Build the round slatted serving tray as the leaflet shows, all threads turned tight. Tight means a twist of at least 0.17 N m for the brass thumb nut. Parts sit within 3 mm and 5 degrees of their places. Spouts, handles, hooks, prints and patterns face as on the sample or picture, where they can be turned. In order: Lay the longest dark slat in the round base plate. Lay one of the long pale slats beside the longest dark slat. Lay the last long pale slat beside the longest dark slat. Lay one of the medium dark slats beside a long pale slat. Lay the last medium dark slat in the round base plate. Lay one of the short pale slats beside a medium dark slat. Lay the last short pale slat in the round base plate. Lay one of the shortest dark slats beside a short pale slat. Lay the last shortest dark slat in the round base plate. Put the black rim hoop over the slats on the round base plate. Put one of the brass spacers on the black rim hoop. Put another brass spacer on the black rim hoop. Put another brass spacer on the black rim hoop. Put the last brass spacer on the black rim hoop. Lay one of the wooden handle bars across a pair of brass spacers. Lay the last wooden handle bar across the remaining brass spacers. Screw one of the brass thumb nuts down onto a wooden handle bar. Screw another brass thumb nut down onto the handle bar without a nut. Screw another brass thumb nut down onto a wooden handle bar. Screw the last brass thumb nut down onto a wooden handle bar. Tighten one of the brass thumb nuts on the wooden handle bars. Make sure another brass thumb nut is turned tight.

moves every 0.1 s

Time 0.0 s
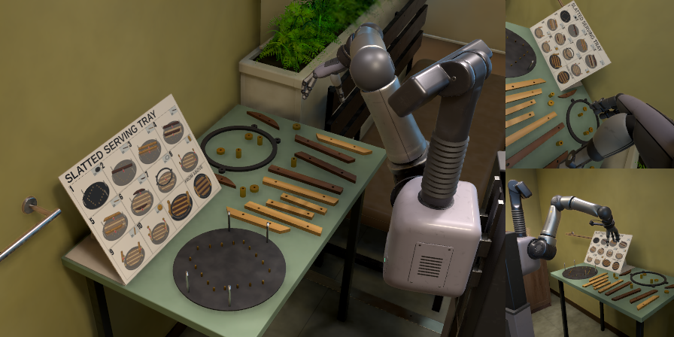C537 R546715611500600500402500520081t513490603i518589604m503590605r489590602e560655537

R500499499
R500497499
R500491499e500492500
R500482499e500483500
R500473499e500476500
R500469499e501474499
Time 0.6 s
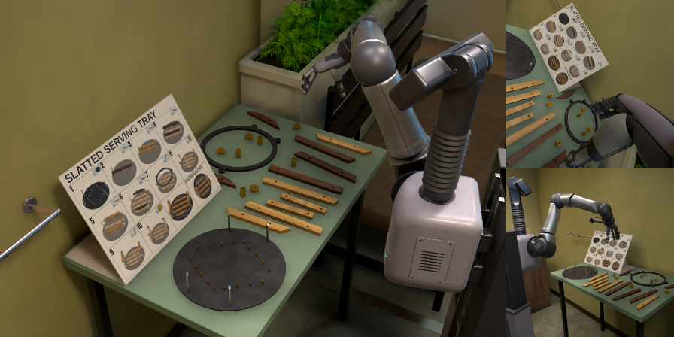C537 R546709611500600500402500520081t513490603i518589604m503590605r489590602e560651537

R500470499e501474500
R500472499e500474500
R500473499e500474500
R500474498e500474500
R500474498e500474500
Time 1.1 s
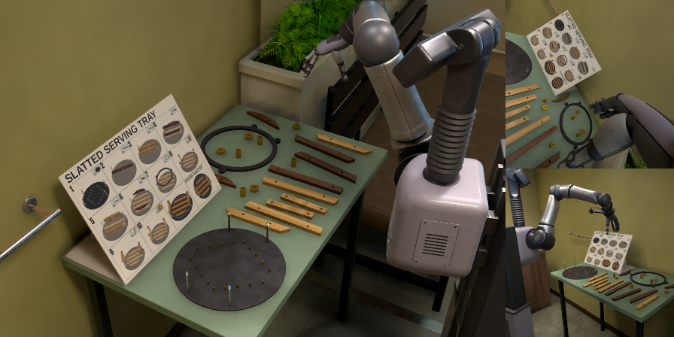C537 R546697611500600500402500520081t513490603i518589604m503590605r489590602e561639537

R500475498e500474501
R500480499e499475502
R500488499e499483502
hold
hold
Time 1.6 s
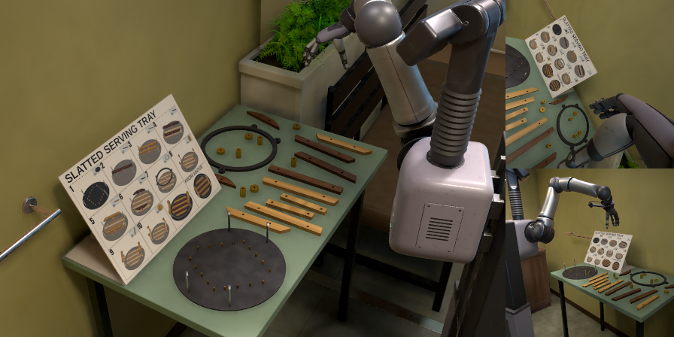C537 R546690611500600500402500520081t513490603i518589604m503590605r489590602e560630537

hold
hold
R499499499
R497500499501499502500
R495501499501497506500e502500504
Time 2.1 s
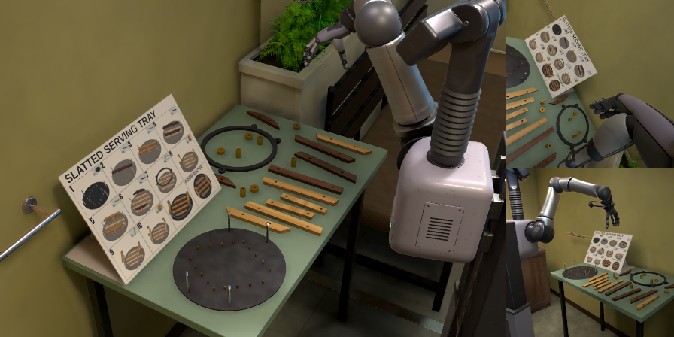C537 R546690611500600500402500520081t513490603i518589604m503590605r489590602e560630537

R492502498501495510500e503499507
R489503499502493513500e504500510
R486504500504492517500e505500512
R484504501506491521500e506500514
R483502503509492524500e507500516
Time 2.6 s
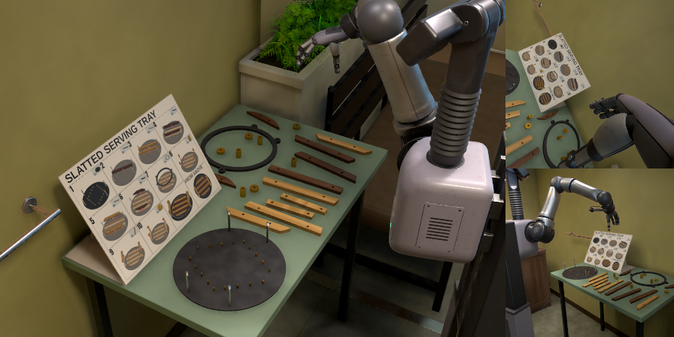C537 R540692611479598503403479509081t513490603i518589604m503590605r489590602e562630541

R483500505512494527500e508501518
R484498509515496530500e509502520
R487496513519500532500e510503523
R492493518523505533500e512503524
R499492523527512532500e513504525
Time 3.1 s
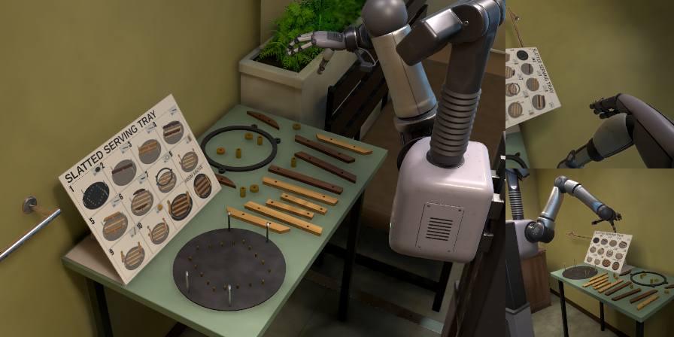C537 R532690616439576522421438495081t513490603i518589604m503590605r489590602e566631550

R508492528530519530500e514505526
R519494532532527526500
R531498534533536521500
R544503534533544514500e515510527
R555509531529550507500e515511527
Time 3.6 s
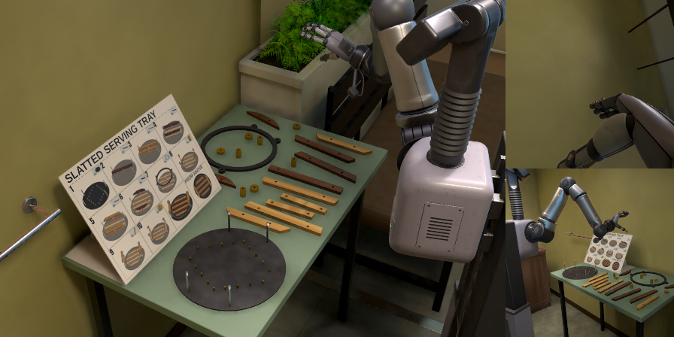C537 R541687632440528575445418487081t513490603i518589604m503590605r489590602e572634561

R561514526522554502500e515512526
R560517520513553502500e511512522
R552517516502547508500e506511517
R540515515494537520500e501510512
R527512514491528533500e497508508
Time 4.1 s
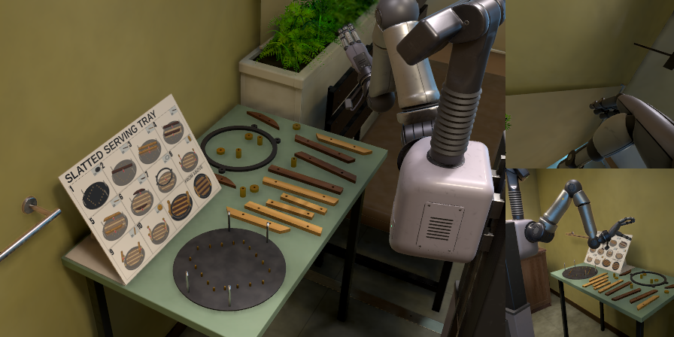C537 R567693643504512599453413513081t513490603i518589604m503590605r489590602e576639570

R518511512491522543500e494507505
R513513509492519547500e492506504
R509520505492518547500e492506504
R504533500489519543500e493509508
R494555495480521536500e496514514
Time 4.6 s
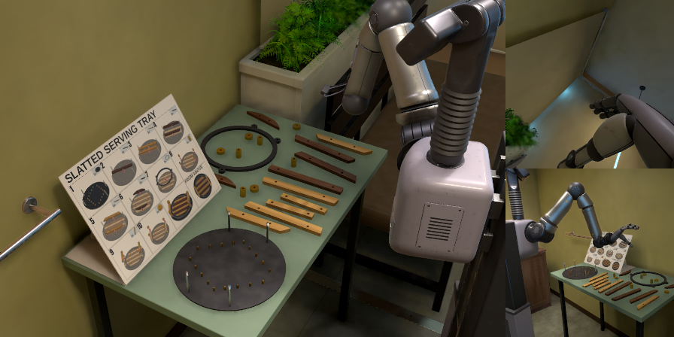C537 R573701647517531593514405529081t513490603i518589604m503590605r489590602e573642573

R481578489467520526500e500521521
R469593481456515516500e505526526
R459593472450507510500e508528526
R454583465451501508500e509527524
R452568462455496509500e509525520
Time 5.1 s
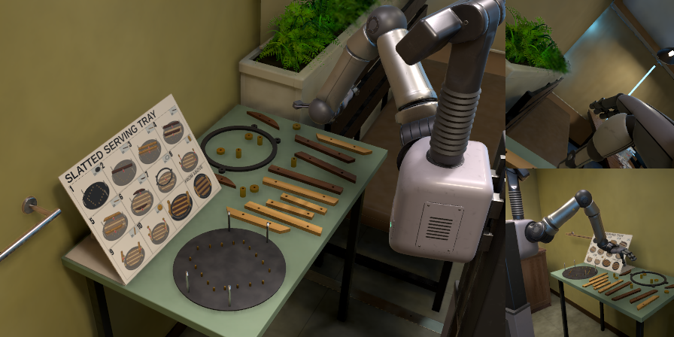C537 R560740637519584551551447568081t513490603i518589604m503590605r489590602e575652583

R454553463461494510500e510523517
R458540466468493510500e510520514
R463528471474494510500
R470519477480495509500
R478511483486496507500
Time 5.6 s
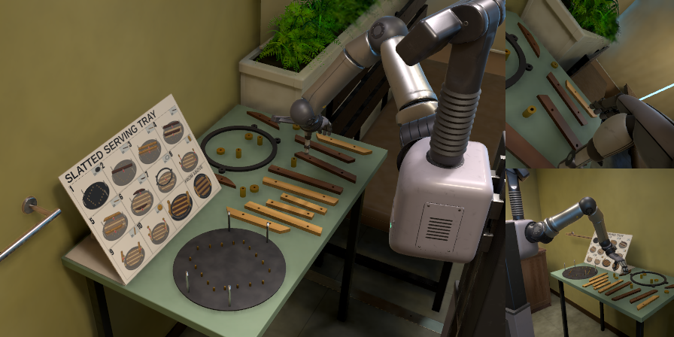C537 R542759622504600508549491587081t513490603i518589604m503590605r489590602e578661589

R487506490492497505500
R494502494
hold
R500499499499500500500
hold
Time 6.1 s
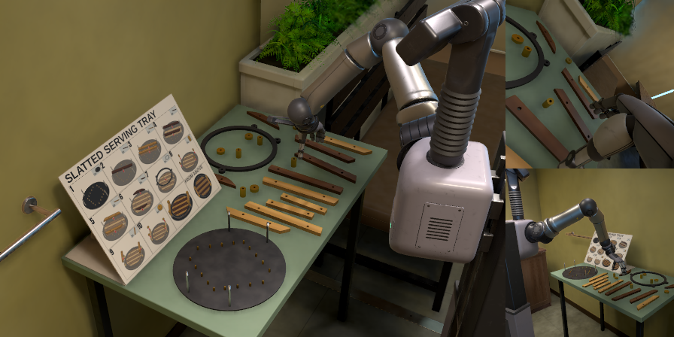C537 R538761619500600500546500589081t513490603i518589604m503590605r489590602e579662589

hold
hold
hold
Ri501500500r500491501
Rm501500500r500464495
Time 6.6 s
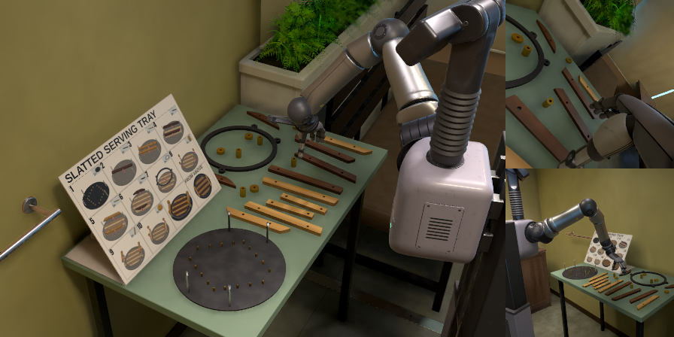C537 R539760619500600500547500588081t513490603i518589604m503590605r489589602e579662590

Ri502500500m502500500r502446473
Rr502455456
Rr502478462
Rr501495479
hold
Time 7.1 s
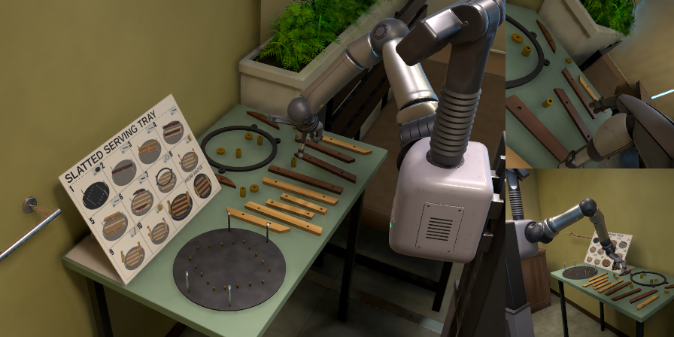C537 R539760619500600500547500588081t513489603i520589604m505590605r491534560e579662590

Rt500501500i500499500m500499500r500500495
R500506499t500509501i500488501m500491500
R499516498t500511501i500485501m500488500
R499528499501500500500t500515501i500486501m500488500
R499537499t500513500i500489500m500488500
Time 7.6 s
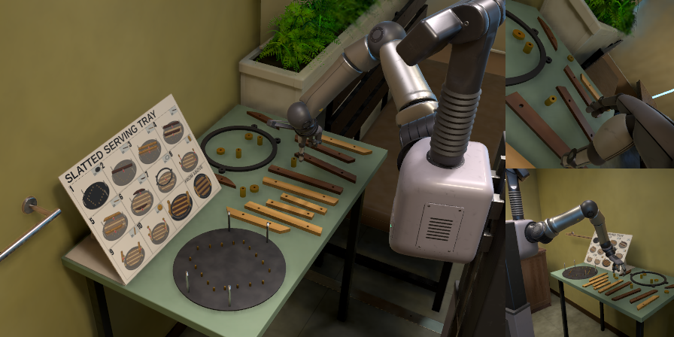C537 R538765619500600500547500588064t513500604i520575605m505579605r491534556e577665590

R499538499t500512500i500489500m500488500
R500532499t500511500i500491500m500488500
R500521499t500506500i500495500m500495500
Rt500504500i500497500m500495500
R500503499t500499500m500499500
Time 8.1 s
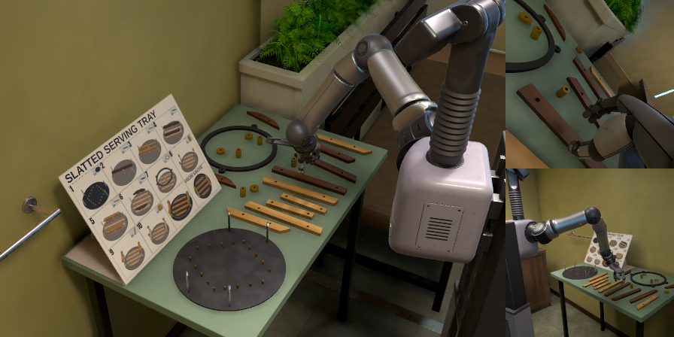C537 R538778619500600500547500588038t513514605i520564606m505566605r491534556e571673592

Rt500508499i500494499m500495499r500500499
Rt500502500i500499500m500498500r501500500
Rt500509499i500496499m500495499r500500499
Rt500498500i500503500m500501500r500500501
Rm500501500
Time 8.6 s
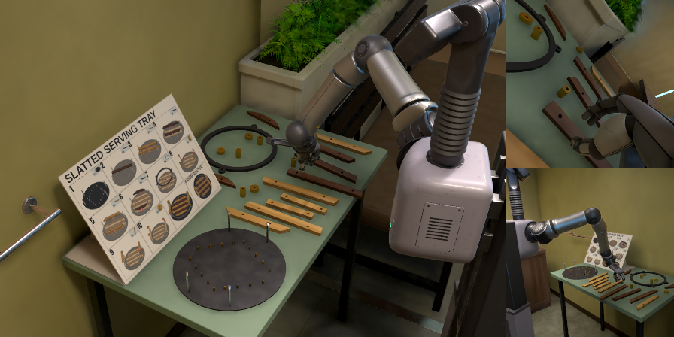C537 R538778619500600500547500588028t513520604i520560605m505561605r492534555e571673592

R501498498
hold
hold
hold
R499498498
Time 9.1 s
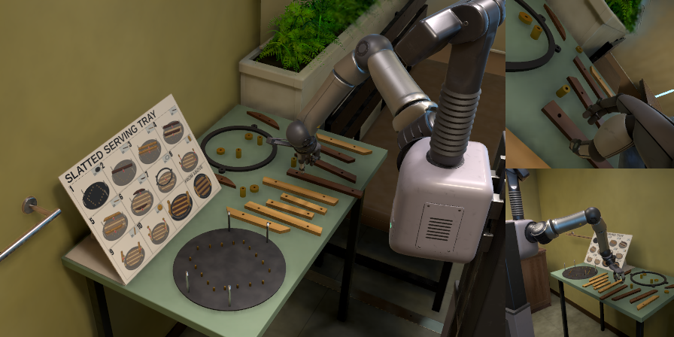C537 R538778619500600500547500589034t513516604i520563605m505563605r492534556e571673592

R493495492500497500500
R486491485500493500500
R477492476500488500500
R472494470500485500500
R473497471500486500500
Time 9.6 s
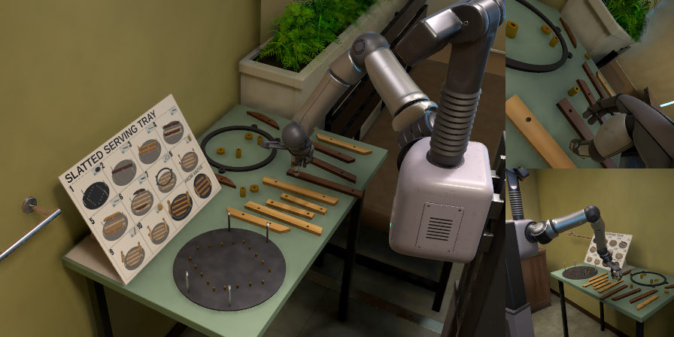C537 R532775612500600500536500593034t513516604i520563605m505563605r492534556e568671590

R479499477500489500500
R487499486500493500500
hold
R499499497
hold
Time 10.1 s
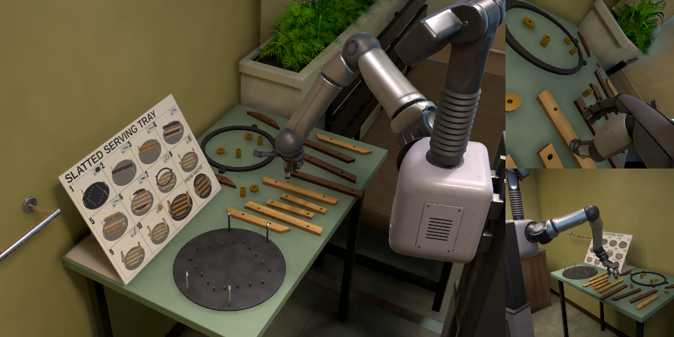C537 R526775606500600500526500597034t513516604i520563605m505563605r492534556e563670587

hold
hold
B501501496
B502503483
B505506465
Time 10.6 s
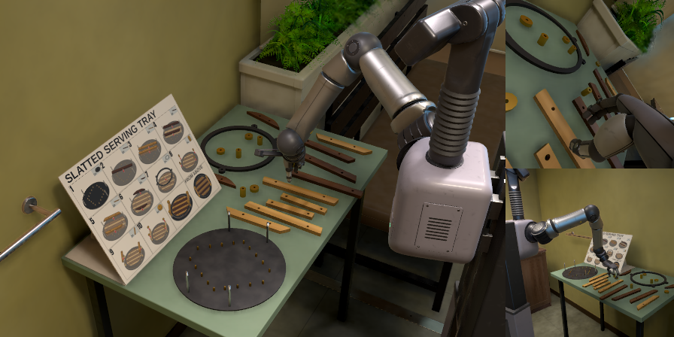C537 R527775607500600500527500596034t513516604i520563605m505563605r492534556e565670588

B507509450
B509510440
B509511436
B509511438
B507509447
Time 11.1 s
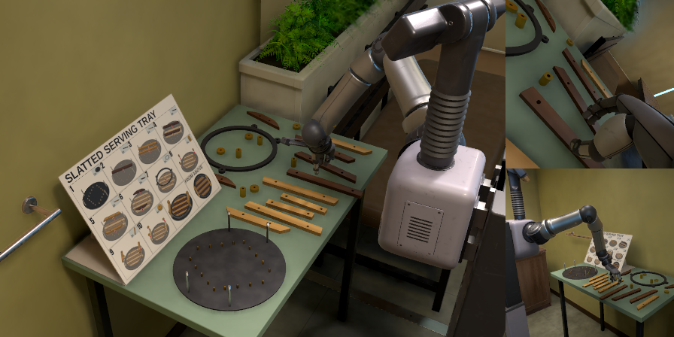C537 R551775616500600500548500588034t513516604i520563605m505563605r492534556e582670589

B505506461
B503503479
hold
hold
hold
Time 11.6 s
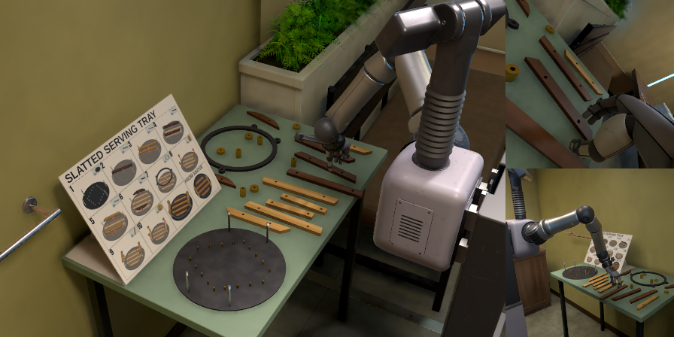C537 R559775619500600500555500584034t513516604i520563605m505563605r492534556e589670589

hold
R491498494500496500500
R482499490500493500500
R479503488500492500500
R483508490500494500500
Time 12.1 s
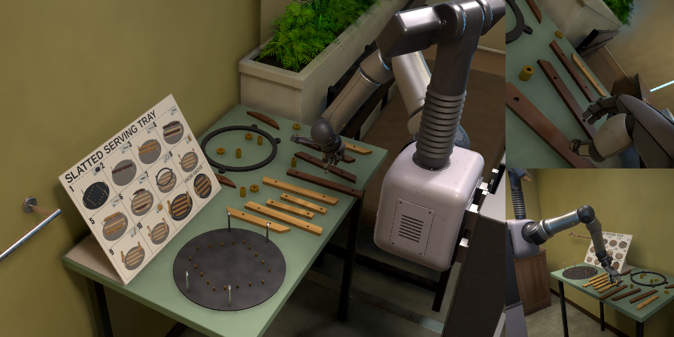C537 R555775617500600500550500586034t513516604i520563605m505563605r492534556e585670589

R491508494
R496505497500498500500
R499501499
hold
hold
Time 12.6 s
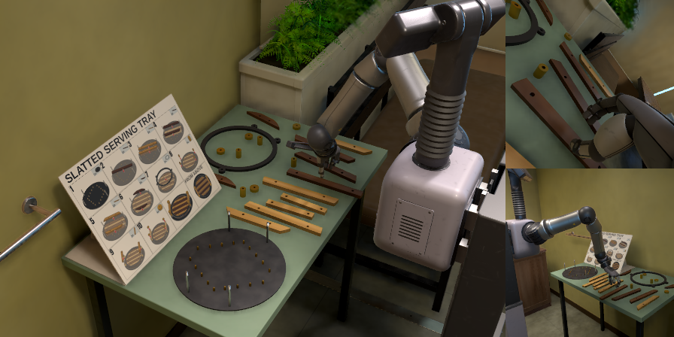C537 R552778615500600500546500589034t513516604i520563605m505563605r492534556e582672588

R500507499
R500515499
R500521499
R500522500t500504500i500496500m500496500
R500518499t500507500i500492500m500493500
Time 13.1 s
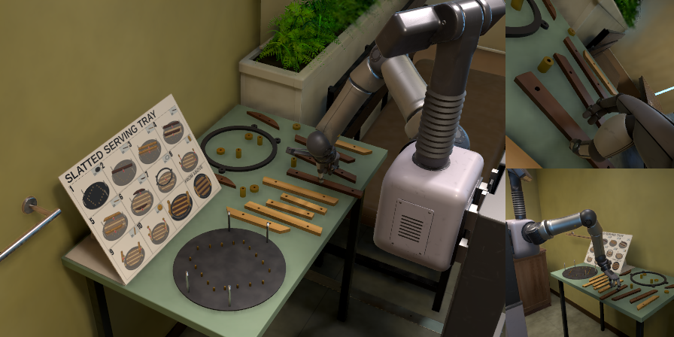C537 R552784615500600500546500589033t513516604i520562605m505562605r492534556e579676589

R500513499t500505500i500498500m500498500r500500499
R500507499t500502500i500498500m500498500
Rt500503500i500496500m500496500
Ri500496500
Rt500503500i500495500m500495500
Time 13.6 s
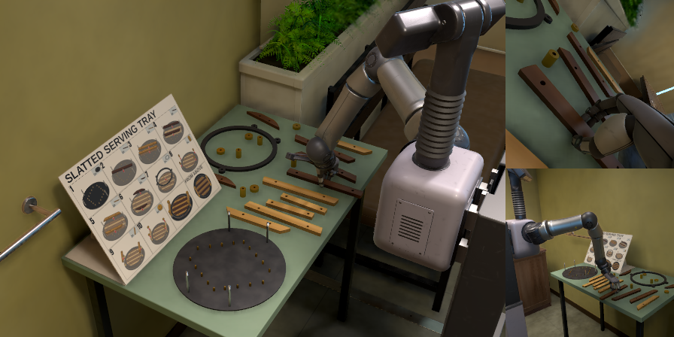C537 R552788615500600500546500589022t513522604i520556605m505556605r492534555e578679589

Rt500501500i500499500m500500499
Rt500506499i500498499m500499499r500500499
Rt501509498i500497499m500498499r500500497
R500498498m500497499
R498489497500499500500i499496499m500496499
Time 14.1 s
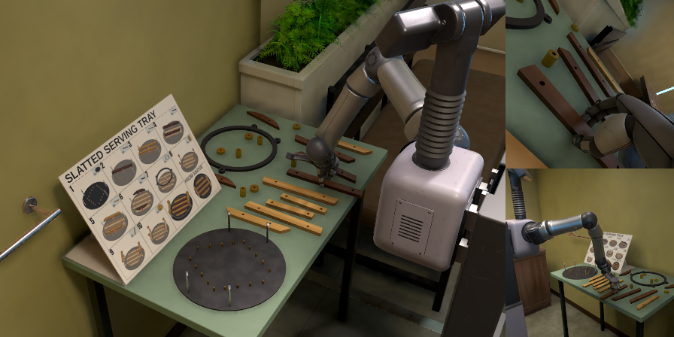C537 R552787615500600500546500589020t513523604i520556605m505556605r492534553e578679589

R495478493500497500500i499495499m500495499r500500498
R487471483500491500500r500500498
R479470472500485500500r500500498
R473475464500480500500
R470481460500478500500t500508498r500500498
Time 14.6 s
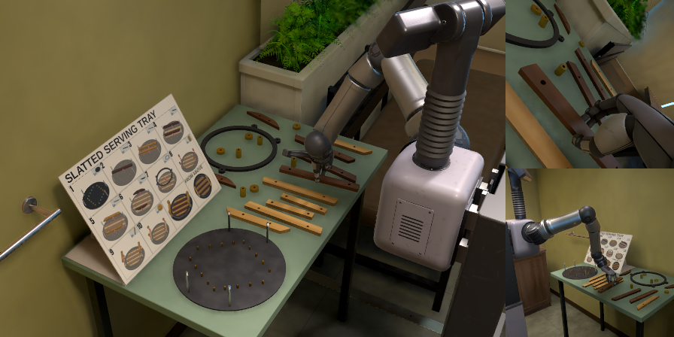C537 R546777607500600500532500595020t513523604i520555605m505555605r492534550e578670587

R469486458500478500500
R468488458500477500500e483491490
R468488458500477500500r500501498e483493490
R468489458500477500500
R468489458500477500500
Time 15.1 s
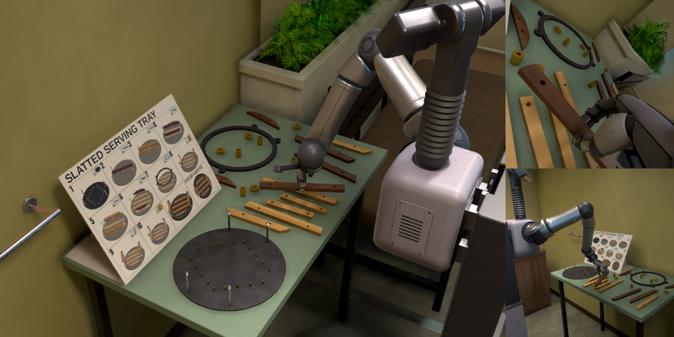C537 R532772590500600500499500600020t513523604i520555605m505555605r492535548e570666582

R468490458500477500500
R468489458500477500500r500501500
R468490458500477500500
R468489458500477500500
R468489458499477500500
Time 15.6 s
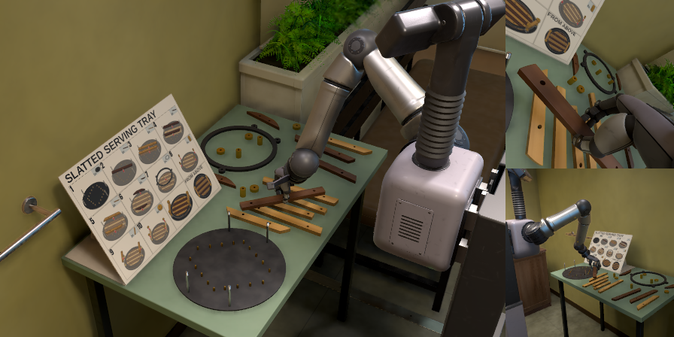C537 R518768572500600501465500594020t513523604i520555605m505555605r492536547e561662575

R468489458499477500500
R468489458500477501500
R468489458500477501500e485496484
R468490458500477500500
R468490458500477500500
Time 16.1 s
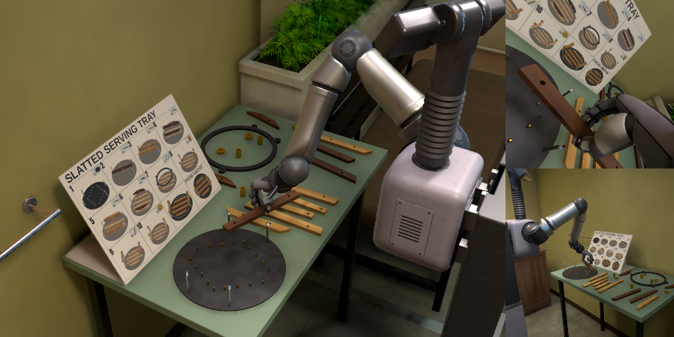C537 R504763554500600500435500576020t513523604i520555605m505555605r492536547e553660567

R469490458500477500500
R468493458500477500500
R469499459500478500500
R470514461500479500500
R473528464499480500500
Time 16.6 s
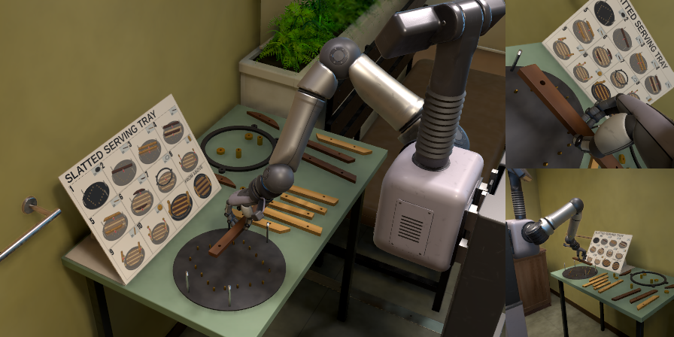C537 R491762536500600501414500550020t513523604i520555605m505555605r492536547e546661558

R481541474499486500500e476539492
R489545484499491501500
R496541493500496501500
R499532498
R500518499
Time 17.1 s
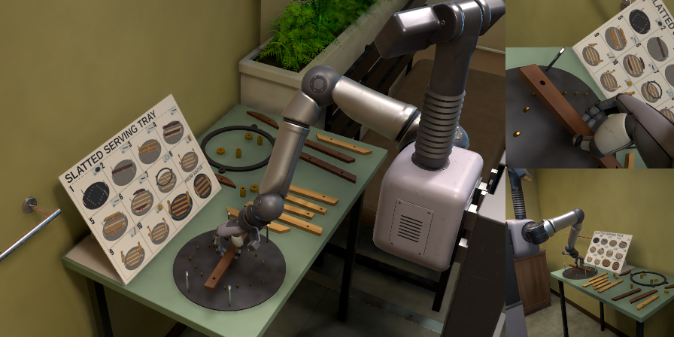C537 R485780530500600500407500538020t513523604i520555605m505555605r492536547e537676555

R500508499
hold
hold
hold
hold
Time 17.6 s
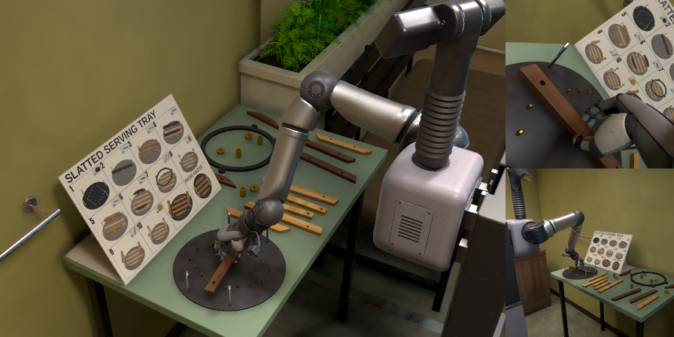C537 R485782529500600500407500538020t513523604i520555605m505555605r492536547e537678555

hold
R501500500
R500502500
R500505500
R500507500t502508498
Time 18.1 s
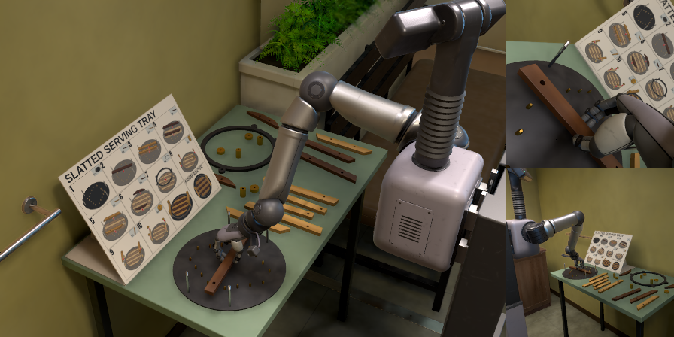C537 R485783530500600500407500538020t513523604i520555605m505555605r492536547e537679555

R500507500
R500507500
R500506500
R501505499t500506499i500497500m500497499
Rt500502500i500499500m500499500
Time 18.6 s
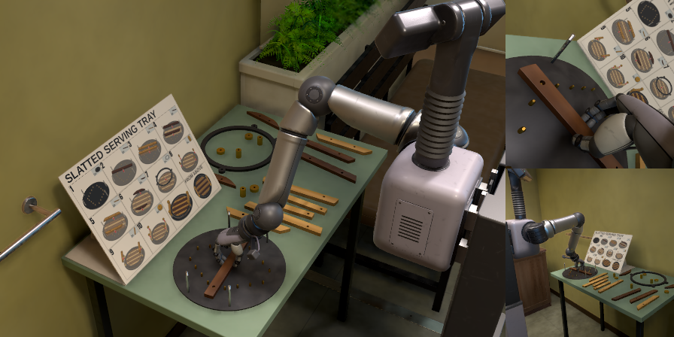C537 R485786530500600500407500538020t514522604i520555605m505555605r492536547e536681555

Rt500499500i500501500m500501500
Rt500498500i500502500m500502500
Rt500497500i500504500m500504500
R500500500t500497500
Rt500498500i500503500m500504500r500499502
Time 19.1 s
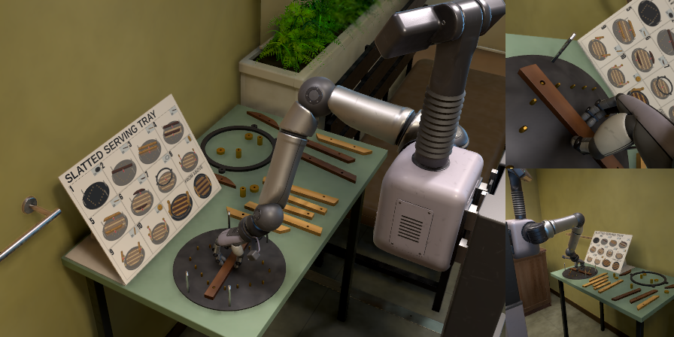C537 R485786530500600500407500538027t513519605i520558606m506558605r492536547e536682555

Rm500502500r500499504
Rr500498505
Rr500499505
Rr500499504
Rt499500500r500500503
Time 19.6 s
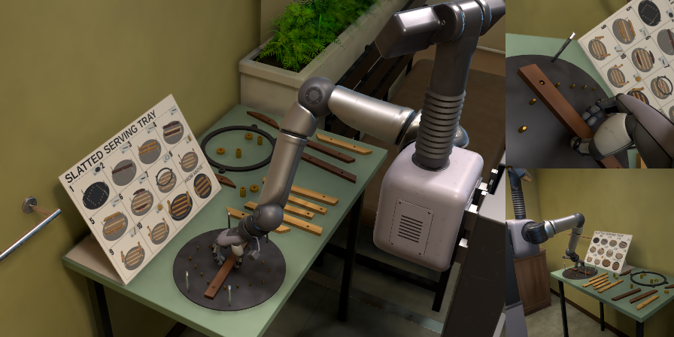C537 R485786530500600500407500538029t513518605i520560606m506560605r492534553e536682555

hold
hold
hold
hold
hold
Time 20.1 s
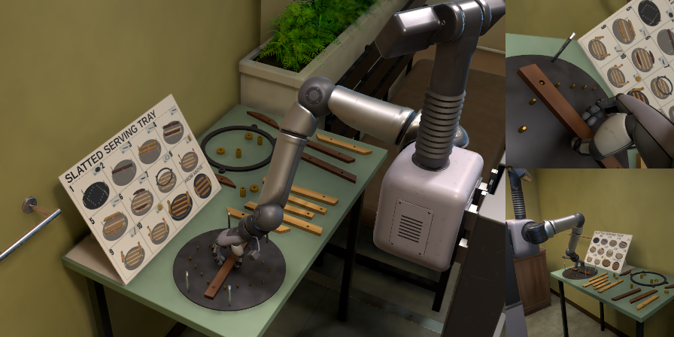C537 R485786530500600500407500538029t512518605i520560606m506560605r492534555e536682555

hold
R502489501500498500500
R505478502500495500500
R510471507501489500500
R515471510500484499500
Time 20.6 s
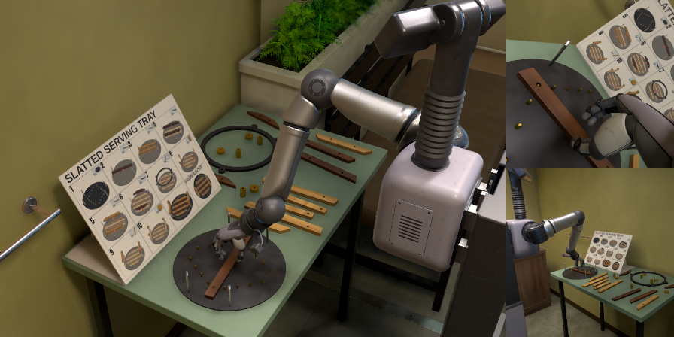C537 R487781531500600500405500533029t512518605i520560606m506560605r492534555e538676557

R519476513500480499500
R521481514500477500500t500499500i500501500m500501500
R522486515500476500500e529487529
R522488515500476500500e531490530
R522488516500477500500
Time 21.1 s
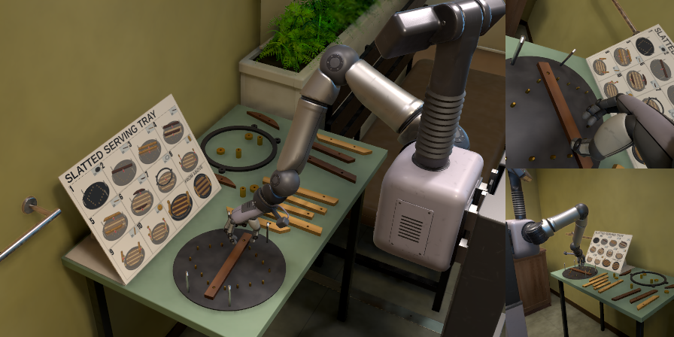C537 R495773537500600501400500500031t512518605i520561606m506561605r492534555e550668568

R522488516500477500500
R522488517500476499500
R521488518500476499500
R521487519500476499500
R521487521500477500500
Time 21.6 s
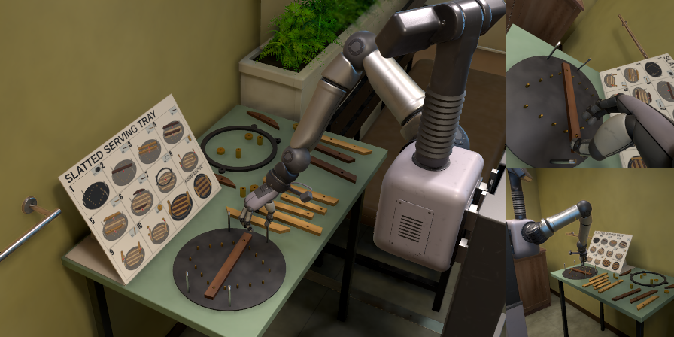C537 R504767545500600501406500465031t512517605i520561606m506561605r492534555e563664577

R520486524500477500500
R520485527500476500500
R519484530500476499500
R519483533500476499500
R518484536500477499500
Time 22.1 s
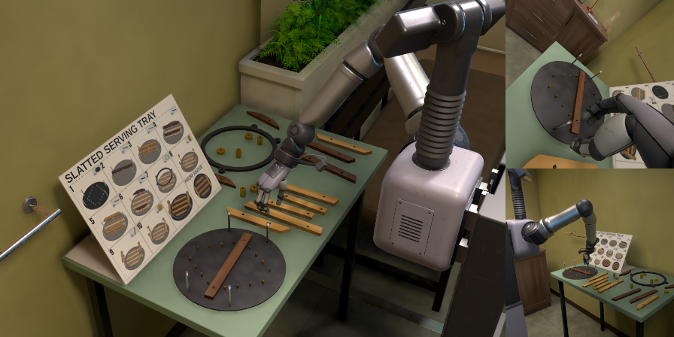C537 R513761558500600500424500435031t512517605i520561606m506561605r492534555e578663584

R518488539500477500500
R518503540500477500500
R516520538500479499500
R512536527500485499500
R507544516500491499500
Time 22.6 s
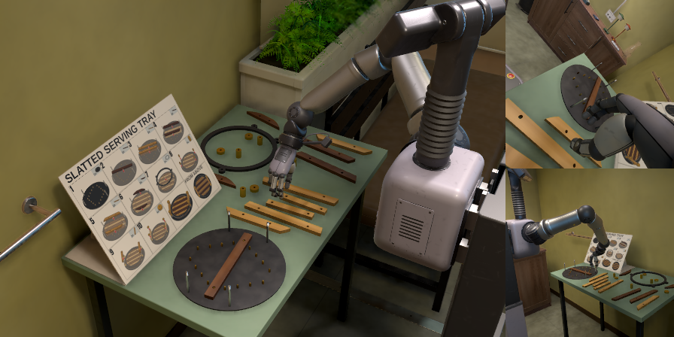C537 R520764574500600500449500414031t512517605i520561606m506561605r492534555e584672589

R503541506
R501532501
R500519499
hold
hold
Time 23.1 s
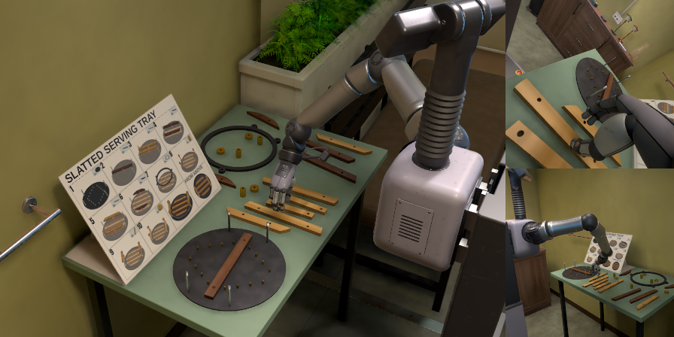C537 R521777576501600500452500412031t512517605i520561606m506561605r492534555e580680590

hold
hold
hold
R500507499
R500515499
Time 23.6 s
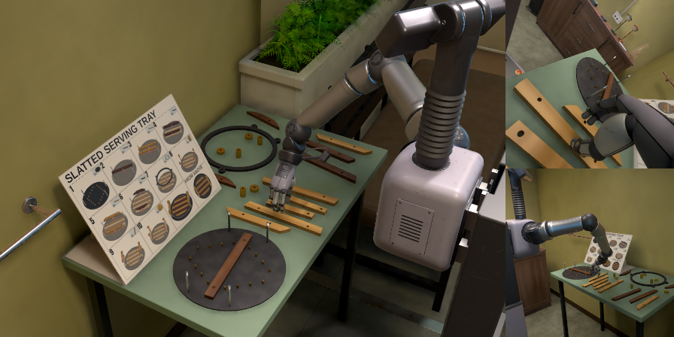C537 R521777576500600500452500412031t512517605i520561606m506561605r492534555e580681590

R500522498500500501500
R500522499
R501519499
R500513499
hold
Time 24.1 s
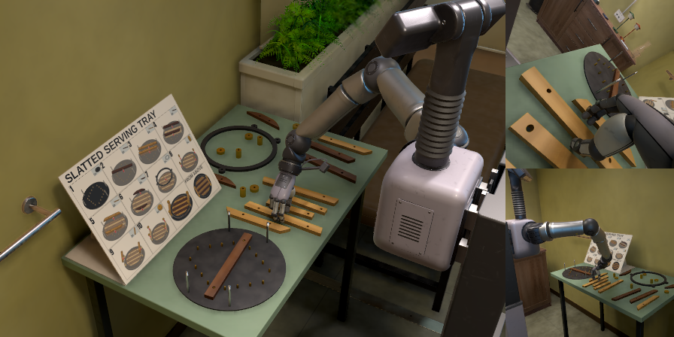C537 R521786576500600500452500412031t512517605i520561606m506561605r492534555e578687590

hold
R500500499
Rt500505500i500494500m500495500
Ri500493500
Rt500505500m500495500
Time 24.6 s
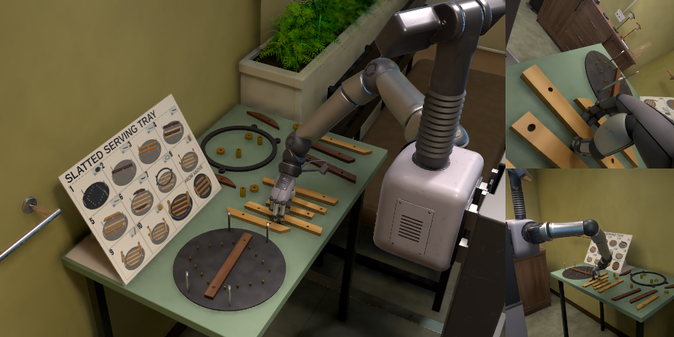C537 R521787576500600500452500412024t512520605i520557606m506558605r492534555e578688590

Rt500505500i500494500m500494500
Rt500502499i499497499m500499499
Rt501506499i499496499m500498499r500500499
R500498499t501510497i499495498m499497498r500500497
R500488499
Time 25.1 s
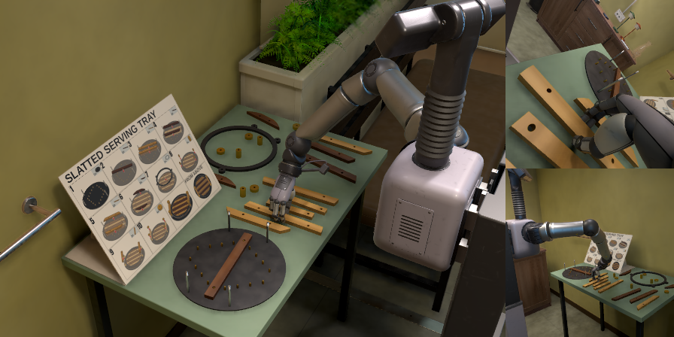C537 R521787576500600500452500413020t512522605i520554606m506555605r492534554e578688590

R500475498i499494499
R500460496500502500500t501509498m500496499r500500498e509468498
R499450493500505500500i499494498r500500498e513460496
R497449487500511500500r500500498e514458494
R495456481500517499500e515462493
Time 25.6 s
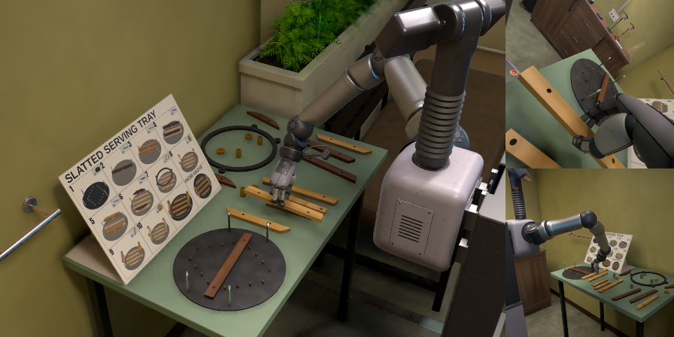C537 R520773574499600500448500414020t512522604i520554606m505555605r492534551e582675589

R494470477500521499500r500500498
R494483475500522500500
R493492474500523500500
R493497475500523500500r500501498
R493498475500523500500
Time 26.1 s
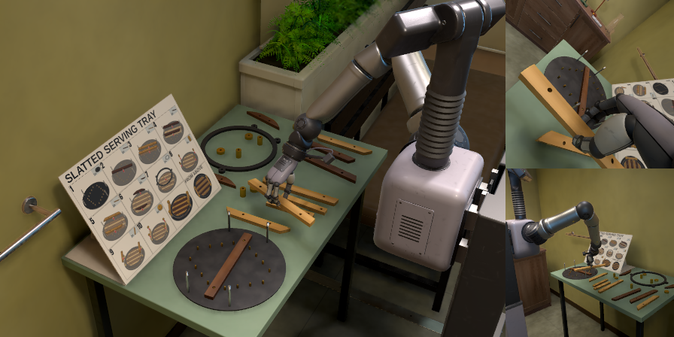C537 R517763564500600500422500437020t512522604i520554605m505555605r492534548e583665586

R493499475500522500500
R492499474500522500500
R490500474500523500500r500501500
R488500474500523501500
R487500474500523501500
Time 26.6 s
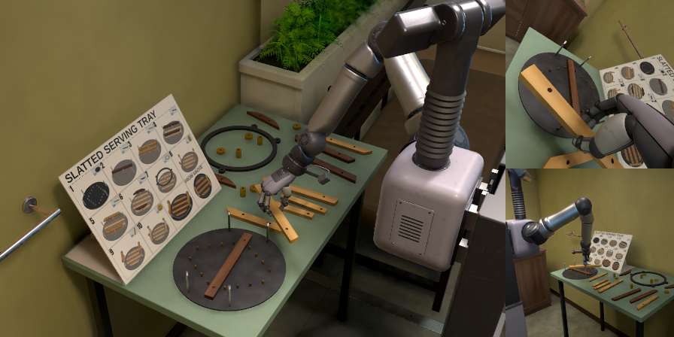C537 R513763553500600500406500467020t512522604i520554605m505555605r492535547e575660581

R485499473500523500500
R484499472500523500500
R481499472500522500500e464498477
R478500471500522500500e463501475
R474501470500522500500e461502470
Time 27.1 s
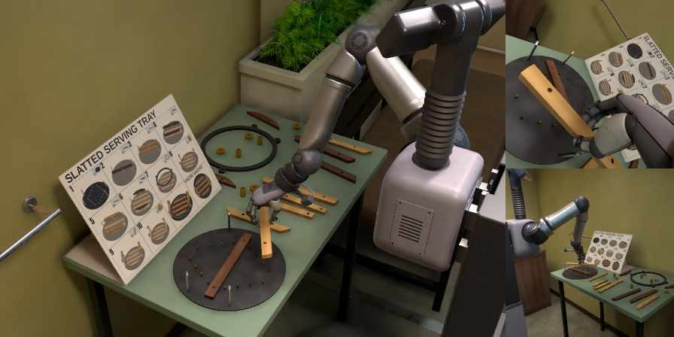C537 R507763543500600500400500497020t512522604i520554605m505555605r492536547e560658572

R471503469500523500500e459505465
R469510469501523501500e458513463
R470519470500522501500
R476531476500517501500
R484539483500512500500
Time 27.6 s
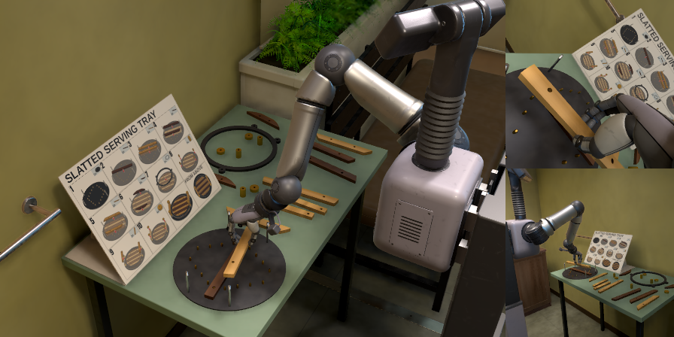C537 R494769529500600500406500533020t512522604i520554605m505555605r492536547e543665558

R492538491
R497531496
R499518499
R500508499
hold
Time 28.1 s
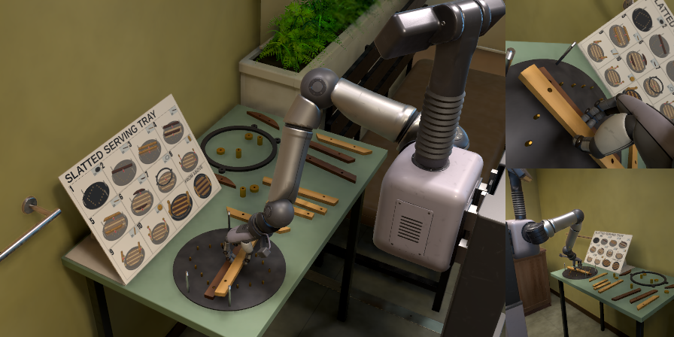C537 R491781527500600500407500538020t512522604i520554605m505555605r492536547e537676555

hold
hold
R500499500500501500500
R500500500500501499500
R500502500501502499500
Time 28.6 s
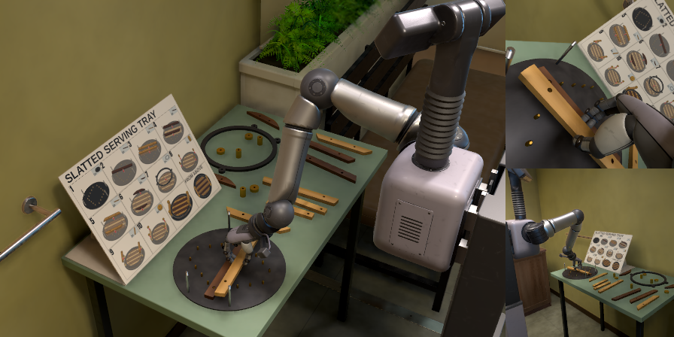C537 R491782527500600500408500538020t512522604i520554605m505555605r492536547e537676554

R500505499
R500506499501501499500
R500506499t500507498i500496499m500498499
Rt500502500i500499500m500499500
Rt500499500i500501500m500501500
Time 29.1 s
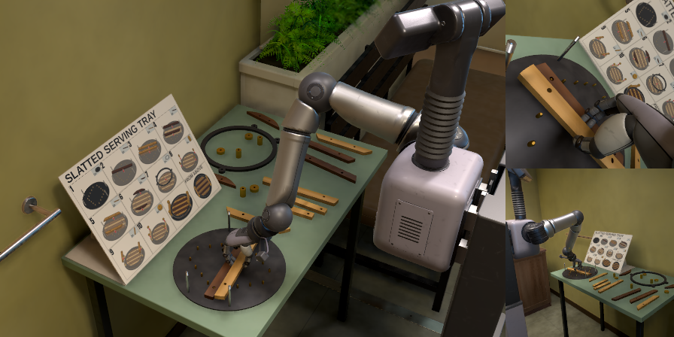C537 R491784527501600501408501540020t512522604i520554605m505555605r492536547e536678553

Rt500498500i500503500m500502500
R500501500t500497500i500504500m500504500
Rt500497500i500504500m500504500
Ri500505500
Rt501499500
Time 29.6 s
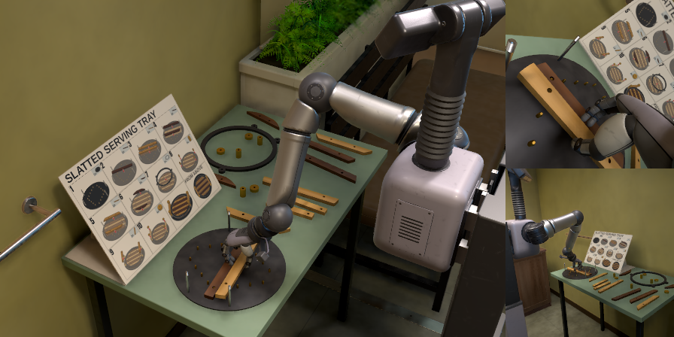C537 R491784527501600501408501539027t512518604i520557605m505559605r492536547e536678553

Ri500504501
hold
Ri500504501m500501500
hold
hold
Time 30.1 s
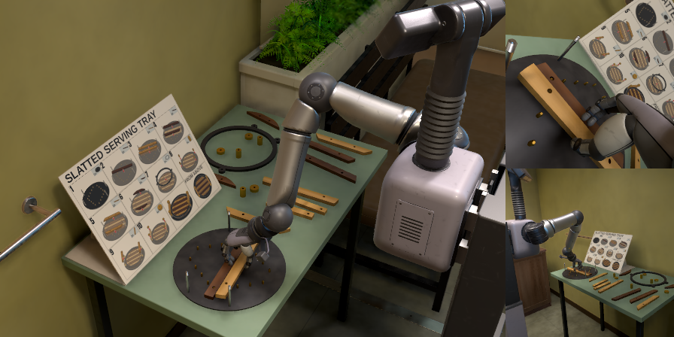C537 R491784527501600501408501539029t512518604i520558605m505560605r492536547e536678553

R499500500
R498500500
hold
R498500500
R498500500
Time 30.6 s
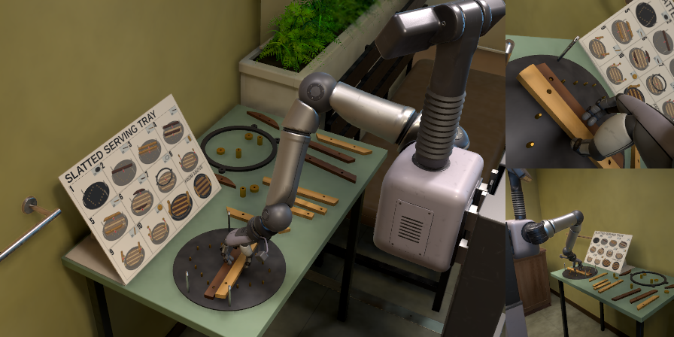C537 R491784527501600501408501540029t512518604i520559605m505560605r492536547e536678553

R498500501
R498500500
hold
R499500500
hold
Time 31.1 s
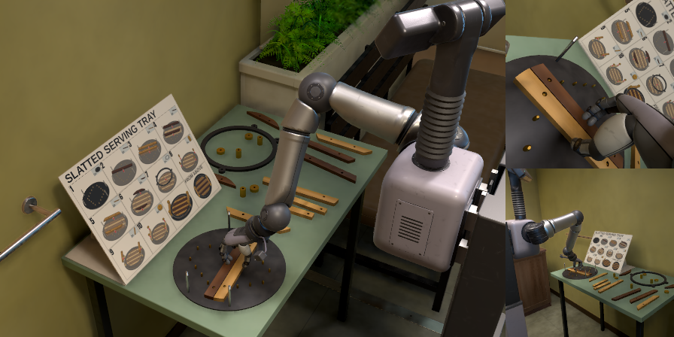C537 R490784528501600501408501540030t512518604i520560605m505560605r492536547e536678553

Ri501501501
hold
hold
R500489499i500501500
R501476500500499500500
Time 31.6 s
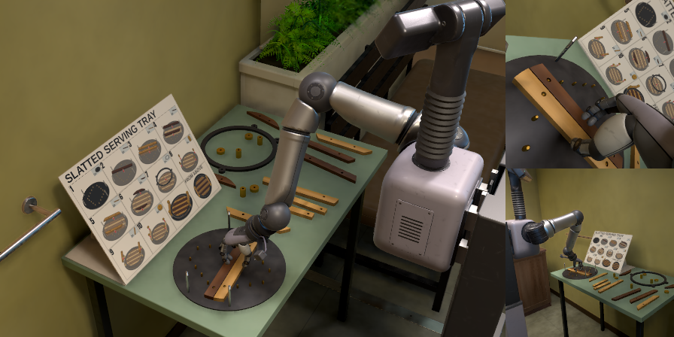C537 R490783528501600501408501540030t512518604i520560606m505560605r492536547e536677553

R506461507500495500500r500499502
R512454515500491500500t500501500r500499504e527458519
R520460525500485500500r500498505e536462530
R525472533499480500500t500498500i500502499m500503500r500499505e541473537
R529486537499477500500r500499504e544485541
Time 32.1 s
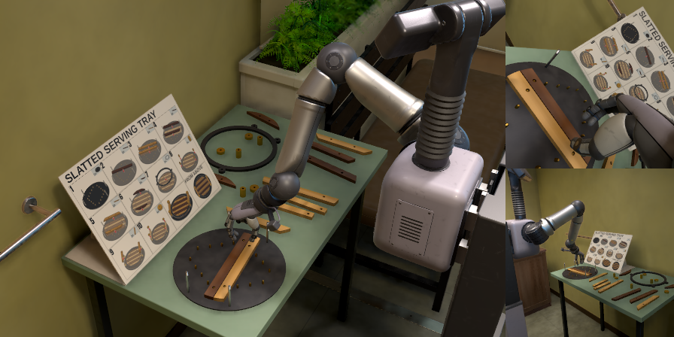C537 R494768534501600502404501528030t513518604i520561606m505560605r492534551e547662562

R530495538500476500500r500500503e545495542
R530501537500476500500i500501500e546502540
R529503537500476500500e546505536
R528503538500476500500e547507532
R527504539500476499500
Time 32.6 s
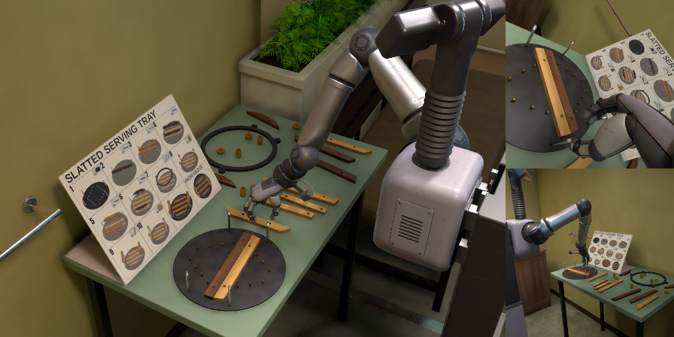C537 R508767552500600501401500489034t512516604i520563605m505563605r492534555e567662579

R526504540500476499500
R525504541500476499500
R524503541500477500500
R523503542500477500500
R522504542500476500500
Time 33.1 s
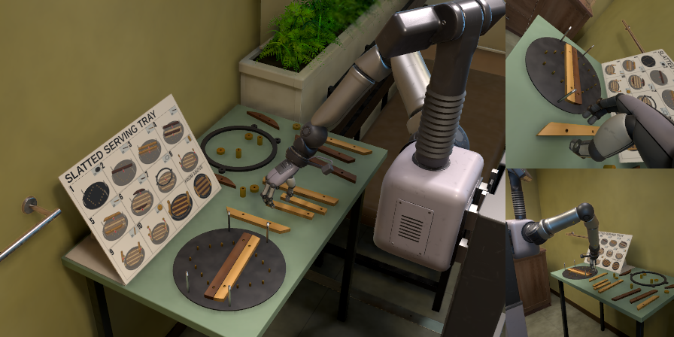C537 R518768570500600501411500455034t512516604i520563605m505563605r492534555e585668588

R521504543500476499500
R520504544500476499500
R519503544500476499500
R518504544499476500500
R518505543499477500500
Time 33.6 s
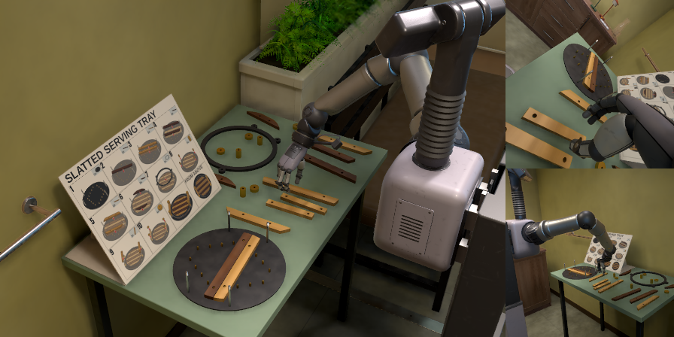C537 R526770588500600501430500428034t512516604i520563605m505563605r492534555e592677592

R517508540500478500500
R515511535500481499500
R510515526500485499500
R506516516500491500500
R503512507
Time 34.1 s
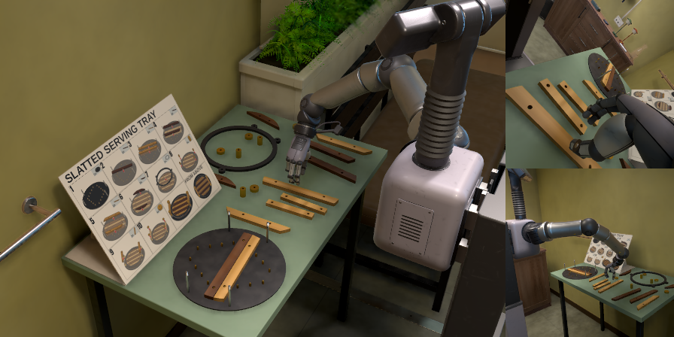C537 R532776604500600500455500411034t512516604i520563605m505563605r492534555e587686592

hold
hold
hold
hold
hold
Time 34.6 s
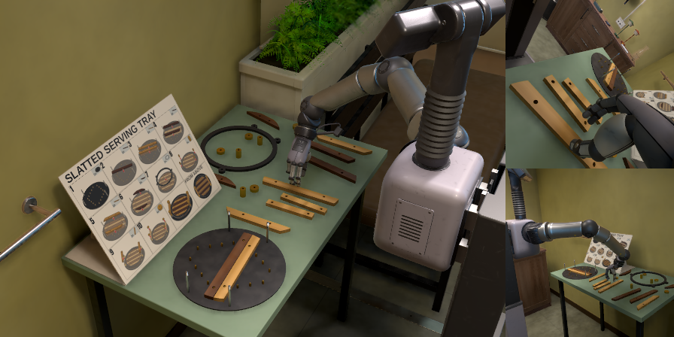C537 R533777605500600500455500410034t512516604i520563605m505563605r492534555e586688592

R500507499500499500500
R500515498
R500522498
R500522499t500504500i500496500m500496500
R501518499t500505500i500490500m500490500
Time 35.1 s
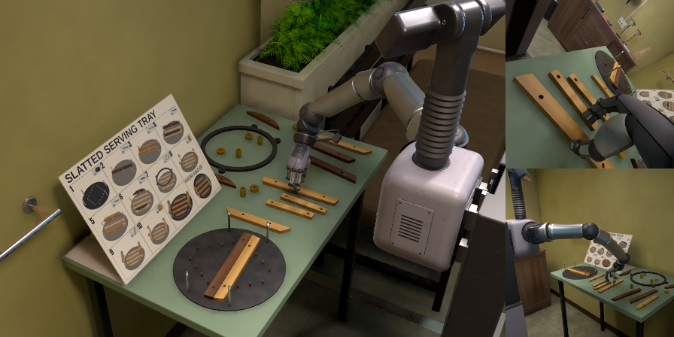C537 R533783605500600499456500410034t512516604i520563605m505563605r492534555e583692592

R500513498t500505500i500495500m500495500
R500507499t500505500i500495500m500495500
Rt500504500i500497500m500497500
Rt500502500
Rt500503499i499499499m500499499
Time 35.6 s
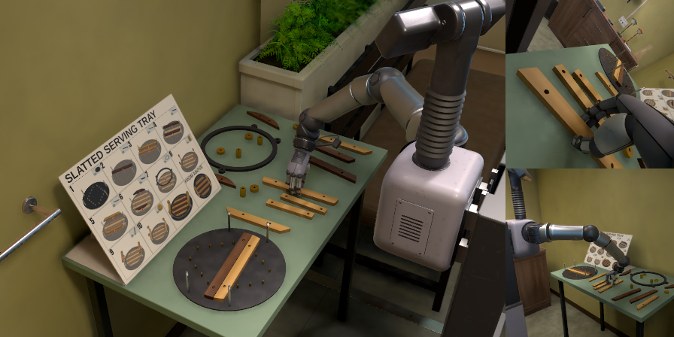C537 R533787605500600500456500410021t512521605i520555606m505555605r492534555e582695591

Rt501508498i499497499m500498499r500500498
R501498499t501509498
R500487499t501509498i500496499m500496499r500500497
R500474498
R498458494501503500500i500495499m500495498r500500498
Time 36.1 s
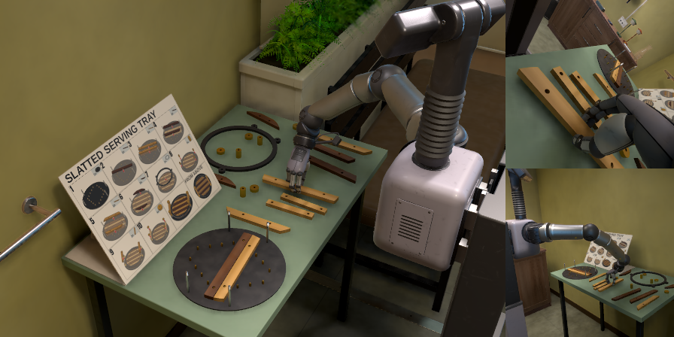C537 R533785605500600500456500410020t513523604i520555605m506555605r492534553e583692592

R497448489500506499500r500500498
R493449479500512500500r500500498
R490457470500518500500e527464497
R487471464500522500500i499496499m499496499r500500498e521468495
R486483461500523500500e514475495
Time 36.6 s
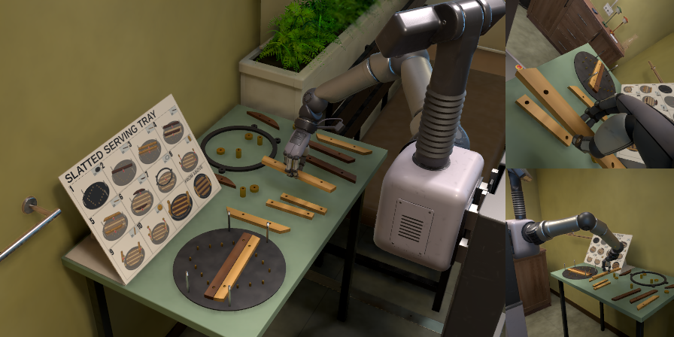C537 R530765596500600501440500420020t513522604i520555605m506555605r492534550e594676591

R486492461499523500500
R485497461499524500500r500501498
R485499461500524500500
R484499460500524500500
R482499460500524500500
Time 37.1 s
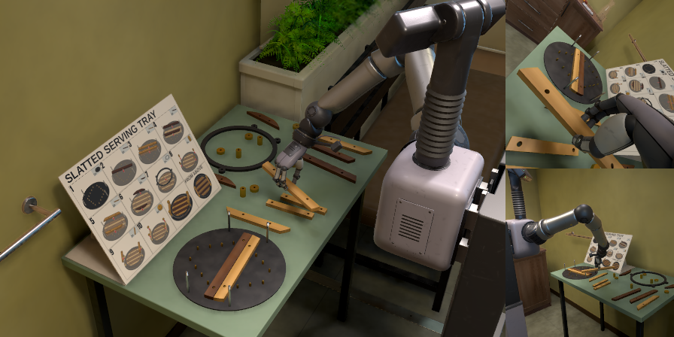C537 R524764581500600500418500443020t513522604i520555605m505555605r492535547e593668589

R480499460500524500500r500501500
R478499461500524500500
R476499460500524500500
R472500460500524501500
R469500459501523501500
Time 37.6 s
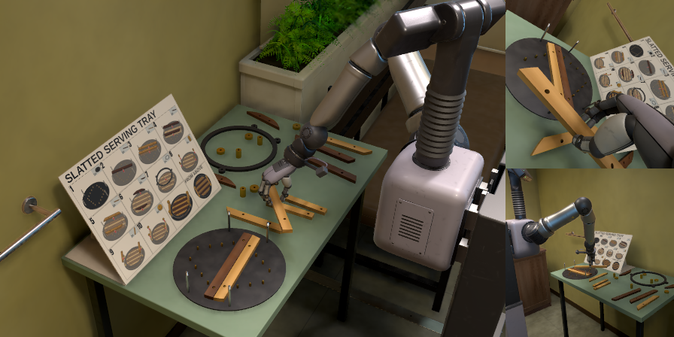C537 R513763563501600500402501480020t513522604i520555605m505555605r492536547e577659582

R464500458501523501500e444491466
R459499457500523500500e442493458
R454501457500524500500e441496449
R450503457500524500500e442500441
R449511457500523500500
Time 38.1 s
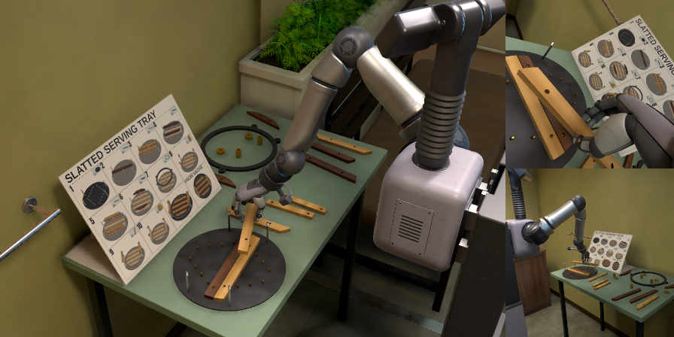C537 R495764545501600500401501515020t513522604i520555605m505555605r492536547e552657563

R451519459500521501500
R462531466500516501500
R474538476500511501500
R487537487500506500500
R495530495500503500500
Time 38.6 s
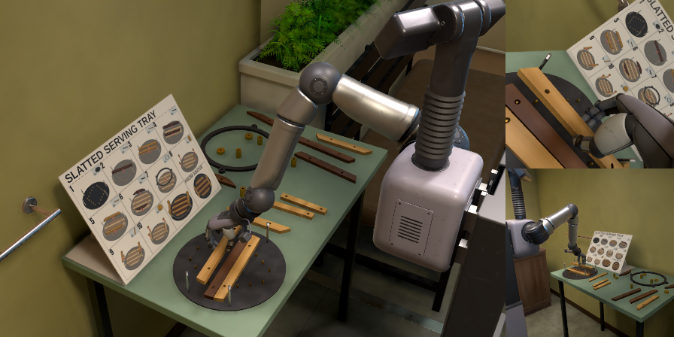C537 R480777532501600500407501537020t513522604i520555605m505555605r492536547e535669544

R499518499
hold
Rt500508498
R501500499
hold
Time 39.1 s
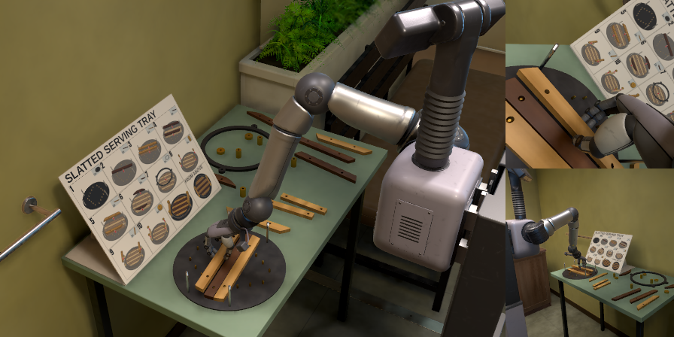C537 R479782532501600500408501538020t512522604i520555605m505555605r492536547e533673544

hold
R500500500500500501500
R500502500
R501504500
R501505500
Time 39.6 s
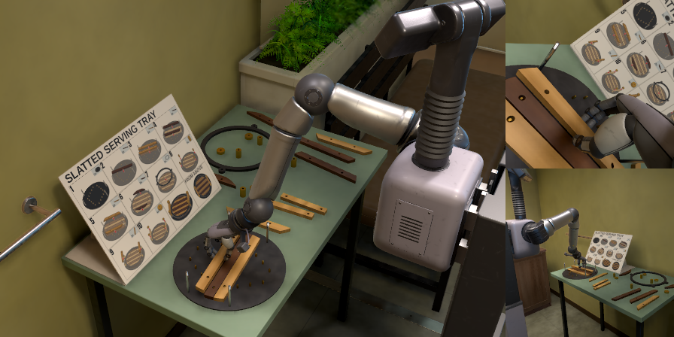C537 R479782532500600500408500538020t512522604i520555605m505555605r492536547e533674545

R501505500
R500504500t500506499i500497499m500497499
Rt500502500i500499500m500499500
Rt500499500i500501500m500501500
R500501499501500500500t500498500i500502500m500502500
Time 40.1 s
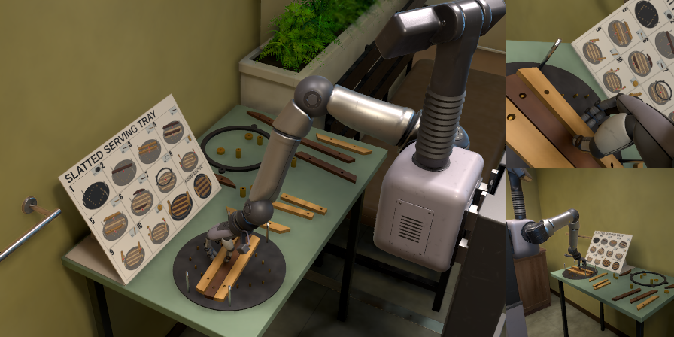C537 R479784532500600500408500538021t512522604i520555605m505556606r492536547e533675545

Rt500496500i500503500m500503500
R501501499i500503500m500503500
Rt500496500
Rt500496500
Rt500495501
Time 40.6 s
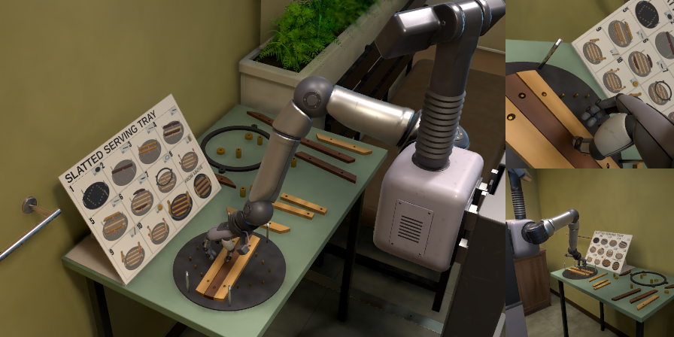C537 R479784532500600501408499538026t512520604i520559605m505559606r492536547e533676544

hold
Rt500495501
hold
hold
Rt500495500
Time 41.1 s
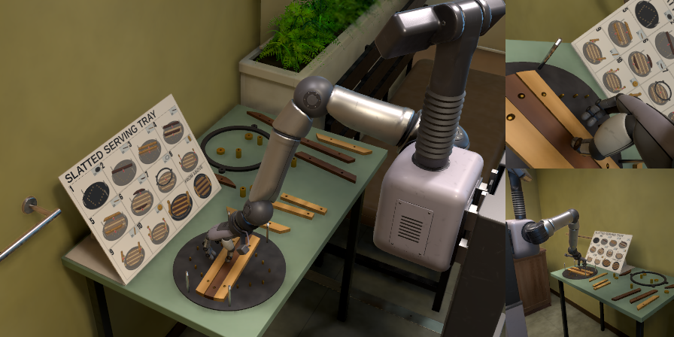C537 R479784532500600501408499538028t512519604i520559605m505559606r492536547e533675544

hold
hold
hold
hold
Rt500495501
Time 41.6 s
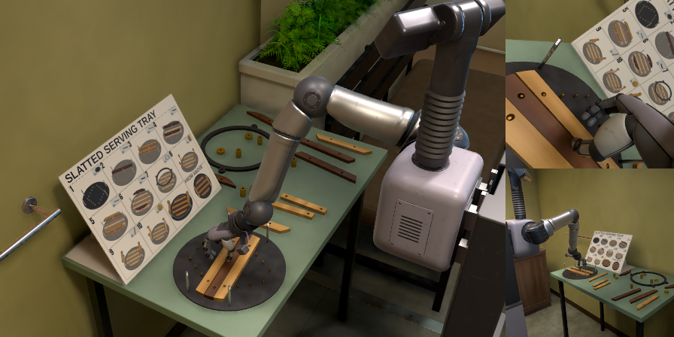C537 R479784532500600501408499538028t512518604i520559605m505559606r492536547e533676544

hold
R502498500
R504489503500502500500
R508480509500505500500
R516476521500511500500t500502500i500501500m500501500r500499503
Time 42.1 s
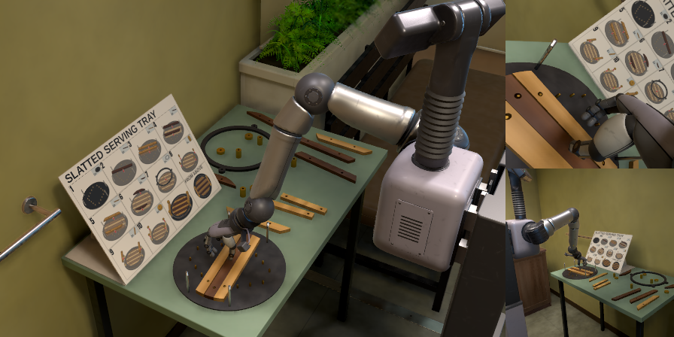C537 R480781534500600501408500540033t512514605i520559605m505559606r492536547e534673545

R524479531500516500500t500504500r500498505
R530486539500520500500r500498505e516484523
R533492543500522500500t500501500i500503500m500503500r500499505
R534497545500524500500
R534499545500524500500r500500503
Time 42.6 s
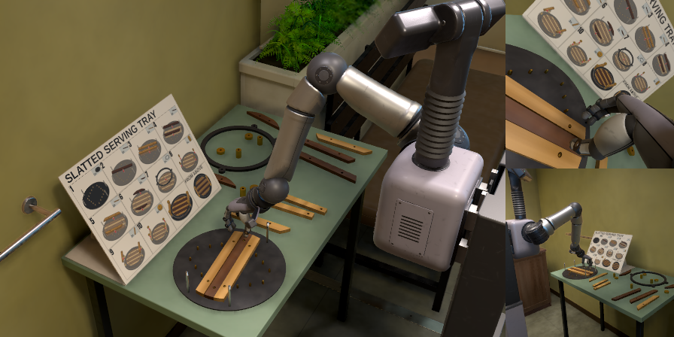C537 R492775550500600500423500564032t512517605i520562606m505562606r492533554e540666554

R533499544500523500500
R533499544500523500500
R534499544500523500500
R534499544500523500500
R534499544501523499500
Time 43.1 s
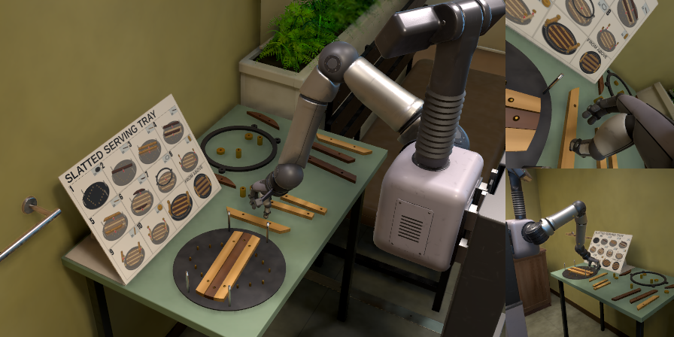C537 R507775569499600500450500587034t512516605i520563606m505563606r492533556e548664563

R533499545501524499500
R533499544500524499500e519499519
R533499544500524500500e521500520
R533499544500523500500
R533499544501523500500
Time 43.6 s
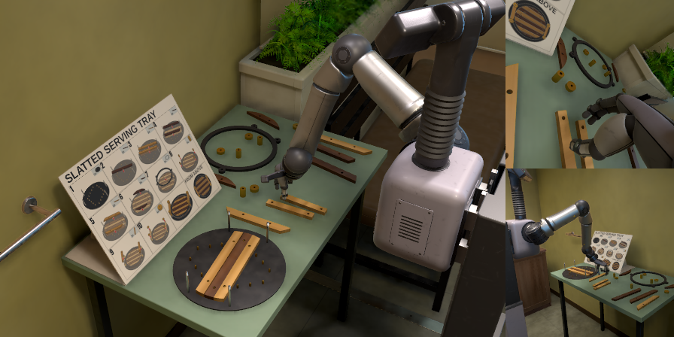C537 R520775587500600500480500598034t512516605i520563606m505563606r492533556e556663571

R533498544501523500500
R534499544500523500500
R534499544500523500500
R534499544500523500500
R533498544500523500500
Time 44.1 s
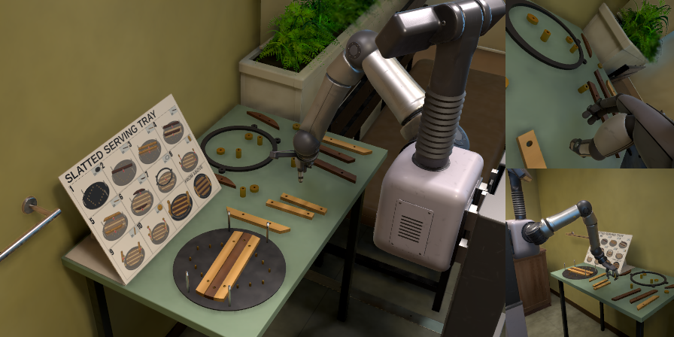C537 R536775609499600500518500598034t512516605i520563606m505563606r492533556e564664578

R533498543500523500500
R533499544500523500500
R533500543501523499500
R530501540501521499500
R527503534501519499500
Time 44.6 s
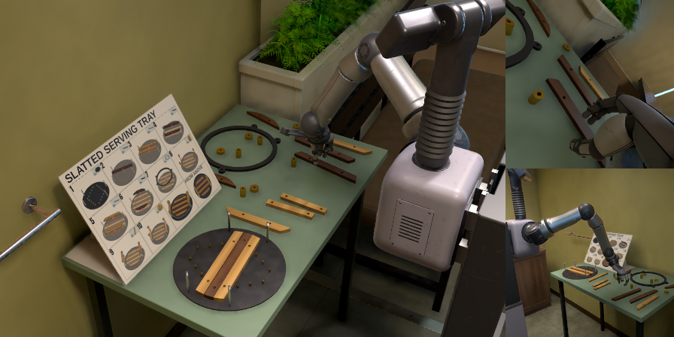C537 R549775628500600500550500587034t512516605i520563606m505563606r492533556e572668584

R520506525500514500500
R514507517500509500500
R507505509500505500500
hold
hold
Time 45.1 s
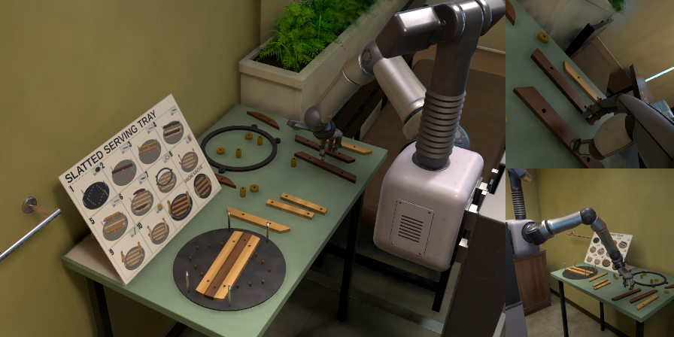C537 R555778636500600500562500579034t512516605i520563606m505563606r492533556e574673587

hold
hold
R500507498
R500515498
R500521498
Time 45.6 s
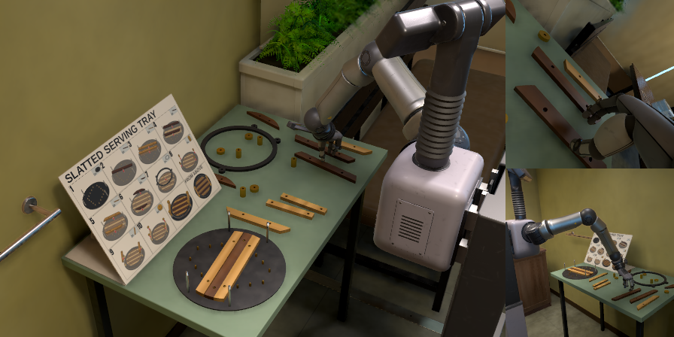C537 R555779636500600500562500579034t512516605i520563606m505563606r492533556e574675587

R500522499
R500518499
R500512499
R500506499
hold
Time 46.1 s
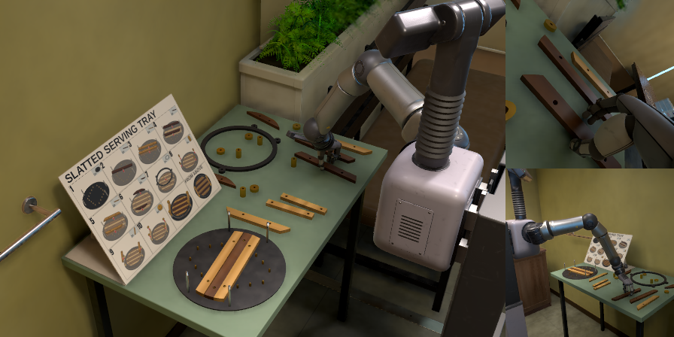C537 R555787636500600500562500579034t512516605i520563606m505563606r492533556e571681587

hold
Rt500506500i500495500m500495500
Rt500507500i500489500m500489500
Ri500491500m500492500
Rt500506500i500494500m500494500
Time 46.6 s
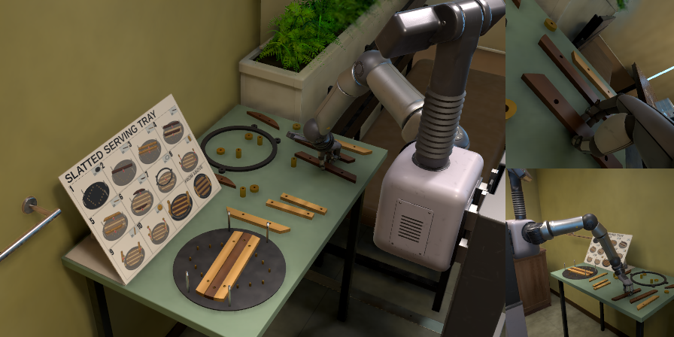C537 R555788636500600500562500579023t512521605i520556606m505556606r492533556e571681587

Rt501503499i499498499m500499499
Rt501508498i499497499m500497498r500500499
R500497499t501510497i499496499m500496498r500500497
R499488498
R497477496501498500500t501510498i499494499m500495499
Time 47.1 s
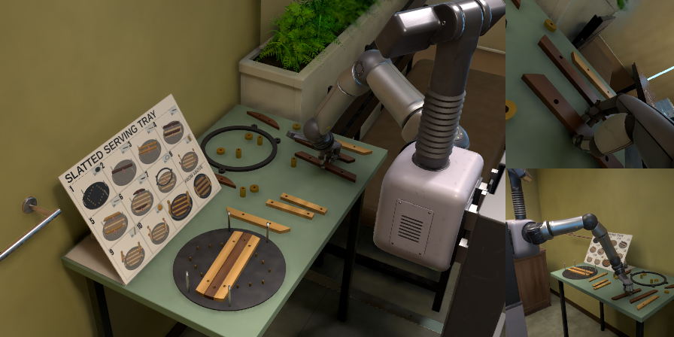C537 R555786636500600500562500579020t513523605i520555606m505555605r492534553e571680587

R486471489501493500500i499494498m500495498r500500498
R474471480500487500500r500500498
R462477472500482500500
R456483468500479500500r500500498
R453488466500477500500
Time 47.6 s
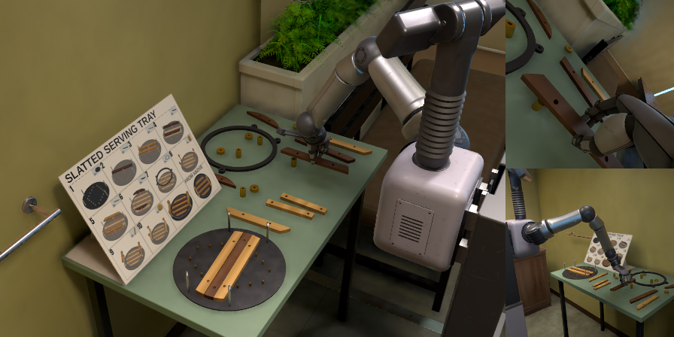C537 R546777629500600500549500587019t513522605i520554605m506554605r492534551e569670583

R452490465500477500500r500500498
R452490464500477500500
R452489464500477500500
R454489463500477500500t500510497m499496499r500501499
R455490462500476500500
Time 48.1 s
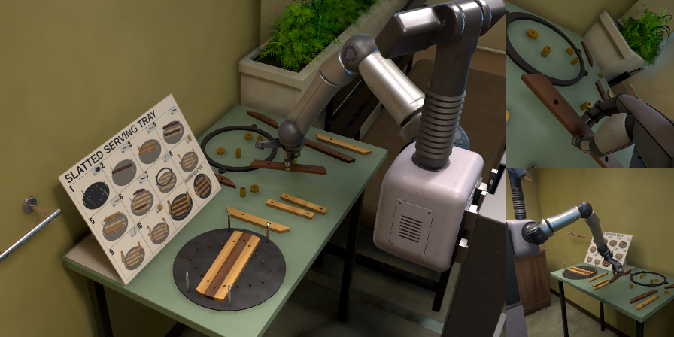C537 R523772613500600501513499599019t512522605i520554605m505554605r492534549e560666576

R457490460500476500500
R458490459500477500500
R461490458500477500500t501510498r500501499
R462490456500477501500
R465490455500477500500
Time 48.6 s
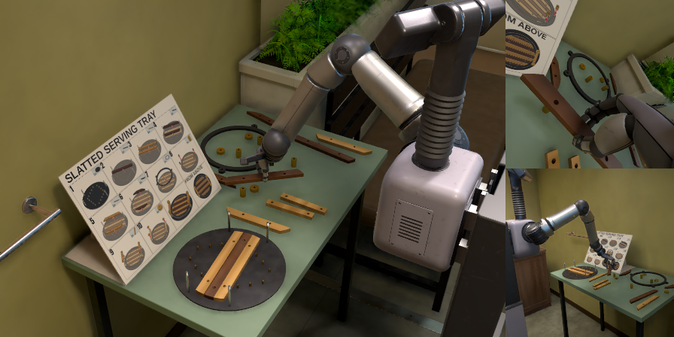C537 R507769597500600501481499598019t512522604i520554605m505555605r492535548e554662569

R466490453500477500500
R468490452500477500500
R470490450499477500500
R472490449500476500500
R474490447500476500500
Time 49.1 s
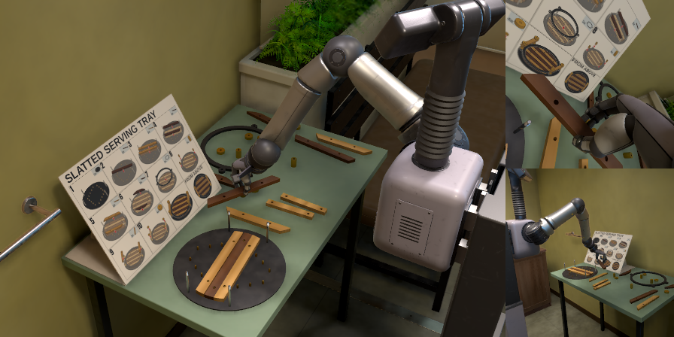C537 R491764575500600500446500584019t512522605i520554605m505555606r492535547e548660561

R475490446500477500500
R477490445500477500500
R477490445499477500500
R477490445500477500500
R477491445500477501500
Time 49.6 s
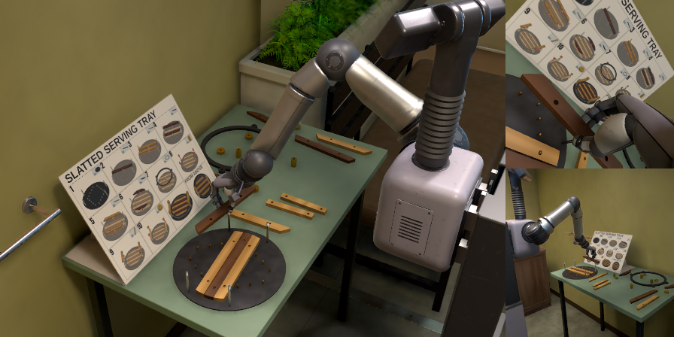C537 R481760551500600500420500560019t512522605i520554605m505555606r492535547e544657552

R478495447500477501500
R482514457500482500500
R488535470500487500500
R494549484
R497551494
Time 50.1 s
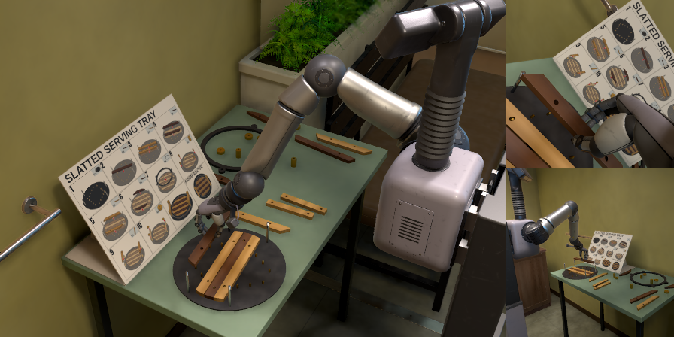C537 R474768535500600501408500539019t512522605i520554605m505555606r492535547e537665546

R500543498e489539508
R501532499
R501518500
hold
hold
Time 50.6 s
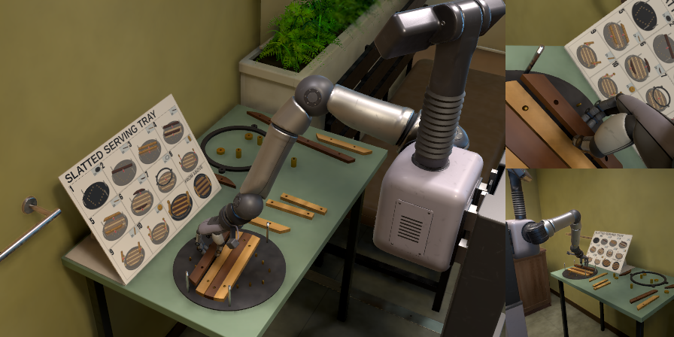C537 R474782535500600501408500538019t512522605i520554605m505555606r492535547e534677548

hold
hold
R500500499499500499500
hold
R500502498499500498500
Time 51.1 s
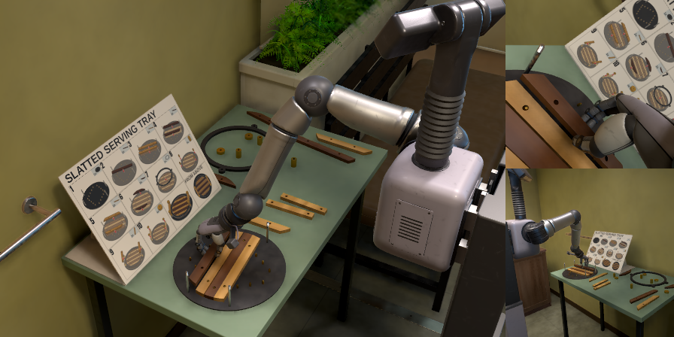C537 R474782534500600500408500538019t512522605i520554605m505555606r492535547e534677548

R501505498500501498500
R501506499
R500505499t501507498i500497499m500497499r500501500
R500503500t500503500i500499500m500499500r500501500
Rt500499500i500501500m500501500r500499500
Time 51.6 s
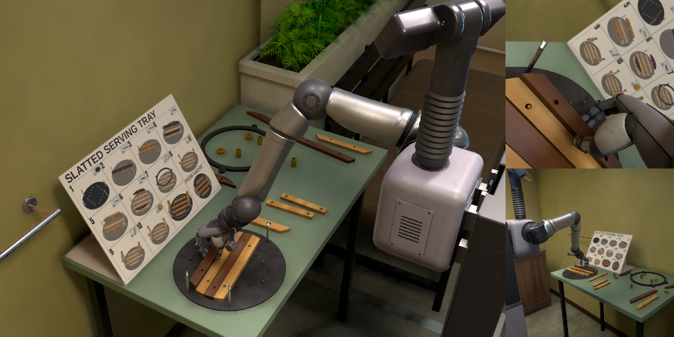C537 R474784534502600500408502539020t512522605i520554605m505555606r492536547e533679547

Rt500498500i500502500m500502500r500499500
Rt500496500i500503500m500503500
Rt500495500i500504500m500504500
Rt500494500
hold
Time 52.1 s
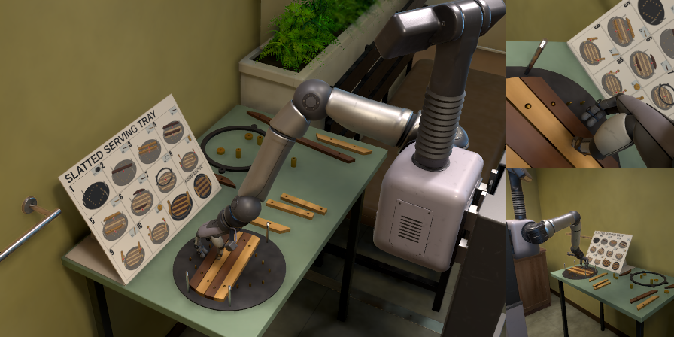C537 R474784534502600500408502539027t512519604i520559606m505560606r492535547e533679547

Rt500495500
hold
hold
Rt500496501
hold
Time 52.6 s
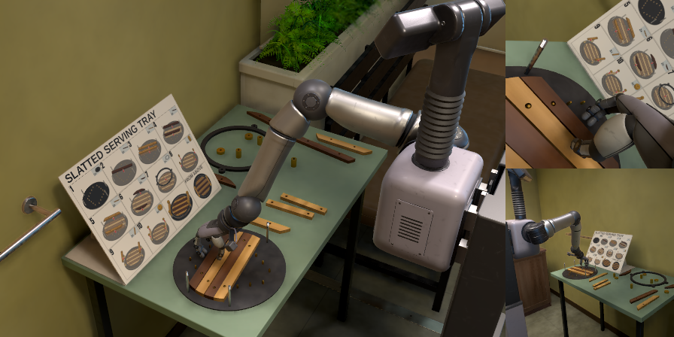C537 R474784534502600500408502539030t512517604i520560606m505560606r492535547e533679547

hold
R501488499
R502475501
R505460510500504500500t500501500r500500502
R511454521500508500500t501503500r500499505
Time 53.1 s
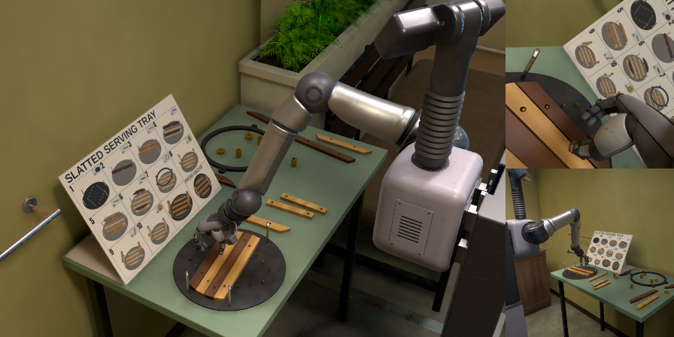C537 R474777535502600500408502540034t512514605i520560606m505560606r492535548e535672547

R518460536500515500500t501504500r500499506
R524470549500519500500t501500500i500503500m500503500
R528484558500523500500r500500504
R530493562500524500500
R530500562500524500500t500500499m500501499e519497528
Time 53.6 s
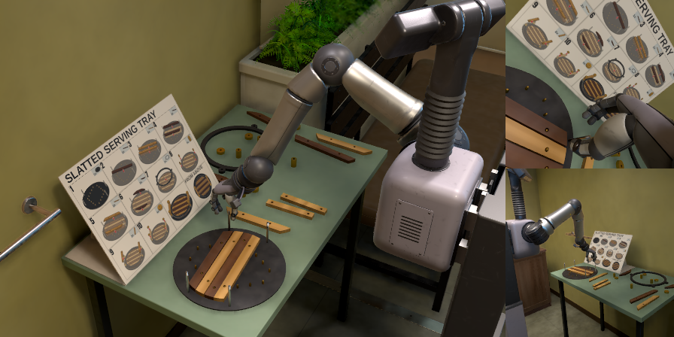C537 R484766556502600499423502564035t513515605i520563606m505563606r492534555e544661555

R530502562500524500500e518500527
R531503562501524500500e518502526
R532503561501524500500
R533502560501524500500
R534502559501525500500
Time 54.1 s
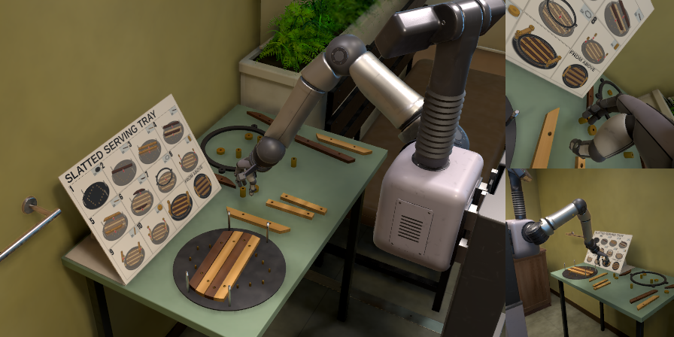C537 R497767583501600498450502587034t513516604i520563606m505563605r492534555e552661566

R536503558501525500500
R537503557501525500500
R538503556501524500500
R539502556500524500500
R541502555500524500500
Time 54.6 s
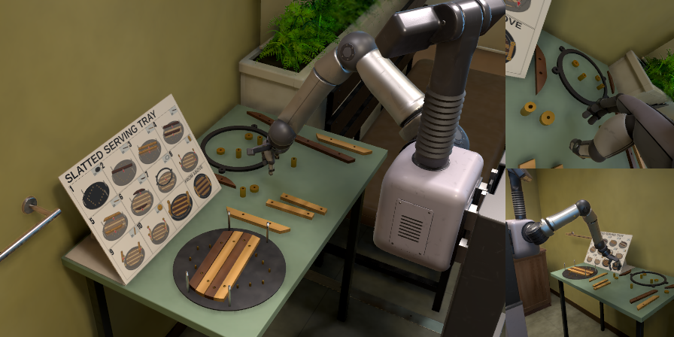C537 R513769608500600499485501599034t513516604i520563606m505563605r492534555e559663574

R542502554501524500500
R543502553501524500500
R544502552501524499500
R545502551501524500500
R546503551501524500500
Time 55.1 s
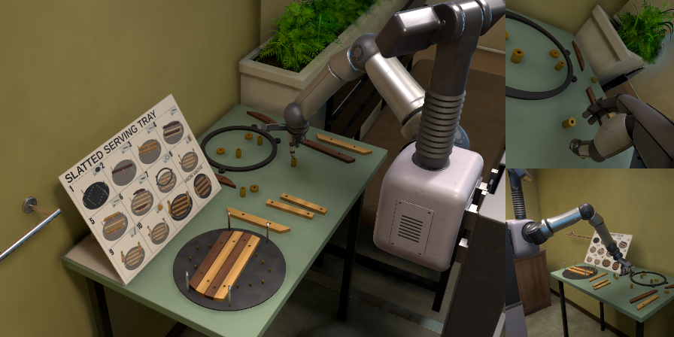C537 R531770632500600499521501598034t513516604i520563606m505563605r492534555e568669582

R546503551501524500500
R546505550501524499500
R542507547501522499500
R537510541500520500500
R527514529500514500500
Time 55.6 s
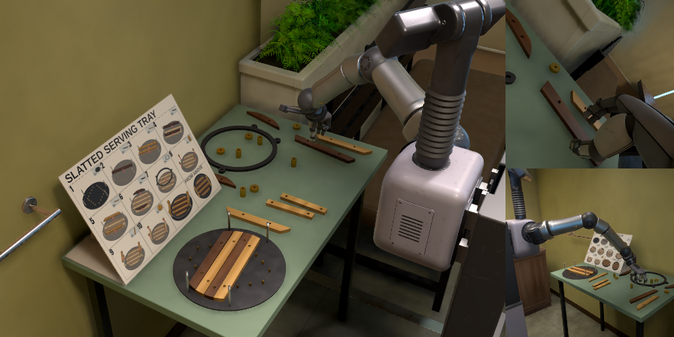C537 R550773654500600499553501585034t513516604i520563606m505563605r492534555e575680588

R517516517501509500500
R508512507
hold
hold
R500499499500500500500
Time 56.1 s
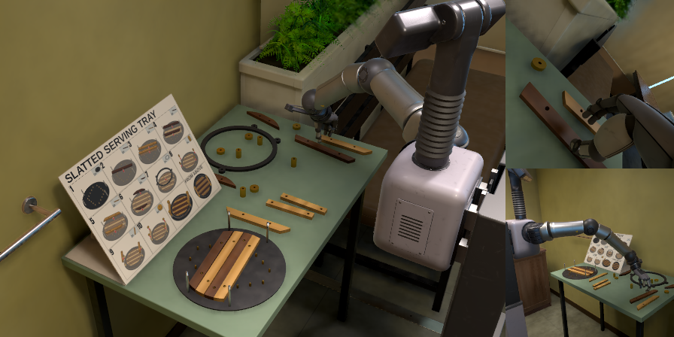C537 R554778658500600500560500580034t513516604i520563606m505563605r492534555e575687589

hold
hold
hold
hold
hold
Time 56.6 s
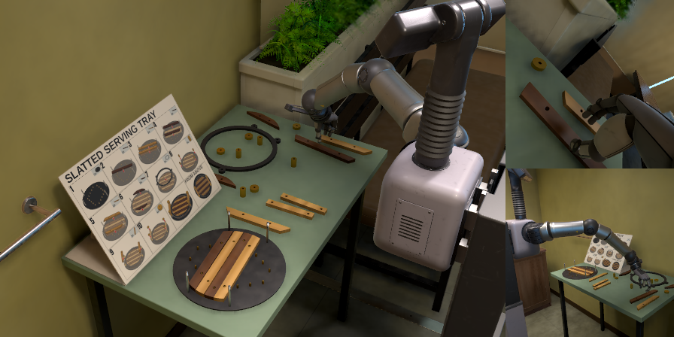C537 R554778658500600500560500580034t513516604i520563606m505563605r492534555e575688589

hold
R500498498
hold
hold
R500499499
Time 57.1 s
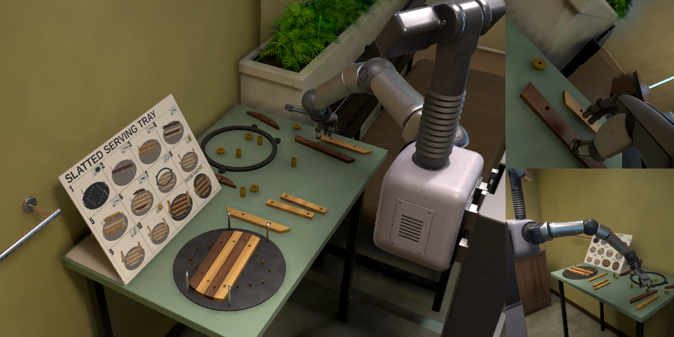C537 R554777658500600500560500580034t513516604i520563606m505563605r492534555e575687589

hold
hold
R500507499
R501515499
R501521499
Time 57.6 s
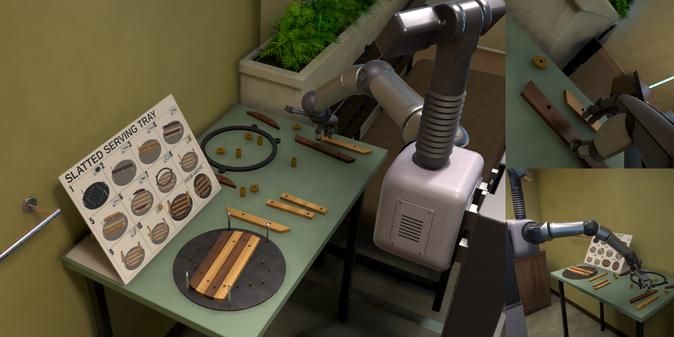C537 R554780658500600500560500580034t513516604i520563606m505563605r492534555e574690589

R501522499t500503500i500495499m500496500
R501518499t500510500i500494499m500490500
R500513498i500495500
R500506498t500503500i500496500m500495500
R500502499t500498500i500497500m501500500
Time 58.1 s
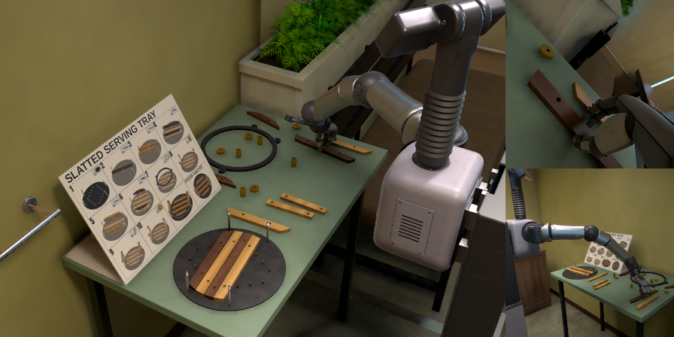C537 R554787658500600500560500580021t513523604i520557605m505556606r492534555e573696589

Rt500499500i500499500m500499500
Rt501506499i500499500m500497499r500500499
Rt501510498i499498499m500495498r500500497
R500497498
R498488496500499500500i499496499m500495498
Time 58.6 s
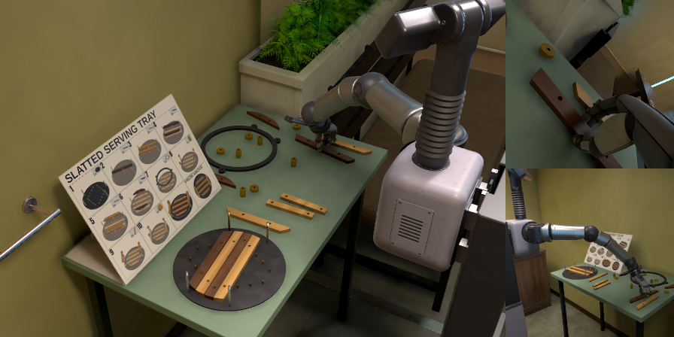C537 R554787658500600500559500580020t513523604i520556605m506555605r492534553e573697589

R495477491500497500500r500500498
R487471477500491500500r500500498
R478471462501485500500r500500498e496448494
R471475449500480500500
R468480443500477500500t500508498r500500498
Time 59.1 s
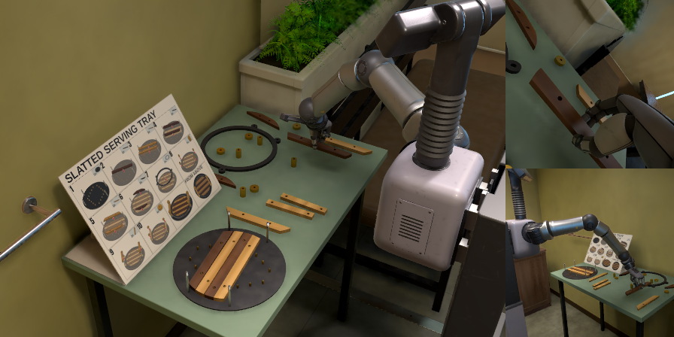C537 R549779650500600500549500587020t513523604i519556605m506555605r492534551e572679587

R467485441500476500500
R466488440500476500500
R466489440499476500500r500501498
R466489440499476500500
R467490439499476500500
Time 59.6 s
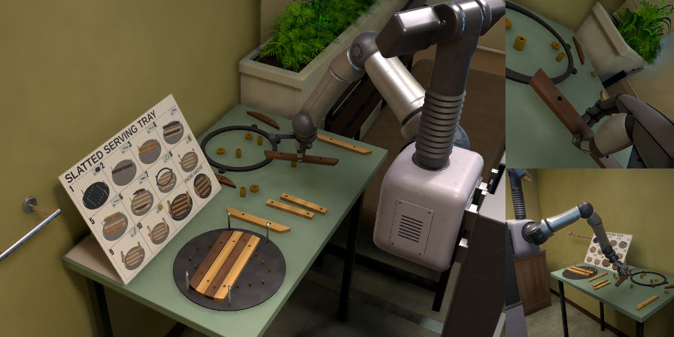C537 R533772623500600500512500599020t513523604i519556605m506555605r492535548e566665579

R468490439500476500500
R470490439500476500500r500501499
R471489438500476500500
R472489437500476500500
R474489437500475500500
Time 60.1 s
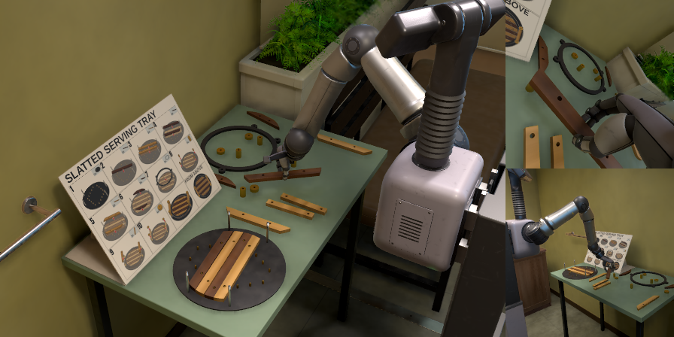C537 R521768599500600500480500598020t513523604i519556605m506555605r492536547e560658571

R475490436499475500500e490490484
R477490436499476500500e490491483
R478490435500476500500e488491481
R479490435500476500500e487492479
R480490434500475500500
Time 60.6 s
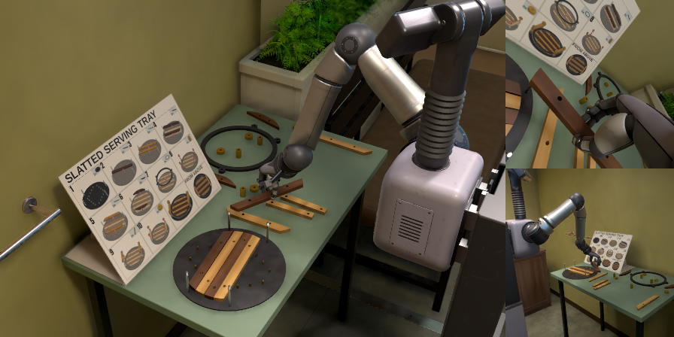C537 R510764572500600500446500584020t513523604i519556605m506555605r492536547e555653563

R481489434500476500500
R482489433500476500500
R483489433500476500500t499508498i500497499
R483490433499475500500
R483494436499476500500
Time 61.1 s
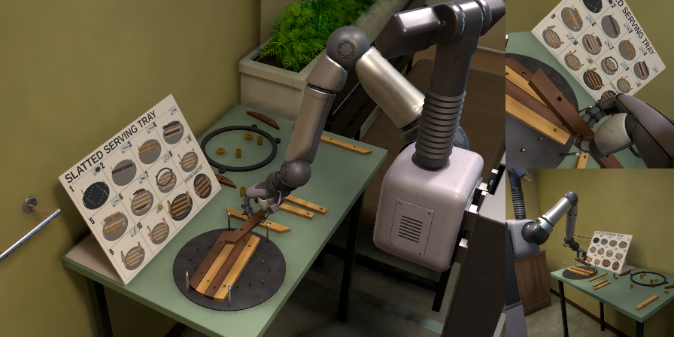C537 R502760543500600501419499559020t512523604i520556605m506555605r492536547e549650550

R486512447499481500500
R489532462500486500500e472533491
R494548478
R497552491
R500545497
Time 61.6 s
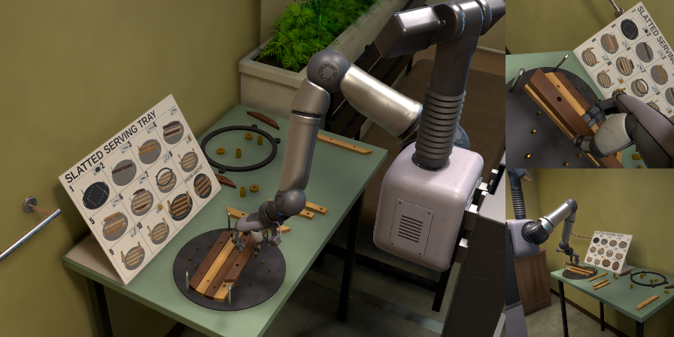C537 R497770525500600500408500539020t512523604i520555605m506555605r492536547e538662546

R501534499
R501519499
hold
R501502499
hold
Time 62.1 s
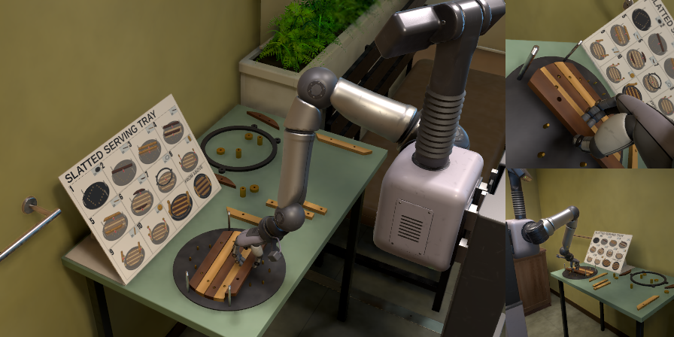C537 R497781525500600500408500539020t512523604i520555605m506555605r492536547e535671546

hold
R500499500500499500500
hold
R500499500
hold
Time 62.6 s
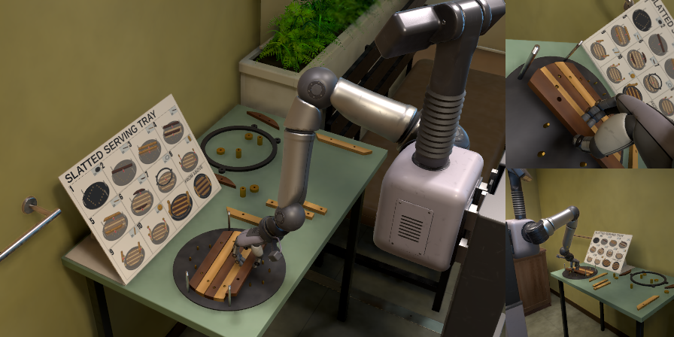C537 R497782525500600500407500538020t512523604i520555605m506555605r492536547e535671546

hold
hold
R500500500
hold
Rt501508498i500498500m499495499
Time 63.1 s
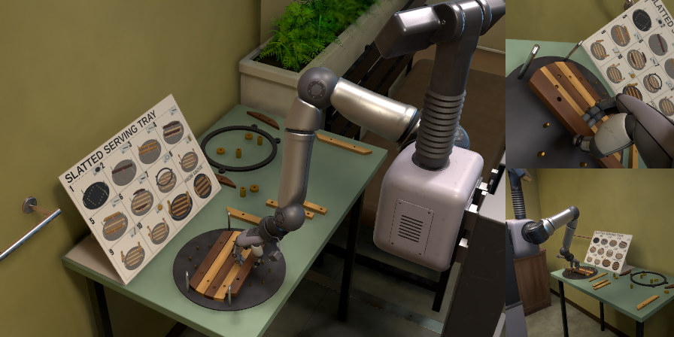C537 R497782525500600500407500538020t512523604i520555605m506555605r492536547e535671546

hold
hold
R500500499
R500501499500500499500
R500503498
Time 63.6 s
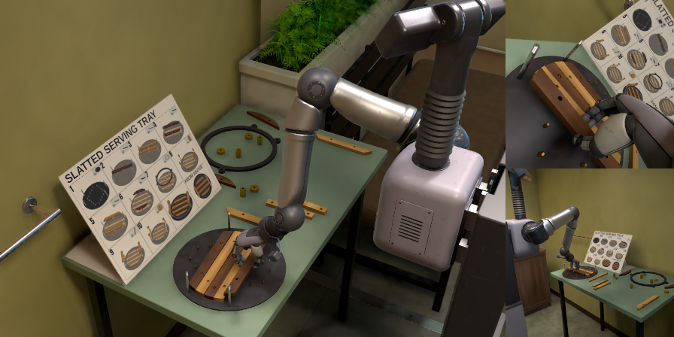C537 R497782525500600500407500538020t512523604i520556605m505555606r492536547e535671546

R500505499
R500505499
R501505499t500505499m500496499
Rt500502500i500499500m500499500
Rt500499500i500501500m500501500
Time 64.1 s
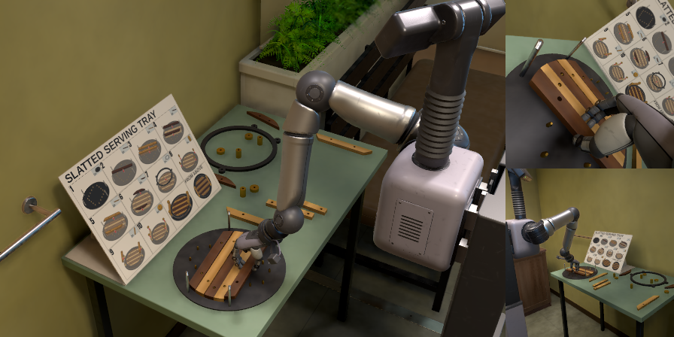C537 R497784525501600500407501538020t512522604i520556605m505555605r492536547e534673546

Rt500498500i500503500m500503500
Rt500497500i500504500m500504500
Ri500504500
hold
Ri500503501m500503501
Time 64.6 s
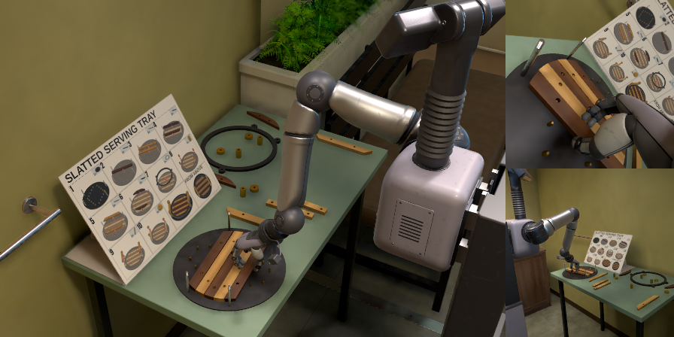C537 R497784524501600500407501538026t512519604i520559605m505558605r492536547e534673546

Rm500503501
Ri500503501
Ri500503500m500503501
Ri500504500
hold
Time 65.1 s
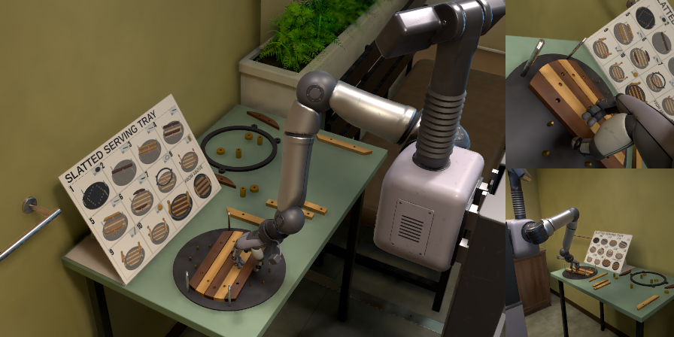C537 R497784524501600500407501538028t512519604i520561605m505559605r492536547e534673546

hold
R498501501
Ri501501500m500503501
R497500501i501500500
R497500501
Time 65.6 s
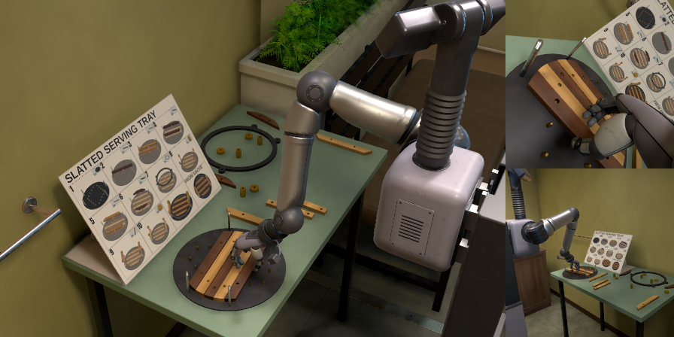C537 R497784525501600500407501538029t512519604i520562605m505559605r492536547e534673546

R497500501
R497500501i500498500
Ri499498500
R498500501
hold
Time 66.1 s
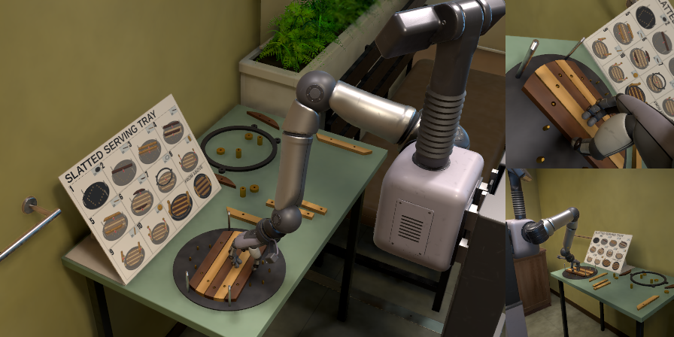C537 R496784525501600500407501538028t512519604i520560605m505560606r492536547e534673546

hold
hold
R502490503500501500500m499503501
R506481509500504500500
R514476524500509500500m500501500r500499502
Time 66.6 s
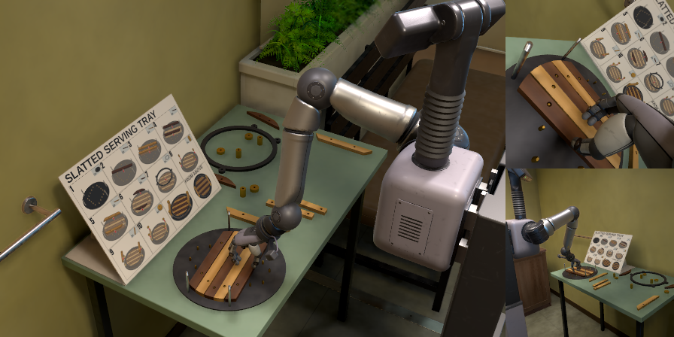C537 R496782526501600500408501539029t512519604i520560605m504562606r492536547e535670546

R522479539500514500500m501499499r500499504
R528485551500518500500m501498499r500500505e523484532
R531491557500520500500t501497500i500503500m501501499r500499505
R533496560500521500500r500499504
R534498560500522500500r500499504
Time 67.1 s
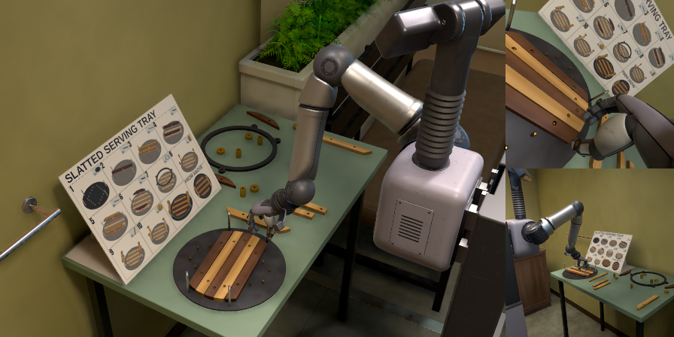C537 R507775548501600499421501561032t513517604i520562605m505562605r492535553e545663559

R534499560501522500500
R533499560501522500500
R533499560501522500500
R533499560500522500500e531497526
R533499560500521500500e532498524
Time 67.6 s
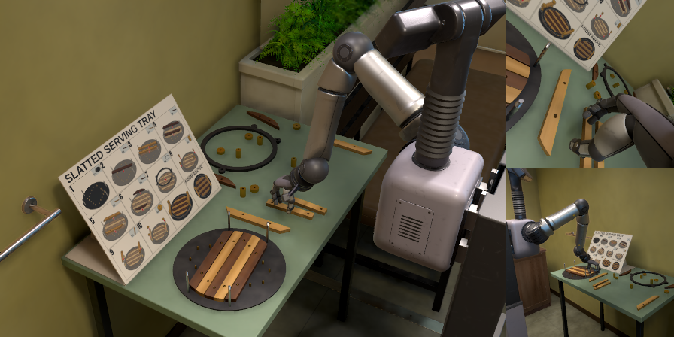C537 R522775574500600500445500584034t513516604i520563605m505563605r492534555e557662571

R534499560500521500500e530498520
R534499560501521499500e528498517
R533499560501522499500
R533499560501522500500
R533499560501522500500
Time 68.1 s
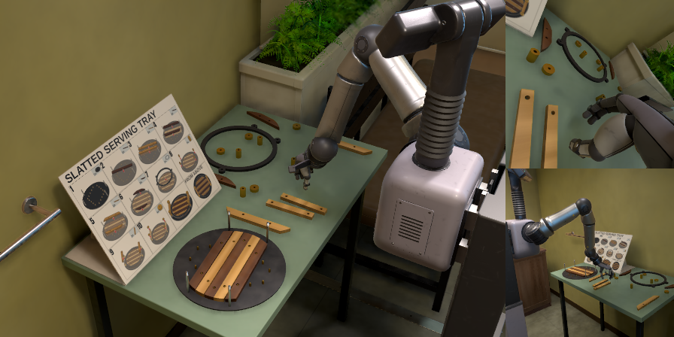C537 R536775601500600499474501597034t513516604i520563605m505563605r492534555e569661579

R533498560501522500500
R533498560500521500500
R533498560501521500500
R533498559501521500500e502510506
R533498559501522500500e498514506
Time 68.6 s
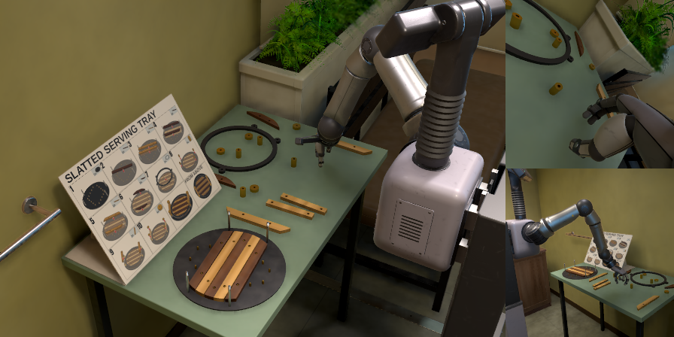C537 R550775627500600500506500600034t513516604i520563605m505563605r492534555e573663582

R532498560501522500500e498518507
R532499560501522500500e505524512
R531499560501521500500
R530501555500520500500
R528503549500518500500
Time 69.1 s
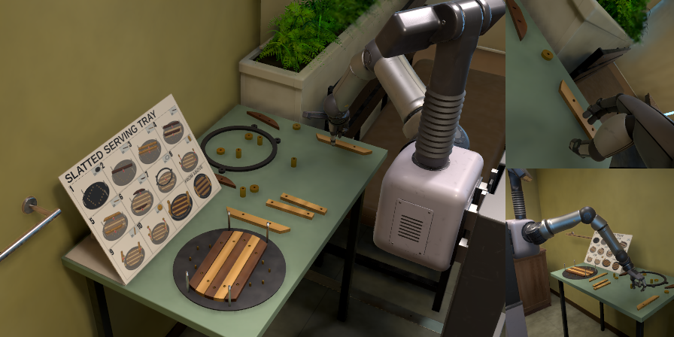C537 R564775654500600500538500593034t513516604i520563605m505563605r492534555e577673588

R522505537500514500500
R516506525500509500500
R509505513501505500500
R504502505
hold
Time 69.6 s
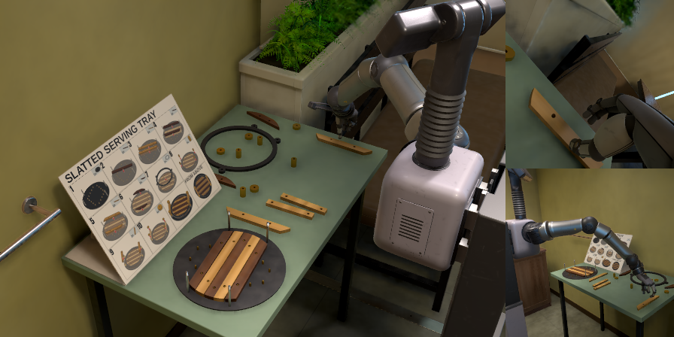C537 R570777664500600500550500587034t513516604i520563605m505563605r492534555e582684591

hold
hold
hold
hold
hold
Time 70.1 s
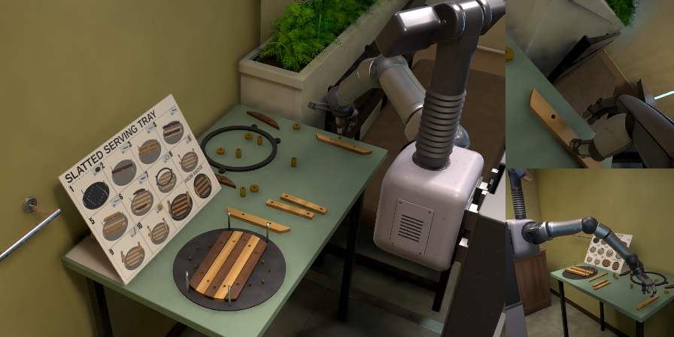C537 R570777665500600500550500586034t513516604i520563605m505563605r492534555e582684591

R500498498
hold
hold
hold
R500507499
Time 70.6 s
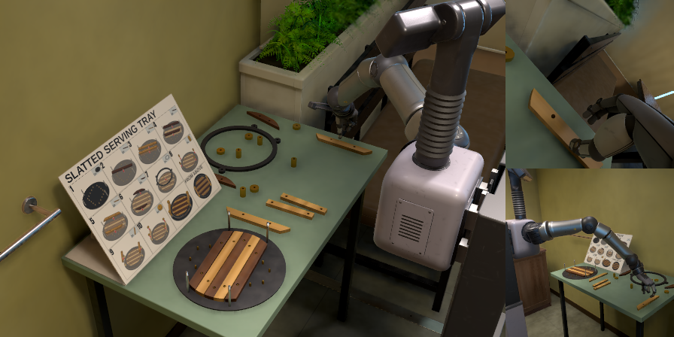C537 R570777665500600500550500586034t513516604i520563605m505563605r492534555e582684591

R501515499
R501522499
R500523499t500505500i500496500m500496500
R500518499i500490500m500495500
R500513499500500500500t500505500i500495500m500495500
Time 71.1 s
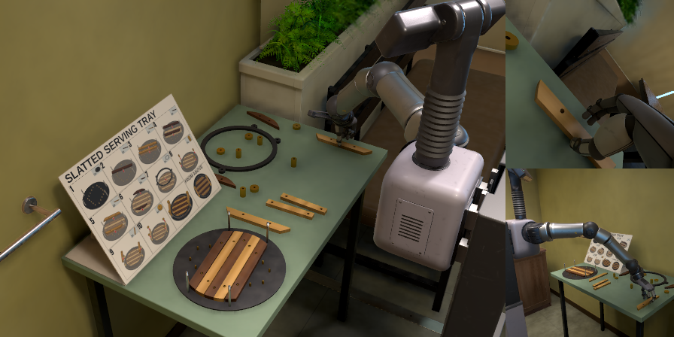C537 R570785665500600500550500586031t513518605i520561605m505561605r492534555e580691591

Rt500505500i500495500m500495500
Ri500497500m500495500
Rt500504500
Rt500503499i500498499m500499499
Rt500508498i500497499m500498499r500500498
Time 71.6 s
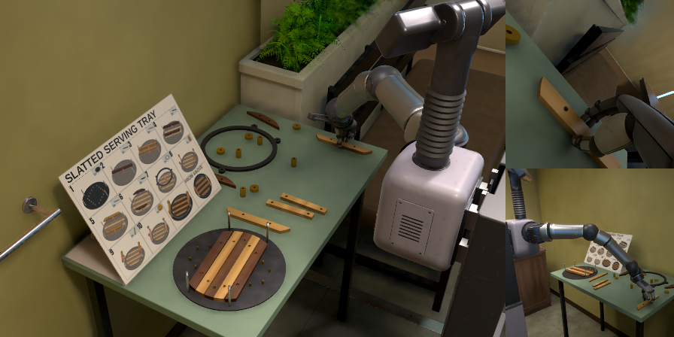C537 R571787665500600500550500586021t513522605i520555606m505555606r492534555e580693591

R500498498
R498488496500499500500t501509498i499495499m500496499r500500498
R496478491500496500500r500500498
R489472477500490500500r500500498e494456495
R483472463500485500500r500500498
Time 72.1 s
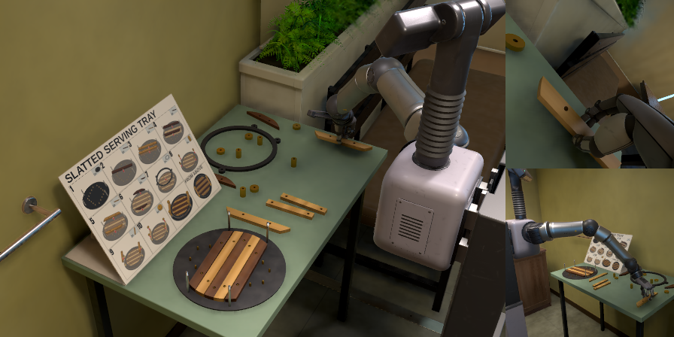C537 R569782662500600500546500589020t513523604i520555605m506556605r492534552e580685591

R478476452500481500500
R477481446500479500500r500500498
R477487444499477499500e483462481
R477490443499477499500
R476491443499477500500r500500498
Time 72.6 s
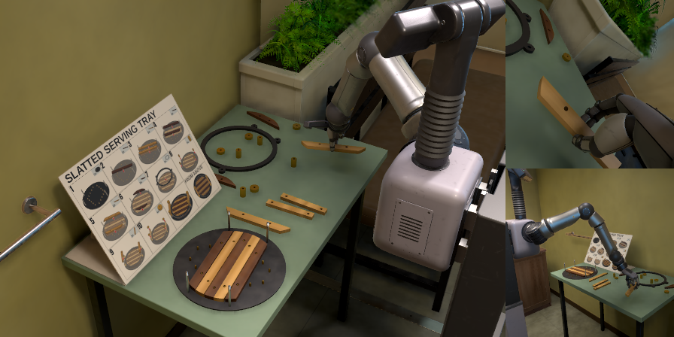C537 R559774640501600500516500599020t513523604i520555605m506555605r492534550e572666583

R474491443500476501500
R472491442500476501500
R471491442500476500500r500501498
R471490441499476500500
R471490440499477500500e502489493
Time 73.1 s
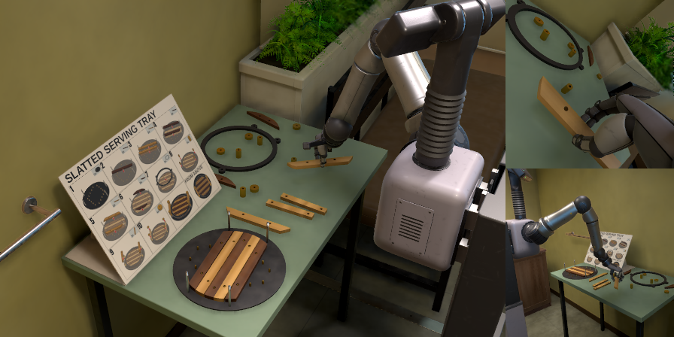C537 R547771616500600500481500598020t513523604i520555605m506555605r492535547e577658581

R471490439500477500500
R471491438500478500500
R471491438500478500500
R471491438499479500500
R472491439499480500500
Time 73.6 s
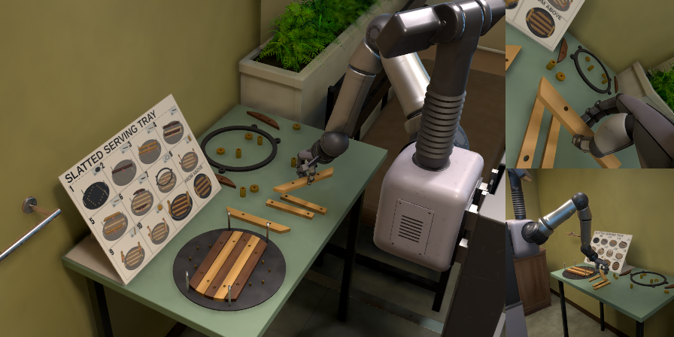C537 R536767592500600500453500588020t513523604i520555605m506555605r492535547e573654576

R472491439500481500500e478494484
R471490438500481500500
R471490438500482500500
R471490438499483500500
R472491438499483500500
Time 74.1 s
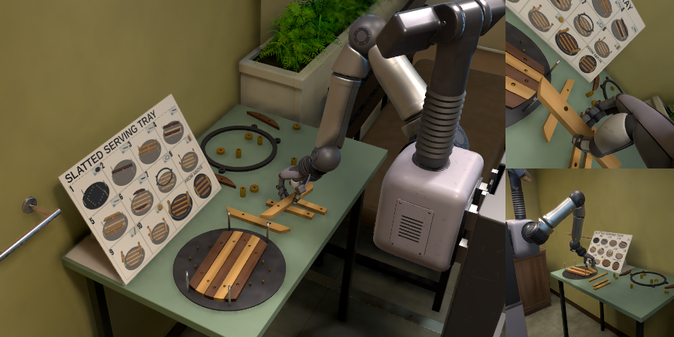C537 R522763563501600500428500570020t513523604i520555605m506555605r492535547e561651566

R471491438499484500500
R471492438500484500500e475497468
R471495438500484501500e474501468
R472502439500484501500
R474515444499485500500
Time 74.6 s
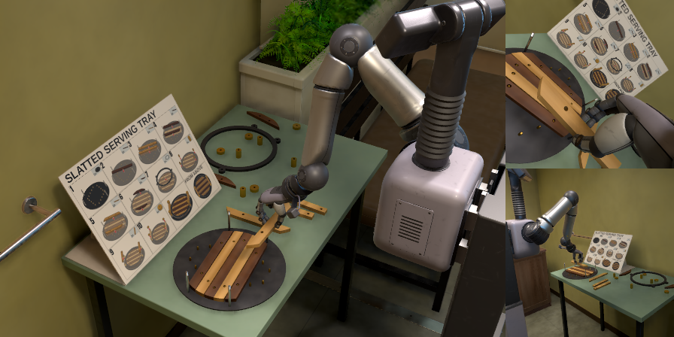C537 R511761539500600501415500552020t513523604i520555605m506555605r492535547e550650552

R477529450499487500500
R484541464499491500500
R490545478500494500500
R496541490
R499532497500499501500
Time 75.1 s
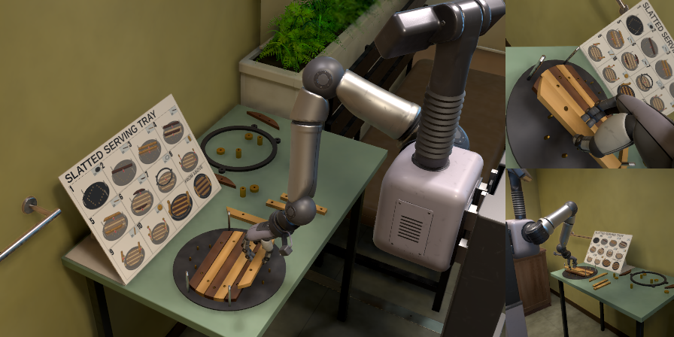C537 R503777522501600500408501538020t513523604i520555605m506555605r492535547e536665544

R501519499
R501508500
hold
hold
hold
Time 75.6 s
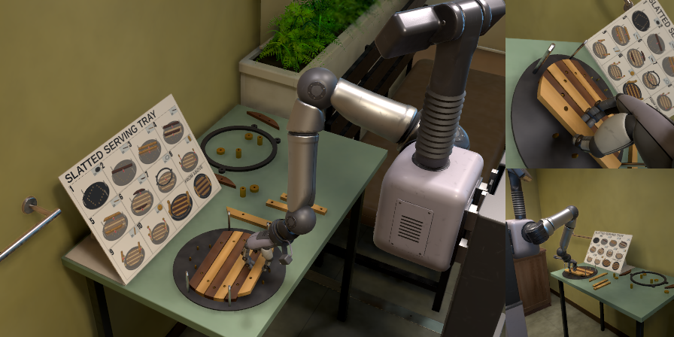C537 R503781522500600500408500538020t513523604i520555605m506555605r492535547e534670544

hold
hold
R500500500
hold
hold
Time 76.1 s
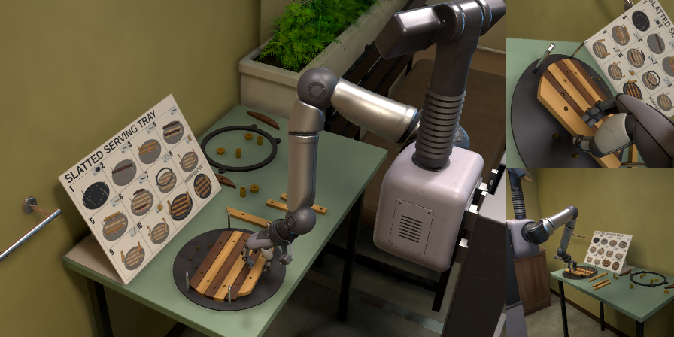C537 R503782522500600500408500538020t513523604i520555605m506555605r492535547e534671545

hold
hold
R500501500500501500500
R500503499
R500505499
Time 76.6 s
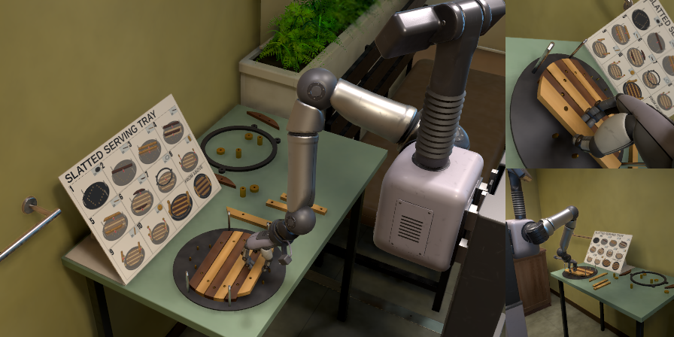C537 R503782522500600500408500539020t513523604i520555605m506555605r492535547e534671545

R500506499
R500505500t501506499i500496499r500501500
Rt500502500i500499500m500499500r500501500
Rt500499500i500501500m500501500r500499500
Rt500498500i500503500m500503500r500499500
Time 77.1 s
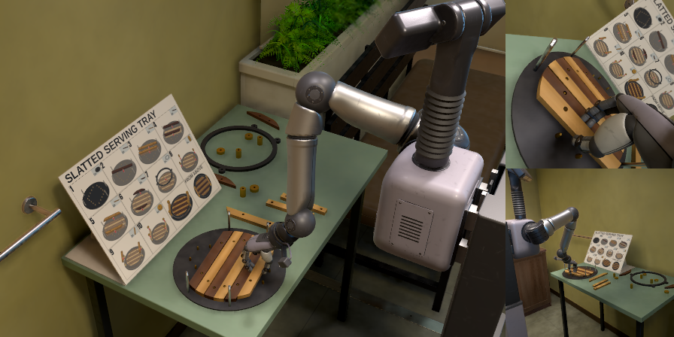C537 R503784522500600500408500539021t513521605i520555605m506555605r492536547e534673544

Rt500497500i500504500m500504500
Rt500497500i500504500m500504500
Ri500504500
Ri500504500m500503500
hold
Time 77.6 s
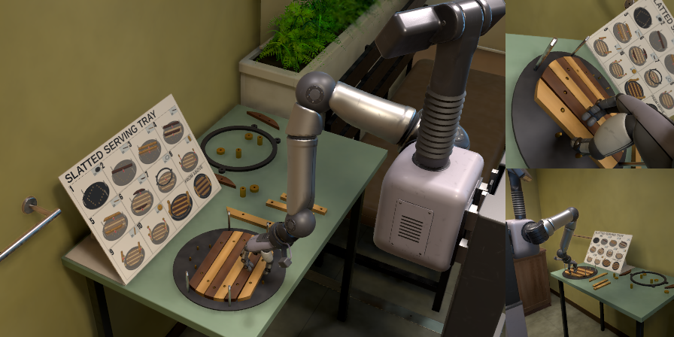C537 R503784522500600500408500539028t513518605i520559605m506559605r492535547e534673544

Ri500503501
Rm500502501
hold
Rm500499500
Rm500499500
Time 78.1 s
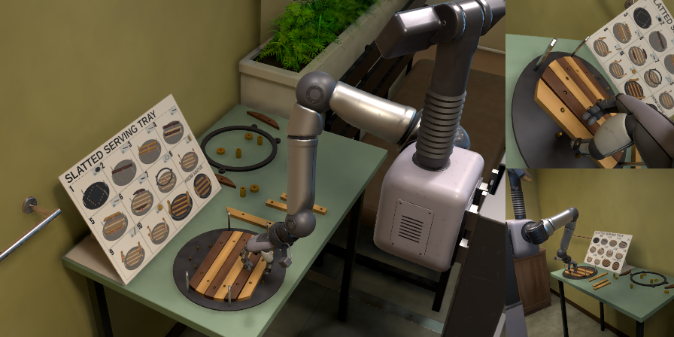C537 R503784522500600500408500539030t513518605i520560606m506561605r492535547e534673544

hold
R500495500
R501486500
R503476504500497500500r500500502
R506470509500492500500i500499500r500499504
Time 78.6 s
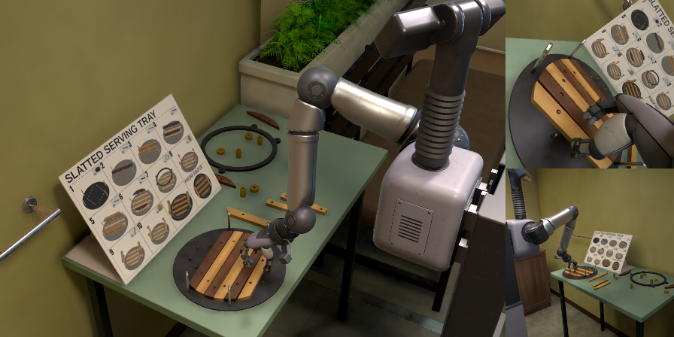C537 R503780523500600500408500539031t513518605i520562606m506560605r492535547e535669545

R508473513500489500500t500498500i500501500m500502500r500500506
R508481514500490500500r500499505
R506490510500493500500m500502500r500499504
R503496505r500499503
Ri500500499
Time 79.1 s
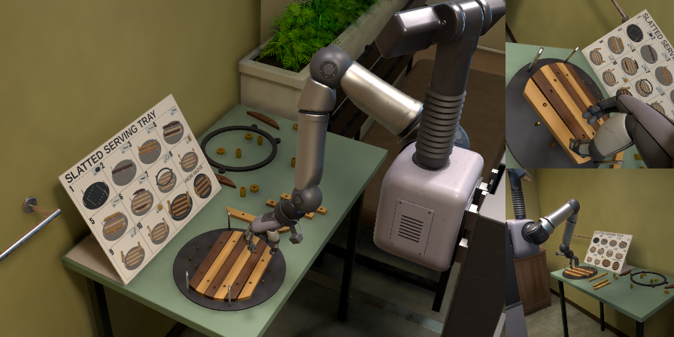C537 R506773528500600500404500527034t513516605i520563606m506562605r492534554e541661550

hold
hold
hold
hold
B500494507
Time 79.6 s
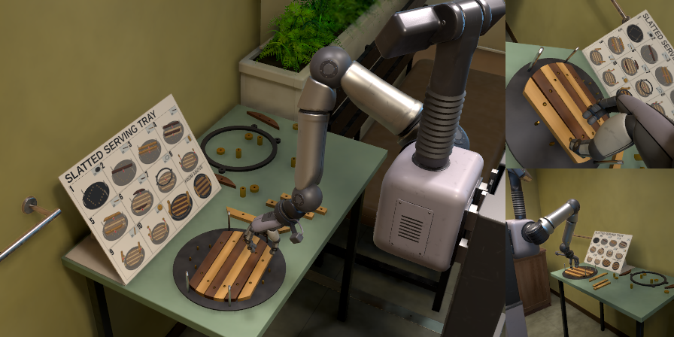C537 R506773528500600500404500527034t513516605i520562605m506563605r492534555e541661550

B501485519
B503474533
B504464545
B505455556
B506449565
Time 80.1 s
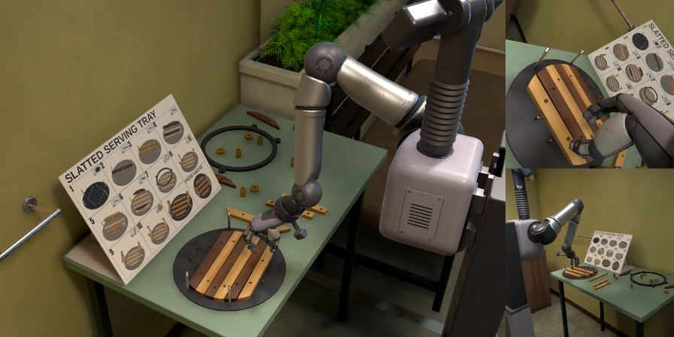C537 R506773530500600500401500514034t513516605i520562605m506563605r492534555e538661557

B507445571
B508442573
B508442574
B508444572
B507448567
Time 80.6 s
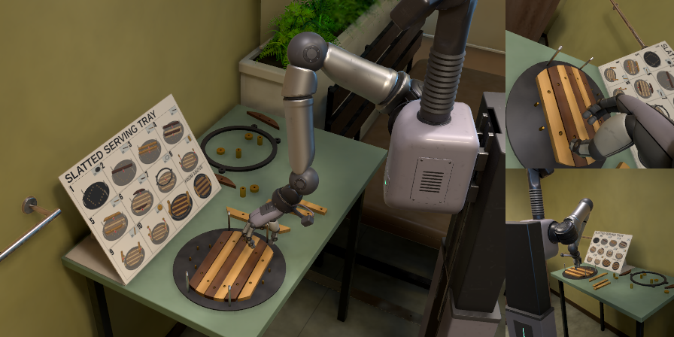C537 R506773534500600500401500486034t513516605i520562605m506563605r492534555e528661568

B506453559
B504461550
B503470538
B502481525
B501491512
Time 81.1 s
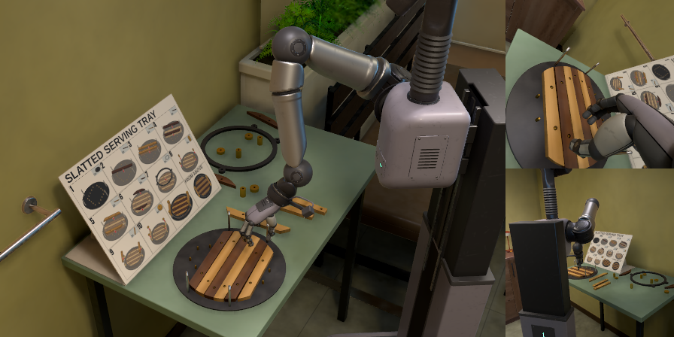C537 R504773537500600500405500469034t513516605i520562605m506563605r492534555e521661574

hold
hold
R501499500
hold
hold
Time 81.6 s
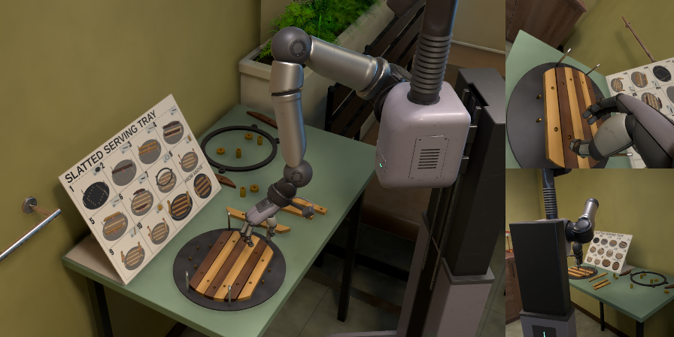C537 R504773536500600500405500469034t513516605i520562605m506563605r492534555e521661574

hold
hold
R500489500500499500500
R499479503500497500500
R497475510500491500500
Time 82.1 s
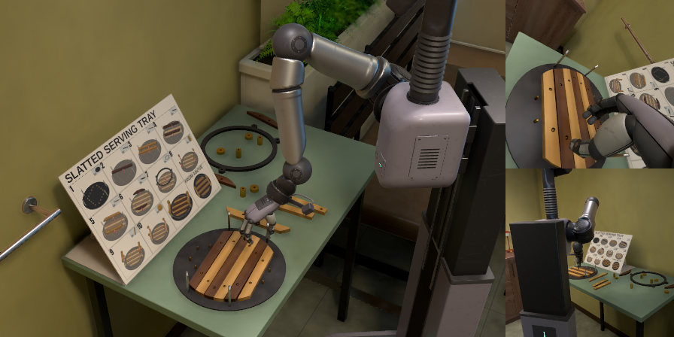C537 R504770537500600500405500468034t513516605i520562605m506563605r492534555e522658575

R496479516500485500500
R493488521500481500500
R492496523500479500500
R492502525500478500500
R493505526500477500500
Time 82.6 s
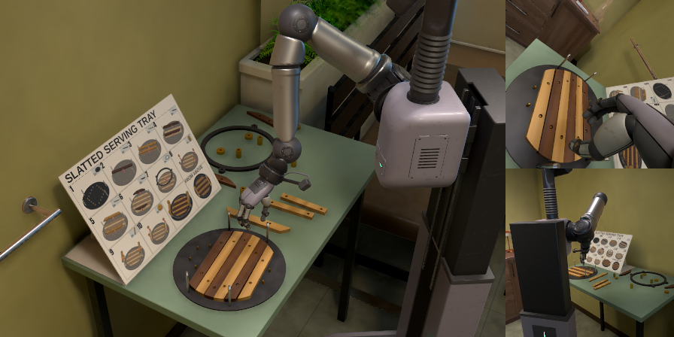C537 R501765544500600499415500447034t513516605i520562605m506563605r492534555e525654591

R495506528500477500500
R497507531501477500500
R500509537501478500500
R503511542501478500500
R506515544500480500500
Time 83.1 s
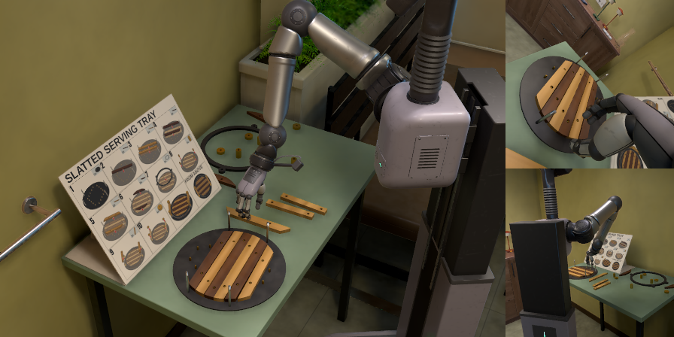C537 R500768560500600500441500419034t513516605i520562605m506563605r492534555e529661615

R508519542500483500500
R508522530500488500500
R505521517
R502514506501497500500
R500507501
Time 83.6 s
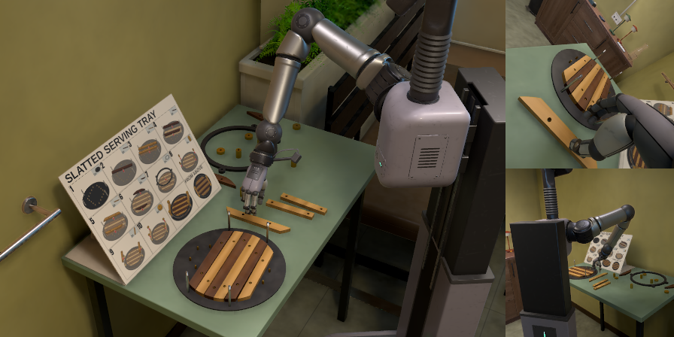C537 R502776572500600500455500411034t513516605i520562605m506563605r492534555e535673630

hold
R501500499
hold
hold
hold
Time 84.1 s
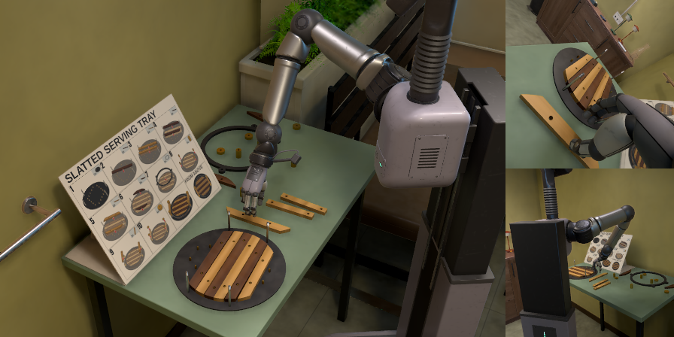C537 R502777572500600500456500410034t513516605i520562605m506563605r492534555e535674630

hold
R500499498
hold
hold
hold
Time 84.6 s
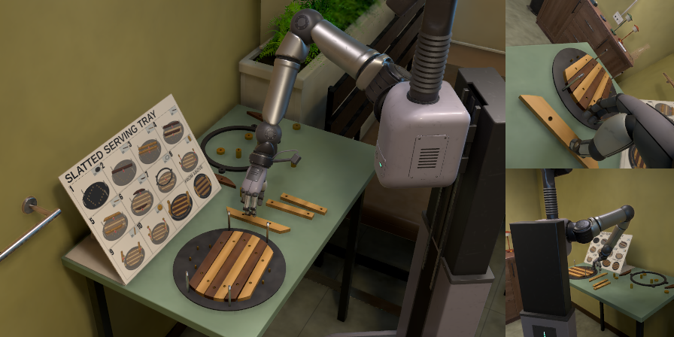C537 R502777572500600500456500410034t513516605i520562605m506563605r492534555e534674630

hold
R501508499
R501516499
R500522499
R500523499t500505500i500497500m500495500
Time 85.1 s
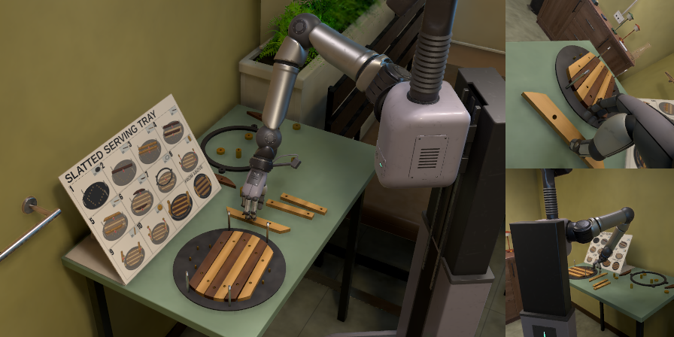C537 R502782572500600500456500410034t513516605i520562605m506563605r492534555e533677630

R500519499t500506500i500491500
R501513499t500506500m500495500
R501507499t500505500i500496500m500495500
Rt500502500m500499500
Rt500506498i500499499m500498499r500500499
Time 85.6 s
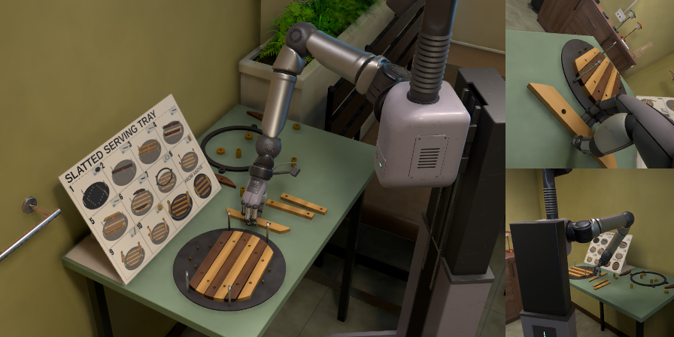C537 R502787572500600500456500410022t513522605i520556605m506556606r492534555e532683630

Rt501509497i499496499m500497498r500500497
Rt501508498
R500498500i499495499m500496499
R500488500r500500498
R500475499r500500498
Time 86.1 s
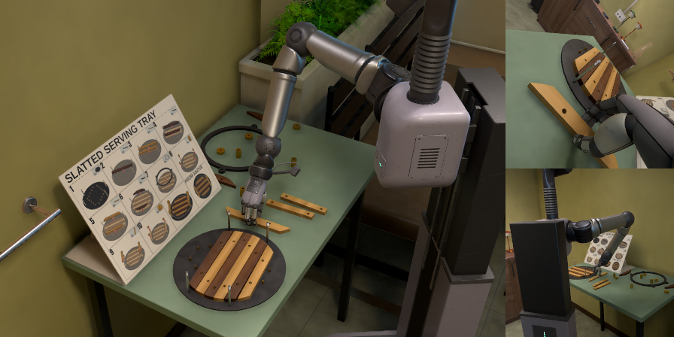C537 R502786572500600500456500410020t513523604i519555605m506556605r492534552e532682630

R499459497500503500500t501508498i500496499r500500498
R498449495500506500500
R494449491500512500500r500500498
R490456488500517500500
R487471486500521500500
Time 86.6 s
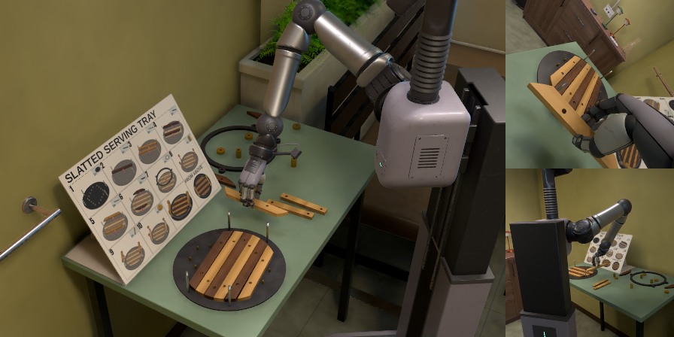C537 R500768569500600500445500416020t513523604i520555605m506556605r492534549e535663625

R485484485500523500500r500501499
R485493484500524500500
R486497484500524500500e485487461
R486499484500523500500r500501499
R486500484500523500500
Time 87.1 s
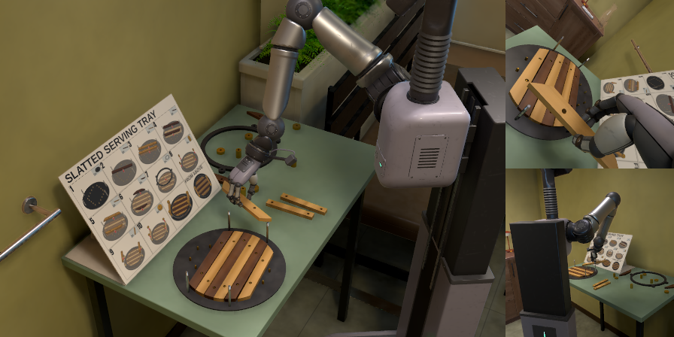C537 R494763564500600500422500438020t513523604i520555605m506556605r492535548e530654608

R485500484500523501500
R485499482500524501500
R484499482501523500500r499501499
R484499481500523500500
R483499480500523500500
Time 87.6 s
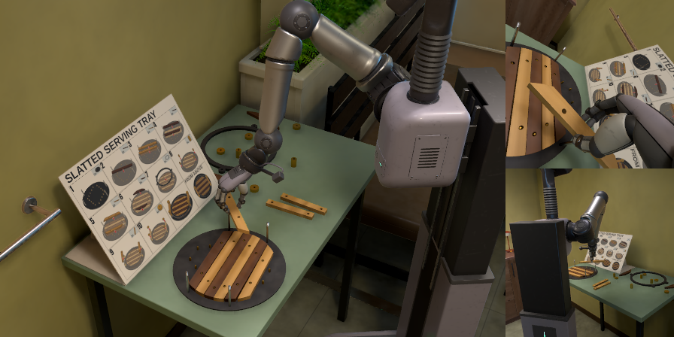C537 R487763557500600500405500468020t513523604i520555605m506556605r491536547e526652589

R482499480500524500500
R480499479500524501500
R479499477500523501500e508505442
R478500476500523501500e508509447
R477502474500523500500e505514458
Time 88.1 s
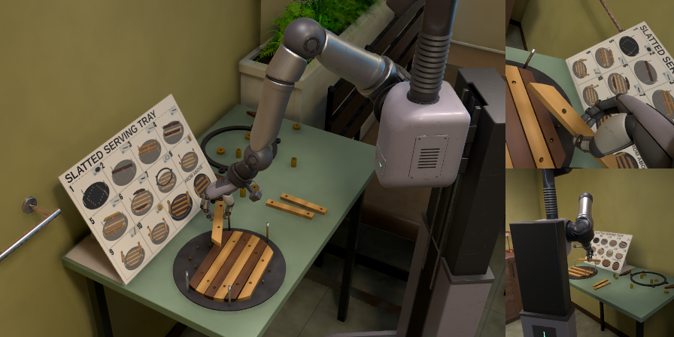C537 R478764548500600500400500503020t513523604i520555605m506556605r491536547e528653565

R476509473500523500500e494524475
R477518474500523500500e483535491
R482531480500519500500e476544503
R488540487500514499500e474551509
R494539493e480544510
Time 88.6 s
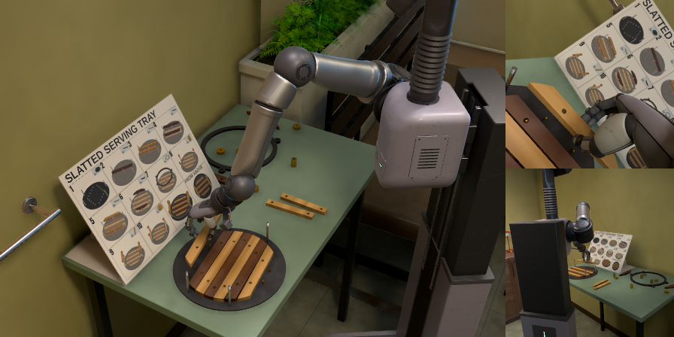C537 R469771538500600500406500534020t513523604i520555605m506556605r491536547e521668560

R498531497e487534506
R500518499
R501508500
R501502500
hold
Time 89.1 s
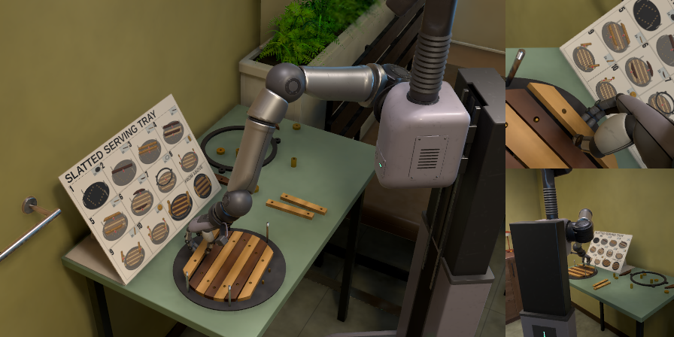C537 R467781537500600500407500538020t513523604i520555605m506556605r491536547e518677562

hold
hold
hold
hold
R501499501
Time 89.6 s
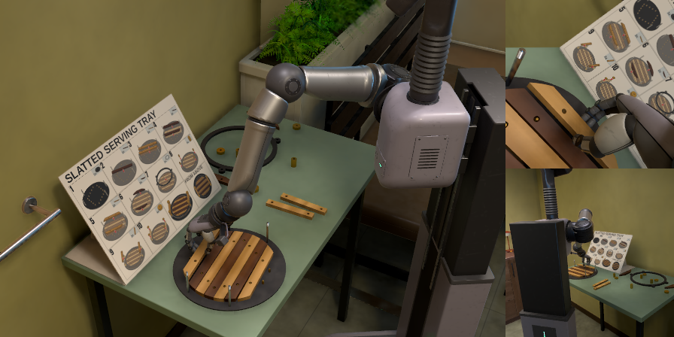C537 R468782537500600500407500538020t513523604i520555605m506556605r491536547e518677562

hold
hold
hold
R501499500499501501500
R502500500
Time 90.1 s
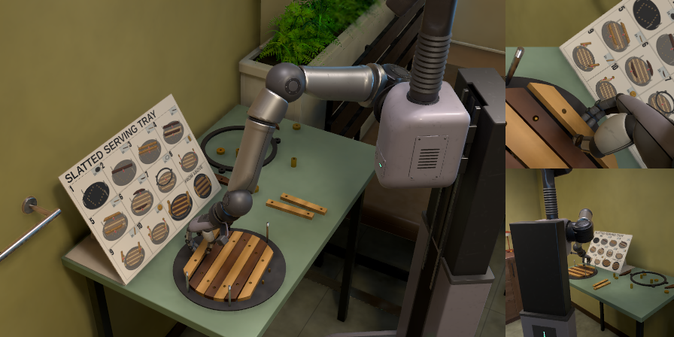C537 R468782537500600500408500538020t513523604i520555605m506556605r491536547e518677562

R502503500499501500500
R502505500499501500500
R501506499
R501505499t500506499m499497499
Rt500502500i500499500m500499500
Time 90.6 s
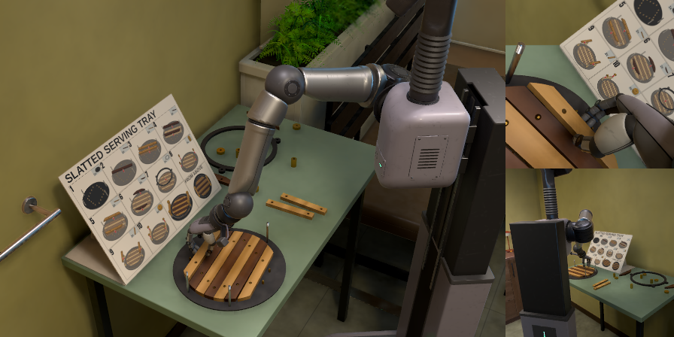C537 R468784537500600499408500539020t513523604i520555605m506556605r491536547e518678562

Rt500499500i500501500m500501500
R501500500t500498500i500502500m500502500
Rt500497500i500504500m500504500
Rt500497500i500503500m500503500
Rt500497500
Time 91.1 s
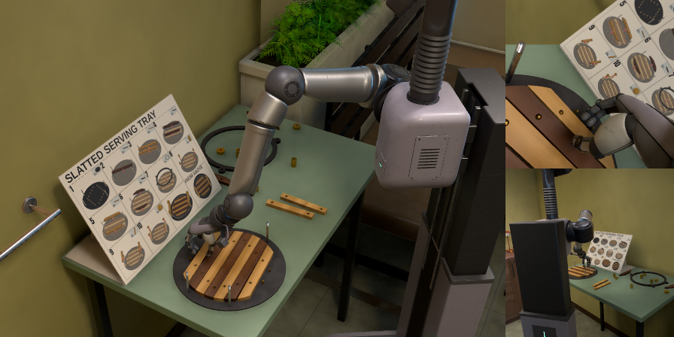C537 R468784537500600499408500539025t513521604i520559605m506559605r491536547e518678562

Rt500497500
Rt500497500
Rt500497500
hold
hold
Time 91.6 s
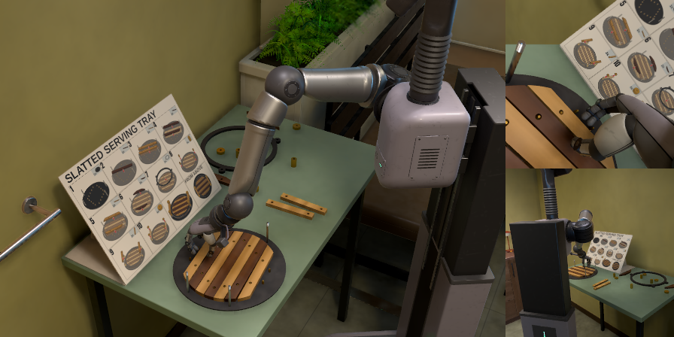C537 R468784537500600499408500539029t513519604i520560605m506560605r491536547e518678562

hold
R501488500
R501475501
R503462508500503500500r500499503
R506458519500507500500t500501500r500499504
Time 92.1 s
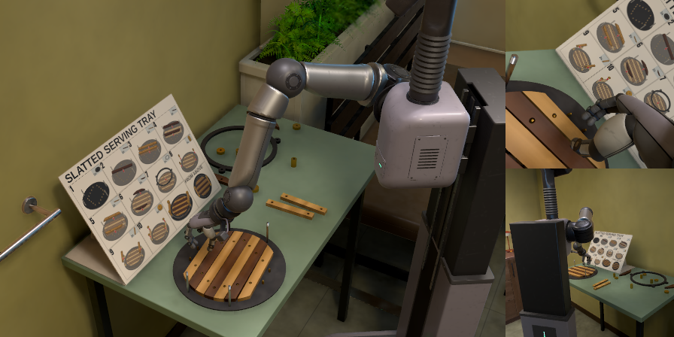C537 R468777538500600498408500540030t512518604i520560605m506560605r491536547e519673563

R510468537501513500500r500499504
R514483552501517500500t500498500i500503500m500503500r500499505
R517494562500520500500r501499504
R517499565500522500500r501499504
R518500566500522500500
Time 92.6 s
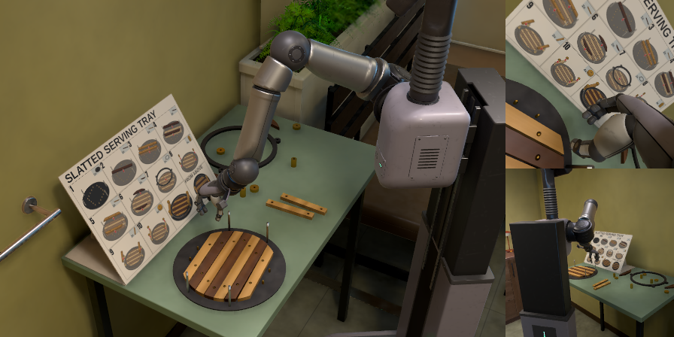C537 R473769559499600499421500561034t512516604i520562605m506563605r492534554e521662574

R518500565501522500500
R518500566501522500500
R518500566501522500500
R518500566500522500500
R517500565500522500500e504497529
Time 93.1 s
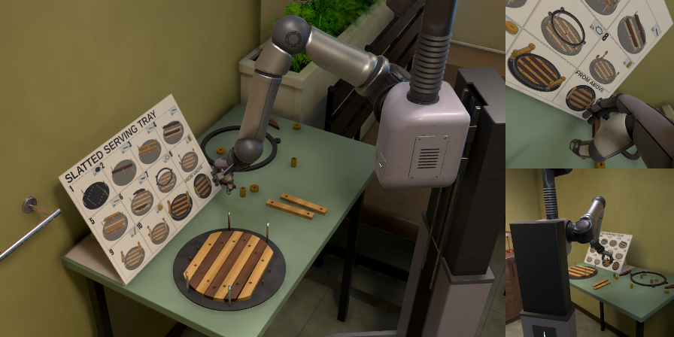C537 R481770588499600499445500583034t512516604i520563605m506563605r492534555e522659587

R518500565500522499500
R518500565501523499500
R518500565501522500500
R518500565501522500500
R517500565500522500500
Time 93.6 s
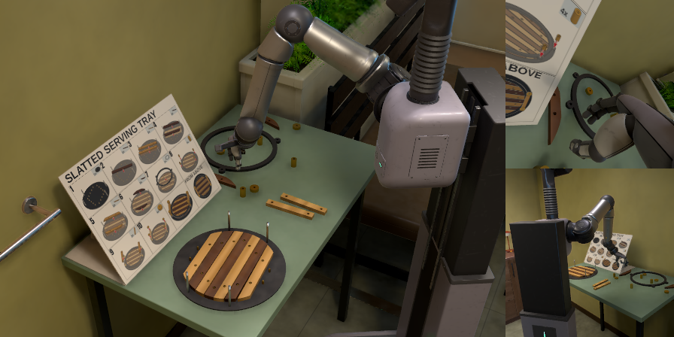C537 R487770614499600500472500596034t512516604i520563605m506563605r492534555e524658601

R517499565500522500500
R517499565500522500500
R518500565501522500500
R518500565501522500500
R518500565501522500500
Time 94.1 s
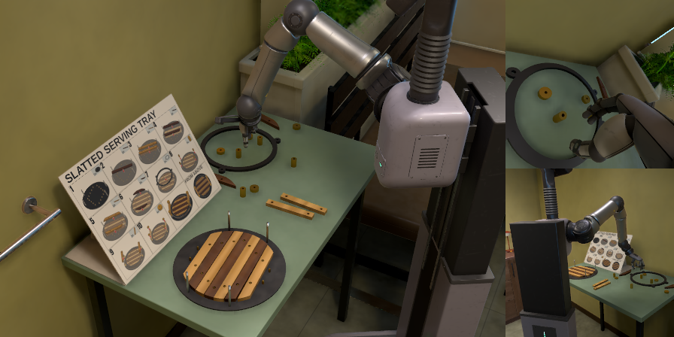C537 R495770645499600500509500600034t512516604i520563605m506563605r492534555e530661616

R518499566501522500500
R518500565500522500500
R518500565500522500500
R518500565500522500500
R517501565501522499500
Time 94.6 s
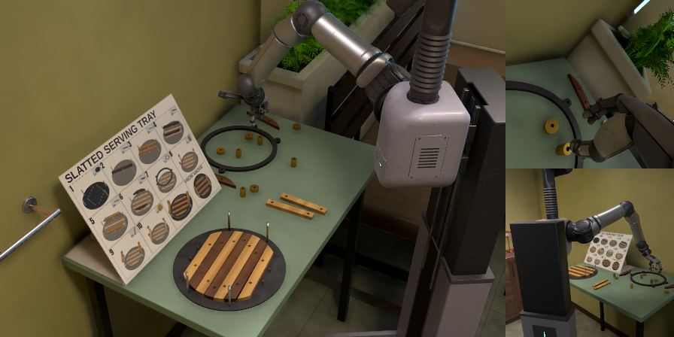C537 R502771674499600500541501591034t512516604i520563605m506563605r492534555e537669631

R517502564501522499500
R516505559500520500500
R514508553500517500500
R511512538501513501500
R508514524501508500500
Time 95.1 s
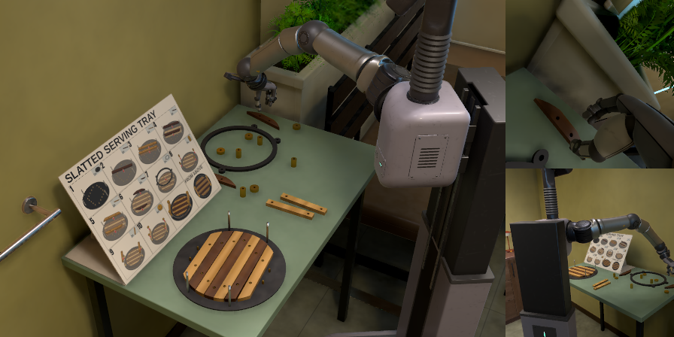C537 R508773697500600499563500577034t512516604i520563605m506563605r492534555e540687638

R504510510
hold
hold
R500499499
hold
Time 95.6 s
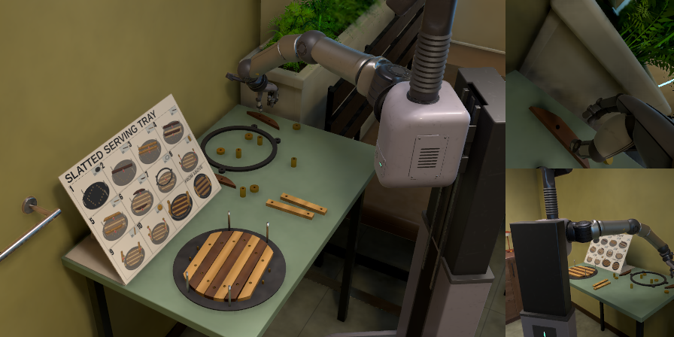C537 R509777701500600500567500574034t512516604i520563605m506563605r492534555e540692638

hold
R500507499
R500515499500501501500
R501522499
R501523499t500504500i500496500m500496500
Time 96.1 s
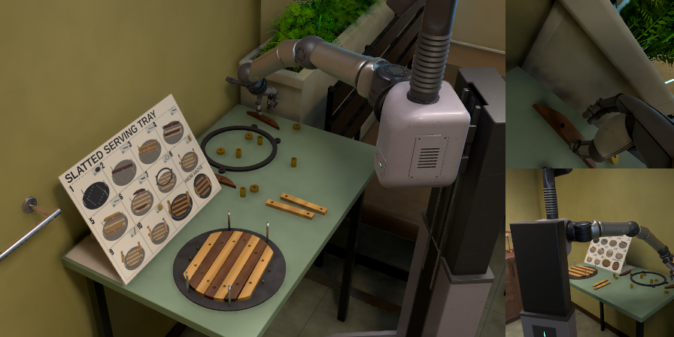C537 R509781701500600500568500574034t512516604i520563605m506563605r492534555e539697637

R501519499t500505500i500495500m500495500
R500513499m500495500
R500507499t500504500i500495500m500495500
R501502499t500503500i500495500m500495500
Rt500503500
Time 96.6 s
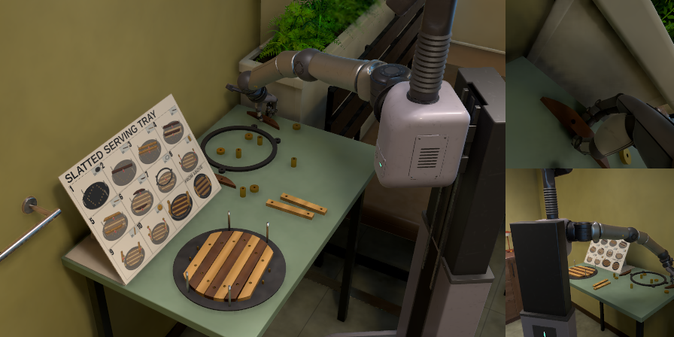C537 R509787702499600500568500574023t513521604i520557605m506557605r492534555e538704636

Rt500499500i500499500m500499500
Rt501504499i499499499m500498499
Rt501509498i499497499m499497498r500500497
hold
R501497499i500496499m500497499
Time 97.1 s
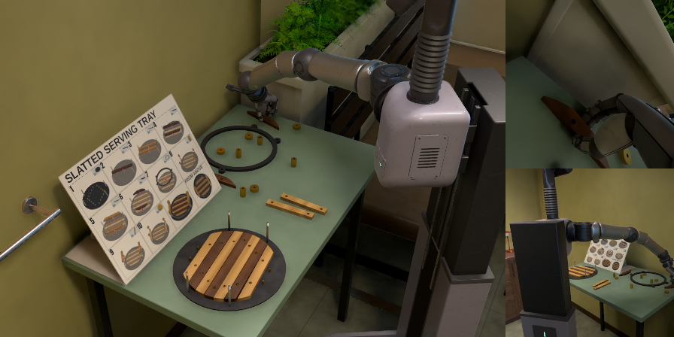C537 R509787702499600500568501574020t513522604i520555605m505555605r492534553e538704636

R500487499m500496499r500500498
R500474498r500500498
R500458495501499500500r500500498
R500447490500498500500e508442508
R498443480500494500500t500507498r500500498e511434503
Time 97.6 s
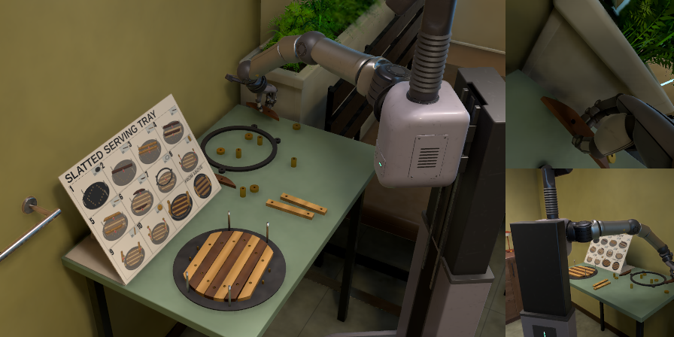C537 R509778701499600500567500574020t513522604i520555605m505555605r492534550e540690639

R497445468500490500500
R495455455500486500500
R493466444500483500500r500501498
R492479437500480499500
R491489433500479499500
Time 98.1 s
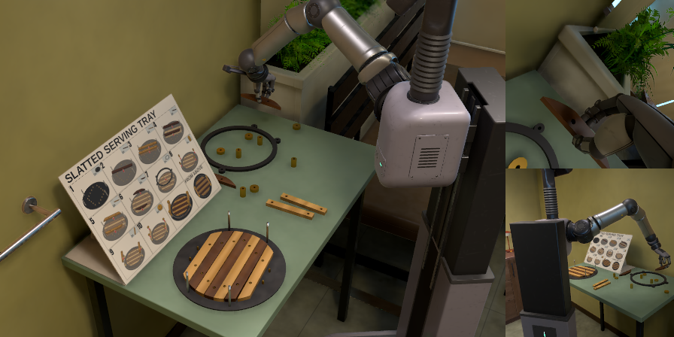C537 R506758682499600501550500587020t513522604i520555605m505555605r492535548e545663634

R491496432500478499500e492469472
R491499432500478500500r499501500
R490499432499478500500
R490499431499478500500
R489500432499478500500
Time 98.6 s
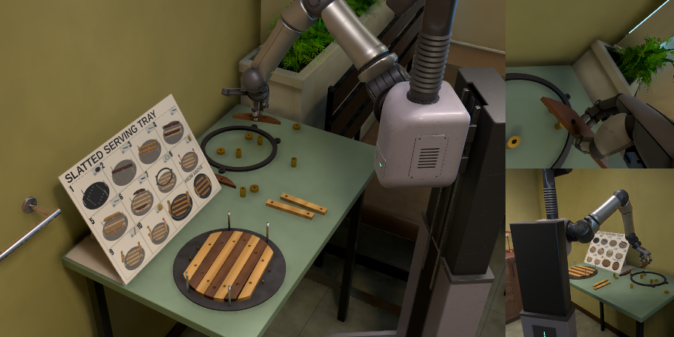C537 R502757653499600501519499598020t513522604i520555605m505555605r491536547e541652622

R488500432500478500500
R486500433500478499500
R484500433500478499500
R483499434499478500500
R482499434499478500500
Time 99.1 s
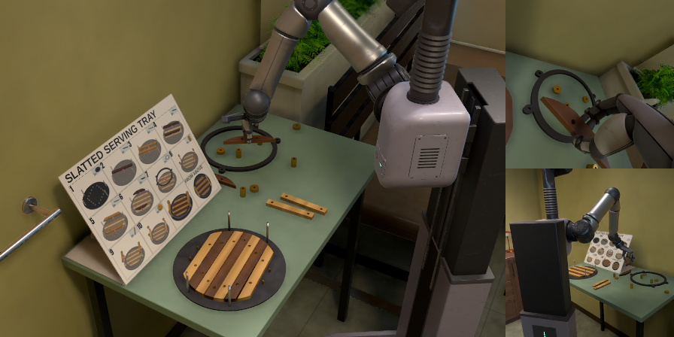C537 R495757624500600501486499599020t513522604i520555605m505555605r491536547e535648609

R481499435499478500500
R480500435500477500500
R479500435500477500500
R477499435500478500500
R476499435500478500500
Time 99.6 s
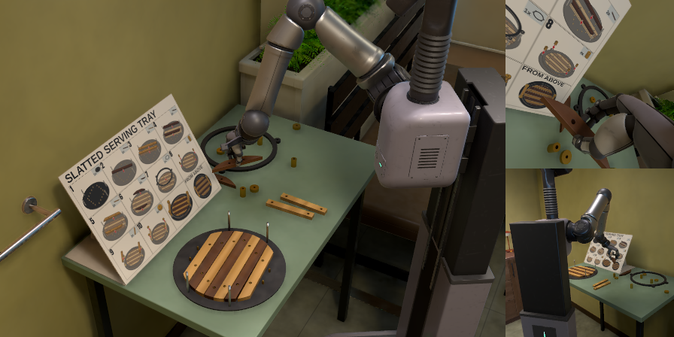C537 R486757596500600501454499589020t513522604i520555605m505555605r491536547e529649596

R475499436499478500500
R474500437499478500500
R474500438499478500500
R473500438500478500500
R473500437500478500500
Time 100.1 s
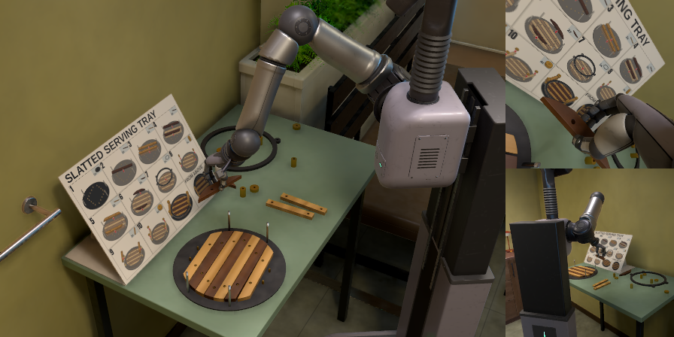C537 R475758569500600501428500569020t513522604i520555605m505555605r491536547e525653583

R473505438500478501500
R474511440499479501500
R476524446499480501500
R479535453500483500500
R486545467500488500500
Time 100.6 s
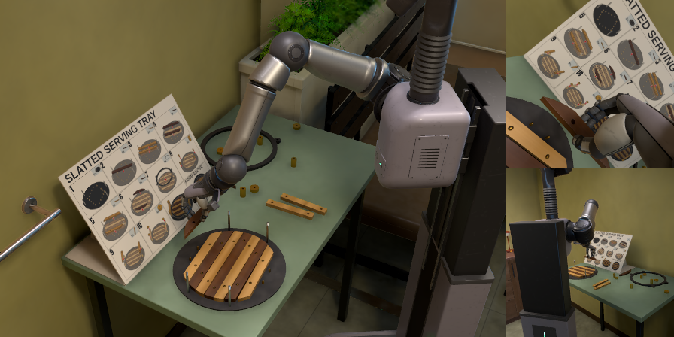C537 R464765545500600501410500544020t513522604i520555605m505555605r491536547e519665572

R492548480500493500500
R497542492
R500532497
R501518500
hold
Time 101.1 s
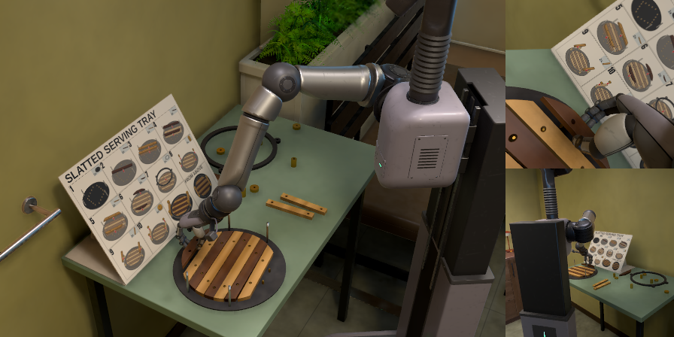C537 R462781539500600501408500538020t513522604i520555605m505555605r491536547e516679567

hold
hold
R501501499
R500502499499499500500
R500504499
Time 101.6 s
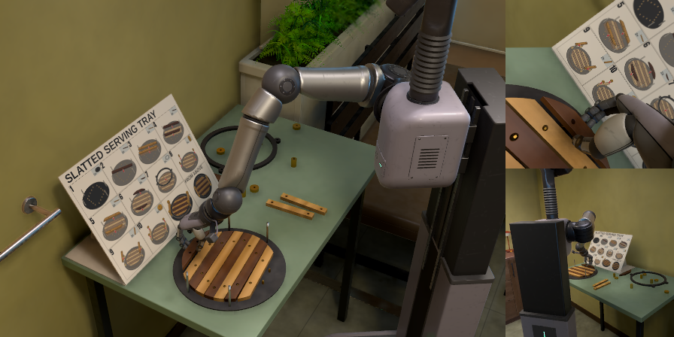C537 R462782539500600500408500538020t513522604i520555605m505555605r491536547e516680566

R501504499
R501504500
R501504500t499506499i499497499m500497499
Rt500502500i500499500m500499500
Rt500499500i500501500m500501500
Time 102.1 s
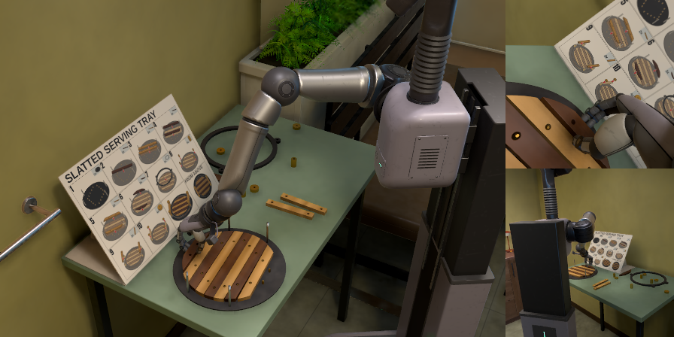C537 R461784539500600500407500538020t512522604i520555605m505555605r491536547e516682566

Rt501498500i500503500m500502500
Rt500497500i500503500m500503500
R501500499t500497500
Rt500497500
Rt500497500
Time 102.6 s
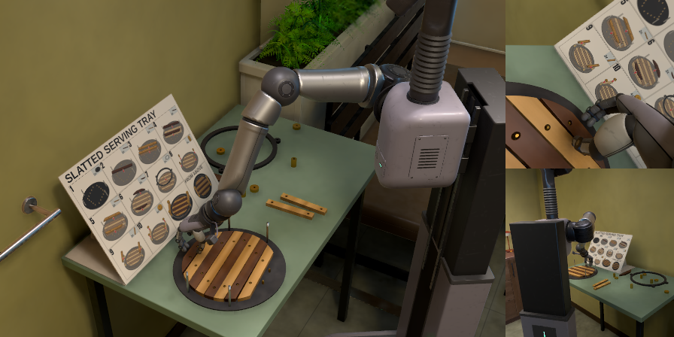C537 R461784539500600500407500538025t512520604i520558605m505558605r491536547e516682566

Rt500497500
Rt500497501
Rt501497501
hold
Rt501497500
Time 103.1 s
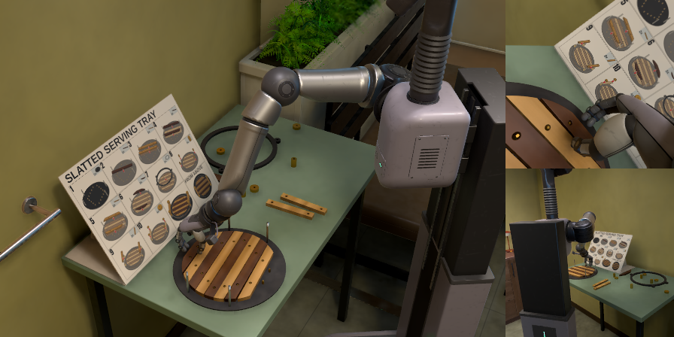C537 R461784539500600500407500538027t512519604i520558605m505558605r491536547e516682566

hold
hold
R501489502500499500500e502489499
R502478507500496501500e504476503
R503470520501491502500t500501501i500501500m500502500r500499502e505465515
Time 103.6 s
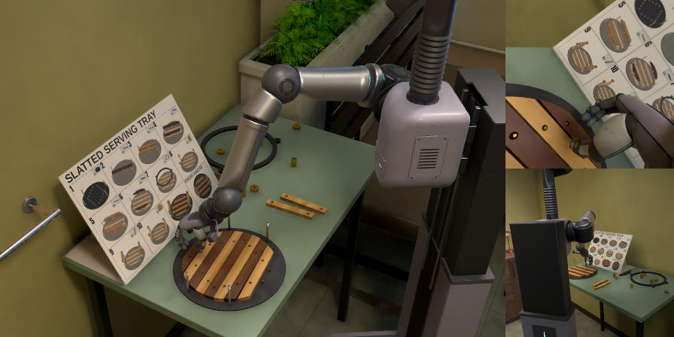C537 R462781540500600499407500536029t513517604i520558605m505558605r491536547e516679566

R504471532501485502500i500502500r500499504
R505475542501480502500r500499504
R506480546500478501500r500499505
R508484547500477501500r500499504
R508487547500477501500r501499504
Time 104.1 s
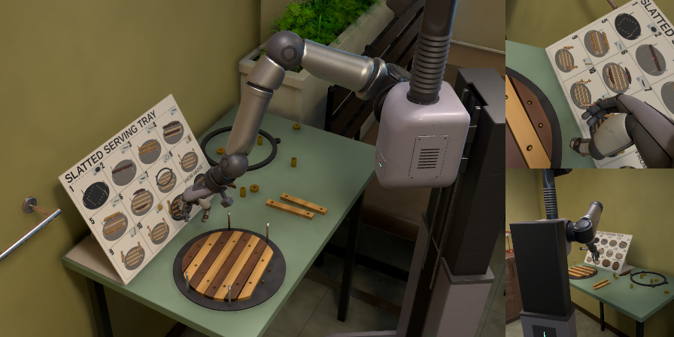C537 R463771557497600500400497509030t513518605i520560605m505560606r491534553e518665582

R508488546500476502500
R507488546500476502500
R507487547500476502500
R507487547500477502500
R507488547500477502500
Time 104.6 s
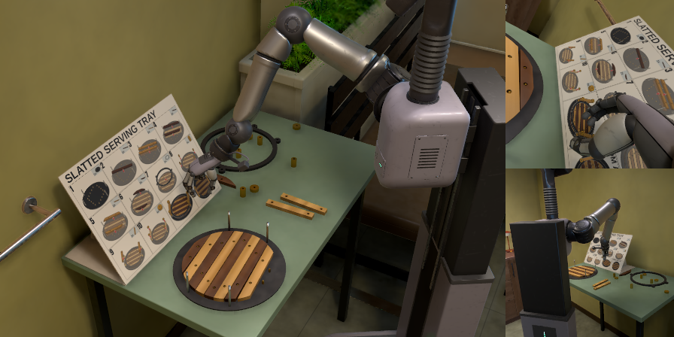C537 R466766577495600498404495474030t513518605i520560605m505560606r492533555e526663611

R507488546500477502500
R506488546500477502500
R506488547499477502500
R506488547499476502500
R506488547499476502500
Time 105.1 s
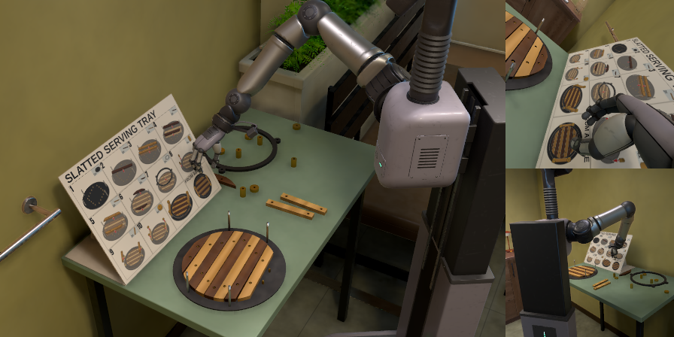C537 R468761598493600495418491443030t513518605i520560605m505560606r492533555e540669634

R506488547499477502500e527521527
R507488547499477501500
R507488547499477501500
R506491545499477501500
R505507538498481501500
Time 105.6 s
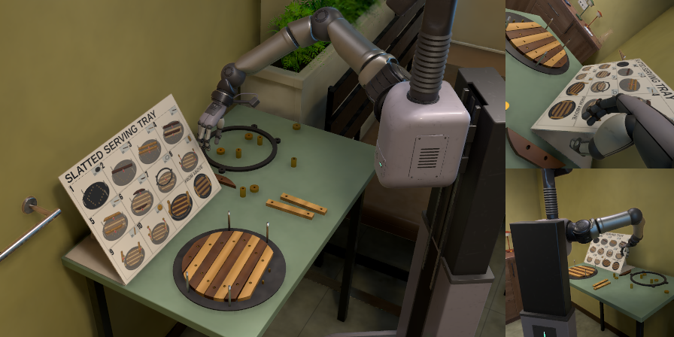C537 R470756618493599491443488418030t513518605i520560605m505560606r492533555e548678642

R504527529499485501500
R503542517499491500500
R501548507
R501542501
R501532499
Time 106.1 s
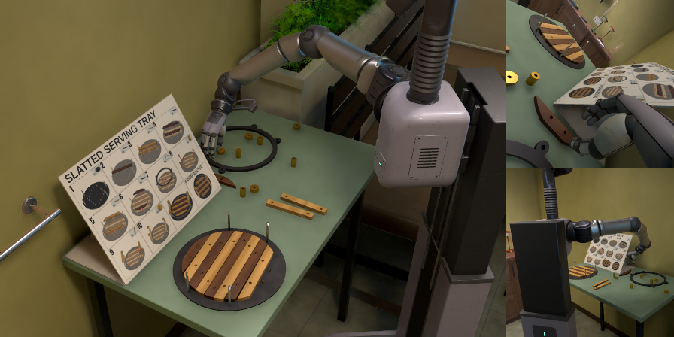C537 R471772626494599488455487412030t513518605i520560605m505560606r492533555e541690639

R501518498
R501508499
hold
hold
hold
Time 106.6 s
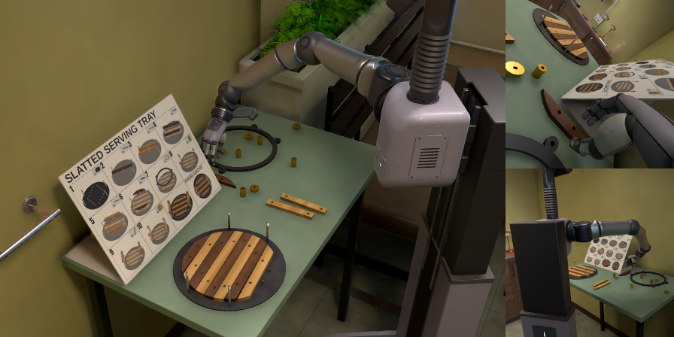C537 R471777626494599488455487412030t513518605i520560605m505560606r492533555e540693638

R499504497
R497509494
R496514492
R495515492
R495514492499501501500
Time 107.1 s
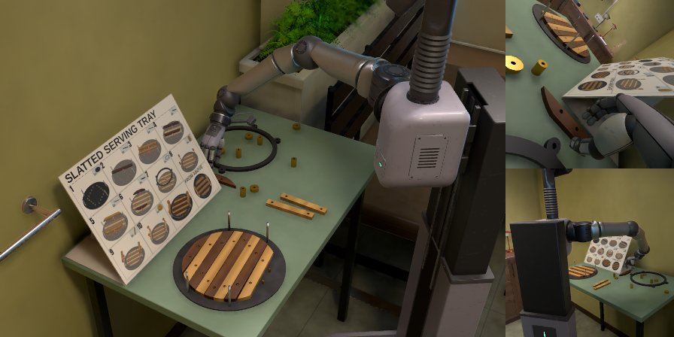C537 R470780625494599488455487412030t513518605i520560605m505560606r492533555e537696636

R497513492
R498511494
R499510495
R499508497
R500506498
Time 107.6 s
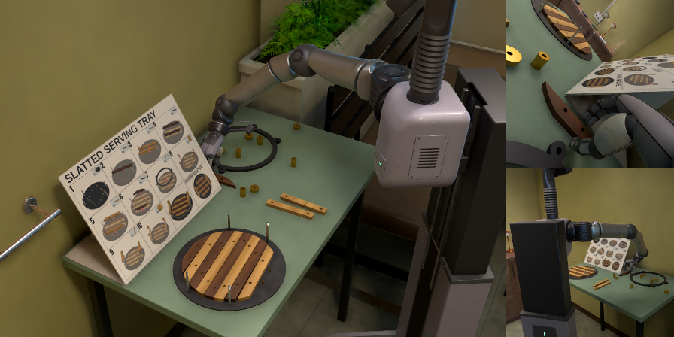C537 R469786622493599487454486412030t513518605i520560605m505560606r492533555e535700634

hold
hold
hold
Rt499505500i500496500m500495500
Rt499506500m500494500
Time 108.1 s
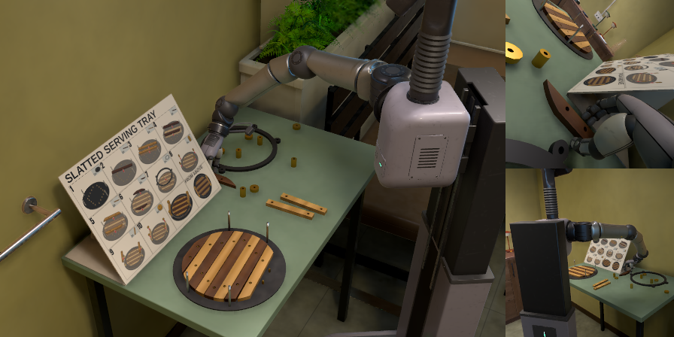C537 R469787622493599487454486412030t513518605i520560605m505560606r492533555e535701634

Rt500506500i500496500
Rt500505500i500496500m500494500
Rt500500499i500495500m500499499
Rt500504499i500499500m500498499
Rt501509498i499499499m500497498r500501499
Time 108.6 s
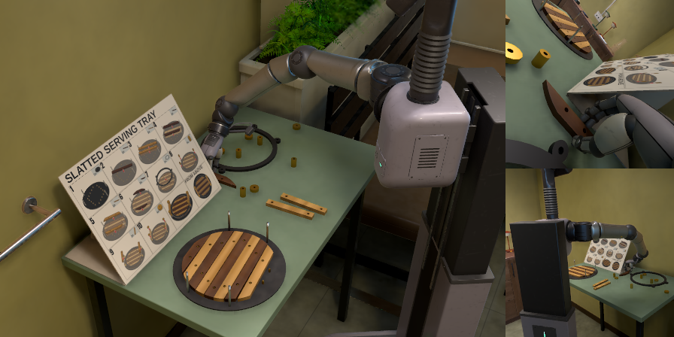C537 R469787622493599487454486412021t512521605i520555606m506555606r492533555e535701634

Rt501512497i499499499m500496498r500500497
Ri499497499
R502495501m499495498
R504491504t501508498i500496499m499494498r500500498
R507484507r500500498
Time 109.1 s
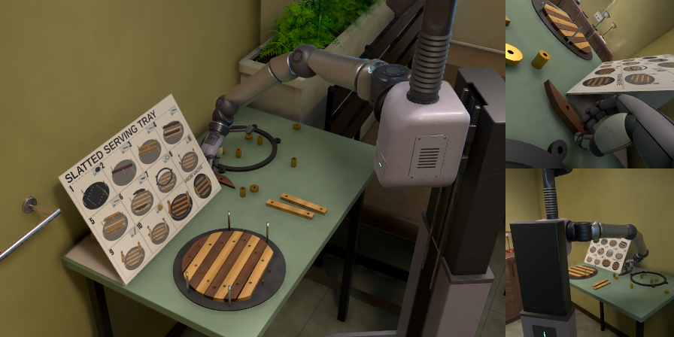C537 R469786623493599487454486412016t513526604i519554605m505555605r492533552e536700634

R509478508
R508471505t500507499r500500498
R505466502
R503456499t500507498r500500498
R502447495500501500500
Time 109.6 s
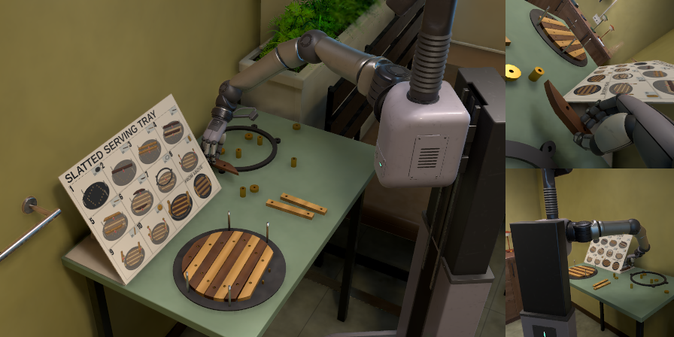C537 R471776625493599488454486412016t513526604i520554605m505555605r492534550e541691640

R505441488500504500500
R509441479500508499500r499501499
R514449466500514500500
R518459455500518500500
R520473446500521500500
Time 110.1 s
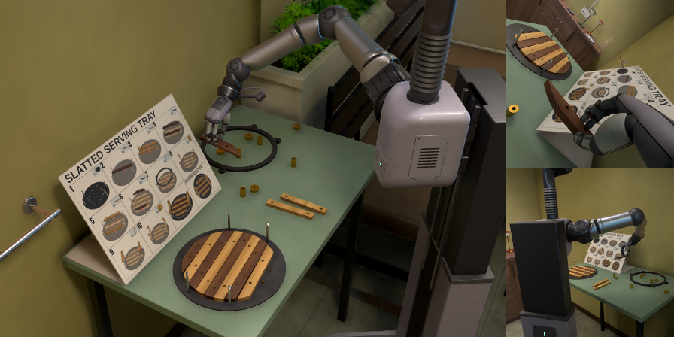C537 R475752615492599489442487420016t513526604i520554605m505555605r491534548e555676646

R521484443499522500500r500501499
R522492443499523500500
R522496444499523500500
R522498444499523500500
R522500444500523500500e471457451
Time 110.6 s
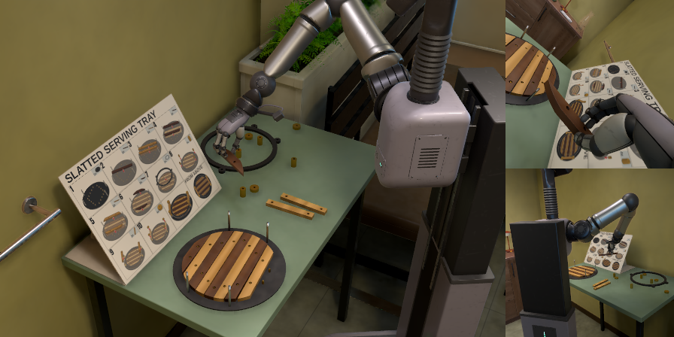C537 R484747591489599492419486444016t513526604i520554605m505555605r491535547e554656636

R522500444500523500500
R522501445500524500500
R522500445500523500500
R522500444500523501500
R522500444500523501500e473489427
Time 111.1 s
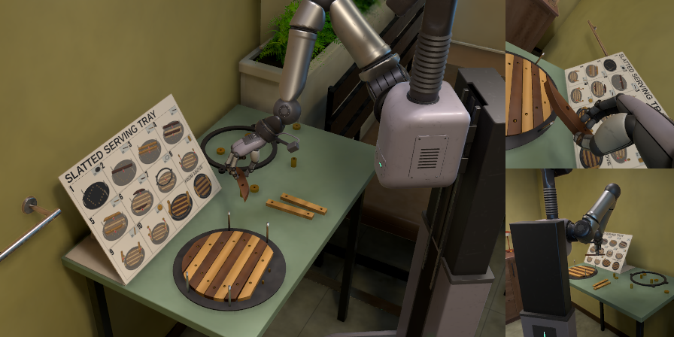C537 R493747568486599496404486475016t513526604i520554605m505555605r491535547e540643609

R522500444500523500500e479494426
R522500444500523500500e485498426
R522501444500523500500e491503428
R523504444500523500500e493509431
R523509445500523500500
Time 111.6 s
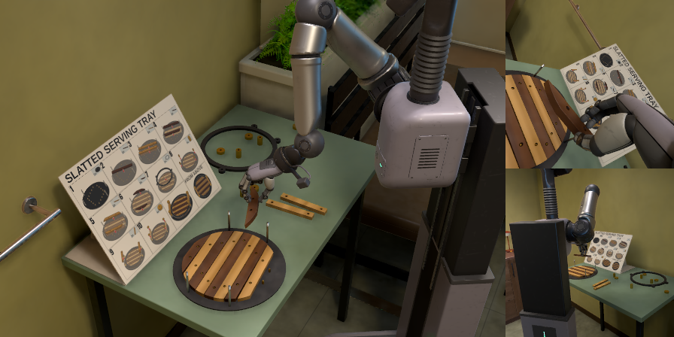C537 R502748544485599501402485509016t513526604i520554605m505555605r491535547e534643577

R522520448500522499500
R520533452500520499500e480547449
R516547462500516499500e469565465
R511556473499511500500e466576480
R506558486499506500500e470574493
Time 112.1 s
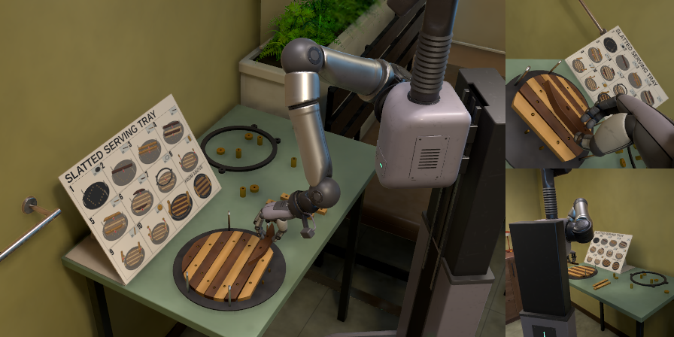C537 R510763525487599506408486535016t513526604i520554605m505555605r491535547e524663557

R503554494e478570499
R502544499500501500500e484556506
R501533500e490542507
R501519500e494526507
hold
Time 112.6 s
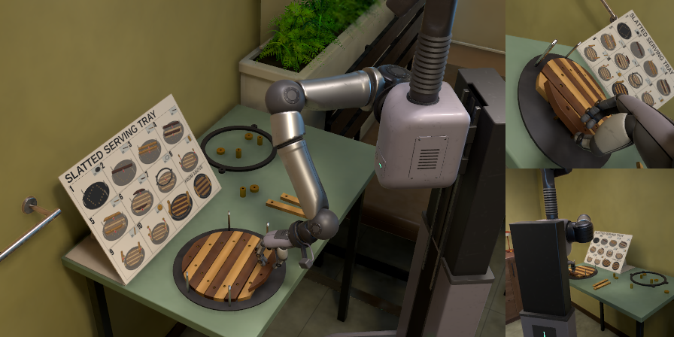C537 R511781523487599506409486538016t512526604i520554605m505555605r491535547e518686558

hold
hold
hold
R501499500501500502500
R502499500502499505500t501506499i499499500m500493498r500501499e501507496
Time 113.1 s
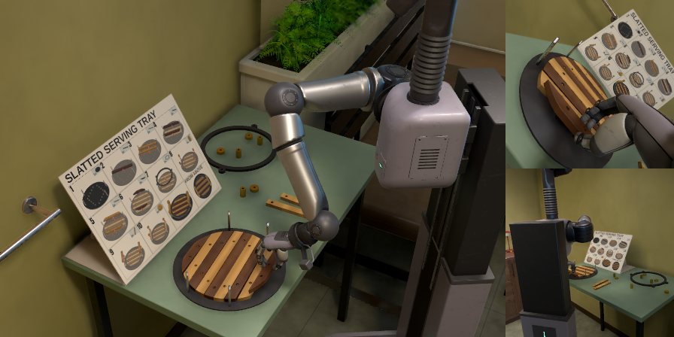C537 R511781523487599506409486538016t512526604i520554605m505555605r491535547e517687559

R503500499503499508500e501513495
R504500499504498509500
R504501499505498510500e503515491
R504500499505498509500t501507498i500498500m500493497
R503500499504499508500e502515496
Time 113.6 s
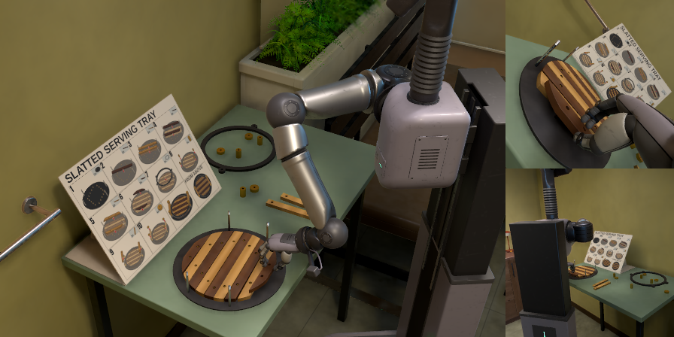C537 R512782523474596511410472534016t513526604i519554605m505555606r491536546e518693555

R502499499502499506500
R502500500501499504500
hold
hold
hold
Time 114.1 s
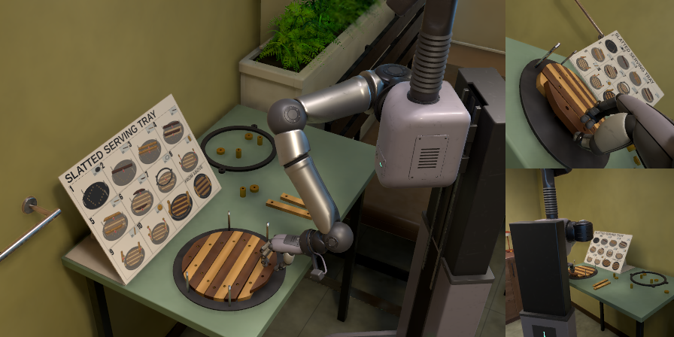C537 R512782523468594513412466533016t514526604i519554605m505555606r491536546e519696554

R501500501500498502500
R501501501499497503500
R501502501499497503500t499507498
R500503500
R500504500
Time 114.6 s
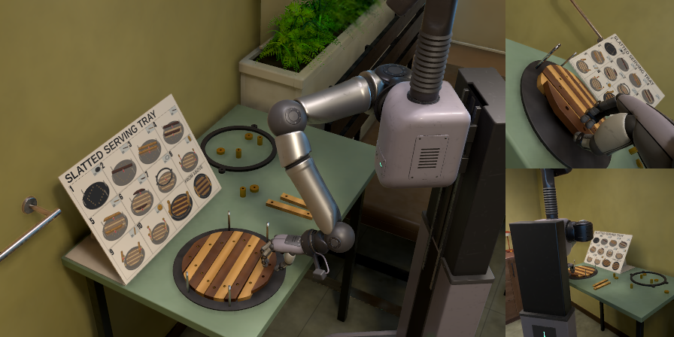C537 R512782524465593511412464530016t513526604i519554605m505555606r491536546e519696554

R500505500
R500506500
R501506500t500505499i500499500m500495498
Rt500502500i500499500m500498500
Rt500499500i500501500m500501500
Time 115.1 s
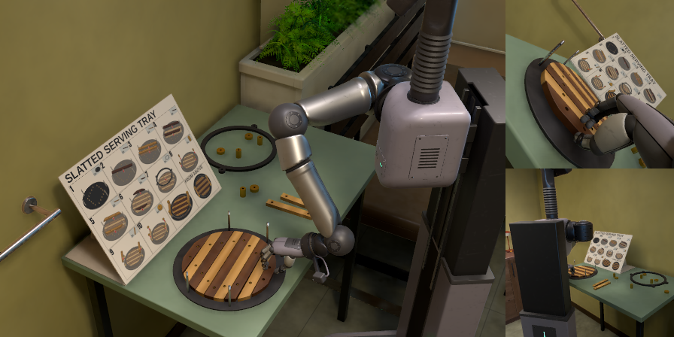C537 R512785524465593511412464530016t513526604i519554605m505555606r491536546e520698553

R500500500t500498500i500503500m500502500
Rt500497500i500504500m500504500
Rt500496500i500505500m500505500
Rt500495500i500504500r500499504
Rr500497505
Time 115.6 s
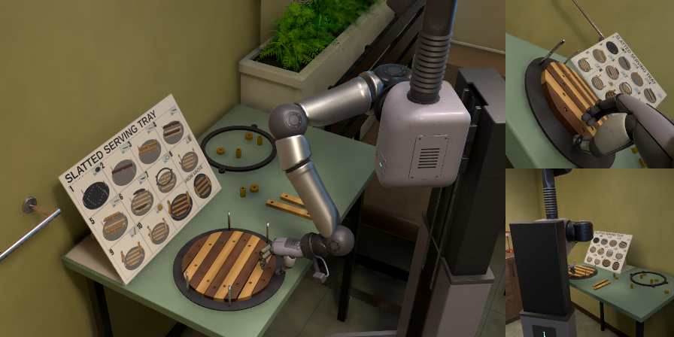C537 R512785524465593511412464530024t512522604i519558605m505559606r491536546e520698553

Rt500497500m500501499r500498506
Ri501501500r500499505
Rr500500504
hold
hold
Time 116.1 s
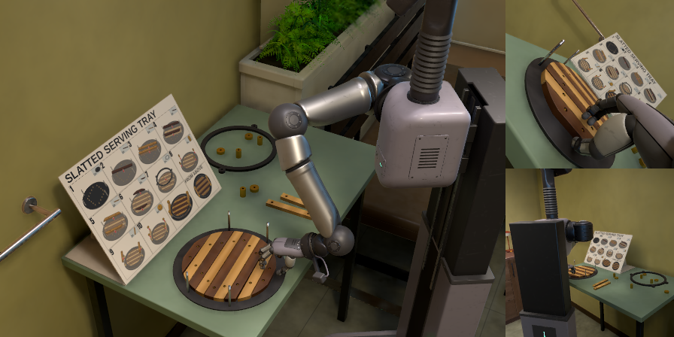C537 R512785524465593511412464530029t512519604i520560605m505561605r491534554e520698553

R501488500
R501475501
R500460505500498500500
R499453513500497499500r500500501e492462523
R498458530499493497500e490459539
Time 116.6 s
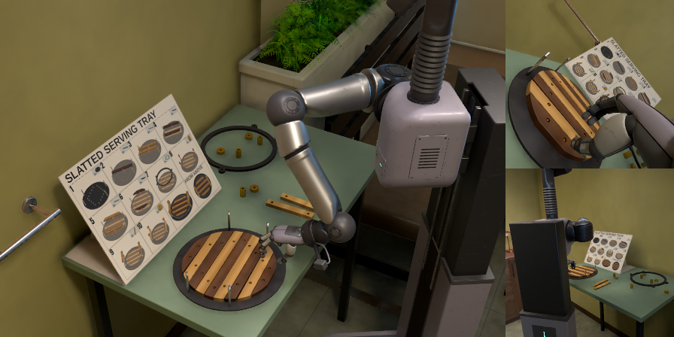C537 R512774525465593510411464529029t512519604i520560605m505561605r491534555e518689557

R497470547499489496500t500502500i500497500m500497500
R497484560499486495500t501504500m500498500r500500499
R497494565499486495500t500502500m500498500r501500500
R495499566500485494500t500504500i500498500m500499500
R493502566500485494500t500499500i499500500
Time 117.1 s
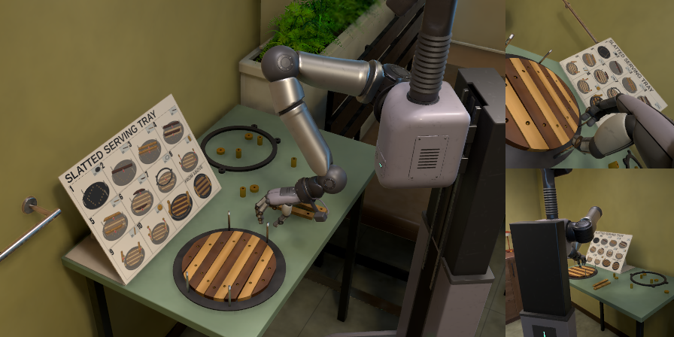C537 R510766546470595503406470514024t513521604i520558605m505558605r492534555e516672580

R488502565500484493500t500499500
R485502564500484493500i500501500
R481502563501484494500r499500500
R478503562502484495500
R474503561502483495500
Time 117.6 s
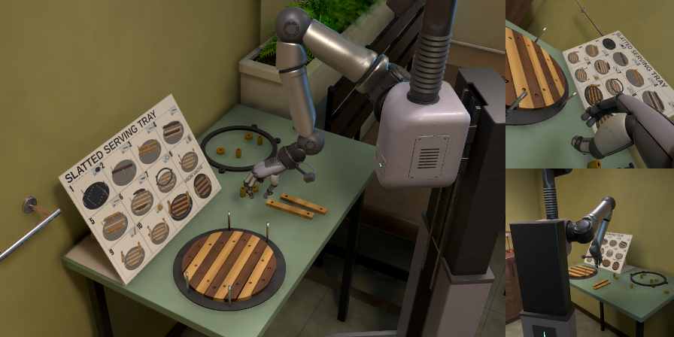C537 R503768577480598496403479488025t513521604i520558605m505558605r492534556e524659603

R472503560502483494500
R470503559502483494500
R470503557502484495500
R473503550503485496500
R477503542503487496500e531520549
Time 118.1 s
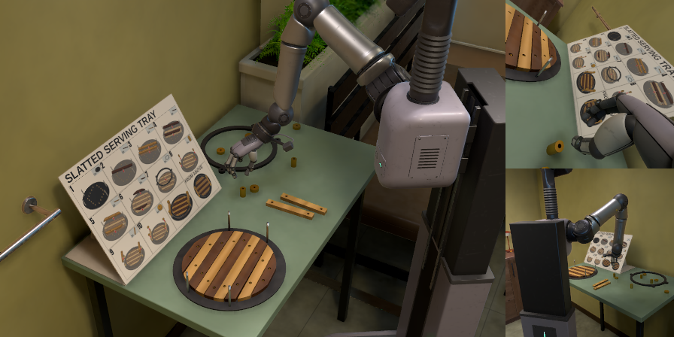C537 R490769601488599494407487464025t513521604i520558605m505558605r491534556e537659624

R480502534502489496500
R480501533503491498500e527526537
R481501533503492499500e501512507
R483502530503492499500e478498481
R484502524502492497500e468496471
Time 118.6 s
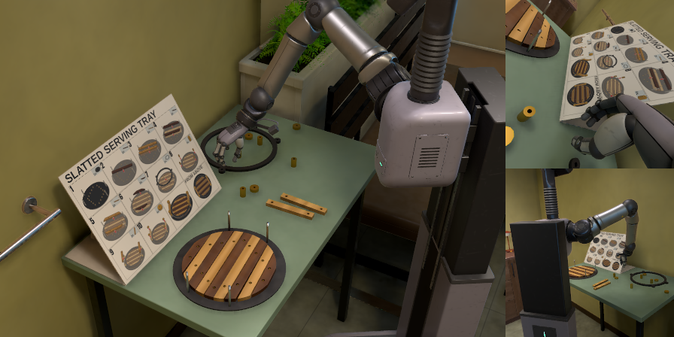C537 R482770615492600496412491453025t513521604i520558605m505558605r491534556e543666634

R482502526502491497500e467503471
R476502537502488496500e466516473
R472504545502486496500e467531478
R471509546503486496500
R476513538503488497500
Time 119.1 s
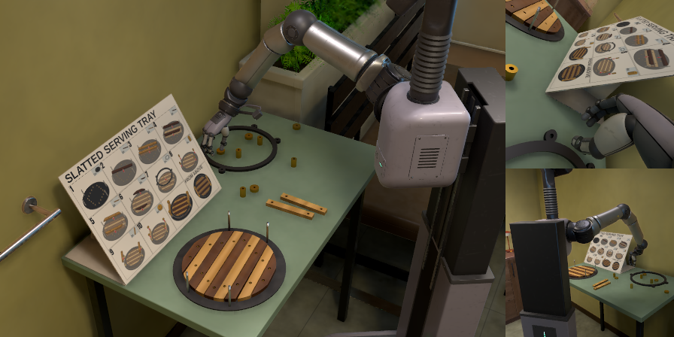C537 R471772633498600498423497437025t513521604i520558605m505558605r491534556e528674623

R484516525502492498500
R492515513
R497510505501498500500
hold
hold
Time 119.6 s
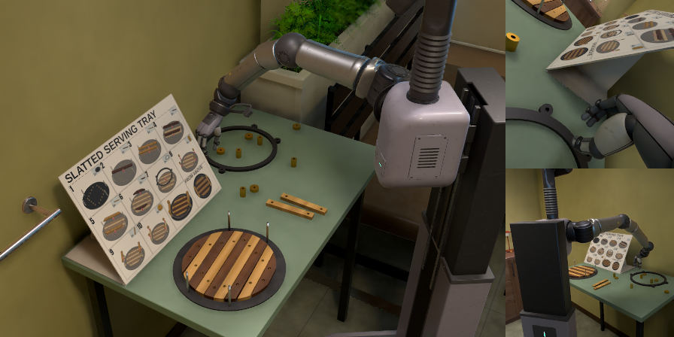C537 R467778640501600500428500431025t513521604i520558605m505558605r491534556e525687622

hold
R501507499
R501515499500501501500
R502521499
R501522499
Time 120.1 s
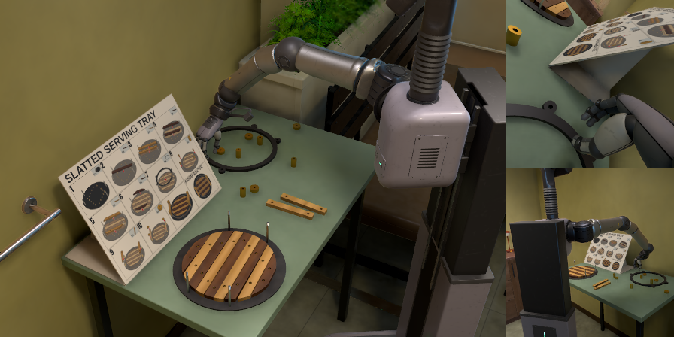C537 R467782640500600500427500431025t513521604i520558605m505558605r491534556e525690622

R501518499
R501513499
hold
R501502499
hold
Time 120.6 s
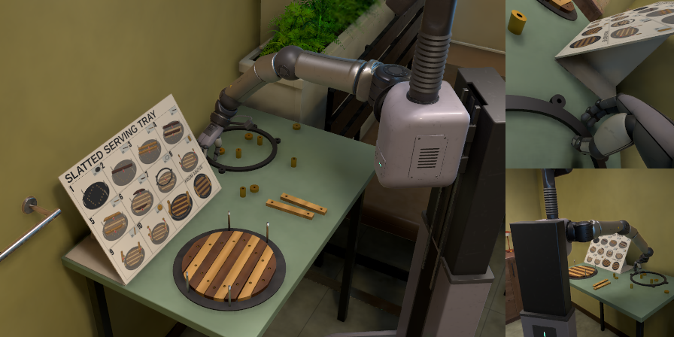C537 R467788640500600500427500432025t513521604i520558605m505558605r491534556e525696622

Rt500504500i500495500m500496500
Rt500505500
Ri500494500m500495500
Rt500504500i500494500m500495500
Rt500504500i500494500m500495500
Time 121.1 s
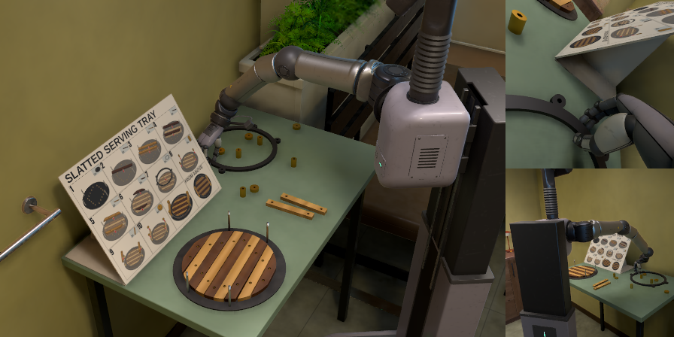C537 R467788640500600500427500432014t513525604i520552606m505553605r491534556e525696622

Rt500504500i500495500m500495500
Rt500501500i500498500m500499500
Rt501507497i499496498m500498498r500500499
Rt501515495i498493497m499495497r500500497
Rt502519493i498490496m499492496
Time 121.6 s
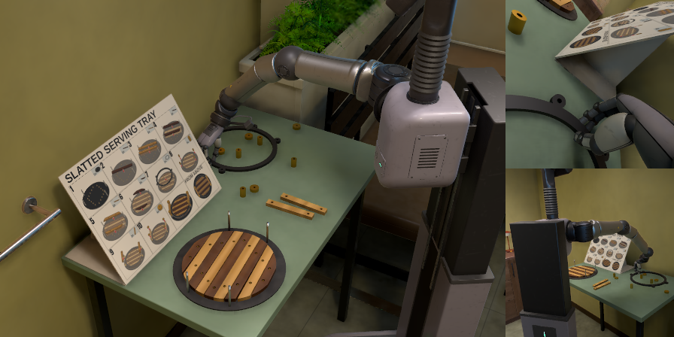C537 R467788640500600500427500432009t513528604i520549605m505549604r491534555e525696622

hold
Rt502518493i498489496m500492497r500500498
Rr500500498
Rr500500498
Rr500500498
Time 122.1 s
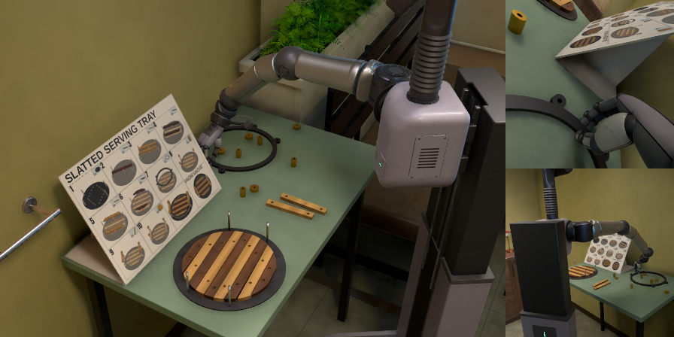C537 R467788640500600500427500432007t513529604i520549605m505549605r491534551e525696622

hold
Rr500501498
R501497500500500501500
R501493500498500502500
R501487501496500504500r500501498
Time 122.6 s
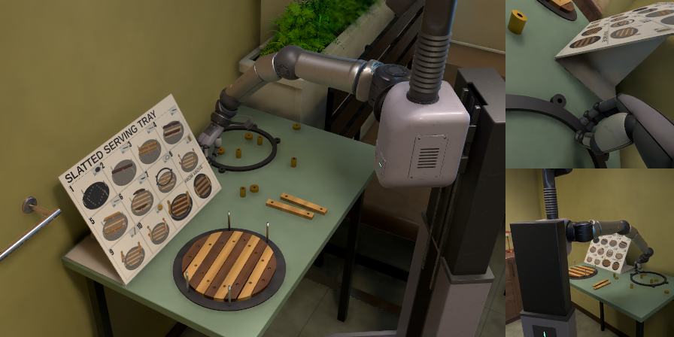C537 R467788640499600500427499432007t513529604i520549605m505549605r491535549e525695623

R502481501494500506500
R503475503493501508500
R504470505491502510500
R505465508489503512500e521482524
R507461511488503514500
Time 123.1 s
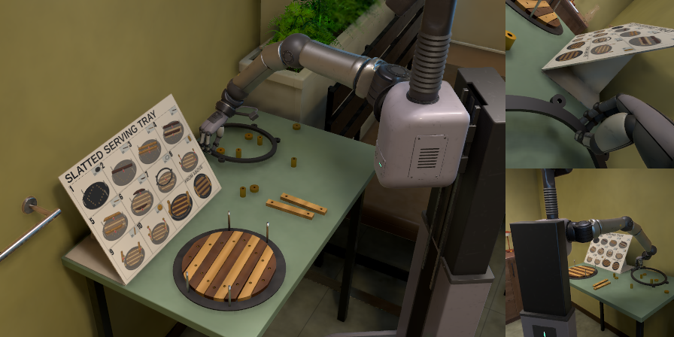C537 R467777642486598488427482434007t513529604i520549605m505549605r491536547e530689629

R509459515487504515500
R510459517487505516500
R511460519487507516500
R512462520487508516500
R514464522488508516500
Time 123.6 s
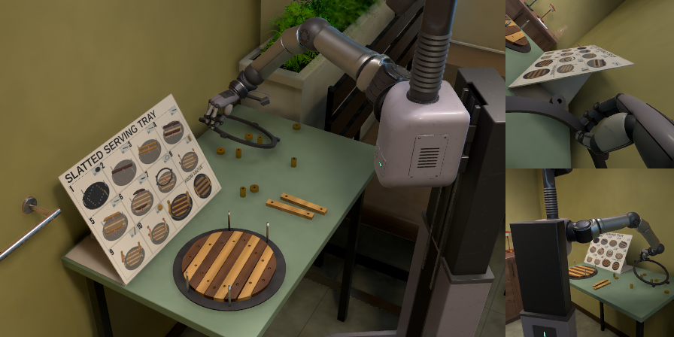C537 R471760649463588472430453447007t512528604i520548605m505549605r491536547e542683640

R515466523489509516500
R517468523490510516500
R519471523490510516500
R522473522491511517500
R524475522491511517500
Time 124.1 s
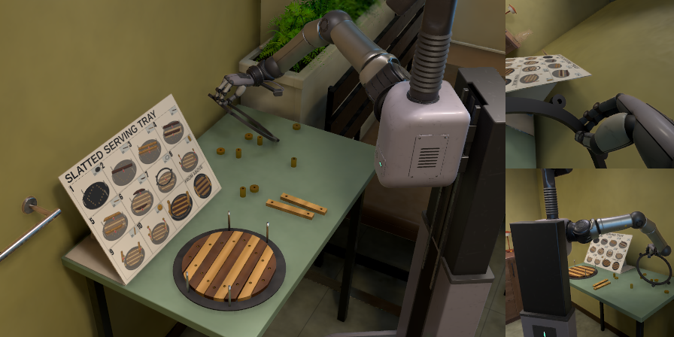C537 R477746659438571467438430465007t512528604i520548605m505549605r491536547e557681647

R525477521492512516500
R527479519493512516500
R529482517494513516500
R530483516495513517500e507495501
R532485514495513517500e501495499
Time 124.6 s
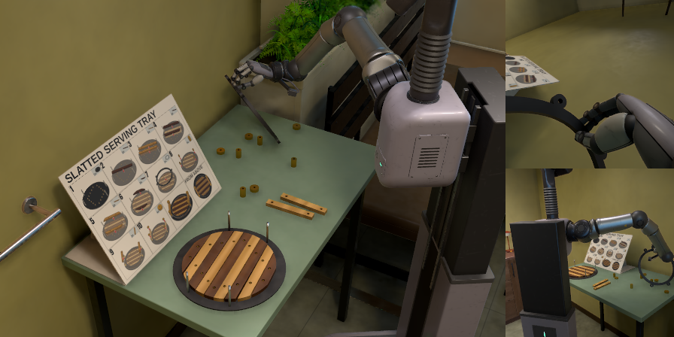C537 R488737668418550474452413484007t512528604i520548605m505549605r491536547e565680650

R533486512496513516500e500497500
R534489510497514516500
R535490507497514516500
R535491505498514516500
R533492502499512515500
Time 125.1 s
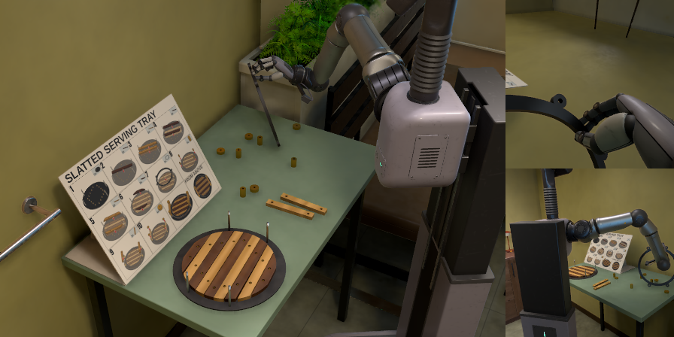C537 R502732674404527490473404497007t512528604i520548605m505549605r491536547e567678650

R526488500500510512500
R518480499500507508500
R510475499500504505500
R504476498
R501482498
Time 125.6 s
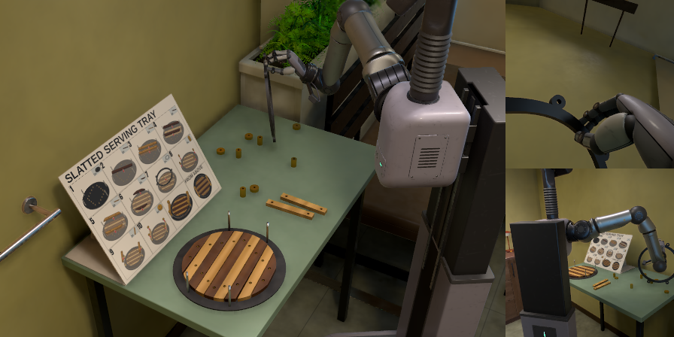C537 R510724674401515500485401500008t512528604i520548605m505548605r491536547e566674649

hold
hold
hold
hold
hold
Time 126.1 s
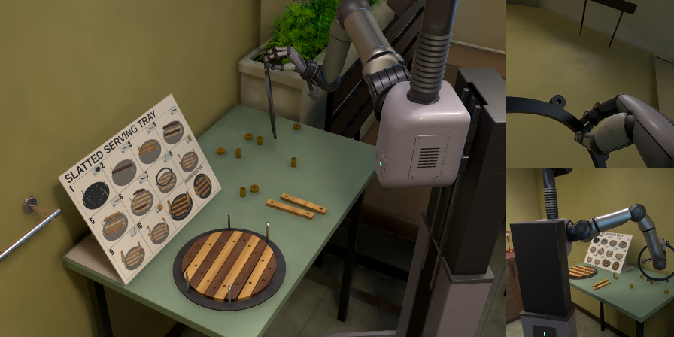C537 R510722674401515500485401500008t512528604i520548605m505548604r491536547e566672648

hold
R499499498
hold
hold
R500499498
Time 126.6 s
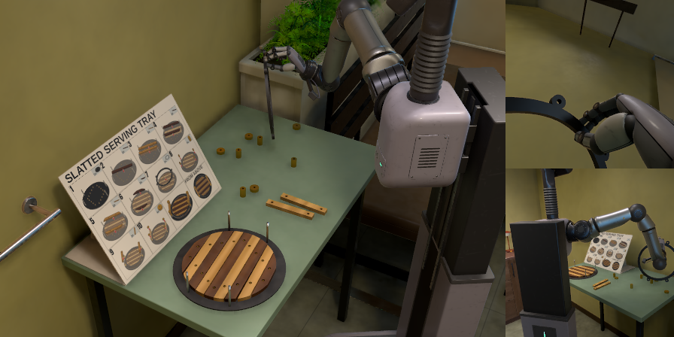C537 R510722674401515500485401500008t512528604i520548605m505548604r491536547e566672648

hold
hold
R500494496500499500500
R500490493500497500500
R499487486500494500500
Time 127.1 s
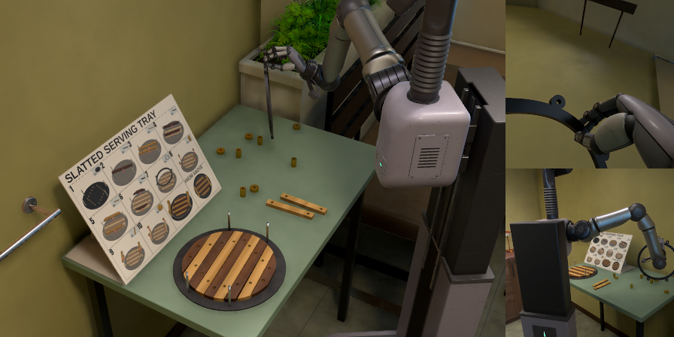C537 R510721673401515499485401500008t512528604i520548605m505548604r491536547e566670647

R498488479500490500500
R496489471500487500500
R495490465500484500500
R495491458500481500500e495491495
R495491454501479500500e496491495
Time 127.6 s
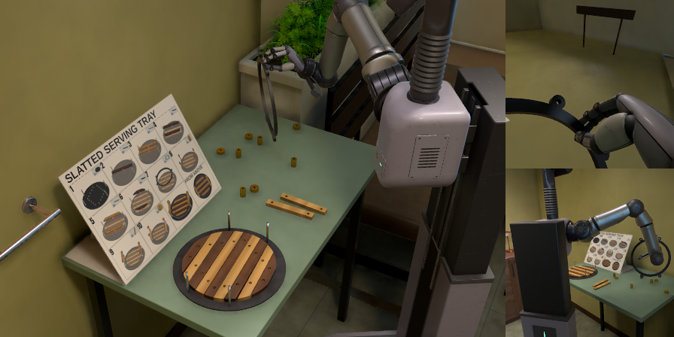C537 R508716661403515480485401497008t512528604i520548605m505548604r491536547e563666645

R494491451501478500500e496491495
R494492450500477500500e494492494
R493492450500477500500e492492493
R493492450500477500500e491493493
R493492450500477500500
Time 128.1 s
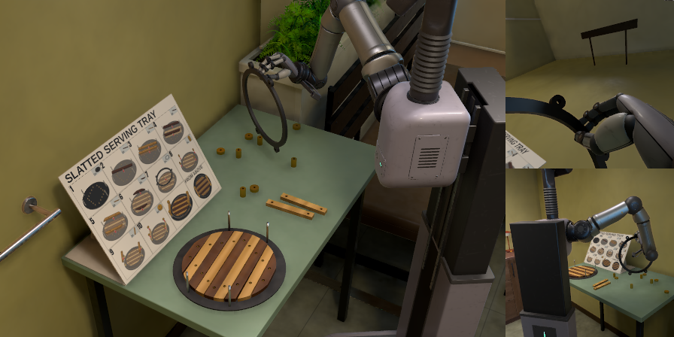C537 R506713639415515449487401492008t512528604i520548605m505548604r491536547e560662642

R493492450500477500500e495496496
R493492450501477500500e499497498
R493492450501477500500e499498498
R493492450501477500500e494499497
R493492450500477500500e490499495
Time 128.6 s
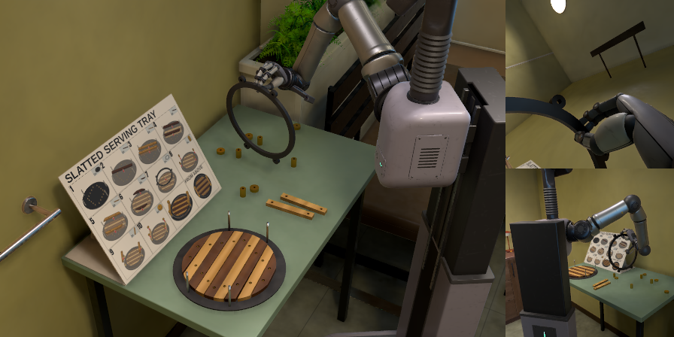C537 R503710616438515423491401488008t512528604i520548605m505548604r491536547e558661641

R492492449500477499500e486500494
R492492449500478499500e485502494
R492492449500478500500e489507498
R493492450500478500500e489509499
R493492453501479500500e485509496
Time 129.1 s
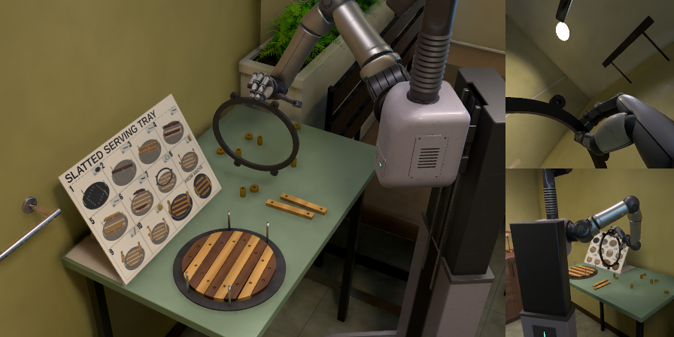C537 R501707594467515407495401486008t512528604i520548605m505548604r491536547e553662639

R493493457501481500500
R494494463501484500500
R495495469500487500500
R497496476500490500500
R498497482500492500500
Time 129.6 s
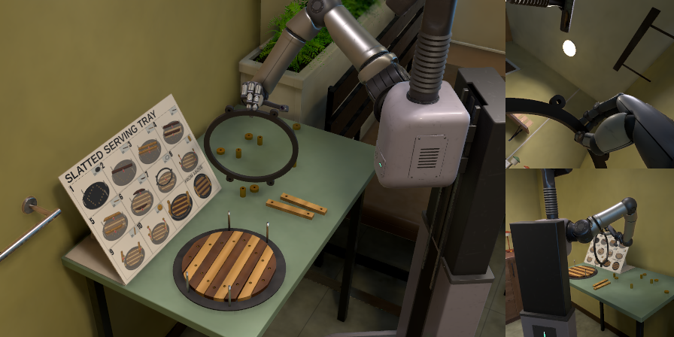C537 R499705579490516402498401484008t512528604i520548605m505548604r491536547e544664634

R500498489
hold
hold
hold
hold
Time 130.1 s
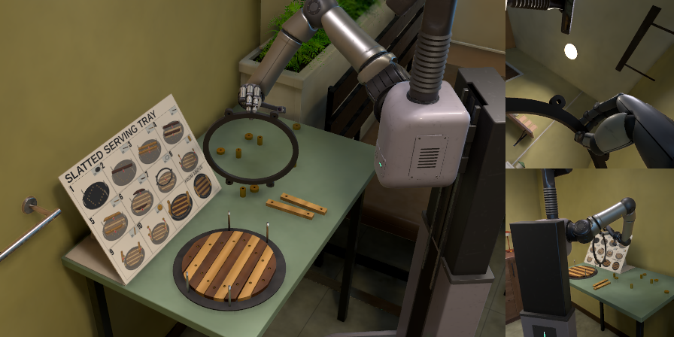C537 R499705576494516401499401484008t512528604i520548605m505548604r491536547e542664633

hold
hold
hold
hold
B501504497
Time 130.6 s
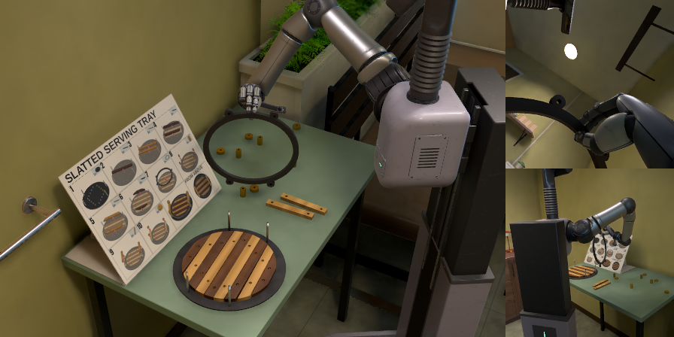C537 R499705576494516401499401484008t512528604i520548605m505548604r491536547e543663633

B503513487
R501498498 B507527474
B511540462
B514549453
B515555447
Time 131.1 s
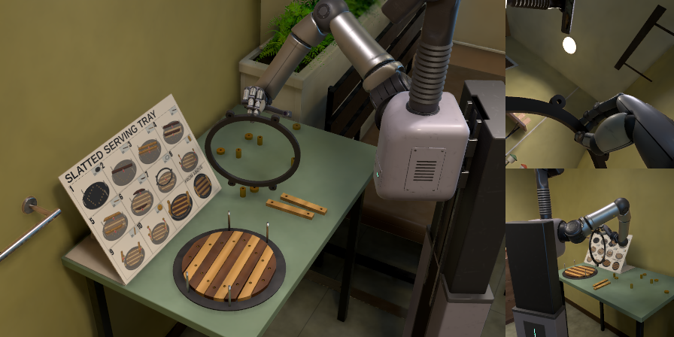C537 R500705571483516403497401484008t512528604i520548605m505548604r491536547e549663622

B516557445
B516556446
Rt503519492i499491496m499494497r500501500 B514550451
B511541460
B508529471
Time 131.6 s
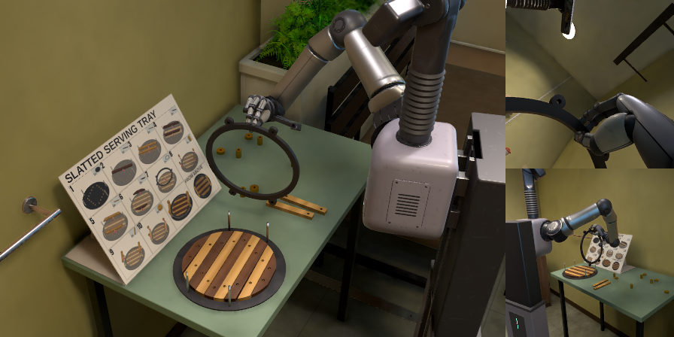C537 R499705562466516407495401485008t513528604i520547605m505548604r491536547e558663603

B504516484
hold
hold
hold
hold
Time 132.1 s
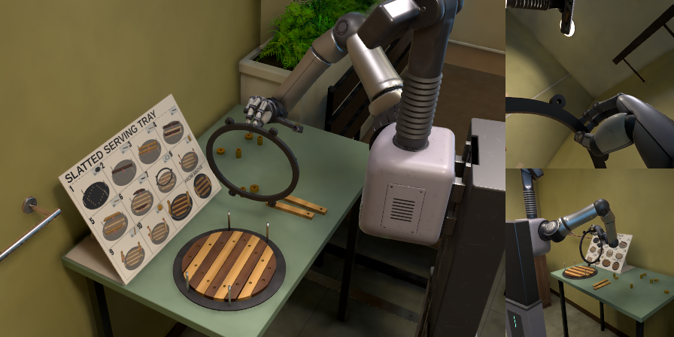C537 R499705561462515409494401486007t513527604i521547605m504548604r491537547e559663600

hold
R500502496
R501505496
R501509495
R501512493
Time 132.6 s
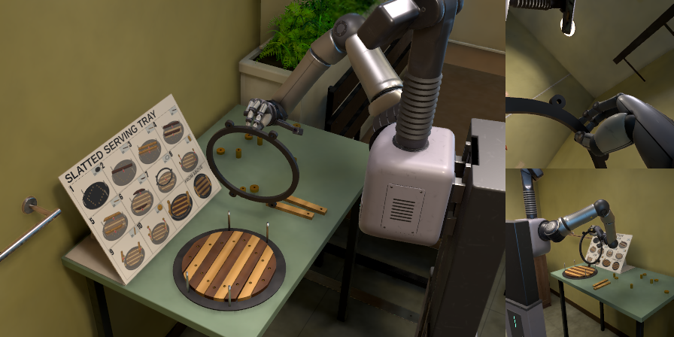C537 R499706560462516409494401486007t513528604i521547605m504548604r491537547e558664600

R500515492
R500516492
R499516492
R498515492500501500500
R497510490
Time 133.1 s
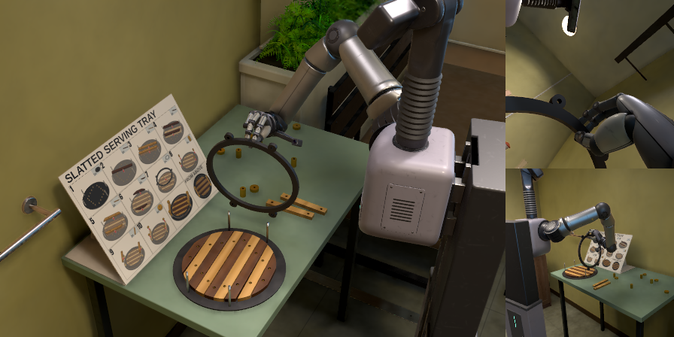C537 R499713557462516409494401486007t513528604i521547605m504548604r491537547e554669600

R496506489501501500500
R496502486503500499500
R495501485505500498500
R494500482508500497500
R492501479510500496500
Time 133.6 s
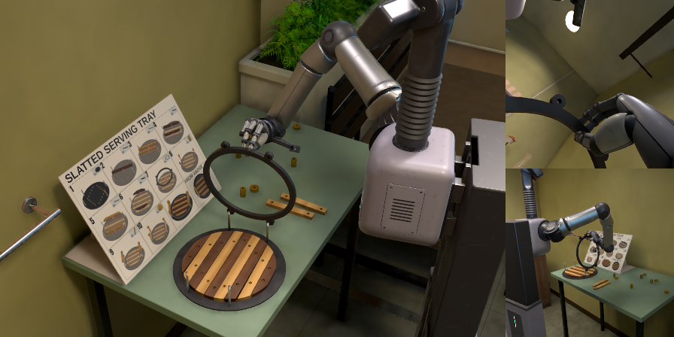C537 R497716552462519410493402482007t513528604i521547605m504548604r491537547e551668599

R490502474512500495500
R488505471513501494500
R487507467515501494500e490483485
R486510465517501493500
R485513464518500492500
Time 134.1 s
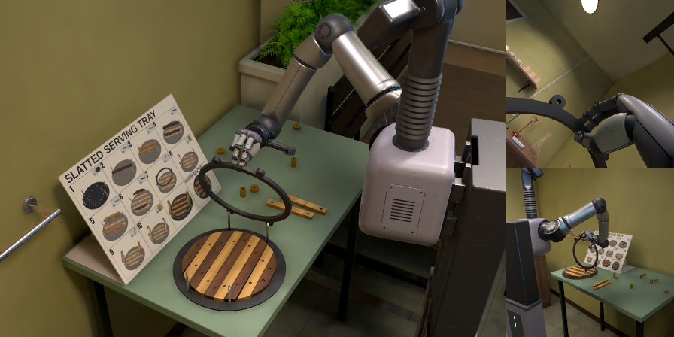C537 R492719541464539415485408464007t513528604i521547605m504548604r491537547e546660593

R485515464519501492500
R486517465519501492500
R487519466519501492500
R487521468519500492500
R488523470519500492500
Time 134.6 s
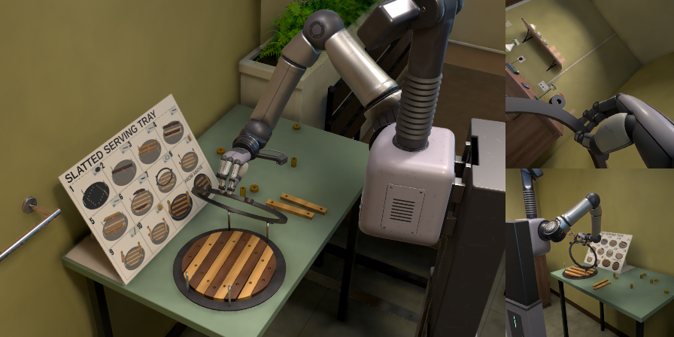C537 R485728525470567432473426439007t513528604i521547605m504548604r491537547e538653581

R488525472518501492500
R489527473518501492500
R489528474518501492500
R490529476519500492500
R491531478519500492500
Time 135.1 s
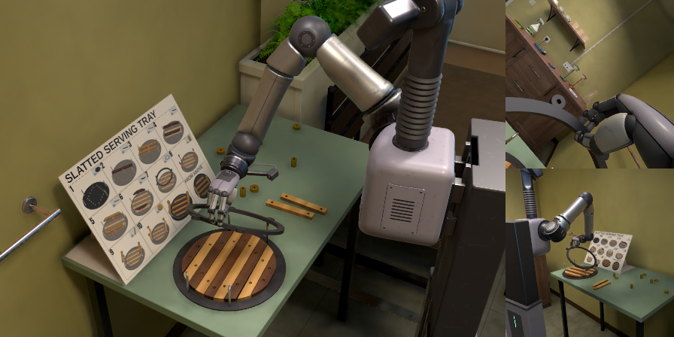C537 R480741515479586453465449422007t513528604i521547605m504548604r491537547e530651566

R492533479519500492500e482505466
R492533481518501492500
R492533483518501492500
R493532486517501493500t503519493i497490496
R494530488515500494500
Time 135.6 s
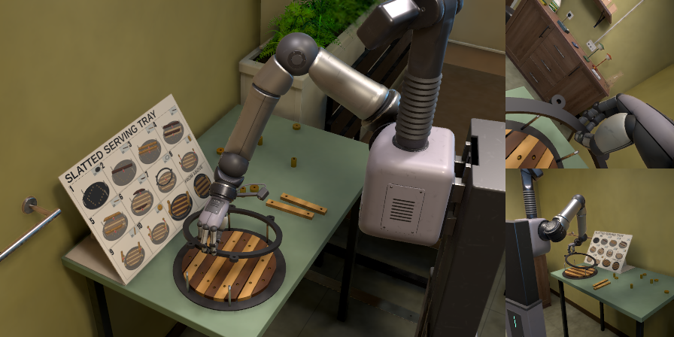C537 R477756508490597478460476411007t513528604i521548605m504548604r491537547e522655551

R496527490513500494500
R497523493512500495500
R498519494510500496500e494510480
R499515496508500497500e495509488
R499511497506500498500e496508495
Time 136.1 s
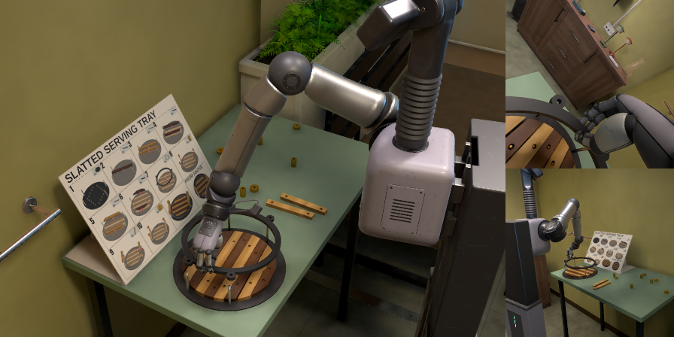C537 R476766506498600495459495409007t513528604i520548605m504548604r491537547e519659540

R500508498504500498500e497506498
hold
hold
hold
hold
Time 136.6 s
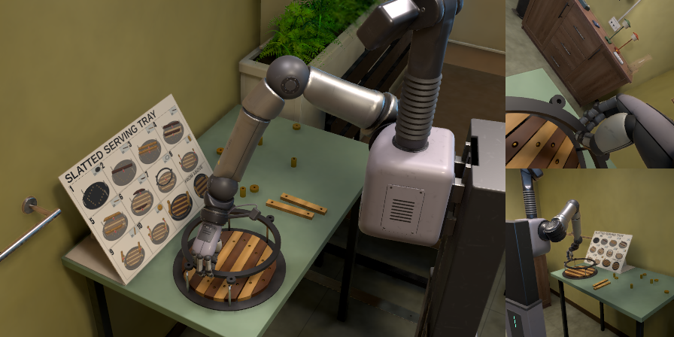C537 R475768505499600499459499409007t513528604i520548605m504548604r491537547e518661539

hold
hold
R501500501
hold
hold
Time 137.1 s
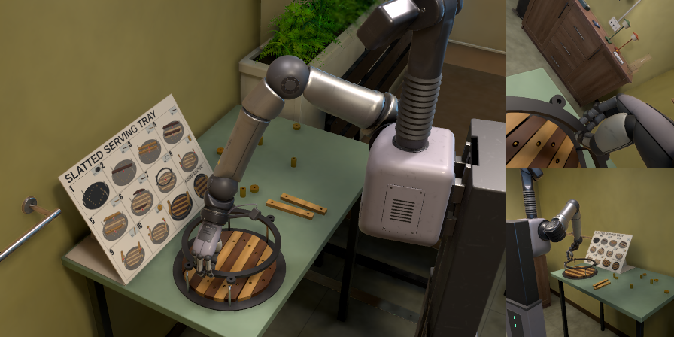C537 R476769506499600499459498409007t513528604i520548605m504548604r491537547e518661540

hold
hold
hold
R500500498
R500500497500499500500
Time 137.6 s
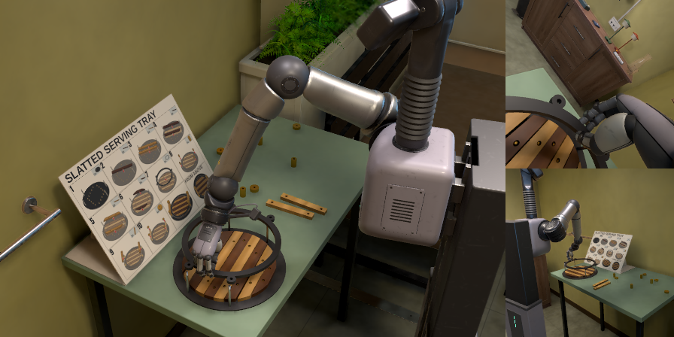C537 R476769506499600499459498409007t513528604i520548605m504548604r491537547e518661540

R499501496e499503501
R499501495500498500500e499503504
R499501494e498504505
R498500494t502519493m501494498e498503503
R498500494
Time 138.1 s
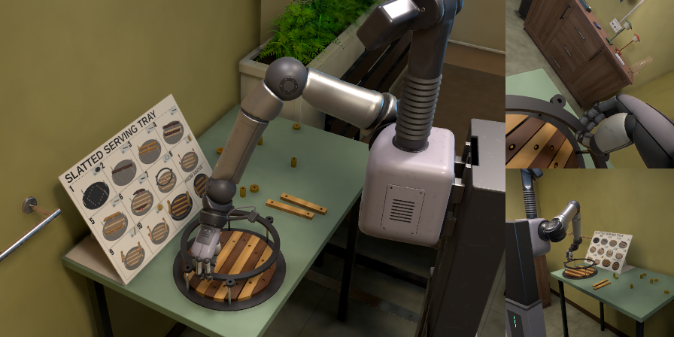C537 R475769504500600498461498408007t513528604i520548605m505548604r491537547e517663541

R499500495
R499501496
hold
hold
R500499497
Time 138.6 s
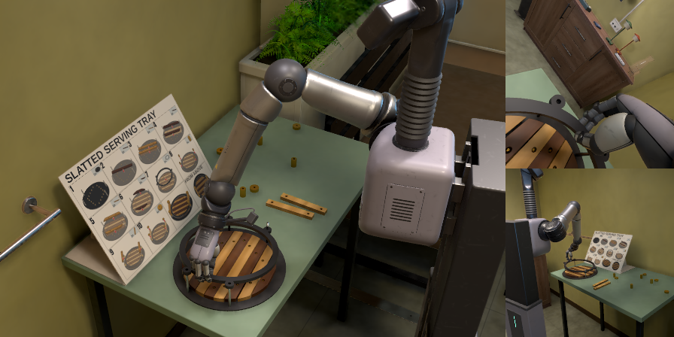C537 R474770503500600499461498408008t513527604i520547605m506548605r491537547e517663540

R500500498
R501500498500501500500
R501500499
hold
hold
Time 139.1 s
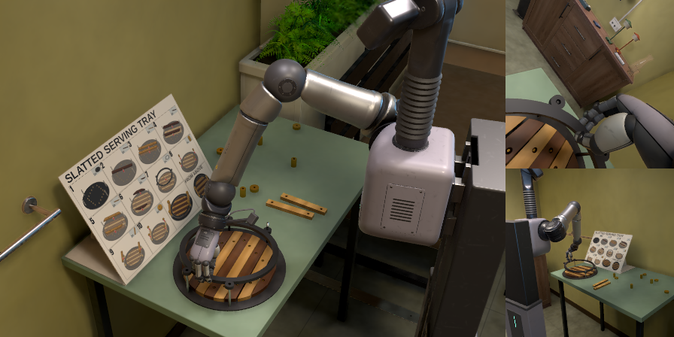C537 R474770503500600498460498408008t513527604i520547605m506548605r491537547e517664541

R501502499
R501504499
R500507499
R501509499501500500500
R501511499
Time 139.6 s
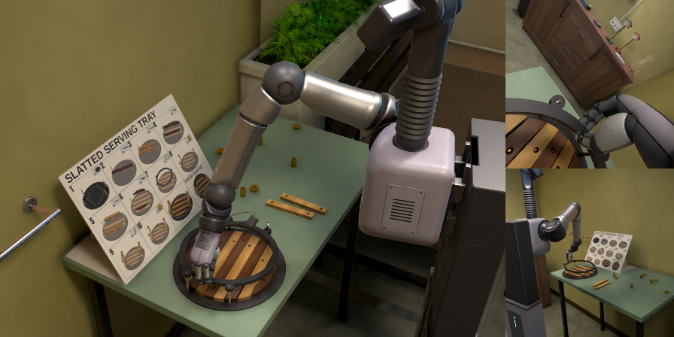C537 R474772503500600498460498408008t513527604i520547605m506548605r491537547e516666541

R501512499
R501513499
R501514499501500500500
R501513499
R501512499
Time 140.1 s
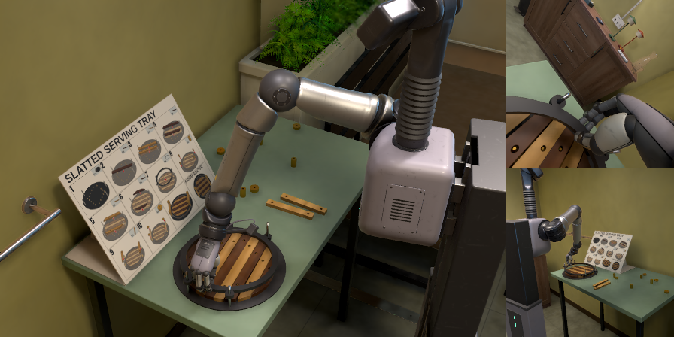C537 R474779503500600500460500408008t512527604i520547605m506548605r491537547e514671541

R501511500
R500510500
R500508500
R500506500t502515495i498493498m499496498
R501503499t501505498i499498499m500499499
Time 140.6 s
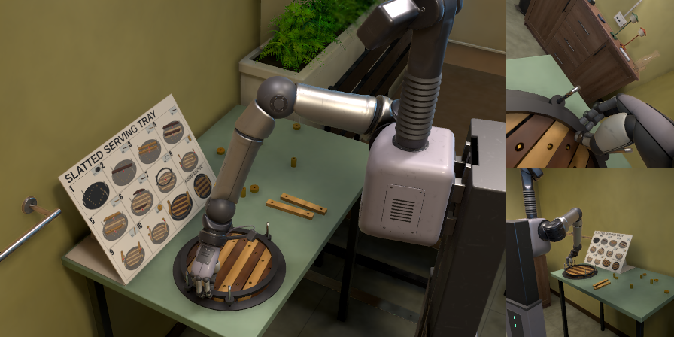C537 R474783503500600500460500408008t513528604i520548605m506548605r491537547e513674542

R501501499t500499500i500501500m500501500
Rt500497500i500501500m500502500
Rt500497500i500503500m500503500
Rt500496500i500504500m500504500
Rt500495500i500506500m500506500r500499503
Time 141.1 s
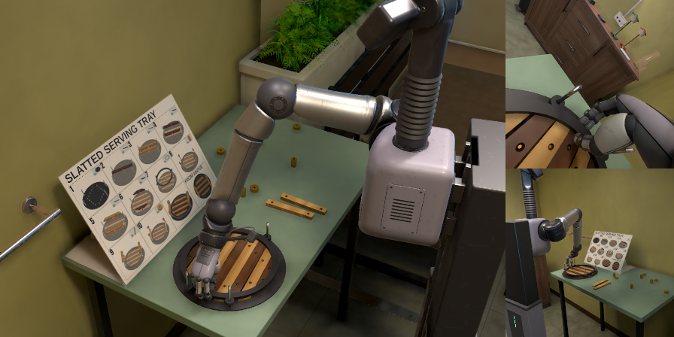C537 R474783503500600500460500408015t512524604i520551605m506552605r491537547e513675542

Rt500497500i500505500r500498505
Rt500499500r500498505
Ri500502500r500498505
Rr500499504
hold
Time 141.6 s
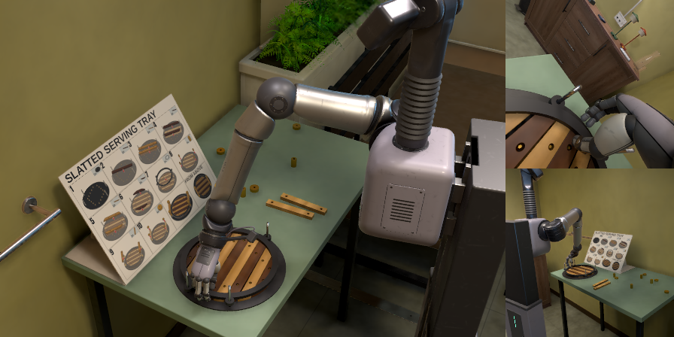C537 R474783503500600500460500408022t512521604i520557605m506557605r491534554e513675542

hold
R501489502
R502478506
R504470519500501500500e510471509
R507468533e513469517
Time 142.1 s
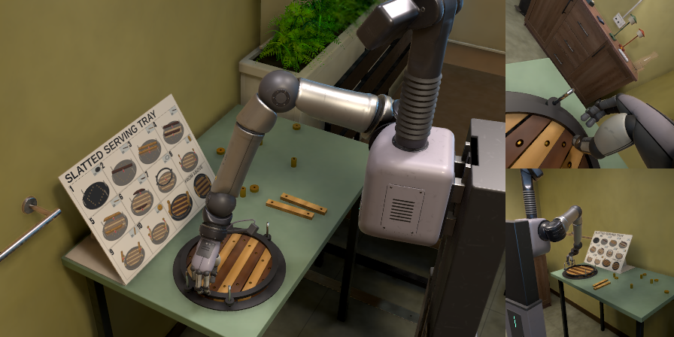C537 R475778505500600500460500408023t512522604i520557605m506557605r491534555e514669542

R509472547500502500500e514471525
R511478555t500497500i500503500m499503500e514476528
R512485559500502500500e513482529
R512488561e513487528
R512490561501502500500m500501500e513489527
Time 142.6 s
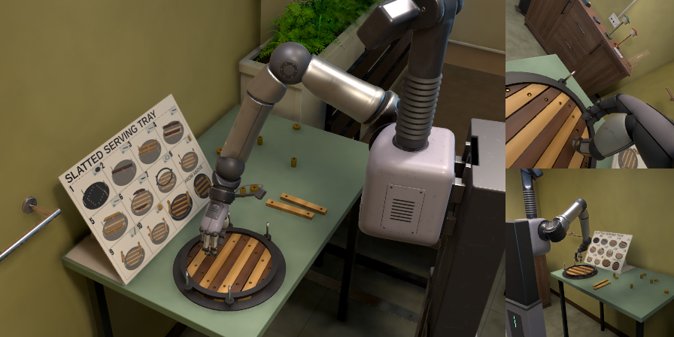C537 R479769528499600500457499410028t512519604i520559605m505559605r491534555e520660554

R513491561501502499500e513491526
R513491562
R512491562500502499500
R512491562500502500500
R512491561
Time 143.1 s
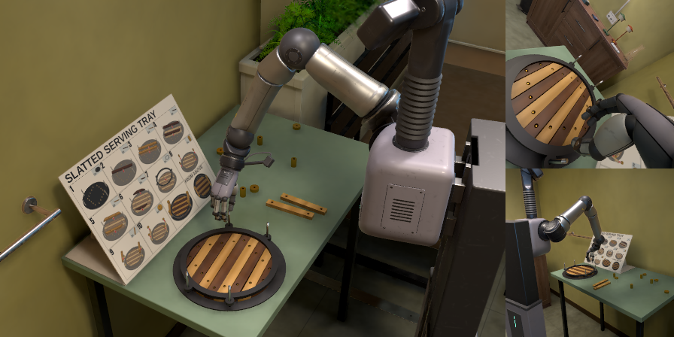C537 R484765555500600500455500411028t512519604i520560605m505560605r491534555e526657565

R512491561501502500500
R512491561e511503523
R512493562501502500500e511507525
R512496561500502500500e510512526
R512504560e507519526
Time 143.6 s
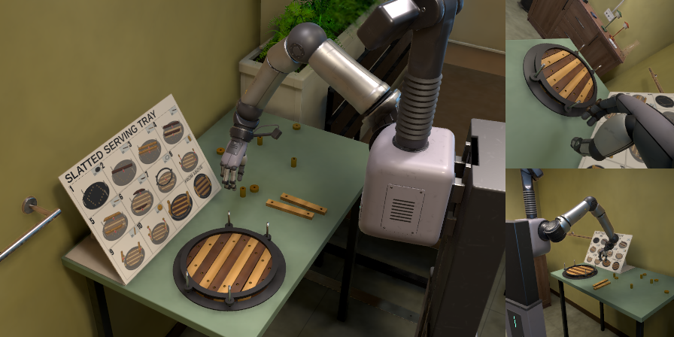C537 R489762583499600500452500412028t512519604i520560605m505560605r491534555e530659575

R512512557500502500500e505527527
R509525545e501534524
R507534530501501500500e499537520
R503534515
R501528506
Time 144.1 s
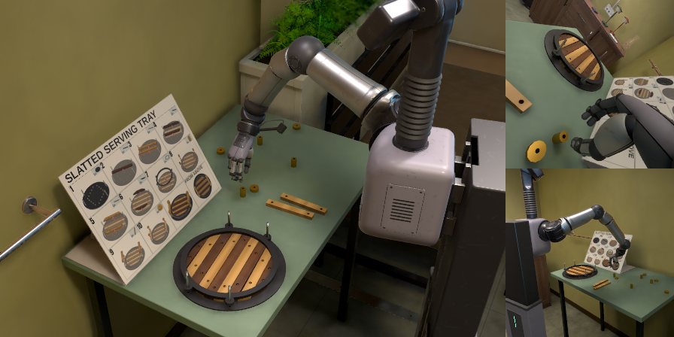C537 R492772601500600500451500413028t512519604i520560605m505560605r491534555e531673585

R500516501
R501507499
hold
hold
hold
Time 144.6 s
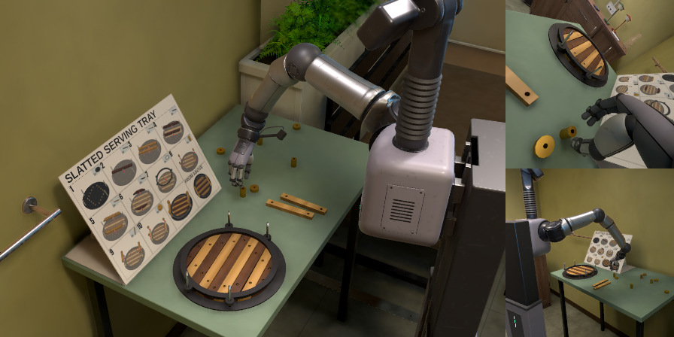C537 R492777601500600500451500413028t512519604i520560605m505560605r491534555e530676586

hold
hold
hold
R500499498
hold
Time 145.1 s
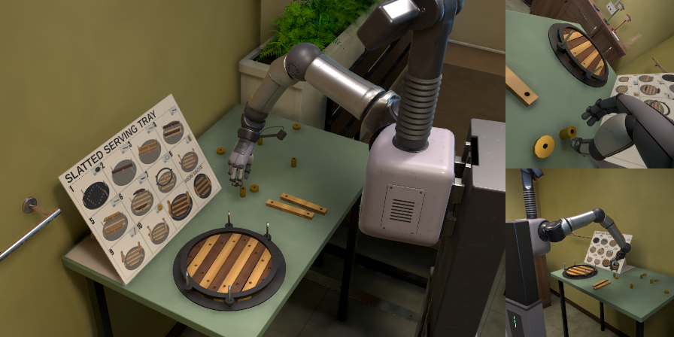C537 R492777601500600500451500413028t512519604i520560605m505560605r491534555e530676586

hold
hold
hold
R501507498
R501515498
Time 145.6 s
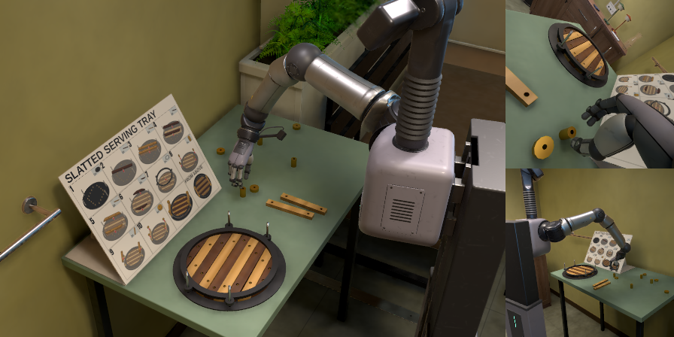C537 R492777601500600500451500413028t512519604i520560605m505560605r491534555e530676586

R501522498
R500523499t500504500i500495500m500496500
R500519499t500510500m500495500
R500513499500500500500t500507500i500495500
R501507499t500504500i500494500m500495500
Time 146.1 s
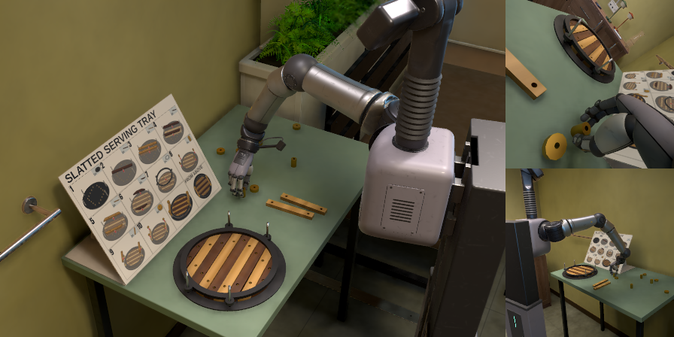C537 R492786601500600500451500413017t512525604i520555605m505555605r491534555e529684586

Rt500503500i500495500m500495500
Rt500499500i500499500m500499500
Rt501505499i499498499m500498499r500500499
Rt501508497i499497498m500497498r500500497
R500497498t501508498
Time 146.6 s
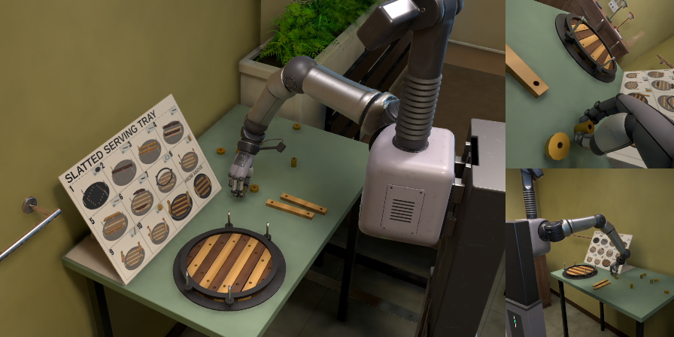C537 R492787601500600500451500413012t513527604i520551605m505552605r491534554e529685586

R500489497i500496499
R499478493500501500500r500500498
R497469481500503500500r500500498e502466494
R494466467500506500500m500497499r500500498e502458488
R491467455500508500500r500500498e502456483
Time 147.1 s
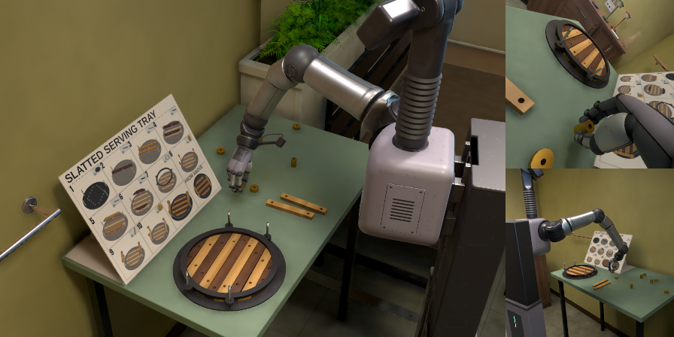C537 R491778596500600500448500415011t513528604i520551605m505552605r491534551e529675584

R490471448500510500500e501459479
R489474444500511500500t500507498r500501498e502463479
R489477443500511500500e502468479
R489481446500510499500e503474482
R491485451500509499500e502480484
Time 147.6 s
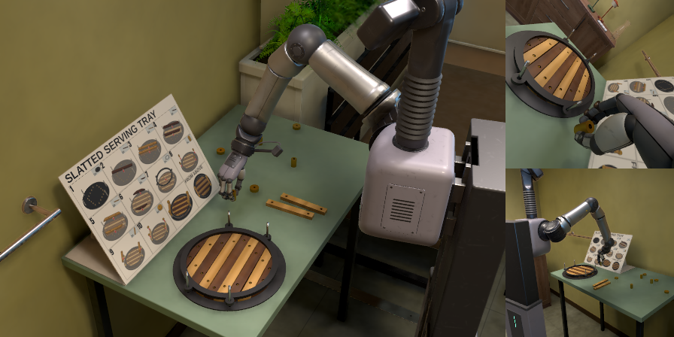C537 R486768573500600500435500424010t512528604i520551605m505552605r491535548e530659575

R493492462499507500500m500496499r500501499
R495498473499505500500
R497502485
R499501493500501500500
hold
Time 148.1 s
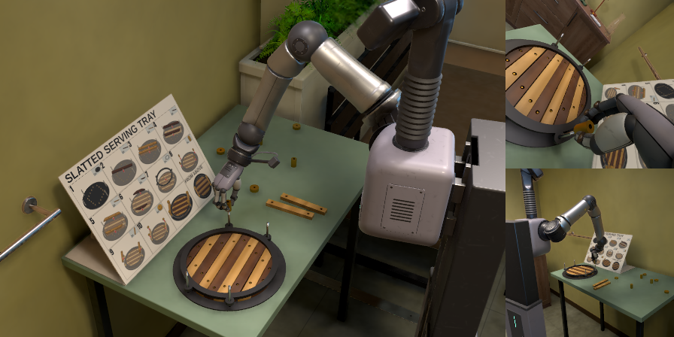C537 R484767562500600500430500429010t512528604i520551605m505552605r491536547e530657573

hold
hold
hold
R501501500500500501500
R501502500
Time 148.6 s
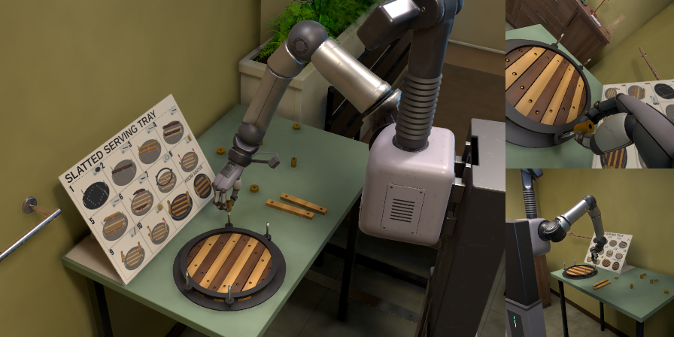C537 R484767562500600500430500429010t512528604i520551605m505552605r491536547e530657573

R502504500500500501500
R501505500
R501506500
R501506500
R501506499
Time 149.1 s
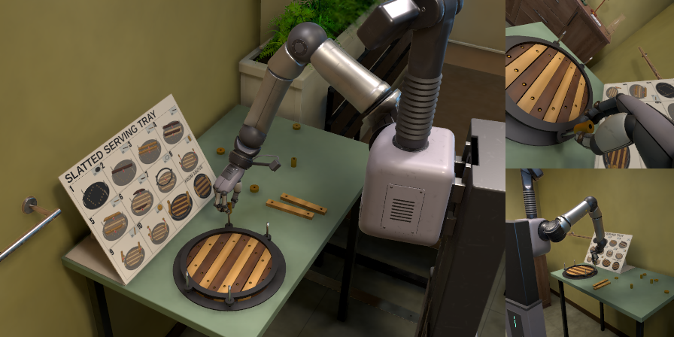C537 R484769562499600500430499428010t512528604i520551605m505552605r491536547e530659575

R501506499
R500506499t502507498r500501499
R500506499
R500506499
R500507499
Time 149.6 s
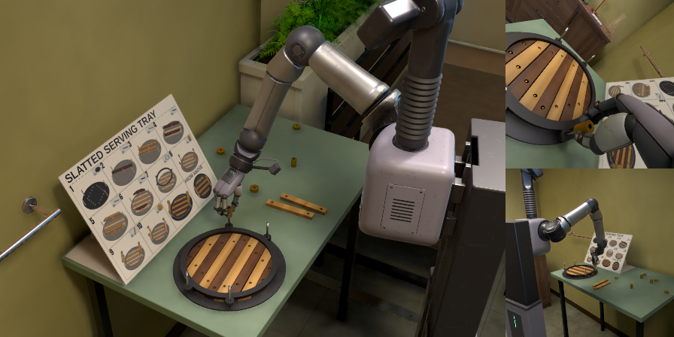C537 R485772562499600500430499429010t513528604i520551605m505552605r491537547e529661576

R500506499
R501506498
R501506498
R501506499
R500506499
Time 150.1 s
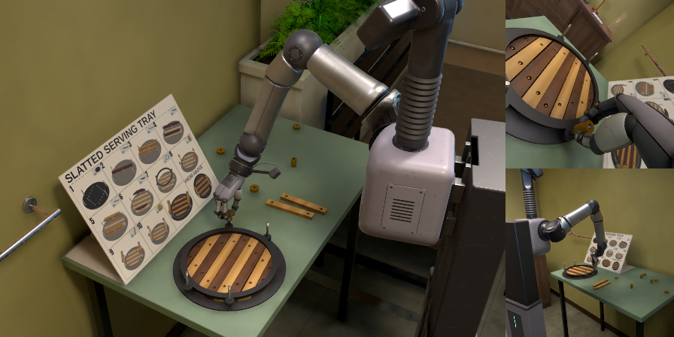C537 R485775562499600500430499429010t513528604i520551605m505552605r491537546e528664577

R500506499
R500507499
R501507499
R501507499
R501506499
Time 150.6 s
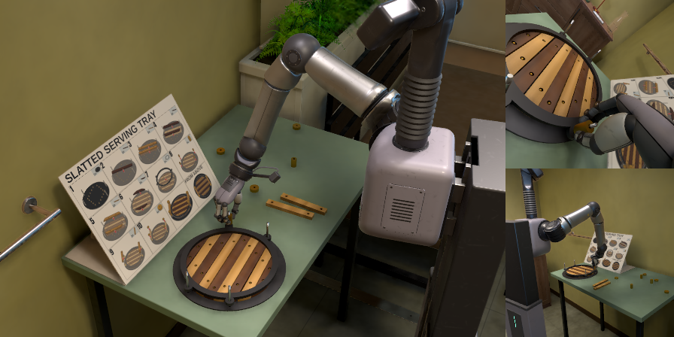C537 R485779562499600500430499428010t513528604i520551605m505552605r491537546e527667578

R500506499t500506498
R500504499t500503499i500499499m500498499
Rt500499500i500501500m500501500
Rt500498500i500502500m500502500
Rt500497500i500503500m500503500
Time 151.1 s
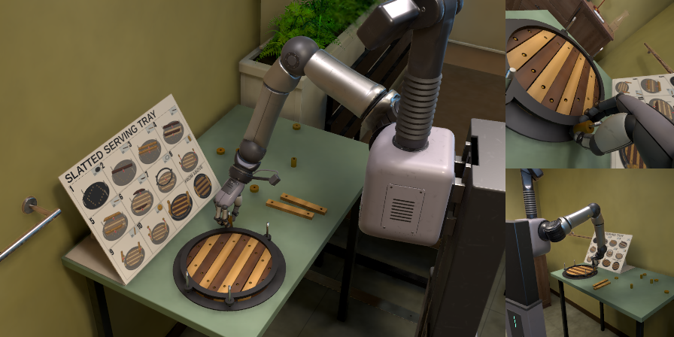C537 R484780562499600500430499429013t513527604i520552605m506553605r491537546e527668578

Rt500496500i500504500m500504500
Rt500495500i500506500m500505500r500499503
Rr500498505
Rt500497500r500498506
Rr500498506
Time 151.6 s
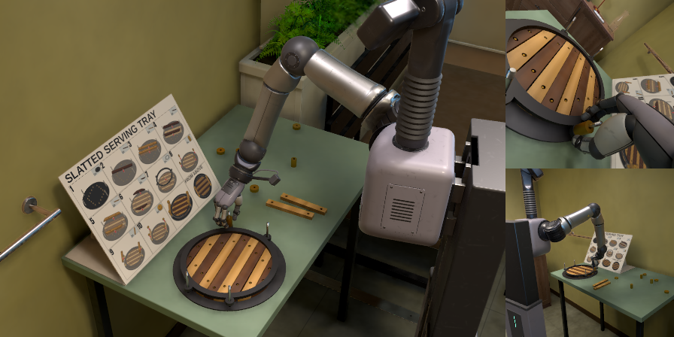C537 R484780562499600500430499429024t513521604i520558605m506558605r491535551e527668578

hold
hold
R500488499r500500501
R501475499e508480497
R501459500500501500500
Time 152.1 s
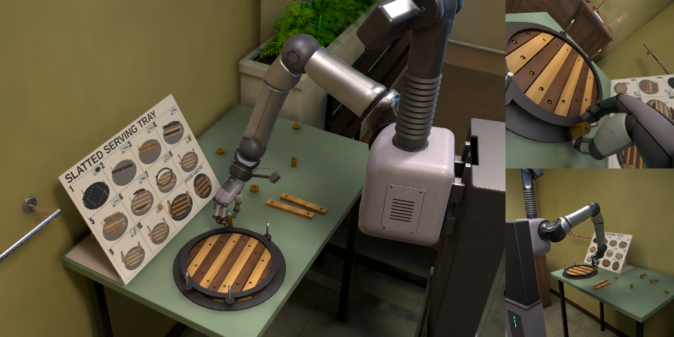C537 R484777562499600500430499429025t513521604i520558605m506558605r491534555e528665577

R503451504500503500500
R506454514500509500500
R510465525500516500500t500498500i500501500m500501500
R512482534500520500500
R513495538500522500500
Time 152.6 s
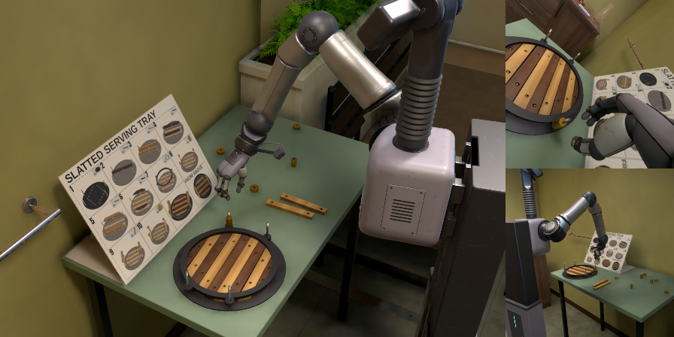C537 R487761570499600500420499440027t513519604i520559605m506559605r491534555e537651576

R513502539500522500500e523501525
R513504538500523500500e523504526
R513505539500523500500e522505524
R513505539500523499500e519505520
R512506541500523499500
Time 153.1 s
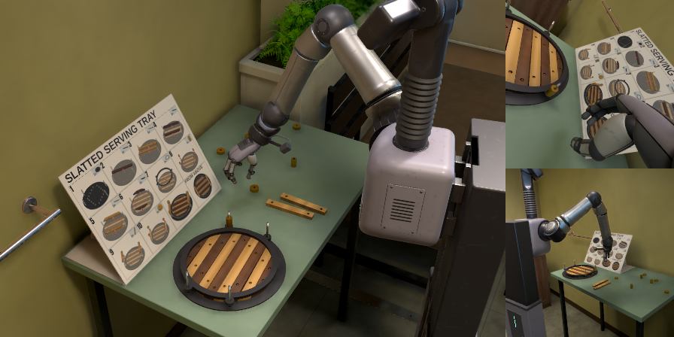C537 R492762587499600500404499471028t513519604i520559605m506559605r491534555e546653587

R510505543501522500500
R507505546501522500500
R505506548501523500500
R502506551500523500500
R499507555500523500500
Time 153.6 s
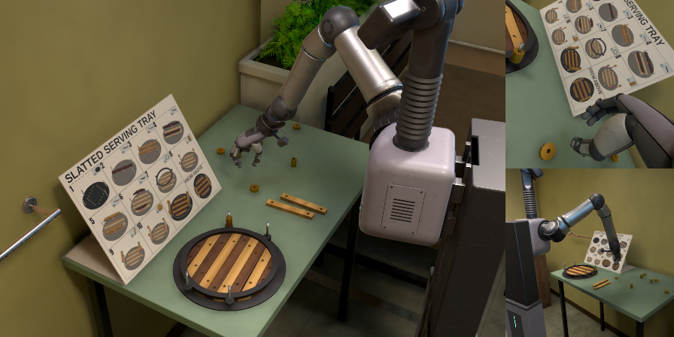C537 R495765607499600500400499504028t513519604i520559605m506559605r491534555e550656592

R495507559500522500500
R492508561500521500500
R489508563501520500500
R488510563501520500500
R487512558501518500500
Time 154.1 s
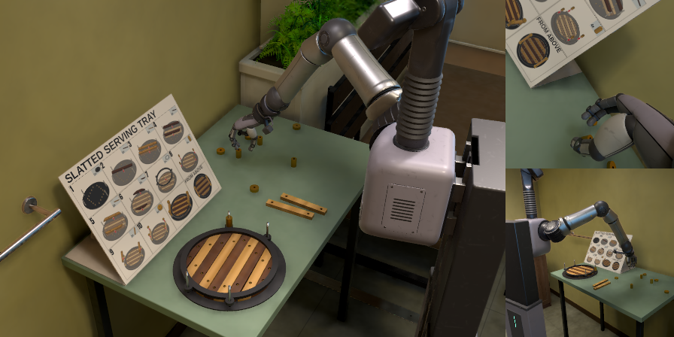C537 R493769631499600500405500532028t513519604i520559605m506559605r491534555e548667597

R487514548500515500500
R490516533500510500500
R494517519500506500500
R498512508
R499506502
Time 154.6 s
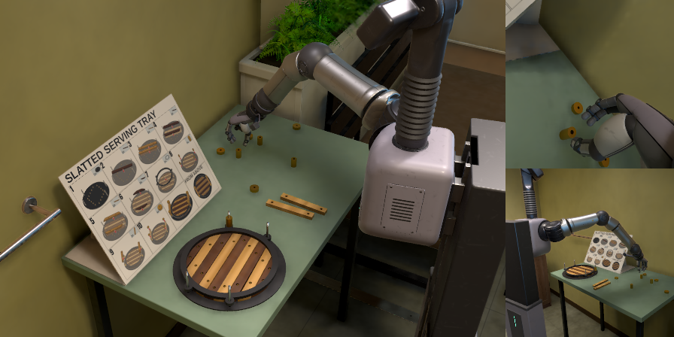C537 R488776649500600500413500549028t513519604i520559605m506559605r491534555e538680594

hold
hold
hold
R500507499
R500515499
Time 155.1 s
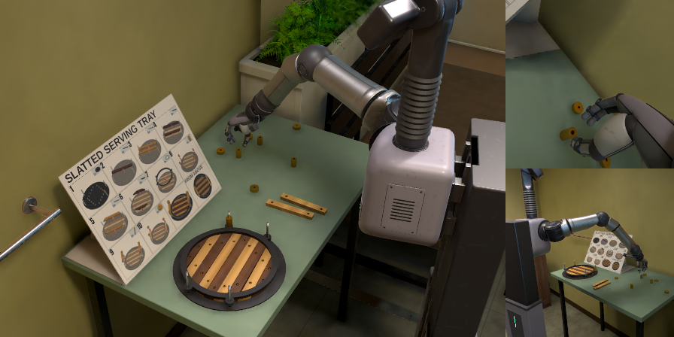C537 R488777649500600500413500549028t513519604i520559605m506559605r491534555e537682594

R500521499
R500522499t500503500i500497500m500496500
R500518499t500510500i500491500m500495500
R500513498
R500507499t500503500i499496500m500495500
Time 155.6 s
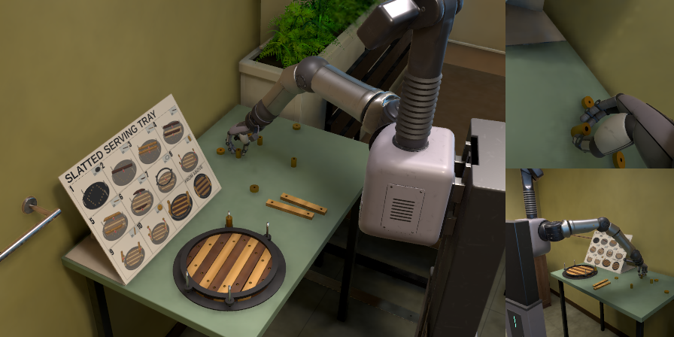C537 R488786649500600500413500549016t513525604i520553605m506555605r491534555e537690595

Rt500502500i499497500m500495500
R501500499i499499500m500499500
Rt501505499i500497499m500499499r500500499
Rt501508498i500497499m500498499r500500497
R500497498t501505498
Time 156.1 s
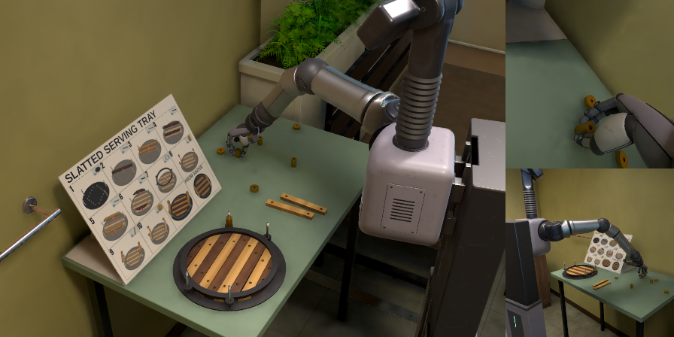C537 R488787649500600500413500549011t513528604i520550605m506553605r491534554e537690595

R499488495t500505499e505487503
R498478489501498500500i499496499m499497499r500500498e506475503
R496473474501493500500t500505499r500500498
R493473457500489500500t500506498m500496498r500500498
R490478443500485500500t501507498r500501498
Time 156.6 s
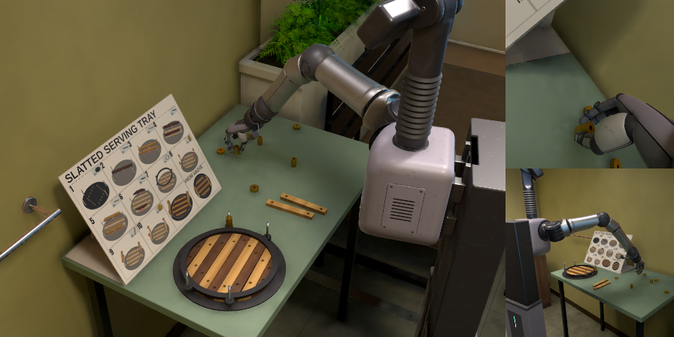C537 R486780642500600501410500543011t513528604i520550605m505552605r491534550e540680596

R489483435500483500500r500501498e510469498
R488488431500482500500e497473488
R489491430500481500500r500501498e484476478
R488492430500481500500
R488493431500482500500
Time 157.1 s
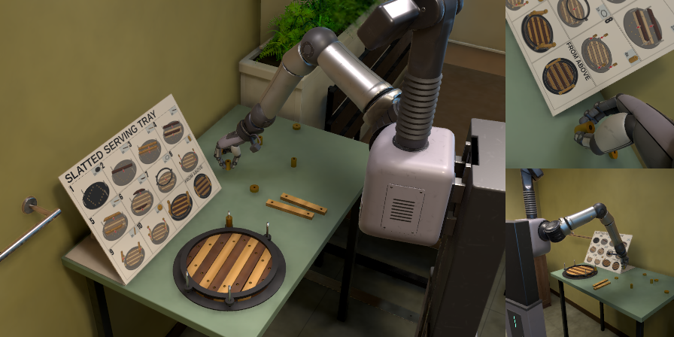C537 R481774613499600500402499519010t513528604i520550605m506552605r491535548e538668590

R489493432500482499500
R489493432500482499500
R488493431500482500500
R488493431500482500500
R487492431500482500500
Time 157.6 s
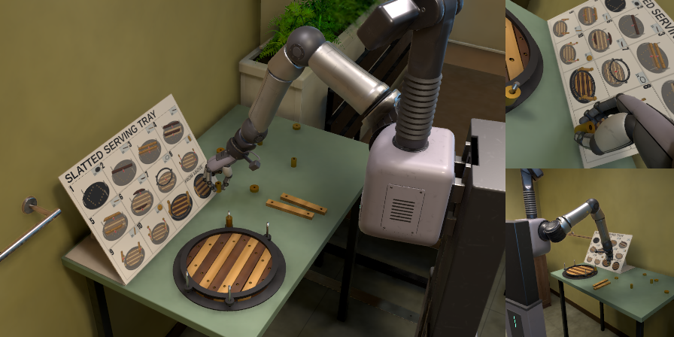C537 R476772584500600501400500492010t513528604i520550605m506552605r491535547e529661576

R488492431500482500500
R488493431499482500500
R488493432499482500500
R488493432500482500500
R488493432500482500500e490498471
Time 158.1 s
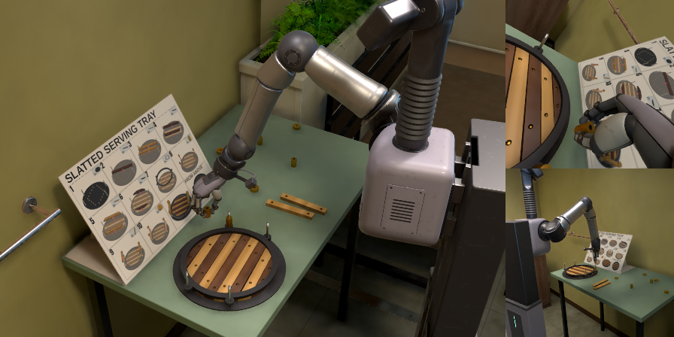C537 R471769558500600500405500468010t513528604i520550605m506552605r491535547e524658563

R488493431500482500500
R488493431500482500500
R488493431500482500500
R488494432500482500500
R489496436499483500500
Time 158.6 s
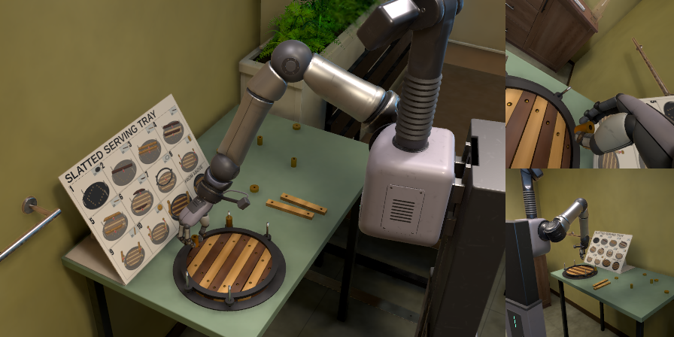C537 R465766525500600501419501441010t513528604i520550605m506552605r491535547e520660555

R490497444499485500500
R491500459500489501500
R493502473500493501500
R497503484
R500502491499498500500m499497499r500501499
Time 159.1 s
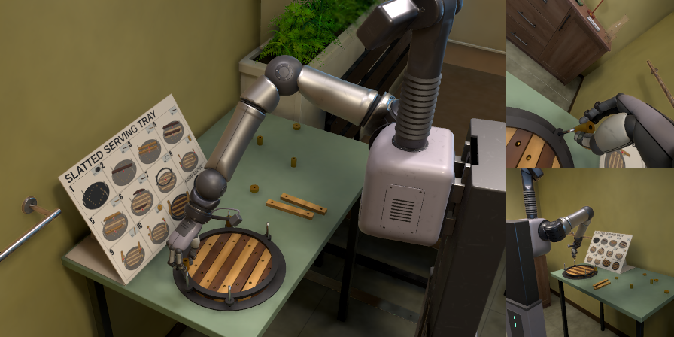C537 R461767508500600501429500429010t513528604i520550605m506552605r491535547e517673563

hold
hold
hold
R500499499
hold
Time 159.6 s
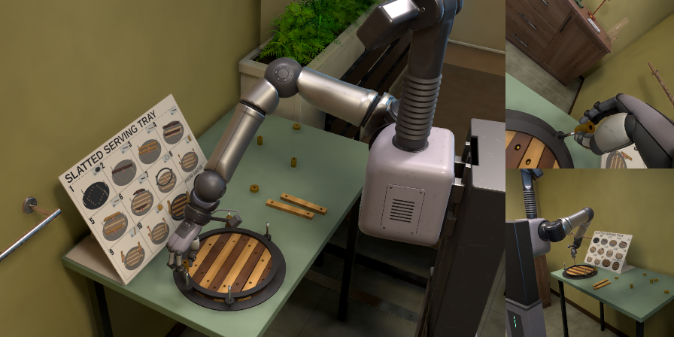C537 R461767507500600500430500429010t513528604i520550605m505552605r491536546e517675564

hold
hold
hold
hold
R501500500
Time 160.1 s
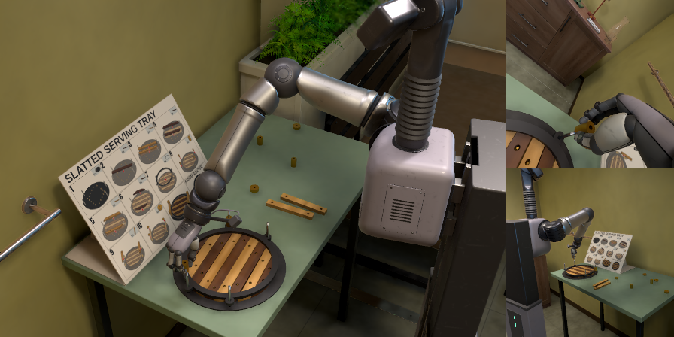C537 R461767507500600500430500429010t513528604i520550605m505552605r491536546e517675564

Rt500507498i500496499
hold
hold
hold
R502500499
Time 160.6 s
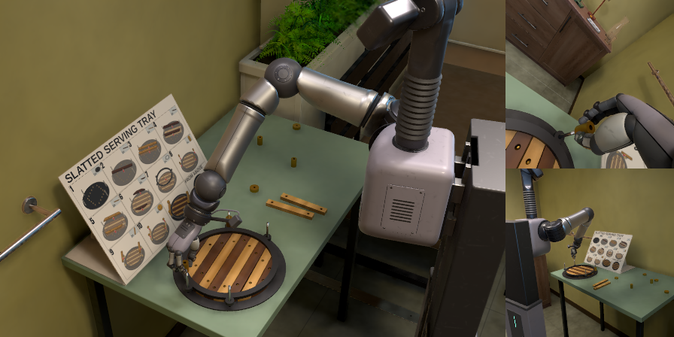C537 R461767508500600500430500429010t512528604i520549605m505552605r491536546e517675564

R502501500
R502503500
R502505500
R502506499
R501507499
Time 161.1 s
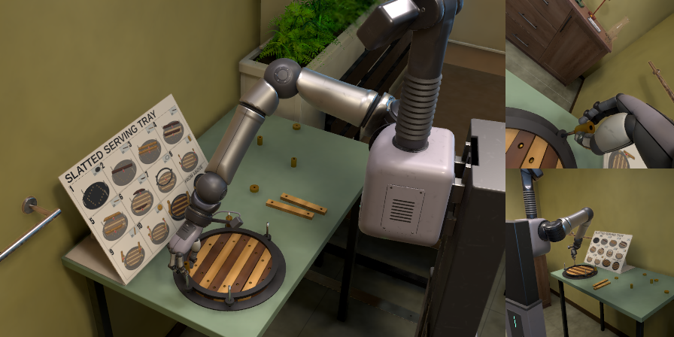C537 R462769508500600500430500429010t512528604i520549605m505552605r491536546e517675563

R501506499
R501507500499500500500
R501507500
R500507499
R500506499
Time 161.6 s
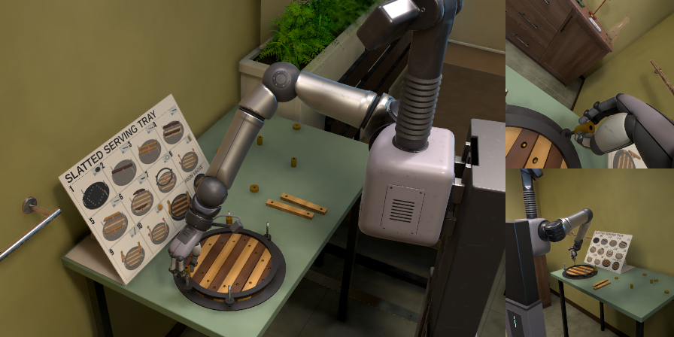C537 R462772508500600499430499429010t512528604i520549605m505552605r491536546e516676562

R501506499
R501506499
R501506499
R500506500
R500506500
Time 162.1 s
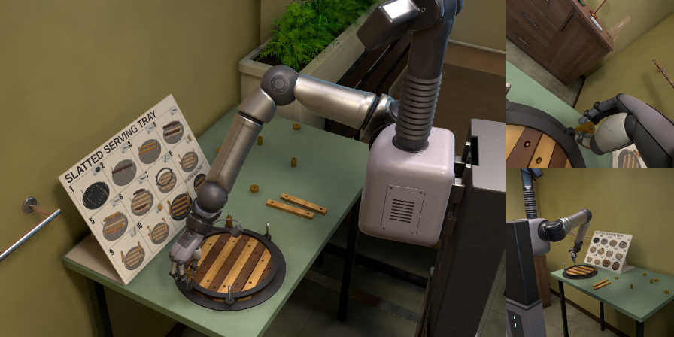C537 R462775508500600499430499429010t512528604i520549605m505552605r491536546e515677559

R500507500t501508498i499496499m500498500
R500507499
R501507499
R501507499
R500506499
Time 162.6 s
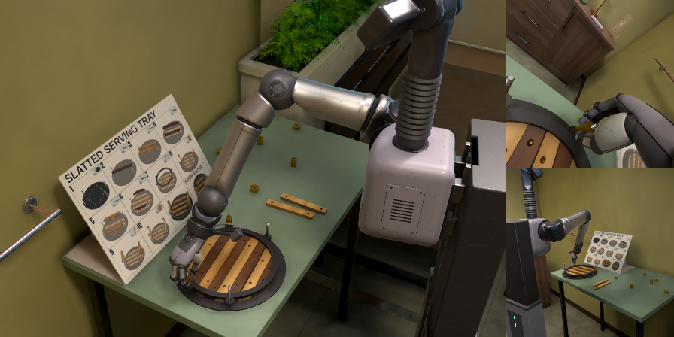C537 R462779508500600499430499429010t512528604i520549605m505553606r491536546e514678557

R500506500t501507498m500496498
R500505500t500503499i499498499m500498499
Rt500501500i500501500m500501500
Rt500499500i500502500m500502500
Rt500498500i500503500m500503500
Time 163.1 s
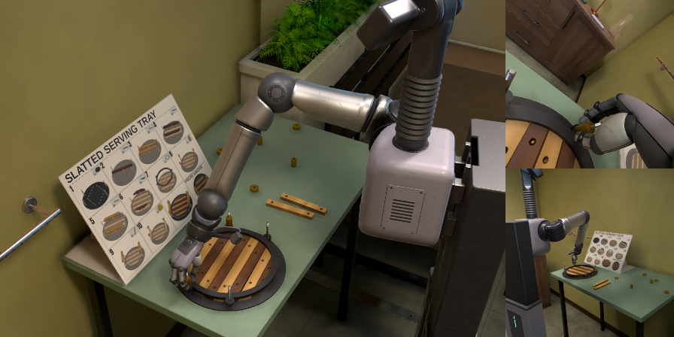C537 R462780508500600499430499429012t512527604i520551605m505553605r491536546e514680555

Rt500496500i500504500m500504500
Rt500493500i500507500m500505500r500499502
R501499499t500495500r500499504
Rt500496500r500499504
Ri500502500r500499505
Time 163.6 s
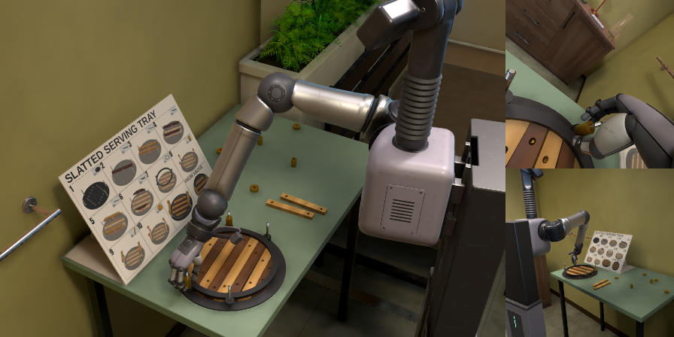C537 R462780508500600499430499429025t512521604i520558605m505559605r491535550e514679555

Rr500499504
Rr500499504
Rr500499503
hold
hold
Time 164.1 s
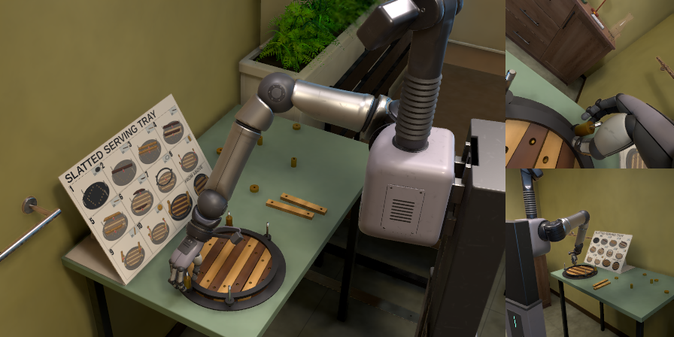C537 R462780508500600499430499429026t512520604i520559605m505559605r491534555e514679555

R501488499
R501475500
R502458503500501501500
R504450509500503500500
R509454523500508500500
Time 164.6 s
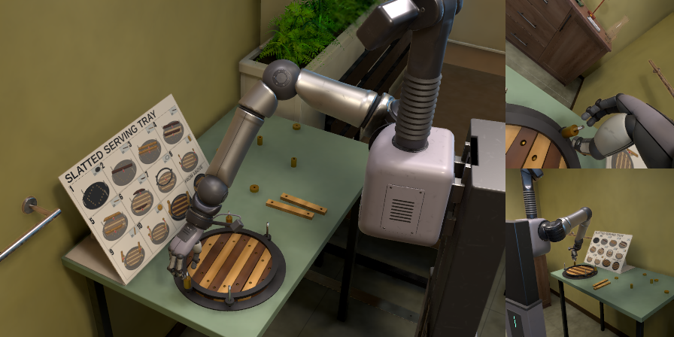C537 R462771509499600499429499429026t512520604i520559605m505559605r491534555e517672561

R514466539500514500500t501499500i500501500m500501500e520442483
R517482554501518500500e517446467
R516493563501521500500e514462471
R516500567501522500500e510477484
R517503567500523500500
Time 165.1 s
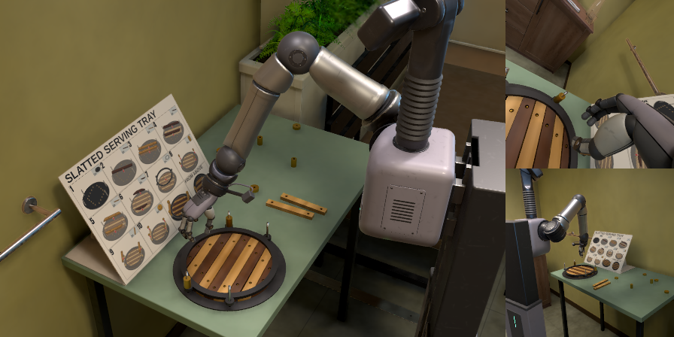C537 R469761531500600499414499450028t513519604i520560605m505560605r491534555e524653553

R518504566500522500500
R518504565501522500500
R518504565501522500500
R519504565501522500500
R519504565500522500500
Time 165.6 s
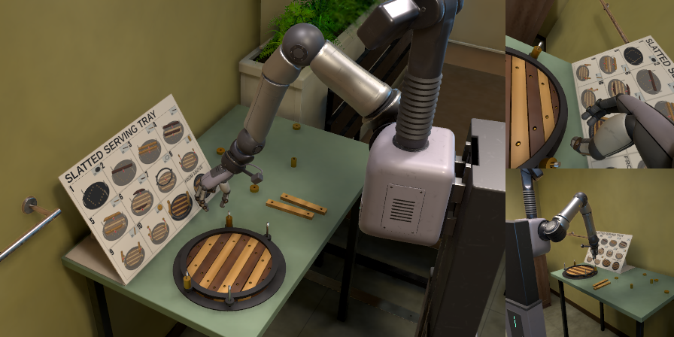C537 R476763560499600500402499481028t513519604i520560605m505560605r491534555e527651559

R519504565500522500500
R518504565500522500500
R518504565501522500500
R518504564501522500500e508507523
R519504564501522500500e509508523
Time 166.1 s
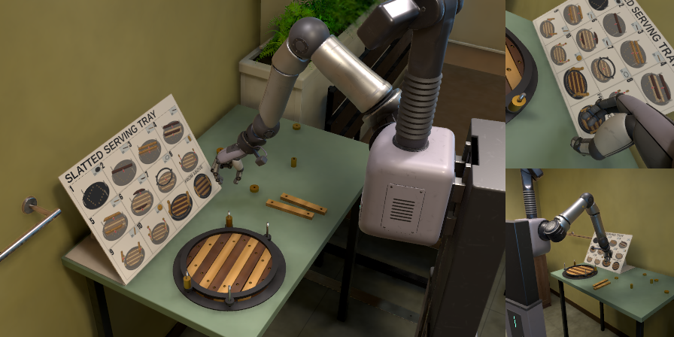C537 R484765589499600500401499514028t513519604i520560605m505560605r491534555e531653570

R518504564501521500500e510509525
R519504565500521499500e512511527
R519504565500522499500e513512527
R519504565500522500500
R518503564501522500500
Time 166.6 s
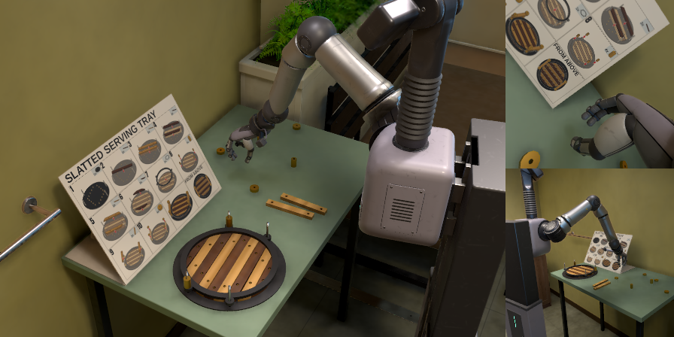C537 R492767617499600500411500545028t513519604i520560605m505560605r491534555e536658582

R518503564501522500500
R518504564501522500500
R518504565501522500500
R518505565500522500500
R518506564500521500500
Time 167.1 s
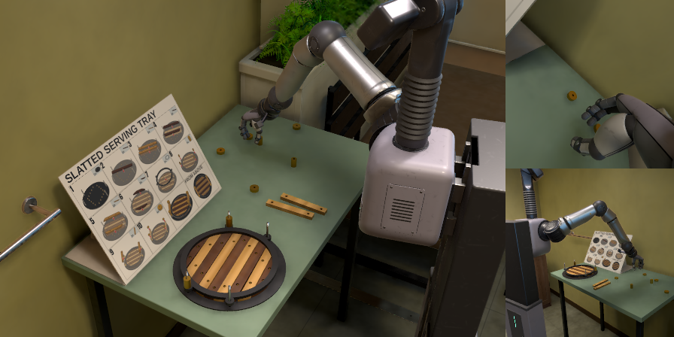C537 R499769645500600500430500571028t513519604i520560605m505560605r491534555e544666594

R517509559501520500500
R515511551501517500500
R511514536501513500500
R507515522501508500500
R504511510
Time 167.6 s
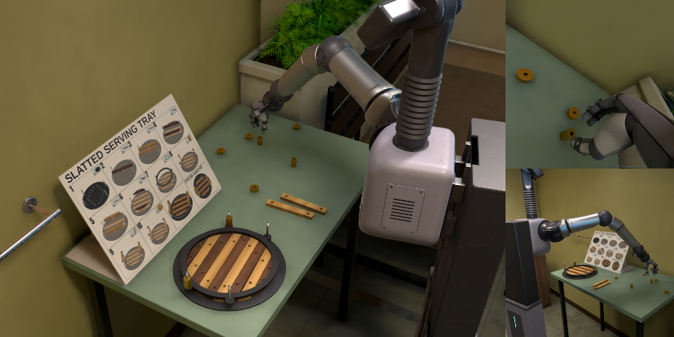C537 R504774665500600500448500585028t513519604i520560605m505560605r491534555e550680602

hold
R501501500
hold
hold
hold
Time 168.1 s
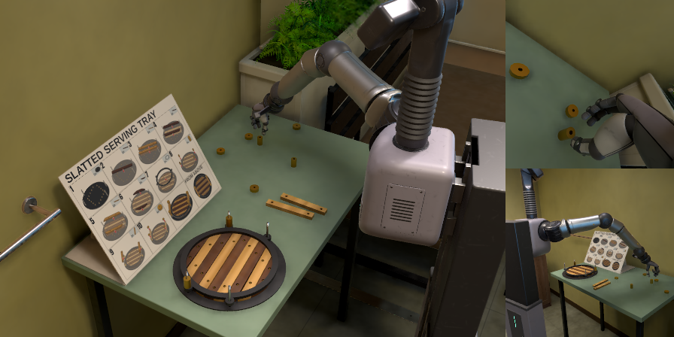C537 R505777667500600501449499586028t513519604i520560605m505560605r491534555e550682602

hold
R500499498
R499498497
hold
hold
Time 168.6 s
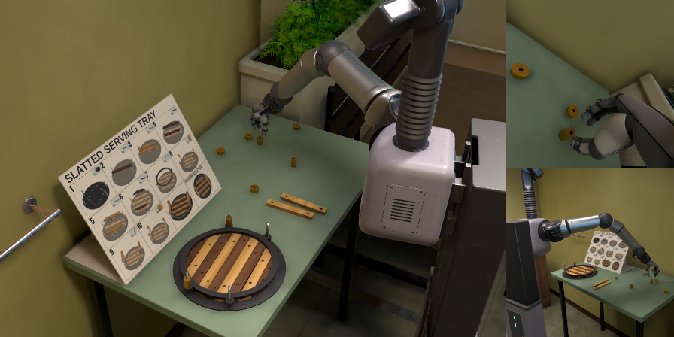C537 R505777667500600501449499586028t513519604i520560605m505560605r491534555e549682602

hold
R500499499
hold
hold
R500507499
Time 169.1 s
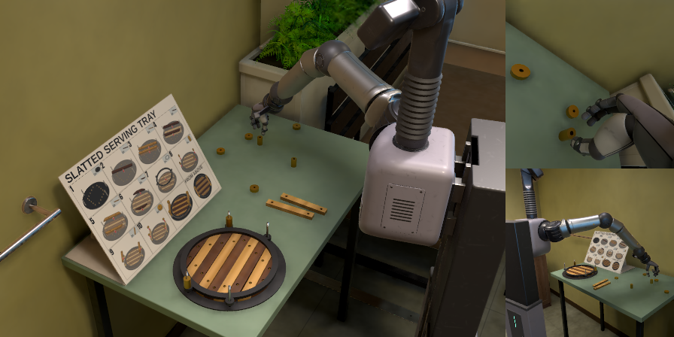C537 R505777667500600501449499586028t513519604i520560605m505560605r491534555e549682602

R500516499
R500523499
R500523499t500504500i500496500m500496500
R500519499t500505500i500495500m500495500
R500513499i500495500m500495500
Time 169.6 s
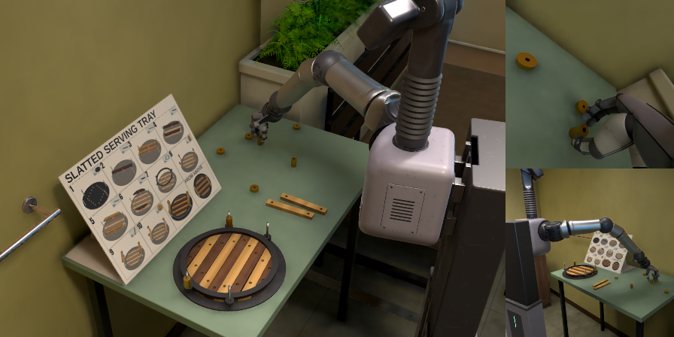C537 R504785667500600501449499586023t513522604i520557605m505557605r491534555e548690602

R500507499t500504500i500495500m500495500
Rt500503500i500495500m500495500
R501500499499500500500t500503500
Rt499504500i500496500m500495500
Rm500499500
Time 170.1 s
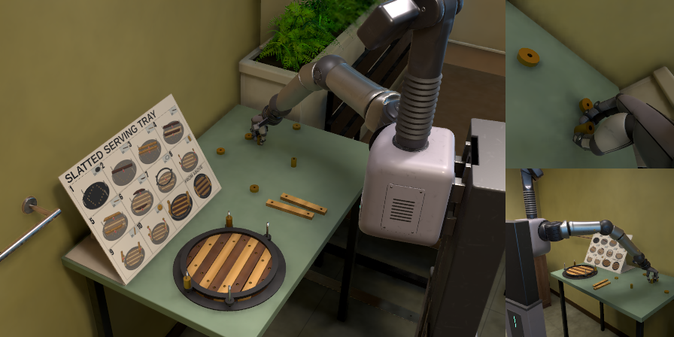C537 R504787667500600500449500586013t513526604i520551605m505551606r491534555e549692603

Rt500503499m500498499
Rt501507498i499497499m500496498r500500498
R500497498i499498499m500496498
R500489495t501505499r500500497
R500480490i500497499m500496498
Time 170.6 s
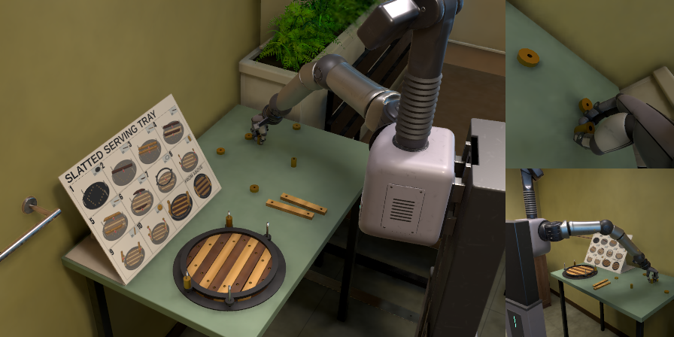C537 R504786666500600500449500586011t513527604i520549605m505551605r491534553e549691603

R500474476500501500500t500506498r500500498
R502472463500502500500m500496499r500500498
R505475451501503500500t500507498
R507479445501503500500t500507498r500501498
R507483442501503500500t500508498i499497499m500495498
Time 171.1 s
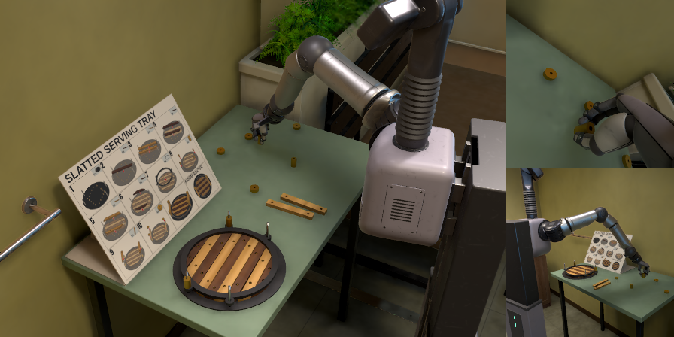C537 R505776651499600500451500587010t513527604i520549605m505551606r491534550e535673590

R506486440500504500500m500494498r500501498
R506489439t501508498r500501498e468482445
R506490439500503499500
R506490438500503499500t501507498
R506490438500503499500t500508498r500501499
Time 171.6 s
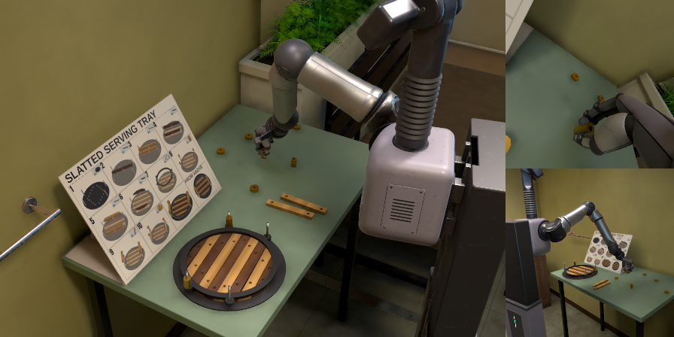C537 R507772625499600501455499589010t514527604i520549605m506550606r491535548e522665566

R506490438499503500500t500506499i499498500m499496498
R506491439499503500500t500507498
R505491443500503500500t500506498r500500501
R504492449500503499500i500498499e501490454
R504493459e504490467
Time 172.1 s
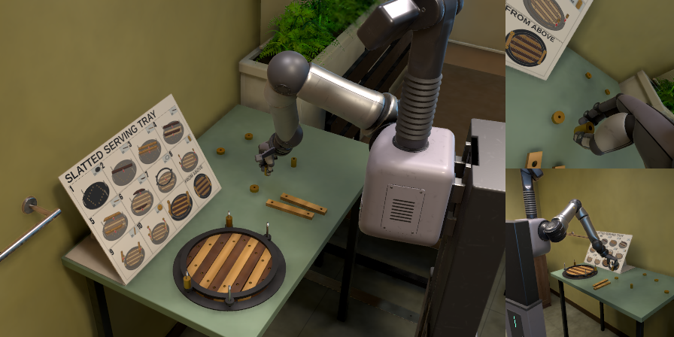C537 R509768600499600501459499591010t513527604i520549606m505550606r491536548e518660542

R503495470r500499501e505490480
R502497482e504494490
hold
hold
hold
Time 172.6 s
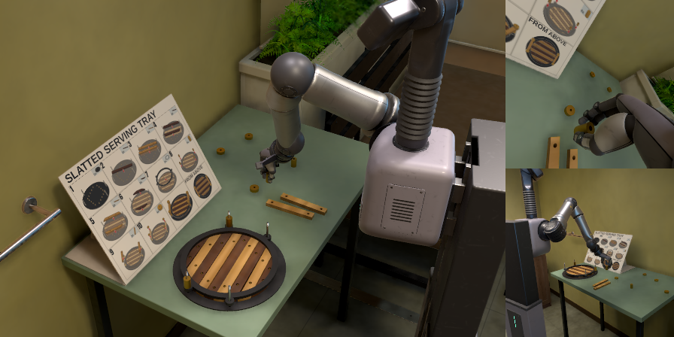C537 R510767592500600500460500592010t513527604i520549605m505550606r491535549e520658537

hold
hold
hold
B498509500
B494524499
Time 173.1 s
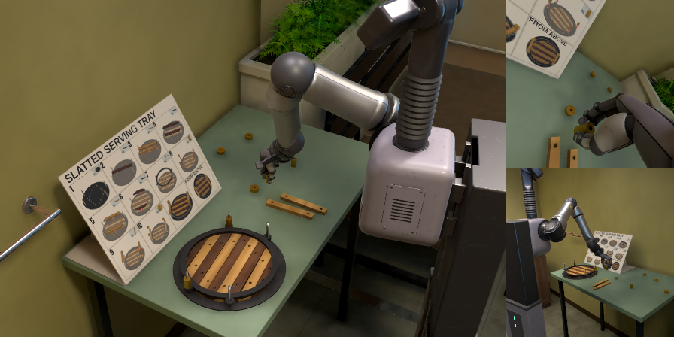C537 R510767592500600500460500592010t513527604i520549605m505550606r491535549e520658536

B490539498
B489547498
B489549498
B490543499
B492530499
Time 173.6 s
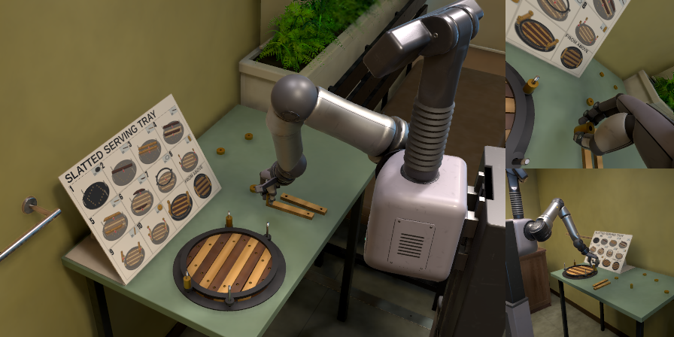C537 R510766566500600500461500592010t513527604i520549605m505550606r491535549e520658512

B496513499
hold
hold
hold
hold
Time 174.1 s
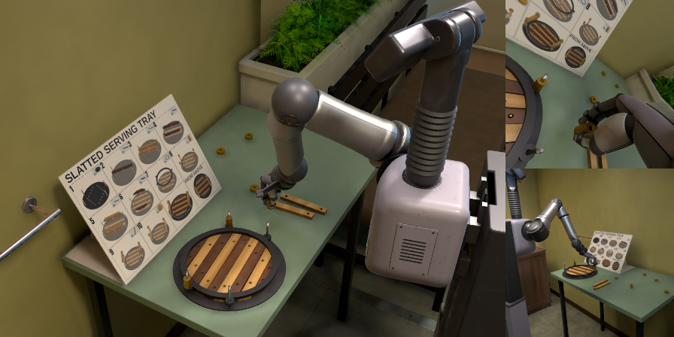C537 R511767565500600500461500592010t513527604i520549605m505550606r491535549e520658509

Rt499506499
hold
hold
hold
hold
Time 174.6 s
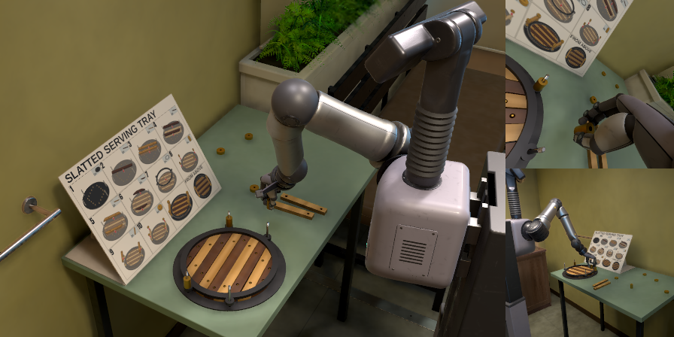C537 R511767564500600500461500592010t513526605i520549605m505550606r491535549e520658509

hold
Re501498504
Re503494512
Re506490521
Re508488526
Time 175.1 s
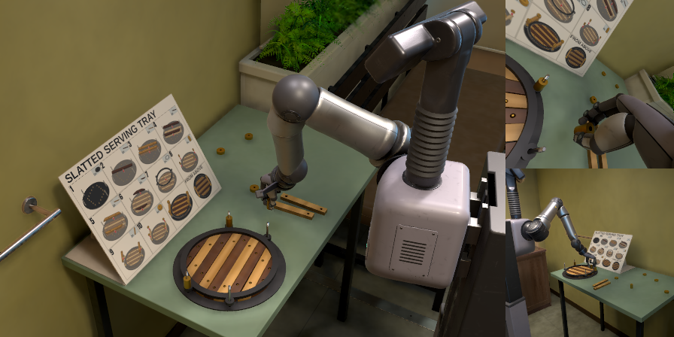C537 R511767564500600500461500592010t513527605i520549605m505550606r491535549e521656512

Re510488529
Re511489531
Re513490533
Re515491536
Re517492538
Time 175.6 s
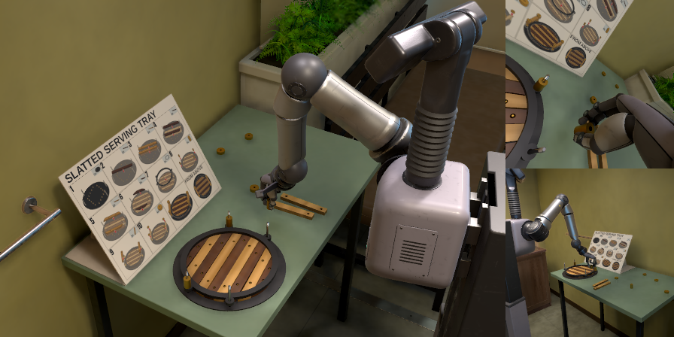C537 R511767564500600500461500592010t513527605i520549605m505550606r491535549e525651525

Re519494540
Re521497543
Re524500545
Re527503546
Re529507547
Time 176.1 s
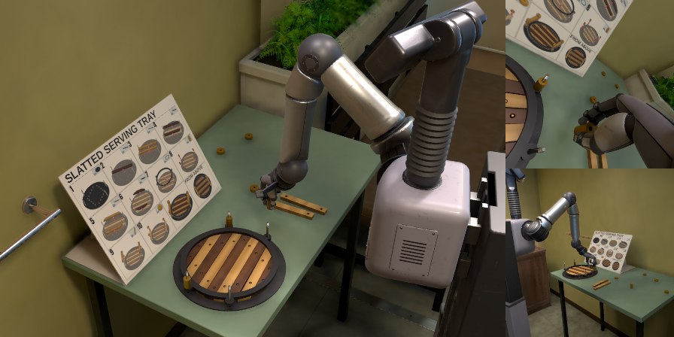C537 R511767564500600500461500592010t513527605i520549605m505550606r491535549e535650544

Re531511546
R498496493e523508532
R495492484e511502511
R490490470500501500500e494497491
R485492457e481498479
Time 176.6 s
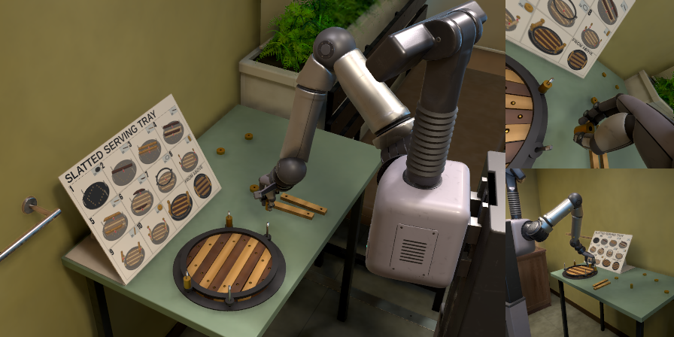C537 R509765560500600500461500592010t513527605i520549605m505550606r491535549e542652554

R481495446500502500500e473501472
R479498441500502500500
R479499439500502500500t500508498m500495498
R479500438500503499500m500494497r500501499
R479500438500503499500t501509497
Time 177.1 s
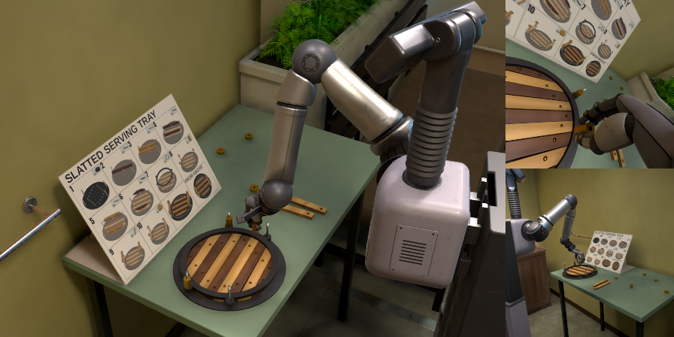C537 R500764536500600501464500593010t513527605i520549605m505550606r491535549e530654540

R479500438500503500500
R479500438500504500500r500500499
R479500438500504500500
R480501441500504500500
R482502446500504500500
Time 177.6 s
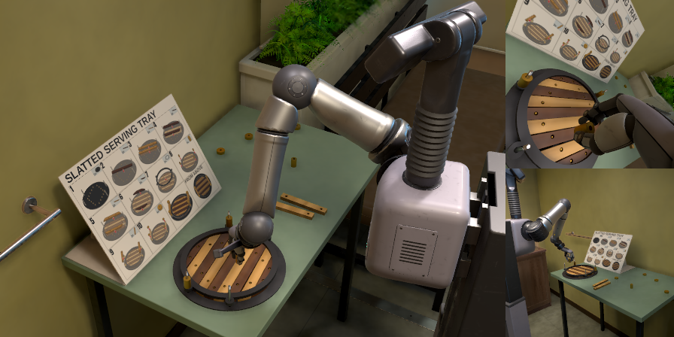C537 R491764510501600501470499595010t514527604i520549605m505550605r491536547e520659524

R486505457
R490508470500502500500
R494507483
Rt499506499m500495498
Rt499505499i500499500
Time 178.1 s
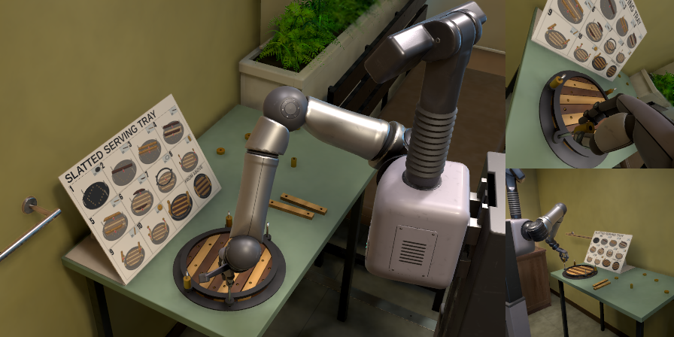C537 R487767497501600501473499596010t514527604i520549605m505550605r491536547e516665515

Rr500500501
hold
hold
hold
hold
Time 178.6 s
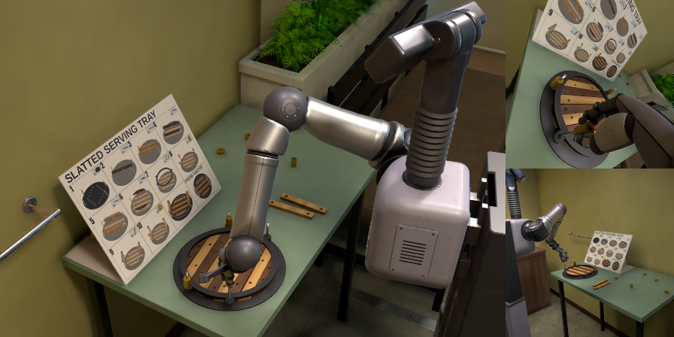C537 R487767497501600501473499596010t513526605i520549606m505550605r491536548e516665515

R501500500
hold
hold
R500500500
hold
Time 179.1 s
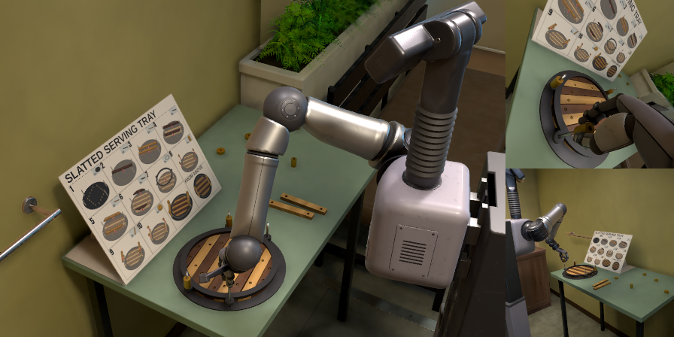C537 R487767497501600501473499596010t513526605i520549606m505550605r491536548e516666515

hold
hold
hold
hold
R501500500499501501500
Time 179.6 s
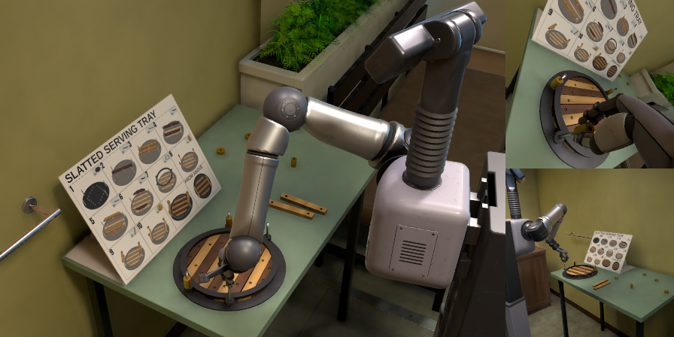C537 R487767497501600501473499596010t513526605i520549606m505550605r491536548e516666515

R500503500
R500505500499500501500
R500506499
R501506499
R501506499500500501500
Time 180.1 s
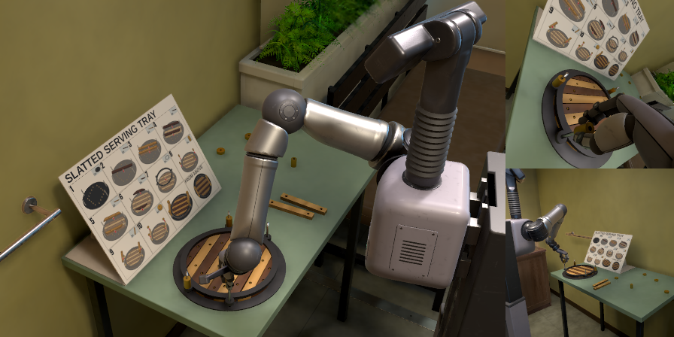C537 R486769497500600500473500596010t513526605i520549606m505550605r491536548e515667515

R501507500
R500507500
R500507500t500507498m499496498r500499501
R500506499
R501506499
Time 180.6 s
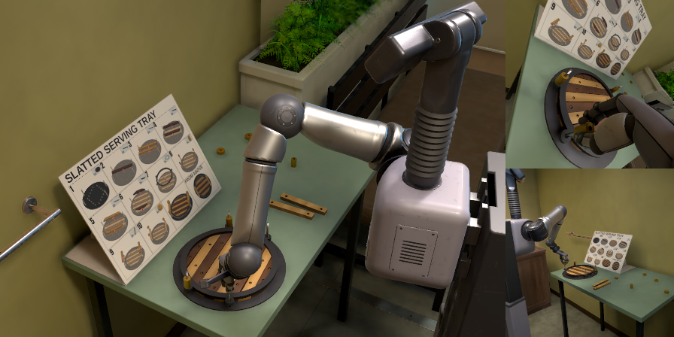C537 R486772497499600500473500596010t513527605i520549606m505550605r491535549e515669514

R501506500
R501507500
R500507500
R500507500
R501506500
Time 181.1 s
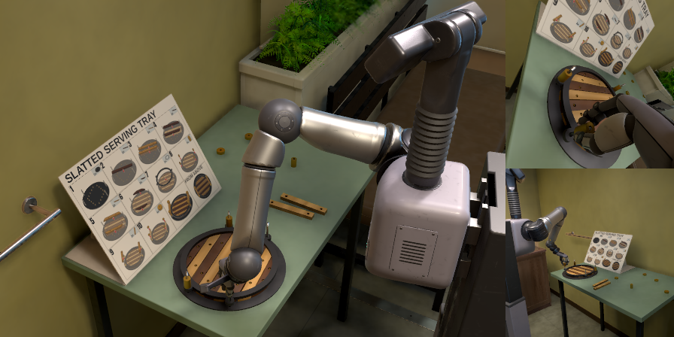C537 R486775497499600500473500596010t513527604i520549606m505550605r491535549e514672514

R501506500
R501507500t500505499m501496499
R500507500t500506498i499498499
R500507500
R500506500
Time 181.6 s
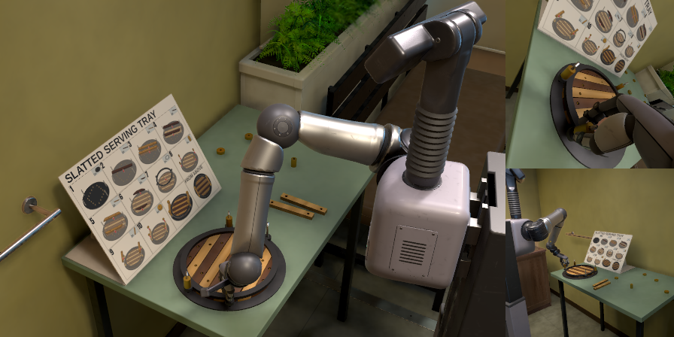C537 R486778497499600500473500596010t513527604i520549605m506550606r491535549e513674513

R501506500t500506499i500499500
R501504500t500502499m500499499
Rt500499500i500501500m500501500
Rt500498500i500502500m500502500
Rt500497500i500504500m500503500
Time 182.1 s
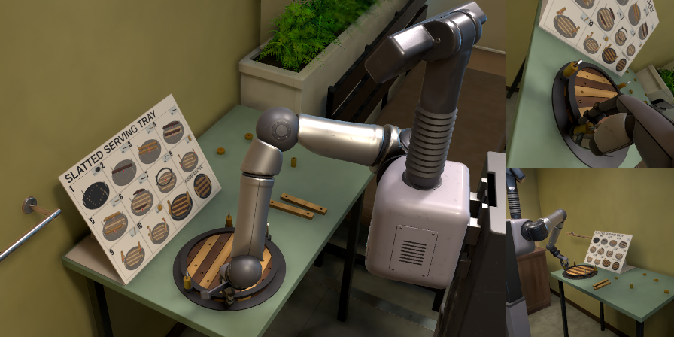C537 R486780498499600500473500596013t513525604i520550605m506551606r491535549e513676513

Rt500496500i500505500m500504500
Rt500494500i500508500m500507500r500499502
Rt500497500r500499504
Rr500499505
hold
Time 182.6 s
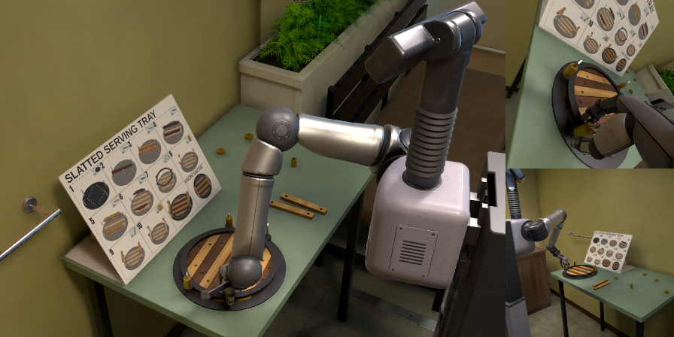C537 R486780498499600500473500596025t513520604i520558605m506558606r491534552e513676513

Rt499500500r500500503
hold
hold
R500488499
R501476500
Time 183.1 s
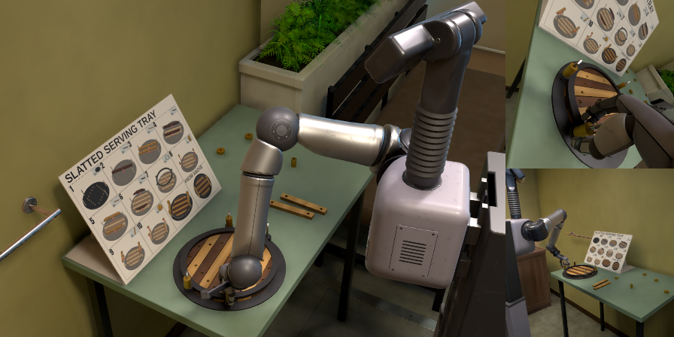C537 R486780498499600500473500596026t512520604i520559605m506559606r491534555e513675513

R502460502
R505451507
R511454522
R518465537t500499500i500501500m500501500
R524482550
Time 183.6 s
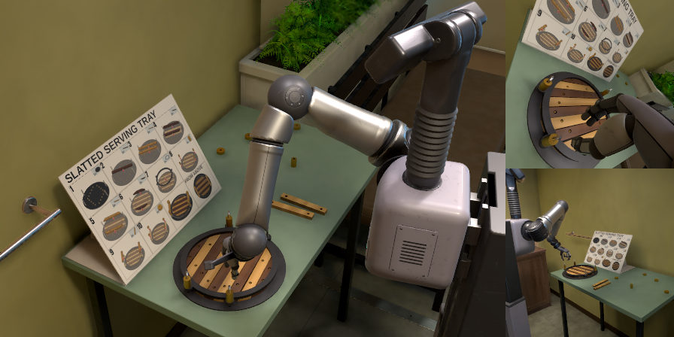C537 R489762504499600500473500596027t512520604i520559605m506559606r491534555e519660521

R528494556
R529502558
R530504559
R529505559
R529505559
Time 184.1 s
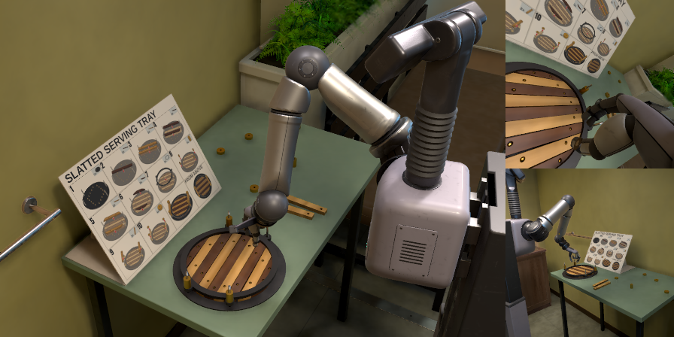C537 R501762529499600500473500596028t512519604i520559605m506560606r491534555e528653538

R528505559
R527505559
R525504560
R524504560
R523504561
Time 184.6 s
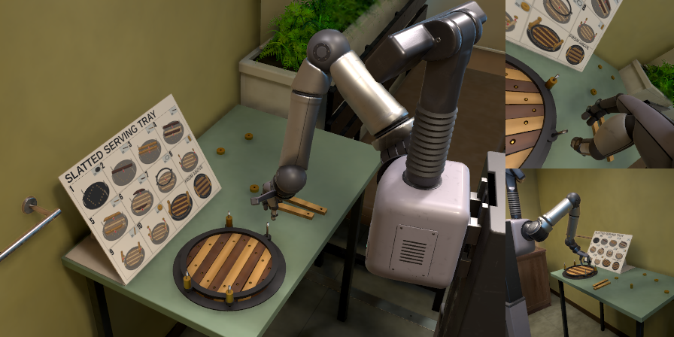C537 R511764553499600500473500596028t512519604i520559605m506560606r491534555e540652552

R521505562
R520505562
R518505562e528504522
R517504563e525506519
R516504564501500499500e522507517
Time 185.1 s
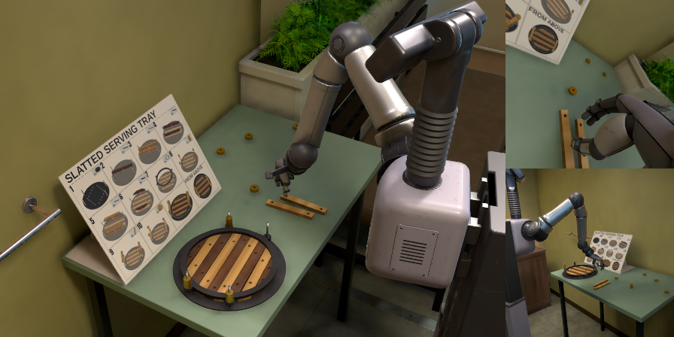C537 R520766580499600499473500596028t512519604i520559605m506560606r491534555e553653563

R514504564e517509515
R513504564
R512504564
R512505564
R511505564
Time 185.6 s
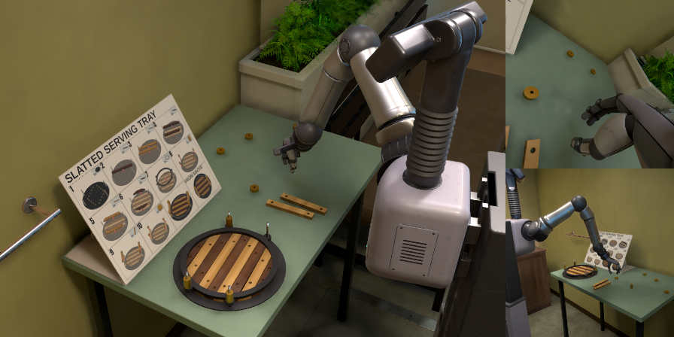C537 R526769611500600500473500596028t512519604i520559605m506560606r491534555e558658569

R511507563
R510509558
R510512551
R507514536
R504516521
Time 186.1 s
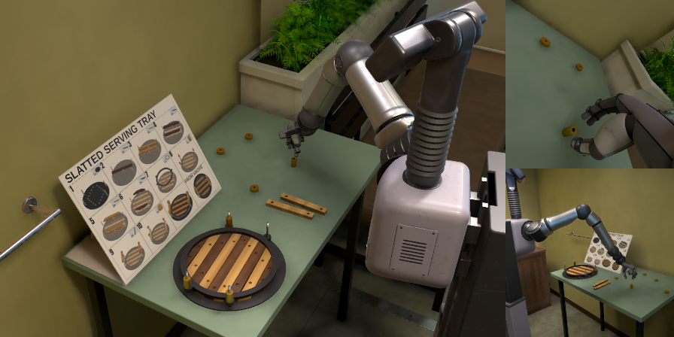C537 R530774635500600500473500596028t512519604i520559605m506560606r491534555e557670574

R501511509
hold
R500501500
hold
hold
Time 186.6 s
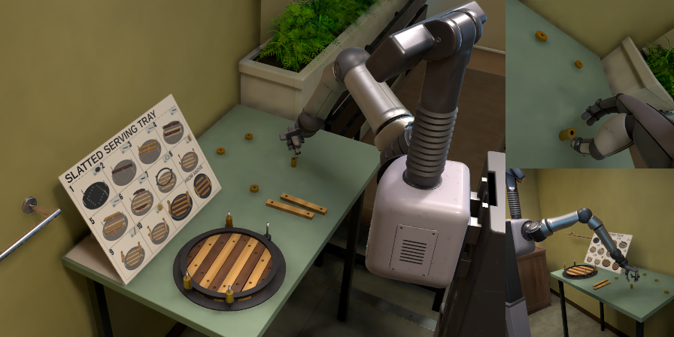C537 R531777638500600500473500596028t512519604i520559605m506560606r491534555e557674575

hold
hold
hold
R499498498
hold
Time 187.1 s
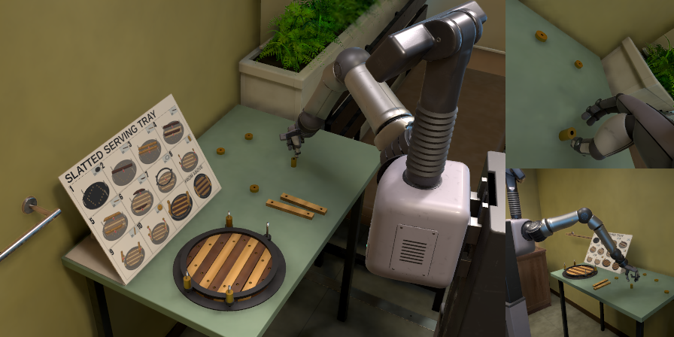C537 R531777638500600500473500596028t512519604i520559605m506560606r491534555e557674575

hold
R500499498
hold
hold
hold
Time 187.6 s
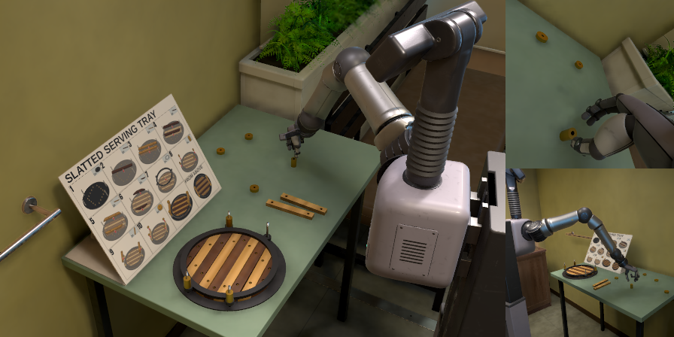C537 R530777638500600500473500596028t512519604i520559605m506560606r491534555e557673575

R501507499
R501515499
R501522499
R500522500t500504500i500495500m499495500
R500518499t500505500m499494500
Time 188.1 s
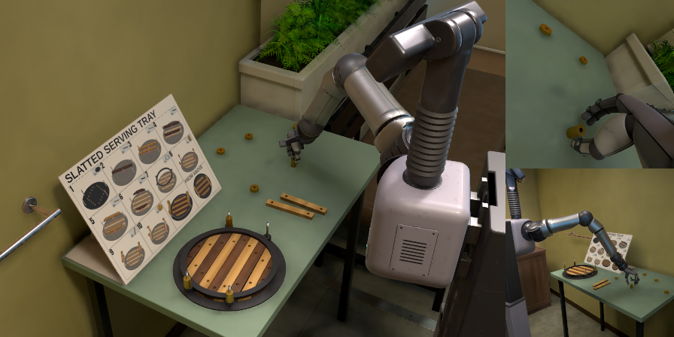C537 R531783638500600500473500596027t512519604i520559605m506559606r491534555e558679577

R500513499t500505500i500495500m500494500
Rt500505500i500494500m500494500
R501503499t500504500
Rt500504500
Rt500502499m500498499
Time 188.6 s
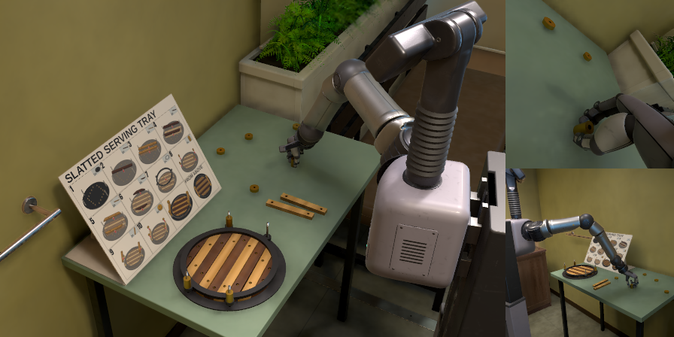C537 R531787638500600500473500596013t513526605i520551606m505552606r491534555e558682577

Rt501506498i499497499m500496498r500500498
R500497498t501507498i499496499m500495498
R499488496500501500500t501508498i499496498m500495498r500500497
R500478491
R500472476500504500500r500500498
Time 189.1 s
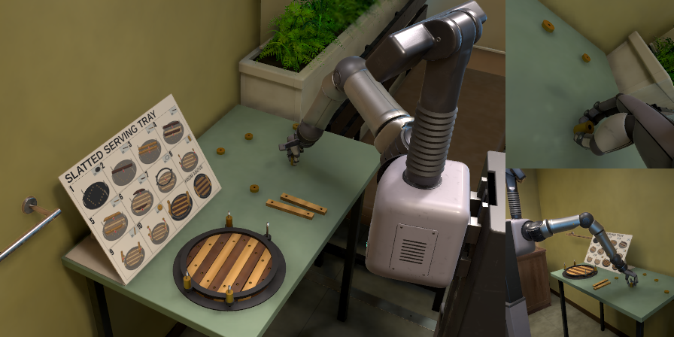C537 R530784637500600500474500596010t513527604i520550605m505550605r491534553e558679577

R502471460500506500500r500500498e504460490
R502475446500508500500r500500498e505460488
R503480439500509500500
R502485435500510500500t500508498r500501498
R500488434500511499500
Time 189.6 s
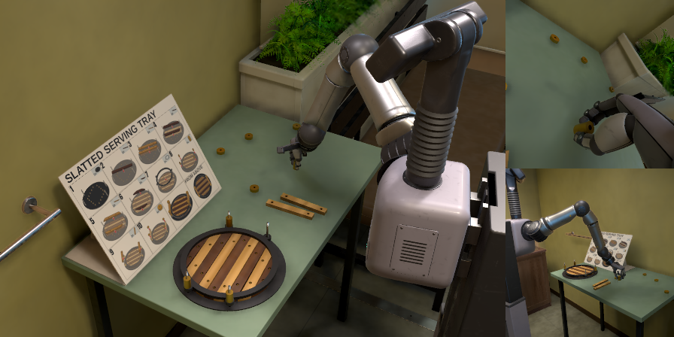C537 R531775618499600500483500599010t513527604i520550605m505550605r491534550e559663572

R495489434500512499500
R492489434499513499500t500507498r500501498e481483482
R487489435499515500500e479487482
R484489436499517500500e476491481
R479489438500519500500
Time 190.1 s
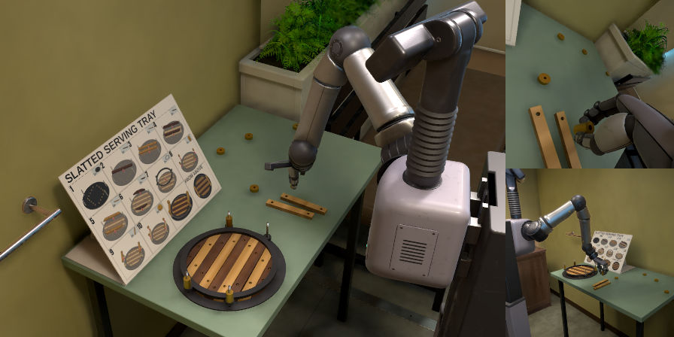C537 R527770588500600500506500600010t512527604i520550605m505550605r491535548e551656564

R475489439500520500500
R472490440500521500500
R470491441499522500500
R471493445499521500500
R474495451499519500500
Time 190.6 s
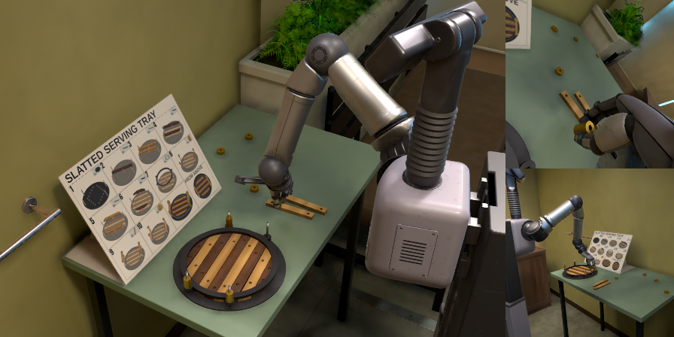C537 R515766563499600501536499593010t512527604i520550605m505550605r491535547e538656554

R480500462499514499500
R487504473499510500500
R493504484
hold
hold
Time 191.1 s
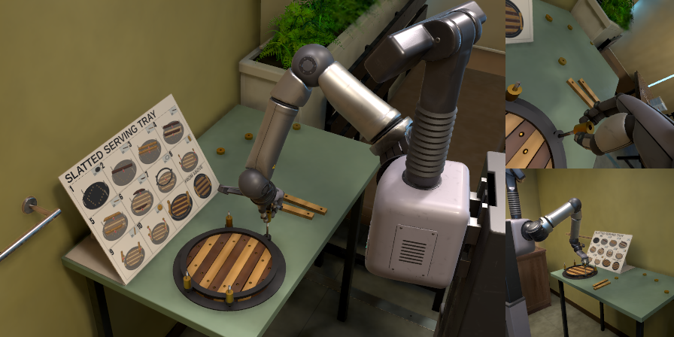C537 R509767552500600500549500587010t512527604i520550605m505550605r491535547e531659549

R500499499500500500500
hold
hold
hold
R500499500501500499500
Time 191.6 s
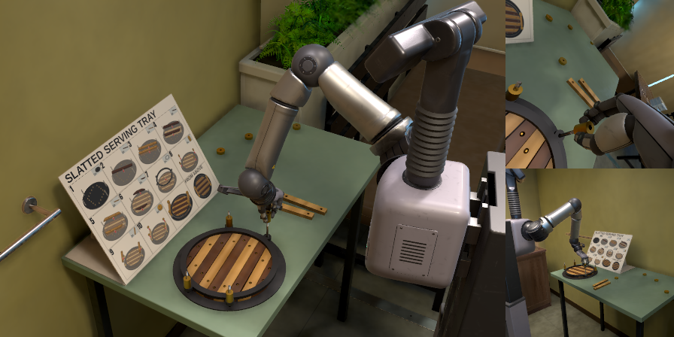C537 R509767551500600500549500587010t512527604i520550605m505550605r491535547e531659549

R500500500
R500502499501500498500
R500504499
R501505499
R501506499501500499500
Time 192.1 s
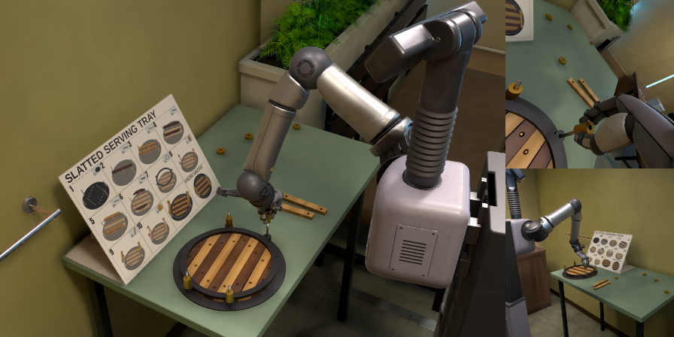C537 R509768552502600501549498587010t512527604i520550605m505550605r491535547e530661548

R501506499
R500506499
R500506499
R500507499
R500507499t501508498i500498500r500501499
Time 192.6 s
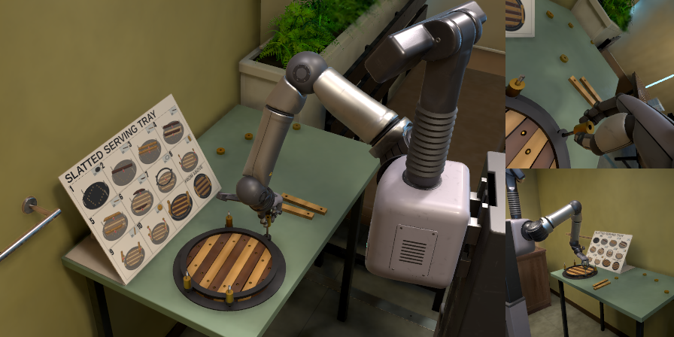C537 R509771552503600501549497587010t512527604i520550605m505550605r491535547e528663548

R500506499
R500498499
hold
hold
hold
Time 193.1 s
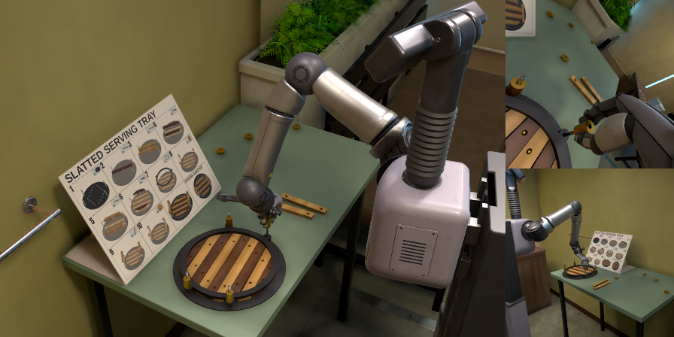C537 R509771552503600501549497587010t512527604i520550605m505550605r491536547e528663548

hold
hold
R500500500
R501502500
R501504500t501506498
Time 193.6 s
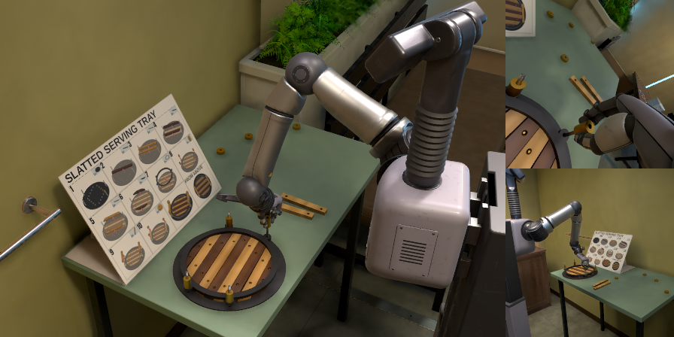C537 R509771552503600501549497587010t512527604i520550605m505550605r491536547e528663548

R500506500t501505499m500497499r500499501
R500507499
R500507499i500499500r500499502
R500507499
R500506499
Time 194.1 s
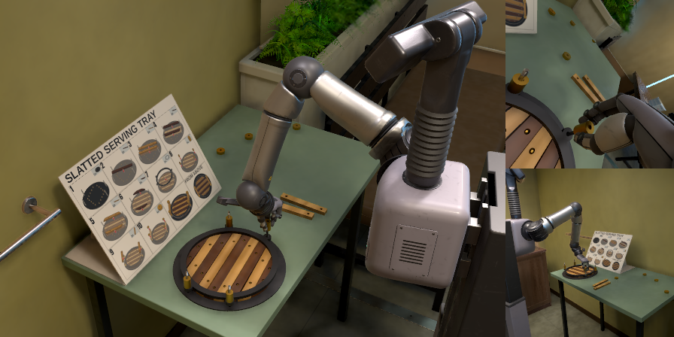C537 R509774552503600501549497587011t512527604i520550605m505550605r491535548e527666548

R500506499
R500506500
R500507500
R500507500
R500507499
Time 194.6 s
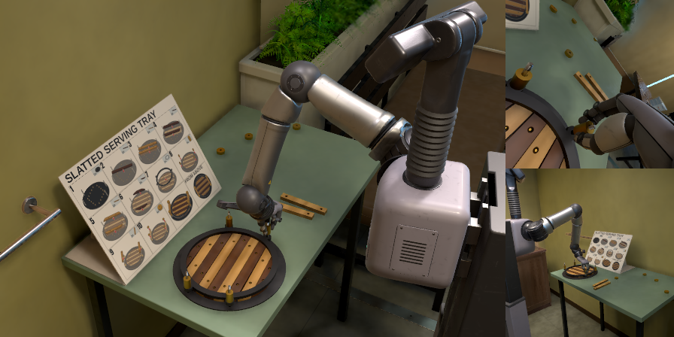C537 R509778552503600501549497587011t512527604i521550605m505550605r491535549e525668547

R500506499
R501506499
R501506499
hold
hold
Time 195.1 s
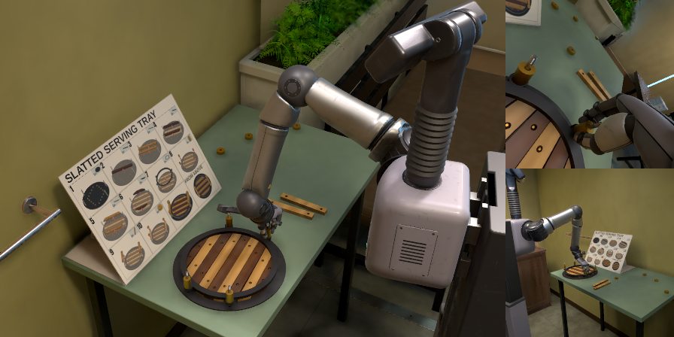C537 R509780552503600501549497587011t512527604i521550605m506550605r491535549e524671547

hold
Rt502505498
Rt501502500i500499500m500499500
Rt500499500i500501500m500501500
Rt499498500i500502500m500502500
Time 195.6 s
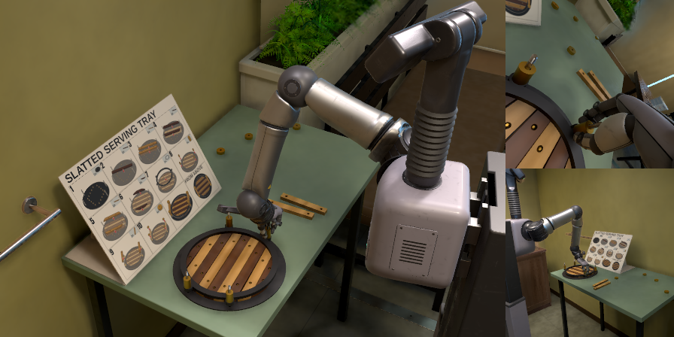C537 R510781552503600501549497587012t513526605i521550606m506551606r491535549e524671547

Rt499497500i500504500m500503500
Rt500496500i500505500m500504500
Rt500495500i500507500m500507500r500499503
Rr500499504
Rr500499505
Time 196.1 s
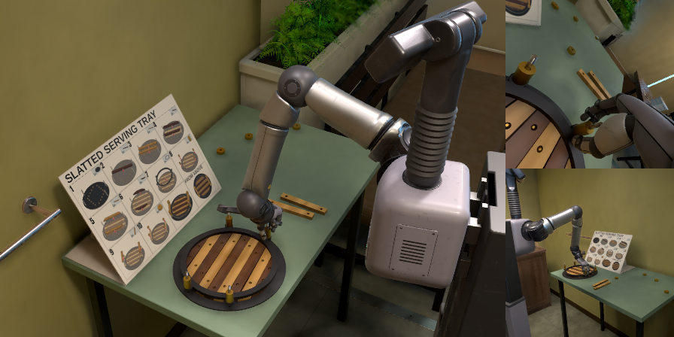C537 R509781552503600501549497587024t512521605i521557606m506558606r491534551e524671547

Ri499501500r500499504
hold
Rr500500502
hold
hold
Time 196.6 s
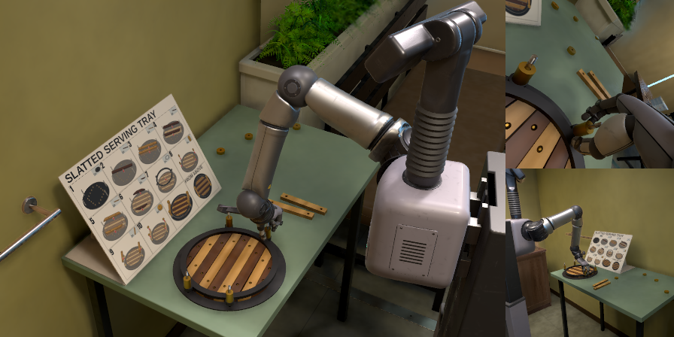C537 R510781552503600501549497587026t512520605i520559606m506559606r491534555e524671547

R500489499
R500477500
R502462502
R506454507
R513454518
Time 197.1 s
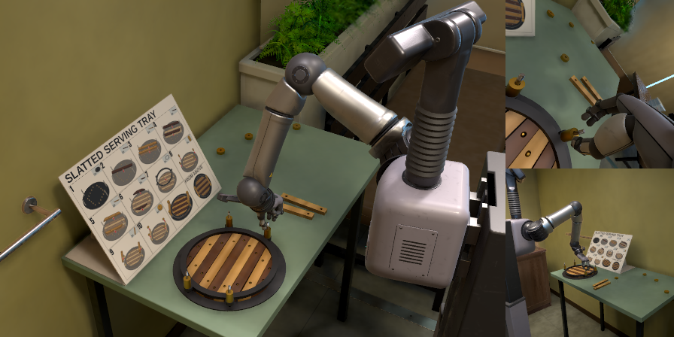C537 R510772552503600501549498587026t512520605i520559606m506559606r491534555e529662549

R521462529t500498500i500502500m500502500
R528479539499500501500
R532496545
R533509547
R532516547500501501500
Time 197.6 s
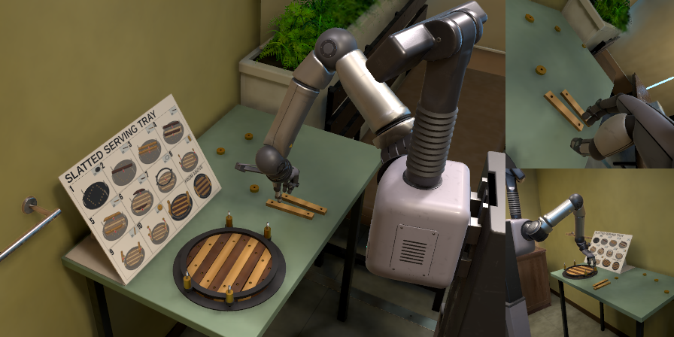C537 R520761567501600500549499587030t512518605i520560606m506561606r491534555e545654558

R532520546
R531521545
R529523541
R524524534
R516524522500500501500
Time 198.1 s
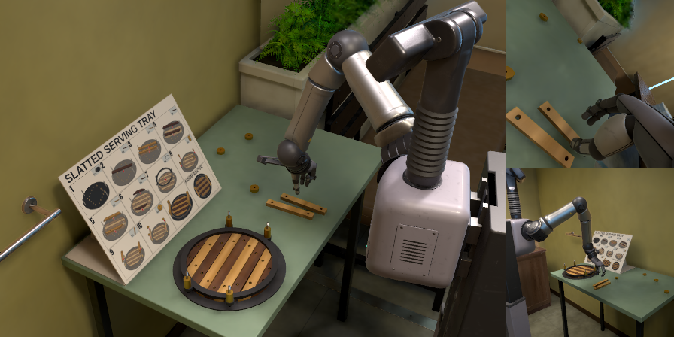C537 R534772588500600500550500587030t512518605i520560606m506561606r491534555e552660567

R508522511
R503515503
R501507500
hold
hold
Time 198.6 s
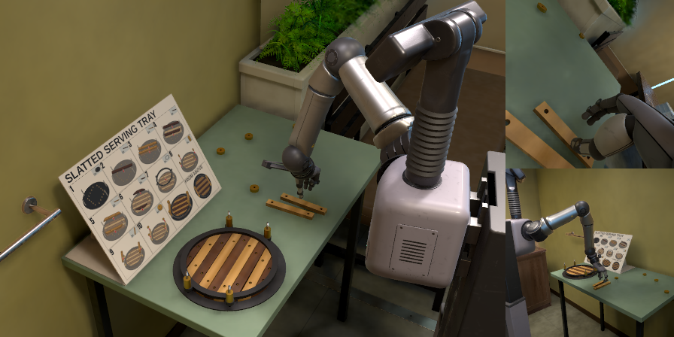C537 R536778591500600500550501587030t512518605i520560606m506561606r491534555e551664569

hold
hold
R500507499
R500515499
R500521499
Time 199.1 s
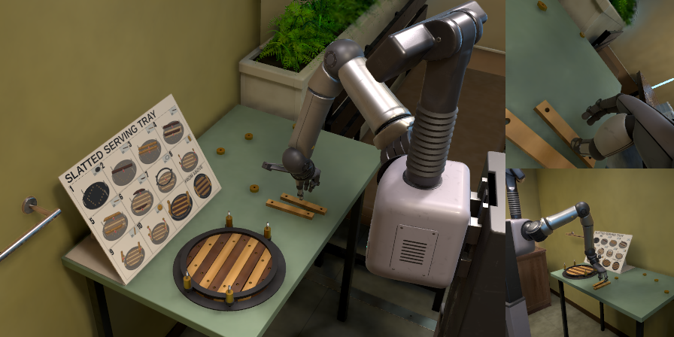C537 R536780591500600500550500587030t512518605i520560606m506561606r491534555e550666569

R500522499500499499500t500505500i500495500m500495500
R500519499t500506500i500494500m500494500
R500513499i500494500m500494500
R500507499t500505500i500494500m500494500
Rt500504500
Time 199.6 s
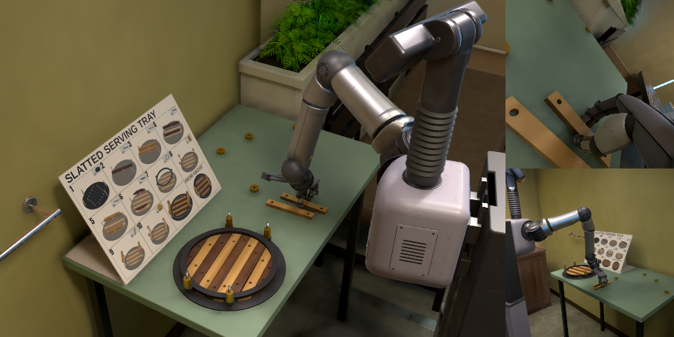C537 R536788591501600500549500587018t512524605i520554606m506555606r491534555e547673570

Rt501500500i500498500m500499500
Rt501504499i500498499m500498499r500500499
Rt501509497i499496498m499496498r500500497
R500498499
R500488499t501509497i499495498m500495498
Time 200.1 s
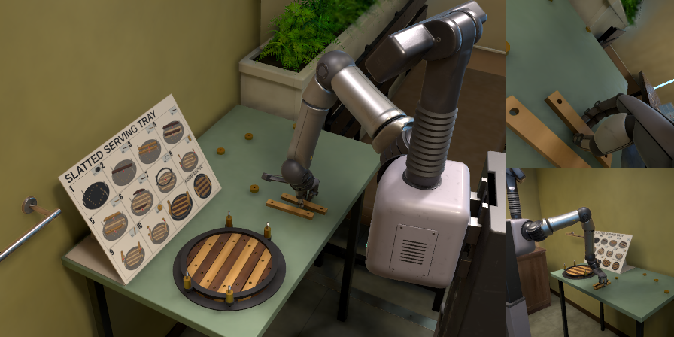C537 R536788591500600500549500587015t513525604i520553605m505553605r491534553e547673570

R500474498i500494499r500500498
R498459492t500508498r500500498
R495450483r500500498
R489451469501499500500
R485459455501498500500t501509498i499496499r500501498
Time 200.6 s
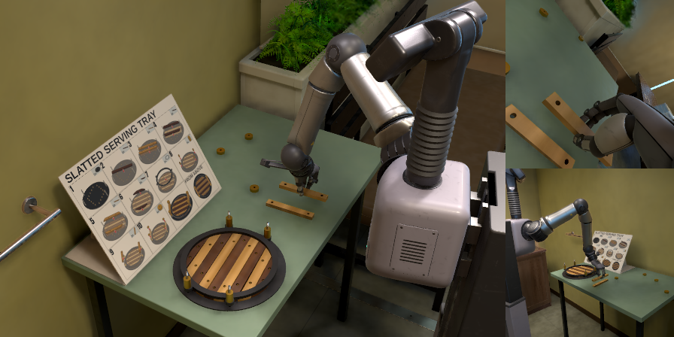C537 R534772587500600500549500587015t512524604i520552606m506552605r491534551e551659566

R481472444500497500500
R479484438500497500500
R477492436500497500500r500501498
R476497435500497499500
R473499436
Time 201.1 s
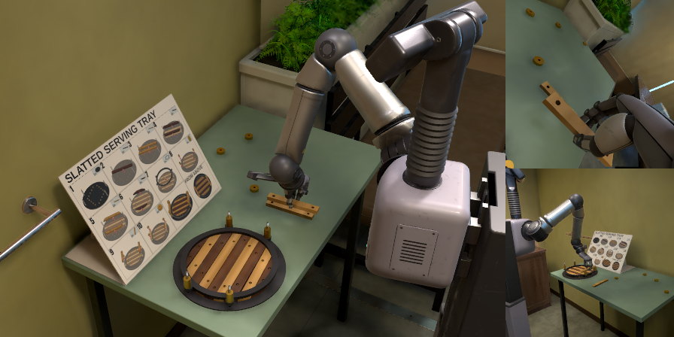C537 R526765564500600501545499589015t512524604i520552606m506552605r491535548e542654556

R470500437499497500500
R466500439
R462500441499497500500
R459500443
R456500445500498500500
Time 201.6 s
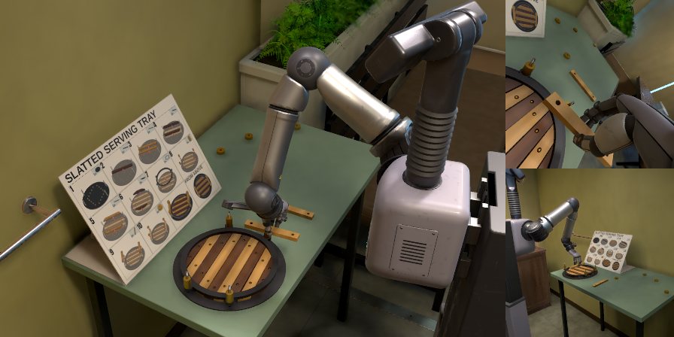C537 R510765535501600501542499591015t512524604i520552606m506552605r491536548e527659543

R453500448500498500500
R451500451
R449500453499498501500
R449500455
R452502458
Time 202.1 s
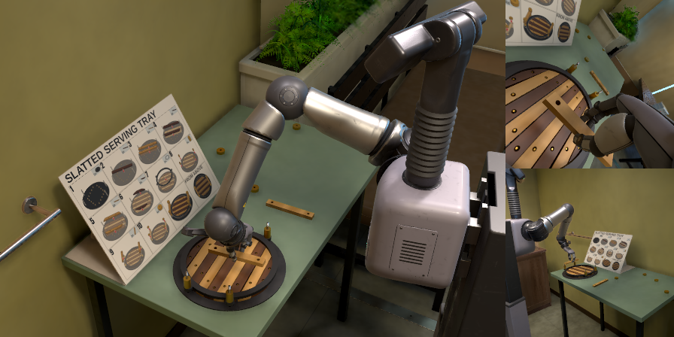C537 R488765514500600500539499592015t512524604i520552606m506552605r491536548e517668527

R457503463500499500500
R467506472
R478508481
R488506489500499501500
hold
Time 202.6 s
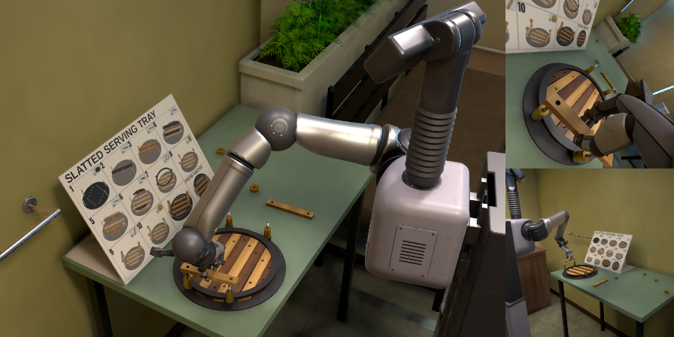C537 R475768503501600500539499592015t512524604i520552606m506552605r491536548e512678516

hold
hold
Rt502509498i499495498m499496499r500501499
hold
hold
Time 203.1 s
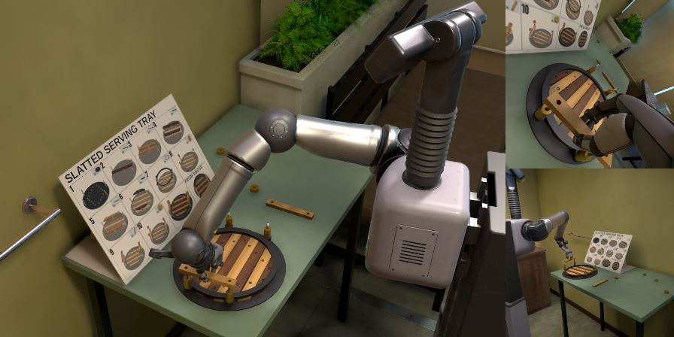C537 R474768503500600500538499592015t512524604i520552605m506552605r491536547e512679516

hold
R502500500
hold
hold
hold
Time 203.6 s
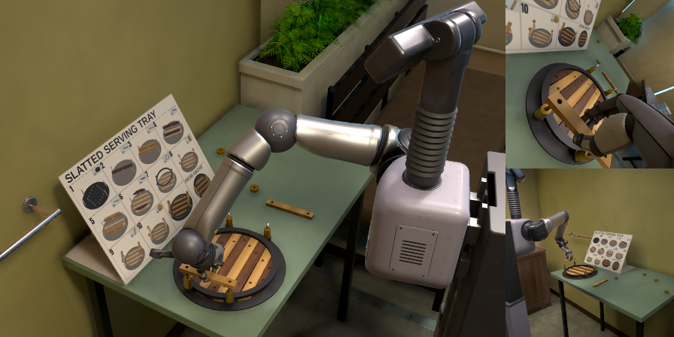C537 R475768503500600500538500592015t513524604i520552605m505552606r491537547e512678516

R500499500
R500500500
R499501500500499499500
R500503500
R500505500
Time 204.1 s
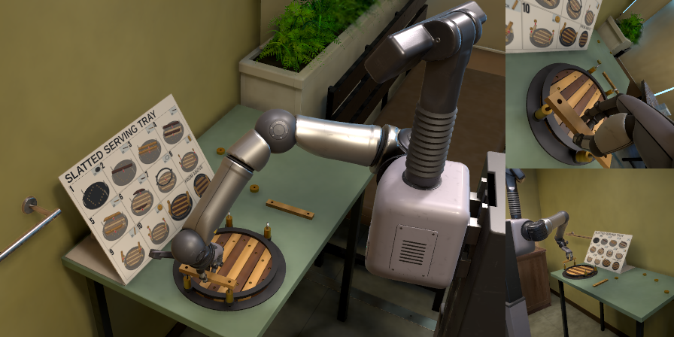C537 R474769503501600500537499593015t513524604i520552605m505552606r491537547e512679516

R500506500501500500500
R500507499
R500507499
R501506499
R501506500
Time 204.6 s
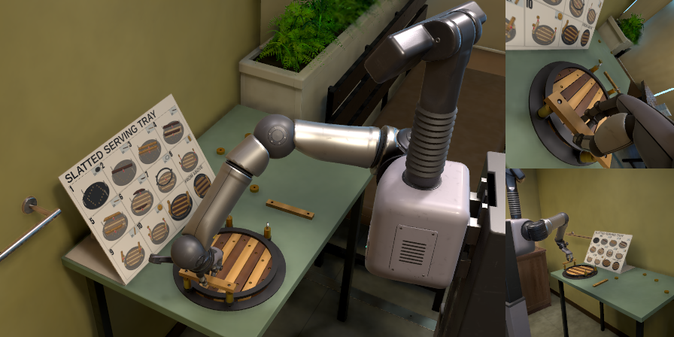C537 R474771503501600501537498593015t513524604i520552605m505552606r491537547e512682515

R501506500
R501507500
R500506499t500506499i499497499m500498499
Rt500501500i500499500m500499500
Rt500499500i500501500m500501500
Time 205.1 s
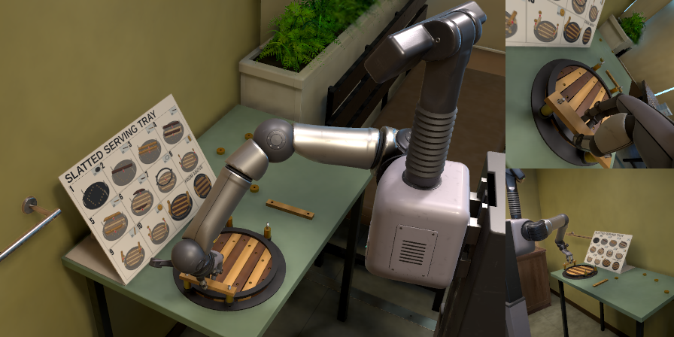C537 R474774503501600501537499593016t513524605i520552605m505552606r491537547e511684515

Rt500498500i500503500m500503500
R501499500t500497500i500504500m500504500
Rt500495500i500506500m500507500r500500501
Rt500497500r500499504
hold
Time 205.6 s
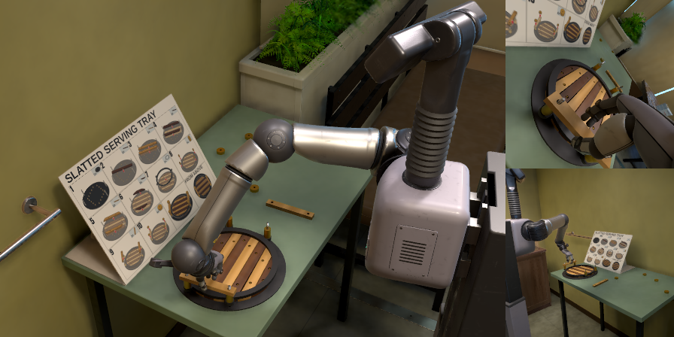C537 R474774503501600501537499593027t512519605i520558605m505559606r491536548e511684515

Rr500499504
Rr500499504
Rr500499504
hold
Rr500499502
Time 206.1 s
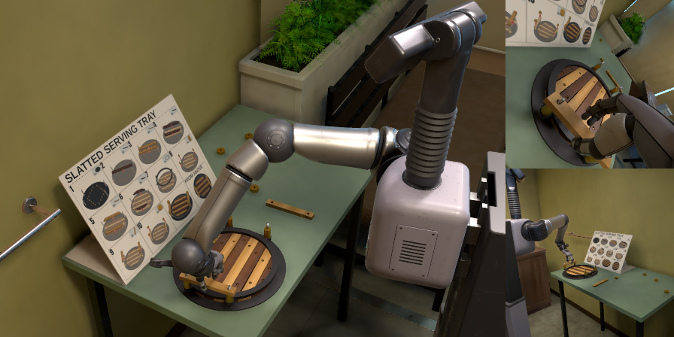C537 R474774503501600501537499593029t512519605i520559605m505560606r491535554e511684515

hold
hold
R501488500
R502477503
R506471517
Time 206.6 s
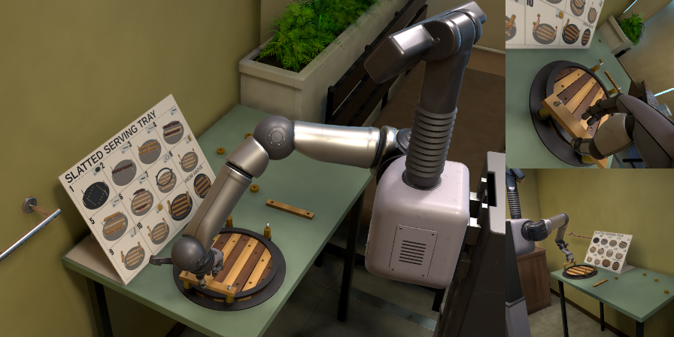C537 R474773503501600501537498593029t512519605i520559605m505560606r491534555e512681516

R511474534500501500500
R516483551
R519491560500502500500t500499500i500501500e515477541
R521497564500502500500e517481541
R522499565500502500500e519483540
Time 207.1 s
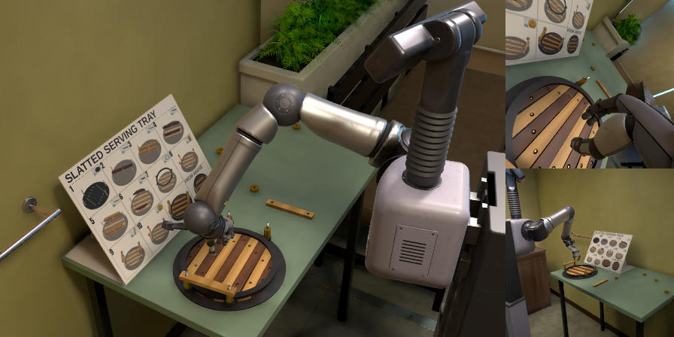C537 R480764524501600501539499592029t512518605i520560605m505560606r491534555e517670531

R525499564500502500500
R529499562
R533499560500502500500
R536499558
R540499555
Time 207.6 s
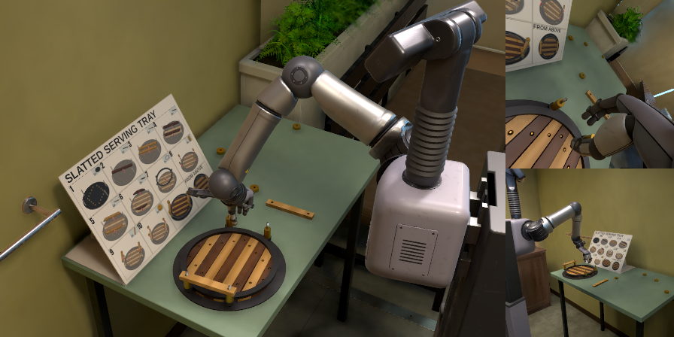C537 R493764551500600500541500591030t512518605i520560605m505560606r491534555e528664548

R544499552500501500500
R547500549
R549501547
R550505545500501500500
R549510542
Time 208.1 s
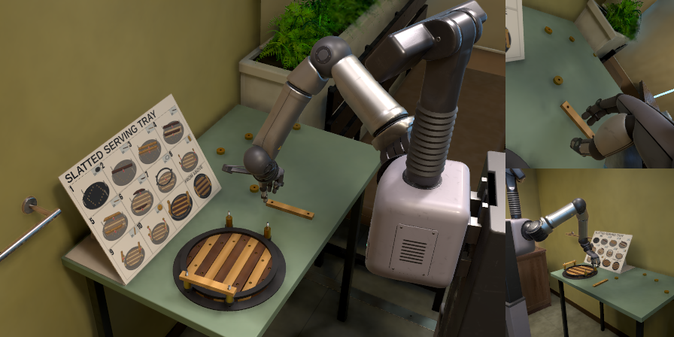C537 R512765573500600500542500591030t512518605i520560605m505560606r491534555e544660562

R543519536
R534527528
R521530517
R510527508
R503517502
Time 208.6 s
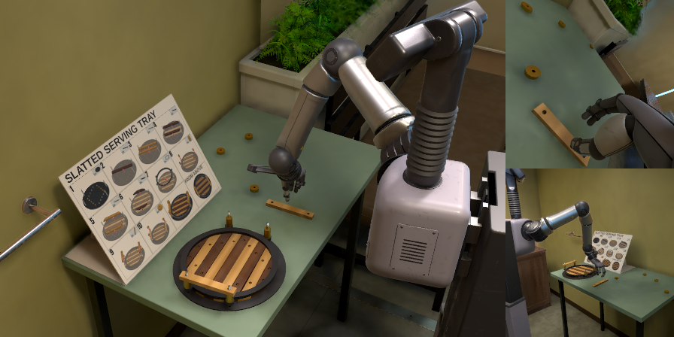C537 R525775585500600499543500590030t512518605i520560605m505560606r491534555e549665568

hold
hold
hold
hold
hold
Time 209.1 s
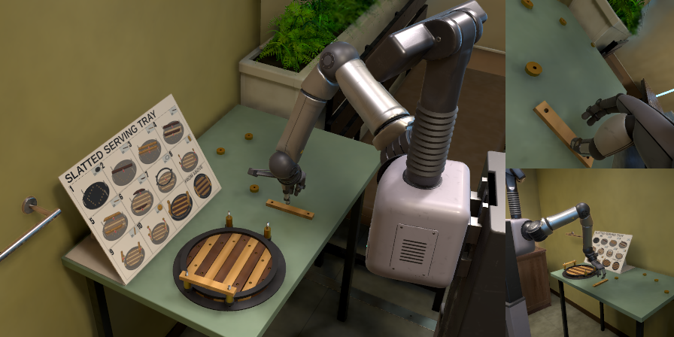C537 R526778585500600500543500590030t512518605i520560605m505560606r491534555e548667568

hold
R499499499
hold
hold
hold
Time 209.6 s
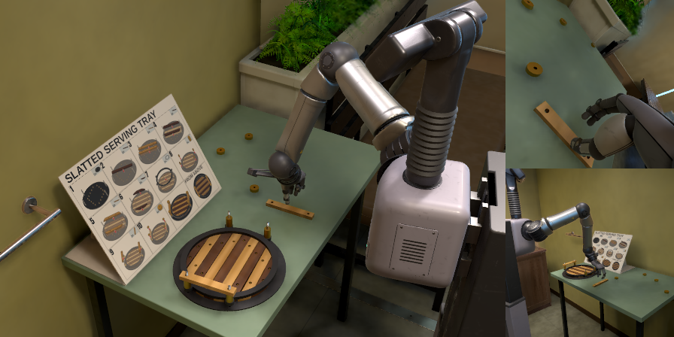C537 R525778585500600500543500590030t512518605i520560605m505560606r491534555e548667568

R500507498
R501515498
R501522499
R500523499
R500519499
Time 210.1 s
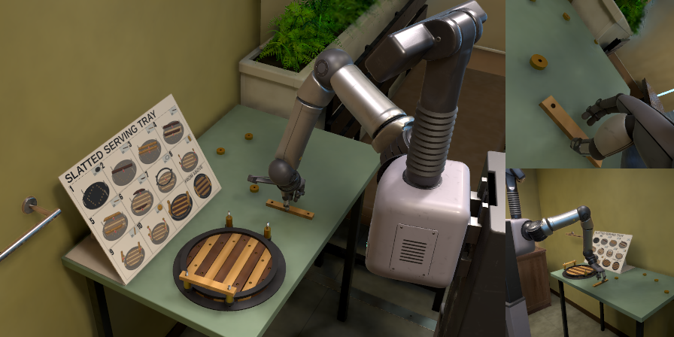C537 R526784585500600500543500590030t512518605i520560605m505560606r491534555e545672569

R500513499
hold
R501502499
R501500499
Rt500505500i500495500m500495500
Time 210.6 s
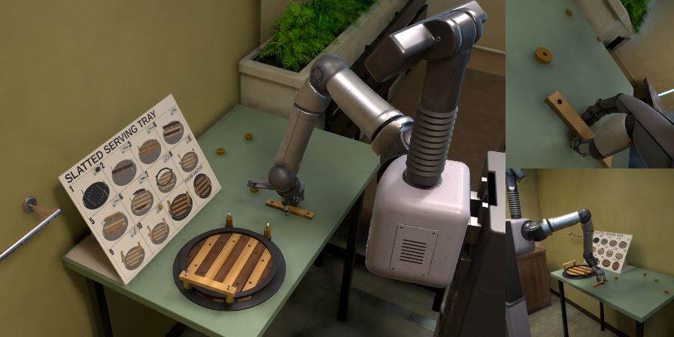C537 R526788585500600500543500590030t512518605i520560605m505560606r491534555e543675568

Rt500511500i500489500m500494500
Ri500493500m500494500
Rt500505500i500494500m500494500
Rm500498499
Rt501506498i499495498m500497498
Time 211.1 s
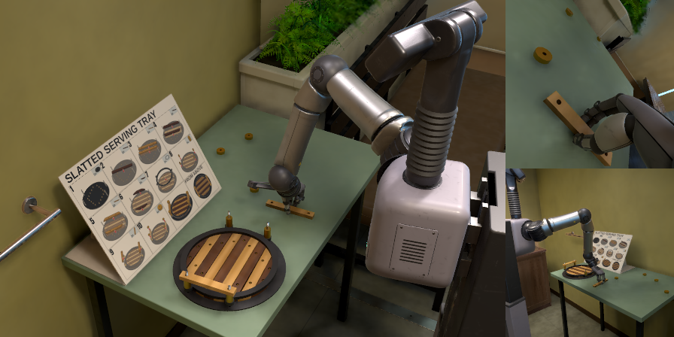C537 R526788585500600500543500590017t512525605i520554606m505554606r491534555e543675568

Rt502511497i499494498m500496498r500500497
hold
R500498499
R498489498i499494498r500500498
R495479495r500500498
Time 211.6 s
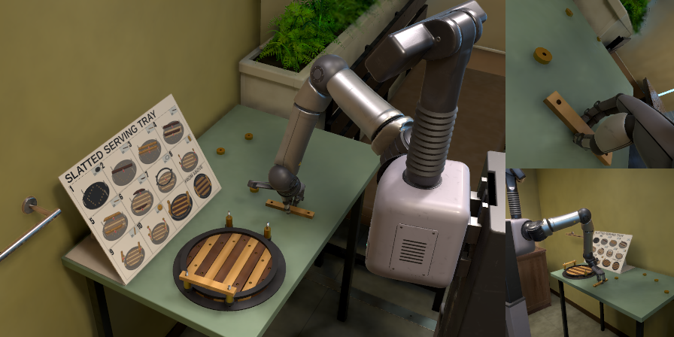C537 R526787585500600500543500590015t512525605i520553606m505554605r491534552e543674568

R487470486
R477466476r500500498
R468467468500499500500
R462470463500498500500r500501498
R460475460500497500500
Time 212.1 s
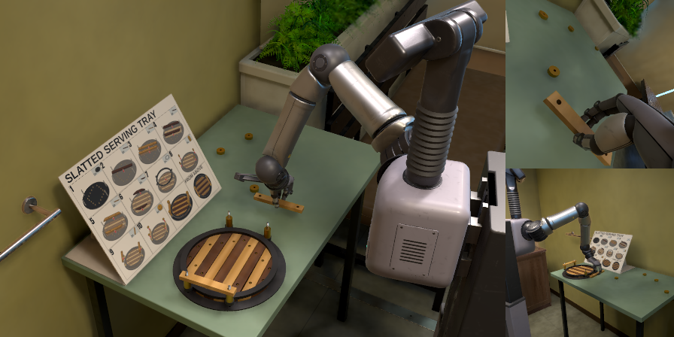C537 R516774575500600500542500591015t512525605i520552605m505553605r491534549e542666564

R459478459
R461482460500498500500r500501499
R464486464500498500500
R472493472
R481499481
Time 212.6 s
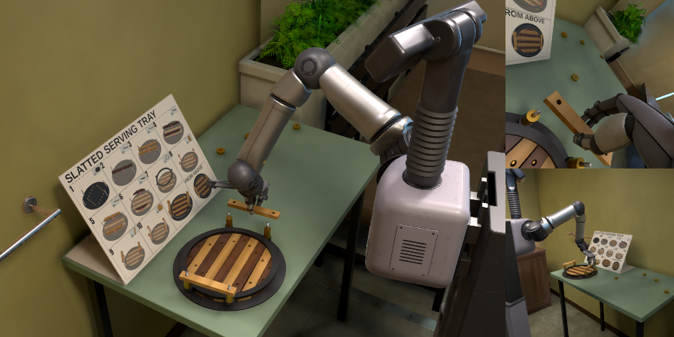C537 R499767560500600500539500592015t512525605i520552605m505553605r491536548e532664554

R490501489
hold
hold
hold
hold
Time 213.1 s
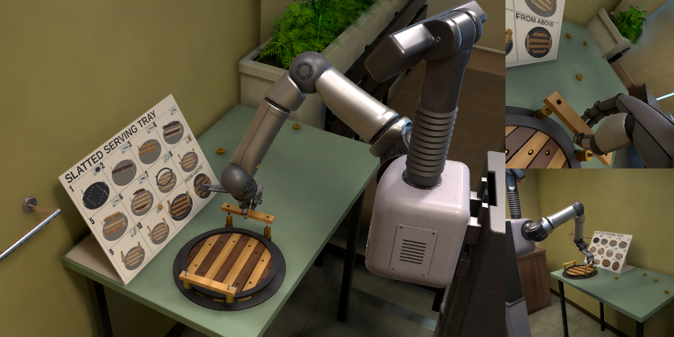C537 R497768557500600500539500592015t512525605i520552605m505553605r491536548e530665553

hold
hold
hold
R500501499500501500500
R500503499
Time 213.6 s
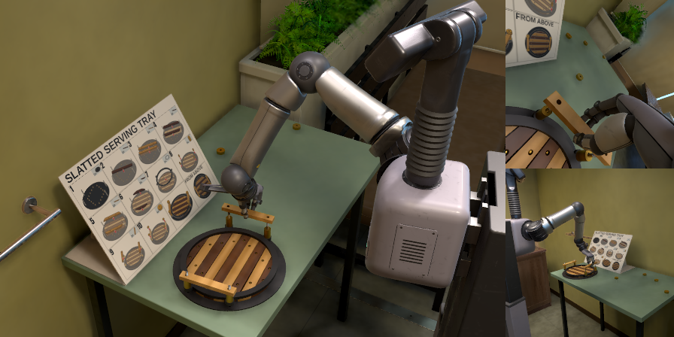C537 R497768557500600500539500592015t512525605i520552605m505553605r491536548e530665553

R501505498500501501500
R501505498500501501500
R501506499
R500506499
R500507499
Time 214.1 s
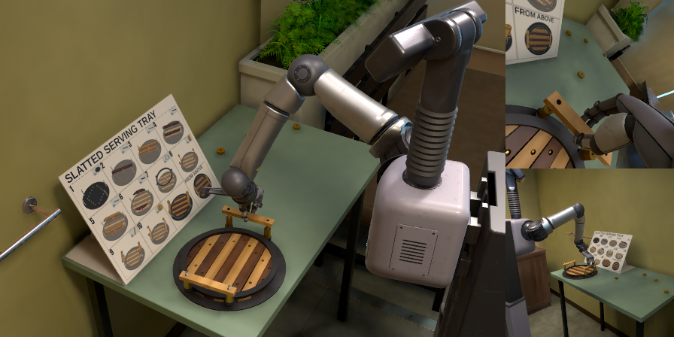C537 R497770557499600500540501592015t512525605i520552605m505553605r491536548e529667553

R500506499
R500506499
R501506499
R501507499
R500498499
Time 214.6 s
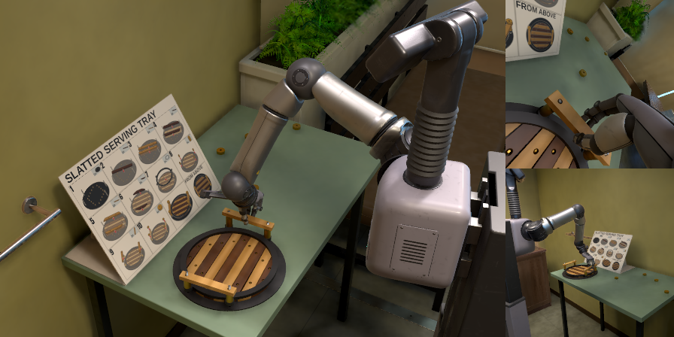C537 R497773557499600500540501591015t512525605i520552605m505553605r491536548e528669552

hold
hold
hold
R500499499
hold
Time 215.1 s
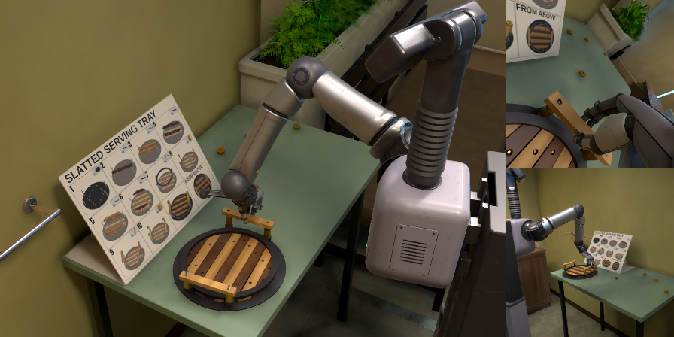C537 R497772557499600500540501591015t512525605i520552605m505553605r491536548e529668552

R501501499
R501503499
R501505499
R500506499
R500505499
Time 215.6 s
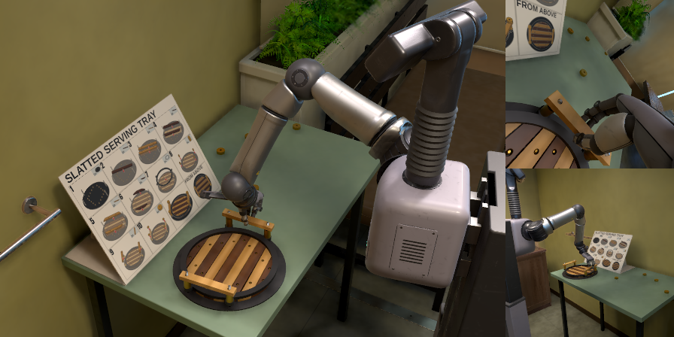C537 R497773557499600500540501591015t512525605i520552605m506553605r491536548e528669552

hold
hold
hold
Rt501509497i499495499m500497499r500501499
Rt501504499i500498500m500499500r500500499
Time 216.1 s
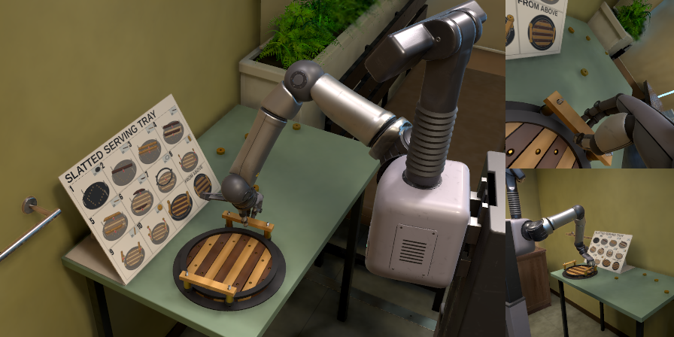C537 R497775557499600500540501592015t512525605i520553605m506553605r491536548e528670552

Rt500499500i500501500m500501500r500499500
Rt500498500i500502500m500502500r500499501
Rt500497500i500503500m500503500r500500501
Rt500496500i500504500m500504500
Rt500495500i500505500m500505500r500499503
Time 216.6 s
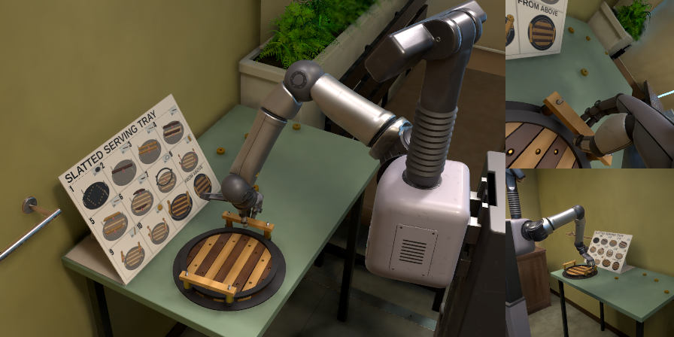C537 R497775557499600500540501592022t512522605i520556606m506557606r491535548e528670552

Rr500499504
Rr500499505
Rr500499505
Rt501500500
hold
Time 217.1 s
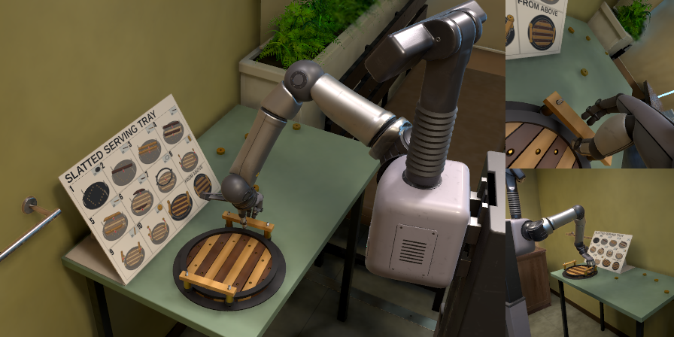C537 R497774557499600500540501592029t512518605i520560606m506560606r491534554e528670552

hold
R501490501
R501481506
R502477520500498500500
R504481536500496500500
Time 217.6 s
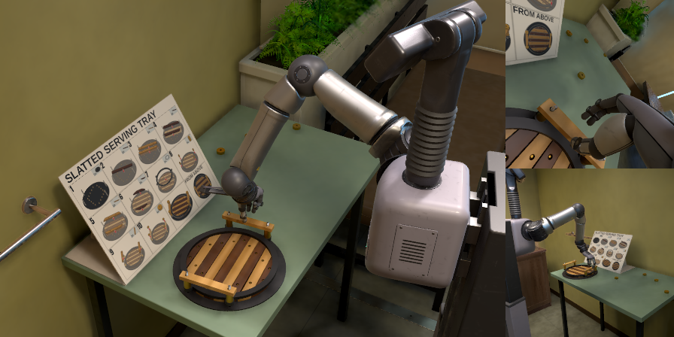C537 R497770560499600500540501592029t513519605i520560606m506560606r491534555e531667554

R504489549500495500500
R505496556500495499500t500497500i500503500m500503500
R505502558501494499500t500496500i500505500m500504500
R505505558501494500500
R506508558501494500500
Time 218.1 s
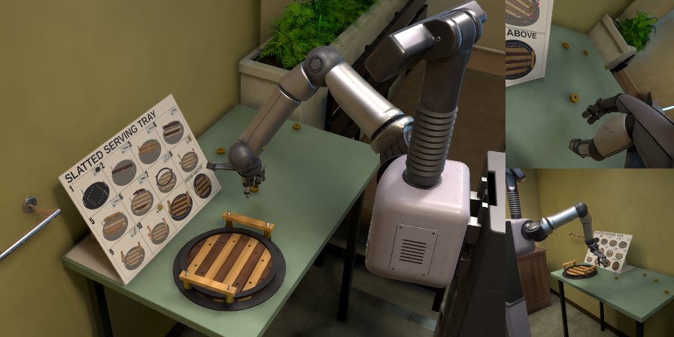C537 R499768583500600500532500595036t513516605i520564606m506564606r491534555e540667563

R506510557501495500500
R505513553501495500500
R504515545501496500500
R503517532500497500500
R502517518500498500500
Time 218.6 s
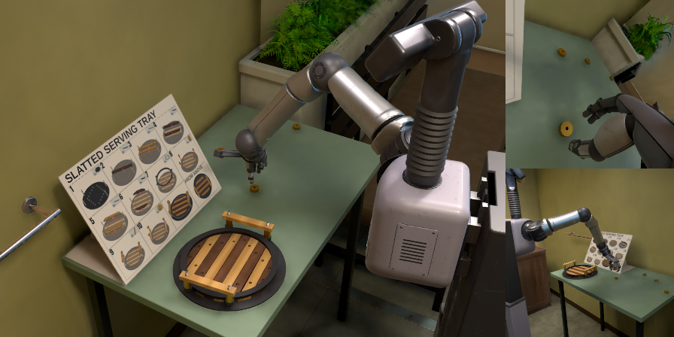C537 R500774605501600500526500597037t513515605i520565606m506564606r491534555e543674568

R501512508
hold
hold
hold
R501507499
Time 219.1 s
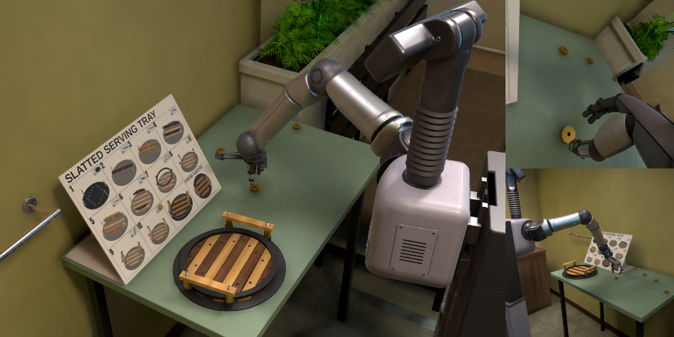C537 R501778607500600500525500597037t513515605i520565606m506564606r491534555e543677569

R501515498
R500521498501500501500
R500522499
R500518499
R501513499
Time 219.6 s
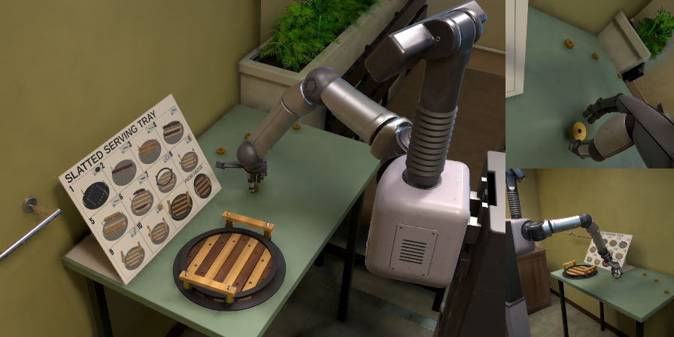C537 R501786607500600500525500597037t513515605i520565606m506564606r491534555e540683568

R500506499500500500500
R501502499
hold
Rt500506500i500494500m500495500
Rt500507500i500493500m500489500
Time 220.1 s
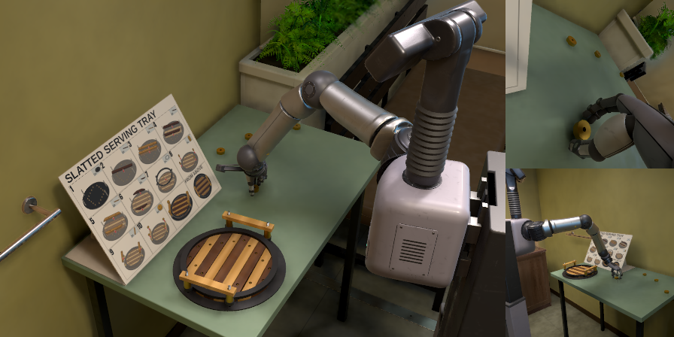C537 R501788607500600500525500597037t513515605i520565606m506564606r491534555e539685568

Rm500494500
Rt500506500i500493500m500494500
Rt500503500m500496500
Rt500504499i499497499m499496499
R500497498t500506498i499498499m499496498r500500498
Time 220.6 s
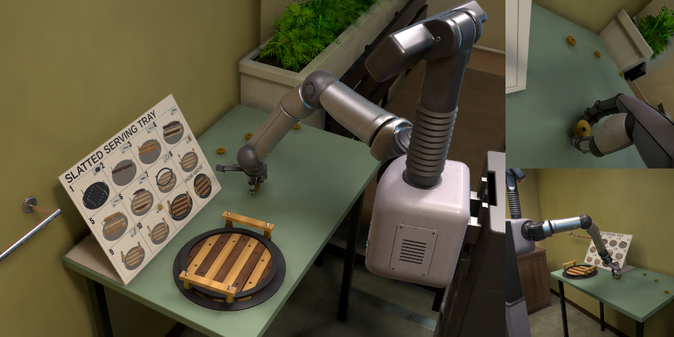C537 R501788607500600500525500597022t513521605i520555606m506555606r491534555e539684568

R500488496500499500500t500509498i499496499m500495498
R500478490500497500500r500500497
R501470475500493500500
R501469459500489500500
R501472445500485500500r500501498
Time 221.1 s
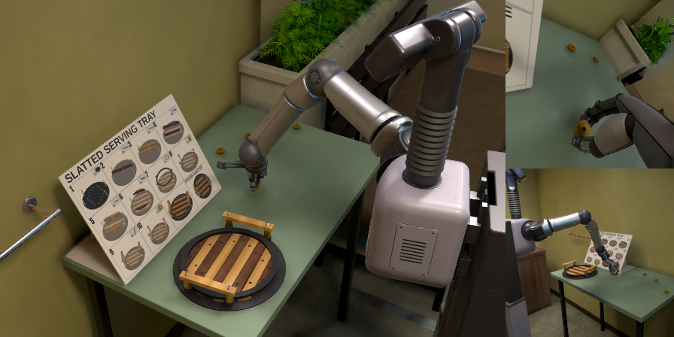C537 R501779600500600500518500598021t512522605i520555606m506555606r491534552e541675567

R501476438500483500500t501509498m499494498
R501481434500482500500t501510498i499495499r500500498
R501483433500482500500t501511497r500501498
R500485432500482500500
R498485432500483500500r500501498
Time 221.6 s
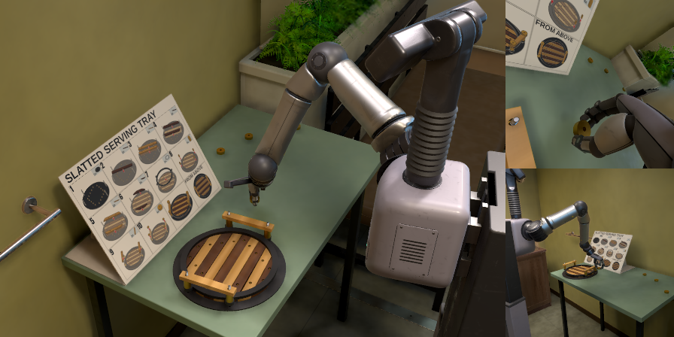C537 R501771572499600501492499600020t513522605i520555606m505555606r491535549e540663561

R496485432500484499500
R494485433500485499500
R492485433500486499500r500501499
R491485433499487500500
R489485433499488500500
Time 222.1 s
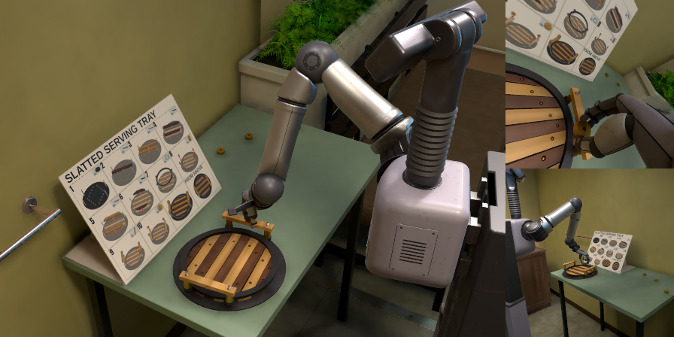C537 R498765544500600501470499595020t513522604i520555606m505555606r491536547e533658550

R487485434500489500500
R485486434500490500500e481498467
R484487434500491500500
R483490434499492500500
R483495435499492500500
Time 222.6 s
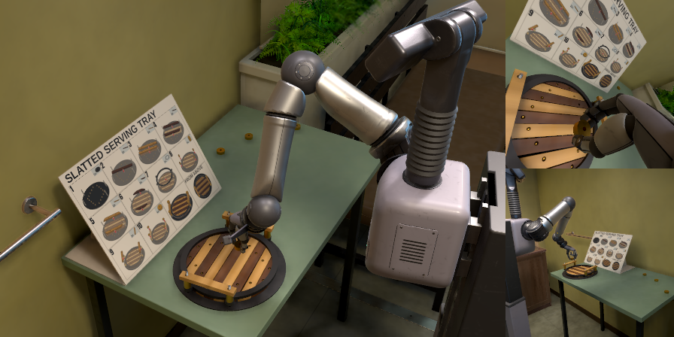C537 R492759515500600501456499590020t513522604i520555606m505555606r491536547e524657534

R485506442499493500500
R488517452500494500500t500510498
R493524470
R496524485
R499516495
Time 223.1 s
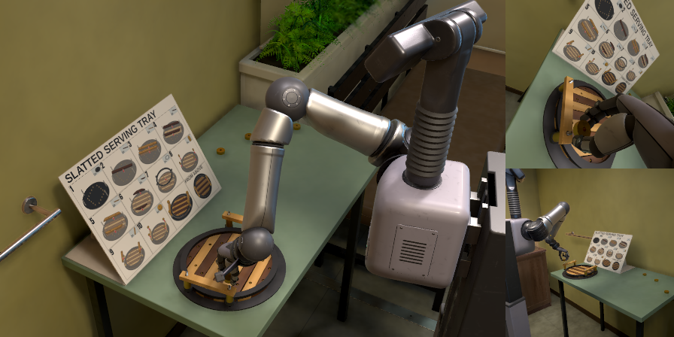C537 R487766497500600501449499586020t512522605i520555606m505555606r491536547e517664521

hold
hold
hold
hold
hold
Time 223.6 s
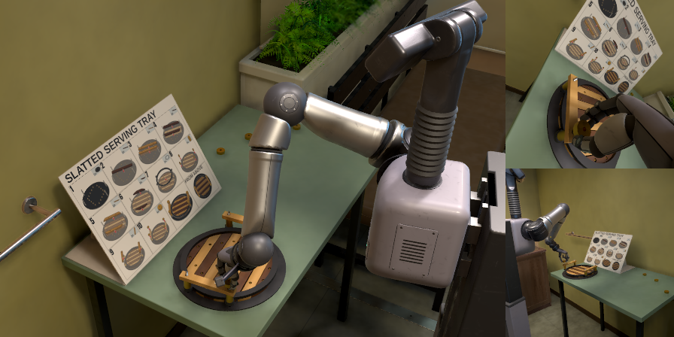C537 R487768497500600500449500586020t512522605i520555606m505555606r491536547e516666520

R501500501
hold
hold
hold
hold
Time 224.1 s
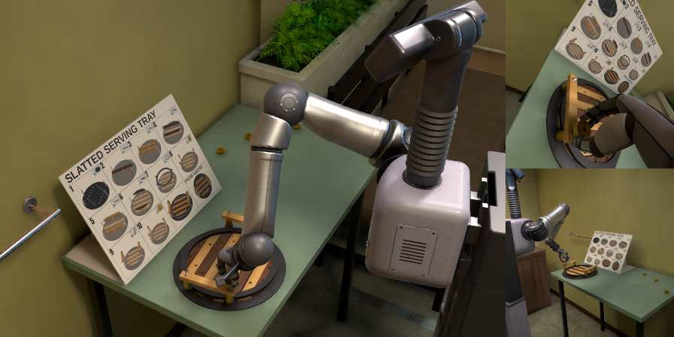C537 R487768497500600500449500586020t512522605i520555606m505555606r491536547e516666521

R500500500
R500502500
R500504500
R501506499
R501506499499500501500
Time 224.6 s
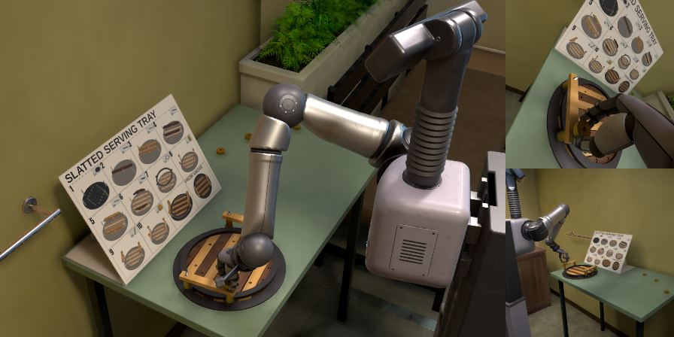C537 R487769498500600500449500586020t512522605i520555606m505555606r491536547e516667520

R501505499
R501503499
hold
R501500499
hold
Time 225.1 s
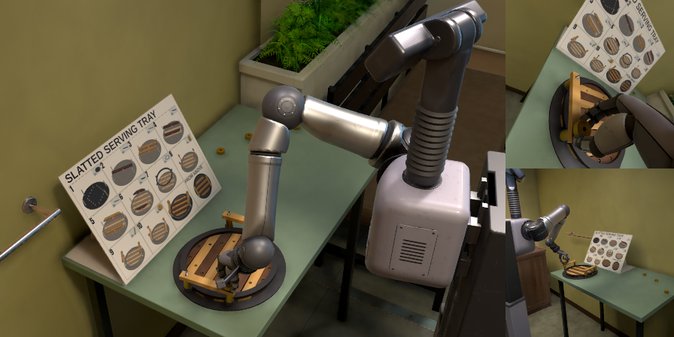C537 R487770497499600500449500586020t512522605i520555606m505555606r491536547e515668520

hold
R501500499500511499500t500513497i499493498m500493498
R501500499500524499500i499492497m500492497
R501501499500542499500t500514496
R502501499500556500500t501513497
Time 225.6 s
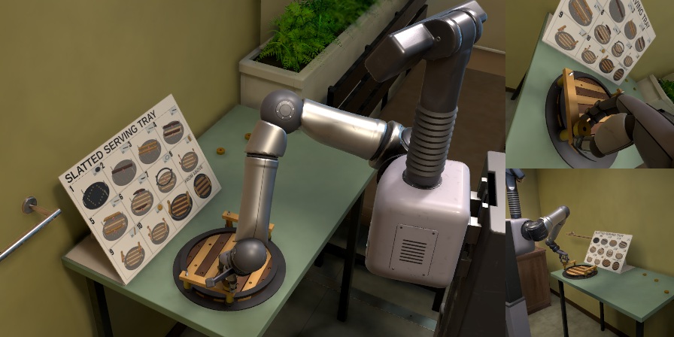C537 R487771497500600500471500596019t511523605i520554605m505554606r491536547e514671520

R502501499500565500500
R502500499500568499500t503515496
R502500498500569499500i499492498
R502500498500569499500
R501500498500569500500
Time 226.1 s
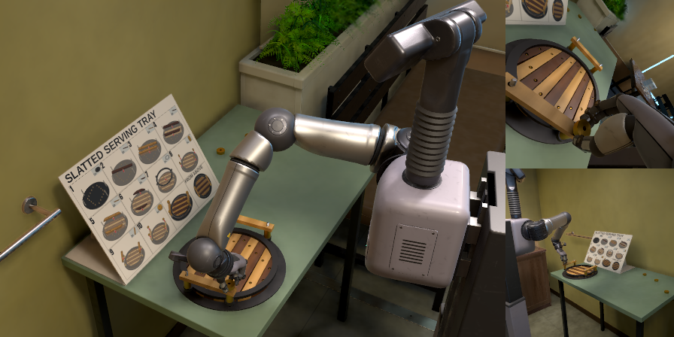C537 R487771497500600500565500576019t512523605i521555605m505554605r491536547e512682521

R501501499500570500500
R501501499500570500500
R500501499500570500500
R500500499500570500500t501514496m500495498
R500500499500570500500t501513496e517504547
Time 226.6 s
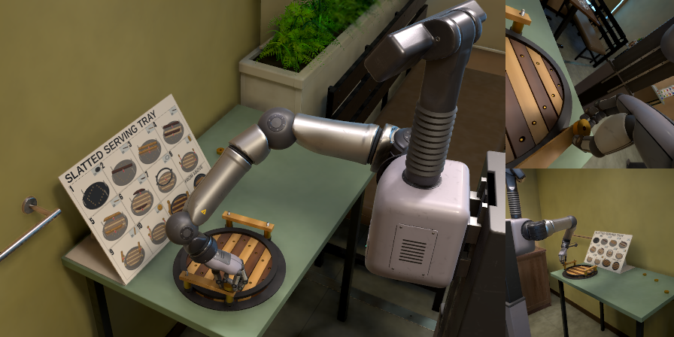C537 R487771497499600500600501493018t512523605i521555605m505553605r491536547e514687533

R500500500500570500500e523507554
R500501500500570500500i498493498
R500500500500570500500t502516496i498492498m500494498e533501553
R500500500500568500500t502513497i498494498m500495498
R500500499499558500500t501504499i500498499m500498499
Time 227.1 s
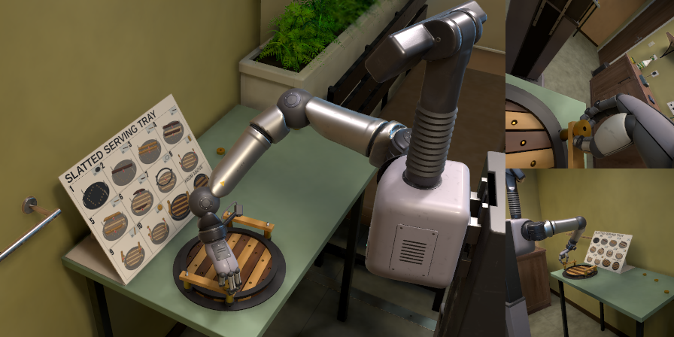C537 R487771497500600501536501407019t511522604i520554605m505553605r491536547e525688554

R500500499499543501500t500499500i501501500m500501500
R500500499499516501500t501498500i501502500m500502500
R501500499500489500500t501497500i500504500m500503500
R501500499500462500500t501496500i500505500m500504500
R501500499500445500500t501496500i499505500m500506500r500499504
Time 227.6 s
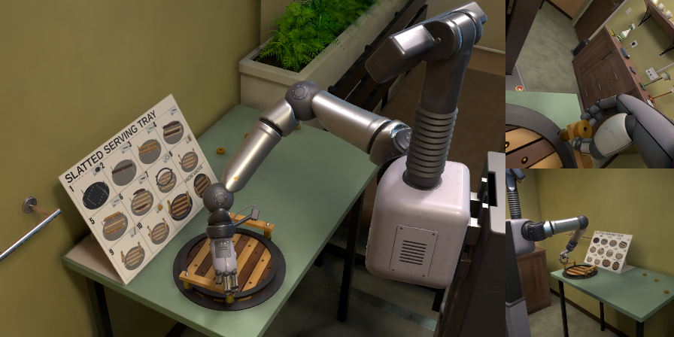C537 R487771497500600501520500402026t511519604i521558605m505557605r491536547e528687557

R501499499500435500500t501499500i499503500m500504500
R501499498500432500500r500499504
R501499498500431499500r500499504
R501499499500431499500r500499504
R501499499501430500500
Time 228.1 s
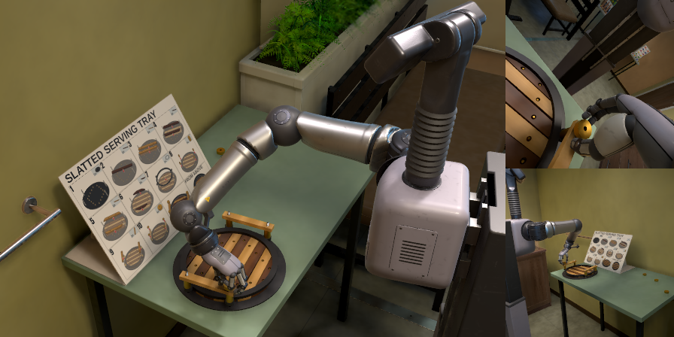C537 R487771497500600500589500454030t512518604i520561605m505561605r491535553e517693540

R501499499501430500500
R501499500501431500500r500500501
R501499500501431500500
R501499500500431500500
R501499500500431500500
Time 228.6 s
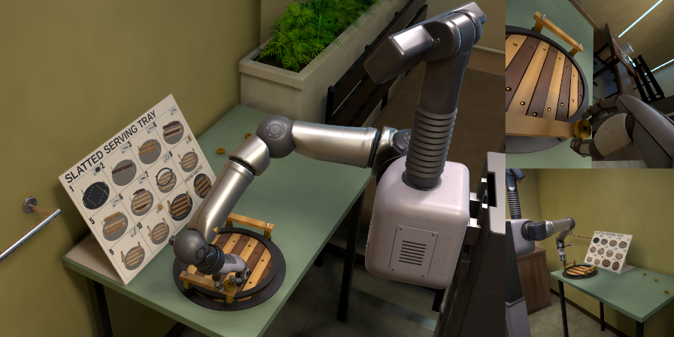C537 R487771497499600500579500562030t512518604i520561605m505561605r491534555e512689527

R501499500500431499500
R501499500501431500500
R500499500501431500500
R500499500501433500500t500504500i500496500m500496500
R500499500500443499500t500505500i500495500m500495500
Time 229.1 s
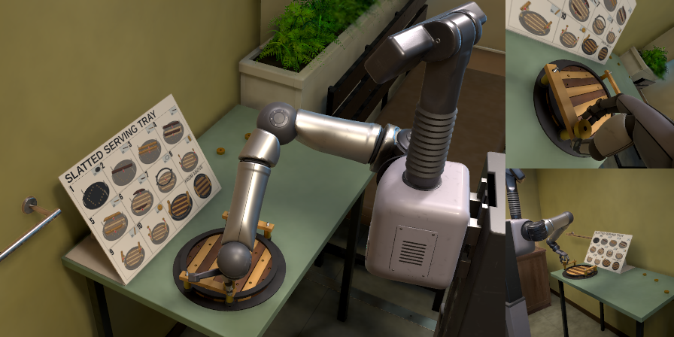C537 R487771497500600500487500599029t512518604i520560605m505560605r491534555e513679526

R501499499500458499500i500495500m500495500
R501499499500485500500t500502500i500495500m500495500
R501499500500512500500t500503499i500499499m500499499
R501500500500538500500t500508498i499497499m500497498r500500498
R501500499500555500500t501513497i499496499m500496498
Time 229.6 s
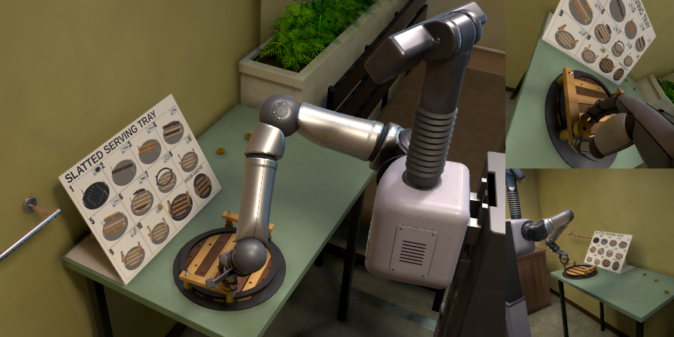C537 R487771498500600500471500596022t512521604i520556605m505555605r491534555e514677526

R501500498500565500500i499496499r500500498
R501499499500569500500t502514496i499495498m500495498r500500498
R501500499500569500500t502514496i499493498m500494498r500500498
R501500499500569500500t502515495r500500498
R501499499500569500500r500500498
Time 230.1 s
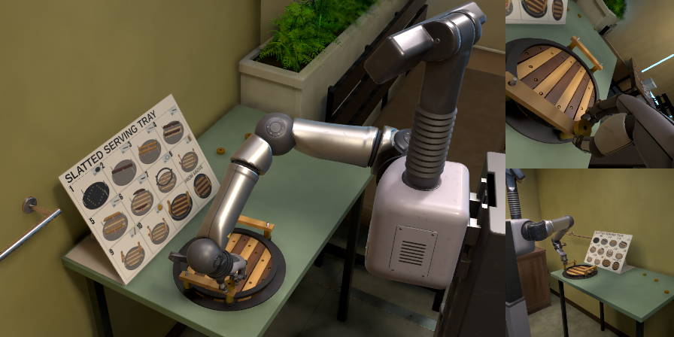C537 R487771497500600500557500582020t512523604i520556605m505555605r491534552e512688526

R501499499500569500500r500500498
R501499499500569500500
R501499499500569500500r500501498
R501499499500569500500
R501499499500569500500
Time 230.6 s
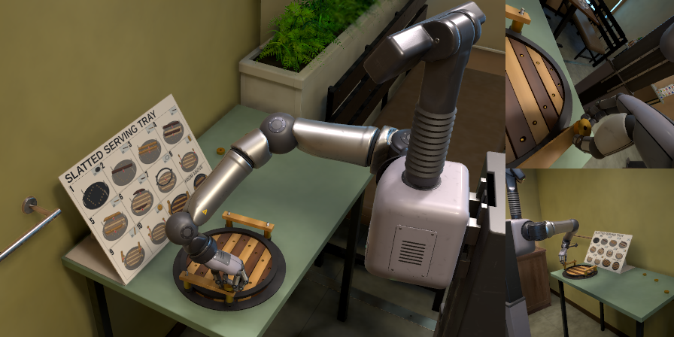C537 R487771497500600500598500482020t513523604i520556605m505555605r491535549e515693537

R501499499500569500500r500501498
R501499499500569500500
R501499499500569500500
R501499499500567500500t501511497i499495498m500495498
R501499499499557500500t500504499i500498499m500498499
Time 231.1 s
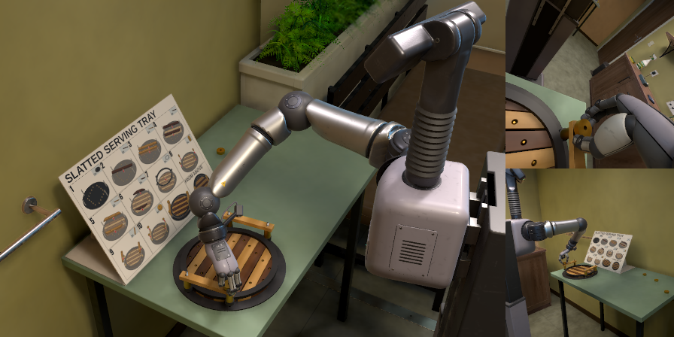C537 R487771497500600501536501407020t512523604i520555605m505555605r491536547e526690556

R501499499499544500500t500499500i500501500m500501500r500500501
R501499499499526500500t500498500i500502500m500502500
R500499499500513500500t501497500i500504500m500503500
Ri500503500
hold
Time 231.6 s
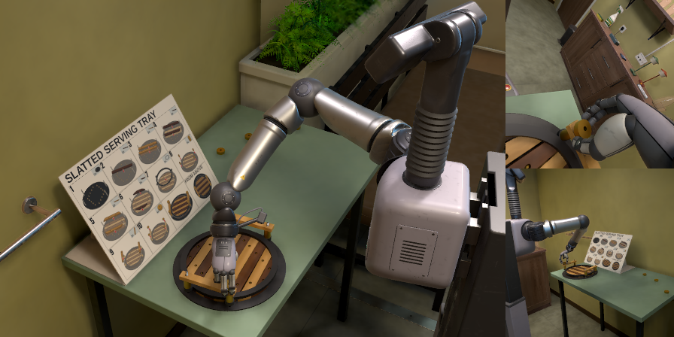C537 R487771497500600500495500400025t512520604i520558605m505558605r491536548e531685560

Rm500502500r500499503
Rr500498505
Ri500501501r500498506
Rt500499501
R501500498r500500503
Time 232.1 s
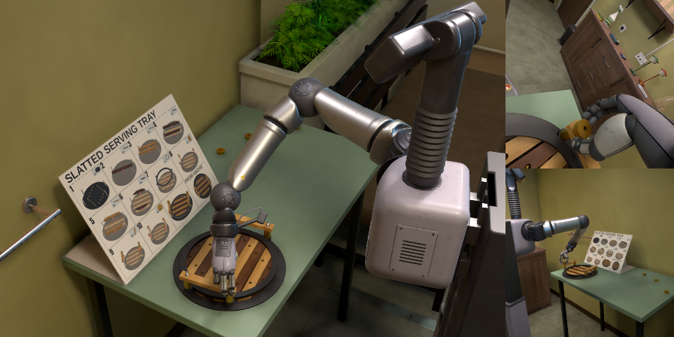C537 R487771497500600500495500400029t512519604i520560605m506560605r491534554e531685560

hold
hold
hold
R500499499500488500500
R500499499500475500500
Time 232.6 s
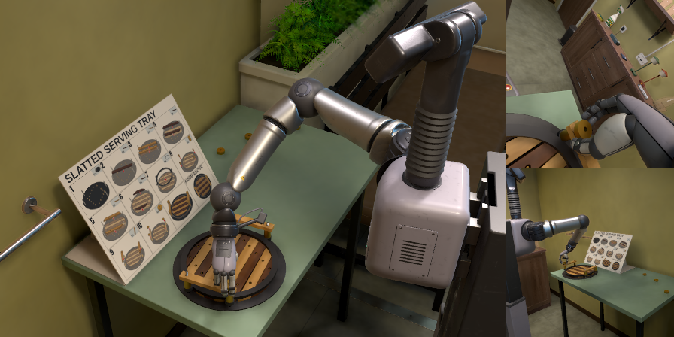C537 R487771497500600500498500400030t512518605i520560606m506560605r491534555e531686560

R500499499500458500500
R501499498500444500500
R501499498500435500500
R501499498500432500500
R501499498500431500500
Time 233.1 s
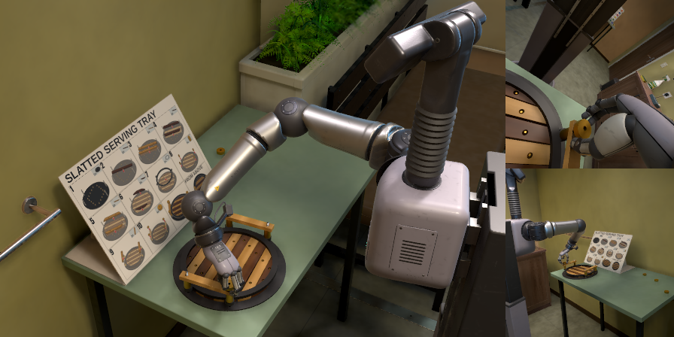C537 R487771497500600500570500429030t512518605i520560606m506560605r491534555e521693549

R502499499501431500500
R502499499501430500500
R502499500501431499500
R501499500501431499500e489488464
R501499500501431499500
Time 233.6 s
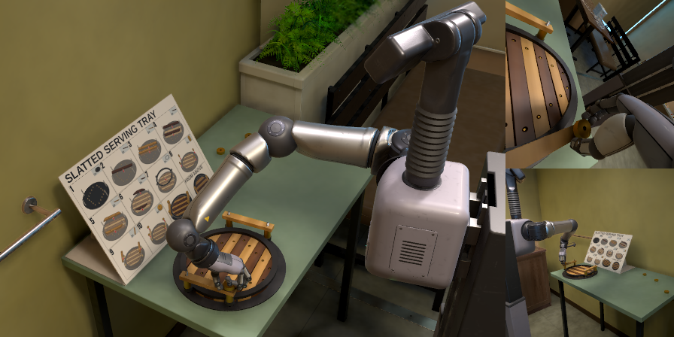C537 R487771497500600500597500525030t512518605i520560606m506560605r491534555e513693531

R501499500500431500500
R501499500500431500500
R500499500500431500500
R500499500500431500500
R500499500501431500500
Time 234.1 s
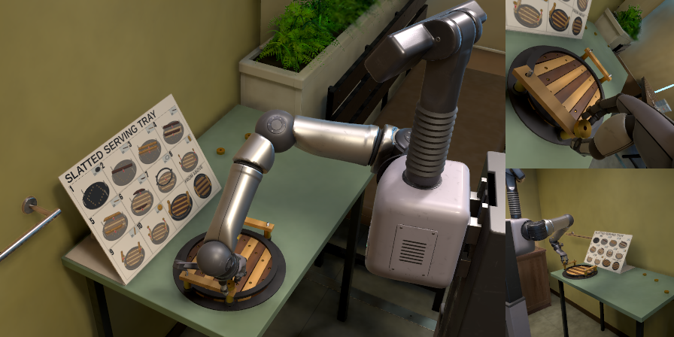C537 R487771497500600500528500596030t512518605i520560606m506560605r491534555e512684525

R501499500501433500500t500506500i500494500m500497501
R501499499500443499500t500507500m500496501
R501499499500458499500i500493500
R501499500500485500500t500502500i500498500m500497500
R501499500500511500500t500508498i499495499m500497499
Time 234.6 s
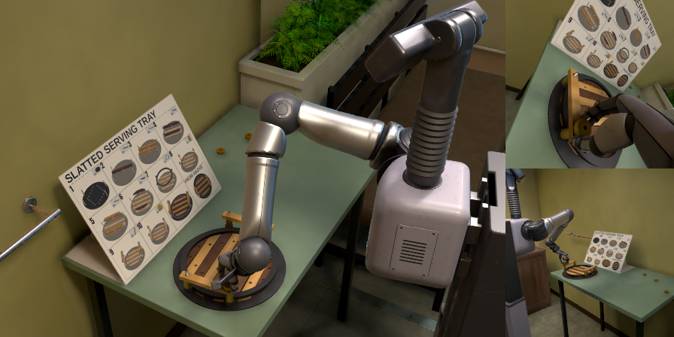C537 R487771497500600500456500590022t513522605i521556606m506557606r491534555e514675527

R500500500500538500500t501514495i498492497m500495497r500500497
R500500499500555500500t501517494i498491497m499494497
R501500499500565500500
R502499499500569500500t502517495r500500498
R502499499500569500500m500494498r500500498
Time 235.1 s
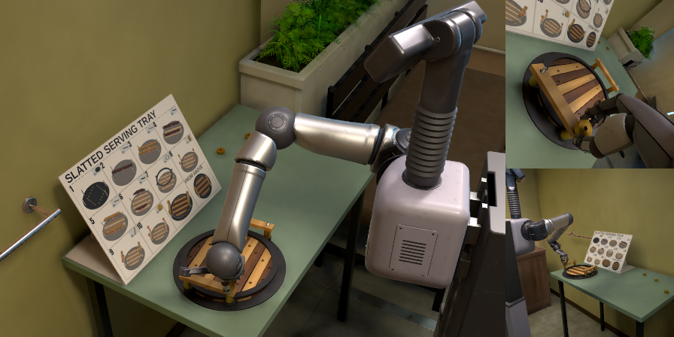C537 R487771497500600500529500596019t512523604i520554605m505555605r491534552e512684525

R502499499500569500500r500500498
R502499498500569500500t502517495r500500498
R502499498500569500500
R502499498500569500500r500501498
R501499498500569500500
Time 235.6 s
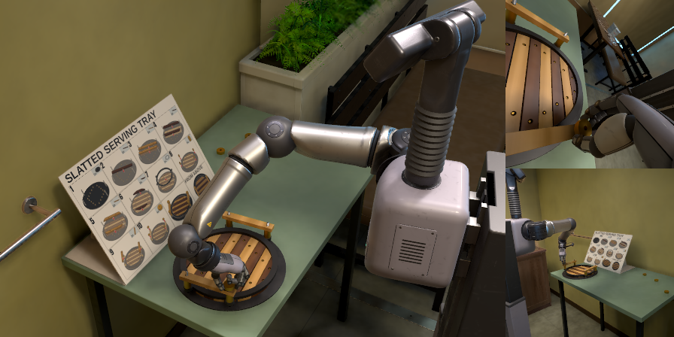C537 R487771497500600500597500524019t513523604i520555605m505555605r491534549e513692530

R501499498500569500500
R501499498500569500500m500495498r500501498
R501499498500569500500t501515496i499493498m500496499
R501499498500569500500t500513496i499494498m500497499
R500499498500569500500
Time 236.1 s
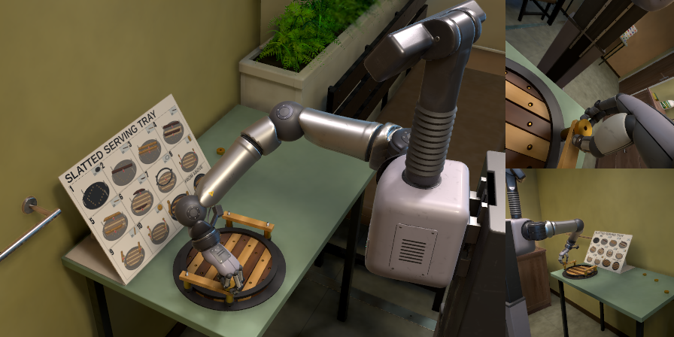C537 R487771497500600501570501429019t513523604i520554605m505555605r491536547e521692548

R500499498499567500500t500509498i499496499m500498499
R500499498499558500500t501503500i500499500m500499500
R500498498499543501500t501499500i500501500m500501500
R500499498500516501500t501498500i500502500m500502500
R500499498500489500500t501498500i500504500m500504500
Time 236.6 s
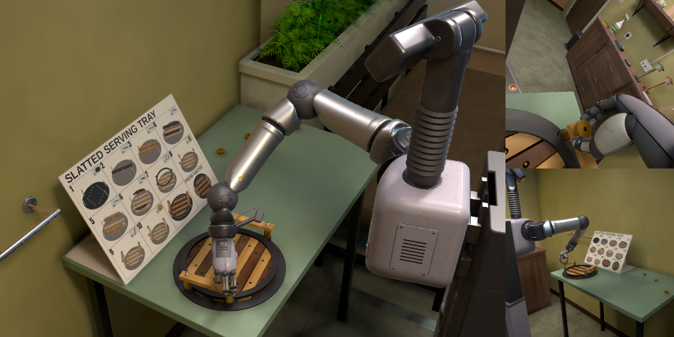C537 R487771497500600500503500400022t512520605i520555605m505556605r491536547e530686560

R500500499500462500500t501497500i500504500
R500500499500444500500
R500500499500435500500i500502500
R501499498500432499500i500502500m500501500r500499503
R502499498500431499500t500501500r500498505
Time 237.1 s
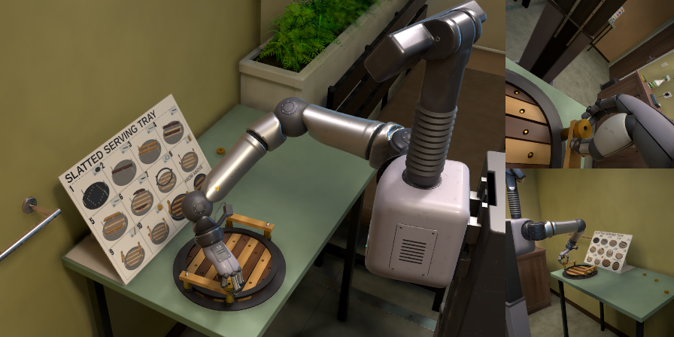C537 R487771497499600500563501422029t513517605i520559605m505559605r491536547e521693549

R502498499500431499500r500498507
R501499499500431500500
R501499499501431500500r500500504
R501499500501430500500m500501500
R501499500501430500500
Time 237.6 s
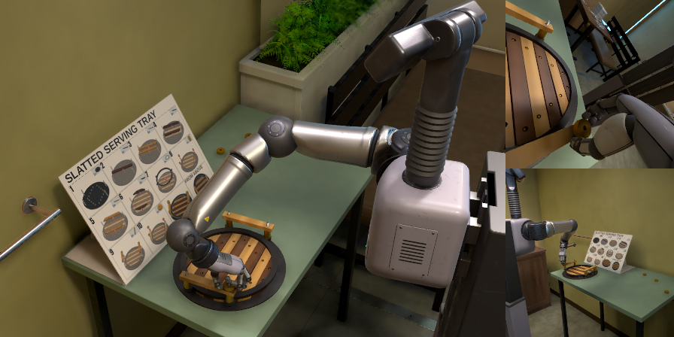C537 R487771497500600500597500525030t513518605i520561605m505560605r491534555e513693531

R501499500500431500500
R501499500500431500500
R501499500500431500500
R501499500501431500500
R500499500501431500500
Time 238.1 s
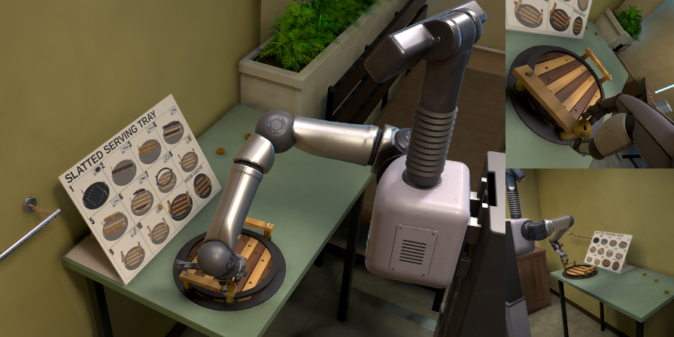C537 R487771497499600500537501593030t513518605i520561605m505561605r491534555e512685526

R500499500501433499500t500505500i500496500m500497500
R501499500500443499500t500506500i500495500m500496500
R501499499500458499500i500495500m500496500
R501499499500485500500t499500500i500495500m500496501
R500499499500512500500i500499500m500496501
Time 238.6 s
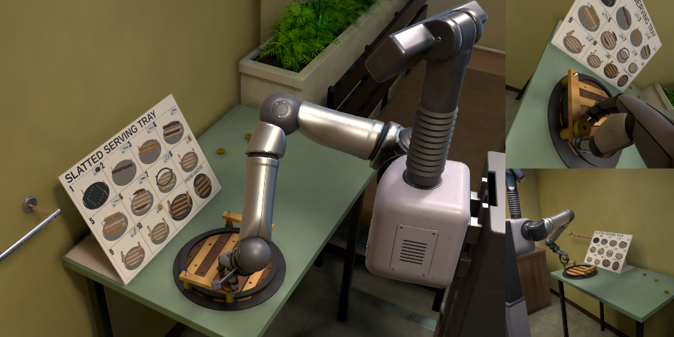C537 R487771497500600500455500589022t513522605i520557606m505557605r491534555e514676528

R500500499500538501500t500505499i499498500m500499500
R500500499500555500500t501513497i499496499m500497498r500500498
R501500499500565500500t502518495i499493498m500496497
R501500499500569500500t503518494m500494497r500500497
R501499499500570500500i499492497
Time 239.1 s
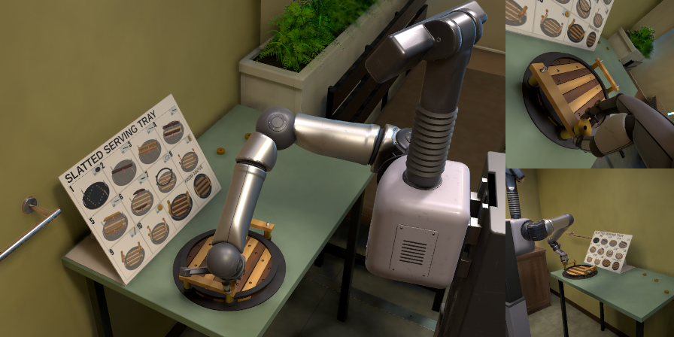C537 R487771497500600500529500596019t512524604i520556606m505555605r491534553e512684525

R501499499500569500500t503516495r500500498
R501499499500569500500r500500498
R501499499500569500500r500500498
R501499499500569500500
R501499499500569500500t503516495r500501498
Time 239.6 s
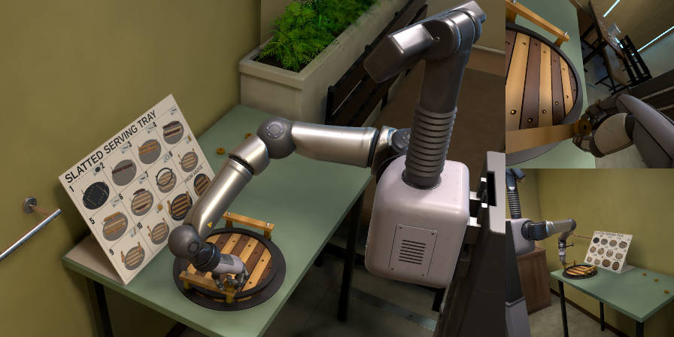C537 R487771497500600500597500524019t513524604i520555605m506555604r491534550e513693531

R501499499500569500500
R501499499500569500500
R501499499500569500500r500501498
R501499499500569500500
R502499499499569500500
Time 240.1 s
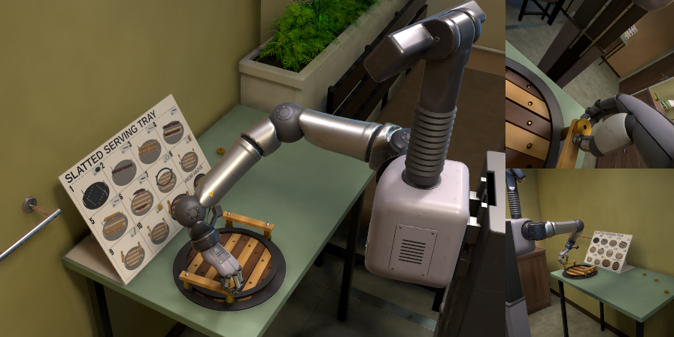C537 R486771497500600501570501429019t513524604i520555605m506554604r491536548e521693548

R502499499499567500500t502513497i499494499m499497499
R502499498499558500500t501504499i500498500m500499500
R501499498499544500500t500499500i500501500m500501500r500500501
R501499498500526501500t500498500i500502500m501502500
R501499498500512501500t501497500i500504500m500503500
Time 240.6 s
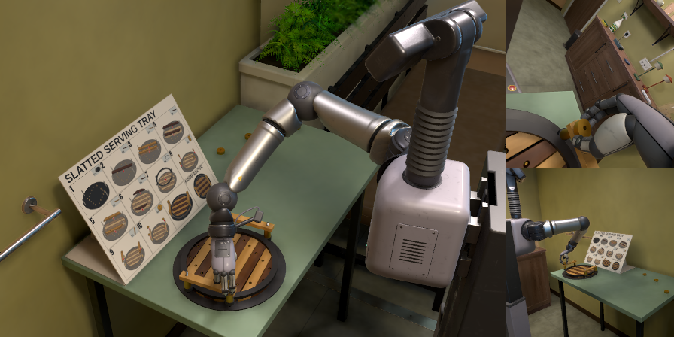C537 R487771497501600500499500400022t512521605i520556605m505556604r491536548e531687560

Rt501498500m500503500
hold
Rt501499500
hold
R501499499500494500500
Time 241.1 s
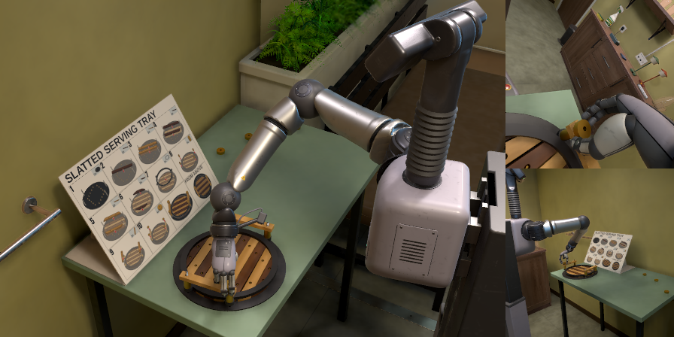C537 R487771497500600500496500400028t513519605i520560605m505558604r491536548e531686561

R501499499500483500500
R501500499500467500500m500501500r500499503
R500500498501451500500t499500500r500499504
R500500498500439500500i500501500m500502501r500499505
R500499498500433500500r500499504
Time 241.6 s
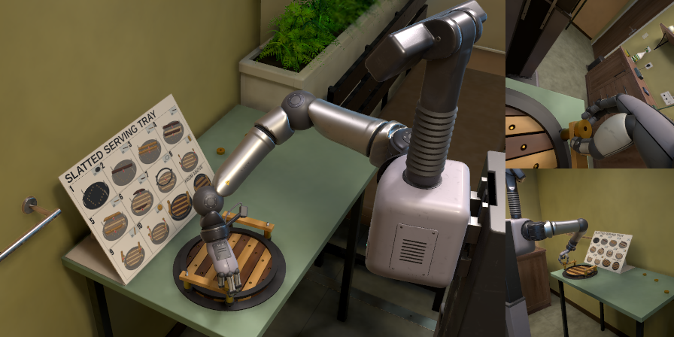C537 R487771497500600501546501411029t513518605i520560605m505559605r491535552e525692554

R501499498500431499500r500499503
R502499498500431499500
R502499499500431500500r500500501
R502499500501431500500
R501499500501431500500
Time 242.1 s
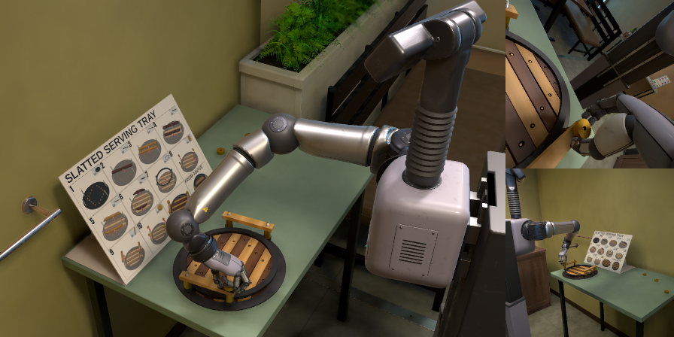C537 R487772497500600499599500483030t513518605i520561605m505560605r491534555e515694536

R501498500501431500500
R501498500500431500500
R501499500500431500500
R501499500501431500500
R501499500501431500500
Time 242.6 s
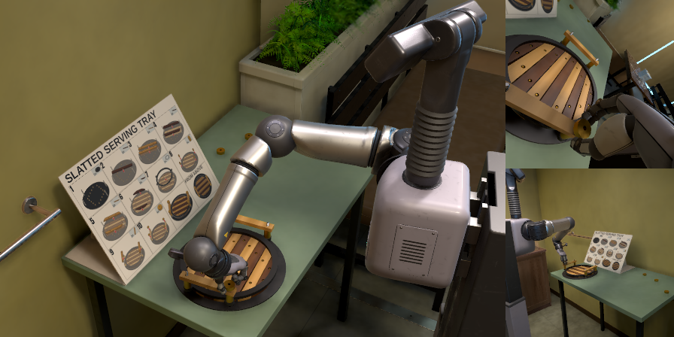C537 R487771497499600500556501583030t513518605i520561605m505560605r491534555e512688526

R500499500501431499500
R500499500500431499500
R500500500500437499500t500505500i500495500m500495500
R501499499500448500500
R501499499500471500500t500505500i500495500m500494500
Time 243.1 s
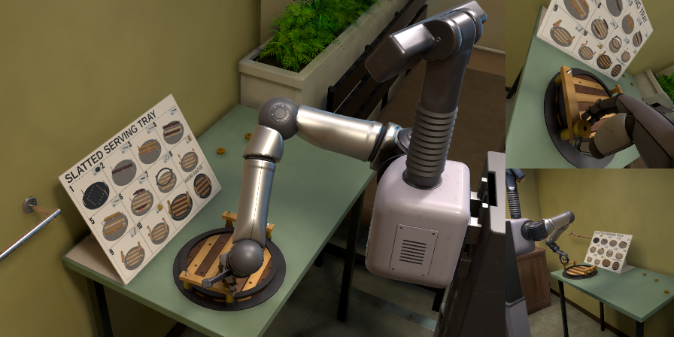C537 R487771497500600500464500593024t513521605i520557605m505557606r491534555e514678528

R501499499500498500500t500501500i499499500m500499500
R500500499500526500500t500507498i499497499m500497498
R501500499500548500500t501514496i499494498m500494497r500500497
R501500499500561500500t501517495i499492498m499492497
R501499499500567500500
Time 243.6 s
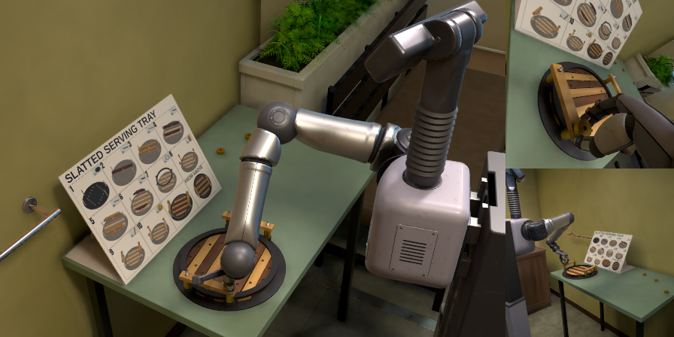C537 R487771497500600500498500600020t513523604i520555605m505556605r491534553e513682526

R501499499500569500500t501517495i499492498m499492497r500500498
R502499499500569500500r500500498
R502499499500569500500r500500498
R502499498500569500500r500500498
R501499498500569500500
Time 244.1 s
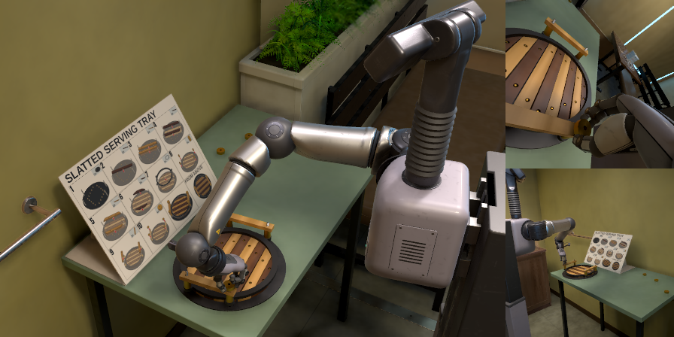C537 R487771497500600500585500552019t512523604i521555605m504554605r491534550e513691528

R501499499500569500500r500501498
R501499499500569500500
R501499499500569500500
R501499498500569500500
R501499498500569500500t501514496i498494498m501495499r500501499
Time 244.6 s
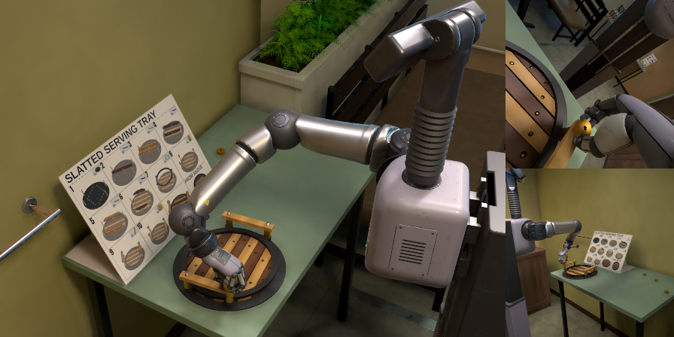C537 R487771497499600500588501453019t512523604i521555605m504554604r491535548e518694543

R500499499500569500500t502516495i498493498m501495498
R500499499499569500500t502517495m500494498r500501499
R500499499499563500500t501509498i499496499m500497499
R500499499499552500500t500499500i501500500m499500500r500499501
R500499498t500498500i500501500m500501500r500499501
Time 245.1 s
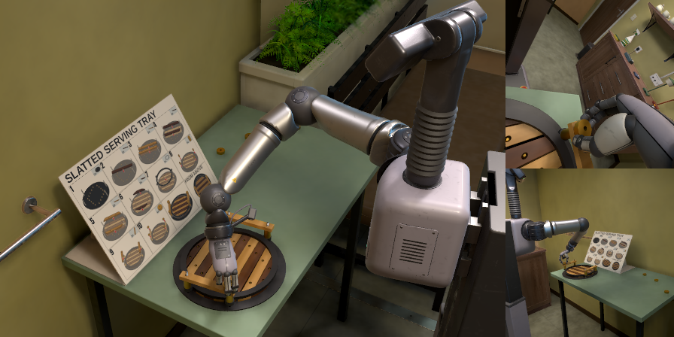C537 R487771497500600501512501401020t512522604i520556605m505555605r491536547e530689560

R500499498500502500500t500497500i500503500m500502500
R500500498500475500500t501497500i500504500m500504500
R501500499500452500500
R501500499500439500500t500498500
R501499498500433499500t500499500i500501500r500499503
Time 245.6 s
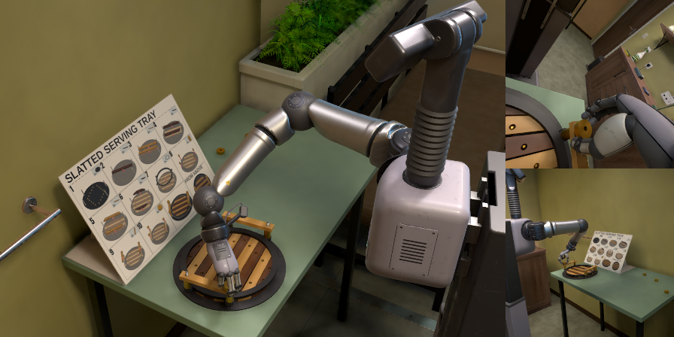C537 R487772497499600500546501411028t513519605i521560605m504559605r491535548e526693555

R501499498500431499500m501501500r500499505
R501499498500431499500i499501500
R501499498500431500500r500500504
R501499499500431500500r500500503
R501498500501430500500
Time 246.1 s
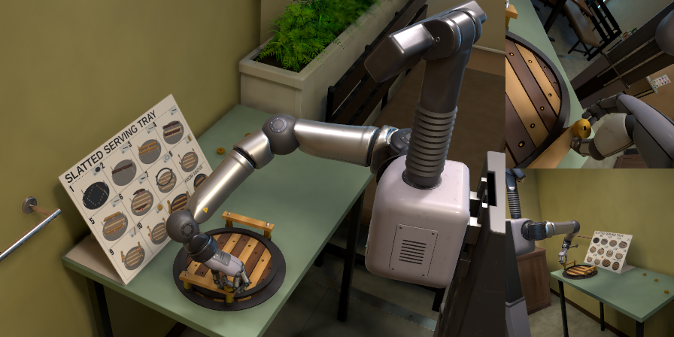C537 R487772497500600500600500494030t512518605i520561605m505560605r491534554e515695536

R501499500501430500500
R501499500501431500500
R501499500500431500500
R501499500500431500500
R501499500501431500500
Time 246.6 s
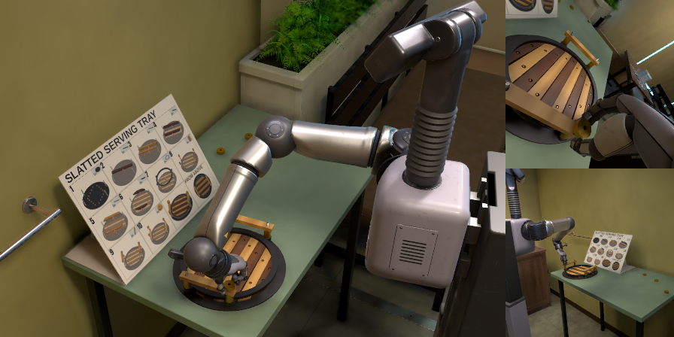C537 R487772497500600500564500577030t512518605i520561605m505560605r491534555e512689527

R500499500501431500500
R500499500501431500500
R500499500500438499500t500505500i500495500m500495500
R501499500500449499500
Rt500505500i500495500m500495500
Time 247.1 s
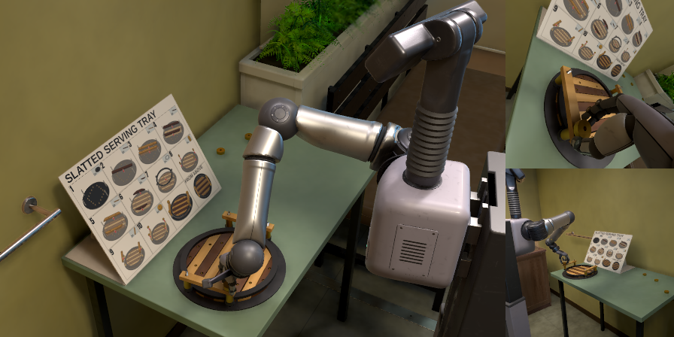C537 R487771497500600500464500593024t513520605i520557605m505557605r491534555e514679528

R501499499500498500500t500501500m500498500
R500500499500526500500t500506498m500499499
R500500499500548500500t501511497i499496499m500496498r500500498
R501500499500561500500t502516495i499494498m499494497
R501499499500567500500i499494498r500500497
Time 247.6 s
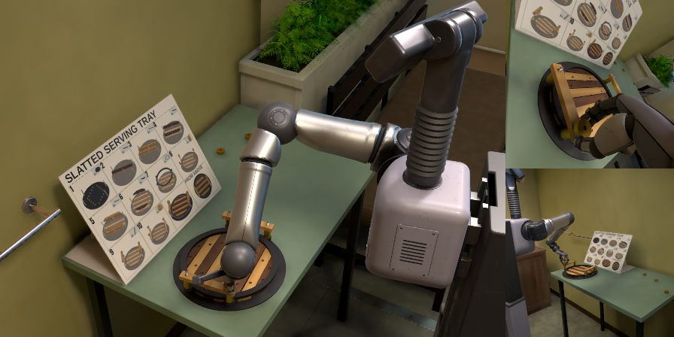C537 R487772497500600500498500600020t512522604i520555605m505555604r491534554e513682527

R501499499500569500500t502516496i499493498m500494498
R501499499500570500500r500500498
R501499499500570500500t502516496i499492498m500494498r500500498
R501499499500569500500r500500498
R501499499500569500500
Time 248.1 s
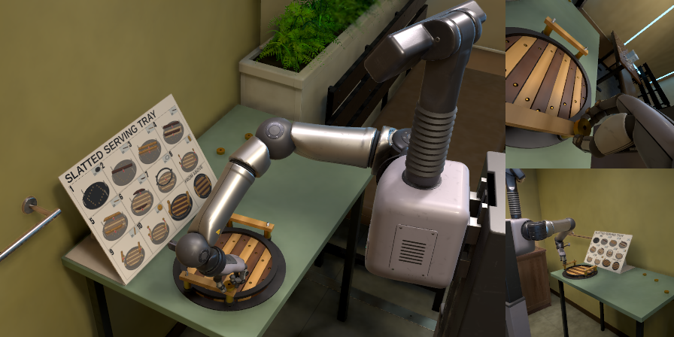C537 R487772497500600500585501552019t512523604i520555605m505554604r491534551e513692528

R501499499500569500500r500501498
R501499499500569500500
R501499499500569500500
R501499499500569500500t502516495r500501498
R501499499500569499500
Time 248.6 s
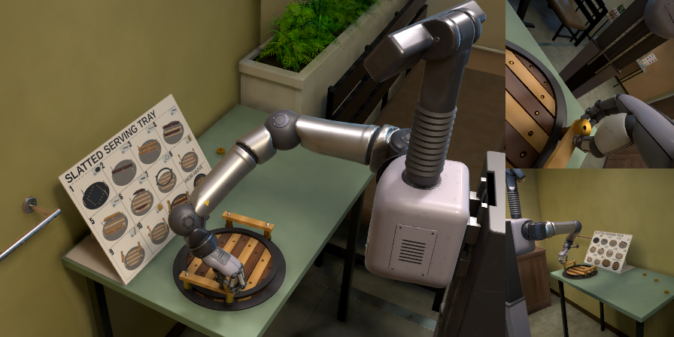C537 R487772497499600500588501453019t512523604i520555605m505554604r491535548e518695543

R501499499500569500500
R501499499500569500500
R501499499499563500500t501508498i500496499m500497499
R501499499499551500500t500499500i500499500m500499500
R501499498499535501500t500498500i500502500m500501500
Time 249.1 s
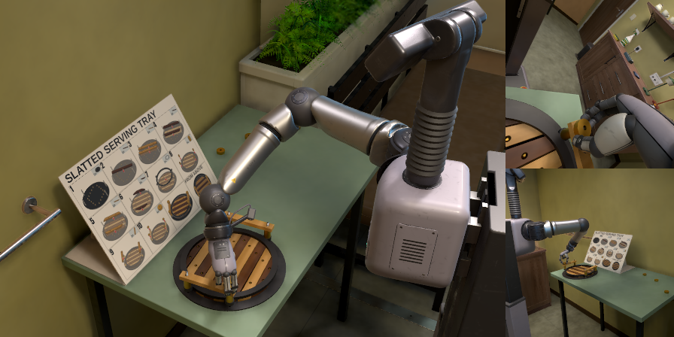C537 R487772497501600500512500401020t512522604i520555605m505554605r491536547e530690560

R501499498500519501500t500498500i500503500m500503500
Rt501497500i500504500m500504500
Rt501498500
R500499499500500500500
Rm500501500r500500501
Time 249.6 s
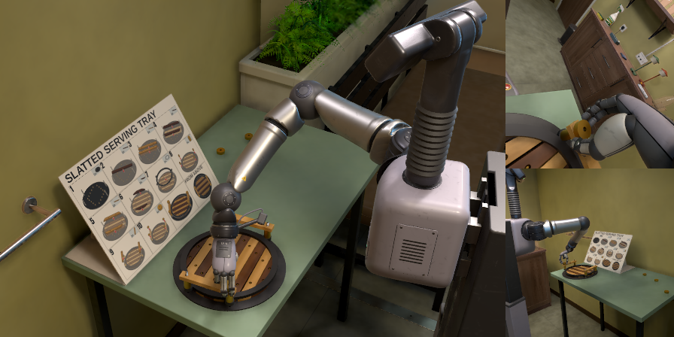C537 R487771497500600500495500400028t512518604i520559605m505558605r491536547e532688561

R500499499500498500500i500501500m500501500r500499504
R501500499500489500500m500502500
R501500499500476500500r500499505
R501500499500458500500r500499504
R500499498500444500500r500499504
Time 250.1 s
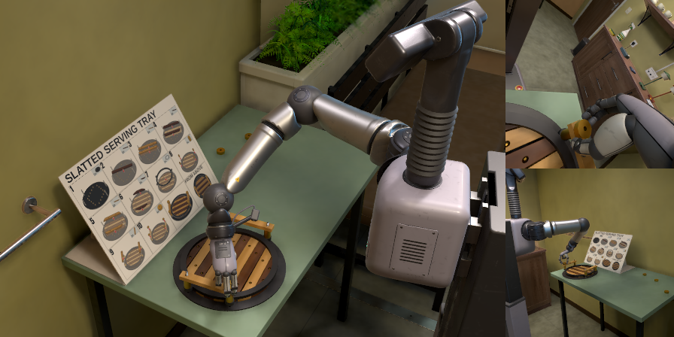C537 R487772497500600500512500401030t512518604i520560605m505560605r491534552e529691559

R500499498500435500500
R501499498500432500500
R502499498500431500500
R502499499501431499500
R502499499501430499500
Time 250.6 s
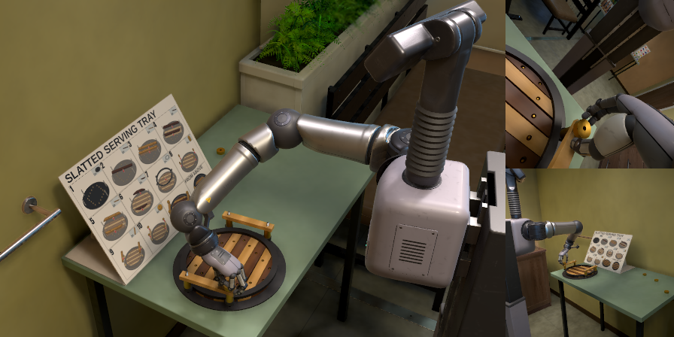C537 R487772497499600500593500463030t512518605i520560605m505560605r491534555e517695541

R501499500501430500500
R501498499500431500500
R501499500500431500500
R501499500501431500500
R501499500501431500500
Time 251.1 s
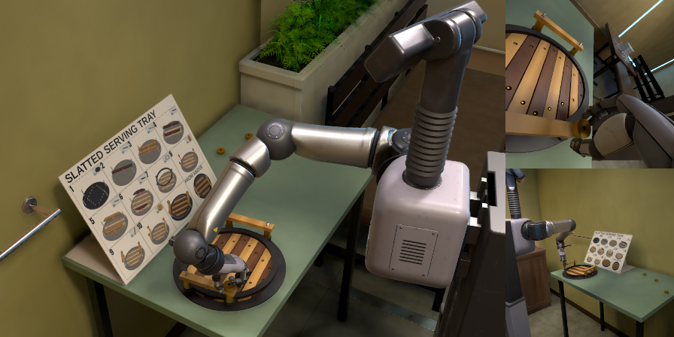C537 R487772497500600500579501562030t512518605i520560605m505560605r491534555e513692528

R500499500501431500500
R501499500500431499500
R501499500500431499500
R501499500500433500500t500505500i500496500m500497500
R501499500500443500500i500495500m500496500
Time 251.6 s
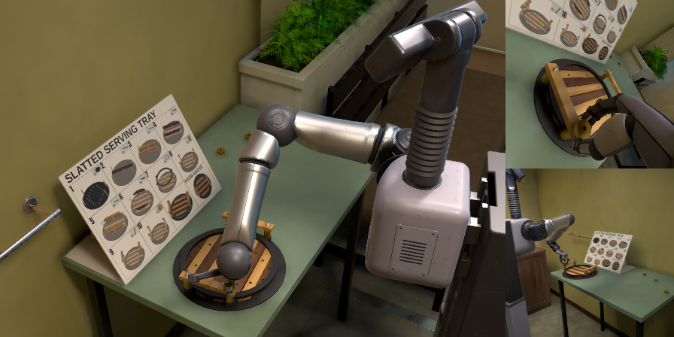C537 R487771497500600500487500599029t512518605i520560605m505560605r491534555e513682528

R501499499500458500500t500505500i500495500
R500500499500485500500t500500499i500495500m500496501
R500500499500511500500t500499500i500499500m500496501
R500500499500538500500t500506499i499497499m500499500
R501500499500555500500t501514497i499495498m500497498r500500498
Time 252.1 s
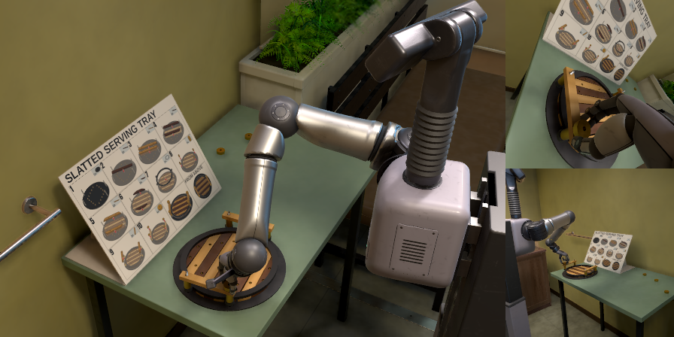C537 R487771498500600500471500596022t512521604i520556605m505555606r491534555e514680528

R501499498500565500500
R501499499500569500500t503514497i499494499m500496498r500500497
R501499499500569500500t503514496i499493498m500495498
R501499499500569500500t503515495i499492497r500500498
R501499499500569500500r500500498
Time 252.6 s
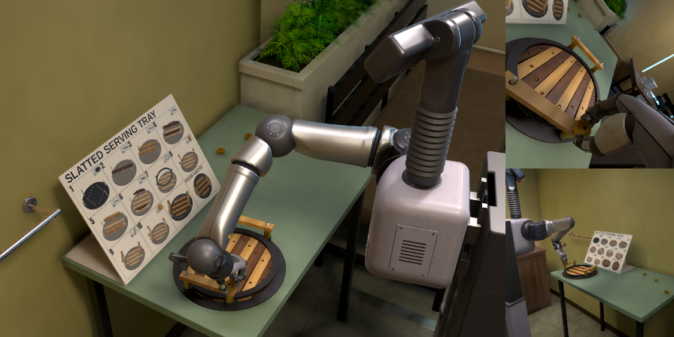C537 R487772497499600500565501576019t512524604i520556605m505555605r491534552e512690527

R501499499500569499500t503517495i499490498m500493498r500500498
R501499499500569499500r500500498
R501499499500569500500
R501499499500569500500i498490497r500501498
R501499499500569500500
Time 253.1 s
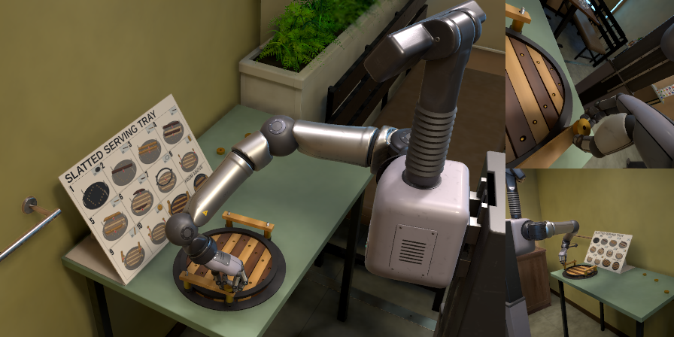C537 R487772497500600500600500493018t512523604i521555606m505554605r491534549e516695537

R501499499500569500500
R501499499500569500500
R501499499500569500500m500495498r500501499
R501499499500567500500t503514496i499493498m500496498
R501499499499558500500t501505499i500498499m500499499
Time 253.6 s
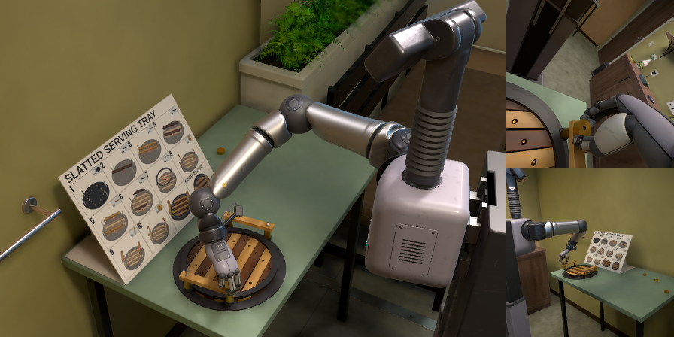C537 R487772497500600501536501407018t512523604i520555605m505554605r491535548e527692557

R501499499499542500500t500499500i500501500m500501500r500499501
R501499498499515500500t500498500i500502500m500502500r500499501
R501499498500489500500t501497500i500503500m500503500
R501500498501463500500t501496500i500504500m500504500
R501500499500446500500i500504500m500504500r500499503
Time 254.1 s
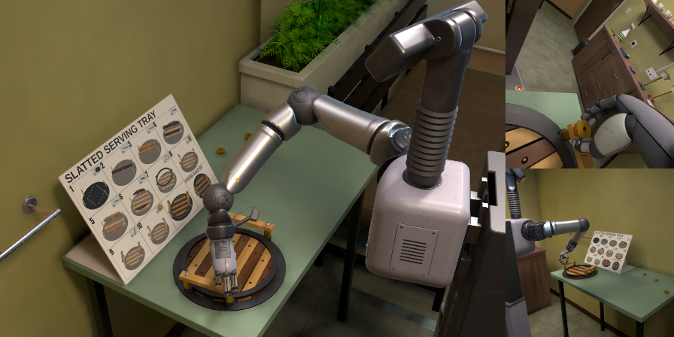C537 R487772497500600500519500402026t512519605i520558605m505557605r491535548e529691559

R500499499500436500500t501498500m500503500r500499505
R501499498500433500500t501500500m500502500
R501499498500432500500r500500504
R502499499500434499500t500505500i500495500m500496500r500500503
R501498499500444499500t500506500
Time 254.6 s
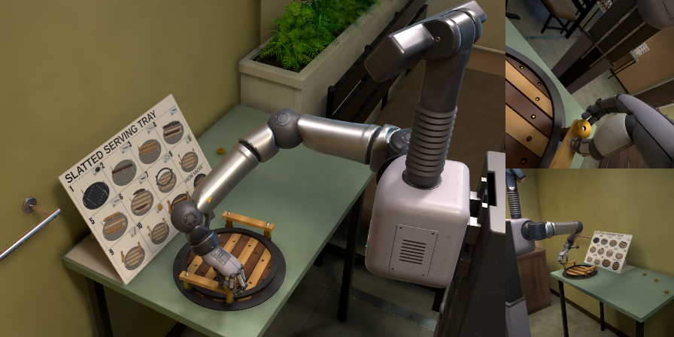C537 R487772497500600500592500461029t513519605i520560605m505560605r491534554e518696542

R501498499501459500500i500495500
R501499499501485500500t499500500i500496500m500496500
R501499499501511500500t500505499m500499500
R501499499500537500500t500512497i499495499m500497499r500501498
R500500499500554501500t501519494i498493497m499495497r500500497
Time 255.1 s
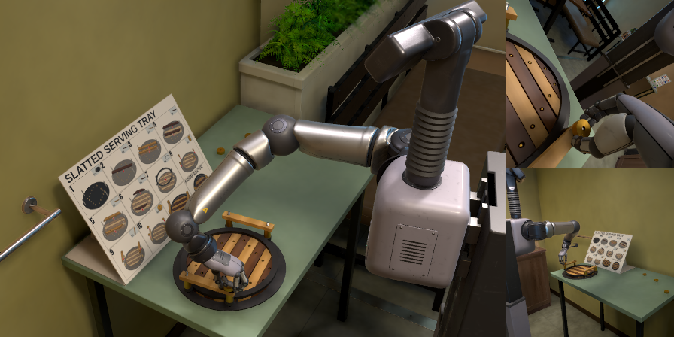C537 R487771497500600501597500476021t513521605i521555606m505555605r491534555e516696538

R500500500500563501500m499494497
R500499499500567500500t502518495i498491498m500493498r500500498
R500499499499568500500i499490498r500500498
R500498499499566500500t501511498i499494499m500495499
R500498499499556500500t500504499i500498499m499499499r500499500
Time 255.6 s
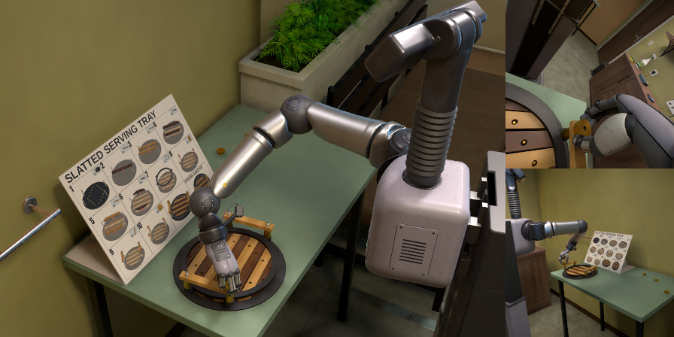C537 R487772497500600501535501406019t512523604i520555606m505555605r491534551e527693557

R500499499499544500500t500500499i500502499m499501499r500500501
R500499498499527500500t500499499i500503499m500502499
Rt501497500i500504500m500503500
hold
Rt501499500
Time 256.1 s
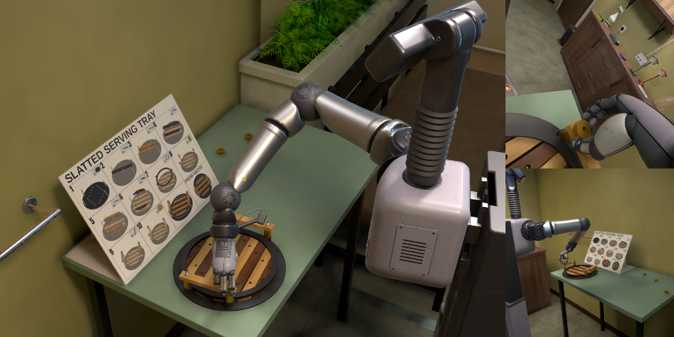C537 R487771497500600500495500400027t512519604i520559605m505558604r491534552e532689562

hold
Rr500500501
R501494500
R503484501501498500500t500499500m500501500r500500502
R511477506501495500500i500501500
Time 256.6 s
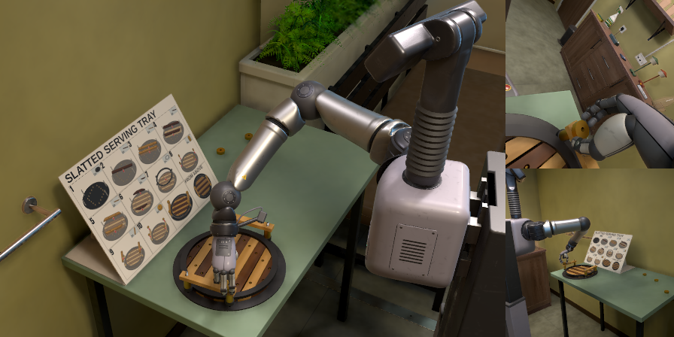C537 R487770497500600500496500400027t513519604i520559605m505559604r491534553e533688562

R522476513500489500500m501502500r500500502
R533481520500484500500m501501501
R539487524500480500500m501501501
R542494526500478500500
R542498526500478499500
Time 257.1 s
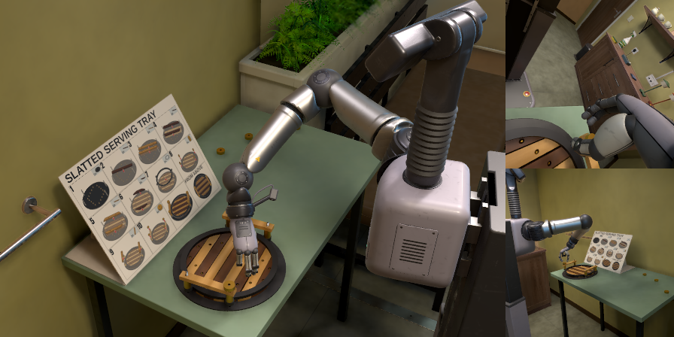C537 R498762505499600500516500401029t512518604i520560605m506560605r491534555e543684570

R542500526500478499500
R542501526501478499500
R543502526501478500500
R542502526500478500500
R541503525500479499500
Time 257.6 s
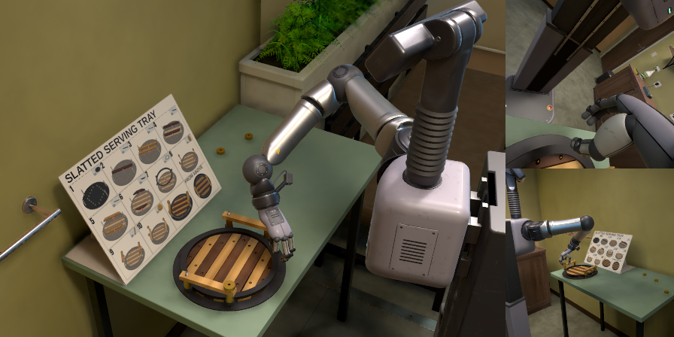C537 R516763516499600500547501412029t512518604i520560605m506561605r491534555e555685577

R537504523500481499500
R531506518501484499500t500497500i499503500m500502500
R523508513501488500500
R514508508500493500500
hold
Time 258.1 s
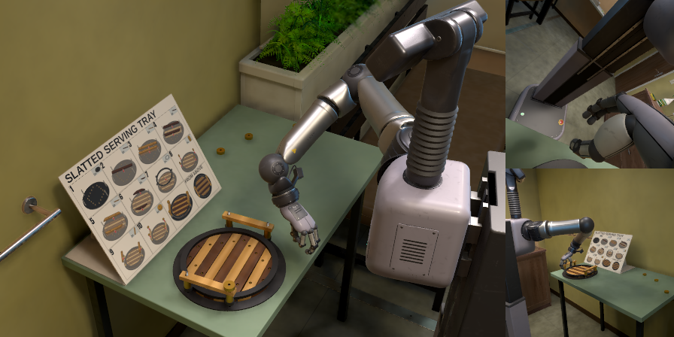C537 R531766526499600500568500426034t512516604i520563605m506562605r491534555e564687580

hold
hold
hold
B500497500
B502489500
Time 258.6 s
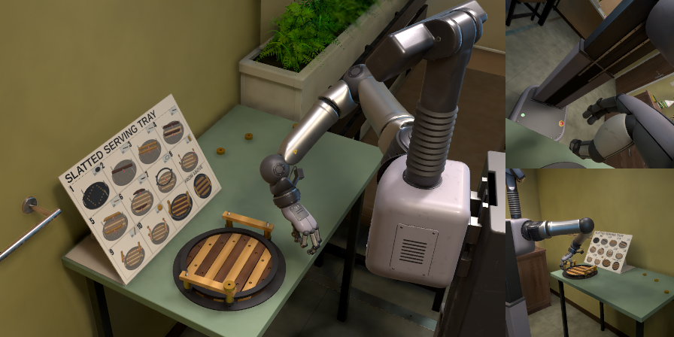C537 R531766526500600500568500427035t512516604i519563605m506562605r491534555e564687580

B504477501
B506464501
R500501503500500500500 B507454501
B509446501
B510440501
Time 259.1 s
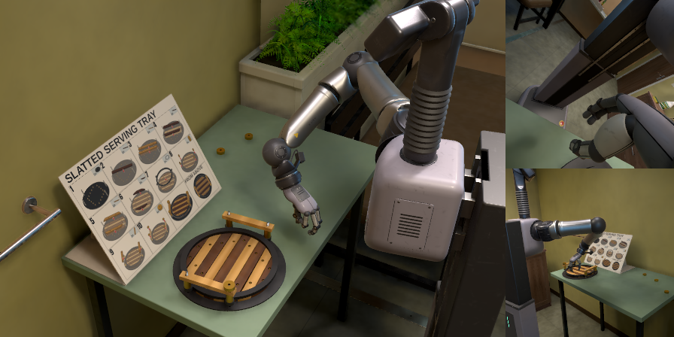C537 R533766546500600500568500427035t512516604i519563605m506562605r491534555e566687600

B510437501
R500499500 B510438501
B509440502
B509444502
B508451501
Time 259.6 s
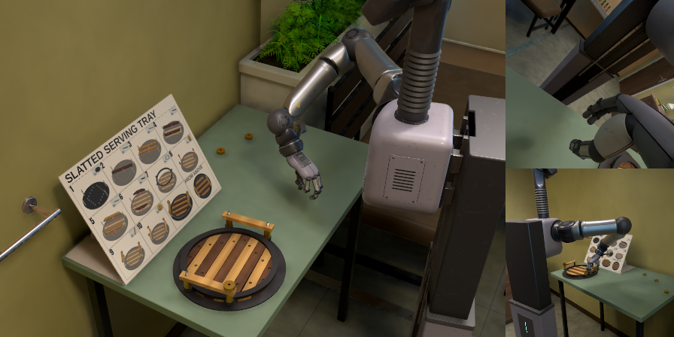C537 R536766580500600500569500427035t512516604i519563605m506562605r491534555e568687634

B506461500
B504472500
B503484501
hold
hold
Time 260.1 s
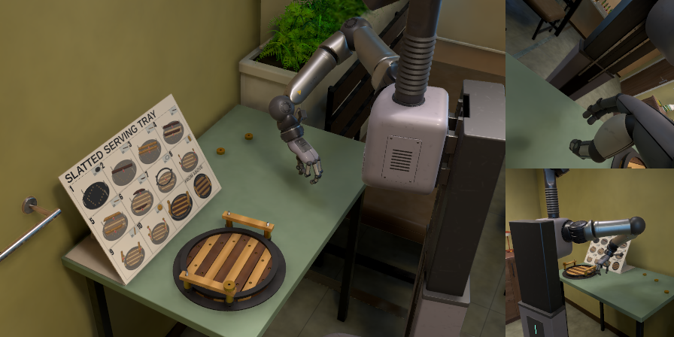C537 R537766593500600500569500428035t512516604i519563605m506562605r491534555e569687647

hold
hold
hold
hold
hold
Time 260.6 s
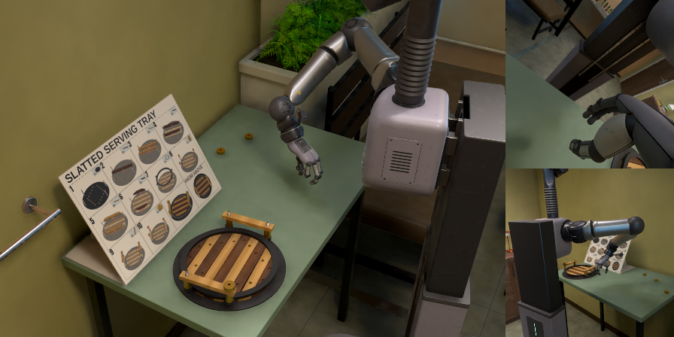C537 R537766593500600500569500428035t512516604i519563605m506562605r491534555e569687647

hold
R498500505500496500500
R497500512500492500500
R494501520500486500500
R492501525500482500500
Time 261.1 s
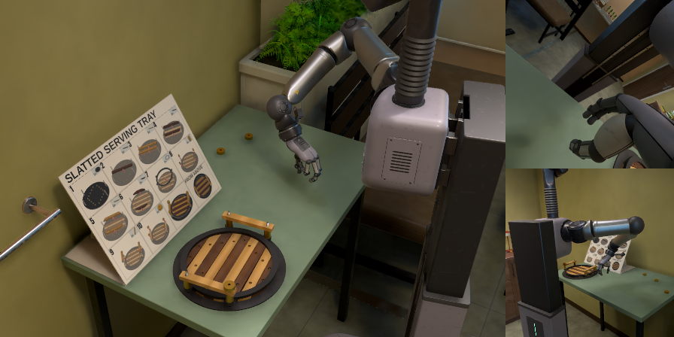C537 R536766595500600500573500432035t512516604i519563605m506562605r491534555e569687647

R490501529500479500500
R490501532500478500500
R490501533501477500500
R491501533501477500500
R491501534501476500500
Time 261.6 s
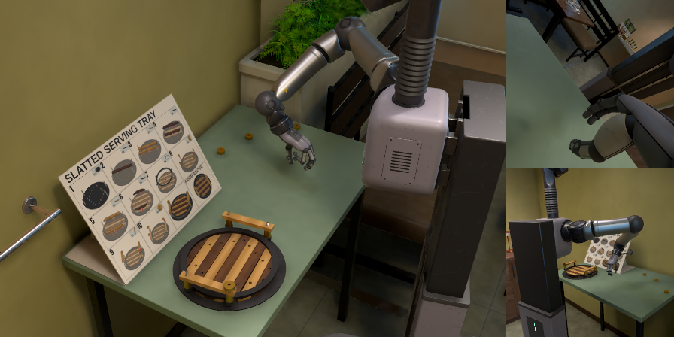C537 R532767610500600500592500461035t512516604i519563605m506562605r491534555e565685645

R492501534500476500500
R492501535501477500500
R493502535501477500500
R493501535501477500500
R494501536500477500500
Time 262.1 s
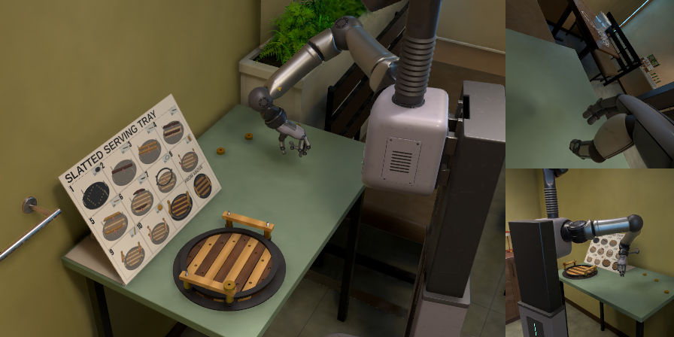C537 R528768626500600500600500495035t512516604i519563605m506562605r491534555e562685644

R495501537500477500500
R496502538501477500500
R497501538501477500500
R498501539501476500500
R500501540500476500500
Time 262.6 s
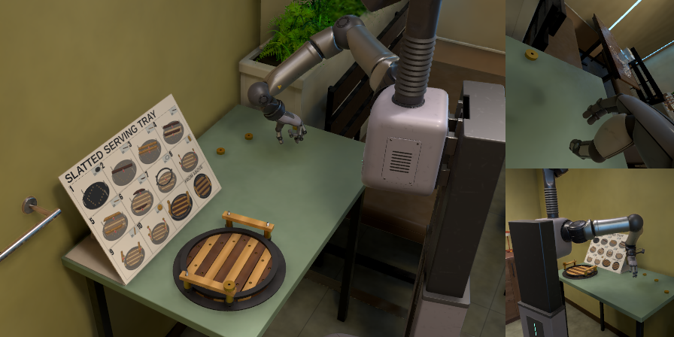C537 R526769643500600500596500530035t512516604i519563605m506562605r491534555e564684645

R501502542500477500500
R504502544501477500500
R506502545501477500500e520505506
R508502547501477500500
R511502549500477500500
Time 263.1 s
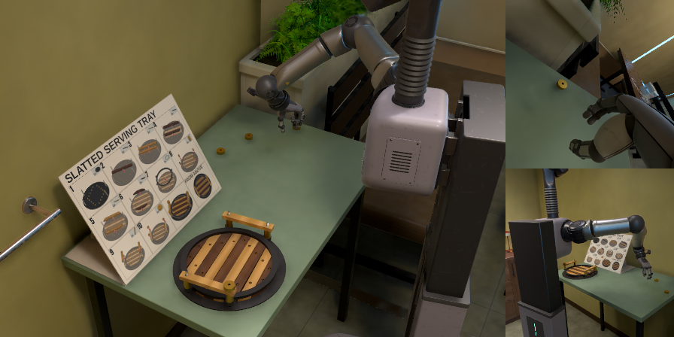C537 R528770662500600500580500560035t512516604i519563605m506562605r491534555e571685647

R513503551500476500500
R514504551501477500500
R514507548501478500500
R512510542501481500500
R508514530501486500500
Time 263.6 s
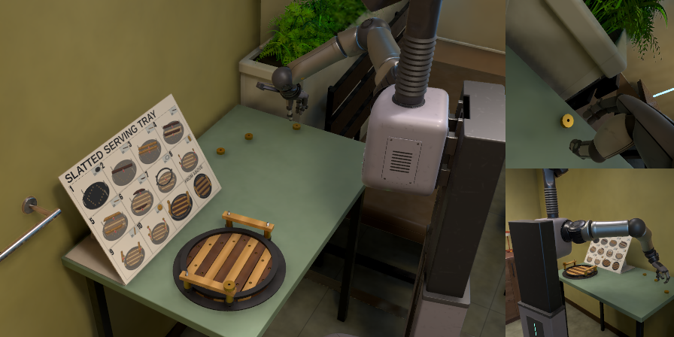C537 R533773684500600500556500583035t512516604i519563605m506562605r491534555e582688649

R505516518501491500500
R502512508
hold
hold
hold
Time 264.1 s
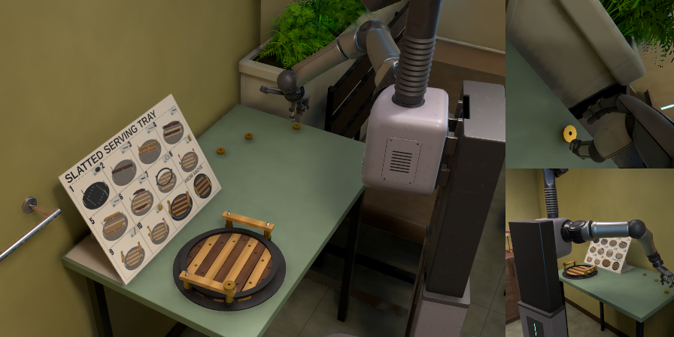C537 R535778689500600500549500587035t512516604i519563605m506562605r491534555e581689649

R500499499
hold
R500503499
R501511500
R502518500
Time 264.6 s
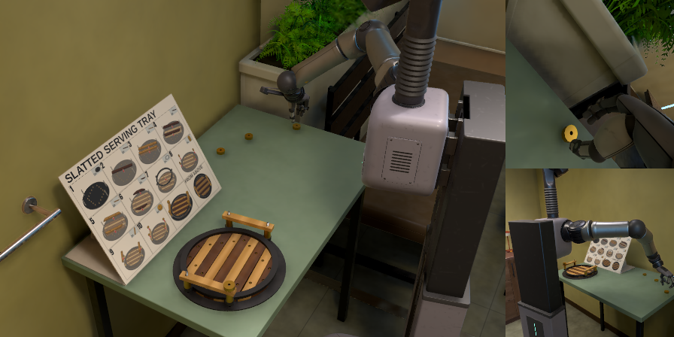C537 R535779689500600500549500587035t512516604i519563605m506562605r491534555e580689649

R502522500
R501521499499500500500
R501516499
R501510499
hold
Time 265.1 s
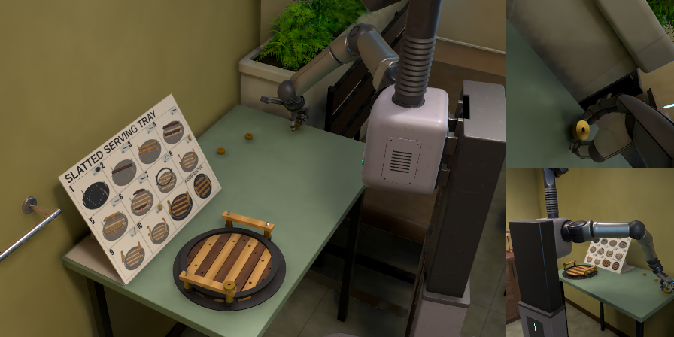C537 R535787689500600500549500587035t512516604i519563605m506562605r491534555e575691648

R500501499
hold
Rt500508500i500492500m500495500
Rt500510500i500490500
Rt500505500i500495500m500494500
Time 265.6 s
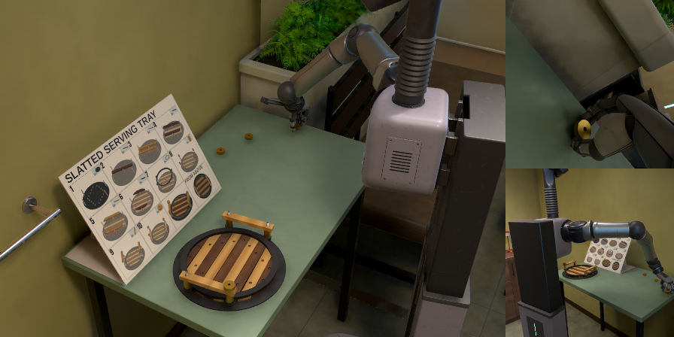C537 R535788689500600499549500587025t512521604i520558605m506559606r491534555e575691648

Rt500503500i500495500m500494500
Rt501501500i500498500m500499500
Rt501505499i500496499m500498499r500500498
R499493498500499500500t501506499i500498499
R497483495501498500500t501508499i500496499m499497499r500500497
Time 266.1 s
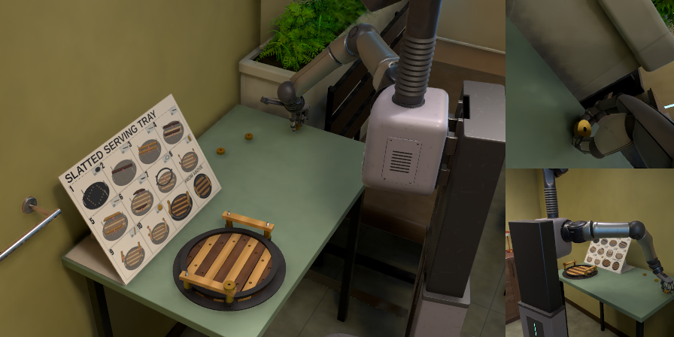C537 R535787689500600499549500587021t513522604i520555605m506556605r491534554e575691648

R490475486501495500500
R480473473500490500500t500506499r500500498
R471476460500485500500m500497499r500500498
R464481452500481500500e495493499
R460486448500479500500
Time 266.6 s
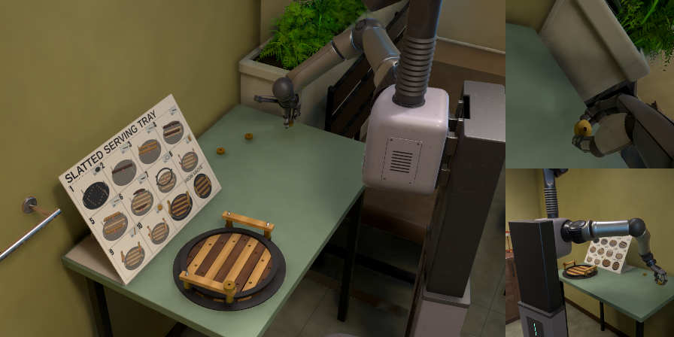C537 R528778679500600500537500593020t512523605i520555605m505556605r491534551e578687648

R459489446500479500500r500501499
R460491445500479500500
R461492445500479500500
R462493444499478500500
R464493443499478500500
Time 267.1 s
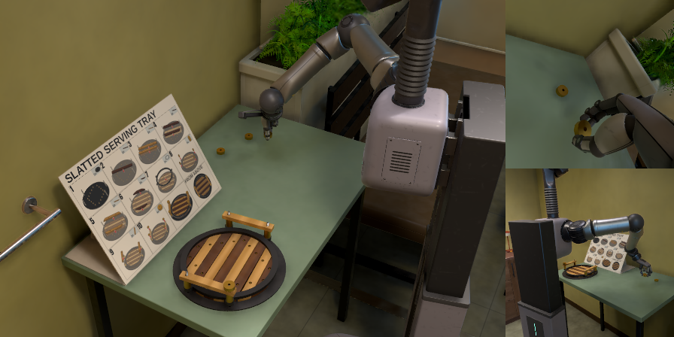C537 R509774654500600500503500600020t512523605i520555605m505556605r491535550e566683645

R467493441500478500500e470495488
R469492440500478500500e470494486
R472492438500478500500e471493485
R475492437499478501500e471493483
R478492435499478501500e471493481
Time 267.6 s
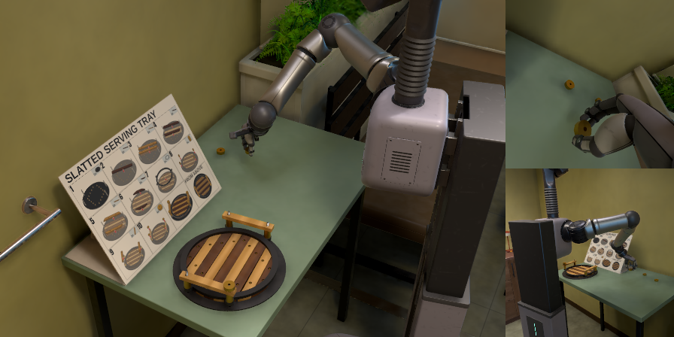C537 R496771628500600500470500595020t512523605i520555605m505556605r491535550e552680639

R481492435500478500500e471496480
R484492434500478500500e471496478
R487493434500478500500
R490493433500478500500
R492493432500478500500
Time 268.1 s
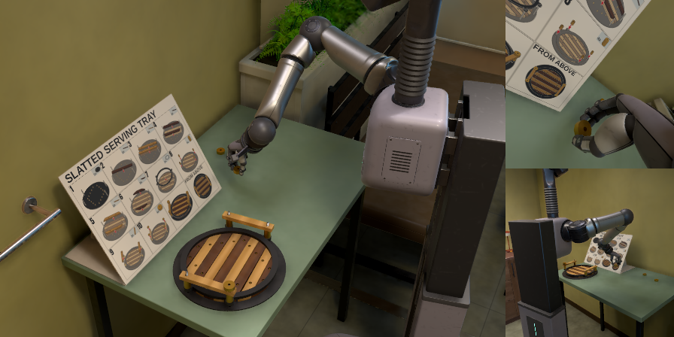C537 R489768600500600500441500580020t512523605i520555605m505556605r491535550e539678629

R493492432500479500500
R493493432499479500500
R494494435499480500500e478501470
R494496440500481500500
R495499450500484500500
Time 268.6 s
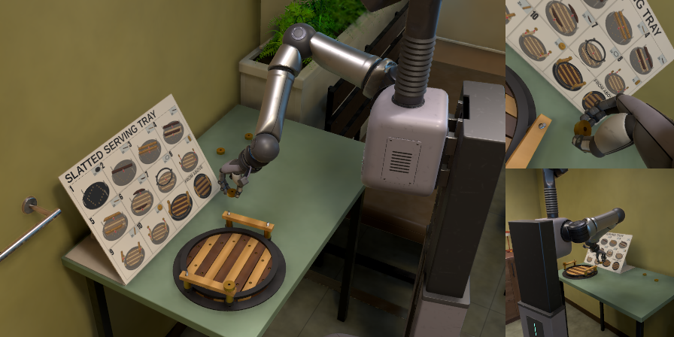C537 R486766572500600500419500558020t512523605i520555605m505556605r491535550e528677615

R497503463500488500500
R498505477499493500500
R499504489
R500502496
R501500499500499501500t501507498i499496499
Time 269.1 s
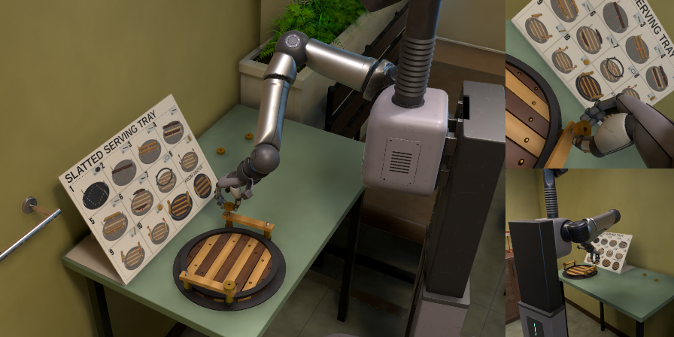C537 R484767562500600500413500549020t512523605i520555605m505556605r491535550e525679609

hold
hold
hold
R500500499
R499501499
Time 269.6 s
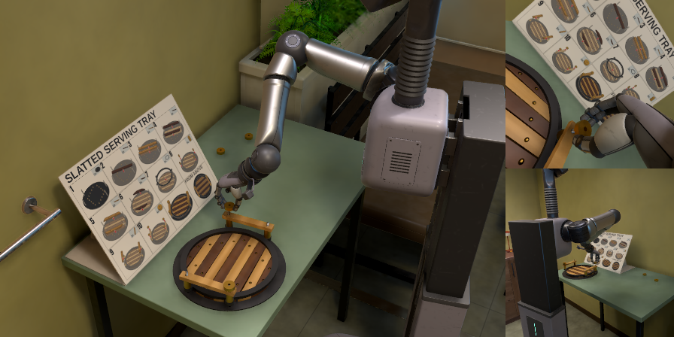C537 R485767562500600500413500549020t512523604i520555605m505556605r491535550e525679609

R499503499
R499504499
R500506499
R500506499
R500506499
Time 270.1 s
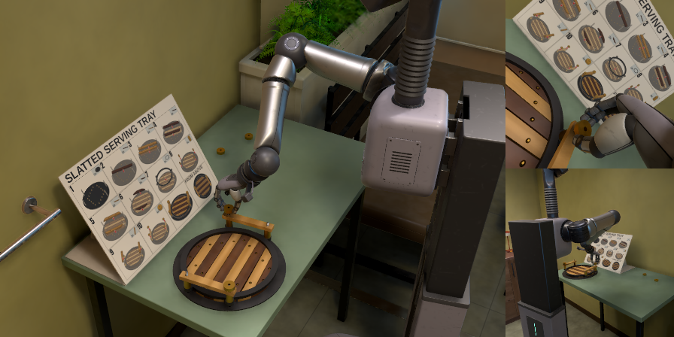C537 R484769562500600500413500549020t512523604i520555605m505556605r491535550e524680608

R500504499
hold
R501501499
hold
hold
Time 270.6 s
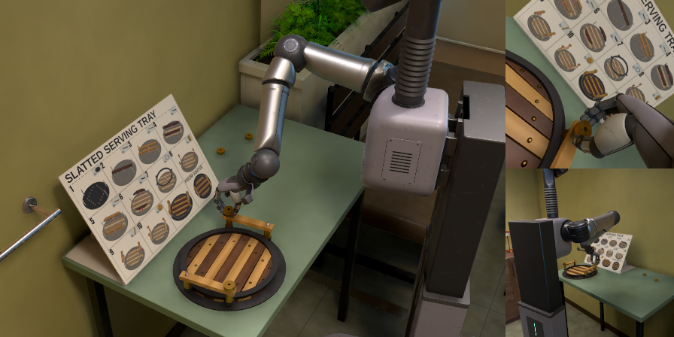C537 R484771562499600500413500549020t512523604i520554605m505556605r491535550e524681608

R500500500t501504499i499498499m500498499
R500500501500499499500t500501500i500499500m500499500
R500500501500494499500t500499500i500501500m500501500
R500499501501488500500t500502500i500499500m500499500r500499506
R500499501500483500500t501508499i500497499m500497499r500499505
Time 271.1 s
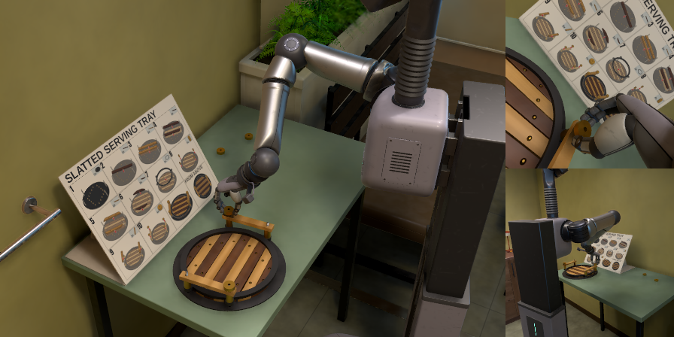C537 R484771562500600500410500543022t513521604i520555605m505557605r491534551e524680609

R500499500500484500500t501513497i499494498m500494498r500500501
R500500500500498500500t500515496i499494498m500494498e501502503
R500500500500516500500t499515495i499493498e495507492
R500500500500539500500t499517495i499492498m500494498r500500498
R500499500500555500500r500500498
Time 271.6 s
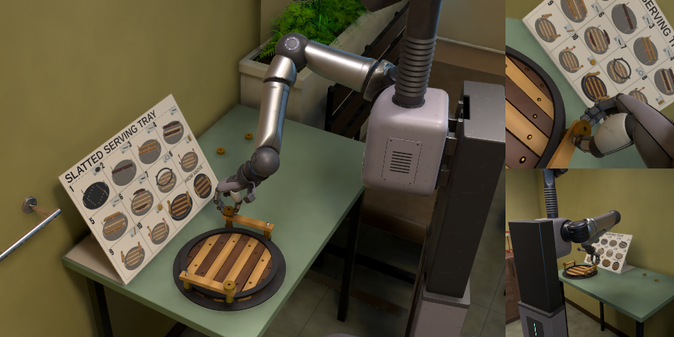C537 R484771562500600500410501543019t514523604i520554605m505555605r491534552e524681608

R501500500501565500500t500517495m500493497e485525469
R501500500501569500500r500501498
R502500500501570500500
R502499500501569500500
R503500500501569500500t502518495r500501498e495521477
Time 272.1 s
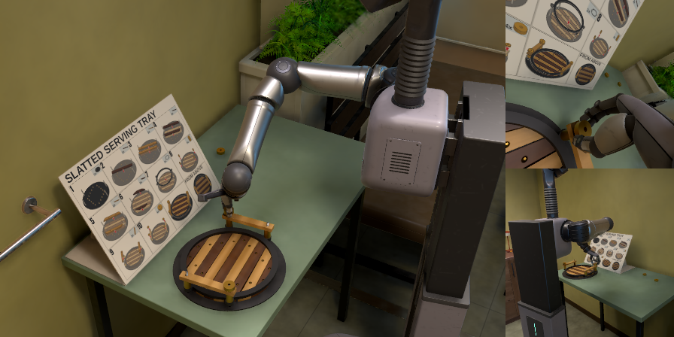C537 R484771562500600500485500599019t512523604i520553605m506555605r491535549e519692596

R503500499500569500500e496514479
R503500499500569500500e496510481
R502499498500569500500
R502499498500568500500
R502500498500568500500
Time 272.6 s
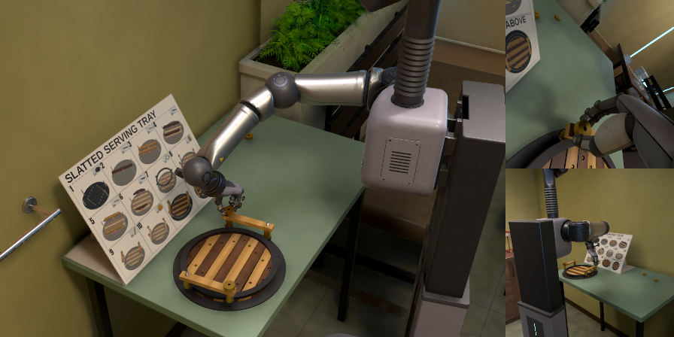C537 R484771562500600500583500555019t513523605i520554605m506555605r491536547e518698589

R501500498500569500500
R501500498500569500500
R501500498500569501500
R501500497500569501500
R500500498500570500500e523503554
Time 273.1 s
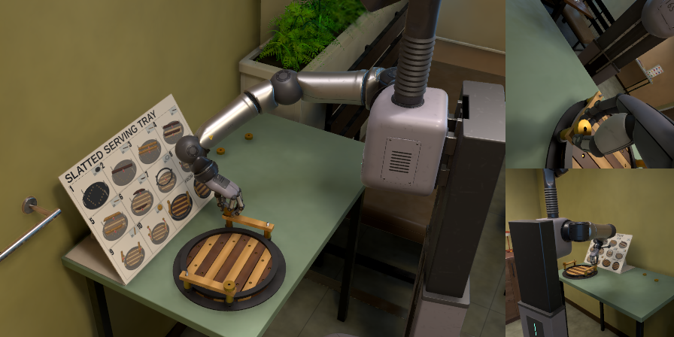C537 R484771562500600501590500457019t513523605i520554605m506555605r491536547e522702603

R500500498499568500500t500513496i499495498m499495498
R499499498499558500500t500505499i500498500m500498500
R500499497499543500500t500499500i500501500m500501500
R499499497500516500500t500498500i500502500m500502500
R500500498500489500500t500497500i500503500m500503500
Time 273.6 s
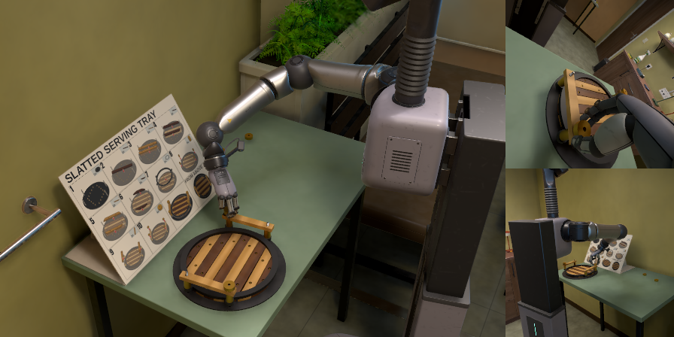C537 R484771562501600500536500407022t513521605i521555605m506556605r491536547e530701619

R500500498500462501500t500497500i500505500m500505500
R501500499500445501500t500497500m500503500
R501499499500435500500
R501499499500432500500t500499500i500502500r500499503
R501499499500430500500r500498505
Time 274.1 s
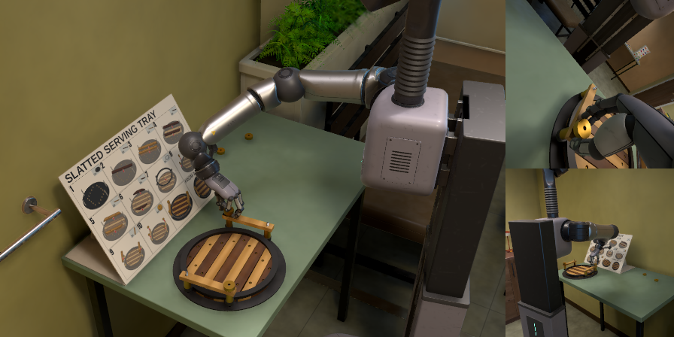C537 R484771562500600500590500457030t513517605i521560605m506560605r491536548e522702603

R501498499501430500500i499501500m500501500r500498506
R501498500501430500500t500501500
R501498500501431500500r500500503
R501499500501431500500r500500502
R501499500501431500500
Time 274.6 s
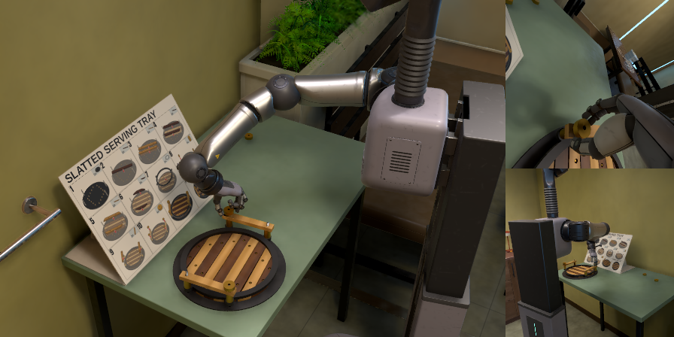C537 R484771562500600500588500547030t513518605i520561605m506561605r491534554e518698590

R501499500500431500500
R501499500500431499500
R501499500500431499500
R500499500500431500500
R500499500500431500500
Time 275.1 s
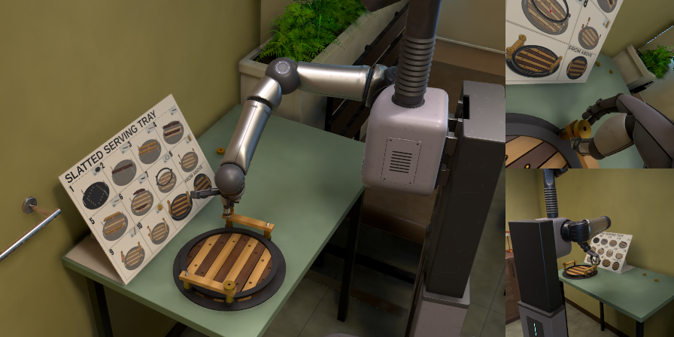C537 R484771562500600500504500600030t513518605i520561605m506561605r491534555e518688593

R501500500500431500500e510474527
R501500499500431500500
R501499499500433500500t499505500i500496500m500496500
R501499499500443500500t499506500i500495500
R501499499501458500500i500495500m500495500
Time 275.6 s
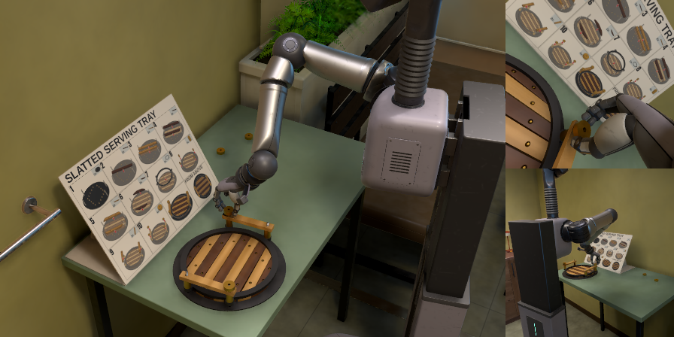C537 R484771562500600500413500549025t513520605i520558605m506558605r491534555e523677605

R501499499501485500500t500500499i500495500m500495500e505496511
R500499500500511500500t500503499i500499500m499500500
R500500500500538500500t500509498i500497499m499498499r500500499
R500500499500555500500t501516496i499494498m499496498r500500497
R501500499500565500500t502519494i499493497m500494497
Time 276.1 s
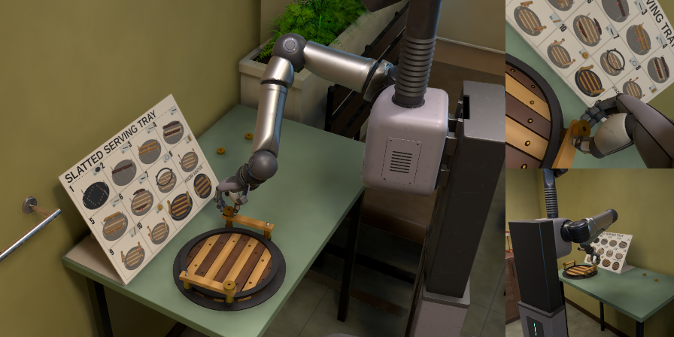C537 R484771562500600500417500556021t512522605i520556605m505556605r491534555e522679603

R501499499500569500500i499493498
R501499499501570500500t504518495i499492498m500494498r500500498
R501499499501570500500r500500498
R501499499501570500500r500500498
R501499499500570500500r500500498
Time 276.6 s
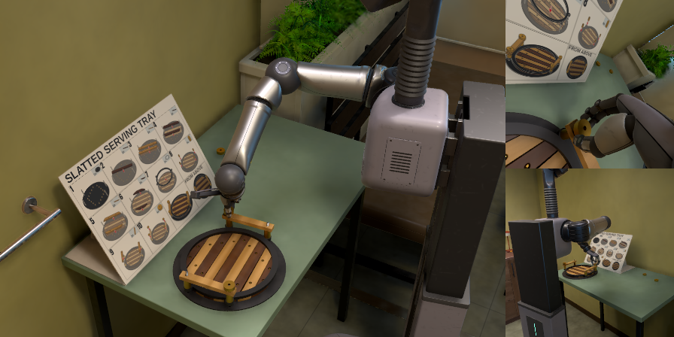C537 R484771562500600500515500599019t512524604i520556605m505555604r491534550e518690592

R501499499500570500500
R501499499500570500500t504517495i498491497r500501498
R501499499500569500500
R501499499500569500500
R501499499500569500500
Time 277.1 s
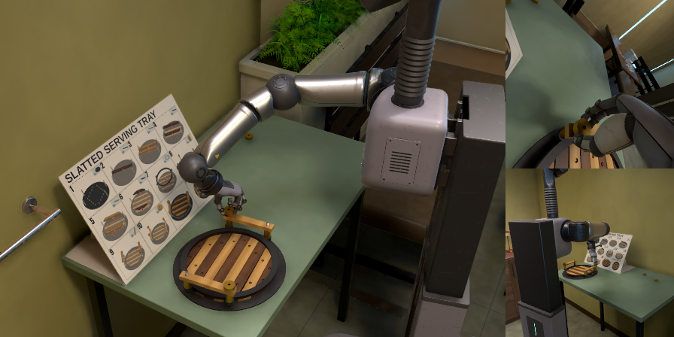C537 R484771562500600500589500546019t513524604i520556605m505554604r491535548e518700591

R501500500500569499500i499490497r500501499
R501500500500569499500
R501499499500569500500t503515496i499491498m500496499e518507549
R501499499500569500500t503517494m500496498
R501499499500568500500t503513496i499493498m500497499
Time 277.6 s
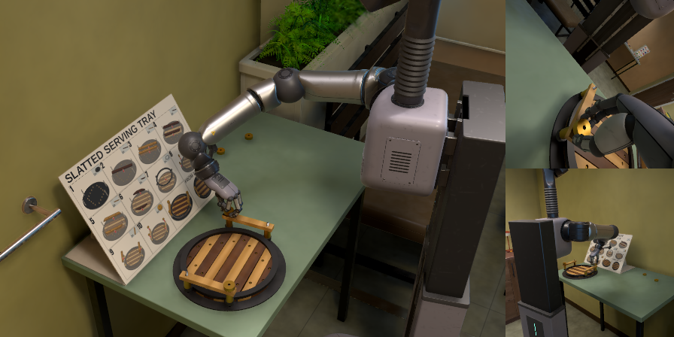C537 R484771562500600500579500439019t513523605i520556605m505554604r491536547e524703608

R501499499500558500500t501505499i499498499m500499499
R501499499500544500500t500499500i500501500m500501500
R501499498499526500500t500498500i500502500m500502500
R501499498t500497500i500503500m500503500
R501499498500504500500t501497500i500504500m500504500
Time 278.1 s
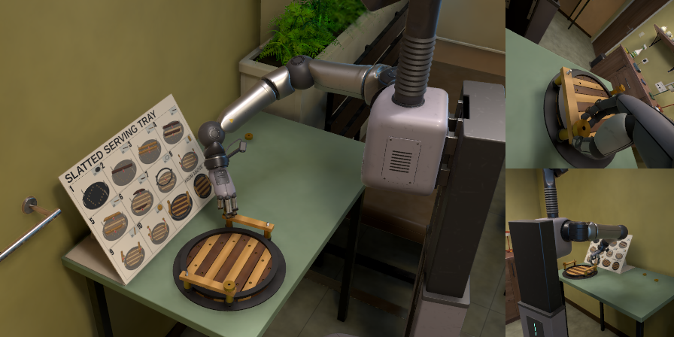C537 R484771562500600500530500405024t512521605i520558605m505556604r491536547e532702621

Ri500502500m500503500
hold
Rt500498500r500499502
R500500499500494501500t500499500m500501501r500499504
R500500499500483500500i500501500r500498505
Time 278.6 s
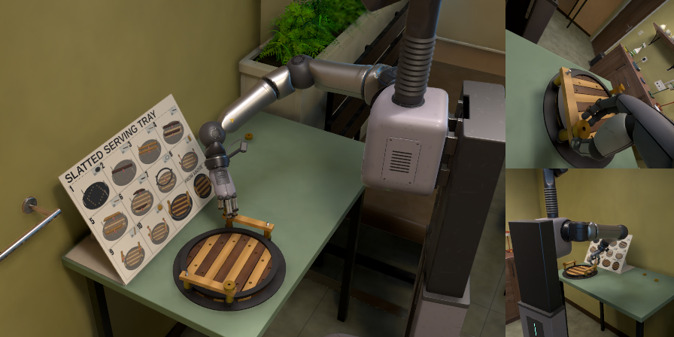C537 R484771562500600500531500405029t513518605i520560605m505559604r491535549e531702621

R501500499500468500500m500502501r500499505
R501499499500452500500r500499504
R501499499500441500500r500500503
R501499499500435500500
R501499499500434500500
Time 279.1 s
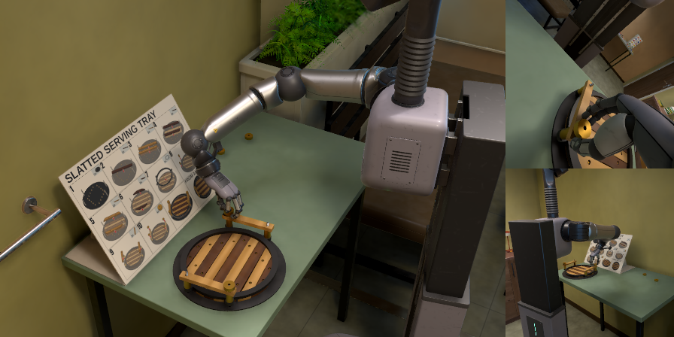C537 R484771562500600500584500446030t513518605i520561605m505561605r491534555e523703606

R501498499500433500500
R501498499501433500500
R501499499501433500500
R501499500501434500500
R501499500500434500500
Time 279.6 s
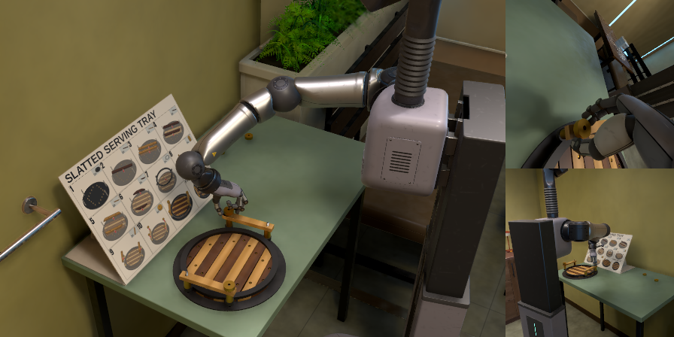C537 R484771562500600500591500542030t513518605i520561605m505561605r491534555e518700590

R501499500500434500500
R501499500500433500500
R501499500500433500500
R501499500500434499500
R501499500500440499500t500505500i500495500m500495500
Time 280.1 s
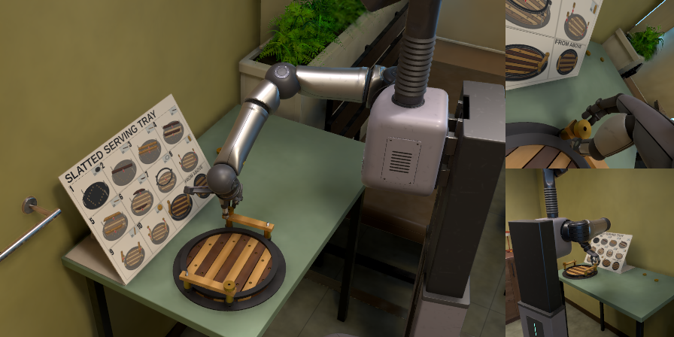C537 R484771562500600500514500599030t513518605i520561605m505561605r491534555e518691592

R501499500501450500500
R501499500500472500500t500505500i500495500m500495500
R501500499500498500500t500501500
R500500500500526500500t500505499i499499500m500499499
R500500499500548500500t500510497i499497499m500497498r500500498
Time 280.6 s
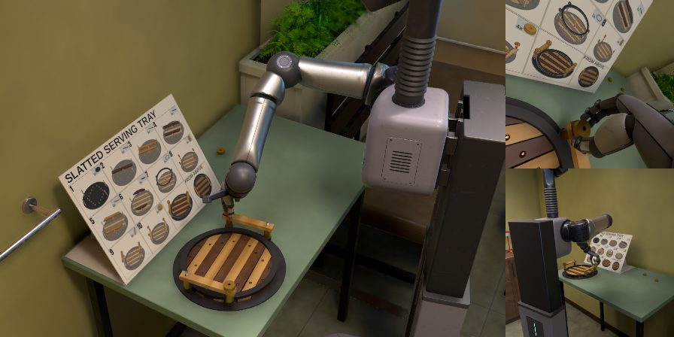C537 R484771562500600500482500598022t512521605i520556605m505555605r491534555e519687594

R500500499500561500500t501508498m500498499
R501500499500567500500t502509498m500497499r500500498
R501499499500569500500t502509498i499496499r500500498
R501499499500570500500t503511497i499495498m500495498r500500498
R501499499500570499500t502513496i499494498r500500498
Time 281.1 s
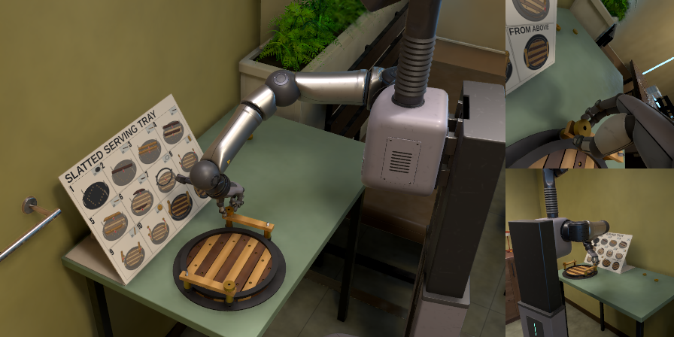C537 R484771562500600500571501571020t512523604i520556605m505555605r491534552e518697590

R501500499500569499500t502514496i499493498m500494498r500500498
R501499499500569500500t502514496r500500498
R501499499501569500500t502515496i499491498m500493498r500501498
R501499499500569500500r500501498
R501499499500569500500e517507549
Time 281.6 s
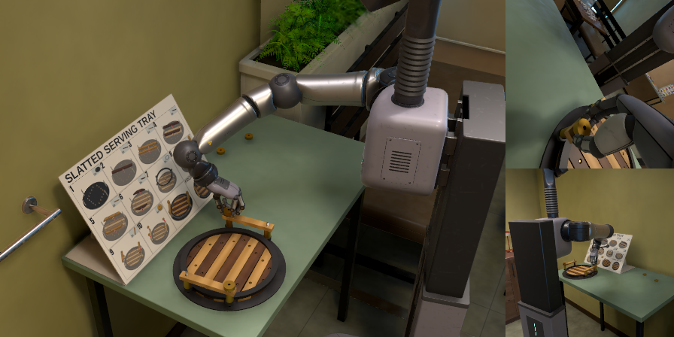C537 R484771562500600500597500475019t513523604i520555605m505554604r491535549e520702599

R500499499500569500500
R500499499500570499500r500501498
R500499499500570500500
R500499499500570500500
R500499499499563500500t501508498i500496499m500497499r500500501
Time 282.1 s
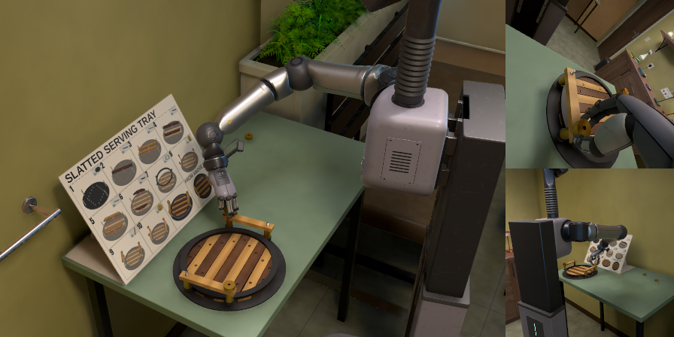C537 R484771562500600502528502404019t513523604i520555605m505553604r491536547e532701621

R500499499498552500500t500499500i500499500m500499500r500499501
R500499499498529500500t500498500i500502500m500501500
R500499498499502500500t500498500i500503500m500503500
R500500499500475500500t500497500i500504500m500504500
R500500498501453500500
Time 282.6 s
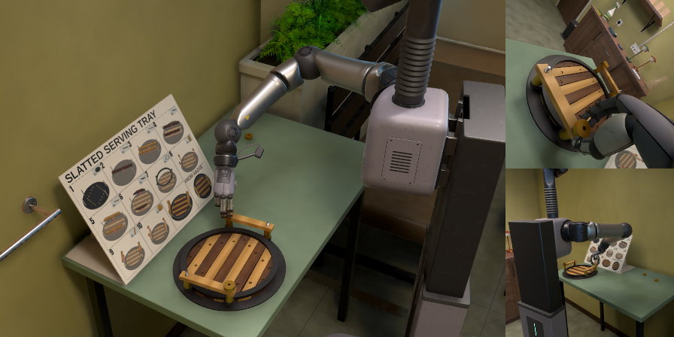C537 R484771562500600500495500400024t512520604i520558605m505556605r491535548e536699627

R501500498500439500500m500503500r500500502
R501499497500433500500i500501500m500502500r500499505
R501499498499431499500i500501500m500502500
R501498498500430500500r500499505
R502498499500430500500
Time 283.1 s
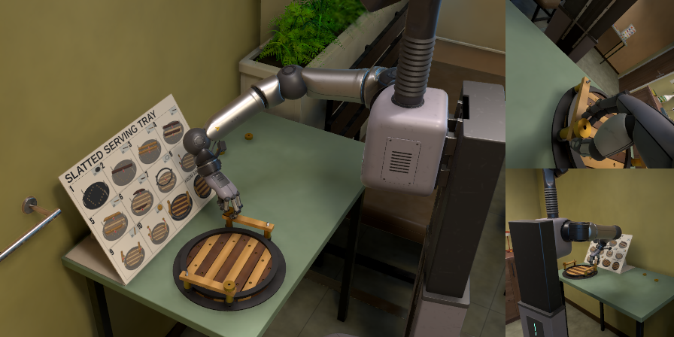C537 R484771562500600500579500438029t512518604i520560605m505560605r491534553e524703608

R502498499501430500500r500500502
R501498500501431500500r500500501
R501499500501431500500r500500501
R501499500501431500500
R501499500501430500500
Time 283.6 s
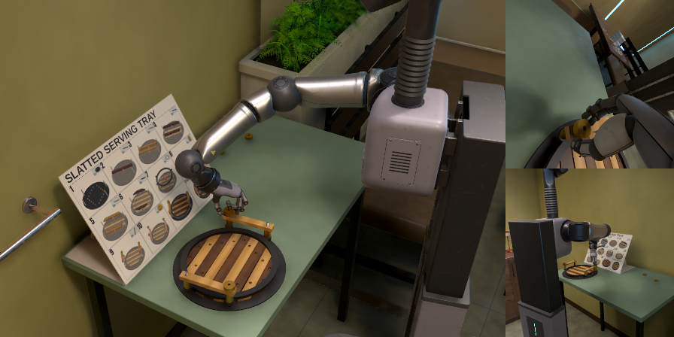C537 R484771562500600500593500536030t512518604i520560605m505560605r491534555e518701591

R501499500500430500500m500501500
R500499500500430500500
R501499500500431499500
R501499500501431500500
R501499500501438500500t501505500i500495500m500496500
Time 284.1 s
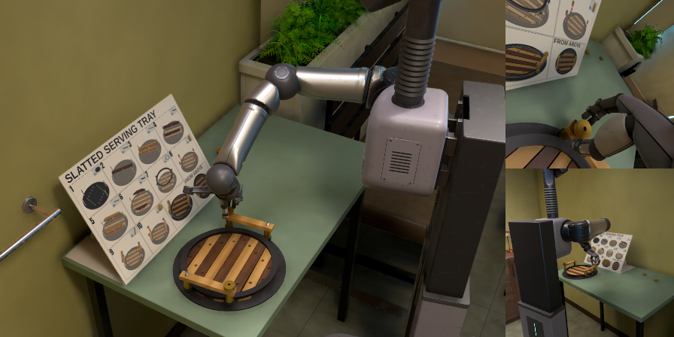C537 R484771562500600500525500597030t512518604i520560605m505561605r491534555e518691592

R501499500500449500500
R501499500500471499500i500495500m500496500
R501499499500498499500t500499500i500496500m500496500e501502504
R501500499500526500500i500499500m500496500
R501500499500548500500t500505499i499498500m500499500
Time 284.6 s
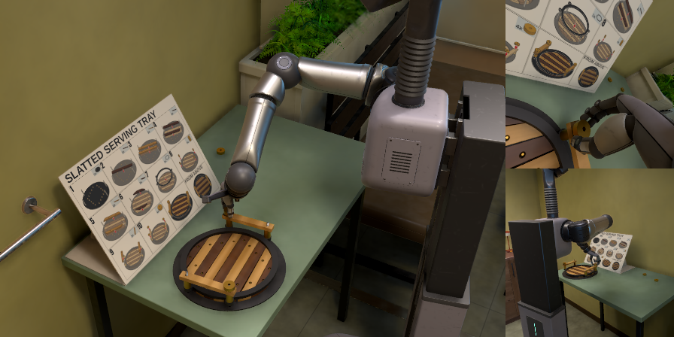C537 R484771562500600500482500598023t513520605i520555606m505556605r491534555e519688595

R501500498500561500500t500509498i499497499m500499499r500500498
R501500498500567500500t501510498i499496499m500498499
R501500498500569500500t501510498i499495498m500497498r500500497
R501499499500569500500t502510498i499493498m500495498
R501499499500569500500t502511497i499492498r500500498
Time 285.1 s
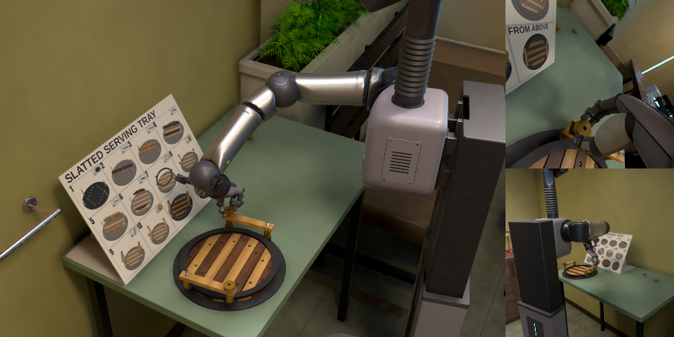C537 R484771562500600500571500570020t512523604i520556605m505555604r491534553e518698590

R501499499500569500500t502513496m500495498r500500498
R501500499500569500500t502515496i499491497m500494498r500500498
R501500499500569499500r500500498
R500499499500569499500t502513497m500496499r500501498
R500499499500569499500t502510497i498494498m500498499r500501498
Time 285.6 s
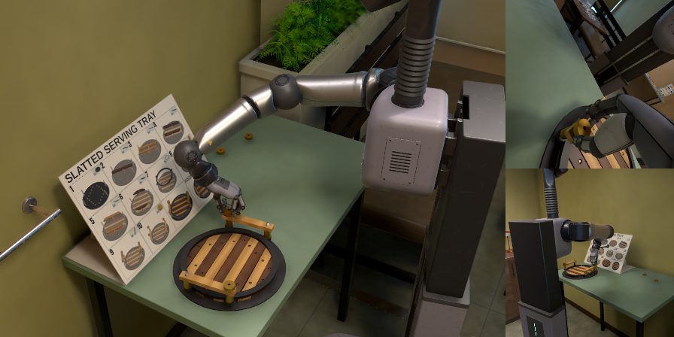C537 R484771562500600500597500475019t512523604i521555605m505554604r491534550e521703599

R500499499501569500500r500501498
R500499499501569500500r500501498
R500499499500570500500
R500499499499570500500t502510498r500501499
R500499499499563500500t501505499i500497499m500499500
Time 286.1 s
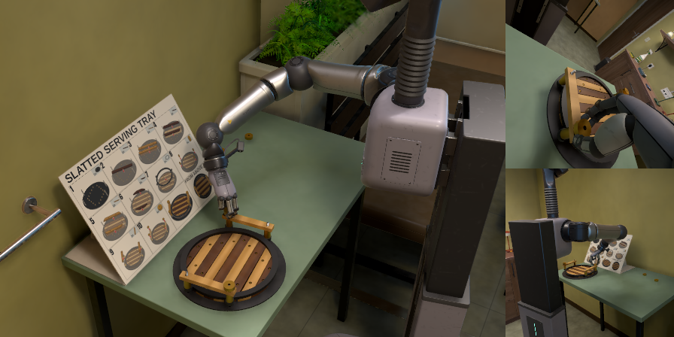C537 R484771562500600501528501404019t512523604i520556605m505555604r491536547e532701621

R500499499499552500500t499500500i500499500m500499500r500499501e523488528
R500499498499535500500t500498500i500501500m500501500r500499501
R500499498499519500500t500497500i500503500m500503500
hold
hold
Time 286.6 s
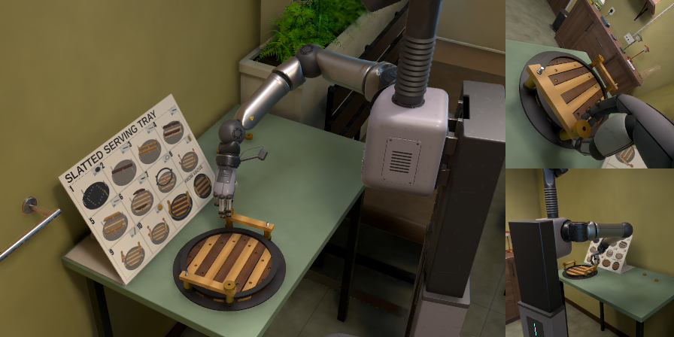C537 R484771562500600500478500402025t512520604i520558605m506557604r491535548e538697629

Rt501499500
hold
R501499499500498500500
R501500499500489500500i500501500r500500501
R500500499500476500500m500501500r500499504
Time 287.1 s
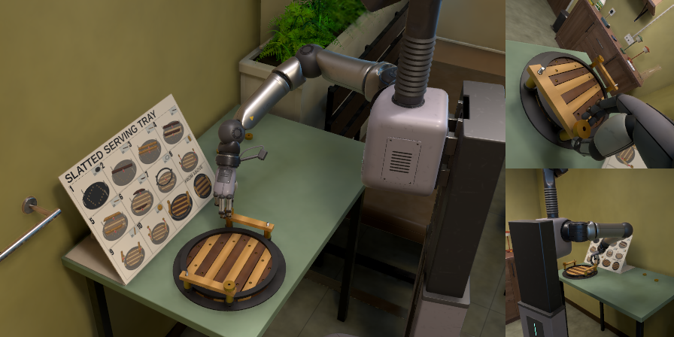C537 R484771562500600500481500402027t512519604i520559605m506558604r491535548e538698629

R500500499500459500500t500499500i500501500m500502500r500499505
R500499498500444500500i500501500m500502501r500499505
R501499498500435500500r500500504
R501499497500431500500
R502499498500431500500
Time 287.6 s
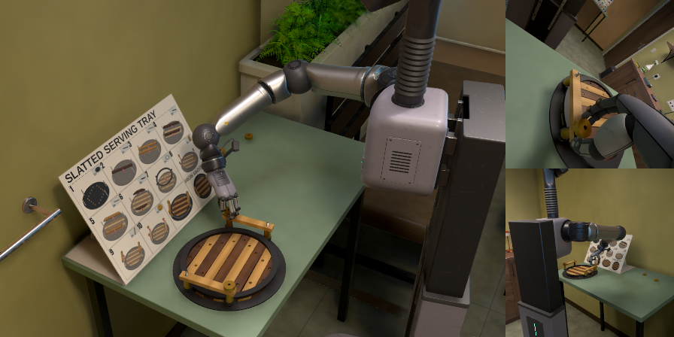C537 R484771562500600500556501417029t512518604i520560605m506560605r491534555e528703615

R502498498500431500500
R502498499500430499500
R501499499500430499500
R501499500501430500500
R501499500501431501500
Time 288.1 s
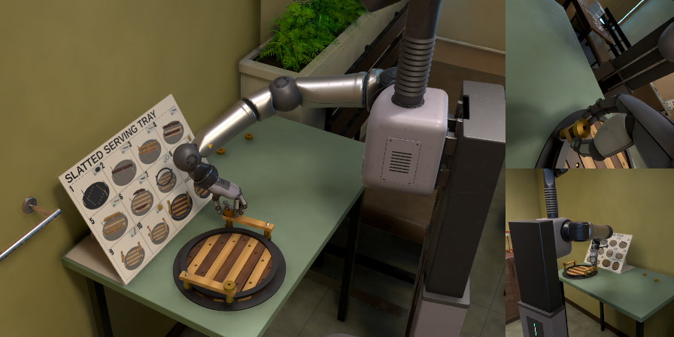C537 R484771562500600499600500506030t512518604i520560605m506560605r491534555e519703594

R501499501501431501500
R501499501501430500500
R501499501501430500500
R500499500500431499500
R500499500500431499500
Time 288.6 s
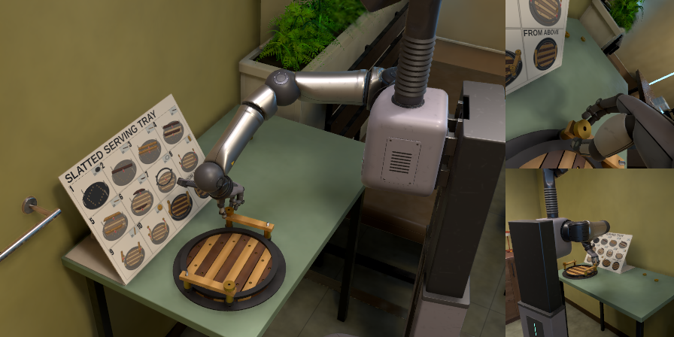C537 R484771562500600500545500589030t512518604i520560605m506560605r491534555e518695591

R501499500500433499500t500504500i500497500m500496500
R501499500500443500500i500496500m500495500
R502499499500458500500t500504500i500496500m500495500
R501499499500485500500t500504500i500496500m500495500
R501499499500512500500t500499500i500498500m500499500
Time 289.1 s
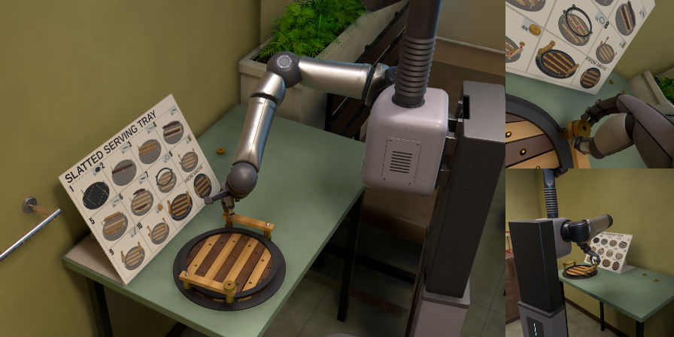C537 R484771562500600500472500596022t513521604i520556605m506556606r491534555e519686596

R500500500500538500500t500505499m500497499
R501500499500555500500t501512497i499496499m499494497r500500498
R501500498500565500500t502518495i499494498m499492496
R501500498500569500500t502516495r500500498
R501499499500569500500t502516495i499493498m500491497r500500498e499520491
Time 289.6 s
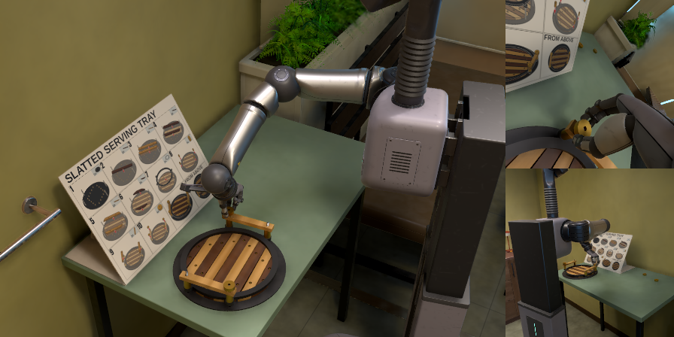C537 R484771562500600500536500593019t513523604i520555605m505555605r491534553e518695590

R502499499500569500500t501515496r500500498
R501499499500569500500r500500498
R501499498500569500500r500500498
R501500498500569499500
R500500498500569500500r500501498
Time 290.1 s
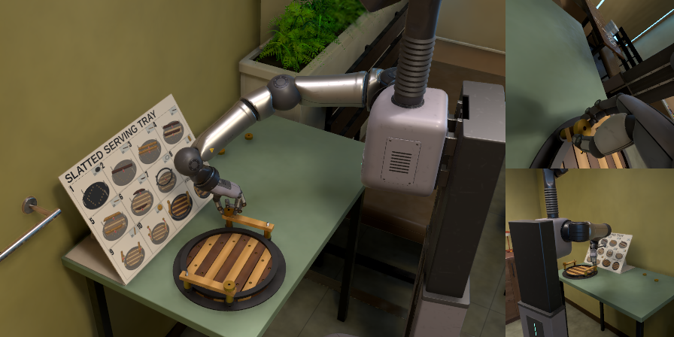C537 R484771562500600500600500506019t514523604i520555605m505555605r491534550e519701594

R500500499500569500500
R500499499500569500500
R500499499500569499500t500516495r500501498
R500500499500569499500
R500499499500569500500
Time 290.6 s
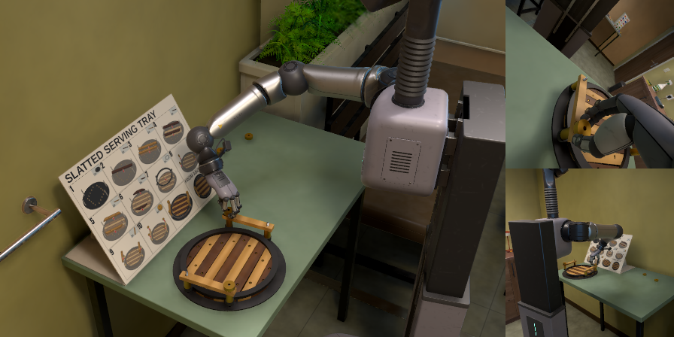C537 R484771562500600501556501417019t514523604i520555605m505555605r491536548e527701615

R500499499500568500500t499512497i499495499m500493498
R500499499499558500500t500504499i500498499m500498499
R499499498498543500500t500499500i500501500m500501500r500500501
R499499498499516500500t501498500i500502500m500502500
R500499498500489500500t501497500i500504500m500503500
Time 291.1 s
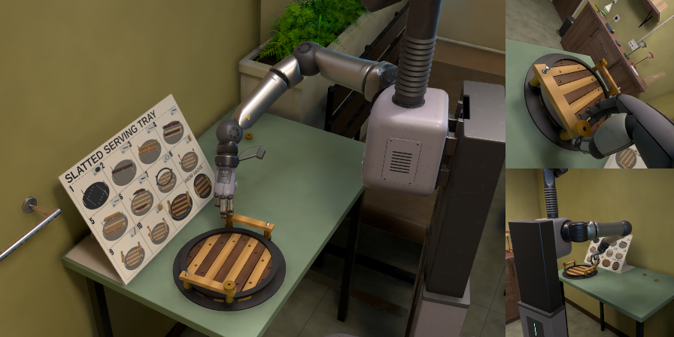C537 R484771562500600500484500401023t513521604i520556605m506556605r491536548e536695627

R500500499500462500500t501497500m500503500
R500500498500445500500
R501500498500435500500t500499500m500503500r500499503
R501499497499432500500t499499500i500501501r500499504
R502499498500430499500r500499505
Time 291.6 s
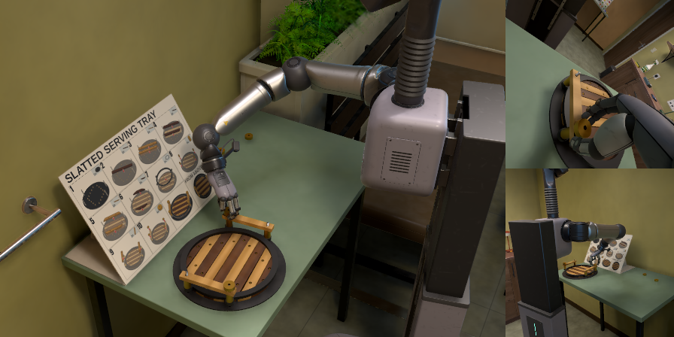C537 R484772562500600500556501417029t514518604i520559605m506560605r491535551e527701615

R501498498500430499500i500501500r500499504
R502498499500430500500r500499503
R502499499500431500500
R501499500501431500500r500500501
R501499500501431500500
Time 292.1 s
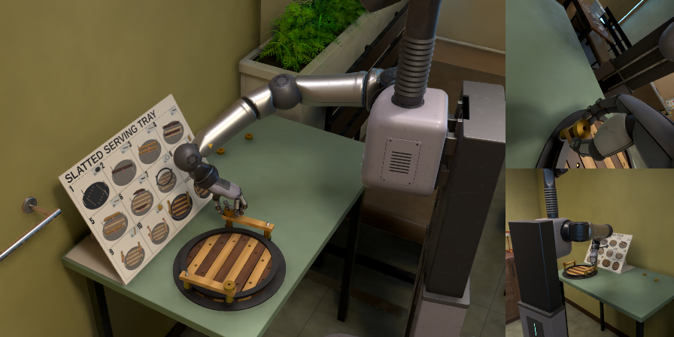C537 R484772562500600499600500506030t513518604i520560605m506561605r491534555e519701594

R500498500501430500500
R501499500500430500500
R501499500500430500500
R501499500500431500500
R500499501500431500500
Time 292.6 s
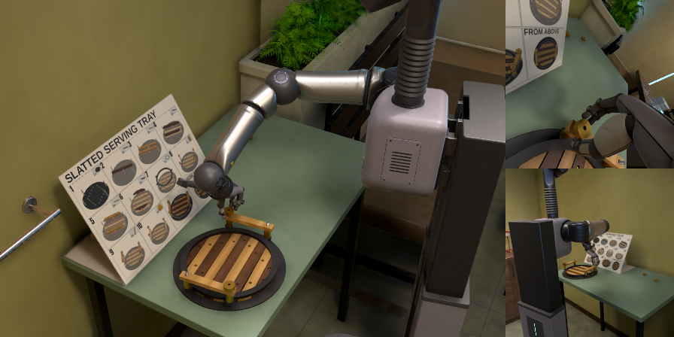C537 R484771562500600500545500590030t513518604i520560605m506561606r491534555e518694590

R500499500500433500500t500504500i499497500m500495500
R501499500500443500500t500505500i499496500m500494500
R502499500501458500500
R501499499501485500500t499499500i500496500m500495499
R501500499500512500500i500496501m500497500
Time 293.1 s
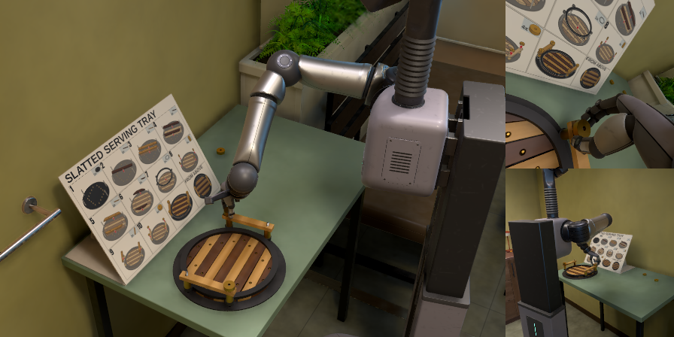C537 R484771562500600500472500596023t513520605i520556605m506555606r491534555e519685594

R500500499500538500500t500504499i501500500m500498499
R500500499500556500500t501509498i500499499m499496498r500500498
R501500498500565500500t501510498i500499499
R501499498500568500500t501511498i499497499m499495498r500500497
R501499499500569500500t501511498i499496499m500494498
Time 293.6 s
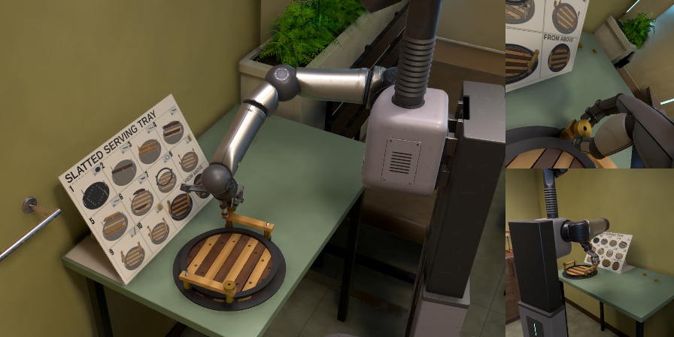C537 R484771562500600500537500593021t512522604i520556605m505555605r491534553e518693589

R501499499500569500500t501512497i499495498m500493497r500500498
R501499499500569500500t501513496i499494498m500492497r500500498
R501499499500569500500t501515496i499493498m500491497r500500498
R501499499500569500500m500492497r500500498
R501499499500569500500t501515496i499492498m500491497r500501498
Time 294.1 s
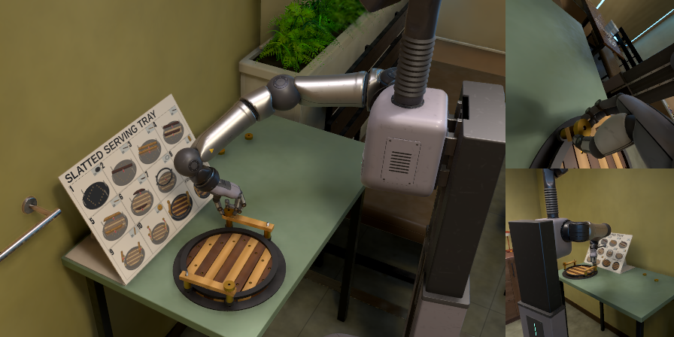C537 R484771562500600500600500506019t512523604i520555605m505554605r491534550e519701593

R500499499500569500500r500501498
R500499499500569500500
R500499499500569500500
R500499499500569500500t501516495i499493498m499492497r500501499
R500499500500570500500
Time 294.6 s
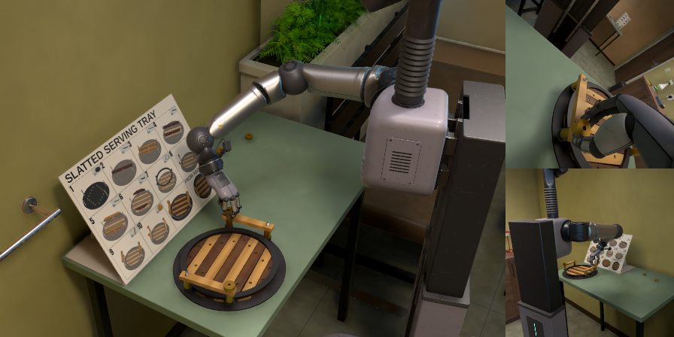C537 R484771562499600501556501417019t512523604i520555605m506553605r491535548e527701614

R500499499499568500500t501512497i499495499m499494498
R500499499498558500500t500504499i500498499m500498499
R500499499498544500500t500499500i500501500m501501500r500499501
R500499498499526500500t500498500i500502500m501502500
Rt500497500i500503500m501503500
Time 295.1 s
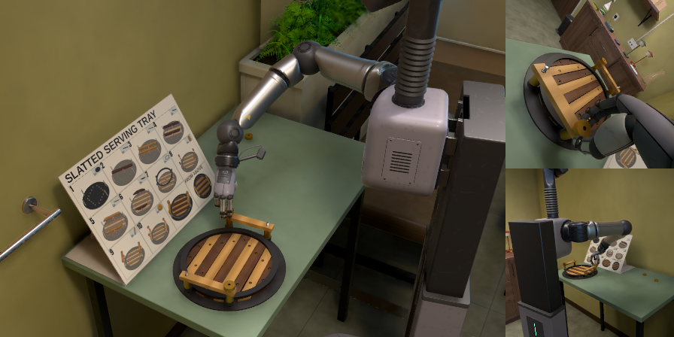C537 R484771562500600500481500402022t512521604i520556605m506555605r491535548e536694627

R500499498500504500500t500497500i500504500m500503500
R500499499t501498500i500502500
hold
Rm500503500r500500502
R501500499500494500500i500501500r500499504
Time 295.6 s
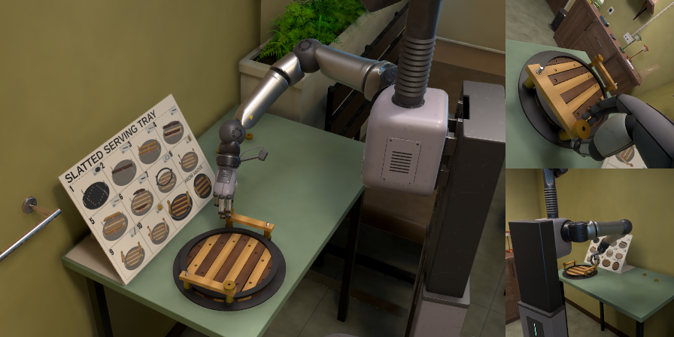C537 R484771562500600500478500403028t513518604i520559605m506559605r491535549e536693628

R501500499500483500500r500499505
R500500499501468500500r500499504
R500500499501454500500r500500503
R500499498500444500500i500501501
R501499498499438499500
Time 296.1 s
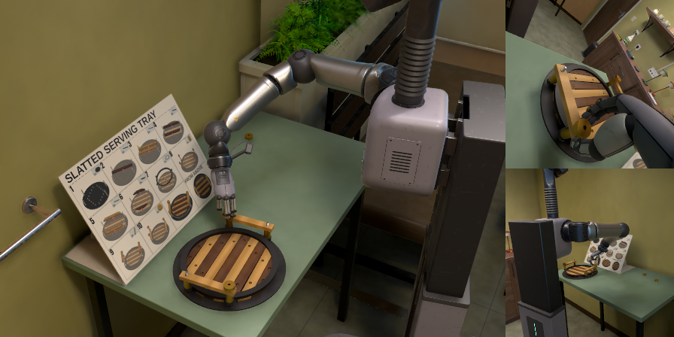C537 R484772562500600501526501403030t513518604i520560605m506561605r491534554e531699621

R501499498499436499500r500500501
R502499498500436500500
R502498498500436500500
R502498499500437500500
R501498499500437500500
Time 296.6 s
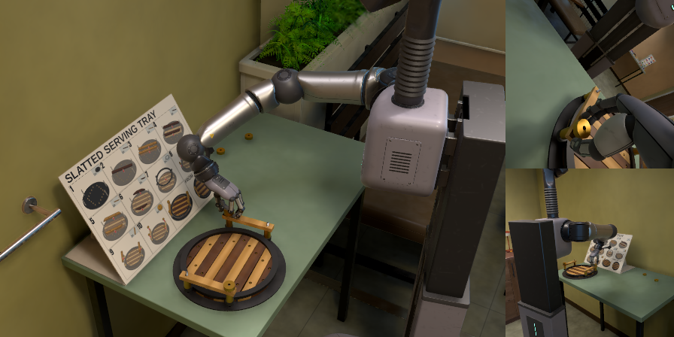C537 R484771562500600500594500465031t513518604i520561606m506561605r491534555e521702601

R501499500501437500500
R501499500501436500500
R501499500501436500500
R501499500500436500500
R501499500500437500500
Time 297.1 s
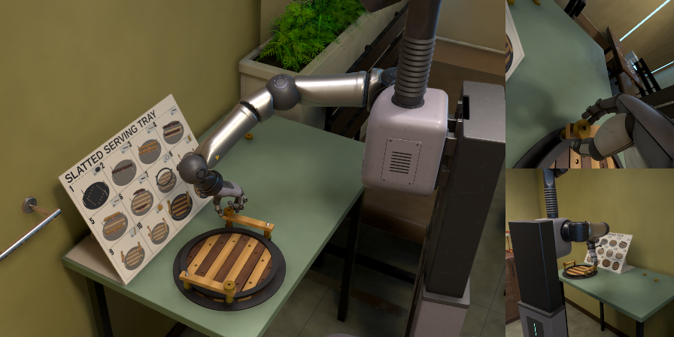C537 R484771562500600500588500548031t513518604i520561606m506561605r491534555e518698589

R501499500500437500500
R501499500500437500500
R501499500500437500500
R501499500500437500500
R501499500500442499500t500505500i500493500m499495500
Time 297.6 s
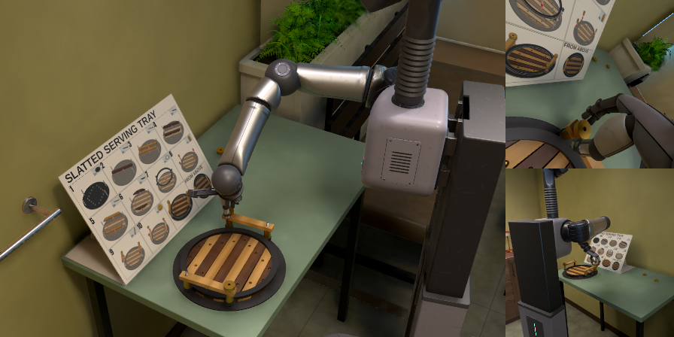C537 R484771562500600500502500600031t513518604i520561606m506561605r491534555e518688592

R501500500500452499500
R501500499i500493500m500495500
R501500499500498500500t500499500i500498499
R501499499500525500500t500506499i499496499m500498499r500500499
R501499499500548500500t500513497i499493498m500495498r500500497e495523487
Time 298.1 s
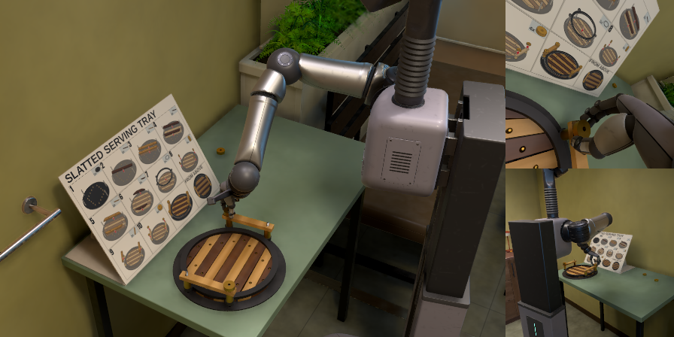C537 R484771562500600500467500594023t513520605i520555606m506556605r491534555e519685594

R501500499501561500500t501518495i499491497m499493497
R501499499501567500500t502516495
R502499498501569500500t502517495i498490497m500492497r500500498
R502499498500569500500r500500498
R501499498500569500500r500500498
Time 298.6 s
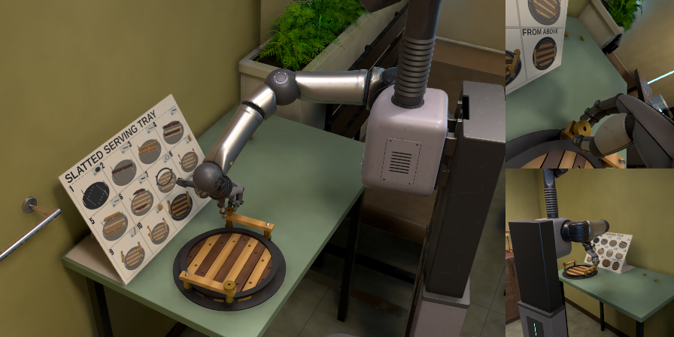C537 R484771562500600500563500577019t512523604i520554605m506555605r491534551e518696589

R501499498500569500500r500500498
R501499498500569500500
R501499498500569500500r500501498
R500499498500569500500
R500499498500569500500t501511497i499492498m499494498r500501498
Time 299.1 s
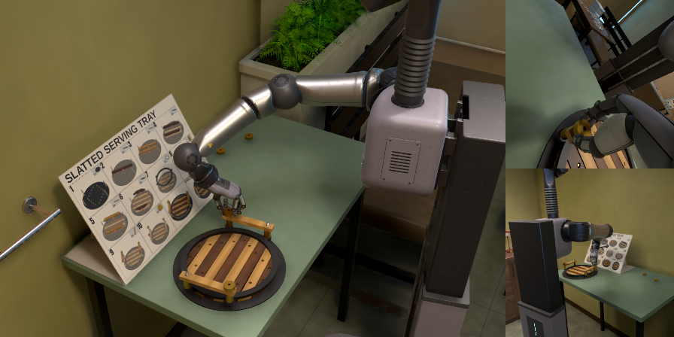C537 R484771562500600500599500485019t513523604i520554606m506555605r491535549e520702597

R500499498500569500500
R500499499500569500500r500501499
R499499499500570499500m500495498r500501499
R499499499500570499500t500513497
R499499499500569500500
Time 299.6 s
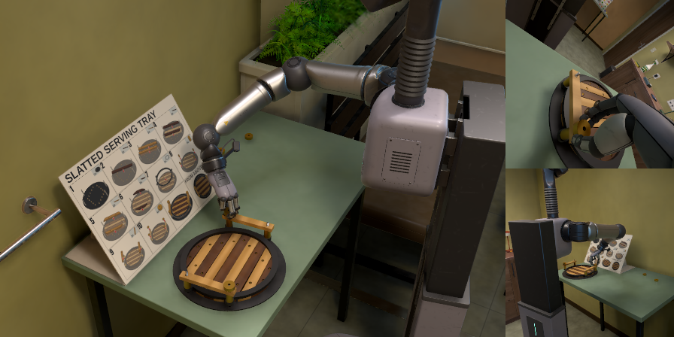C537 R484771562500600501538501407019t514522604i521554606m505555605r491536547e530700619

R499499500500568500500t500514496i498491497m500494498
R499499499500562501500t500508498i499495499m500496499
R499499499499551501500t500501500i500499500m500499500
R499499499498536501500t500498500i500501500m500501500
R500499499498520500500t500497500i500503500m500503500
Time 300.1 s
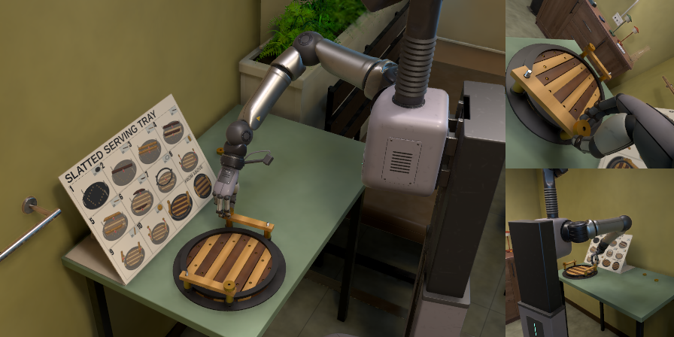C537 R484771562500600501456501410022t513521605i521555606m506556605r491536547e536686627

Rt501497500i500504500m500504500
Rt501497500i500504500m500504500
Rt500499500i500505500r500499502
Rr500499504
R500500499501499500500t499499500m500501500r500498505
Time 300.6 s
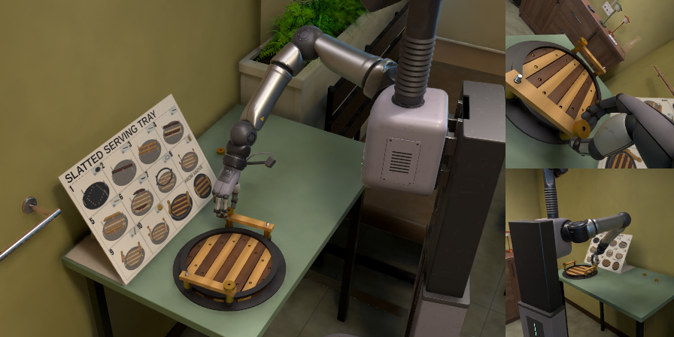C537 R484771562500600500449500414030t514518605i521561606m506560605r491535549e535683626

R500500499501490500500i499501499r500498505
R500500499501478500500r500499504
R500500500500462500500r500500503
R501500500499448500500m499501500
R501499498499439500500
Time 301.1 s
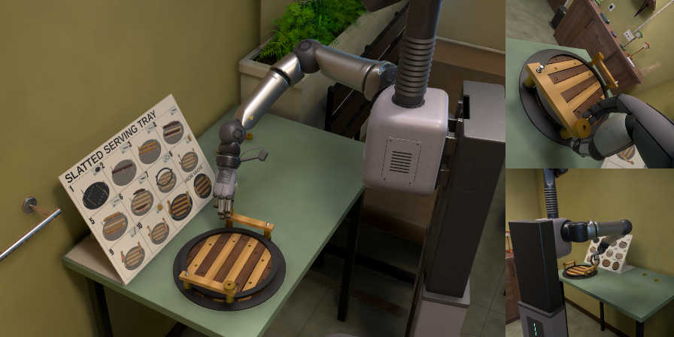C537 R484772562500600501484501401032t513517605i520562605m506561605r491534554e536695627

R501499497499435500500r500500501
R501499497499434500500
R502499498499434499500
R502499499500434500500
R502498499500434500500
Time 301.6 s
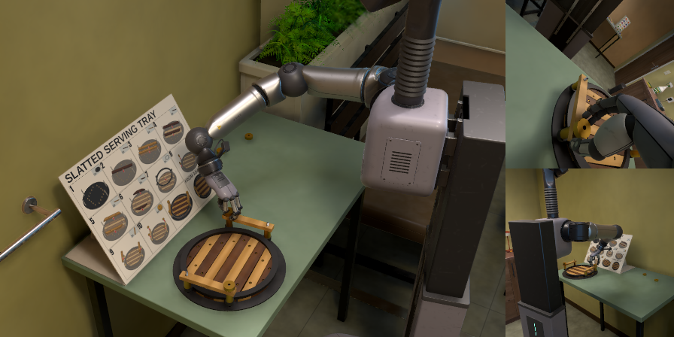C537 R484772562500600500573500432032t513517605i520562605m505562605r491534555e525702610

R502499499501434500500
R502498499501434500500
R502499500501434500500
R501499500501435500500
R501499500501435500500
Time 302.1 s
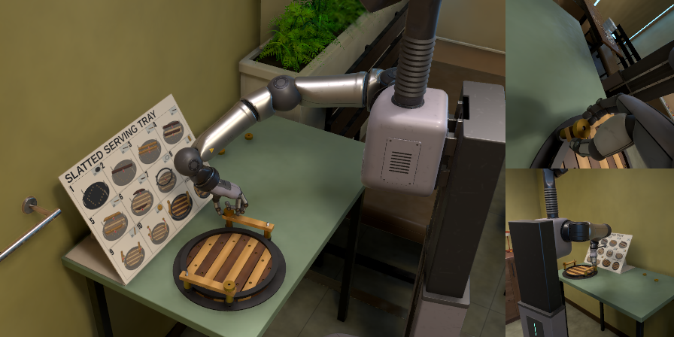C537 R484772562500600500599500513032t513517605i520562605m505562605r491534555e518701592

R501499500500435500500
R501499501500435500500
R501499501500436500500
R501499500500444500500
R501499500500456499500
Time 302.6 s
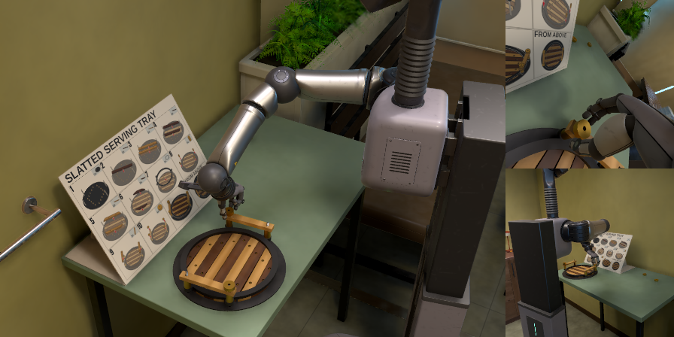C537 R484771562500600500545500589032t513517605i520562605m505562605r491534555e518693590

R501499499500473499500
R500499500501487500500
hold
Rt500504500i500498500m500497500
R501500499500500500500t500511500i500489500m500489500
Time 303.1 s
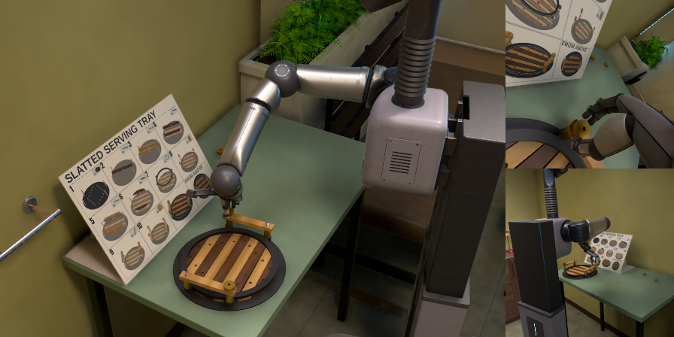C537 R484771562500600500515500599032t513517605i520562605m505562605r491534555e518690591

Rt500507499i500498500m500497499
Rt501517495i499493498m500493497r500500498
Rt502527488i498490496m500491494
Rt503530487i498487496m500488495r500500497
Rt503529487i498485496m500487495
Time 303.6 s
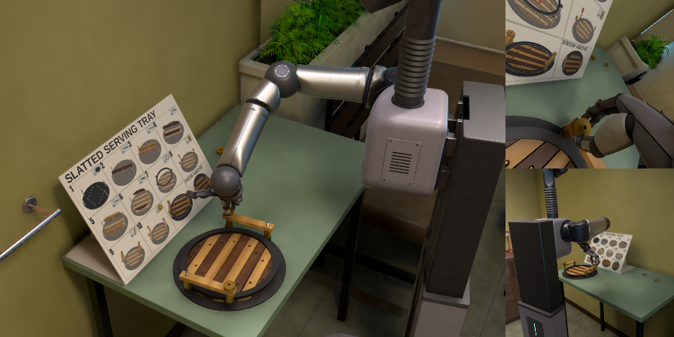C537 R484772562500600500514500599018t512525604i519556604m505555604r491534553e518691591

Ri499485495m500487495r500500498
Rr500500498
Rt504529487m499487495r500500498
hold
Rr500501498
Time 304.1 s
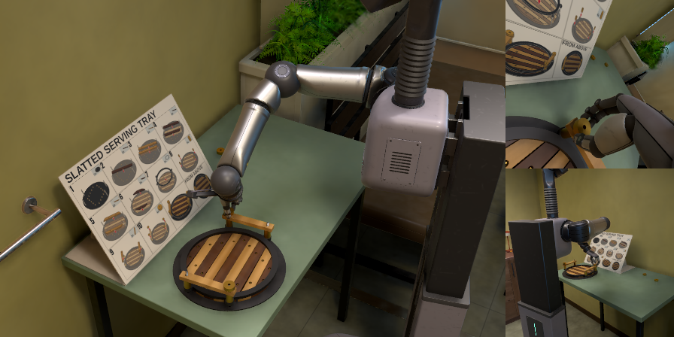C537 R485772562500600500515500599017t512525604i521555604m505554604r491534551e518691591

hold
R500499501500503500500
R500499501500508500500r500501498
R500499501500515500500
R500499500500524500500
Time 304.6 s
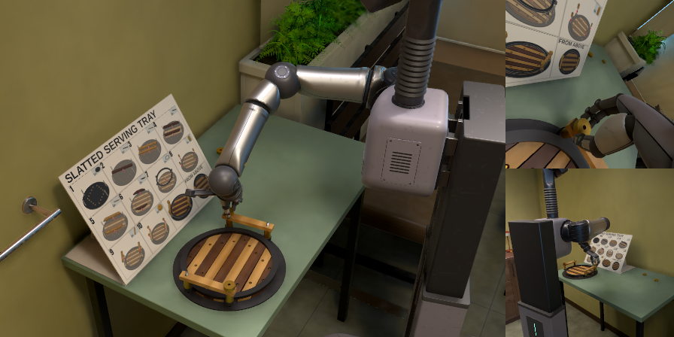C537 R485772562501600500522500598017t512524604i521555604m505554604r491535548e518691591

R500499500500532500500
R500499500500539501500
R501499500500544500500
R501499500500546500500t505530486r500501499
R501499500500547500500
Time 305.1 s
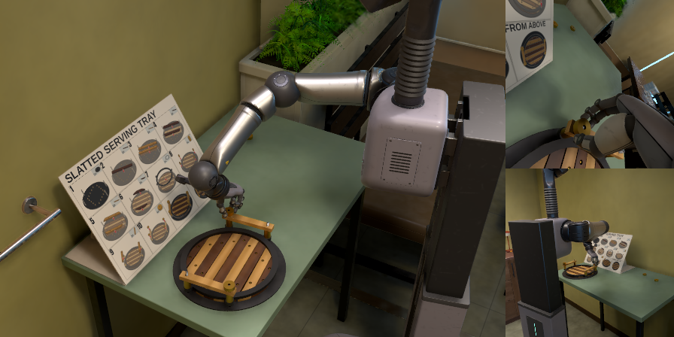C537 R484772562500600500571500571017t512525604i521555604m505554604r491536547e518697589

R501499500501547500500
R501499500501547500500
R501499500500547500500
R501499500500547500500
R502499500500548500500
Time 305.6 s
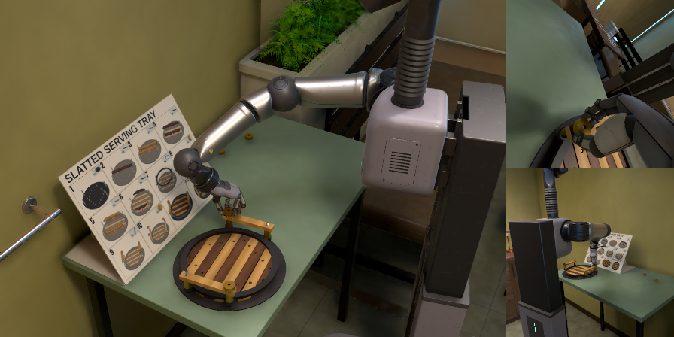C537 R484772562500600500600500509017t513525604i521555604m505554604r491537546e519701593

R502499500500548500500
R502499500500547500500
R502499499500547500500
R502499499500547500500
R502499499499548500500
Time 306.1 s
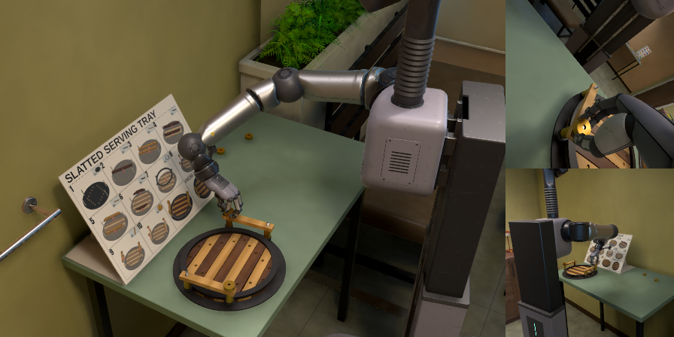C537 R484772562500600501582501443017t513524604i521555604m505554604r491537546e523702606

R501499499499548500500t506530486i497486495
R501499499499547500500
R501499498500547500500
R502499498500547500500
R502499498499547500500
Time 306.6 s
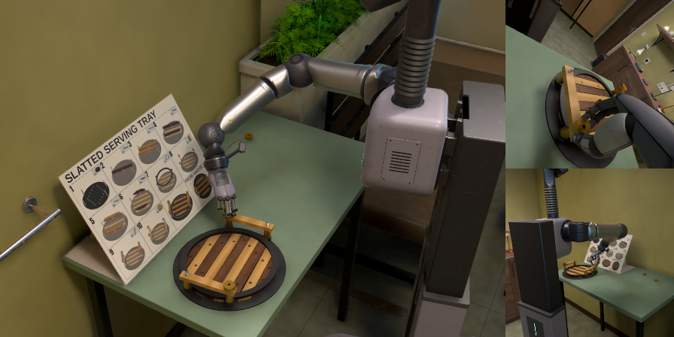C537 R484772562500600501526501403017t515524604i519556604m505553604r491537546e531699621

R502499499499547500500
R501499498499548500500e516478519
R501498498499540500500t502530487m500489495
R502498497499525500500
R501498497499511500500
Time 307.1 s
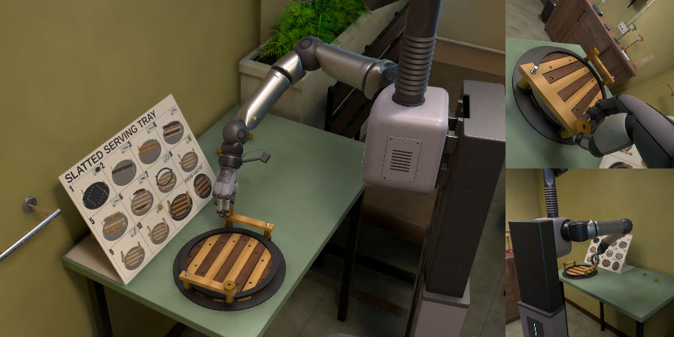C537 R484772563500600500465500406017t515524604i519556604m505553604r491537546e537691628

hold
hold
hold
Rt501525490i499488496m500491496
Rt500510497i499495499m500497499
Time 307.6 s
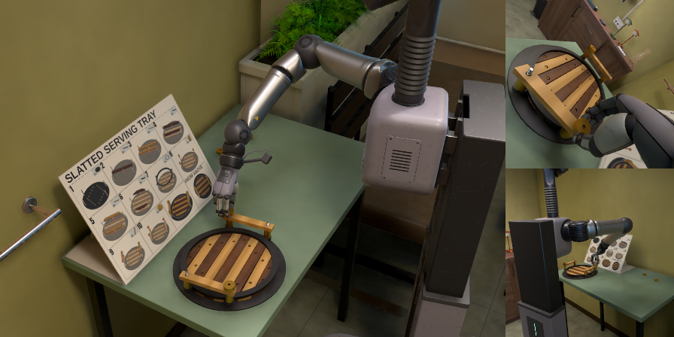C537 R484772562501600500462500407017t514524604i520556604m505553604r491537546e537691628

Rt500499500i500501500m500501500
Rt500498500i500502500m500502500
R501499498t500498500i500503500m500503500
Rt500497500i500504500m500504500
Rt500495500i500504501m500505501r500498503
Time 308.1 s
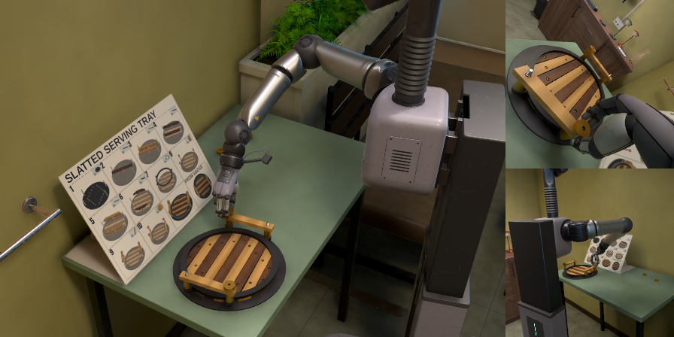C537 R484771562500600500462500407025t514520605i520559605m505556604r491537546e537691628

Rt499496500i500502501m500505501r500499504
Rt499498500r500500505
Rt499500500r500499505
Rr500499504
Ri500501500r500499503
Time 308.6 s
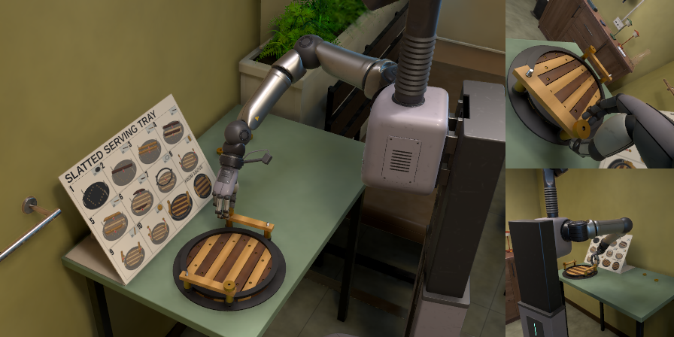C537 R484771562500600500462500407032t513517605i520561606m505561605r491535552e537691628

Rr500499502
hold
hold
R500499499500489500500
R500499498500476500500
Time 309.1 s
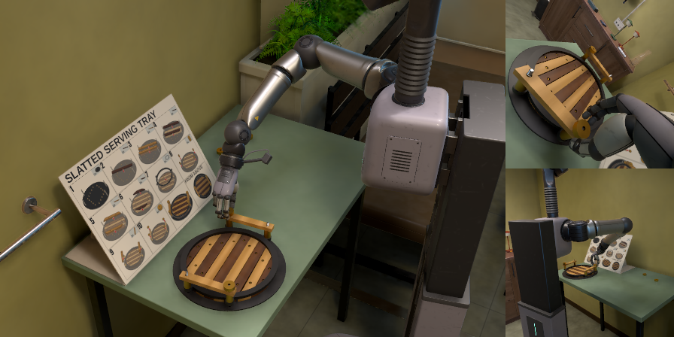C537 R484771562500600500463500407032t513517605i520562606m505561605r491534555e537691628

R500500499500459500500
R501500498500445500500
R501499498500436500500
R501498497499432500500
R502498497499432500500
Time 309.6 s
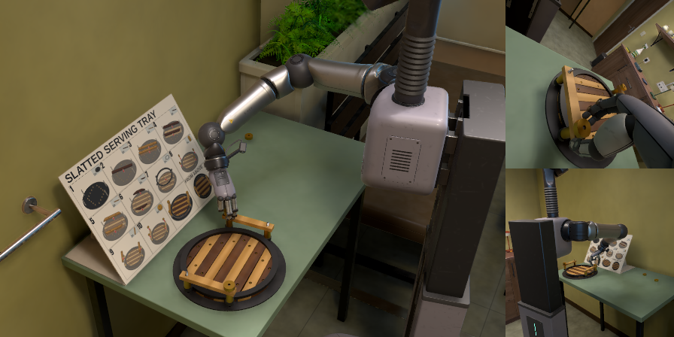C537 R484772562500600501532501405032t513517605i520562606m505561605r491534555e529701618

R502499498499432500500
R502499499500432500500
R502499499501431500500
R502498499501431500500
R501498500501432500500
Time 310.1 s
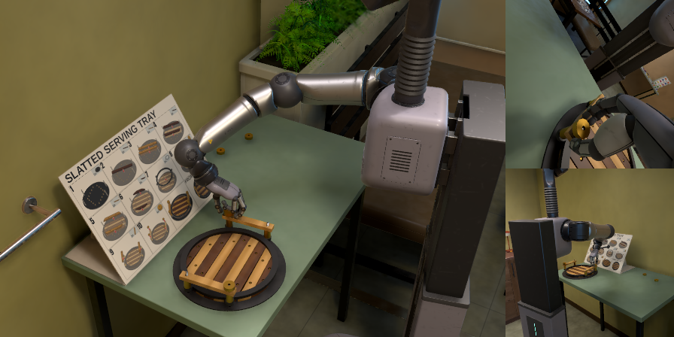C537 R484772562500600499599500487032t513517605i520562606m505561605r491534555e520702596

R501499501501432500500
R501499501501434500500
R501499500501443500500
R501499500500456500500
R501499500500474500500
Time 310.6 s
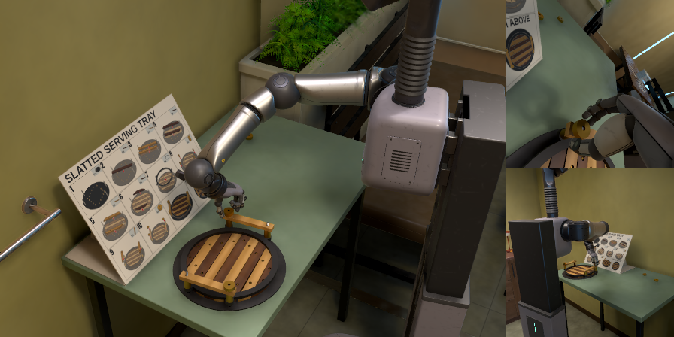C537 R484771562500600500571500570032t513517605i520562606m505561605r491534555e518697589

R500499500500488500500
hold
Rt499505500i500495500m500496500
Rt499511500i500494500m500490500
Rt500508500i500494500m500495500
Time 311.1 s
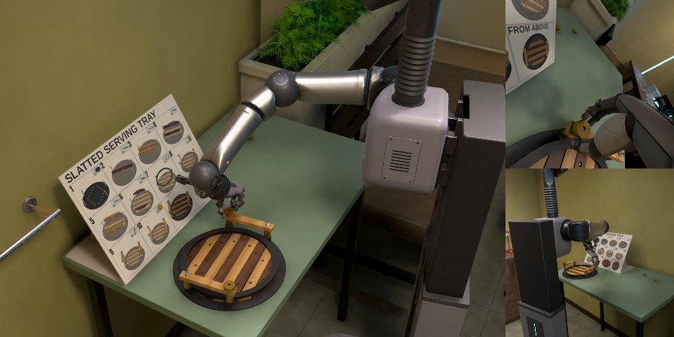C537 R484771562500600500563500577028t513519605i520560606m505559605r491534555e518696589

Rt500502500i500494500m500495500
Rt501506498i500496499m500497498
Rt502519494i499491497m500490496r500500499
R501500499t503531487i498486495m500485493r500500497
Rt502527490i498489496m500488495
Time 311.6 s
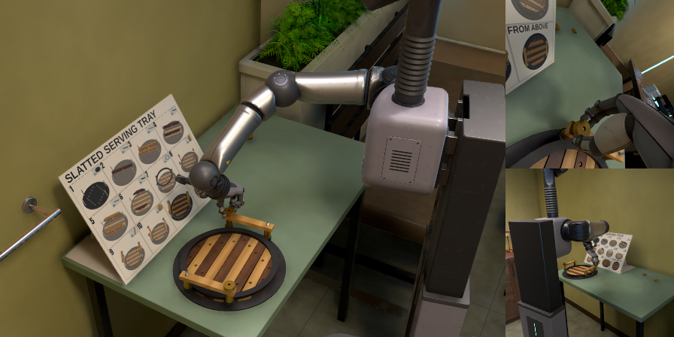C537 R484771562500600500564500577019t513523604i520554605m505554605r491534554e518696589

Rt502524491
Rr500500498
Rr500500498
Rr500500498
hold
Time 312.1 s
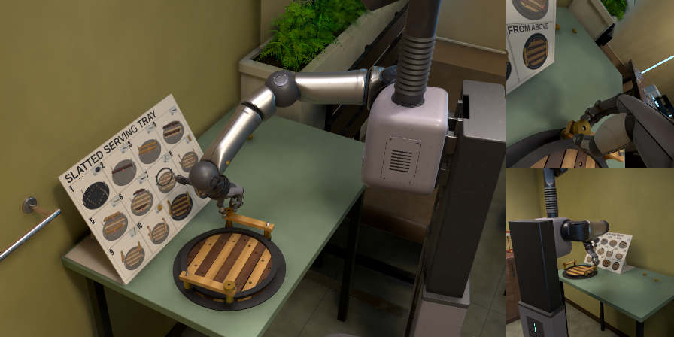C537 R484771562500600500564500577018t513523604i520555605m506554605r491534551e518696589

Rr500501498
hold
R501499499500503500500
R501499499500508500500t501524491r500501498
R501499499500516500500
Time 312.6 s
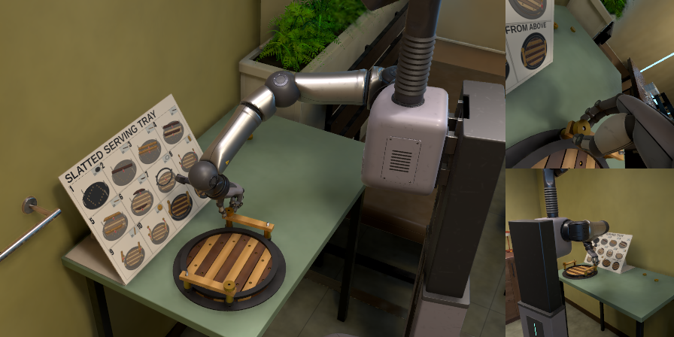C537 R484771562500600500566500575018t513523604i520555605m506555605r491535548e518696589

R501499499500524500500
R501499499500532500500
R501499499500539500500t502525490i499489496r500501500
R501499499500544500500
R501499499500546500500m499487495
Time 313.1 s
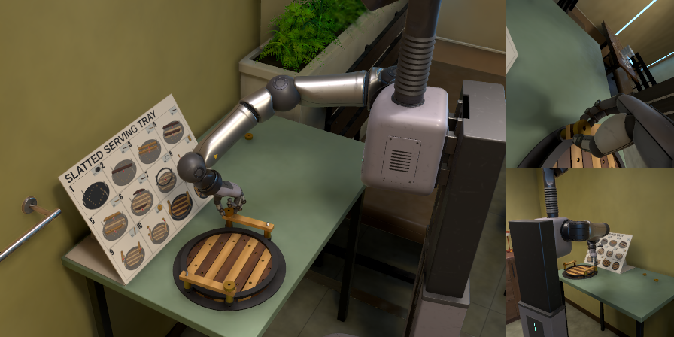C537 R484771562500600500593500536018t513524604i520554605m506555605r491536547e518700590

R501499498500546500500i498489497
R501499498500546500500
R501499498500547500500t503526490m499486494
R501499498500547500500t503528488i498487495m499485493
R501499498500547500500t503529487
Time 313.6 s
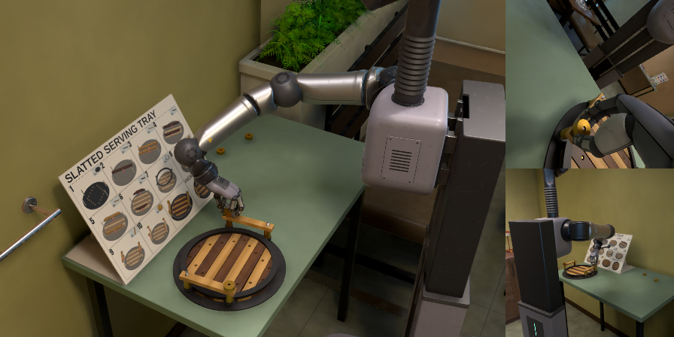C537 R484771562500600500597500474018t513524604i521554605m505555605r491536547e521702600

R500499498500546500500t504532485i497485494m499483492
R500499498500546500500i497486495
R500499498500547500500
R500499498500547500500
R500499498500547500500
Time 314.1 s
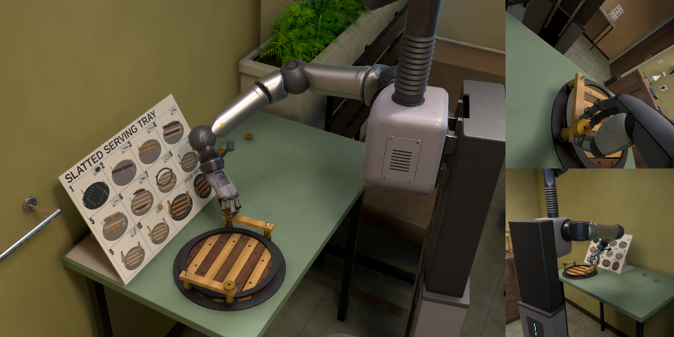C537 R484772562500600500551500414016t510524604i522554605m504553605r491536547e528701616

R500499498500547500500t507530487m501486494
R500499498500547500500
R500499498500538500500t507528488i496487495m501487494
R500499498499523500500t508527489i496488496
R499499498t510526490i496489496
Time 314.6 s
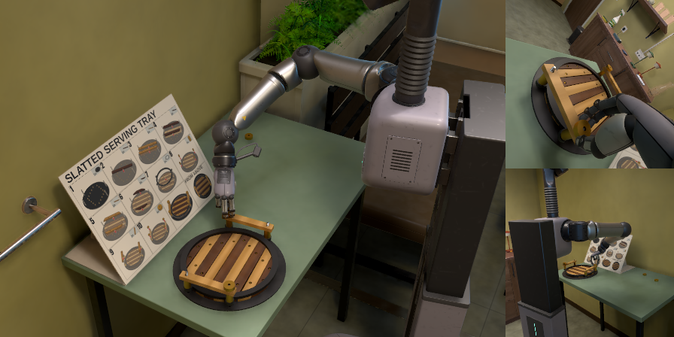C537 R484771562500600500494500400017t508524604i522553605m506554605r491536547e536697626

R499499498500503500500t510525490m499487494
Rt510525490
Ri497489496
R500499499500500500500t510525490
Rm500488495
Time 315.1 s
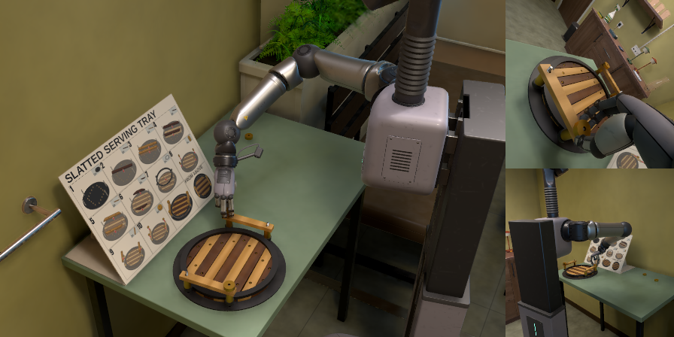C537 R484771562501600499491499400017t510524604i521553605m505554605r491536547e536697627

hold
hold
hold
hold
hold
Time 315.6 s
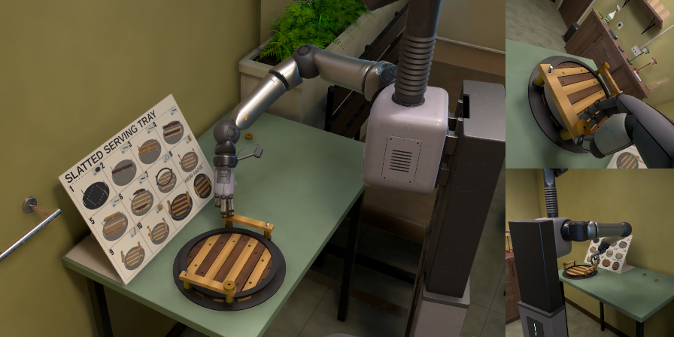C537 R484771562501600499491499400017t511524604i521554605m505554605r491536547e536697627

Rt510525490i496488496
Rt510524491i497488496
Rt505512497i498494498m500494498
Rt499500500i501500500m500501500
Rt499499500i500501500m500502500
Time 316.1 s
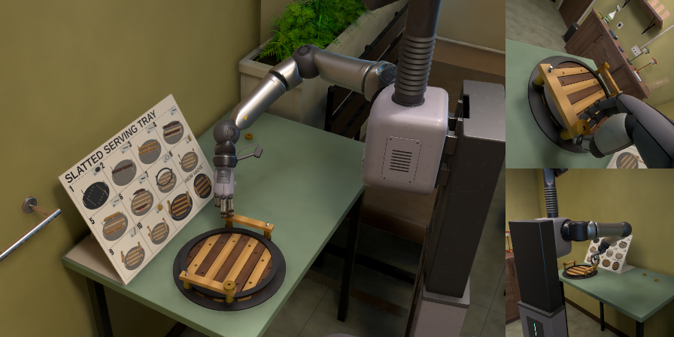C537 R484771562501600499492499400018t512523604i521554605m505554605r491536547e536697627

Rt499498500i500503500m500503500
Rt500497500i500504500m500504500
Rt501494500i499506500m500506500r500499502
Rr500499504
Rt502497500m501503500r500499504
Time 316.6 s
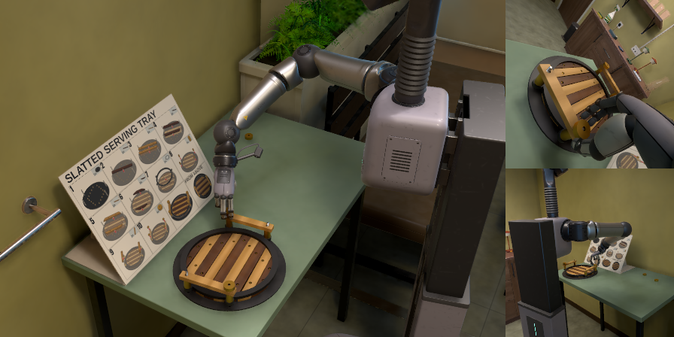C537 R484771562501600499491499400029t511518605i521560605m505560605r491536548e536697627

Rt501500500i499501500r500499505
Ri499500500r500499504
Rr500499504
hold
hold
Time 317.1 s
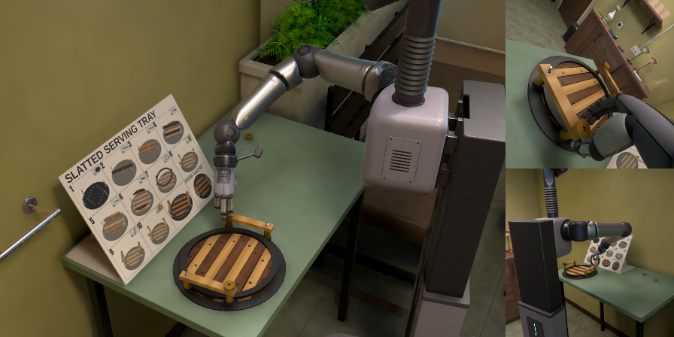C537 R484771562501600499491499400032t512517605i520562605m505562605r491534555e536697627

R500500498501489501500
R500500498501476501500
R500500497501458501500
R500499498500445500500
R501499498500437500500
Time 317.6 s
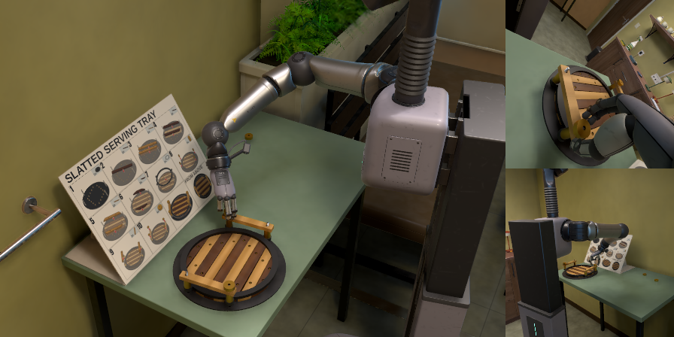C537 R484772562500600501523501403032t512517605i520562605m505562605r491534555e531700620

R501499498500434499500
R502499498500433500500
R502498498500434500500
R502498499500443500500
R501498499501456499500
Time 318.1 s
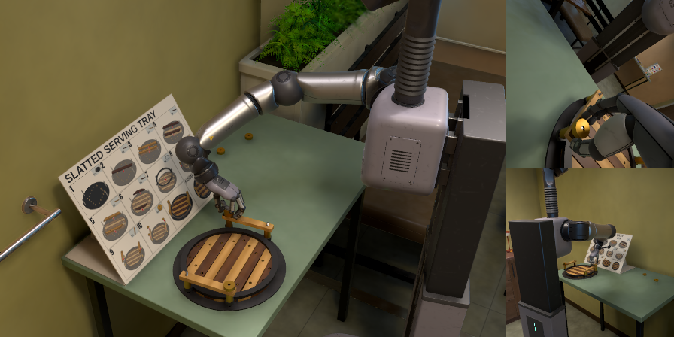C537 R484771561500600499596500472032t512517605i520562605m505562605r491534555e521702599

R501499500501474500500
R501499500501488500500
hold
R501500500500499500500t500504500i500496500m500496500
Rt500508500i500491500m500492500
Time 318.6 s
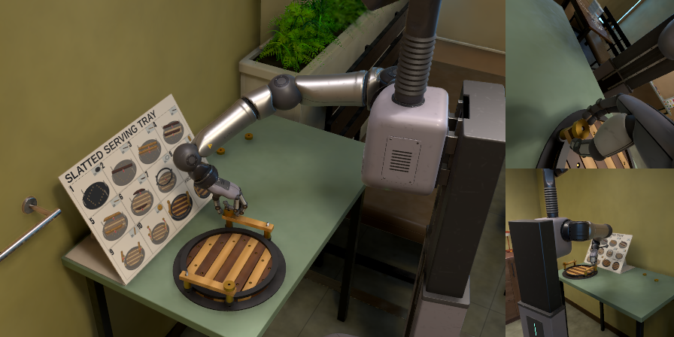C537 R484771562500600500600500495031t512518605i520561605m505561605r491534555e519702594

Rt501510498i500495499m500495499r500500499
R500499499t500502500i500497500m500497500r501500500
Rt500502500i500498500m500498500
R501499499t502516496i499490498m499492498r500500499
Rt503530488i498483495m499486494r500500497
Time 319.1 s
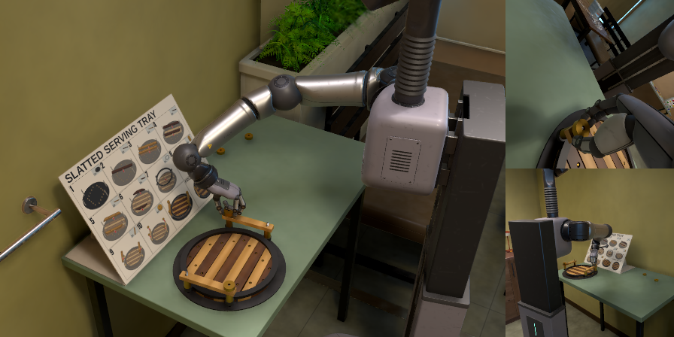C537 R484771562500600500600500495021t512522605i520556606m505555605r492534555e519702594

Rt505536482i497480492m499483491
Rm500485492
Rt504535483i496479492m500484493r500500498
Rr500500498
Rt504534483i496480492r500500498
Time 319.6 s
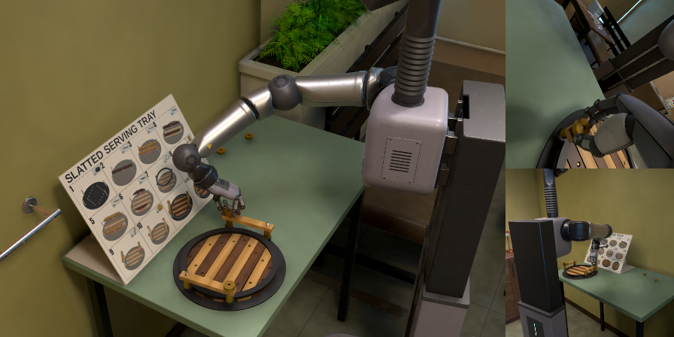C537 R484772562500600500600500495017t513524604i522555605m506553605r492534551e519702594

Rt504532485i495482493m499486493r500500498
Rt503528488i495484494m499488494r500500498
Rt503526490i495486495m499489495r500500498
Rt503524491i497486495m499490496
Rm499491496r499501499
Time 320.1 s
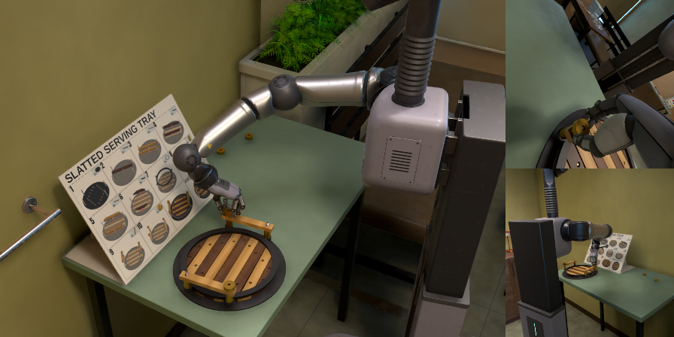C537 R484771562500600500600500495018t513523604i520555606m506553605r492534549e519702594

R501499500t502524491
Rt502521493i498487496m499492497r500501499
Rt501518494i498488496m499493497r500501499
Rt502520493r500501499
R501499500m500493497
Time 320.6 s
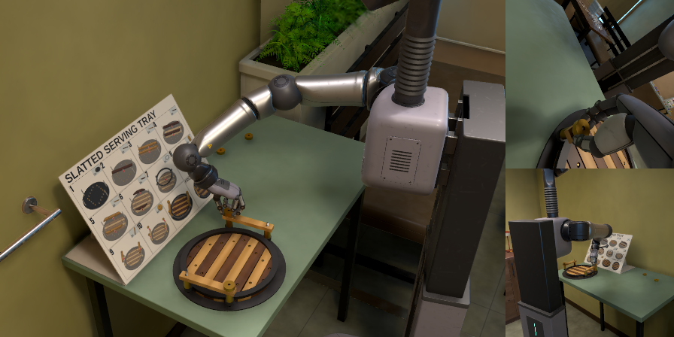C537 R484771562500600500600500495018t512523604i520555606m505553605r491536547e519702594

Rt502522493i498487496m500492497
Rt503523491i498486495m500491496
R501499500500503500500t503524491
R501499499500508500500
R501499499500516500500t503525491
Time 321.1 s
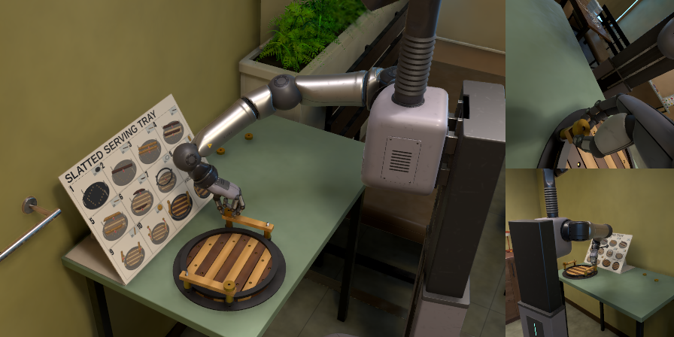C537 R484771562500600500600500492018t512523604i520555605m504553605r491536547e519702595

R501499499500524500500i498486495
R501499499500529500500
R501499499500531500500t506526490i498486495m500490496
R501499499500531500500t508528489i498485495m500488495
R501498499500531500500t510531487i498484494m500487494
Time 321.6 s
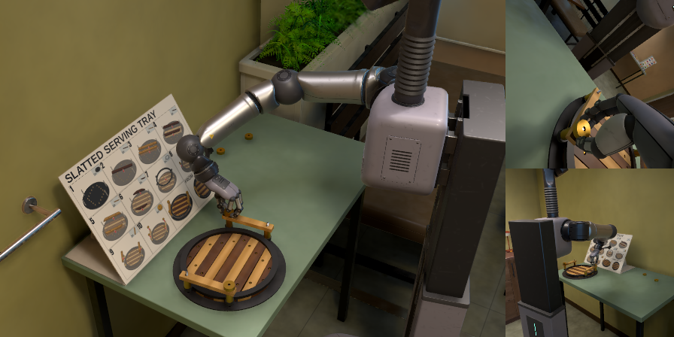C537 R484772562500600500589500454016t506524604i520553605m505553605r491536547e522702603

R500498499500527500500t512531486i497484494m500486493
R500498498500520500500t513530487
R500498498500514500500t515528488i496487495m499487494
R500498499500511501500t515526490m498488495
R500498499500511501500t516524491i497488496m498489495
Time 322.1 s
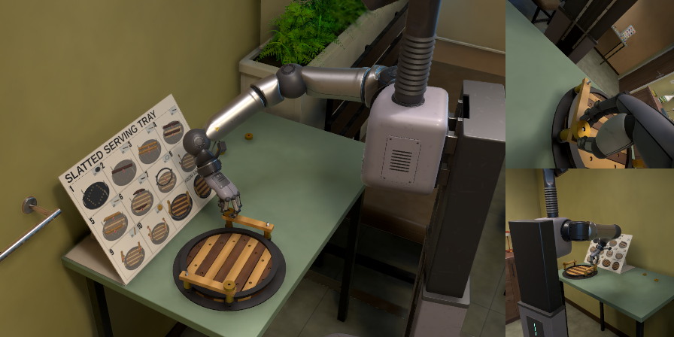C537 R484771562501600500571499430016t505525604i520553605m506553605r491536547e525702610

R500499499500511501500t516523491i498489496
R500499499500510500500t515522492m499490496
R501499499500510500500t515521492i498489496m499491496
R501499499500510500500
R501499499500511500500
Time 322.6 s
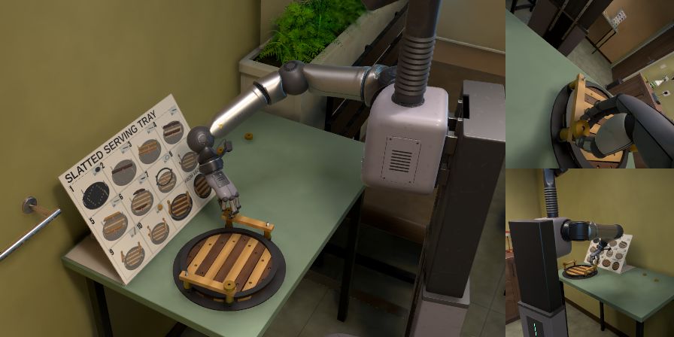C537 R484771562500600500560500420017t508524604i520554605m506553605r491536547e527701613

R501499500500511500500t515522492i498488496
R502499500500511500500t515524490i497487495m499490495
R502499500500511500500t515525490i497486495
R502499500500511500500
R501499499500499500500t516527489m499489496
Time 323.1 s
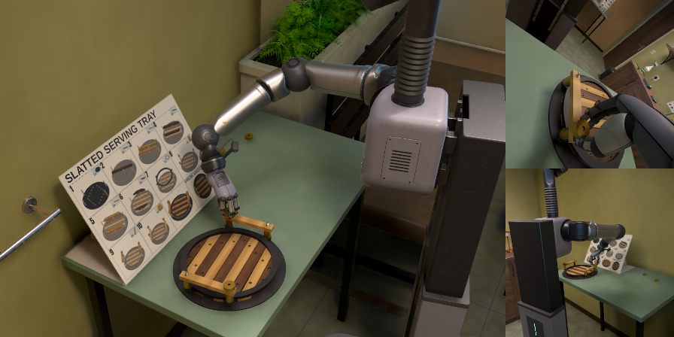C537 R484771562500600500547500412016t508524604i520554605m505553604r491536547e529701617

hold
hold
hold
hold
Rt512522492i498488496m501493497
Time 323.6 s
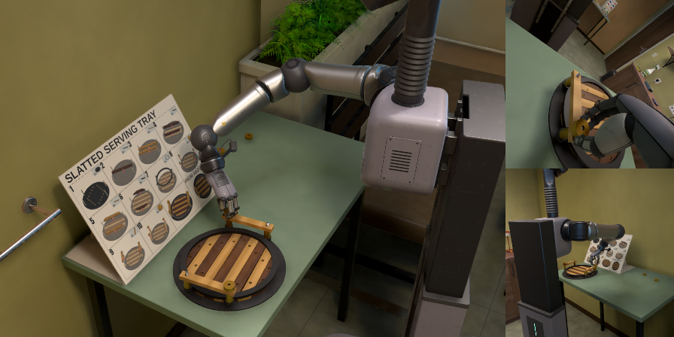C537 R484771562500600499551499414016t510524604i520554605m504552605r491536547e528701616

Rt505509498i499495499m500497499
Rt500499500i500501500m500501500
Rt500498500i500502500m499502500
Rt501497500i500503500m500503500
Rt502496500i500504500m500504500
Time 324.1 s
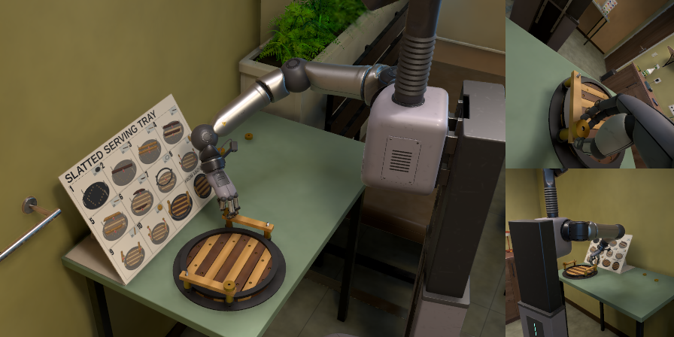C537 R484771562500600500551499414021t508521604i520556605m504554605r491536547e528701616

Rt503494500i500506500m500507500r500499503
Rt503496500i500504500m501506500r500499504
Rt502498500r500499504
Rr500499505
Rt501501500r500499504
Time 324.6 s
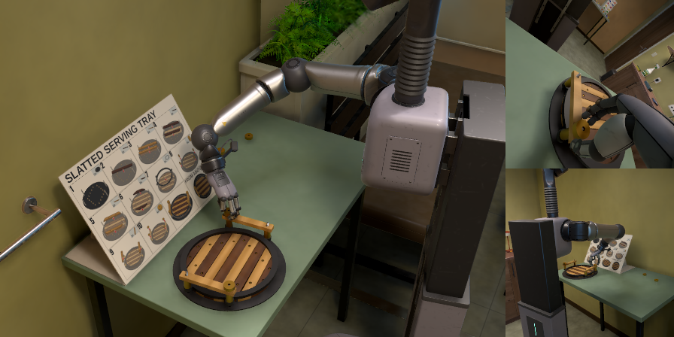C537 R484771562500600500550499414032t512516604i520561605m505561605r491534551e528701616

Rr500499504
hold
hold
hold
hold
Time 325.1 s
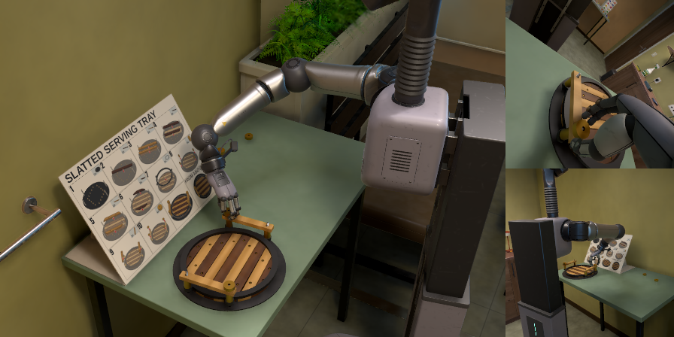C537 R484771562500600500550499414031t512517604i520561605m505561605r491533555e528701616

hold
hold
R501488500500498500500
R501477503500495500500
R502472509500490500500
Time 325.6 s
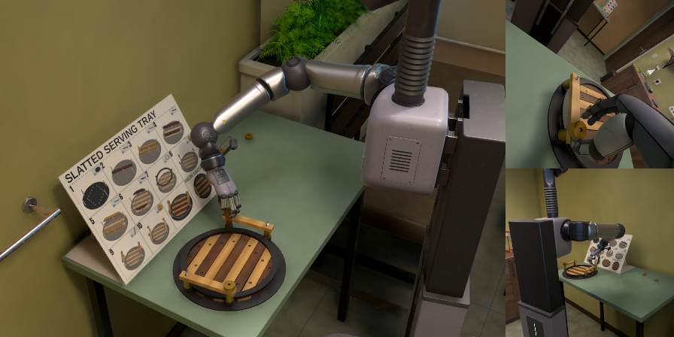C537 R484770562500600499551499414031t512517604i520561605m505561605r491533555e528700616

R503474515500484500500
R504481520500479500500
R504486522501477500500t500497500i500503500m500503500
R505490523501476500500
R505491523501476500500
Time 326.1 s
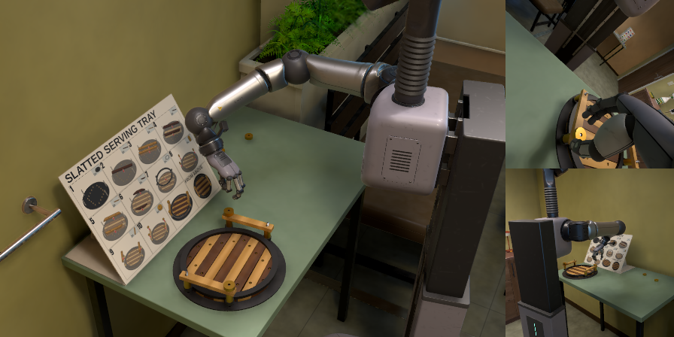C537 R485760571500600500575500433035t512516604i520563606m505563605r491533555e528695617

R505492523500476500500
R505493523500476500500
R505493522500476500500
R505493522500476500500
R504492523501476500500
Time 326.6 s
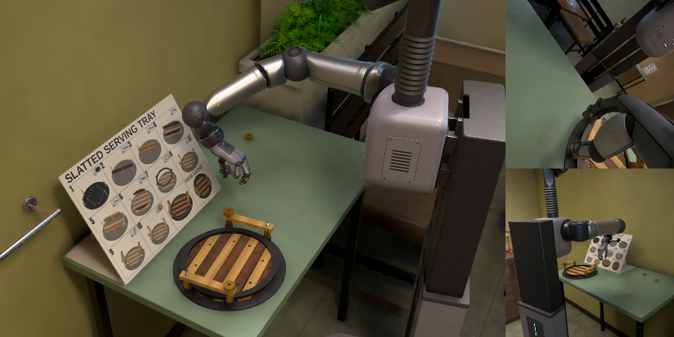C537 R487757581500600499593500464037t512515604i520564606m505564605r491533555e528693617

R504493523501476500500
R504492523501476500500
R504492523500476500500
R504492523500476500500e502482502
R503493523501476500500e501479500
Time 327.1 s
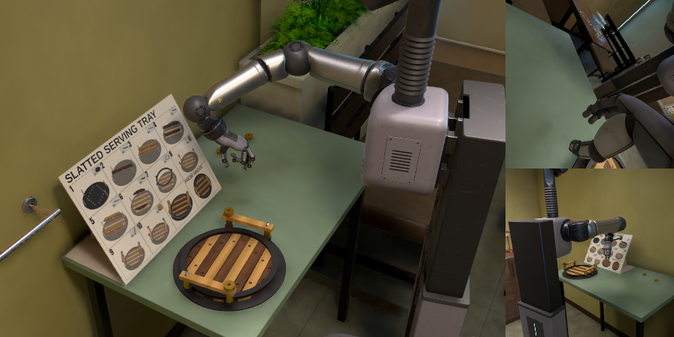C537 R489754591500600499600500500037t512515604i520564606m505564605r491533555e528689618

R502492523501476500500e502475499
R502492524501476500500e503479501
R501492525500477500500e505481503
R501492525500477500500
R500492524500476500500
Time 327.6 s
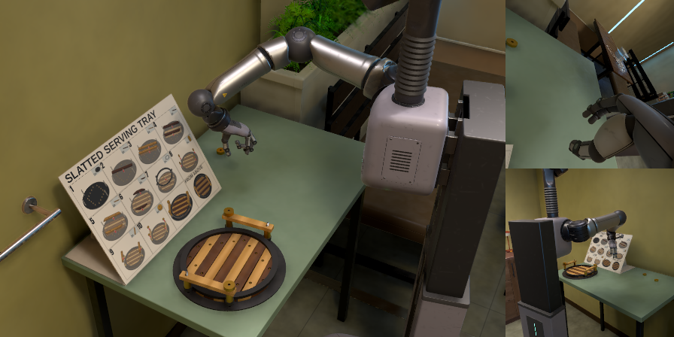C537 R489752601500600500595500531037t512515604i520564606m505564605r491533555e530680619

R499491524500476500500
R498491525501476500500
R497491526501476500500
R496491526501476500500
R496491526500476500500
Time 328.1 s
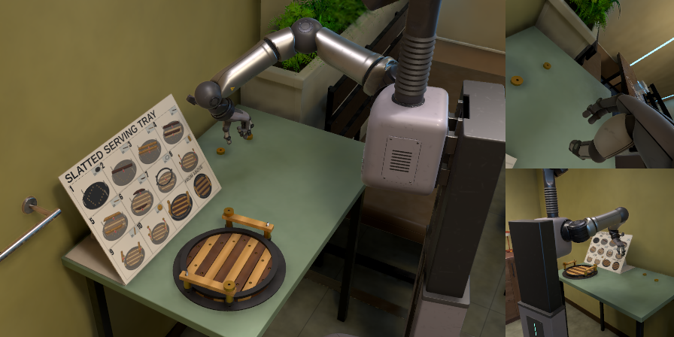C537 R488748614500600500575500566037t512515604i520564606m505564605r491533555e534676622

R495491526500476500500
R494491526500476500500
R493491527501476500500
R492491527501476500500
R491490528500476500500
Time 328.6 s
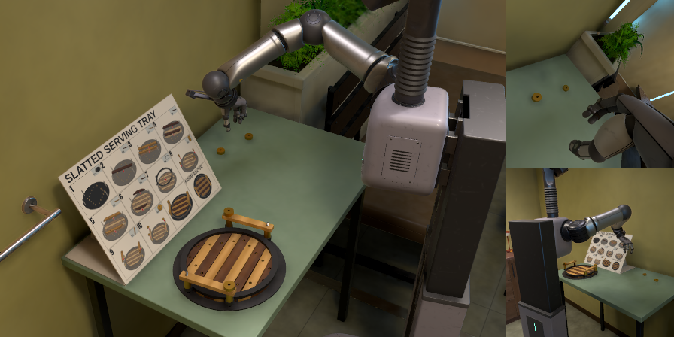C537 R485744626500600500547500588037t512515604i520564606m505564605r491533555e540672627

R490490528500476500500
R489490528500476500500
R489491528501476500500
R489490528501476501500
R489492529500476501500
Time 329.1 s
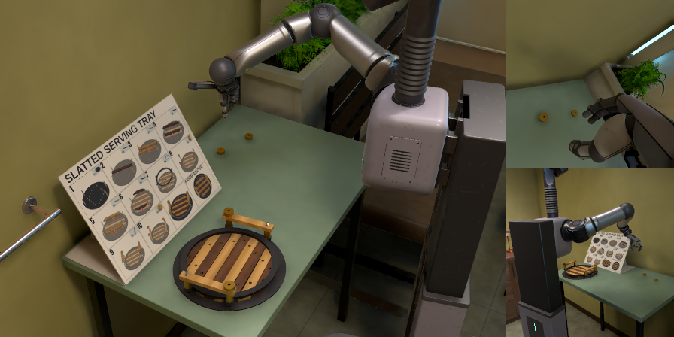C537 R480741639500600500513500599037t512515604i520564606m505564605r491533555e546670632

R489497529500476500500
R489506528500477500500
R490525525500479500500
R492543522500482500500
R494558515501487500500
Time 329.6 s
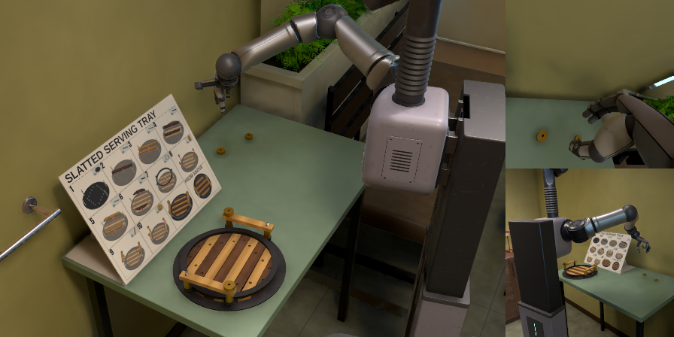C537 R476745650500600500482501598037t512515604i520564606m505564605r491533555e550674636

R497564508
R499562502500497501500
R500556499e487531495
R501545499
R501533499
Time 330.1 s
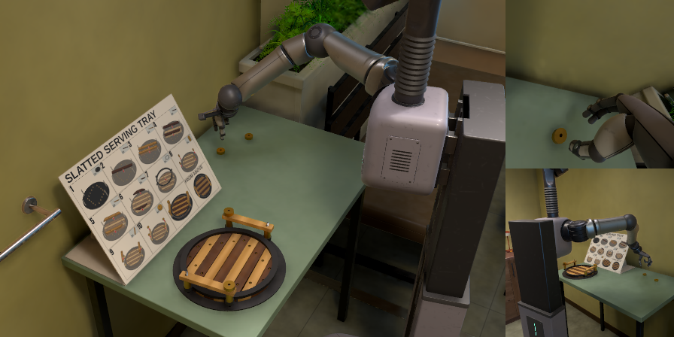C537 R474773653500600500473501596037t512515604i520564606m505564605r491533555e544687634

R501519499
hold
hold
hold
hold
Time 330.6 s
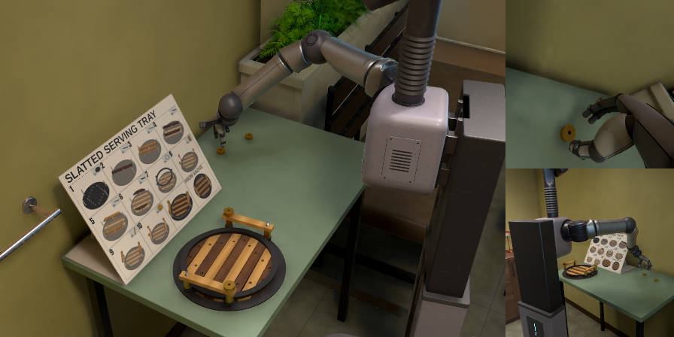C537 R474778653500600500473500596037t512515604i520564606m505564605r491533555e543690634

R500507500
R500515501501499500500
R500521501
R500522501t500505500i500495500m500496500
R500518500i500494500m500495500
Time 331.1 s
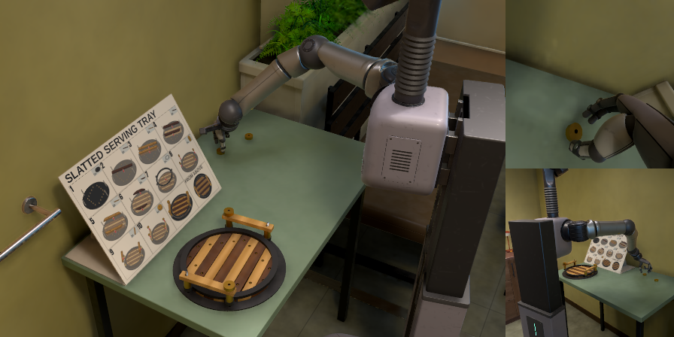C537 R474784653500600500473500596036t512515604i520563606m505564605r491533555e541694632

R500513499t500505500
R501507499t500504500i500494500m500495500
Rt500499500m500495500
Rt500499500i500499500m501500500
Rt501505499i499497499m500498499r500500499
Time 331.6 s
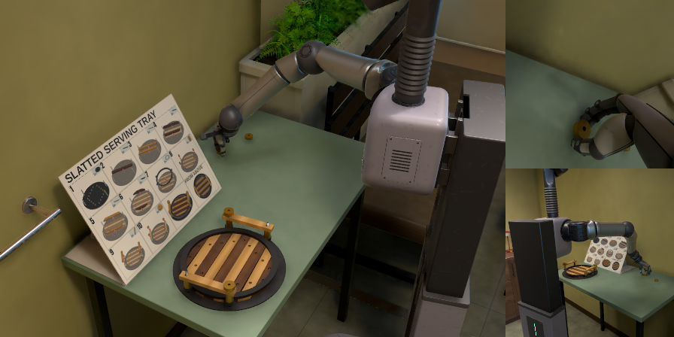C537 R474788653500600500473500596025t512519604i520556606m505557605r491533555e540696631

Rt501507499i499497499r500500498
Rt501507499
Rt500504499r500500497
R500497499t500504499i500496499
R500487499r500500498
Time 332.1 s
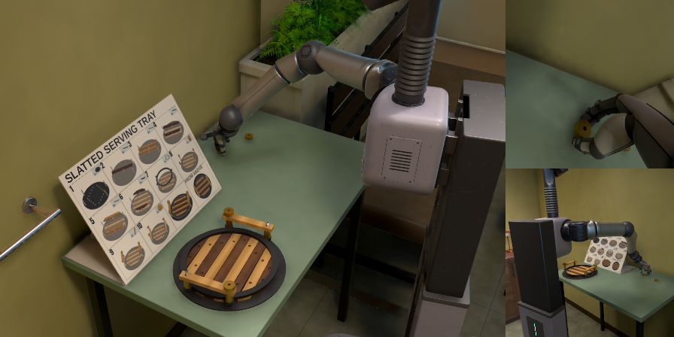C537 R474788653500600500473500596022t513522604i520555605m505556604r491534553e540696631

R500474498t500505499m500498500r500501498
R502459492
R504450484t501505499i499496499r500501498
R507451469500499500500t501506499
R510458455500498500500m500497499r500501498
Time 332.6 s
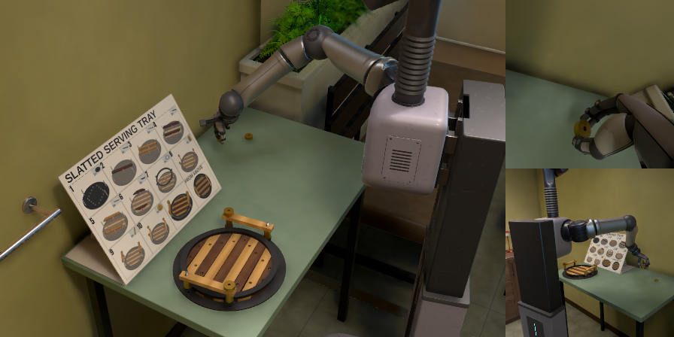C537 R475774650500600500473499596021t512522604i520555605m505556605r491535550e544685634

R512471443500497500500t501507499i499495499e504479500
R513482437r500501498e498487496
R514492434500497499500t501508499m500497499
R514497433500497499500
R516499433500496500500
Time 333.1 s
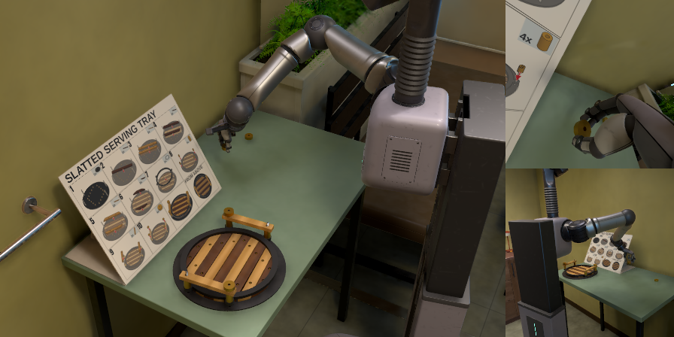C537 R480764623500600501468499595020t512522604i520555605m505555605r491536547e543679632

R518499433500496500500
R521499434500496500500
R522499434499496500500
R524500435499495499500e479503477
R526500436500495499500
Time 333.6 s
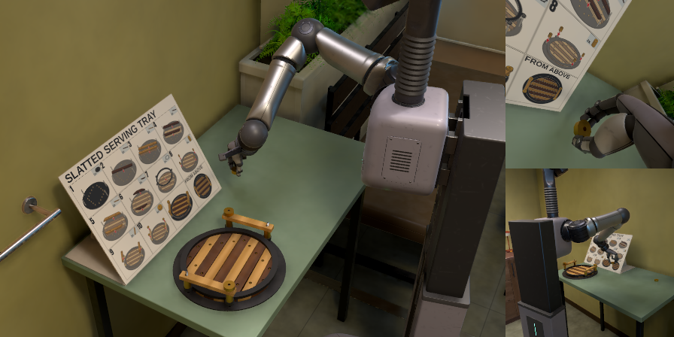C537 R489764595500600500463499593020t512522605i520555605m505555605r491536547e534677623

R528500437500494500500
R529500438500494500500
R530500438500493500500
R531501439500494500500
R529502443499494500500
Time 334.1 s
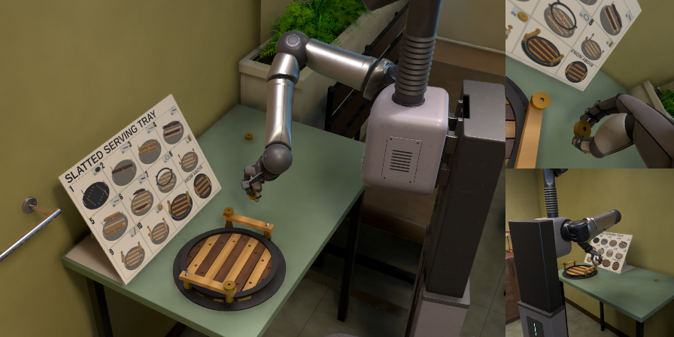C537 R501765568499600501454499589020t512522605i520555605m505555605r491536547e524680608

R526503450499495499500
R520506462500496499500
R514508473500497500500e492514478
R508506485500498500500
hold
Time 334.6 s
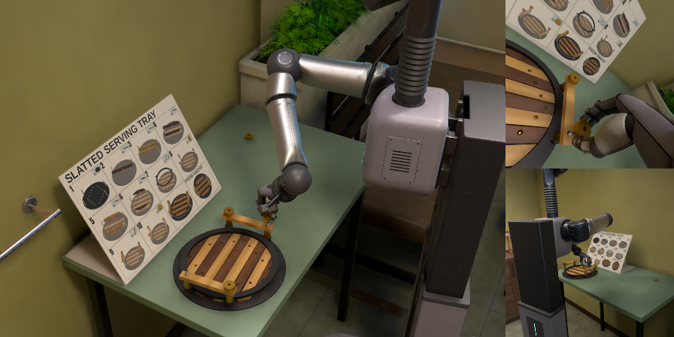C537 R509767553500600501449499586020t512522605i520555605m505555605r491536547e519685595

hold
hold
hold
hold
R500500500
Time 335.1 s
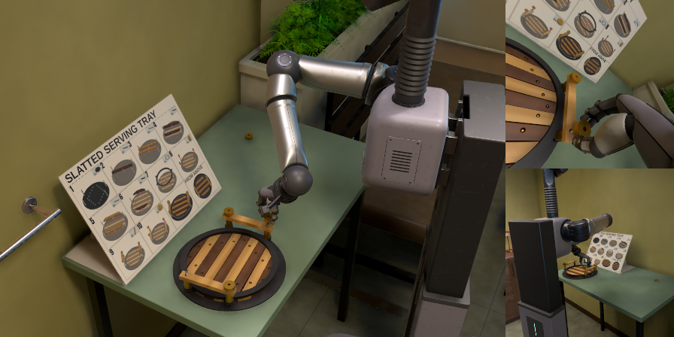C537 R510767552500600500449500586020t512522605i520555605m505555605r491536547e519685595

hold
Rt502508498
R500500500
hold
hold
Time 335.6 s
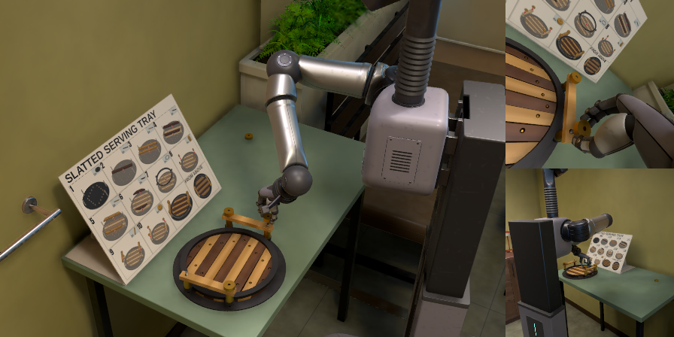C537 R510768552500600500449500586020t513522604i520555605m505555605r491536547e519685595

R500500499
R500501498501500500500
R500502497
R500504498
R500505498
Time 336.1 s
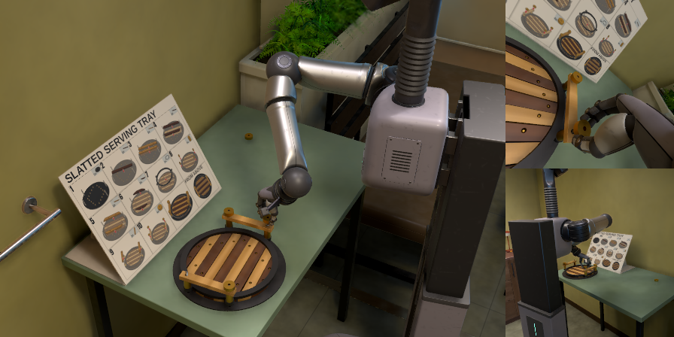C537 R510768552500600501449499586020t513522604i520555605m505555605r491536547e519686594

R500506499
R500506499
hold
hold
hold
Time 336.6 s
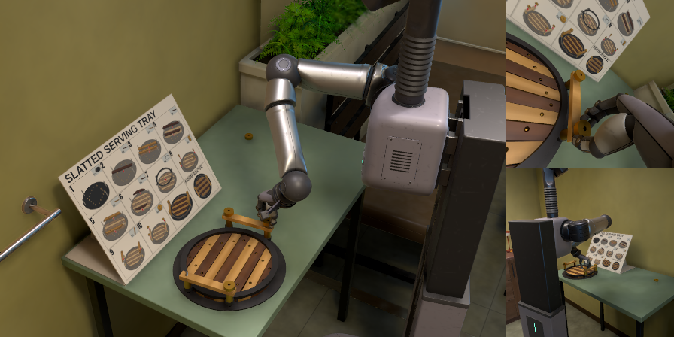C537 R509770552500600501449499586020t513522604i520555605m505555605r491536547e518687593

R501500500500511500500t501510498i499494499m500496499
R501500500500524500500t501515496i499491498m500493498
R501501500500542500500t501516495i499491497m500493497
R501501500499556500500t501518495i499490497m500492497e498510492
R502501500499565500500e498503491
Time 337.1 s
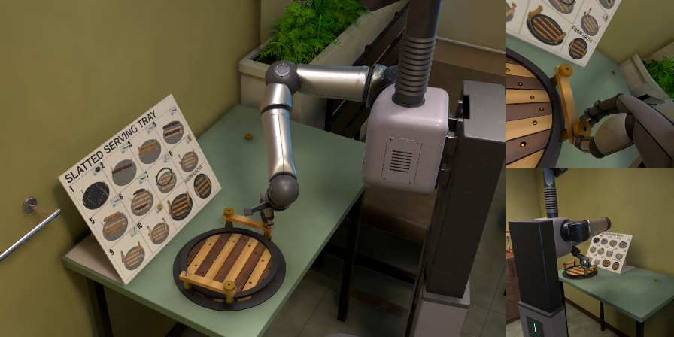C537 R509771552500600500488500599019t512523604i520553605m505554604r491536547e518691592

R502500500500569501500
R501500499500570501500
R501500499500570500500
R501500499500569500500
R501500499500569500500
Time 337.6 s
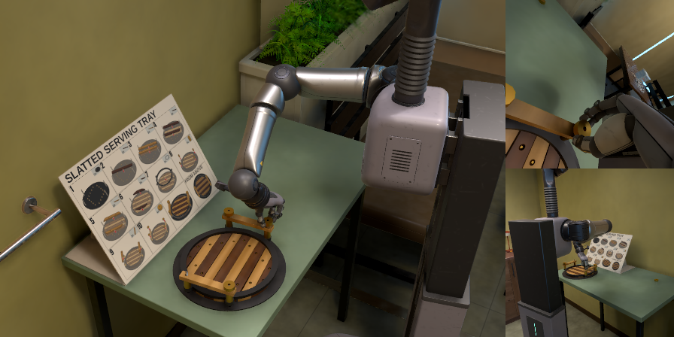C537 R510771552500600500572500569019t512523604i521553605m506554604r491536547e519695595

R501501499500570500500
R501500499500570500500
R500500499500570500500
R500500499500569500500t503518494
R500501499499569500500
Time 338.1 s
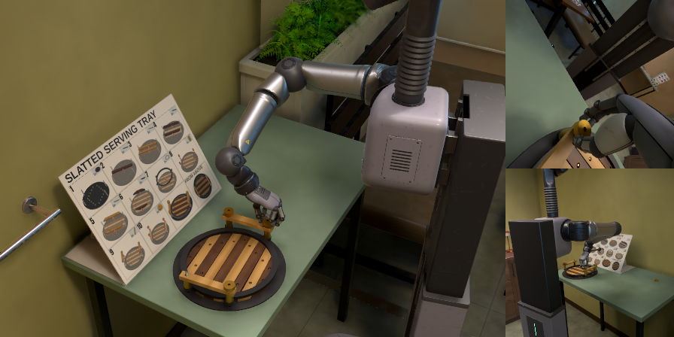C537 R510771552500600501596501473019t512522604i521553605m506555604r491536547e525698612

R499501499499569500500
R499500499500570500500
R499500499500568500500t502514496i498494498m499494498
R499500499500558501500t501504499i499498499m500498499
R499500499499542501500t500499500i500501500m500501500
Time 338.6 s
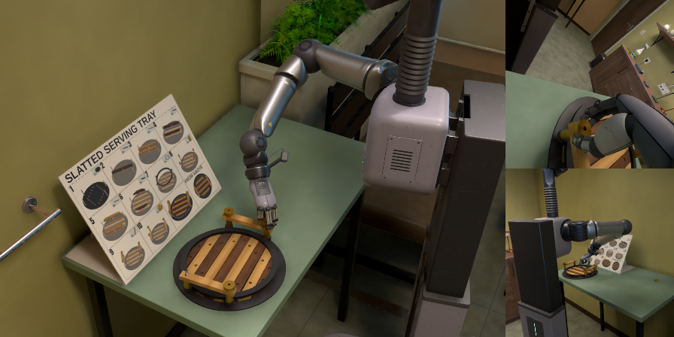C537 R509771552500600501519501402019t513523604i520554605m505555604r491536547e537692628

R500500499499515501500t499498500i500501500m500502500
R500500499499488500500t499497500i500503500m500503500
R500500499500462500500t500496500i500504500m500504500
R500500499500445500500m500503500
R501499498500435499500t500498500m500501500
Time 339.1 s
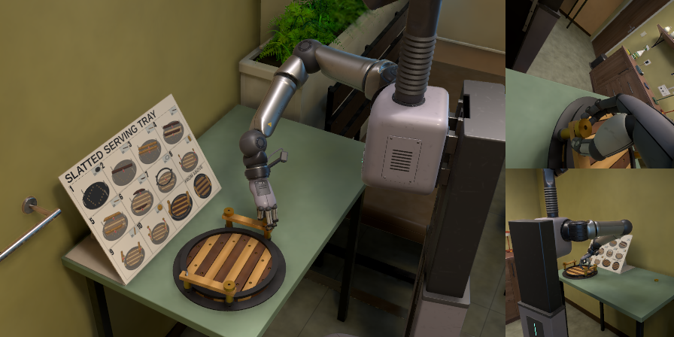C537 R509771552499600501528501404027t512519604i521558605m506559605r491536547e535694627

R501499498500431499500i500502500m500501500r500499503
R501499498500430499500r500499504
R501499498500430500500r500499504
R502499499500431500500t500501500i499501500m500501501r500499504
R502499500500431500500r500499504
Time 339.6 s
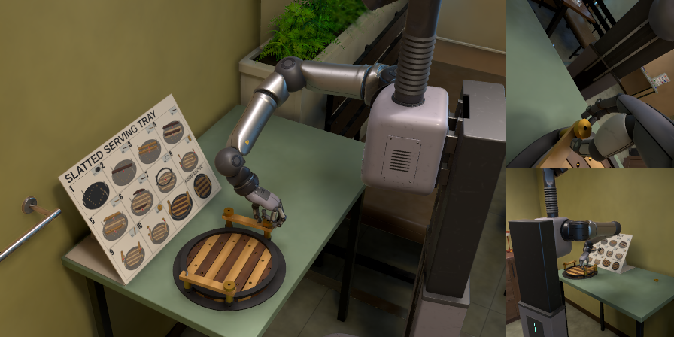C537 R509771551499600500599501484030t512517604i521560605m506560605r491534552e523697608

R501499500501431500500
R501499500501431500500r500500502e488494463
R501499500501431500500
R501499500500431499500r500500501
R500499500500431500500
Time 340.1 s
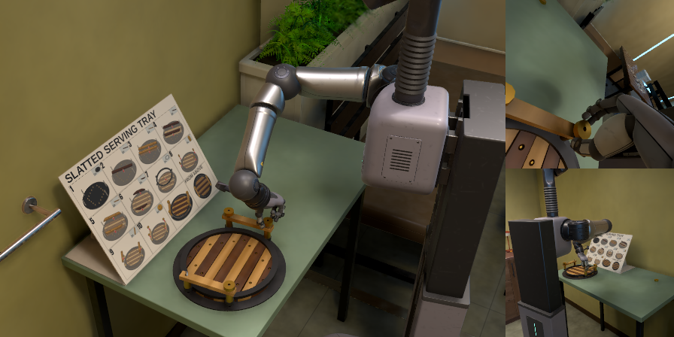C537 R510771552500600500564500577030t512518604i520561605m506561606r491534555e518693593

R500499500500431500500
R500499500501431500500
R500500500501433500500t500504500i500495500m500495500
R501500500501443500500m500494500
R501499500500458500500t500504500i500494500
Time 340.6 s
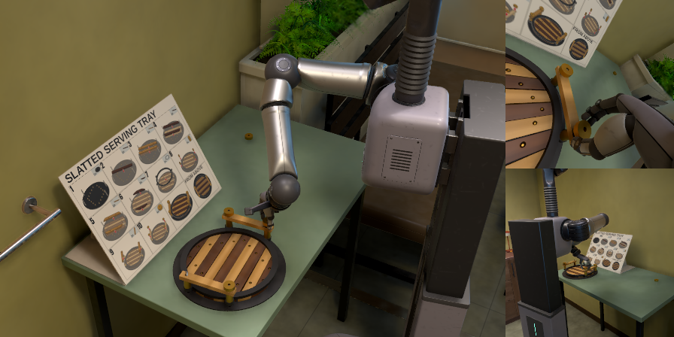C537 R509771552500600500470500595025t513520604i520557606m506558606r491534555e518684589

R501499500500485500500t500501500i500499500m500499500
R500499500500511500500t500506499i500498499m500498499r500500499e500507502
R500500499500538500500t501511497i499495498m499496498r500500497
R500500499500555500500t501514496i499494498m499495497
R500500499500565500500t502514496m499495498
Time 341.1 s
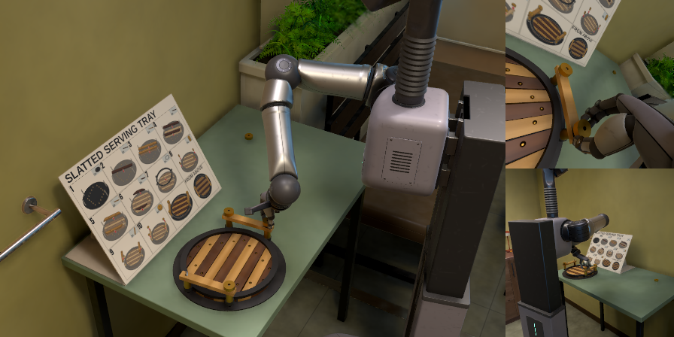C537 R510771552499600500488500599019t512522604i520555605m505554604r491534553e518687589

R501500500500569500500t503514496i499494498m500495498r500500498
R501499500500570500500r500500498
R501499500500570500500t503515496i499492498m500494498r500500498
R500499500500570500500r500500498
R500499499500570500500r500500498
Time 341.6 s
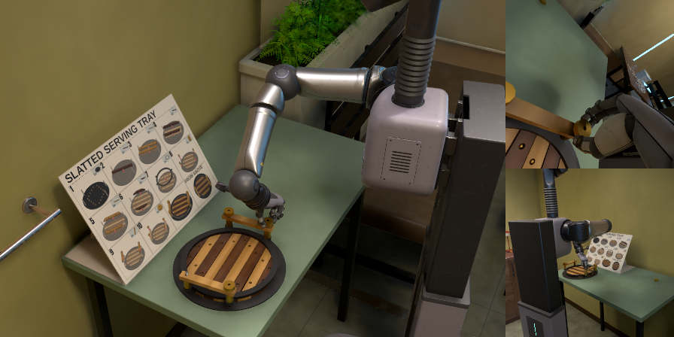C537 R510771551499600500579500562019t511523604i519555605m505554604r491534550e519695595

R500500499500570500500
R500500500500570500500r500501498
R500500500499570500500
R500499500499570500500e525505549
R500499500499570500500
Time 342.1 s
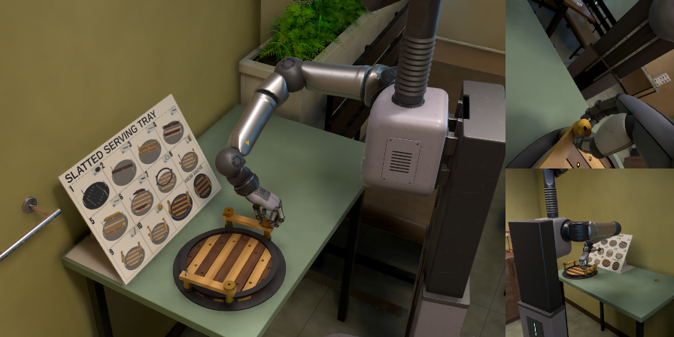C537 R509771551499600500597501474018t511523604i520555605m505554604r491535548e525698612

R500500500500570500500r500501499
R500500500500571500500
R500500500499569500500t503512497i499494498m500495498
R500499500499558500500t501504499i500498499m500498499
R500499499498545500500t500499500i500501500m500501500r500499501
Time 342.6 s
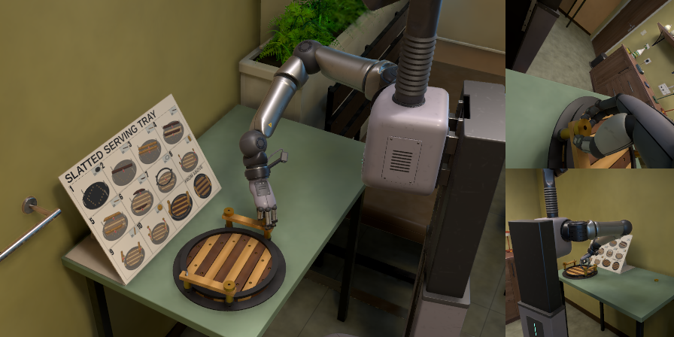C537 R509771552500600501520501402019t512523604i520556605m505554604r491536547e537693629

R500499499499527500500t500497500i500502500m500502500
Rt500496500i500503500m500503500
Ri500503500m500503500
R501500499m500503500r500500501
Rm500503500r500499504
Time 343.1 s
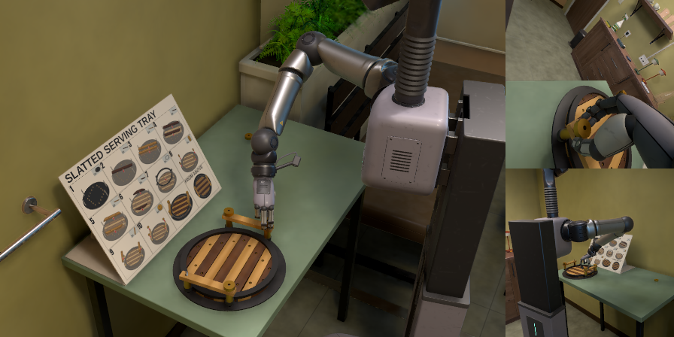C537 R509771552500600500496500400026t511519604i520559605m505558605r491535548e539689630

Rt501499500i500501500r500499505
Rr500499505
Rr500500504
R500499498
hold
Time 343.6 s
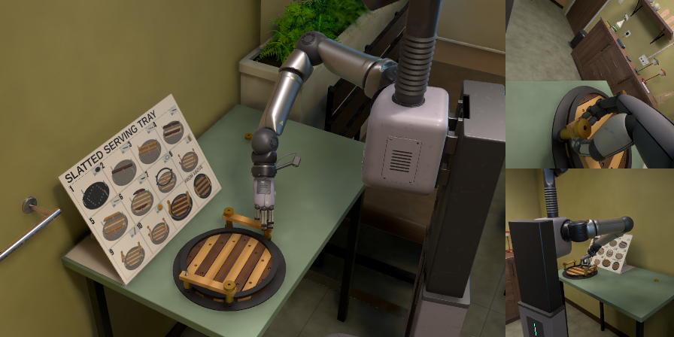C537 R509771552500600500496500400029t512518604i520560605m505560605r491534554e539689630

Rm500501501
hold
hold
R501500499500489500500
R501500499500476500500
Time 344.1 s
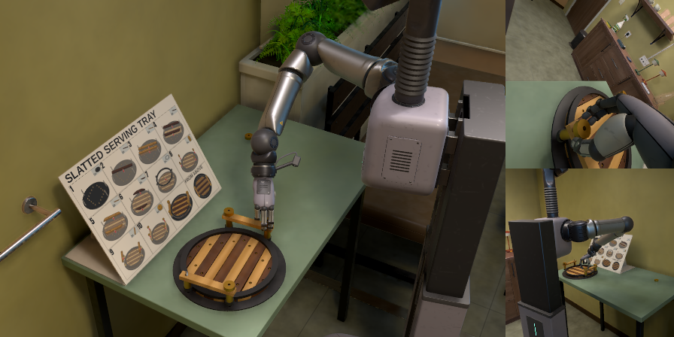C537 R509771551500600500499500400030t512518604i520560605m505561606r491534555e538689630

R501500499500458500500
R501499499500444500500
R501499498500435500500
R501499497499431499500
R502499498500430499500
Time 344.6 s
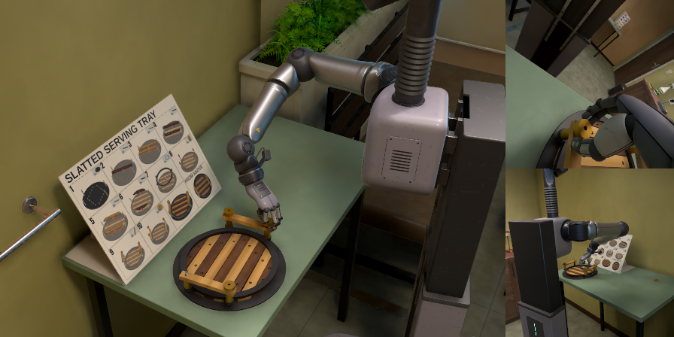C537 R509771552499600501571501429030t512518604i520560605m505561606r491534555e530697620

R502499499500430499500
R502499499500431500500e477502454
R501499500500431500500
R501499500500431500500
R501499500501431500500
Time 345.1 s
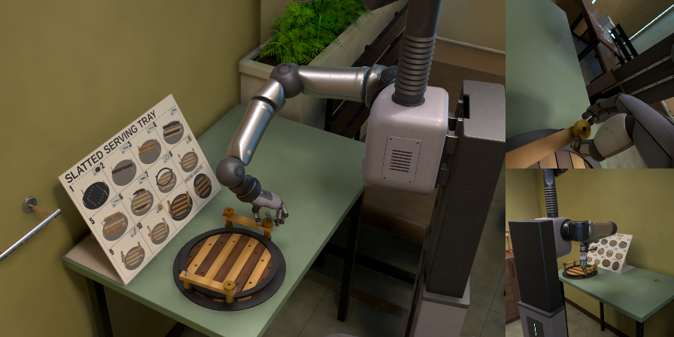C537 R510771551500600499599500515030t512518604i520560605m505561606r491534555e521697601

R501499500501431500500
R500499500501431500500
R500499500501431500500
R500499500500431500500
R500499500500431500500
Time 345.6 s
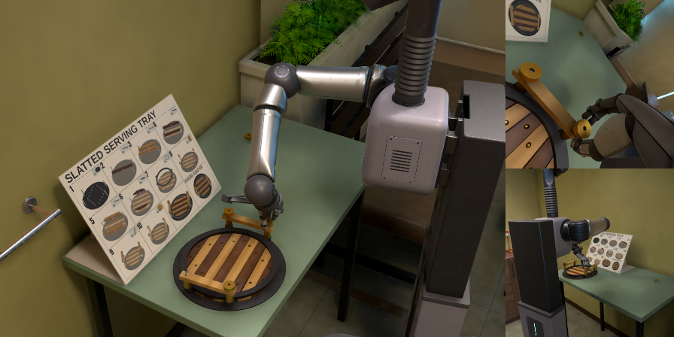C537 R510771552500600500538500593030t512518604i520560605m505561606r491534555e518690590

R501499500500433500500t500503501i500497501m500495500
R501499500501443500500t500504501i500496501
R501499500501458500500t500504500i500495500m500494499e502486502
R500500500501485500500t500505500i500495500m500495500
R500500500500511500500t500505499i500496499m500498499
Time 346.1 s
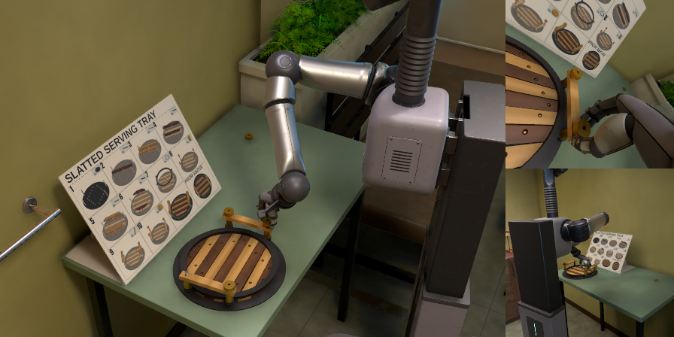C537 R510771552500600500455499589022t513521605i520557606m505556605r491534555e518683590

R500500499500538500500t501510497i499494498m500496498r500500498
R501500499499555500500t501516495i499493497m500495497
R501500499500565500500t502516495i499493498m500494498r500500497
R501499499500569500500t502517495i499492498m500493498
R501499499500569500500r500500498
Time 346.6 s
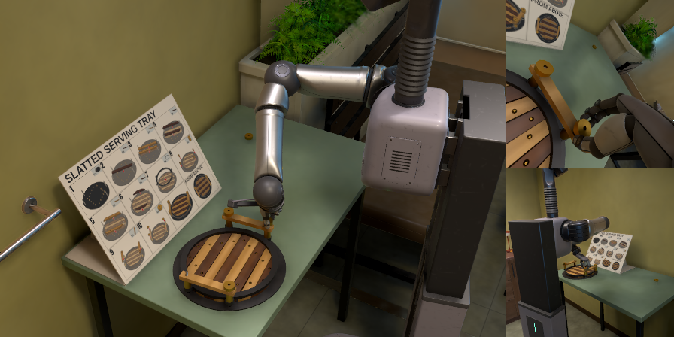C537 R510771552500600500529500596019t512523604i520555605m505555605r491534552e518691590

R501499499500569500500t503516495r500500498
R501500499500569500500r500500498
R501500499500569500500
R501499499500569500500r500501498e512513536
R501499499500569500500
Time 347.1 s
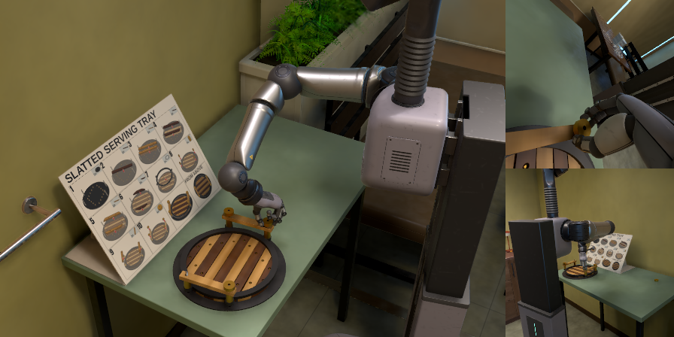C537 R510771551500600500597500524019t513523604i521555605m505554605r491534550e520697601

R501499500500569500500t502514496i498493498m500495498r500501498
R501500500500569500500t502515496i498492498r500501498
R501500499500569500500t502516495m500494497
R501499499500569500500r500501499
R500499500500569501500t502517495m500494498
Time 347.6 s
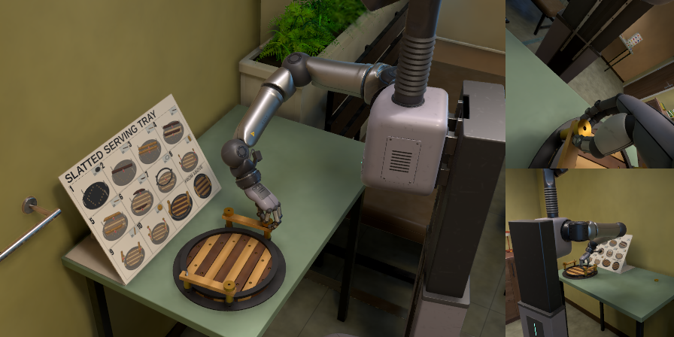C537 R509771551500600501570501429019t513523604i520555605m505554604r491536547e530698620

R500499500500567501500t502513496i499494498m500496498e531487537
R501499499499557501500t501504499i500498499m500498499
R501499499499542500500t500499500i500501500m500500499
R501499498499515500500t500497500i500502500m500501500
R501499498500489500500t500496500i500503500m500503500
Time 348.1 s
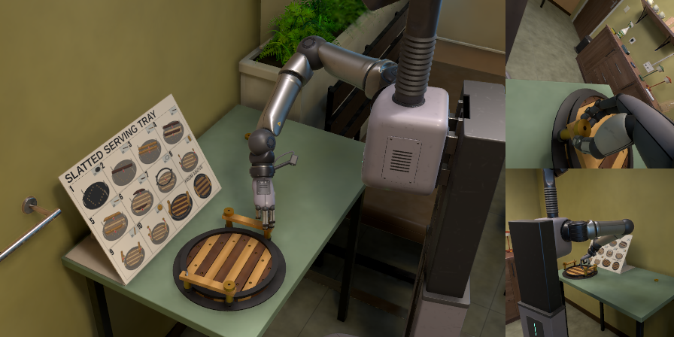C537 R509771552500600500503500400023t512521604i520557605m505556604r491536547e539692630

R501500498500462500500t501496500i500503500m500503500
R501500499500445500500
R501499498499435500500t500499500i500502500m500502500r500498503
R501499498499431500500r500499504
R501499498500430499500m500501501r500499504
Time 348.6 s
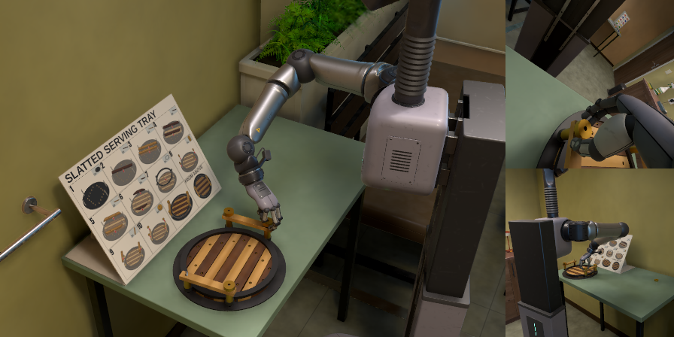C537 R509771552499600500570501429029t513518604i520560605m505560604r491535549e531698620

R501499499500430499500m500501501r500499505
R501498499500431500500r500499504
R501499499500431500500r500499504
R501499500501431500500r500500502
R501499500501430500500
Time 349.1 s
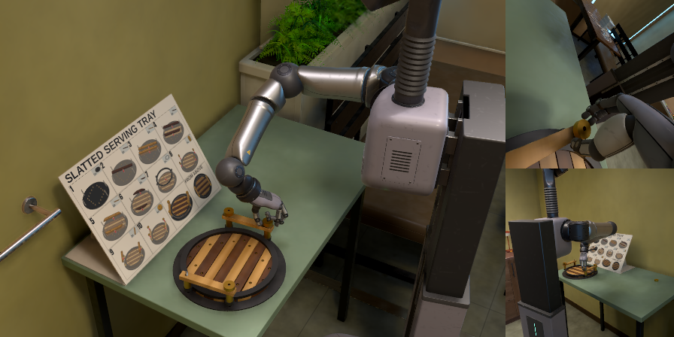C537 R510771551500600500597500525030t512518604i520560605m505560605r492534555e520697601

R501499500501430500500
R501499500500431500500
R501499500500431500500e496486483
R500499500500431500500
R500499500501431500500
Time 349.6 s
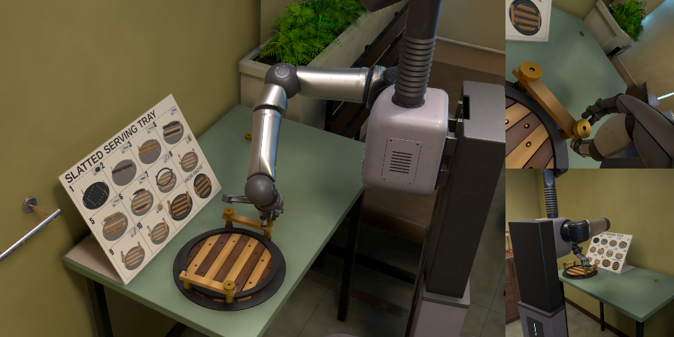C537 R510771552500600499527501596030t512518604i520560605m505560605r492534555e518691591

R500499500501433500500t500504500i499496500m500495500
R501500500501443500500i499495500
R501500500500458499500t500504500i500495500m500495500
R501499500500485500500t500499500i500497500
R500499500500512500500t500504499i500498499m500498499
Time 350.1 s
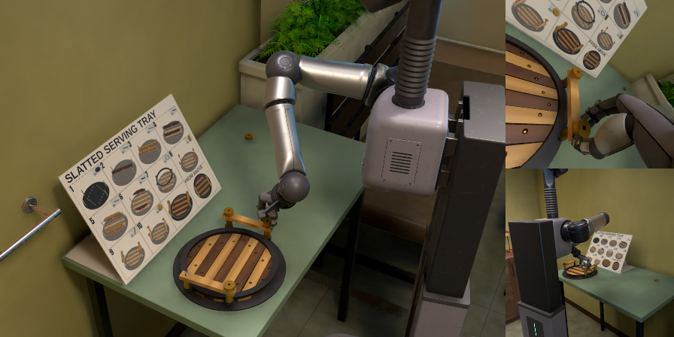C537 R510771552500600500455500589022t513521604i520556606m505555605r492534555e518683590

R500500499500538500500t501511498i499496499m500496498r500500498
R500500498500556500500t502517496i499493498m500493497
R501500499500565500500r500500497
R501500499500569500500t503516495i499491497m500492497
R500500500500570500500r500500498e503524515
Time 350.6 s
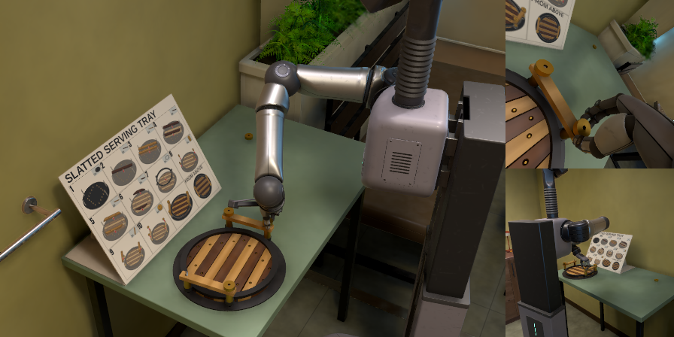C537 R510771552500600500518500598019t512523604i520555605m505554604r492534553e518691590

R500500499500570500500r500500498
R500500500500569500500r500500498
R500500499500569500500
R500499500500569500500m500493498r500500498
R500499500500570500500
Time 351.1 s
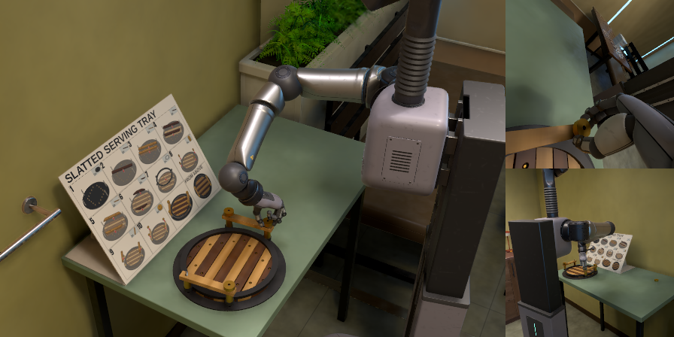C537 R510771551499600500597501524018t512523604i520554605m505553604r492534550e521698601

R500499500500570500500
R500500500500570500500i499492498r500501498
R501500500499569500500
R501500500499569500500
R501500500499569500500e534495544
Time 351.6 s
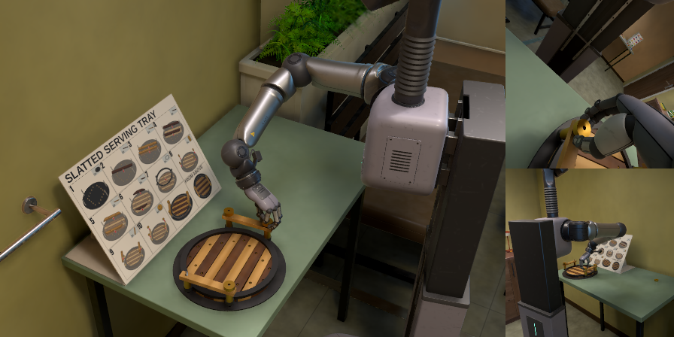C537 R509771551500600501570501429018t512523604i520554605m505553605r492535547e531698620

R501499500500567500500t503512497i499494499m500495498r500501500
R501499500499558500500t501504499i499498499m500498499
R501499500499544501500t500499500i500501500m500501500r500499500
R502500499499526501500t500497500i500502500m500502500r500499500
Rt500497500i500503500m500503500
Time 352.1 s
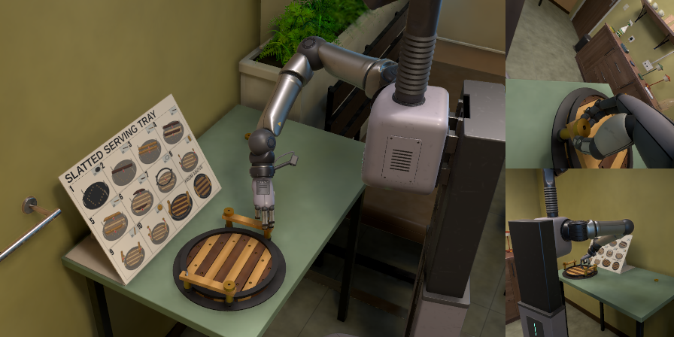C537 R509771552500600501499501400022t511521604i520556605m505555605r492535547e539692631

R501500498500504500500t500496500i500503500m500503500
R501499499
Rt500499500m500503500r500500501
Rt501500500i500501500m500503500r500499504
R500500499500494500500r500499505
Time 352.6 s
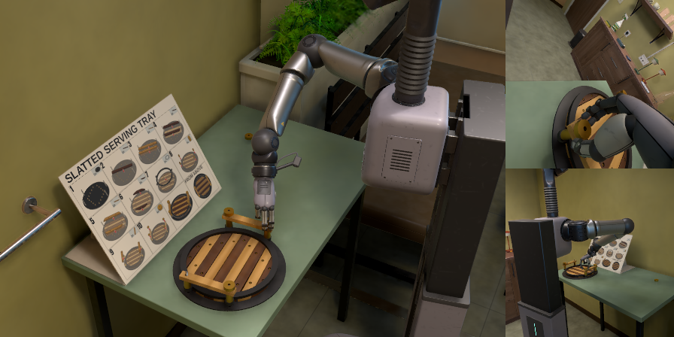C537 R509771552500600500496500400028t511518604i520559605m506559605r492534548e540691631

R500500499500483500500i500501500r500499505
R500500498500467500500r500500504
R501500498500450500500r500500503
R501499498500439500500
R501499498499433499500
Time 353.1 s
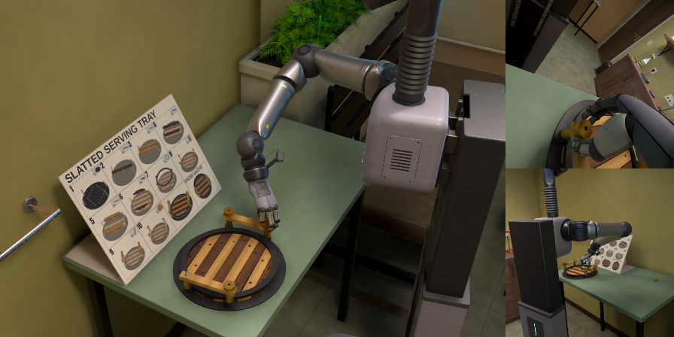C537 R509771552500600501546501411030t512518604i520560605m506561605r492533555e535697625

R501498498499431499500
R502499498500430499500
R502499499500430500500
R501499499500430500500e478500454
R501499500500431500500
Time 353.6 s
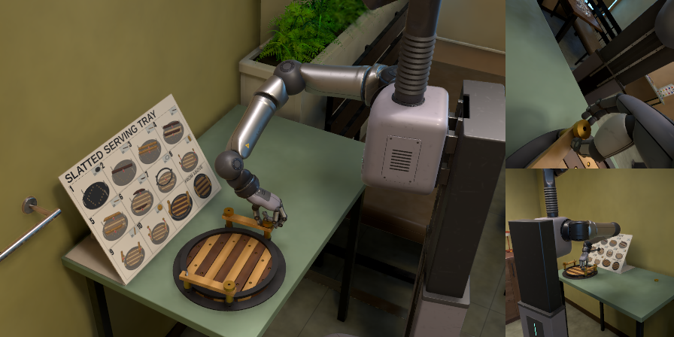C537 R510771551500600500600500494030t512518604i520560605m506561605r492533555e523699606

R501499500501431500500
R501499500501431500500
R501499500501431500500
R500499500501431500500
R500499500500431500500
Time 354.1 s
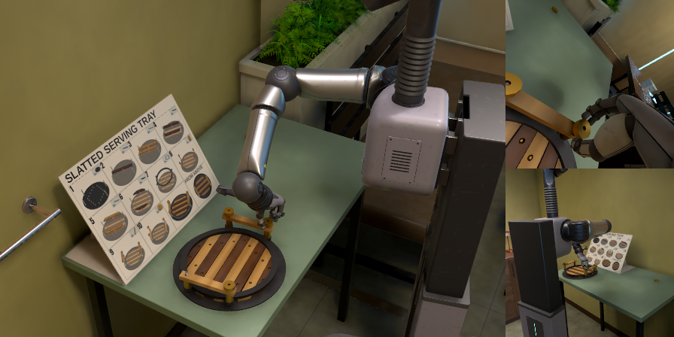C537 R510771552500600500556500583030t512518604i520560605m506561605r492533555e518694592

R500499500500431500500
R500499500500431500500
R501499500501437500500t500504500i499495500m500495500
R501499500501449499500
Rm500495500
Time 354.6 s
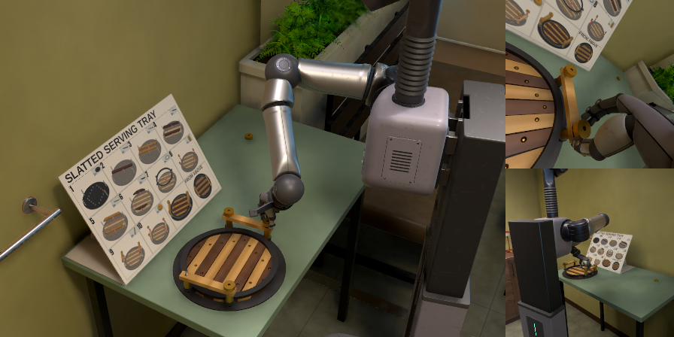C537 R510771552499600500470500595026t512520604i520558605m506559605r492533555e518684590

R500500500500498500500t500503501i500499500m500496500e500502503
R500500499500526500500t500502500i500498500m500499500
R500500499500548500500t501508498i500495498m500497498r500501499
R501500499500561500500t502514496i499493498m499494497r500500497
R501500499500567500500t502511497m499496498
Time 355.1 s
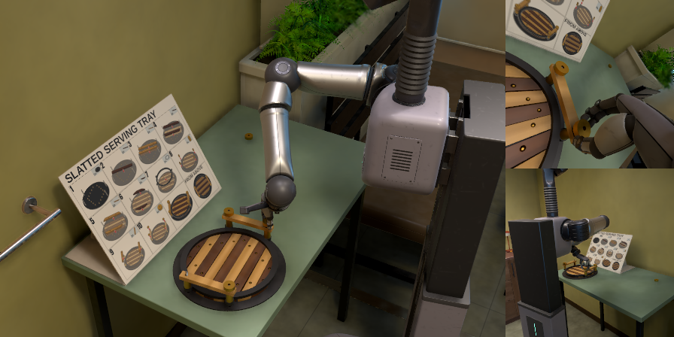C537 R510771552500600500498500600019t511523604i520555605m505554604r492534554e518689590

R501500499500569500500t503512497m500496499r500500498
R501499499500569500500t503513496i499493498m500495498r500500498
R501499499500569500500t503514496r500500498
R501500499500569500500t503516495i499491498m500494498r500500498
R500500500500569500500r500500498
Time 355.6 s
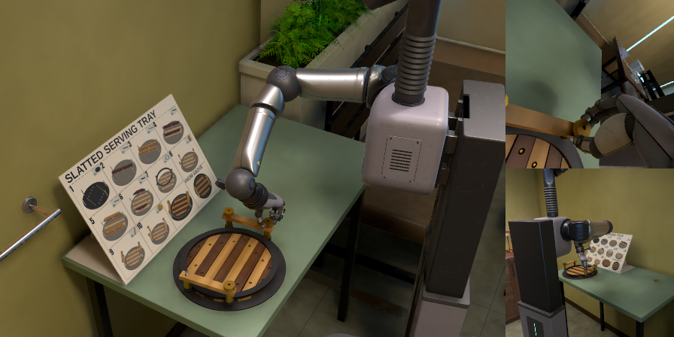C537 R510771551500600500585500553018t512523604i520555605m505553604r492534550e519697596

R500499500500569500500e515512540
R501499500500569500500r500501498
R501500500500569500500
R501500500500569500500
R501500500500569500500
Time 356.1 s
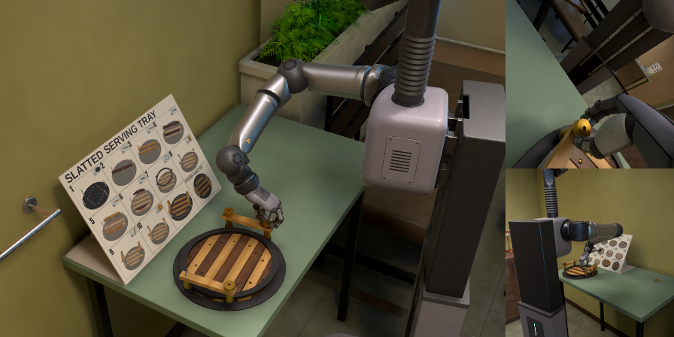C537 R509771551500600500589500454018t511523604i520555605m505553604r492535548e527700614

R501500500500569500500r500501499
R501500500500569500500
R501499500500563501500t502508498i499496499m500497499
R501499500499552501500t500499500i500499500m500499500r500499501e520484521
R501499499499529501500t500498500i500501500m500501500r500499501
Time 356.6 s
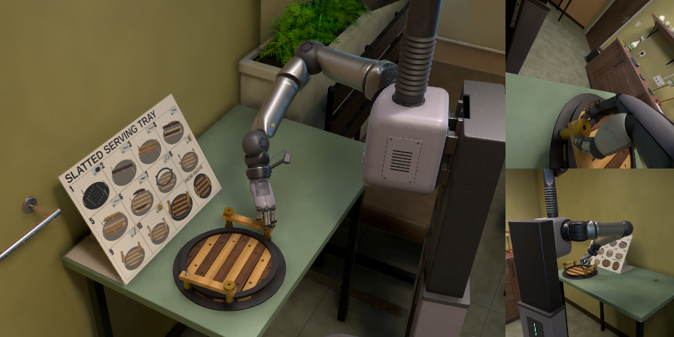C537 R509771552500600501512501401019t511523604i520556605m505554605r492535547e539695630

R501500499499502500500t500497500i500502500m500502500
R501500499500474500500t500496500i500504500m500504500
R501500498500452500500
R502499498500438500500t500498500
R502499497499432500500
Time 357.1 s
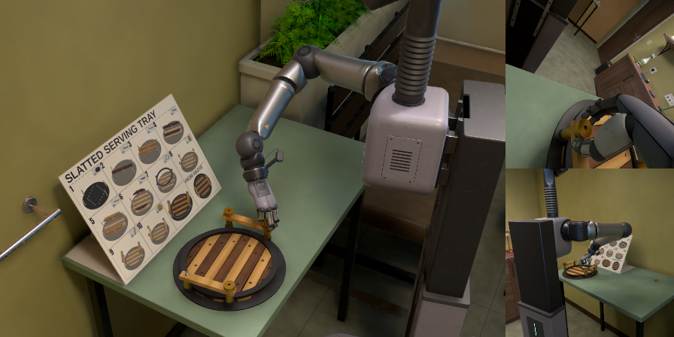C537 R509772552500600501546501411028t511518604i520560606m505558605r492535548e535698626

R501499498499431500500t501500500i500501500m500501500r500500502
R501499498499430500500m500502500r500499504
R502499499500430500500t502500501r500499505
R502499499501430500500r500499505
R501499500501431500500
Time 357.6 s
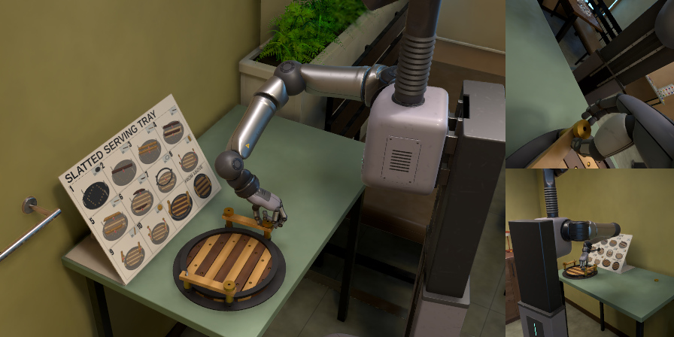C537 R510772551500600500600500494030t512518604i520560606m505560605r492533553e523699606

R501499500501431500500r500500502e486494462
R500499500501431500500
R501499500500431500500
R500499500500431500500
R501499500501431499500
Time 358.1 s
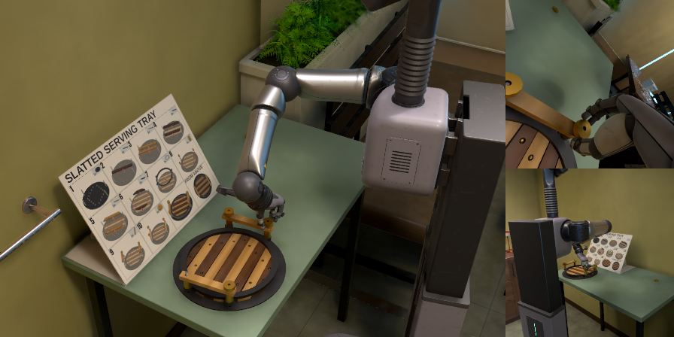C537 R510771552499600500556501583029t513518605i520560606m505560605r492533555e518695593

R500499500501431500500
R500499500501431500500
R500499500500437500500t500506500i500494500m500496501
R501499500500449499500
Rt500506500i500494500m500495500
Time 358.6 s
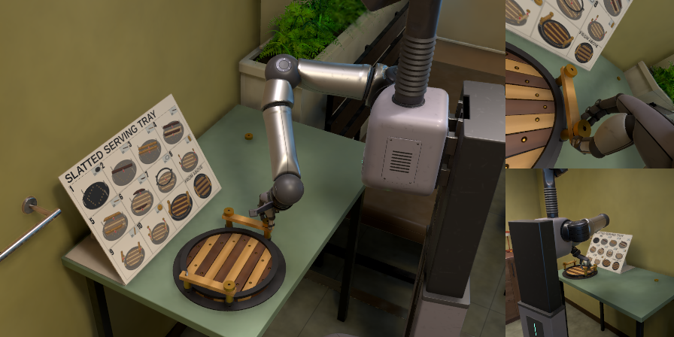C537 R510771552500600500463500593023t513521605i520557606m505558606r492533555e518685590

R501500500500498500500t500502499i499499499m500499499
R501500500500526500500t500508498i499496499m500497499e499515501
R501500499500548500500t500515496i499493498m500495498r500500498
R501500500500561500500t501518494i499491497m500493497
R501500499500567500500r500500497
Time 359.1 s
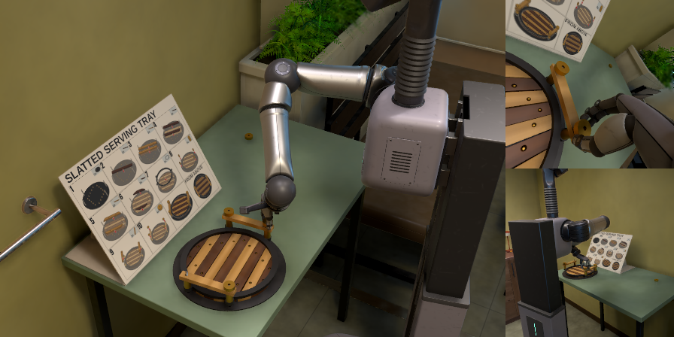C537 R510771552500600500488500599020t513523605i520555605m505556605r492534554e518690590

R502500499500569500500t502518494i498491497m499492497
R502499499500569500500i498491498r500500498
R502499499500569500500t502517495r500500498
R501499499500569500500r500500498
R501499499500569500500
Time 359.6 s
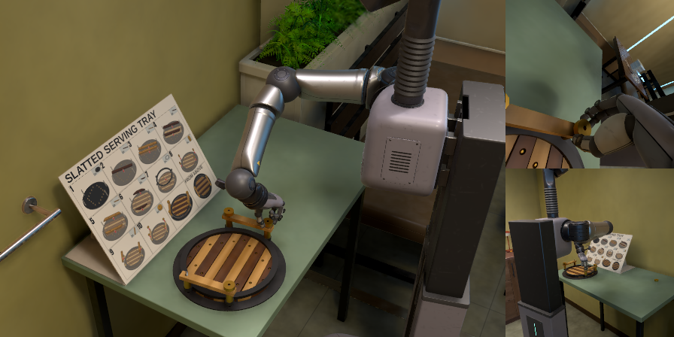C537 R510771551499600500585500553019t513523604i520555605m505555604r492534551e519697597

R501499499500569500500r500501498
R501499499500569500500
R501499499500569500500t500513497i499494499m500496499r500501498e523507546
R501499499500569500500t500514496i499494498
R500499499500570500500t500513497r500501499
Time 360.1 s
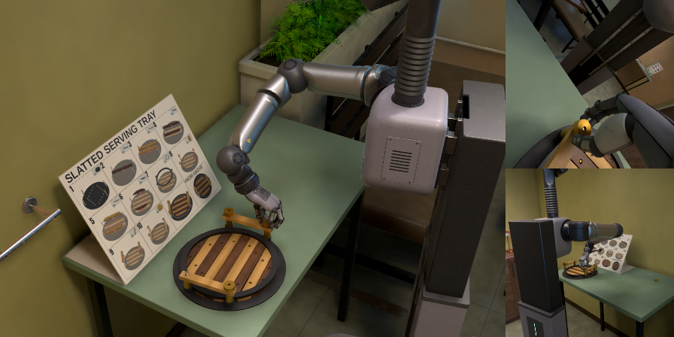C537 R509771551499600500593501463019t513523605i520555606m505555605r492535548e527700615

R500500499500570500500r500501499
R500499499499569500500t502515496m500494498
R500499499499563500500t501508498i499497499m500497499
R500499499499551500500t500499500i500499500m500499500r500499501
R500499498499535500500t500498500i500501500m500501500
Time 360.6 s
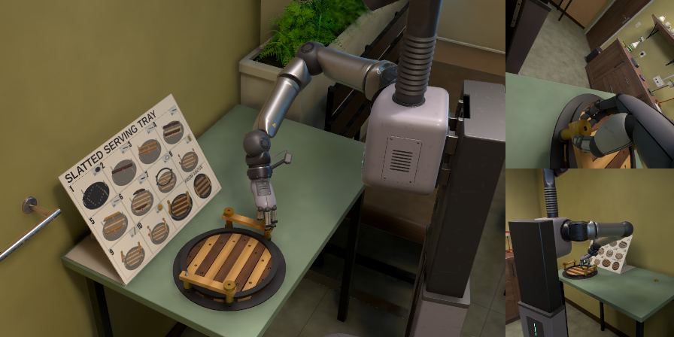C537 R510771552500600501513501401020t512523605i520555605m505556605r492535547e539695630

R500499498499519500500t500497500i500502500m500502500
Rt500496500i500504500m500504500
Ri500504500m500504500
Rm500502500
Rt501499500m500501500r500499503
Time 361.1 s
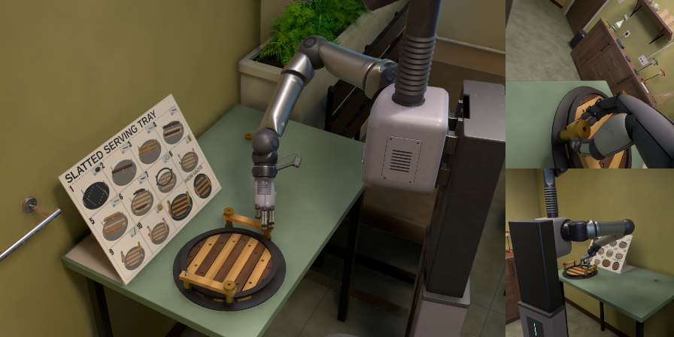C537 R509771551500600500496500400029t511518605i520559605m505560605r492535548e540693631

R500500499500498500500r500499505
R500500499501489500500
R500500499501476500500r500500504
R500500499500459500500m501500500r500500503
R501500498500444499500
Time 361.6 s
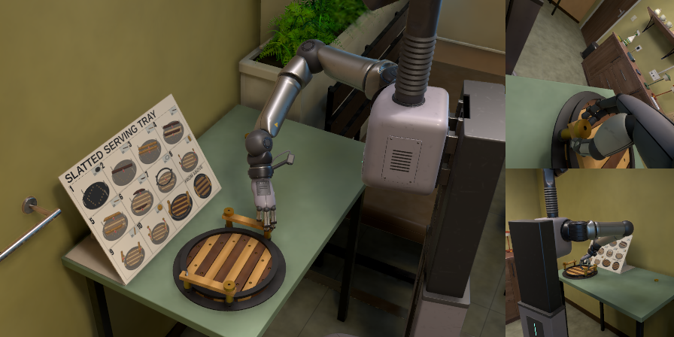C537 R509772552500600501520501402030t512518605i520560605m505560605r492534554e538696629

R501499498499435499500e472517466
R501498497499431499500
R501498498499430500500
R502499499500430500500
R501499500500430500500
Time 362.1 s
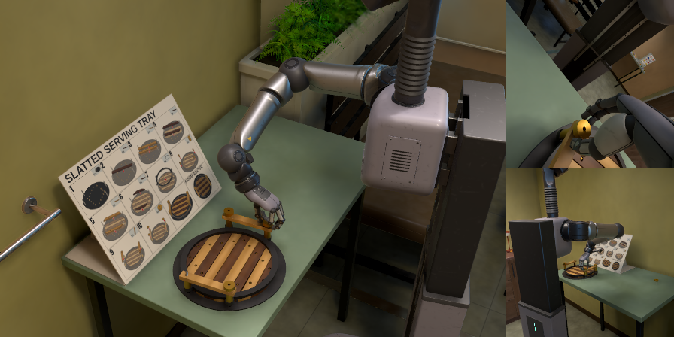C537 R510771551500600500589500454030t512518605i520560605m506560605r492534555e526700612

R501499500501431500500
R501499500501431500500
R501499500501431500500
R501499500501431500500e491489471
R500499500500431500500
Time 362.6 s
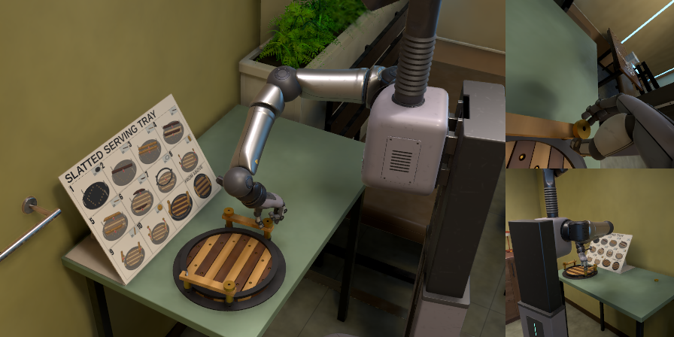C537 R510771552500600500578500562030t512518605i520560605m506560605r492534555e519696595

R500499500500431500500
R500500500500431500500
R501500500501431500500
R501499499501433500500t500505500i499496500m500496500
R501499499501443499500t500506500i499495500m500495500
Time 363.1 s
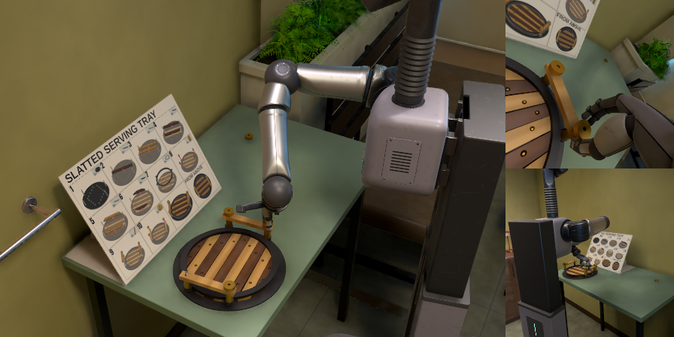C537 R510771552499600500487500599029t512518605i520560605m506560605r492534555e518688590

R501499499500458499500t500506500i500495500m500495500
R500500500500485500500t500501500i500499500m500499500e501498504
R500500500500511500500t500507498i500497499m500498499
R500500500500538500500t501513496i499494498m499495498r500500498
R500499500500556500500t502517495i499492498m499493497
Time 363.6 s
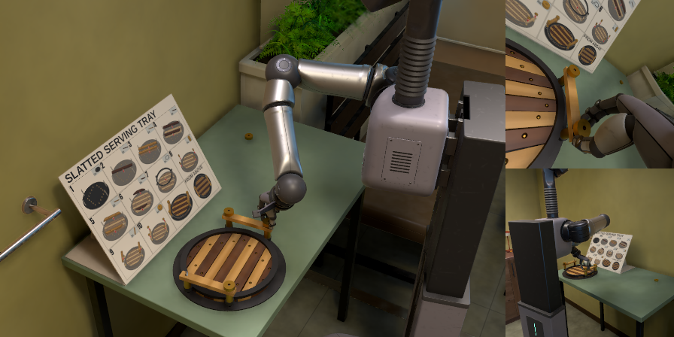C537 R510771552500600500471500596020t512522604i520555605m505555605r492534555e518687591

R501499499500565500500r500500497
R501499499500569500500t503517495i499492498m500493498
R501499500500570500500r500500498
R501499500500570500500m500494498r500500498
R501499500500569500500r500500498
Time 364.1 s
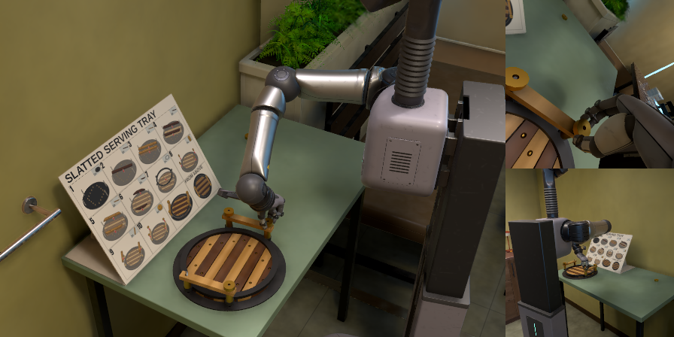C537 R510771551499600500565500576019t512523604i520555605m505554605r492534551e518696594

R501499500500569500500
R501499500500569500500r500500498
R501499500500570500500e517511541
R501499500500570500500
R501499500500570500500r500501498
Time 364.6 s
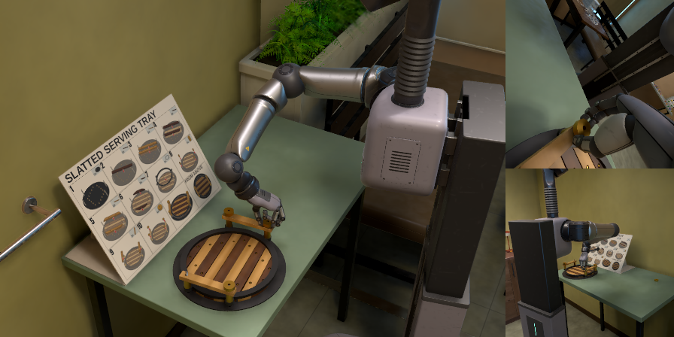C537 R509771551499600500600501494019t512523604i520555605m505554605r492534549e524700609

R501499499499569500500
R501499499499569500500
R501499500499570500500
R501499500499568500500t503513496i499494498m500496498r500501500
R501499499499558501500t501504499i500498499m500498499e525486527
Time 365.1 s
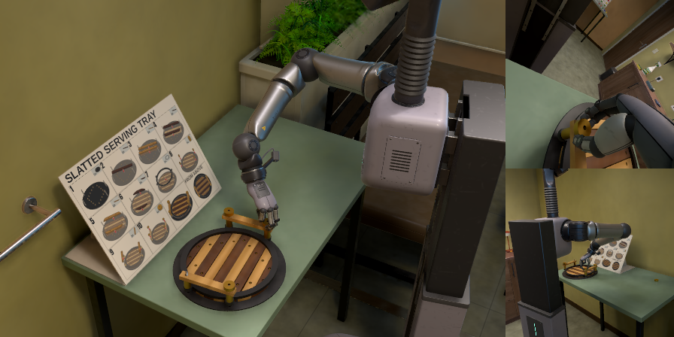C537 R509772552500600501536501407019t512523604i520555605m505554605r492535547e536698627

R501499499499542501500t500499500i500501500m500501500r500499500
R501499498499515500500t500497500i500502500m500502500r500499500
R501499498499489500500t500497500i500503500m500503500
R501499498500463500500t500496500i500504500m500503500
R501499498500445500500i500503500
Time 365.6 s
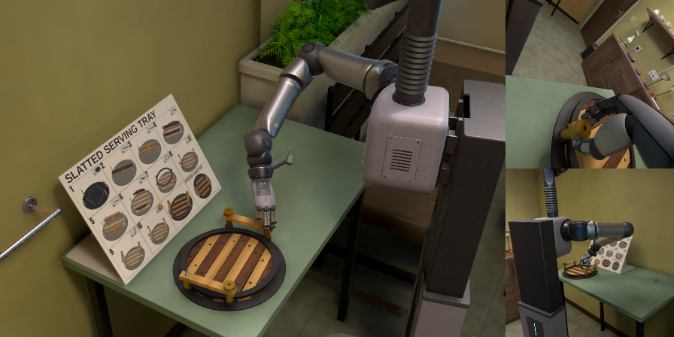C537 R509772552500600501519501402026t512520604i520559605m505557605r492534547e539697630

R501499498500435500500m500502500r500500503
R501499497499432500500t501499500m500502500r500499504
R501499498499432500500t501500500r500500506
R502498499500432499500r500500505
R502498499500431500500r500500504
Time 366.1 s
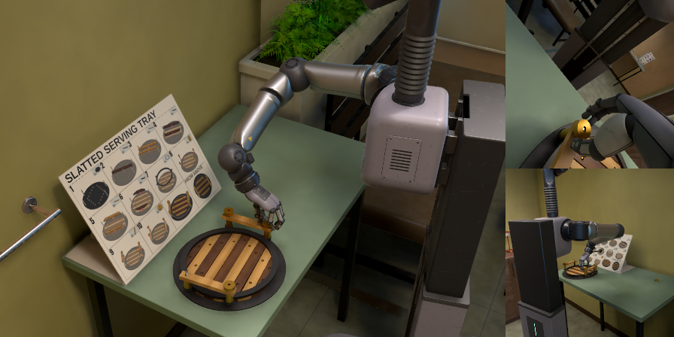C537 R510772551499600500588500453030t512518604i520560605m505560605r492534552e526700613

R501499499501431500500e480499456
R501499500501432500500
R501499500501434500500t500504500i500496500m500497500
R501499500501443500500t500505500m500496500
R500500500500458500500i500496500m500496500
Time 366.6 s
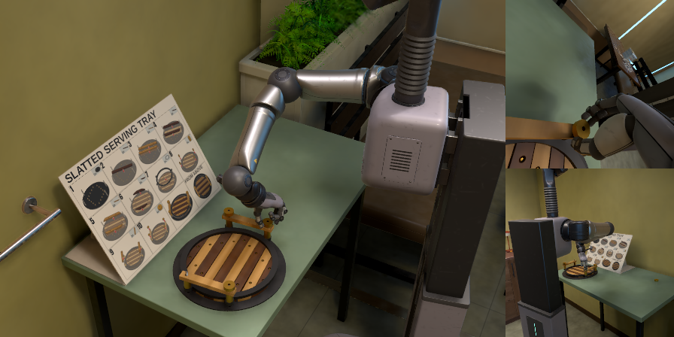C537 R510771551500600500587500550027t512519604i520559605m505559605r492534555e519698597

R500500500500485499500t500499500i500495500m500496500
R501500500500511500500t500501500i499500500m501500500
R501499499500537500500t501508498i499498499m500498499r500500499
R500500499500555500500t501515496i499496498m500496498r500500497
R500500499500565500500t501510498i500497499m500498499
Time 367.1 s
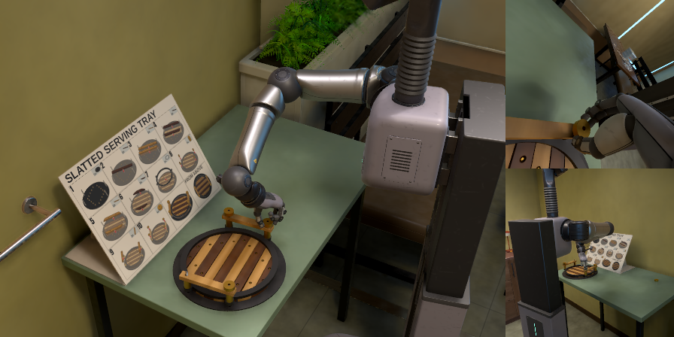C537 R510771551500600500591500541021t513522604i520556605m505555604r492534554e520699599

R501499499500568500500t501507499
R501499499500568500500t501508498i499496499m500497499r500500498
R501499499500568500500t502510498i499495499m500496499r500500498
R500499499500568500500t502513497r500500498
R500499499500568500500t502514496i499494499m500495499r500500498e532500546
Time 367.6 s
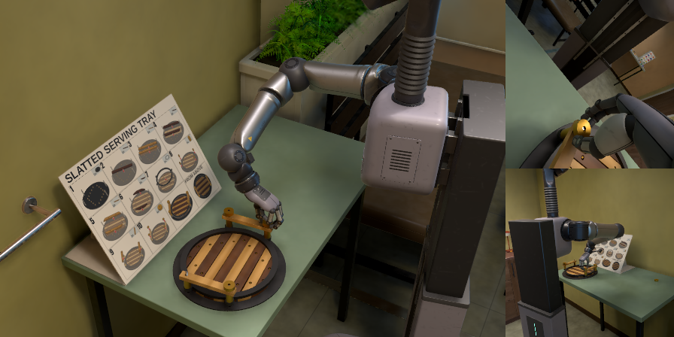C537 R509772551499600501583501444020t512522604i520555605m505555604r492534551e528700617

R500499500499569500500t502516495m500495498r500500498
R501499500499567500500t502512497i499495499m500496499
R501499499499557500500t501504499i500498499m500498499r500500501
R501499498499543500500t500498501i500501500m500501500
R501499498499526500500t500497500i500502500m500502500
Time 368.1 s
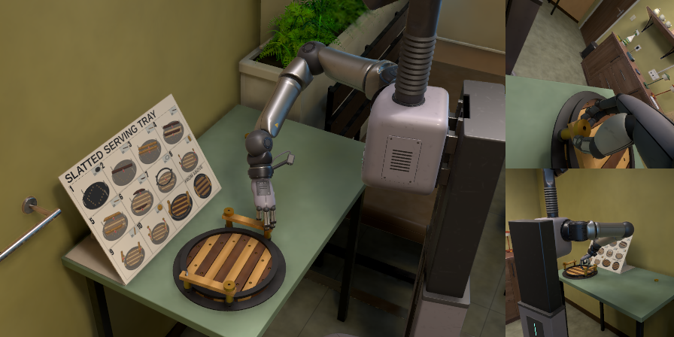C537 R509771552500600501507501400022t512522604i520556605m506556605r492534550e540696631

Rt501497500i500503500m500503500
R500499499500504500500i500503500
Ri500501500
Rt500499500i500501500m500501500r500500502
Ri500501500m500501500r500500503
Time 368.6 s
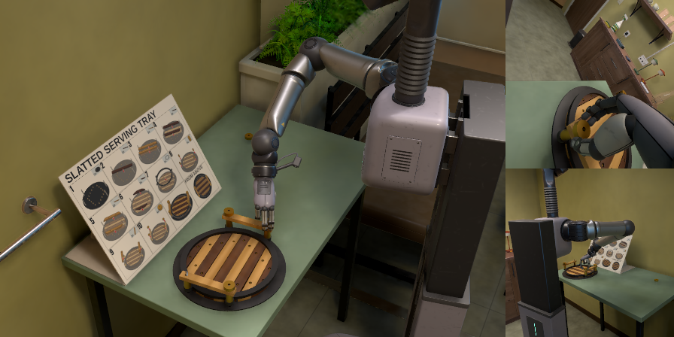C537 R509771551500600500496500400027t512519604i520559605m506559605r492534551e541694632

R500500499501494500500t500498500i500502500m500502500r500500504
R500501499501483500500
R500501499500467500500t500499500r500500502
R500500499500451500500
R501499498500440499500r500500501
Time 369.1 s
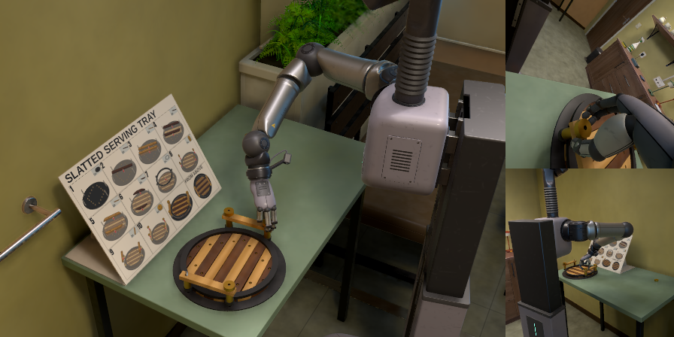C537 R509772552499600501528501404031t512517604i520561605m506561605r492534555e538698629

R501498497500434499500
R501498497499432499500
R502499498499431500500
R502499499500431500500e475502455
R501499500500431500500
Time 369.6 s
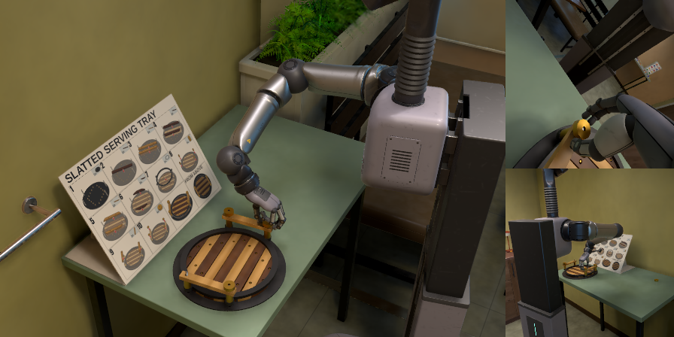C537 R510772551499600500596500472031t512517604i520561605m506561605r492534555e525700611

R501499500501432500500
R501499500501432500500
R501499500501432500500
R501499500501432500500
R501499500501432500500
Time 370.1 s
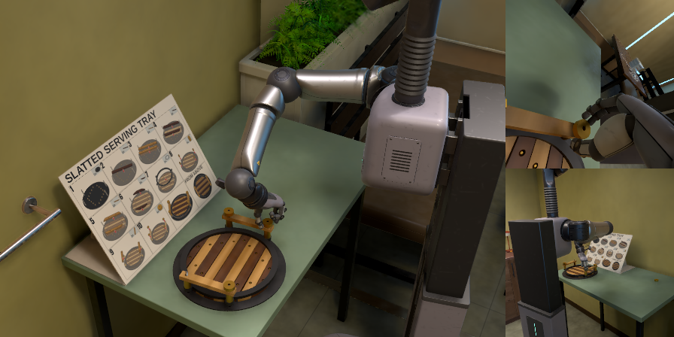C537 R510771551499600500574500567031t512517604i520561605m506561605r492534555e519697595

R500500500500432500500
R500500500500432499500
R500499500501432499500
R501499500501438500500e500480499
R501499500500449500500
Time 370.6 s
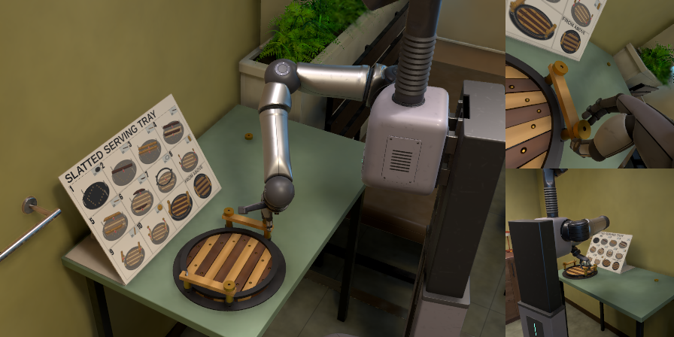C537 R510772552500600500482500598031t512517604i520561605m506561605r492534555e518688590

R501499500500466500500
R500500500500482500500
hold
hold
Rt500508500i500492500m500492500
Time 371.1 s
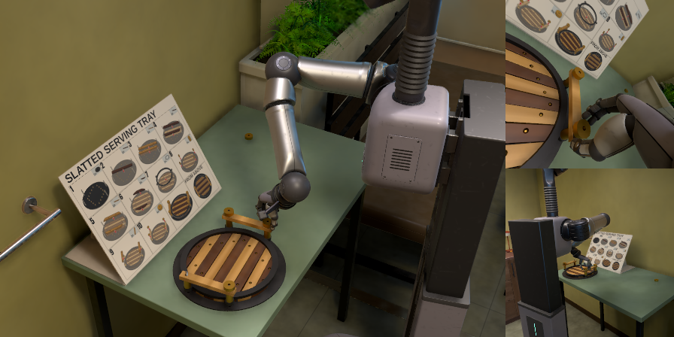C537 R510772552500600500453500588031t512517604i520561605m506561605r492534555e518685591

Rt501504500i499499500m500499500
Rt501514497i499494499m499494499r500500498
Rt500499500i500495500m500496500r500501500
Ri500496500m500496500r500500501
R500499500t500499500i500501500m500501500r500500501
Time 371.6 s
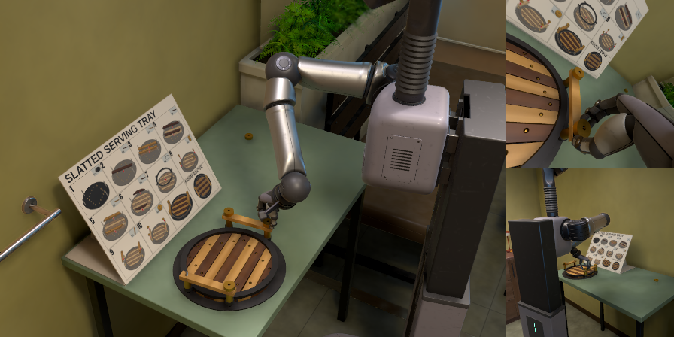C537 R510772552500600500453500588021t512521604i520556605m505555605r492534555e518685591

Rt502515496i499496498m500497498r500500499
Rt503528491i498491497m499491496r500500497
Rt504533486i498485495m499486494
Rt504530487r500500498
Rt504530487i498483494m500486494r500500498
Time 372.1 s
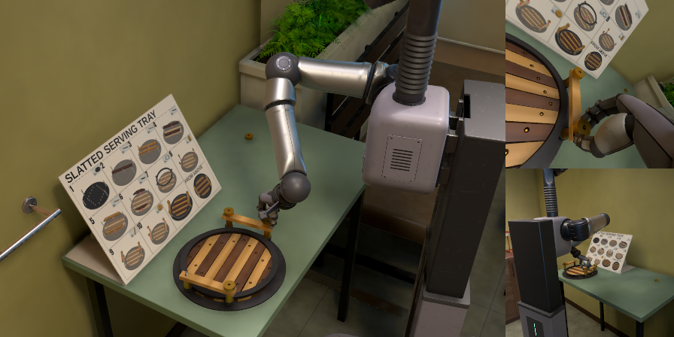C537 R510771552500600500453500588017t512524604i520555605m504553604r492534553e518685591

Ri498483494r500500498
Rt504530486r500500498
Rr500500498
hold
Rr500500498
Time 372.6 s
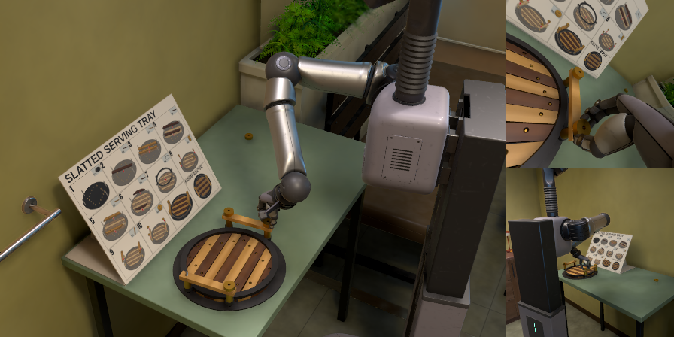C537 R510771552500600500453500588017t512524604i520555605m505553604r492534550e518685591

hold
R500500500500505500500
R500500500500512500500t505531486r500501499
R500500500500521500500
R500500500500528500500
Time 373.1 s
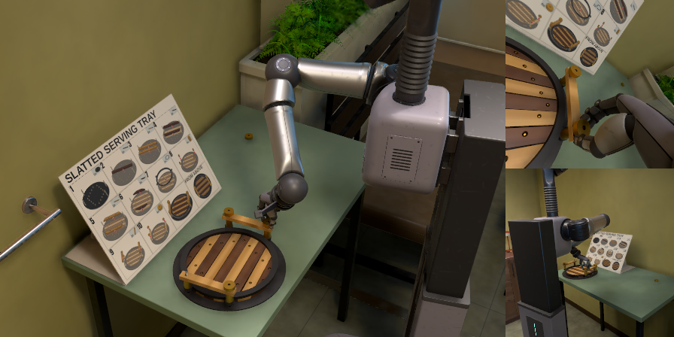C537 R510772552500600500464500593017t511524604i520554605m506553604r492535548e518686591

R500499500500536500500
R500500499500541500500t506531486r500501499
R500500500500545500500
R500500500500546500500
R500499500500547500500
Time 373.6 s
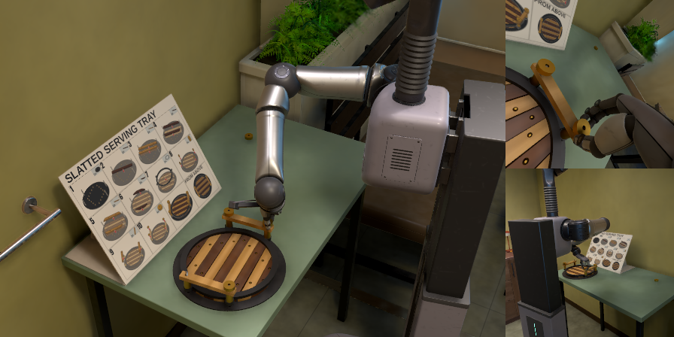C537 R510772551500600500523500597017t511524604i520554605m506553604r492536547e518692591

R500499500500547500500
R500500500500547500500e503514512
R501500500500547500500
R501499500500547500500
R501499500500547500500
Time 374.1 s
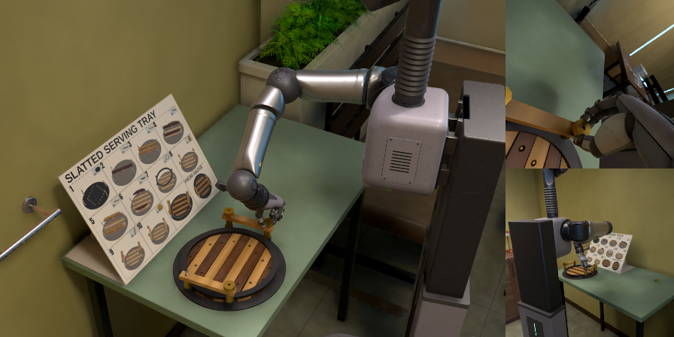C537 R510772551500600500576500565017t512524604i520554605m506553604r492536547e519698596

R501500500500547500500
R501500500500548500500
R501499500500548500500e512508529
R501499500500547500500
R501499500500547500500t507531486
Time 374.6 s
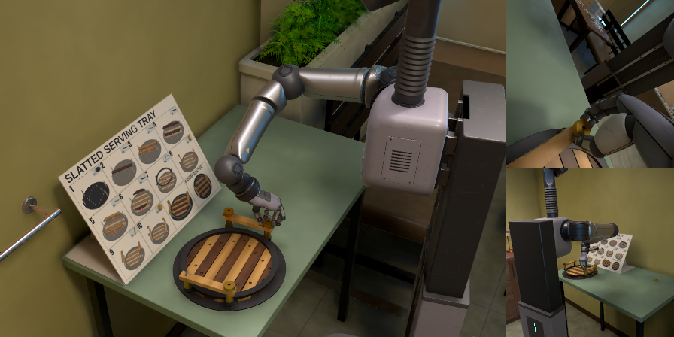C537 R509772551500600500600500494017t512524604i520554605m506553604r492536547e523701606

R501499500500547500500
R501499500500547500500
R501499500499547500500
R501499500499547500500
R501499500500547500500
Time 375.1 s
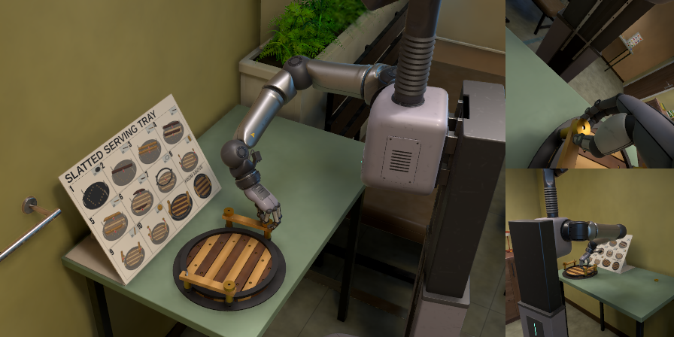C537 R509772551500600500573500431017t513524604i520555605m506553604r492536547e531701620

R502499500500547500500
R502499499500545500500e523495526
R502499499499532500500
hold
hold
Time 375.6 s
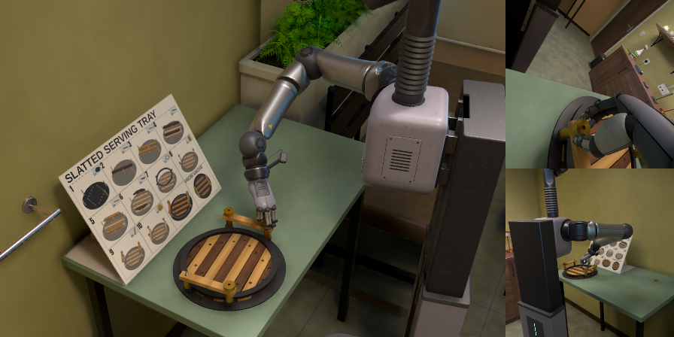C537 R509772551500600500527500404017t512524604i520555605m506553604r492536547e538699629

hold
hold
Rt505524491i498488496m499490496
Rt502508498i499496499m500496499
Rt500499500i500501500m500501500
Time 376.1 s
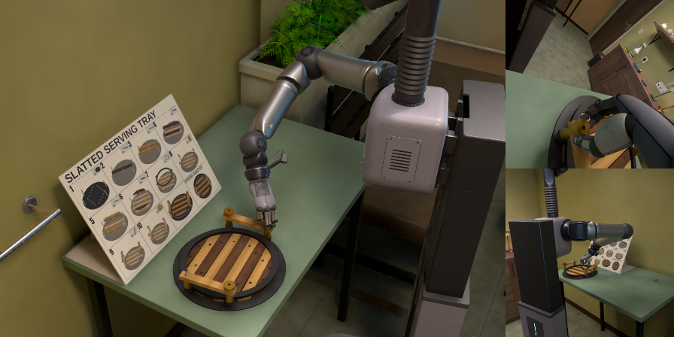C537 R509772551500600500525500403018t512523604i520555605m505553604r492536547e539699629

Rt500498500i500502500m500502500
Rt500498500i500504500m500503500
Rt501497500i500504500m500504500
Rt501495500i500504500m500506500r500499504
hold
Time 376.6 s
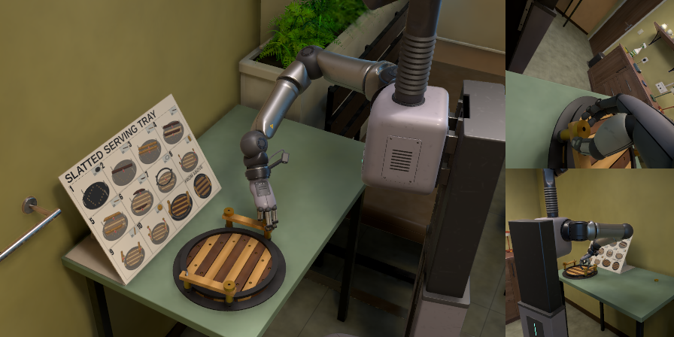C537 R509771551500600500525500403027t512519605i520559605m505558605r492536548e539699629

Rt500498500r500499504
Ri500501500m500501501r500499505
Rt500501500
hold
Rr500500502
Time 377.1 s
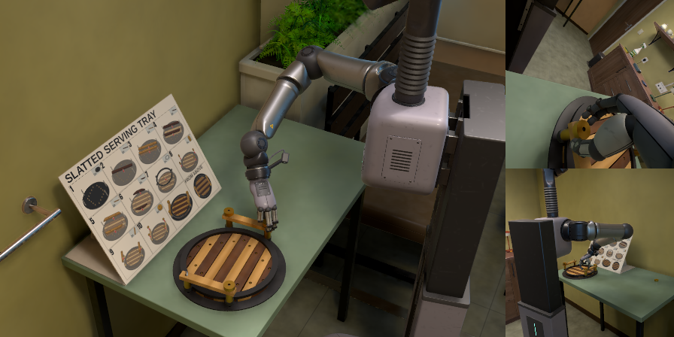C537 R509771551500600500525500403031t513517604i520561605m505561605r492534554e539699629

Rr500500501
hold
hold
R500500499500489500500
R501500499500477500500
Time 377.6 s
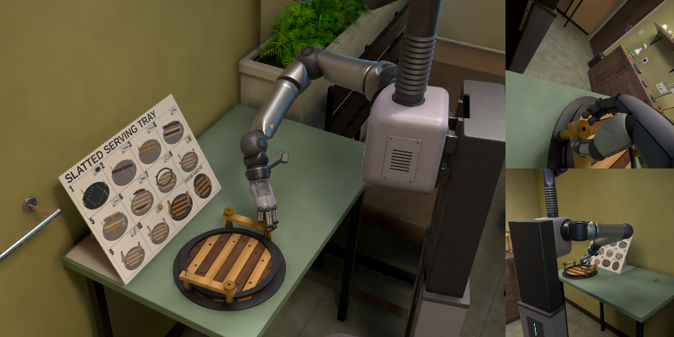C537 R509771551500600500528500404031t513517604i520561605m505561606r492534555e538699629

R501500499500460500500
R501499498500447500500
R501499498500438500500
R501499498500435500500
R501499499500435500500
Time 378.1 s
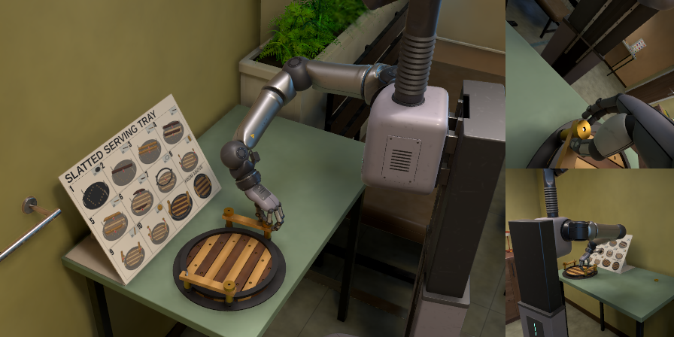C537 R510772551500600500586500449031t513517604i520561605m505561606r492534555e528701616

R501499499501435500500
R501499500501435500500
R501499500501435500500
R501499500500435500500
R501499500500435500500e491493472
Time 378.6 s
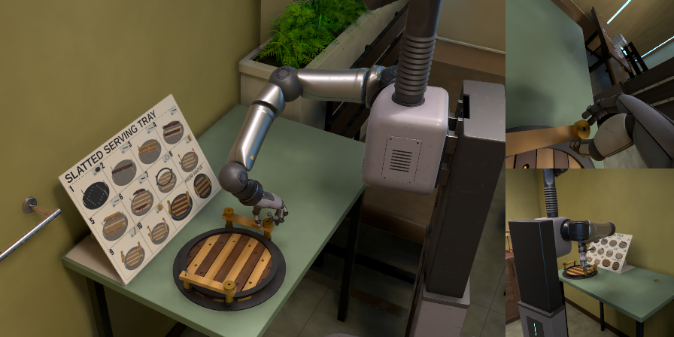C537 R510772551500600500590500543031t513517604i520561605m505561606r492534555e520698598

R501499500500435500500
R501499500501437500500
R500499500501446500500
R500499500501458500500
R500500499500474500500
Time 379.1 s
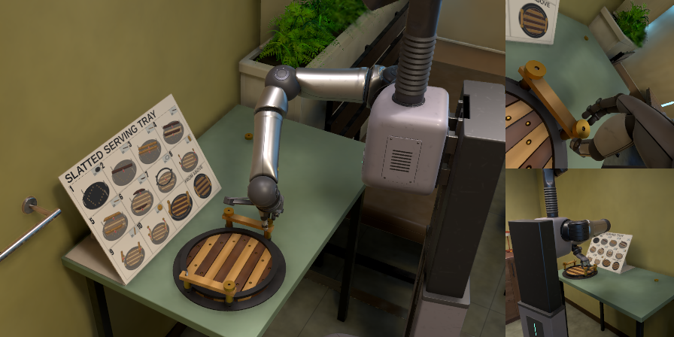C537 R510771552500600500531500595031t513517604i520561605m505561606r492534555e518693591

R501500500
hold
Rt500504500i499496500m500495500
Rt500510500i499490500
Rt500505500m500494500
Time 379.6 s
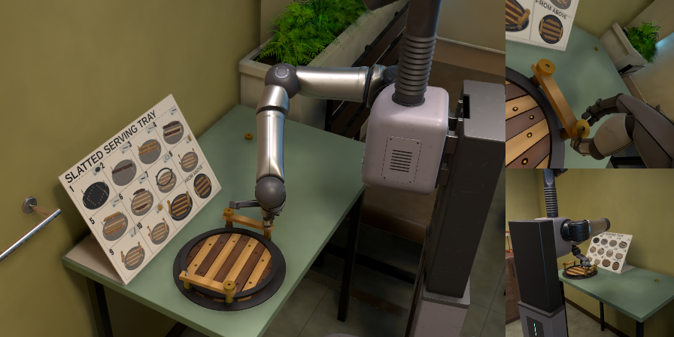C537 R510771552500600500515500599028t513519604i520559605m505559606r492534555e518692591

Rt500499500i500496500m500494500
Rt500506498i500497499m500497499
Rt502520494i499491497m499493496r500500498
Rt503531488i498486495m499489494
Rt502525491i498489496m500491496r500500497
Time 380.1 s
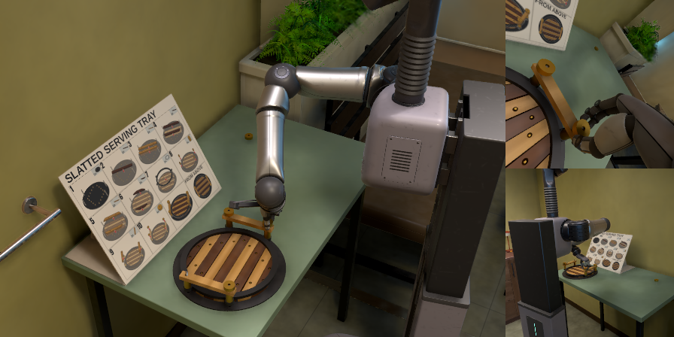C537 R510772552500600500515500599019t513523604i520555605m505554604r492534554e518692591

Ri498488496
Rt502523492r500500498
Rr500500498
Rr500500498
hold
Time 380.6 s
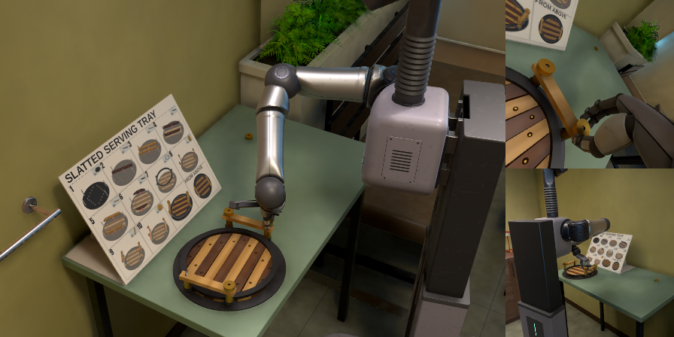C537 R510772552500600500515500599019t513523604i521555605m506554605r492534551e518692591

Rr500500498
hold
R500499500500503500500
R500499500500508500500r500501498
R501499500500516500500
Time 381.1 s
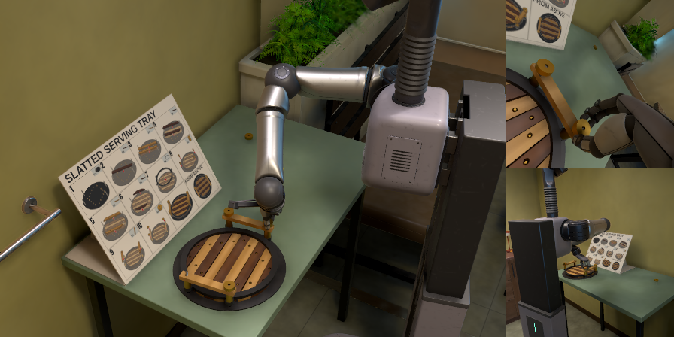C537 R510771552500600500519500598019t512523604i521555605m506554605r492534549e518692591

R501499500500524500500e500502500
R501499499500532500500e500500500
R501499499500539500500t505525491i497486496m499490496r500501499
R501499499500544500500t507527489i497485495m499489495
R501499500500546500500t507523492i497487496m499491497
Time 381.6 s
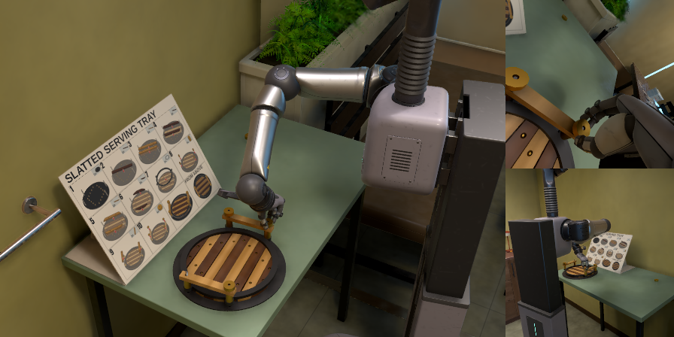C537 R510771551500600500556500583018t510524604i520555605m506554605r492535547e518694592

R501499499500547500500
R501499499500547500500t508526490i498486495m499490496
R501499499500547500500t508525491i498487495m499491496
R501499499500547500500t508524491m500492496
R501499499500547500500t509527489i497486495m500491496
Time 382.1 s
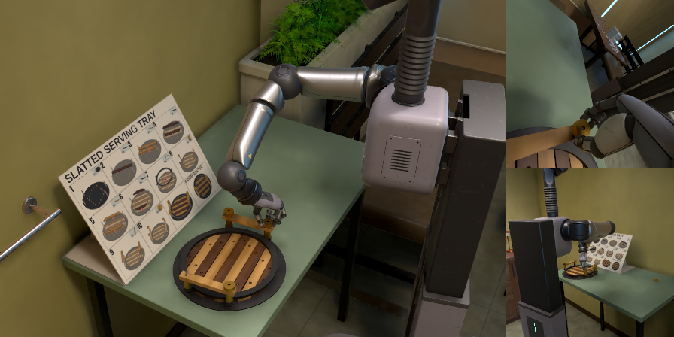C537 R510772551500600501596500527017t510524604i520554605m505552605r492536547e521697601

R501499500500546500500t509529487i497484494m500490495
R501499500500546500500t510531486i497483494m500489495
R501499500499546500500
R501499500499547501500t510532486
R501499500500547501500t510531486m499489495
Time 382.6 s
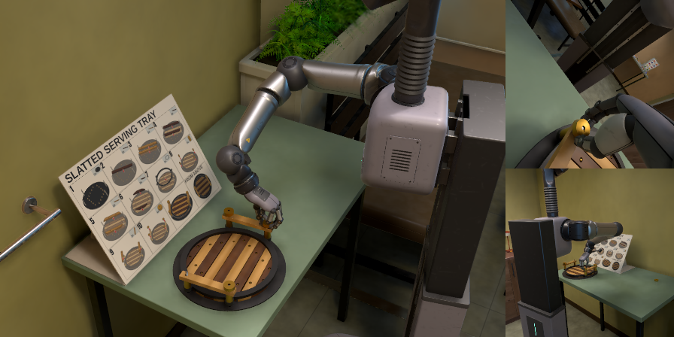C537 R509772551500600500591500459017t510524604i519554605m506552604r492536547e527698614

R501499500500547500500t511530487i498484494
R501499500500547500500t511528487i498485494m499490495
R501499500500547500500t512527489m499491496
R501499500500547501500i498486495
R501499499499538501500
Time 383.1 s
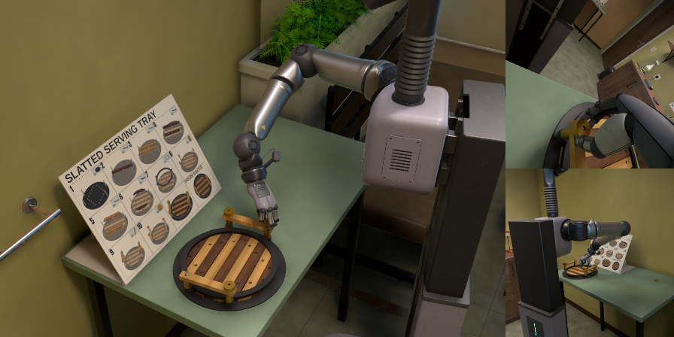C537 R509772551500600501537501407017t509524604i519554605m505553605r492536547e535695626

R501499499499524501500t513526489
hold
R502499499500503500500
hold
Rt514527489
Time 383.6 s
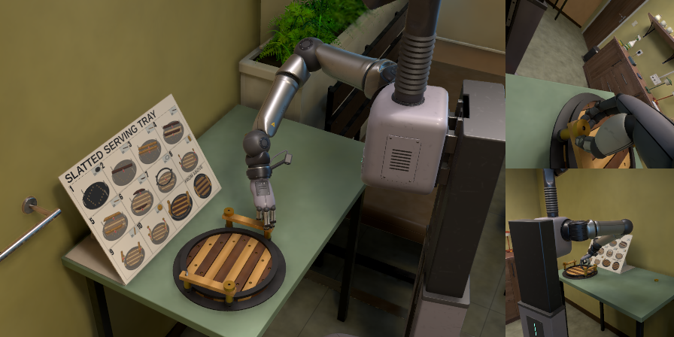C537 R509772551500600500517500401016t509524604i519554605m505553605r492536547e538693629

Rt512521493i499488496m500492497
Rt504507498i500496499m500497499
Rt500499500i500501500m500501500
Rt500498500i499503500m500502500
R501499499t501497500i499504500m500503500
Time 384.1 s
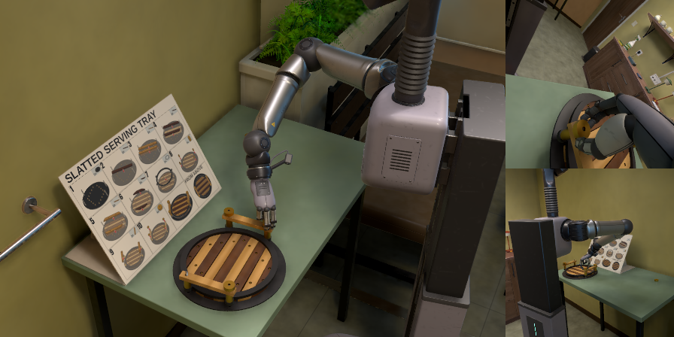C537 R509771551500600500517500401020t507522604i520555605m505555605r492536547e538693629

Rt501497500i499504500m500504500
Rt503494500i500505500m500507500r500499504
Rt504496500m500505500r500498505
Ri501502500r500498506
Rr500499505
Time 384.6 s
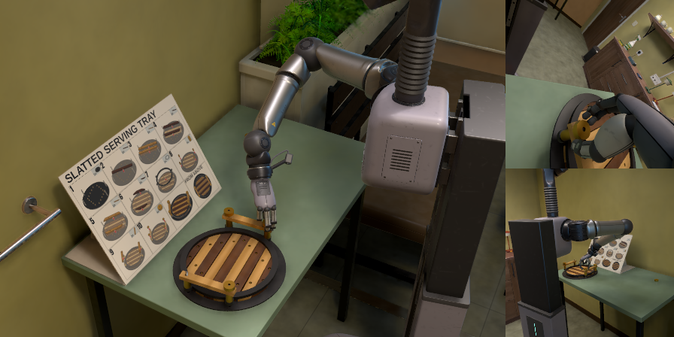C537 R509771551500600500517500401032t511517604i519561605m505561605r492534550e538693629

Rr500500504
hold
hold
R500500499500489500500t501501500
R500500499500477500500
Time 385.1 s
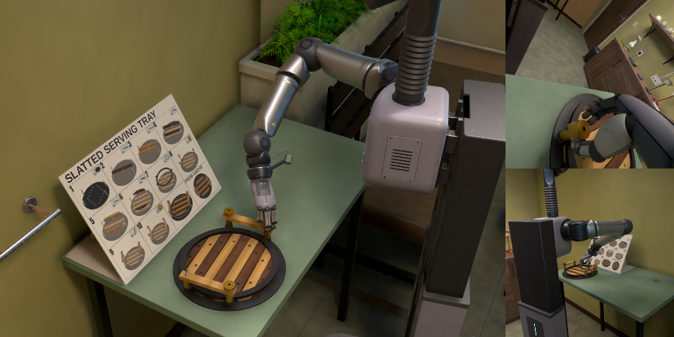C537 R509771551500600500520500402032t512517604i520561605m505561605r492534555e537693629

R501500499501465500500
R501499499500458500500
R501499498500454500500
R501499498500453500500
R501499498500452500500
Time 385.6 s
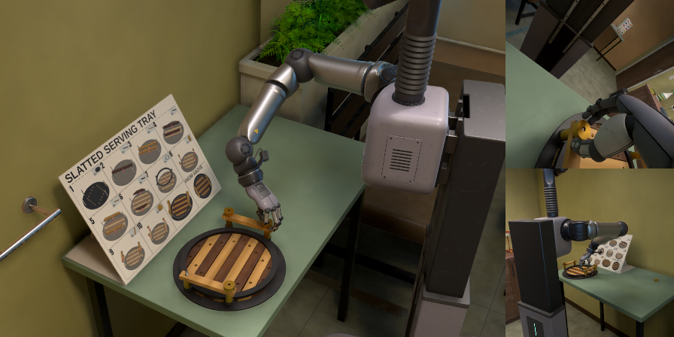C537 R510771551500600500572500430031t512517604i520561605m505561605r492534555e530697619

R501499499500453500500
R501499499500457500500
R501499499501464500500
R500500499501476500500
hold
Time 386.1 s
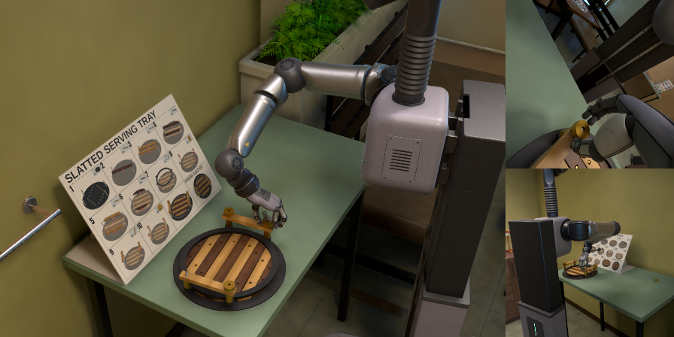C537 R510771551500600500598500482031t512517604i520561605m505561605r492534555e523697608

hold
R501499500t500503500i500496500m500496500
Rt500510500i500490500m500490500
Rt501508499i499496499m500496499
Rt500498500i500498500m500498500
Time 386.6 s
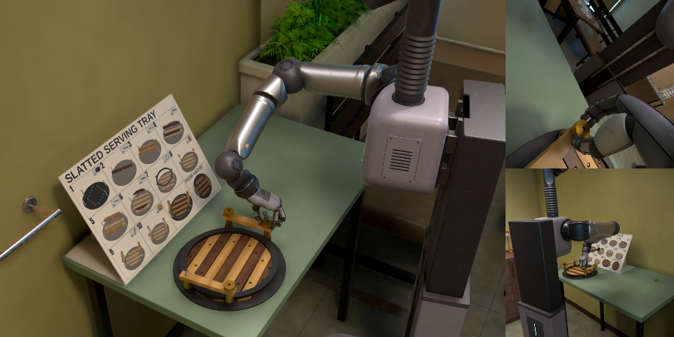C537 R510771551500600500599500486022t512521604i520556606m505555605r492534555e523697607

Rt500505499i499496499m500498499
Rt502519495i499488497m500490497r500500498
Rt504532487i498483494m499484493
Rt504535483i498482493m499484492r500500497
Rt504535483i497482493m499484492
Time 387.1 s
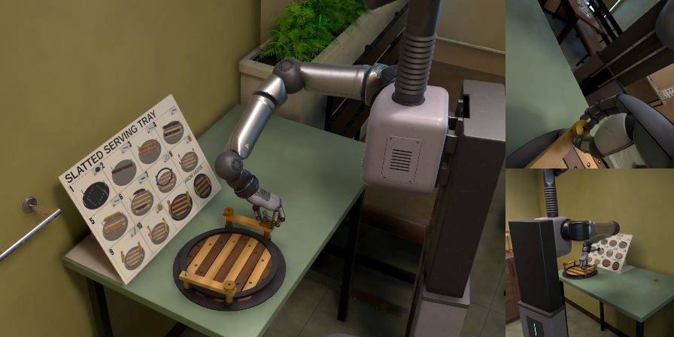C537 R510771551500600500599500486018t513523604i521554605m504553604r492534553e523697607

Rt504534484r500500498
Rr500500498
Rr500500498
hold
Rm502484493r500500498
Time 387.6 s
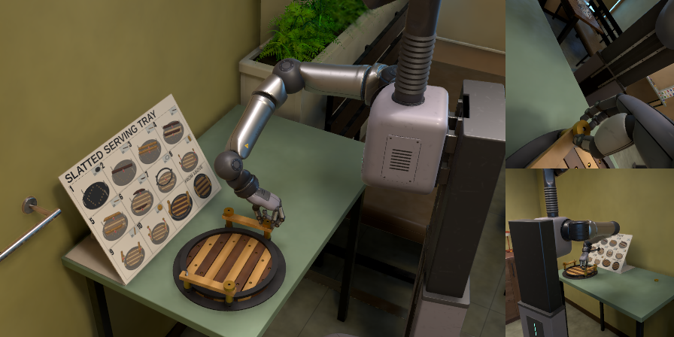C537 R510771552500600500599500486017t512523604i520553605m502553604r492534550e523697607

hold
hold
R501500500500503500500t502533485m500485493r500501498e502504504
R501500500500509500500t502532485i497482493m500486493
R501500500500517500500t501531487i497483494m500487494
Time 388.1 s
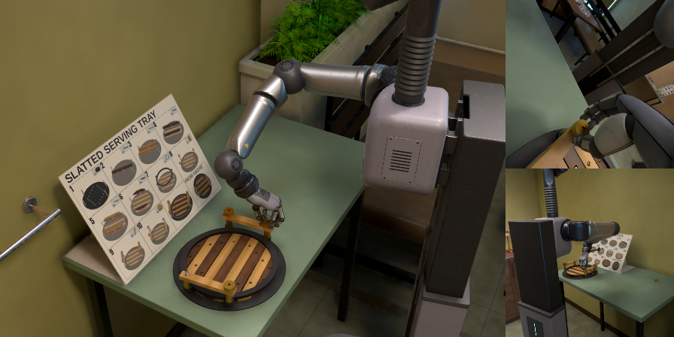C537 R510771551500600500598500482017t512523604i521554605m504553605r492535548e523698608

R501500499500525500500t503530487i497484494r500501499
R501500499500529500500t503529488
R500500499500531500500t505528489i496486495m500487494
R500500498500530500500t507526489i496487495m500487494
R500500497501530501500t510525490m500488494
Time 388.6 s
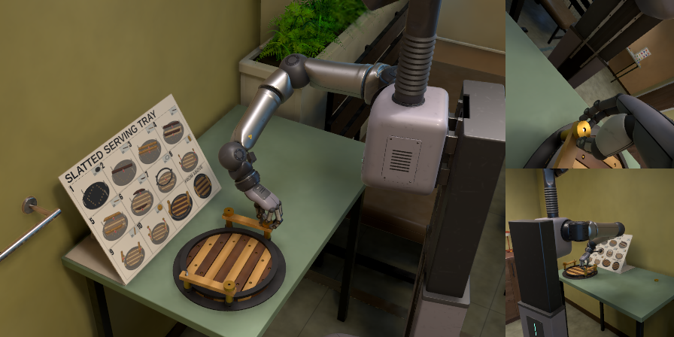C537 R510771552500600500586500448016t506524603i521552605m505553605r492536547e528698616

R500500498500530500500t511524491i497488496
R500499499500531500500t512524491m500489495
R500499499500531500500t513526490i497487495m500488495
R500499499500530501500t515526490m499488495
R500499499500526501500
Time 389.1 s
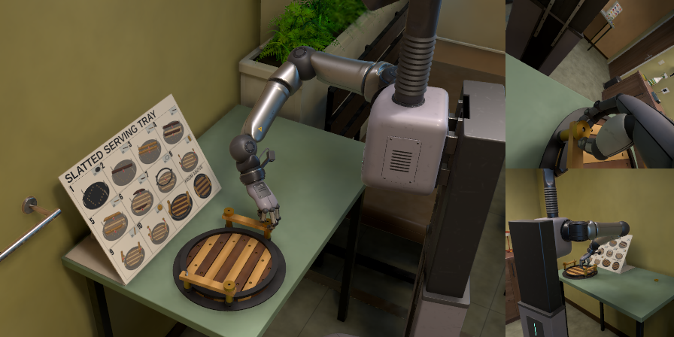C537 R510771551500600500551500414015t504525603i520552605m506553605r492536547e533696624

R500499499500520500500t516525490
R500499500500514500500
R500499499500511500500t518525490
R500499500500511500500
R500499500500511500500
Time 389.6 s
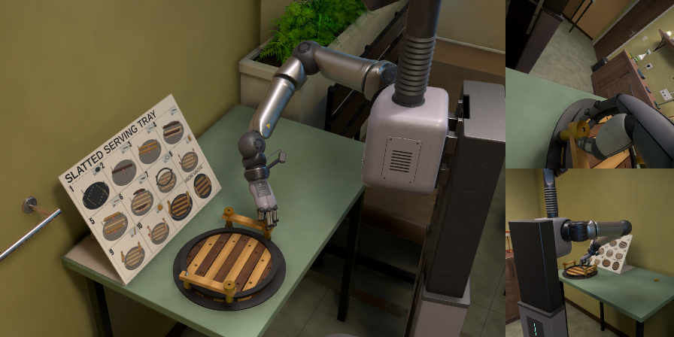C537 R510771551500600500532500405015t505524603i520552605m505553605r492536547e536694627

R500499500500511500500t519525490
R500499500500511500500
R500499500500511501500t520526489
R501499500500511501500
R502499500500510500500i497484494e504496504
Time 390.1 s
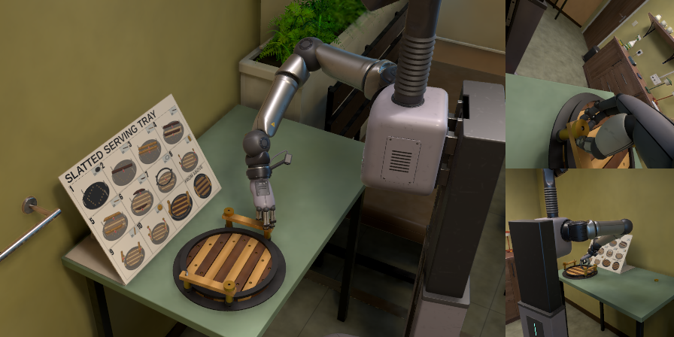C537 R509771551500600500515500401015t507525603i521554605m504552604r492536547e538692629

R502499500500510500500
R503499500500509499500
Rt517524490m500492496
R501499499500499500500
hold
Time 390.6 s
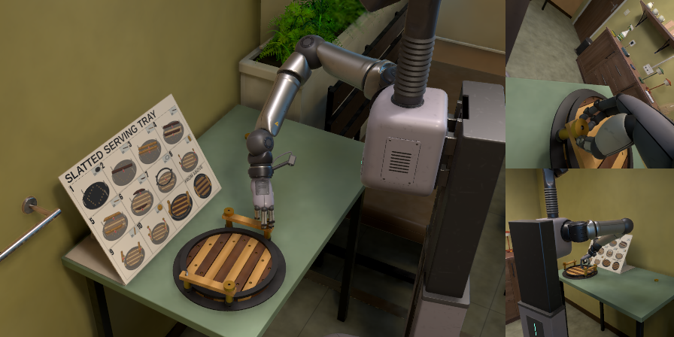C537 R509771551500600499506499400014t508525603i522554605m504550604r492536547e538692630

hold
R502499499
hold
Rt512519493i496486495m500494497
Rt506507498i498495498m500498499
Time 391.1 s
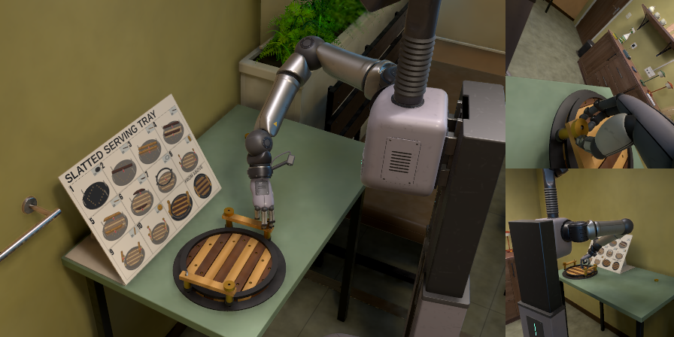C537 R509771551500600499509499400014t508525603i522554605m504550604r492536547e538692630

Rt500499500i500501500m500501500
Rt501498500i500502500m500502500
Rt501497500i500503500m500503500
Rt502496500i500504500m500504500
Rt504494501i499506500m501509501r500499503
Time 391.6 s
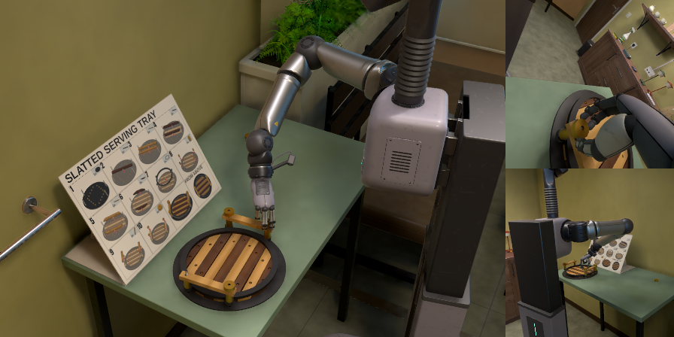C537 R509771551500600499508499400021t507521603i522557605m504553604r492536547e538692630

Rt505494501m501510501r500498505
Rt504497501i498502500m501506501r500498506
Rr500499505
Rr500500504
hold
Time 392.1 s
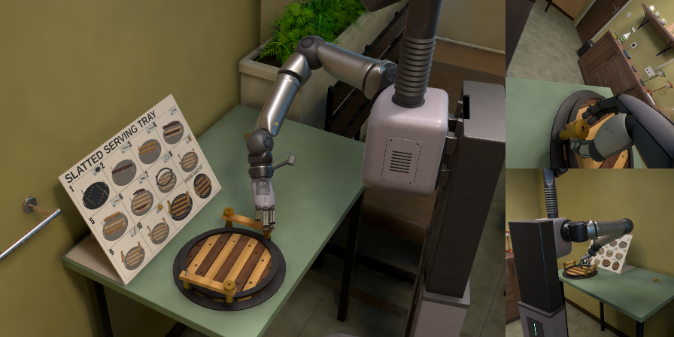C537 R509771551500600499508499400032t512517604i520561605m505562605r492534553e538692630

hold
hold
R502500499
R503500499501498500500
R503499499501489500500
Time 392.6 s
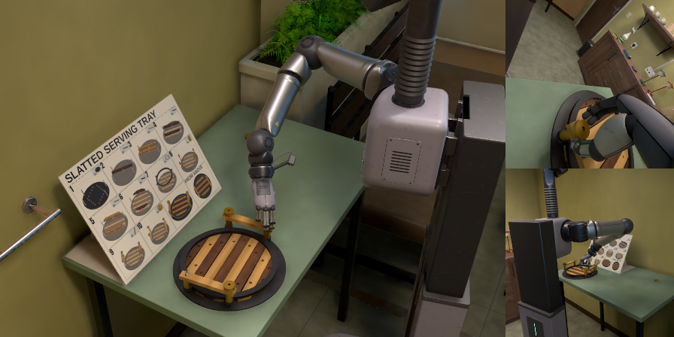C537 R509771551500600500509500400032t512517604i520561605m505562605r492534555e538692630

R502499499501477500500
R501500499501459500500
R501500499500444500500
R501499498500435500500
R501499498500432500500
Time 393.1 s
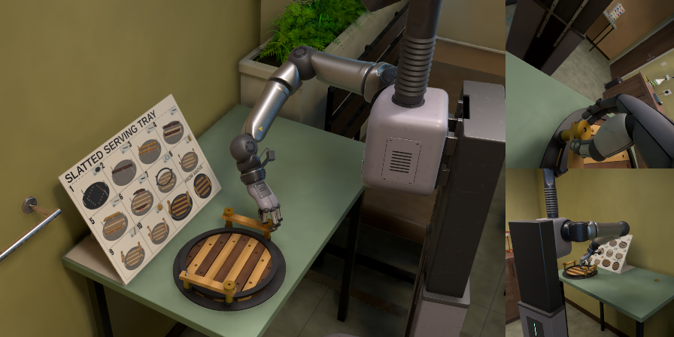C537 R510771552499600501564501423032t512517604i520561605m505562605r492534555e531697622

R501499498500431499500
R501499499500433499500
R501498499501443499500
R501499500501456500500
R501499500501473500500
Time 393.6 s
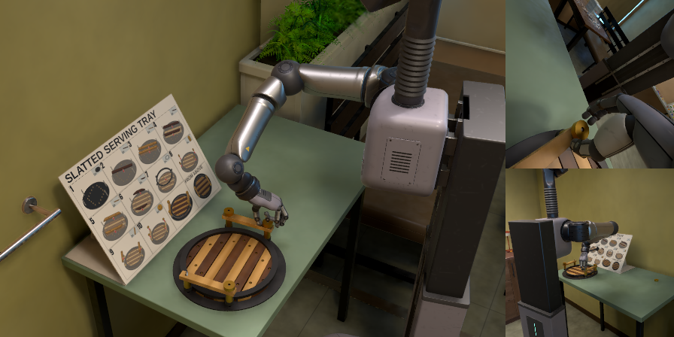C537 R510771551500600500600500504032t512517604i520561605m505562605r492534555e522697604

hold
hold
Rt501504500i500495500m500496500
Rt501511500m500489500
Ri500495500m500490500
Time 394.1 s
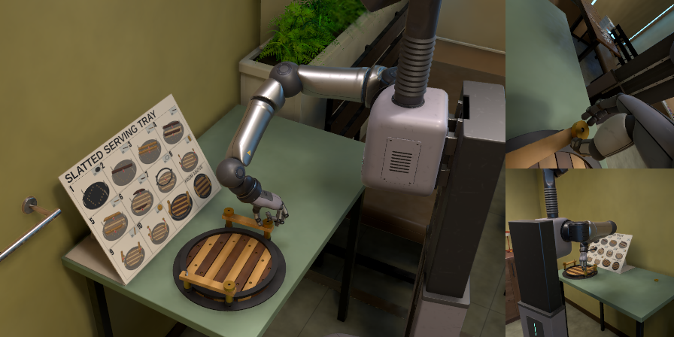C537 R510771551500600501599500515026t512519605i520558606m505558605r492534555e521697602

Rt500499500i500494500m500495500
Ri500494500m500500499
Rt501510497i500497499m500495498
Rt502526492i499493497m500490496r500500498
Rt502528491i498493497m500489496
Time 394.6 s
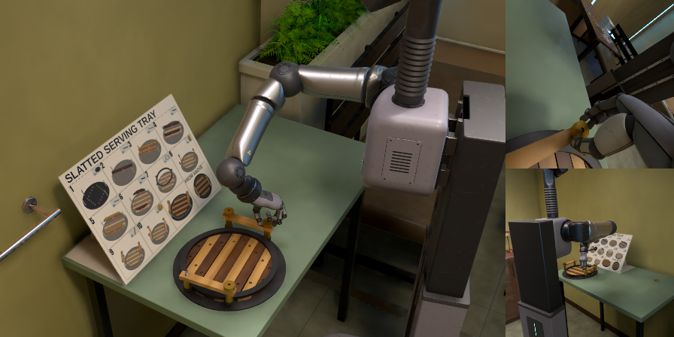C537 R510771551500600501599500515021t513519605i520553605m505553605r492534555e521697602

Rt502528490i498491496m499489495r500500497
Rt503530489i498489496m499486494
Rt503533486i498487495m499484492r500500498
Rt504536484i498485495m499483492r500500498
Rt504537482i498485494m499482491r500500498
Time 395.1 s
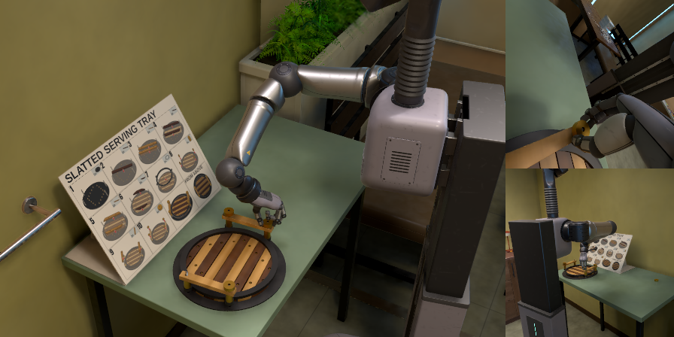C537 R510771551500600501599500515018t513522605i520553605m505553605r492534551e521697602

Rr500500498
Rt504535484m501484492r500500498
R502499499500503500500t503533485i498487495m500485492r500501498
R502499499500508500500t502532486
R502499499500516500500t502530487i498488496m502486493r500501499
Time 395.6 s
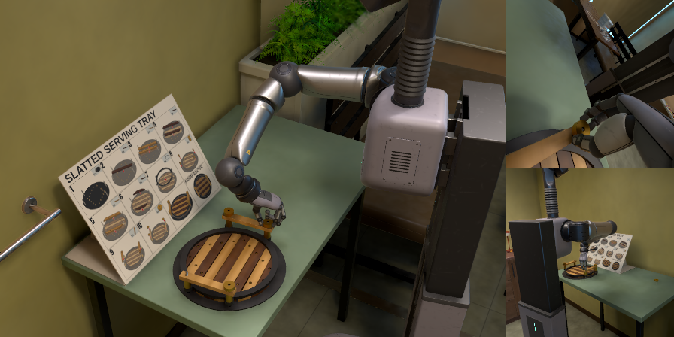C537 R510771551500600501599500511017t513523605i520553605m503552605r492535548e521697602

R502499499500524500500t503529488i498489496m502487493r500501499
R502500499500529500500t503528489
R502500499500531500500t504527489i498490496m499486493
R502499499500531501500t506527490
R501499498500531501500t509526490i498491497
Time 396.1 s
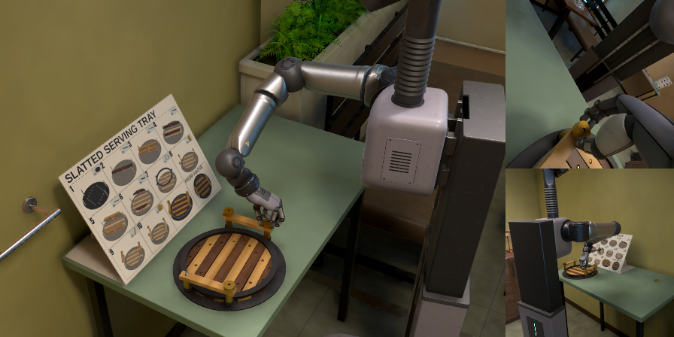C537 R510771552500600501596500472017t507523604i521553604m504552605r492536547e524697610

R501499498500531500500t511527490i498490497e513503523
R501499499499531500500t512528489
R501499500499531500500t513529488i497489496m501487494
R501499500500531500500
R501499500500527500500t516527489
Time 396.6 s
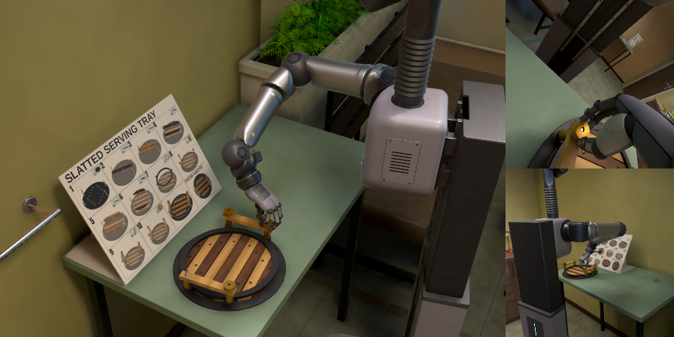C537 R510771551500600500577500437014t504525603i521552604m505551604r492536547e529698619

R501499501500521500500
R502499502500515500500t518525491i498489496
R504499503500512500500t517522491m499491495
R504499503500511500500t518520493i499490497
R504499503500511500500t518518493m499493496
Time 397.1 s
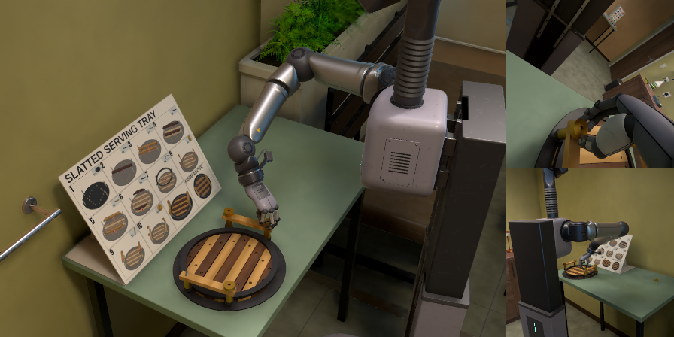C537 R509771550500600500556500417011t505527603i520553605m505549603r492536547e532697623

R504499503501514500500t517517494i498491497
R505499503501520500500t517516495m499494497
R505499503500521500500t516515496
Rt516514496i498491497m500495498
R506499503500507500500t509512496i499494498m500497499
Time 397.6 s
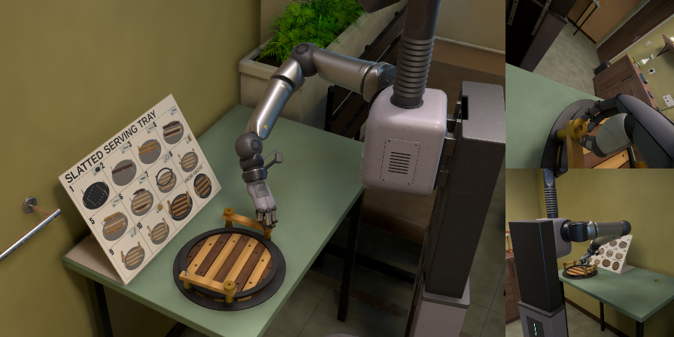C537 R508771550499600500537500407009t504529603i520553605m504547603r492536547e535695627

Rt509514496i499491498m500495499
Rt509513496i499491498
hold
Rt510511498
R501499500t510509498i498493498m500497499
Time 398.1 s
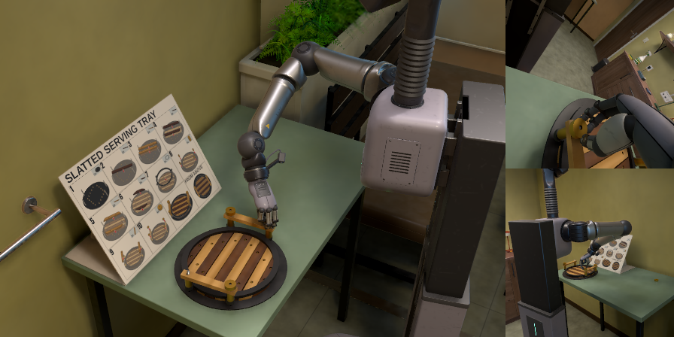C537 R509771551499600500533500406007t504530602i521553605m504546603r492536547e536695627

hold
hold
hold
hold
hold
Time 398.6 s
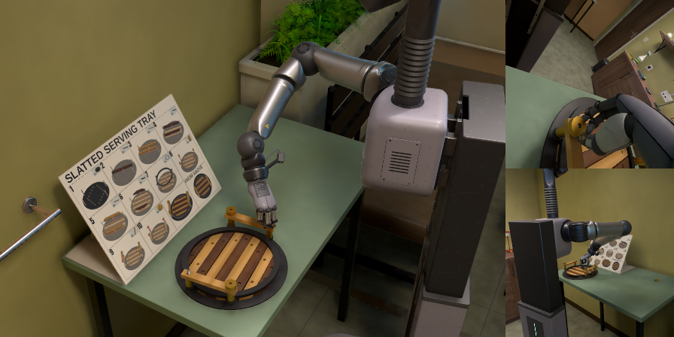C537 R509771551499600500533500406006t507530603i520554606m504543603r492536547e536695627

Ri499492498
R501499499
hold
hold
hold
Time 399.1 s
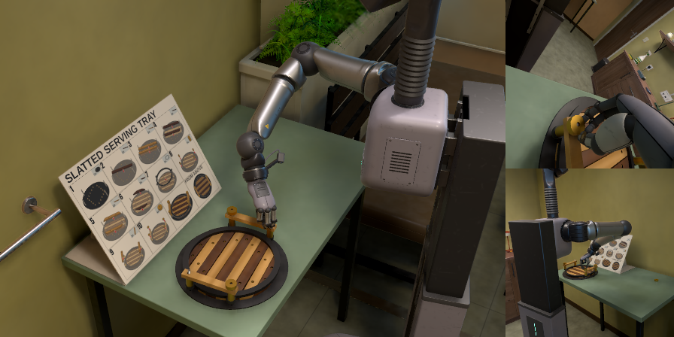C537 R509771551499600500533500406004t509531603i519553606m504543602r492536547e535695627

R501499499
hold
hold
Rt504508498
hold
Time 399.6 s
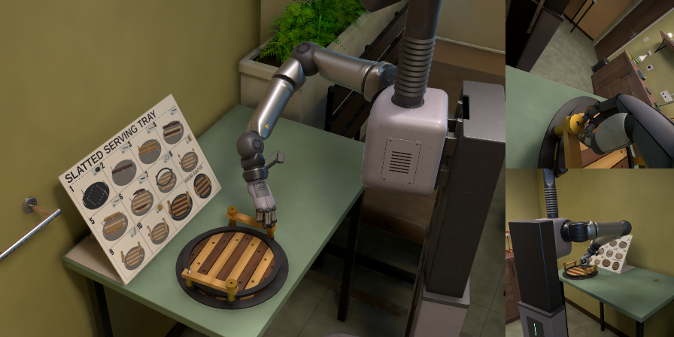C537 R509771551499600500533500406003t510532603i519552605m504543602r492536547e535695627

Rt504506498i500494498m500501500
Rt503498500i500500499m501507502r500499503
Rt503489502i500506500m501515503r500498506
Rt502486502i500509500m501517503r500498507
Rt502485501i500509500m500512501
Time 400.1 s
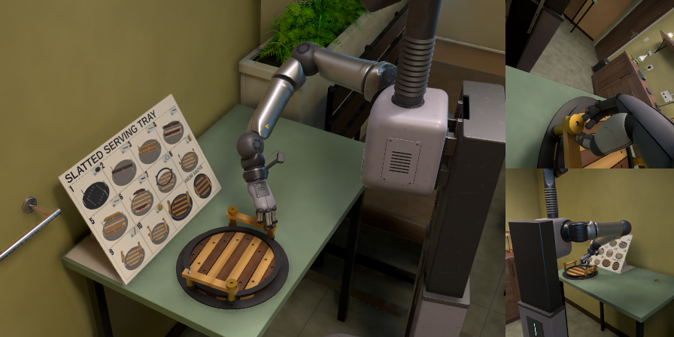C537 R509771551499600500533500406019t512525604i520557605m505556605r492534552e535695627

Rt502488500i500505500r500500503
Rt501496500
Rt500501500
hold
hold
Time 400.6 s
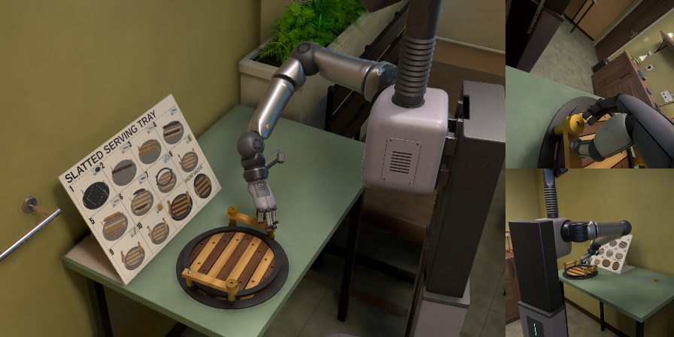C537 R509771551499600500533500406032t513517604i520562605m505561605r492534555e535695627

hold
hold
hold
hold
R507500502
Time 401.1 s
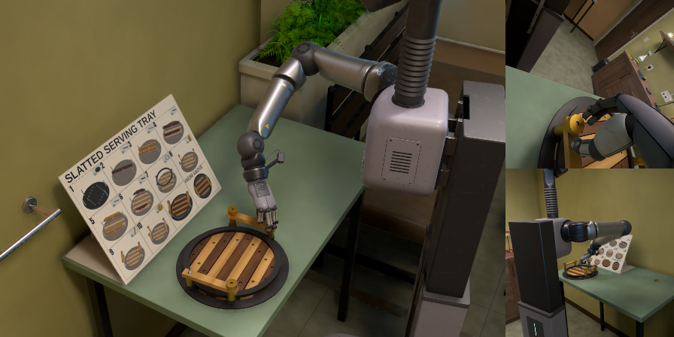C537 R509771551499600500533500406031t513517604i520562605m505561605r492534555e535695627

R512499504500498500500
R512499504500489500500
R507499502501477500500
R502500500501464500500
R500500498501454499500
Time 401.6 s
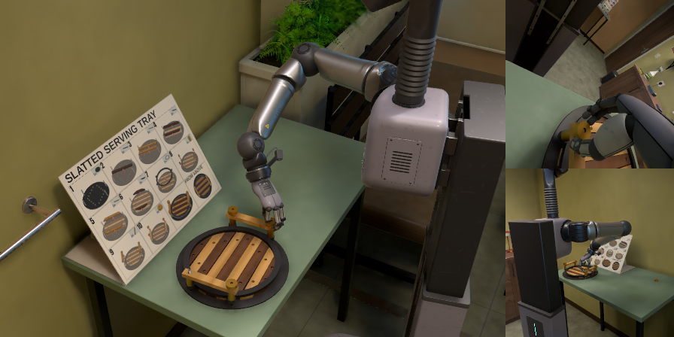C537 R512771552499600500554501416031t513517604i520562605m505561605r492534555e534696625

R500499498500448499500
R501499498500446499500
R502499499500445500500
R501499499500447500500
R501499499501453500500
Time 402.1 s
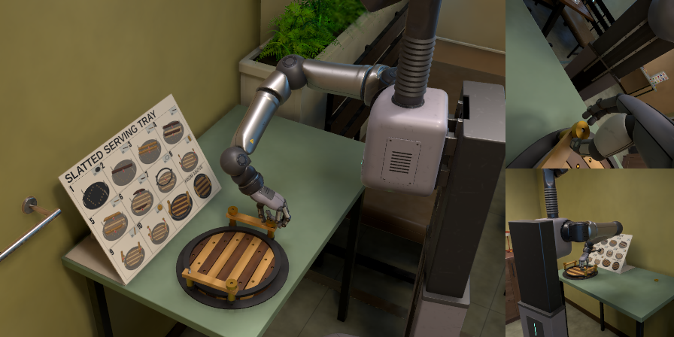C537 R512771552500600500598500479031t513517604i520562605m505561605r492534555e524697610

R501499499501461500500
R501499500500475500500
R500499500500488500500
hold
Rt500504500i500496500m500496500
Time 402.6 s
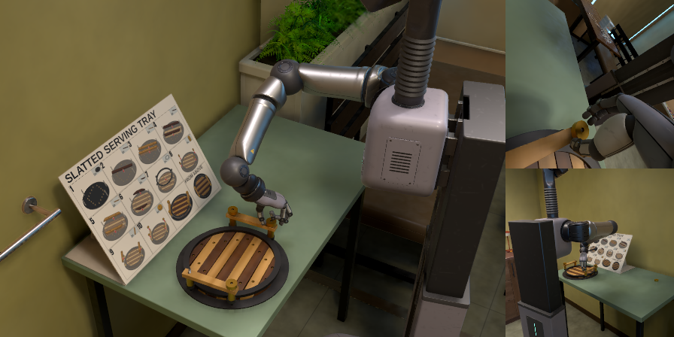C537 R512771552500600500599500515032t513517604i520562605m505561605r492534555e521696603

Rt500508500i500491500m500492500
R501500499t501509498i500496499m500496499r500500499
Rt502521494i499492498m500492497r500500498
Rt503532486i498488495m500489494
Rt503533485i498486495m499488494r500500497
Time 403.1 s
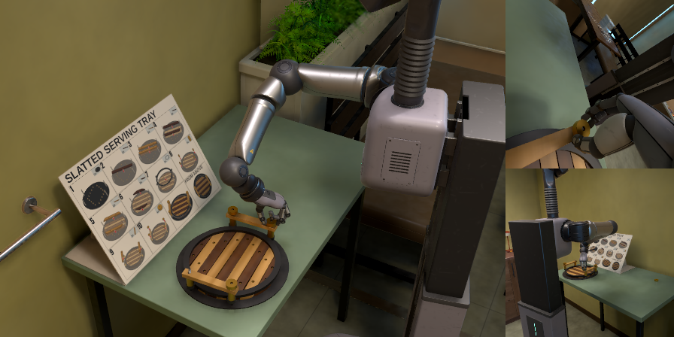C537 R512771552500600500599500515019t513523604i519555604m505555604r492534554e521696603

Rt504534484i498484494m499485493
Rm499485494r500500498
Rr500500498
Rt503534484m500486494r500500498
Rr500500498
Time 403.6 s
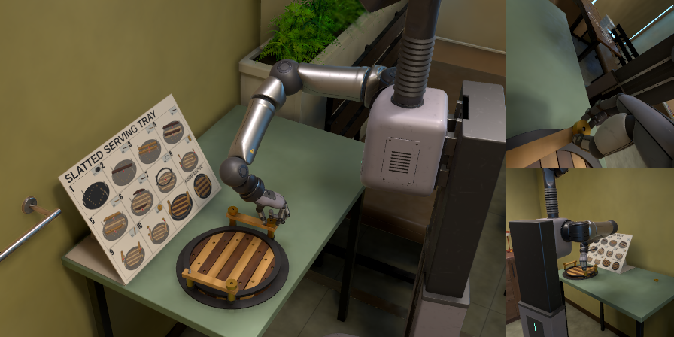C537 R512771552499600500599500515018t513523604i519554604m504554604r492534551e521696603

hold
Ri499485495r500501498
hold
R503499499500504500500
R503499499500509500500
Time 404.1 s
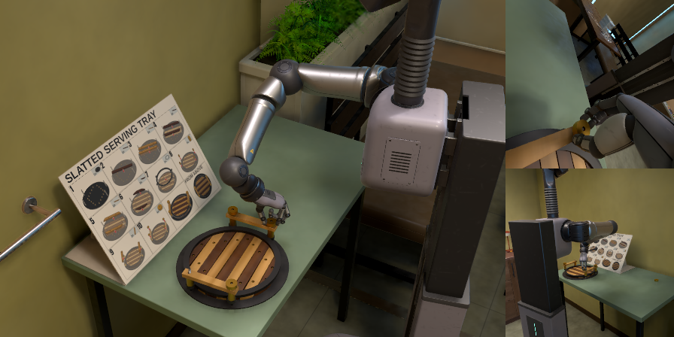C537 R512771552499600500599501514018t513523604i521553604m505554604r492535548e521696604

R503499499500517500500i497486495r500501499
R502499499500525500500
R502499499500530500500
R502499498500531500500
R502499498499531500500
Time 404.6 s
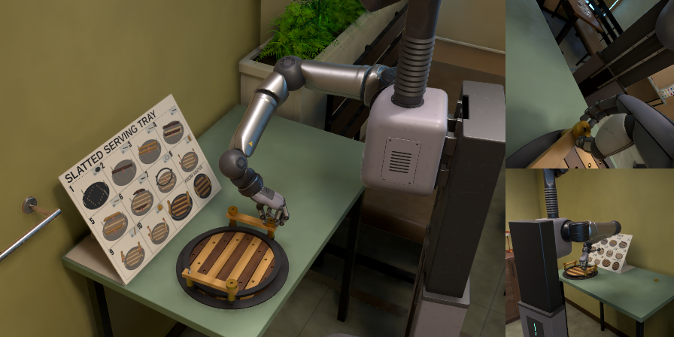C537 R512771553499600501599501485017t508524604i520553604m505555604r492536547e524696610

R502499497499531500500t511534484m500484493e513503523
R501499496499531500500
R501499496500531500500t515533485
R501499498500527500500
R501499499500520500500t516530485i497488495m498487493
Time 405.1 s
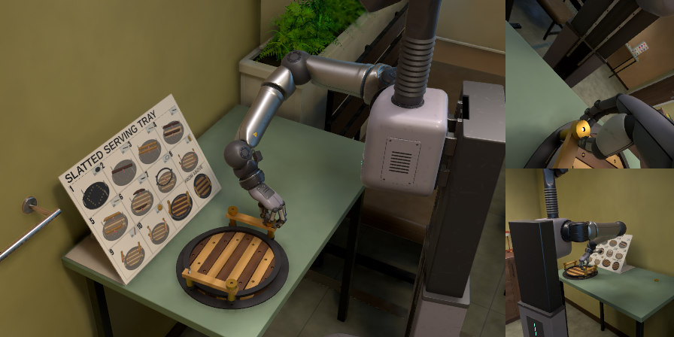C537 R512771552499600500580501440015t504526603i520552604m507553604r492536547e529697619

R501499499500515500500t518529487m498487494
R501499499500512500500t519528488i497489496
R501499499500497500500t520527488m498488494
Rt521528487i498489496
hold
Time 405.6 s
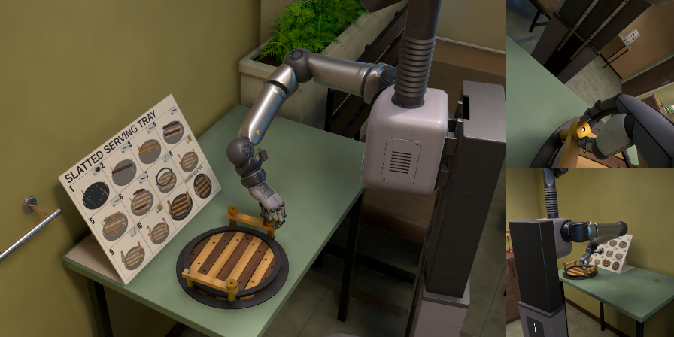C537 R512771552500600500576500434015t504526603i520553604m505553604r492536547e530697620

Rt521528487
hold
R502499500t520528487i497486495m500490496
hold
hold
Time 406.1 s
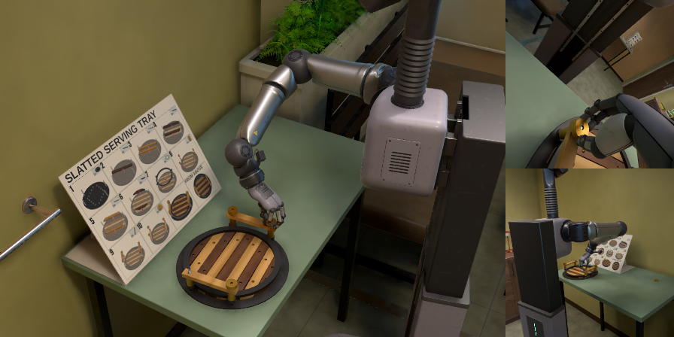C537 R511771552500600500577500436014t507526603i521554605m504551603r492536547e530697619

hold
Ri496484494m500493497
Rt511515495i498492497m500496498
Rt500501500i501500500m501500500
Rt500499500i500501500m500502500
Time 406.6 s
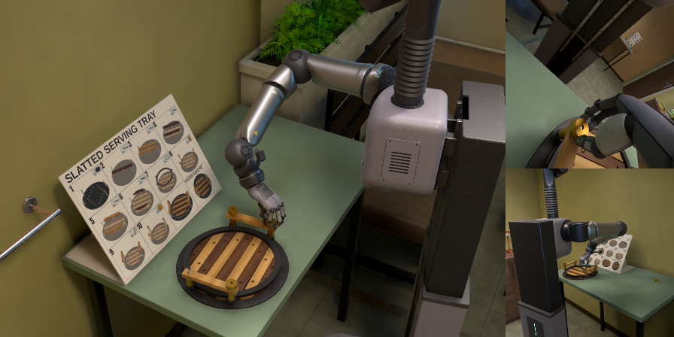C537 R511771552500600500577500436015t507525603i521555605m504551603r492536547e530697619

Rt501497500i500503500m500503500
R502500501500500500500t502497500i500504500m500504500
Rt504493500i500507500m500508501r500499502
Rt506493500i499504500m501510501r500499504
Rt507494501m501507502r500499504
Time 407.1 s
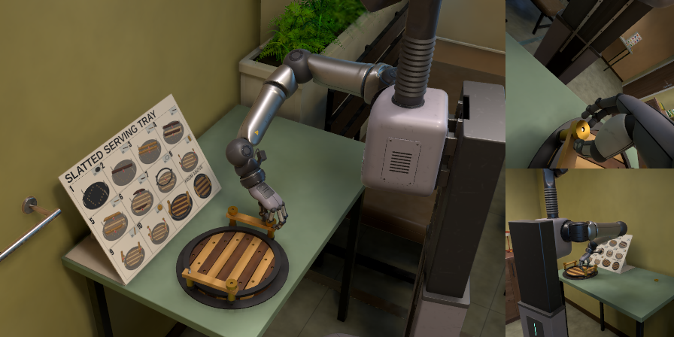C537 R512771552500600500576500435030t509518604i521561605m504559604r492535549e530697620

Rt504498501m501503501r500499505
R500499499t501501501r500499505
Rm500499500
hold
hold
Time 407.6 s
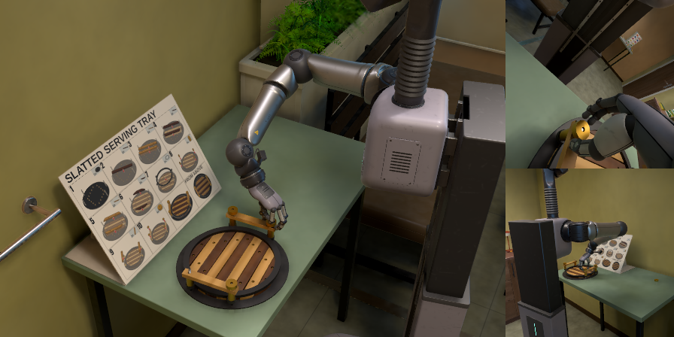C537 R512771552500600500576500435032t513516605i520561605m505562605r492534555e530697620

hold
hold
R501500500500489500500
R502500500500478500500
R502500500500470500500
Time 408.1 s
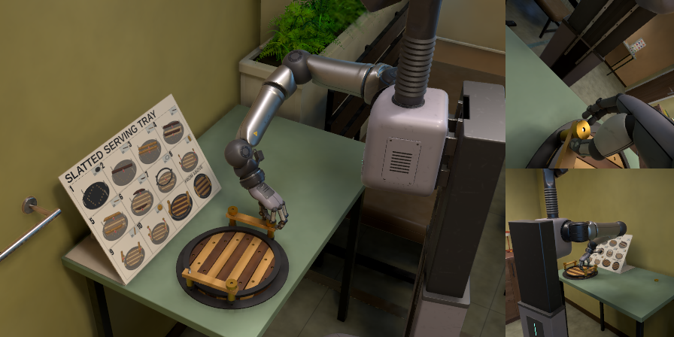C537 R512771552500600500583500444032t513517605i520561605m505561605r492534555e529697618

R501500499501467500500
R501499499501466500500
R501499499501468500500
R501499499500477500500
hold
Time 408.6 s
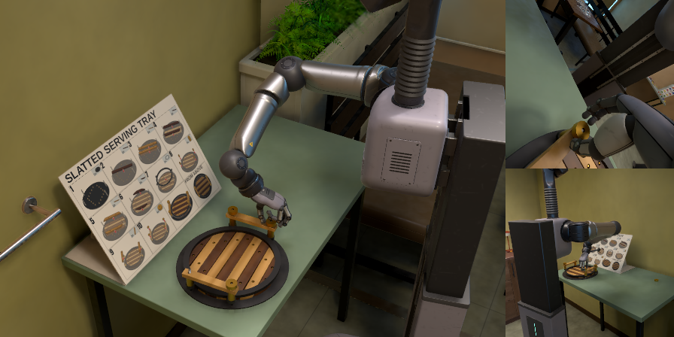C537 R512771552500600500599500484032t513517605i520561605m505561605r492534555e523697609

hold
Rt500505499i500497500m500496500
Rt500511499i500490500m500490500
Rt501510498i499497500m500497499r500500499
Rt502521494i498493498m500493497r500500498
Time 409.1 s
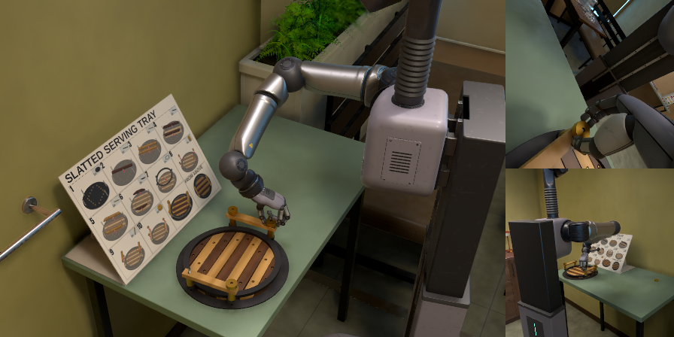C537 R512771552500600500600500491023t513520604i520556605m505556605r492534555e523697608

Rt503531486i498489495m500490494
Rt504533485i498486495m499487494r500500497
Rt504534484i498484494m499485494
Rt504533485i498484495r500500498
Rt504533484r500500498
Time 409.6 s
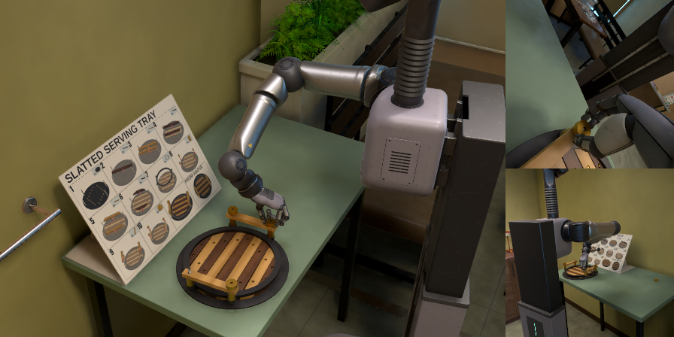C537 R512771553500600500600500491018t512524604i519554604m504554604r492534552e523697608

Rr500500498
Ri498486495m501487494r500500498
hold
Rr500501498
R503499499500503500500
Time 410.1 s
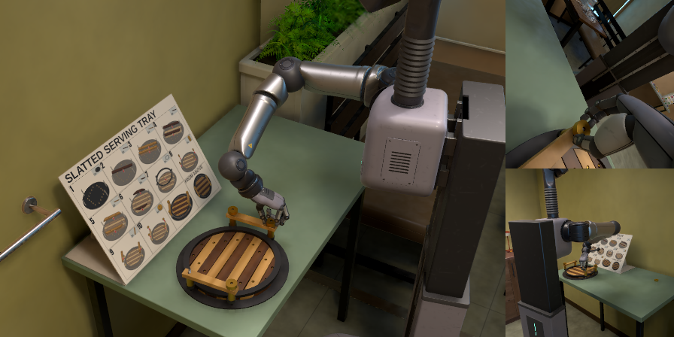C537 R512771552500600500600500490018t513523604i520554604m505554604r492534549e523697608

R503499499500508500500
R502499499500516500500
R502500499500524500500r499501499
R502500499500530500500
R502500498500531500500
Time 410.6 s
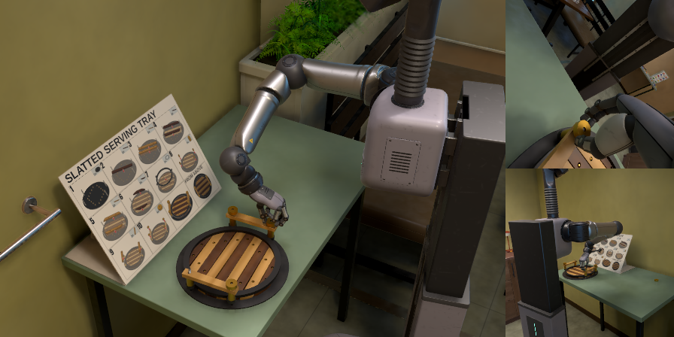C537 R512771553499600500594501466018t508524604i520554604m506555604r491535547e526697613

R502499498500531500500t509533484m498485493r500501499
R502499498500531500500
R502499498500531500500t513533484
R501499497500531500500
R501499497500528500500t517532484
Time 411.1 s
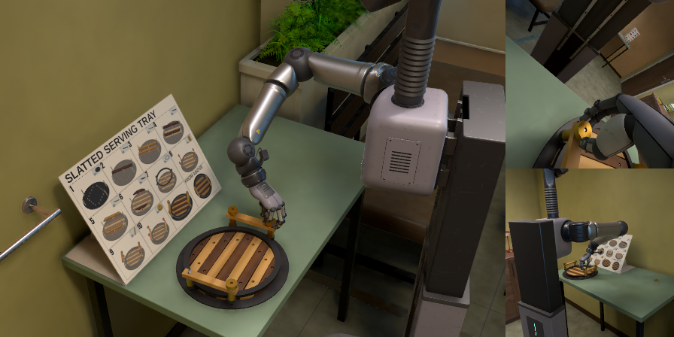C537 R512772553500600501570501429015t502526602i521552604m505555604r491536546e531696621

R501499499500495500500t519532484m500485493
hold
Rt521532484
hold
Rt519533483i496486494
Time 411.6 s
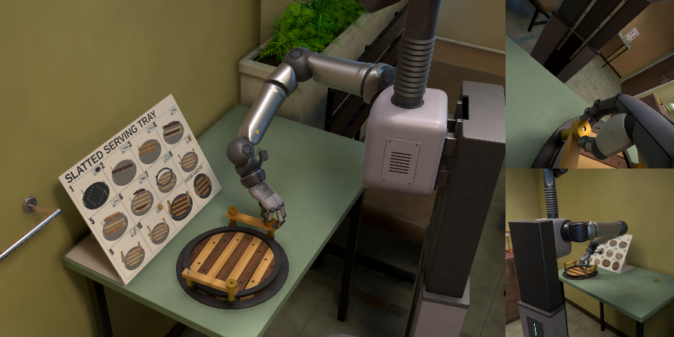C537 R512772552500600501573501432015t505526603i521553604m506555604r491536546e530696621

Rt519532484
R501499499
Rt520532484i498486495
hold
hold
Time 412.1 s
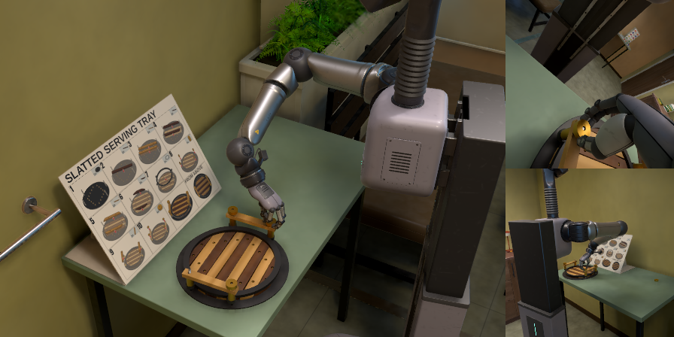C537 R512772552500600501574501432016t507525603i521554604m506555604r491536546e530696620

hold
Rt519532483i496485494
Rt513524491i497489496m499489496
Rt505507499i499497499m499497499
Rt500499500i501501500m500501500
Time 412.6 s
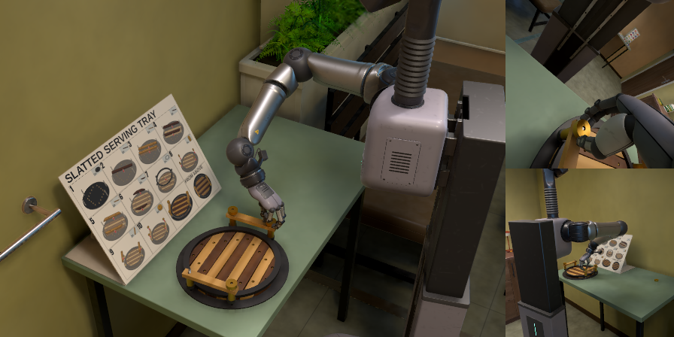C537 R512772552500600501574501433017t507525603i521554605m506555604r491536546e530696620

Rt501498500i501503500m500502500
Rt502497500i500504500m501503500
Rt502496500i500505500m500504500
Rt505493500m500506500r500499504
Rt507494501i499503501m499503501
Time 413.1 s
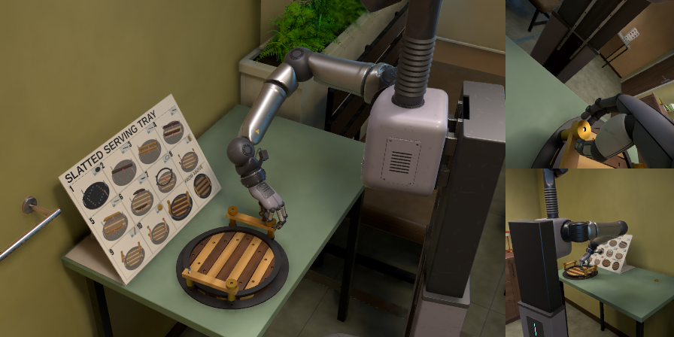C537 R512771552500600501573501432028t507519603i521559605m506560604r491536547e530696620

Rt505497501r500499504
Rt503500501r500499505
Ri499501500
Rr500499504
hold
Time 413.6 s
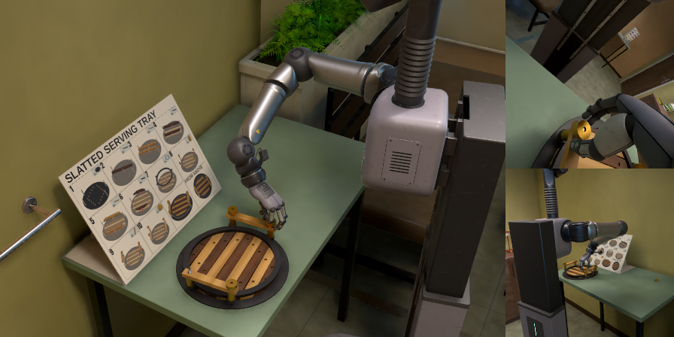C537 R512771552500600501573501432032t512517605i520561605m505561605r491534554e530696620

hold
hold
hold
R501500499
R502499499500498500500
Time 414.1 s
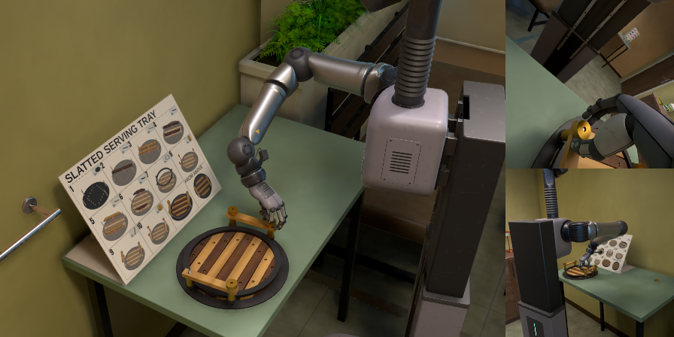C537 R512771552500600501573501432032t513517605i520562605m505561605r491534555e530696620

R502499499500489500500
R502499499500478500500
R501500498500470500500
R500500498500467500500
R500499499500466500500
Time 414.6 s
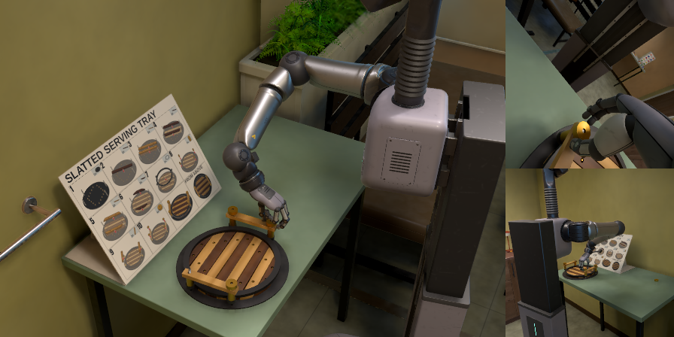C537 R512772552499600500591501458032t513517605i520562605m505561605r491534555e527696615

R501499499500468500500
R501499499500478500500
hold
R500499500501496500500
Rt500505500i500496500m500496500
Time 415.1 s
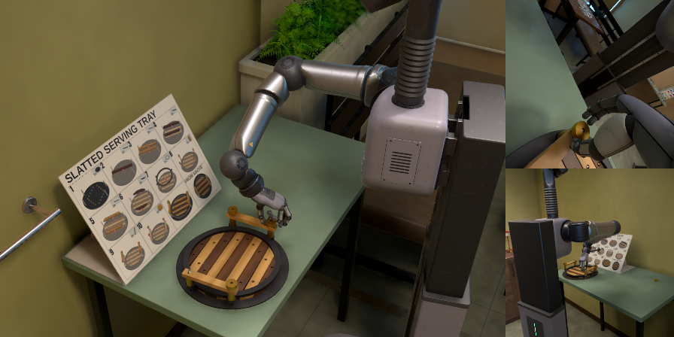C537 R512771552500600500599500486032t513517605i520562605m505561605r491534555e524696609

Rt500511500i500489500m500495500
R501500499t500506500m500495500
R501500499t500499500i500494500m500495500
Ri500499499m500495500
Rt501510498i499495499m500497499
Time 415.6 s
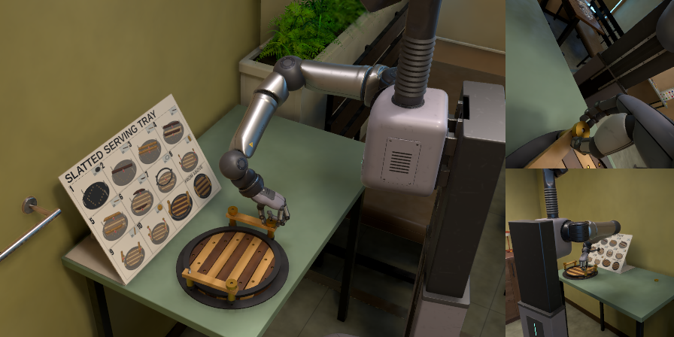C537 R512771552500600500599501487023t512519605i520554606m505555605r491534555e523696609

Rt502525492i498489496m499492496r500500498
Rt503532489i498486496m499490495
Rt503529489i498486495r500500497
Rt503530488i498485494m500489495
Rt504532486i497483493m500488494r500500498
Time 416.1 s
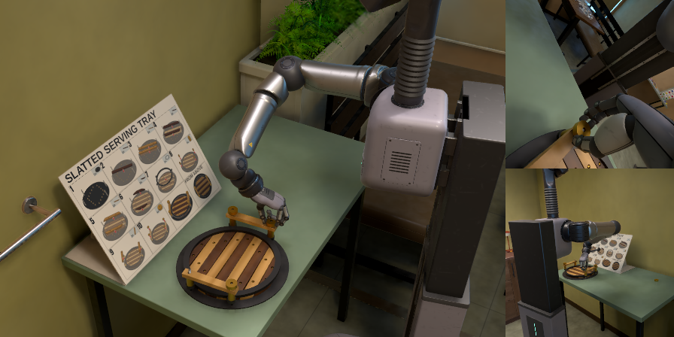C537 R512771552500600500599501487018t512522605i521553605m505553605r491534552e523696608

Rt504534485m500487494r500500498
Rr500500498
Rt504532486r500500498
Rt504530487i497485494m500489494r500501498
R502499499500503500500t503528489i497486495m500490495r500501498
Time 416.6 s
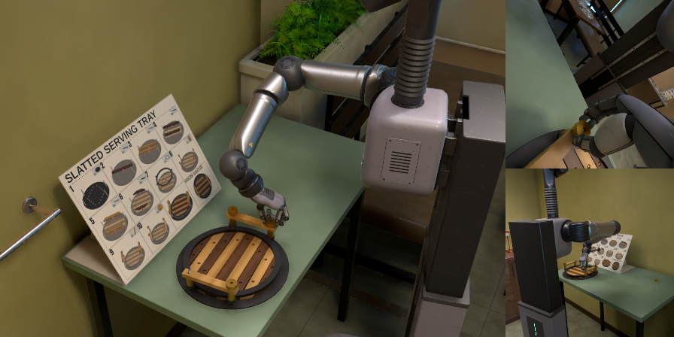C537 R512771552499600501599501487018t512523605i521552605m505553605r491534550e523696608

R502499499500508500500t503526490i497487495m500490496r500501498
R502499499500516500500m500491496
R501499499500524500500r500501499
R501499498500530500500t505525491r500501499
R501499498499531500500
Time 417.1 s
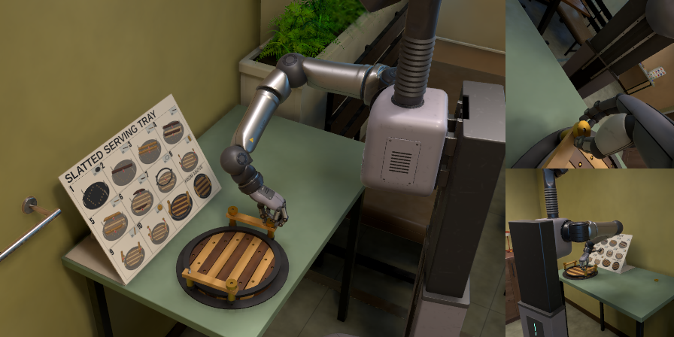C537 R512771553500600501594501467018t509523604i520553605m505554605r491536547e526696613

R501499498499531500500t508522493i498489496m499492497
R501499498500531500500t510524492i498488496m499491497
R501499498500531500500t512525491m499490496
R501499499500531500500i497488496
R501499499500527500500t515524492
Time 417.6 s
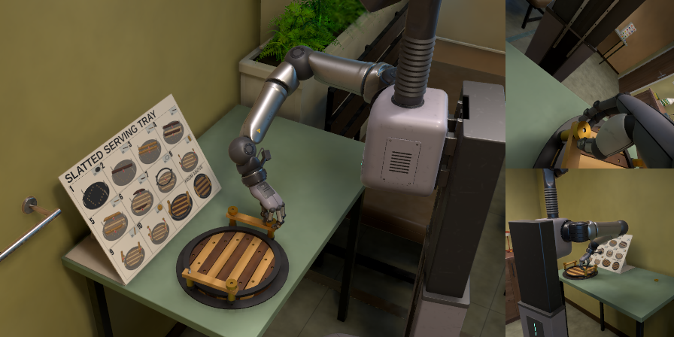C537 R512772552500600500567500425016t504524603i521550605m505554605r491536547e532695622

R500499499500520500500
R501499499500499500500t519523492i497490496m500490496
hold
Rt520523492i497488495m500491496
hold
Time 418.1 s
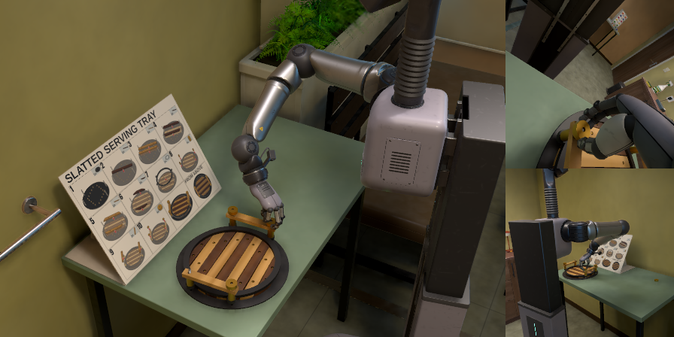C537 R512771552500600500561500421016t505524603i521552605m505553605r491536547e532695623

hold
R501499499
hold
Rt518522492i496486495m500492497
hold
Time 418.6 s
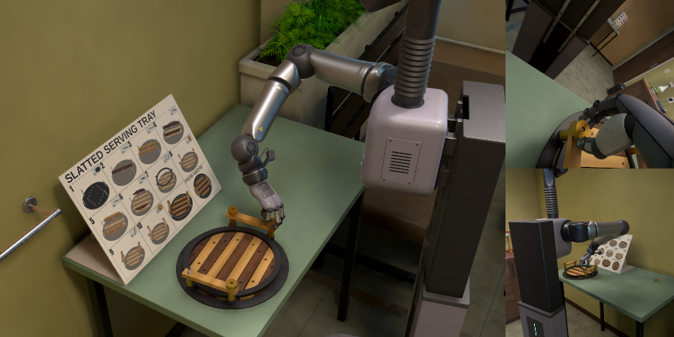C537 R512771552500600500561500421016t505524604i522552605m505553604r491536547e532695623

hold
hold
hold
hold
hold
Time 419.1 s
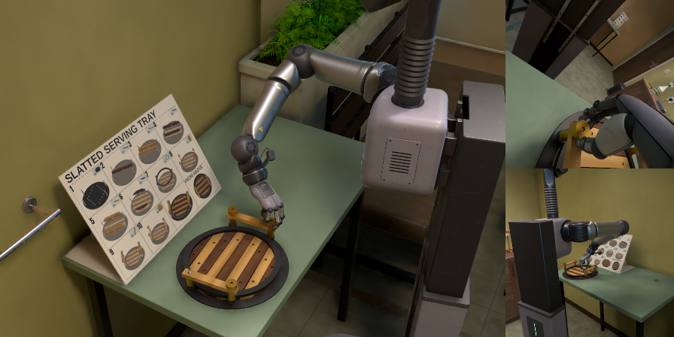C537 R512771552500600500561500421016t506524604i522552605m505553605r491536547e532695623

Rt511514497i497491497m500495498
Rt502502500i499499500m500499500
Rt500499500i500501500m500501500
Rt501498500i500503500m500503500
Rt502497500i500504500m500504500
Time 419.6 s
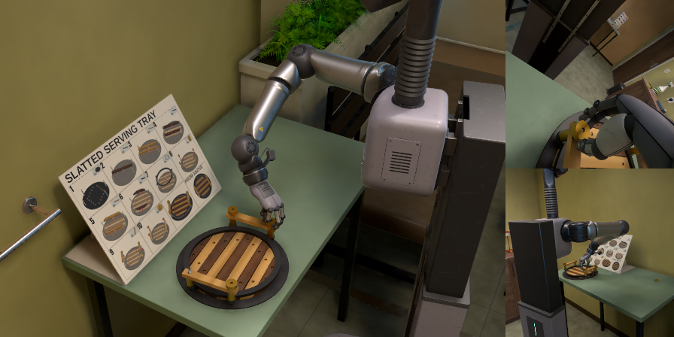C537 R512771552500600500561500421019t504522604i522553606m505554605r491536547e532695623

Rt503495500i500508500m500507500r500499501
Rt506494500i499508499m500506500r500499504
R500500499t507496500i499505499
Rt505499501i499502500r500499505
Rr500499505
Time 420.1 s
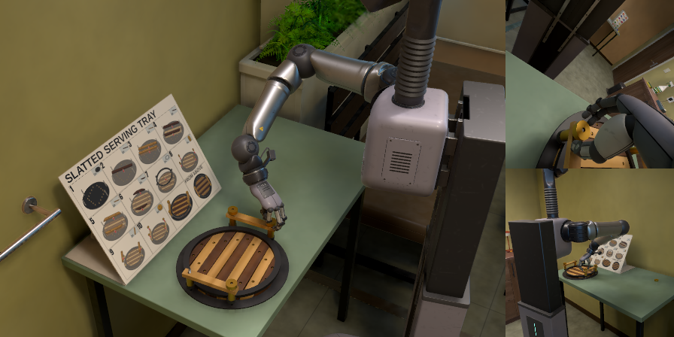C537 R512771552500600500561500421033t511516604i521562605m505561605r491535551e532695623

Rt501501500
Rt501501500
Ri499500500r500500501
Rr500500501
hold
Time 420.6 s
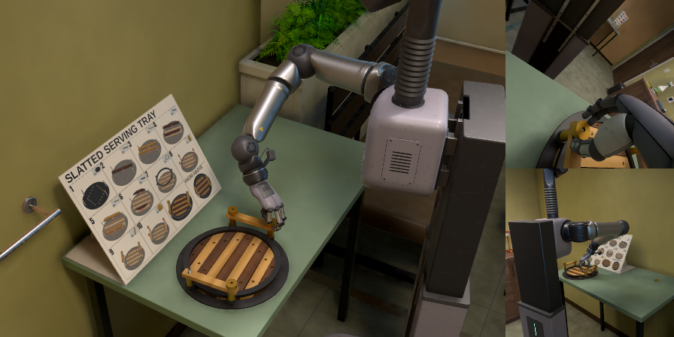C537 R512771552500600500561500421032t512517604i520562605m505561605r491534555e532695623

hold
R500488502500499500500
R499477506500496500500
R495473516500490500500
R491478526500484500500
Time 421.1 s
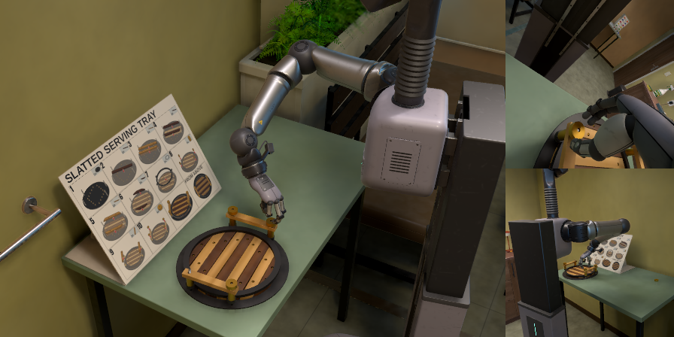C537 R512767553500600500563500423032t512517604i520562605m505561605r491534555e533692624

R487487534500479500500
R484494537500477500500t500497500i500503500m500503500
R484499538501476500500
R484501539501476500500
R484502539501476500500
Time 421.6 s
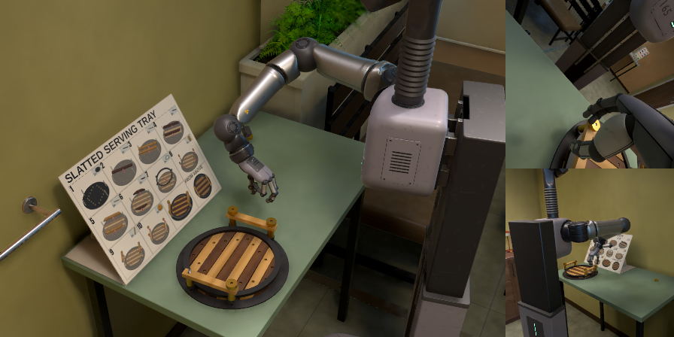C537 R505763570500600500586500449037t512515604i520564606m505564605r491534555e534691625

R484502539501476500500
R484503538501475500500
R485503539501475500500
R486503539500475500500
R487502539500476500500
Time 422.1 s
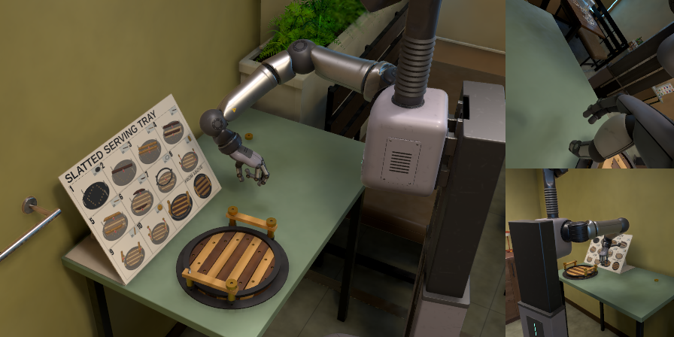C537 R498764588500600500599500484037t512514604i520565606m505564605r491534555e532691623

R488502539500476500500
R490502539501476500500
R491502539501476500500
R492502539501476500500
R494502540501475500500
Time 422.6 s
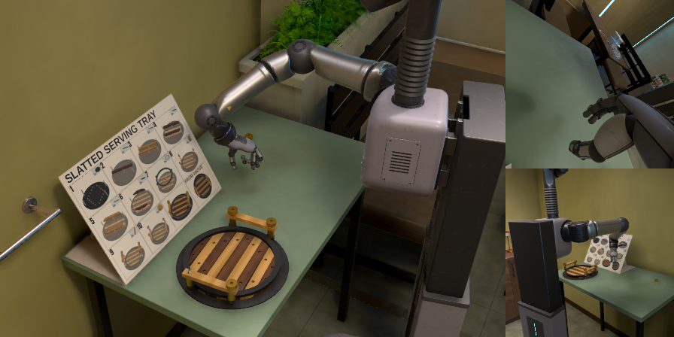C537 R493766605500600500598500519037t512514604i520565606m505564605r491534555e532691622

R495502540500475500500
R497502540500476500500
R498502540500476500500
R499503540501476500500
R500503541501475500500
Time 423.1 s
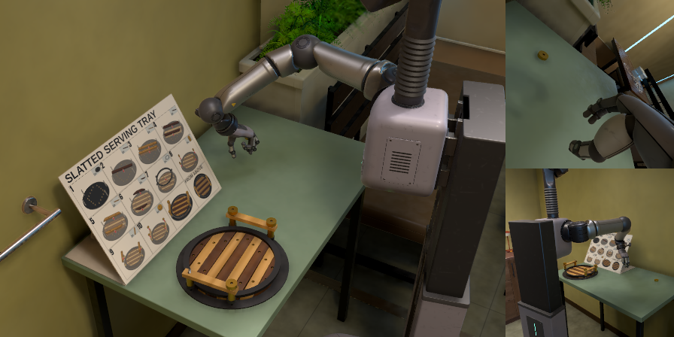C537 R491767623500600500585500553037t512514604i520565606m505564605r491534555e535689626

R502502541501475500500
R503502541500476500500
R505502541500476500500
R506502541500476500500
R507502541501476501500
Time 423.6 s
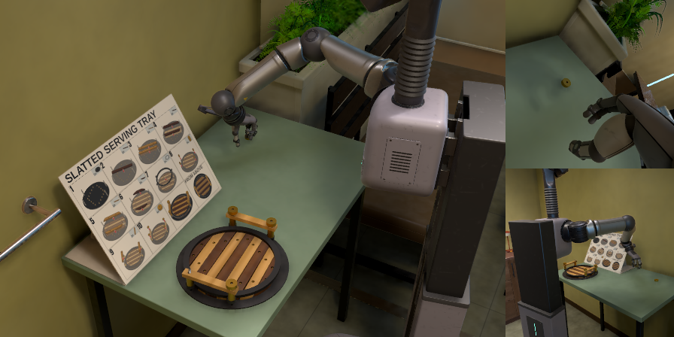C537 R492769642500600500560500580037t512514604i520565606m505564605r491534555e542687633

R507502541501476501500e526499519
R507502541500476500500
R507502541500476500500
R507503541500475500500
R507504540501476500500
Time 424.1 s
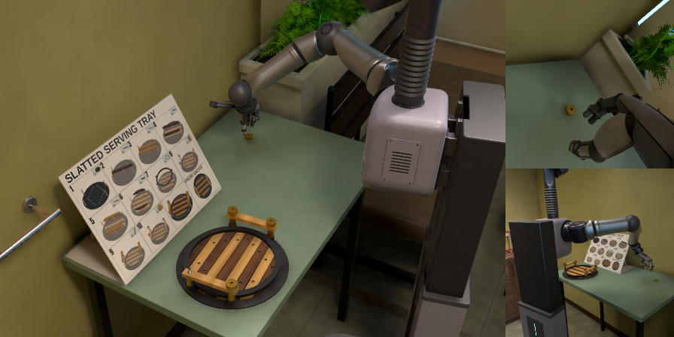C537 R495770660500600500527500596037t512514604i520565606m505564605r491534555e553686640

R507507538501477500500
R506510534501480500500
R504514525500485500500
R503517516500491500500
R502513507
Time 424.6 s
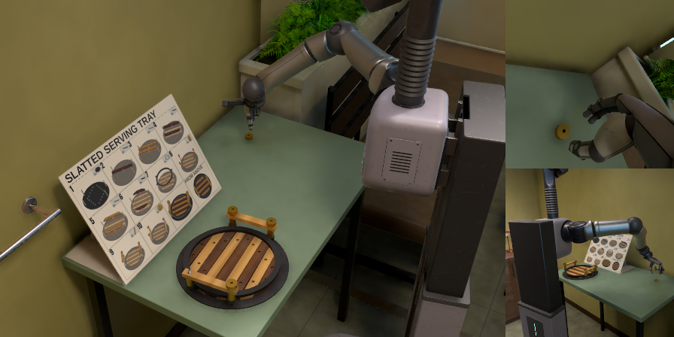C537 R497775673500600500500500600038t512514604i520565606m505564605r491534555e560688644

hold
hold
hold
R498507499
R495515499
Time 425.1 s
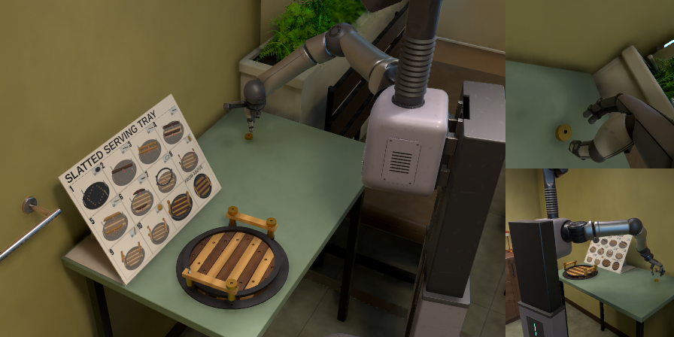C537 R497777674500600500499500600038t512514604i520565606m505564605r491534555e559689643

R495522499
R496523499t501505500i500495500m500496500
R499519499t501506500m500491500
R500514499i500494500m500496500
Rt500504500i500494500m500496500
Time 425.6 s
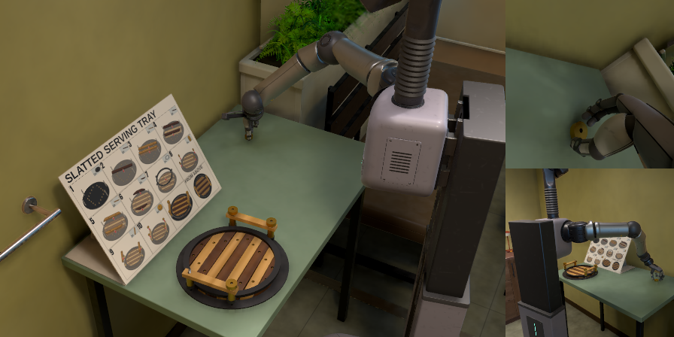C537 R496787674500600500499500600027t513519604i520560606m505558605r491534555e554694641

Rt500499500i500499500m501500500
Rt500504499i500498499m500497499r500500499
Rt500506499i500497499m500496499r500500497
Rt500508498m500496499
Rt500507499
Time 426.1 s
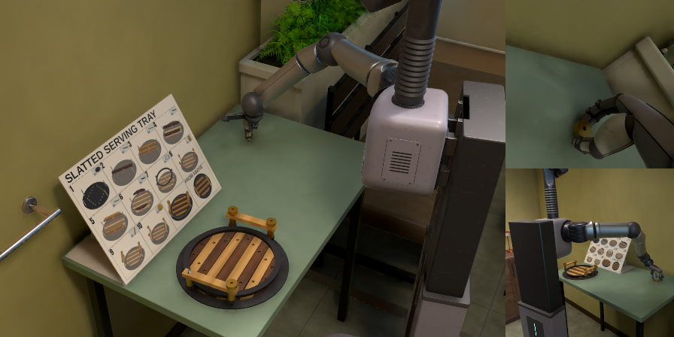C537 R496788674500600500499500600022t513522604i520556605m505556604r491534553e554695641

Ri500497499m500496499r500500498
R500498499r500500498
R500489496t501507498i499496499r500500498
R500479491r500500498
R500472478r500500498
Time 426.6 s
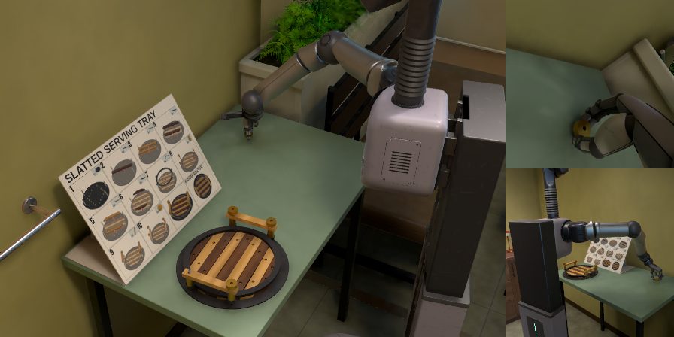C537 R496785673500600500499500600021t513522604i520556605m505556605r491534551e555693641

R499470464
R499473451500499500500t500507499m500496499r500501498e507486503
R498478444
R498482440
R498484439
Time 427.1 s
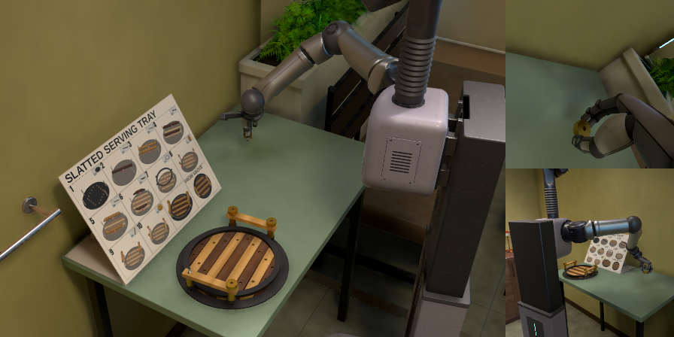C537 R495775656500600500499500600021t513522604i519556605m505555605r491535548e556687642

R498486438r500501499
R498487439
R498488442
R498489448
R499491458
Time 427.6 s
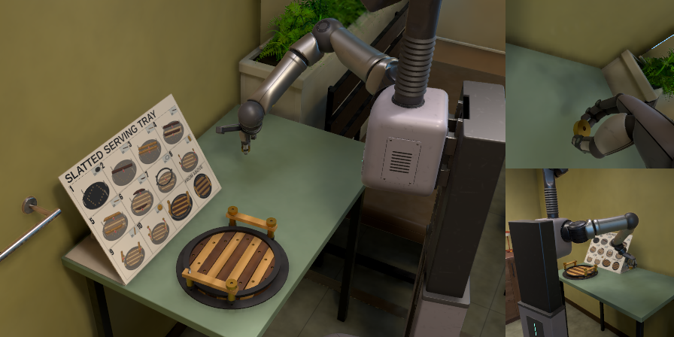C537 R494769631500600500499500600021t513522604i519556605m505555605r491536547e548683637

R500493469
R500495482
hold
R500499497
hold
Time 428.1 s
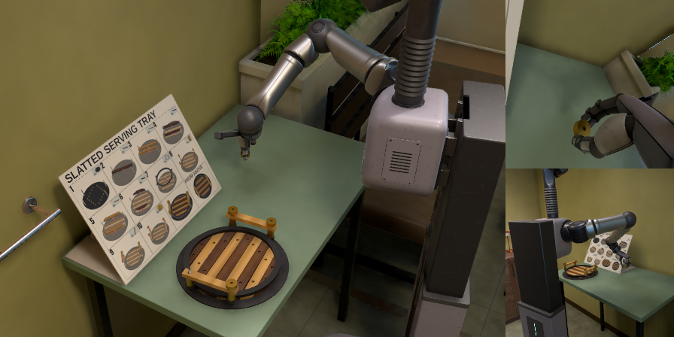C537 R494767621500600500499500600021t513522604i519556605m505555605r491536547e545682634

hold
B501503502
B502512507
B504525514
B506537521
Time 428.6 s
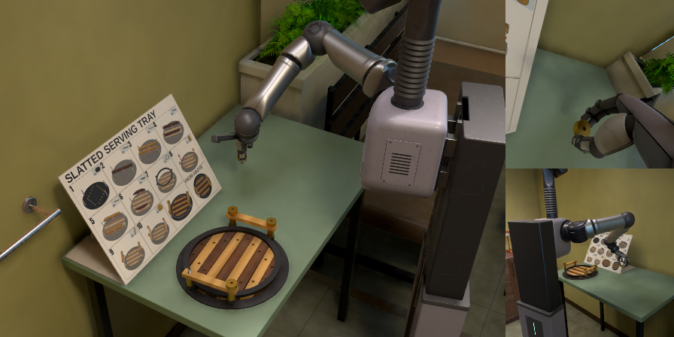C537 R492768617500600500497500600021t513522604i519556605m505555605r491536547e540682628

B507548527
B508556532
B509560535
B509562536
B509561536
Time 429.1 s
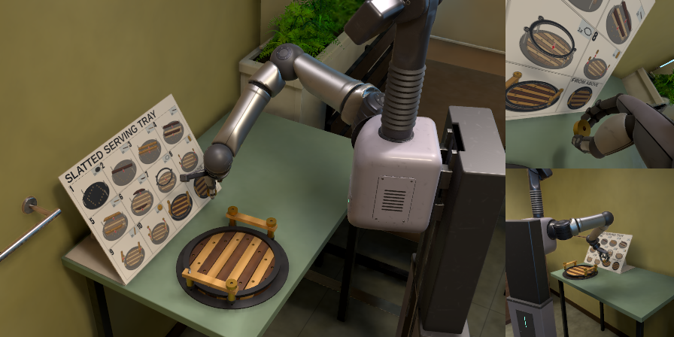C537 R470767572500600500484500599021t513522604i519556605m505555605r491536547e519682593

B508558533
B507551530
B506542525
B505531518
B503518510
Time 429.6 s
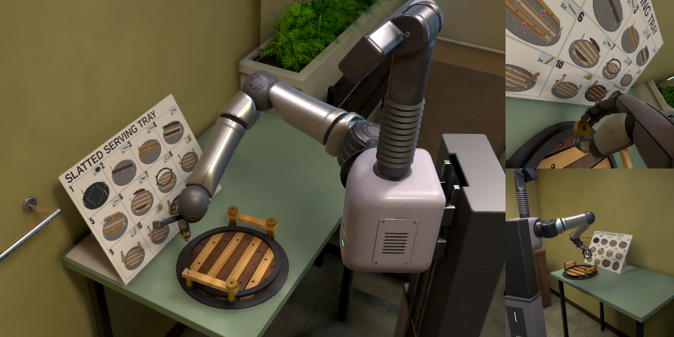C537 R459767536500600500475500597021t513522604i519556605m505555605r491536547e504682561

hold
hold
hold
hold
hold
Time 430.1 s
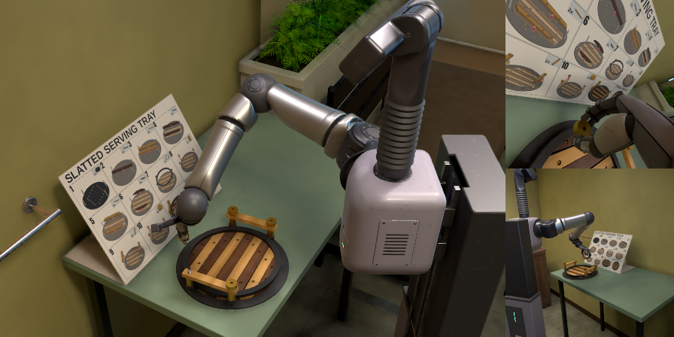C537 R458768534500600500474500597021t513522604i519556605m505555605r491536547e504682559

hold
hold
Ri500497500
hold
hold
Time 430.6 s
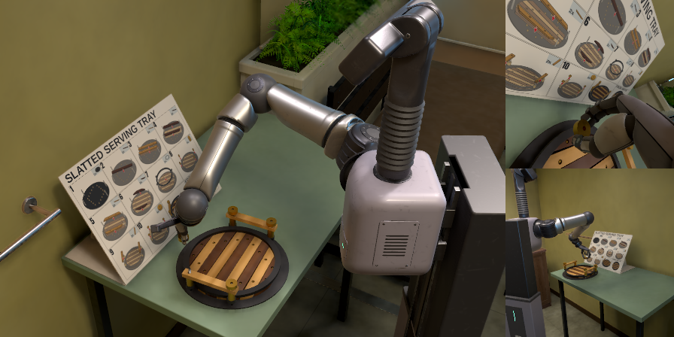C537 R458767533500600500474500597021t513522604i520556605m505555605r491536547e504682559

hold
hold
R503494492
R505490482
R508489467
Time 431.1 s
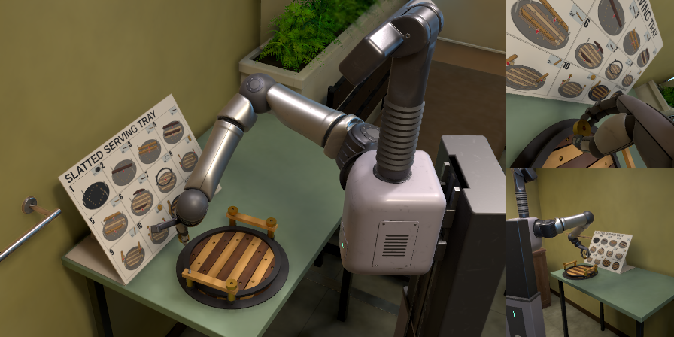C537 R458766531500600500474500597021t513522604i520556605m505555605r491536547e503681558

R510493456501499500500
R512497451
R512501453501499500500
R510506464
R507509476
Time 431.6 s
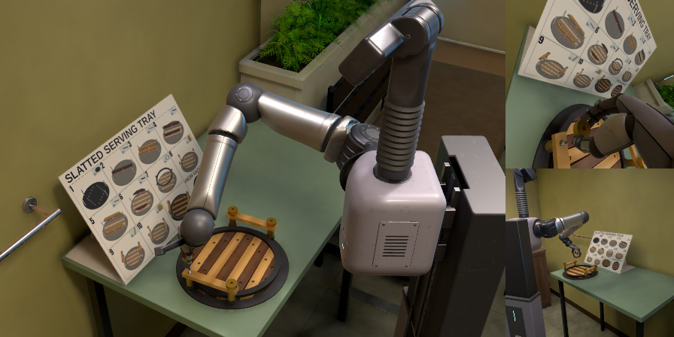C537 R463765513500600501473499596021t513522604i520556605m505555605r491536547e496682547

R504507487
hold
hold
hold
hold
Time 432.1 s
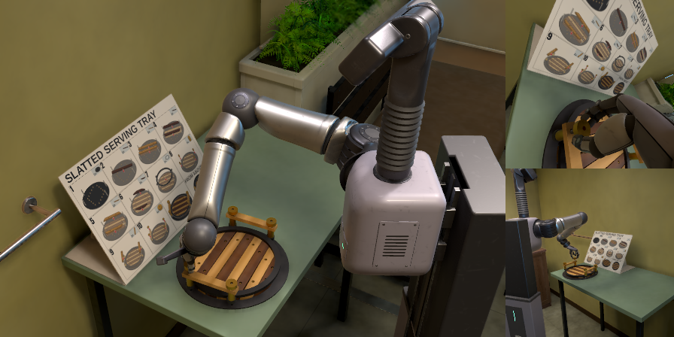C537 R463767510500600501473499596021t513522604i520556605m505555605r491536547e494683544

R500500499501500501500
R500502499
R501504499
R501505499
R501506499
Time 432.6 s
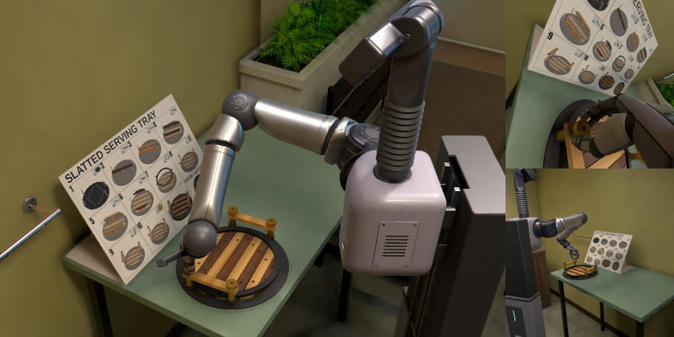C537 R463769510499600502473498596021t513522604i520556605m505555605r491536547e494684543

R501506499
R501505499
hold
Rt499507498
R501499499
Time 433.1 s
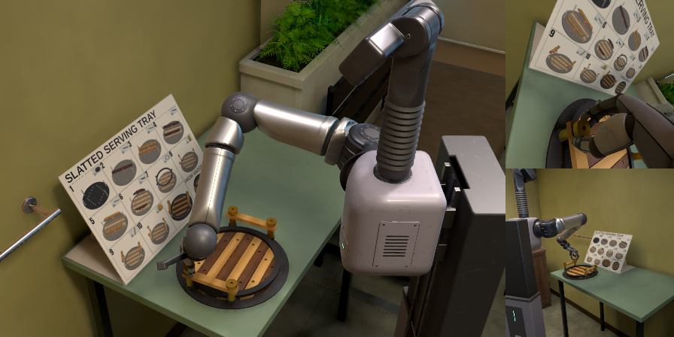C537 R463770510499600502473498596021t513522604i520556605m505555605r491536547e494685543

hold
R501499500
Rt500507498
hold
hold
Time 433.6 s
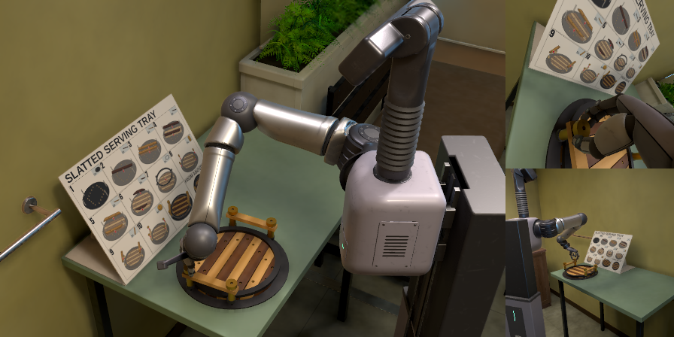C537 R463770510499600502473498596021t513522604i520556605m505555605r491536547e494684543

Rt500506499i500498499
Rt500504500i500499500m500498500
R501500500t500502500m500499500
R501501501499499500500t500500499i500501500m500501500
R501502501498494499500t500498500i500502500m500502500
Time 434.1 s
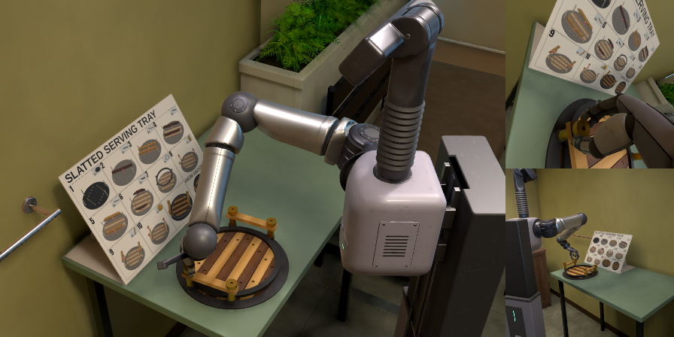C537 R463770510499600502473498596022t513521604i520556606m505555605r491536547e494684543

R500501500499488499500t500502500i500499500m499500500r500498508
R500500500500483500500t500507499i499496499m500497499r500498507
R500499499500483500500t501512498i499493499m500495499r500499504
R501499499500496500500t500509498i499496499m500497499r500500498
R501499500500514500500t500510498i500495499m500497499
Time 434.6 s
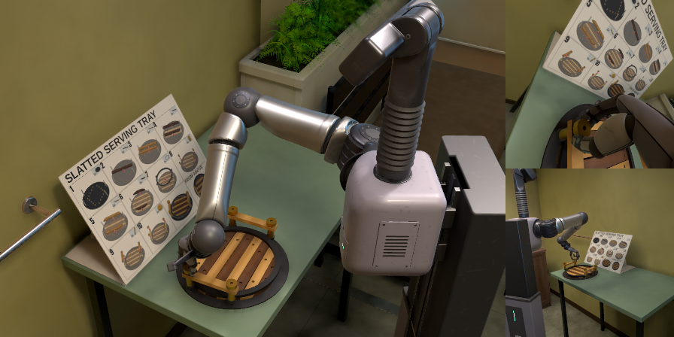C537 R463771510500600500456499590020t513522604i520555605m505554605r491534552e495683545

R500500500500537500500t500511497i499494498r500500498
R500500499500554500500t501513497i499493498m500496499r500500498
R501500499500565500500t502515496m500495498r500501498
R501499499500569501500t503517495i499493498m500494498
R501499499500570501500t504518495r500501498
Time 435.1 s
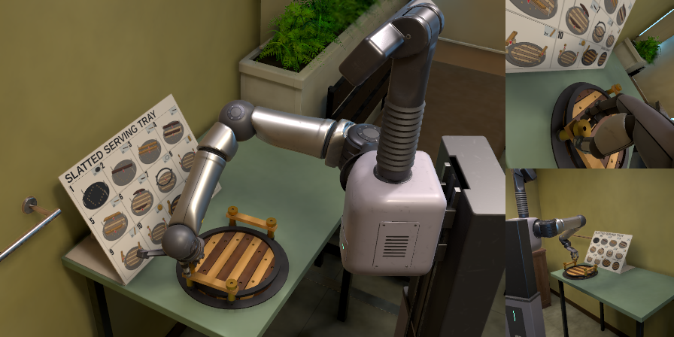C537 R463771510500600500528500596019t511522604i520554605m505553604r491535549e492689540

R501499499500570500500e500521500
R501499499500570500500t504517495r500501498
R501500499500570500500
R501500500500570500500
R501500500500570500500
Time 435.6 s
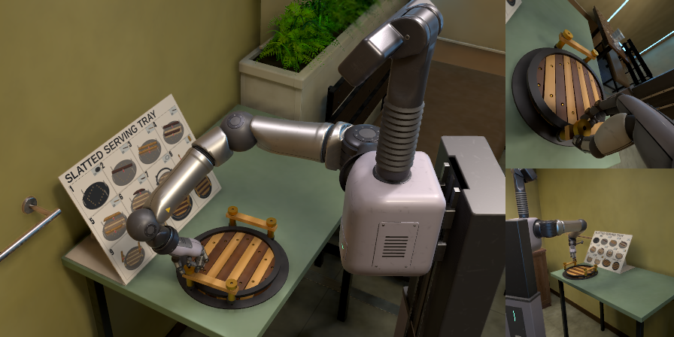C537 R463771509499600500594501535018t512523604i520554605m506553604r491536547e493696542

R501499500500570500500
R501499500500570500500
R501499500499570500500
R501499500499571500500
R501499500499571500500
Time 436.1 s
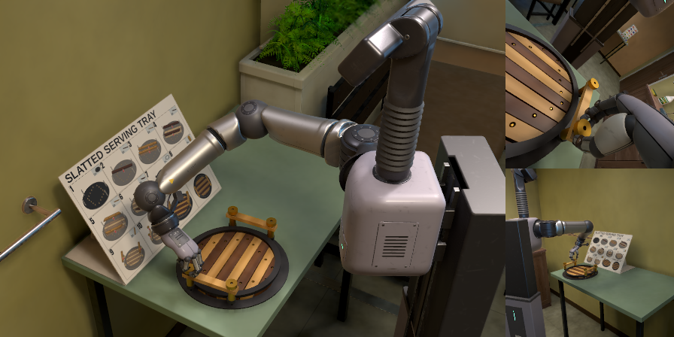C537 R463771509499600501571501429018t512523604i520554605m506553604r491536547e502697558

R501499500499571500500e540497543
R501500500499569500500
R501500501500567501500t504514496
R501500500499558501500t501506499i499497499m500497499
R501499499499546501500t500499500i500499500m500500499
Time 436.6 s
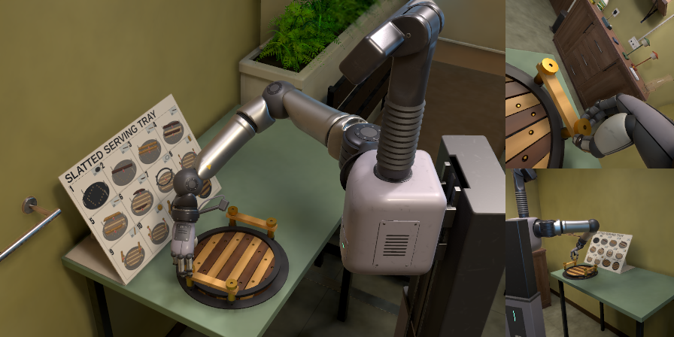C537 R463771510500600502479502402019t513523604i520556605m506554605r491536547e517693573

R502499499498521500500t499498500i500501500m500502500
R501499499499495500500t500497500i500503500m500503500
R501500499500468500500t500496500i500504500m500503500
R501500498500448500500t500497500m500503500
R501499497500436500500
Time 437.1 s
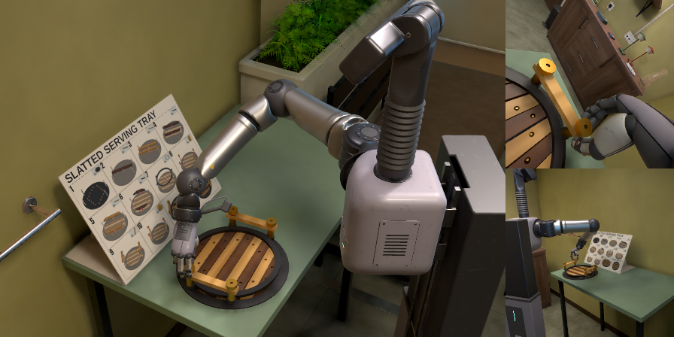C537 R463771510500600502490502401028t512519604i520560605m506558605r491536547e516694572

R501498497499431499500
R501498497499430499500m500501500r500499501
R502499498500430499500r500499504
R502499499500430500500t501500500r500498505
R502499499500431500500r500498505
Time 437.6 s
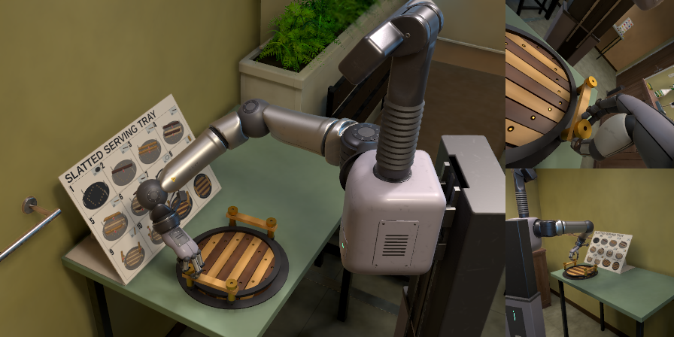C537 R463771509499600501573501432029t512518604i520560605m506560605r491535549e500697555

R502498500501431499500i500501500r500499505
R501498500501431499500m500501501r500500504
R501498500501430500500
R501499500501430500500e491494480
R501499500501431500500
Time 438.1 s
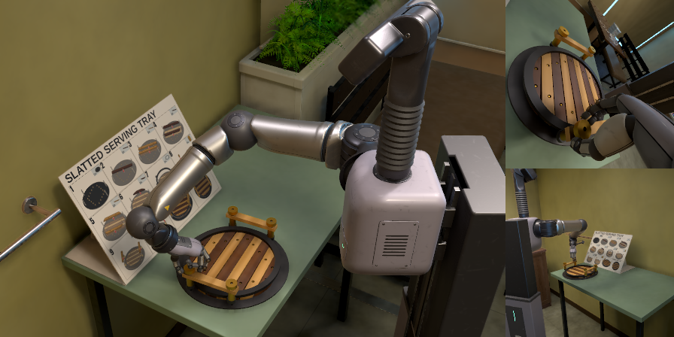C537 R463771510499600500592501539030t513518604i520561605m506561606r491534555e493695541

R501499500501431500500
R501499500501431499500
R501499499500431499500
R500499499500431499500
R500499500500432500500t500502500i500497500m500497500
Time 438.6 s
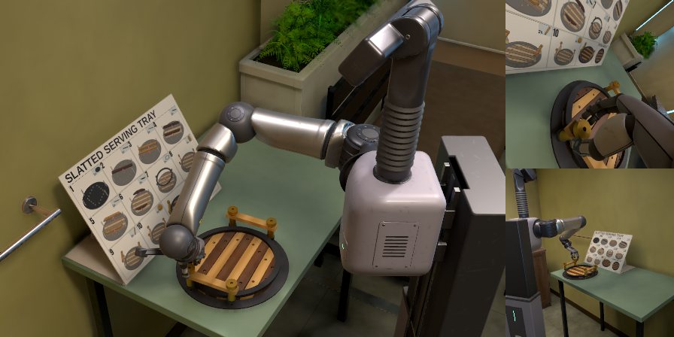C537 R463771510500600500514500599030t513518604i520561605m506561606r491534555e493689541

R501499499501441500500t500505500i500494500m500494500
R501499499501454500500
R501499499501479500500t500499500i500494500m500494500
R501499500500506500500t500503499i499499499m500499499
R500500499500533500500t500509498i499497499m500498498r500500498
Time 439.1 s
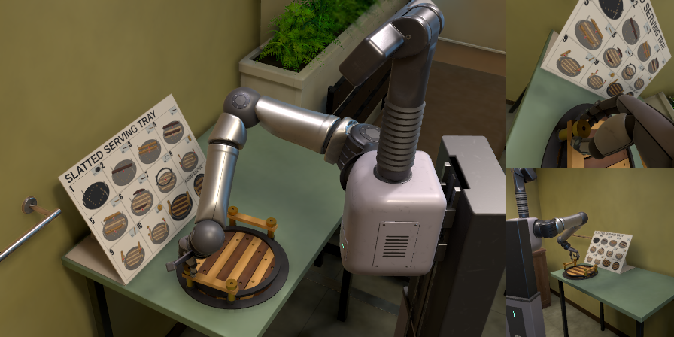C537 R463771510499600501460499592022t513519604i520555606m506554606r491534555e495683545

R500500498499553500500t501513497m499497498e492520486
R501500498500564500500t502513497i499497499r500500497
R501499499500569500500t503513497i499495499m500496499
R501499500500570500500t503514496i499494498m500495498r500500498
R501499499500570500500r500500498
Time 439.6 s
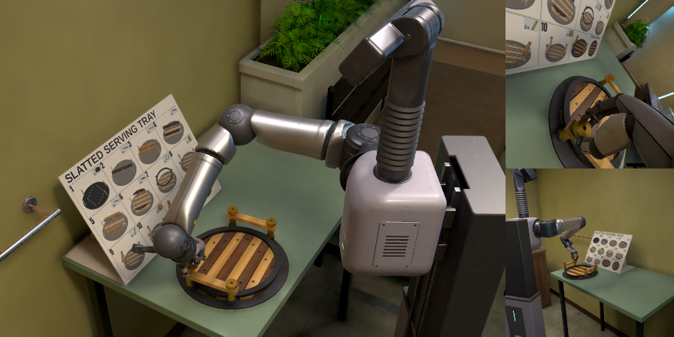C537 R463771510500600500545500589019t512522604i519555605m505554604r491534552e492691539

R501499499500570500500t503517496i499492498m500493498r500500498
R501499499500571500500r500500498
R501499500500571500500r500501498
R501500500500570500500t503516495r500501498
R500500500500570500500
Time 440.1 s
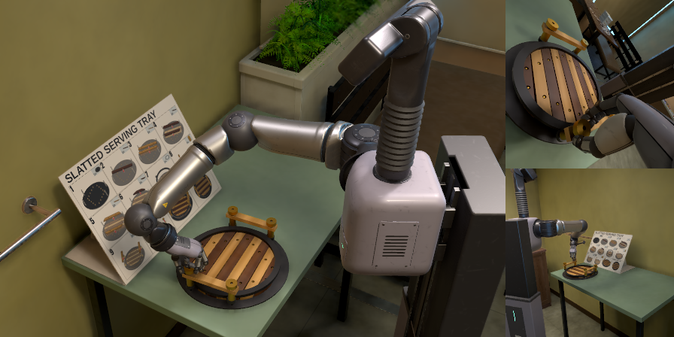C537 R463771509499600500600501506019t512522604i519554605m505553605r491535549e494697544

R500500500500570500500
R500499500500571500500r500501498e528503544
R501499501500571500500
R501500501499571500500
R501500501499571500500
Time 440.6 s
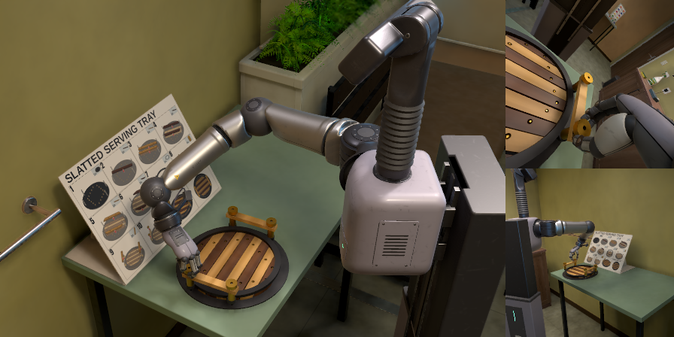C537 R463771509499600501556501417018t512523604i519555605m505553605r491536547e505698561

R501500501499571500500
R501500501500570501500t503514496i500493498
R501499500499561501500t501506499i500497499m500497499
R502499500498548501500t500499500i499500500m500499500
R502499499498530500500t500498500i499501500m500501500
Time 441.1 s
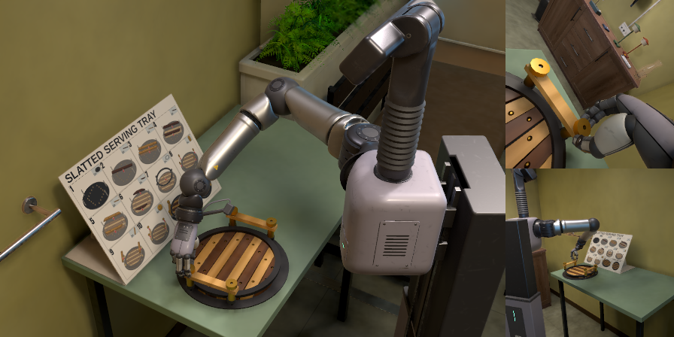C537 R463771510499600502466501406020t512522604i520556605m506554605r491536547e518691573

Rt500497500i499503500m500503500
R501500499499506500500t500496500i500504500m500504500
Rt500496500
Rt500498500m500503500
Rm500502500r500499504
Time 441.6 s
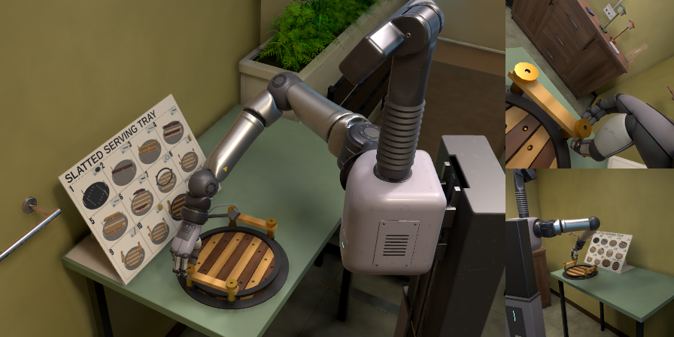C537 R463771510500600500454500411029t512518604i519560605m506559605r491536547e519689574

Rt501500500m500502500r500499505
R500499499501496500500r500500506
R500499499501485500500r500499505
R500499499501471500500r500499504
R501499498500454499500i501500500
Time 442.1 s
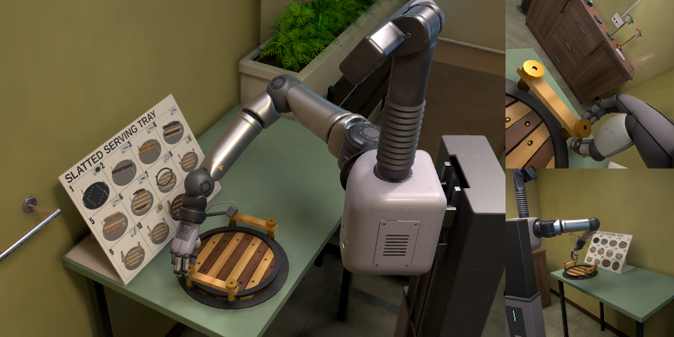C537 R463771510500600501467501406030t512518604i519560605m506561605r491534554e518691573

R501499498500441499500
R501499497499433499500
R501499497499430500500
R501498497499430500500
R502498498500430500500
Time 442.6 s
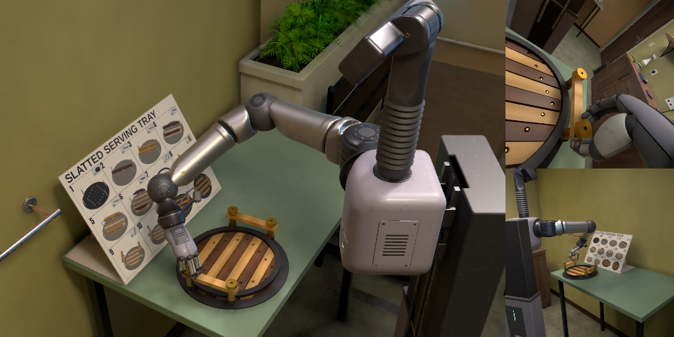C537 R463771510500600501549501413030t513518604i520560606m506561605r491534555e505697561

R502498499500430499500
R502499500501430499500
R501499500501431499500
R501499500501431500500
R501499500501431500500
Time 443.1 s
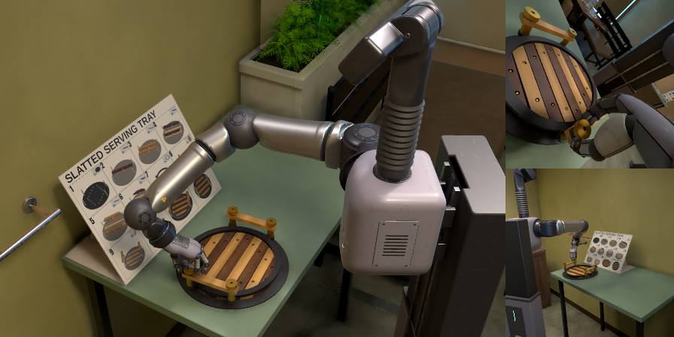C537 R463771509500600500600500498030t513518604i520560606m506561605r491534555e494696544

R501499500501431500500
R501499500501431500500e496489489
R501499500501431499500
R501499500501431499500
R501499500500435499500t500504500i500494500m500495500
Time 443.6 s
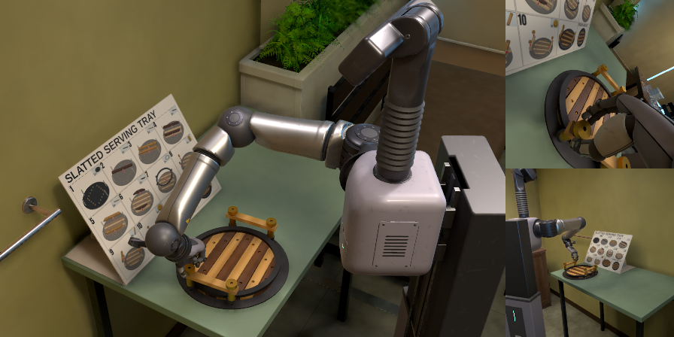C537 R463771510499600501544500590030t513518604i520560606m506561605r491534555e492691539

R501499499500446499500
R501499499500465500500t500504500i500494500m500495500
R501499499500493500500t500499500i500499500m500499500
R501499499500520500500t500505499i499497499m500498499
R500499499500544500500t500511497i499494498m500496498r500500498
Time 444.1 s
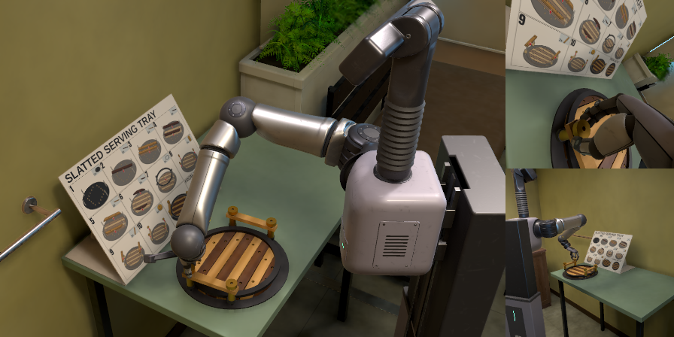C537 R463771510500600500505500600023t513520604i520556606m506556605r491534555e493687541

R500500498500559500500t501515496i499493497m499494497
R501500498500567501500t502512497i499494498m499496498r500500497
R501499499500569501500t504512497i499494498
R501499499500569500500t504513497i498492498m500495499r500500498e504518509
R501499499500569500500t504514496r500500498
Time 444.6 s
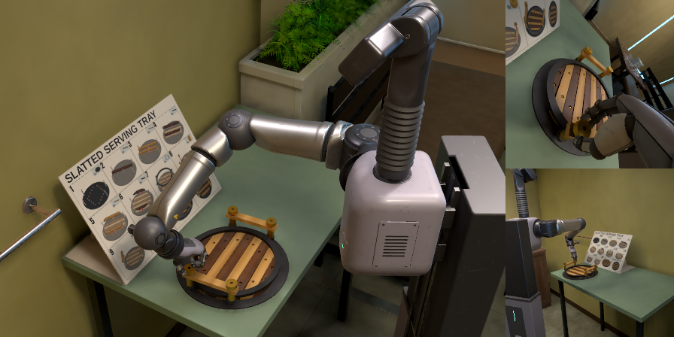C537 R463771509499600500584500554019t511523604i520555605m505554604r491534552e492694540

R501499499500569500500t504515496i499491498m500495499r500500498
R501499499500569500500i499490498m500495498r500500498
R500499500500569500500
R500499500499569501500r500501498
R500500500500569501500
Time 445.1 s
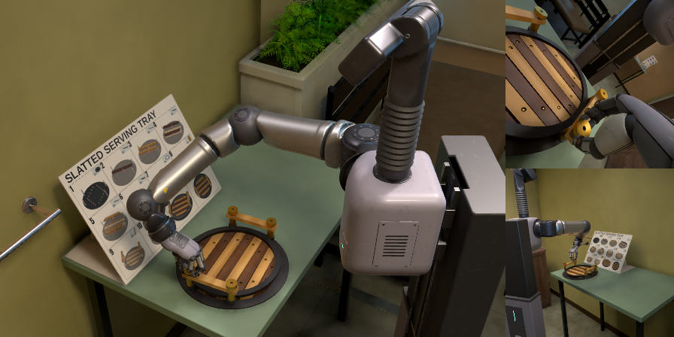C537 R463771509500600501594500465018t512522604i520554606m505553604r491534549e498698552

R501500500500570501500
R501500500500570501500
R501499500499569501500t504516496r500501499
R501499500499568501500e539490536
R501500500499564501500t503510498i499493498m500496499
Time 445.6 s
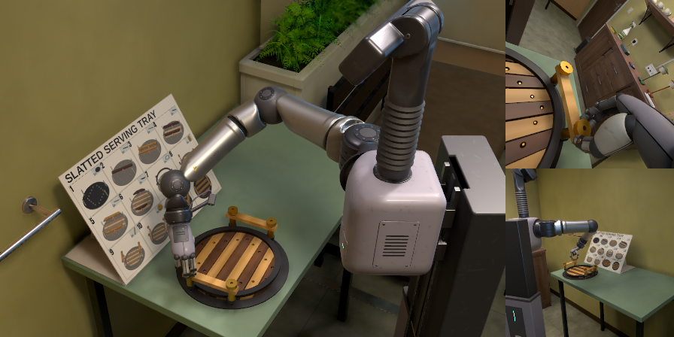C537 R463771510500600502507502400018t512523604i520555606m505553604r491536548e513695569

R501500500499553501500t500502500i500498500m500499500r500499500
R502499499499536501500t500498500i500501500m500501500r500499501
R502500499499509501500t500497500i500502500m500502500
R501500499500483501500t500496499i499503499m500503499
R501500499500458500500t500496500i500503500m500503500
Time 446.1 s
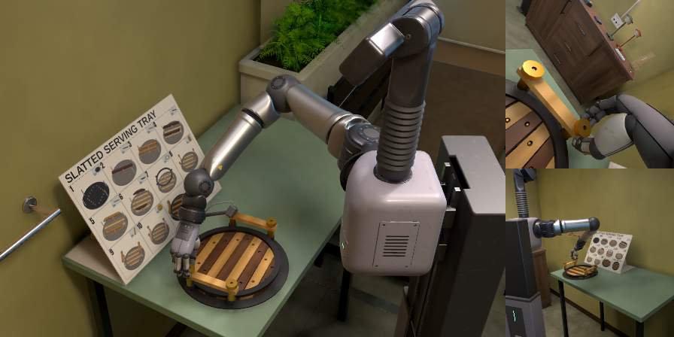C537 R463771510500600501466501406024t511520604i521558606m505556604r491535548e518691573

R501499498500442500500t500498500m500503500
R502499496499433500500i500501500
R502498496499431500500
R502499497500430500500i499502499m500501500r500499502
R501499498500430499500t501500500r500499504
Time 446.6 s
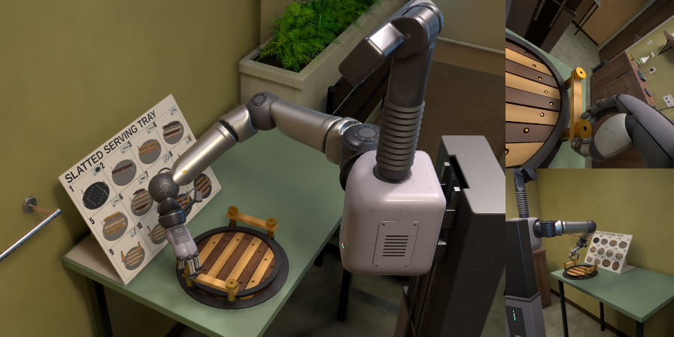C537 R463771510499600501547501412028t511518604i521560606m505559605r491535548e505697562

R501499499500430499500i500501500r500499505
R501498500501430499500r500500505
R502498500501430500500i500499500m500501500
R502498500501431500500m500501501r500500502
R501499500501431500500e488494474
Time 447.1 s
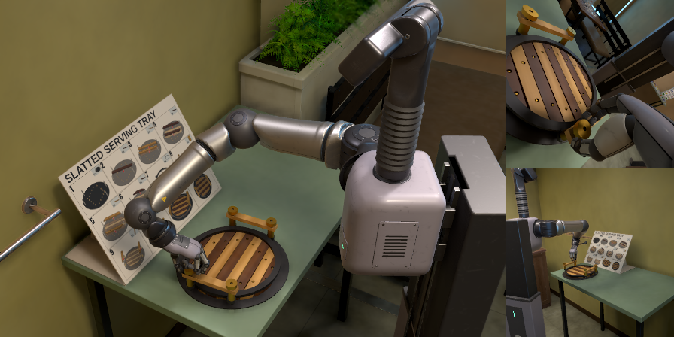C537 R463771509499600500600501496029t512518604i520561605m505560605r491534555e494696544

R501499500501431500500
R501499500501431500500
R501499500501431499500
R501499499501431499500
R501499499500434499500t500504500i500495500m500494499
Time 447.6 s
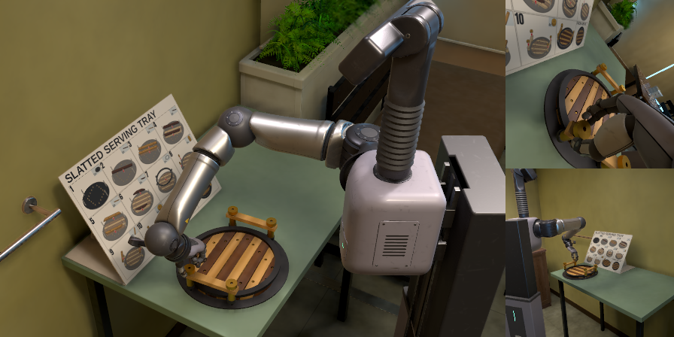C537 R463771510499600501545500589030t512518604i520561605m505561606r492534555e492691539

R501499499500445499500
R501499500500463500500m500495500e504491509
R501499499500490500500t500499500i500498500
R501499499500517500500t500505499i500498499m500499499
R501500499500542500500t500511498i499496499m500496498r500500498
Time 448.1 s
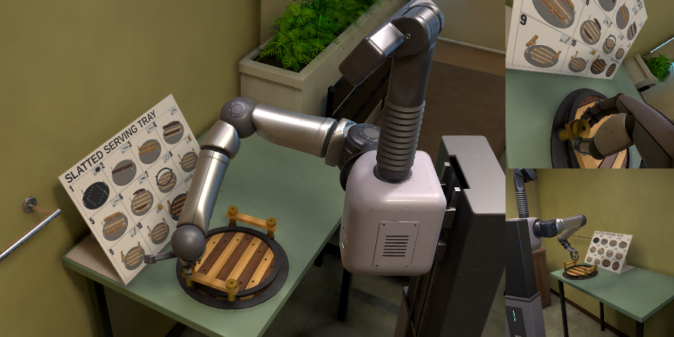C537 R463771510500600500499500600023t513520604i520556605m505555605r492534555e493687541

R501500499500558500500t501515496i499494498m500495497
R501499499500566500500t502515496m500495498r500500497
R501499499500569500500t503515496i499493498
R501499499500570500500t504514496r500500498
R501499499500570500500t504515496i499492498m500494499r500500498
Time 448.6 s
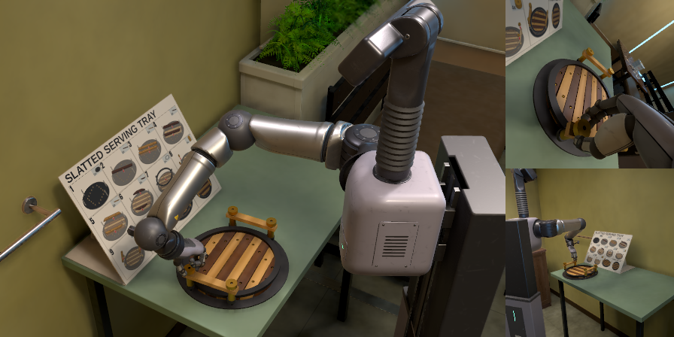C537 R463771509500600500583500556019t511523604i520555605m505554604r492534552e492694539

R501499499500570500500r500500498
R501499500500570501500r500500498
R500499500500570501500e518509536
R500500500500570500500t504516495r500501498
R500500500499570500500
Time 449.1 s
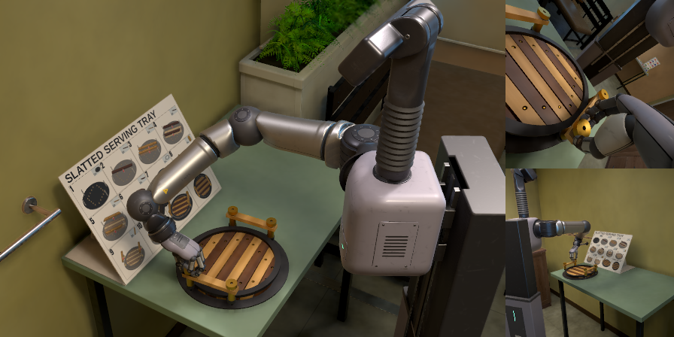C537 R463771509499600501591501458018t511523604i520555605m505553605r492534549e498698552

R501500500499570500500
R501499500500570500500
R501499500500570500500i498492498r500501499
R501500500500569501500
R501500500499565501500t503511497i499494498m500496498
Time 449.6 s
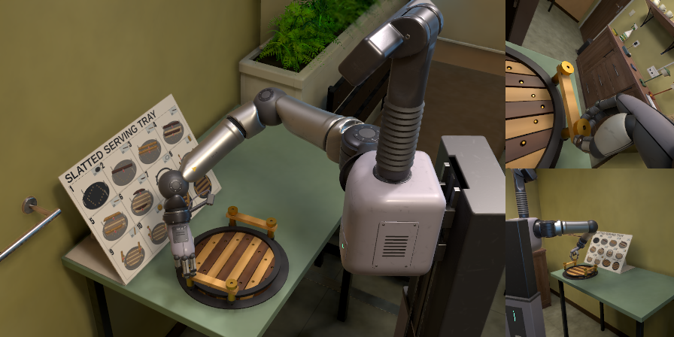C537 R463771509500600502520502402018t512523604i520555605m505553605r492535548e512695569

R502499500499555501500t501503500i500498500m500499500r500499500
R502499499498542501500t500499500i501500500m500501500r500499501
R502499499499525501500t500497500i500502500m500502500
R502499498499511501500t500496500i500503500m500503500
R501499499i500503500m500503500
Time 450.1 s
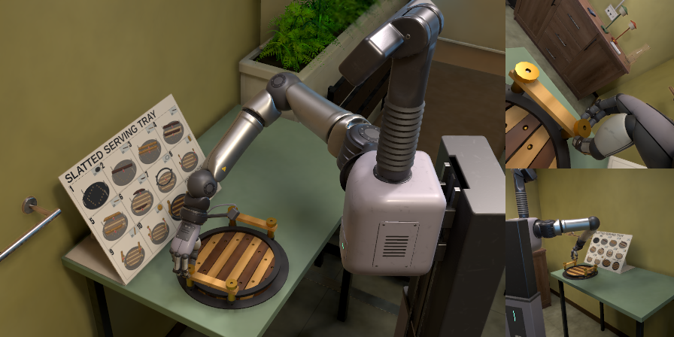C537 R463771510500600501455501411022t511521604i521557605m505555605r492535548e518689574

hold
Rm500503500r500500501
Rt501499500r500499504
R501500499500493500500i499501500m500502500r500499505
R501500499501482500500r500499505
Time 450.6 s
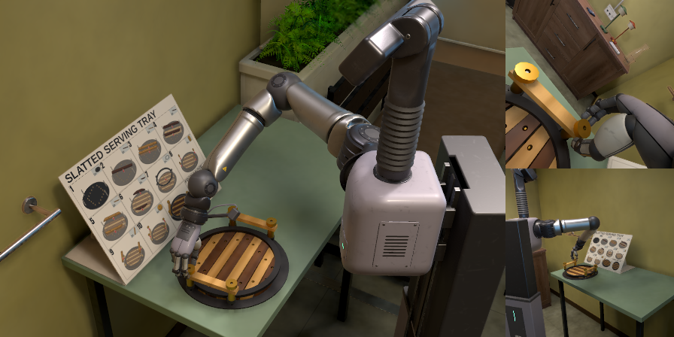C537 R463771510500600500455500410029t512518604i520560605m505560605r492534551e519689574

R501500499501466500500m500501500
R500499499500449500500r500500502
R500499498499438499500
R500498497499432499500
R501498497499430499500r500500501
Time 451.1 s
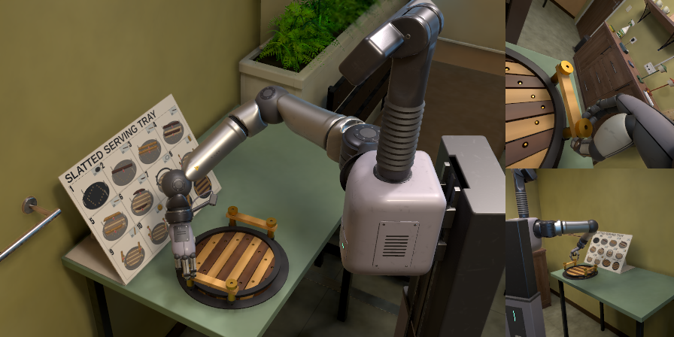C537 R463771510500600501525501403030t512518604i520560605m505560605r492533555e510696567

R502498497500430500500
R502499498500430500500
R502499499500430500500
R502499500501431499500
R501499500501431499500e482498464
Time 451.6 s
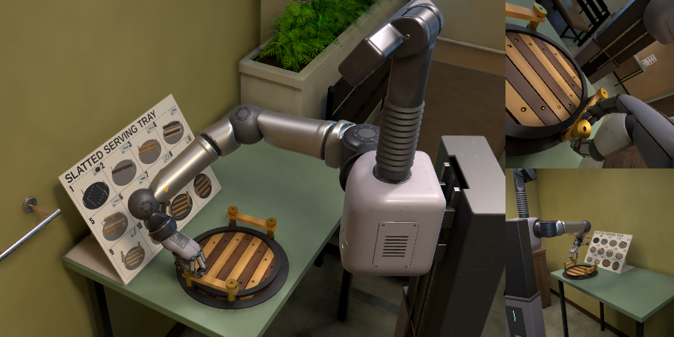C537 R463771509499600500593501464030t512518604i520560605m505561605r492533556e496697549

R501499500501431500500
R501499500501431500500
R501499500501431500500
R501499500501431499500
R501499500501431499500
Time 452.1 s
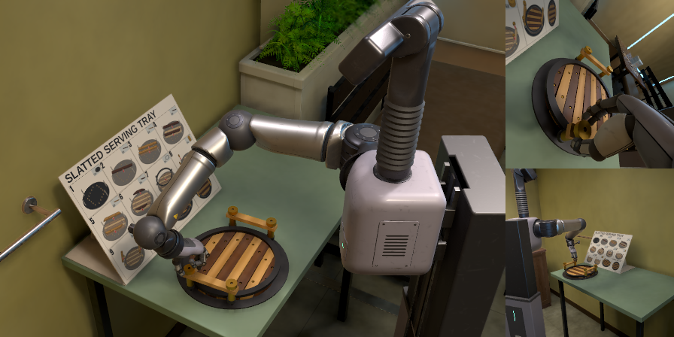C537 R463771510499600500572500569030t512518604i520560605m505561605r492533556e492693539

R501499500501431499500i500499500e502484505
R501499499500438500500t500504500i500495500m500496500
R501499499500450500500
R501498499500474500500i500495500m500496500
R501499500500501500500t500498500i500496500m500496500
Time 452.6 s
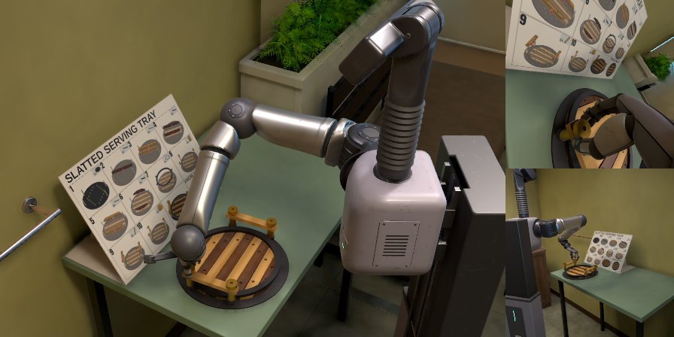C537 R463771510499600500500500600024t513520604i520556605m505557605r492533556e493687541

R501500499500528500500t500503500i500498500m500499500
R501500499500549500500t501510498i500496499m500497499r500501498
R501499498500562500500t501514497i499496498m500497498r500500497
R501499498500568500500t501510498m500498499
R501499499500569500500t501510498m500497499r500500498
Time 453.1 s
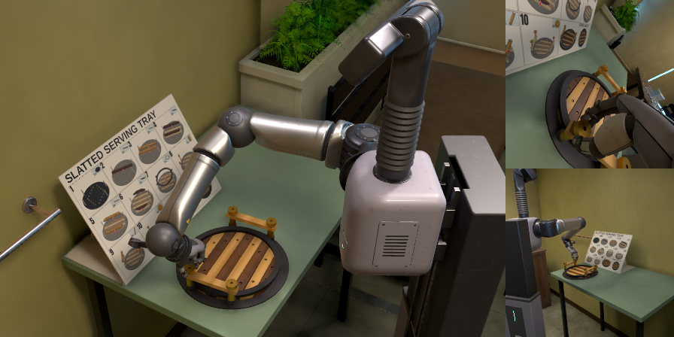C537 R463771510499600500560500580020t512522604i520555605m505555604r492534553e492693539

R501499499500569500500t502511497i499494498m500496498r500500498
R501499499500569500500t502513496i499493498m500495498r500500498
R501499499500569500500t502515496i499493498m500494498r500500498
R501499499500569501500r500500498
R501499499500569501500t502513497r500500498
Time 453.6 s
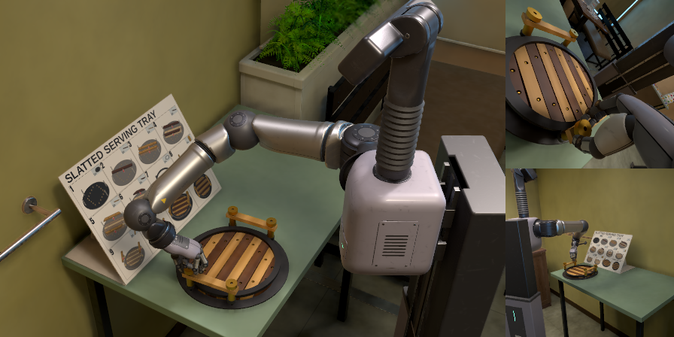C537 R463771510499600500599501489020t513523604i520555605m505555604r492534550e495697546

R501499499500569500500t502515496i499492498m500493498r500501498e527503543
R500499499499569500500i499491498r500501498
R500499499499569500500
R500499500500569500500i499492498r500501499
R500499500500570500500
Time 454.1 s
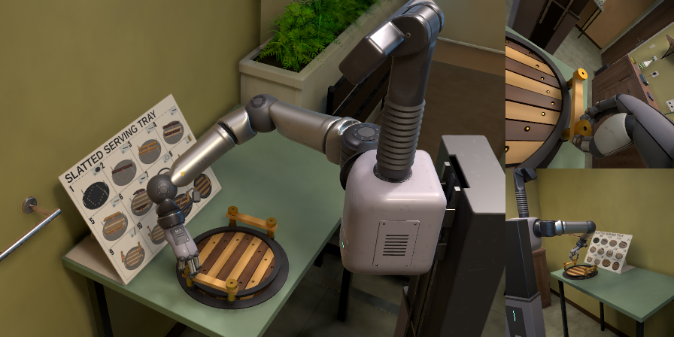C537 R463771510500600501541501409019t513523604i520554605m506555605r492535548e508697564

R500499500500570501500r500501499
R500499500500562501500t501507498i499496499m500497499
R500499500499550502500t500499500i499500500m500499500r500499500
R500499499499526501500t500498500i500501500m500501500
R501499499499499501500t500497500i500502500m500503500
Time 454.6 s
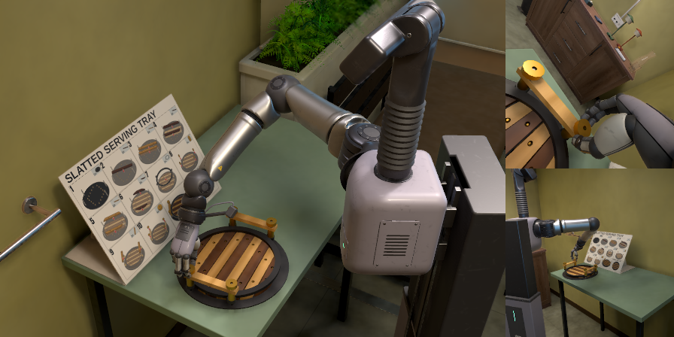C537 R463771510500600501460501408022t513521604i520556606m506556605r492535547e518690574

R501500499500472500500t500497500i500503500m500504500
R501500499501450500500
R501499498500437500500
R501498497499432500500
R501498497499430499500
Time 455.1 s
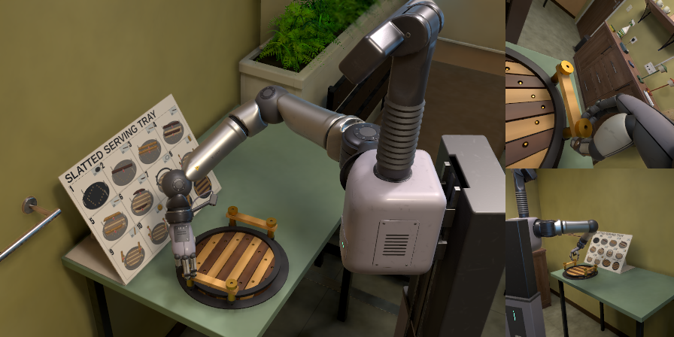C537 R463771510499600501525501403028t513519604i520559606m506560605r492535547e510696567

R501499497500430499500i500501500r500500501
R502499498500430499500r500499504
R502499499500430500500r500500506
R502499500500430500500r500499505
R501499500501431500500r500500504
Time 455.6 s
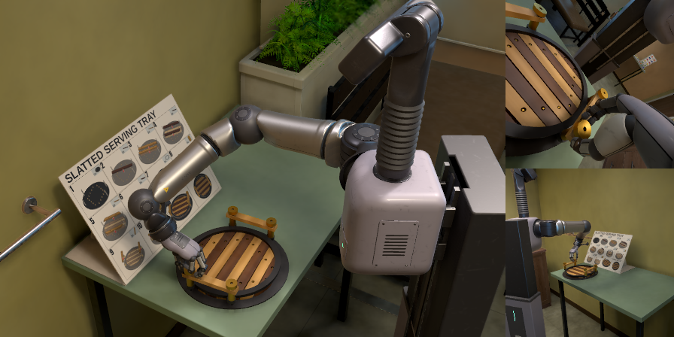C537 R463772509499600500593501464029t513518604i520560606m506560605r492534552e496697549

R501499500501431500500
R501498500501431500500r500500502
R501499500501431499500
R501499500501431500500e495487491
R501499500501431500500
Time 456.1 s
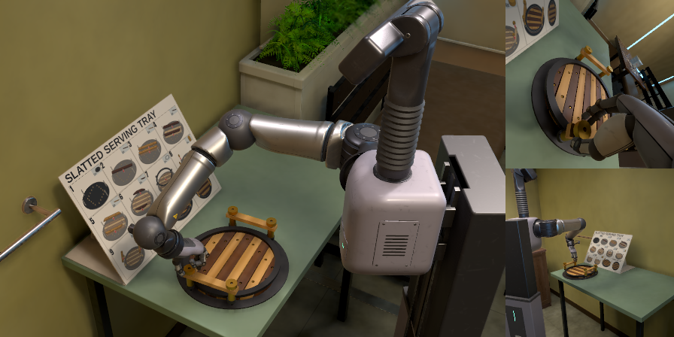C537 R463771510500600500572500569029t513518604i520560606m506560605r492534555e492693539

R501499499501431500500i500498500m499499500
R501498499501438499500t500504500i500494500m499495500
R501499499501450499500
R501499499500474500500t500504500i500495500m500495500
R501500500500501500500t500501500i500498500m501500500
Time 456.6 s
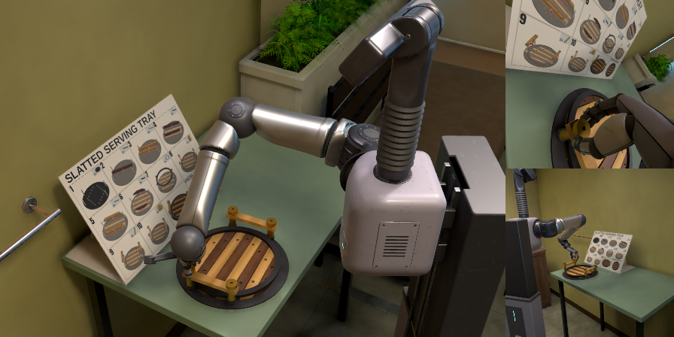C537 R463771510500600501497499600022t513520604i520555606m505555605r492534555e493686541

R500499500500528500500t500507499i499496499m500498499r500500499
R500500499500549500500t501514496i499493497m500496497r500500497e497517494
R500500498500562501500t502517495i499492497m499494497
R501500499500568501500t503518495i499491497m500493498
R501499499500570500500r500500498
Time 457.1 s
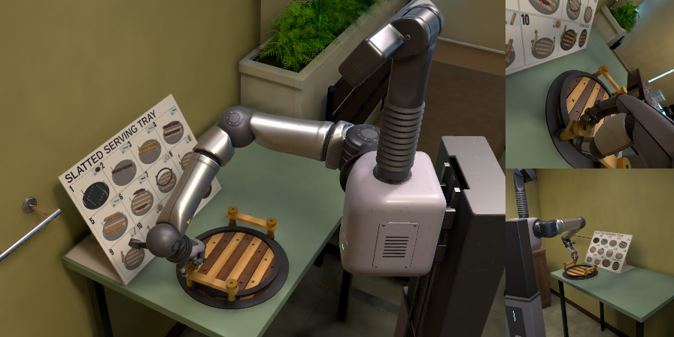C537 R463771510499600501551500586019t511522604i520554605m505554604r492534553e492692539

R501499499499570500500r500500498
R500499499499570500500t504517495r500500498
R500499500500570500500r500500498
R500499500500570500500
R500499500500570500500t504517495r500501498
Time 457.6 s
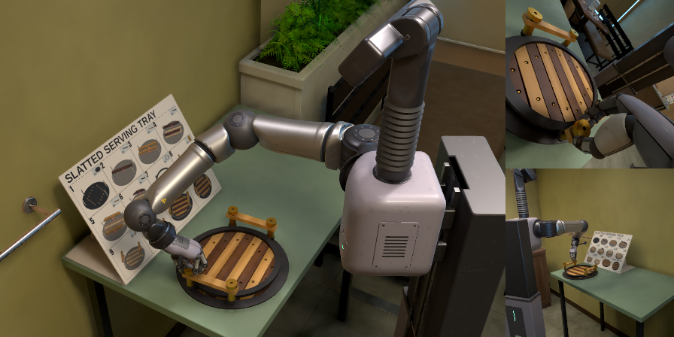C537 R463771509500600501599501490018t511522604i521554605m505553604r492534550e495697546

R500499500500570500500
R500499500500570500500
R501499500500570501500t505517495i498490497r500501498e538499548
R501499501499570501500
R501499501499570501500
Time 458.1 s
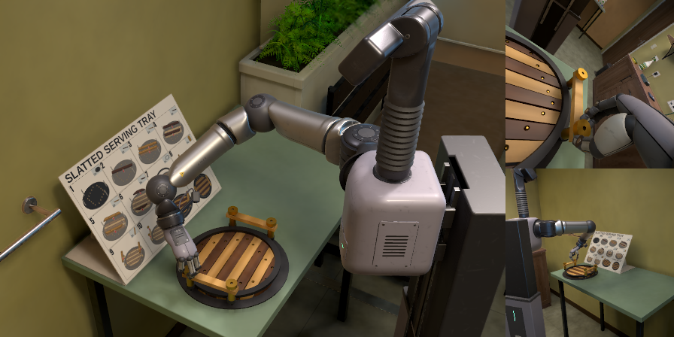C537 R463771509499600501542502409018t512523604i520554605m505553604r492535547e507697564

R501499501499569501500
R501499501499562501500t502508498i499495499m500497499
R501499500499551501500t499500500i500499500m500499500
R502499499498535500500t499498500i500501500m500501500
Rt499496500i500502500m500502500
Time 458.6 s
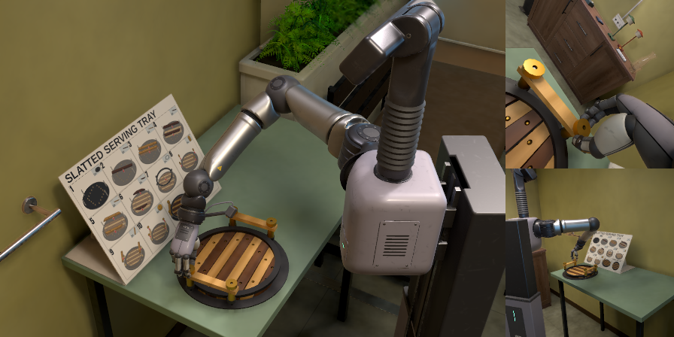C537 R463771510500600501460501409021t512521604i521556606m506555605r492535547e518690574

R501499499499507500500t500496500i500503500m500503500
Rt501496500i500503500m500503500
Rt501498500
Ri500502500m500503500r500499503
R501500499501498500500r500499504
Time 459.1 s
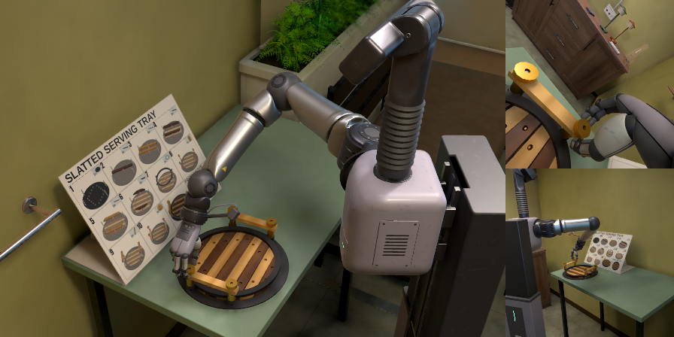C537 R463771510500600500454500411029t512518604i521559606m506559605r492535547e519689574

R501500499501489500500r500498505
R501500499501477500500i499501499r500499505
R501500499500459500500r500500505
R501499498500444500500
R500498497499434500500
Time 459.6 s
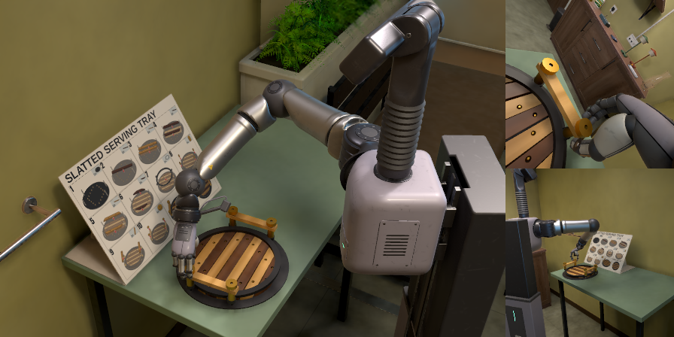C537 R463772510500600502493502400030t513517604i520561605m506560605r492534555e515694571

R500498497499431500500
R501499497499430499500
R502499498500430499500
R502499499500430499500
R502499500501431500500
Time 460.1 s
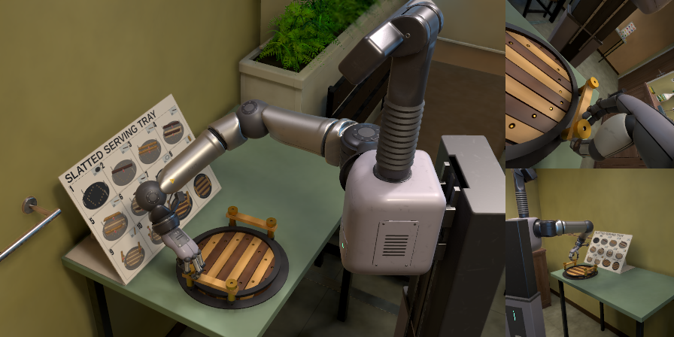C537 R463772509499600500582501443030t513517604i520561605m506560605r492534555e500697554

R502499500501431500500
R501498500501431500500
R501498500501430499500
R501499500501430499500
R501499500501431499500
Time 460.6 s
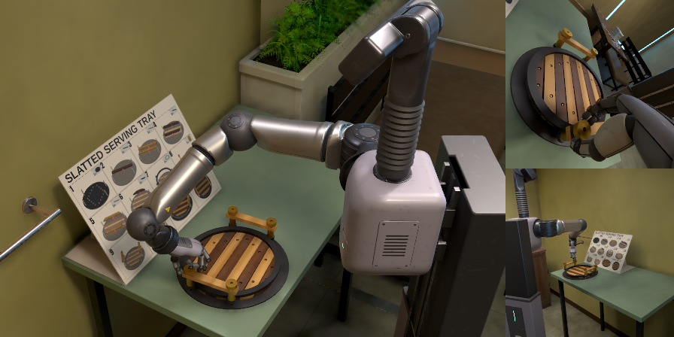C537 R463771510499600500591500543030t513517604i520561605m506560605r492534555e492695540

R501499500501431500500e498487496
R501499500500431500500
R501499500500433500500t500504500i500497500m500496500
R501499499501443499500t500505500
R501499499501458500500i500496500m500495500
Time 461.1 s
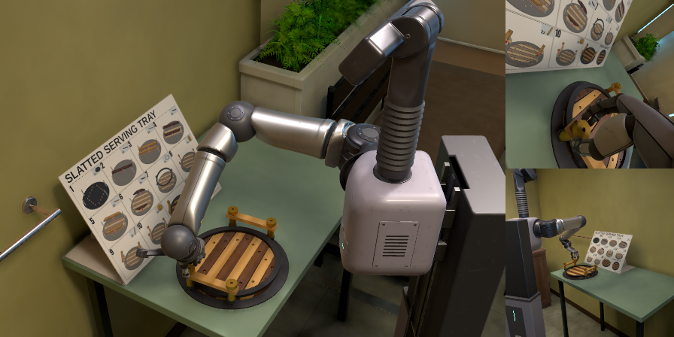C537 R463771510499600500513500599026t513519604i520559605m506558605r492534555e492688540

R501499499500485500500t500499500i500497500m500495500
R501499500500511500500i500497500
R500499499500538500500i500497500m499500500
R500500498500556500500t500501500i500501501m500499500
R501500498500565500500t500507499i500499500m500497499r500500499
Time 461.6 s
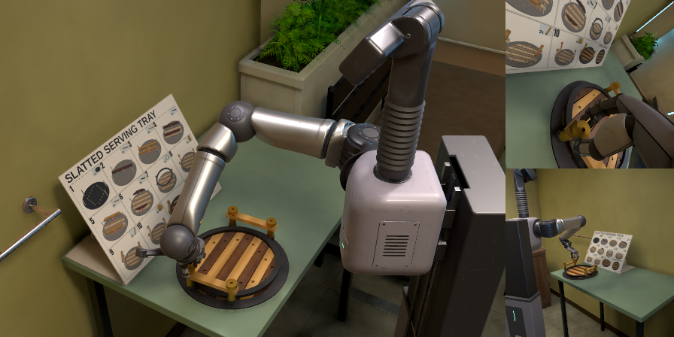C537 R463771510499600500532500595024t513518604i520555605m505554605r492534555e492689539

R501500498500568500500t501514497i499496499m500494498r500500497
R501499499500569500500t502518495i499493497m499491496
R501499499500569500500i499494498
R501499499500569501500t502511497i500496499m500492497r500500498e509514521
R501499498500569501500t502512497r500500498
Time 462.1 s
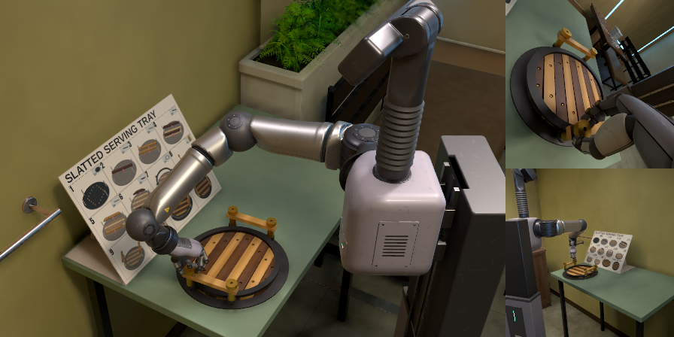C537 R463772510500600501598500522020t512522604i520554605m505554605r492534552e493696542

R501498499500569501500t502511498r500500498
R500498499500569500500r500500498
R500499499499570500500t503512497m499492497r500500498
R500499499499570500500t503514497i499496499m499491497r500501498
R500499500500570501500t504515496i499495499m499490496r500501498
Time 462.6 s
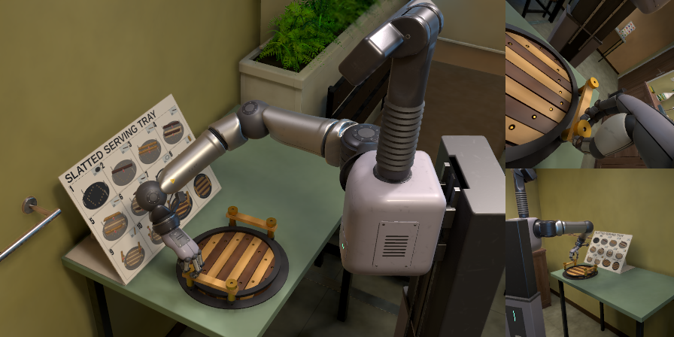C537 R463772509500600501568501427020t511522604i520554605m506554605r492534549e503698559

R500499500500569500500t504516496i499494499m499489496
R500499500500568501500i499494498r500501498
R500499501500566501500t504512497i499495499m499491497r500501499
R500499500499557501500t501505499i499498499m500496499r500500501e526485520
R500499500499544501500t499499500i500501500m500500499r500499501
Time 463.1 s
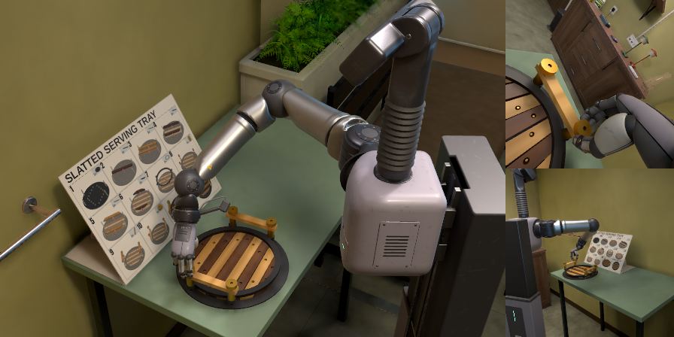C537 R463771510500600502477502403020t512523604i520555605m506555606r492536547e517692573

R500499500499518501500t499497500i500502500m500501500
R500499500500491501500t500496500i500503500m500502499
R500500499500465500500t500496500i500503500m500503500
R501500498500448500500
R502499497500438500500m500502500
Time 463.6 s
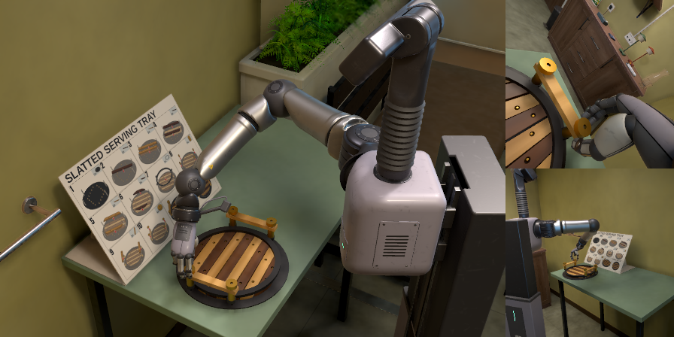C537 R463772510500600501490501400029t511518604i521559605m506559606r492535548e515694572

R501499497499435500500m500502500r500500501
R501499497499434500500t501500500r500499504
R501499498500434500500i499501500r500499505
R502499499500433500500t502500500r500499505
R502498499501434499500m499500499r500500504
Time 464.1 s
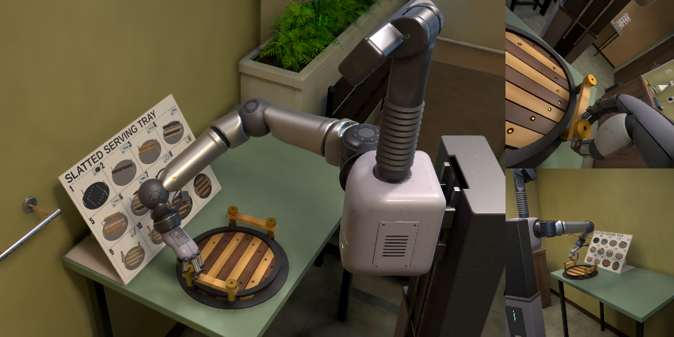C537 R463772510499600500577501436030t512518604i520560605m506561606r492534553e501697556

R502498499501434499500
R501498499501434500500
R501499500501434500500
R501499500501434499500
R501499500501435499500e493492483
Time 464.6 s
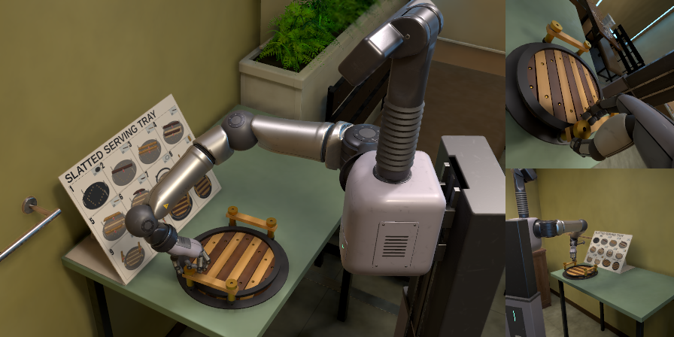C537 R463771510499600500595501530030t513518604i520561605m505561605r492534555e493696541

R501499500500435499500
R501499500500435500500
R501499500500435500500t500503500i500497500m500497500
R501499499501444500500t500504500i500495500m500496500
R501499499501457500500t500504500i500495500
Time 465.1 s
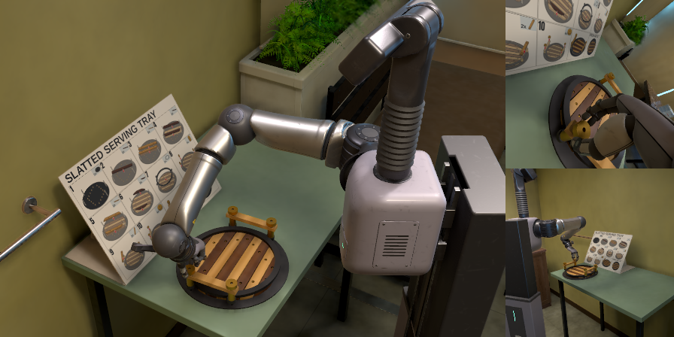C537 R463771510499600500538500592028t513519604i520559605m505560605r492534555e492690540

R501499499500483500500t500499500i500495500m500496500
R501499499500509500500m500496500
R501499499500535500500t499501500i500499500m500501500
R501500498500552500500t500507499i500498499m500500499
R501500498500561500500t500509498i500497498m500499499r500500497
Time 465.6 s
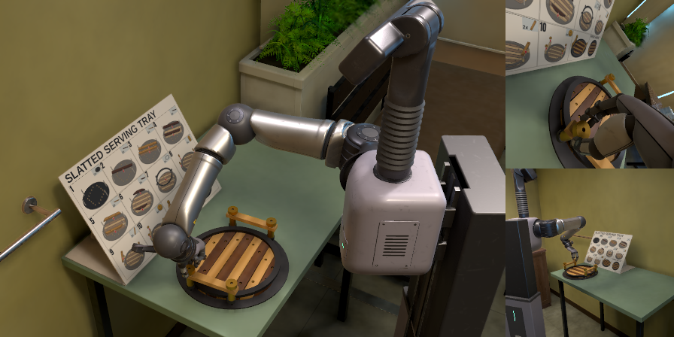C537 R463771510499600501545500589023t512520604i520555606m505556605r492534555e492691539

R501499498500565500500t501510498i499495498m500497499e502518504
R501499499500565500500t503510498i499495499
R501499500500566500500t505510498i499493499m500496499r500500498
R501499500500566500500t506511498r500500498
R501499500500566501500t507513497i498493498m500496499r500500498
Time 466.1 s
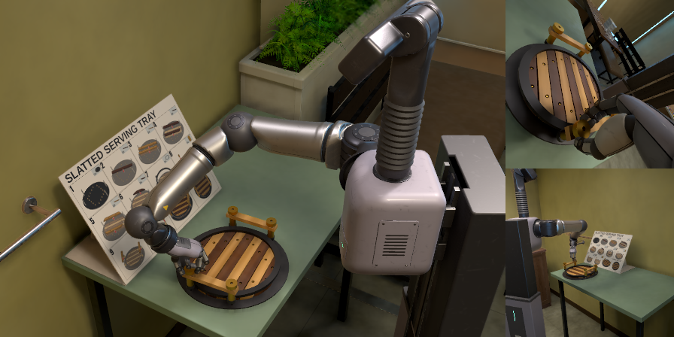C537 R463771509500600501599500513019t509522604i521554605m505554604r492534551e494697543

R500499500500566501500t508515496i498492497m500495498r500500498
R500499500500566501500r500500498
R500499500499566501500t509515496r500501498
R501499500499566501500r500501498
R501499500499566501500
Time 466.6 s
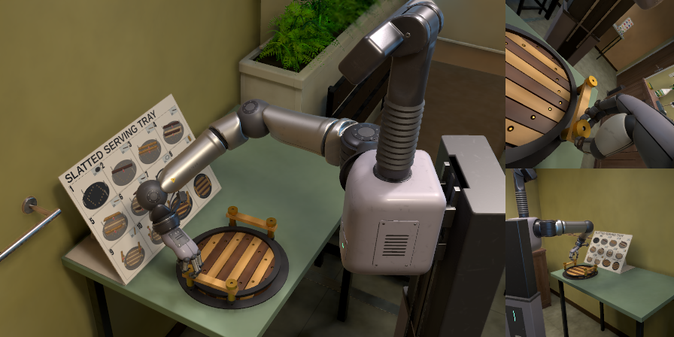C537 R463771509499600501566501425019t509523604i520554605m505554604r492535548e503697559

R501499500499566500500e539495541
R501499500499566500500t510515496r500501499
R501499501500565501500t509512497i498493498m499496498
R501499500500557501500t503504499i499497499m500498499
R501499499499545502500t500499500i500499500m500499500r500499501
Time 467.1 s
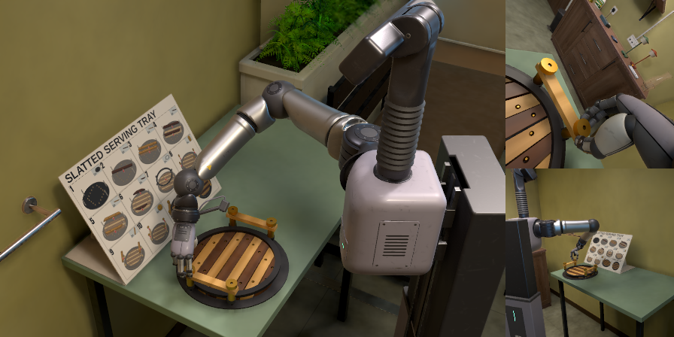C537 R463771510501600502477502403019t509524604i520555605m505556604r492536547e517693573

R501499499498528501500t500497500i500501500m500501500
Rt500496500i500502500m500502500
R501499499t501497500i499503500m500503500
hold
Rm500501500
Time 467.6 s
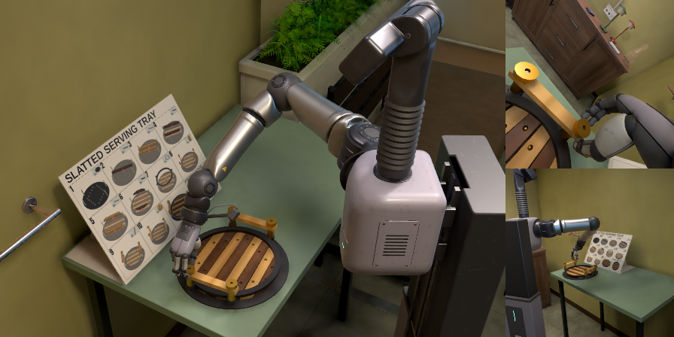C537 R463771510500600500454500411027t509519604i520559605m505559604r492535548e519690574

Ri500501500
R501499499501495500500t502498501i500502500m500501501r500499503
R500500499501485500500t503498501m500502501r500499505
R500500499501470500500
R500500499500452500500i500501500r500500504
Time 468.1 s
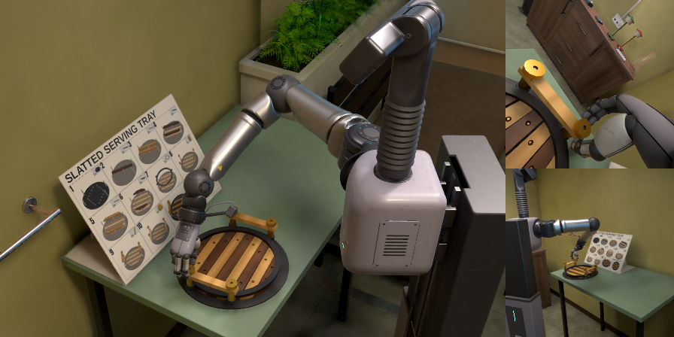C537 R463772510500600501468501405031t511517605i520561605m505560605r492534552e518692573

R501499498499439500500t501500500m500501500r500500503
R501499497499433500500
R501499497499431500500
R501499498500430500500
R502498498500430499500
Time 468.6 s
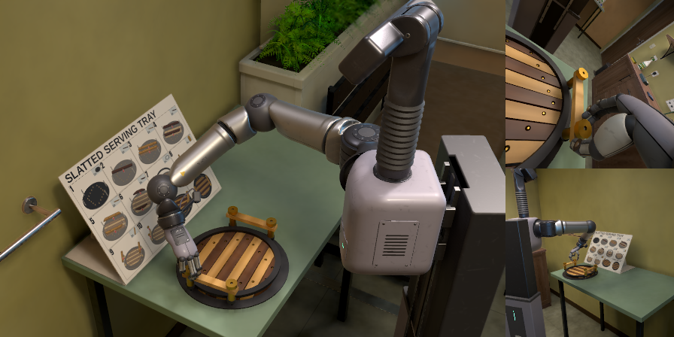C537 R463772510499600501559501419032t512517605i520561605m505561605r492534555e504697561

R502498499500430499500
R502499499501431499500
R501499500501431500500e481499464
R501499500501431500500
R501499500501431500500
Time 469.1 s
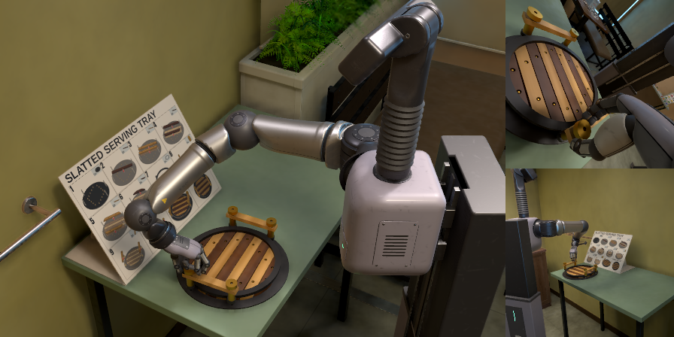C537 R463772510499600500600501500032t512517605i520561605m505561605r492534555e494697544

R501498500501431500500
R501499500501431499500
R501499500501436499500
R501499499501447499500
R501499499500463500500
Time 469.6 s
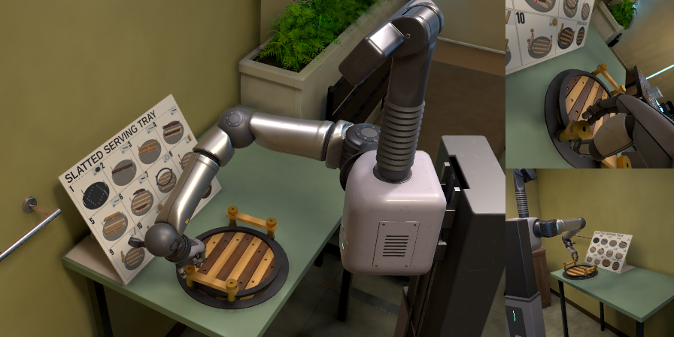C537 R463772510500600501554500584032t512517605i520561605m505561605r492534555e492691539

R501499499500480500500
hold
hold
Rt500506500i500492500m500492500
Ri500490500m500490500
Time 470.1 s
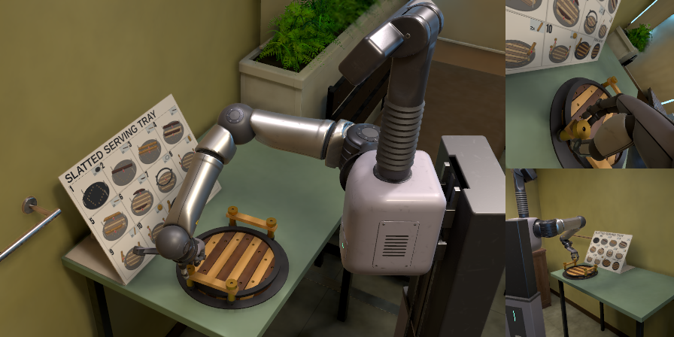C537 R463772510500600501531500595030t512518605i520560605m505560605r492534555e492690539

Ri500494500m500495500
Rt500501500i500497500m500497500
Rt501513497i499495498m500495498r500500499
Rt503525491i498489496m499489495r500500498
Rt504534485i497484493m499485492
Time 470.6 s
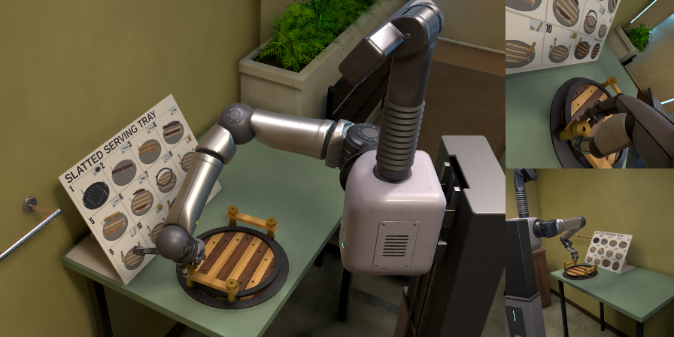C537 R463771510500600501532500595020t512521605i520554605m505554606r492534555e492690539

Rr500500498
Rt504532486i497483494m500484493r500500498
Rr500500498
Rr500500498
hold
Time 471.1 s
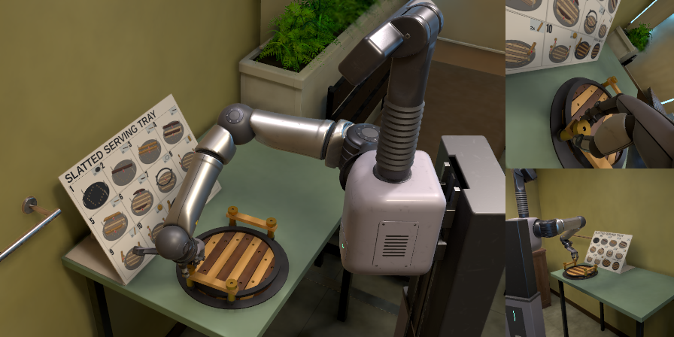C537 R463772510500600501532500595018t513523604i519553605m507554605r492534552e492690539

Rt502530487i498485494m498486493r500500498
Rt502528489i499486495r500500498
Rt502527489i499487495m498487494
R501499500500501500500t502526490r500501498
R501499500500505500500i497488496m498488494
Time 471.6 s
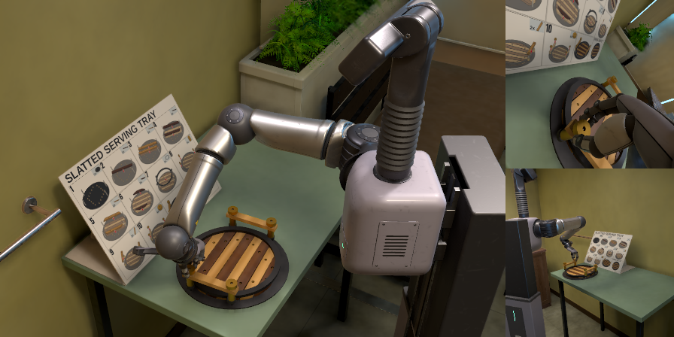C537 R463772510500600501532500595018t513522604i521553605m506553605r492534549e492690539

R501499500500512500500t502525490i497489496
R501499499500520500500m498488495r500501499
R502499499500528500500
R502499499500536500500t505527489i498487495m500487494r500501499
R502499499500542500500e501512502
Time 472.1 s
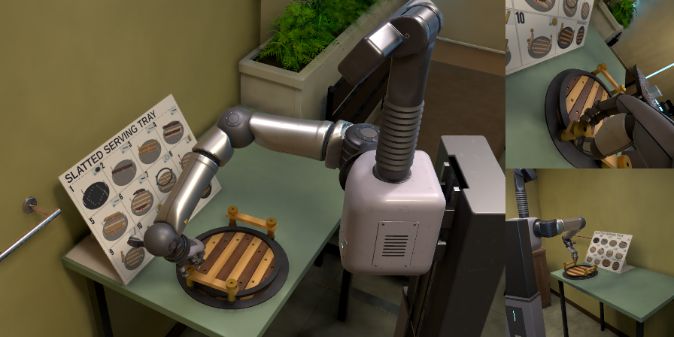C537 R463772510500600500559500580017t508523604i521553605m504553605r492536547e492692539

R502499498500545501500
R502499498500547501500t511527490m499486494
R501498499500547500500
R500498499500547500500t514525490
R500498499500547500500
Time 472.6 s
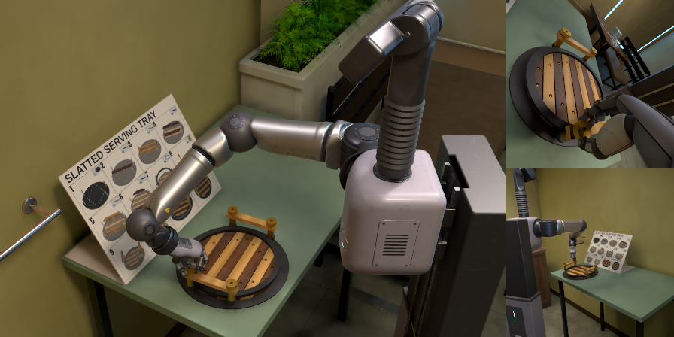C537 R463772510500600501595500532015t504525603i521552605m506553605r492536547e493697542

R500498499500547501500t516524491m498487494
R500498499500547501500
R500498499500546501500t517523491m499488494
R500498500499537500500
R501498500499527500500t517523491m500489495
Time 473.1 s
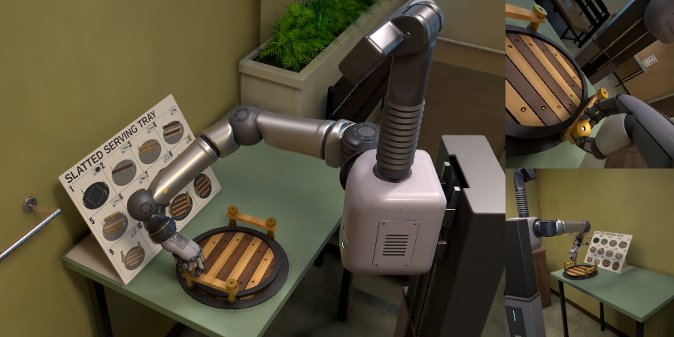C537 R463772509500600501591500460015t506525603i522552605m505553605r492536547e497698551

R501498501500520500500e508503514
R501498501500517501500
R501498501500516501500
R501498501500516501500
R501498501500516500500
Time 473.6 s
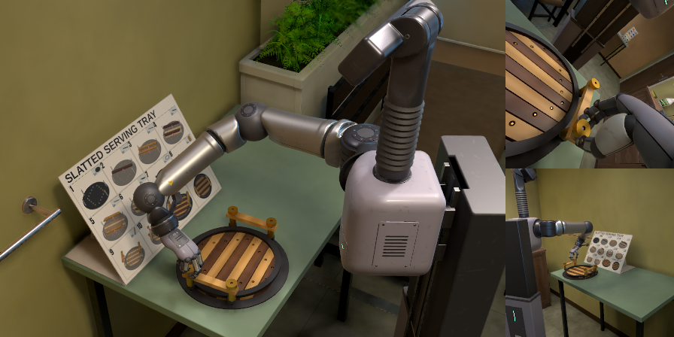C537 R463772509500600500579500438016t508524604i522553605m505553605r492536547e501698556

R501498501500516500500t516524490i496486495
R501499500500515501500
R502499501500515501500
R502499501500515501500
R502498501500517500500
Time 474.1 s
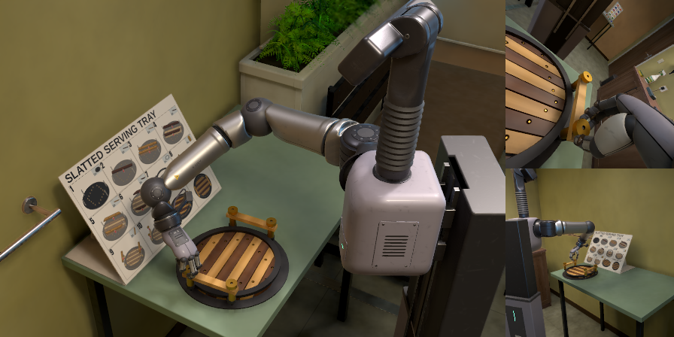C537 R463772509500600500561500421016t511524604i521554605m505552605r492536547e504698560

R502499501501526500500
R502499501501536500500
R502499501500543501500
R502499501500546501500
R502499501500547501500
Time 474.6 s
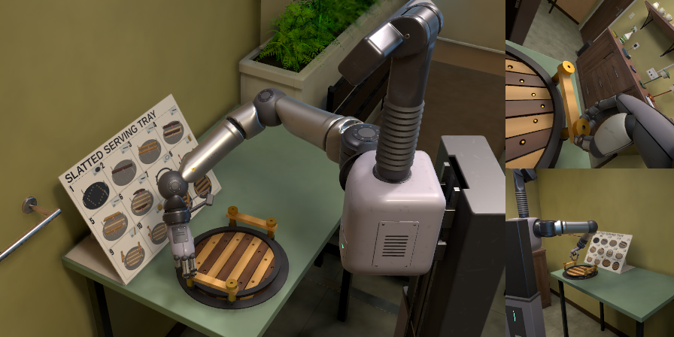C537 R462772509500600501521501402017t511524604i521554605m505552605r492536547e512696569

R502499500500546501500t514525490i496484494
R502499500500536501500
R503499500500526501500e511492509
R503499499500518500500
R503499499500515500500
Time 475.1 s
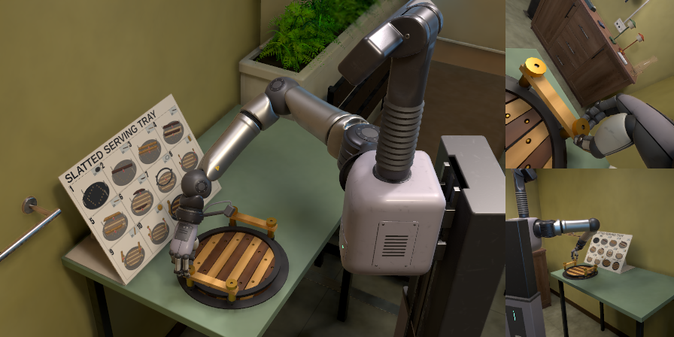C537 R462772510500600500465500406017t511524604i519555606m505552605r492536547e518692574

R501499499500498500500t514526489i498482493
hold
Ri498481493m500495498
Rt510525489i497480492m500499500
R506499497
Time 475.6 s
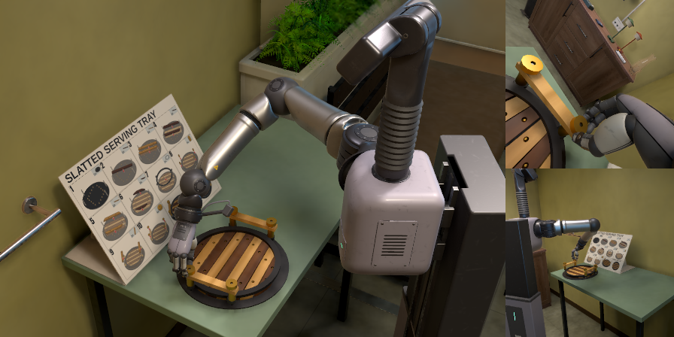C537 R461772510500600500466500406013t515525604i519555606m504545602r492536547e518692574

R502498498500500500500t509524490m500501501
Ri500481493
hold
Rt507522491i500483494m500496497
hold
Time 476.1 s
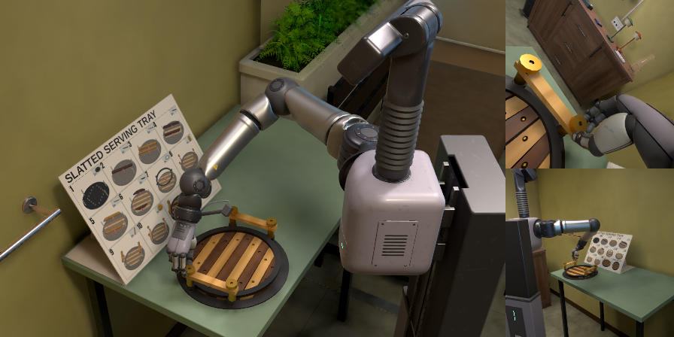C537 R461772511500600499465499406012t516525604i519555605m504545602r492536547e518692573

hold
Rt504517494i499486496m500499500
Rt502506499i500495499m500501501
Rt500499500i500501500m500502501
Rt501498500i500502500m500503501
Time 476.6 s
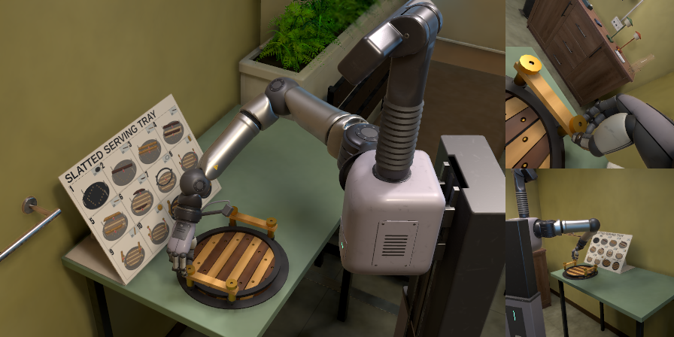C537 R461771510500600499465499406013t515524604i519556606m504544601r492536547e518692573

R503499498t501497500i500503500m500504501
Rt501497500i500504500m500505501
Rt500494500i500506500m500514502r500499504
Rt498494500i500503500m501517503r500498505
Rt498497500r500498507
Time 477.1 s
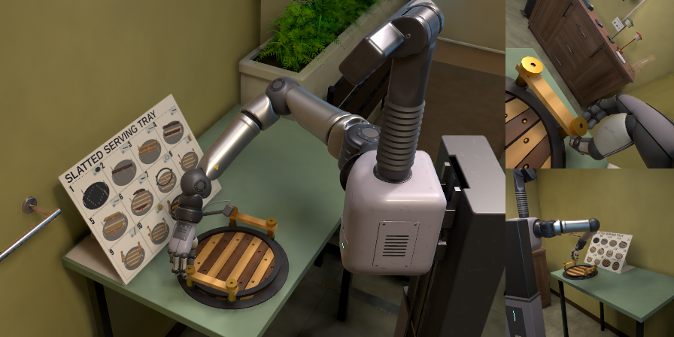C537 R461771510500600500465500406029t515518604i519562606m505557604r492535550e518692573

Ri501499499m501505501
Rt499501500r500500504
hold
hold
R506500497
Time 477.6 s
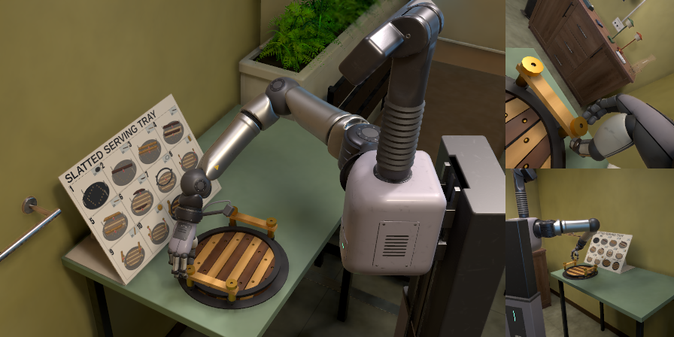C537 R461771510500600500466500406032t513517604i520561605m506562605r492534555e518692573

R510500495501497500500
R510500495501488500500
R506499497501475500500
R502499498501459500500
R501499498500445499500
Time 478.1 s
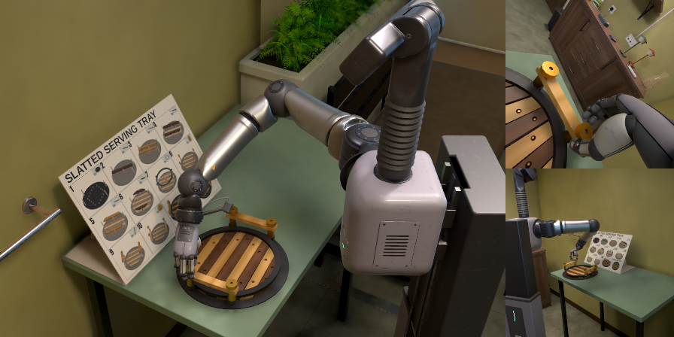C537 R464771509500600502490501401032t513517604i520561605m506562605r492534555e516694572

R501499497500436499500
R501499497499432499500
R501498498499431499500
R502499498500431499500
R501498498500431500500
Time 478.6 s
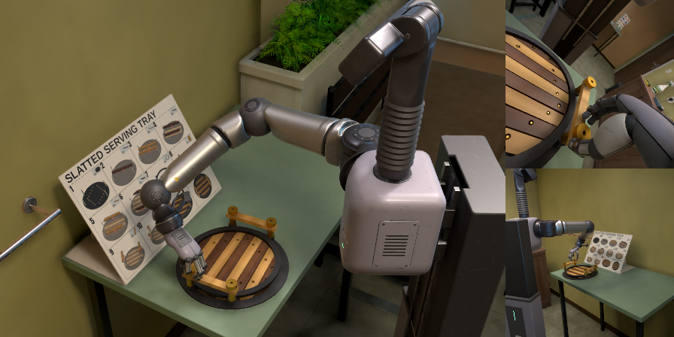C537 R464772509500600500577501437033t514516605i520561605m506562605r492534555e501697557

R502499498501432500500t498502500
R501499499501432500500
R502499500501431499500
R502499501501431499500t498503499
R501499501501431500500t499503499e493492484
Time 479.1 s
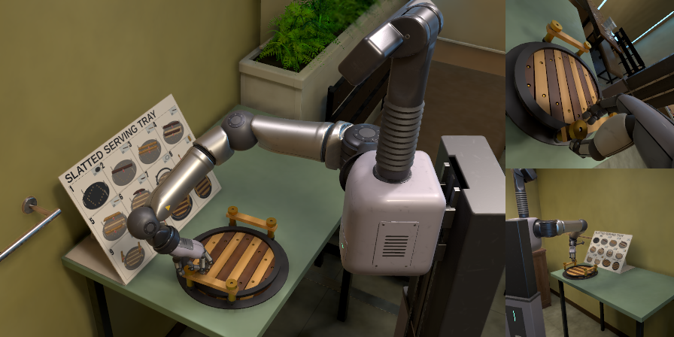C537 R465772509500600500594500533033t512516605i520561605m506562605r492534555e493696541

R501499501501432500500
R501499500501432500500t501500500
R501498500501432500500
R500499499500434499500
R501499499500443499500
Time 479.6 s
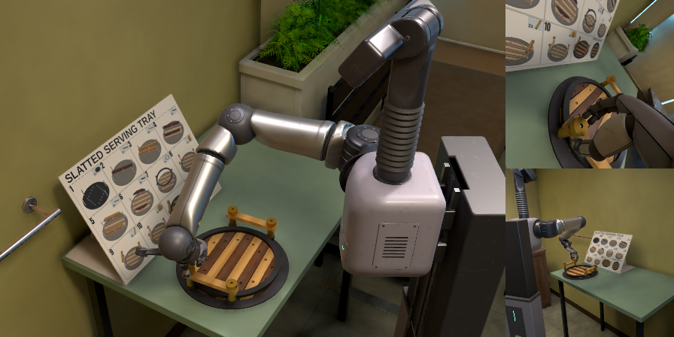C537 R465771509499600501522499598031t512518604i520561605m506562605r492534555e492689540

R501499499500456499500
R501499499500474500500
R501499499500488500500
hold
Rt500503500i500497500m500497500
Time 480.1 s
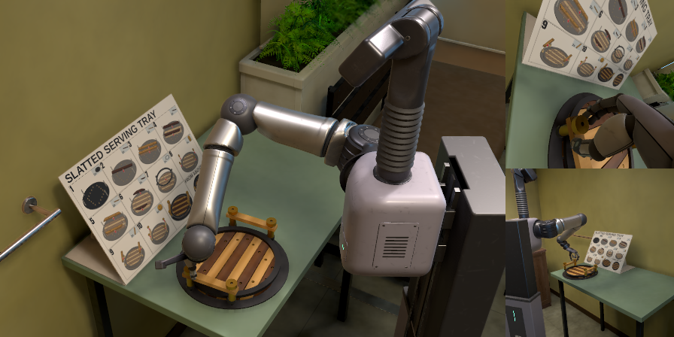C537 R465771509500600501481499598031t512518604i520561605m506562605r492534555e493685542

Rt500510500i500490500m500489500
Rt501507499i499497500m500497500r500500499
Rt502516495i499493498m499494497r500500498
Rt503524489i498488495m499493495
Rt503526488i498486495m499490495r500500498
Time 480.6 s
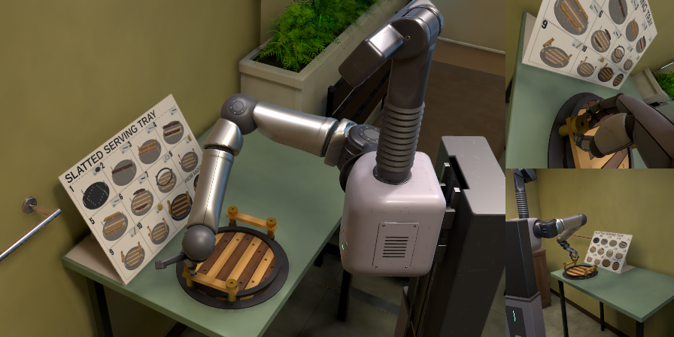C537 R465771509500600500481500598018t513526603i520559605m505555603r492534554e493686542

R500499500t503519493i498485496m500493498r500500498
Rt504515495m500496500r500500498
Rt505518493i498483495m500495499r500500498
Rt506522491i498482495m500494498r500500498
Rt506520492i498484495m500496498r500500498
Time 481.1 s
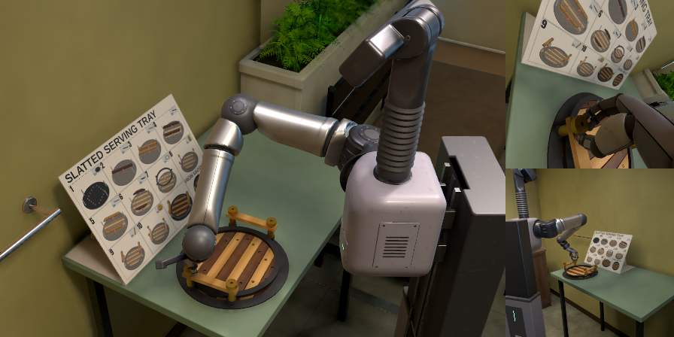C537 R465771509500600501481499598012t510529602i520558605m505550602r492534551e493685542

Rt506522490i498483494m500494497r500500498
Rt507524489i498482494r500500498
R499499499500503500500t507526488i498479493m500491496r500501498
R499499499500508500500
R499499498500516500500t508526488r500501499
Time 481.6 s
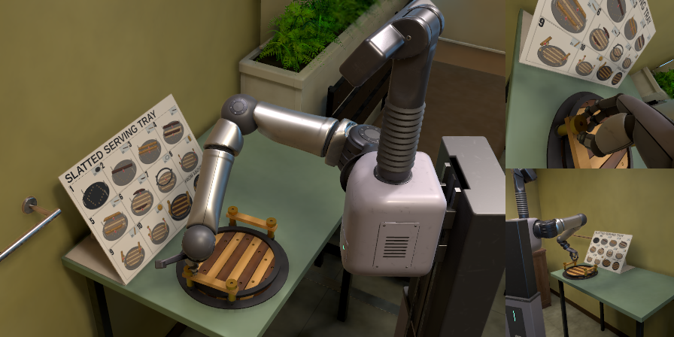C537 R465771510500600501485499599008t510531602i522557605m505545601r492535548e493686542

R498499498500524501500t508526488i495478492m500496499r500501499
R498500499500532501500t509524489m500501502
R499499499500539501500t510521491i494482494m500503503
R499500499500544500500t511516493i495484495m500504503
R499500499500547500500t507512496i496488497m500502502e498516497
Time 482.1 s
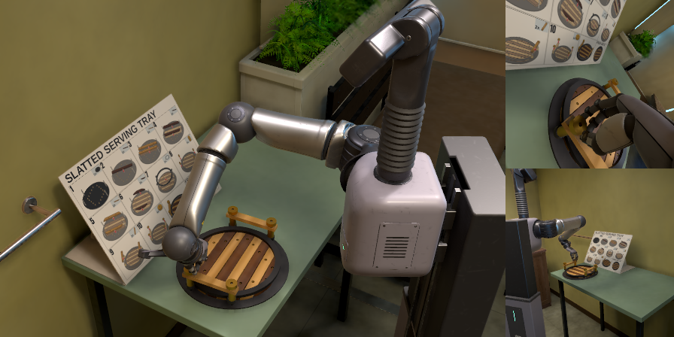C537 R465771509500600501531499595003t507534602i520555605m505545602r492536547e492690539

R498499500500548500500t506508498i498490498m500502501
R497499500500548501500t506504499i499493498m500502501
R498499500500548501500t506502501i499493499
R498500499500548501500t506498502i499496499m500501501
R497500499500548500500t507496503r500500501
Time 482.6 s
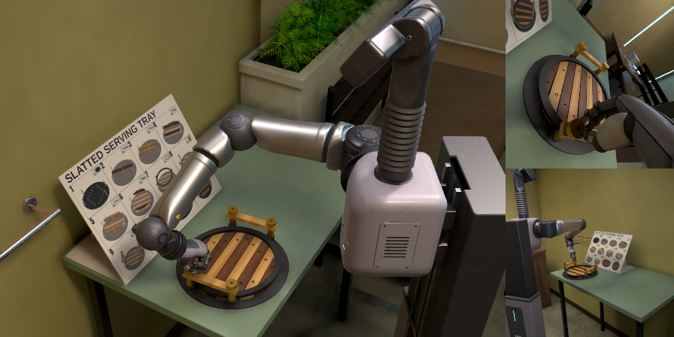C537 R466771509500600501581500558000t506538601i520551605m505548603r492536547e492695540

R496500500500548500500t507494503i500498500
R496500501500548500500r500499503
R496500502500548501500t506490503i501501500m500500501r500499503
R496500503500548501500t507485505i500502501m501501501r500499506
R497500503500547501500t508482505
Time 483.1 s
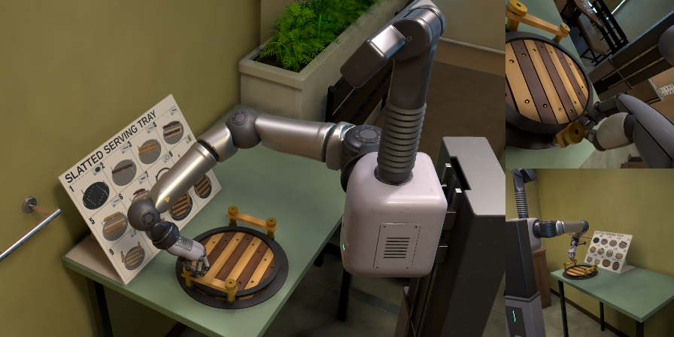C537 R465771508500600500599500486000t507540600i520549605m505551605r492535551e495697547

R497500503500534500500t509480506r500499504
Rt510478505
Rt510479504
Rt508483503r500500501
hold
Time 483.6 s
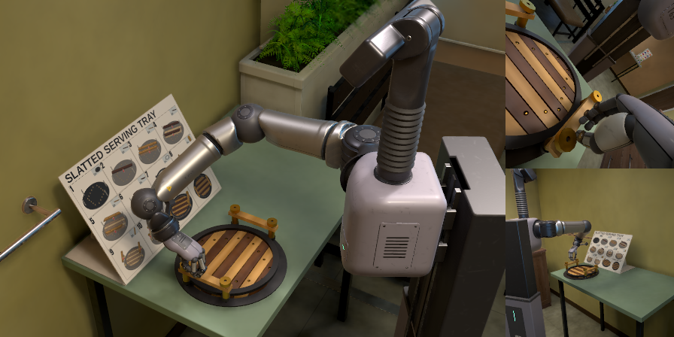C537 R465771508500600500591500458009t513529604i520551606m506551605r492534555e498697552

Rt506484502
hold
R499500501500500500500
Rt505485502
R499500501
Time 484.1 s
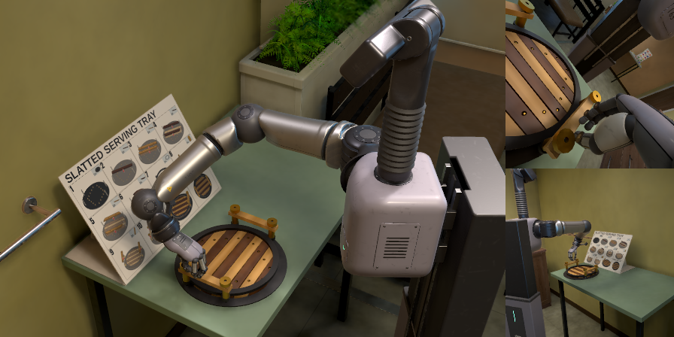C537 R465771507500600500591500458011t514527604i520551606m506551605r492534556e498697552

Rt504486502
hold
R500500500500500500500t503487502
Rt503488502
hold
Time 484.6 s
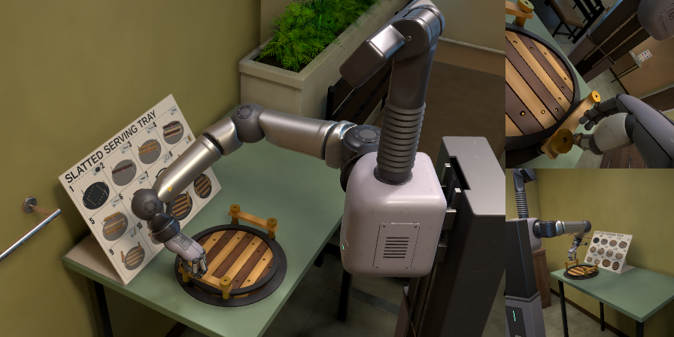C537 R465771507500600500591500458015t514523606i520551606m506551605r492534556e498697552

Rt503492501
Rt502494501
Rt502488500i500507500m500507500
Rt502484499i500511500m500511500
Rt502483498
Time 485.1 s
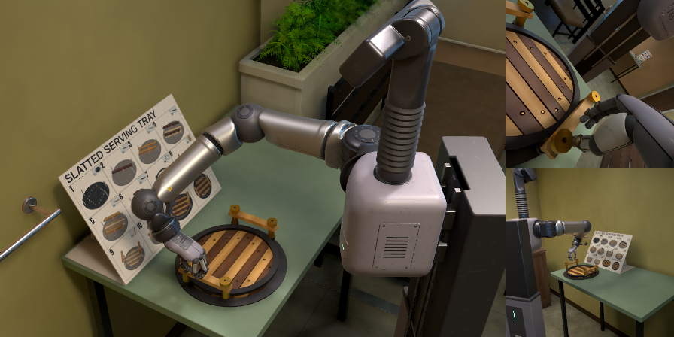C537 R465770507500600500591500459023t513520605i520556606m506556605r492534556e498697552

Rt503484498
hold
hold
hold
Rt504488501
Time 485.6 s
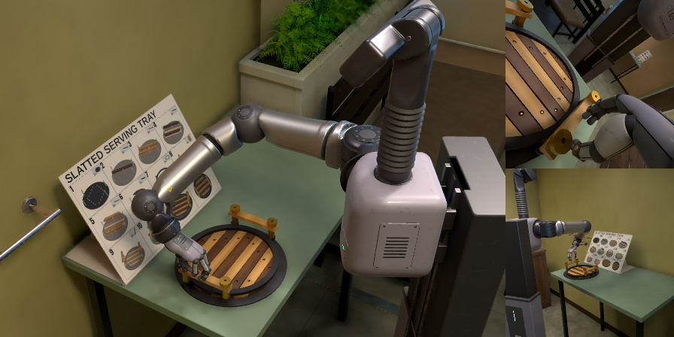C537 R466771506500600499591500459033t512516603i520562606m506562605r492534556e498697552

Rt504489501
hold
hold
R496492506t504490501
R493484509t504487501i500502499m500502500
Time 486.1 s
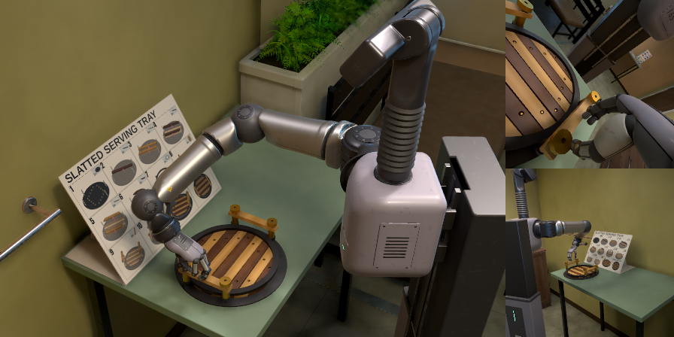C537 R466770507500600499591500459033t512516604i520562606m506562605r492534556e498697552

R490484514501501500500t505488501
R490490514t502497501
R493496509t498507500
Rt497510500
R499499500
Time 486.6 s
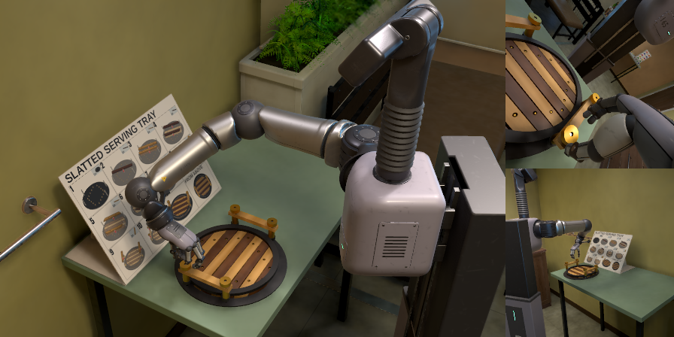C537 R462766512500600500591500458041t514510605i520564605m506564605r492534556e498695552

Rt499505499
hold
hold
R501506498
R501513498
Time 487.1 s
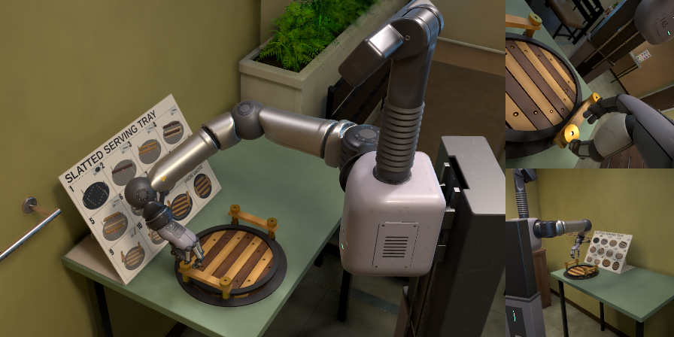C537 R461766512500600500591500458036t513515604i520564605m506564605r492534556e498696552

R501516498
R501513499
hold
hold
hold
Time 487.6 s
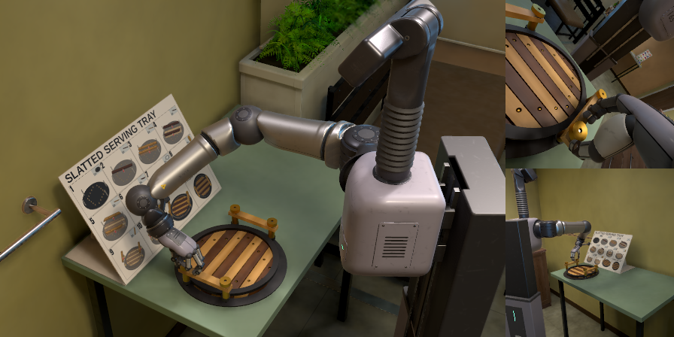C537 R461771512500600500591500458036t513515604i520564605m506564605r492534556e497698551

hold
R501500499t500499501i500493501m499491500
Rt500499500i500489500m499488500
Ri500488500m500489500
Rt501508499i500499499m500499499
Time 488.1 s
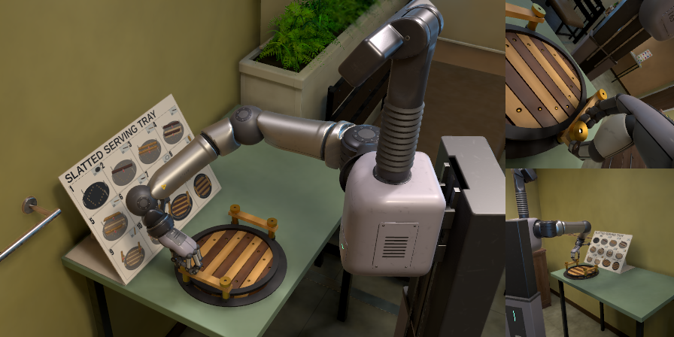C537 R462772512500600500591500458028t512513604i520554605m505553606r492534556e497698551

Rt502521496i499496498m500496497r500500498
Rt503533490i498490496m499490494
R502499498t504539484i498485494m499485493r500500497
Rm500489495
R504499498500500500500t506535484i498483493m500491496r500500498
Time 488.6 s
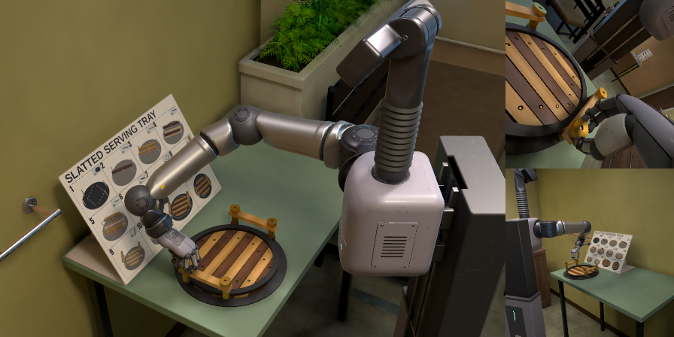C537 R461772512500600500591500458014t509523603i519553604m504546601r492534553e497698551

Rm500493497r500500498
Rr500500498
Rr500500498
Rt509532486m500495498r500500498
Rt508531486i499485494m500496498r500500498
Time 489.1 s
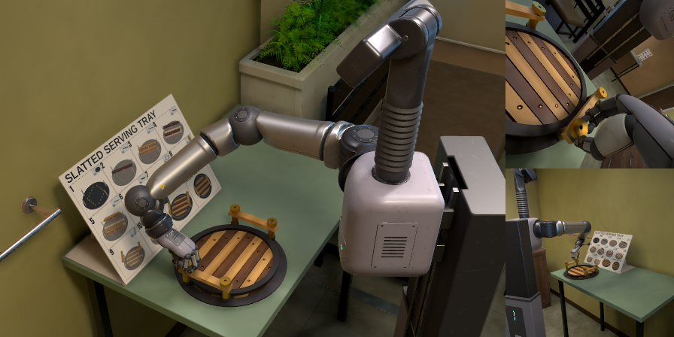C537 R461772511500600500591500458013t509523603i519552604m505545602r492534550e497698551

R505499499500501500500t508529488i499486495m500497499r500501498
R505499500500505500500t508528489m500498499
R505499500500512500500t508527490i497487496r500501499
R504499500500520499500t508526491m500499500r500501499
R504499500500527499500t509525491i498489496m499500500
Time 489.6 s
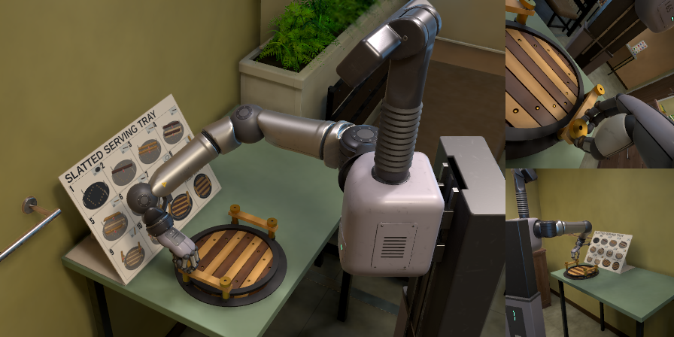C537 R460772511499600500585501447013t509523604i519551604m505545602r492535548e499698553

R504499500500530499500t510523492i499490496
R504499500500531500500t511521493i499492497m500501500r500501499
R505499500500531500500t513519494
R505499500500531500500
R505499500500531499500t515519494m500499500
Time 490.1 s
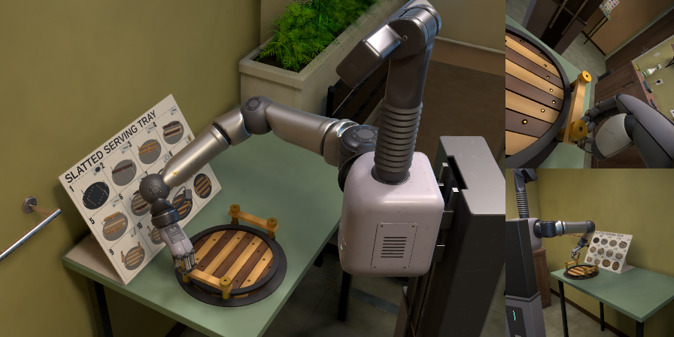C537 R460772511499600500554501416011t505525603i519550604m505547602r492536547e505697561

R506499500500530499500t509522493i499491497m500494498
R506499500500524499500
R507498501500517499500i499490497
R506498501500513499500t511516496i500491498m500496499
R506498501500511500500t512512497i500493498m500497499
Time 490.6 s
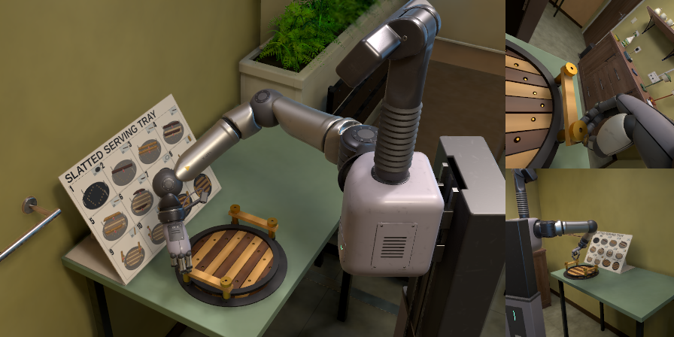C537 R460772511500600500524500403003t502532601i519549604m505545603r492536547e510696567

R506499501500510500500t512507500i500495499m500499500
R506499501500511500500t511502501i499497499m500501500
R506500501500517499500t511500502i499498500m500501501
R506500501500523499500t512498502m500502501r500499501
R507500501500528499500t512499502i500497500m500500501r500499502
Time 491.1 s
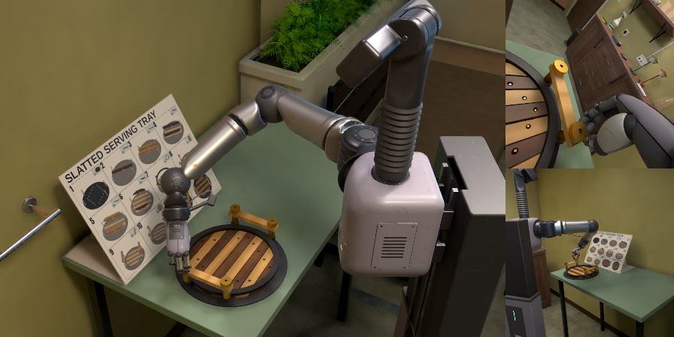C537 R460771511499600500502500400001t501533601i520549605m505546604r492536547e513695570

R507500501500528499500t512497503r500499503
R507500501500521499500i500498500r500499503
Rr500499503
Rr500499503
hold
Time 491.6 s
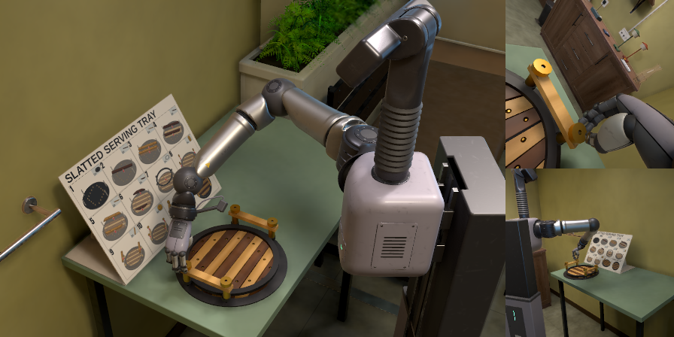C537 R459771511499600500476499403000t500536601i520548606m505546605r492534551e516692572

Rr500500502
Rt512493503
R502498499500500500500r500500502
hold
hold
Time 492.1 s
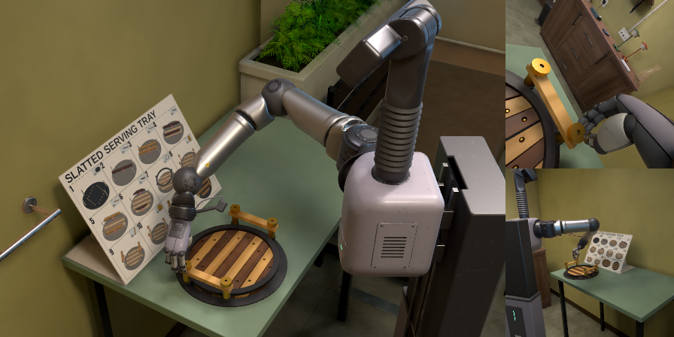C537 R459771511499600500476499403000t502535601i520548606m505546605r492534554e516692572

Rt510495503
R505500500
hold
R502499499500500500500
hold
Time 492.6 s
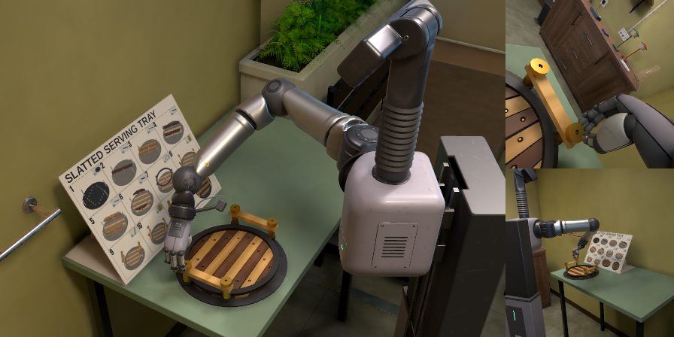C537 R459770511498600499476499403000t504534602i520548606m505546604r492534554e516692572

R502499499
hold
hold
Rm500500501
Rt507494502i500503500m500504501
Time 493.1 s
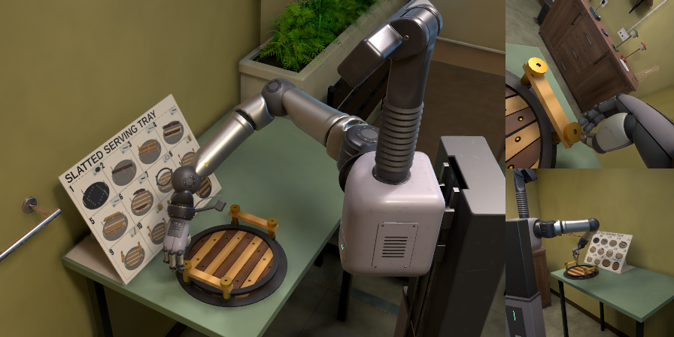C537 R458770511498600499476499403001t505533603i520547605m505546605r492534554e516692572

Rt507488502i500510500m500511501r500500501
Rt507485502i500513500m500515500
Rt508484502i500511500
Rt509483502
Rt511483502
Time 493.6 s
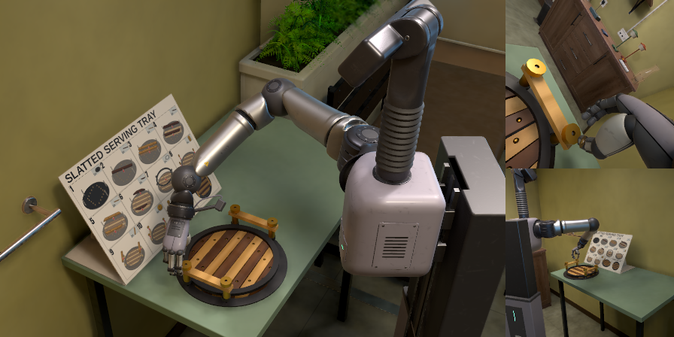C537 R458769511498600499476499403024t507524603i520560605m505561605r492534555e516692572

Rt511485501
Rt510488501
Rt509490501
hold
Rt498503500
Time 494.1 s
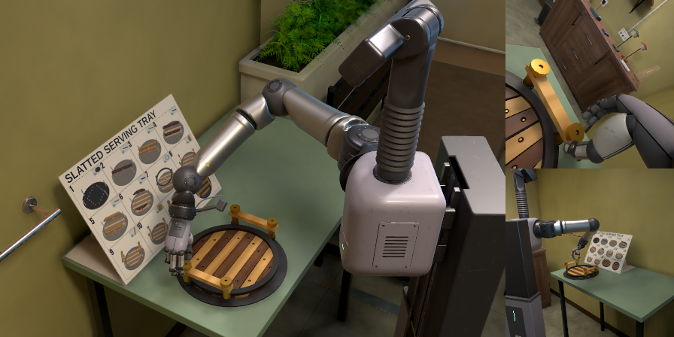C537 R459770511499600499476499403040t519509604i520561605m505561605r492534555e516692572

Rt495507500
Rt494508500
Rt496507500
Rt497507500
Rt498507500
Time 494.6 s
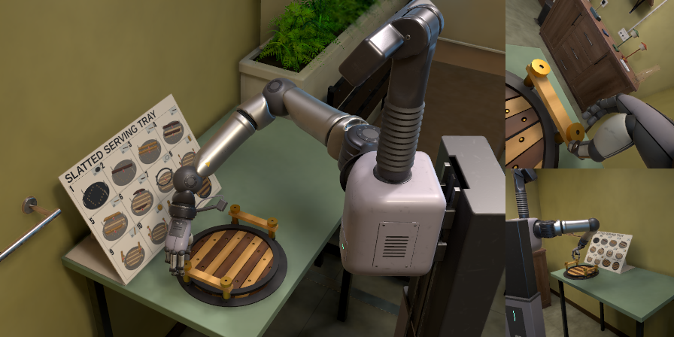C537 R459770511499600499476499403035t513514605i520561605m505561605r492534555e516692572

R502501501
R504503504501500499500t499507499
R505504505501493499500t499507499
R504503503501482499500
R502501501500466499500
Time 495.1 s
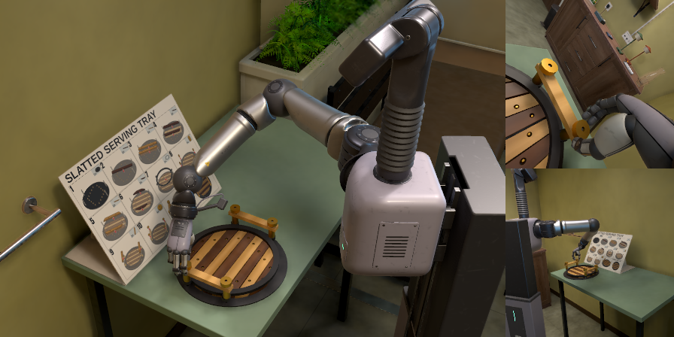C537 R460772513500600500484500401029t511520604i520561605m505561605r492534555e516693572

R501500499500451500500
R501499498500440500500t501498500
R501499498500435500500t501497500
R501499498500433500500t501496500
R501499498500432500500
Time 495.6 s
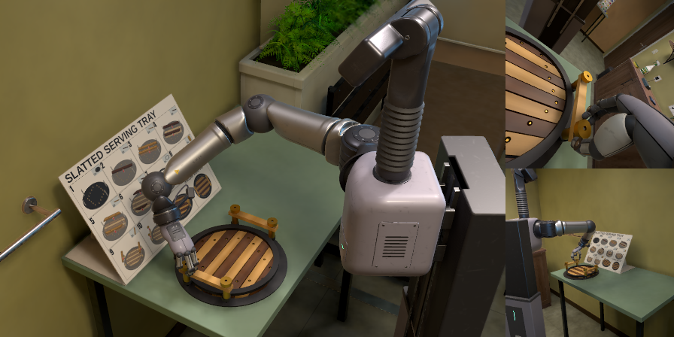C537 R461772513500600500555501416030t512519604i520561605m505561605r492534555e503697559

R501499498500432500500
R502498499501433499500
R501498500501440499500
R501498500501451500500
R501499500500467500500
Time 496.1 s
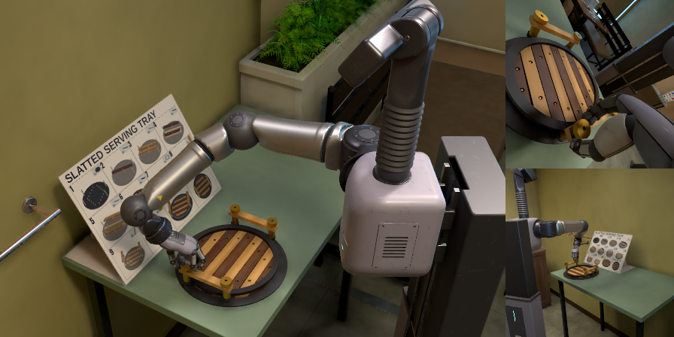C537 R461772513500600500600500504032t513517604i520561605m505561605r492534555e494697544

hold
R501499499500494500500
Rt500501500i500499500m500499500
Rt500509500i500495500m500491500
Rt500511500m500490500
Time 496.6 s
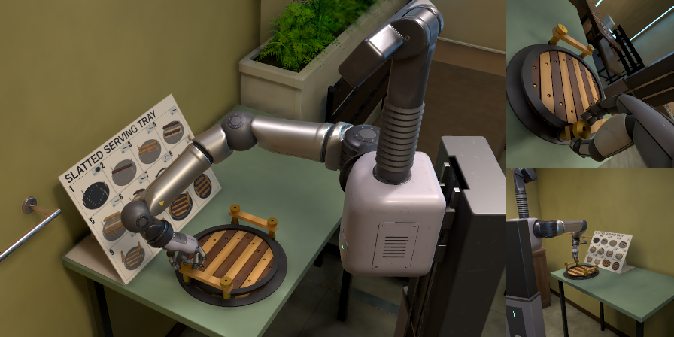C537 R461772513500600500598500519029t513518604i520560605m505560605r492534555e493696542

Ri500495500m500495500
Rt500498500i500495500
Rt501508498i500496499m500495498
Rt502522492i499490497m499487495r500500498
Rt504534485i498485494m499483492
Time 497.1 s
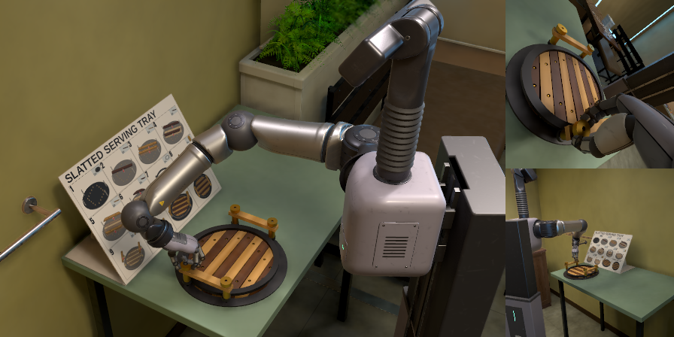C537 R461772513500600500598500519020t513522605i520555605m505554605r492534555e493696542

Rt503528489i498489496m499487494r500500498
Ri498488496m500486494r500500498
Rt502527489r500500498
Rt502528489i498487496r500500498
Rt502529488r500500498
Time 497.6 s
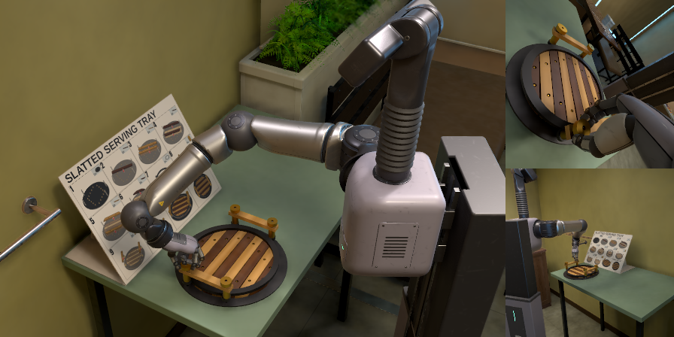C537 R461772513500600500598500519018t513523604i521555605m506554605r492534552e493696542

Rr500500498
Rm498485493r500500498
Rt502528488r500500498
Rr500501498
R501499500500503500500t502529487i497487495
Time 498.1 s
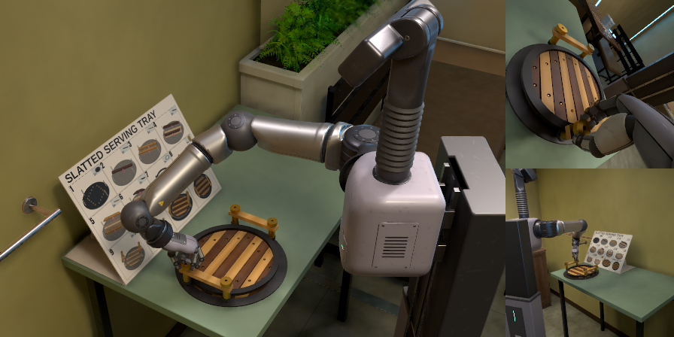C537 R461772513500600500598500519018t513524604i521555605m504553605r492535549e493696542

R501499499500509500500
R501499499500517500500
R501499499500525500500t504531487i498485495m501485493r500501499
R501499498500529500500t505532485i498484494m501484492
R501499498500531500500
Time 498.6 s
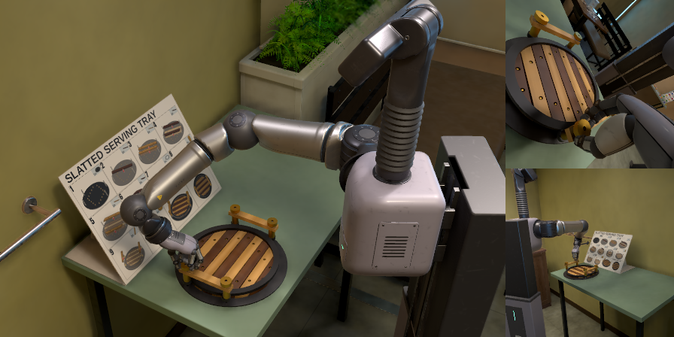C537 R461772513500600500600500498017t510524604i520555605m505553605r492536547e494697545

R501499499500531500500t507528488i497487495m498486493
R501499499500530500500t508521492i497491497m497489495
R500499499500530500500t510522492m497488495
R500499498500530500500t512524491i498490497m499487495
R500499499500526501500t514527489i498488496m499486494
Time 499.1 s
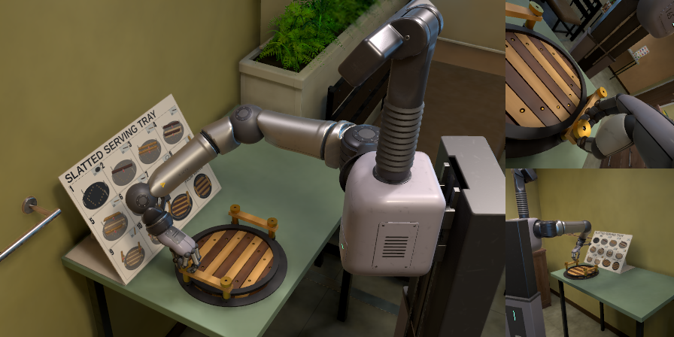C537 R461772513500600500587500450016t505525603i520553605m506553605r492536547e498697552

R500499499500520501500t515528488i497487495m499485493
R501499500500514500500
R501499499500495500500t516526489i496486495m499487494
Rt516525489m499491496
hold
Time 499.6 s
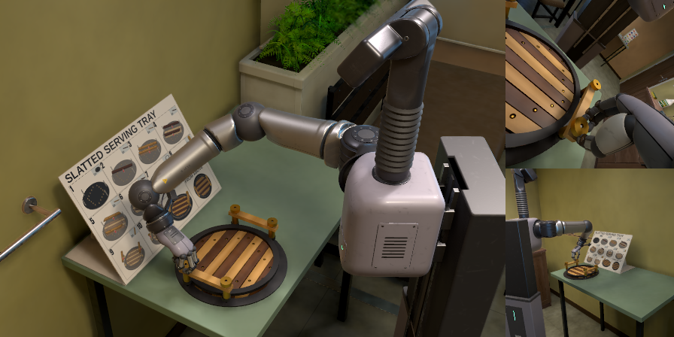C537 R460772512500600500581500441011t509527603i519555605m505547603r492536547e499697553

Ri498485494m500494497
hold
R502499500500500500500t513525489m500495498
hold
hold
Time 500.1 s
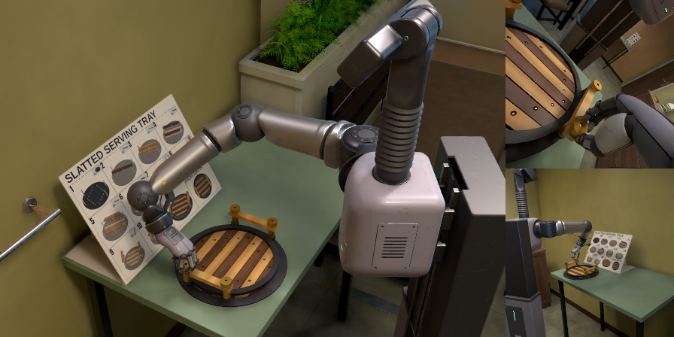C537 R460772511500600499582500442011t510527603i519554605m505547603r492536547e499697553

hold
Rt512524490i499486495m499496498
Rt506512496i500493498m500498499
Rt500499500i499500500m500501500
Rt500498500i499501500m501502500
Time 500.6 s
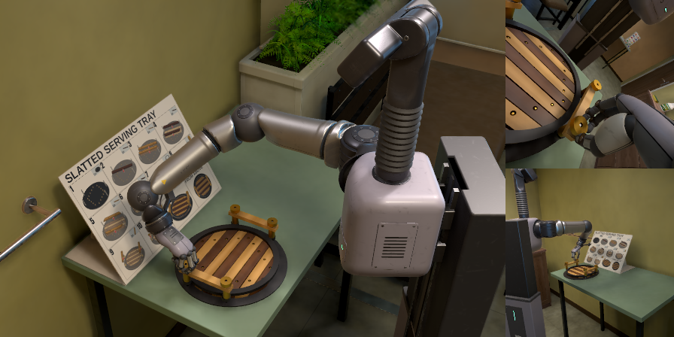C537 R460772511500600499582500442012t510526604i519555605m505546603r492536547e499697553

Rt500497500i499503500m500504500
Rt501497500i500504500m500505500
Rt502493500i501508500m500512501r500499502
Rt504493500i501505500m500514501r500499504
Rt504494501i501501501m500510502r500499504
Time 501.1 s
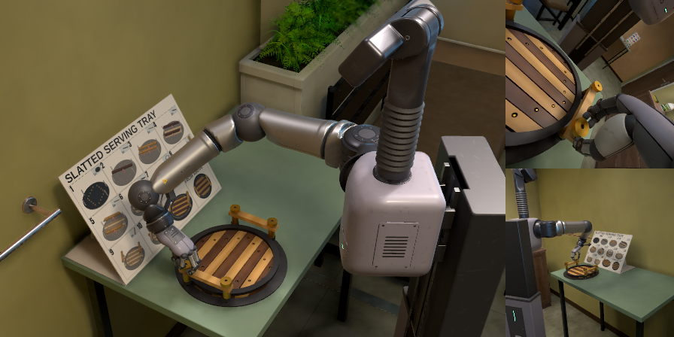C537 R460772512500600499582500442029t511519604i519562605m505558604r492535549e499697553

Rt502498501i501499500m500504501r500499505
Rm500500501r500499504
Rt500501500r500499504
hold
hold
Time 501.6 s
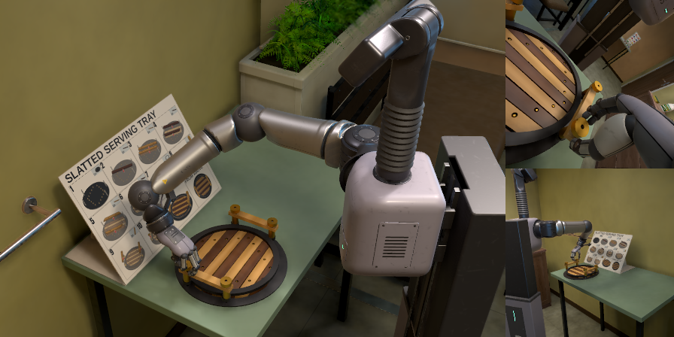C537 R460772512500600499582500442032t513517604i520561605m505562605r492534555e499697553

R504498502
R506498505501500500500
R506498505
hold
hold
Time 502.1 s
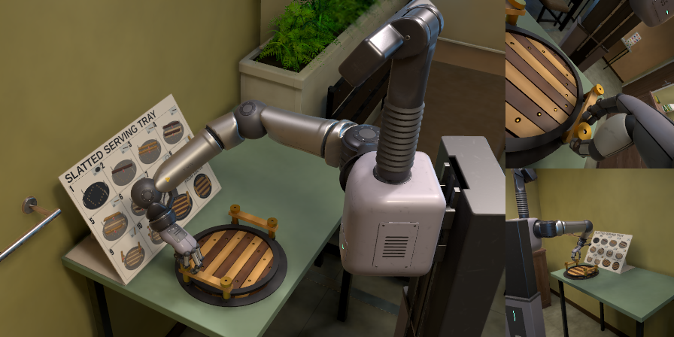C537 R462771514500600500582500442032t513517604i520561605m505562605r492534555e500697555

hold
Rt500504500i500497500m500496500
Rt500511500i500490500m500489500
Rt500509499i500497500m500496499
Rt502520494i499492498m500492496r500500498
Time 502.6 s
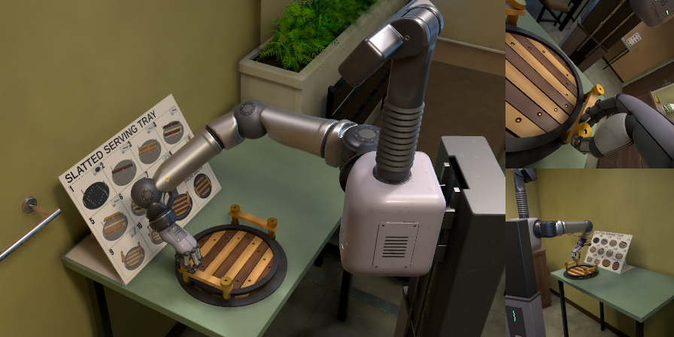C537 R462771514500600500582500442021t513521605i520555605m505555606r492534555e500697555

Rt503531486i498489495m499488493
Rt504533484i498487495m499486493r500500497
Rt504533484i498487495m499483492
Rm500482493r500500498
Rr500500498
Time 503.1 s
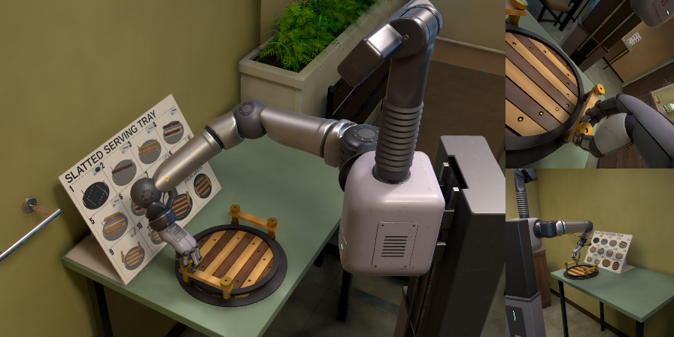C537 R461772514500600500582500442016t513525604i519552603m505555604r492534552e500697555

Ri499488496r500500498
Rm498483492r500500498
R502499498
Rr500500498
R502499498500503500500
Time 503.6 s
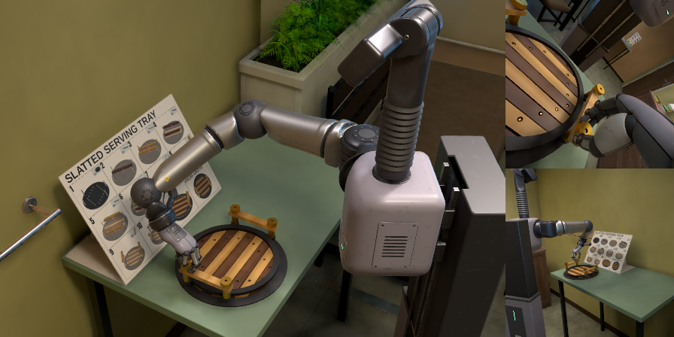C537 R461771514500600500582500443016t513524604i520551604m504555605r492534549e500697555

R502499498500508500500
R502499498500516500500t503532484i498490496m500484492r500501499
R502499498500524500500
R501499498500529500500
R501499497500531500500
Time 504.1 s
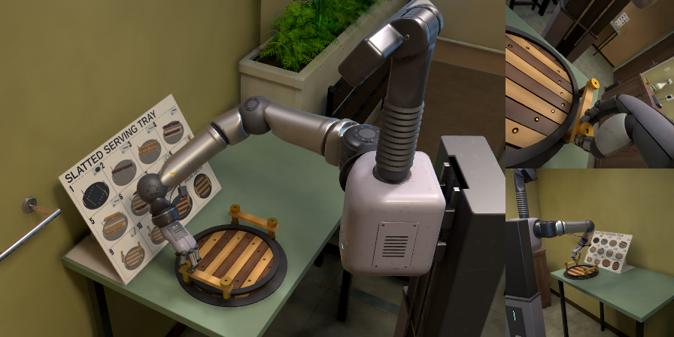C537 R462772514500600500566500425016t508524604i519551603m505556605r492535548e503696559

R500499497500532500500t509532484m499481491r499501499
R499499497500532500500
R499498497500528500500t514532485m498480491
R498498497500521501500
R499500499500495500500t518532484m498478490
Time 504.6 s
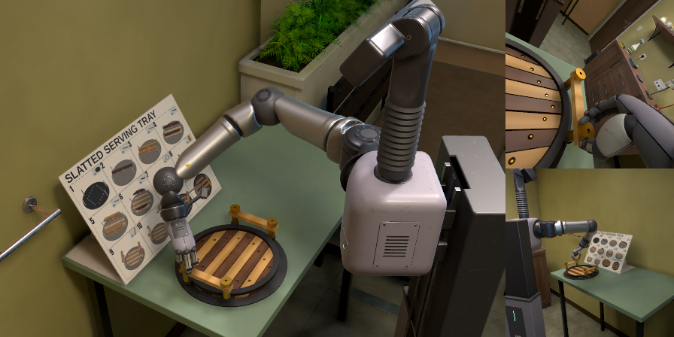C537 R462772514501600501531500405015t504525603i520548603m503558605r491536547e510695566

hold
Rt508531485i498491497m503476489
Rt499524488i499491497m506482493
Rt496515492i499489496m505484493
Rt495511495m501486494
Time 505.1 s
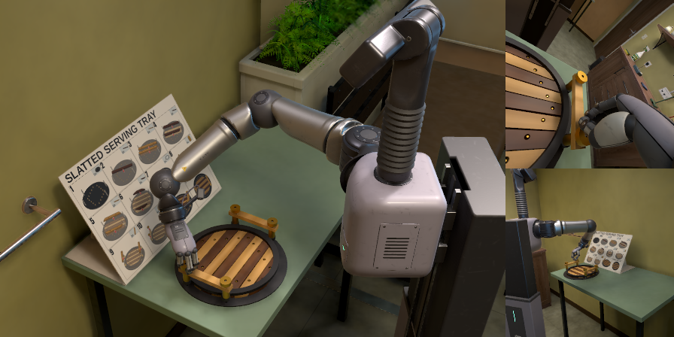C537 R463772513501600500541500409000t522545597i519549604m505551604r491536547e508695565

R500500501500500500500t494508497i498489497m499487495
Rm497486494
Rt495509496i498488496m498486494
Rt496510494i499487495m499486493
Rt496511494
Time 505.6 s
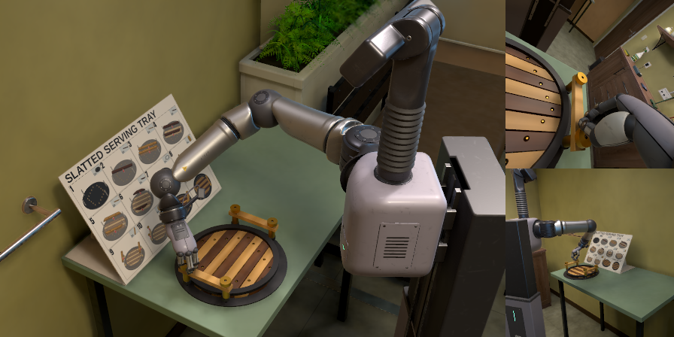C537 R463771513501600500541500409000t521544599i518549605m504550605r491536547e508695565

Rt496508495i499489495m500488494
Rt494496501i500497498m502496497r501499503
Rt493479505i500509501m502507500r501498507
Rt492472505i501513501m501512500r500499506
Rt491469506m501512501r500499505
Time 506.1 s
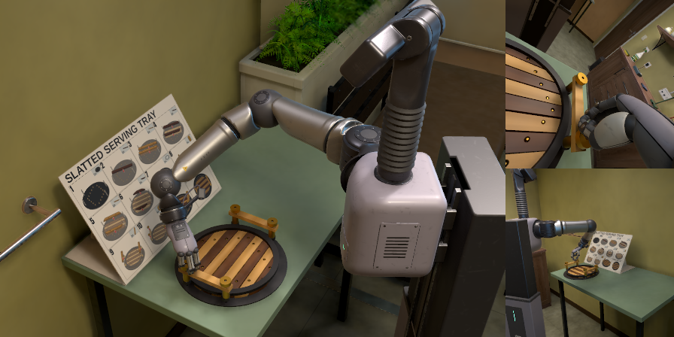C537 R463771513502600500541499409003t520540599i520555605m505555605r492534552e508695565

Rt490467505r500500503
Rt488468503m500502500
Rt490477500
Rt499500500i500499500
Rt503510501
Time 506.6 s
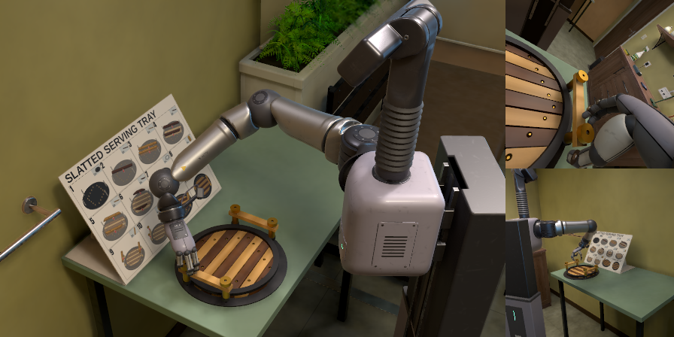C537 R462772514501600500541500409045t508504604i520562606m505562605r492534555e508695565

Rt504513501
hold
hold
hold
hold
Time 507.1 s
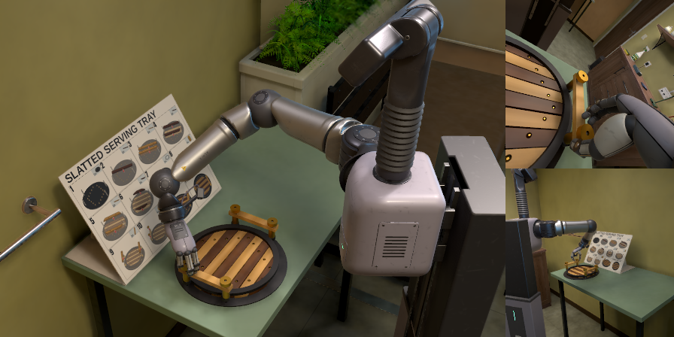C537 R462772514501600500541500409032t512517605i520561606m505562605r492534555e508695565

hold
R495498500500500501500
R491497502500499502500
R491498501500490502500
R496499500500477501500
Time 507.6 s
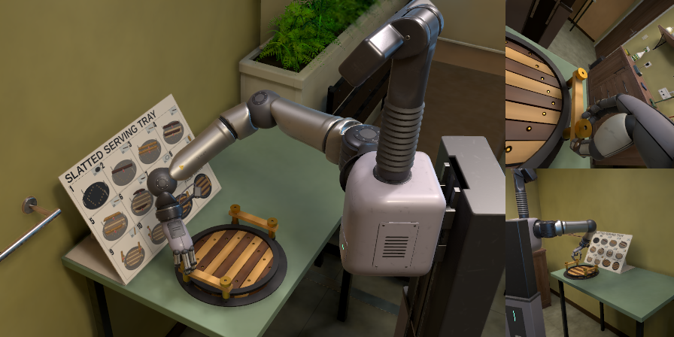C537 R460771514500600500541500409032t512517605i520561606m505562605r492534555e507696563

R499499499501460500500
R501499499501447500500
R501499499501439500500
R501499499501436499500
R501499499501435499500
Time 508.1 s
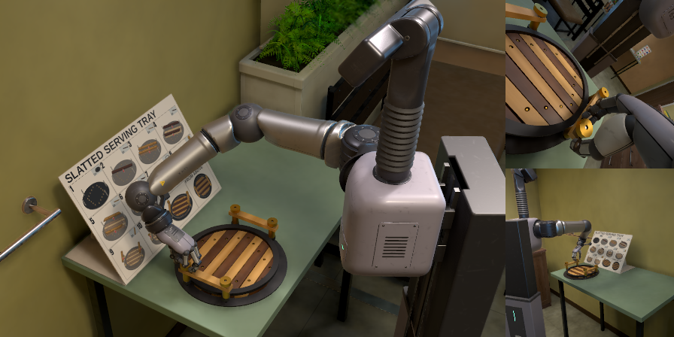C537 R460772514499600500593501464032t512517605i520561606m505562605r492534555e497697550

R501498499501435499500
R501498500500435500500
R501499500500437500500
R501499500500445500500
R501499499501457499500
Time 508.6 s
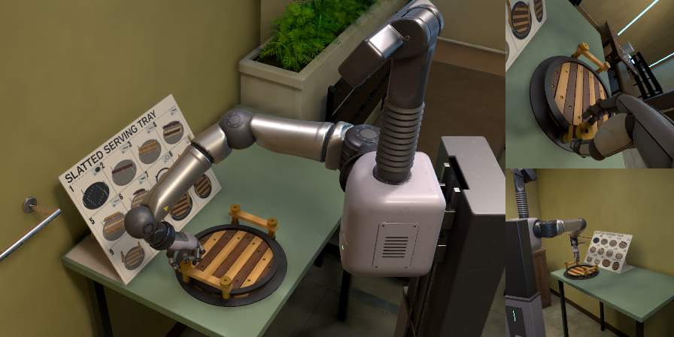C537 R460771515499600500588501547032t512517605i520561606m505562605r492534555e492693540

R501499499501474500500
hold
R501499499500497500500
Rt501504500i500495500m500496500
R501499499t501511500i500494500m500490500
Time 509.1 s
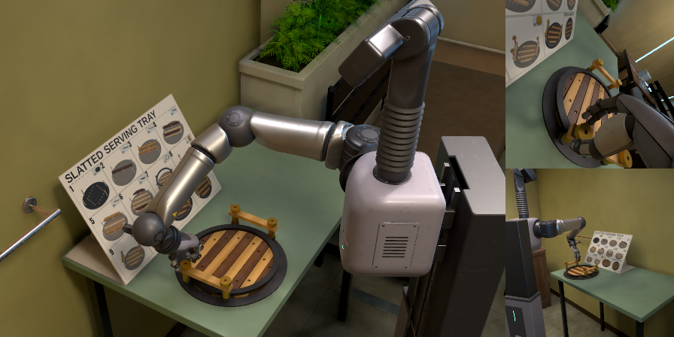C537 R460771515500600500570500572030t512517605i520560606m505561605r492534555e492691539

Ri500494500
Rt500500499i500494500m500495500
Rt500508498i499496499m500497499
Rt502522492i498491496m500491495r500500498
Rt504535485i498486494m500485492
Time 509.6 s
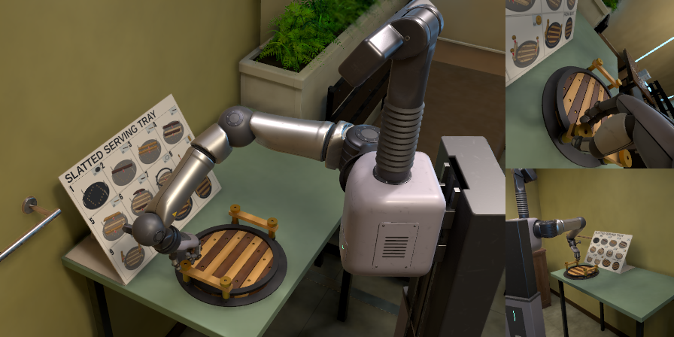C537 R460771515500600500570500572019t513521605i519551605m505555605r492534555e492691539

Rt505537482i498486494m499483492r500500497
Rm499482492
Rt501533484i498487495m499481491r500500498
Rt496527486m500481490r500500498
Rt495526487i498490496m498482491r500500498
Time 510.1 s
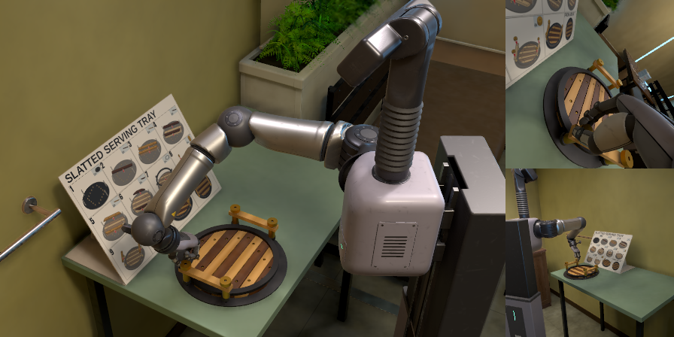C537 R459772515500600501570500572008t519529603i520546603m508554604r492534551e492691539

Rt494524489i498493497m496484493r500500498
Rt493521491i499496498m498488495r500500498
Rt494518493i500498499r500501498
R505499496500503500500t493516494i500499500r500501498
R504499497500508500500t492515494i500499500
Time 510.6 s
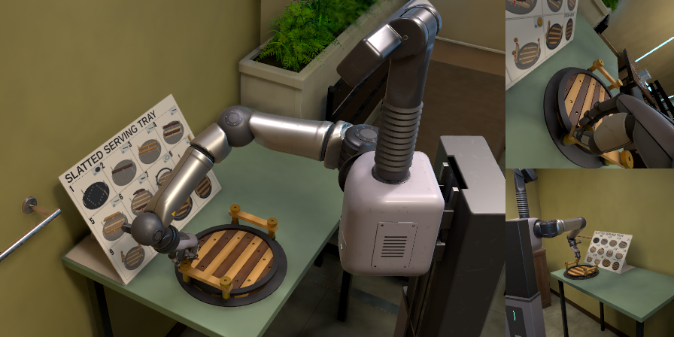C537 R459771515499600501570500571009t517529604i519547603m506554605r492535548e492691539

R504499497500516500500t492514494i500499500m499489495r500501499
R504499496499524500500t491513495i500500499
R504499496499529500500t492513495i500501500
R504499496499531500500t493515494m498488495
R503499495500531499500t495519493i500499500m498486494
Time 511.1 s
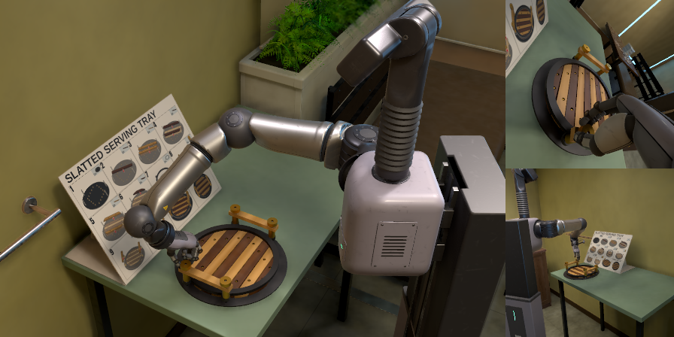C537 R459771516499600501590501544012t513527604i519547603m507555605r492536547e492693541

R503499494500531499500t497521492i499494498
R503499494499530500500t500523491i499492497m498482492
R503499493499530500500t502522491i499494498
R502499493499531500500t502518493i499498499
R501499493499531500500t501511496i500501501m499486494
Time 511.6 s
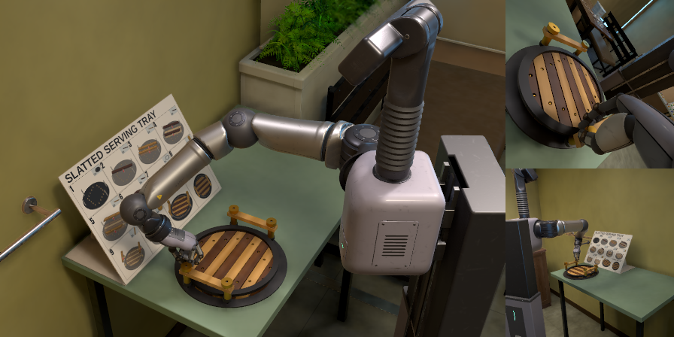C537 R460771516500600501600500501002t510533602i518541601m506555605r492536547e494696544

R500499493499531501500t500507498i500502501m499487495
R498499493499531501500t503507497i500502501m499491497
R496499492499531501500t503505498m499490497
R495499492499531501500t503502500i500501501m499492498
R495499492499526501500t502498501i501501501m498492498
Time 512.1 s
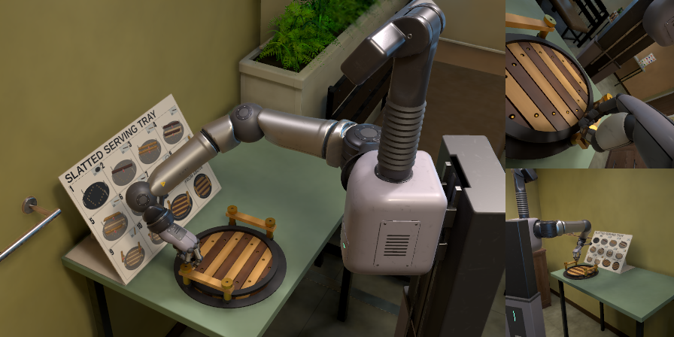C537 R461771516500600501591500458000t512539601i519545603m507554606r492536547e497696551

R495499492499517501500t501489504i501506502m499497500r500498508
Rm498496499
Rm498495499
Rm497494498
Rm496492498
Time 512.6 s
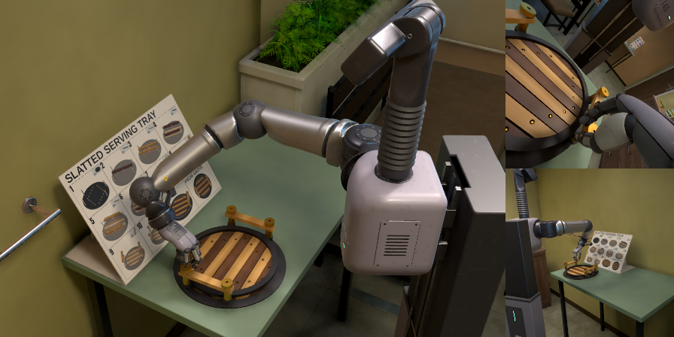C537 R461771516500600501584500446012t513528604i520551605m509555606r492534555e499696553

R498500498500500500500
Rm496491497
Rm497491497
R497500496m497491496
Rm497491496
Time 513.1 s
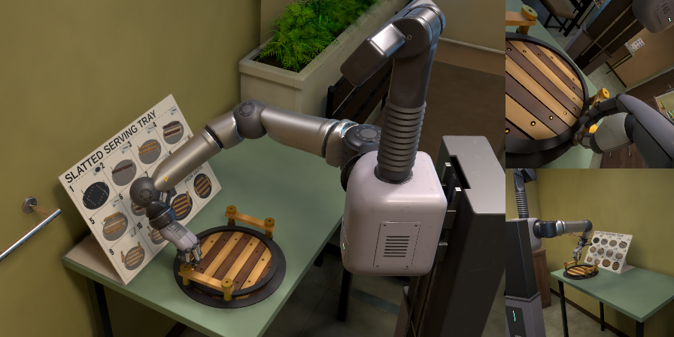C537 R462771517501600501585500447012t513528605i520551605m506553606r492534555e499696554

R499500499500500500500m497490496
hold
hold
Rm500492497
hold
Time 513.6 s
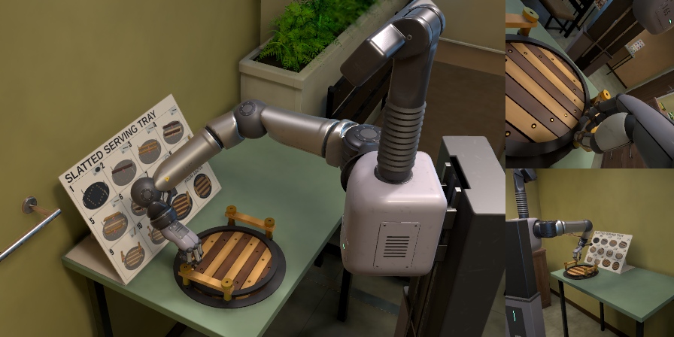C537 R463772517502600501585499448010t513528605i520551605m503551605r492534555e499696554

Rt500492500i500508500m500500498
Rt500489500i500510500m500506498
R496499497m500508498
Rm500507499
Rt500498500m501506500
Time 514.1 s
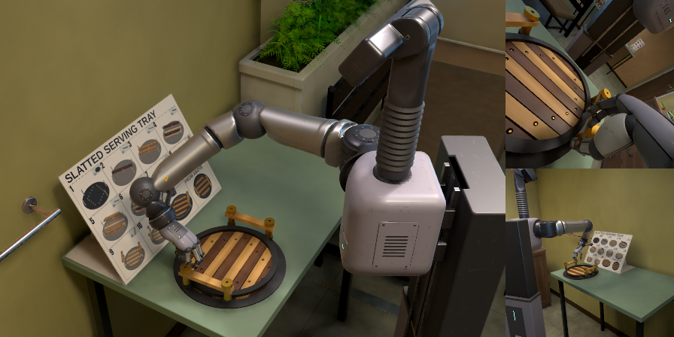C537 R462772517501600501585500447028t513518605i520561605m504557603r492534555e499696554

Rm500506501
Rm501505501
Rm501503501
Rm501500501
hold
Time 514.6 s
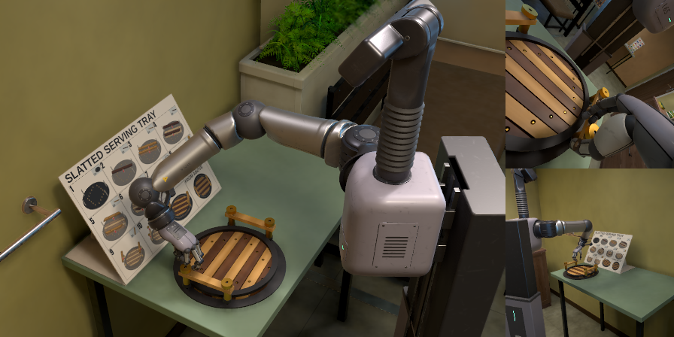C537 R461772516501600501585500447033t513517605i520561605m505563604r492534555e499696554

Rm500498501
hold
R501498499
R499490495500501501500
R497480491t500498500i500502500m500502500
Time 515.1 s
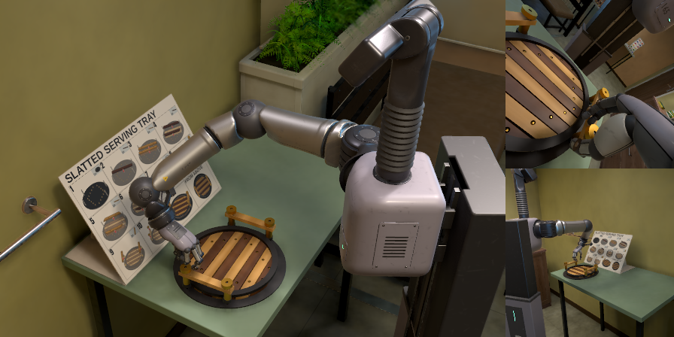C537 R461771516501600501585500447032t513517605i520561605m505562605r492534555e499696554

R496480484499501501500
R497487479499500501500i500502500
R498495482
hold
hold
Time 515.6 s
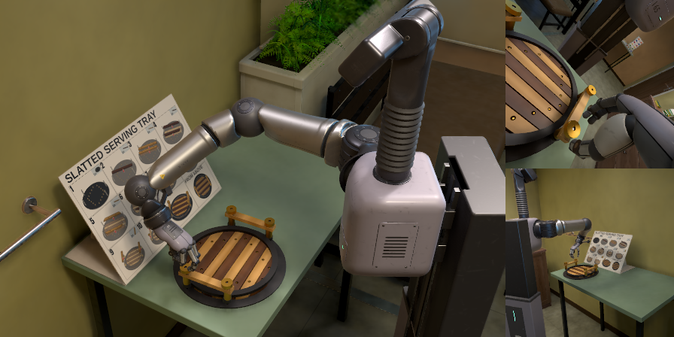C537 R460766510500600500584500446036t512515605i520563605m505564605r492534555e498693552

R501500499
hold
hold
R503502500
R505505501
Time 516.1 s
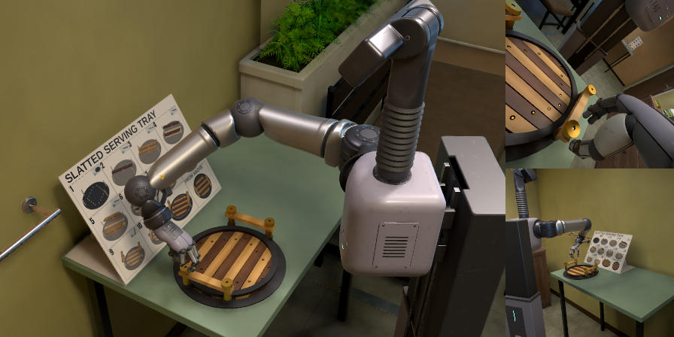C537 R460766510500600500584500446036t512515605i520563605m505564605r492534555e498694552

R505510501
R503513500
R501512499
R500509499
hold
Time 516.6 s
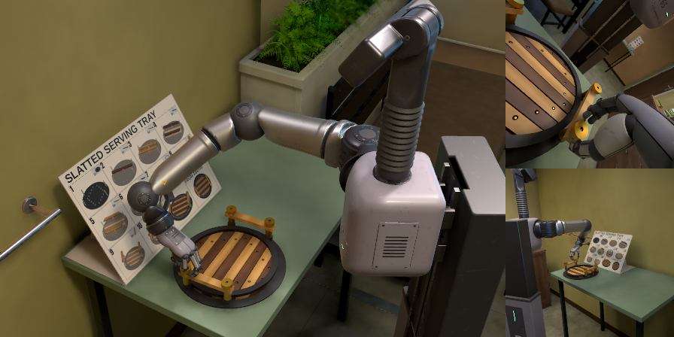C537 R461771510500600500584500446036t512515605i520563605m505564605r492534555e498696552

hold
hold
hold
Rt500509500i500492500m500491500
Rt500512500i500488500m500488500
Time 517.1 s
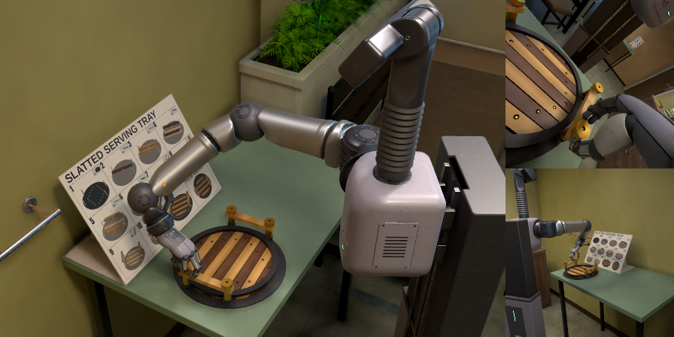C537 R461771510500600500584500446035t512515605i520563605m505564605r492534555e498696552

Rt500509500i500491500m500491500
R501500499t501509498i500498499m500497498r500500499
Rt502522492i499492497m500494496r500500498
R501500499t504534484i498486494m499487493
Rt504534483i498484494m499486493r500500498
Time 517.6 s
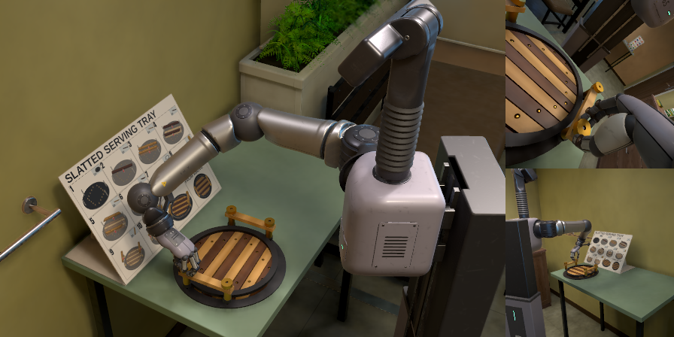C537 R460772511500600500584500446019t513523604i520556605m505555604r492534554e498696552

Rt504535483i497481493m499484493r500500498
Rt504534483r500500498
Rr500500498
Rm501486494r500500498
hold
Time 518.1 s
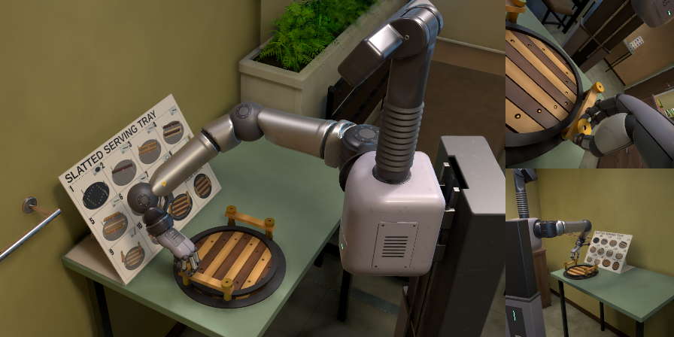C537 R460772511500600500584500446017t513524604i520555605m504553604r492534551e498696552

R502499498500501500500i497483494m501487494r500500498
R502499498500506500500
R502499498500512500500t503533484r500501498
R502499498500520500500
R502499499500527500500t504532485i498483494m499488495
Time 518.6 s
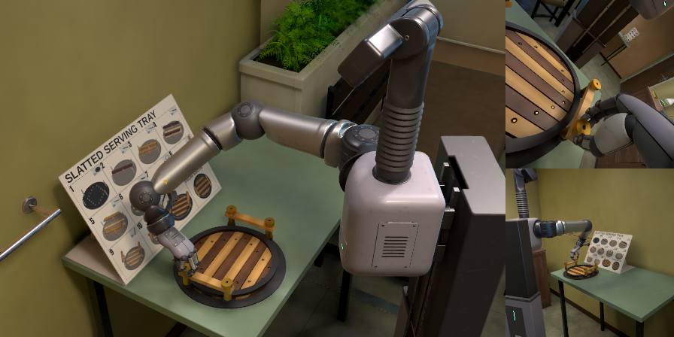C537 R460772511499600500577501437018t512524604i519555605m506553604r492535548e499696554

R502499498499530500500t505531485r500501499
R501499498499531500500t507531486i498485494
R501499498499531500500t509530487i498485495
R501498498500531500500
R500498498500531500500t512528488i498487495m500489495r500501499
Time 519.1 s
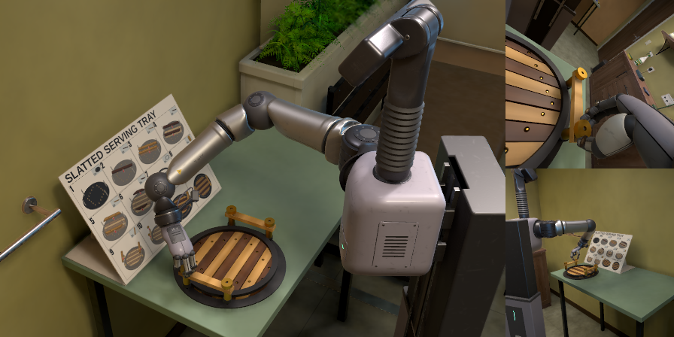C537 R461772511500600500546500411015t506525603i520554605m505554605r492536547e506695562

R500498498500530500500
R500498498500524500500t515526489i498489496
R500498499500518500500t517525490
R501499499500498500500t519525490
Rt519525490i497489496
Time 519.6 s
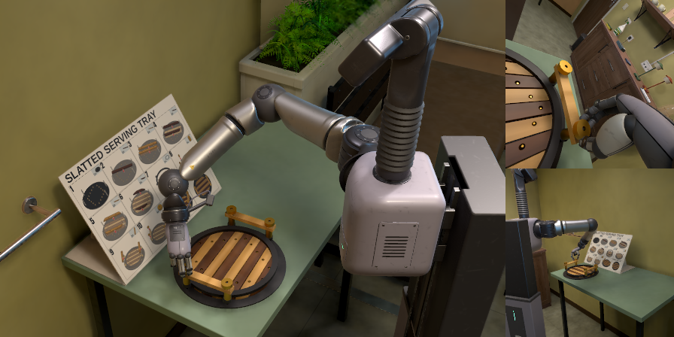C537 R460772510500600500513500401014t503527603i521553604m506553604r492537546e510693567

Rt519525490m499490496
Rt519525489i496488495m499491496
R503499499
R502499499
hold
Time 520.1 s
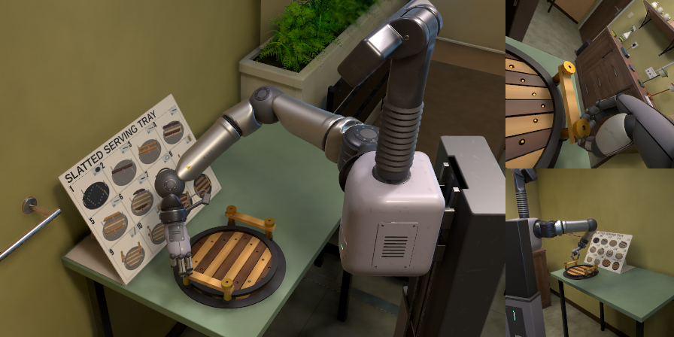C537 R460772510500600500520500402014t505526603i521554605m505552604r492537546e509694566

Rt519525489i497485495m500494498
Rm500498499
hold
Rt512518494i499489497m500499500
Rt504505499i500497499m500499500
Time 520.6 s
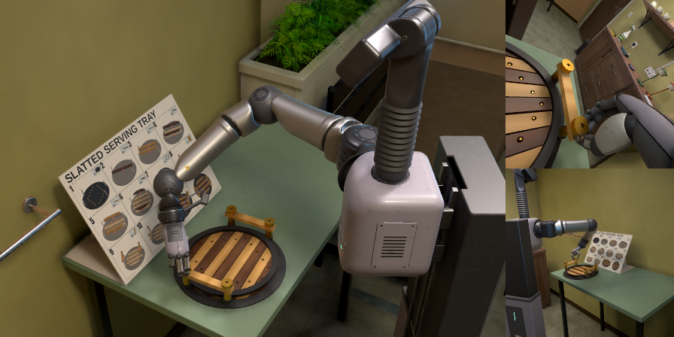C537 R459772510499600500520500402012t510527603i518555605m505549603r492537546e509694566

Rt500499500i500501500m500501500
Rt501498500i500502500m500502500
Rt502497500i500503500m500504500
Rt503496500i500505500m500505500
Rt505493500i501506500m500509501r500499504
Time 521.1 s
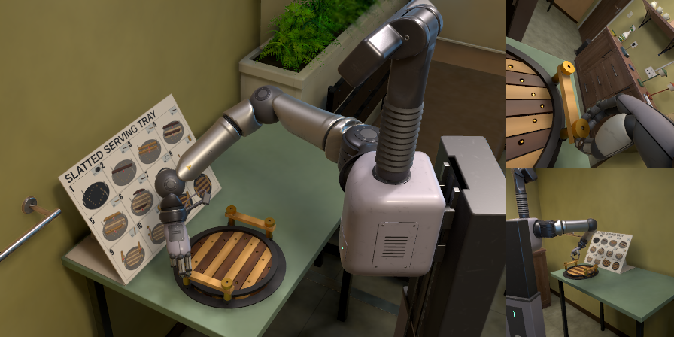C537 R460772510500600500520500402020t507522604i519558605m505552603r492537546e509694566

Rt506493500i501503500m501510501
Rt506495501m501509502r500499504
Rt502499500m500503501r500499505
Rt500501501
Rt499502500r500499504
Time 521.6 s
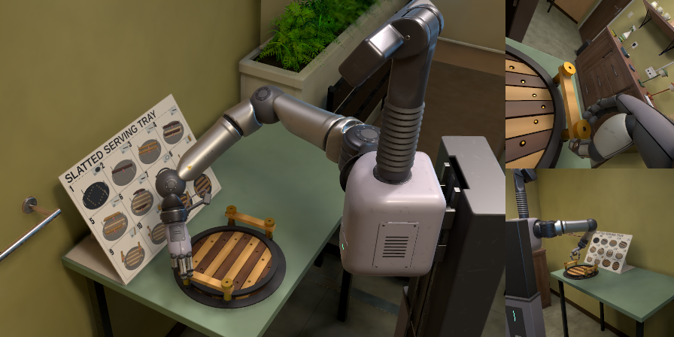C537 R461772510500600500520500402034t514515604i520562605m505563605r492535552e509694566

hold
hold
R502499499
R503498500500498500500
R503498500500489500500
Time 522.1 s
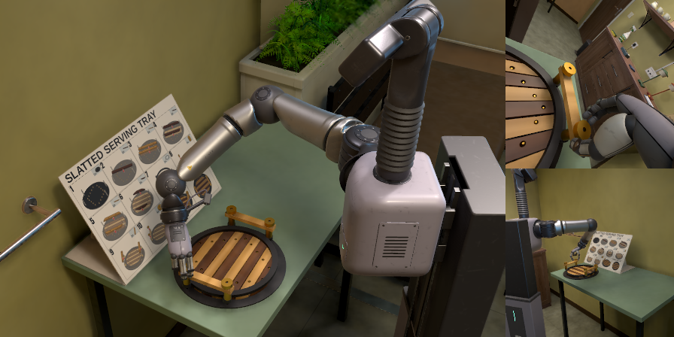C537 R461772511500600500521500402032t513517604i520562605m505562605r492534555e509693566

R502499500500477500500
R501500499500464500500
R500500498500456500500
R501499498500456500500
R501498498500462500500
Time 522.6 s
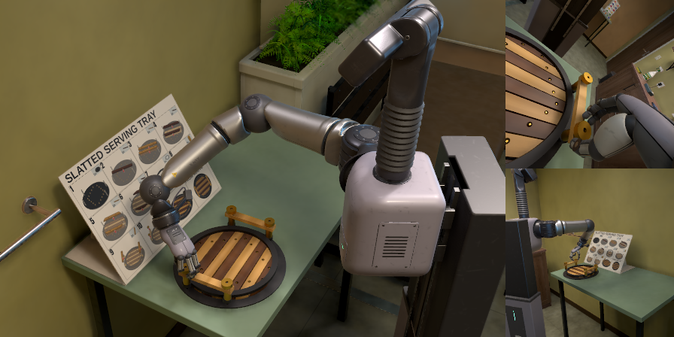C537 R461772511500600500565500424032t513517604i520562605m505562605r492534555e502695558

R501499499501475500500
hold
hold
Rt500503500i500497500m500496500
R501499499t500511500i500489500m500489500
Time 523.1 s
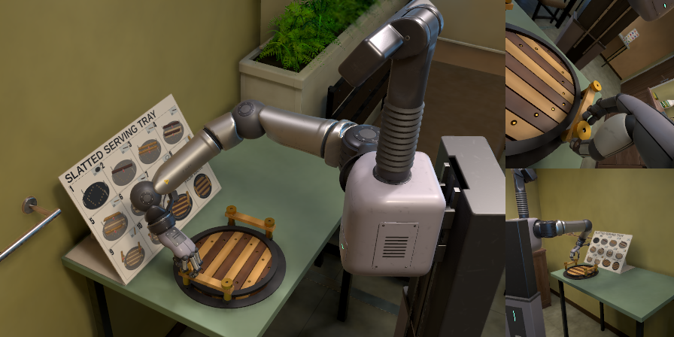C537 R461772511500600500580500440031t513517604i520561605m505561605r492534555e499696553

Rt500509499i500497500m500497500
Rt502521494i499492498m500492497r500500498
Rt503531486i498489495m500489493
Rt504533484i498486495m499486493r500500497
Rt504534484i498484495m499484493
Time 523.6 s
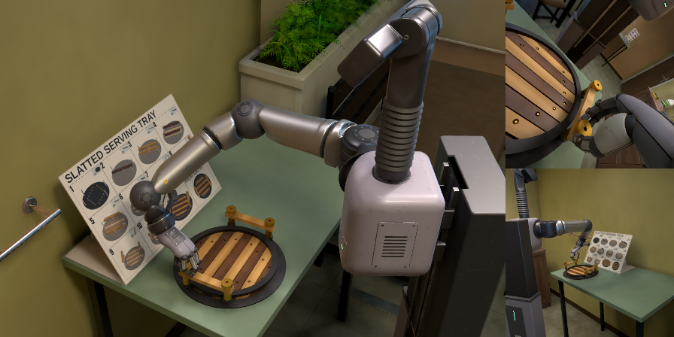C537 R461772511500600501580501440018t513524604i519555604m505555604r492534553e499696553

Rr500500498
Rr500500498
Rt504534483r500500498
hold
Rr500500498
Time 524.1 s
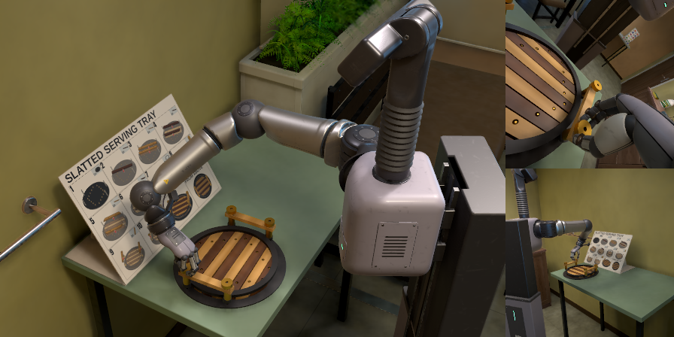C537 R461772511500600501580501440017t513524604i520554605m504554604r492534550e499696553

hold
R503498498500503500500
R502499498500508500500i498485494r500501498
R502499498499516500500
R502499498499524500500
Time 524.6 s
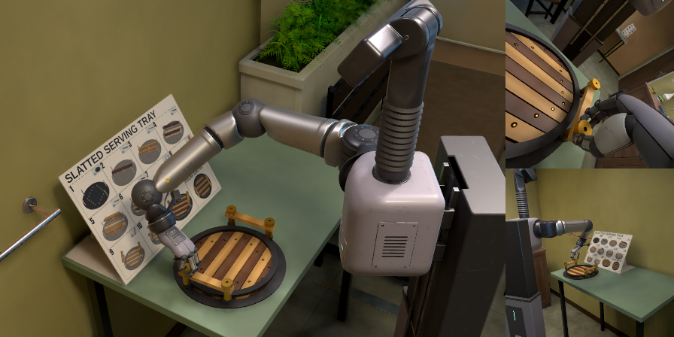C537 R461772511500600501575501434017t512524604i520553604m504554604r492535548e500695555

R502498498500530500500
R502498497500532500500r499501499
R501498497500532500500
R501498497500531500500t511533485i497487495
R501498497499527500500t513532485m500486494
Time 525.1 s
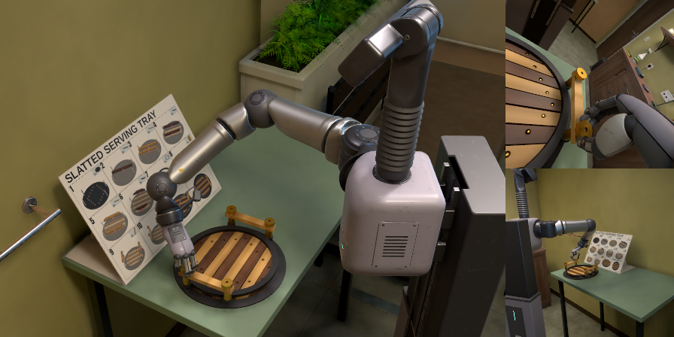C537 R461772511500600501543501410016t505525603i521552604m504555604r491536547e506694563

R500498497499521500500
R500498498499516500500t517530486i497489496
R500498498500513500500t518530487
R500498498500512500500t519529487i497490496m499486494
R500498498500511500500t520529487m499487494
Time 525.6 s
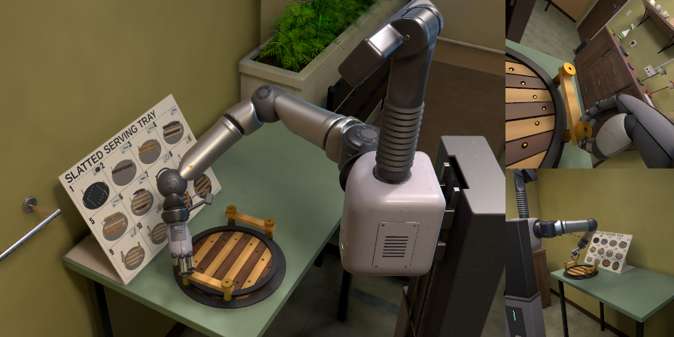C537 R461772511501600500518500402015t503525603i520552604m505555604r491536546e510693567

R501499499500498500500
hold
Rt520528487i497487495m501488495
hold
Rt520529487m500489496
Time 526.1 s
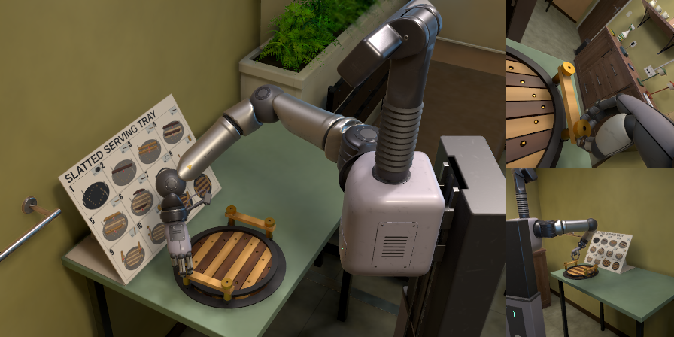C537 R460772511500600500519500402016t506525603i520554604m505553604r491536546e509693566

R502499499500500500500
Rt520530485i497486494
hold
hold
Rt513523491i497488496m501493497
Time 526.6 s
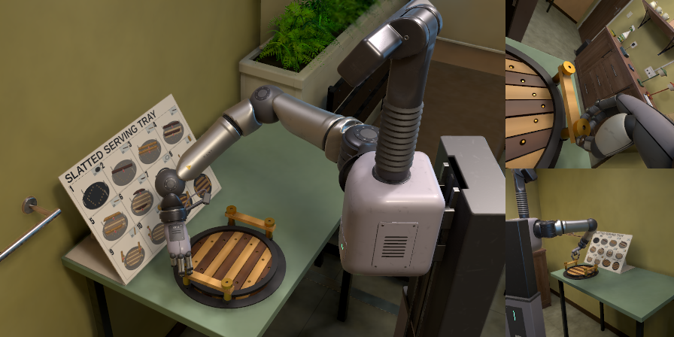C537 R460772511500600500520500402015t508525603i521555604m504552604r491536546e509693566

Rt505508498i499495499m500498499
Rt500499500i500501500m500501500
Rt500498500i500502500m499502500
Rt501497500i500504500m500503500
Rt502496500i500504500m500504500
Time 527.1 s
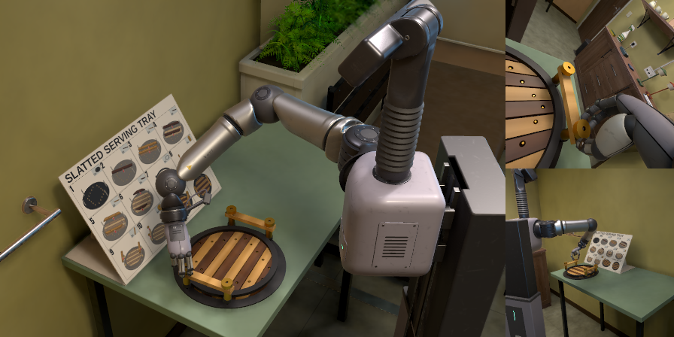C537 R461772511500600500519500402021t505522603i521557604m503554604r491536546e509693566

Rt505493501i499506501m501508501r500499504
Rt507494501i499503501r501498505
Rt505497501m501504501r501498506
Rt503500500m501501500r501499505
Rt501501500m501500500r500500504
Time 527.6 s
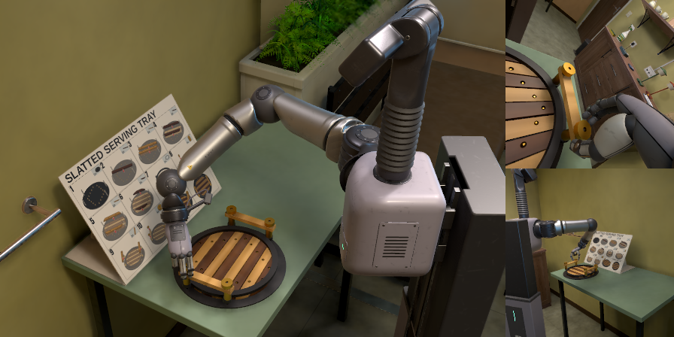C537 R461772511500600500519500402033t512516604i520561605m505562605r492534553e509693566

Rr500500503
hold
hold
R502499499500489500500
R503499499501477500500
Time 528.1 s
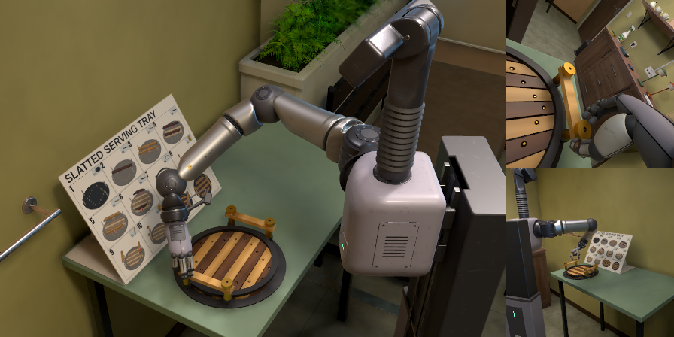C537 R461772511500600500519500402032t512517604i520561605m505561605r492534555e509693566

R502499499501463500500
R501499498500456500500
R501499498500456500500
R501499499500462500500
R501498499500476500500
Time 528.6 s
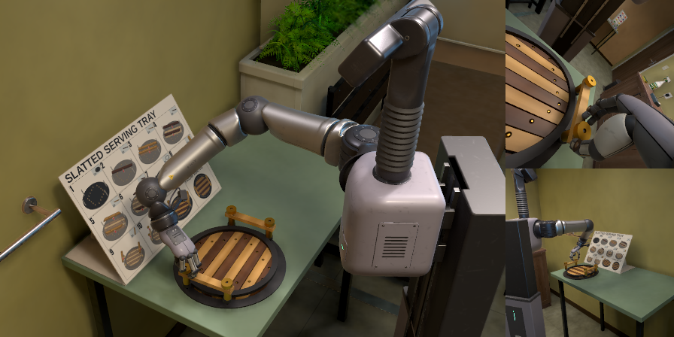C537 R461772511500600500572500430032t512517604i520561605m505561605r492534555e500695556

R501498499500488500500
R501499499
Rt500504500i500495500m500496500
Rt500511500i500494500m500490500
Ri500494500
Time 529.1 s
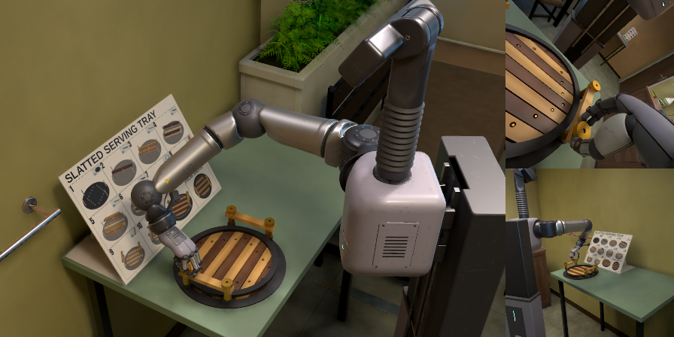C537 R461771511500600500579500438026t512519604i520558606m505558605r492534555e499695554

Rt500499500i500494500m500495500
Rt501507498i499497499m500497499
Rt502521493i499491497m499491496r500500498
Rt504535485i498486494m499485492
Rt504538482i498484493m499483491r500500497
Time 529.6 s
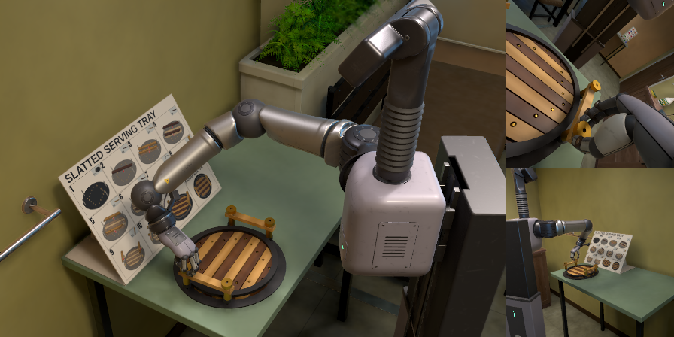C537 R461772511500600500579500438018t513522604i520552605m505554605r492534554e499695554

hold
Rt504536483m500483492r500500498
Rr500500498
Rr500500498
Rt504535484i497486495m499484492r500500498
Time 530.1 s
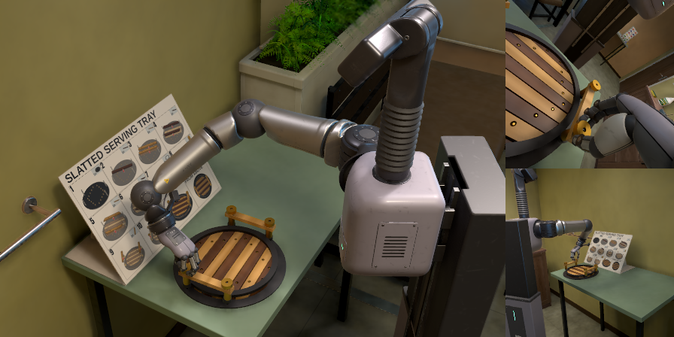C537 R461772511500600500579500438017t513522604i521552604m506554605r492534551e499695554

Rt504533485i497487495r500500498
Rt503532486i497488496m499485493r500500498
R502499499500503500500t503530487i497489496m500486494r500501498
R502499499500508500500t503530488m500487494
R502499499500516500500t503529488
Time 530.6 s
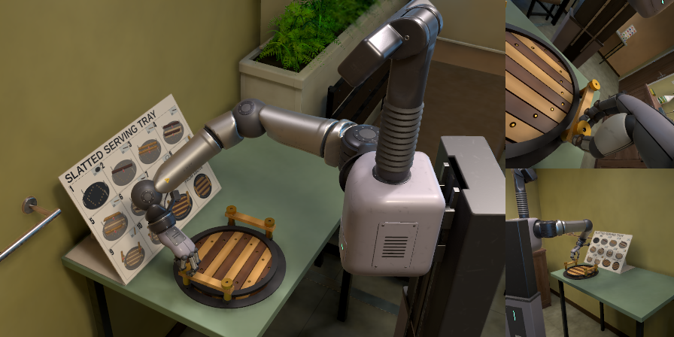C537 R461771511500600500577500437018t513522604i521552605m506554605r492534548e499695554

R502499499500524500500t503528489i497489496r500501499
R502499499500529500500
R501499499500531500500i497490496m499487494
R501499498500531500500t508527490
R500499498500531500500t510527490
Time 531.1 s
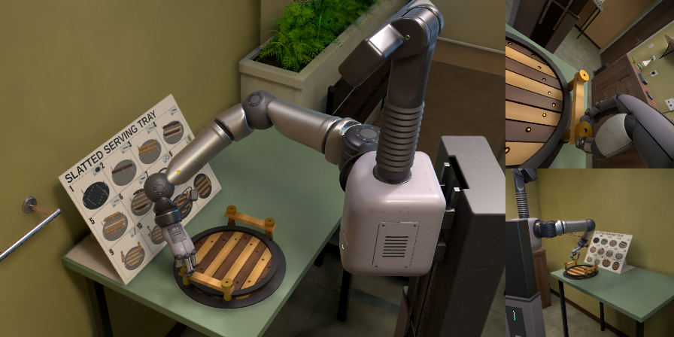C537 R461772511500600500546500411017t506523604i520552604m506554605r492536547e505694562

R500499498500528500500t512527490
R500498499500521500500
R501498499500515500500t516527489m499486493
R501499499500496500500
Rt518528489i498490497m499485493
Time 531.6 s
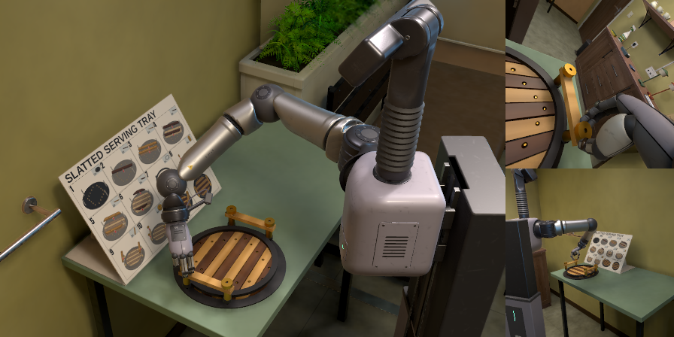C537 R461772511501600500521500402016t503524603i520551604m506554605r492536547e509693566

hold
R501499499t519528489
hold
Rt513519495i499493498m499490496
Rt503505499i500498499m500497499
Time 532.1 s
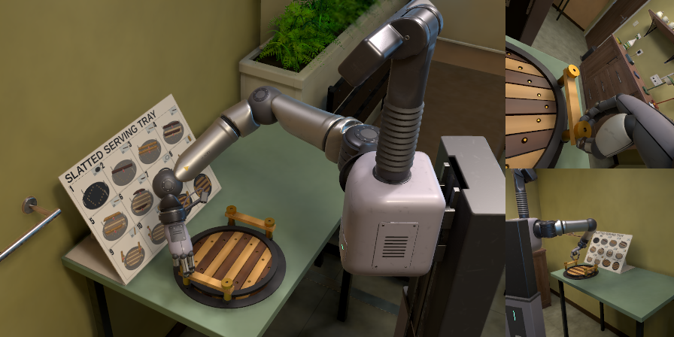C537 R461772511501600500528500404017t505523604i520552605m506554605r492536547e508693565

Rt499499500i500501500m500501500
Rt500498500i500503500m500503500
Rt501497500i499504500m500504500
Rt502495500i500506500m500505500r500500501
Rt506494500i500506500m499505500r500499504
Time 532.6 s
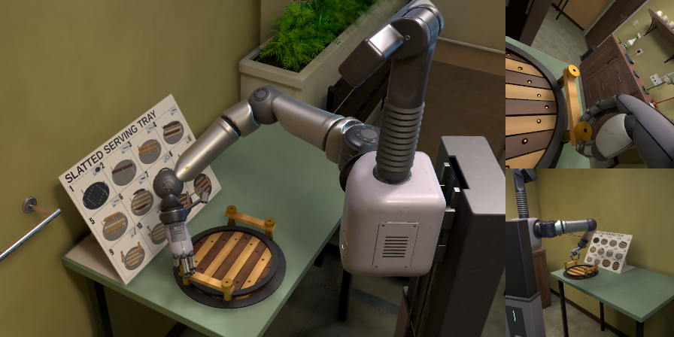C537 R461772511501600500528500404025t504519604i520556605m507558605r492536547e508693565

Rt507497501r500498505
Ri500503501r500498505
Rt504501501r500499504
Rr500500503
hold
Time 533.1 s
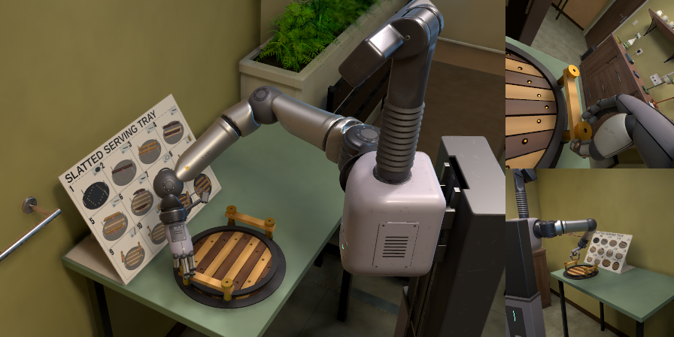C537 R461772511501600500528500404032t512516605i520561606m505562605r492534554e508693565

hold
R501488498500498500500r500500501
R503478498500496500500
R505475497500490500500
R508479496500483500500
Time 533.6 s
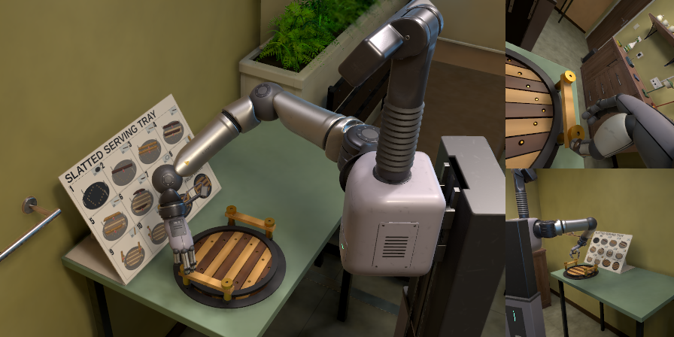C537 R462766510500600500532500405032t512517605i520561606m505562605r492534555e509691566

R510487494500478500500
R510492494500476500500t500498500i500502500m500502500
R510496494501476500500
R510498494501476500500
R511499494500476500500
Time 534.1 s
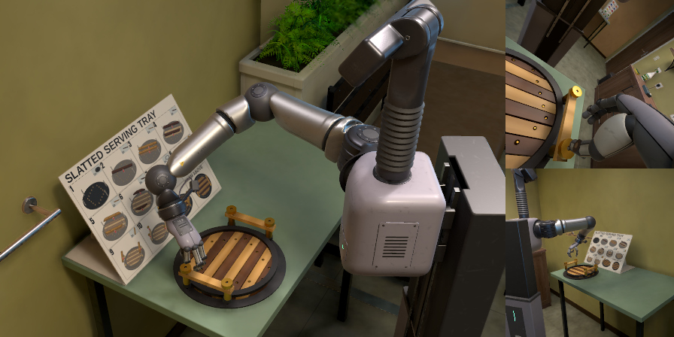C537 R466763508500600501562501422035t512515605i520563606m506563605r492534555e505689562

R511500494500476500500
R511500494500476500500
R510500495500476500500
R510499495500475500500
R511499495500475500500
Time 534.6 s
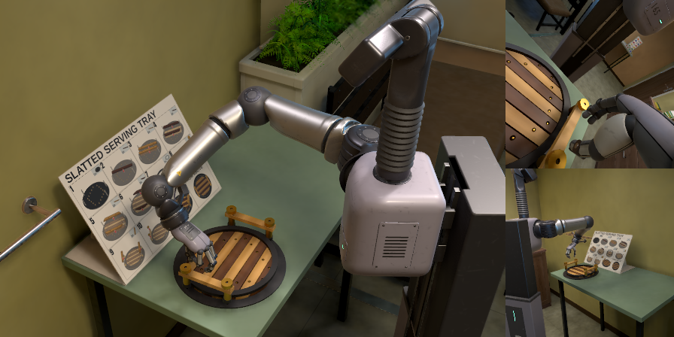C537 R470763506500600500586500449036t512515605i520563606m506563605r492534555e501689557

R511499494500476500500
R511499494501476500500
R511499494501476500500
R511499494500476500500
R510500494500476500500
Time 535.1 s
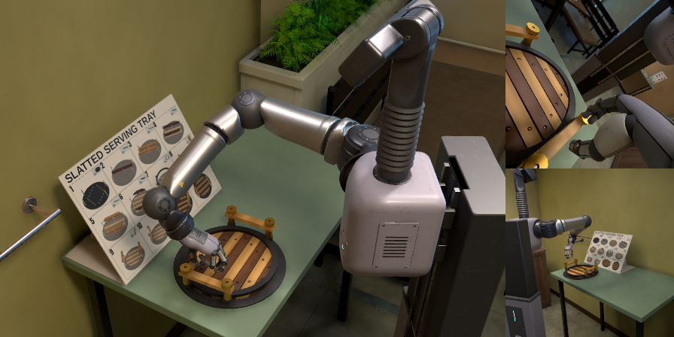C537 R475763504500600501599501483036t512515605i520563606m506563605r492534555e498688552

R510500494500476500500
R510500494500475500500
R511499494500475500500
R511499494500476500500
R511499494501476500500
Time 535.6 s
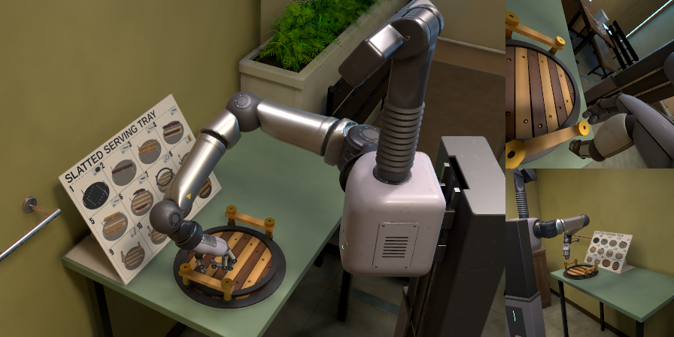C537 R479763502499600500598501520036t512515605i520563606m506563605r492534555e496687547

R511499494501476500500
R511499494500476500500
R510499495500476500500e496500491
R510500495500476499500
R510501495500478499500
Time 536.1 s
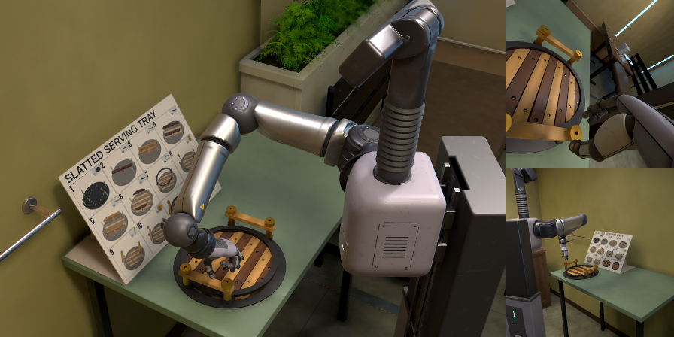C537 R483763500500600500584500554036t512515605i520563606m506563605r492534555e494686543

R509502495500480500500
R507506496500485500500
R506509497500489500500
R504508498500494500500
hold
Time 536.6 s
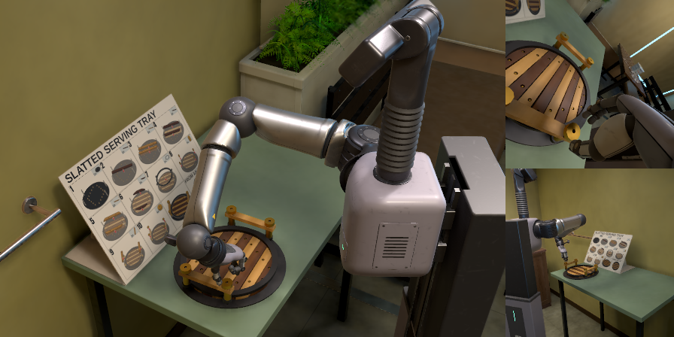C537 R486765499500600500571500570036t512515605i520563606m506563605r492534555e492686540

hold
hold
R500506500
R499512500
R499515500
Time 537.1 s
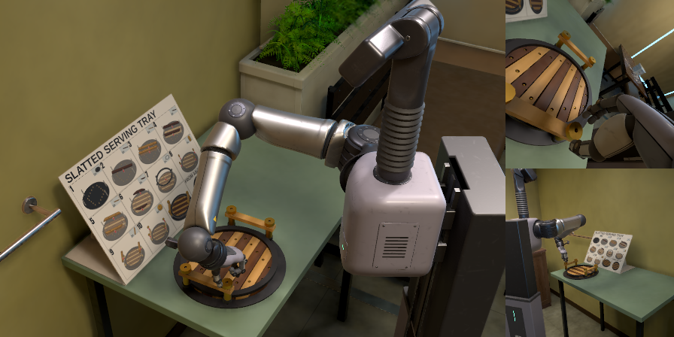C537 R486768499500600500570500571036t512515605i520563606m506563605r492534555e492687540

R500513500
R501508500
hold
hold
hold
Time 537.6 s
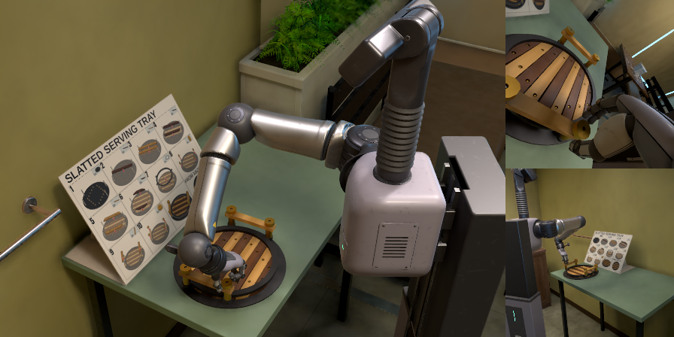C537 R486771499500600500570500571036t512515605i520563606m506563605r492534555e492689539

R500500499501489500500t501503500i500498500m500497500
R500499499501476500500t501506499i500496499m500498499
R500499499500458500500t500503500i500498500m500498500
R501499499500444500500t500501500i500499500m500499500
R501500500500436500500
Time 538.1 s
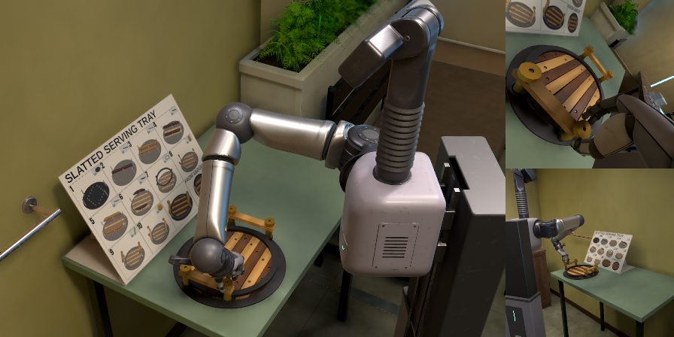C537 R486771499500600500544500590029t513519604i520560605m505561605r492534555e491687535

R500499500500432500500e501484496
R500499500501432500500
R500499499501432500500
R500499499500432500500
R500499499500432500500
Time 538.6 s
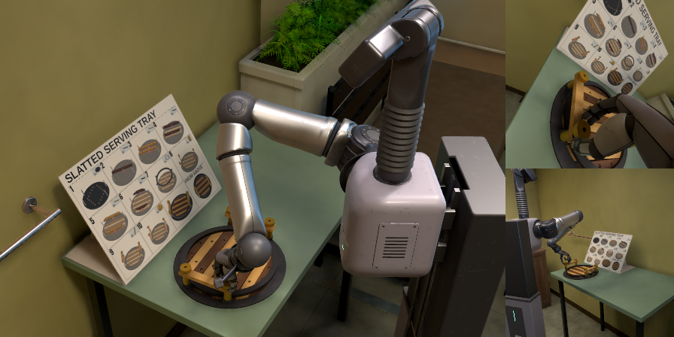C537 R485772500500600500439500579030t513518605i520561606m505561605r492534555e492678535

R501499499500432500500
R501499499500433500500t500504500i500495500m500496500e517475524
R501499498501443500500t500501500i500494500m500495500
R501499498501458500500i500494500
R500499499500485500500i500496500m500495500
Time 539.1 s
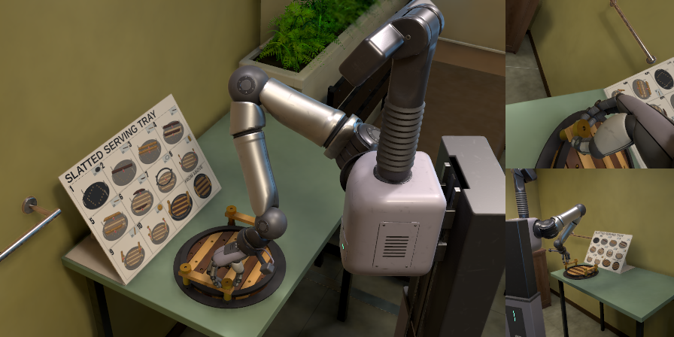C537 R485771499500600501400500501024t513520605i520556606m505557605r492534555e498668543

R500499499500511500500t500505499i500497499m500499500e498506500
R500499499500537500500t501511498i499495498m500497499r500500498
R501499499500554500500t501512497i499495498
R501499499500564501500t501507499i499496499m500498499r500500497
R501499499500567501500t501509498
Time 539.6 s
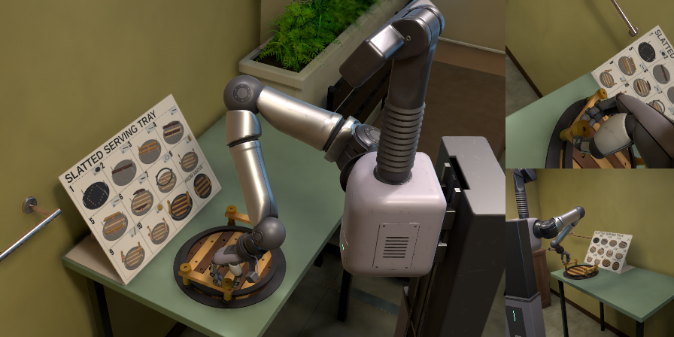C537 R485771499500600500408500539021t512522604i520555605m506555605r492534554e494674539

R501499499500568500500t502510498i499495499m500497499r500500498
R501499499500568500500t502512497i499494498m499496498r500500498
R501499499500569500500t503514496i499493498m499495498r500500498
R501499498501568500500t503515496i499492498r500500498e497524502
R502499498501568500500t503516496m500495498r500500498
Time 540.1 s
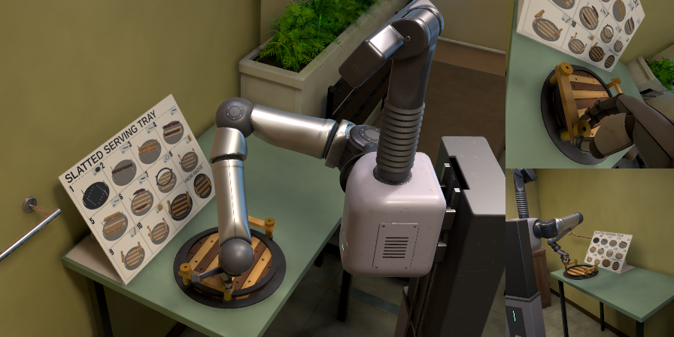C537 R486772499500600500496500600020t512522604i520555605m505555605r492534550e491684535

R501499499500568500500t503517495i498490497m500493497r500500498
R501499499500568500500r500501498
R501499499500568500500
R501499499500568500500
R501499499500568500500
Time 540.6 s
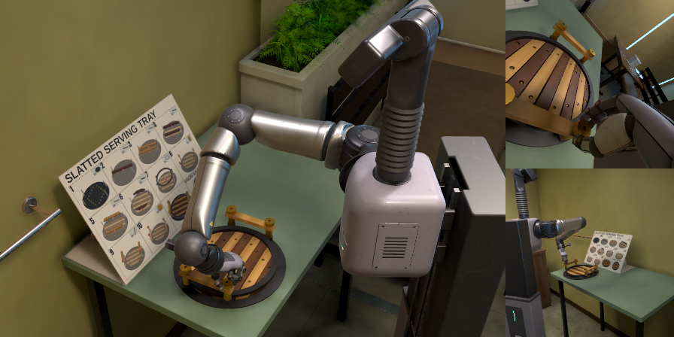C537 R486772499500600500583500556019t513523604i520555605m505554604r492535548e493691541

R501499498500568500500m500493498r500501499
R501499498500567500500
R500499499500567500500t501511497i499492498m501496499
R500499499500568500500
R500499499500568500500e535501544
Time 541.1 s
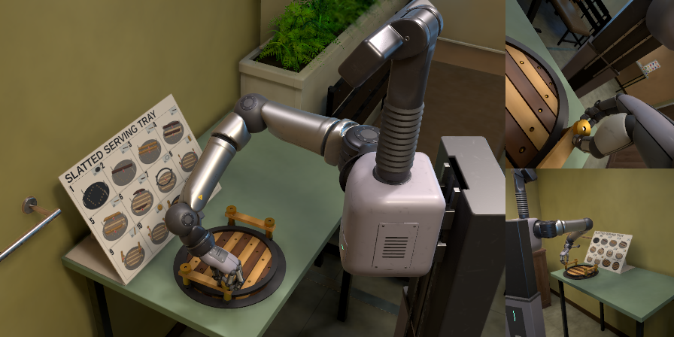C537 R486772499500600500591500459020t513522604i520555606m505555605r492536547e501693557

R500499499500568500500t501513497i499491498m500494498
R500499499500568500500t501512497i499492498m500495498
R500499499500566500500t501509498i499494498m500496499
R500499499500556500500t501503499i499498499m500499499
R500499499499543500500t501499500i499501500m500501500
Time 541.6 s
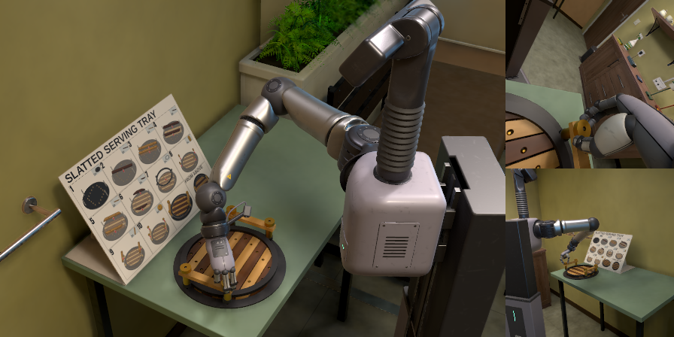C537 R485772499500600501524501403020t511522604i521554606m506555605r492536547e517691572

R500498499499526500500t502498500i499502500m500502500
R500499499500513500500t502496500i500504500m500504500
Rt501496500i500504500m500504500
Rt501497500
Rt500499500i500503500m500502500r500499503
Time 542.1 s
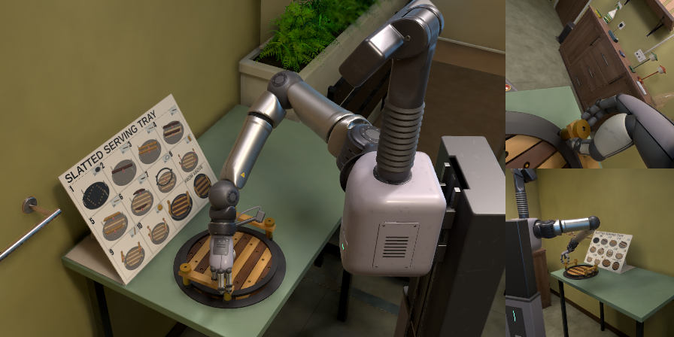C537 R485771499500600500493500400029t512518604i520559606m506559605r492536547e519688574

Rr500499504
R501499499500494500500m500502500r500499504
R501499499500483500500r500499505
R501500499500468500500r500499504
R501500498500452500500r500499504
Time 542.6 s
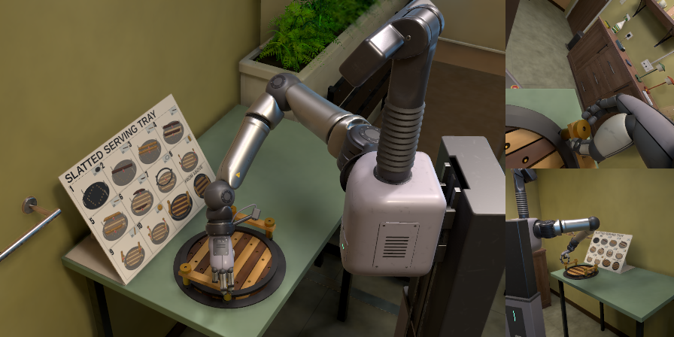C537 R485771499500600501510501401031t512517604i520561606m506561605r492534553e517690573

R501499498500441500500r500500502
R501499497499436500500e465509469
R501499498499434499500
R501499499500434499500
R501498499500433500500
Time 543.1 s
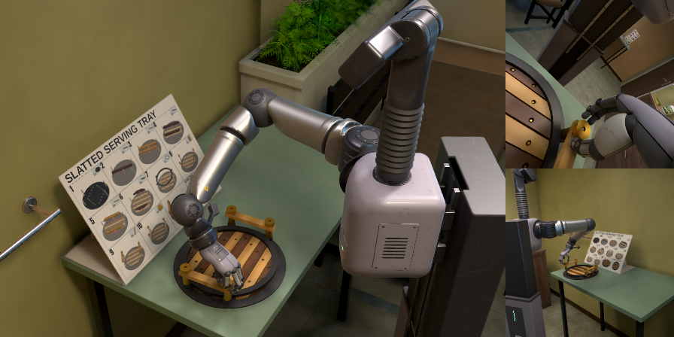C537 R486772499500600500585500448031t512518604i520561606m506562605r492534555e503693560

R501499499500434500500
R501499499500434500500
R501499500501434500500
R501499500501434500500e485496468
R501499500501434500500
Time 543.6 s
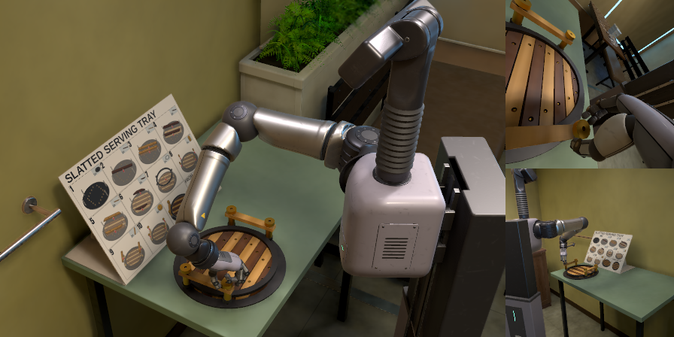C537 R486771499500600500594500534031t512518604i520561606m506562605r492534555e493691543

R501499499501434500500
R501500500500434500500
R501499500500440500500
R501499500501451499500
R501499500501466500500
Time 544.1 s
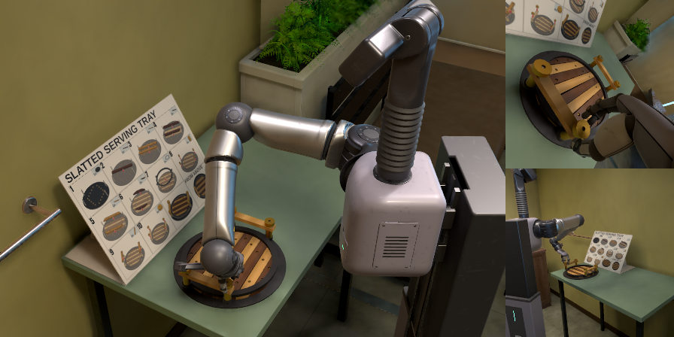C537 R486771499500600500520500598031t512518604i520561606m506562605r492534555e491687535

R501499499500482500500
R501500499500493500500
hold
Rt500508500i500494499m500492500
Rt500510500m500489500
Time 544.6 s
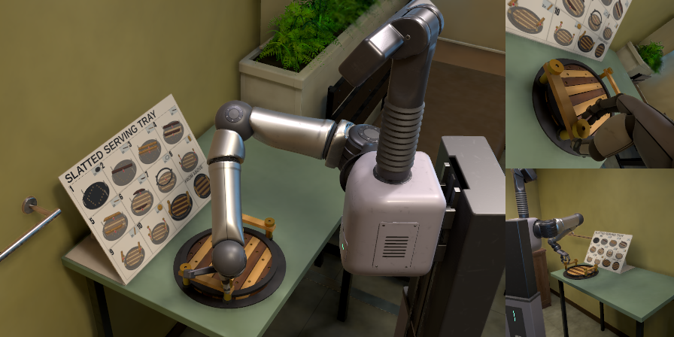C537 R486771499500600500504500600029t512519604i520560605m506560605r492534555e491685535

Rt500507500i500494500m500493500
Rt500498500i500496500m500495500
Rt501506499i499499500m499497499
Rt502519494i498493498m499491496r500500498
Rt504531487i498488495m499487493
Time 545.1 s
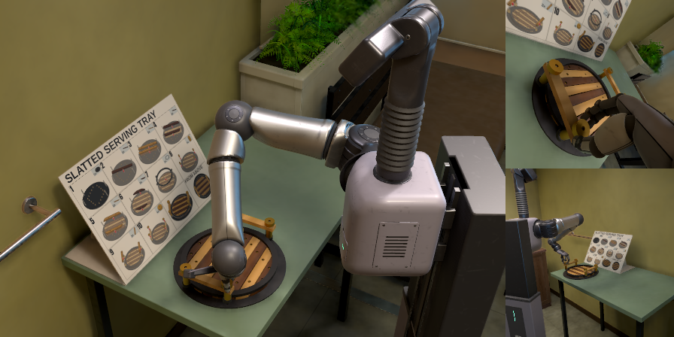C537 R486771499500600500504500600019t512522605i520555605m505553605r492534555e491685535

Rt504534485i498486495m499485493r500500497
R500499500i498485495m499484493
Rr500500498
Ri498485495m500485493r500500498
Rr500500498
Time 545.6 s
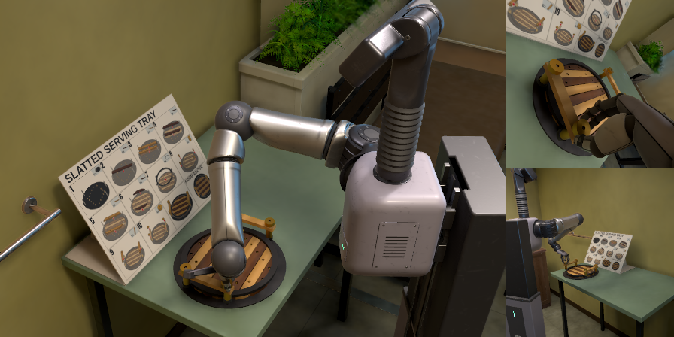C537 R486771499500600500504500600017t511524604i520554605m504552605r492534552e491685534

Rt506531486i498486495m501486493r500500498
Rt506530487i498487495r500500498
R500499500500501500500t505528488m500487494r500500498
R500499500500506500500r500501498
R500499499500512500500t505527489i498488496m499488494
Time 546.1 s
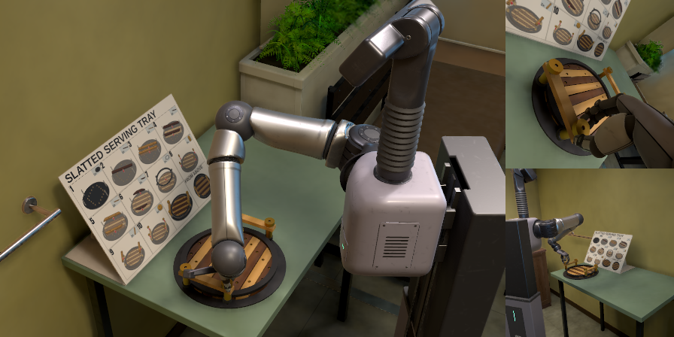C537 R486771499500600500506500600017t511524604i520554605m505552605r492534548e491685535

R500499499500520500500i498489496
R500499499500528500500r499501499
R501499499500536500500
R501499499500542500500t509526490e503512512
R502499499500545500500t512526490m498485494r500501500
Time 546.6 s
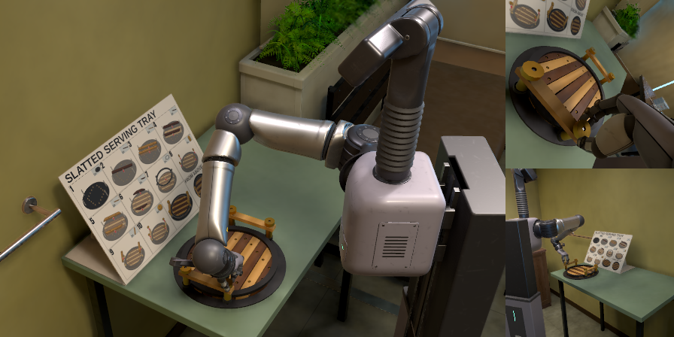C537 R486771499500600500546500589016t505525603i521553604m506555605r491536547e491688537

R501499499500496500500m498484493
Rt516525490i497488496m499487494
Rm500490496
hold
Ri497485495m500491496
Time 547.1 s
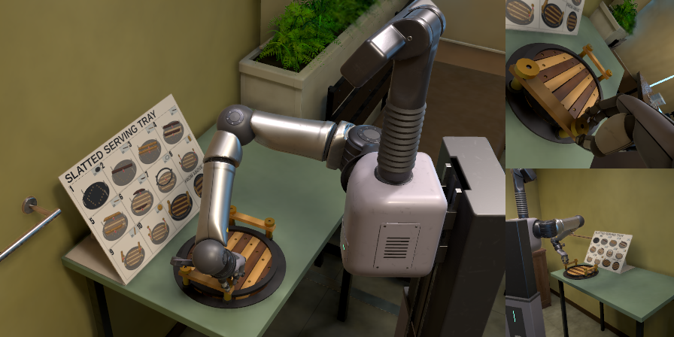C537 R487771499501600500544500590014t509526604i521555605m505550604r491536547e491689536

R499500500500500500500
hold
hold
hold
R500500500500500500500
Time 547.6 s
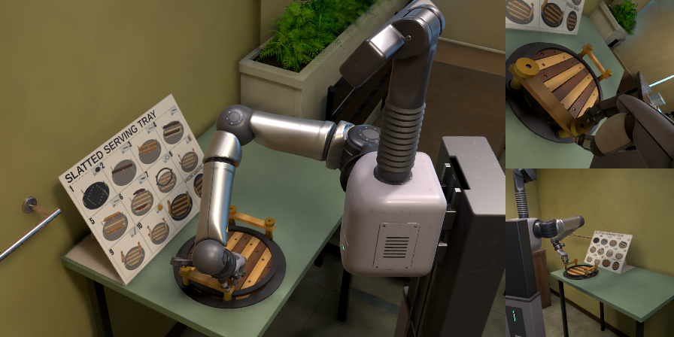C537 R487772499501600500544499590014t510526604i520555605m506549604r491536547e491689536

hold
Rt511524490m499492496
hold
hold
Rt506513496i499492498m500497498
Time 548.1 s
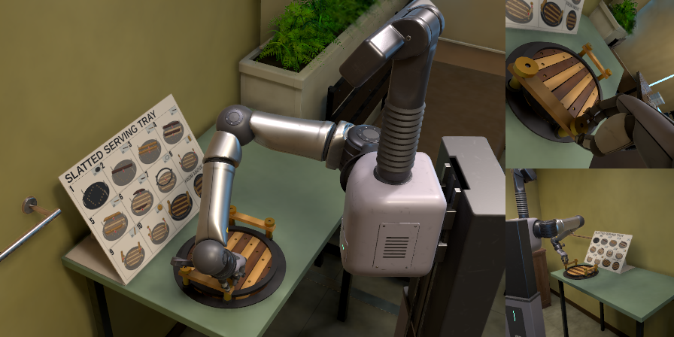C537 R487772498501600500544499590013t511526604i520555605m505548604r491536547e491689536

Rt499500500i500499500m501500500
Rt500499500i500501500m501502500
Rt500498500i500503500m500503500
Rt501497500i500504500m500504500
Rt501493500i500507500m500511501r500499502
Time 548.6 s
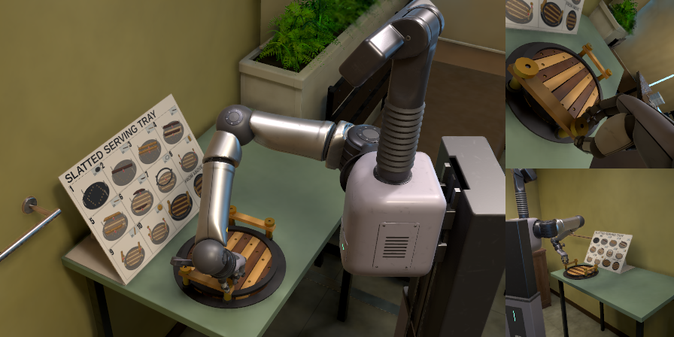C537 R487772499501600500544499590019t510523604i520558605m505551604r491536547e491689536

Rt503493500i500505500m500512501r500498505
Ri500501500m500508501r500498506
Rt502498500r500499505
Rt501500500r500499504
hold
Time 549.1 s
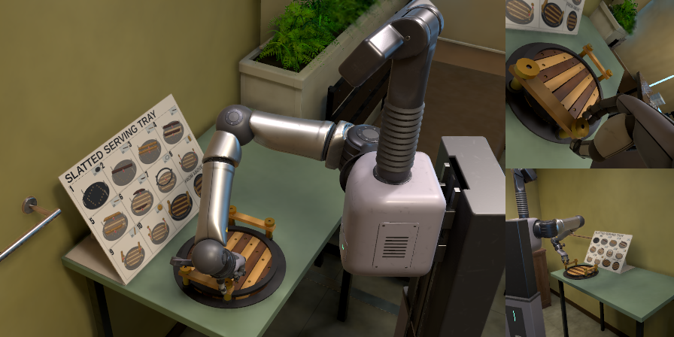C537 R487772499501600500544499590033t512516604i520561605m505562605r491534554e491689536

hold
R497499501500499501500
R494498503500497502500
R494498503500488501500
R497499502500476501500
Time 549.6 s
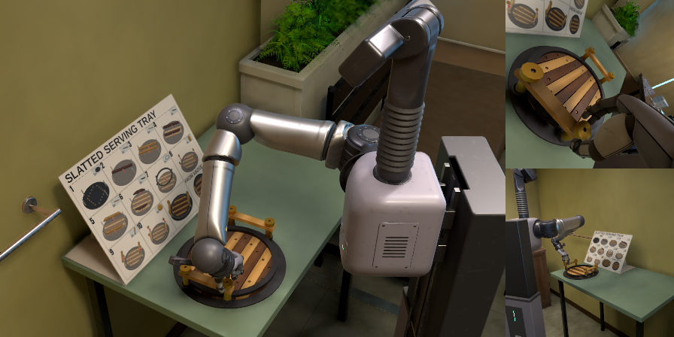C537 R485771500500600500540500592032t513517604i520561605m505562605r491533555e491688537

R500499500500460500500
R501499500501448500500
R500499500501441500500
R500499500501438500500
R500499499500437500500e506481508
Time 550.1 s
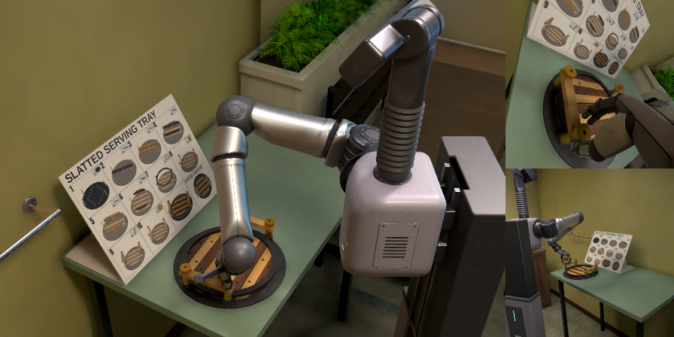C537 R484771500499600500468500595032t513516604i520561605m505562605r491533555e491682535

R501499499500437500500t500501500
R501500499500437500500
R501499500501439500500
R500499500501447500500t498502500
R500499499500458500500t499502500
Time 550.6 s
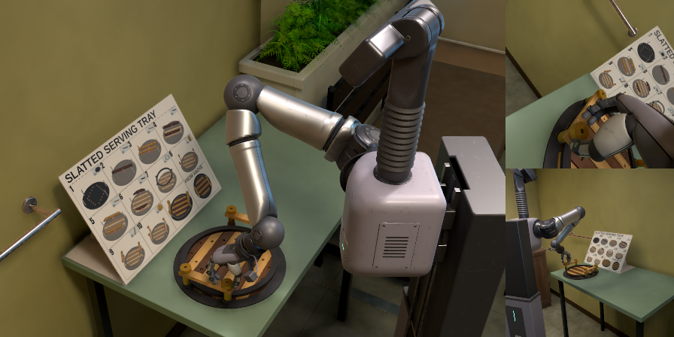C537 R484771500500600500405500532033t513516604i520561605m505562605r491533555e496672541

R500499499500474500500t498503500
hold
hold
Rt500501500i500496500m500496500
Rt501501500i500492500m500492500
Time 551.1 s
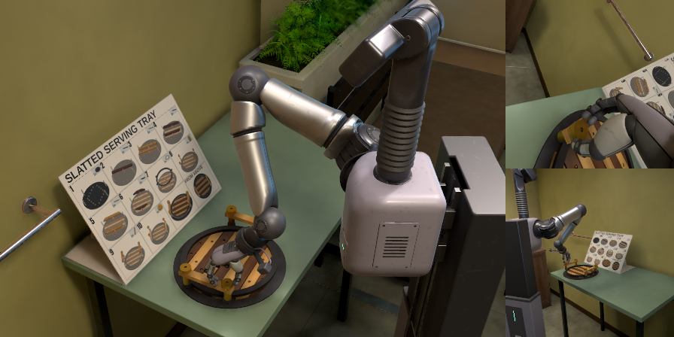C537 R485771500500600500400500510031t512517604i520561605m505562605r491533555e498669544

Rt502509498i499497499m500497499
Rt502520495i499494498m500494497r500500498
Rt504531489i498490496m499491495
Rt504531487i498489496m499490495r500500497
Rt504531487i498487496m499490497
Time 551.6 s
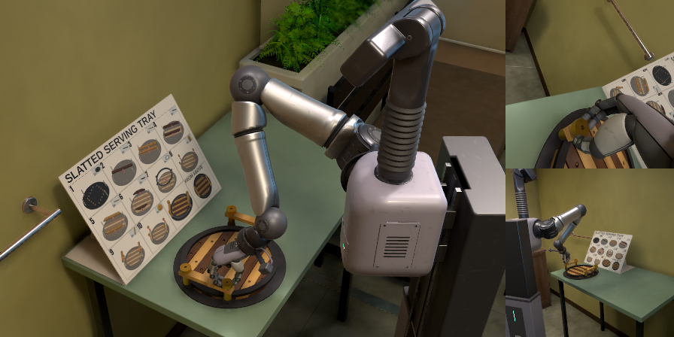C537 R485771500500600500400500510017t511524603i519555604m505552602r491533553e498669544

Rt505530487i498486495r500500498
Rr500500498
Rr500500498
Rr500500498
hold
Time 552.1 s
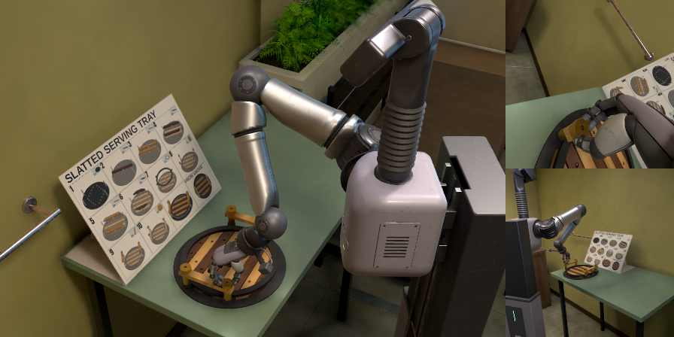C537 R485771500500600500400500510017t511523604i519554604m504551603r491533550e498669544

Rr500501498
R497499499500503501500
R497499499500509501500
R497500499500517500500
R497500499500525500500r500501499e493512493
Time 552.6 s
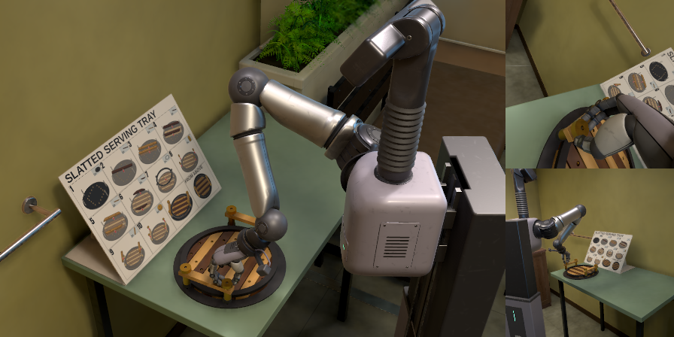C537 R485771500500600500402500518017t510523604i519554604m504551603r491534548e497670543

R497499499500533500500
R498499500500540501500t509531487i499487496
R498499500500544501500
R497499498500546501500t512530487r500501499
R497499498500547500500
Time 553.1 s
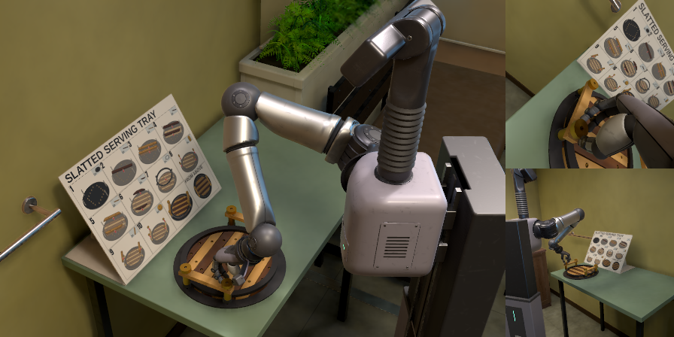C537 R486771500500600500427500568011t504527603i520552604m504548602r491536547e493677538

R497499497500548500500t516527488
R497499497500548501500t512528489i497487496m500491497
R497499497500548501500t512524491i497487496m500494498e496518497
R498499497500548500500t509516493m500496499
R499499497500548500500t508511496i498490497m500496499
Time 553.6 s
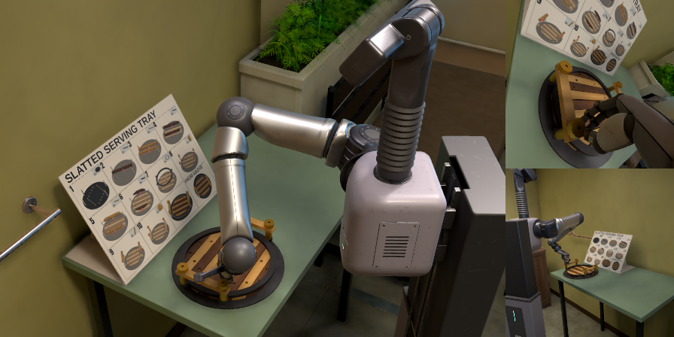C537 R485771500499600500488500599000t505539600i520550604m504546602r491536547e491684536

R499499497500547500500t508505499i499493498m501497500
R498499497499547500500t508501501i499496499m501499501
R497499497499547501500t507498502i500498500m501499501
R496499497500548501500t507496502m500499500
R496499497500548500500t507494503i500500501m500499500r500499501
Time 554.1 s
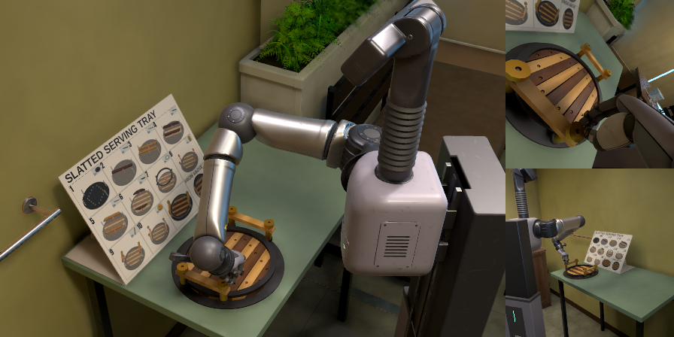C537 R486771500499600500554500584000t506540600i519547604m505549605r491536547e492689538

R496499497500548500500t507491504i500502501m500501500r500499502
R498500498500548500500t505487504i500504501m500503500r500498509e507511519
R497500499500547501500t506484505
R496500499500534501500t507482505m500501500r500499506
Rt508480505
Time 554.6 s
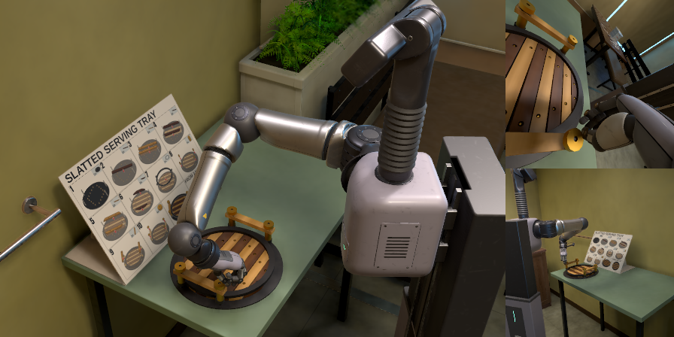C537 R486771499500600500593500537000t508538601i519550605m505551605r491534554e494693545

Rt510478505
R495501500500502500500t510477504
Rt510476504
Rt510476504
R498501500500500500500t510476504
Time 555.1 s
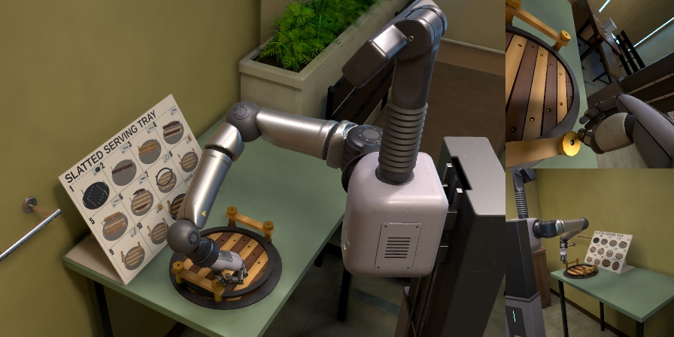C537 R487771499500600500596500528005t512533602i519551605m505551605r491534555e495693546

Rt508479503
hold
Rt503485501
Rt502487501
Rt500489501
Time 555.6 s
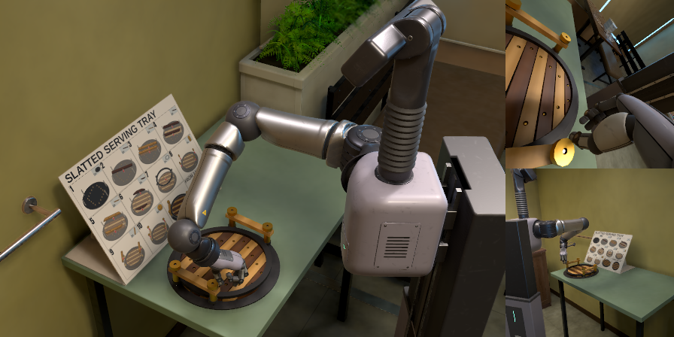C537 R487771499500600500596500528016t519522605i519551605m505551605r491534555e495693546

R499500499t499490501
Rt498490501
Rt497492501
Rt496493501
R500500499t495494501
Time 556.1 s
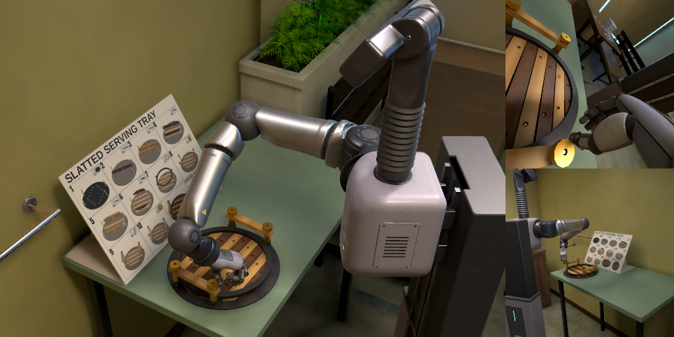C537 R487771499500600500596500528016t518522606i519551605m505551605r491534555e495693547

Rt494496501
Rt494497500
Rt494499500
Rt495500499
R501499499t497501499
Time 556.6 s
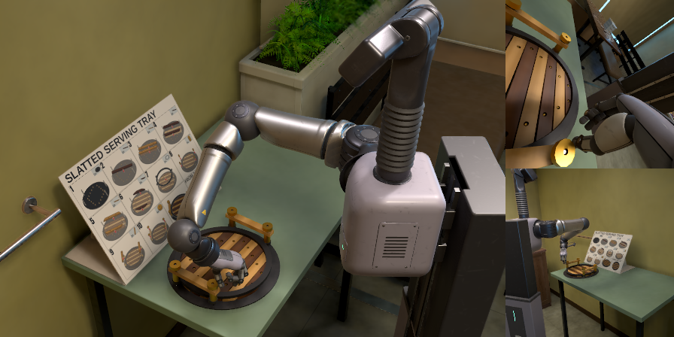C537 R487771499500600500596500528017t510521606i519551605m505551605r491534555e495693547

Rt501505499
Rt503506499
hold
hold
Rt501498500i500503500m500503500
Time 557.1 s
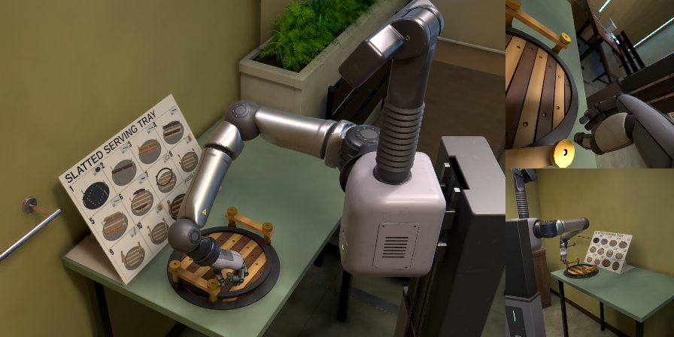C537 R487771499500600500596500528012t512527605i519551605m505551605r491534555e495693547

Rt501490500i500511500m500510500
hold
Rt500493500
Rt500496500
Rt500496500
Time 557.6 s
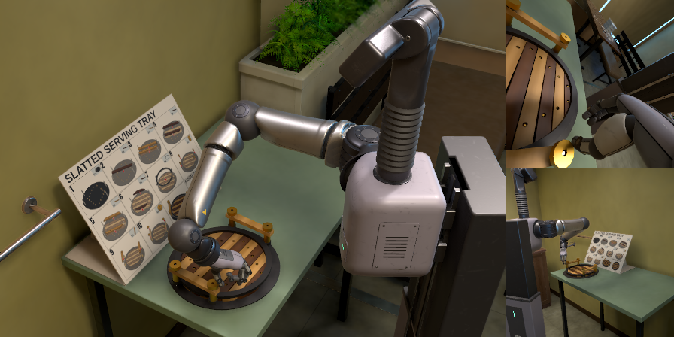C537 R487771499500600500596500528028t513520604i519561605m505561605r491534555e495693547

Rt500496500
Rt500495500
hold
Rt500494500
Rt500494501
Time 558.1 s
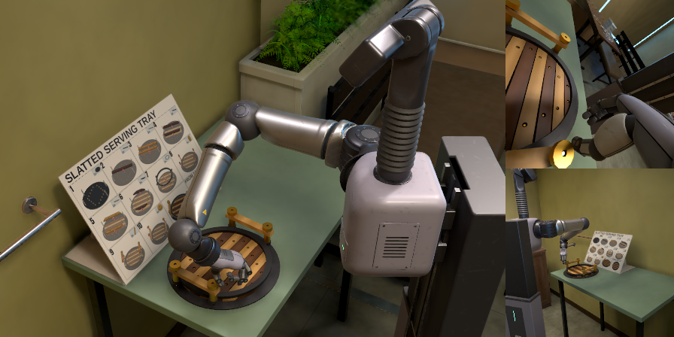C537 R487771499500600500596500528029t513519604i519562605m505561605r491534555e495693547

Rt500494501
Rt500493501
R498497499
R495491498
R489487497t501491501i500502500m500503500
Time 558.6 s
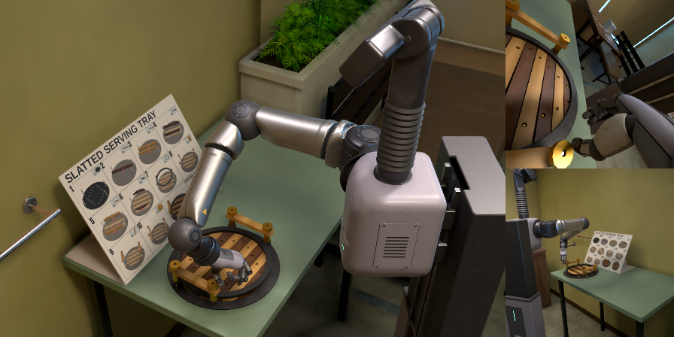C537 R487770499500600500596500528030t511519604i519562605m505561605r491534555e495692547

R479487496t502490501
R474492496t501493500
R475495496t500502500
R482498497
Rt500505500
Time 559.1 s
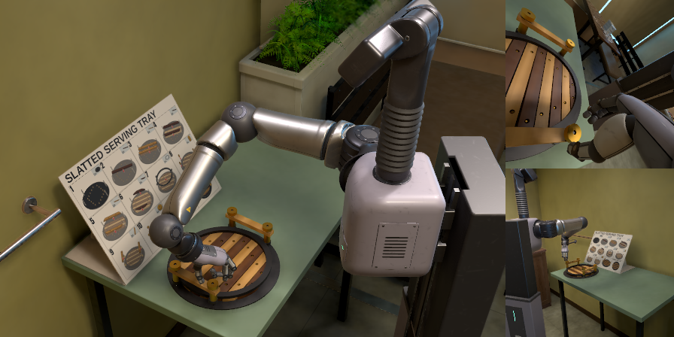C537 R478766498500600500596500528039t513512605i520564605m506564605r491534555e493691543

R497499499
hold
hold
hold
R502506499
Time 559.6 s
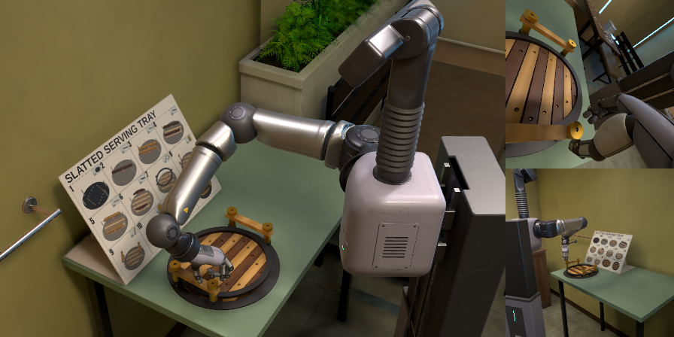C537 R477766498500600500596500528036t513515605i520564605m506564605r491534555e493691542

R504512499
R504514499
R503512499
R501507499
hold
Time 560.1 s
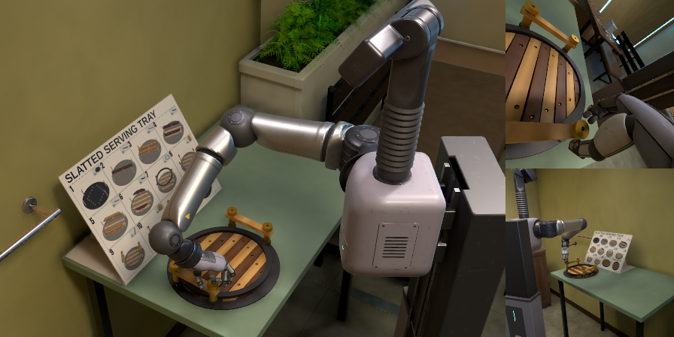C537 R478771498500600500596500528036t513515605i520564605m506564605r491534555e493694542

hold
hold
Rt500504500i500496500m500496500
R501500499t500512500i500488500m500489500
Rm500489500
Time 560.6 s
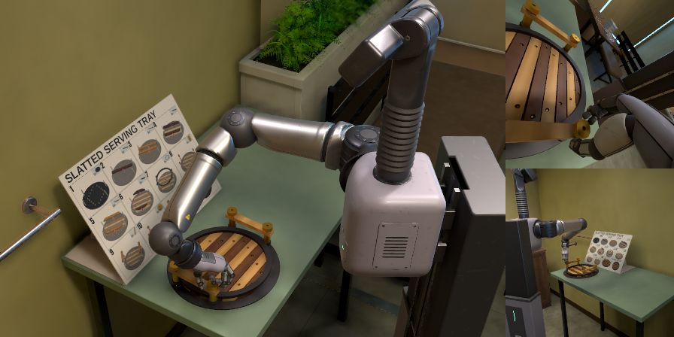C537 R477771498500600500596500528029t513519605i520560605m506560605r491534555e493694542

Rt500504499i500498500m500499500
Rt501515495i499495498m499496498r500500499
Rt503528488i498488495m499490495r500500497
Rt504535483i498483493m499485493
Rt504533484i498483493
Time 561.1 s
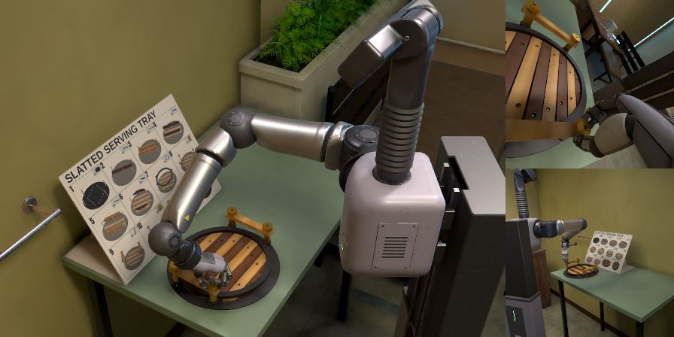C537 R477772498500600500596500528017t513525604i519556605m505554604r491534553e493694541

Rt505534484i498481493m500486494r500500498
Rt505533483r500500498
Rr500500498
Rt505534483r500500498
hold
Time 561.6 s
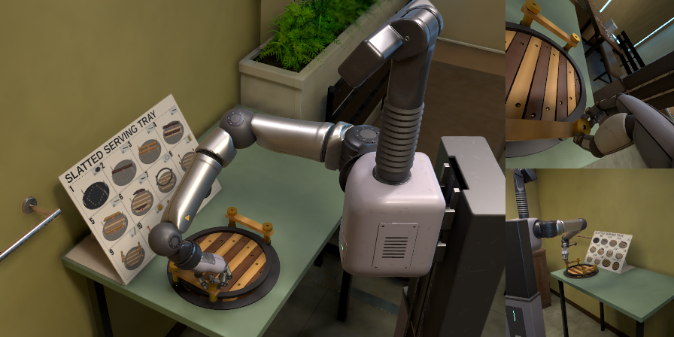C537 R477772498500600500596500528017t513525604i520555605m505553604r491534550e493694541

R502499500500503500500r500501498
R502499500500508500500
R502499500501516500500
R502499500501524500500t505532484r500501499
R502499500500529500500
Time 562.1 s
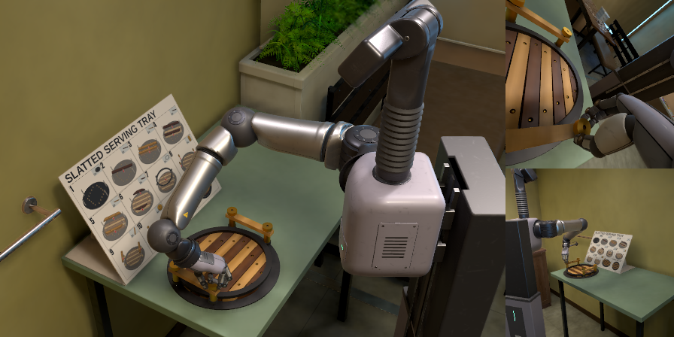C537 R477772498500600501599500513017t512525604i520555605m506553604r491535548e494694543

R502499499500531500500
R501499499500531500500t506532485i497483494m499487494r500501499
R501499499500531500500
R501499499500531500500
R501499498500531500500t510531485i498485494
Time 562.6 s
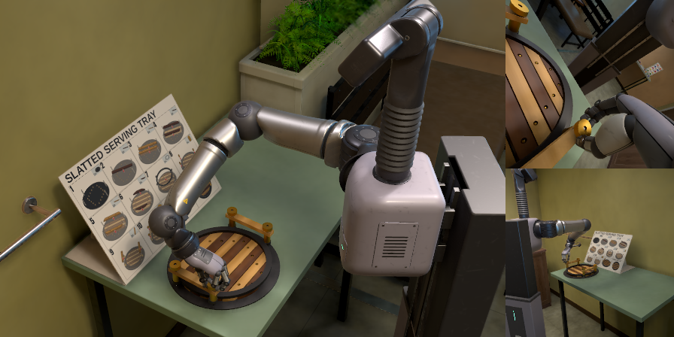C537 R477772498500600501595500468016t507525603i520554605m506554604r491536547e497695551

R501499498500527500500t513530486i498486495
R501499498500496500500
Rt516529487
Rt517530486i496487495
R501499499
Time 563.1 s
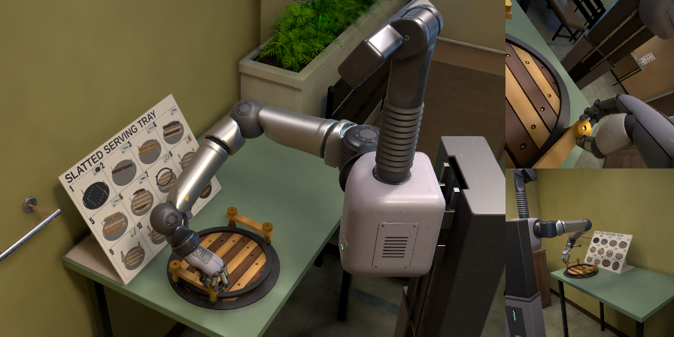C537 R477772498500600501593500462016t507525604i521553605m506554604r491536547e498695552

hold
Rt512524491i497489496m499490496
Rt505508498i499496499m500496499
Rt500499500i501501500m500501500
Rt500498500i501502500m500502500
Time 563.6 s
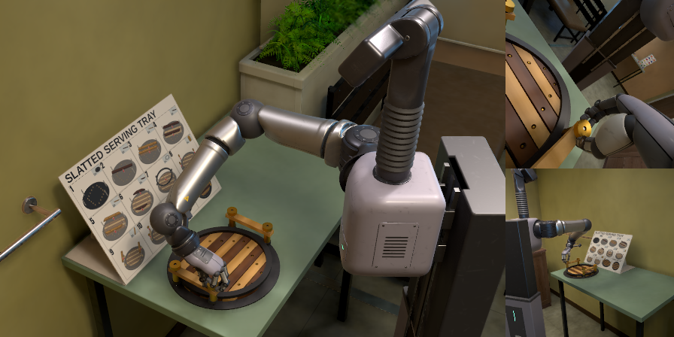C537 R477772498500600501593500463018t507523604i520554605m506555605r491536547e498695552

Rt501498500i501503500m500503500
Rt501497500i500504500m500504500
Rt504493500i499506500m500506500r500499504
Rt505494500i499504500m500503500r500498505
Rt504497500r500498506
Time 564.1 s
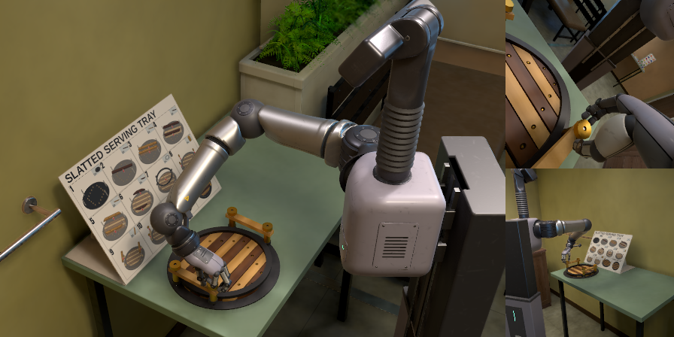C537 R477772498500600501593500463031t510517604i521561605m505561605r491535550e498695552

Rt503500501m500500501r500499505
hold
hold
Rr500500501
hold
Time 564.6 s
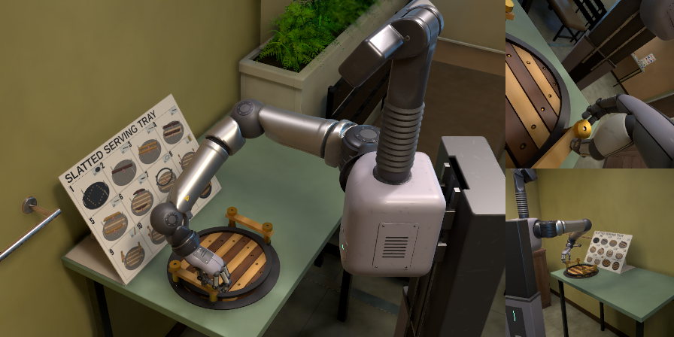C537 R477772498500600501593500463031t512517605i520561605m506561606r491534555e498695552

hold
R501499499
R502498499
hold
hold
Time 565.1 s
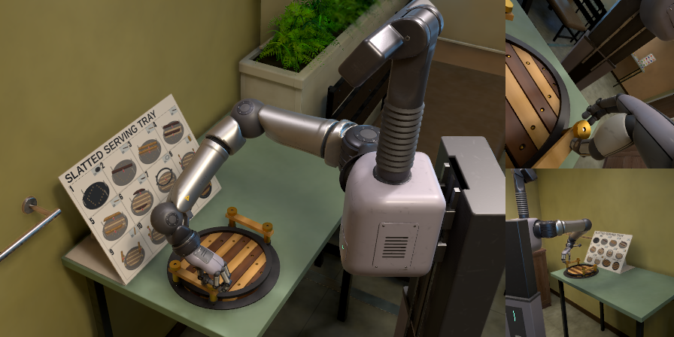C537 R478771498500600501593500463031t512517605i520561605m506561606r491534555e498694552

hold
Rt500505500i500497501m500495500
Rt500506500i500490501m500494500
Rt500506500i500490500m500494500
Rt500501500m500494500
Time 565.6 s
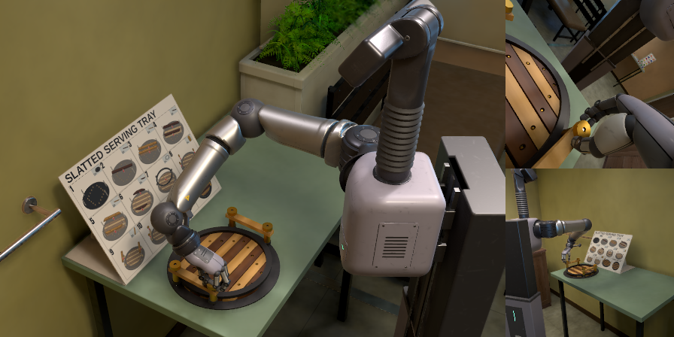C537 R478771498500600501593500463022t512520605i521554606m505556606r491534555e498694552

R501499498t501507498i499496498m500497498
Rt502520494i498491497m499493497r500500498
Rt503531488i497486495m499488494
Rt503533486i497484494m499487494r500500498
Rt504534484i497482493m499485493r500500498
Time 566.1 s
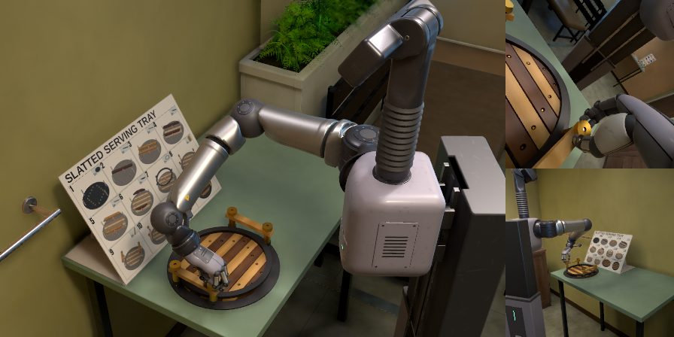C537 R478772498500600501593500463018t513523604i520553605m505554605r491534553e498694552

Rt504535483i497482492m500484492r500500498
R501499498499500501500r500500498
Rt503533485i497483493m500485493r500500498
Rt502531486i497485494m498487494r500500498
R501499498500500500500t502529488i497486495m498488495r500500498
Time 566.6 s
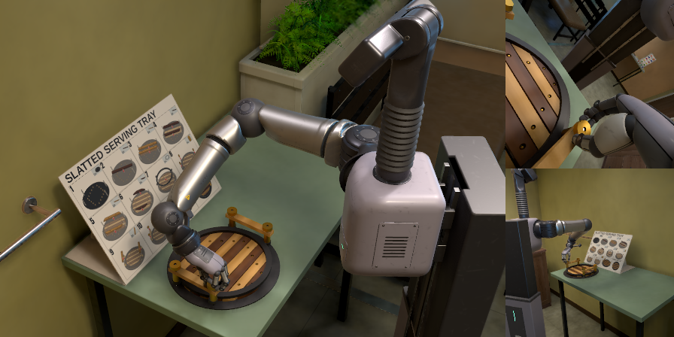C537 R478772498499600500593500463017t513523604i521552605m506554605r491534550e498694553

Rt501526489i497487495m499489495r500501498
R501499498500502500500t501524491i498488496m499490496r500501498
R501499498500507500500r500501498
R501499498500513500500t501523491i498489496m500491496
R501499498500519500500r500501499
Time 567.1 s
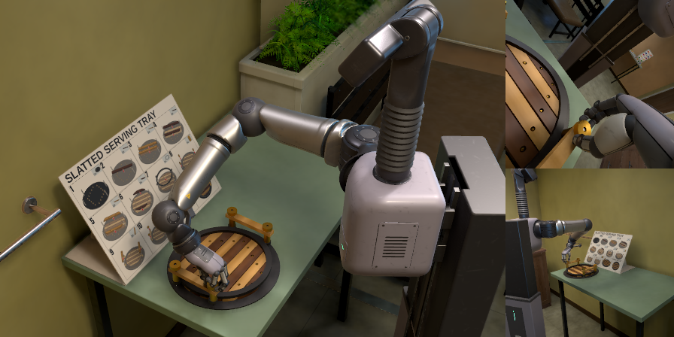C537 R478772499500600500590500457018t512523604i521552605m505554605r491535547e499694554

R501499497500524500500t502524491m500490495
R500499497500527500500t503526490i497488496m499488495
R500499497500528500500t505528489i497487495m499487494
R500498497500529500500t508529488m499485493
R499498497500529500500
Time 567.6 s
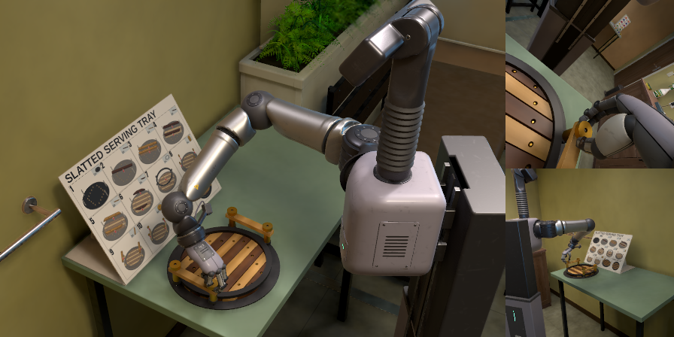C537 R478772499500600500571500430017t506524604i521551605m506555605r491536547e504694561

R499498497500528501500t512528489
R498498497500524501500
R498498497499518501500t516527489
R497498497499512500500
R497498496500509501500t519526490i497491497m498486494
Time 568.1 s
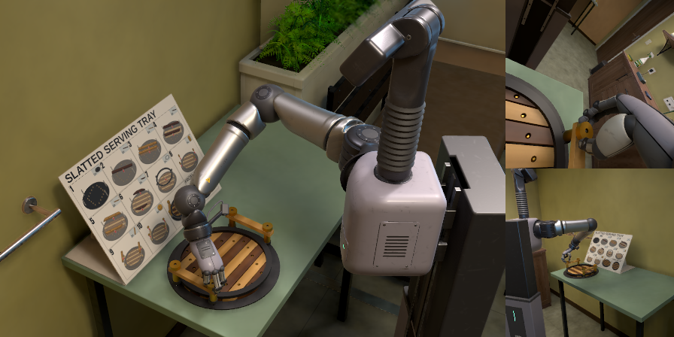C537 R478772499500600500543500410015t503525603i521549604m506555605r491536547e509693566

R497498496500508501500
R497498496500508501500t520525491i497492497
R497498496500507500500t521524491m500487494
R500500498500498500500
Ri496492496
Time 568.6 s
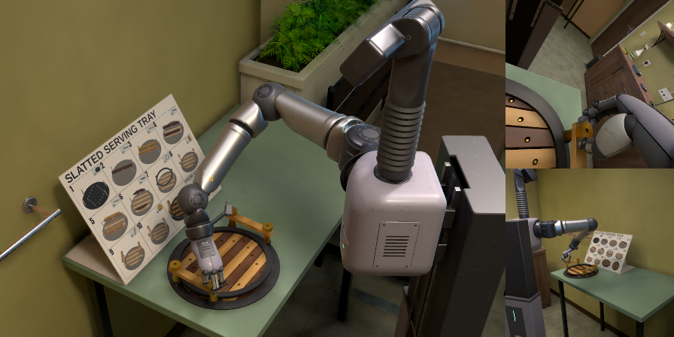C537 R478772499500600500537500407016t504524603i522550605m505555605r491536547e510692567

Ri496490496
hold
Rt517525490i497487495m499489496
R502500500t509513497i498493498m500494498
Rt500499500i500499500m500499500
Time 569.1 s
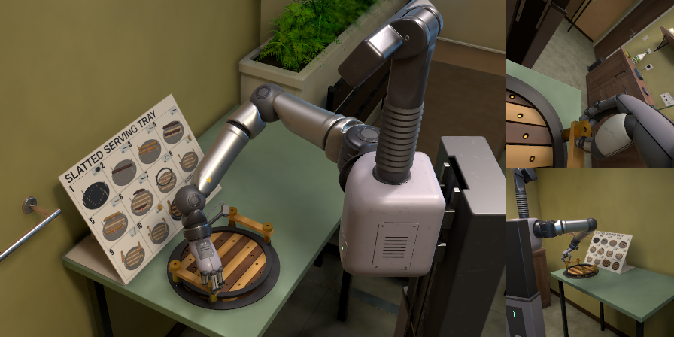C537 R478772498500600500540500408017t507523604i521552605m505554605r491536547e509692566

Rt500498500i500501500m500501500
R502500500t501497500i500503500m500503500
Rt502497500i500504500m500504500
Rt503494500i500508500m500507500r500499502
Rt504496500i499507500m500507500r500498505
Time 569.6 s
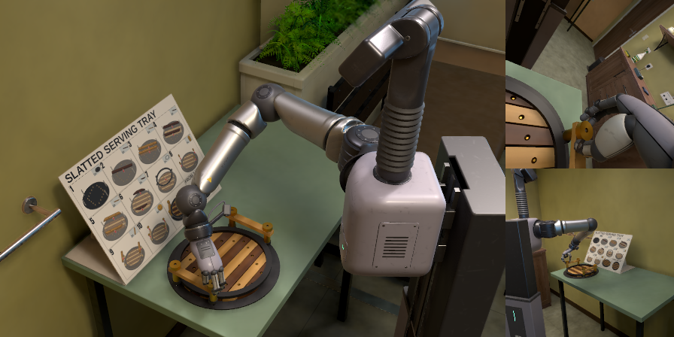C537 R478772499500600500540500408025t507519604i521555605m505558605r491536547e510693567

Rt504498501m500503501r500498506
Rt504500501r500499505
Rm500498500r500500504
Rt502501500
Rr500500502
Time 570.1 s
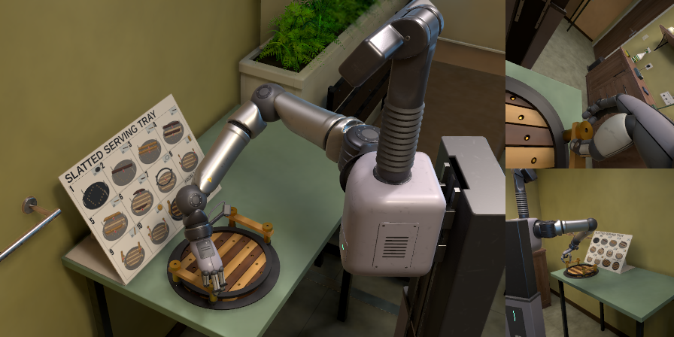C537 R478772499500600500539500408032t512516605i520562605m505561605r491534555e510693567

hold
hold
R501488500
R501477504500499500500
R503468517500495500500
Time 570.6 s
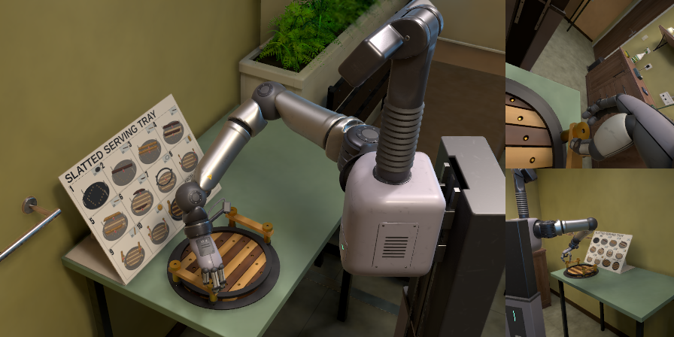C537 R478769499500600500540500408032t513517604i520562605m505561605r491534556e510691567

R505467532500491500500t500498500i500502500m500502500
R508474547500486500500
R510483556500483500500
R510492561501482500500
R510497564501481500500
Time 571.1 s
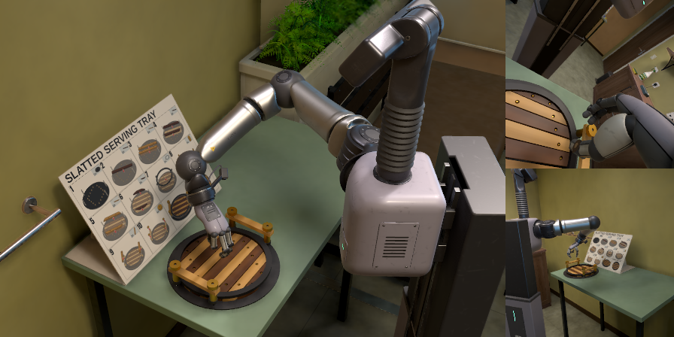C537 R481759516500600500554500416035t513516604i520564605m505563605r491534556e521688576

R510500565501481499500
R511502565500481499500
R511503565501481499500
R511504563501481500500
R510507559501482500500
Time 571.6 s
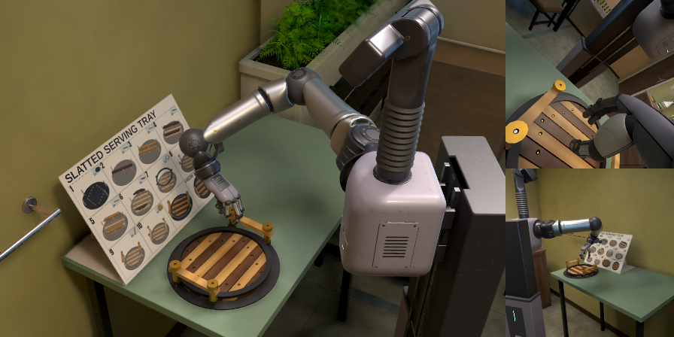C537 R485759544500600500575500434035t513515604i520564605m505563605r491534556e530689580

R509511552501485500500
R506515537501489499500
R504517523501493499500
R502512510
hold
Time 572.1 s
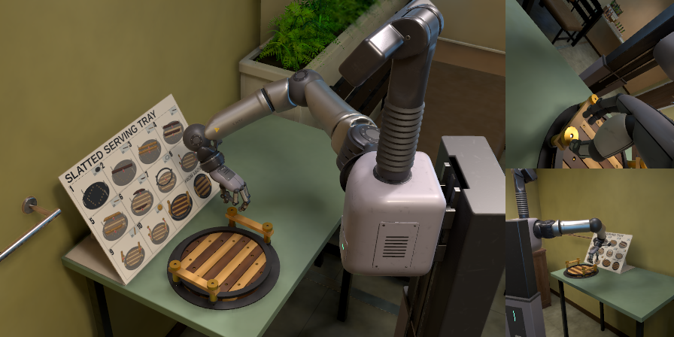C537 R488765562500600500586500449035t513515604i520564605m505563605r491534556e531691581

hold
hold
R498503499t500501500i500499500
R496506499500500501500t500506499i500497499m500498499r500500499
R496511499t500502500i500498500m500498500r500499500
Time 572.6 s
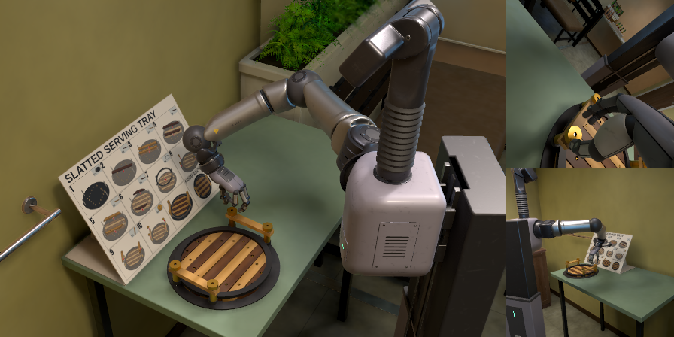C537 R487767563500600500586500450034t513517604i520563605m505563605r491534555e530691580

R498513499t500506499i500497499m500497499r500500499
R499512499t500499501i500500501m500500501r500500501
R500509499
hold
hold
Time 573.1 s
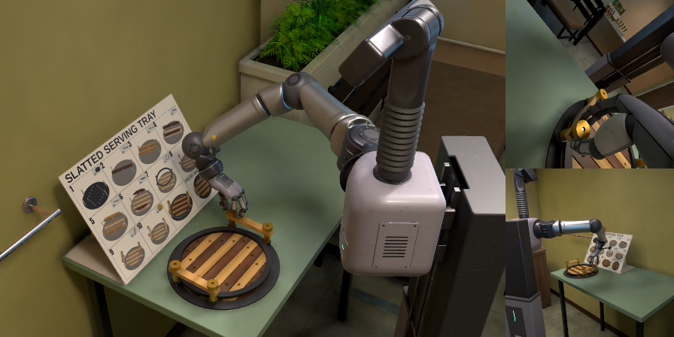C537 R486771562500600500586500450031t512518605i520562606m505562605r491534556e528692579

hold
Rt500506500i500493500m500495500
Rt500507500m500489500
Ri500492500m500495500
Rt500501499i500494499m500494499
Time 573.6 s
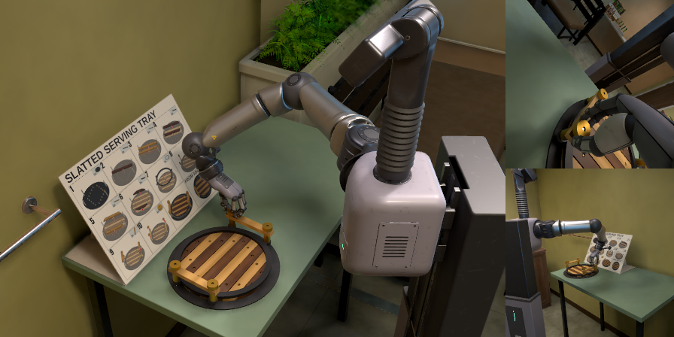C537 R486771563500600500586500450022t513521605i520556606m505555606r491534556e528692579

Rt501509497i499495498r500500499
Rt502523492i498489496m500490496r500500497
Rt503529489i498487495m500488494
hold
Rm499488494r500500498
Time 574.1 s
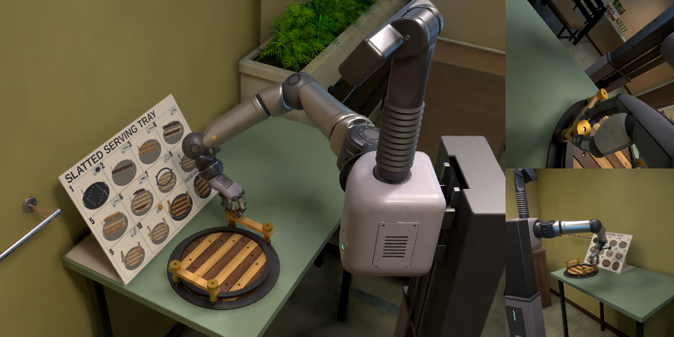C537 R486772563500600500586500450018t513523604i520553605m505554605r491534553e528692579

Rr500500498
Rr500500498
hold
Rt502526490m500488495r500500498
hold
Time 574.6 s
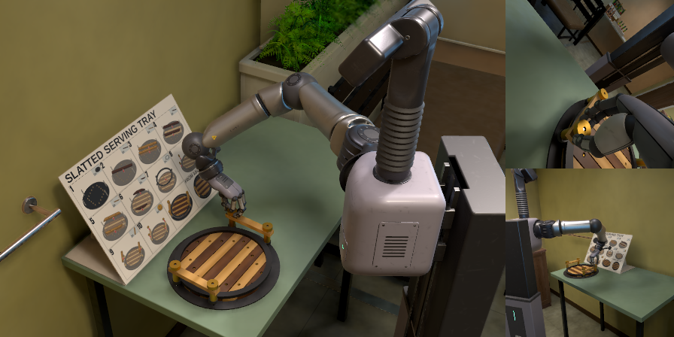C537 R486772563500600500586500450018t513523604i521553605m504554605r491534551e528692579

Rt502525491m500489495r500501498
R501499498500503500500
R501499498500507500500t502524491i498489496r500501498
R500499499500514500500
R500499499500519500500t502528488i497487495m500487494r500501498
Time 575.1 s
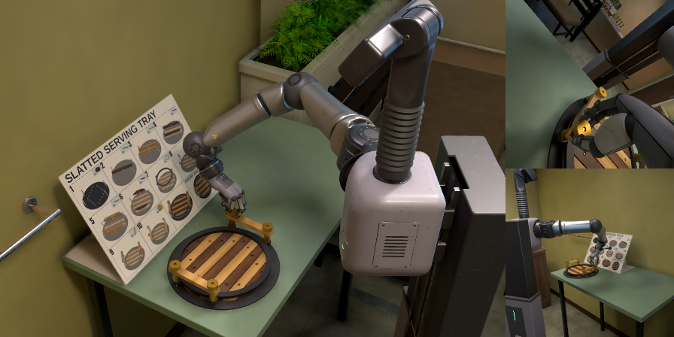C537 R486772563500600500584500446018t513523604i521553605m504554605r491535548e529692580

R500499498500524500500t504531487i497485495m500485494
R500499498500527500500t505532485i497484494m500484492
R500499498500529500500
R499499498500530500500t509531486i497486494
R499499498500529500500t511530487i497487495m500485493
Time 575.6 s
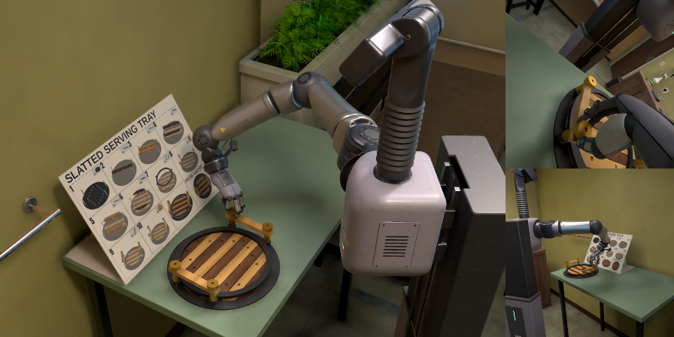C537 R487772563500600500555500417016t506525603i521551605m505555605r491536547e535693582

R498498498500528501500t513528488
R498498498500526501500t515527489i496489496
R498498498500524501500t516525490
R499499499500519500500t517524491m498487494
R500499500500512500500t517523491i497488496m498488495
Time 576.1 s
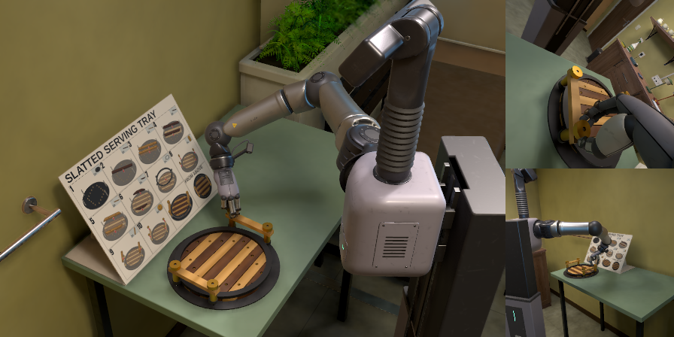C537 R486772562500600500524500403015t505525603i520552605m507554605r491536547e543694584

Rt518523492
Rt519523492m498489495
Rt519522492
Rt518522492
Ri497488496m499490496
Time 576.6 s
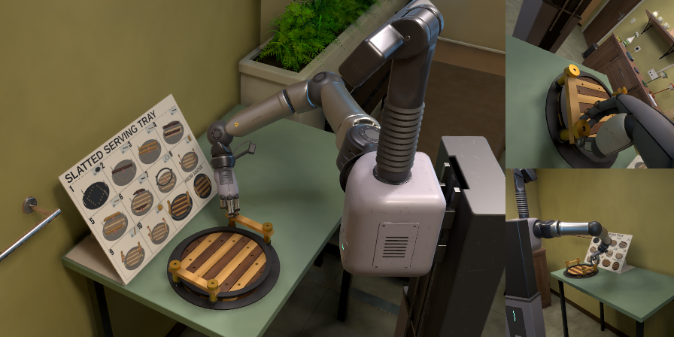C537 R486772562500600500518500402016t506525603i520553605m505554605r491536547e544694585

Rt517521493
hold
hold
Rt509511498i499493498m500495498
R501499500t500500499i501500500m500499500
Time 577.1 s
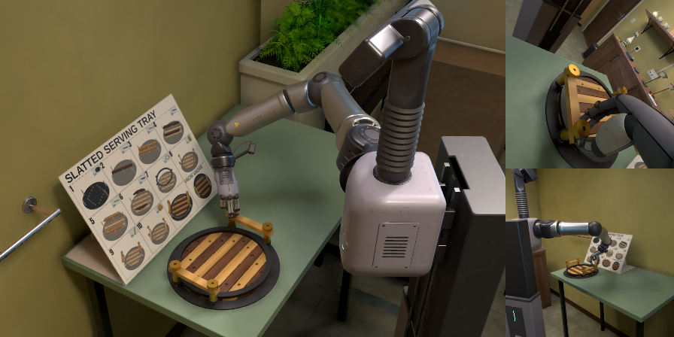C537 R486772562500600500518500402016t506525604i520554606m505554605r491536547e544694585

Rt500499500i500502500m500501500
Rt501497500i499503500m500503500
Rt502496500i499504500m500503500
Rt503492501i499507500m500507500r500499502
Rt505494501r500499504
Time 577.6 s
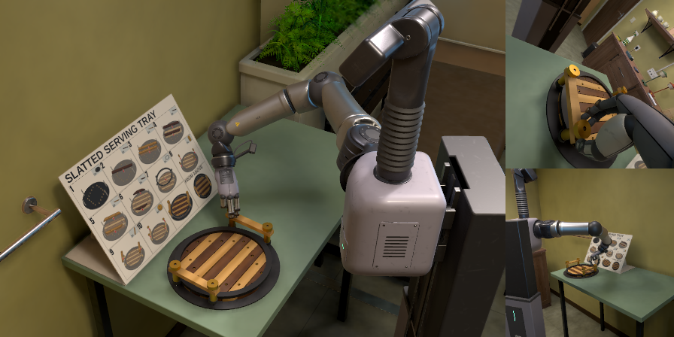C537 R486772563500600500517500401026t506520604i520559606m505559605r491536547e545694585

Rt505497501i500503500m500503500r500500505
Rt505500500r500499505
Rr500499504
Rr500499504
Rt501500500
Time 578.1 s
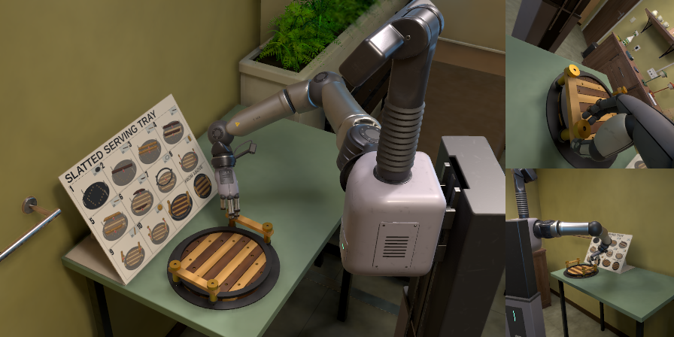C537 R486772563500600500517500401032t512518604i520562606m505562605r491534554e545694585

hold
hold
R501489499
R502477499
R508463499
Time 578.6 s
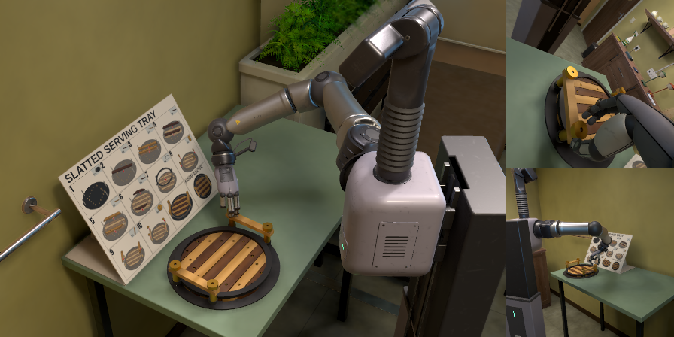C537 R486770563500600500517500401032t512517604i520562606m505562605r491534555e546694585

R515456499t500496500i500504499m500504500
R526453499t500487500i500512499m500512500
R534454499t500485500i500514500m500514500e545509501
R538459499i500511500e544510498
R537465499e539509496
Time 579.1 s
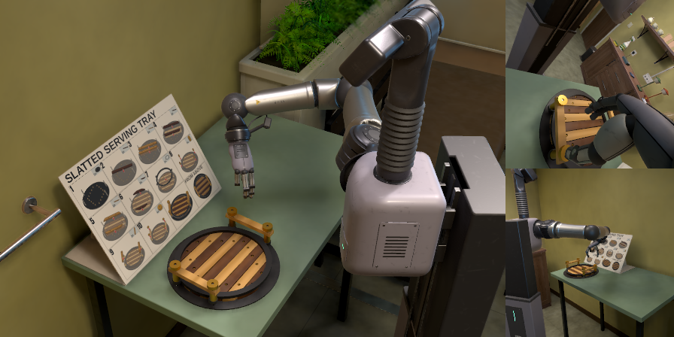C537 R497750563499600500517500401058t512504604i520575606m505575605r491534555e563697586

R530473499e531510495
R522480499
R513488499
hold
hold
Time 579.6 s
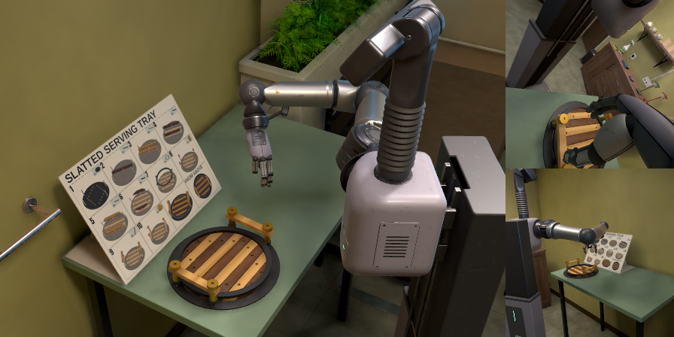C537 R506742563500600500517500401061t512502604i520576605m505576605r491534555e573701584

hold
hold
hold
R499500499
hold
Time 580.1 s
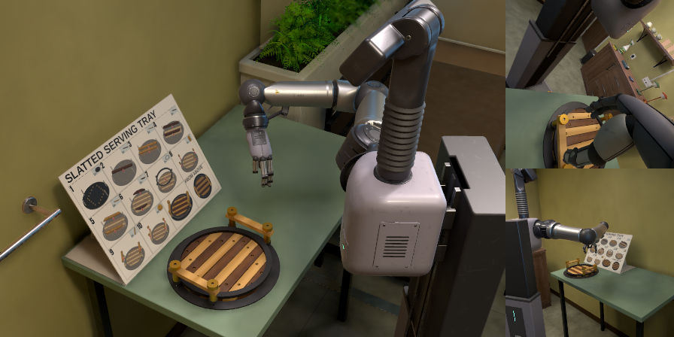C537 R506741563500600500517500401061t512502604i520576605m505576605r491534555e572701584

R499499499
R499499499
hold
hold
hold
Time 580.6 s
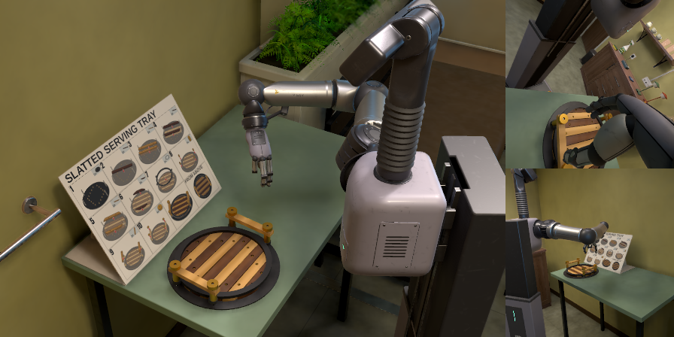C537 R506741563500600500517500401061t512502604i520576605m505576605r491534555e572700584

hold
hold
hold
hold
hold
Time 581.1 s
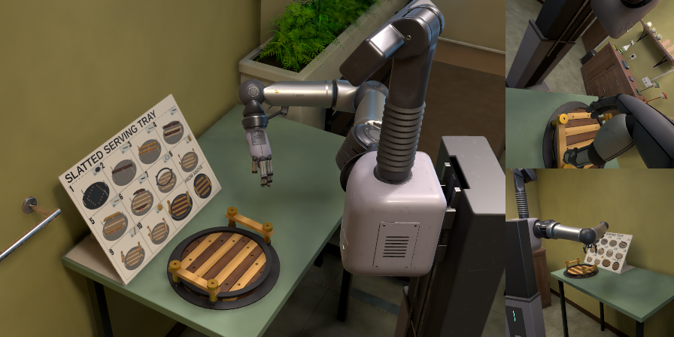C537 R506741563500600500517500401061t512502604i520576605m505576605r491534555e572700584

hold
hold
hold
hold
hold
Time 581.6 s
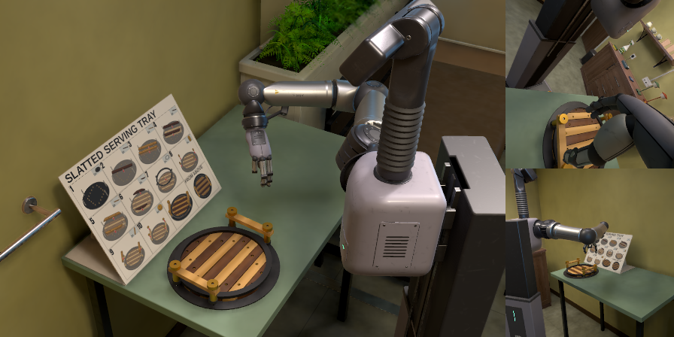C537 R506741563500600500517500401061t512502604i520576605m505576605r491534555e572700584

hold
hold
hold
hold
hold
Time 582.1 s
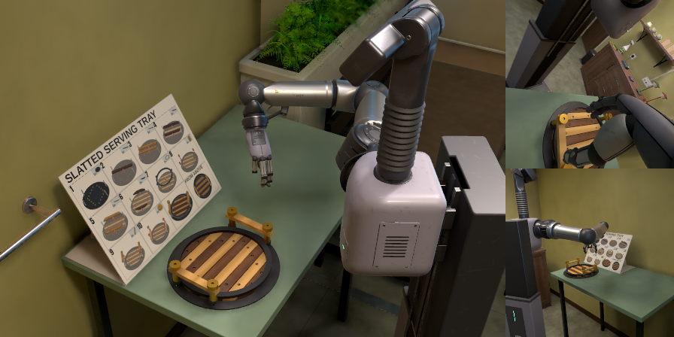C537 R506741563500600500517500401061t512502604i520576605m505576605r491534555e572700584

done
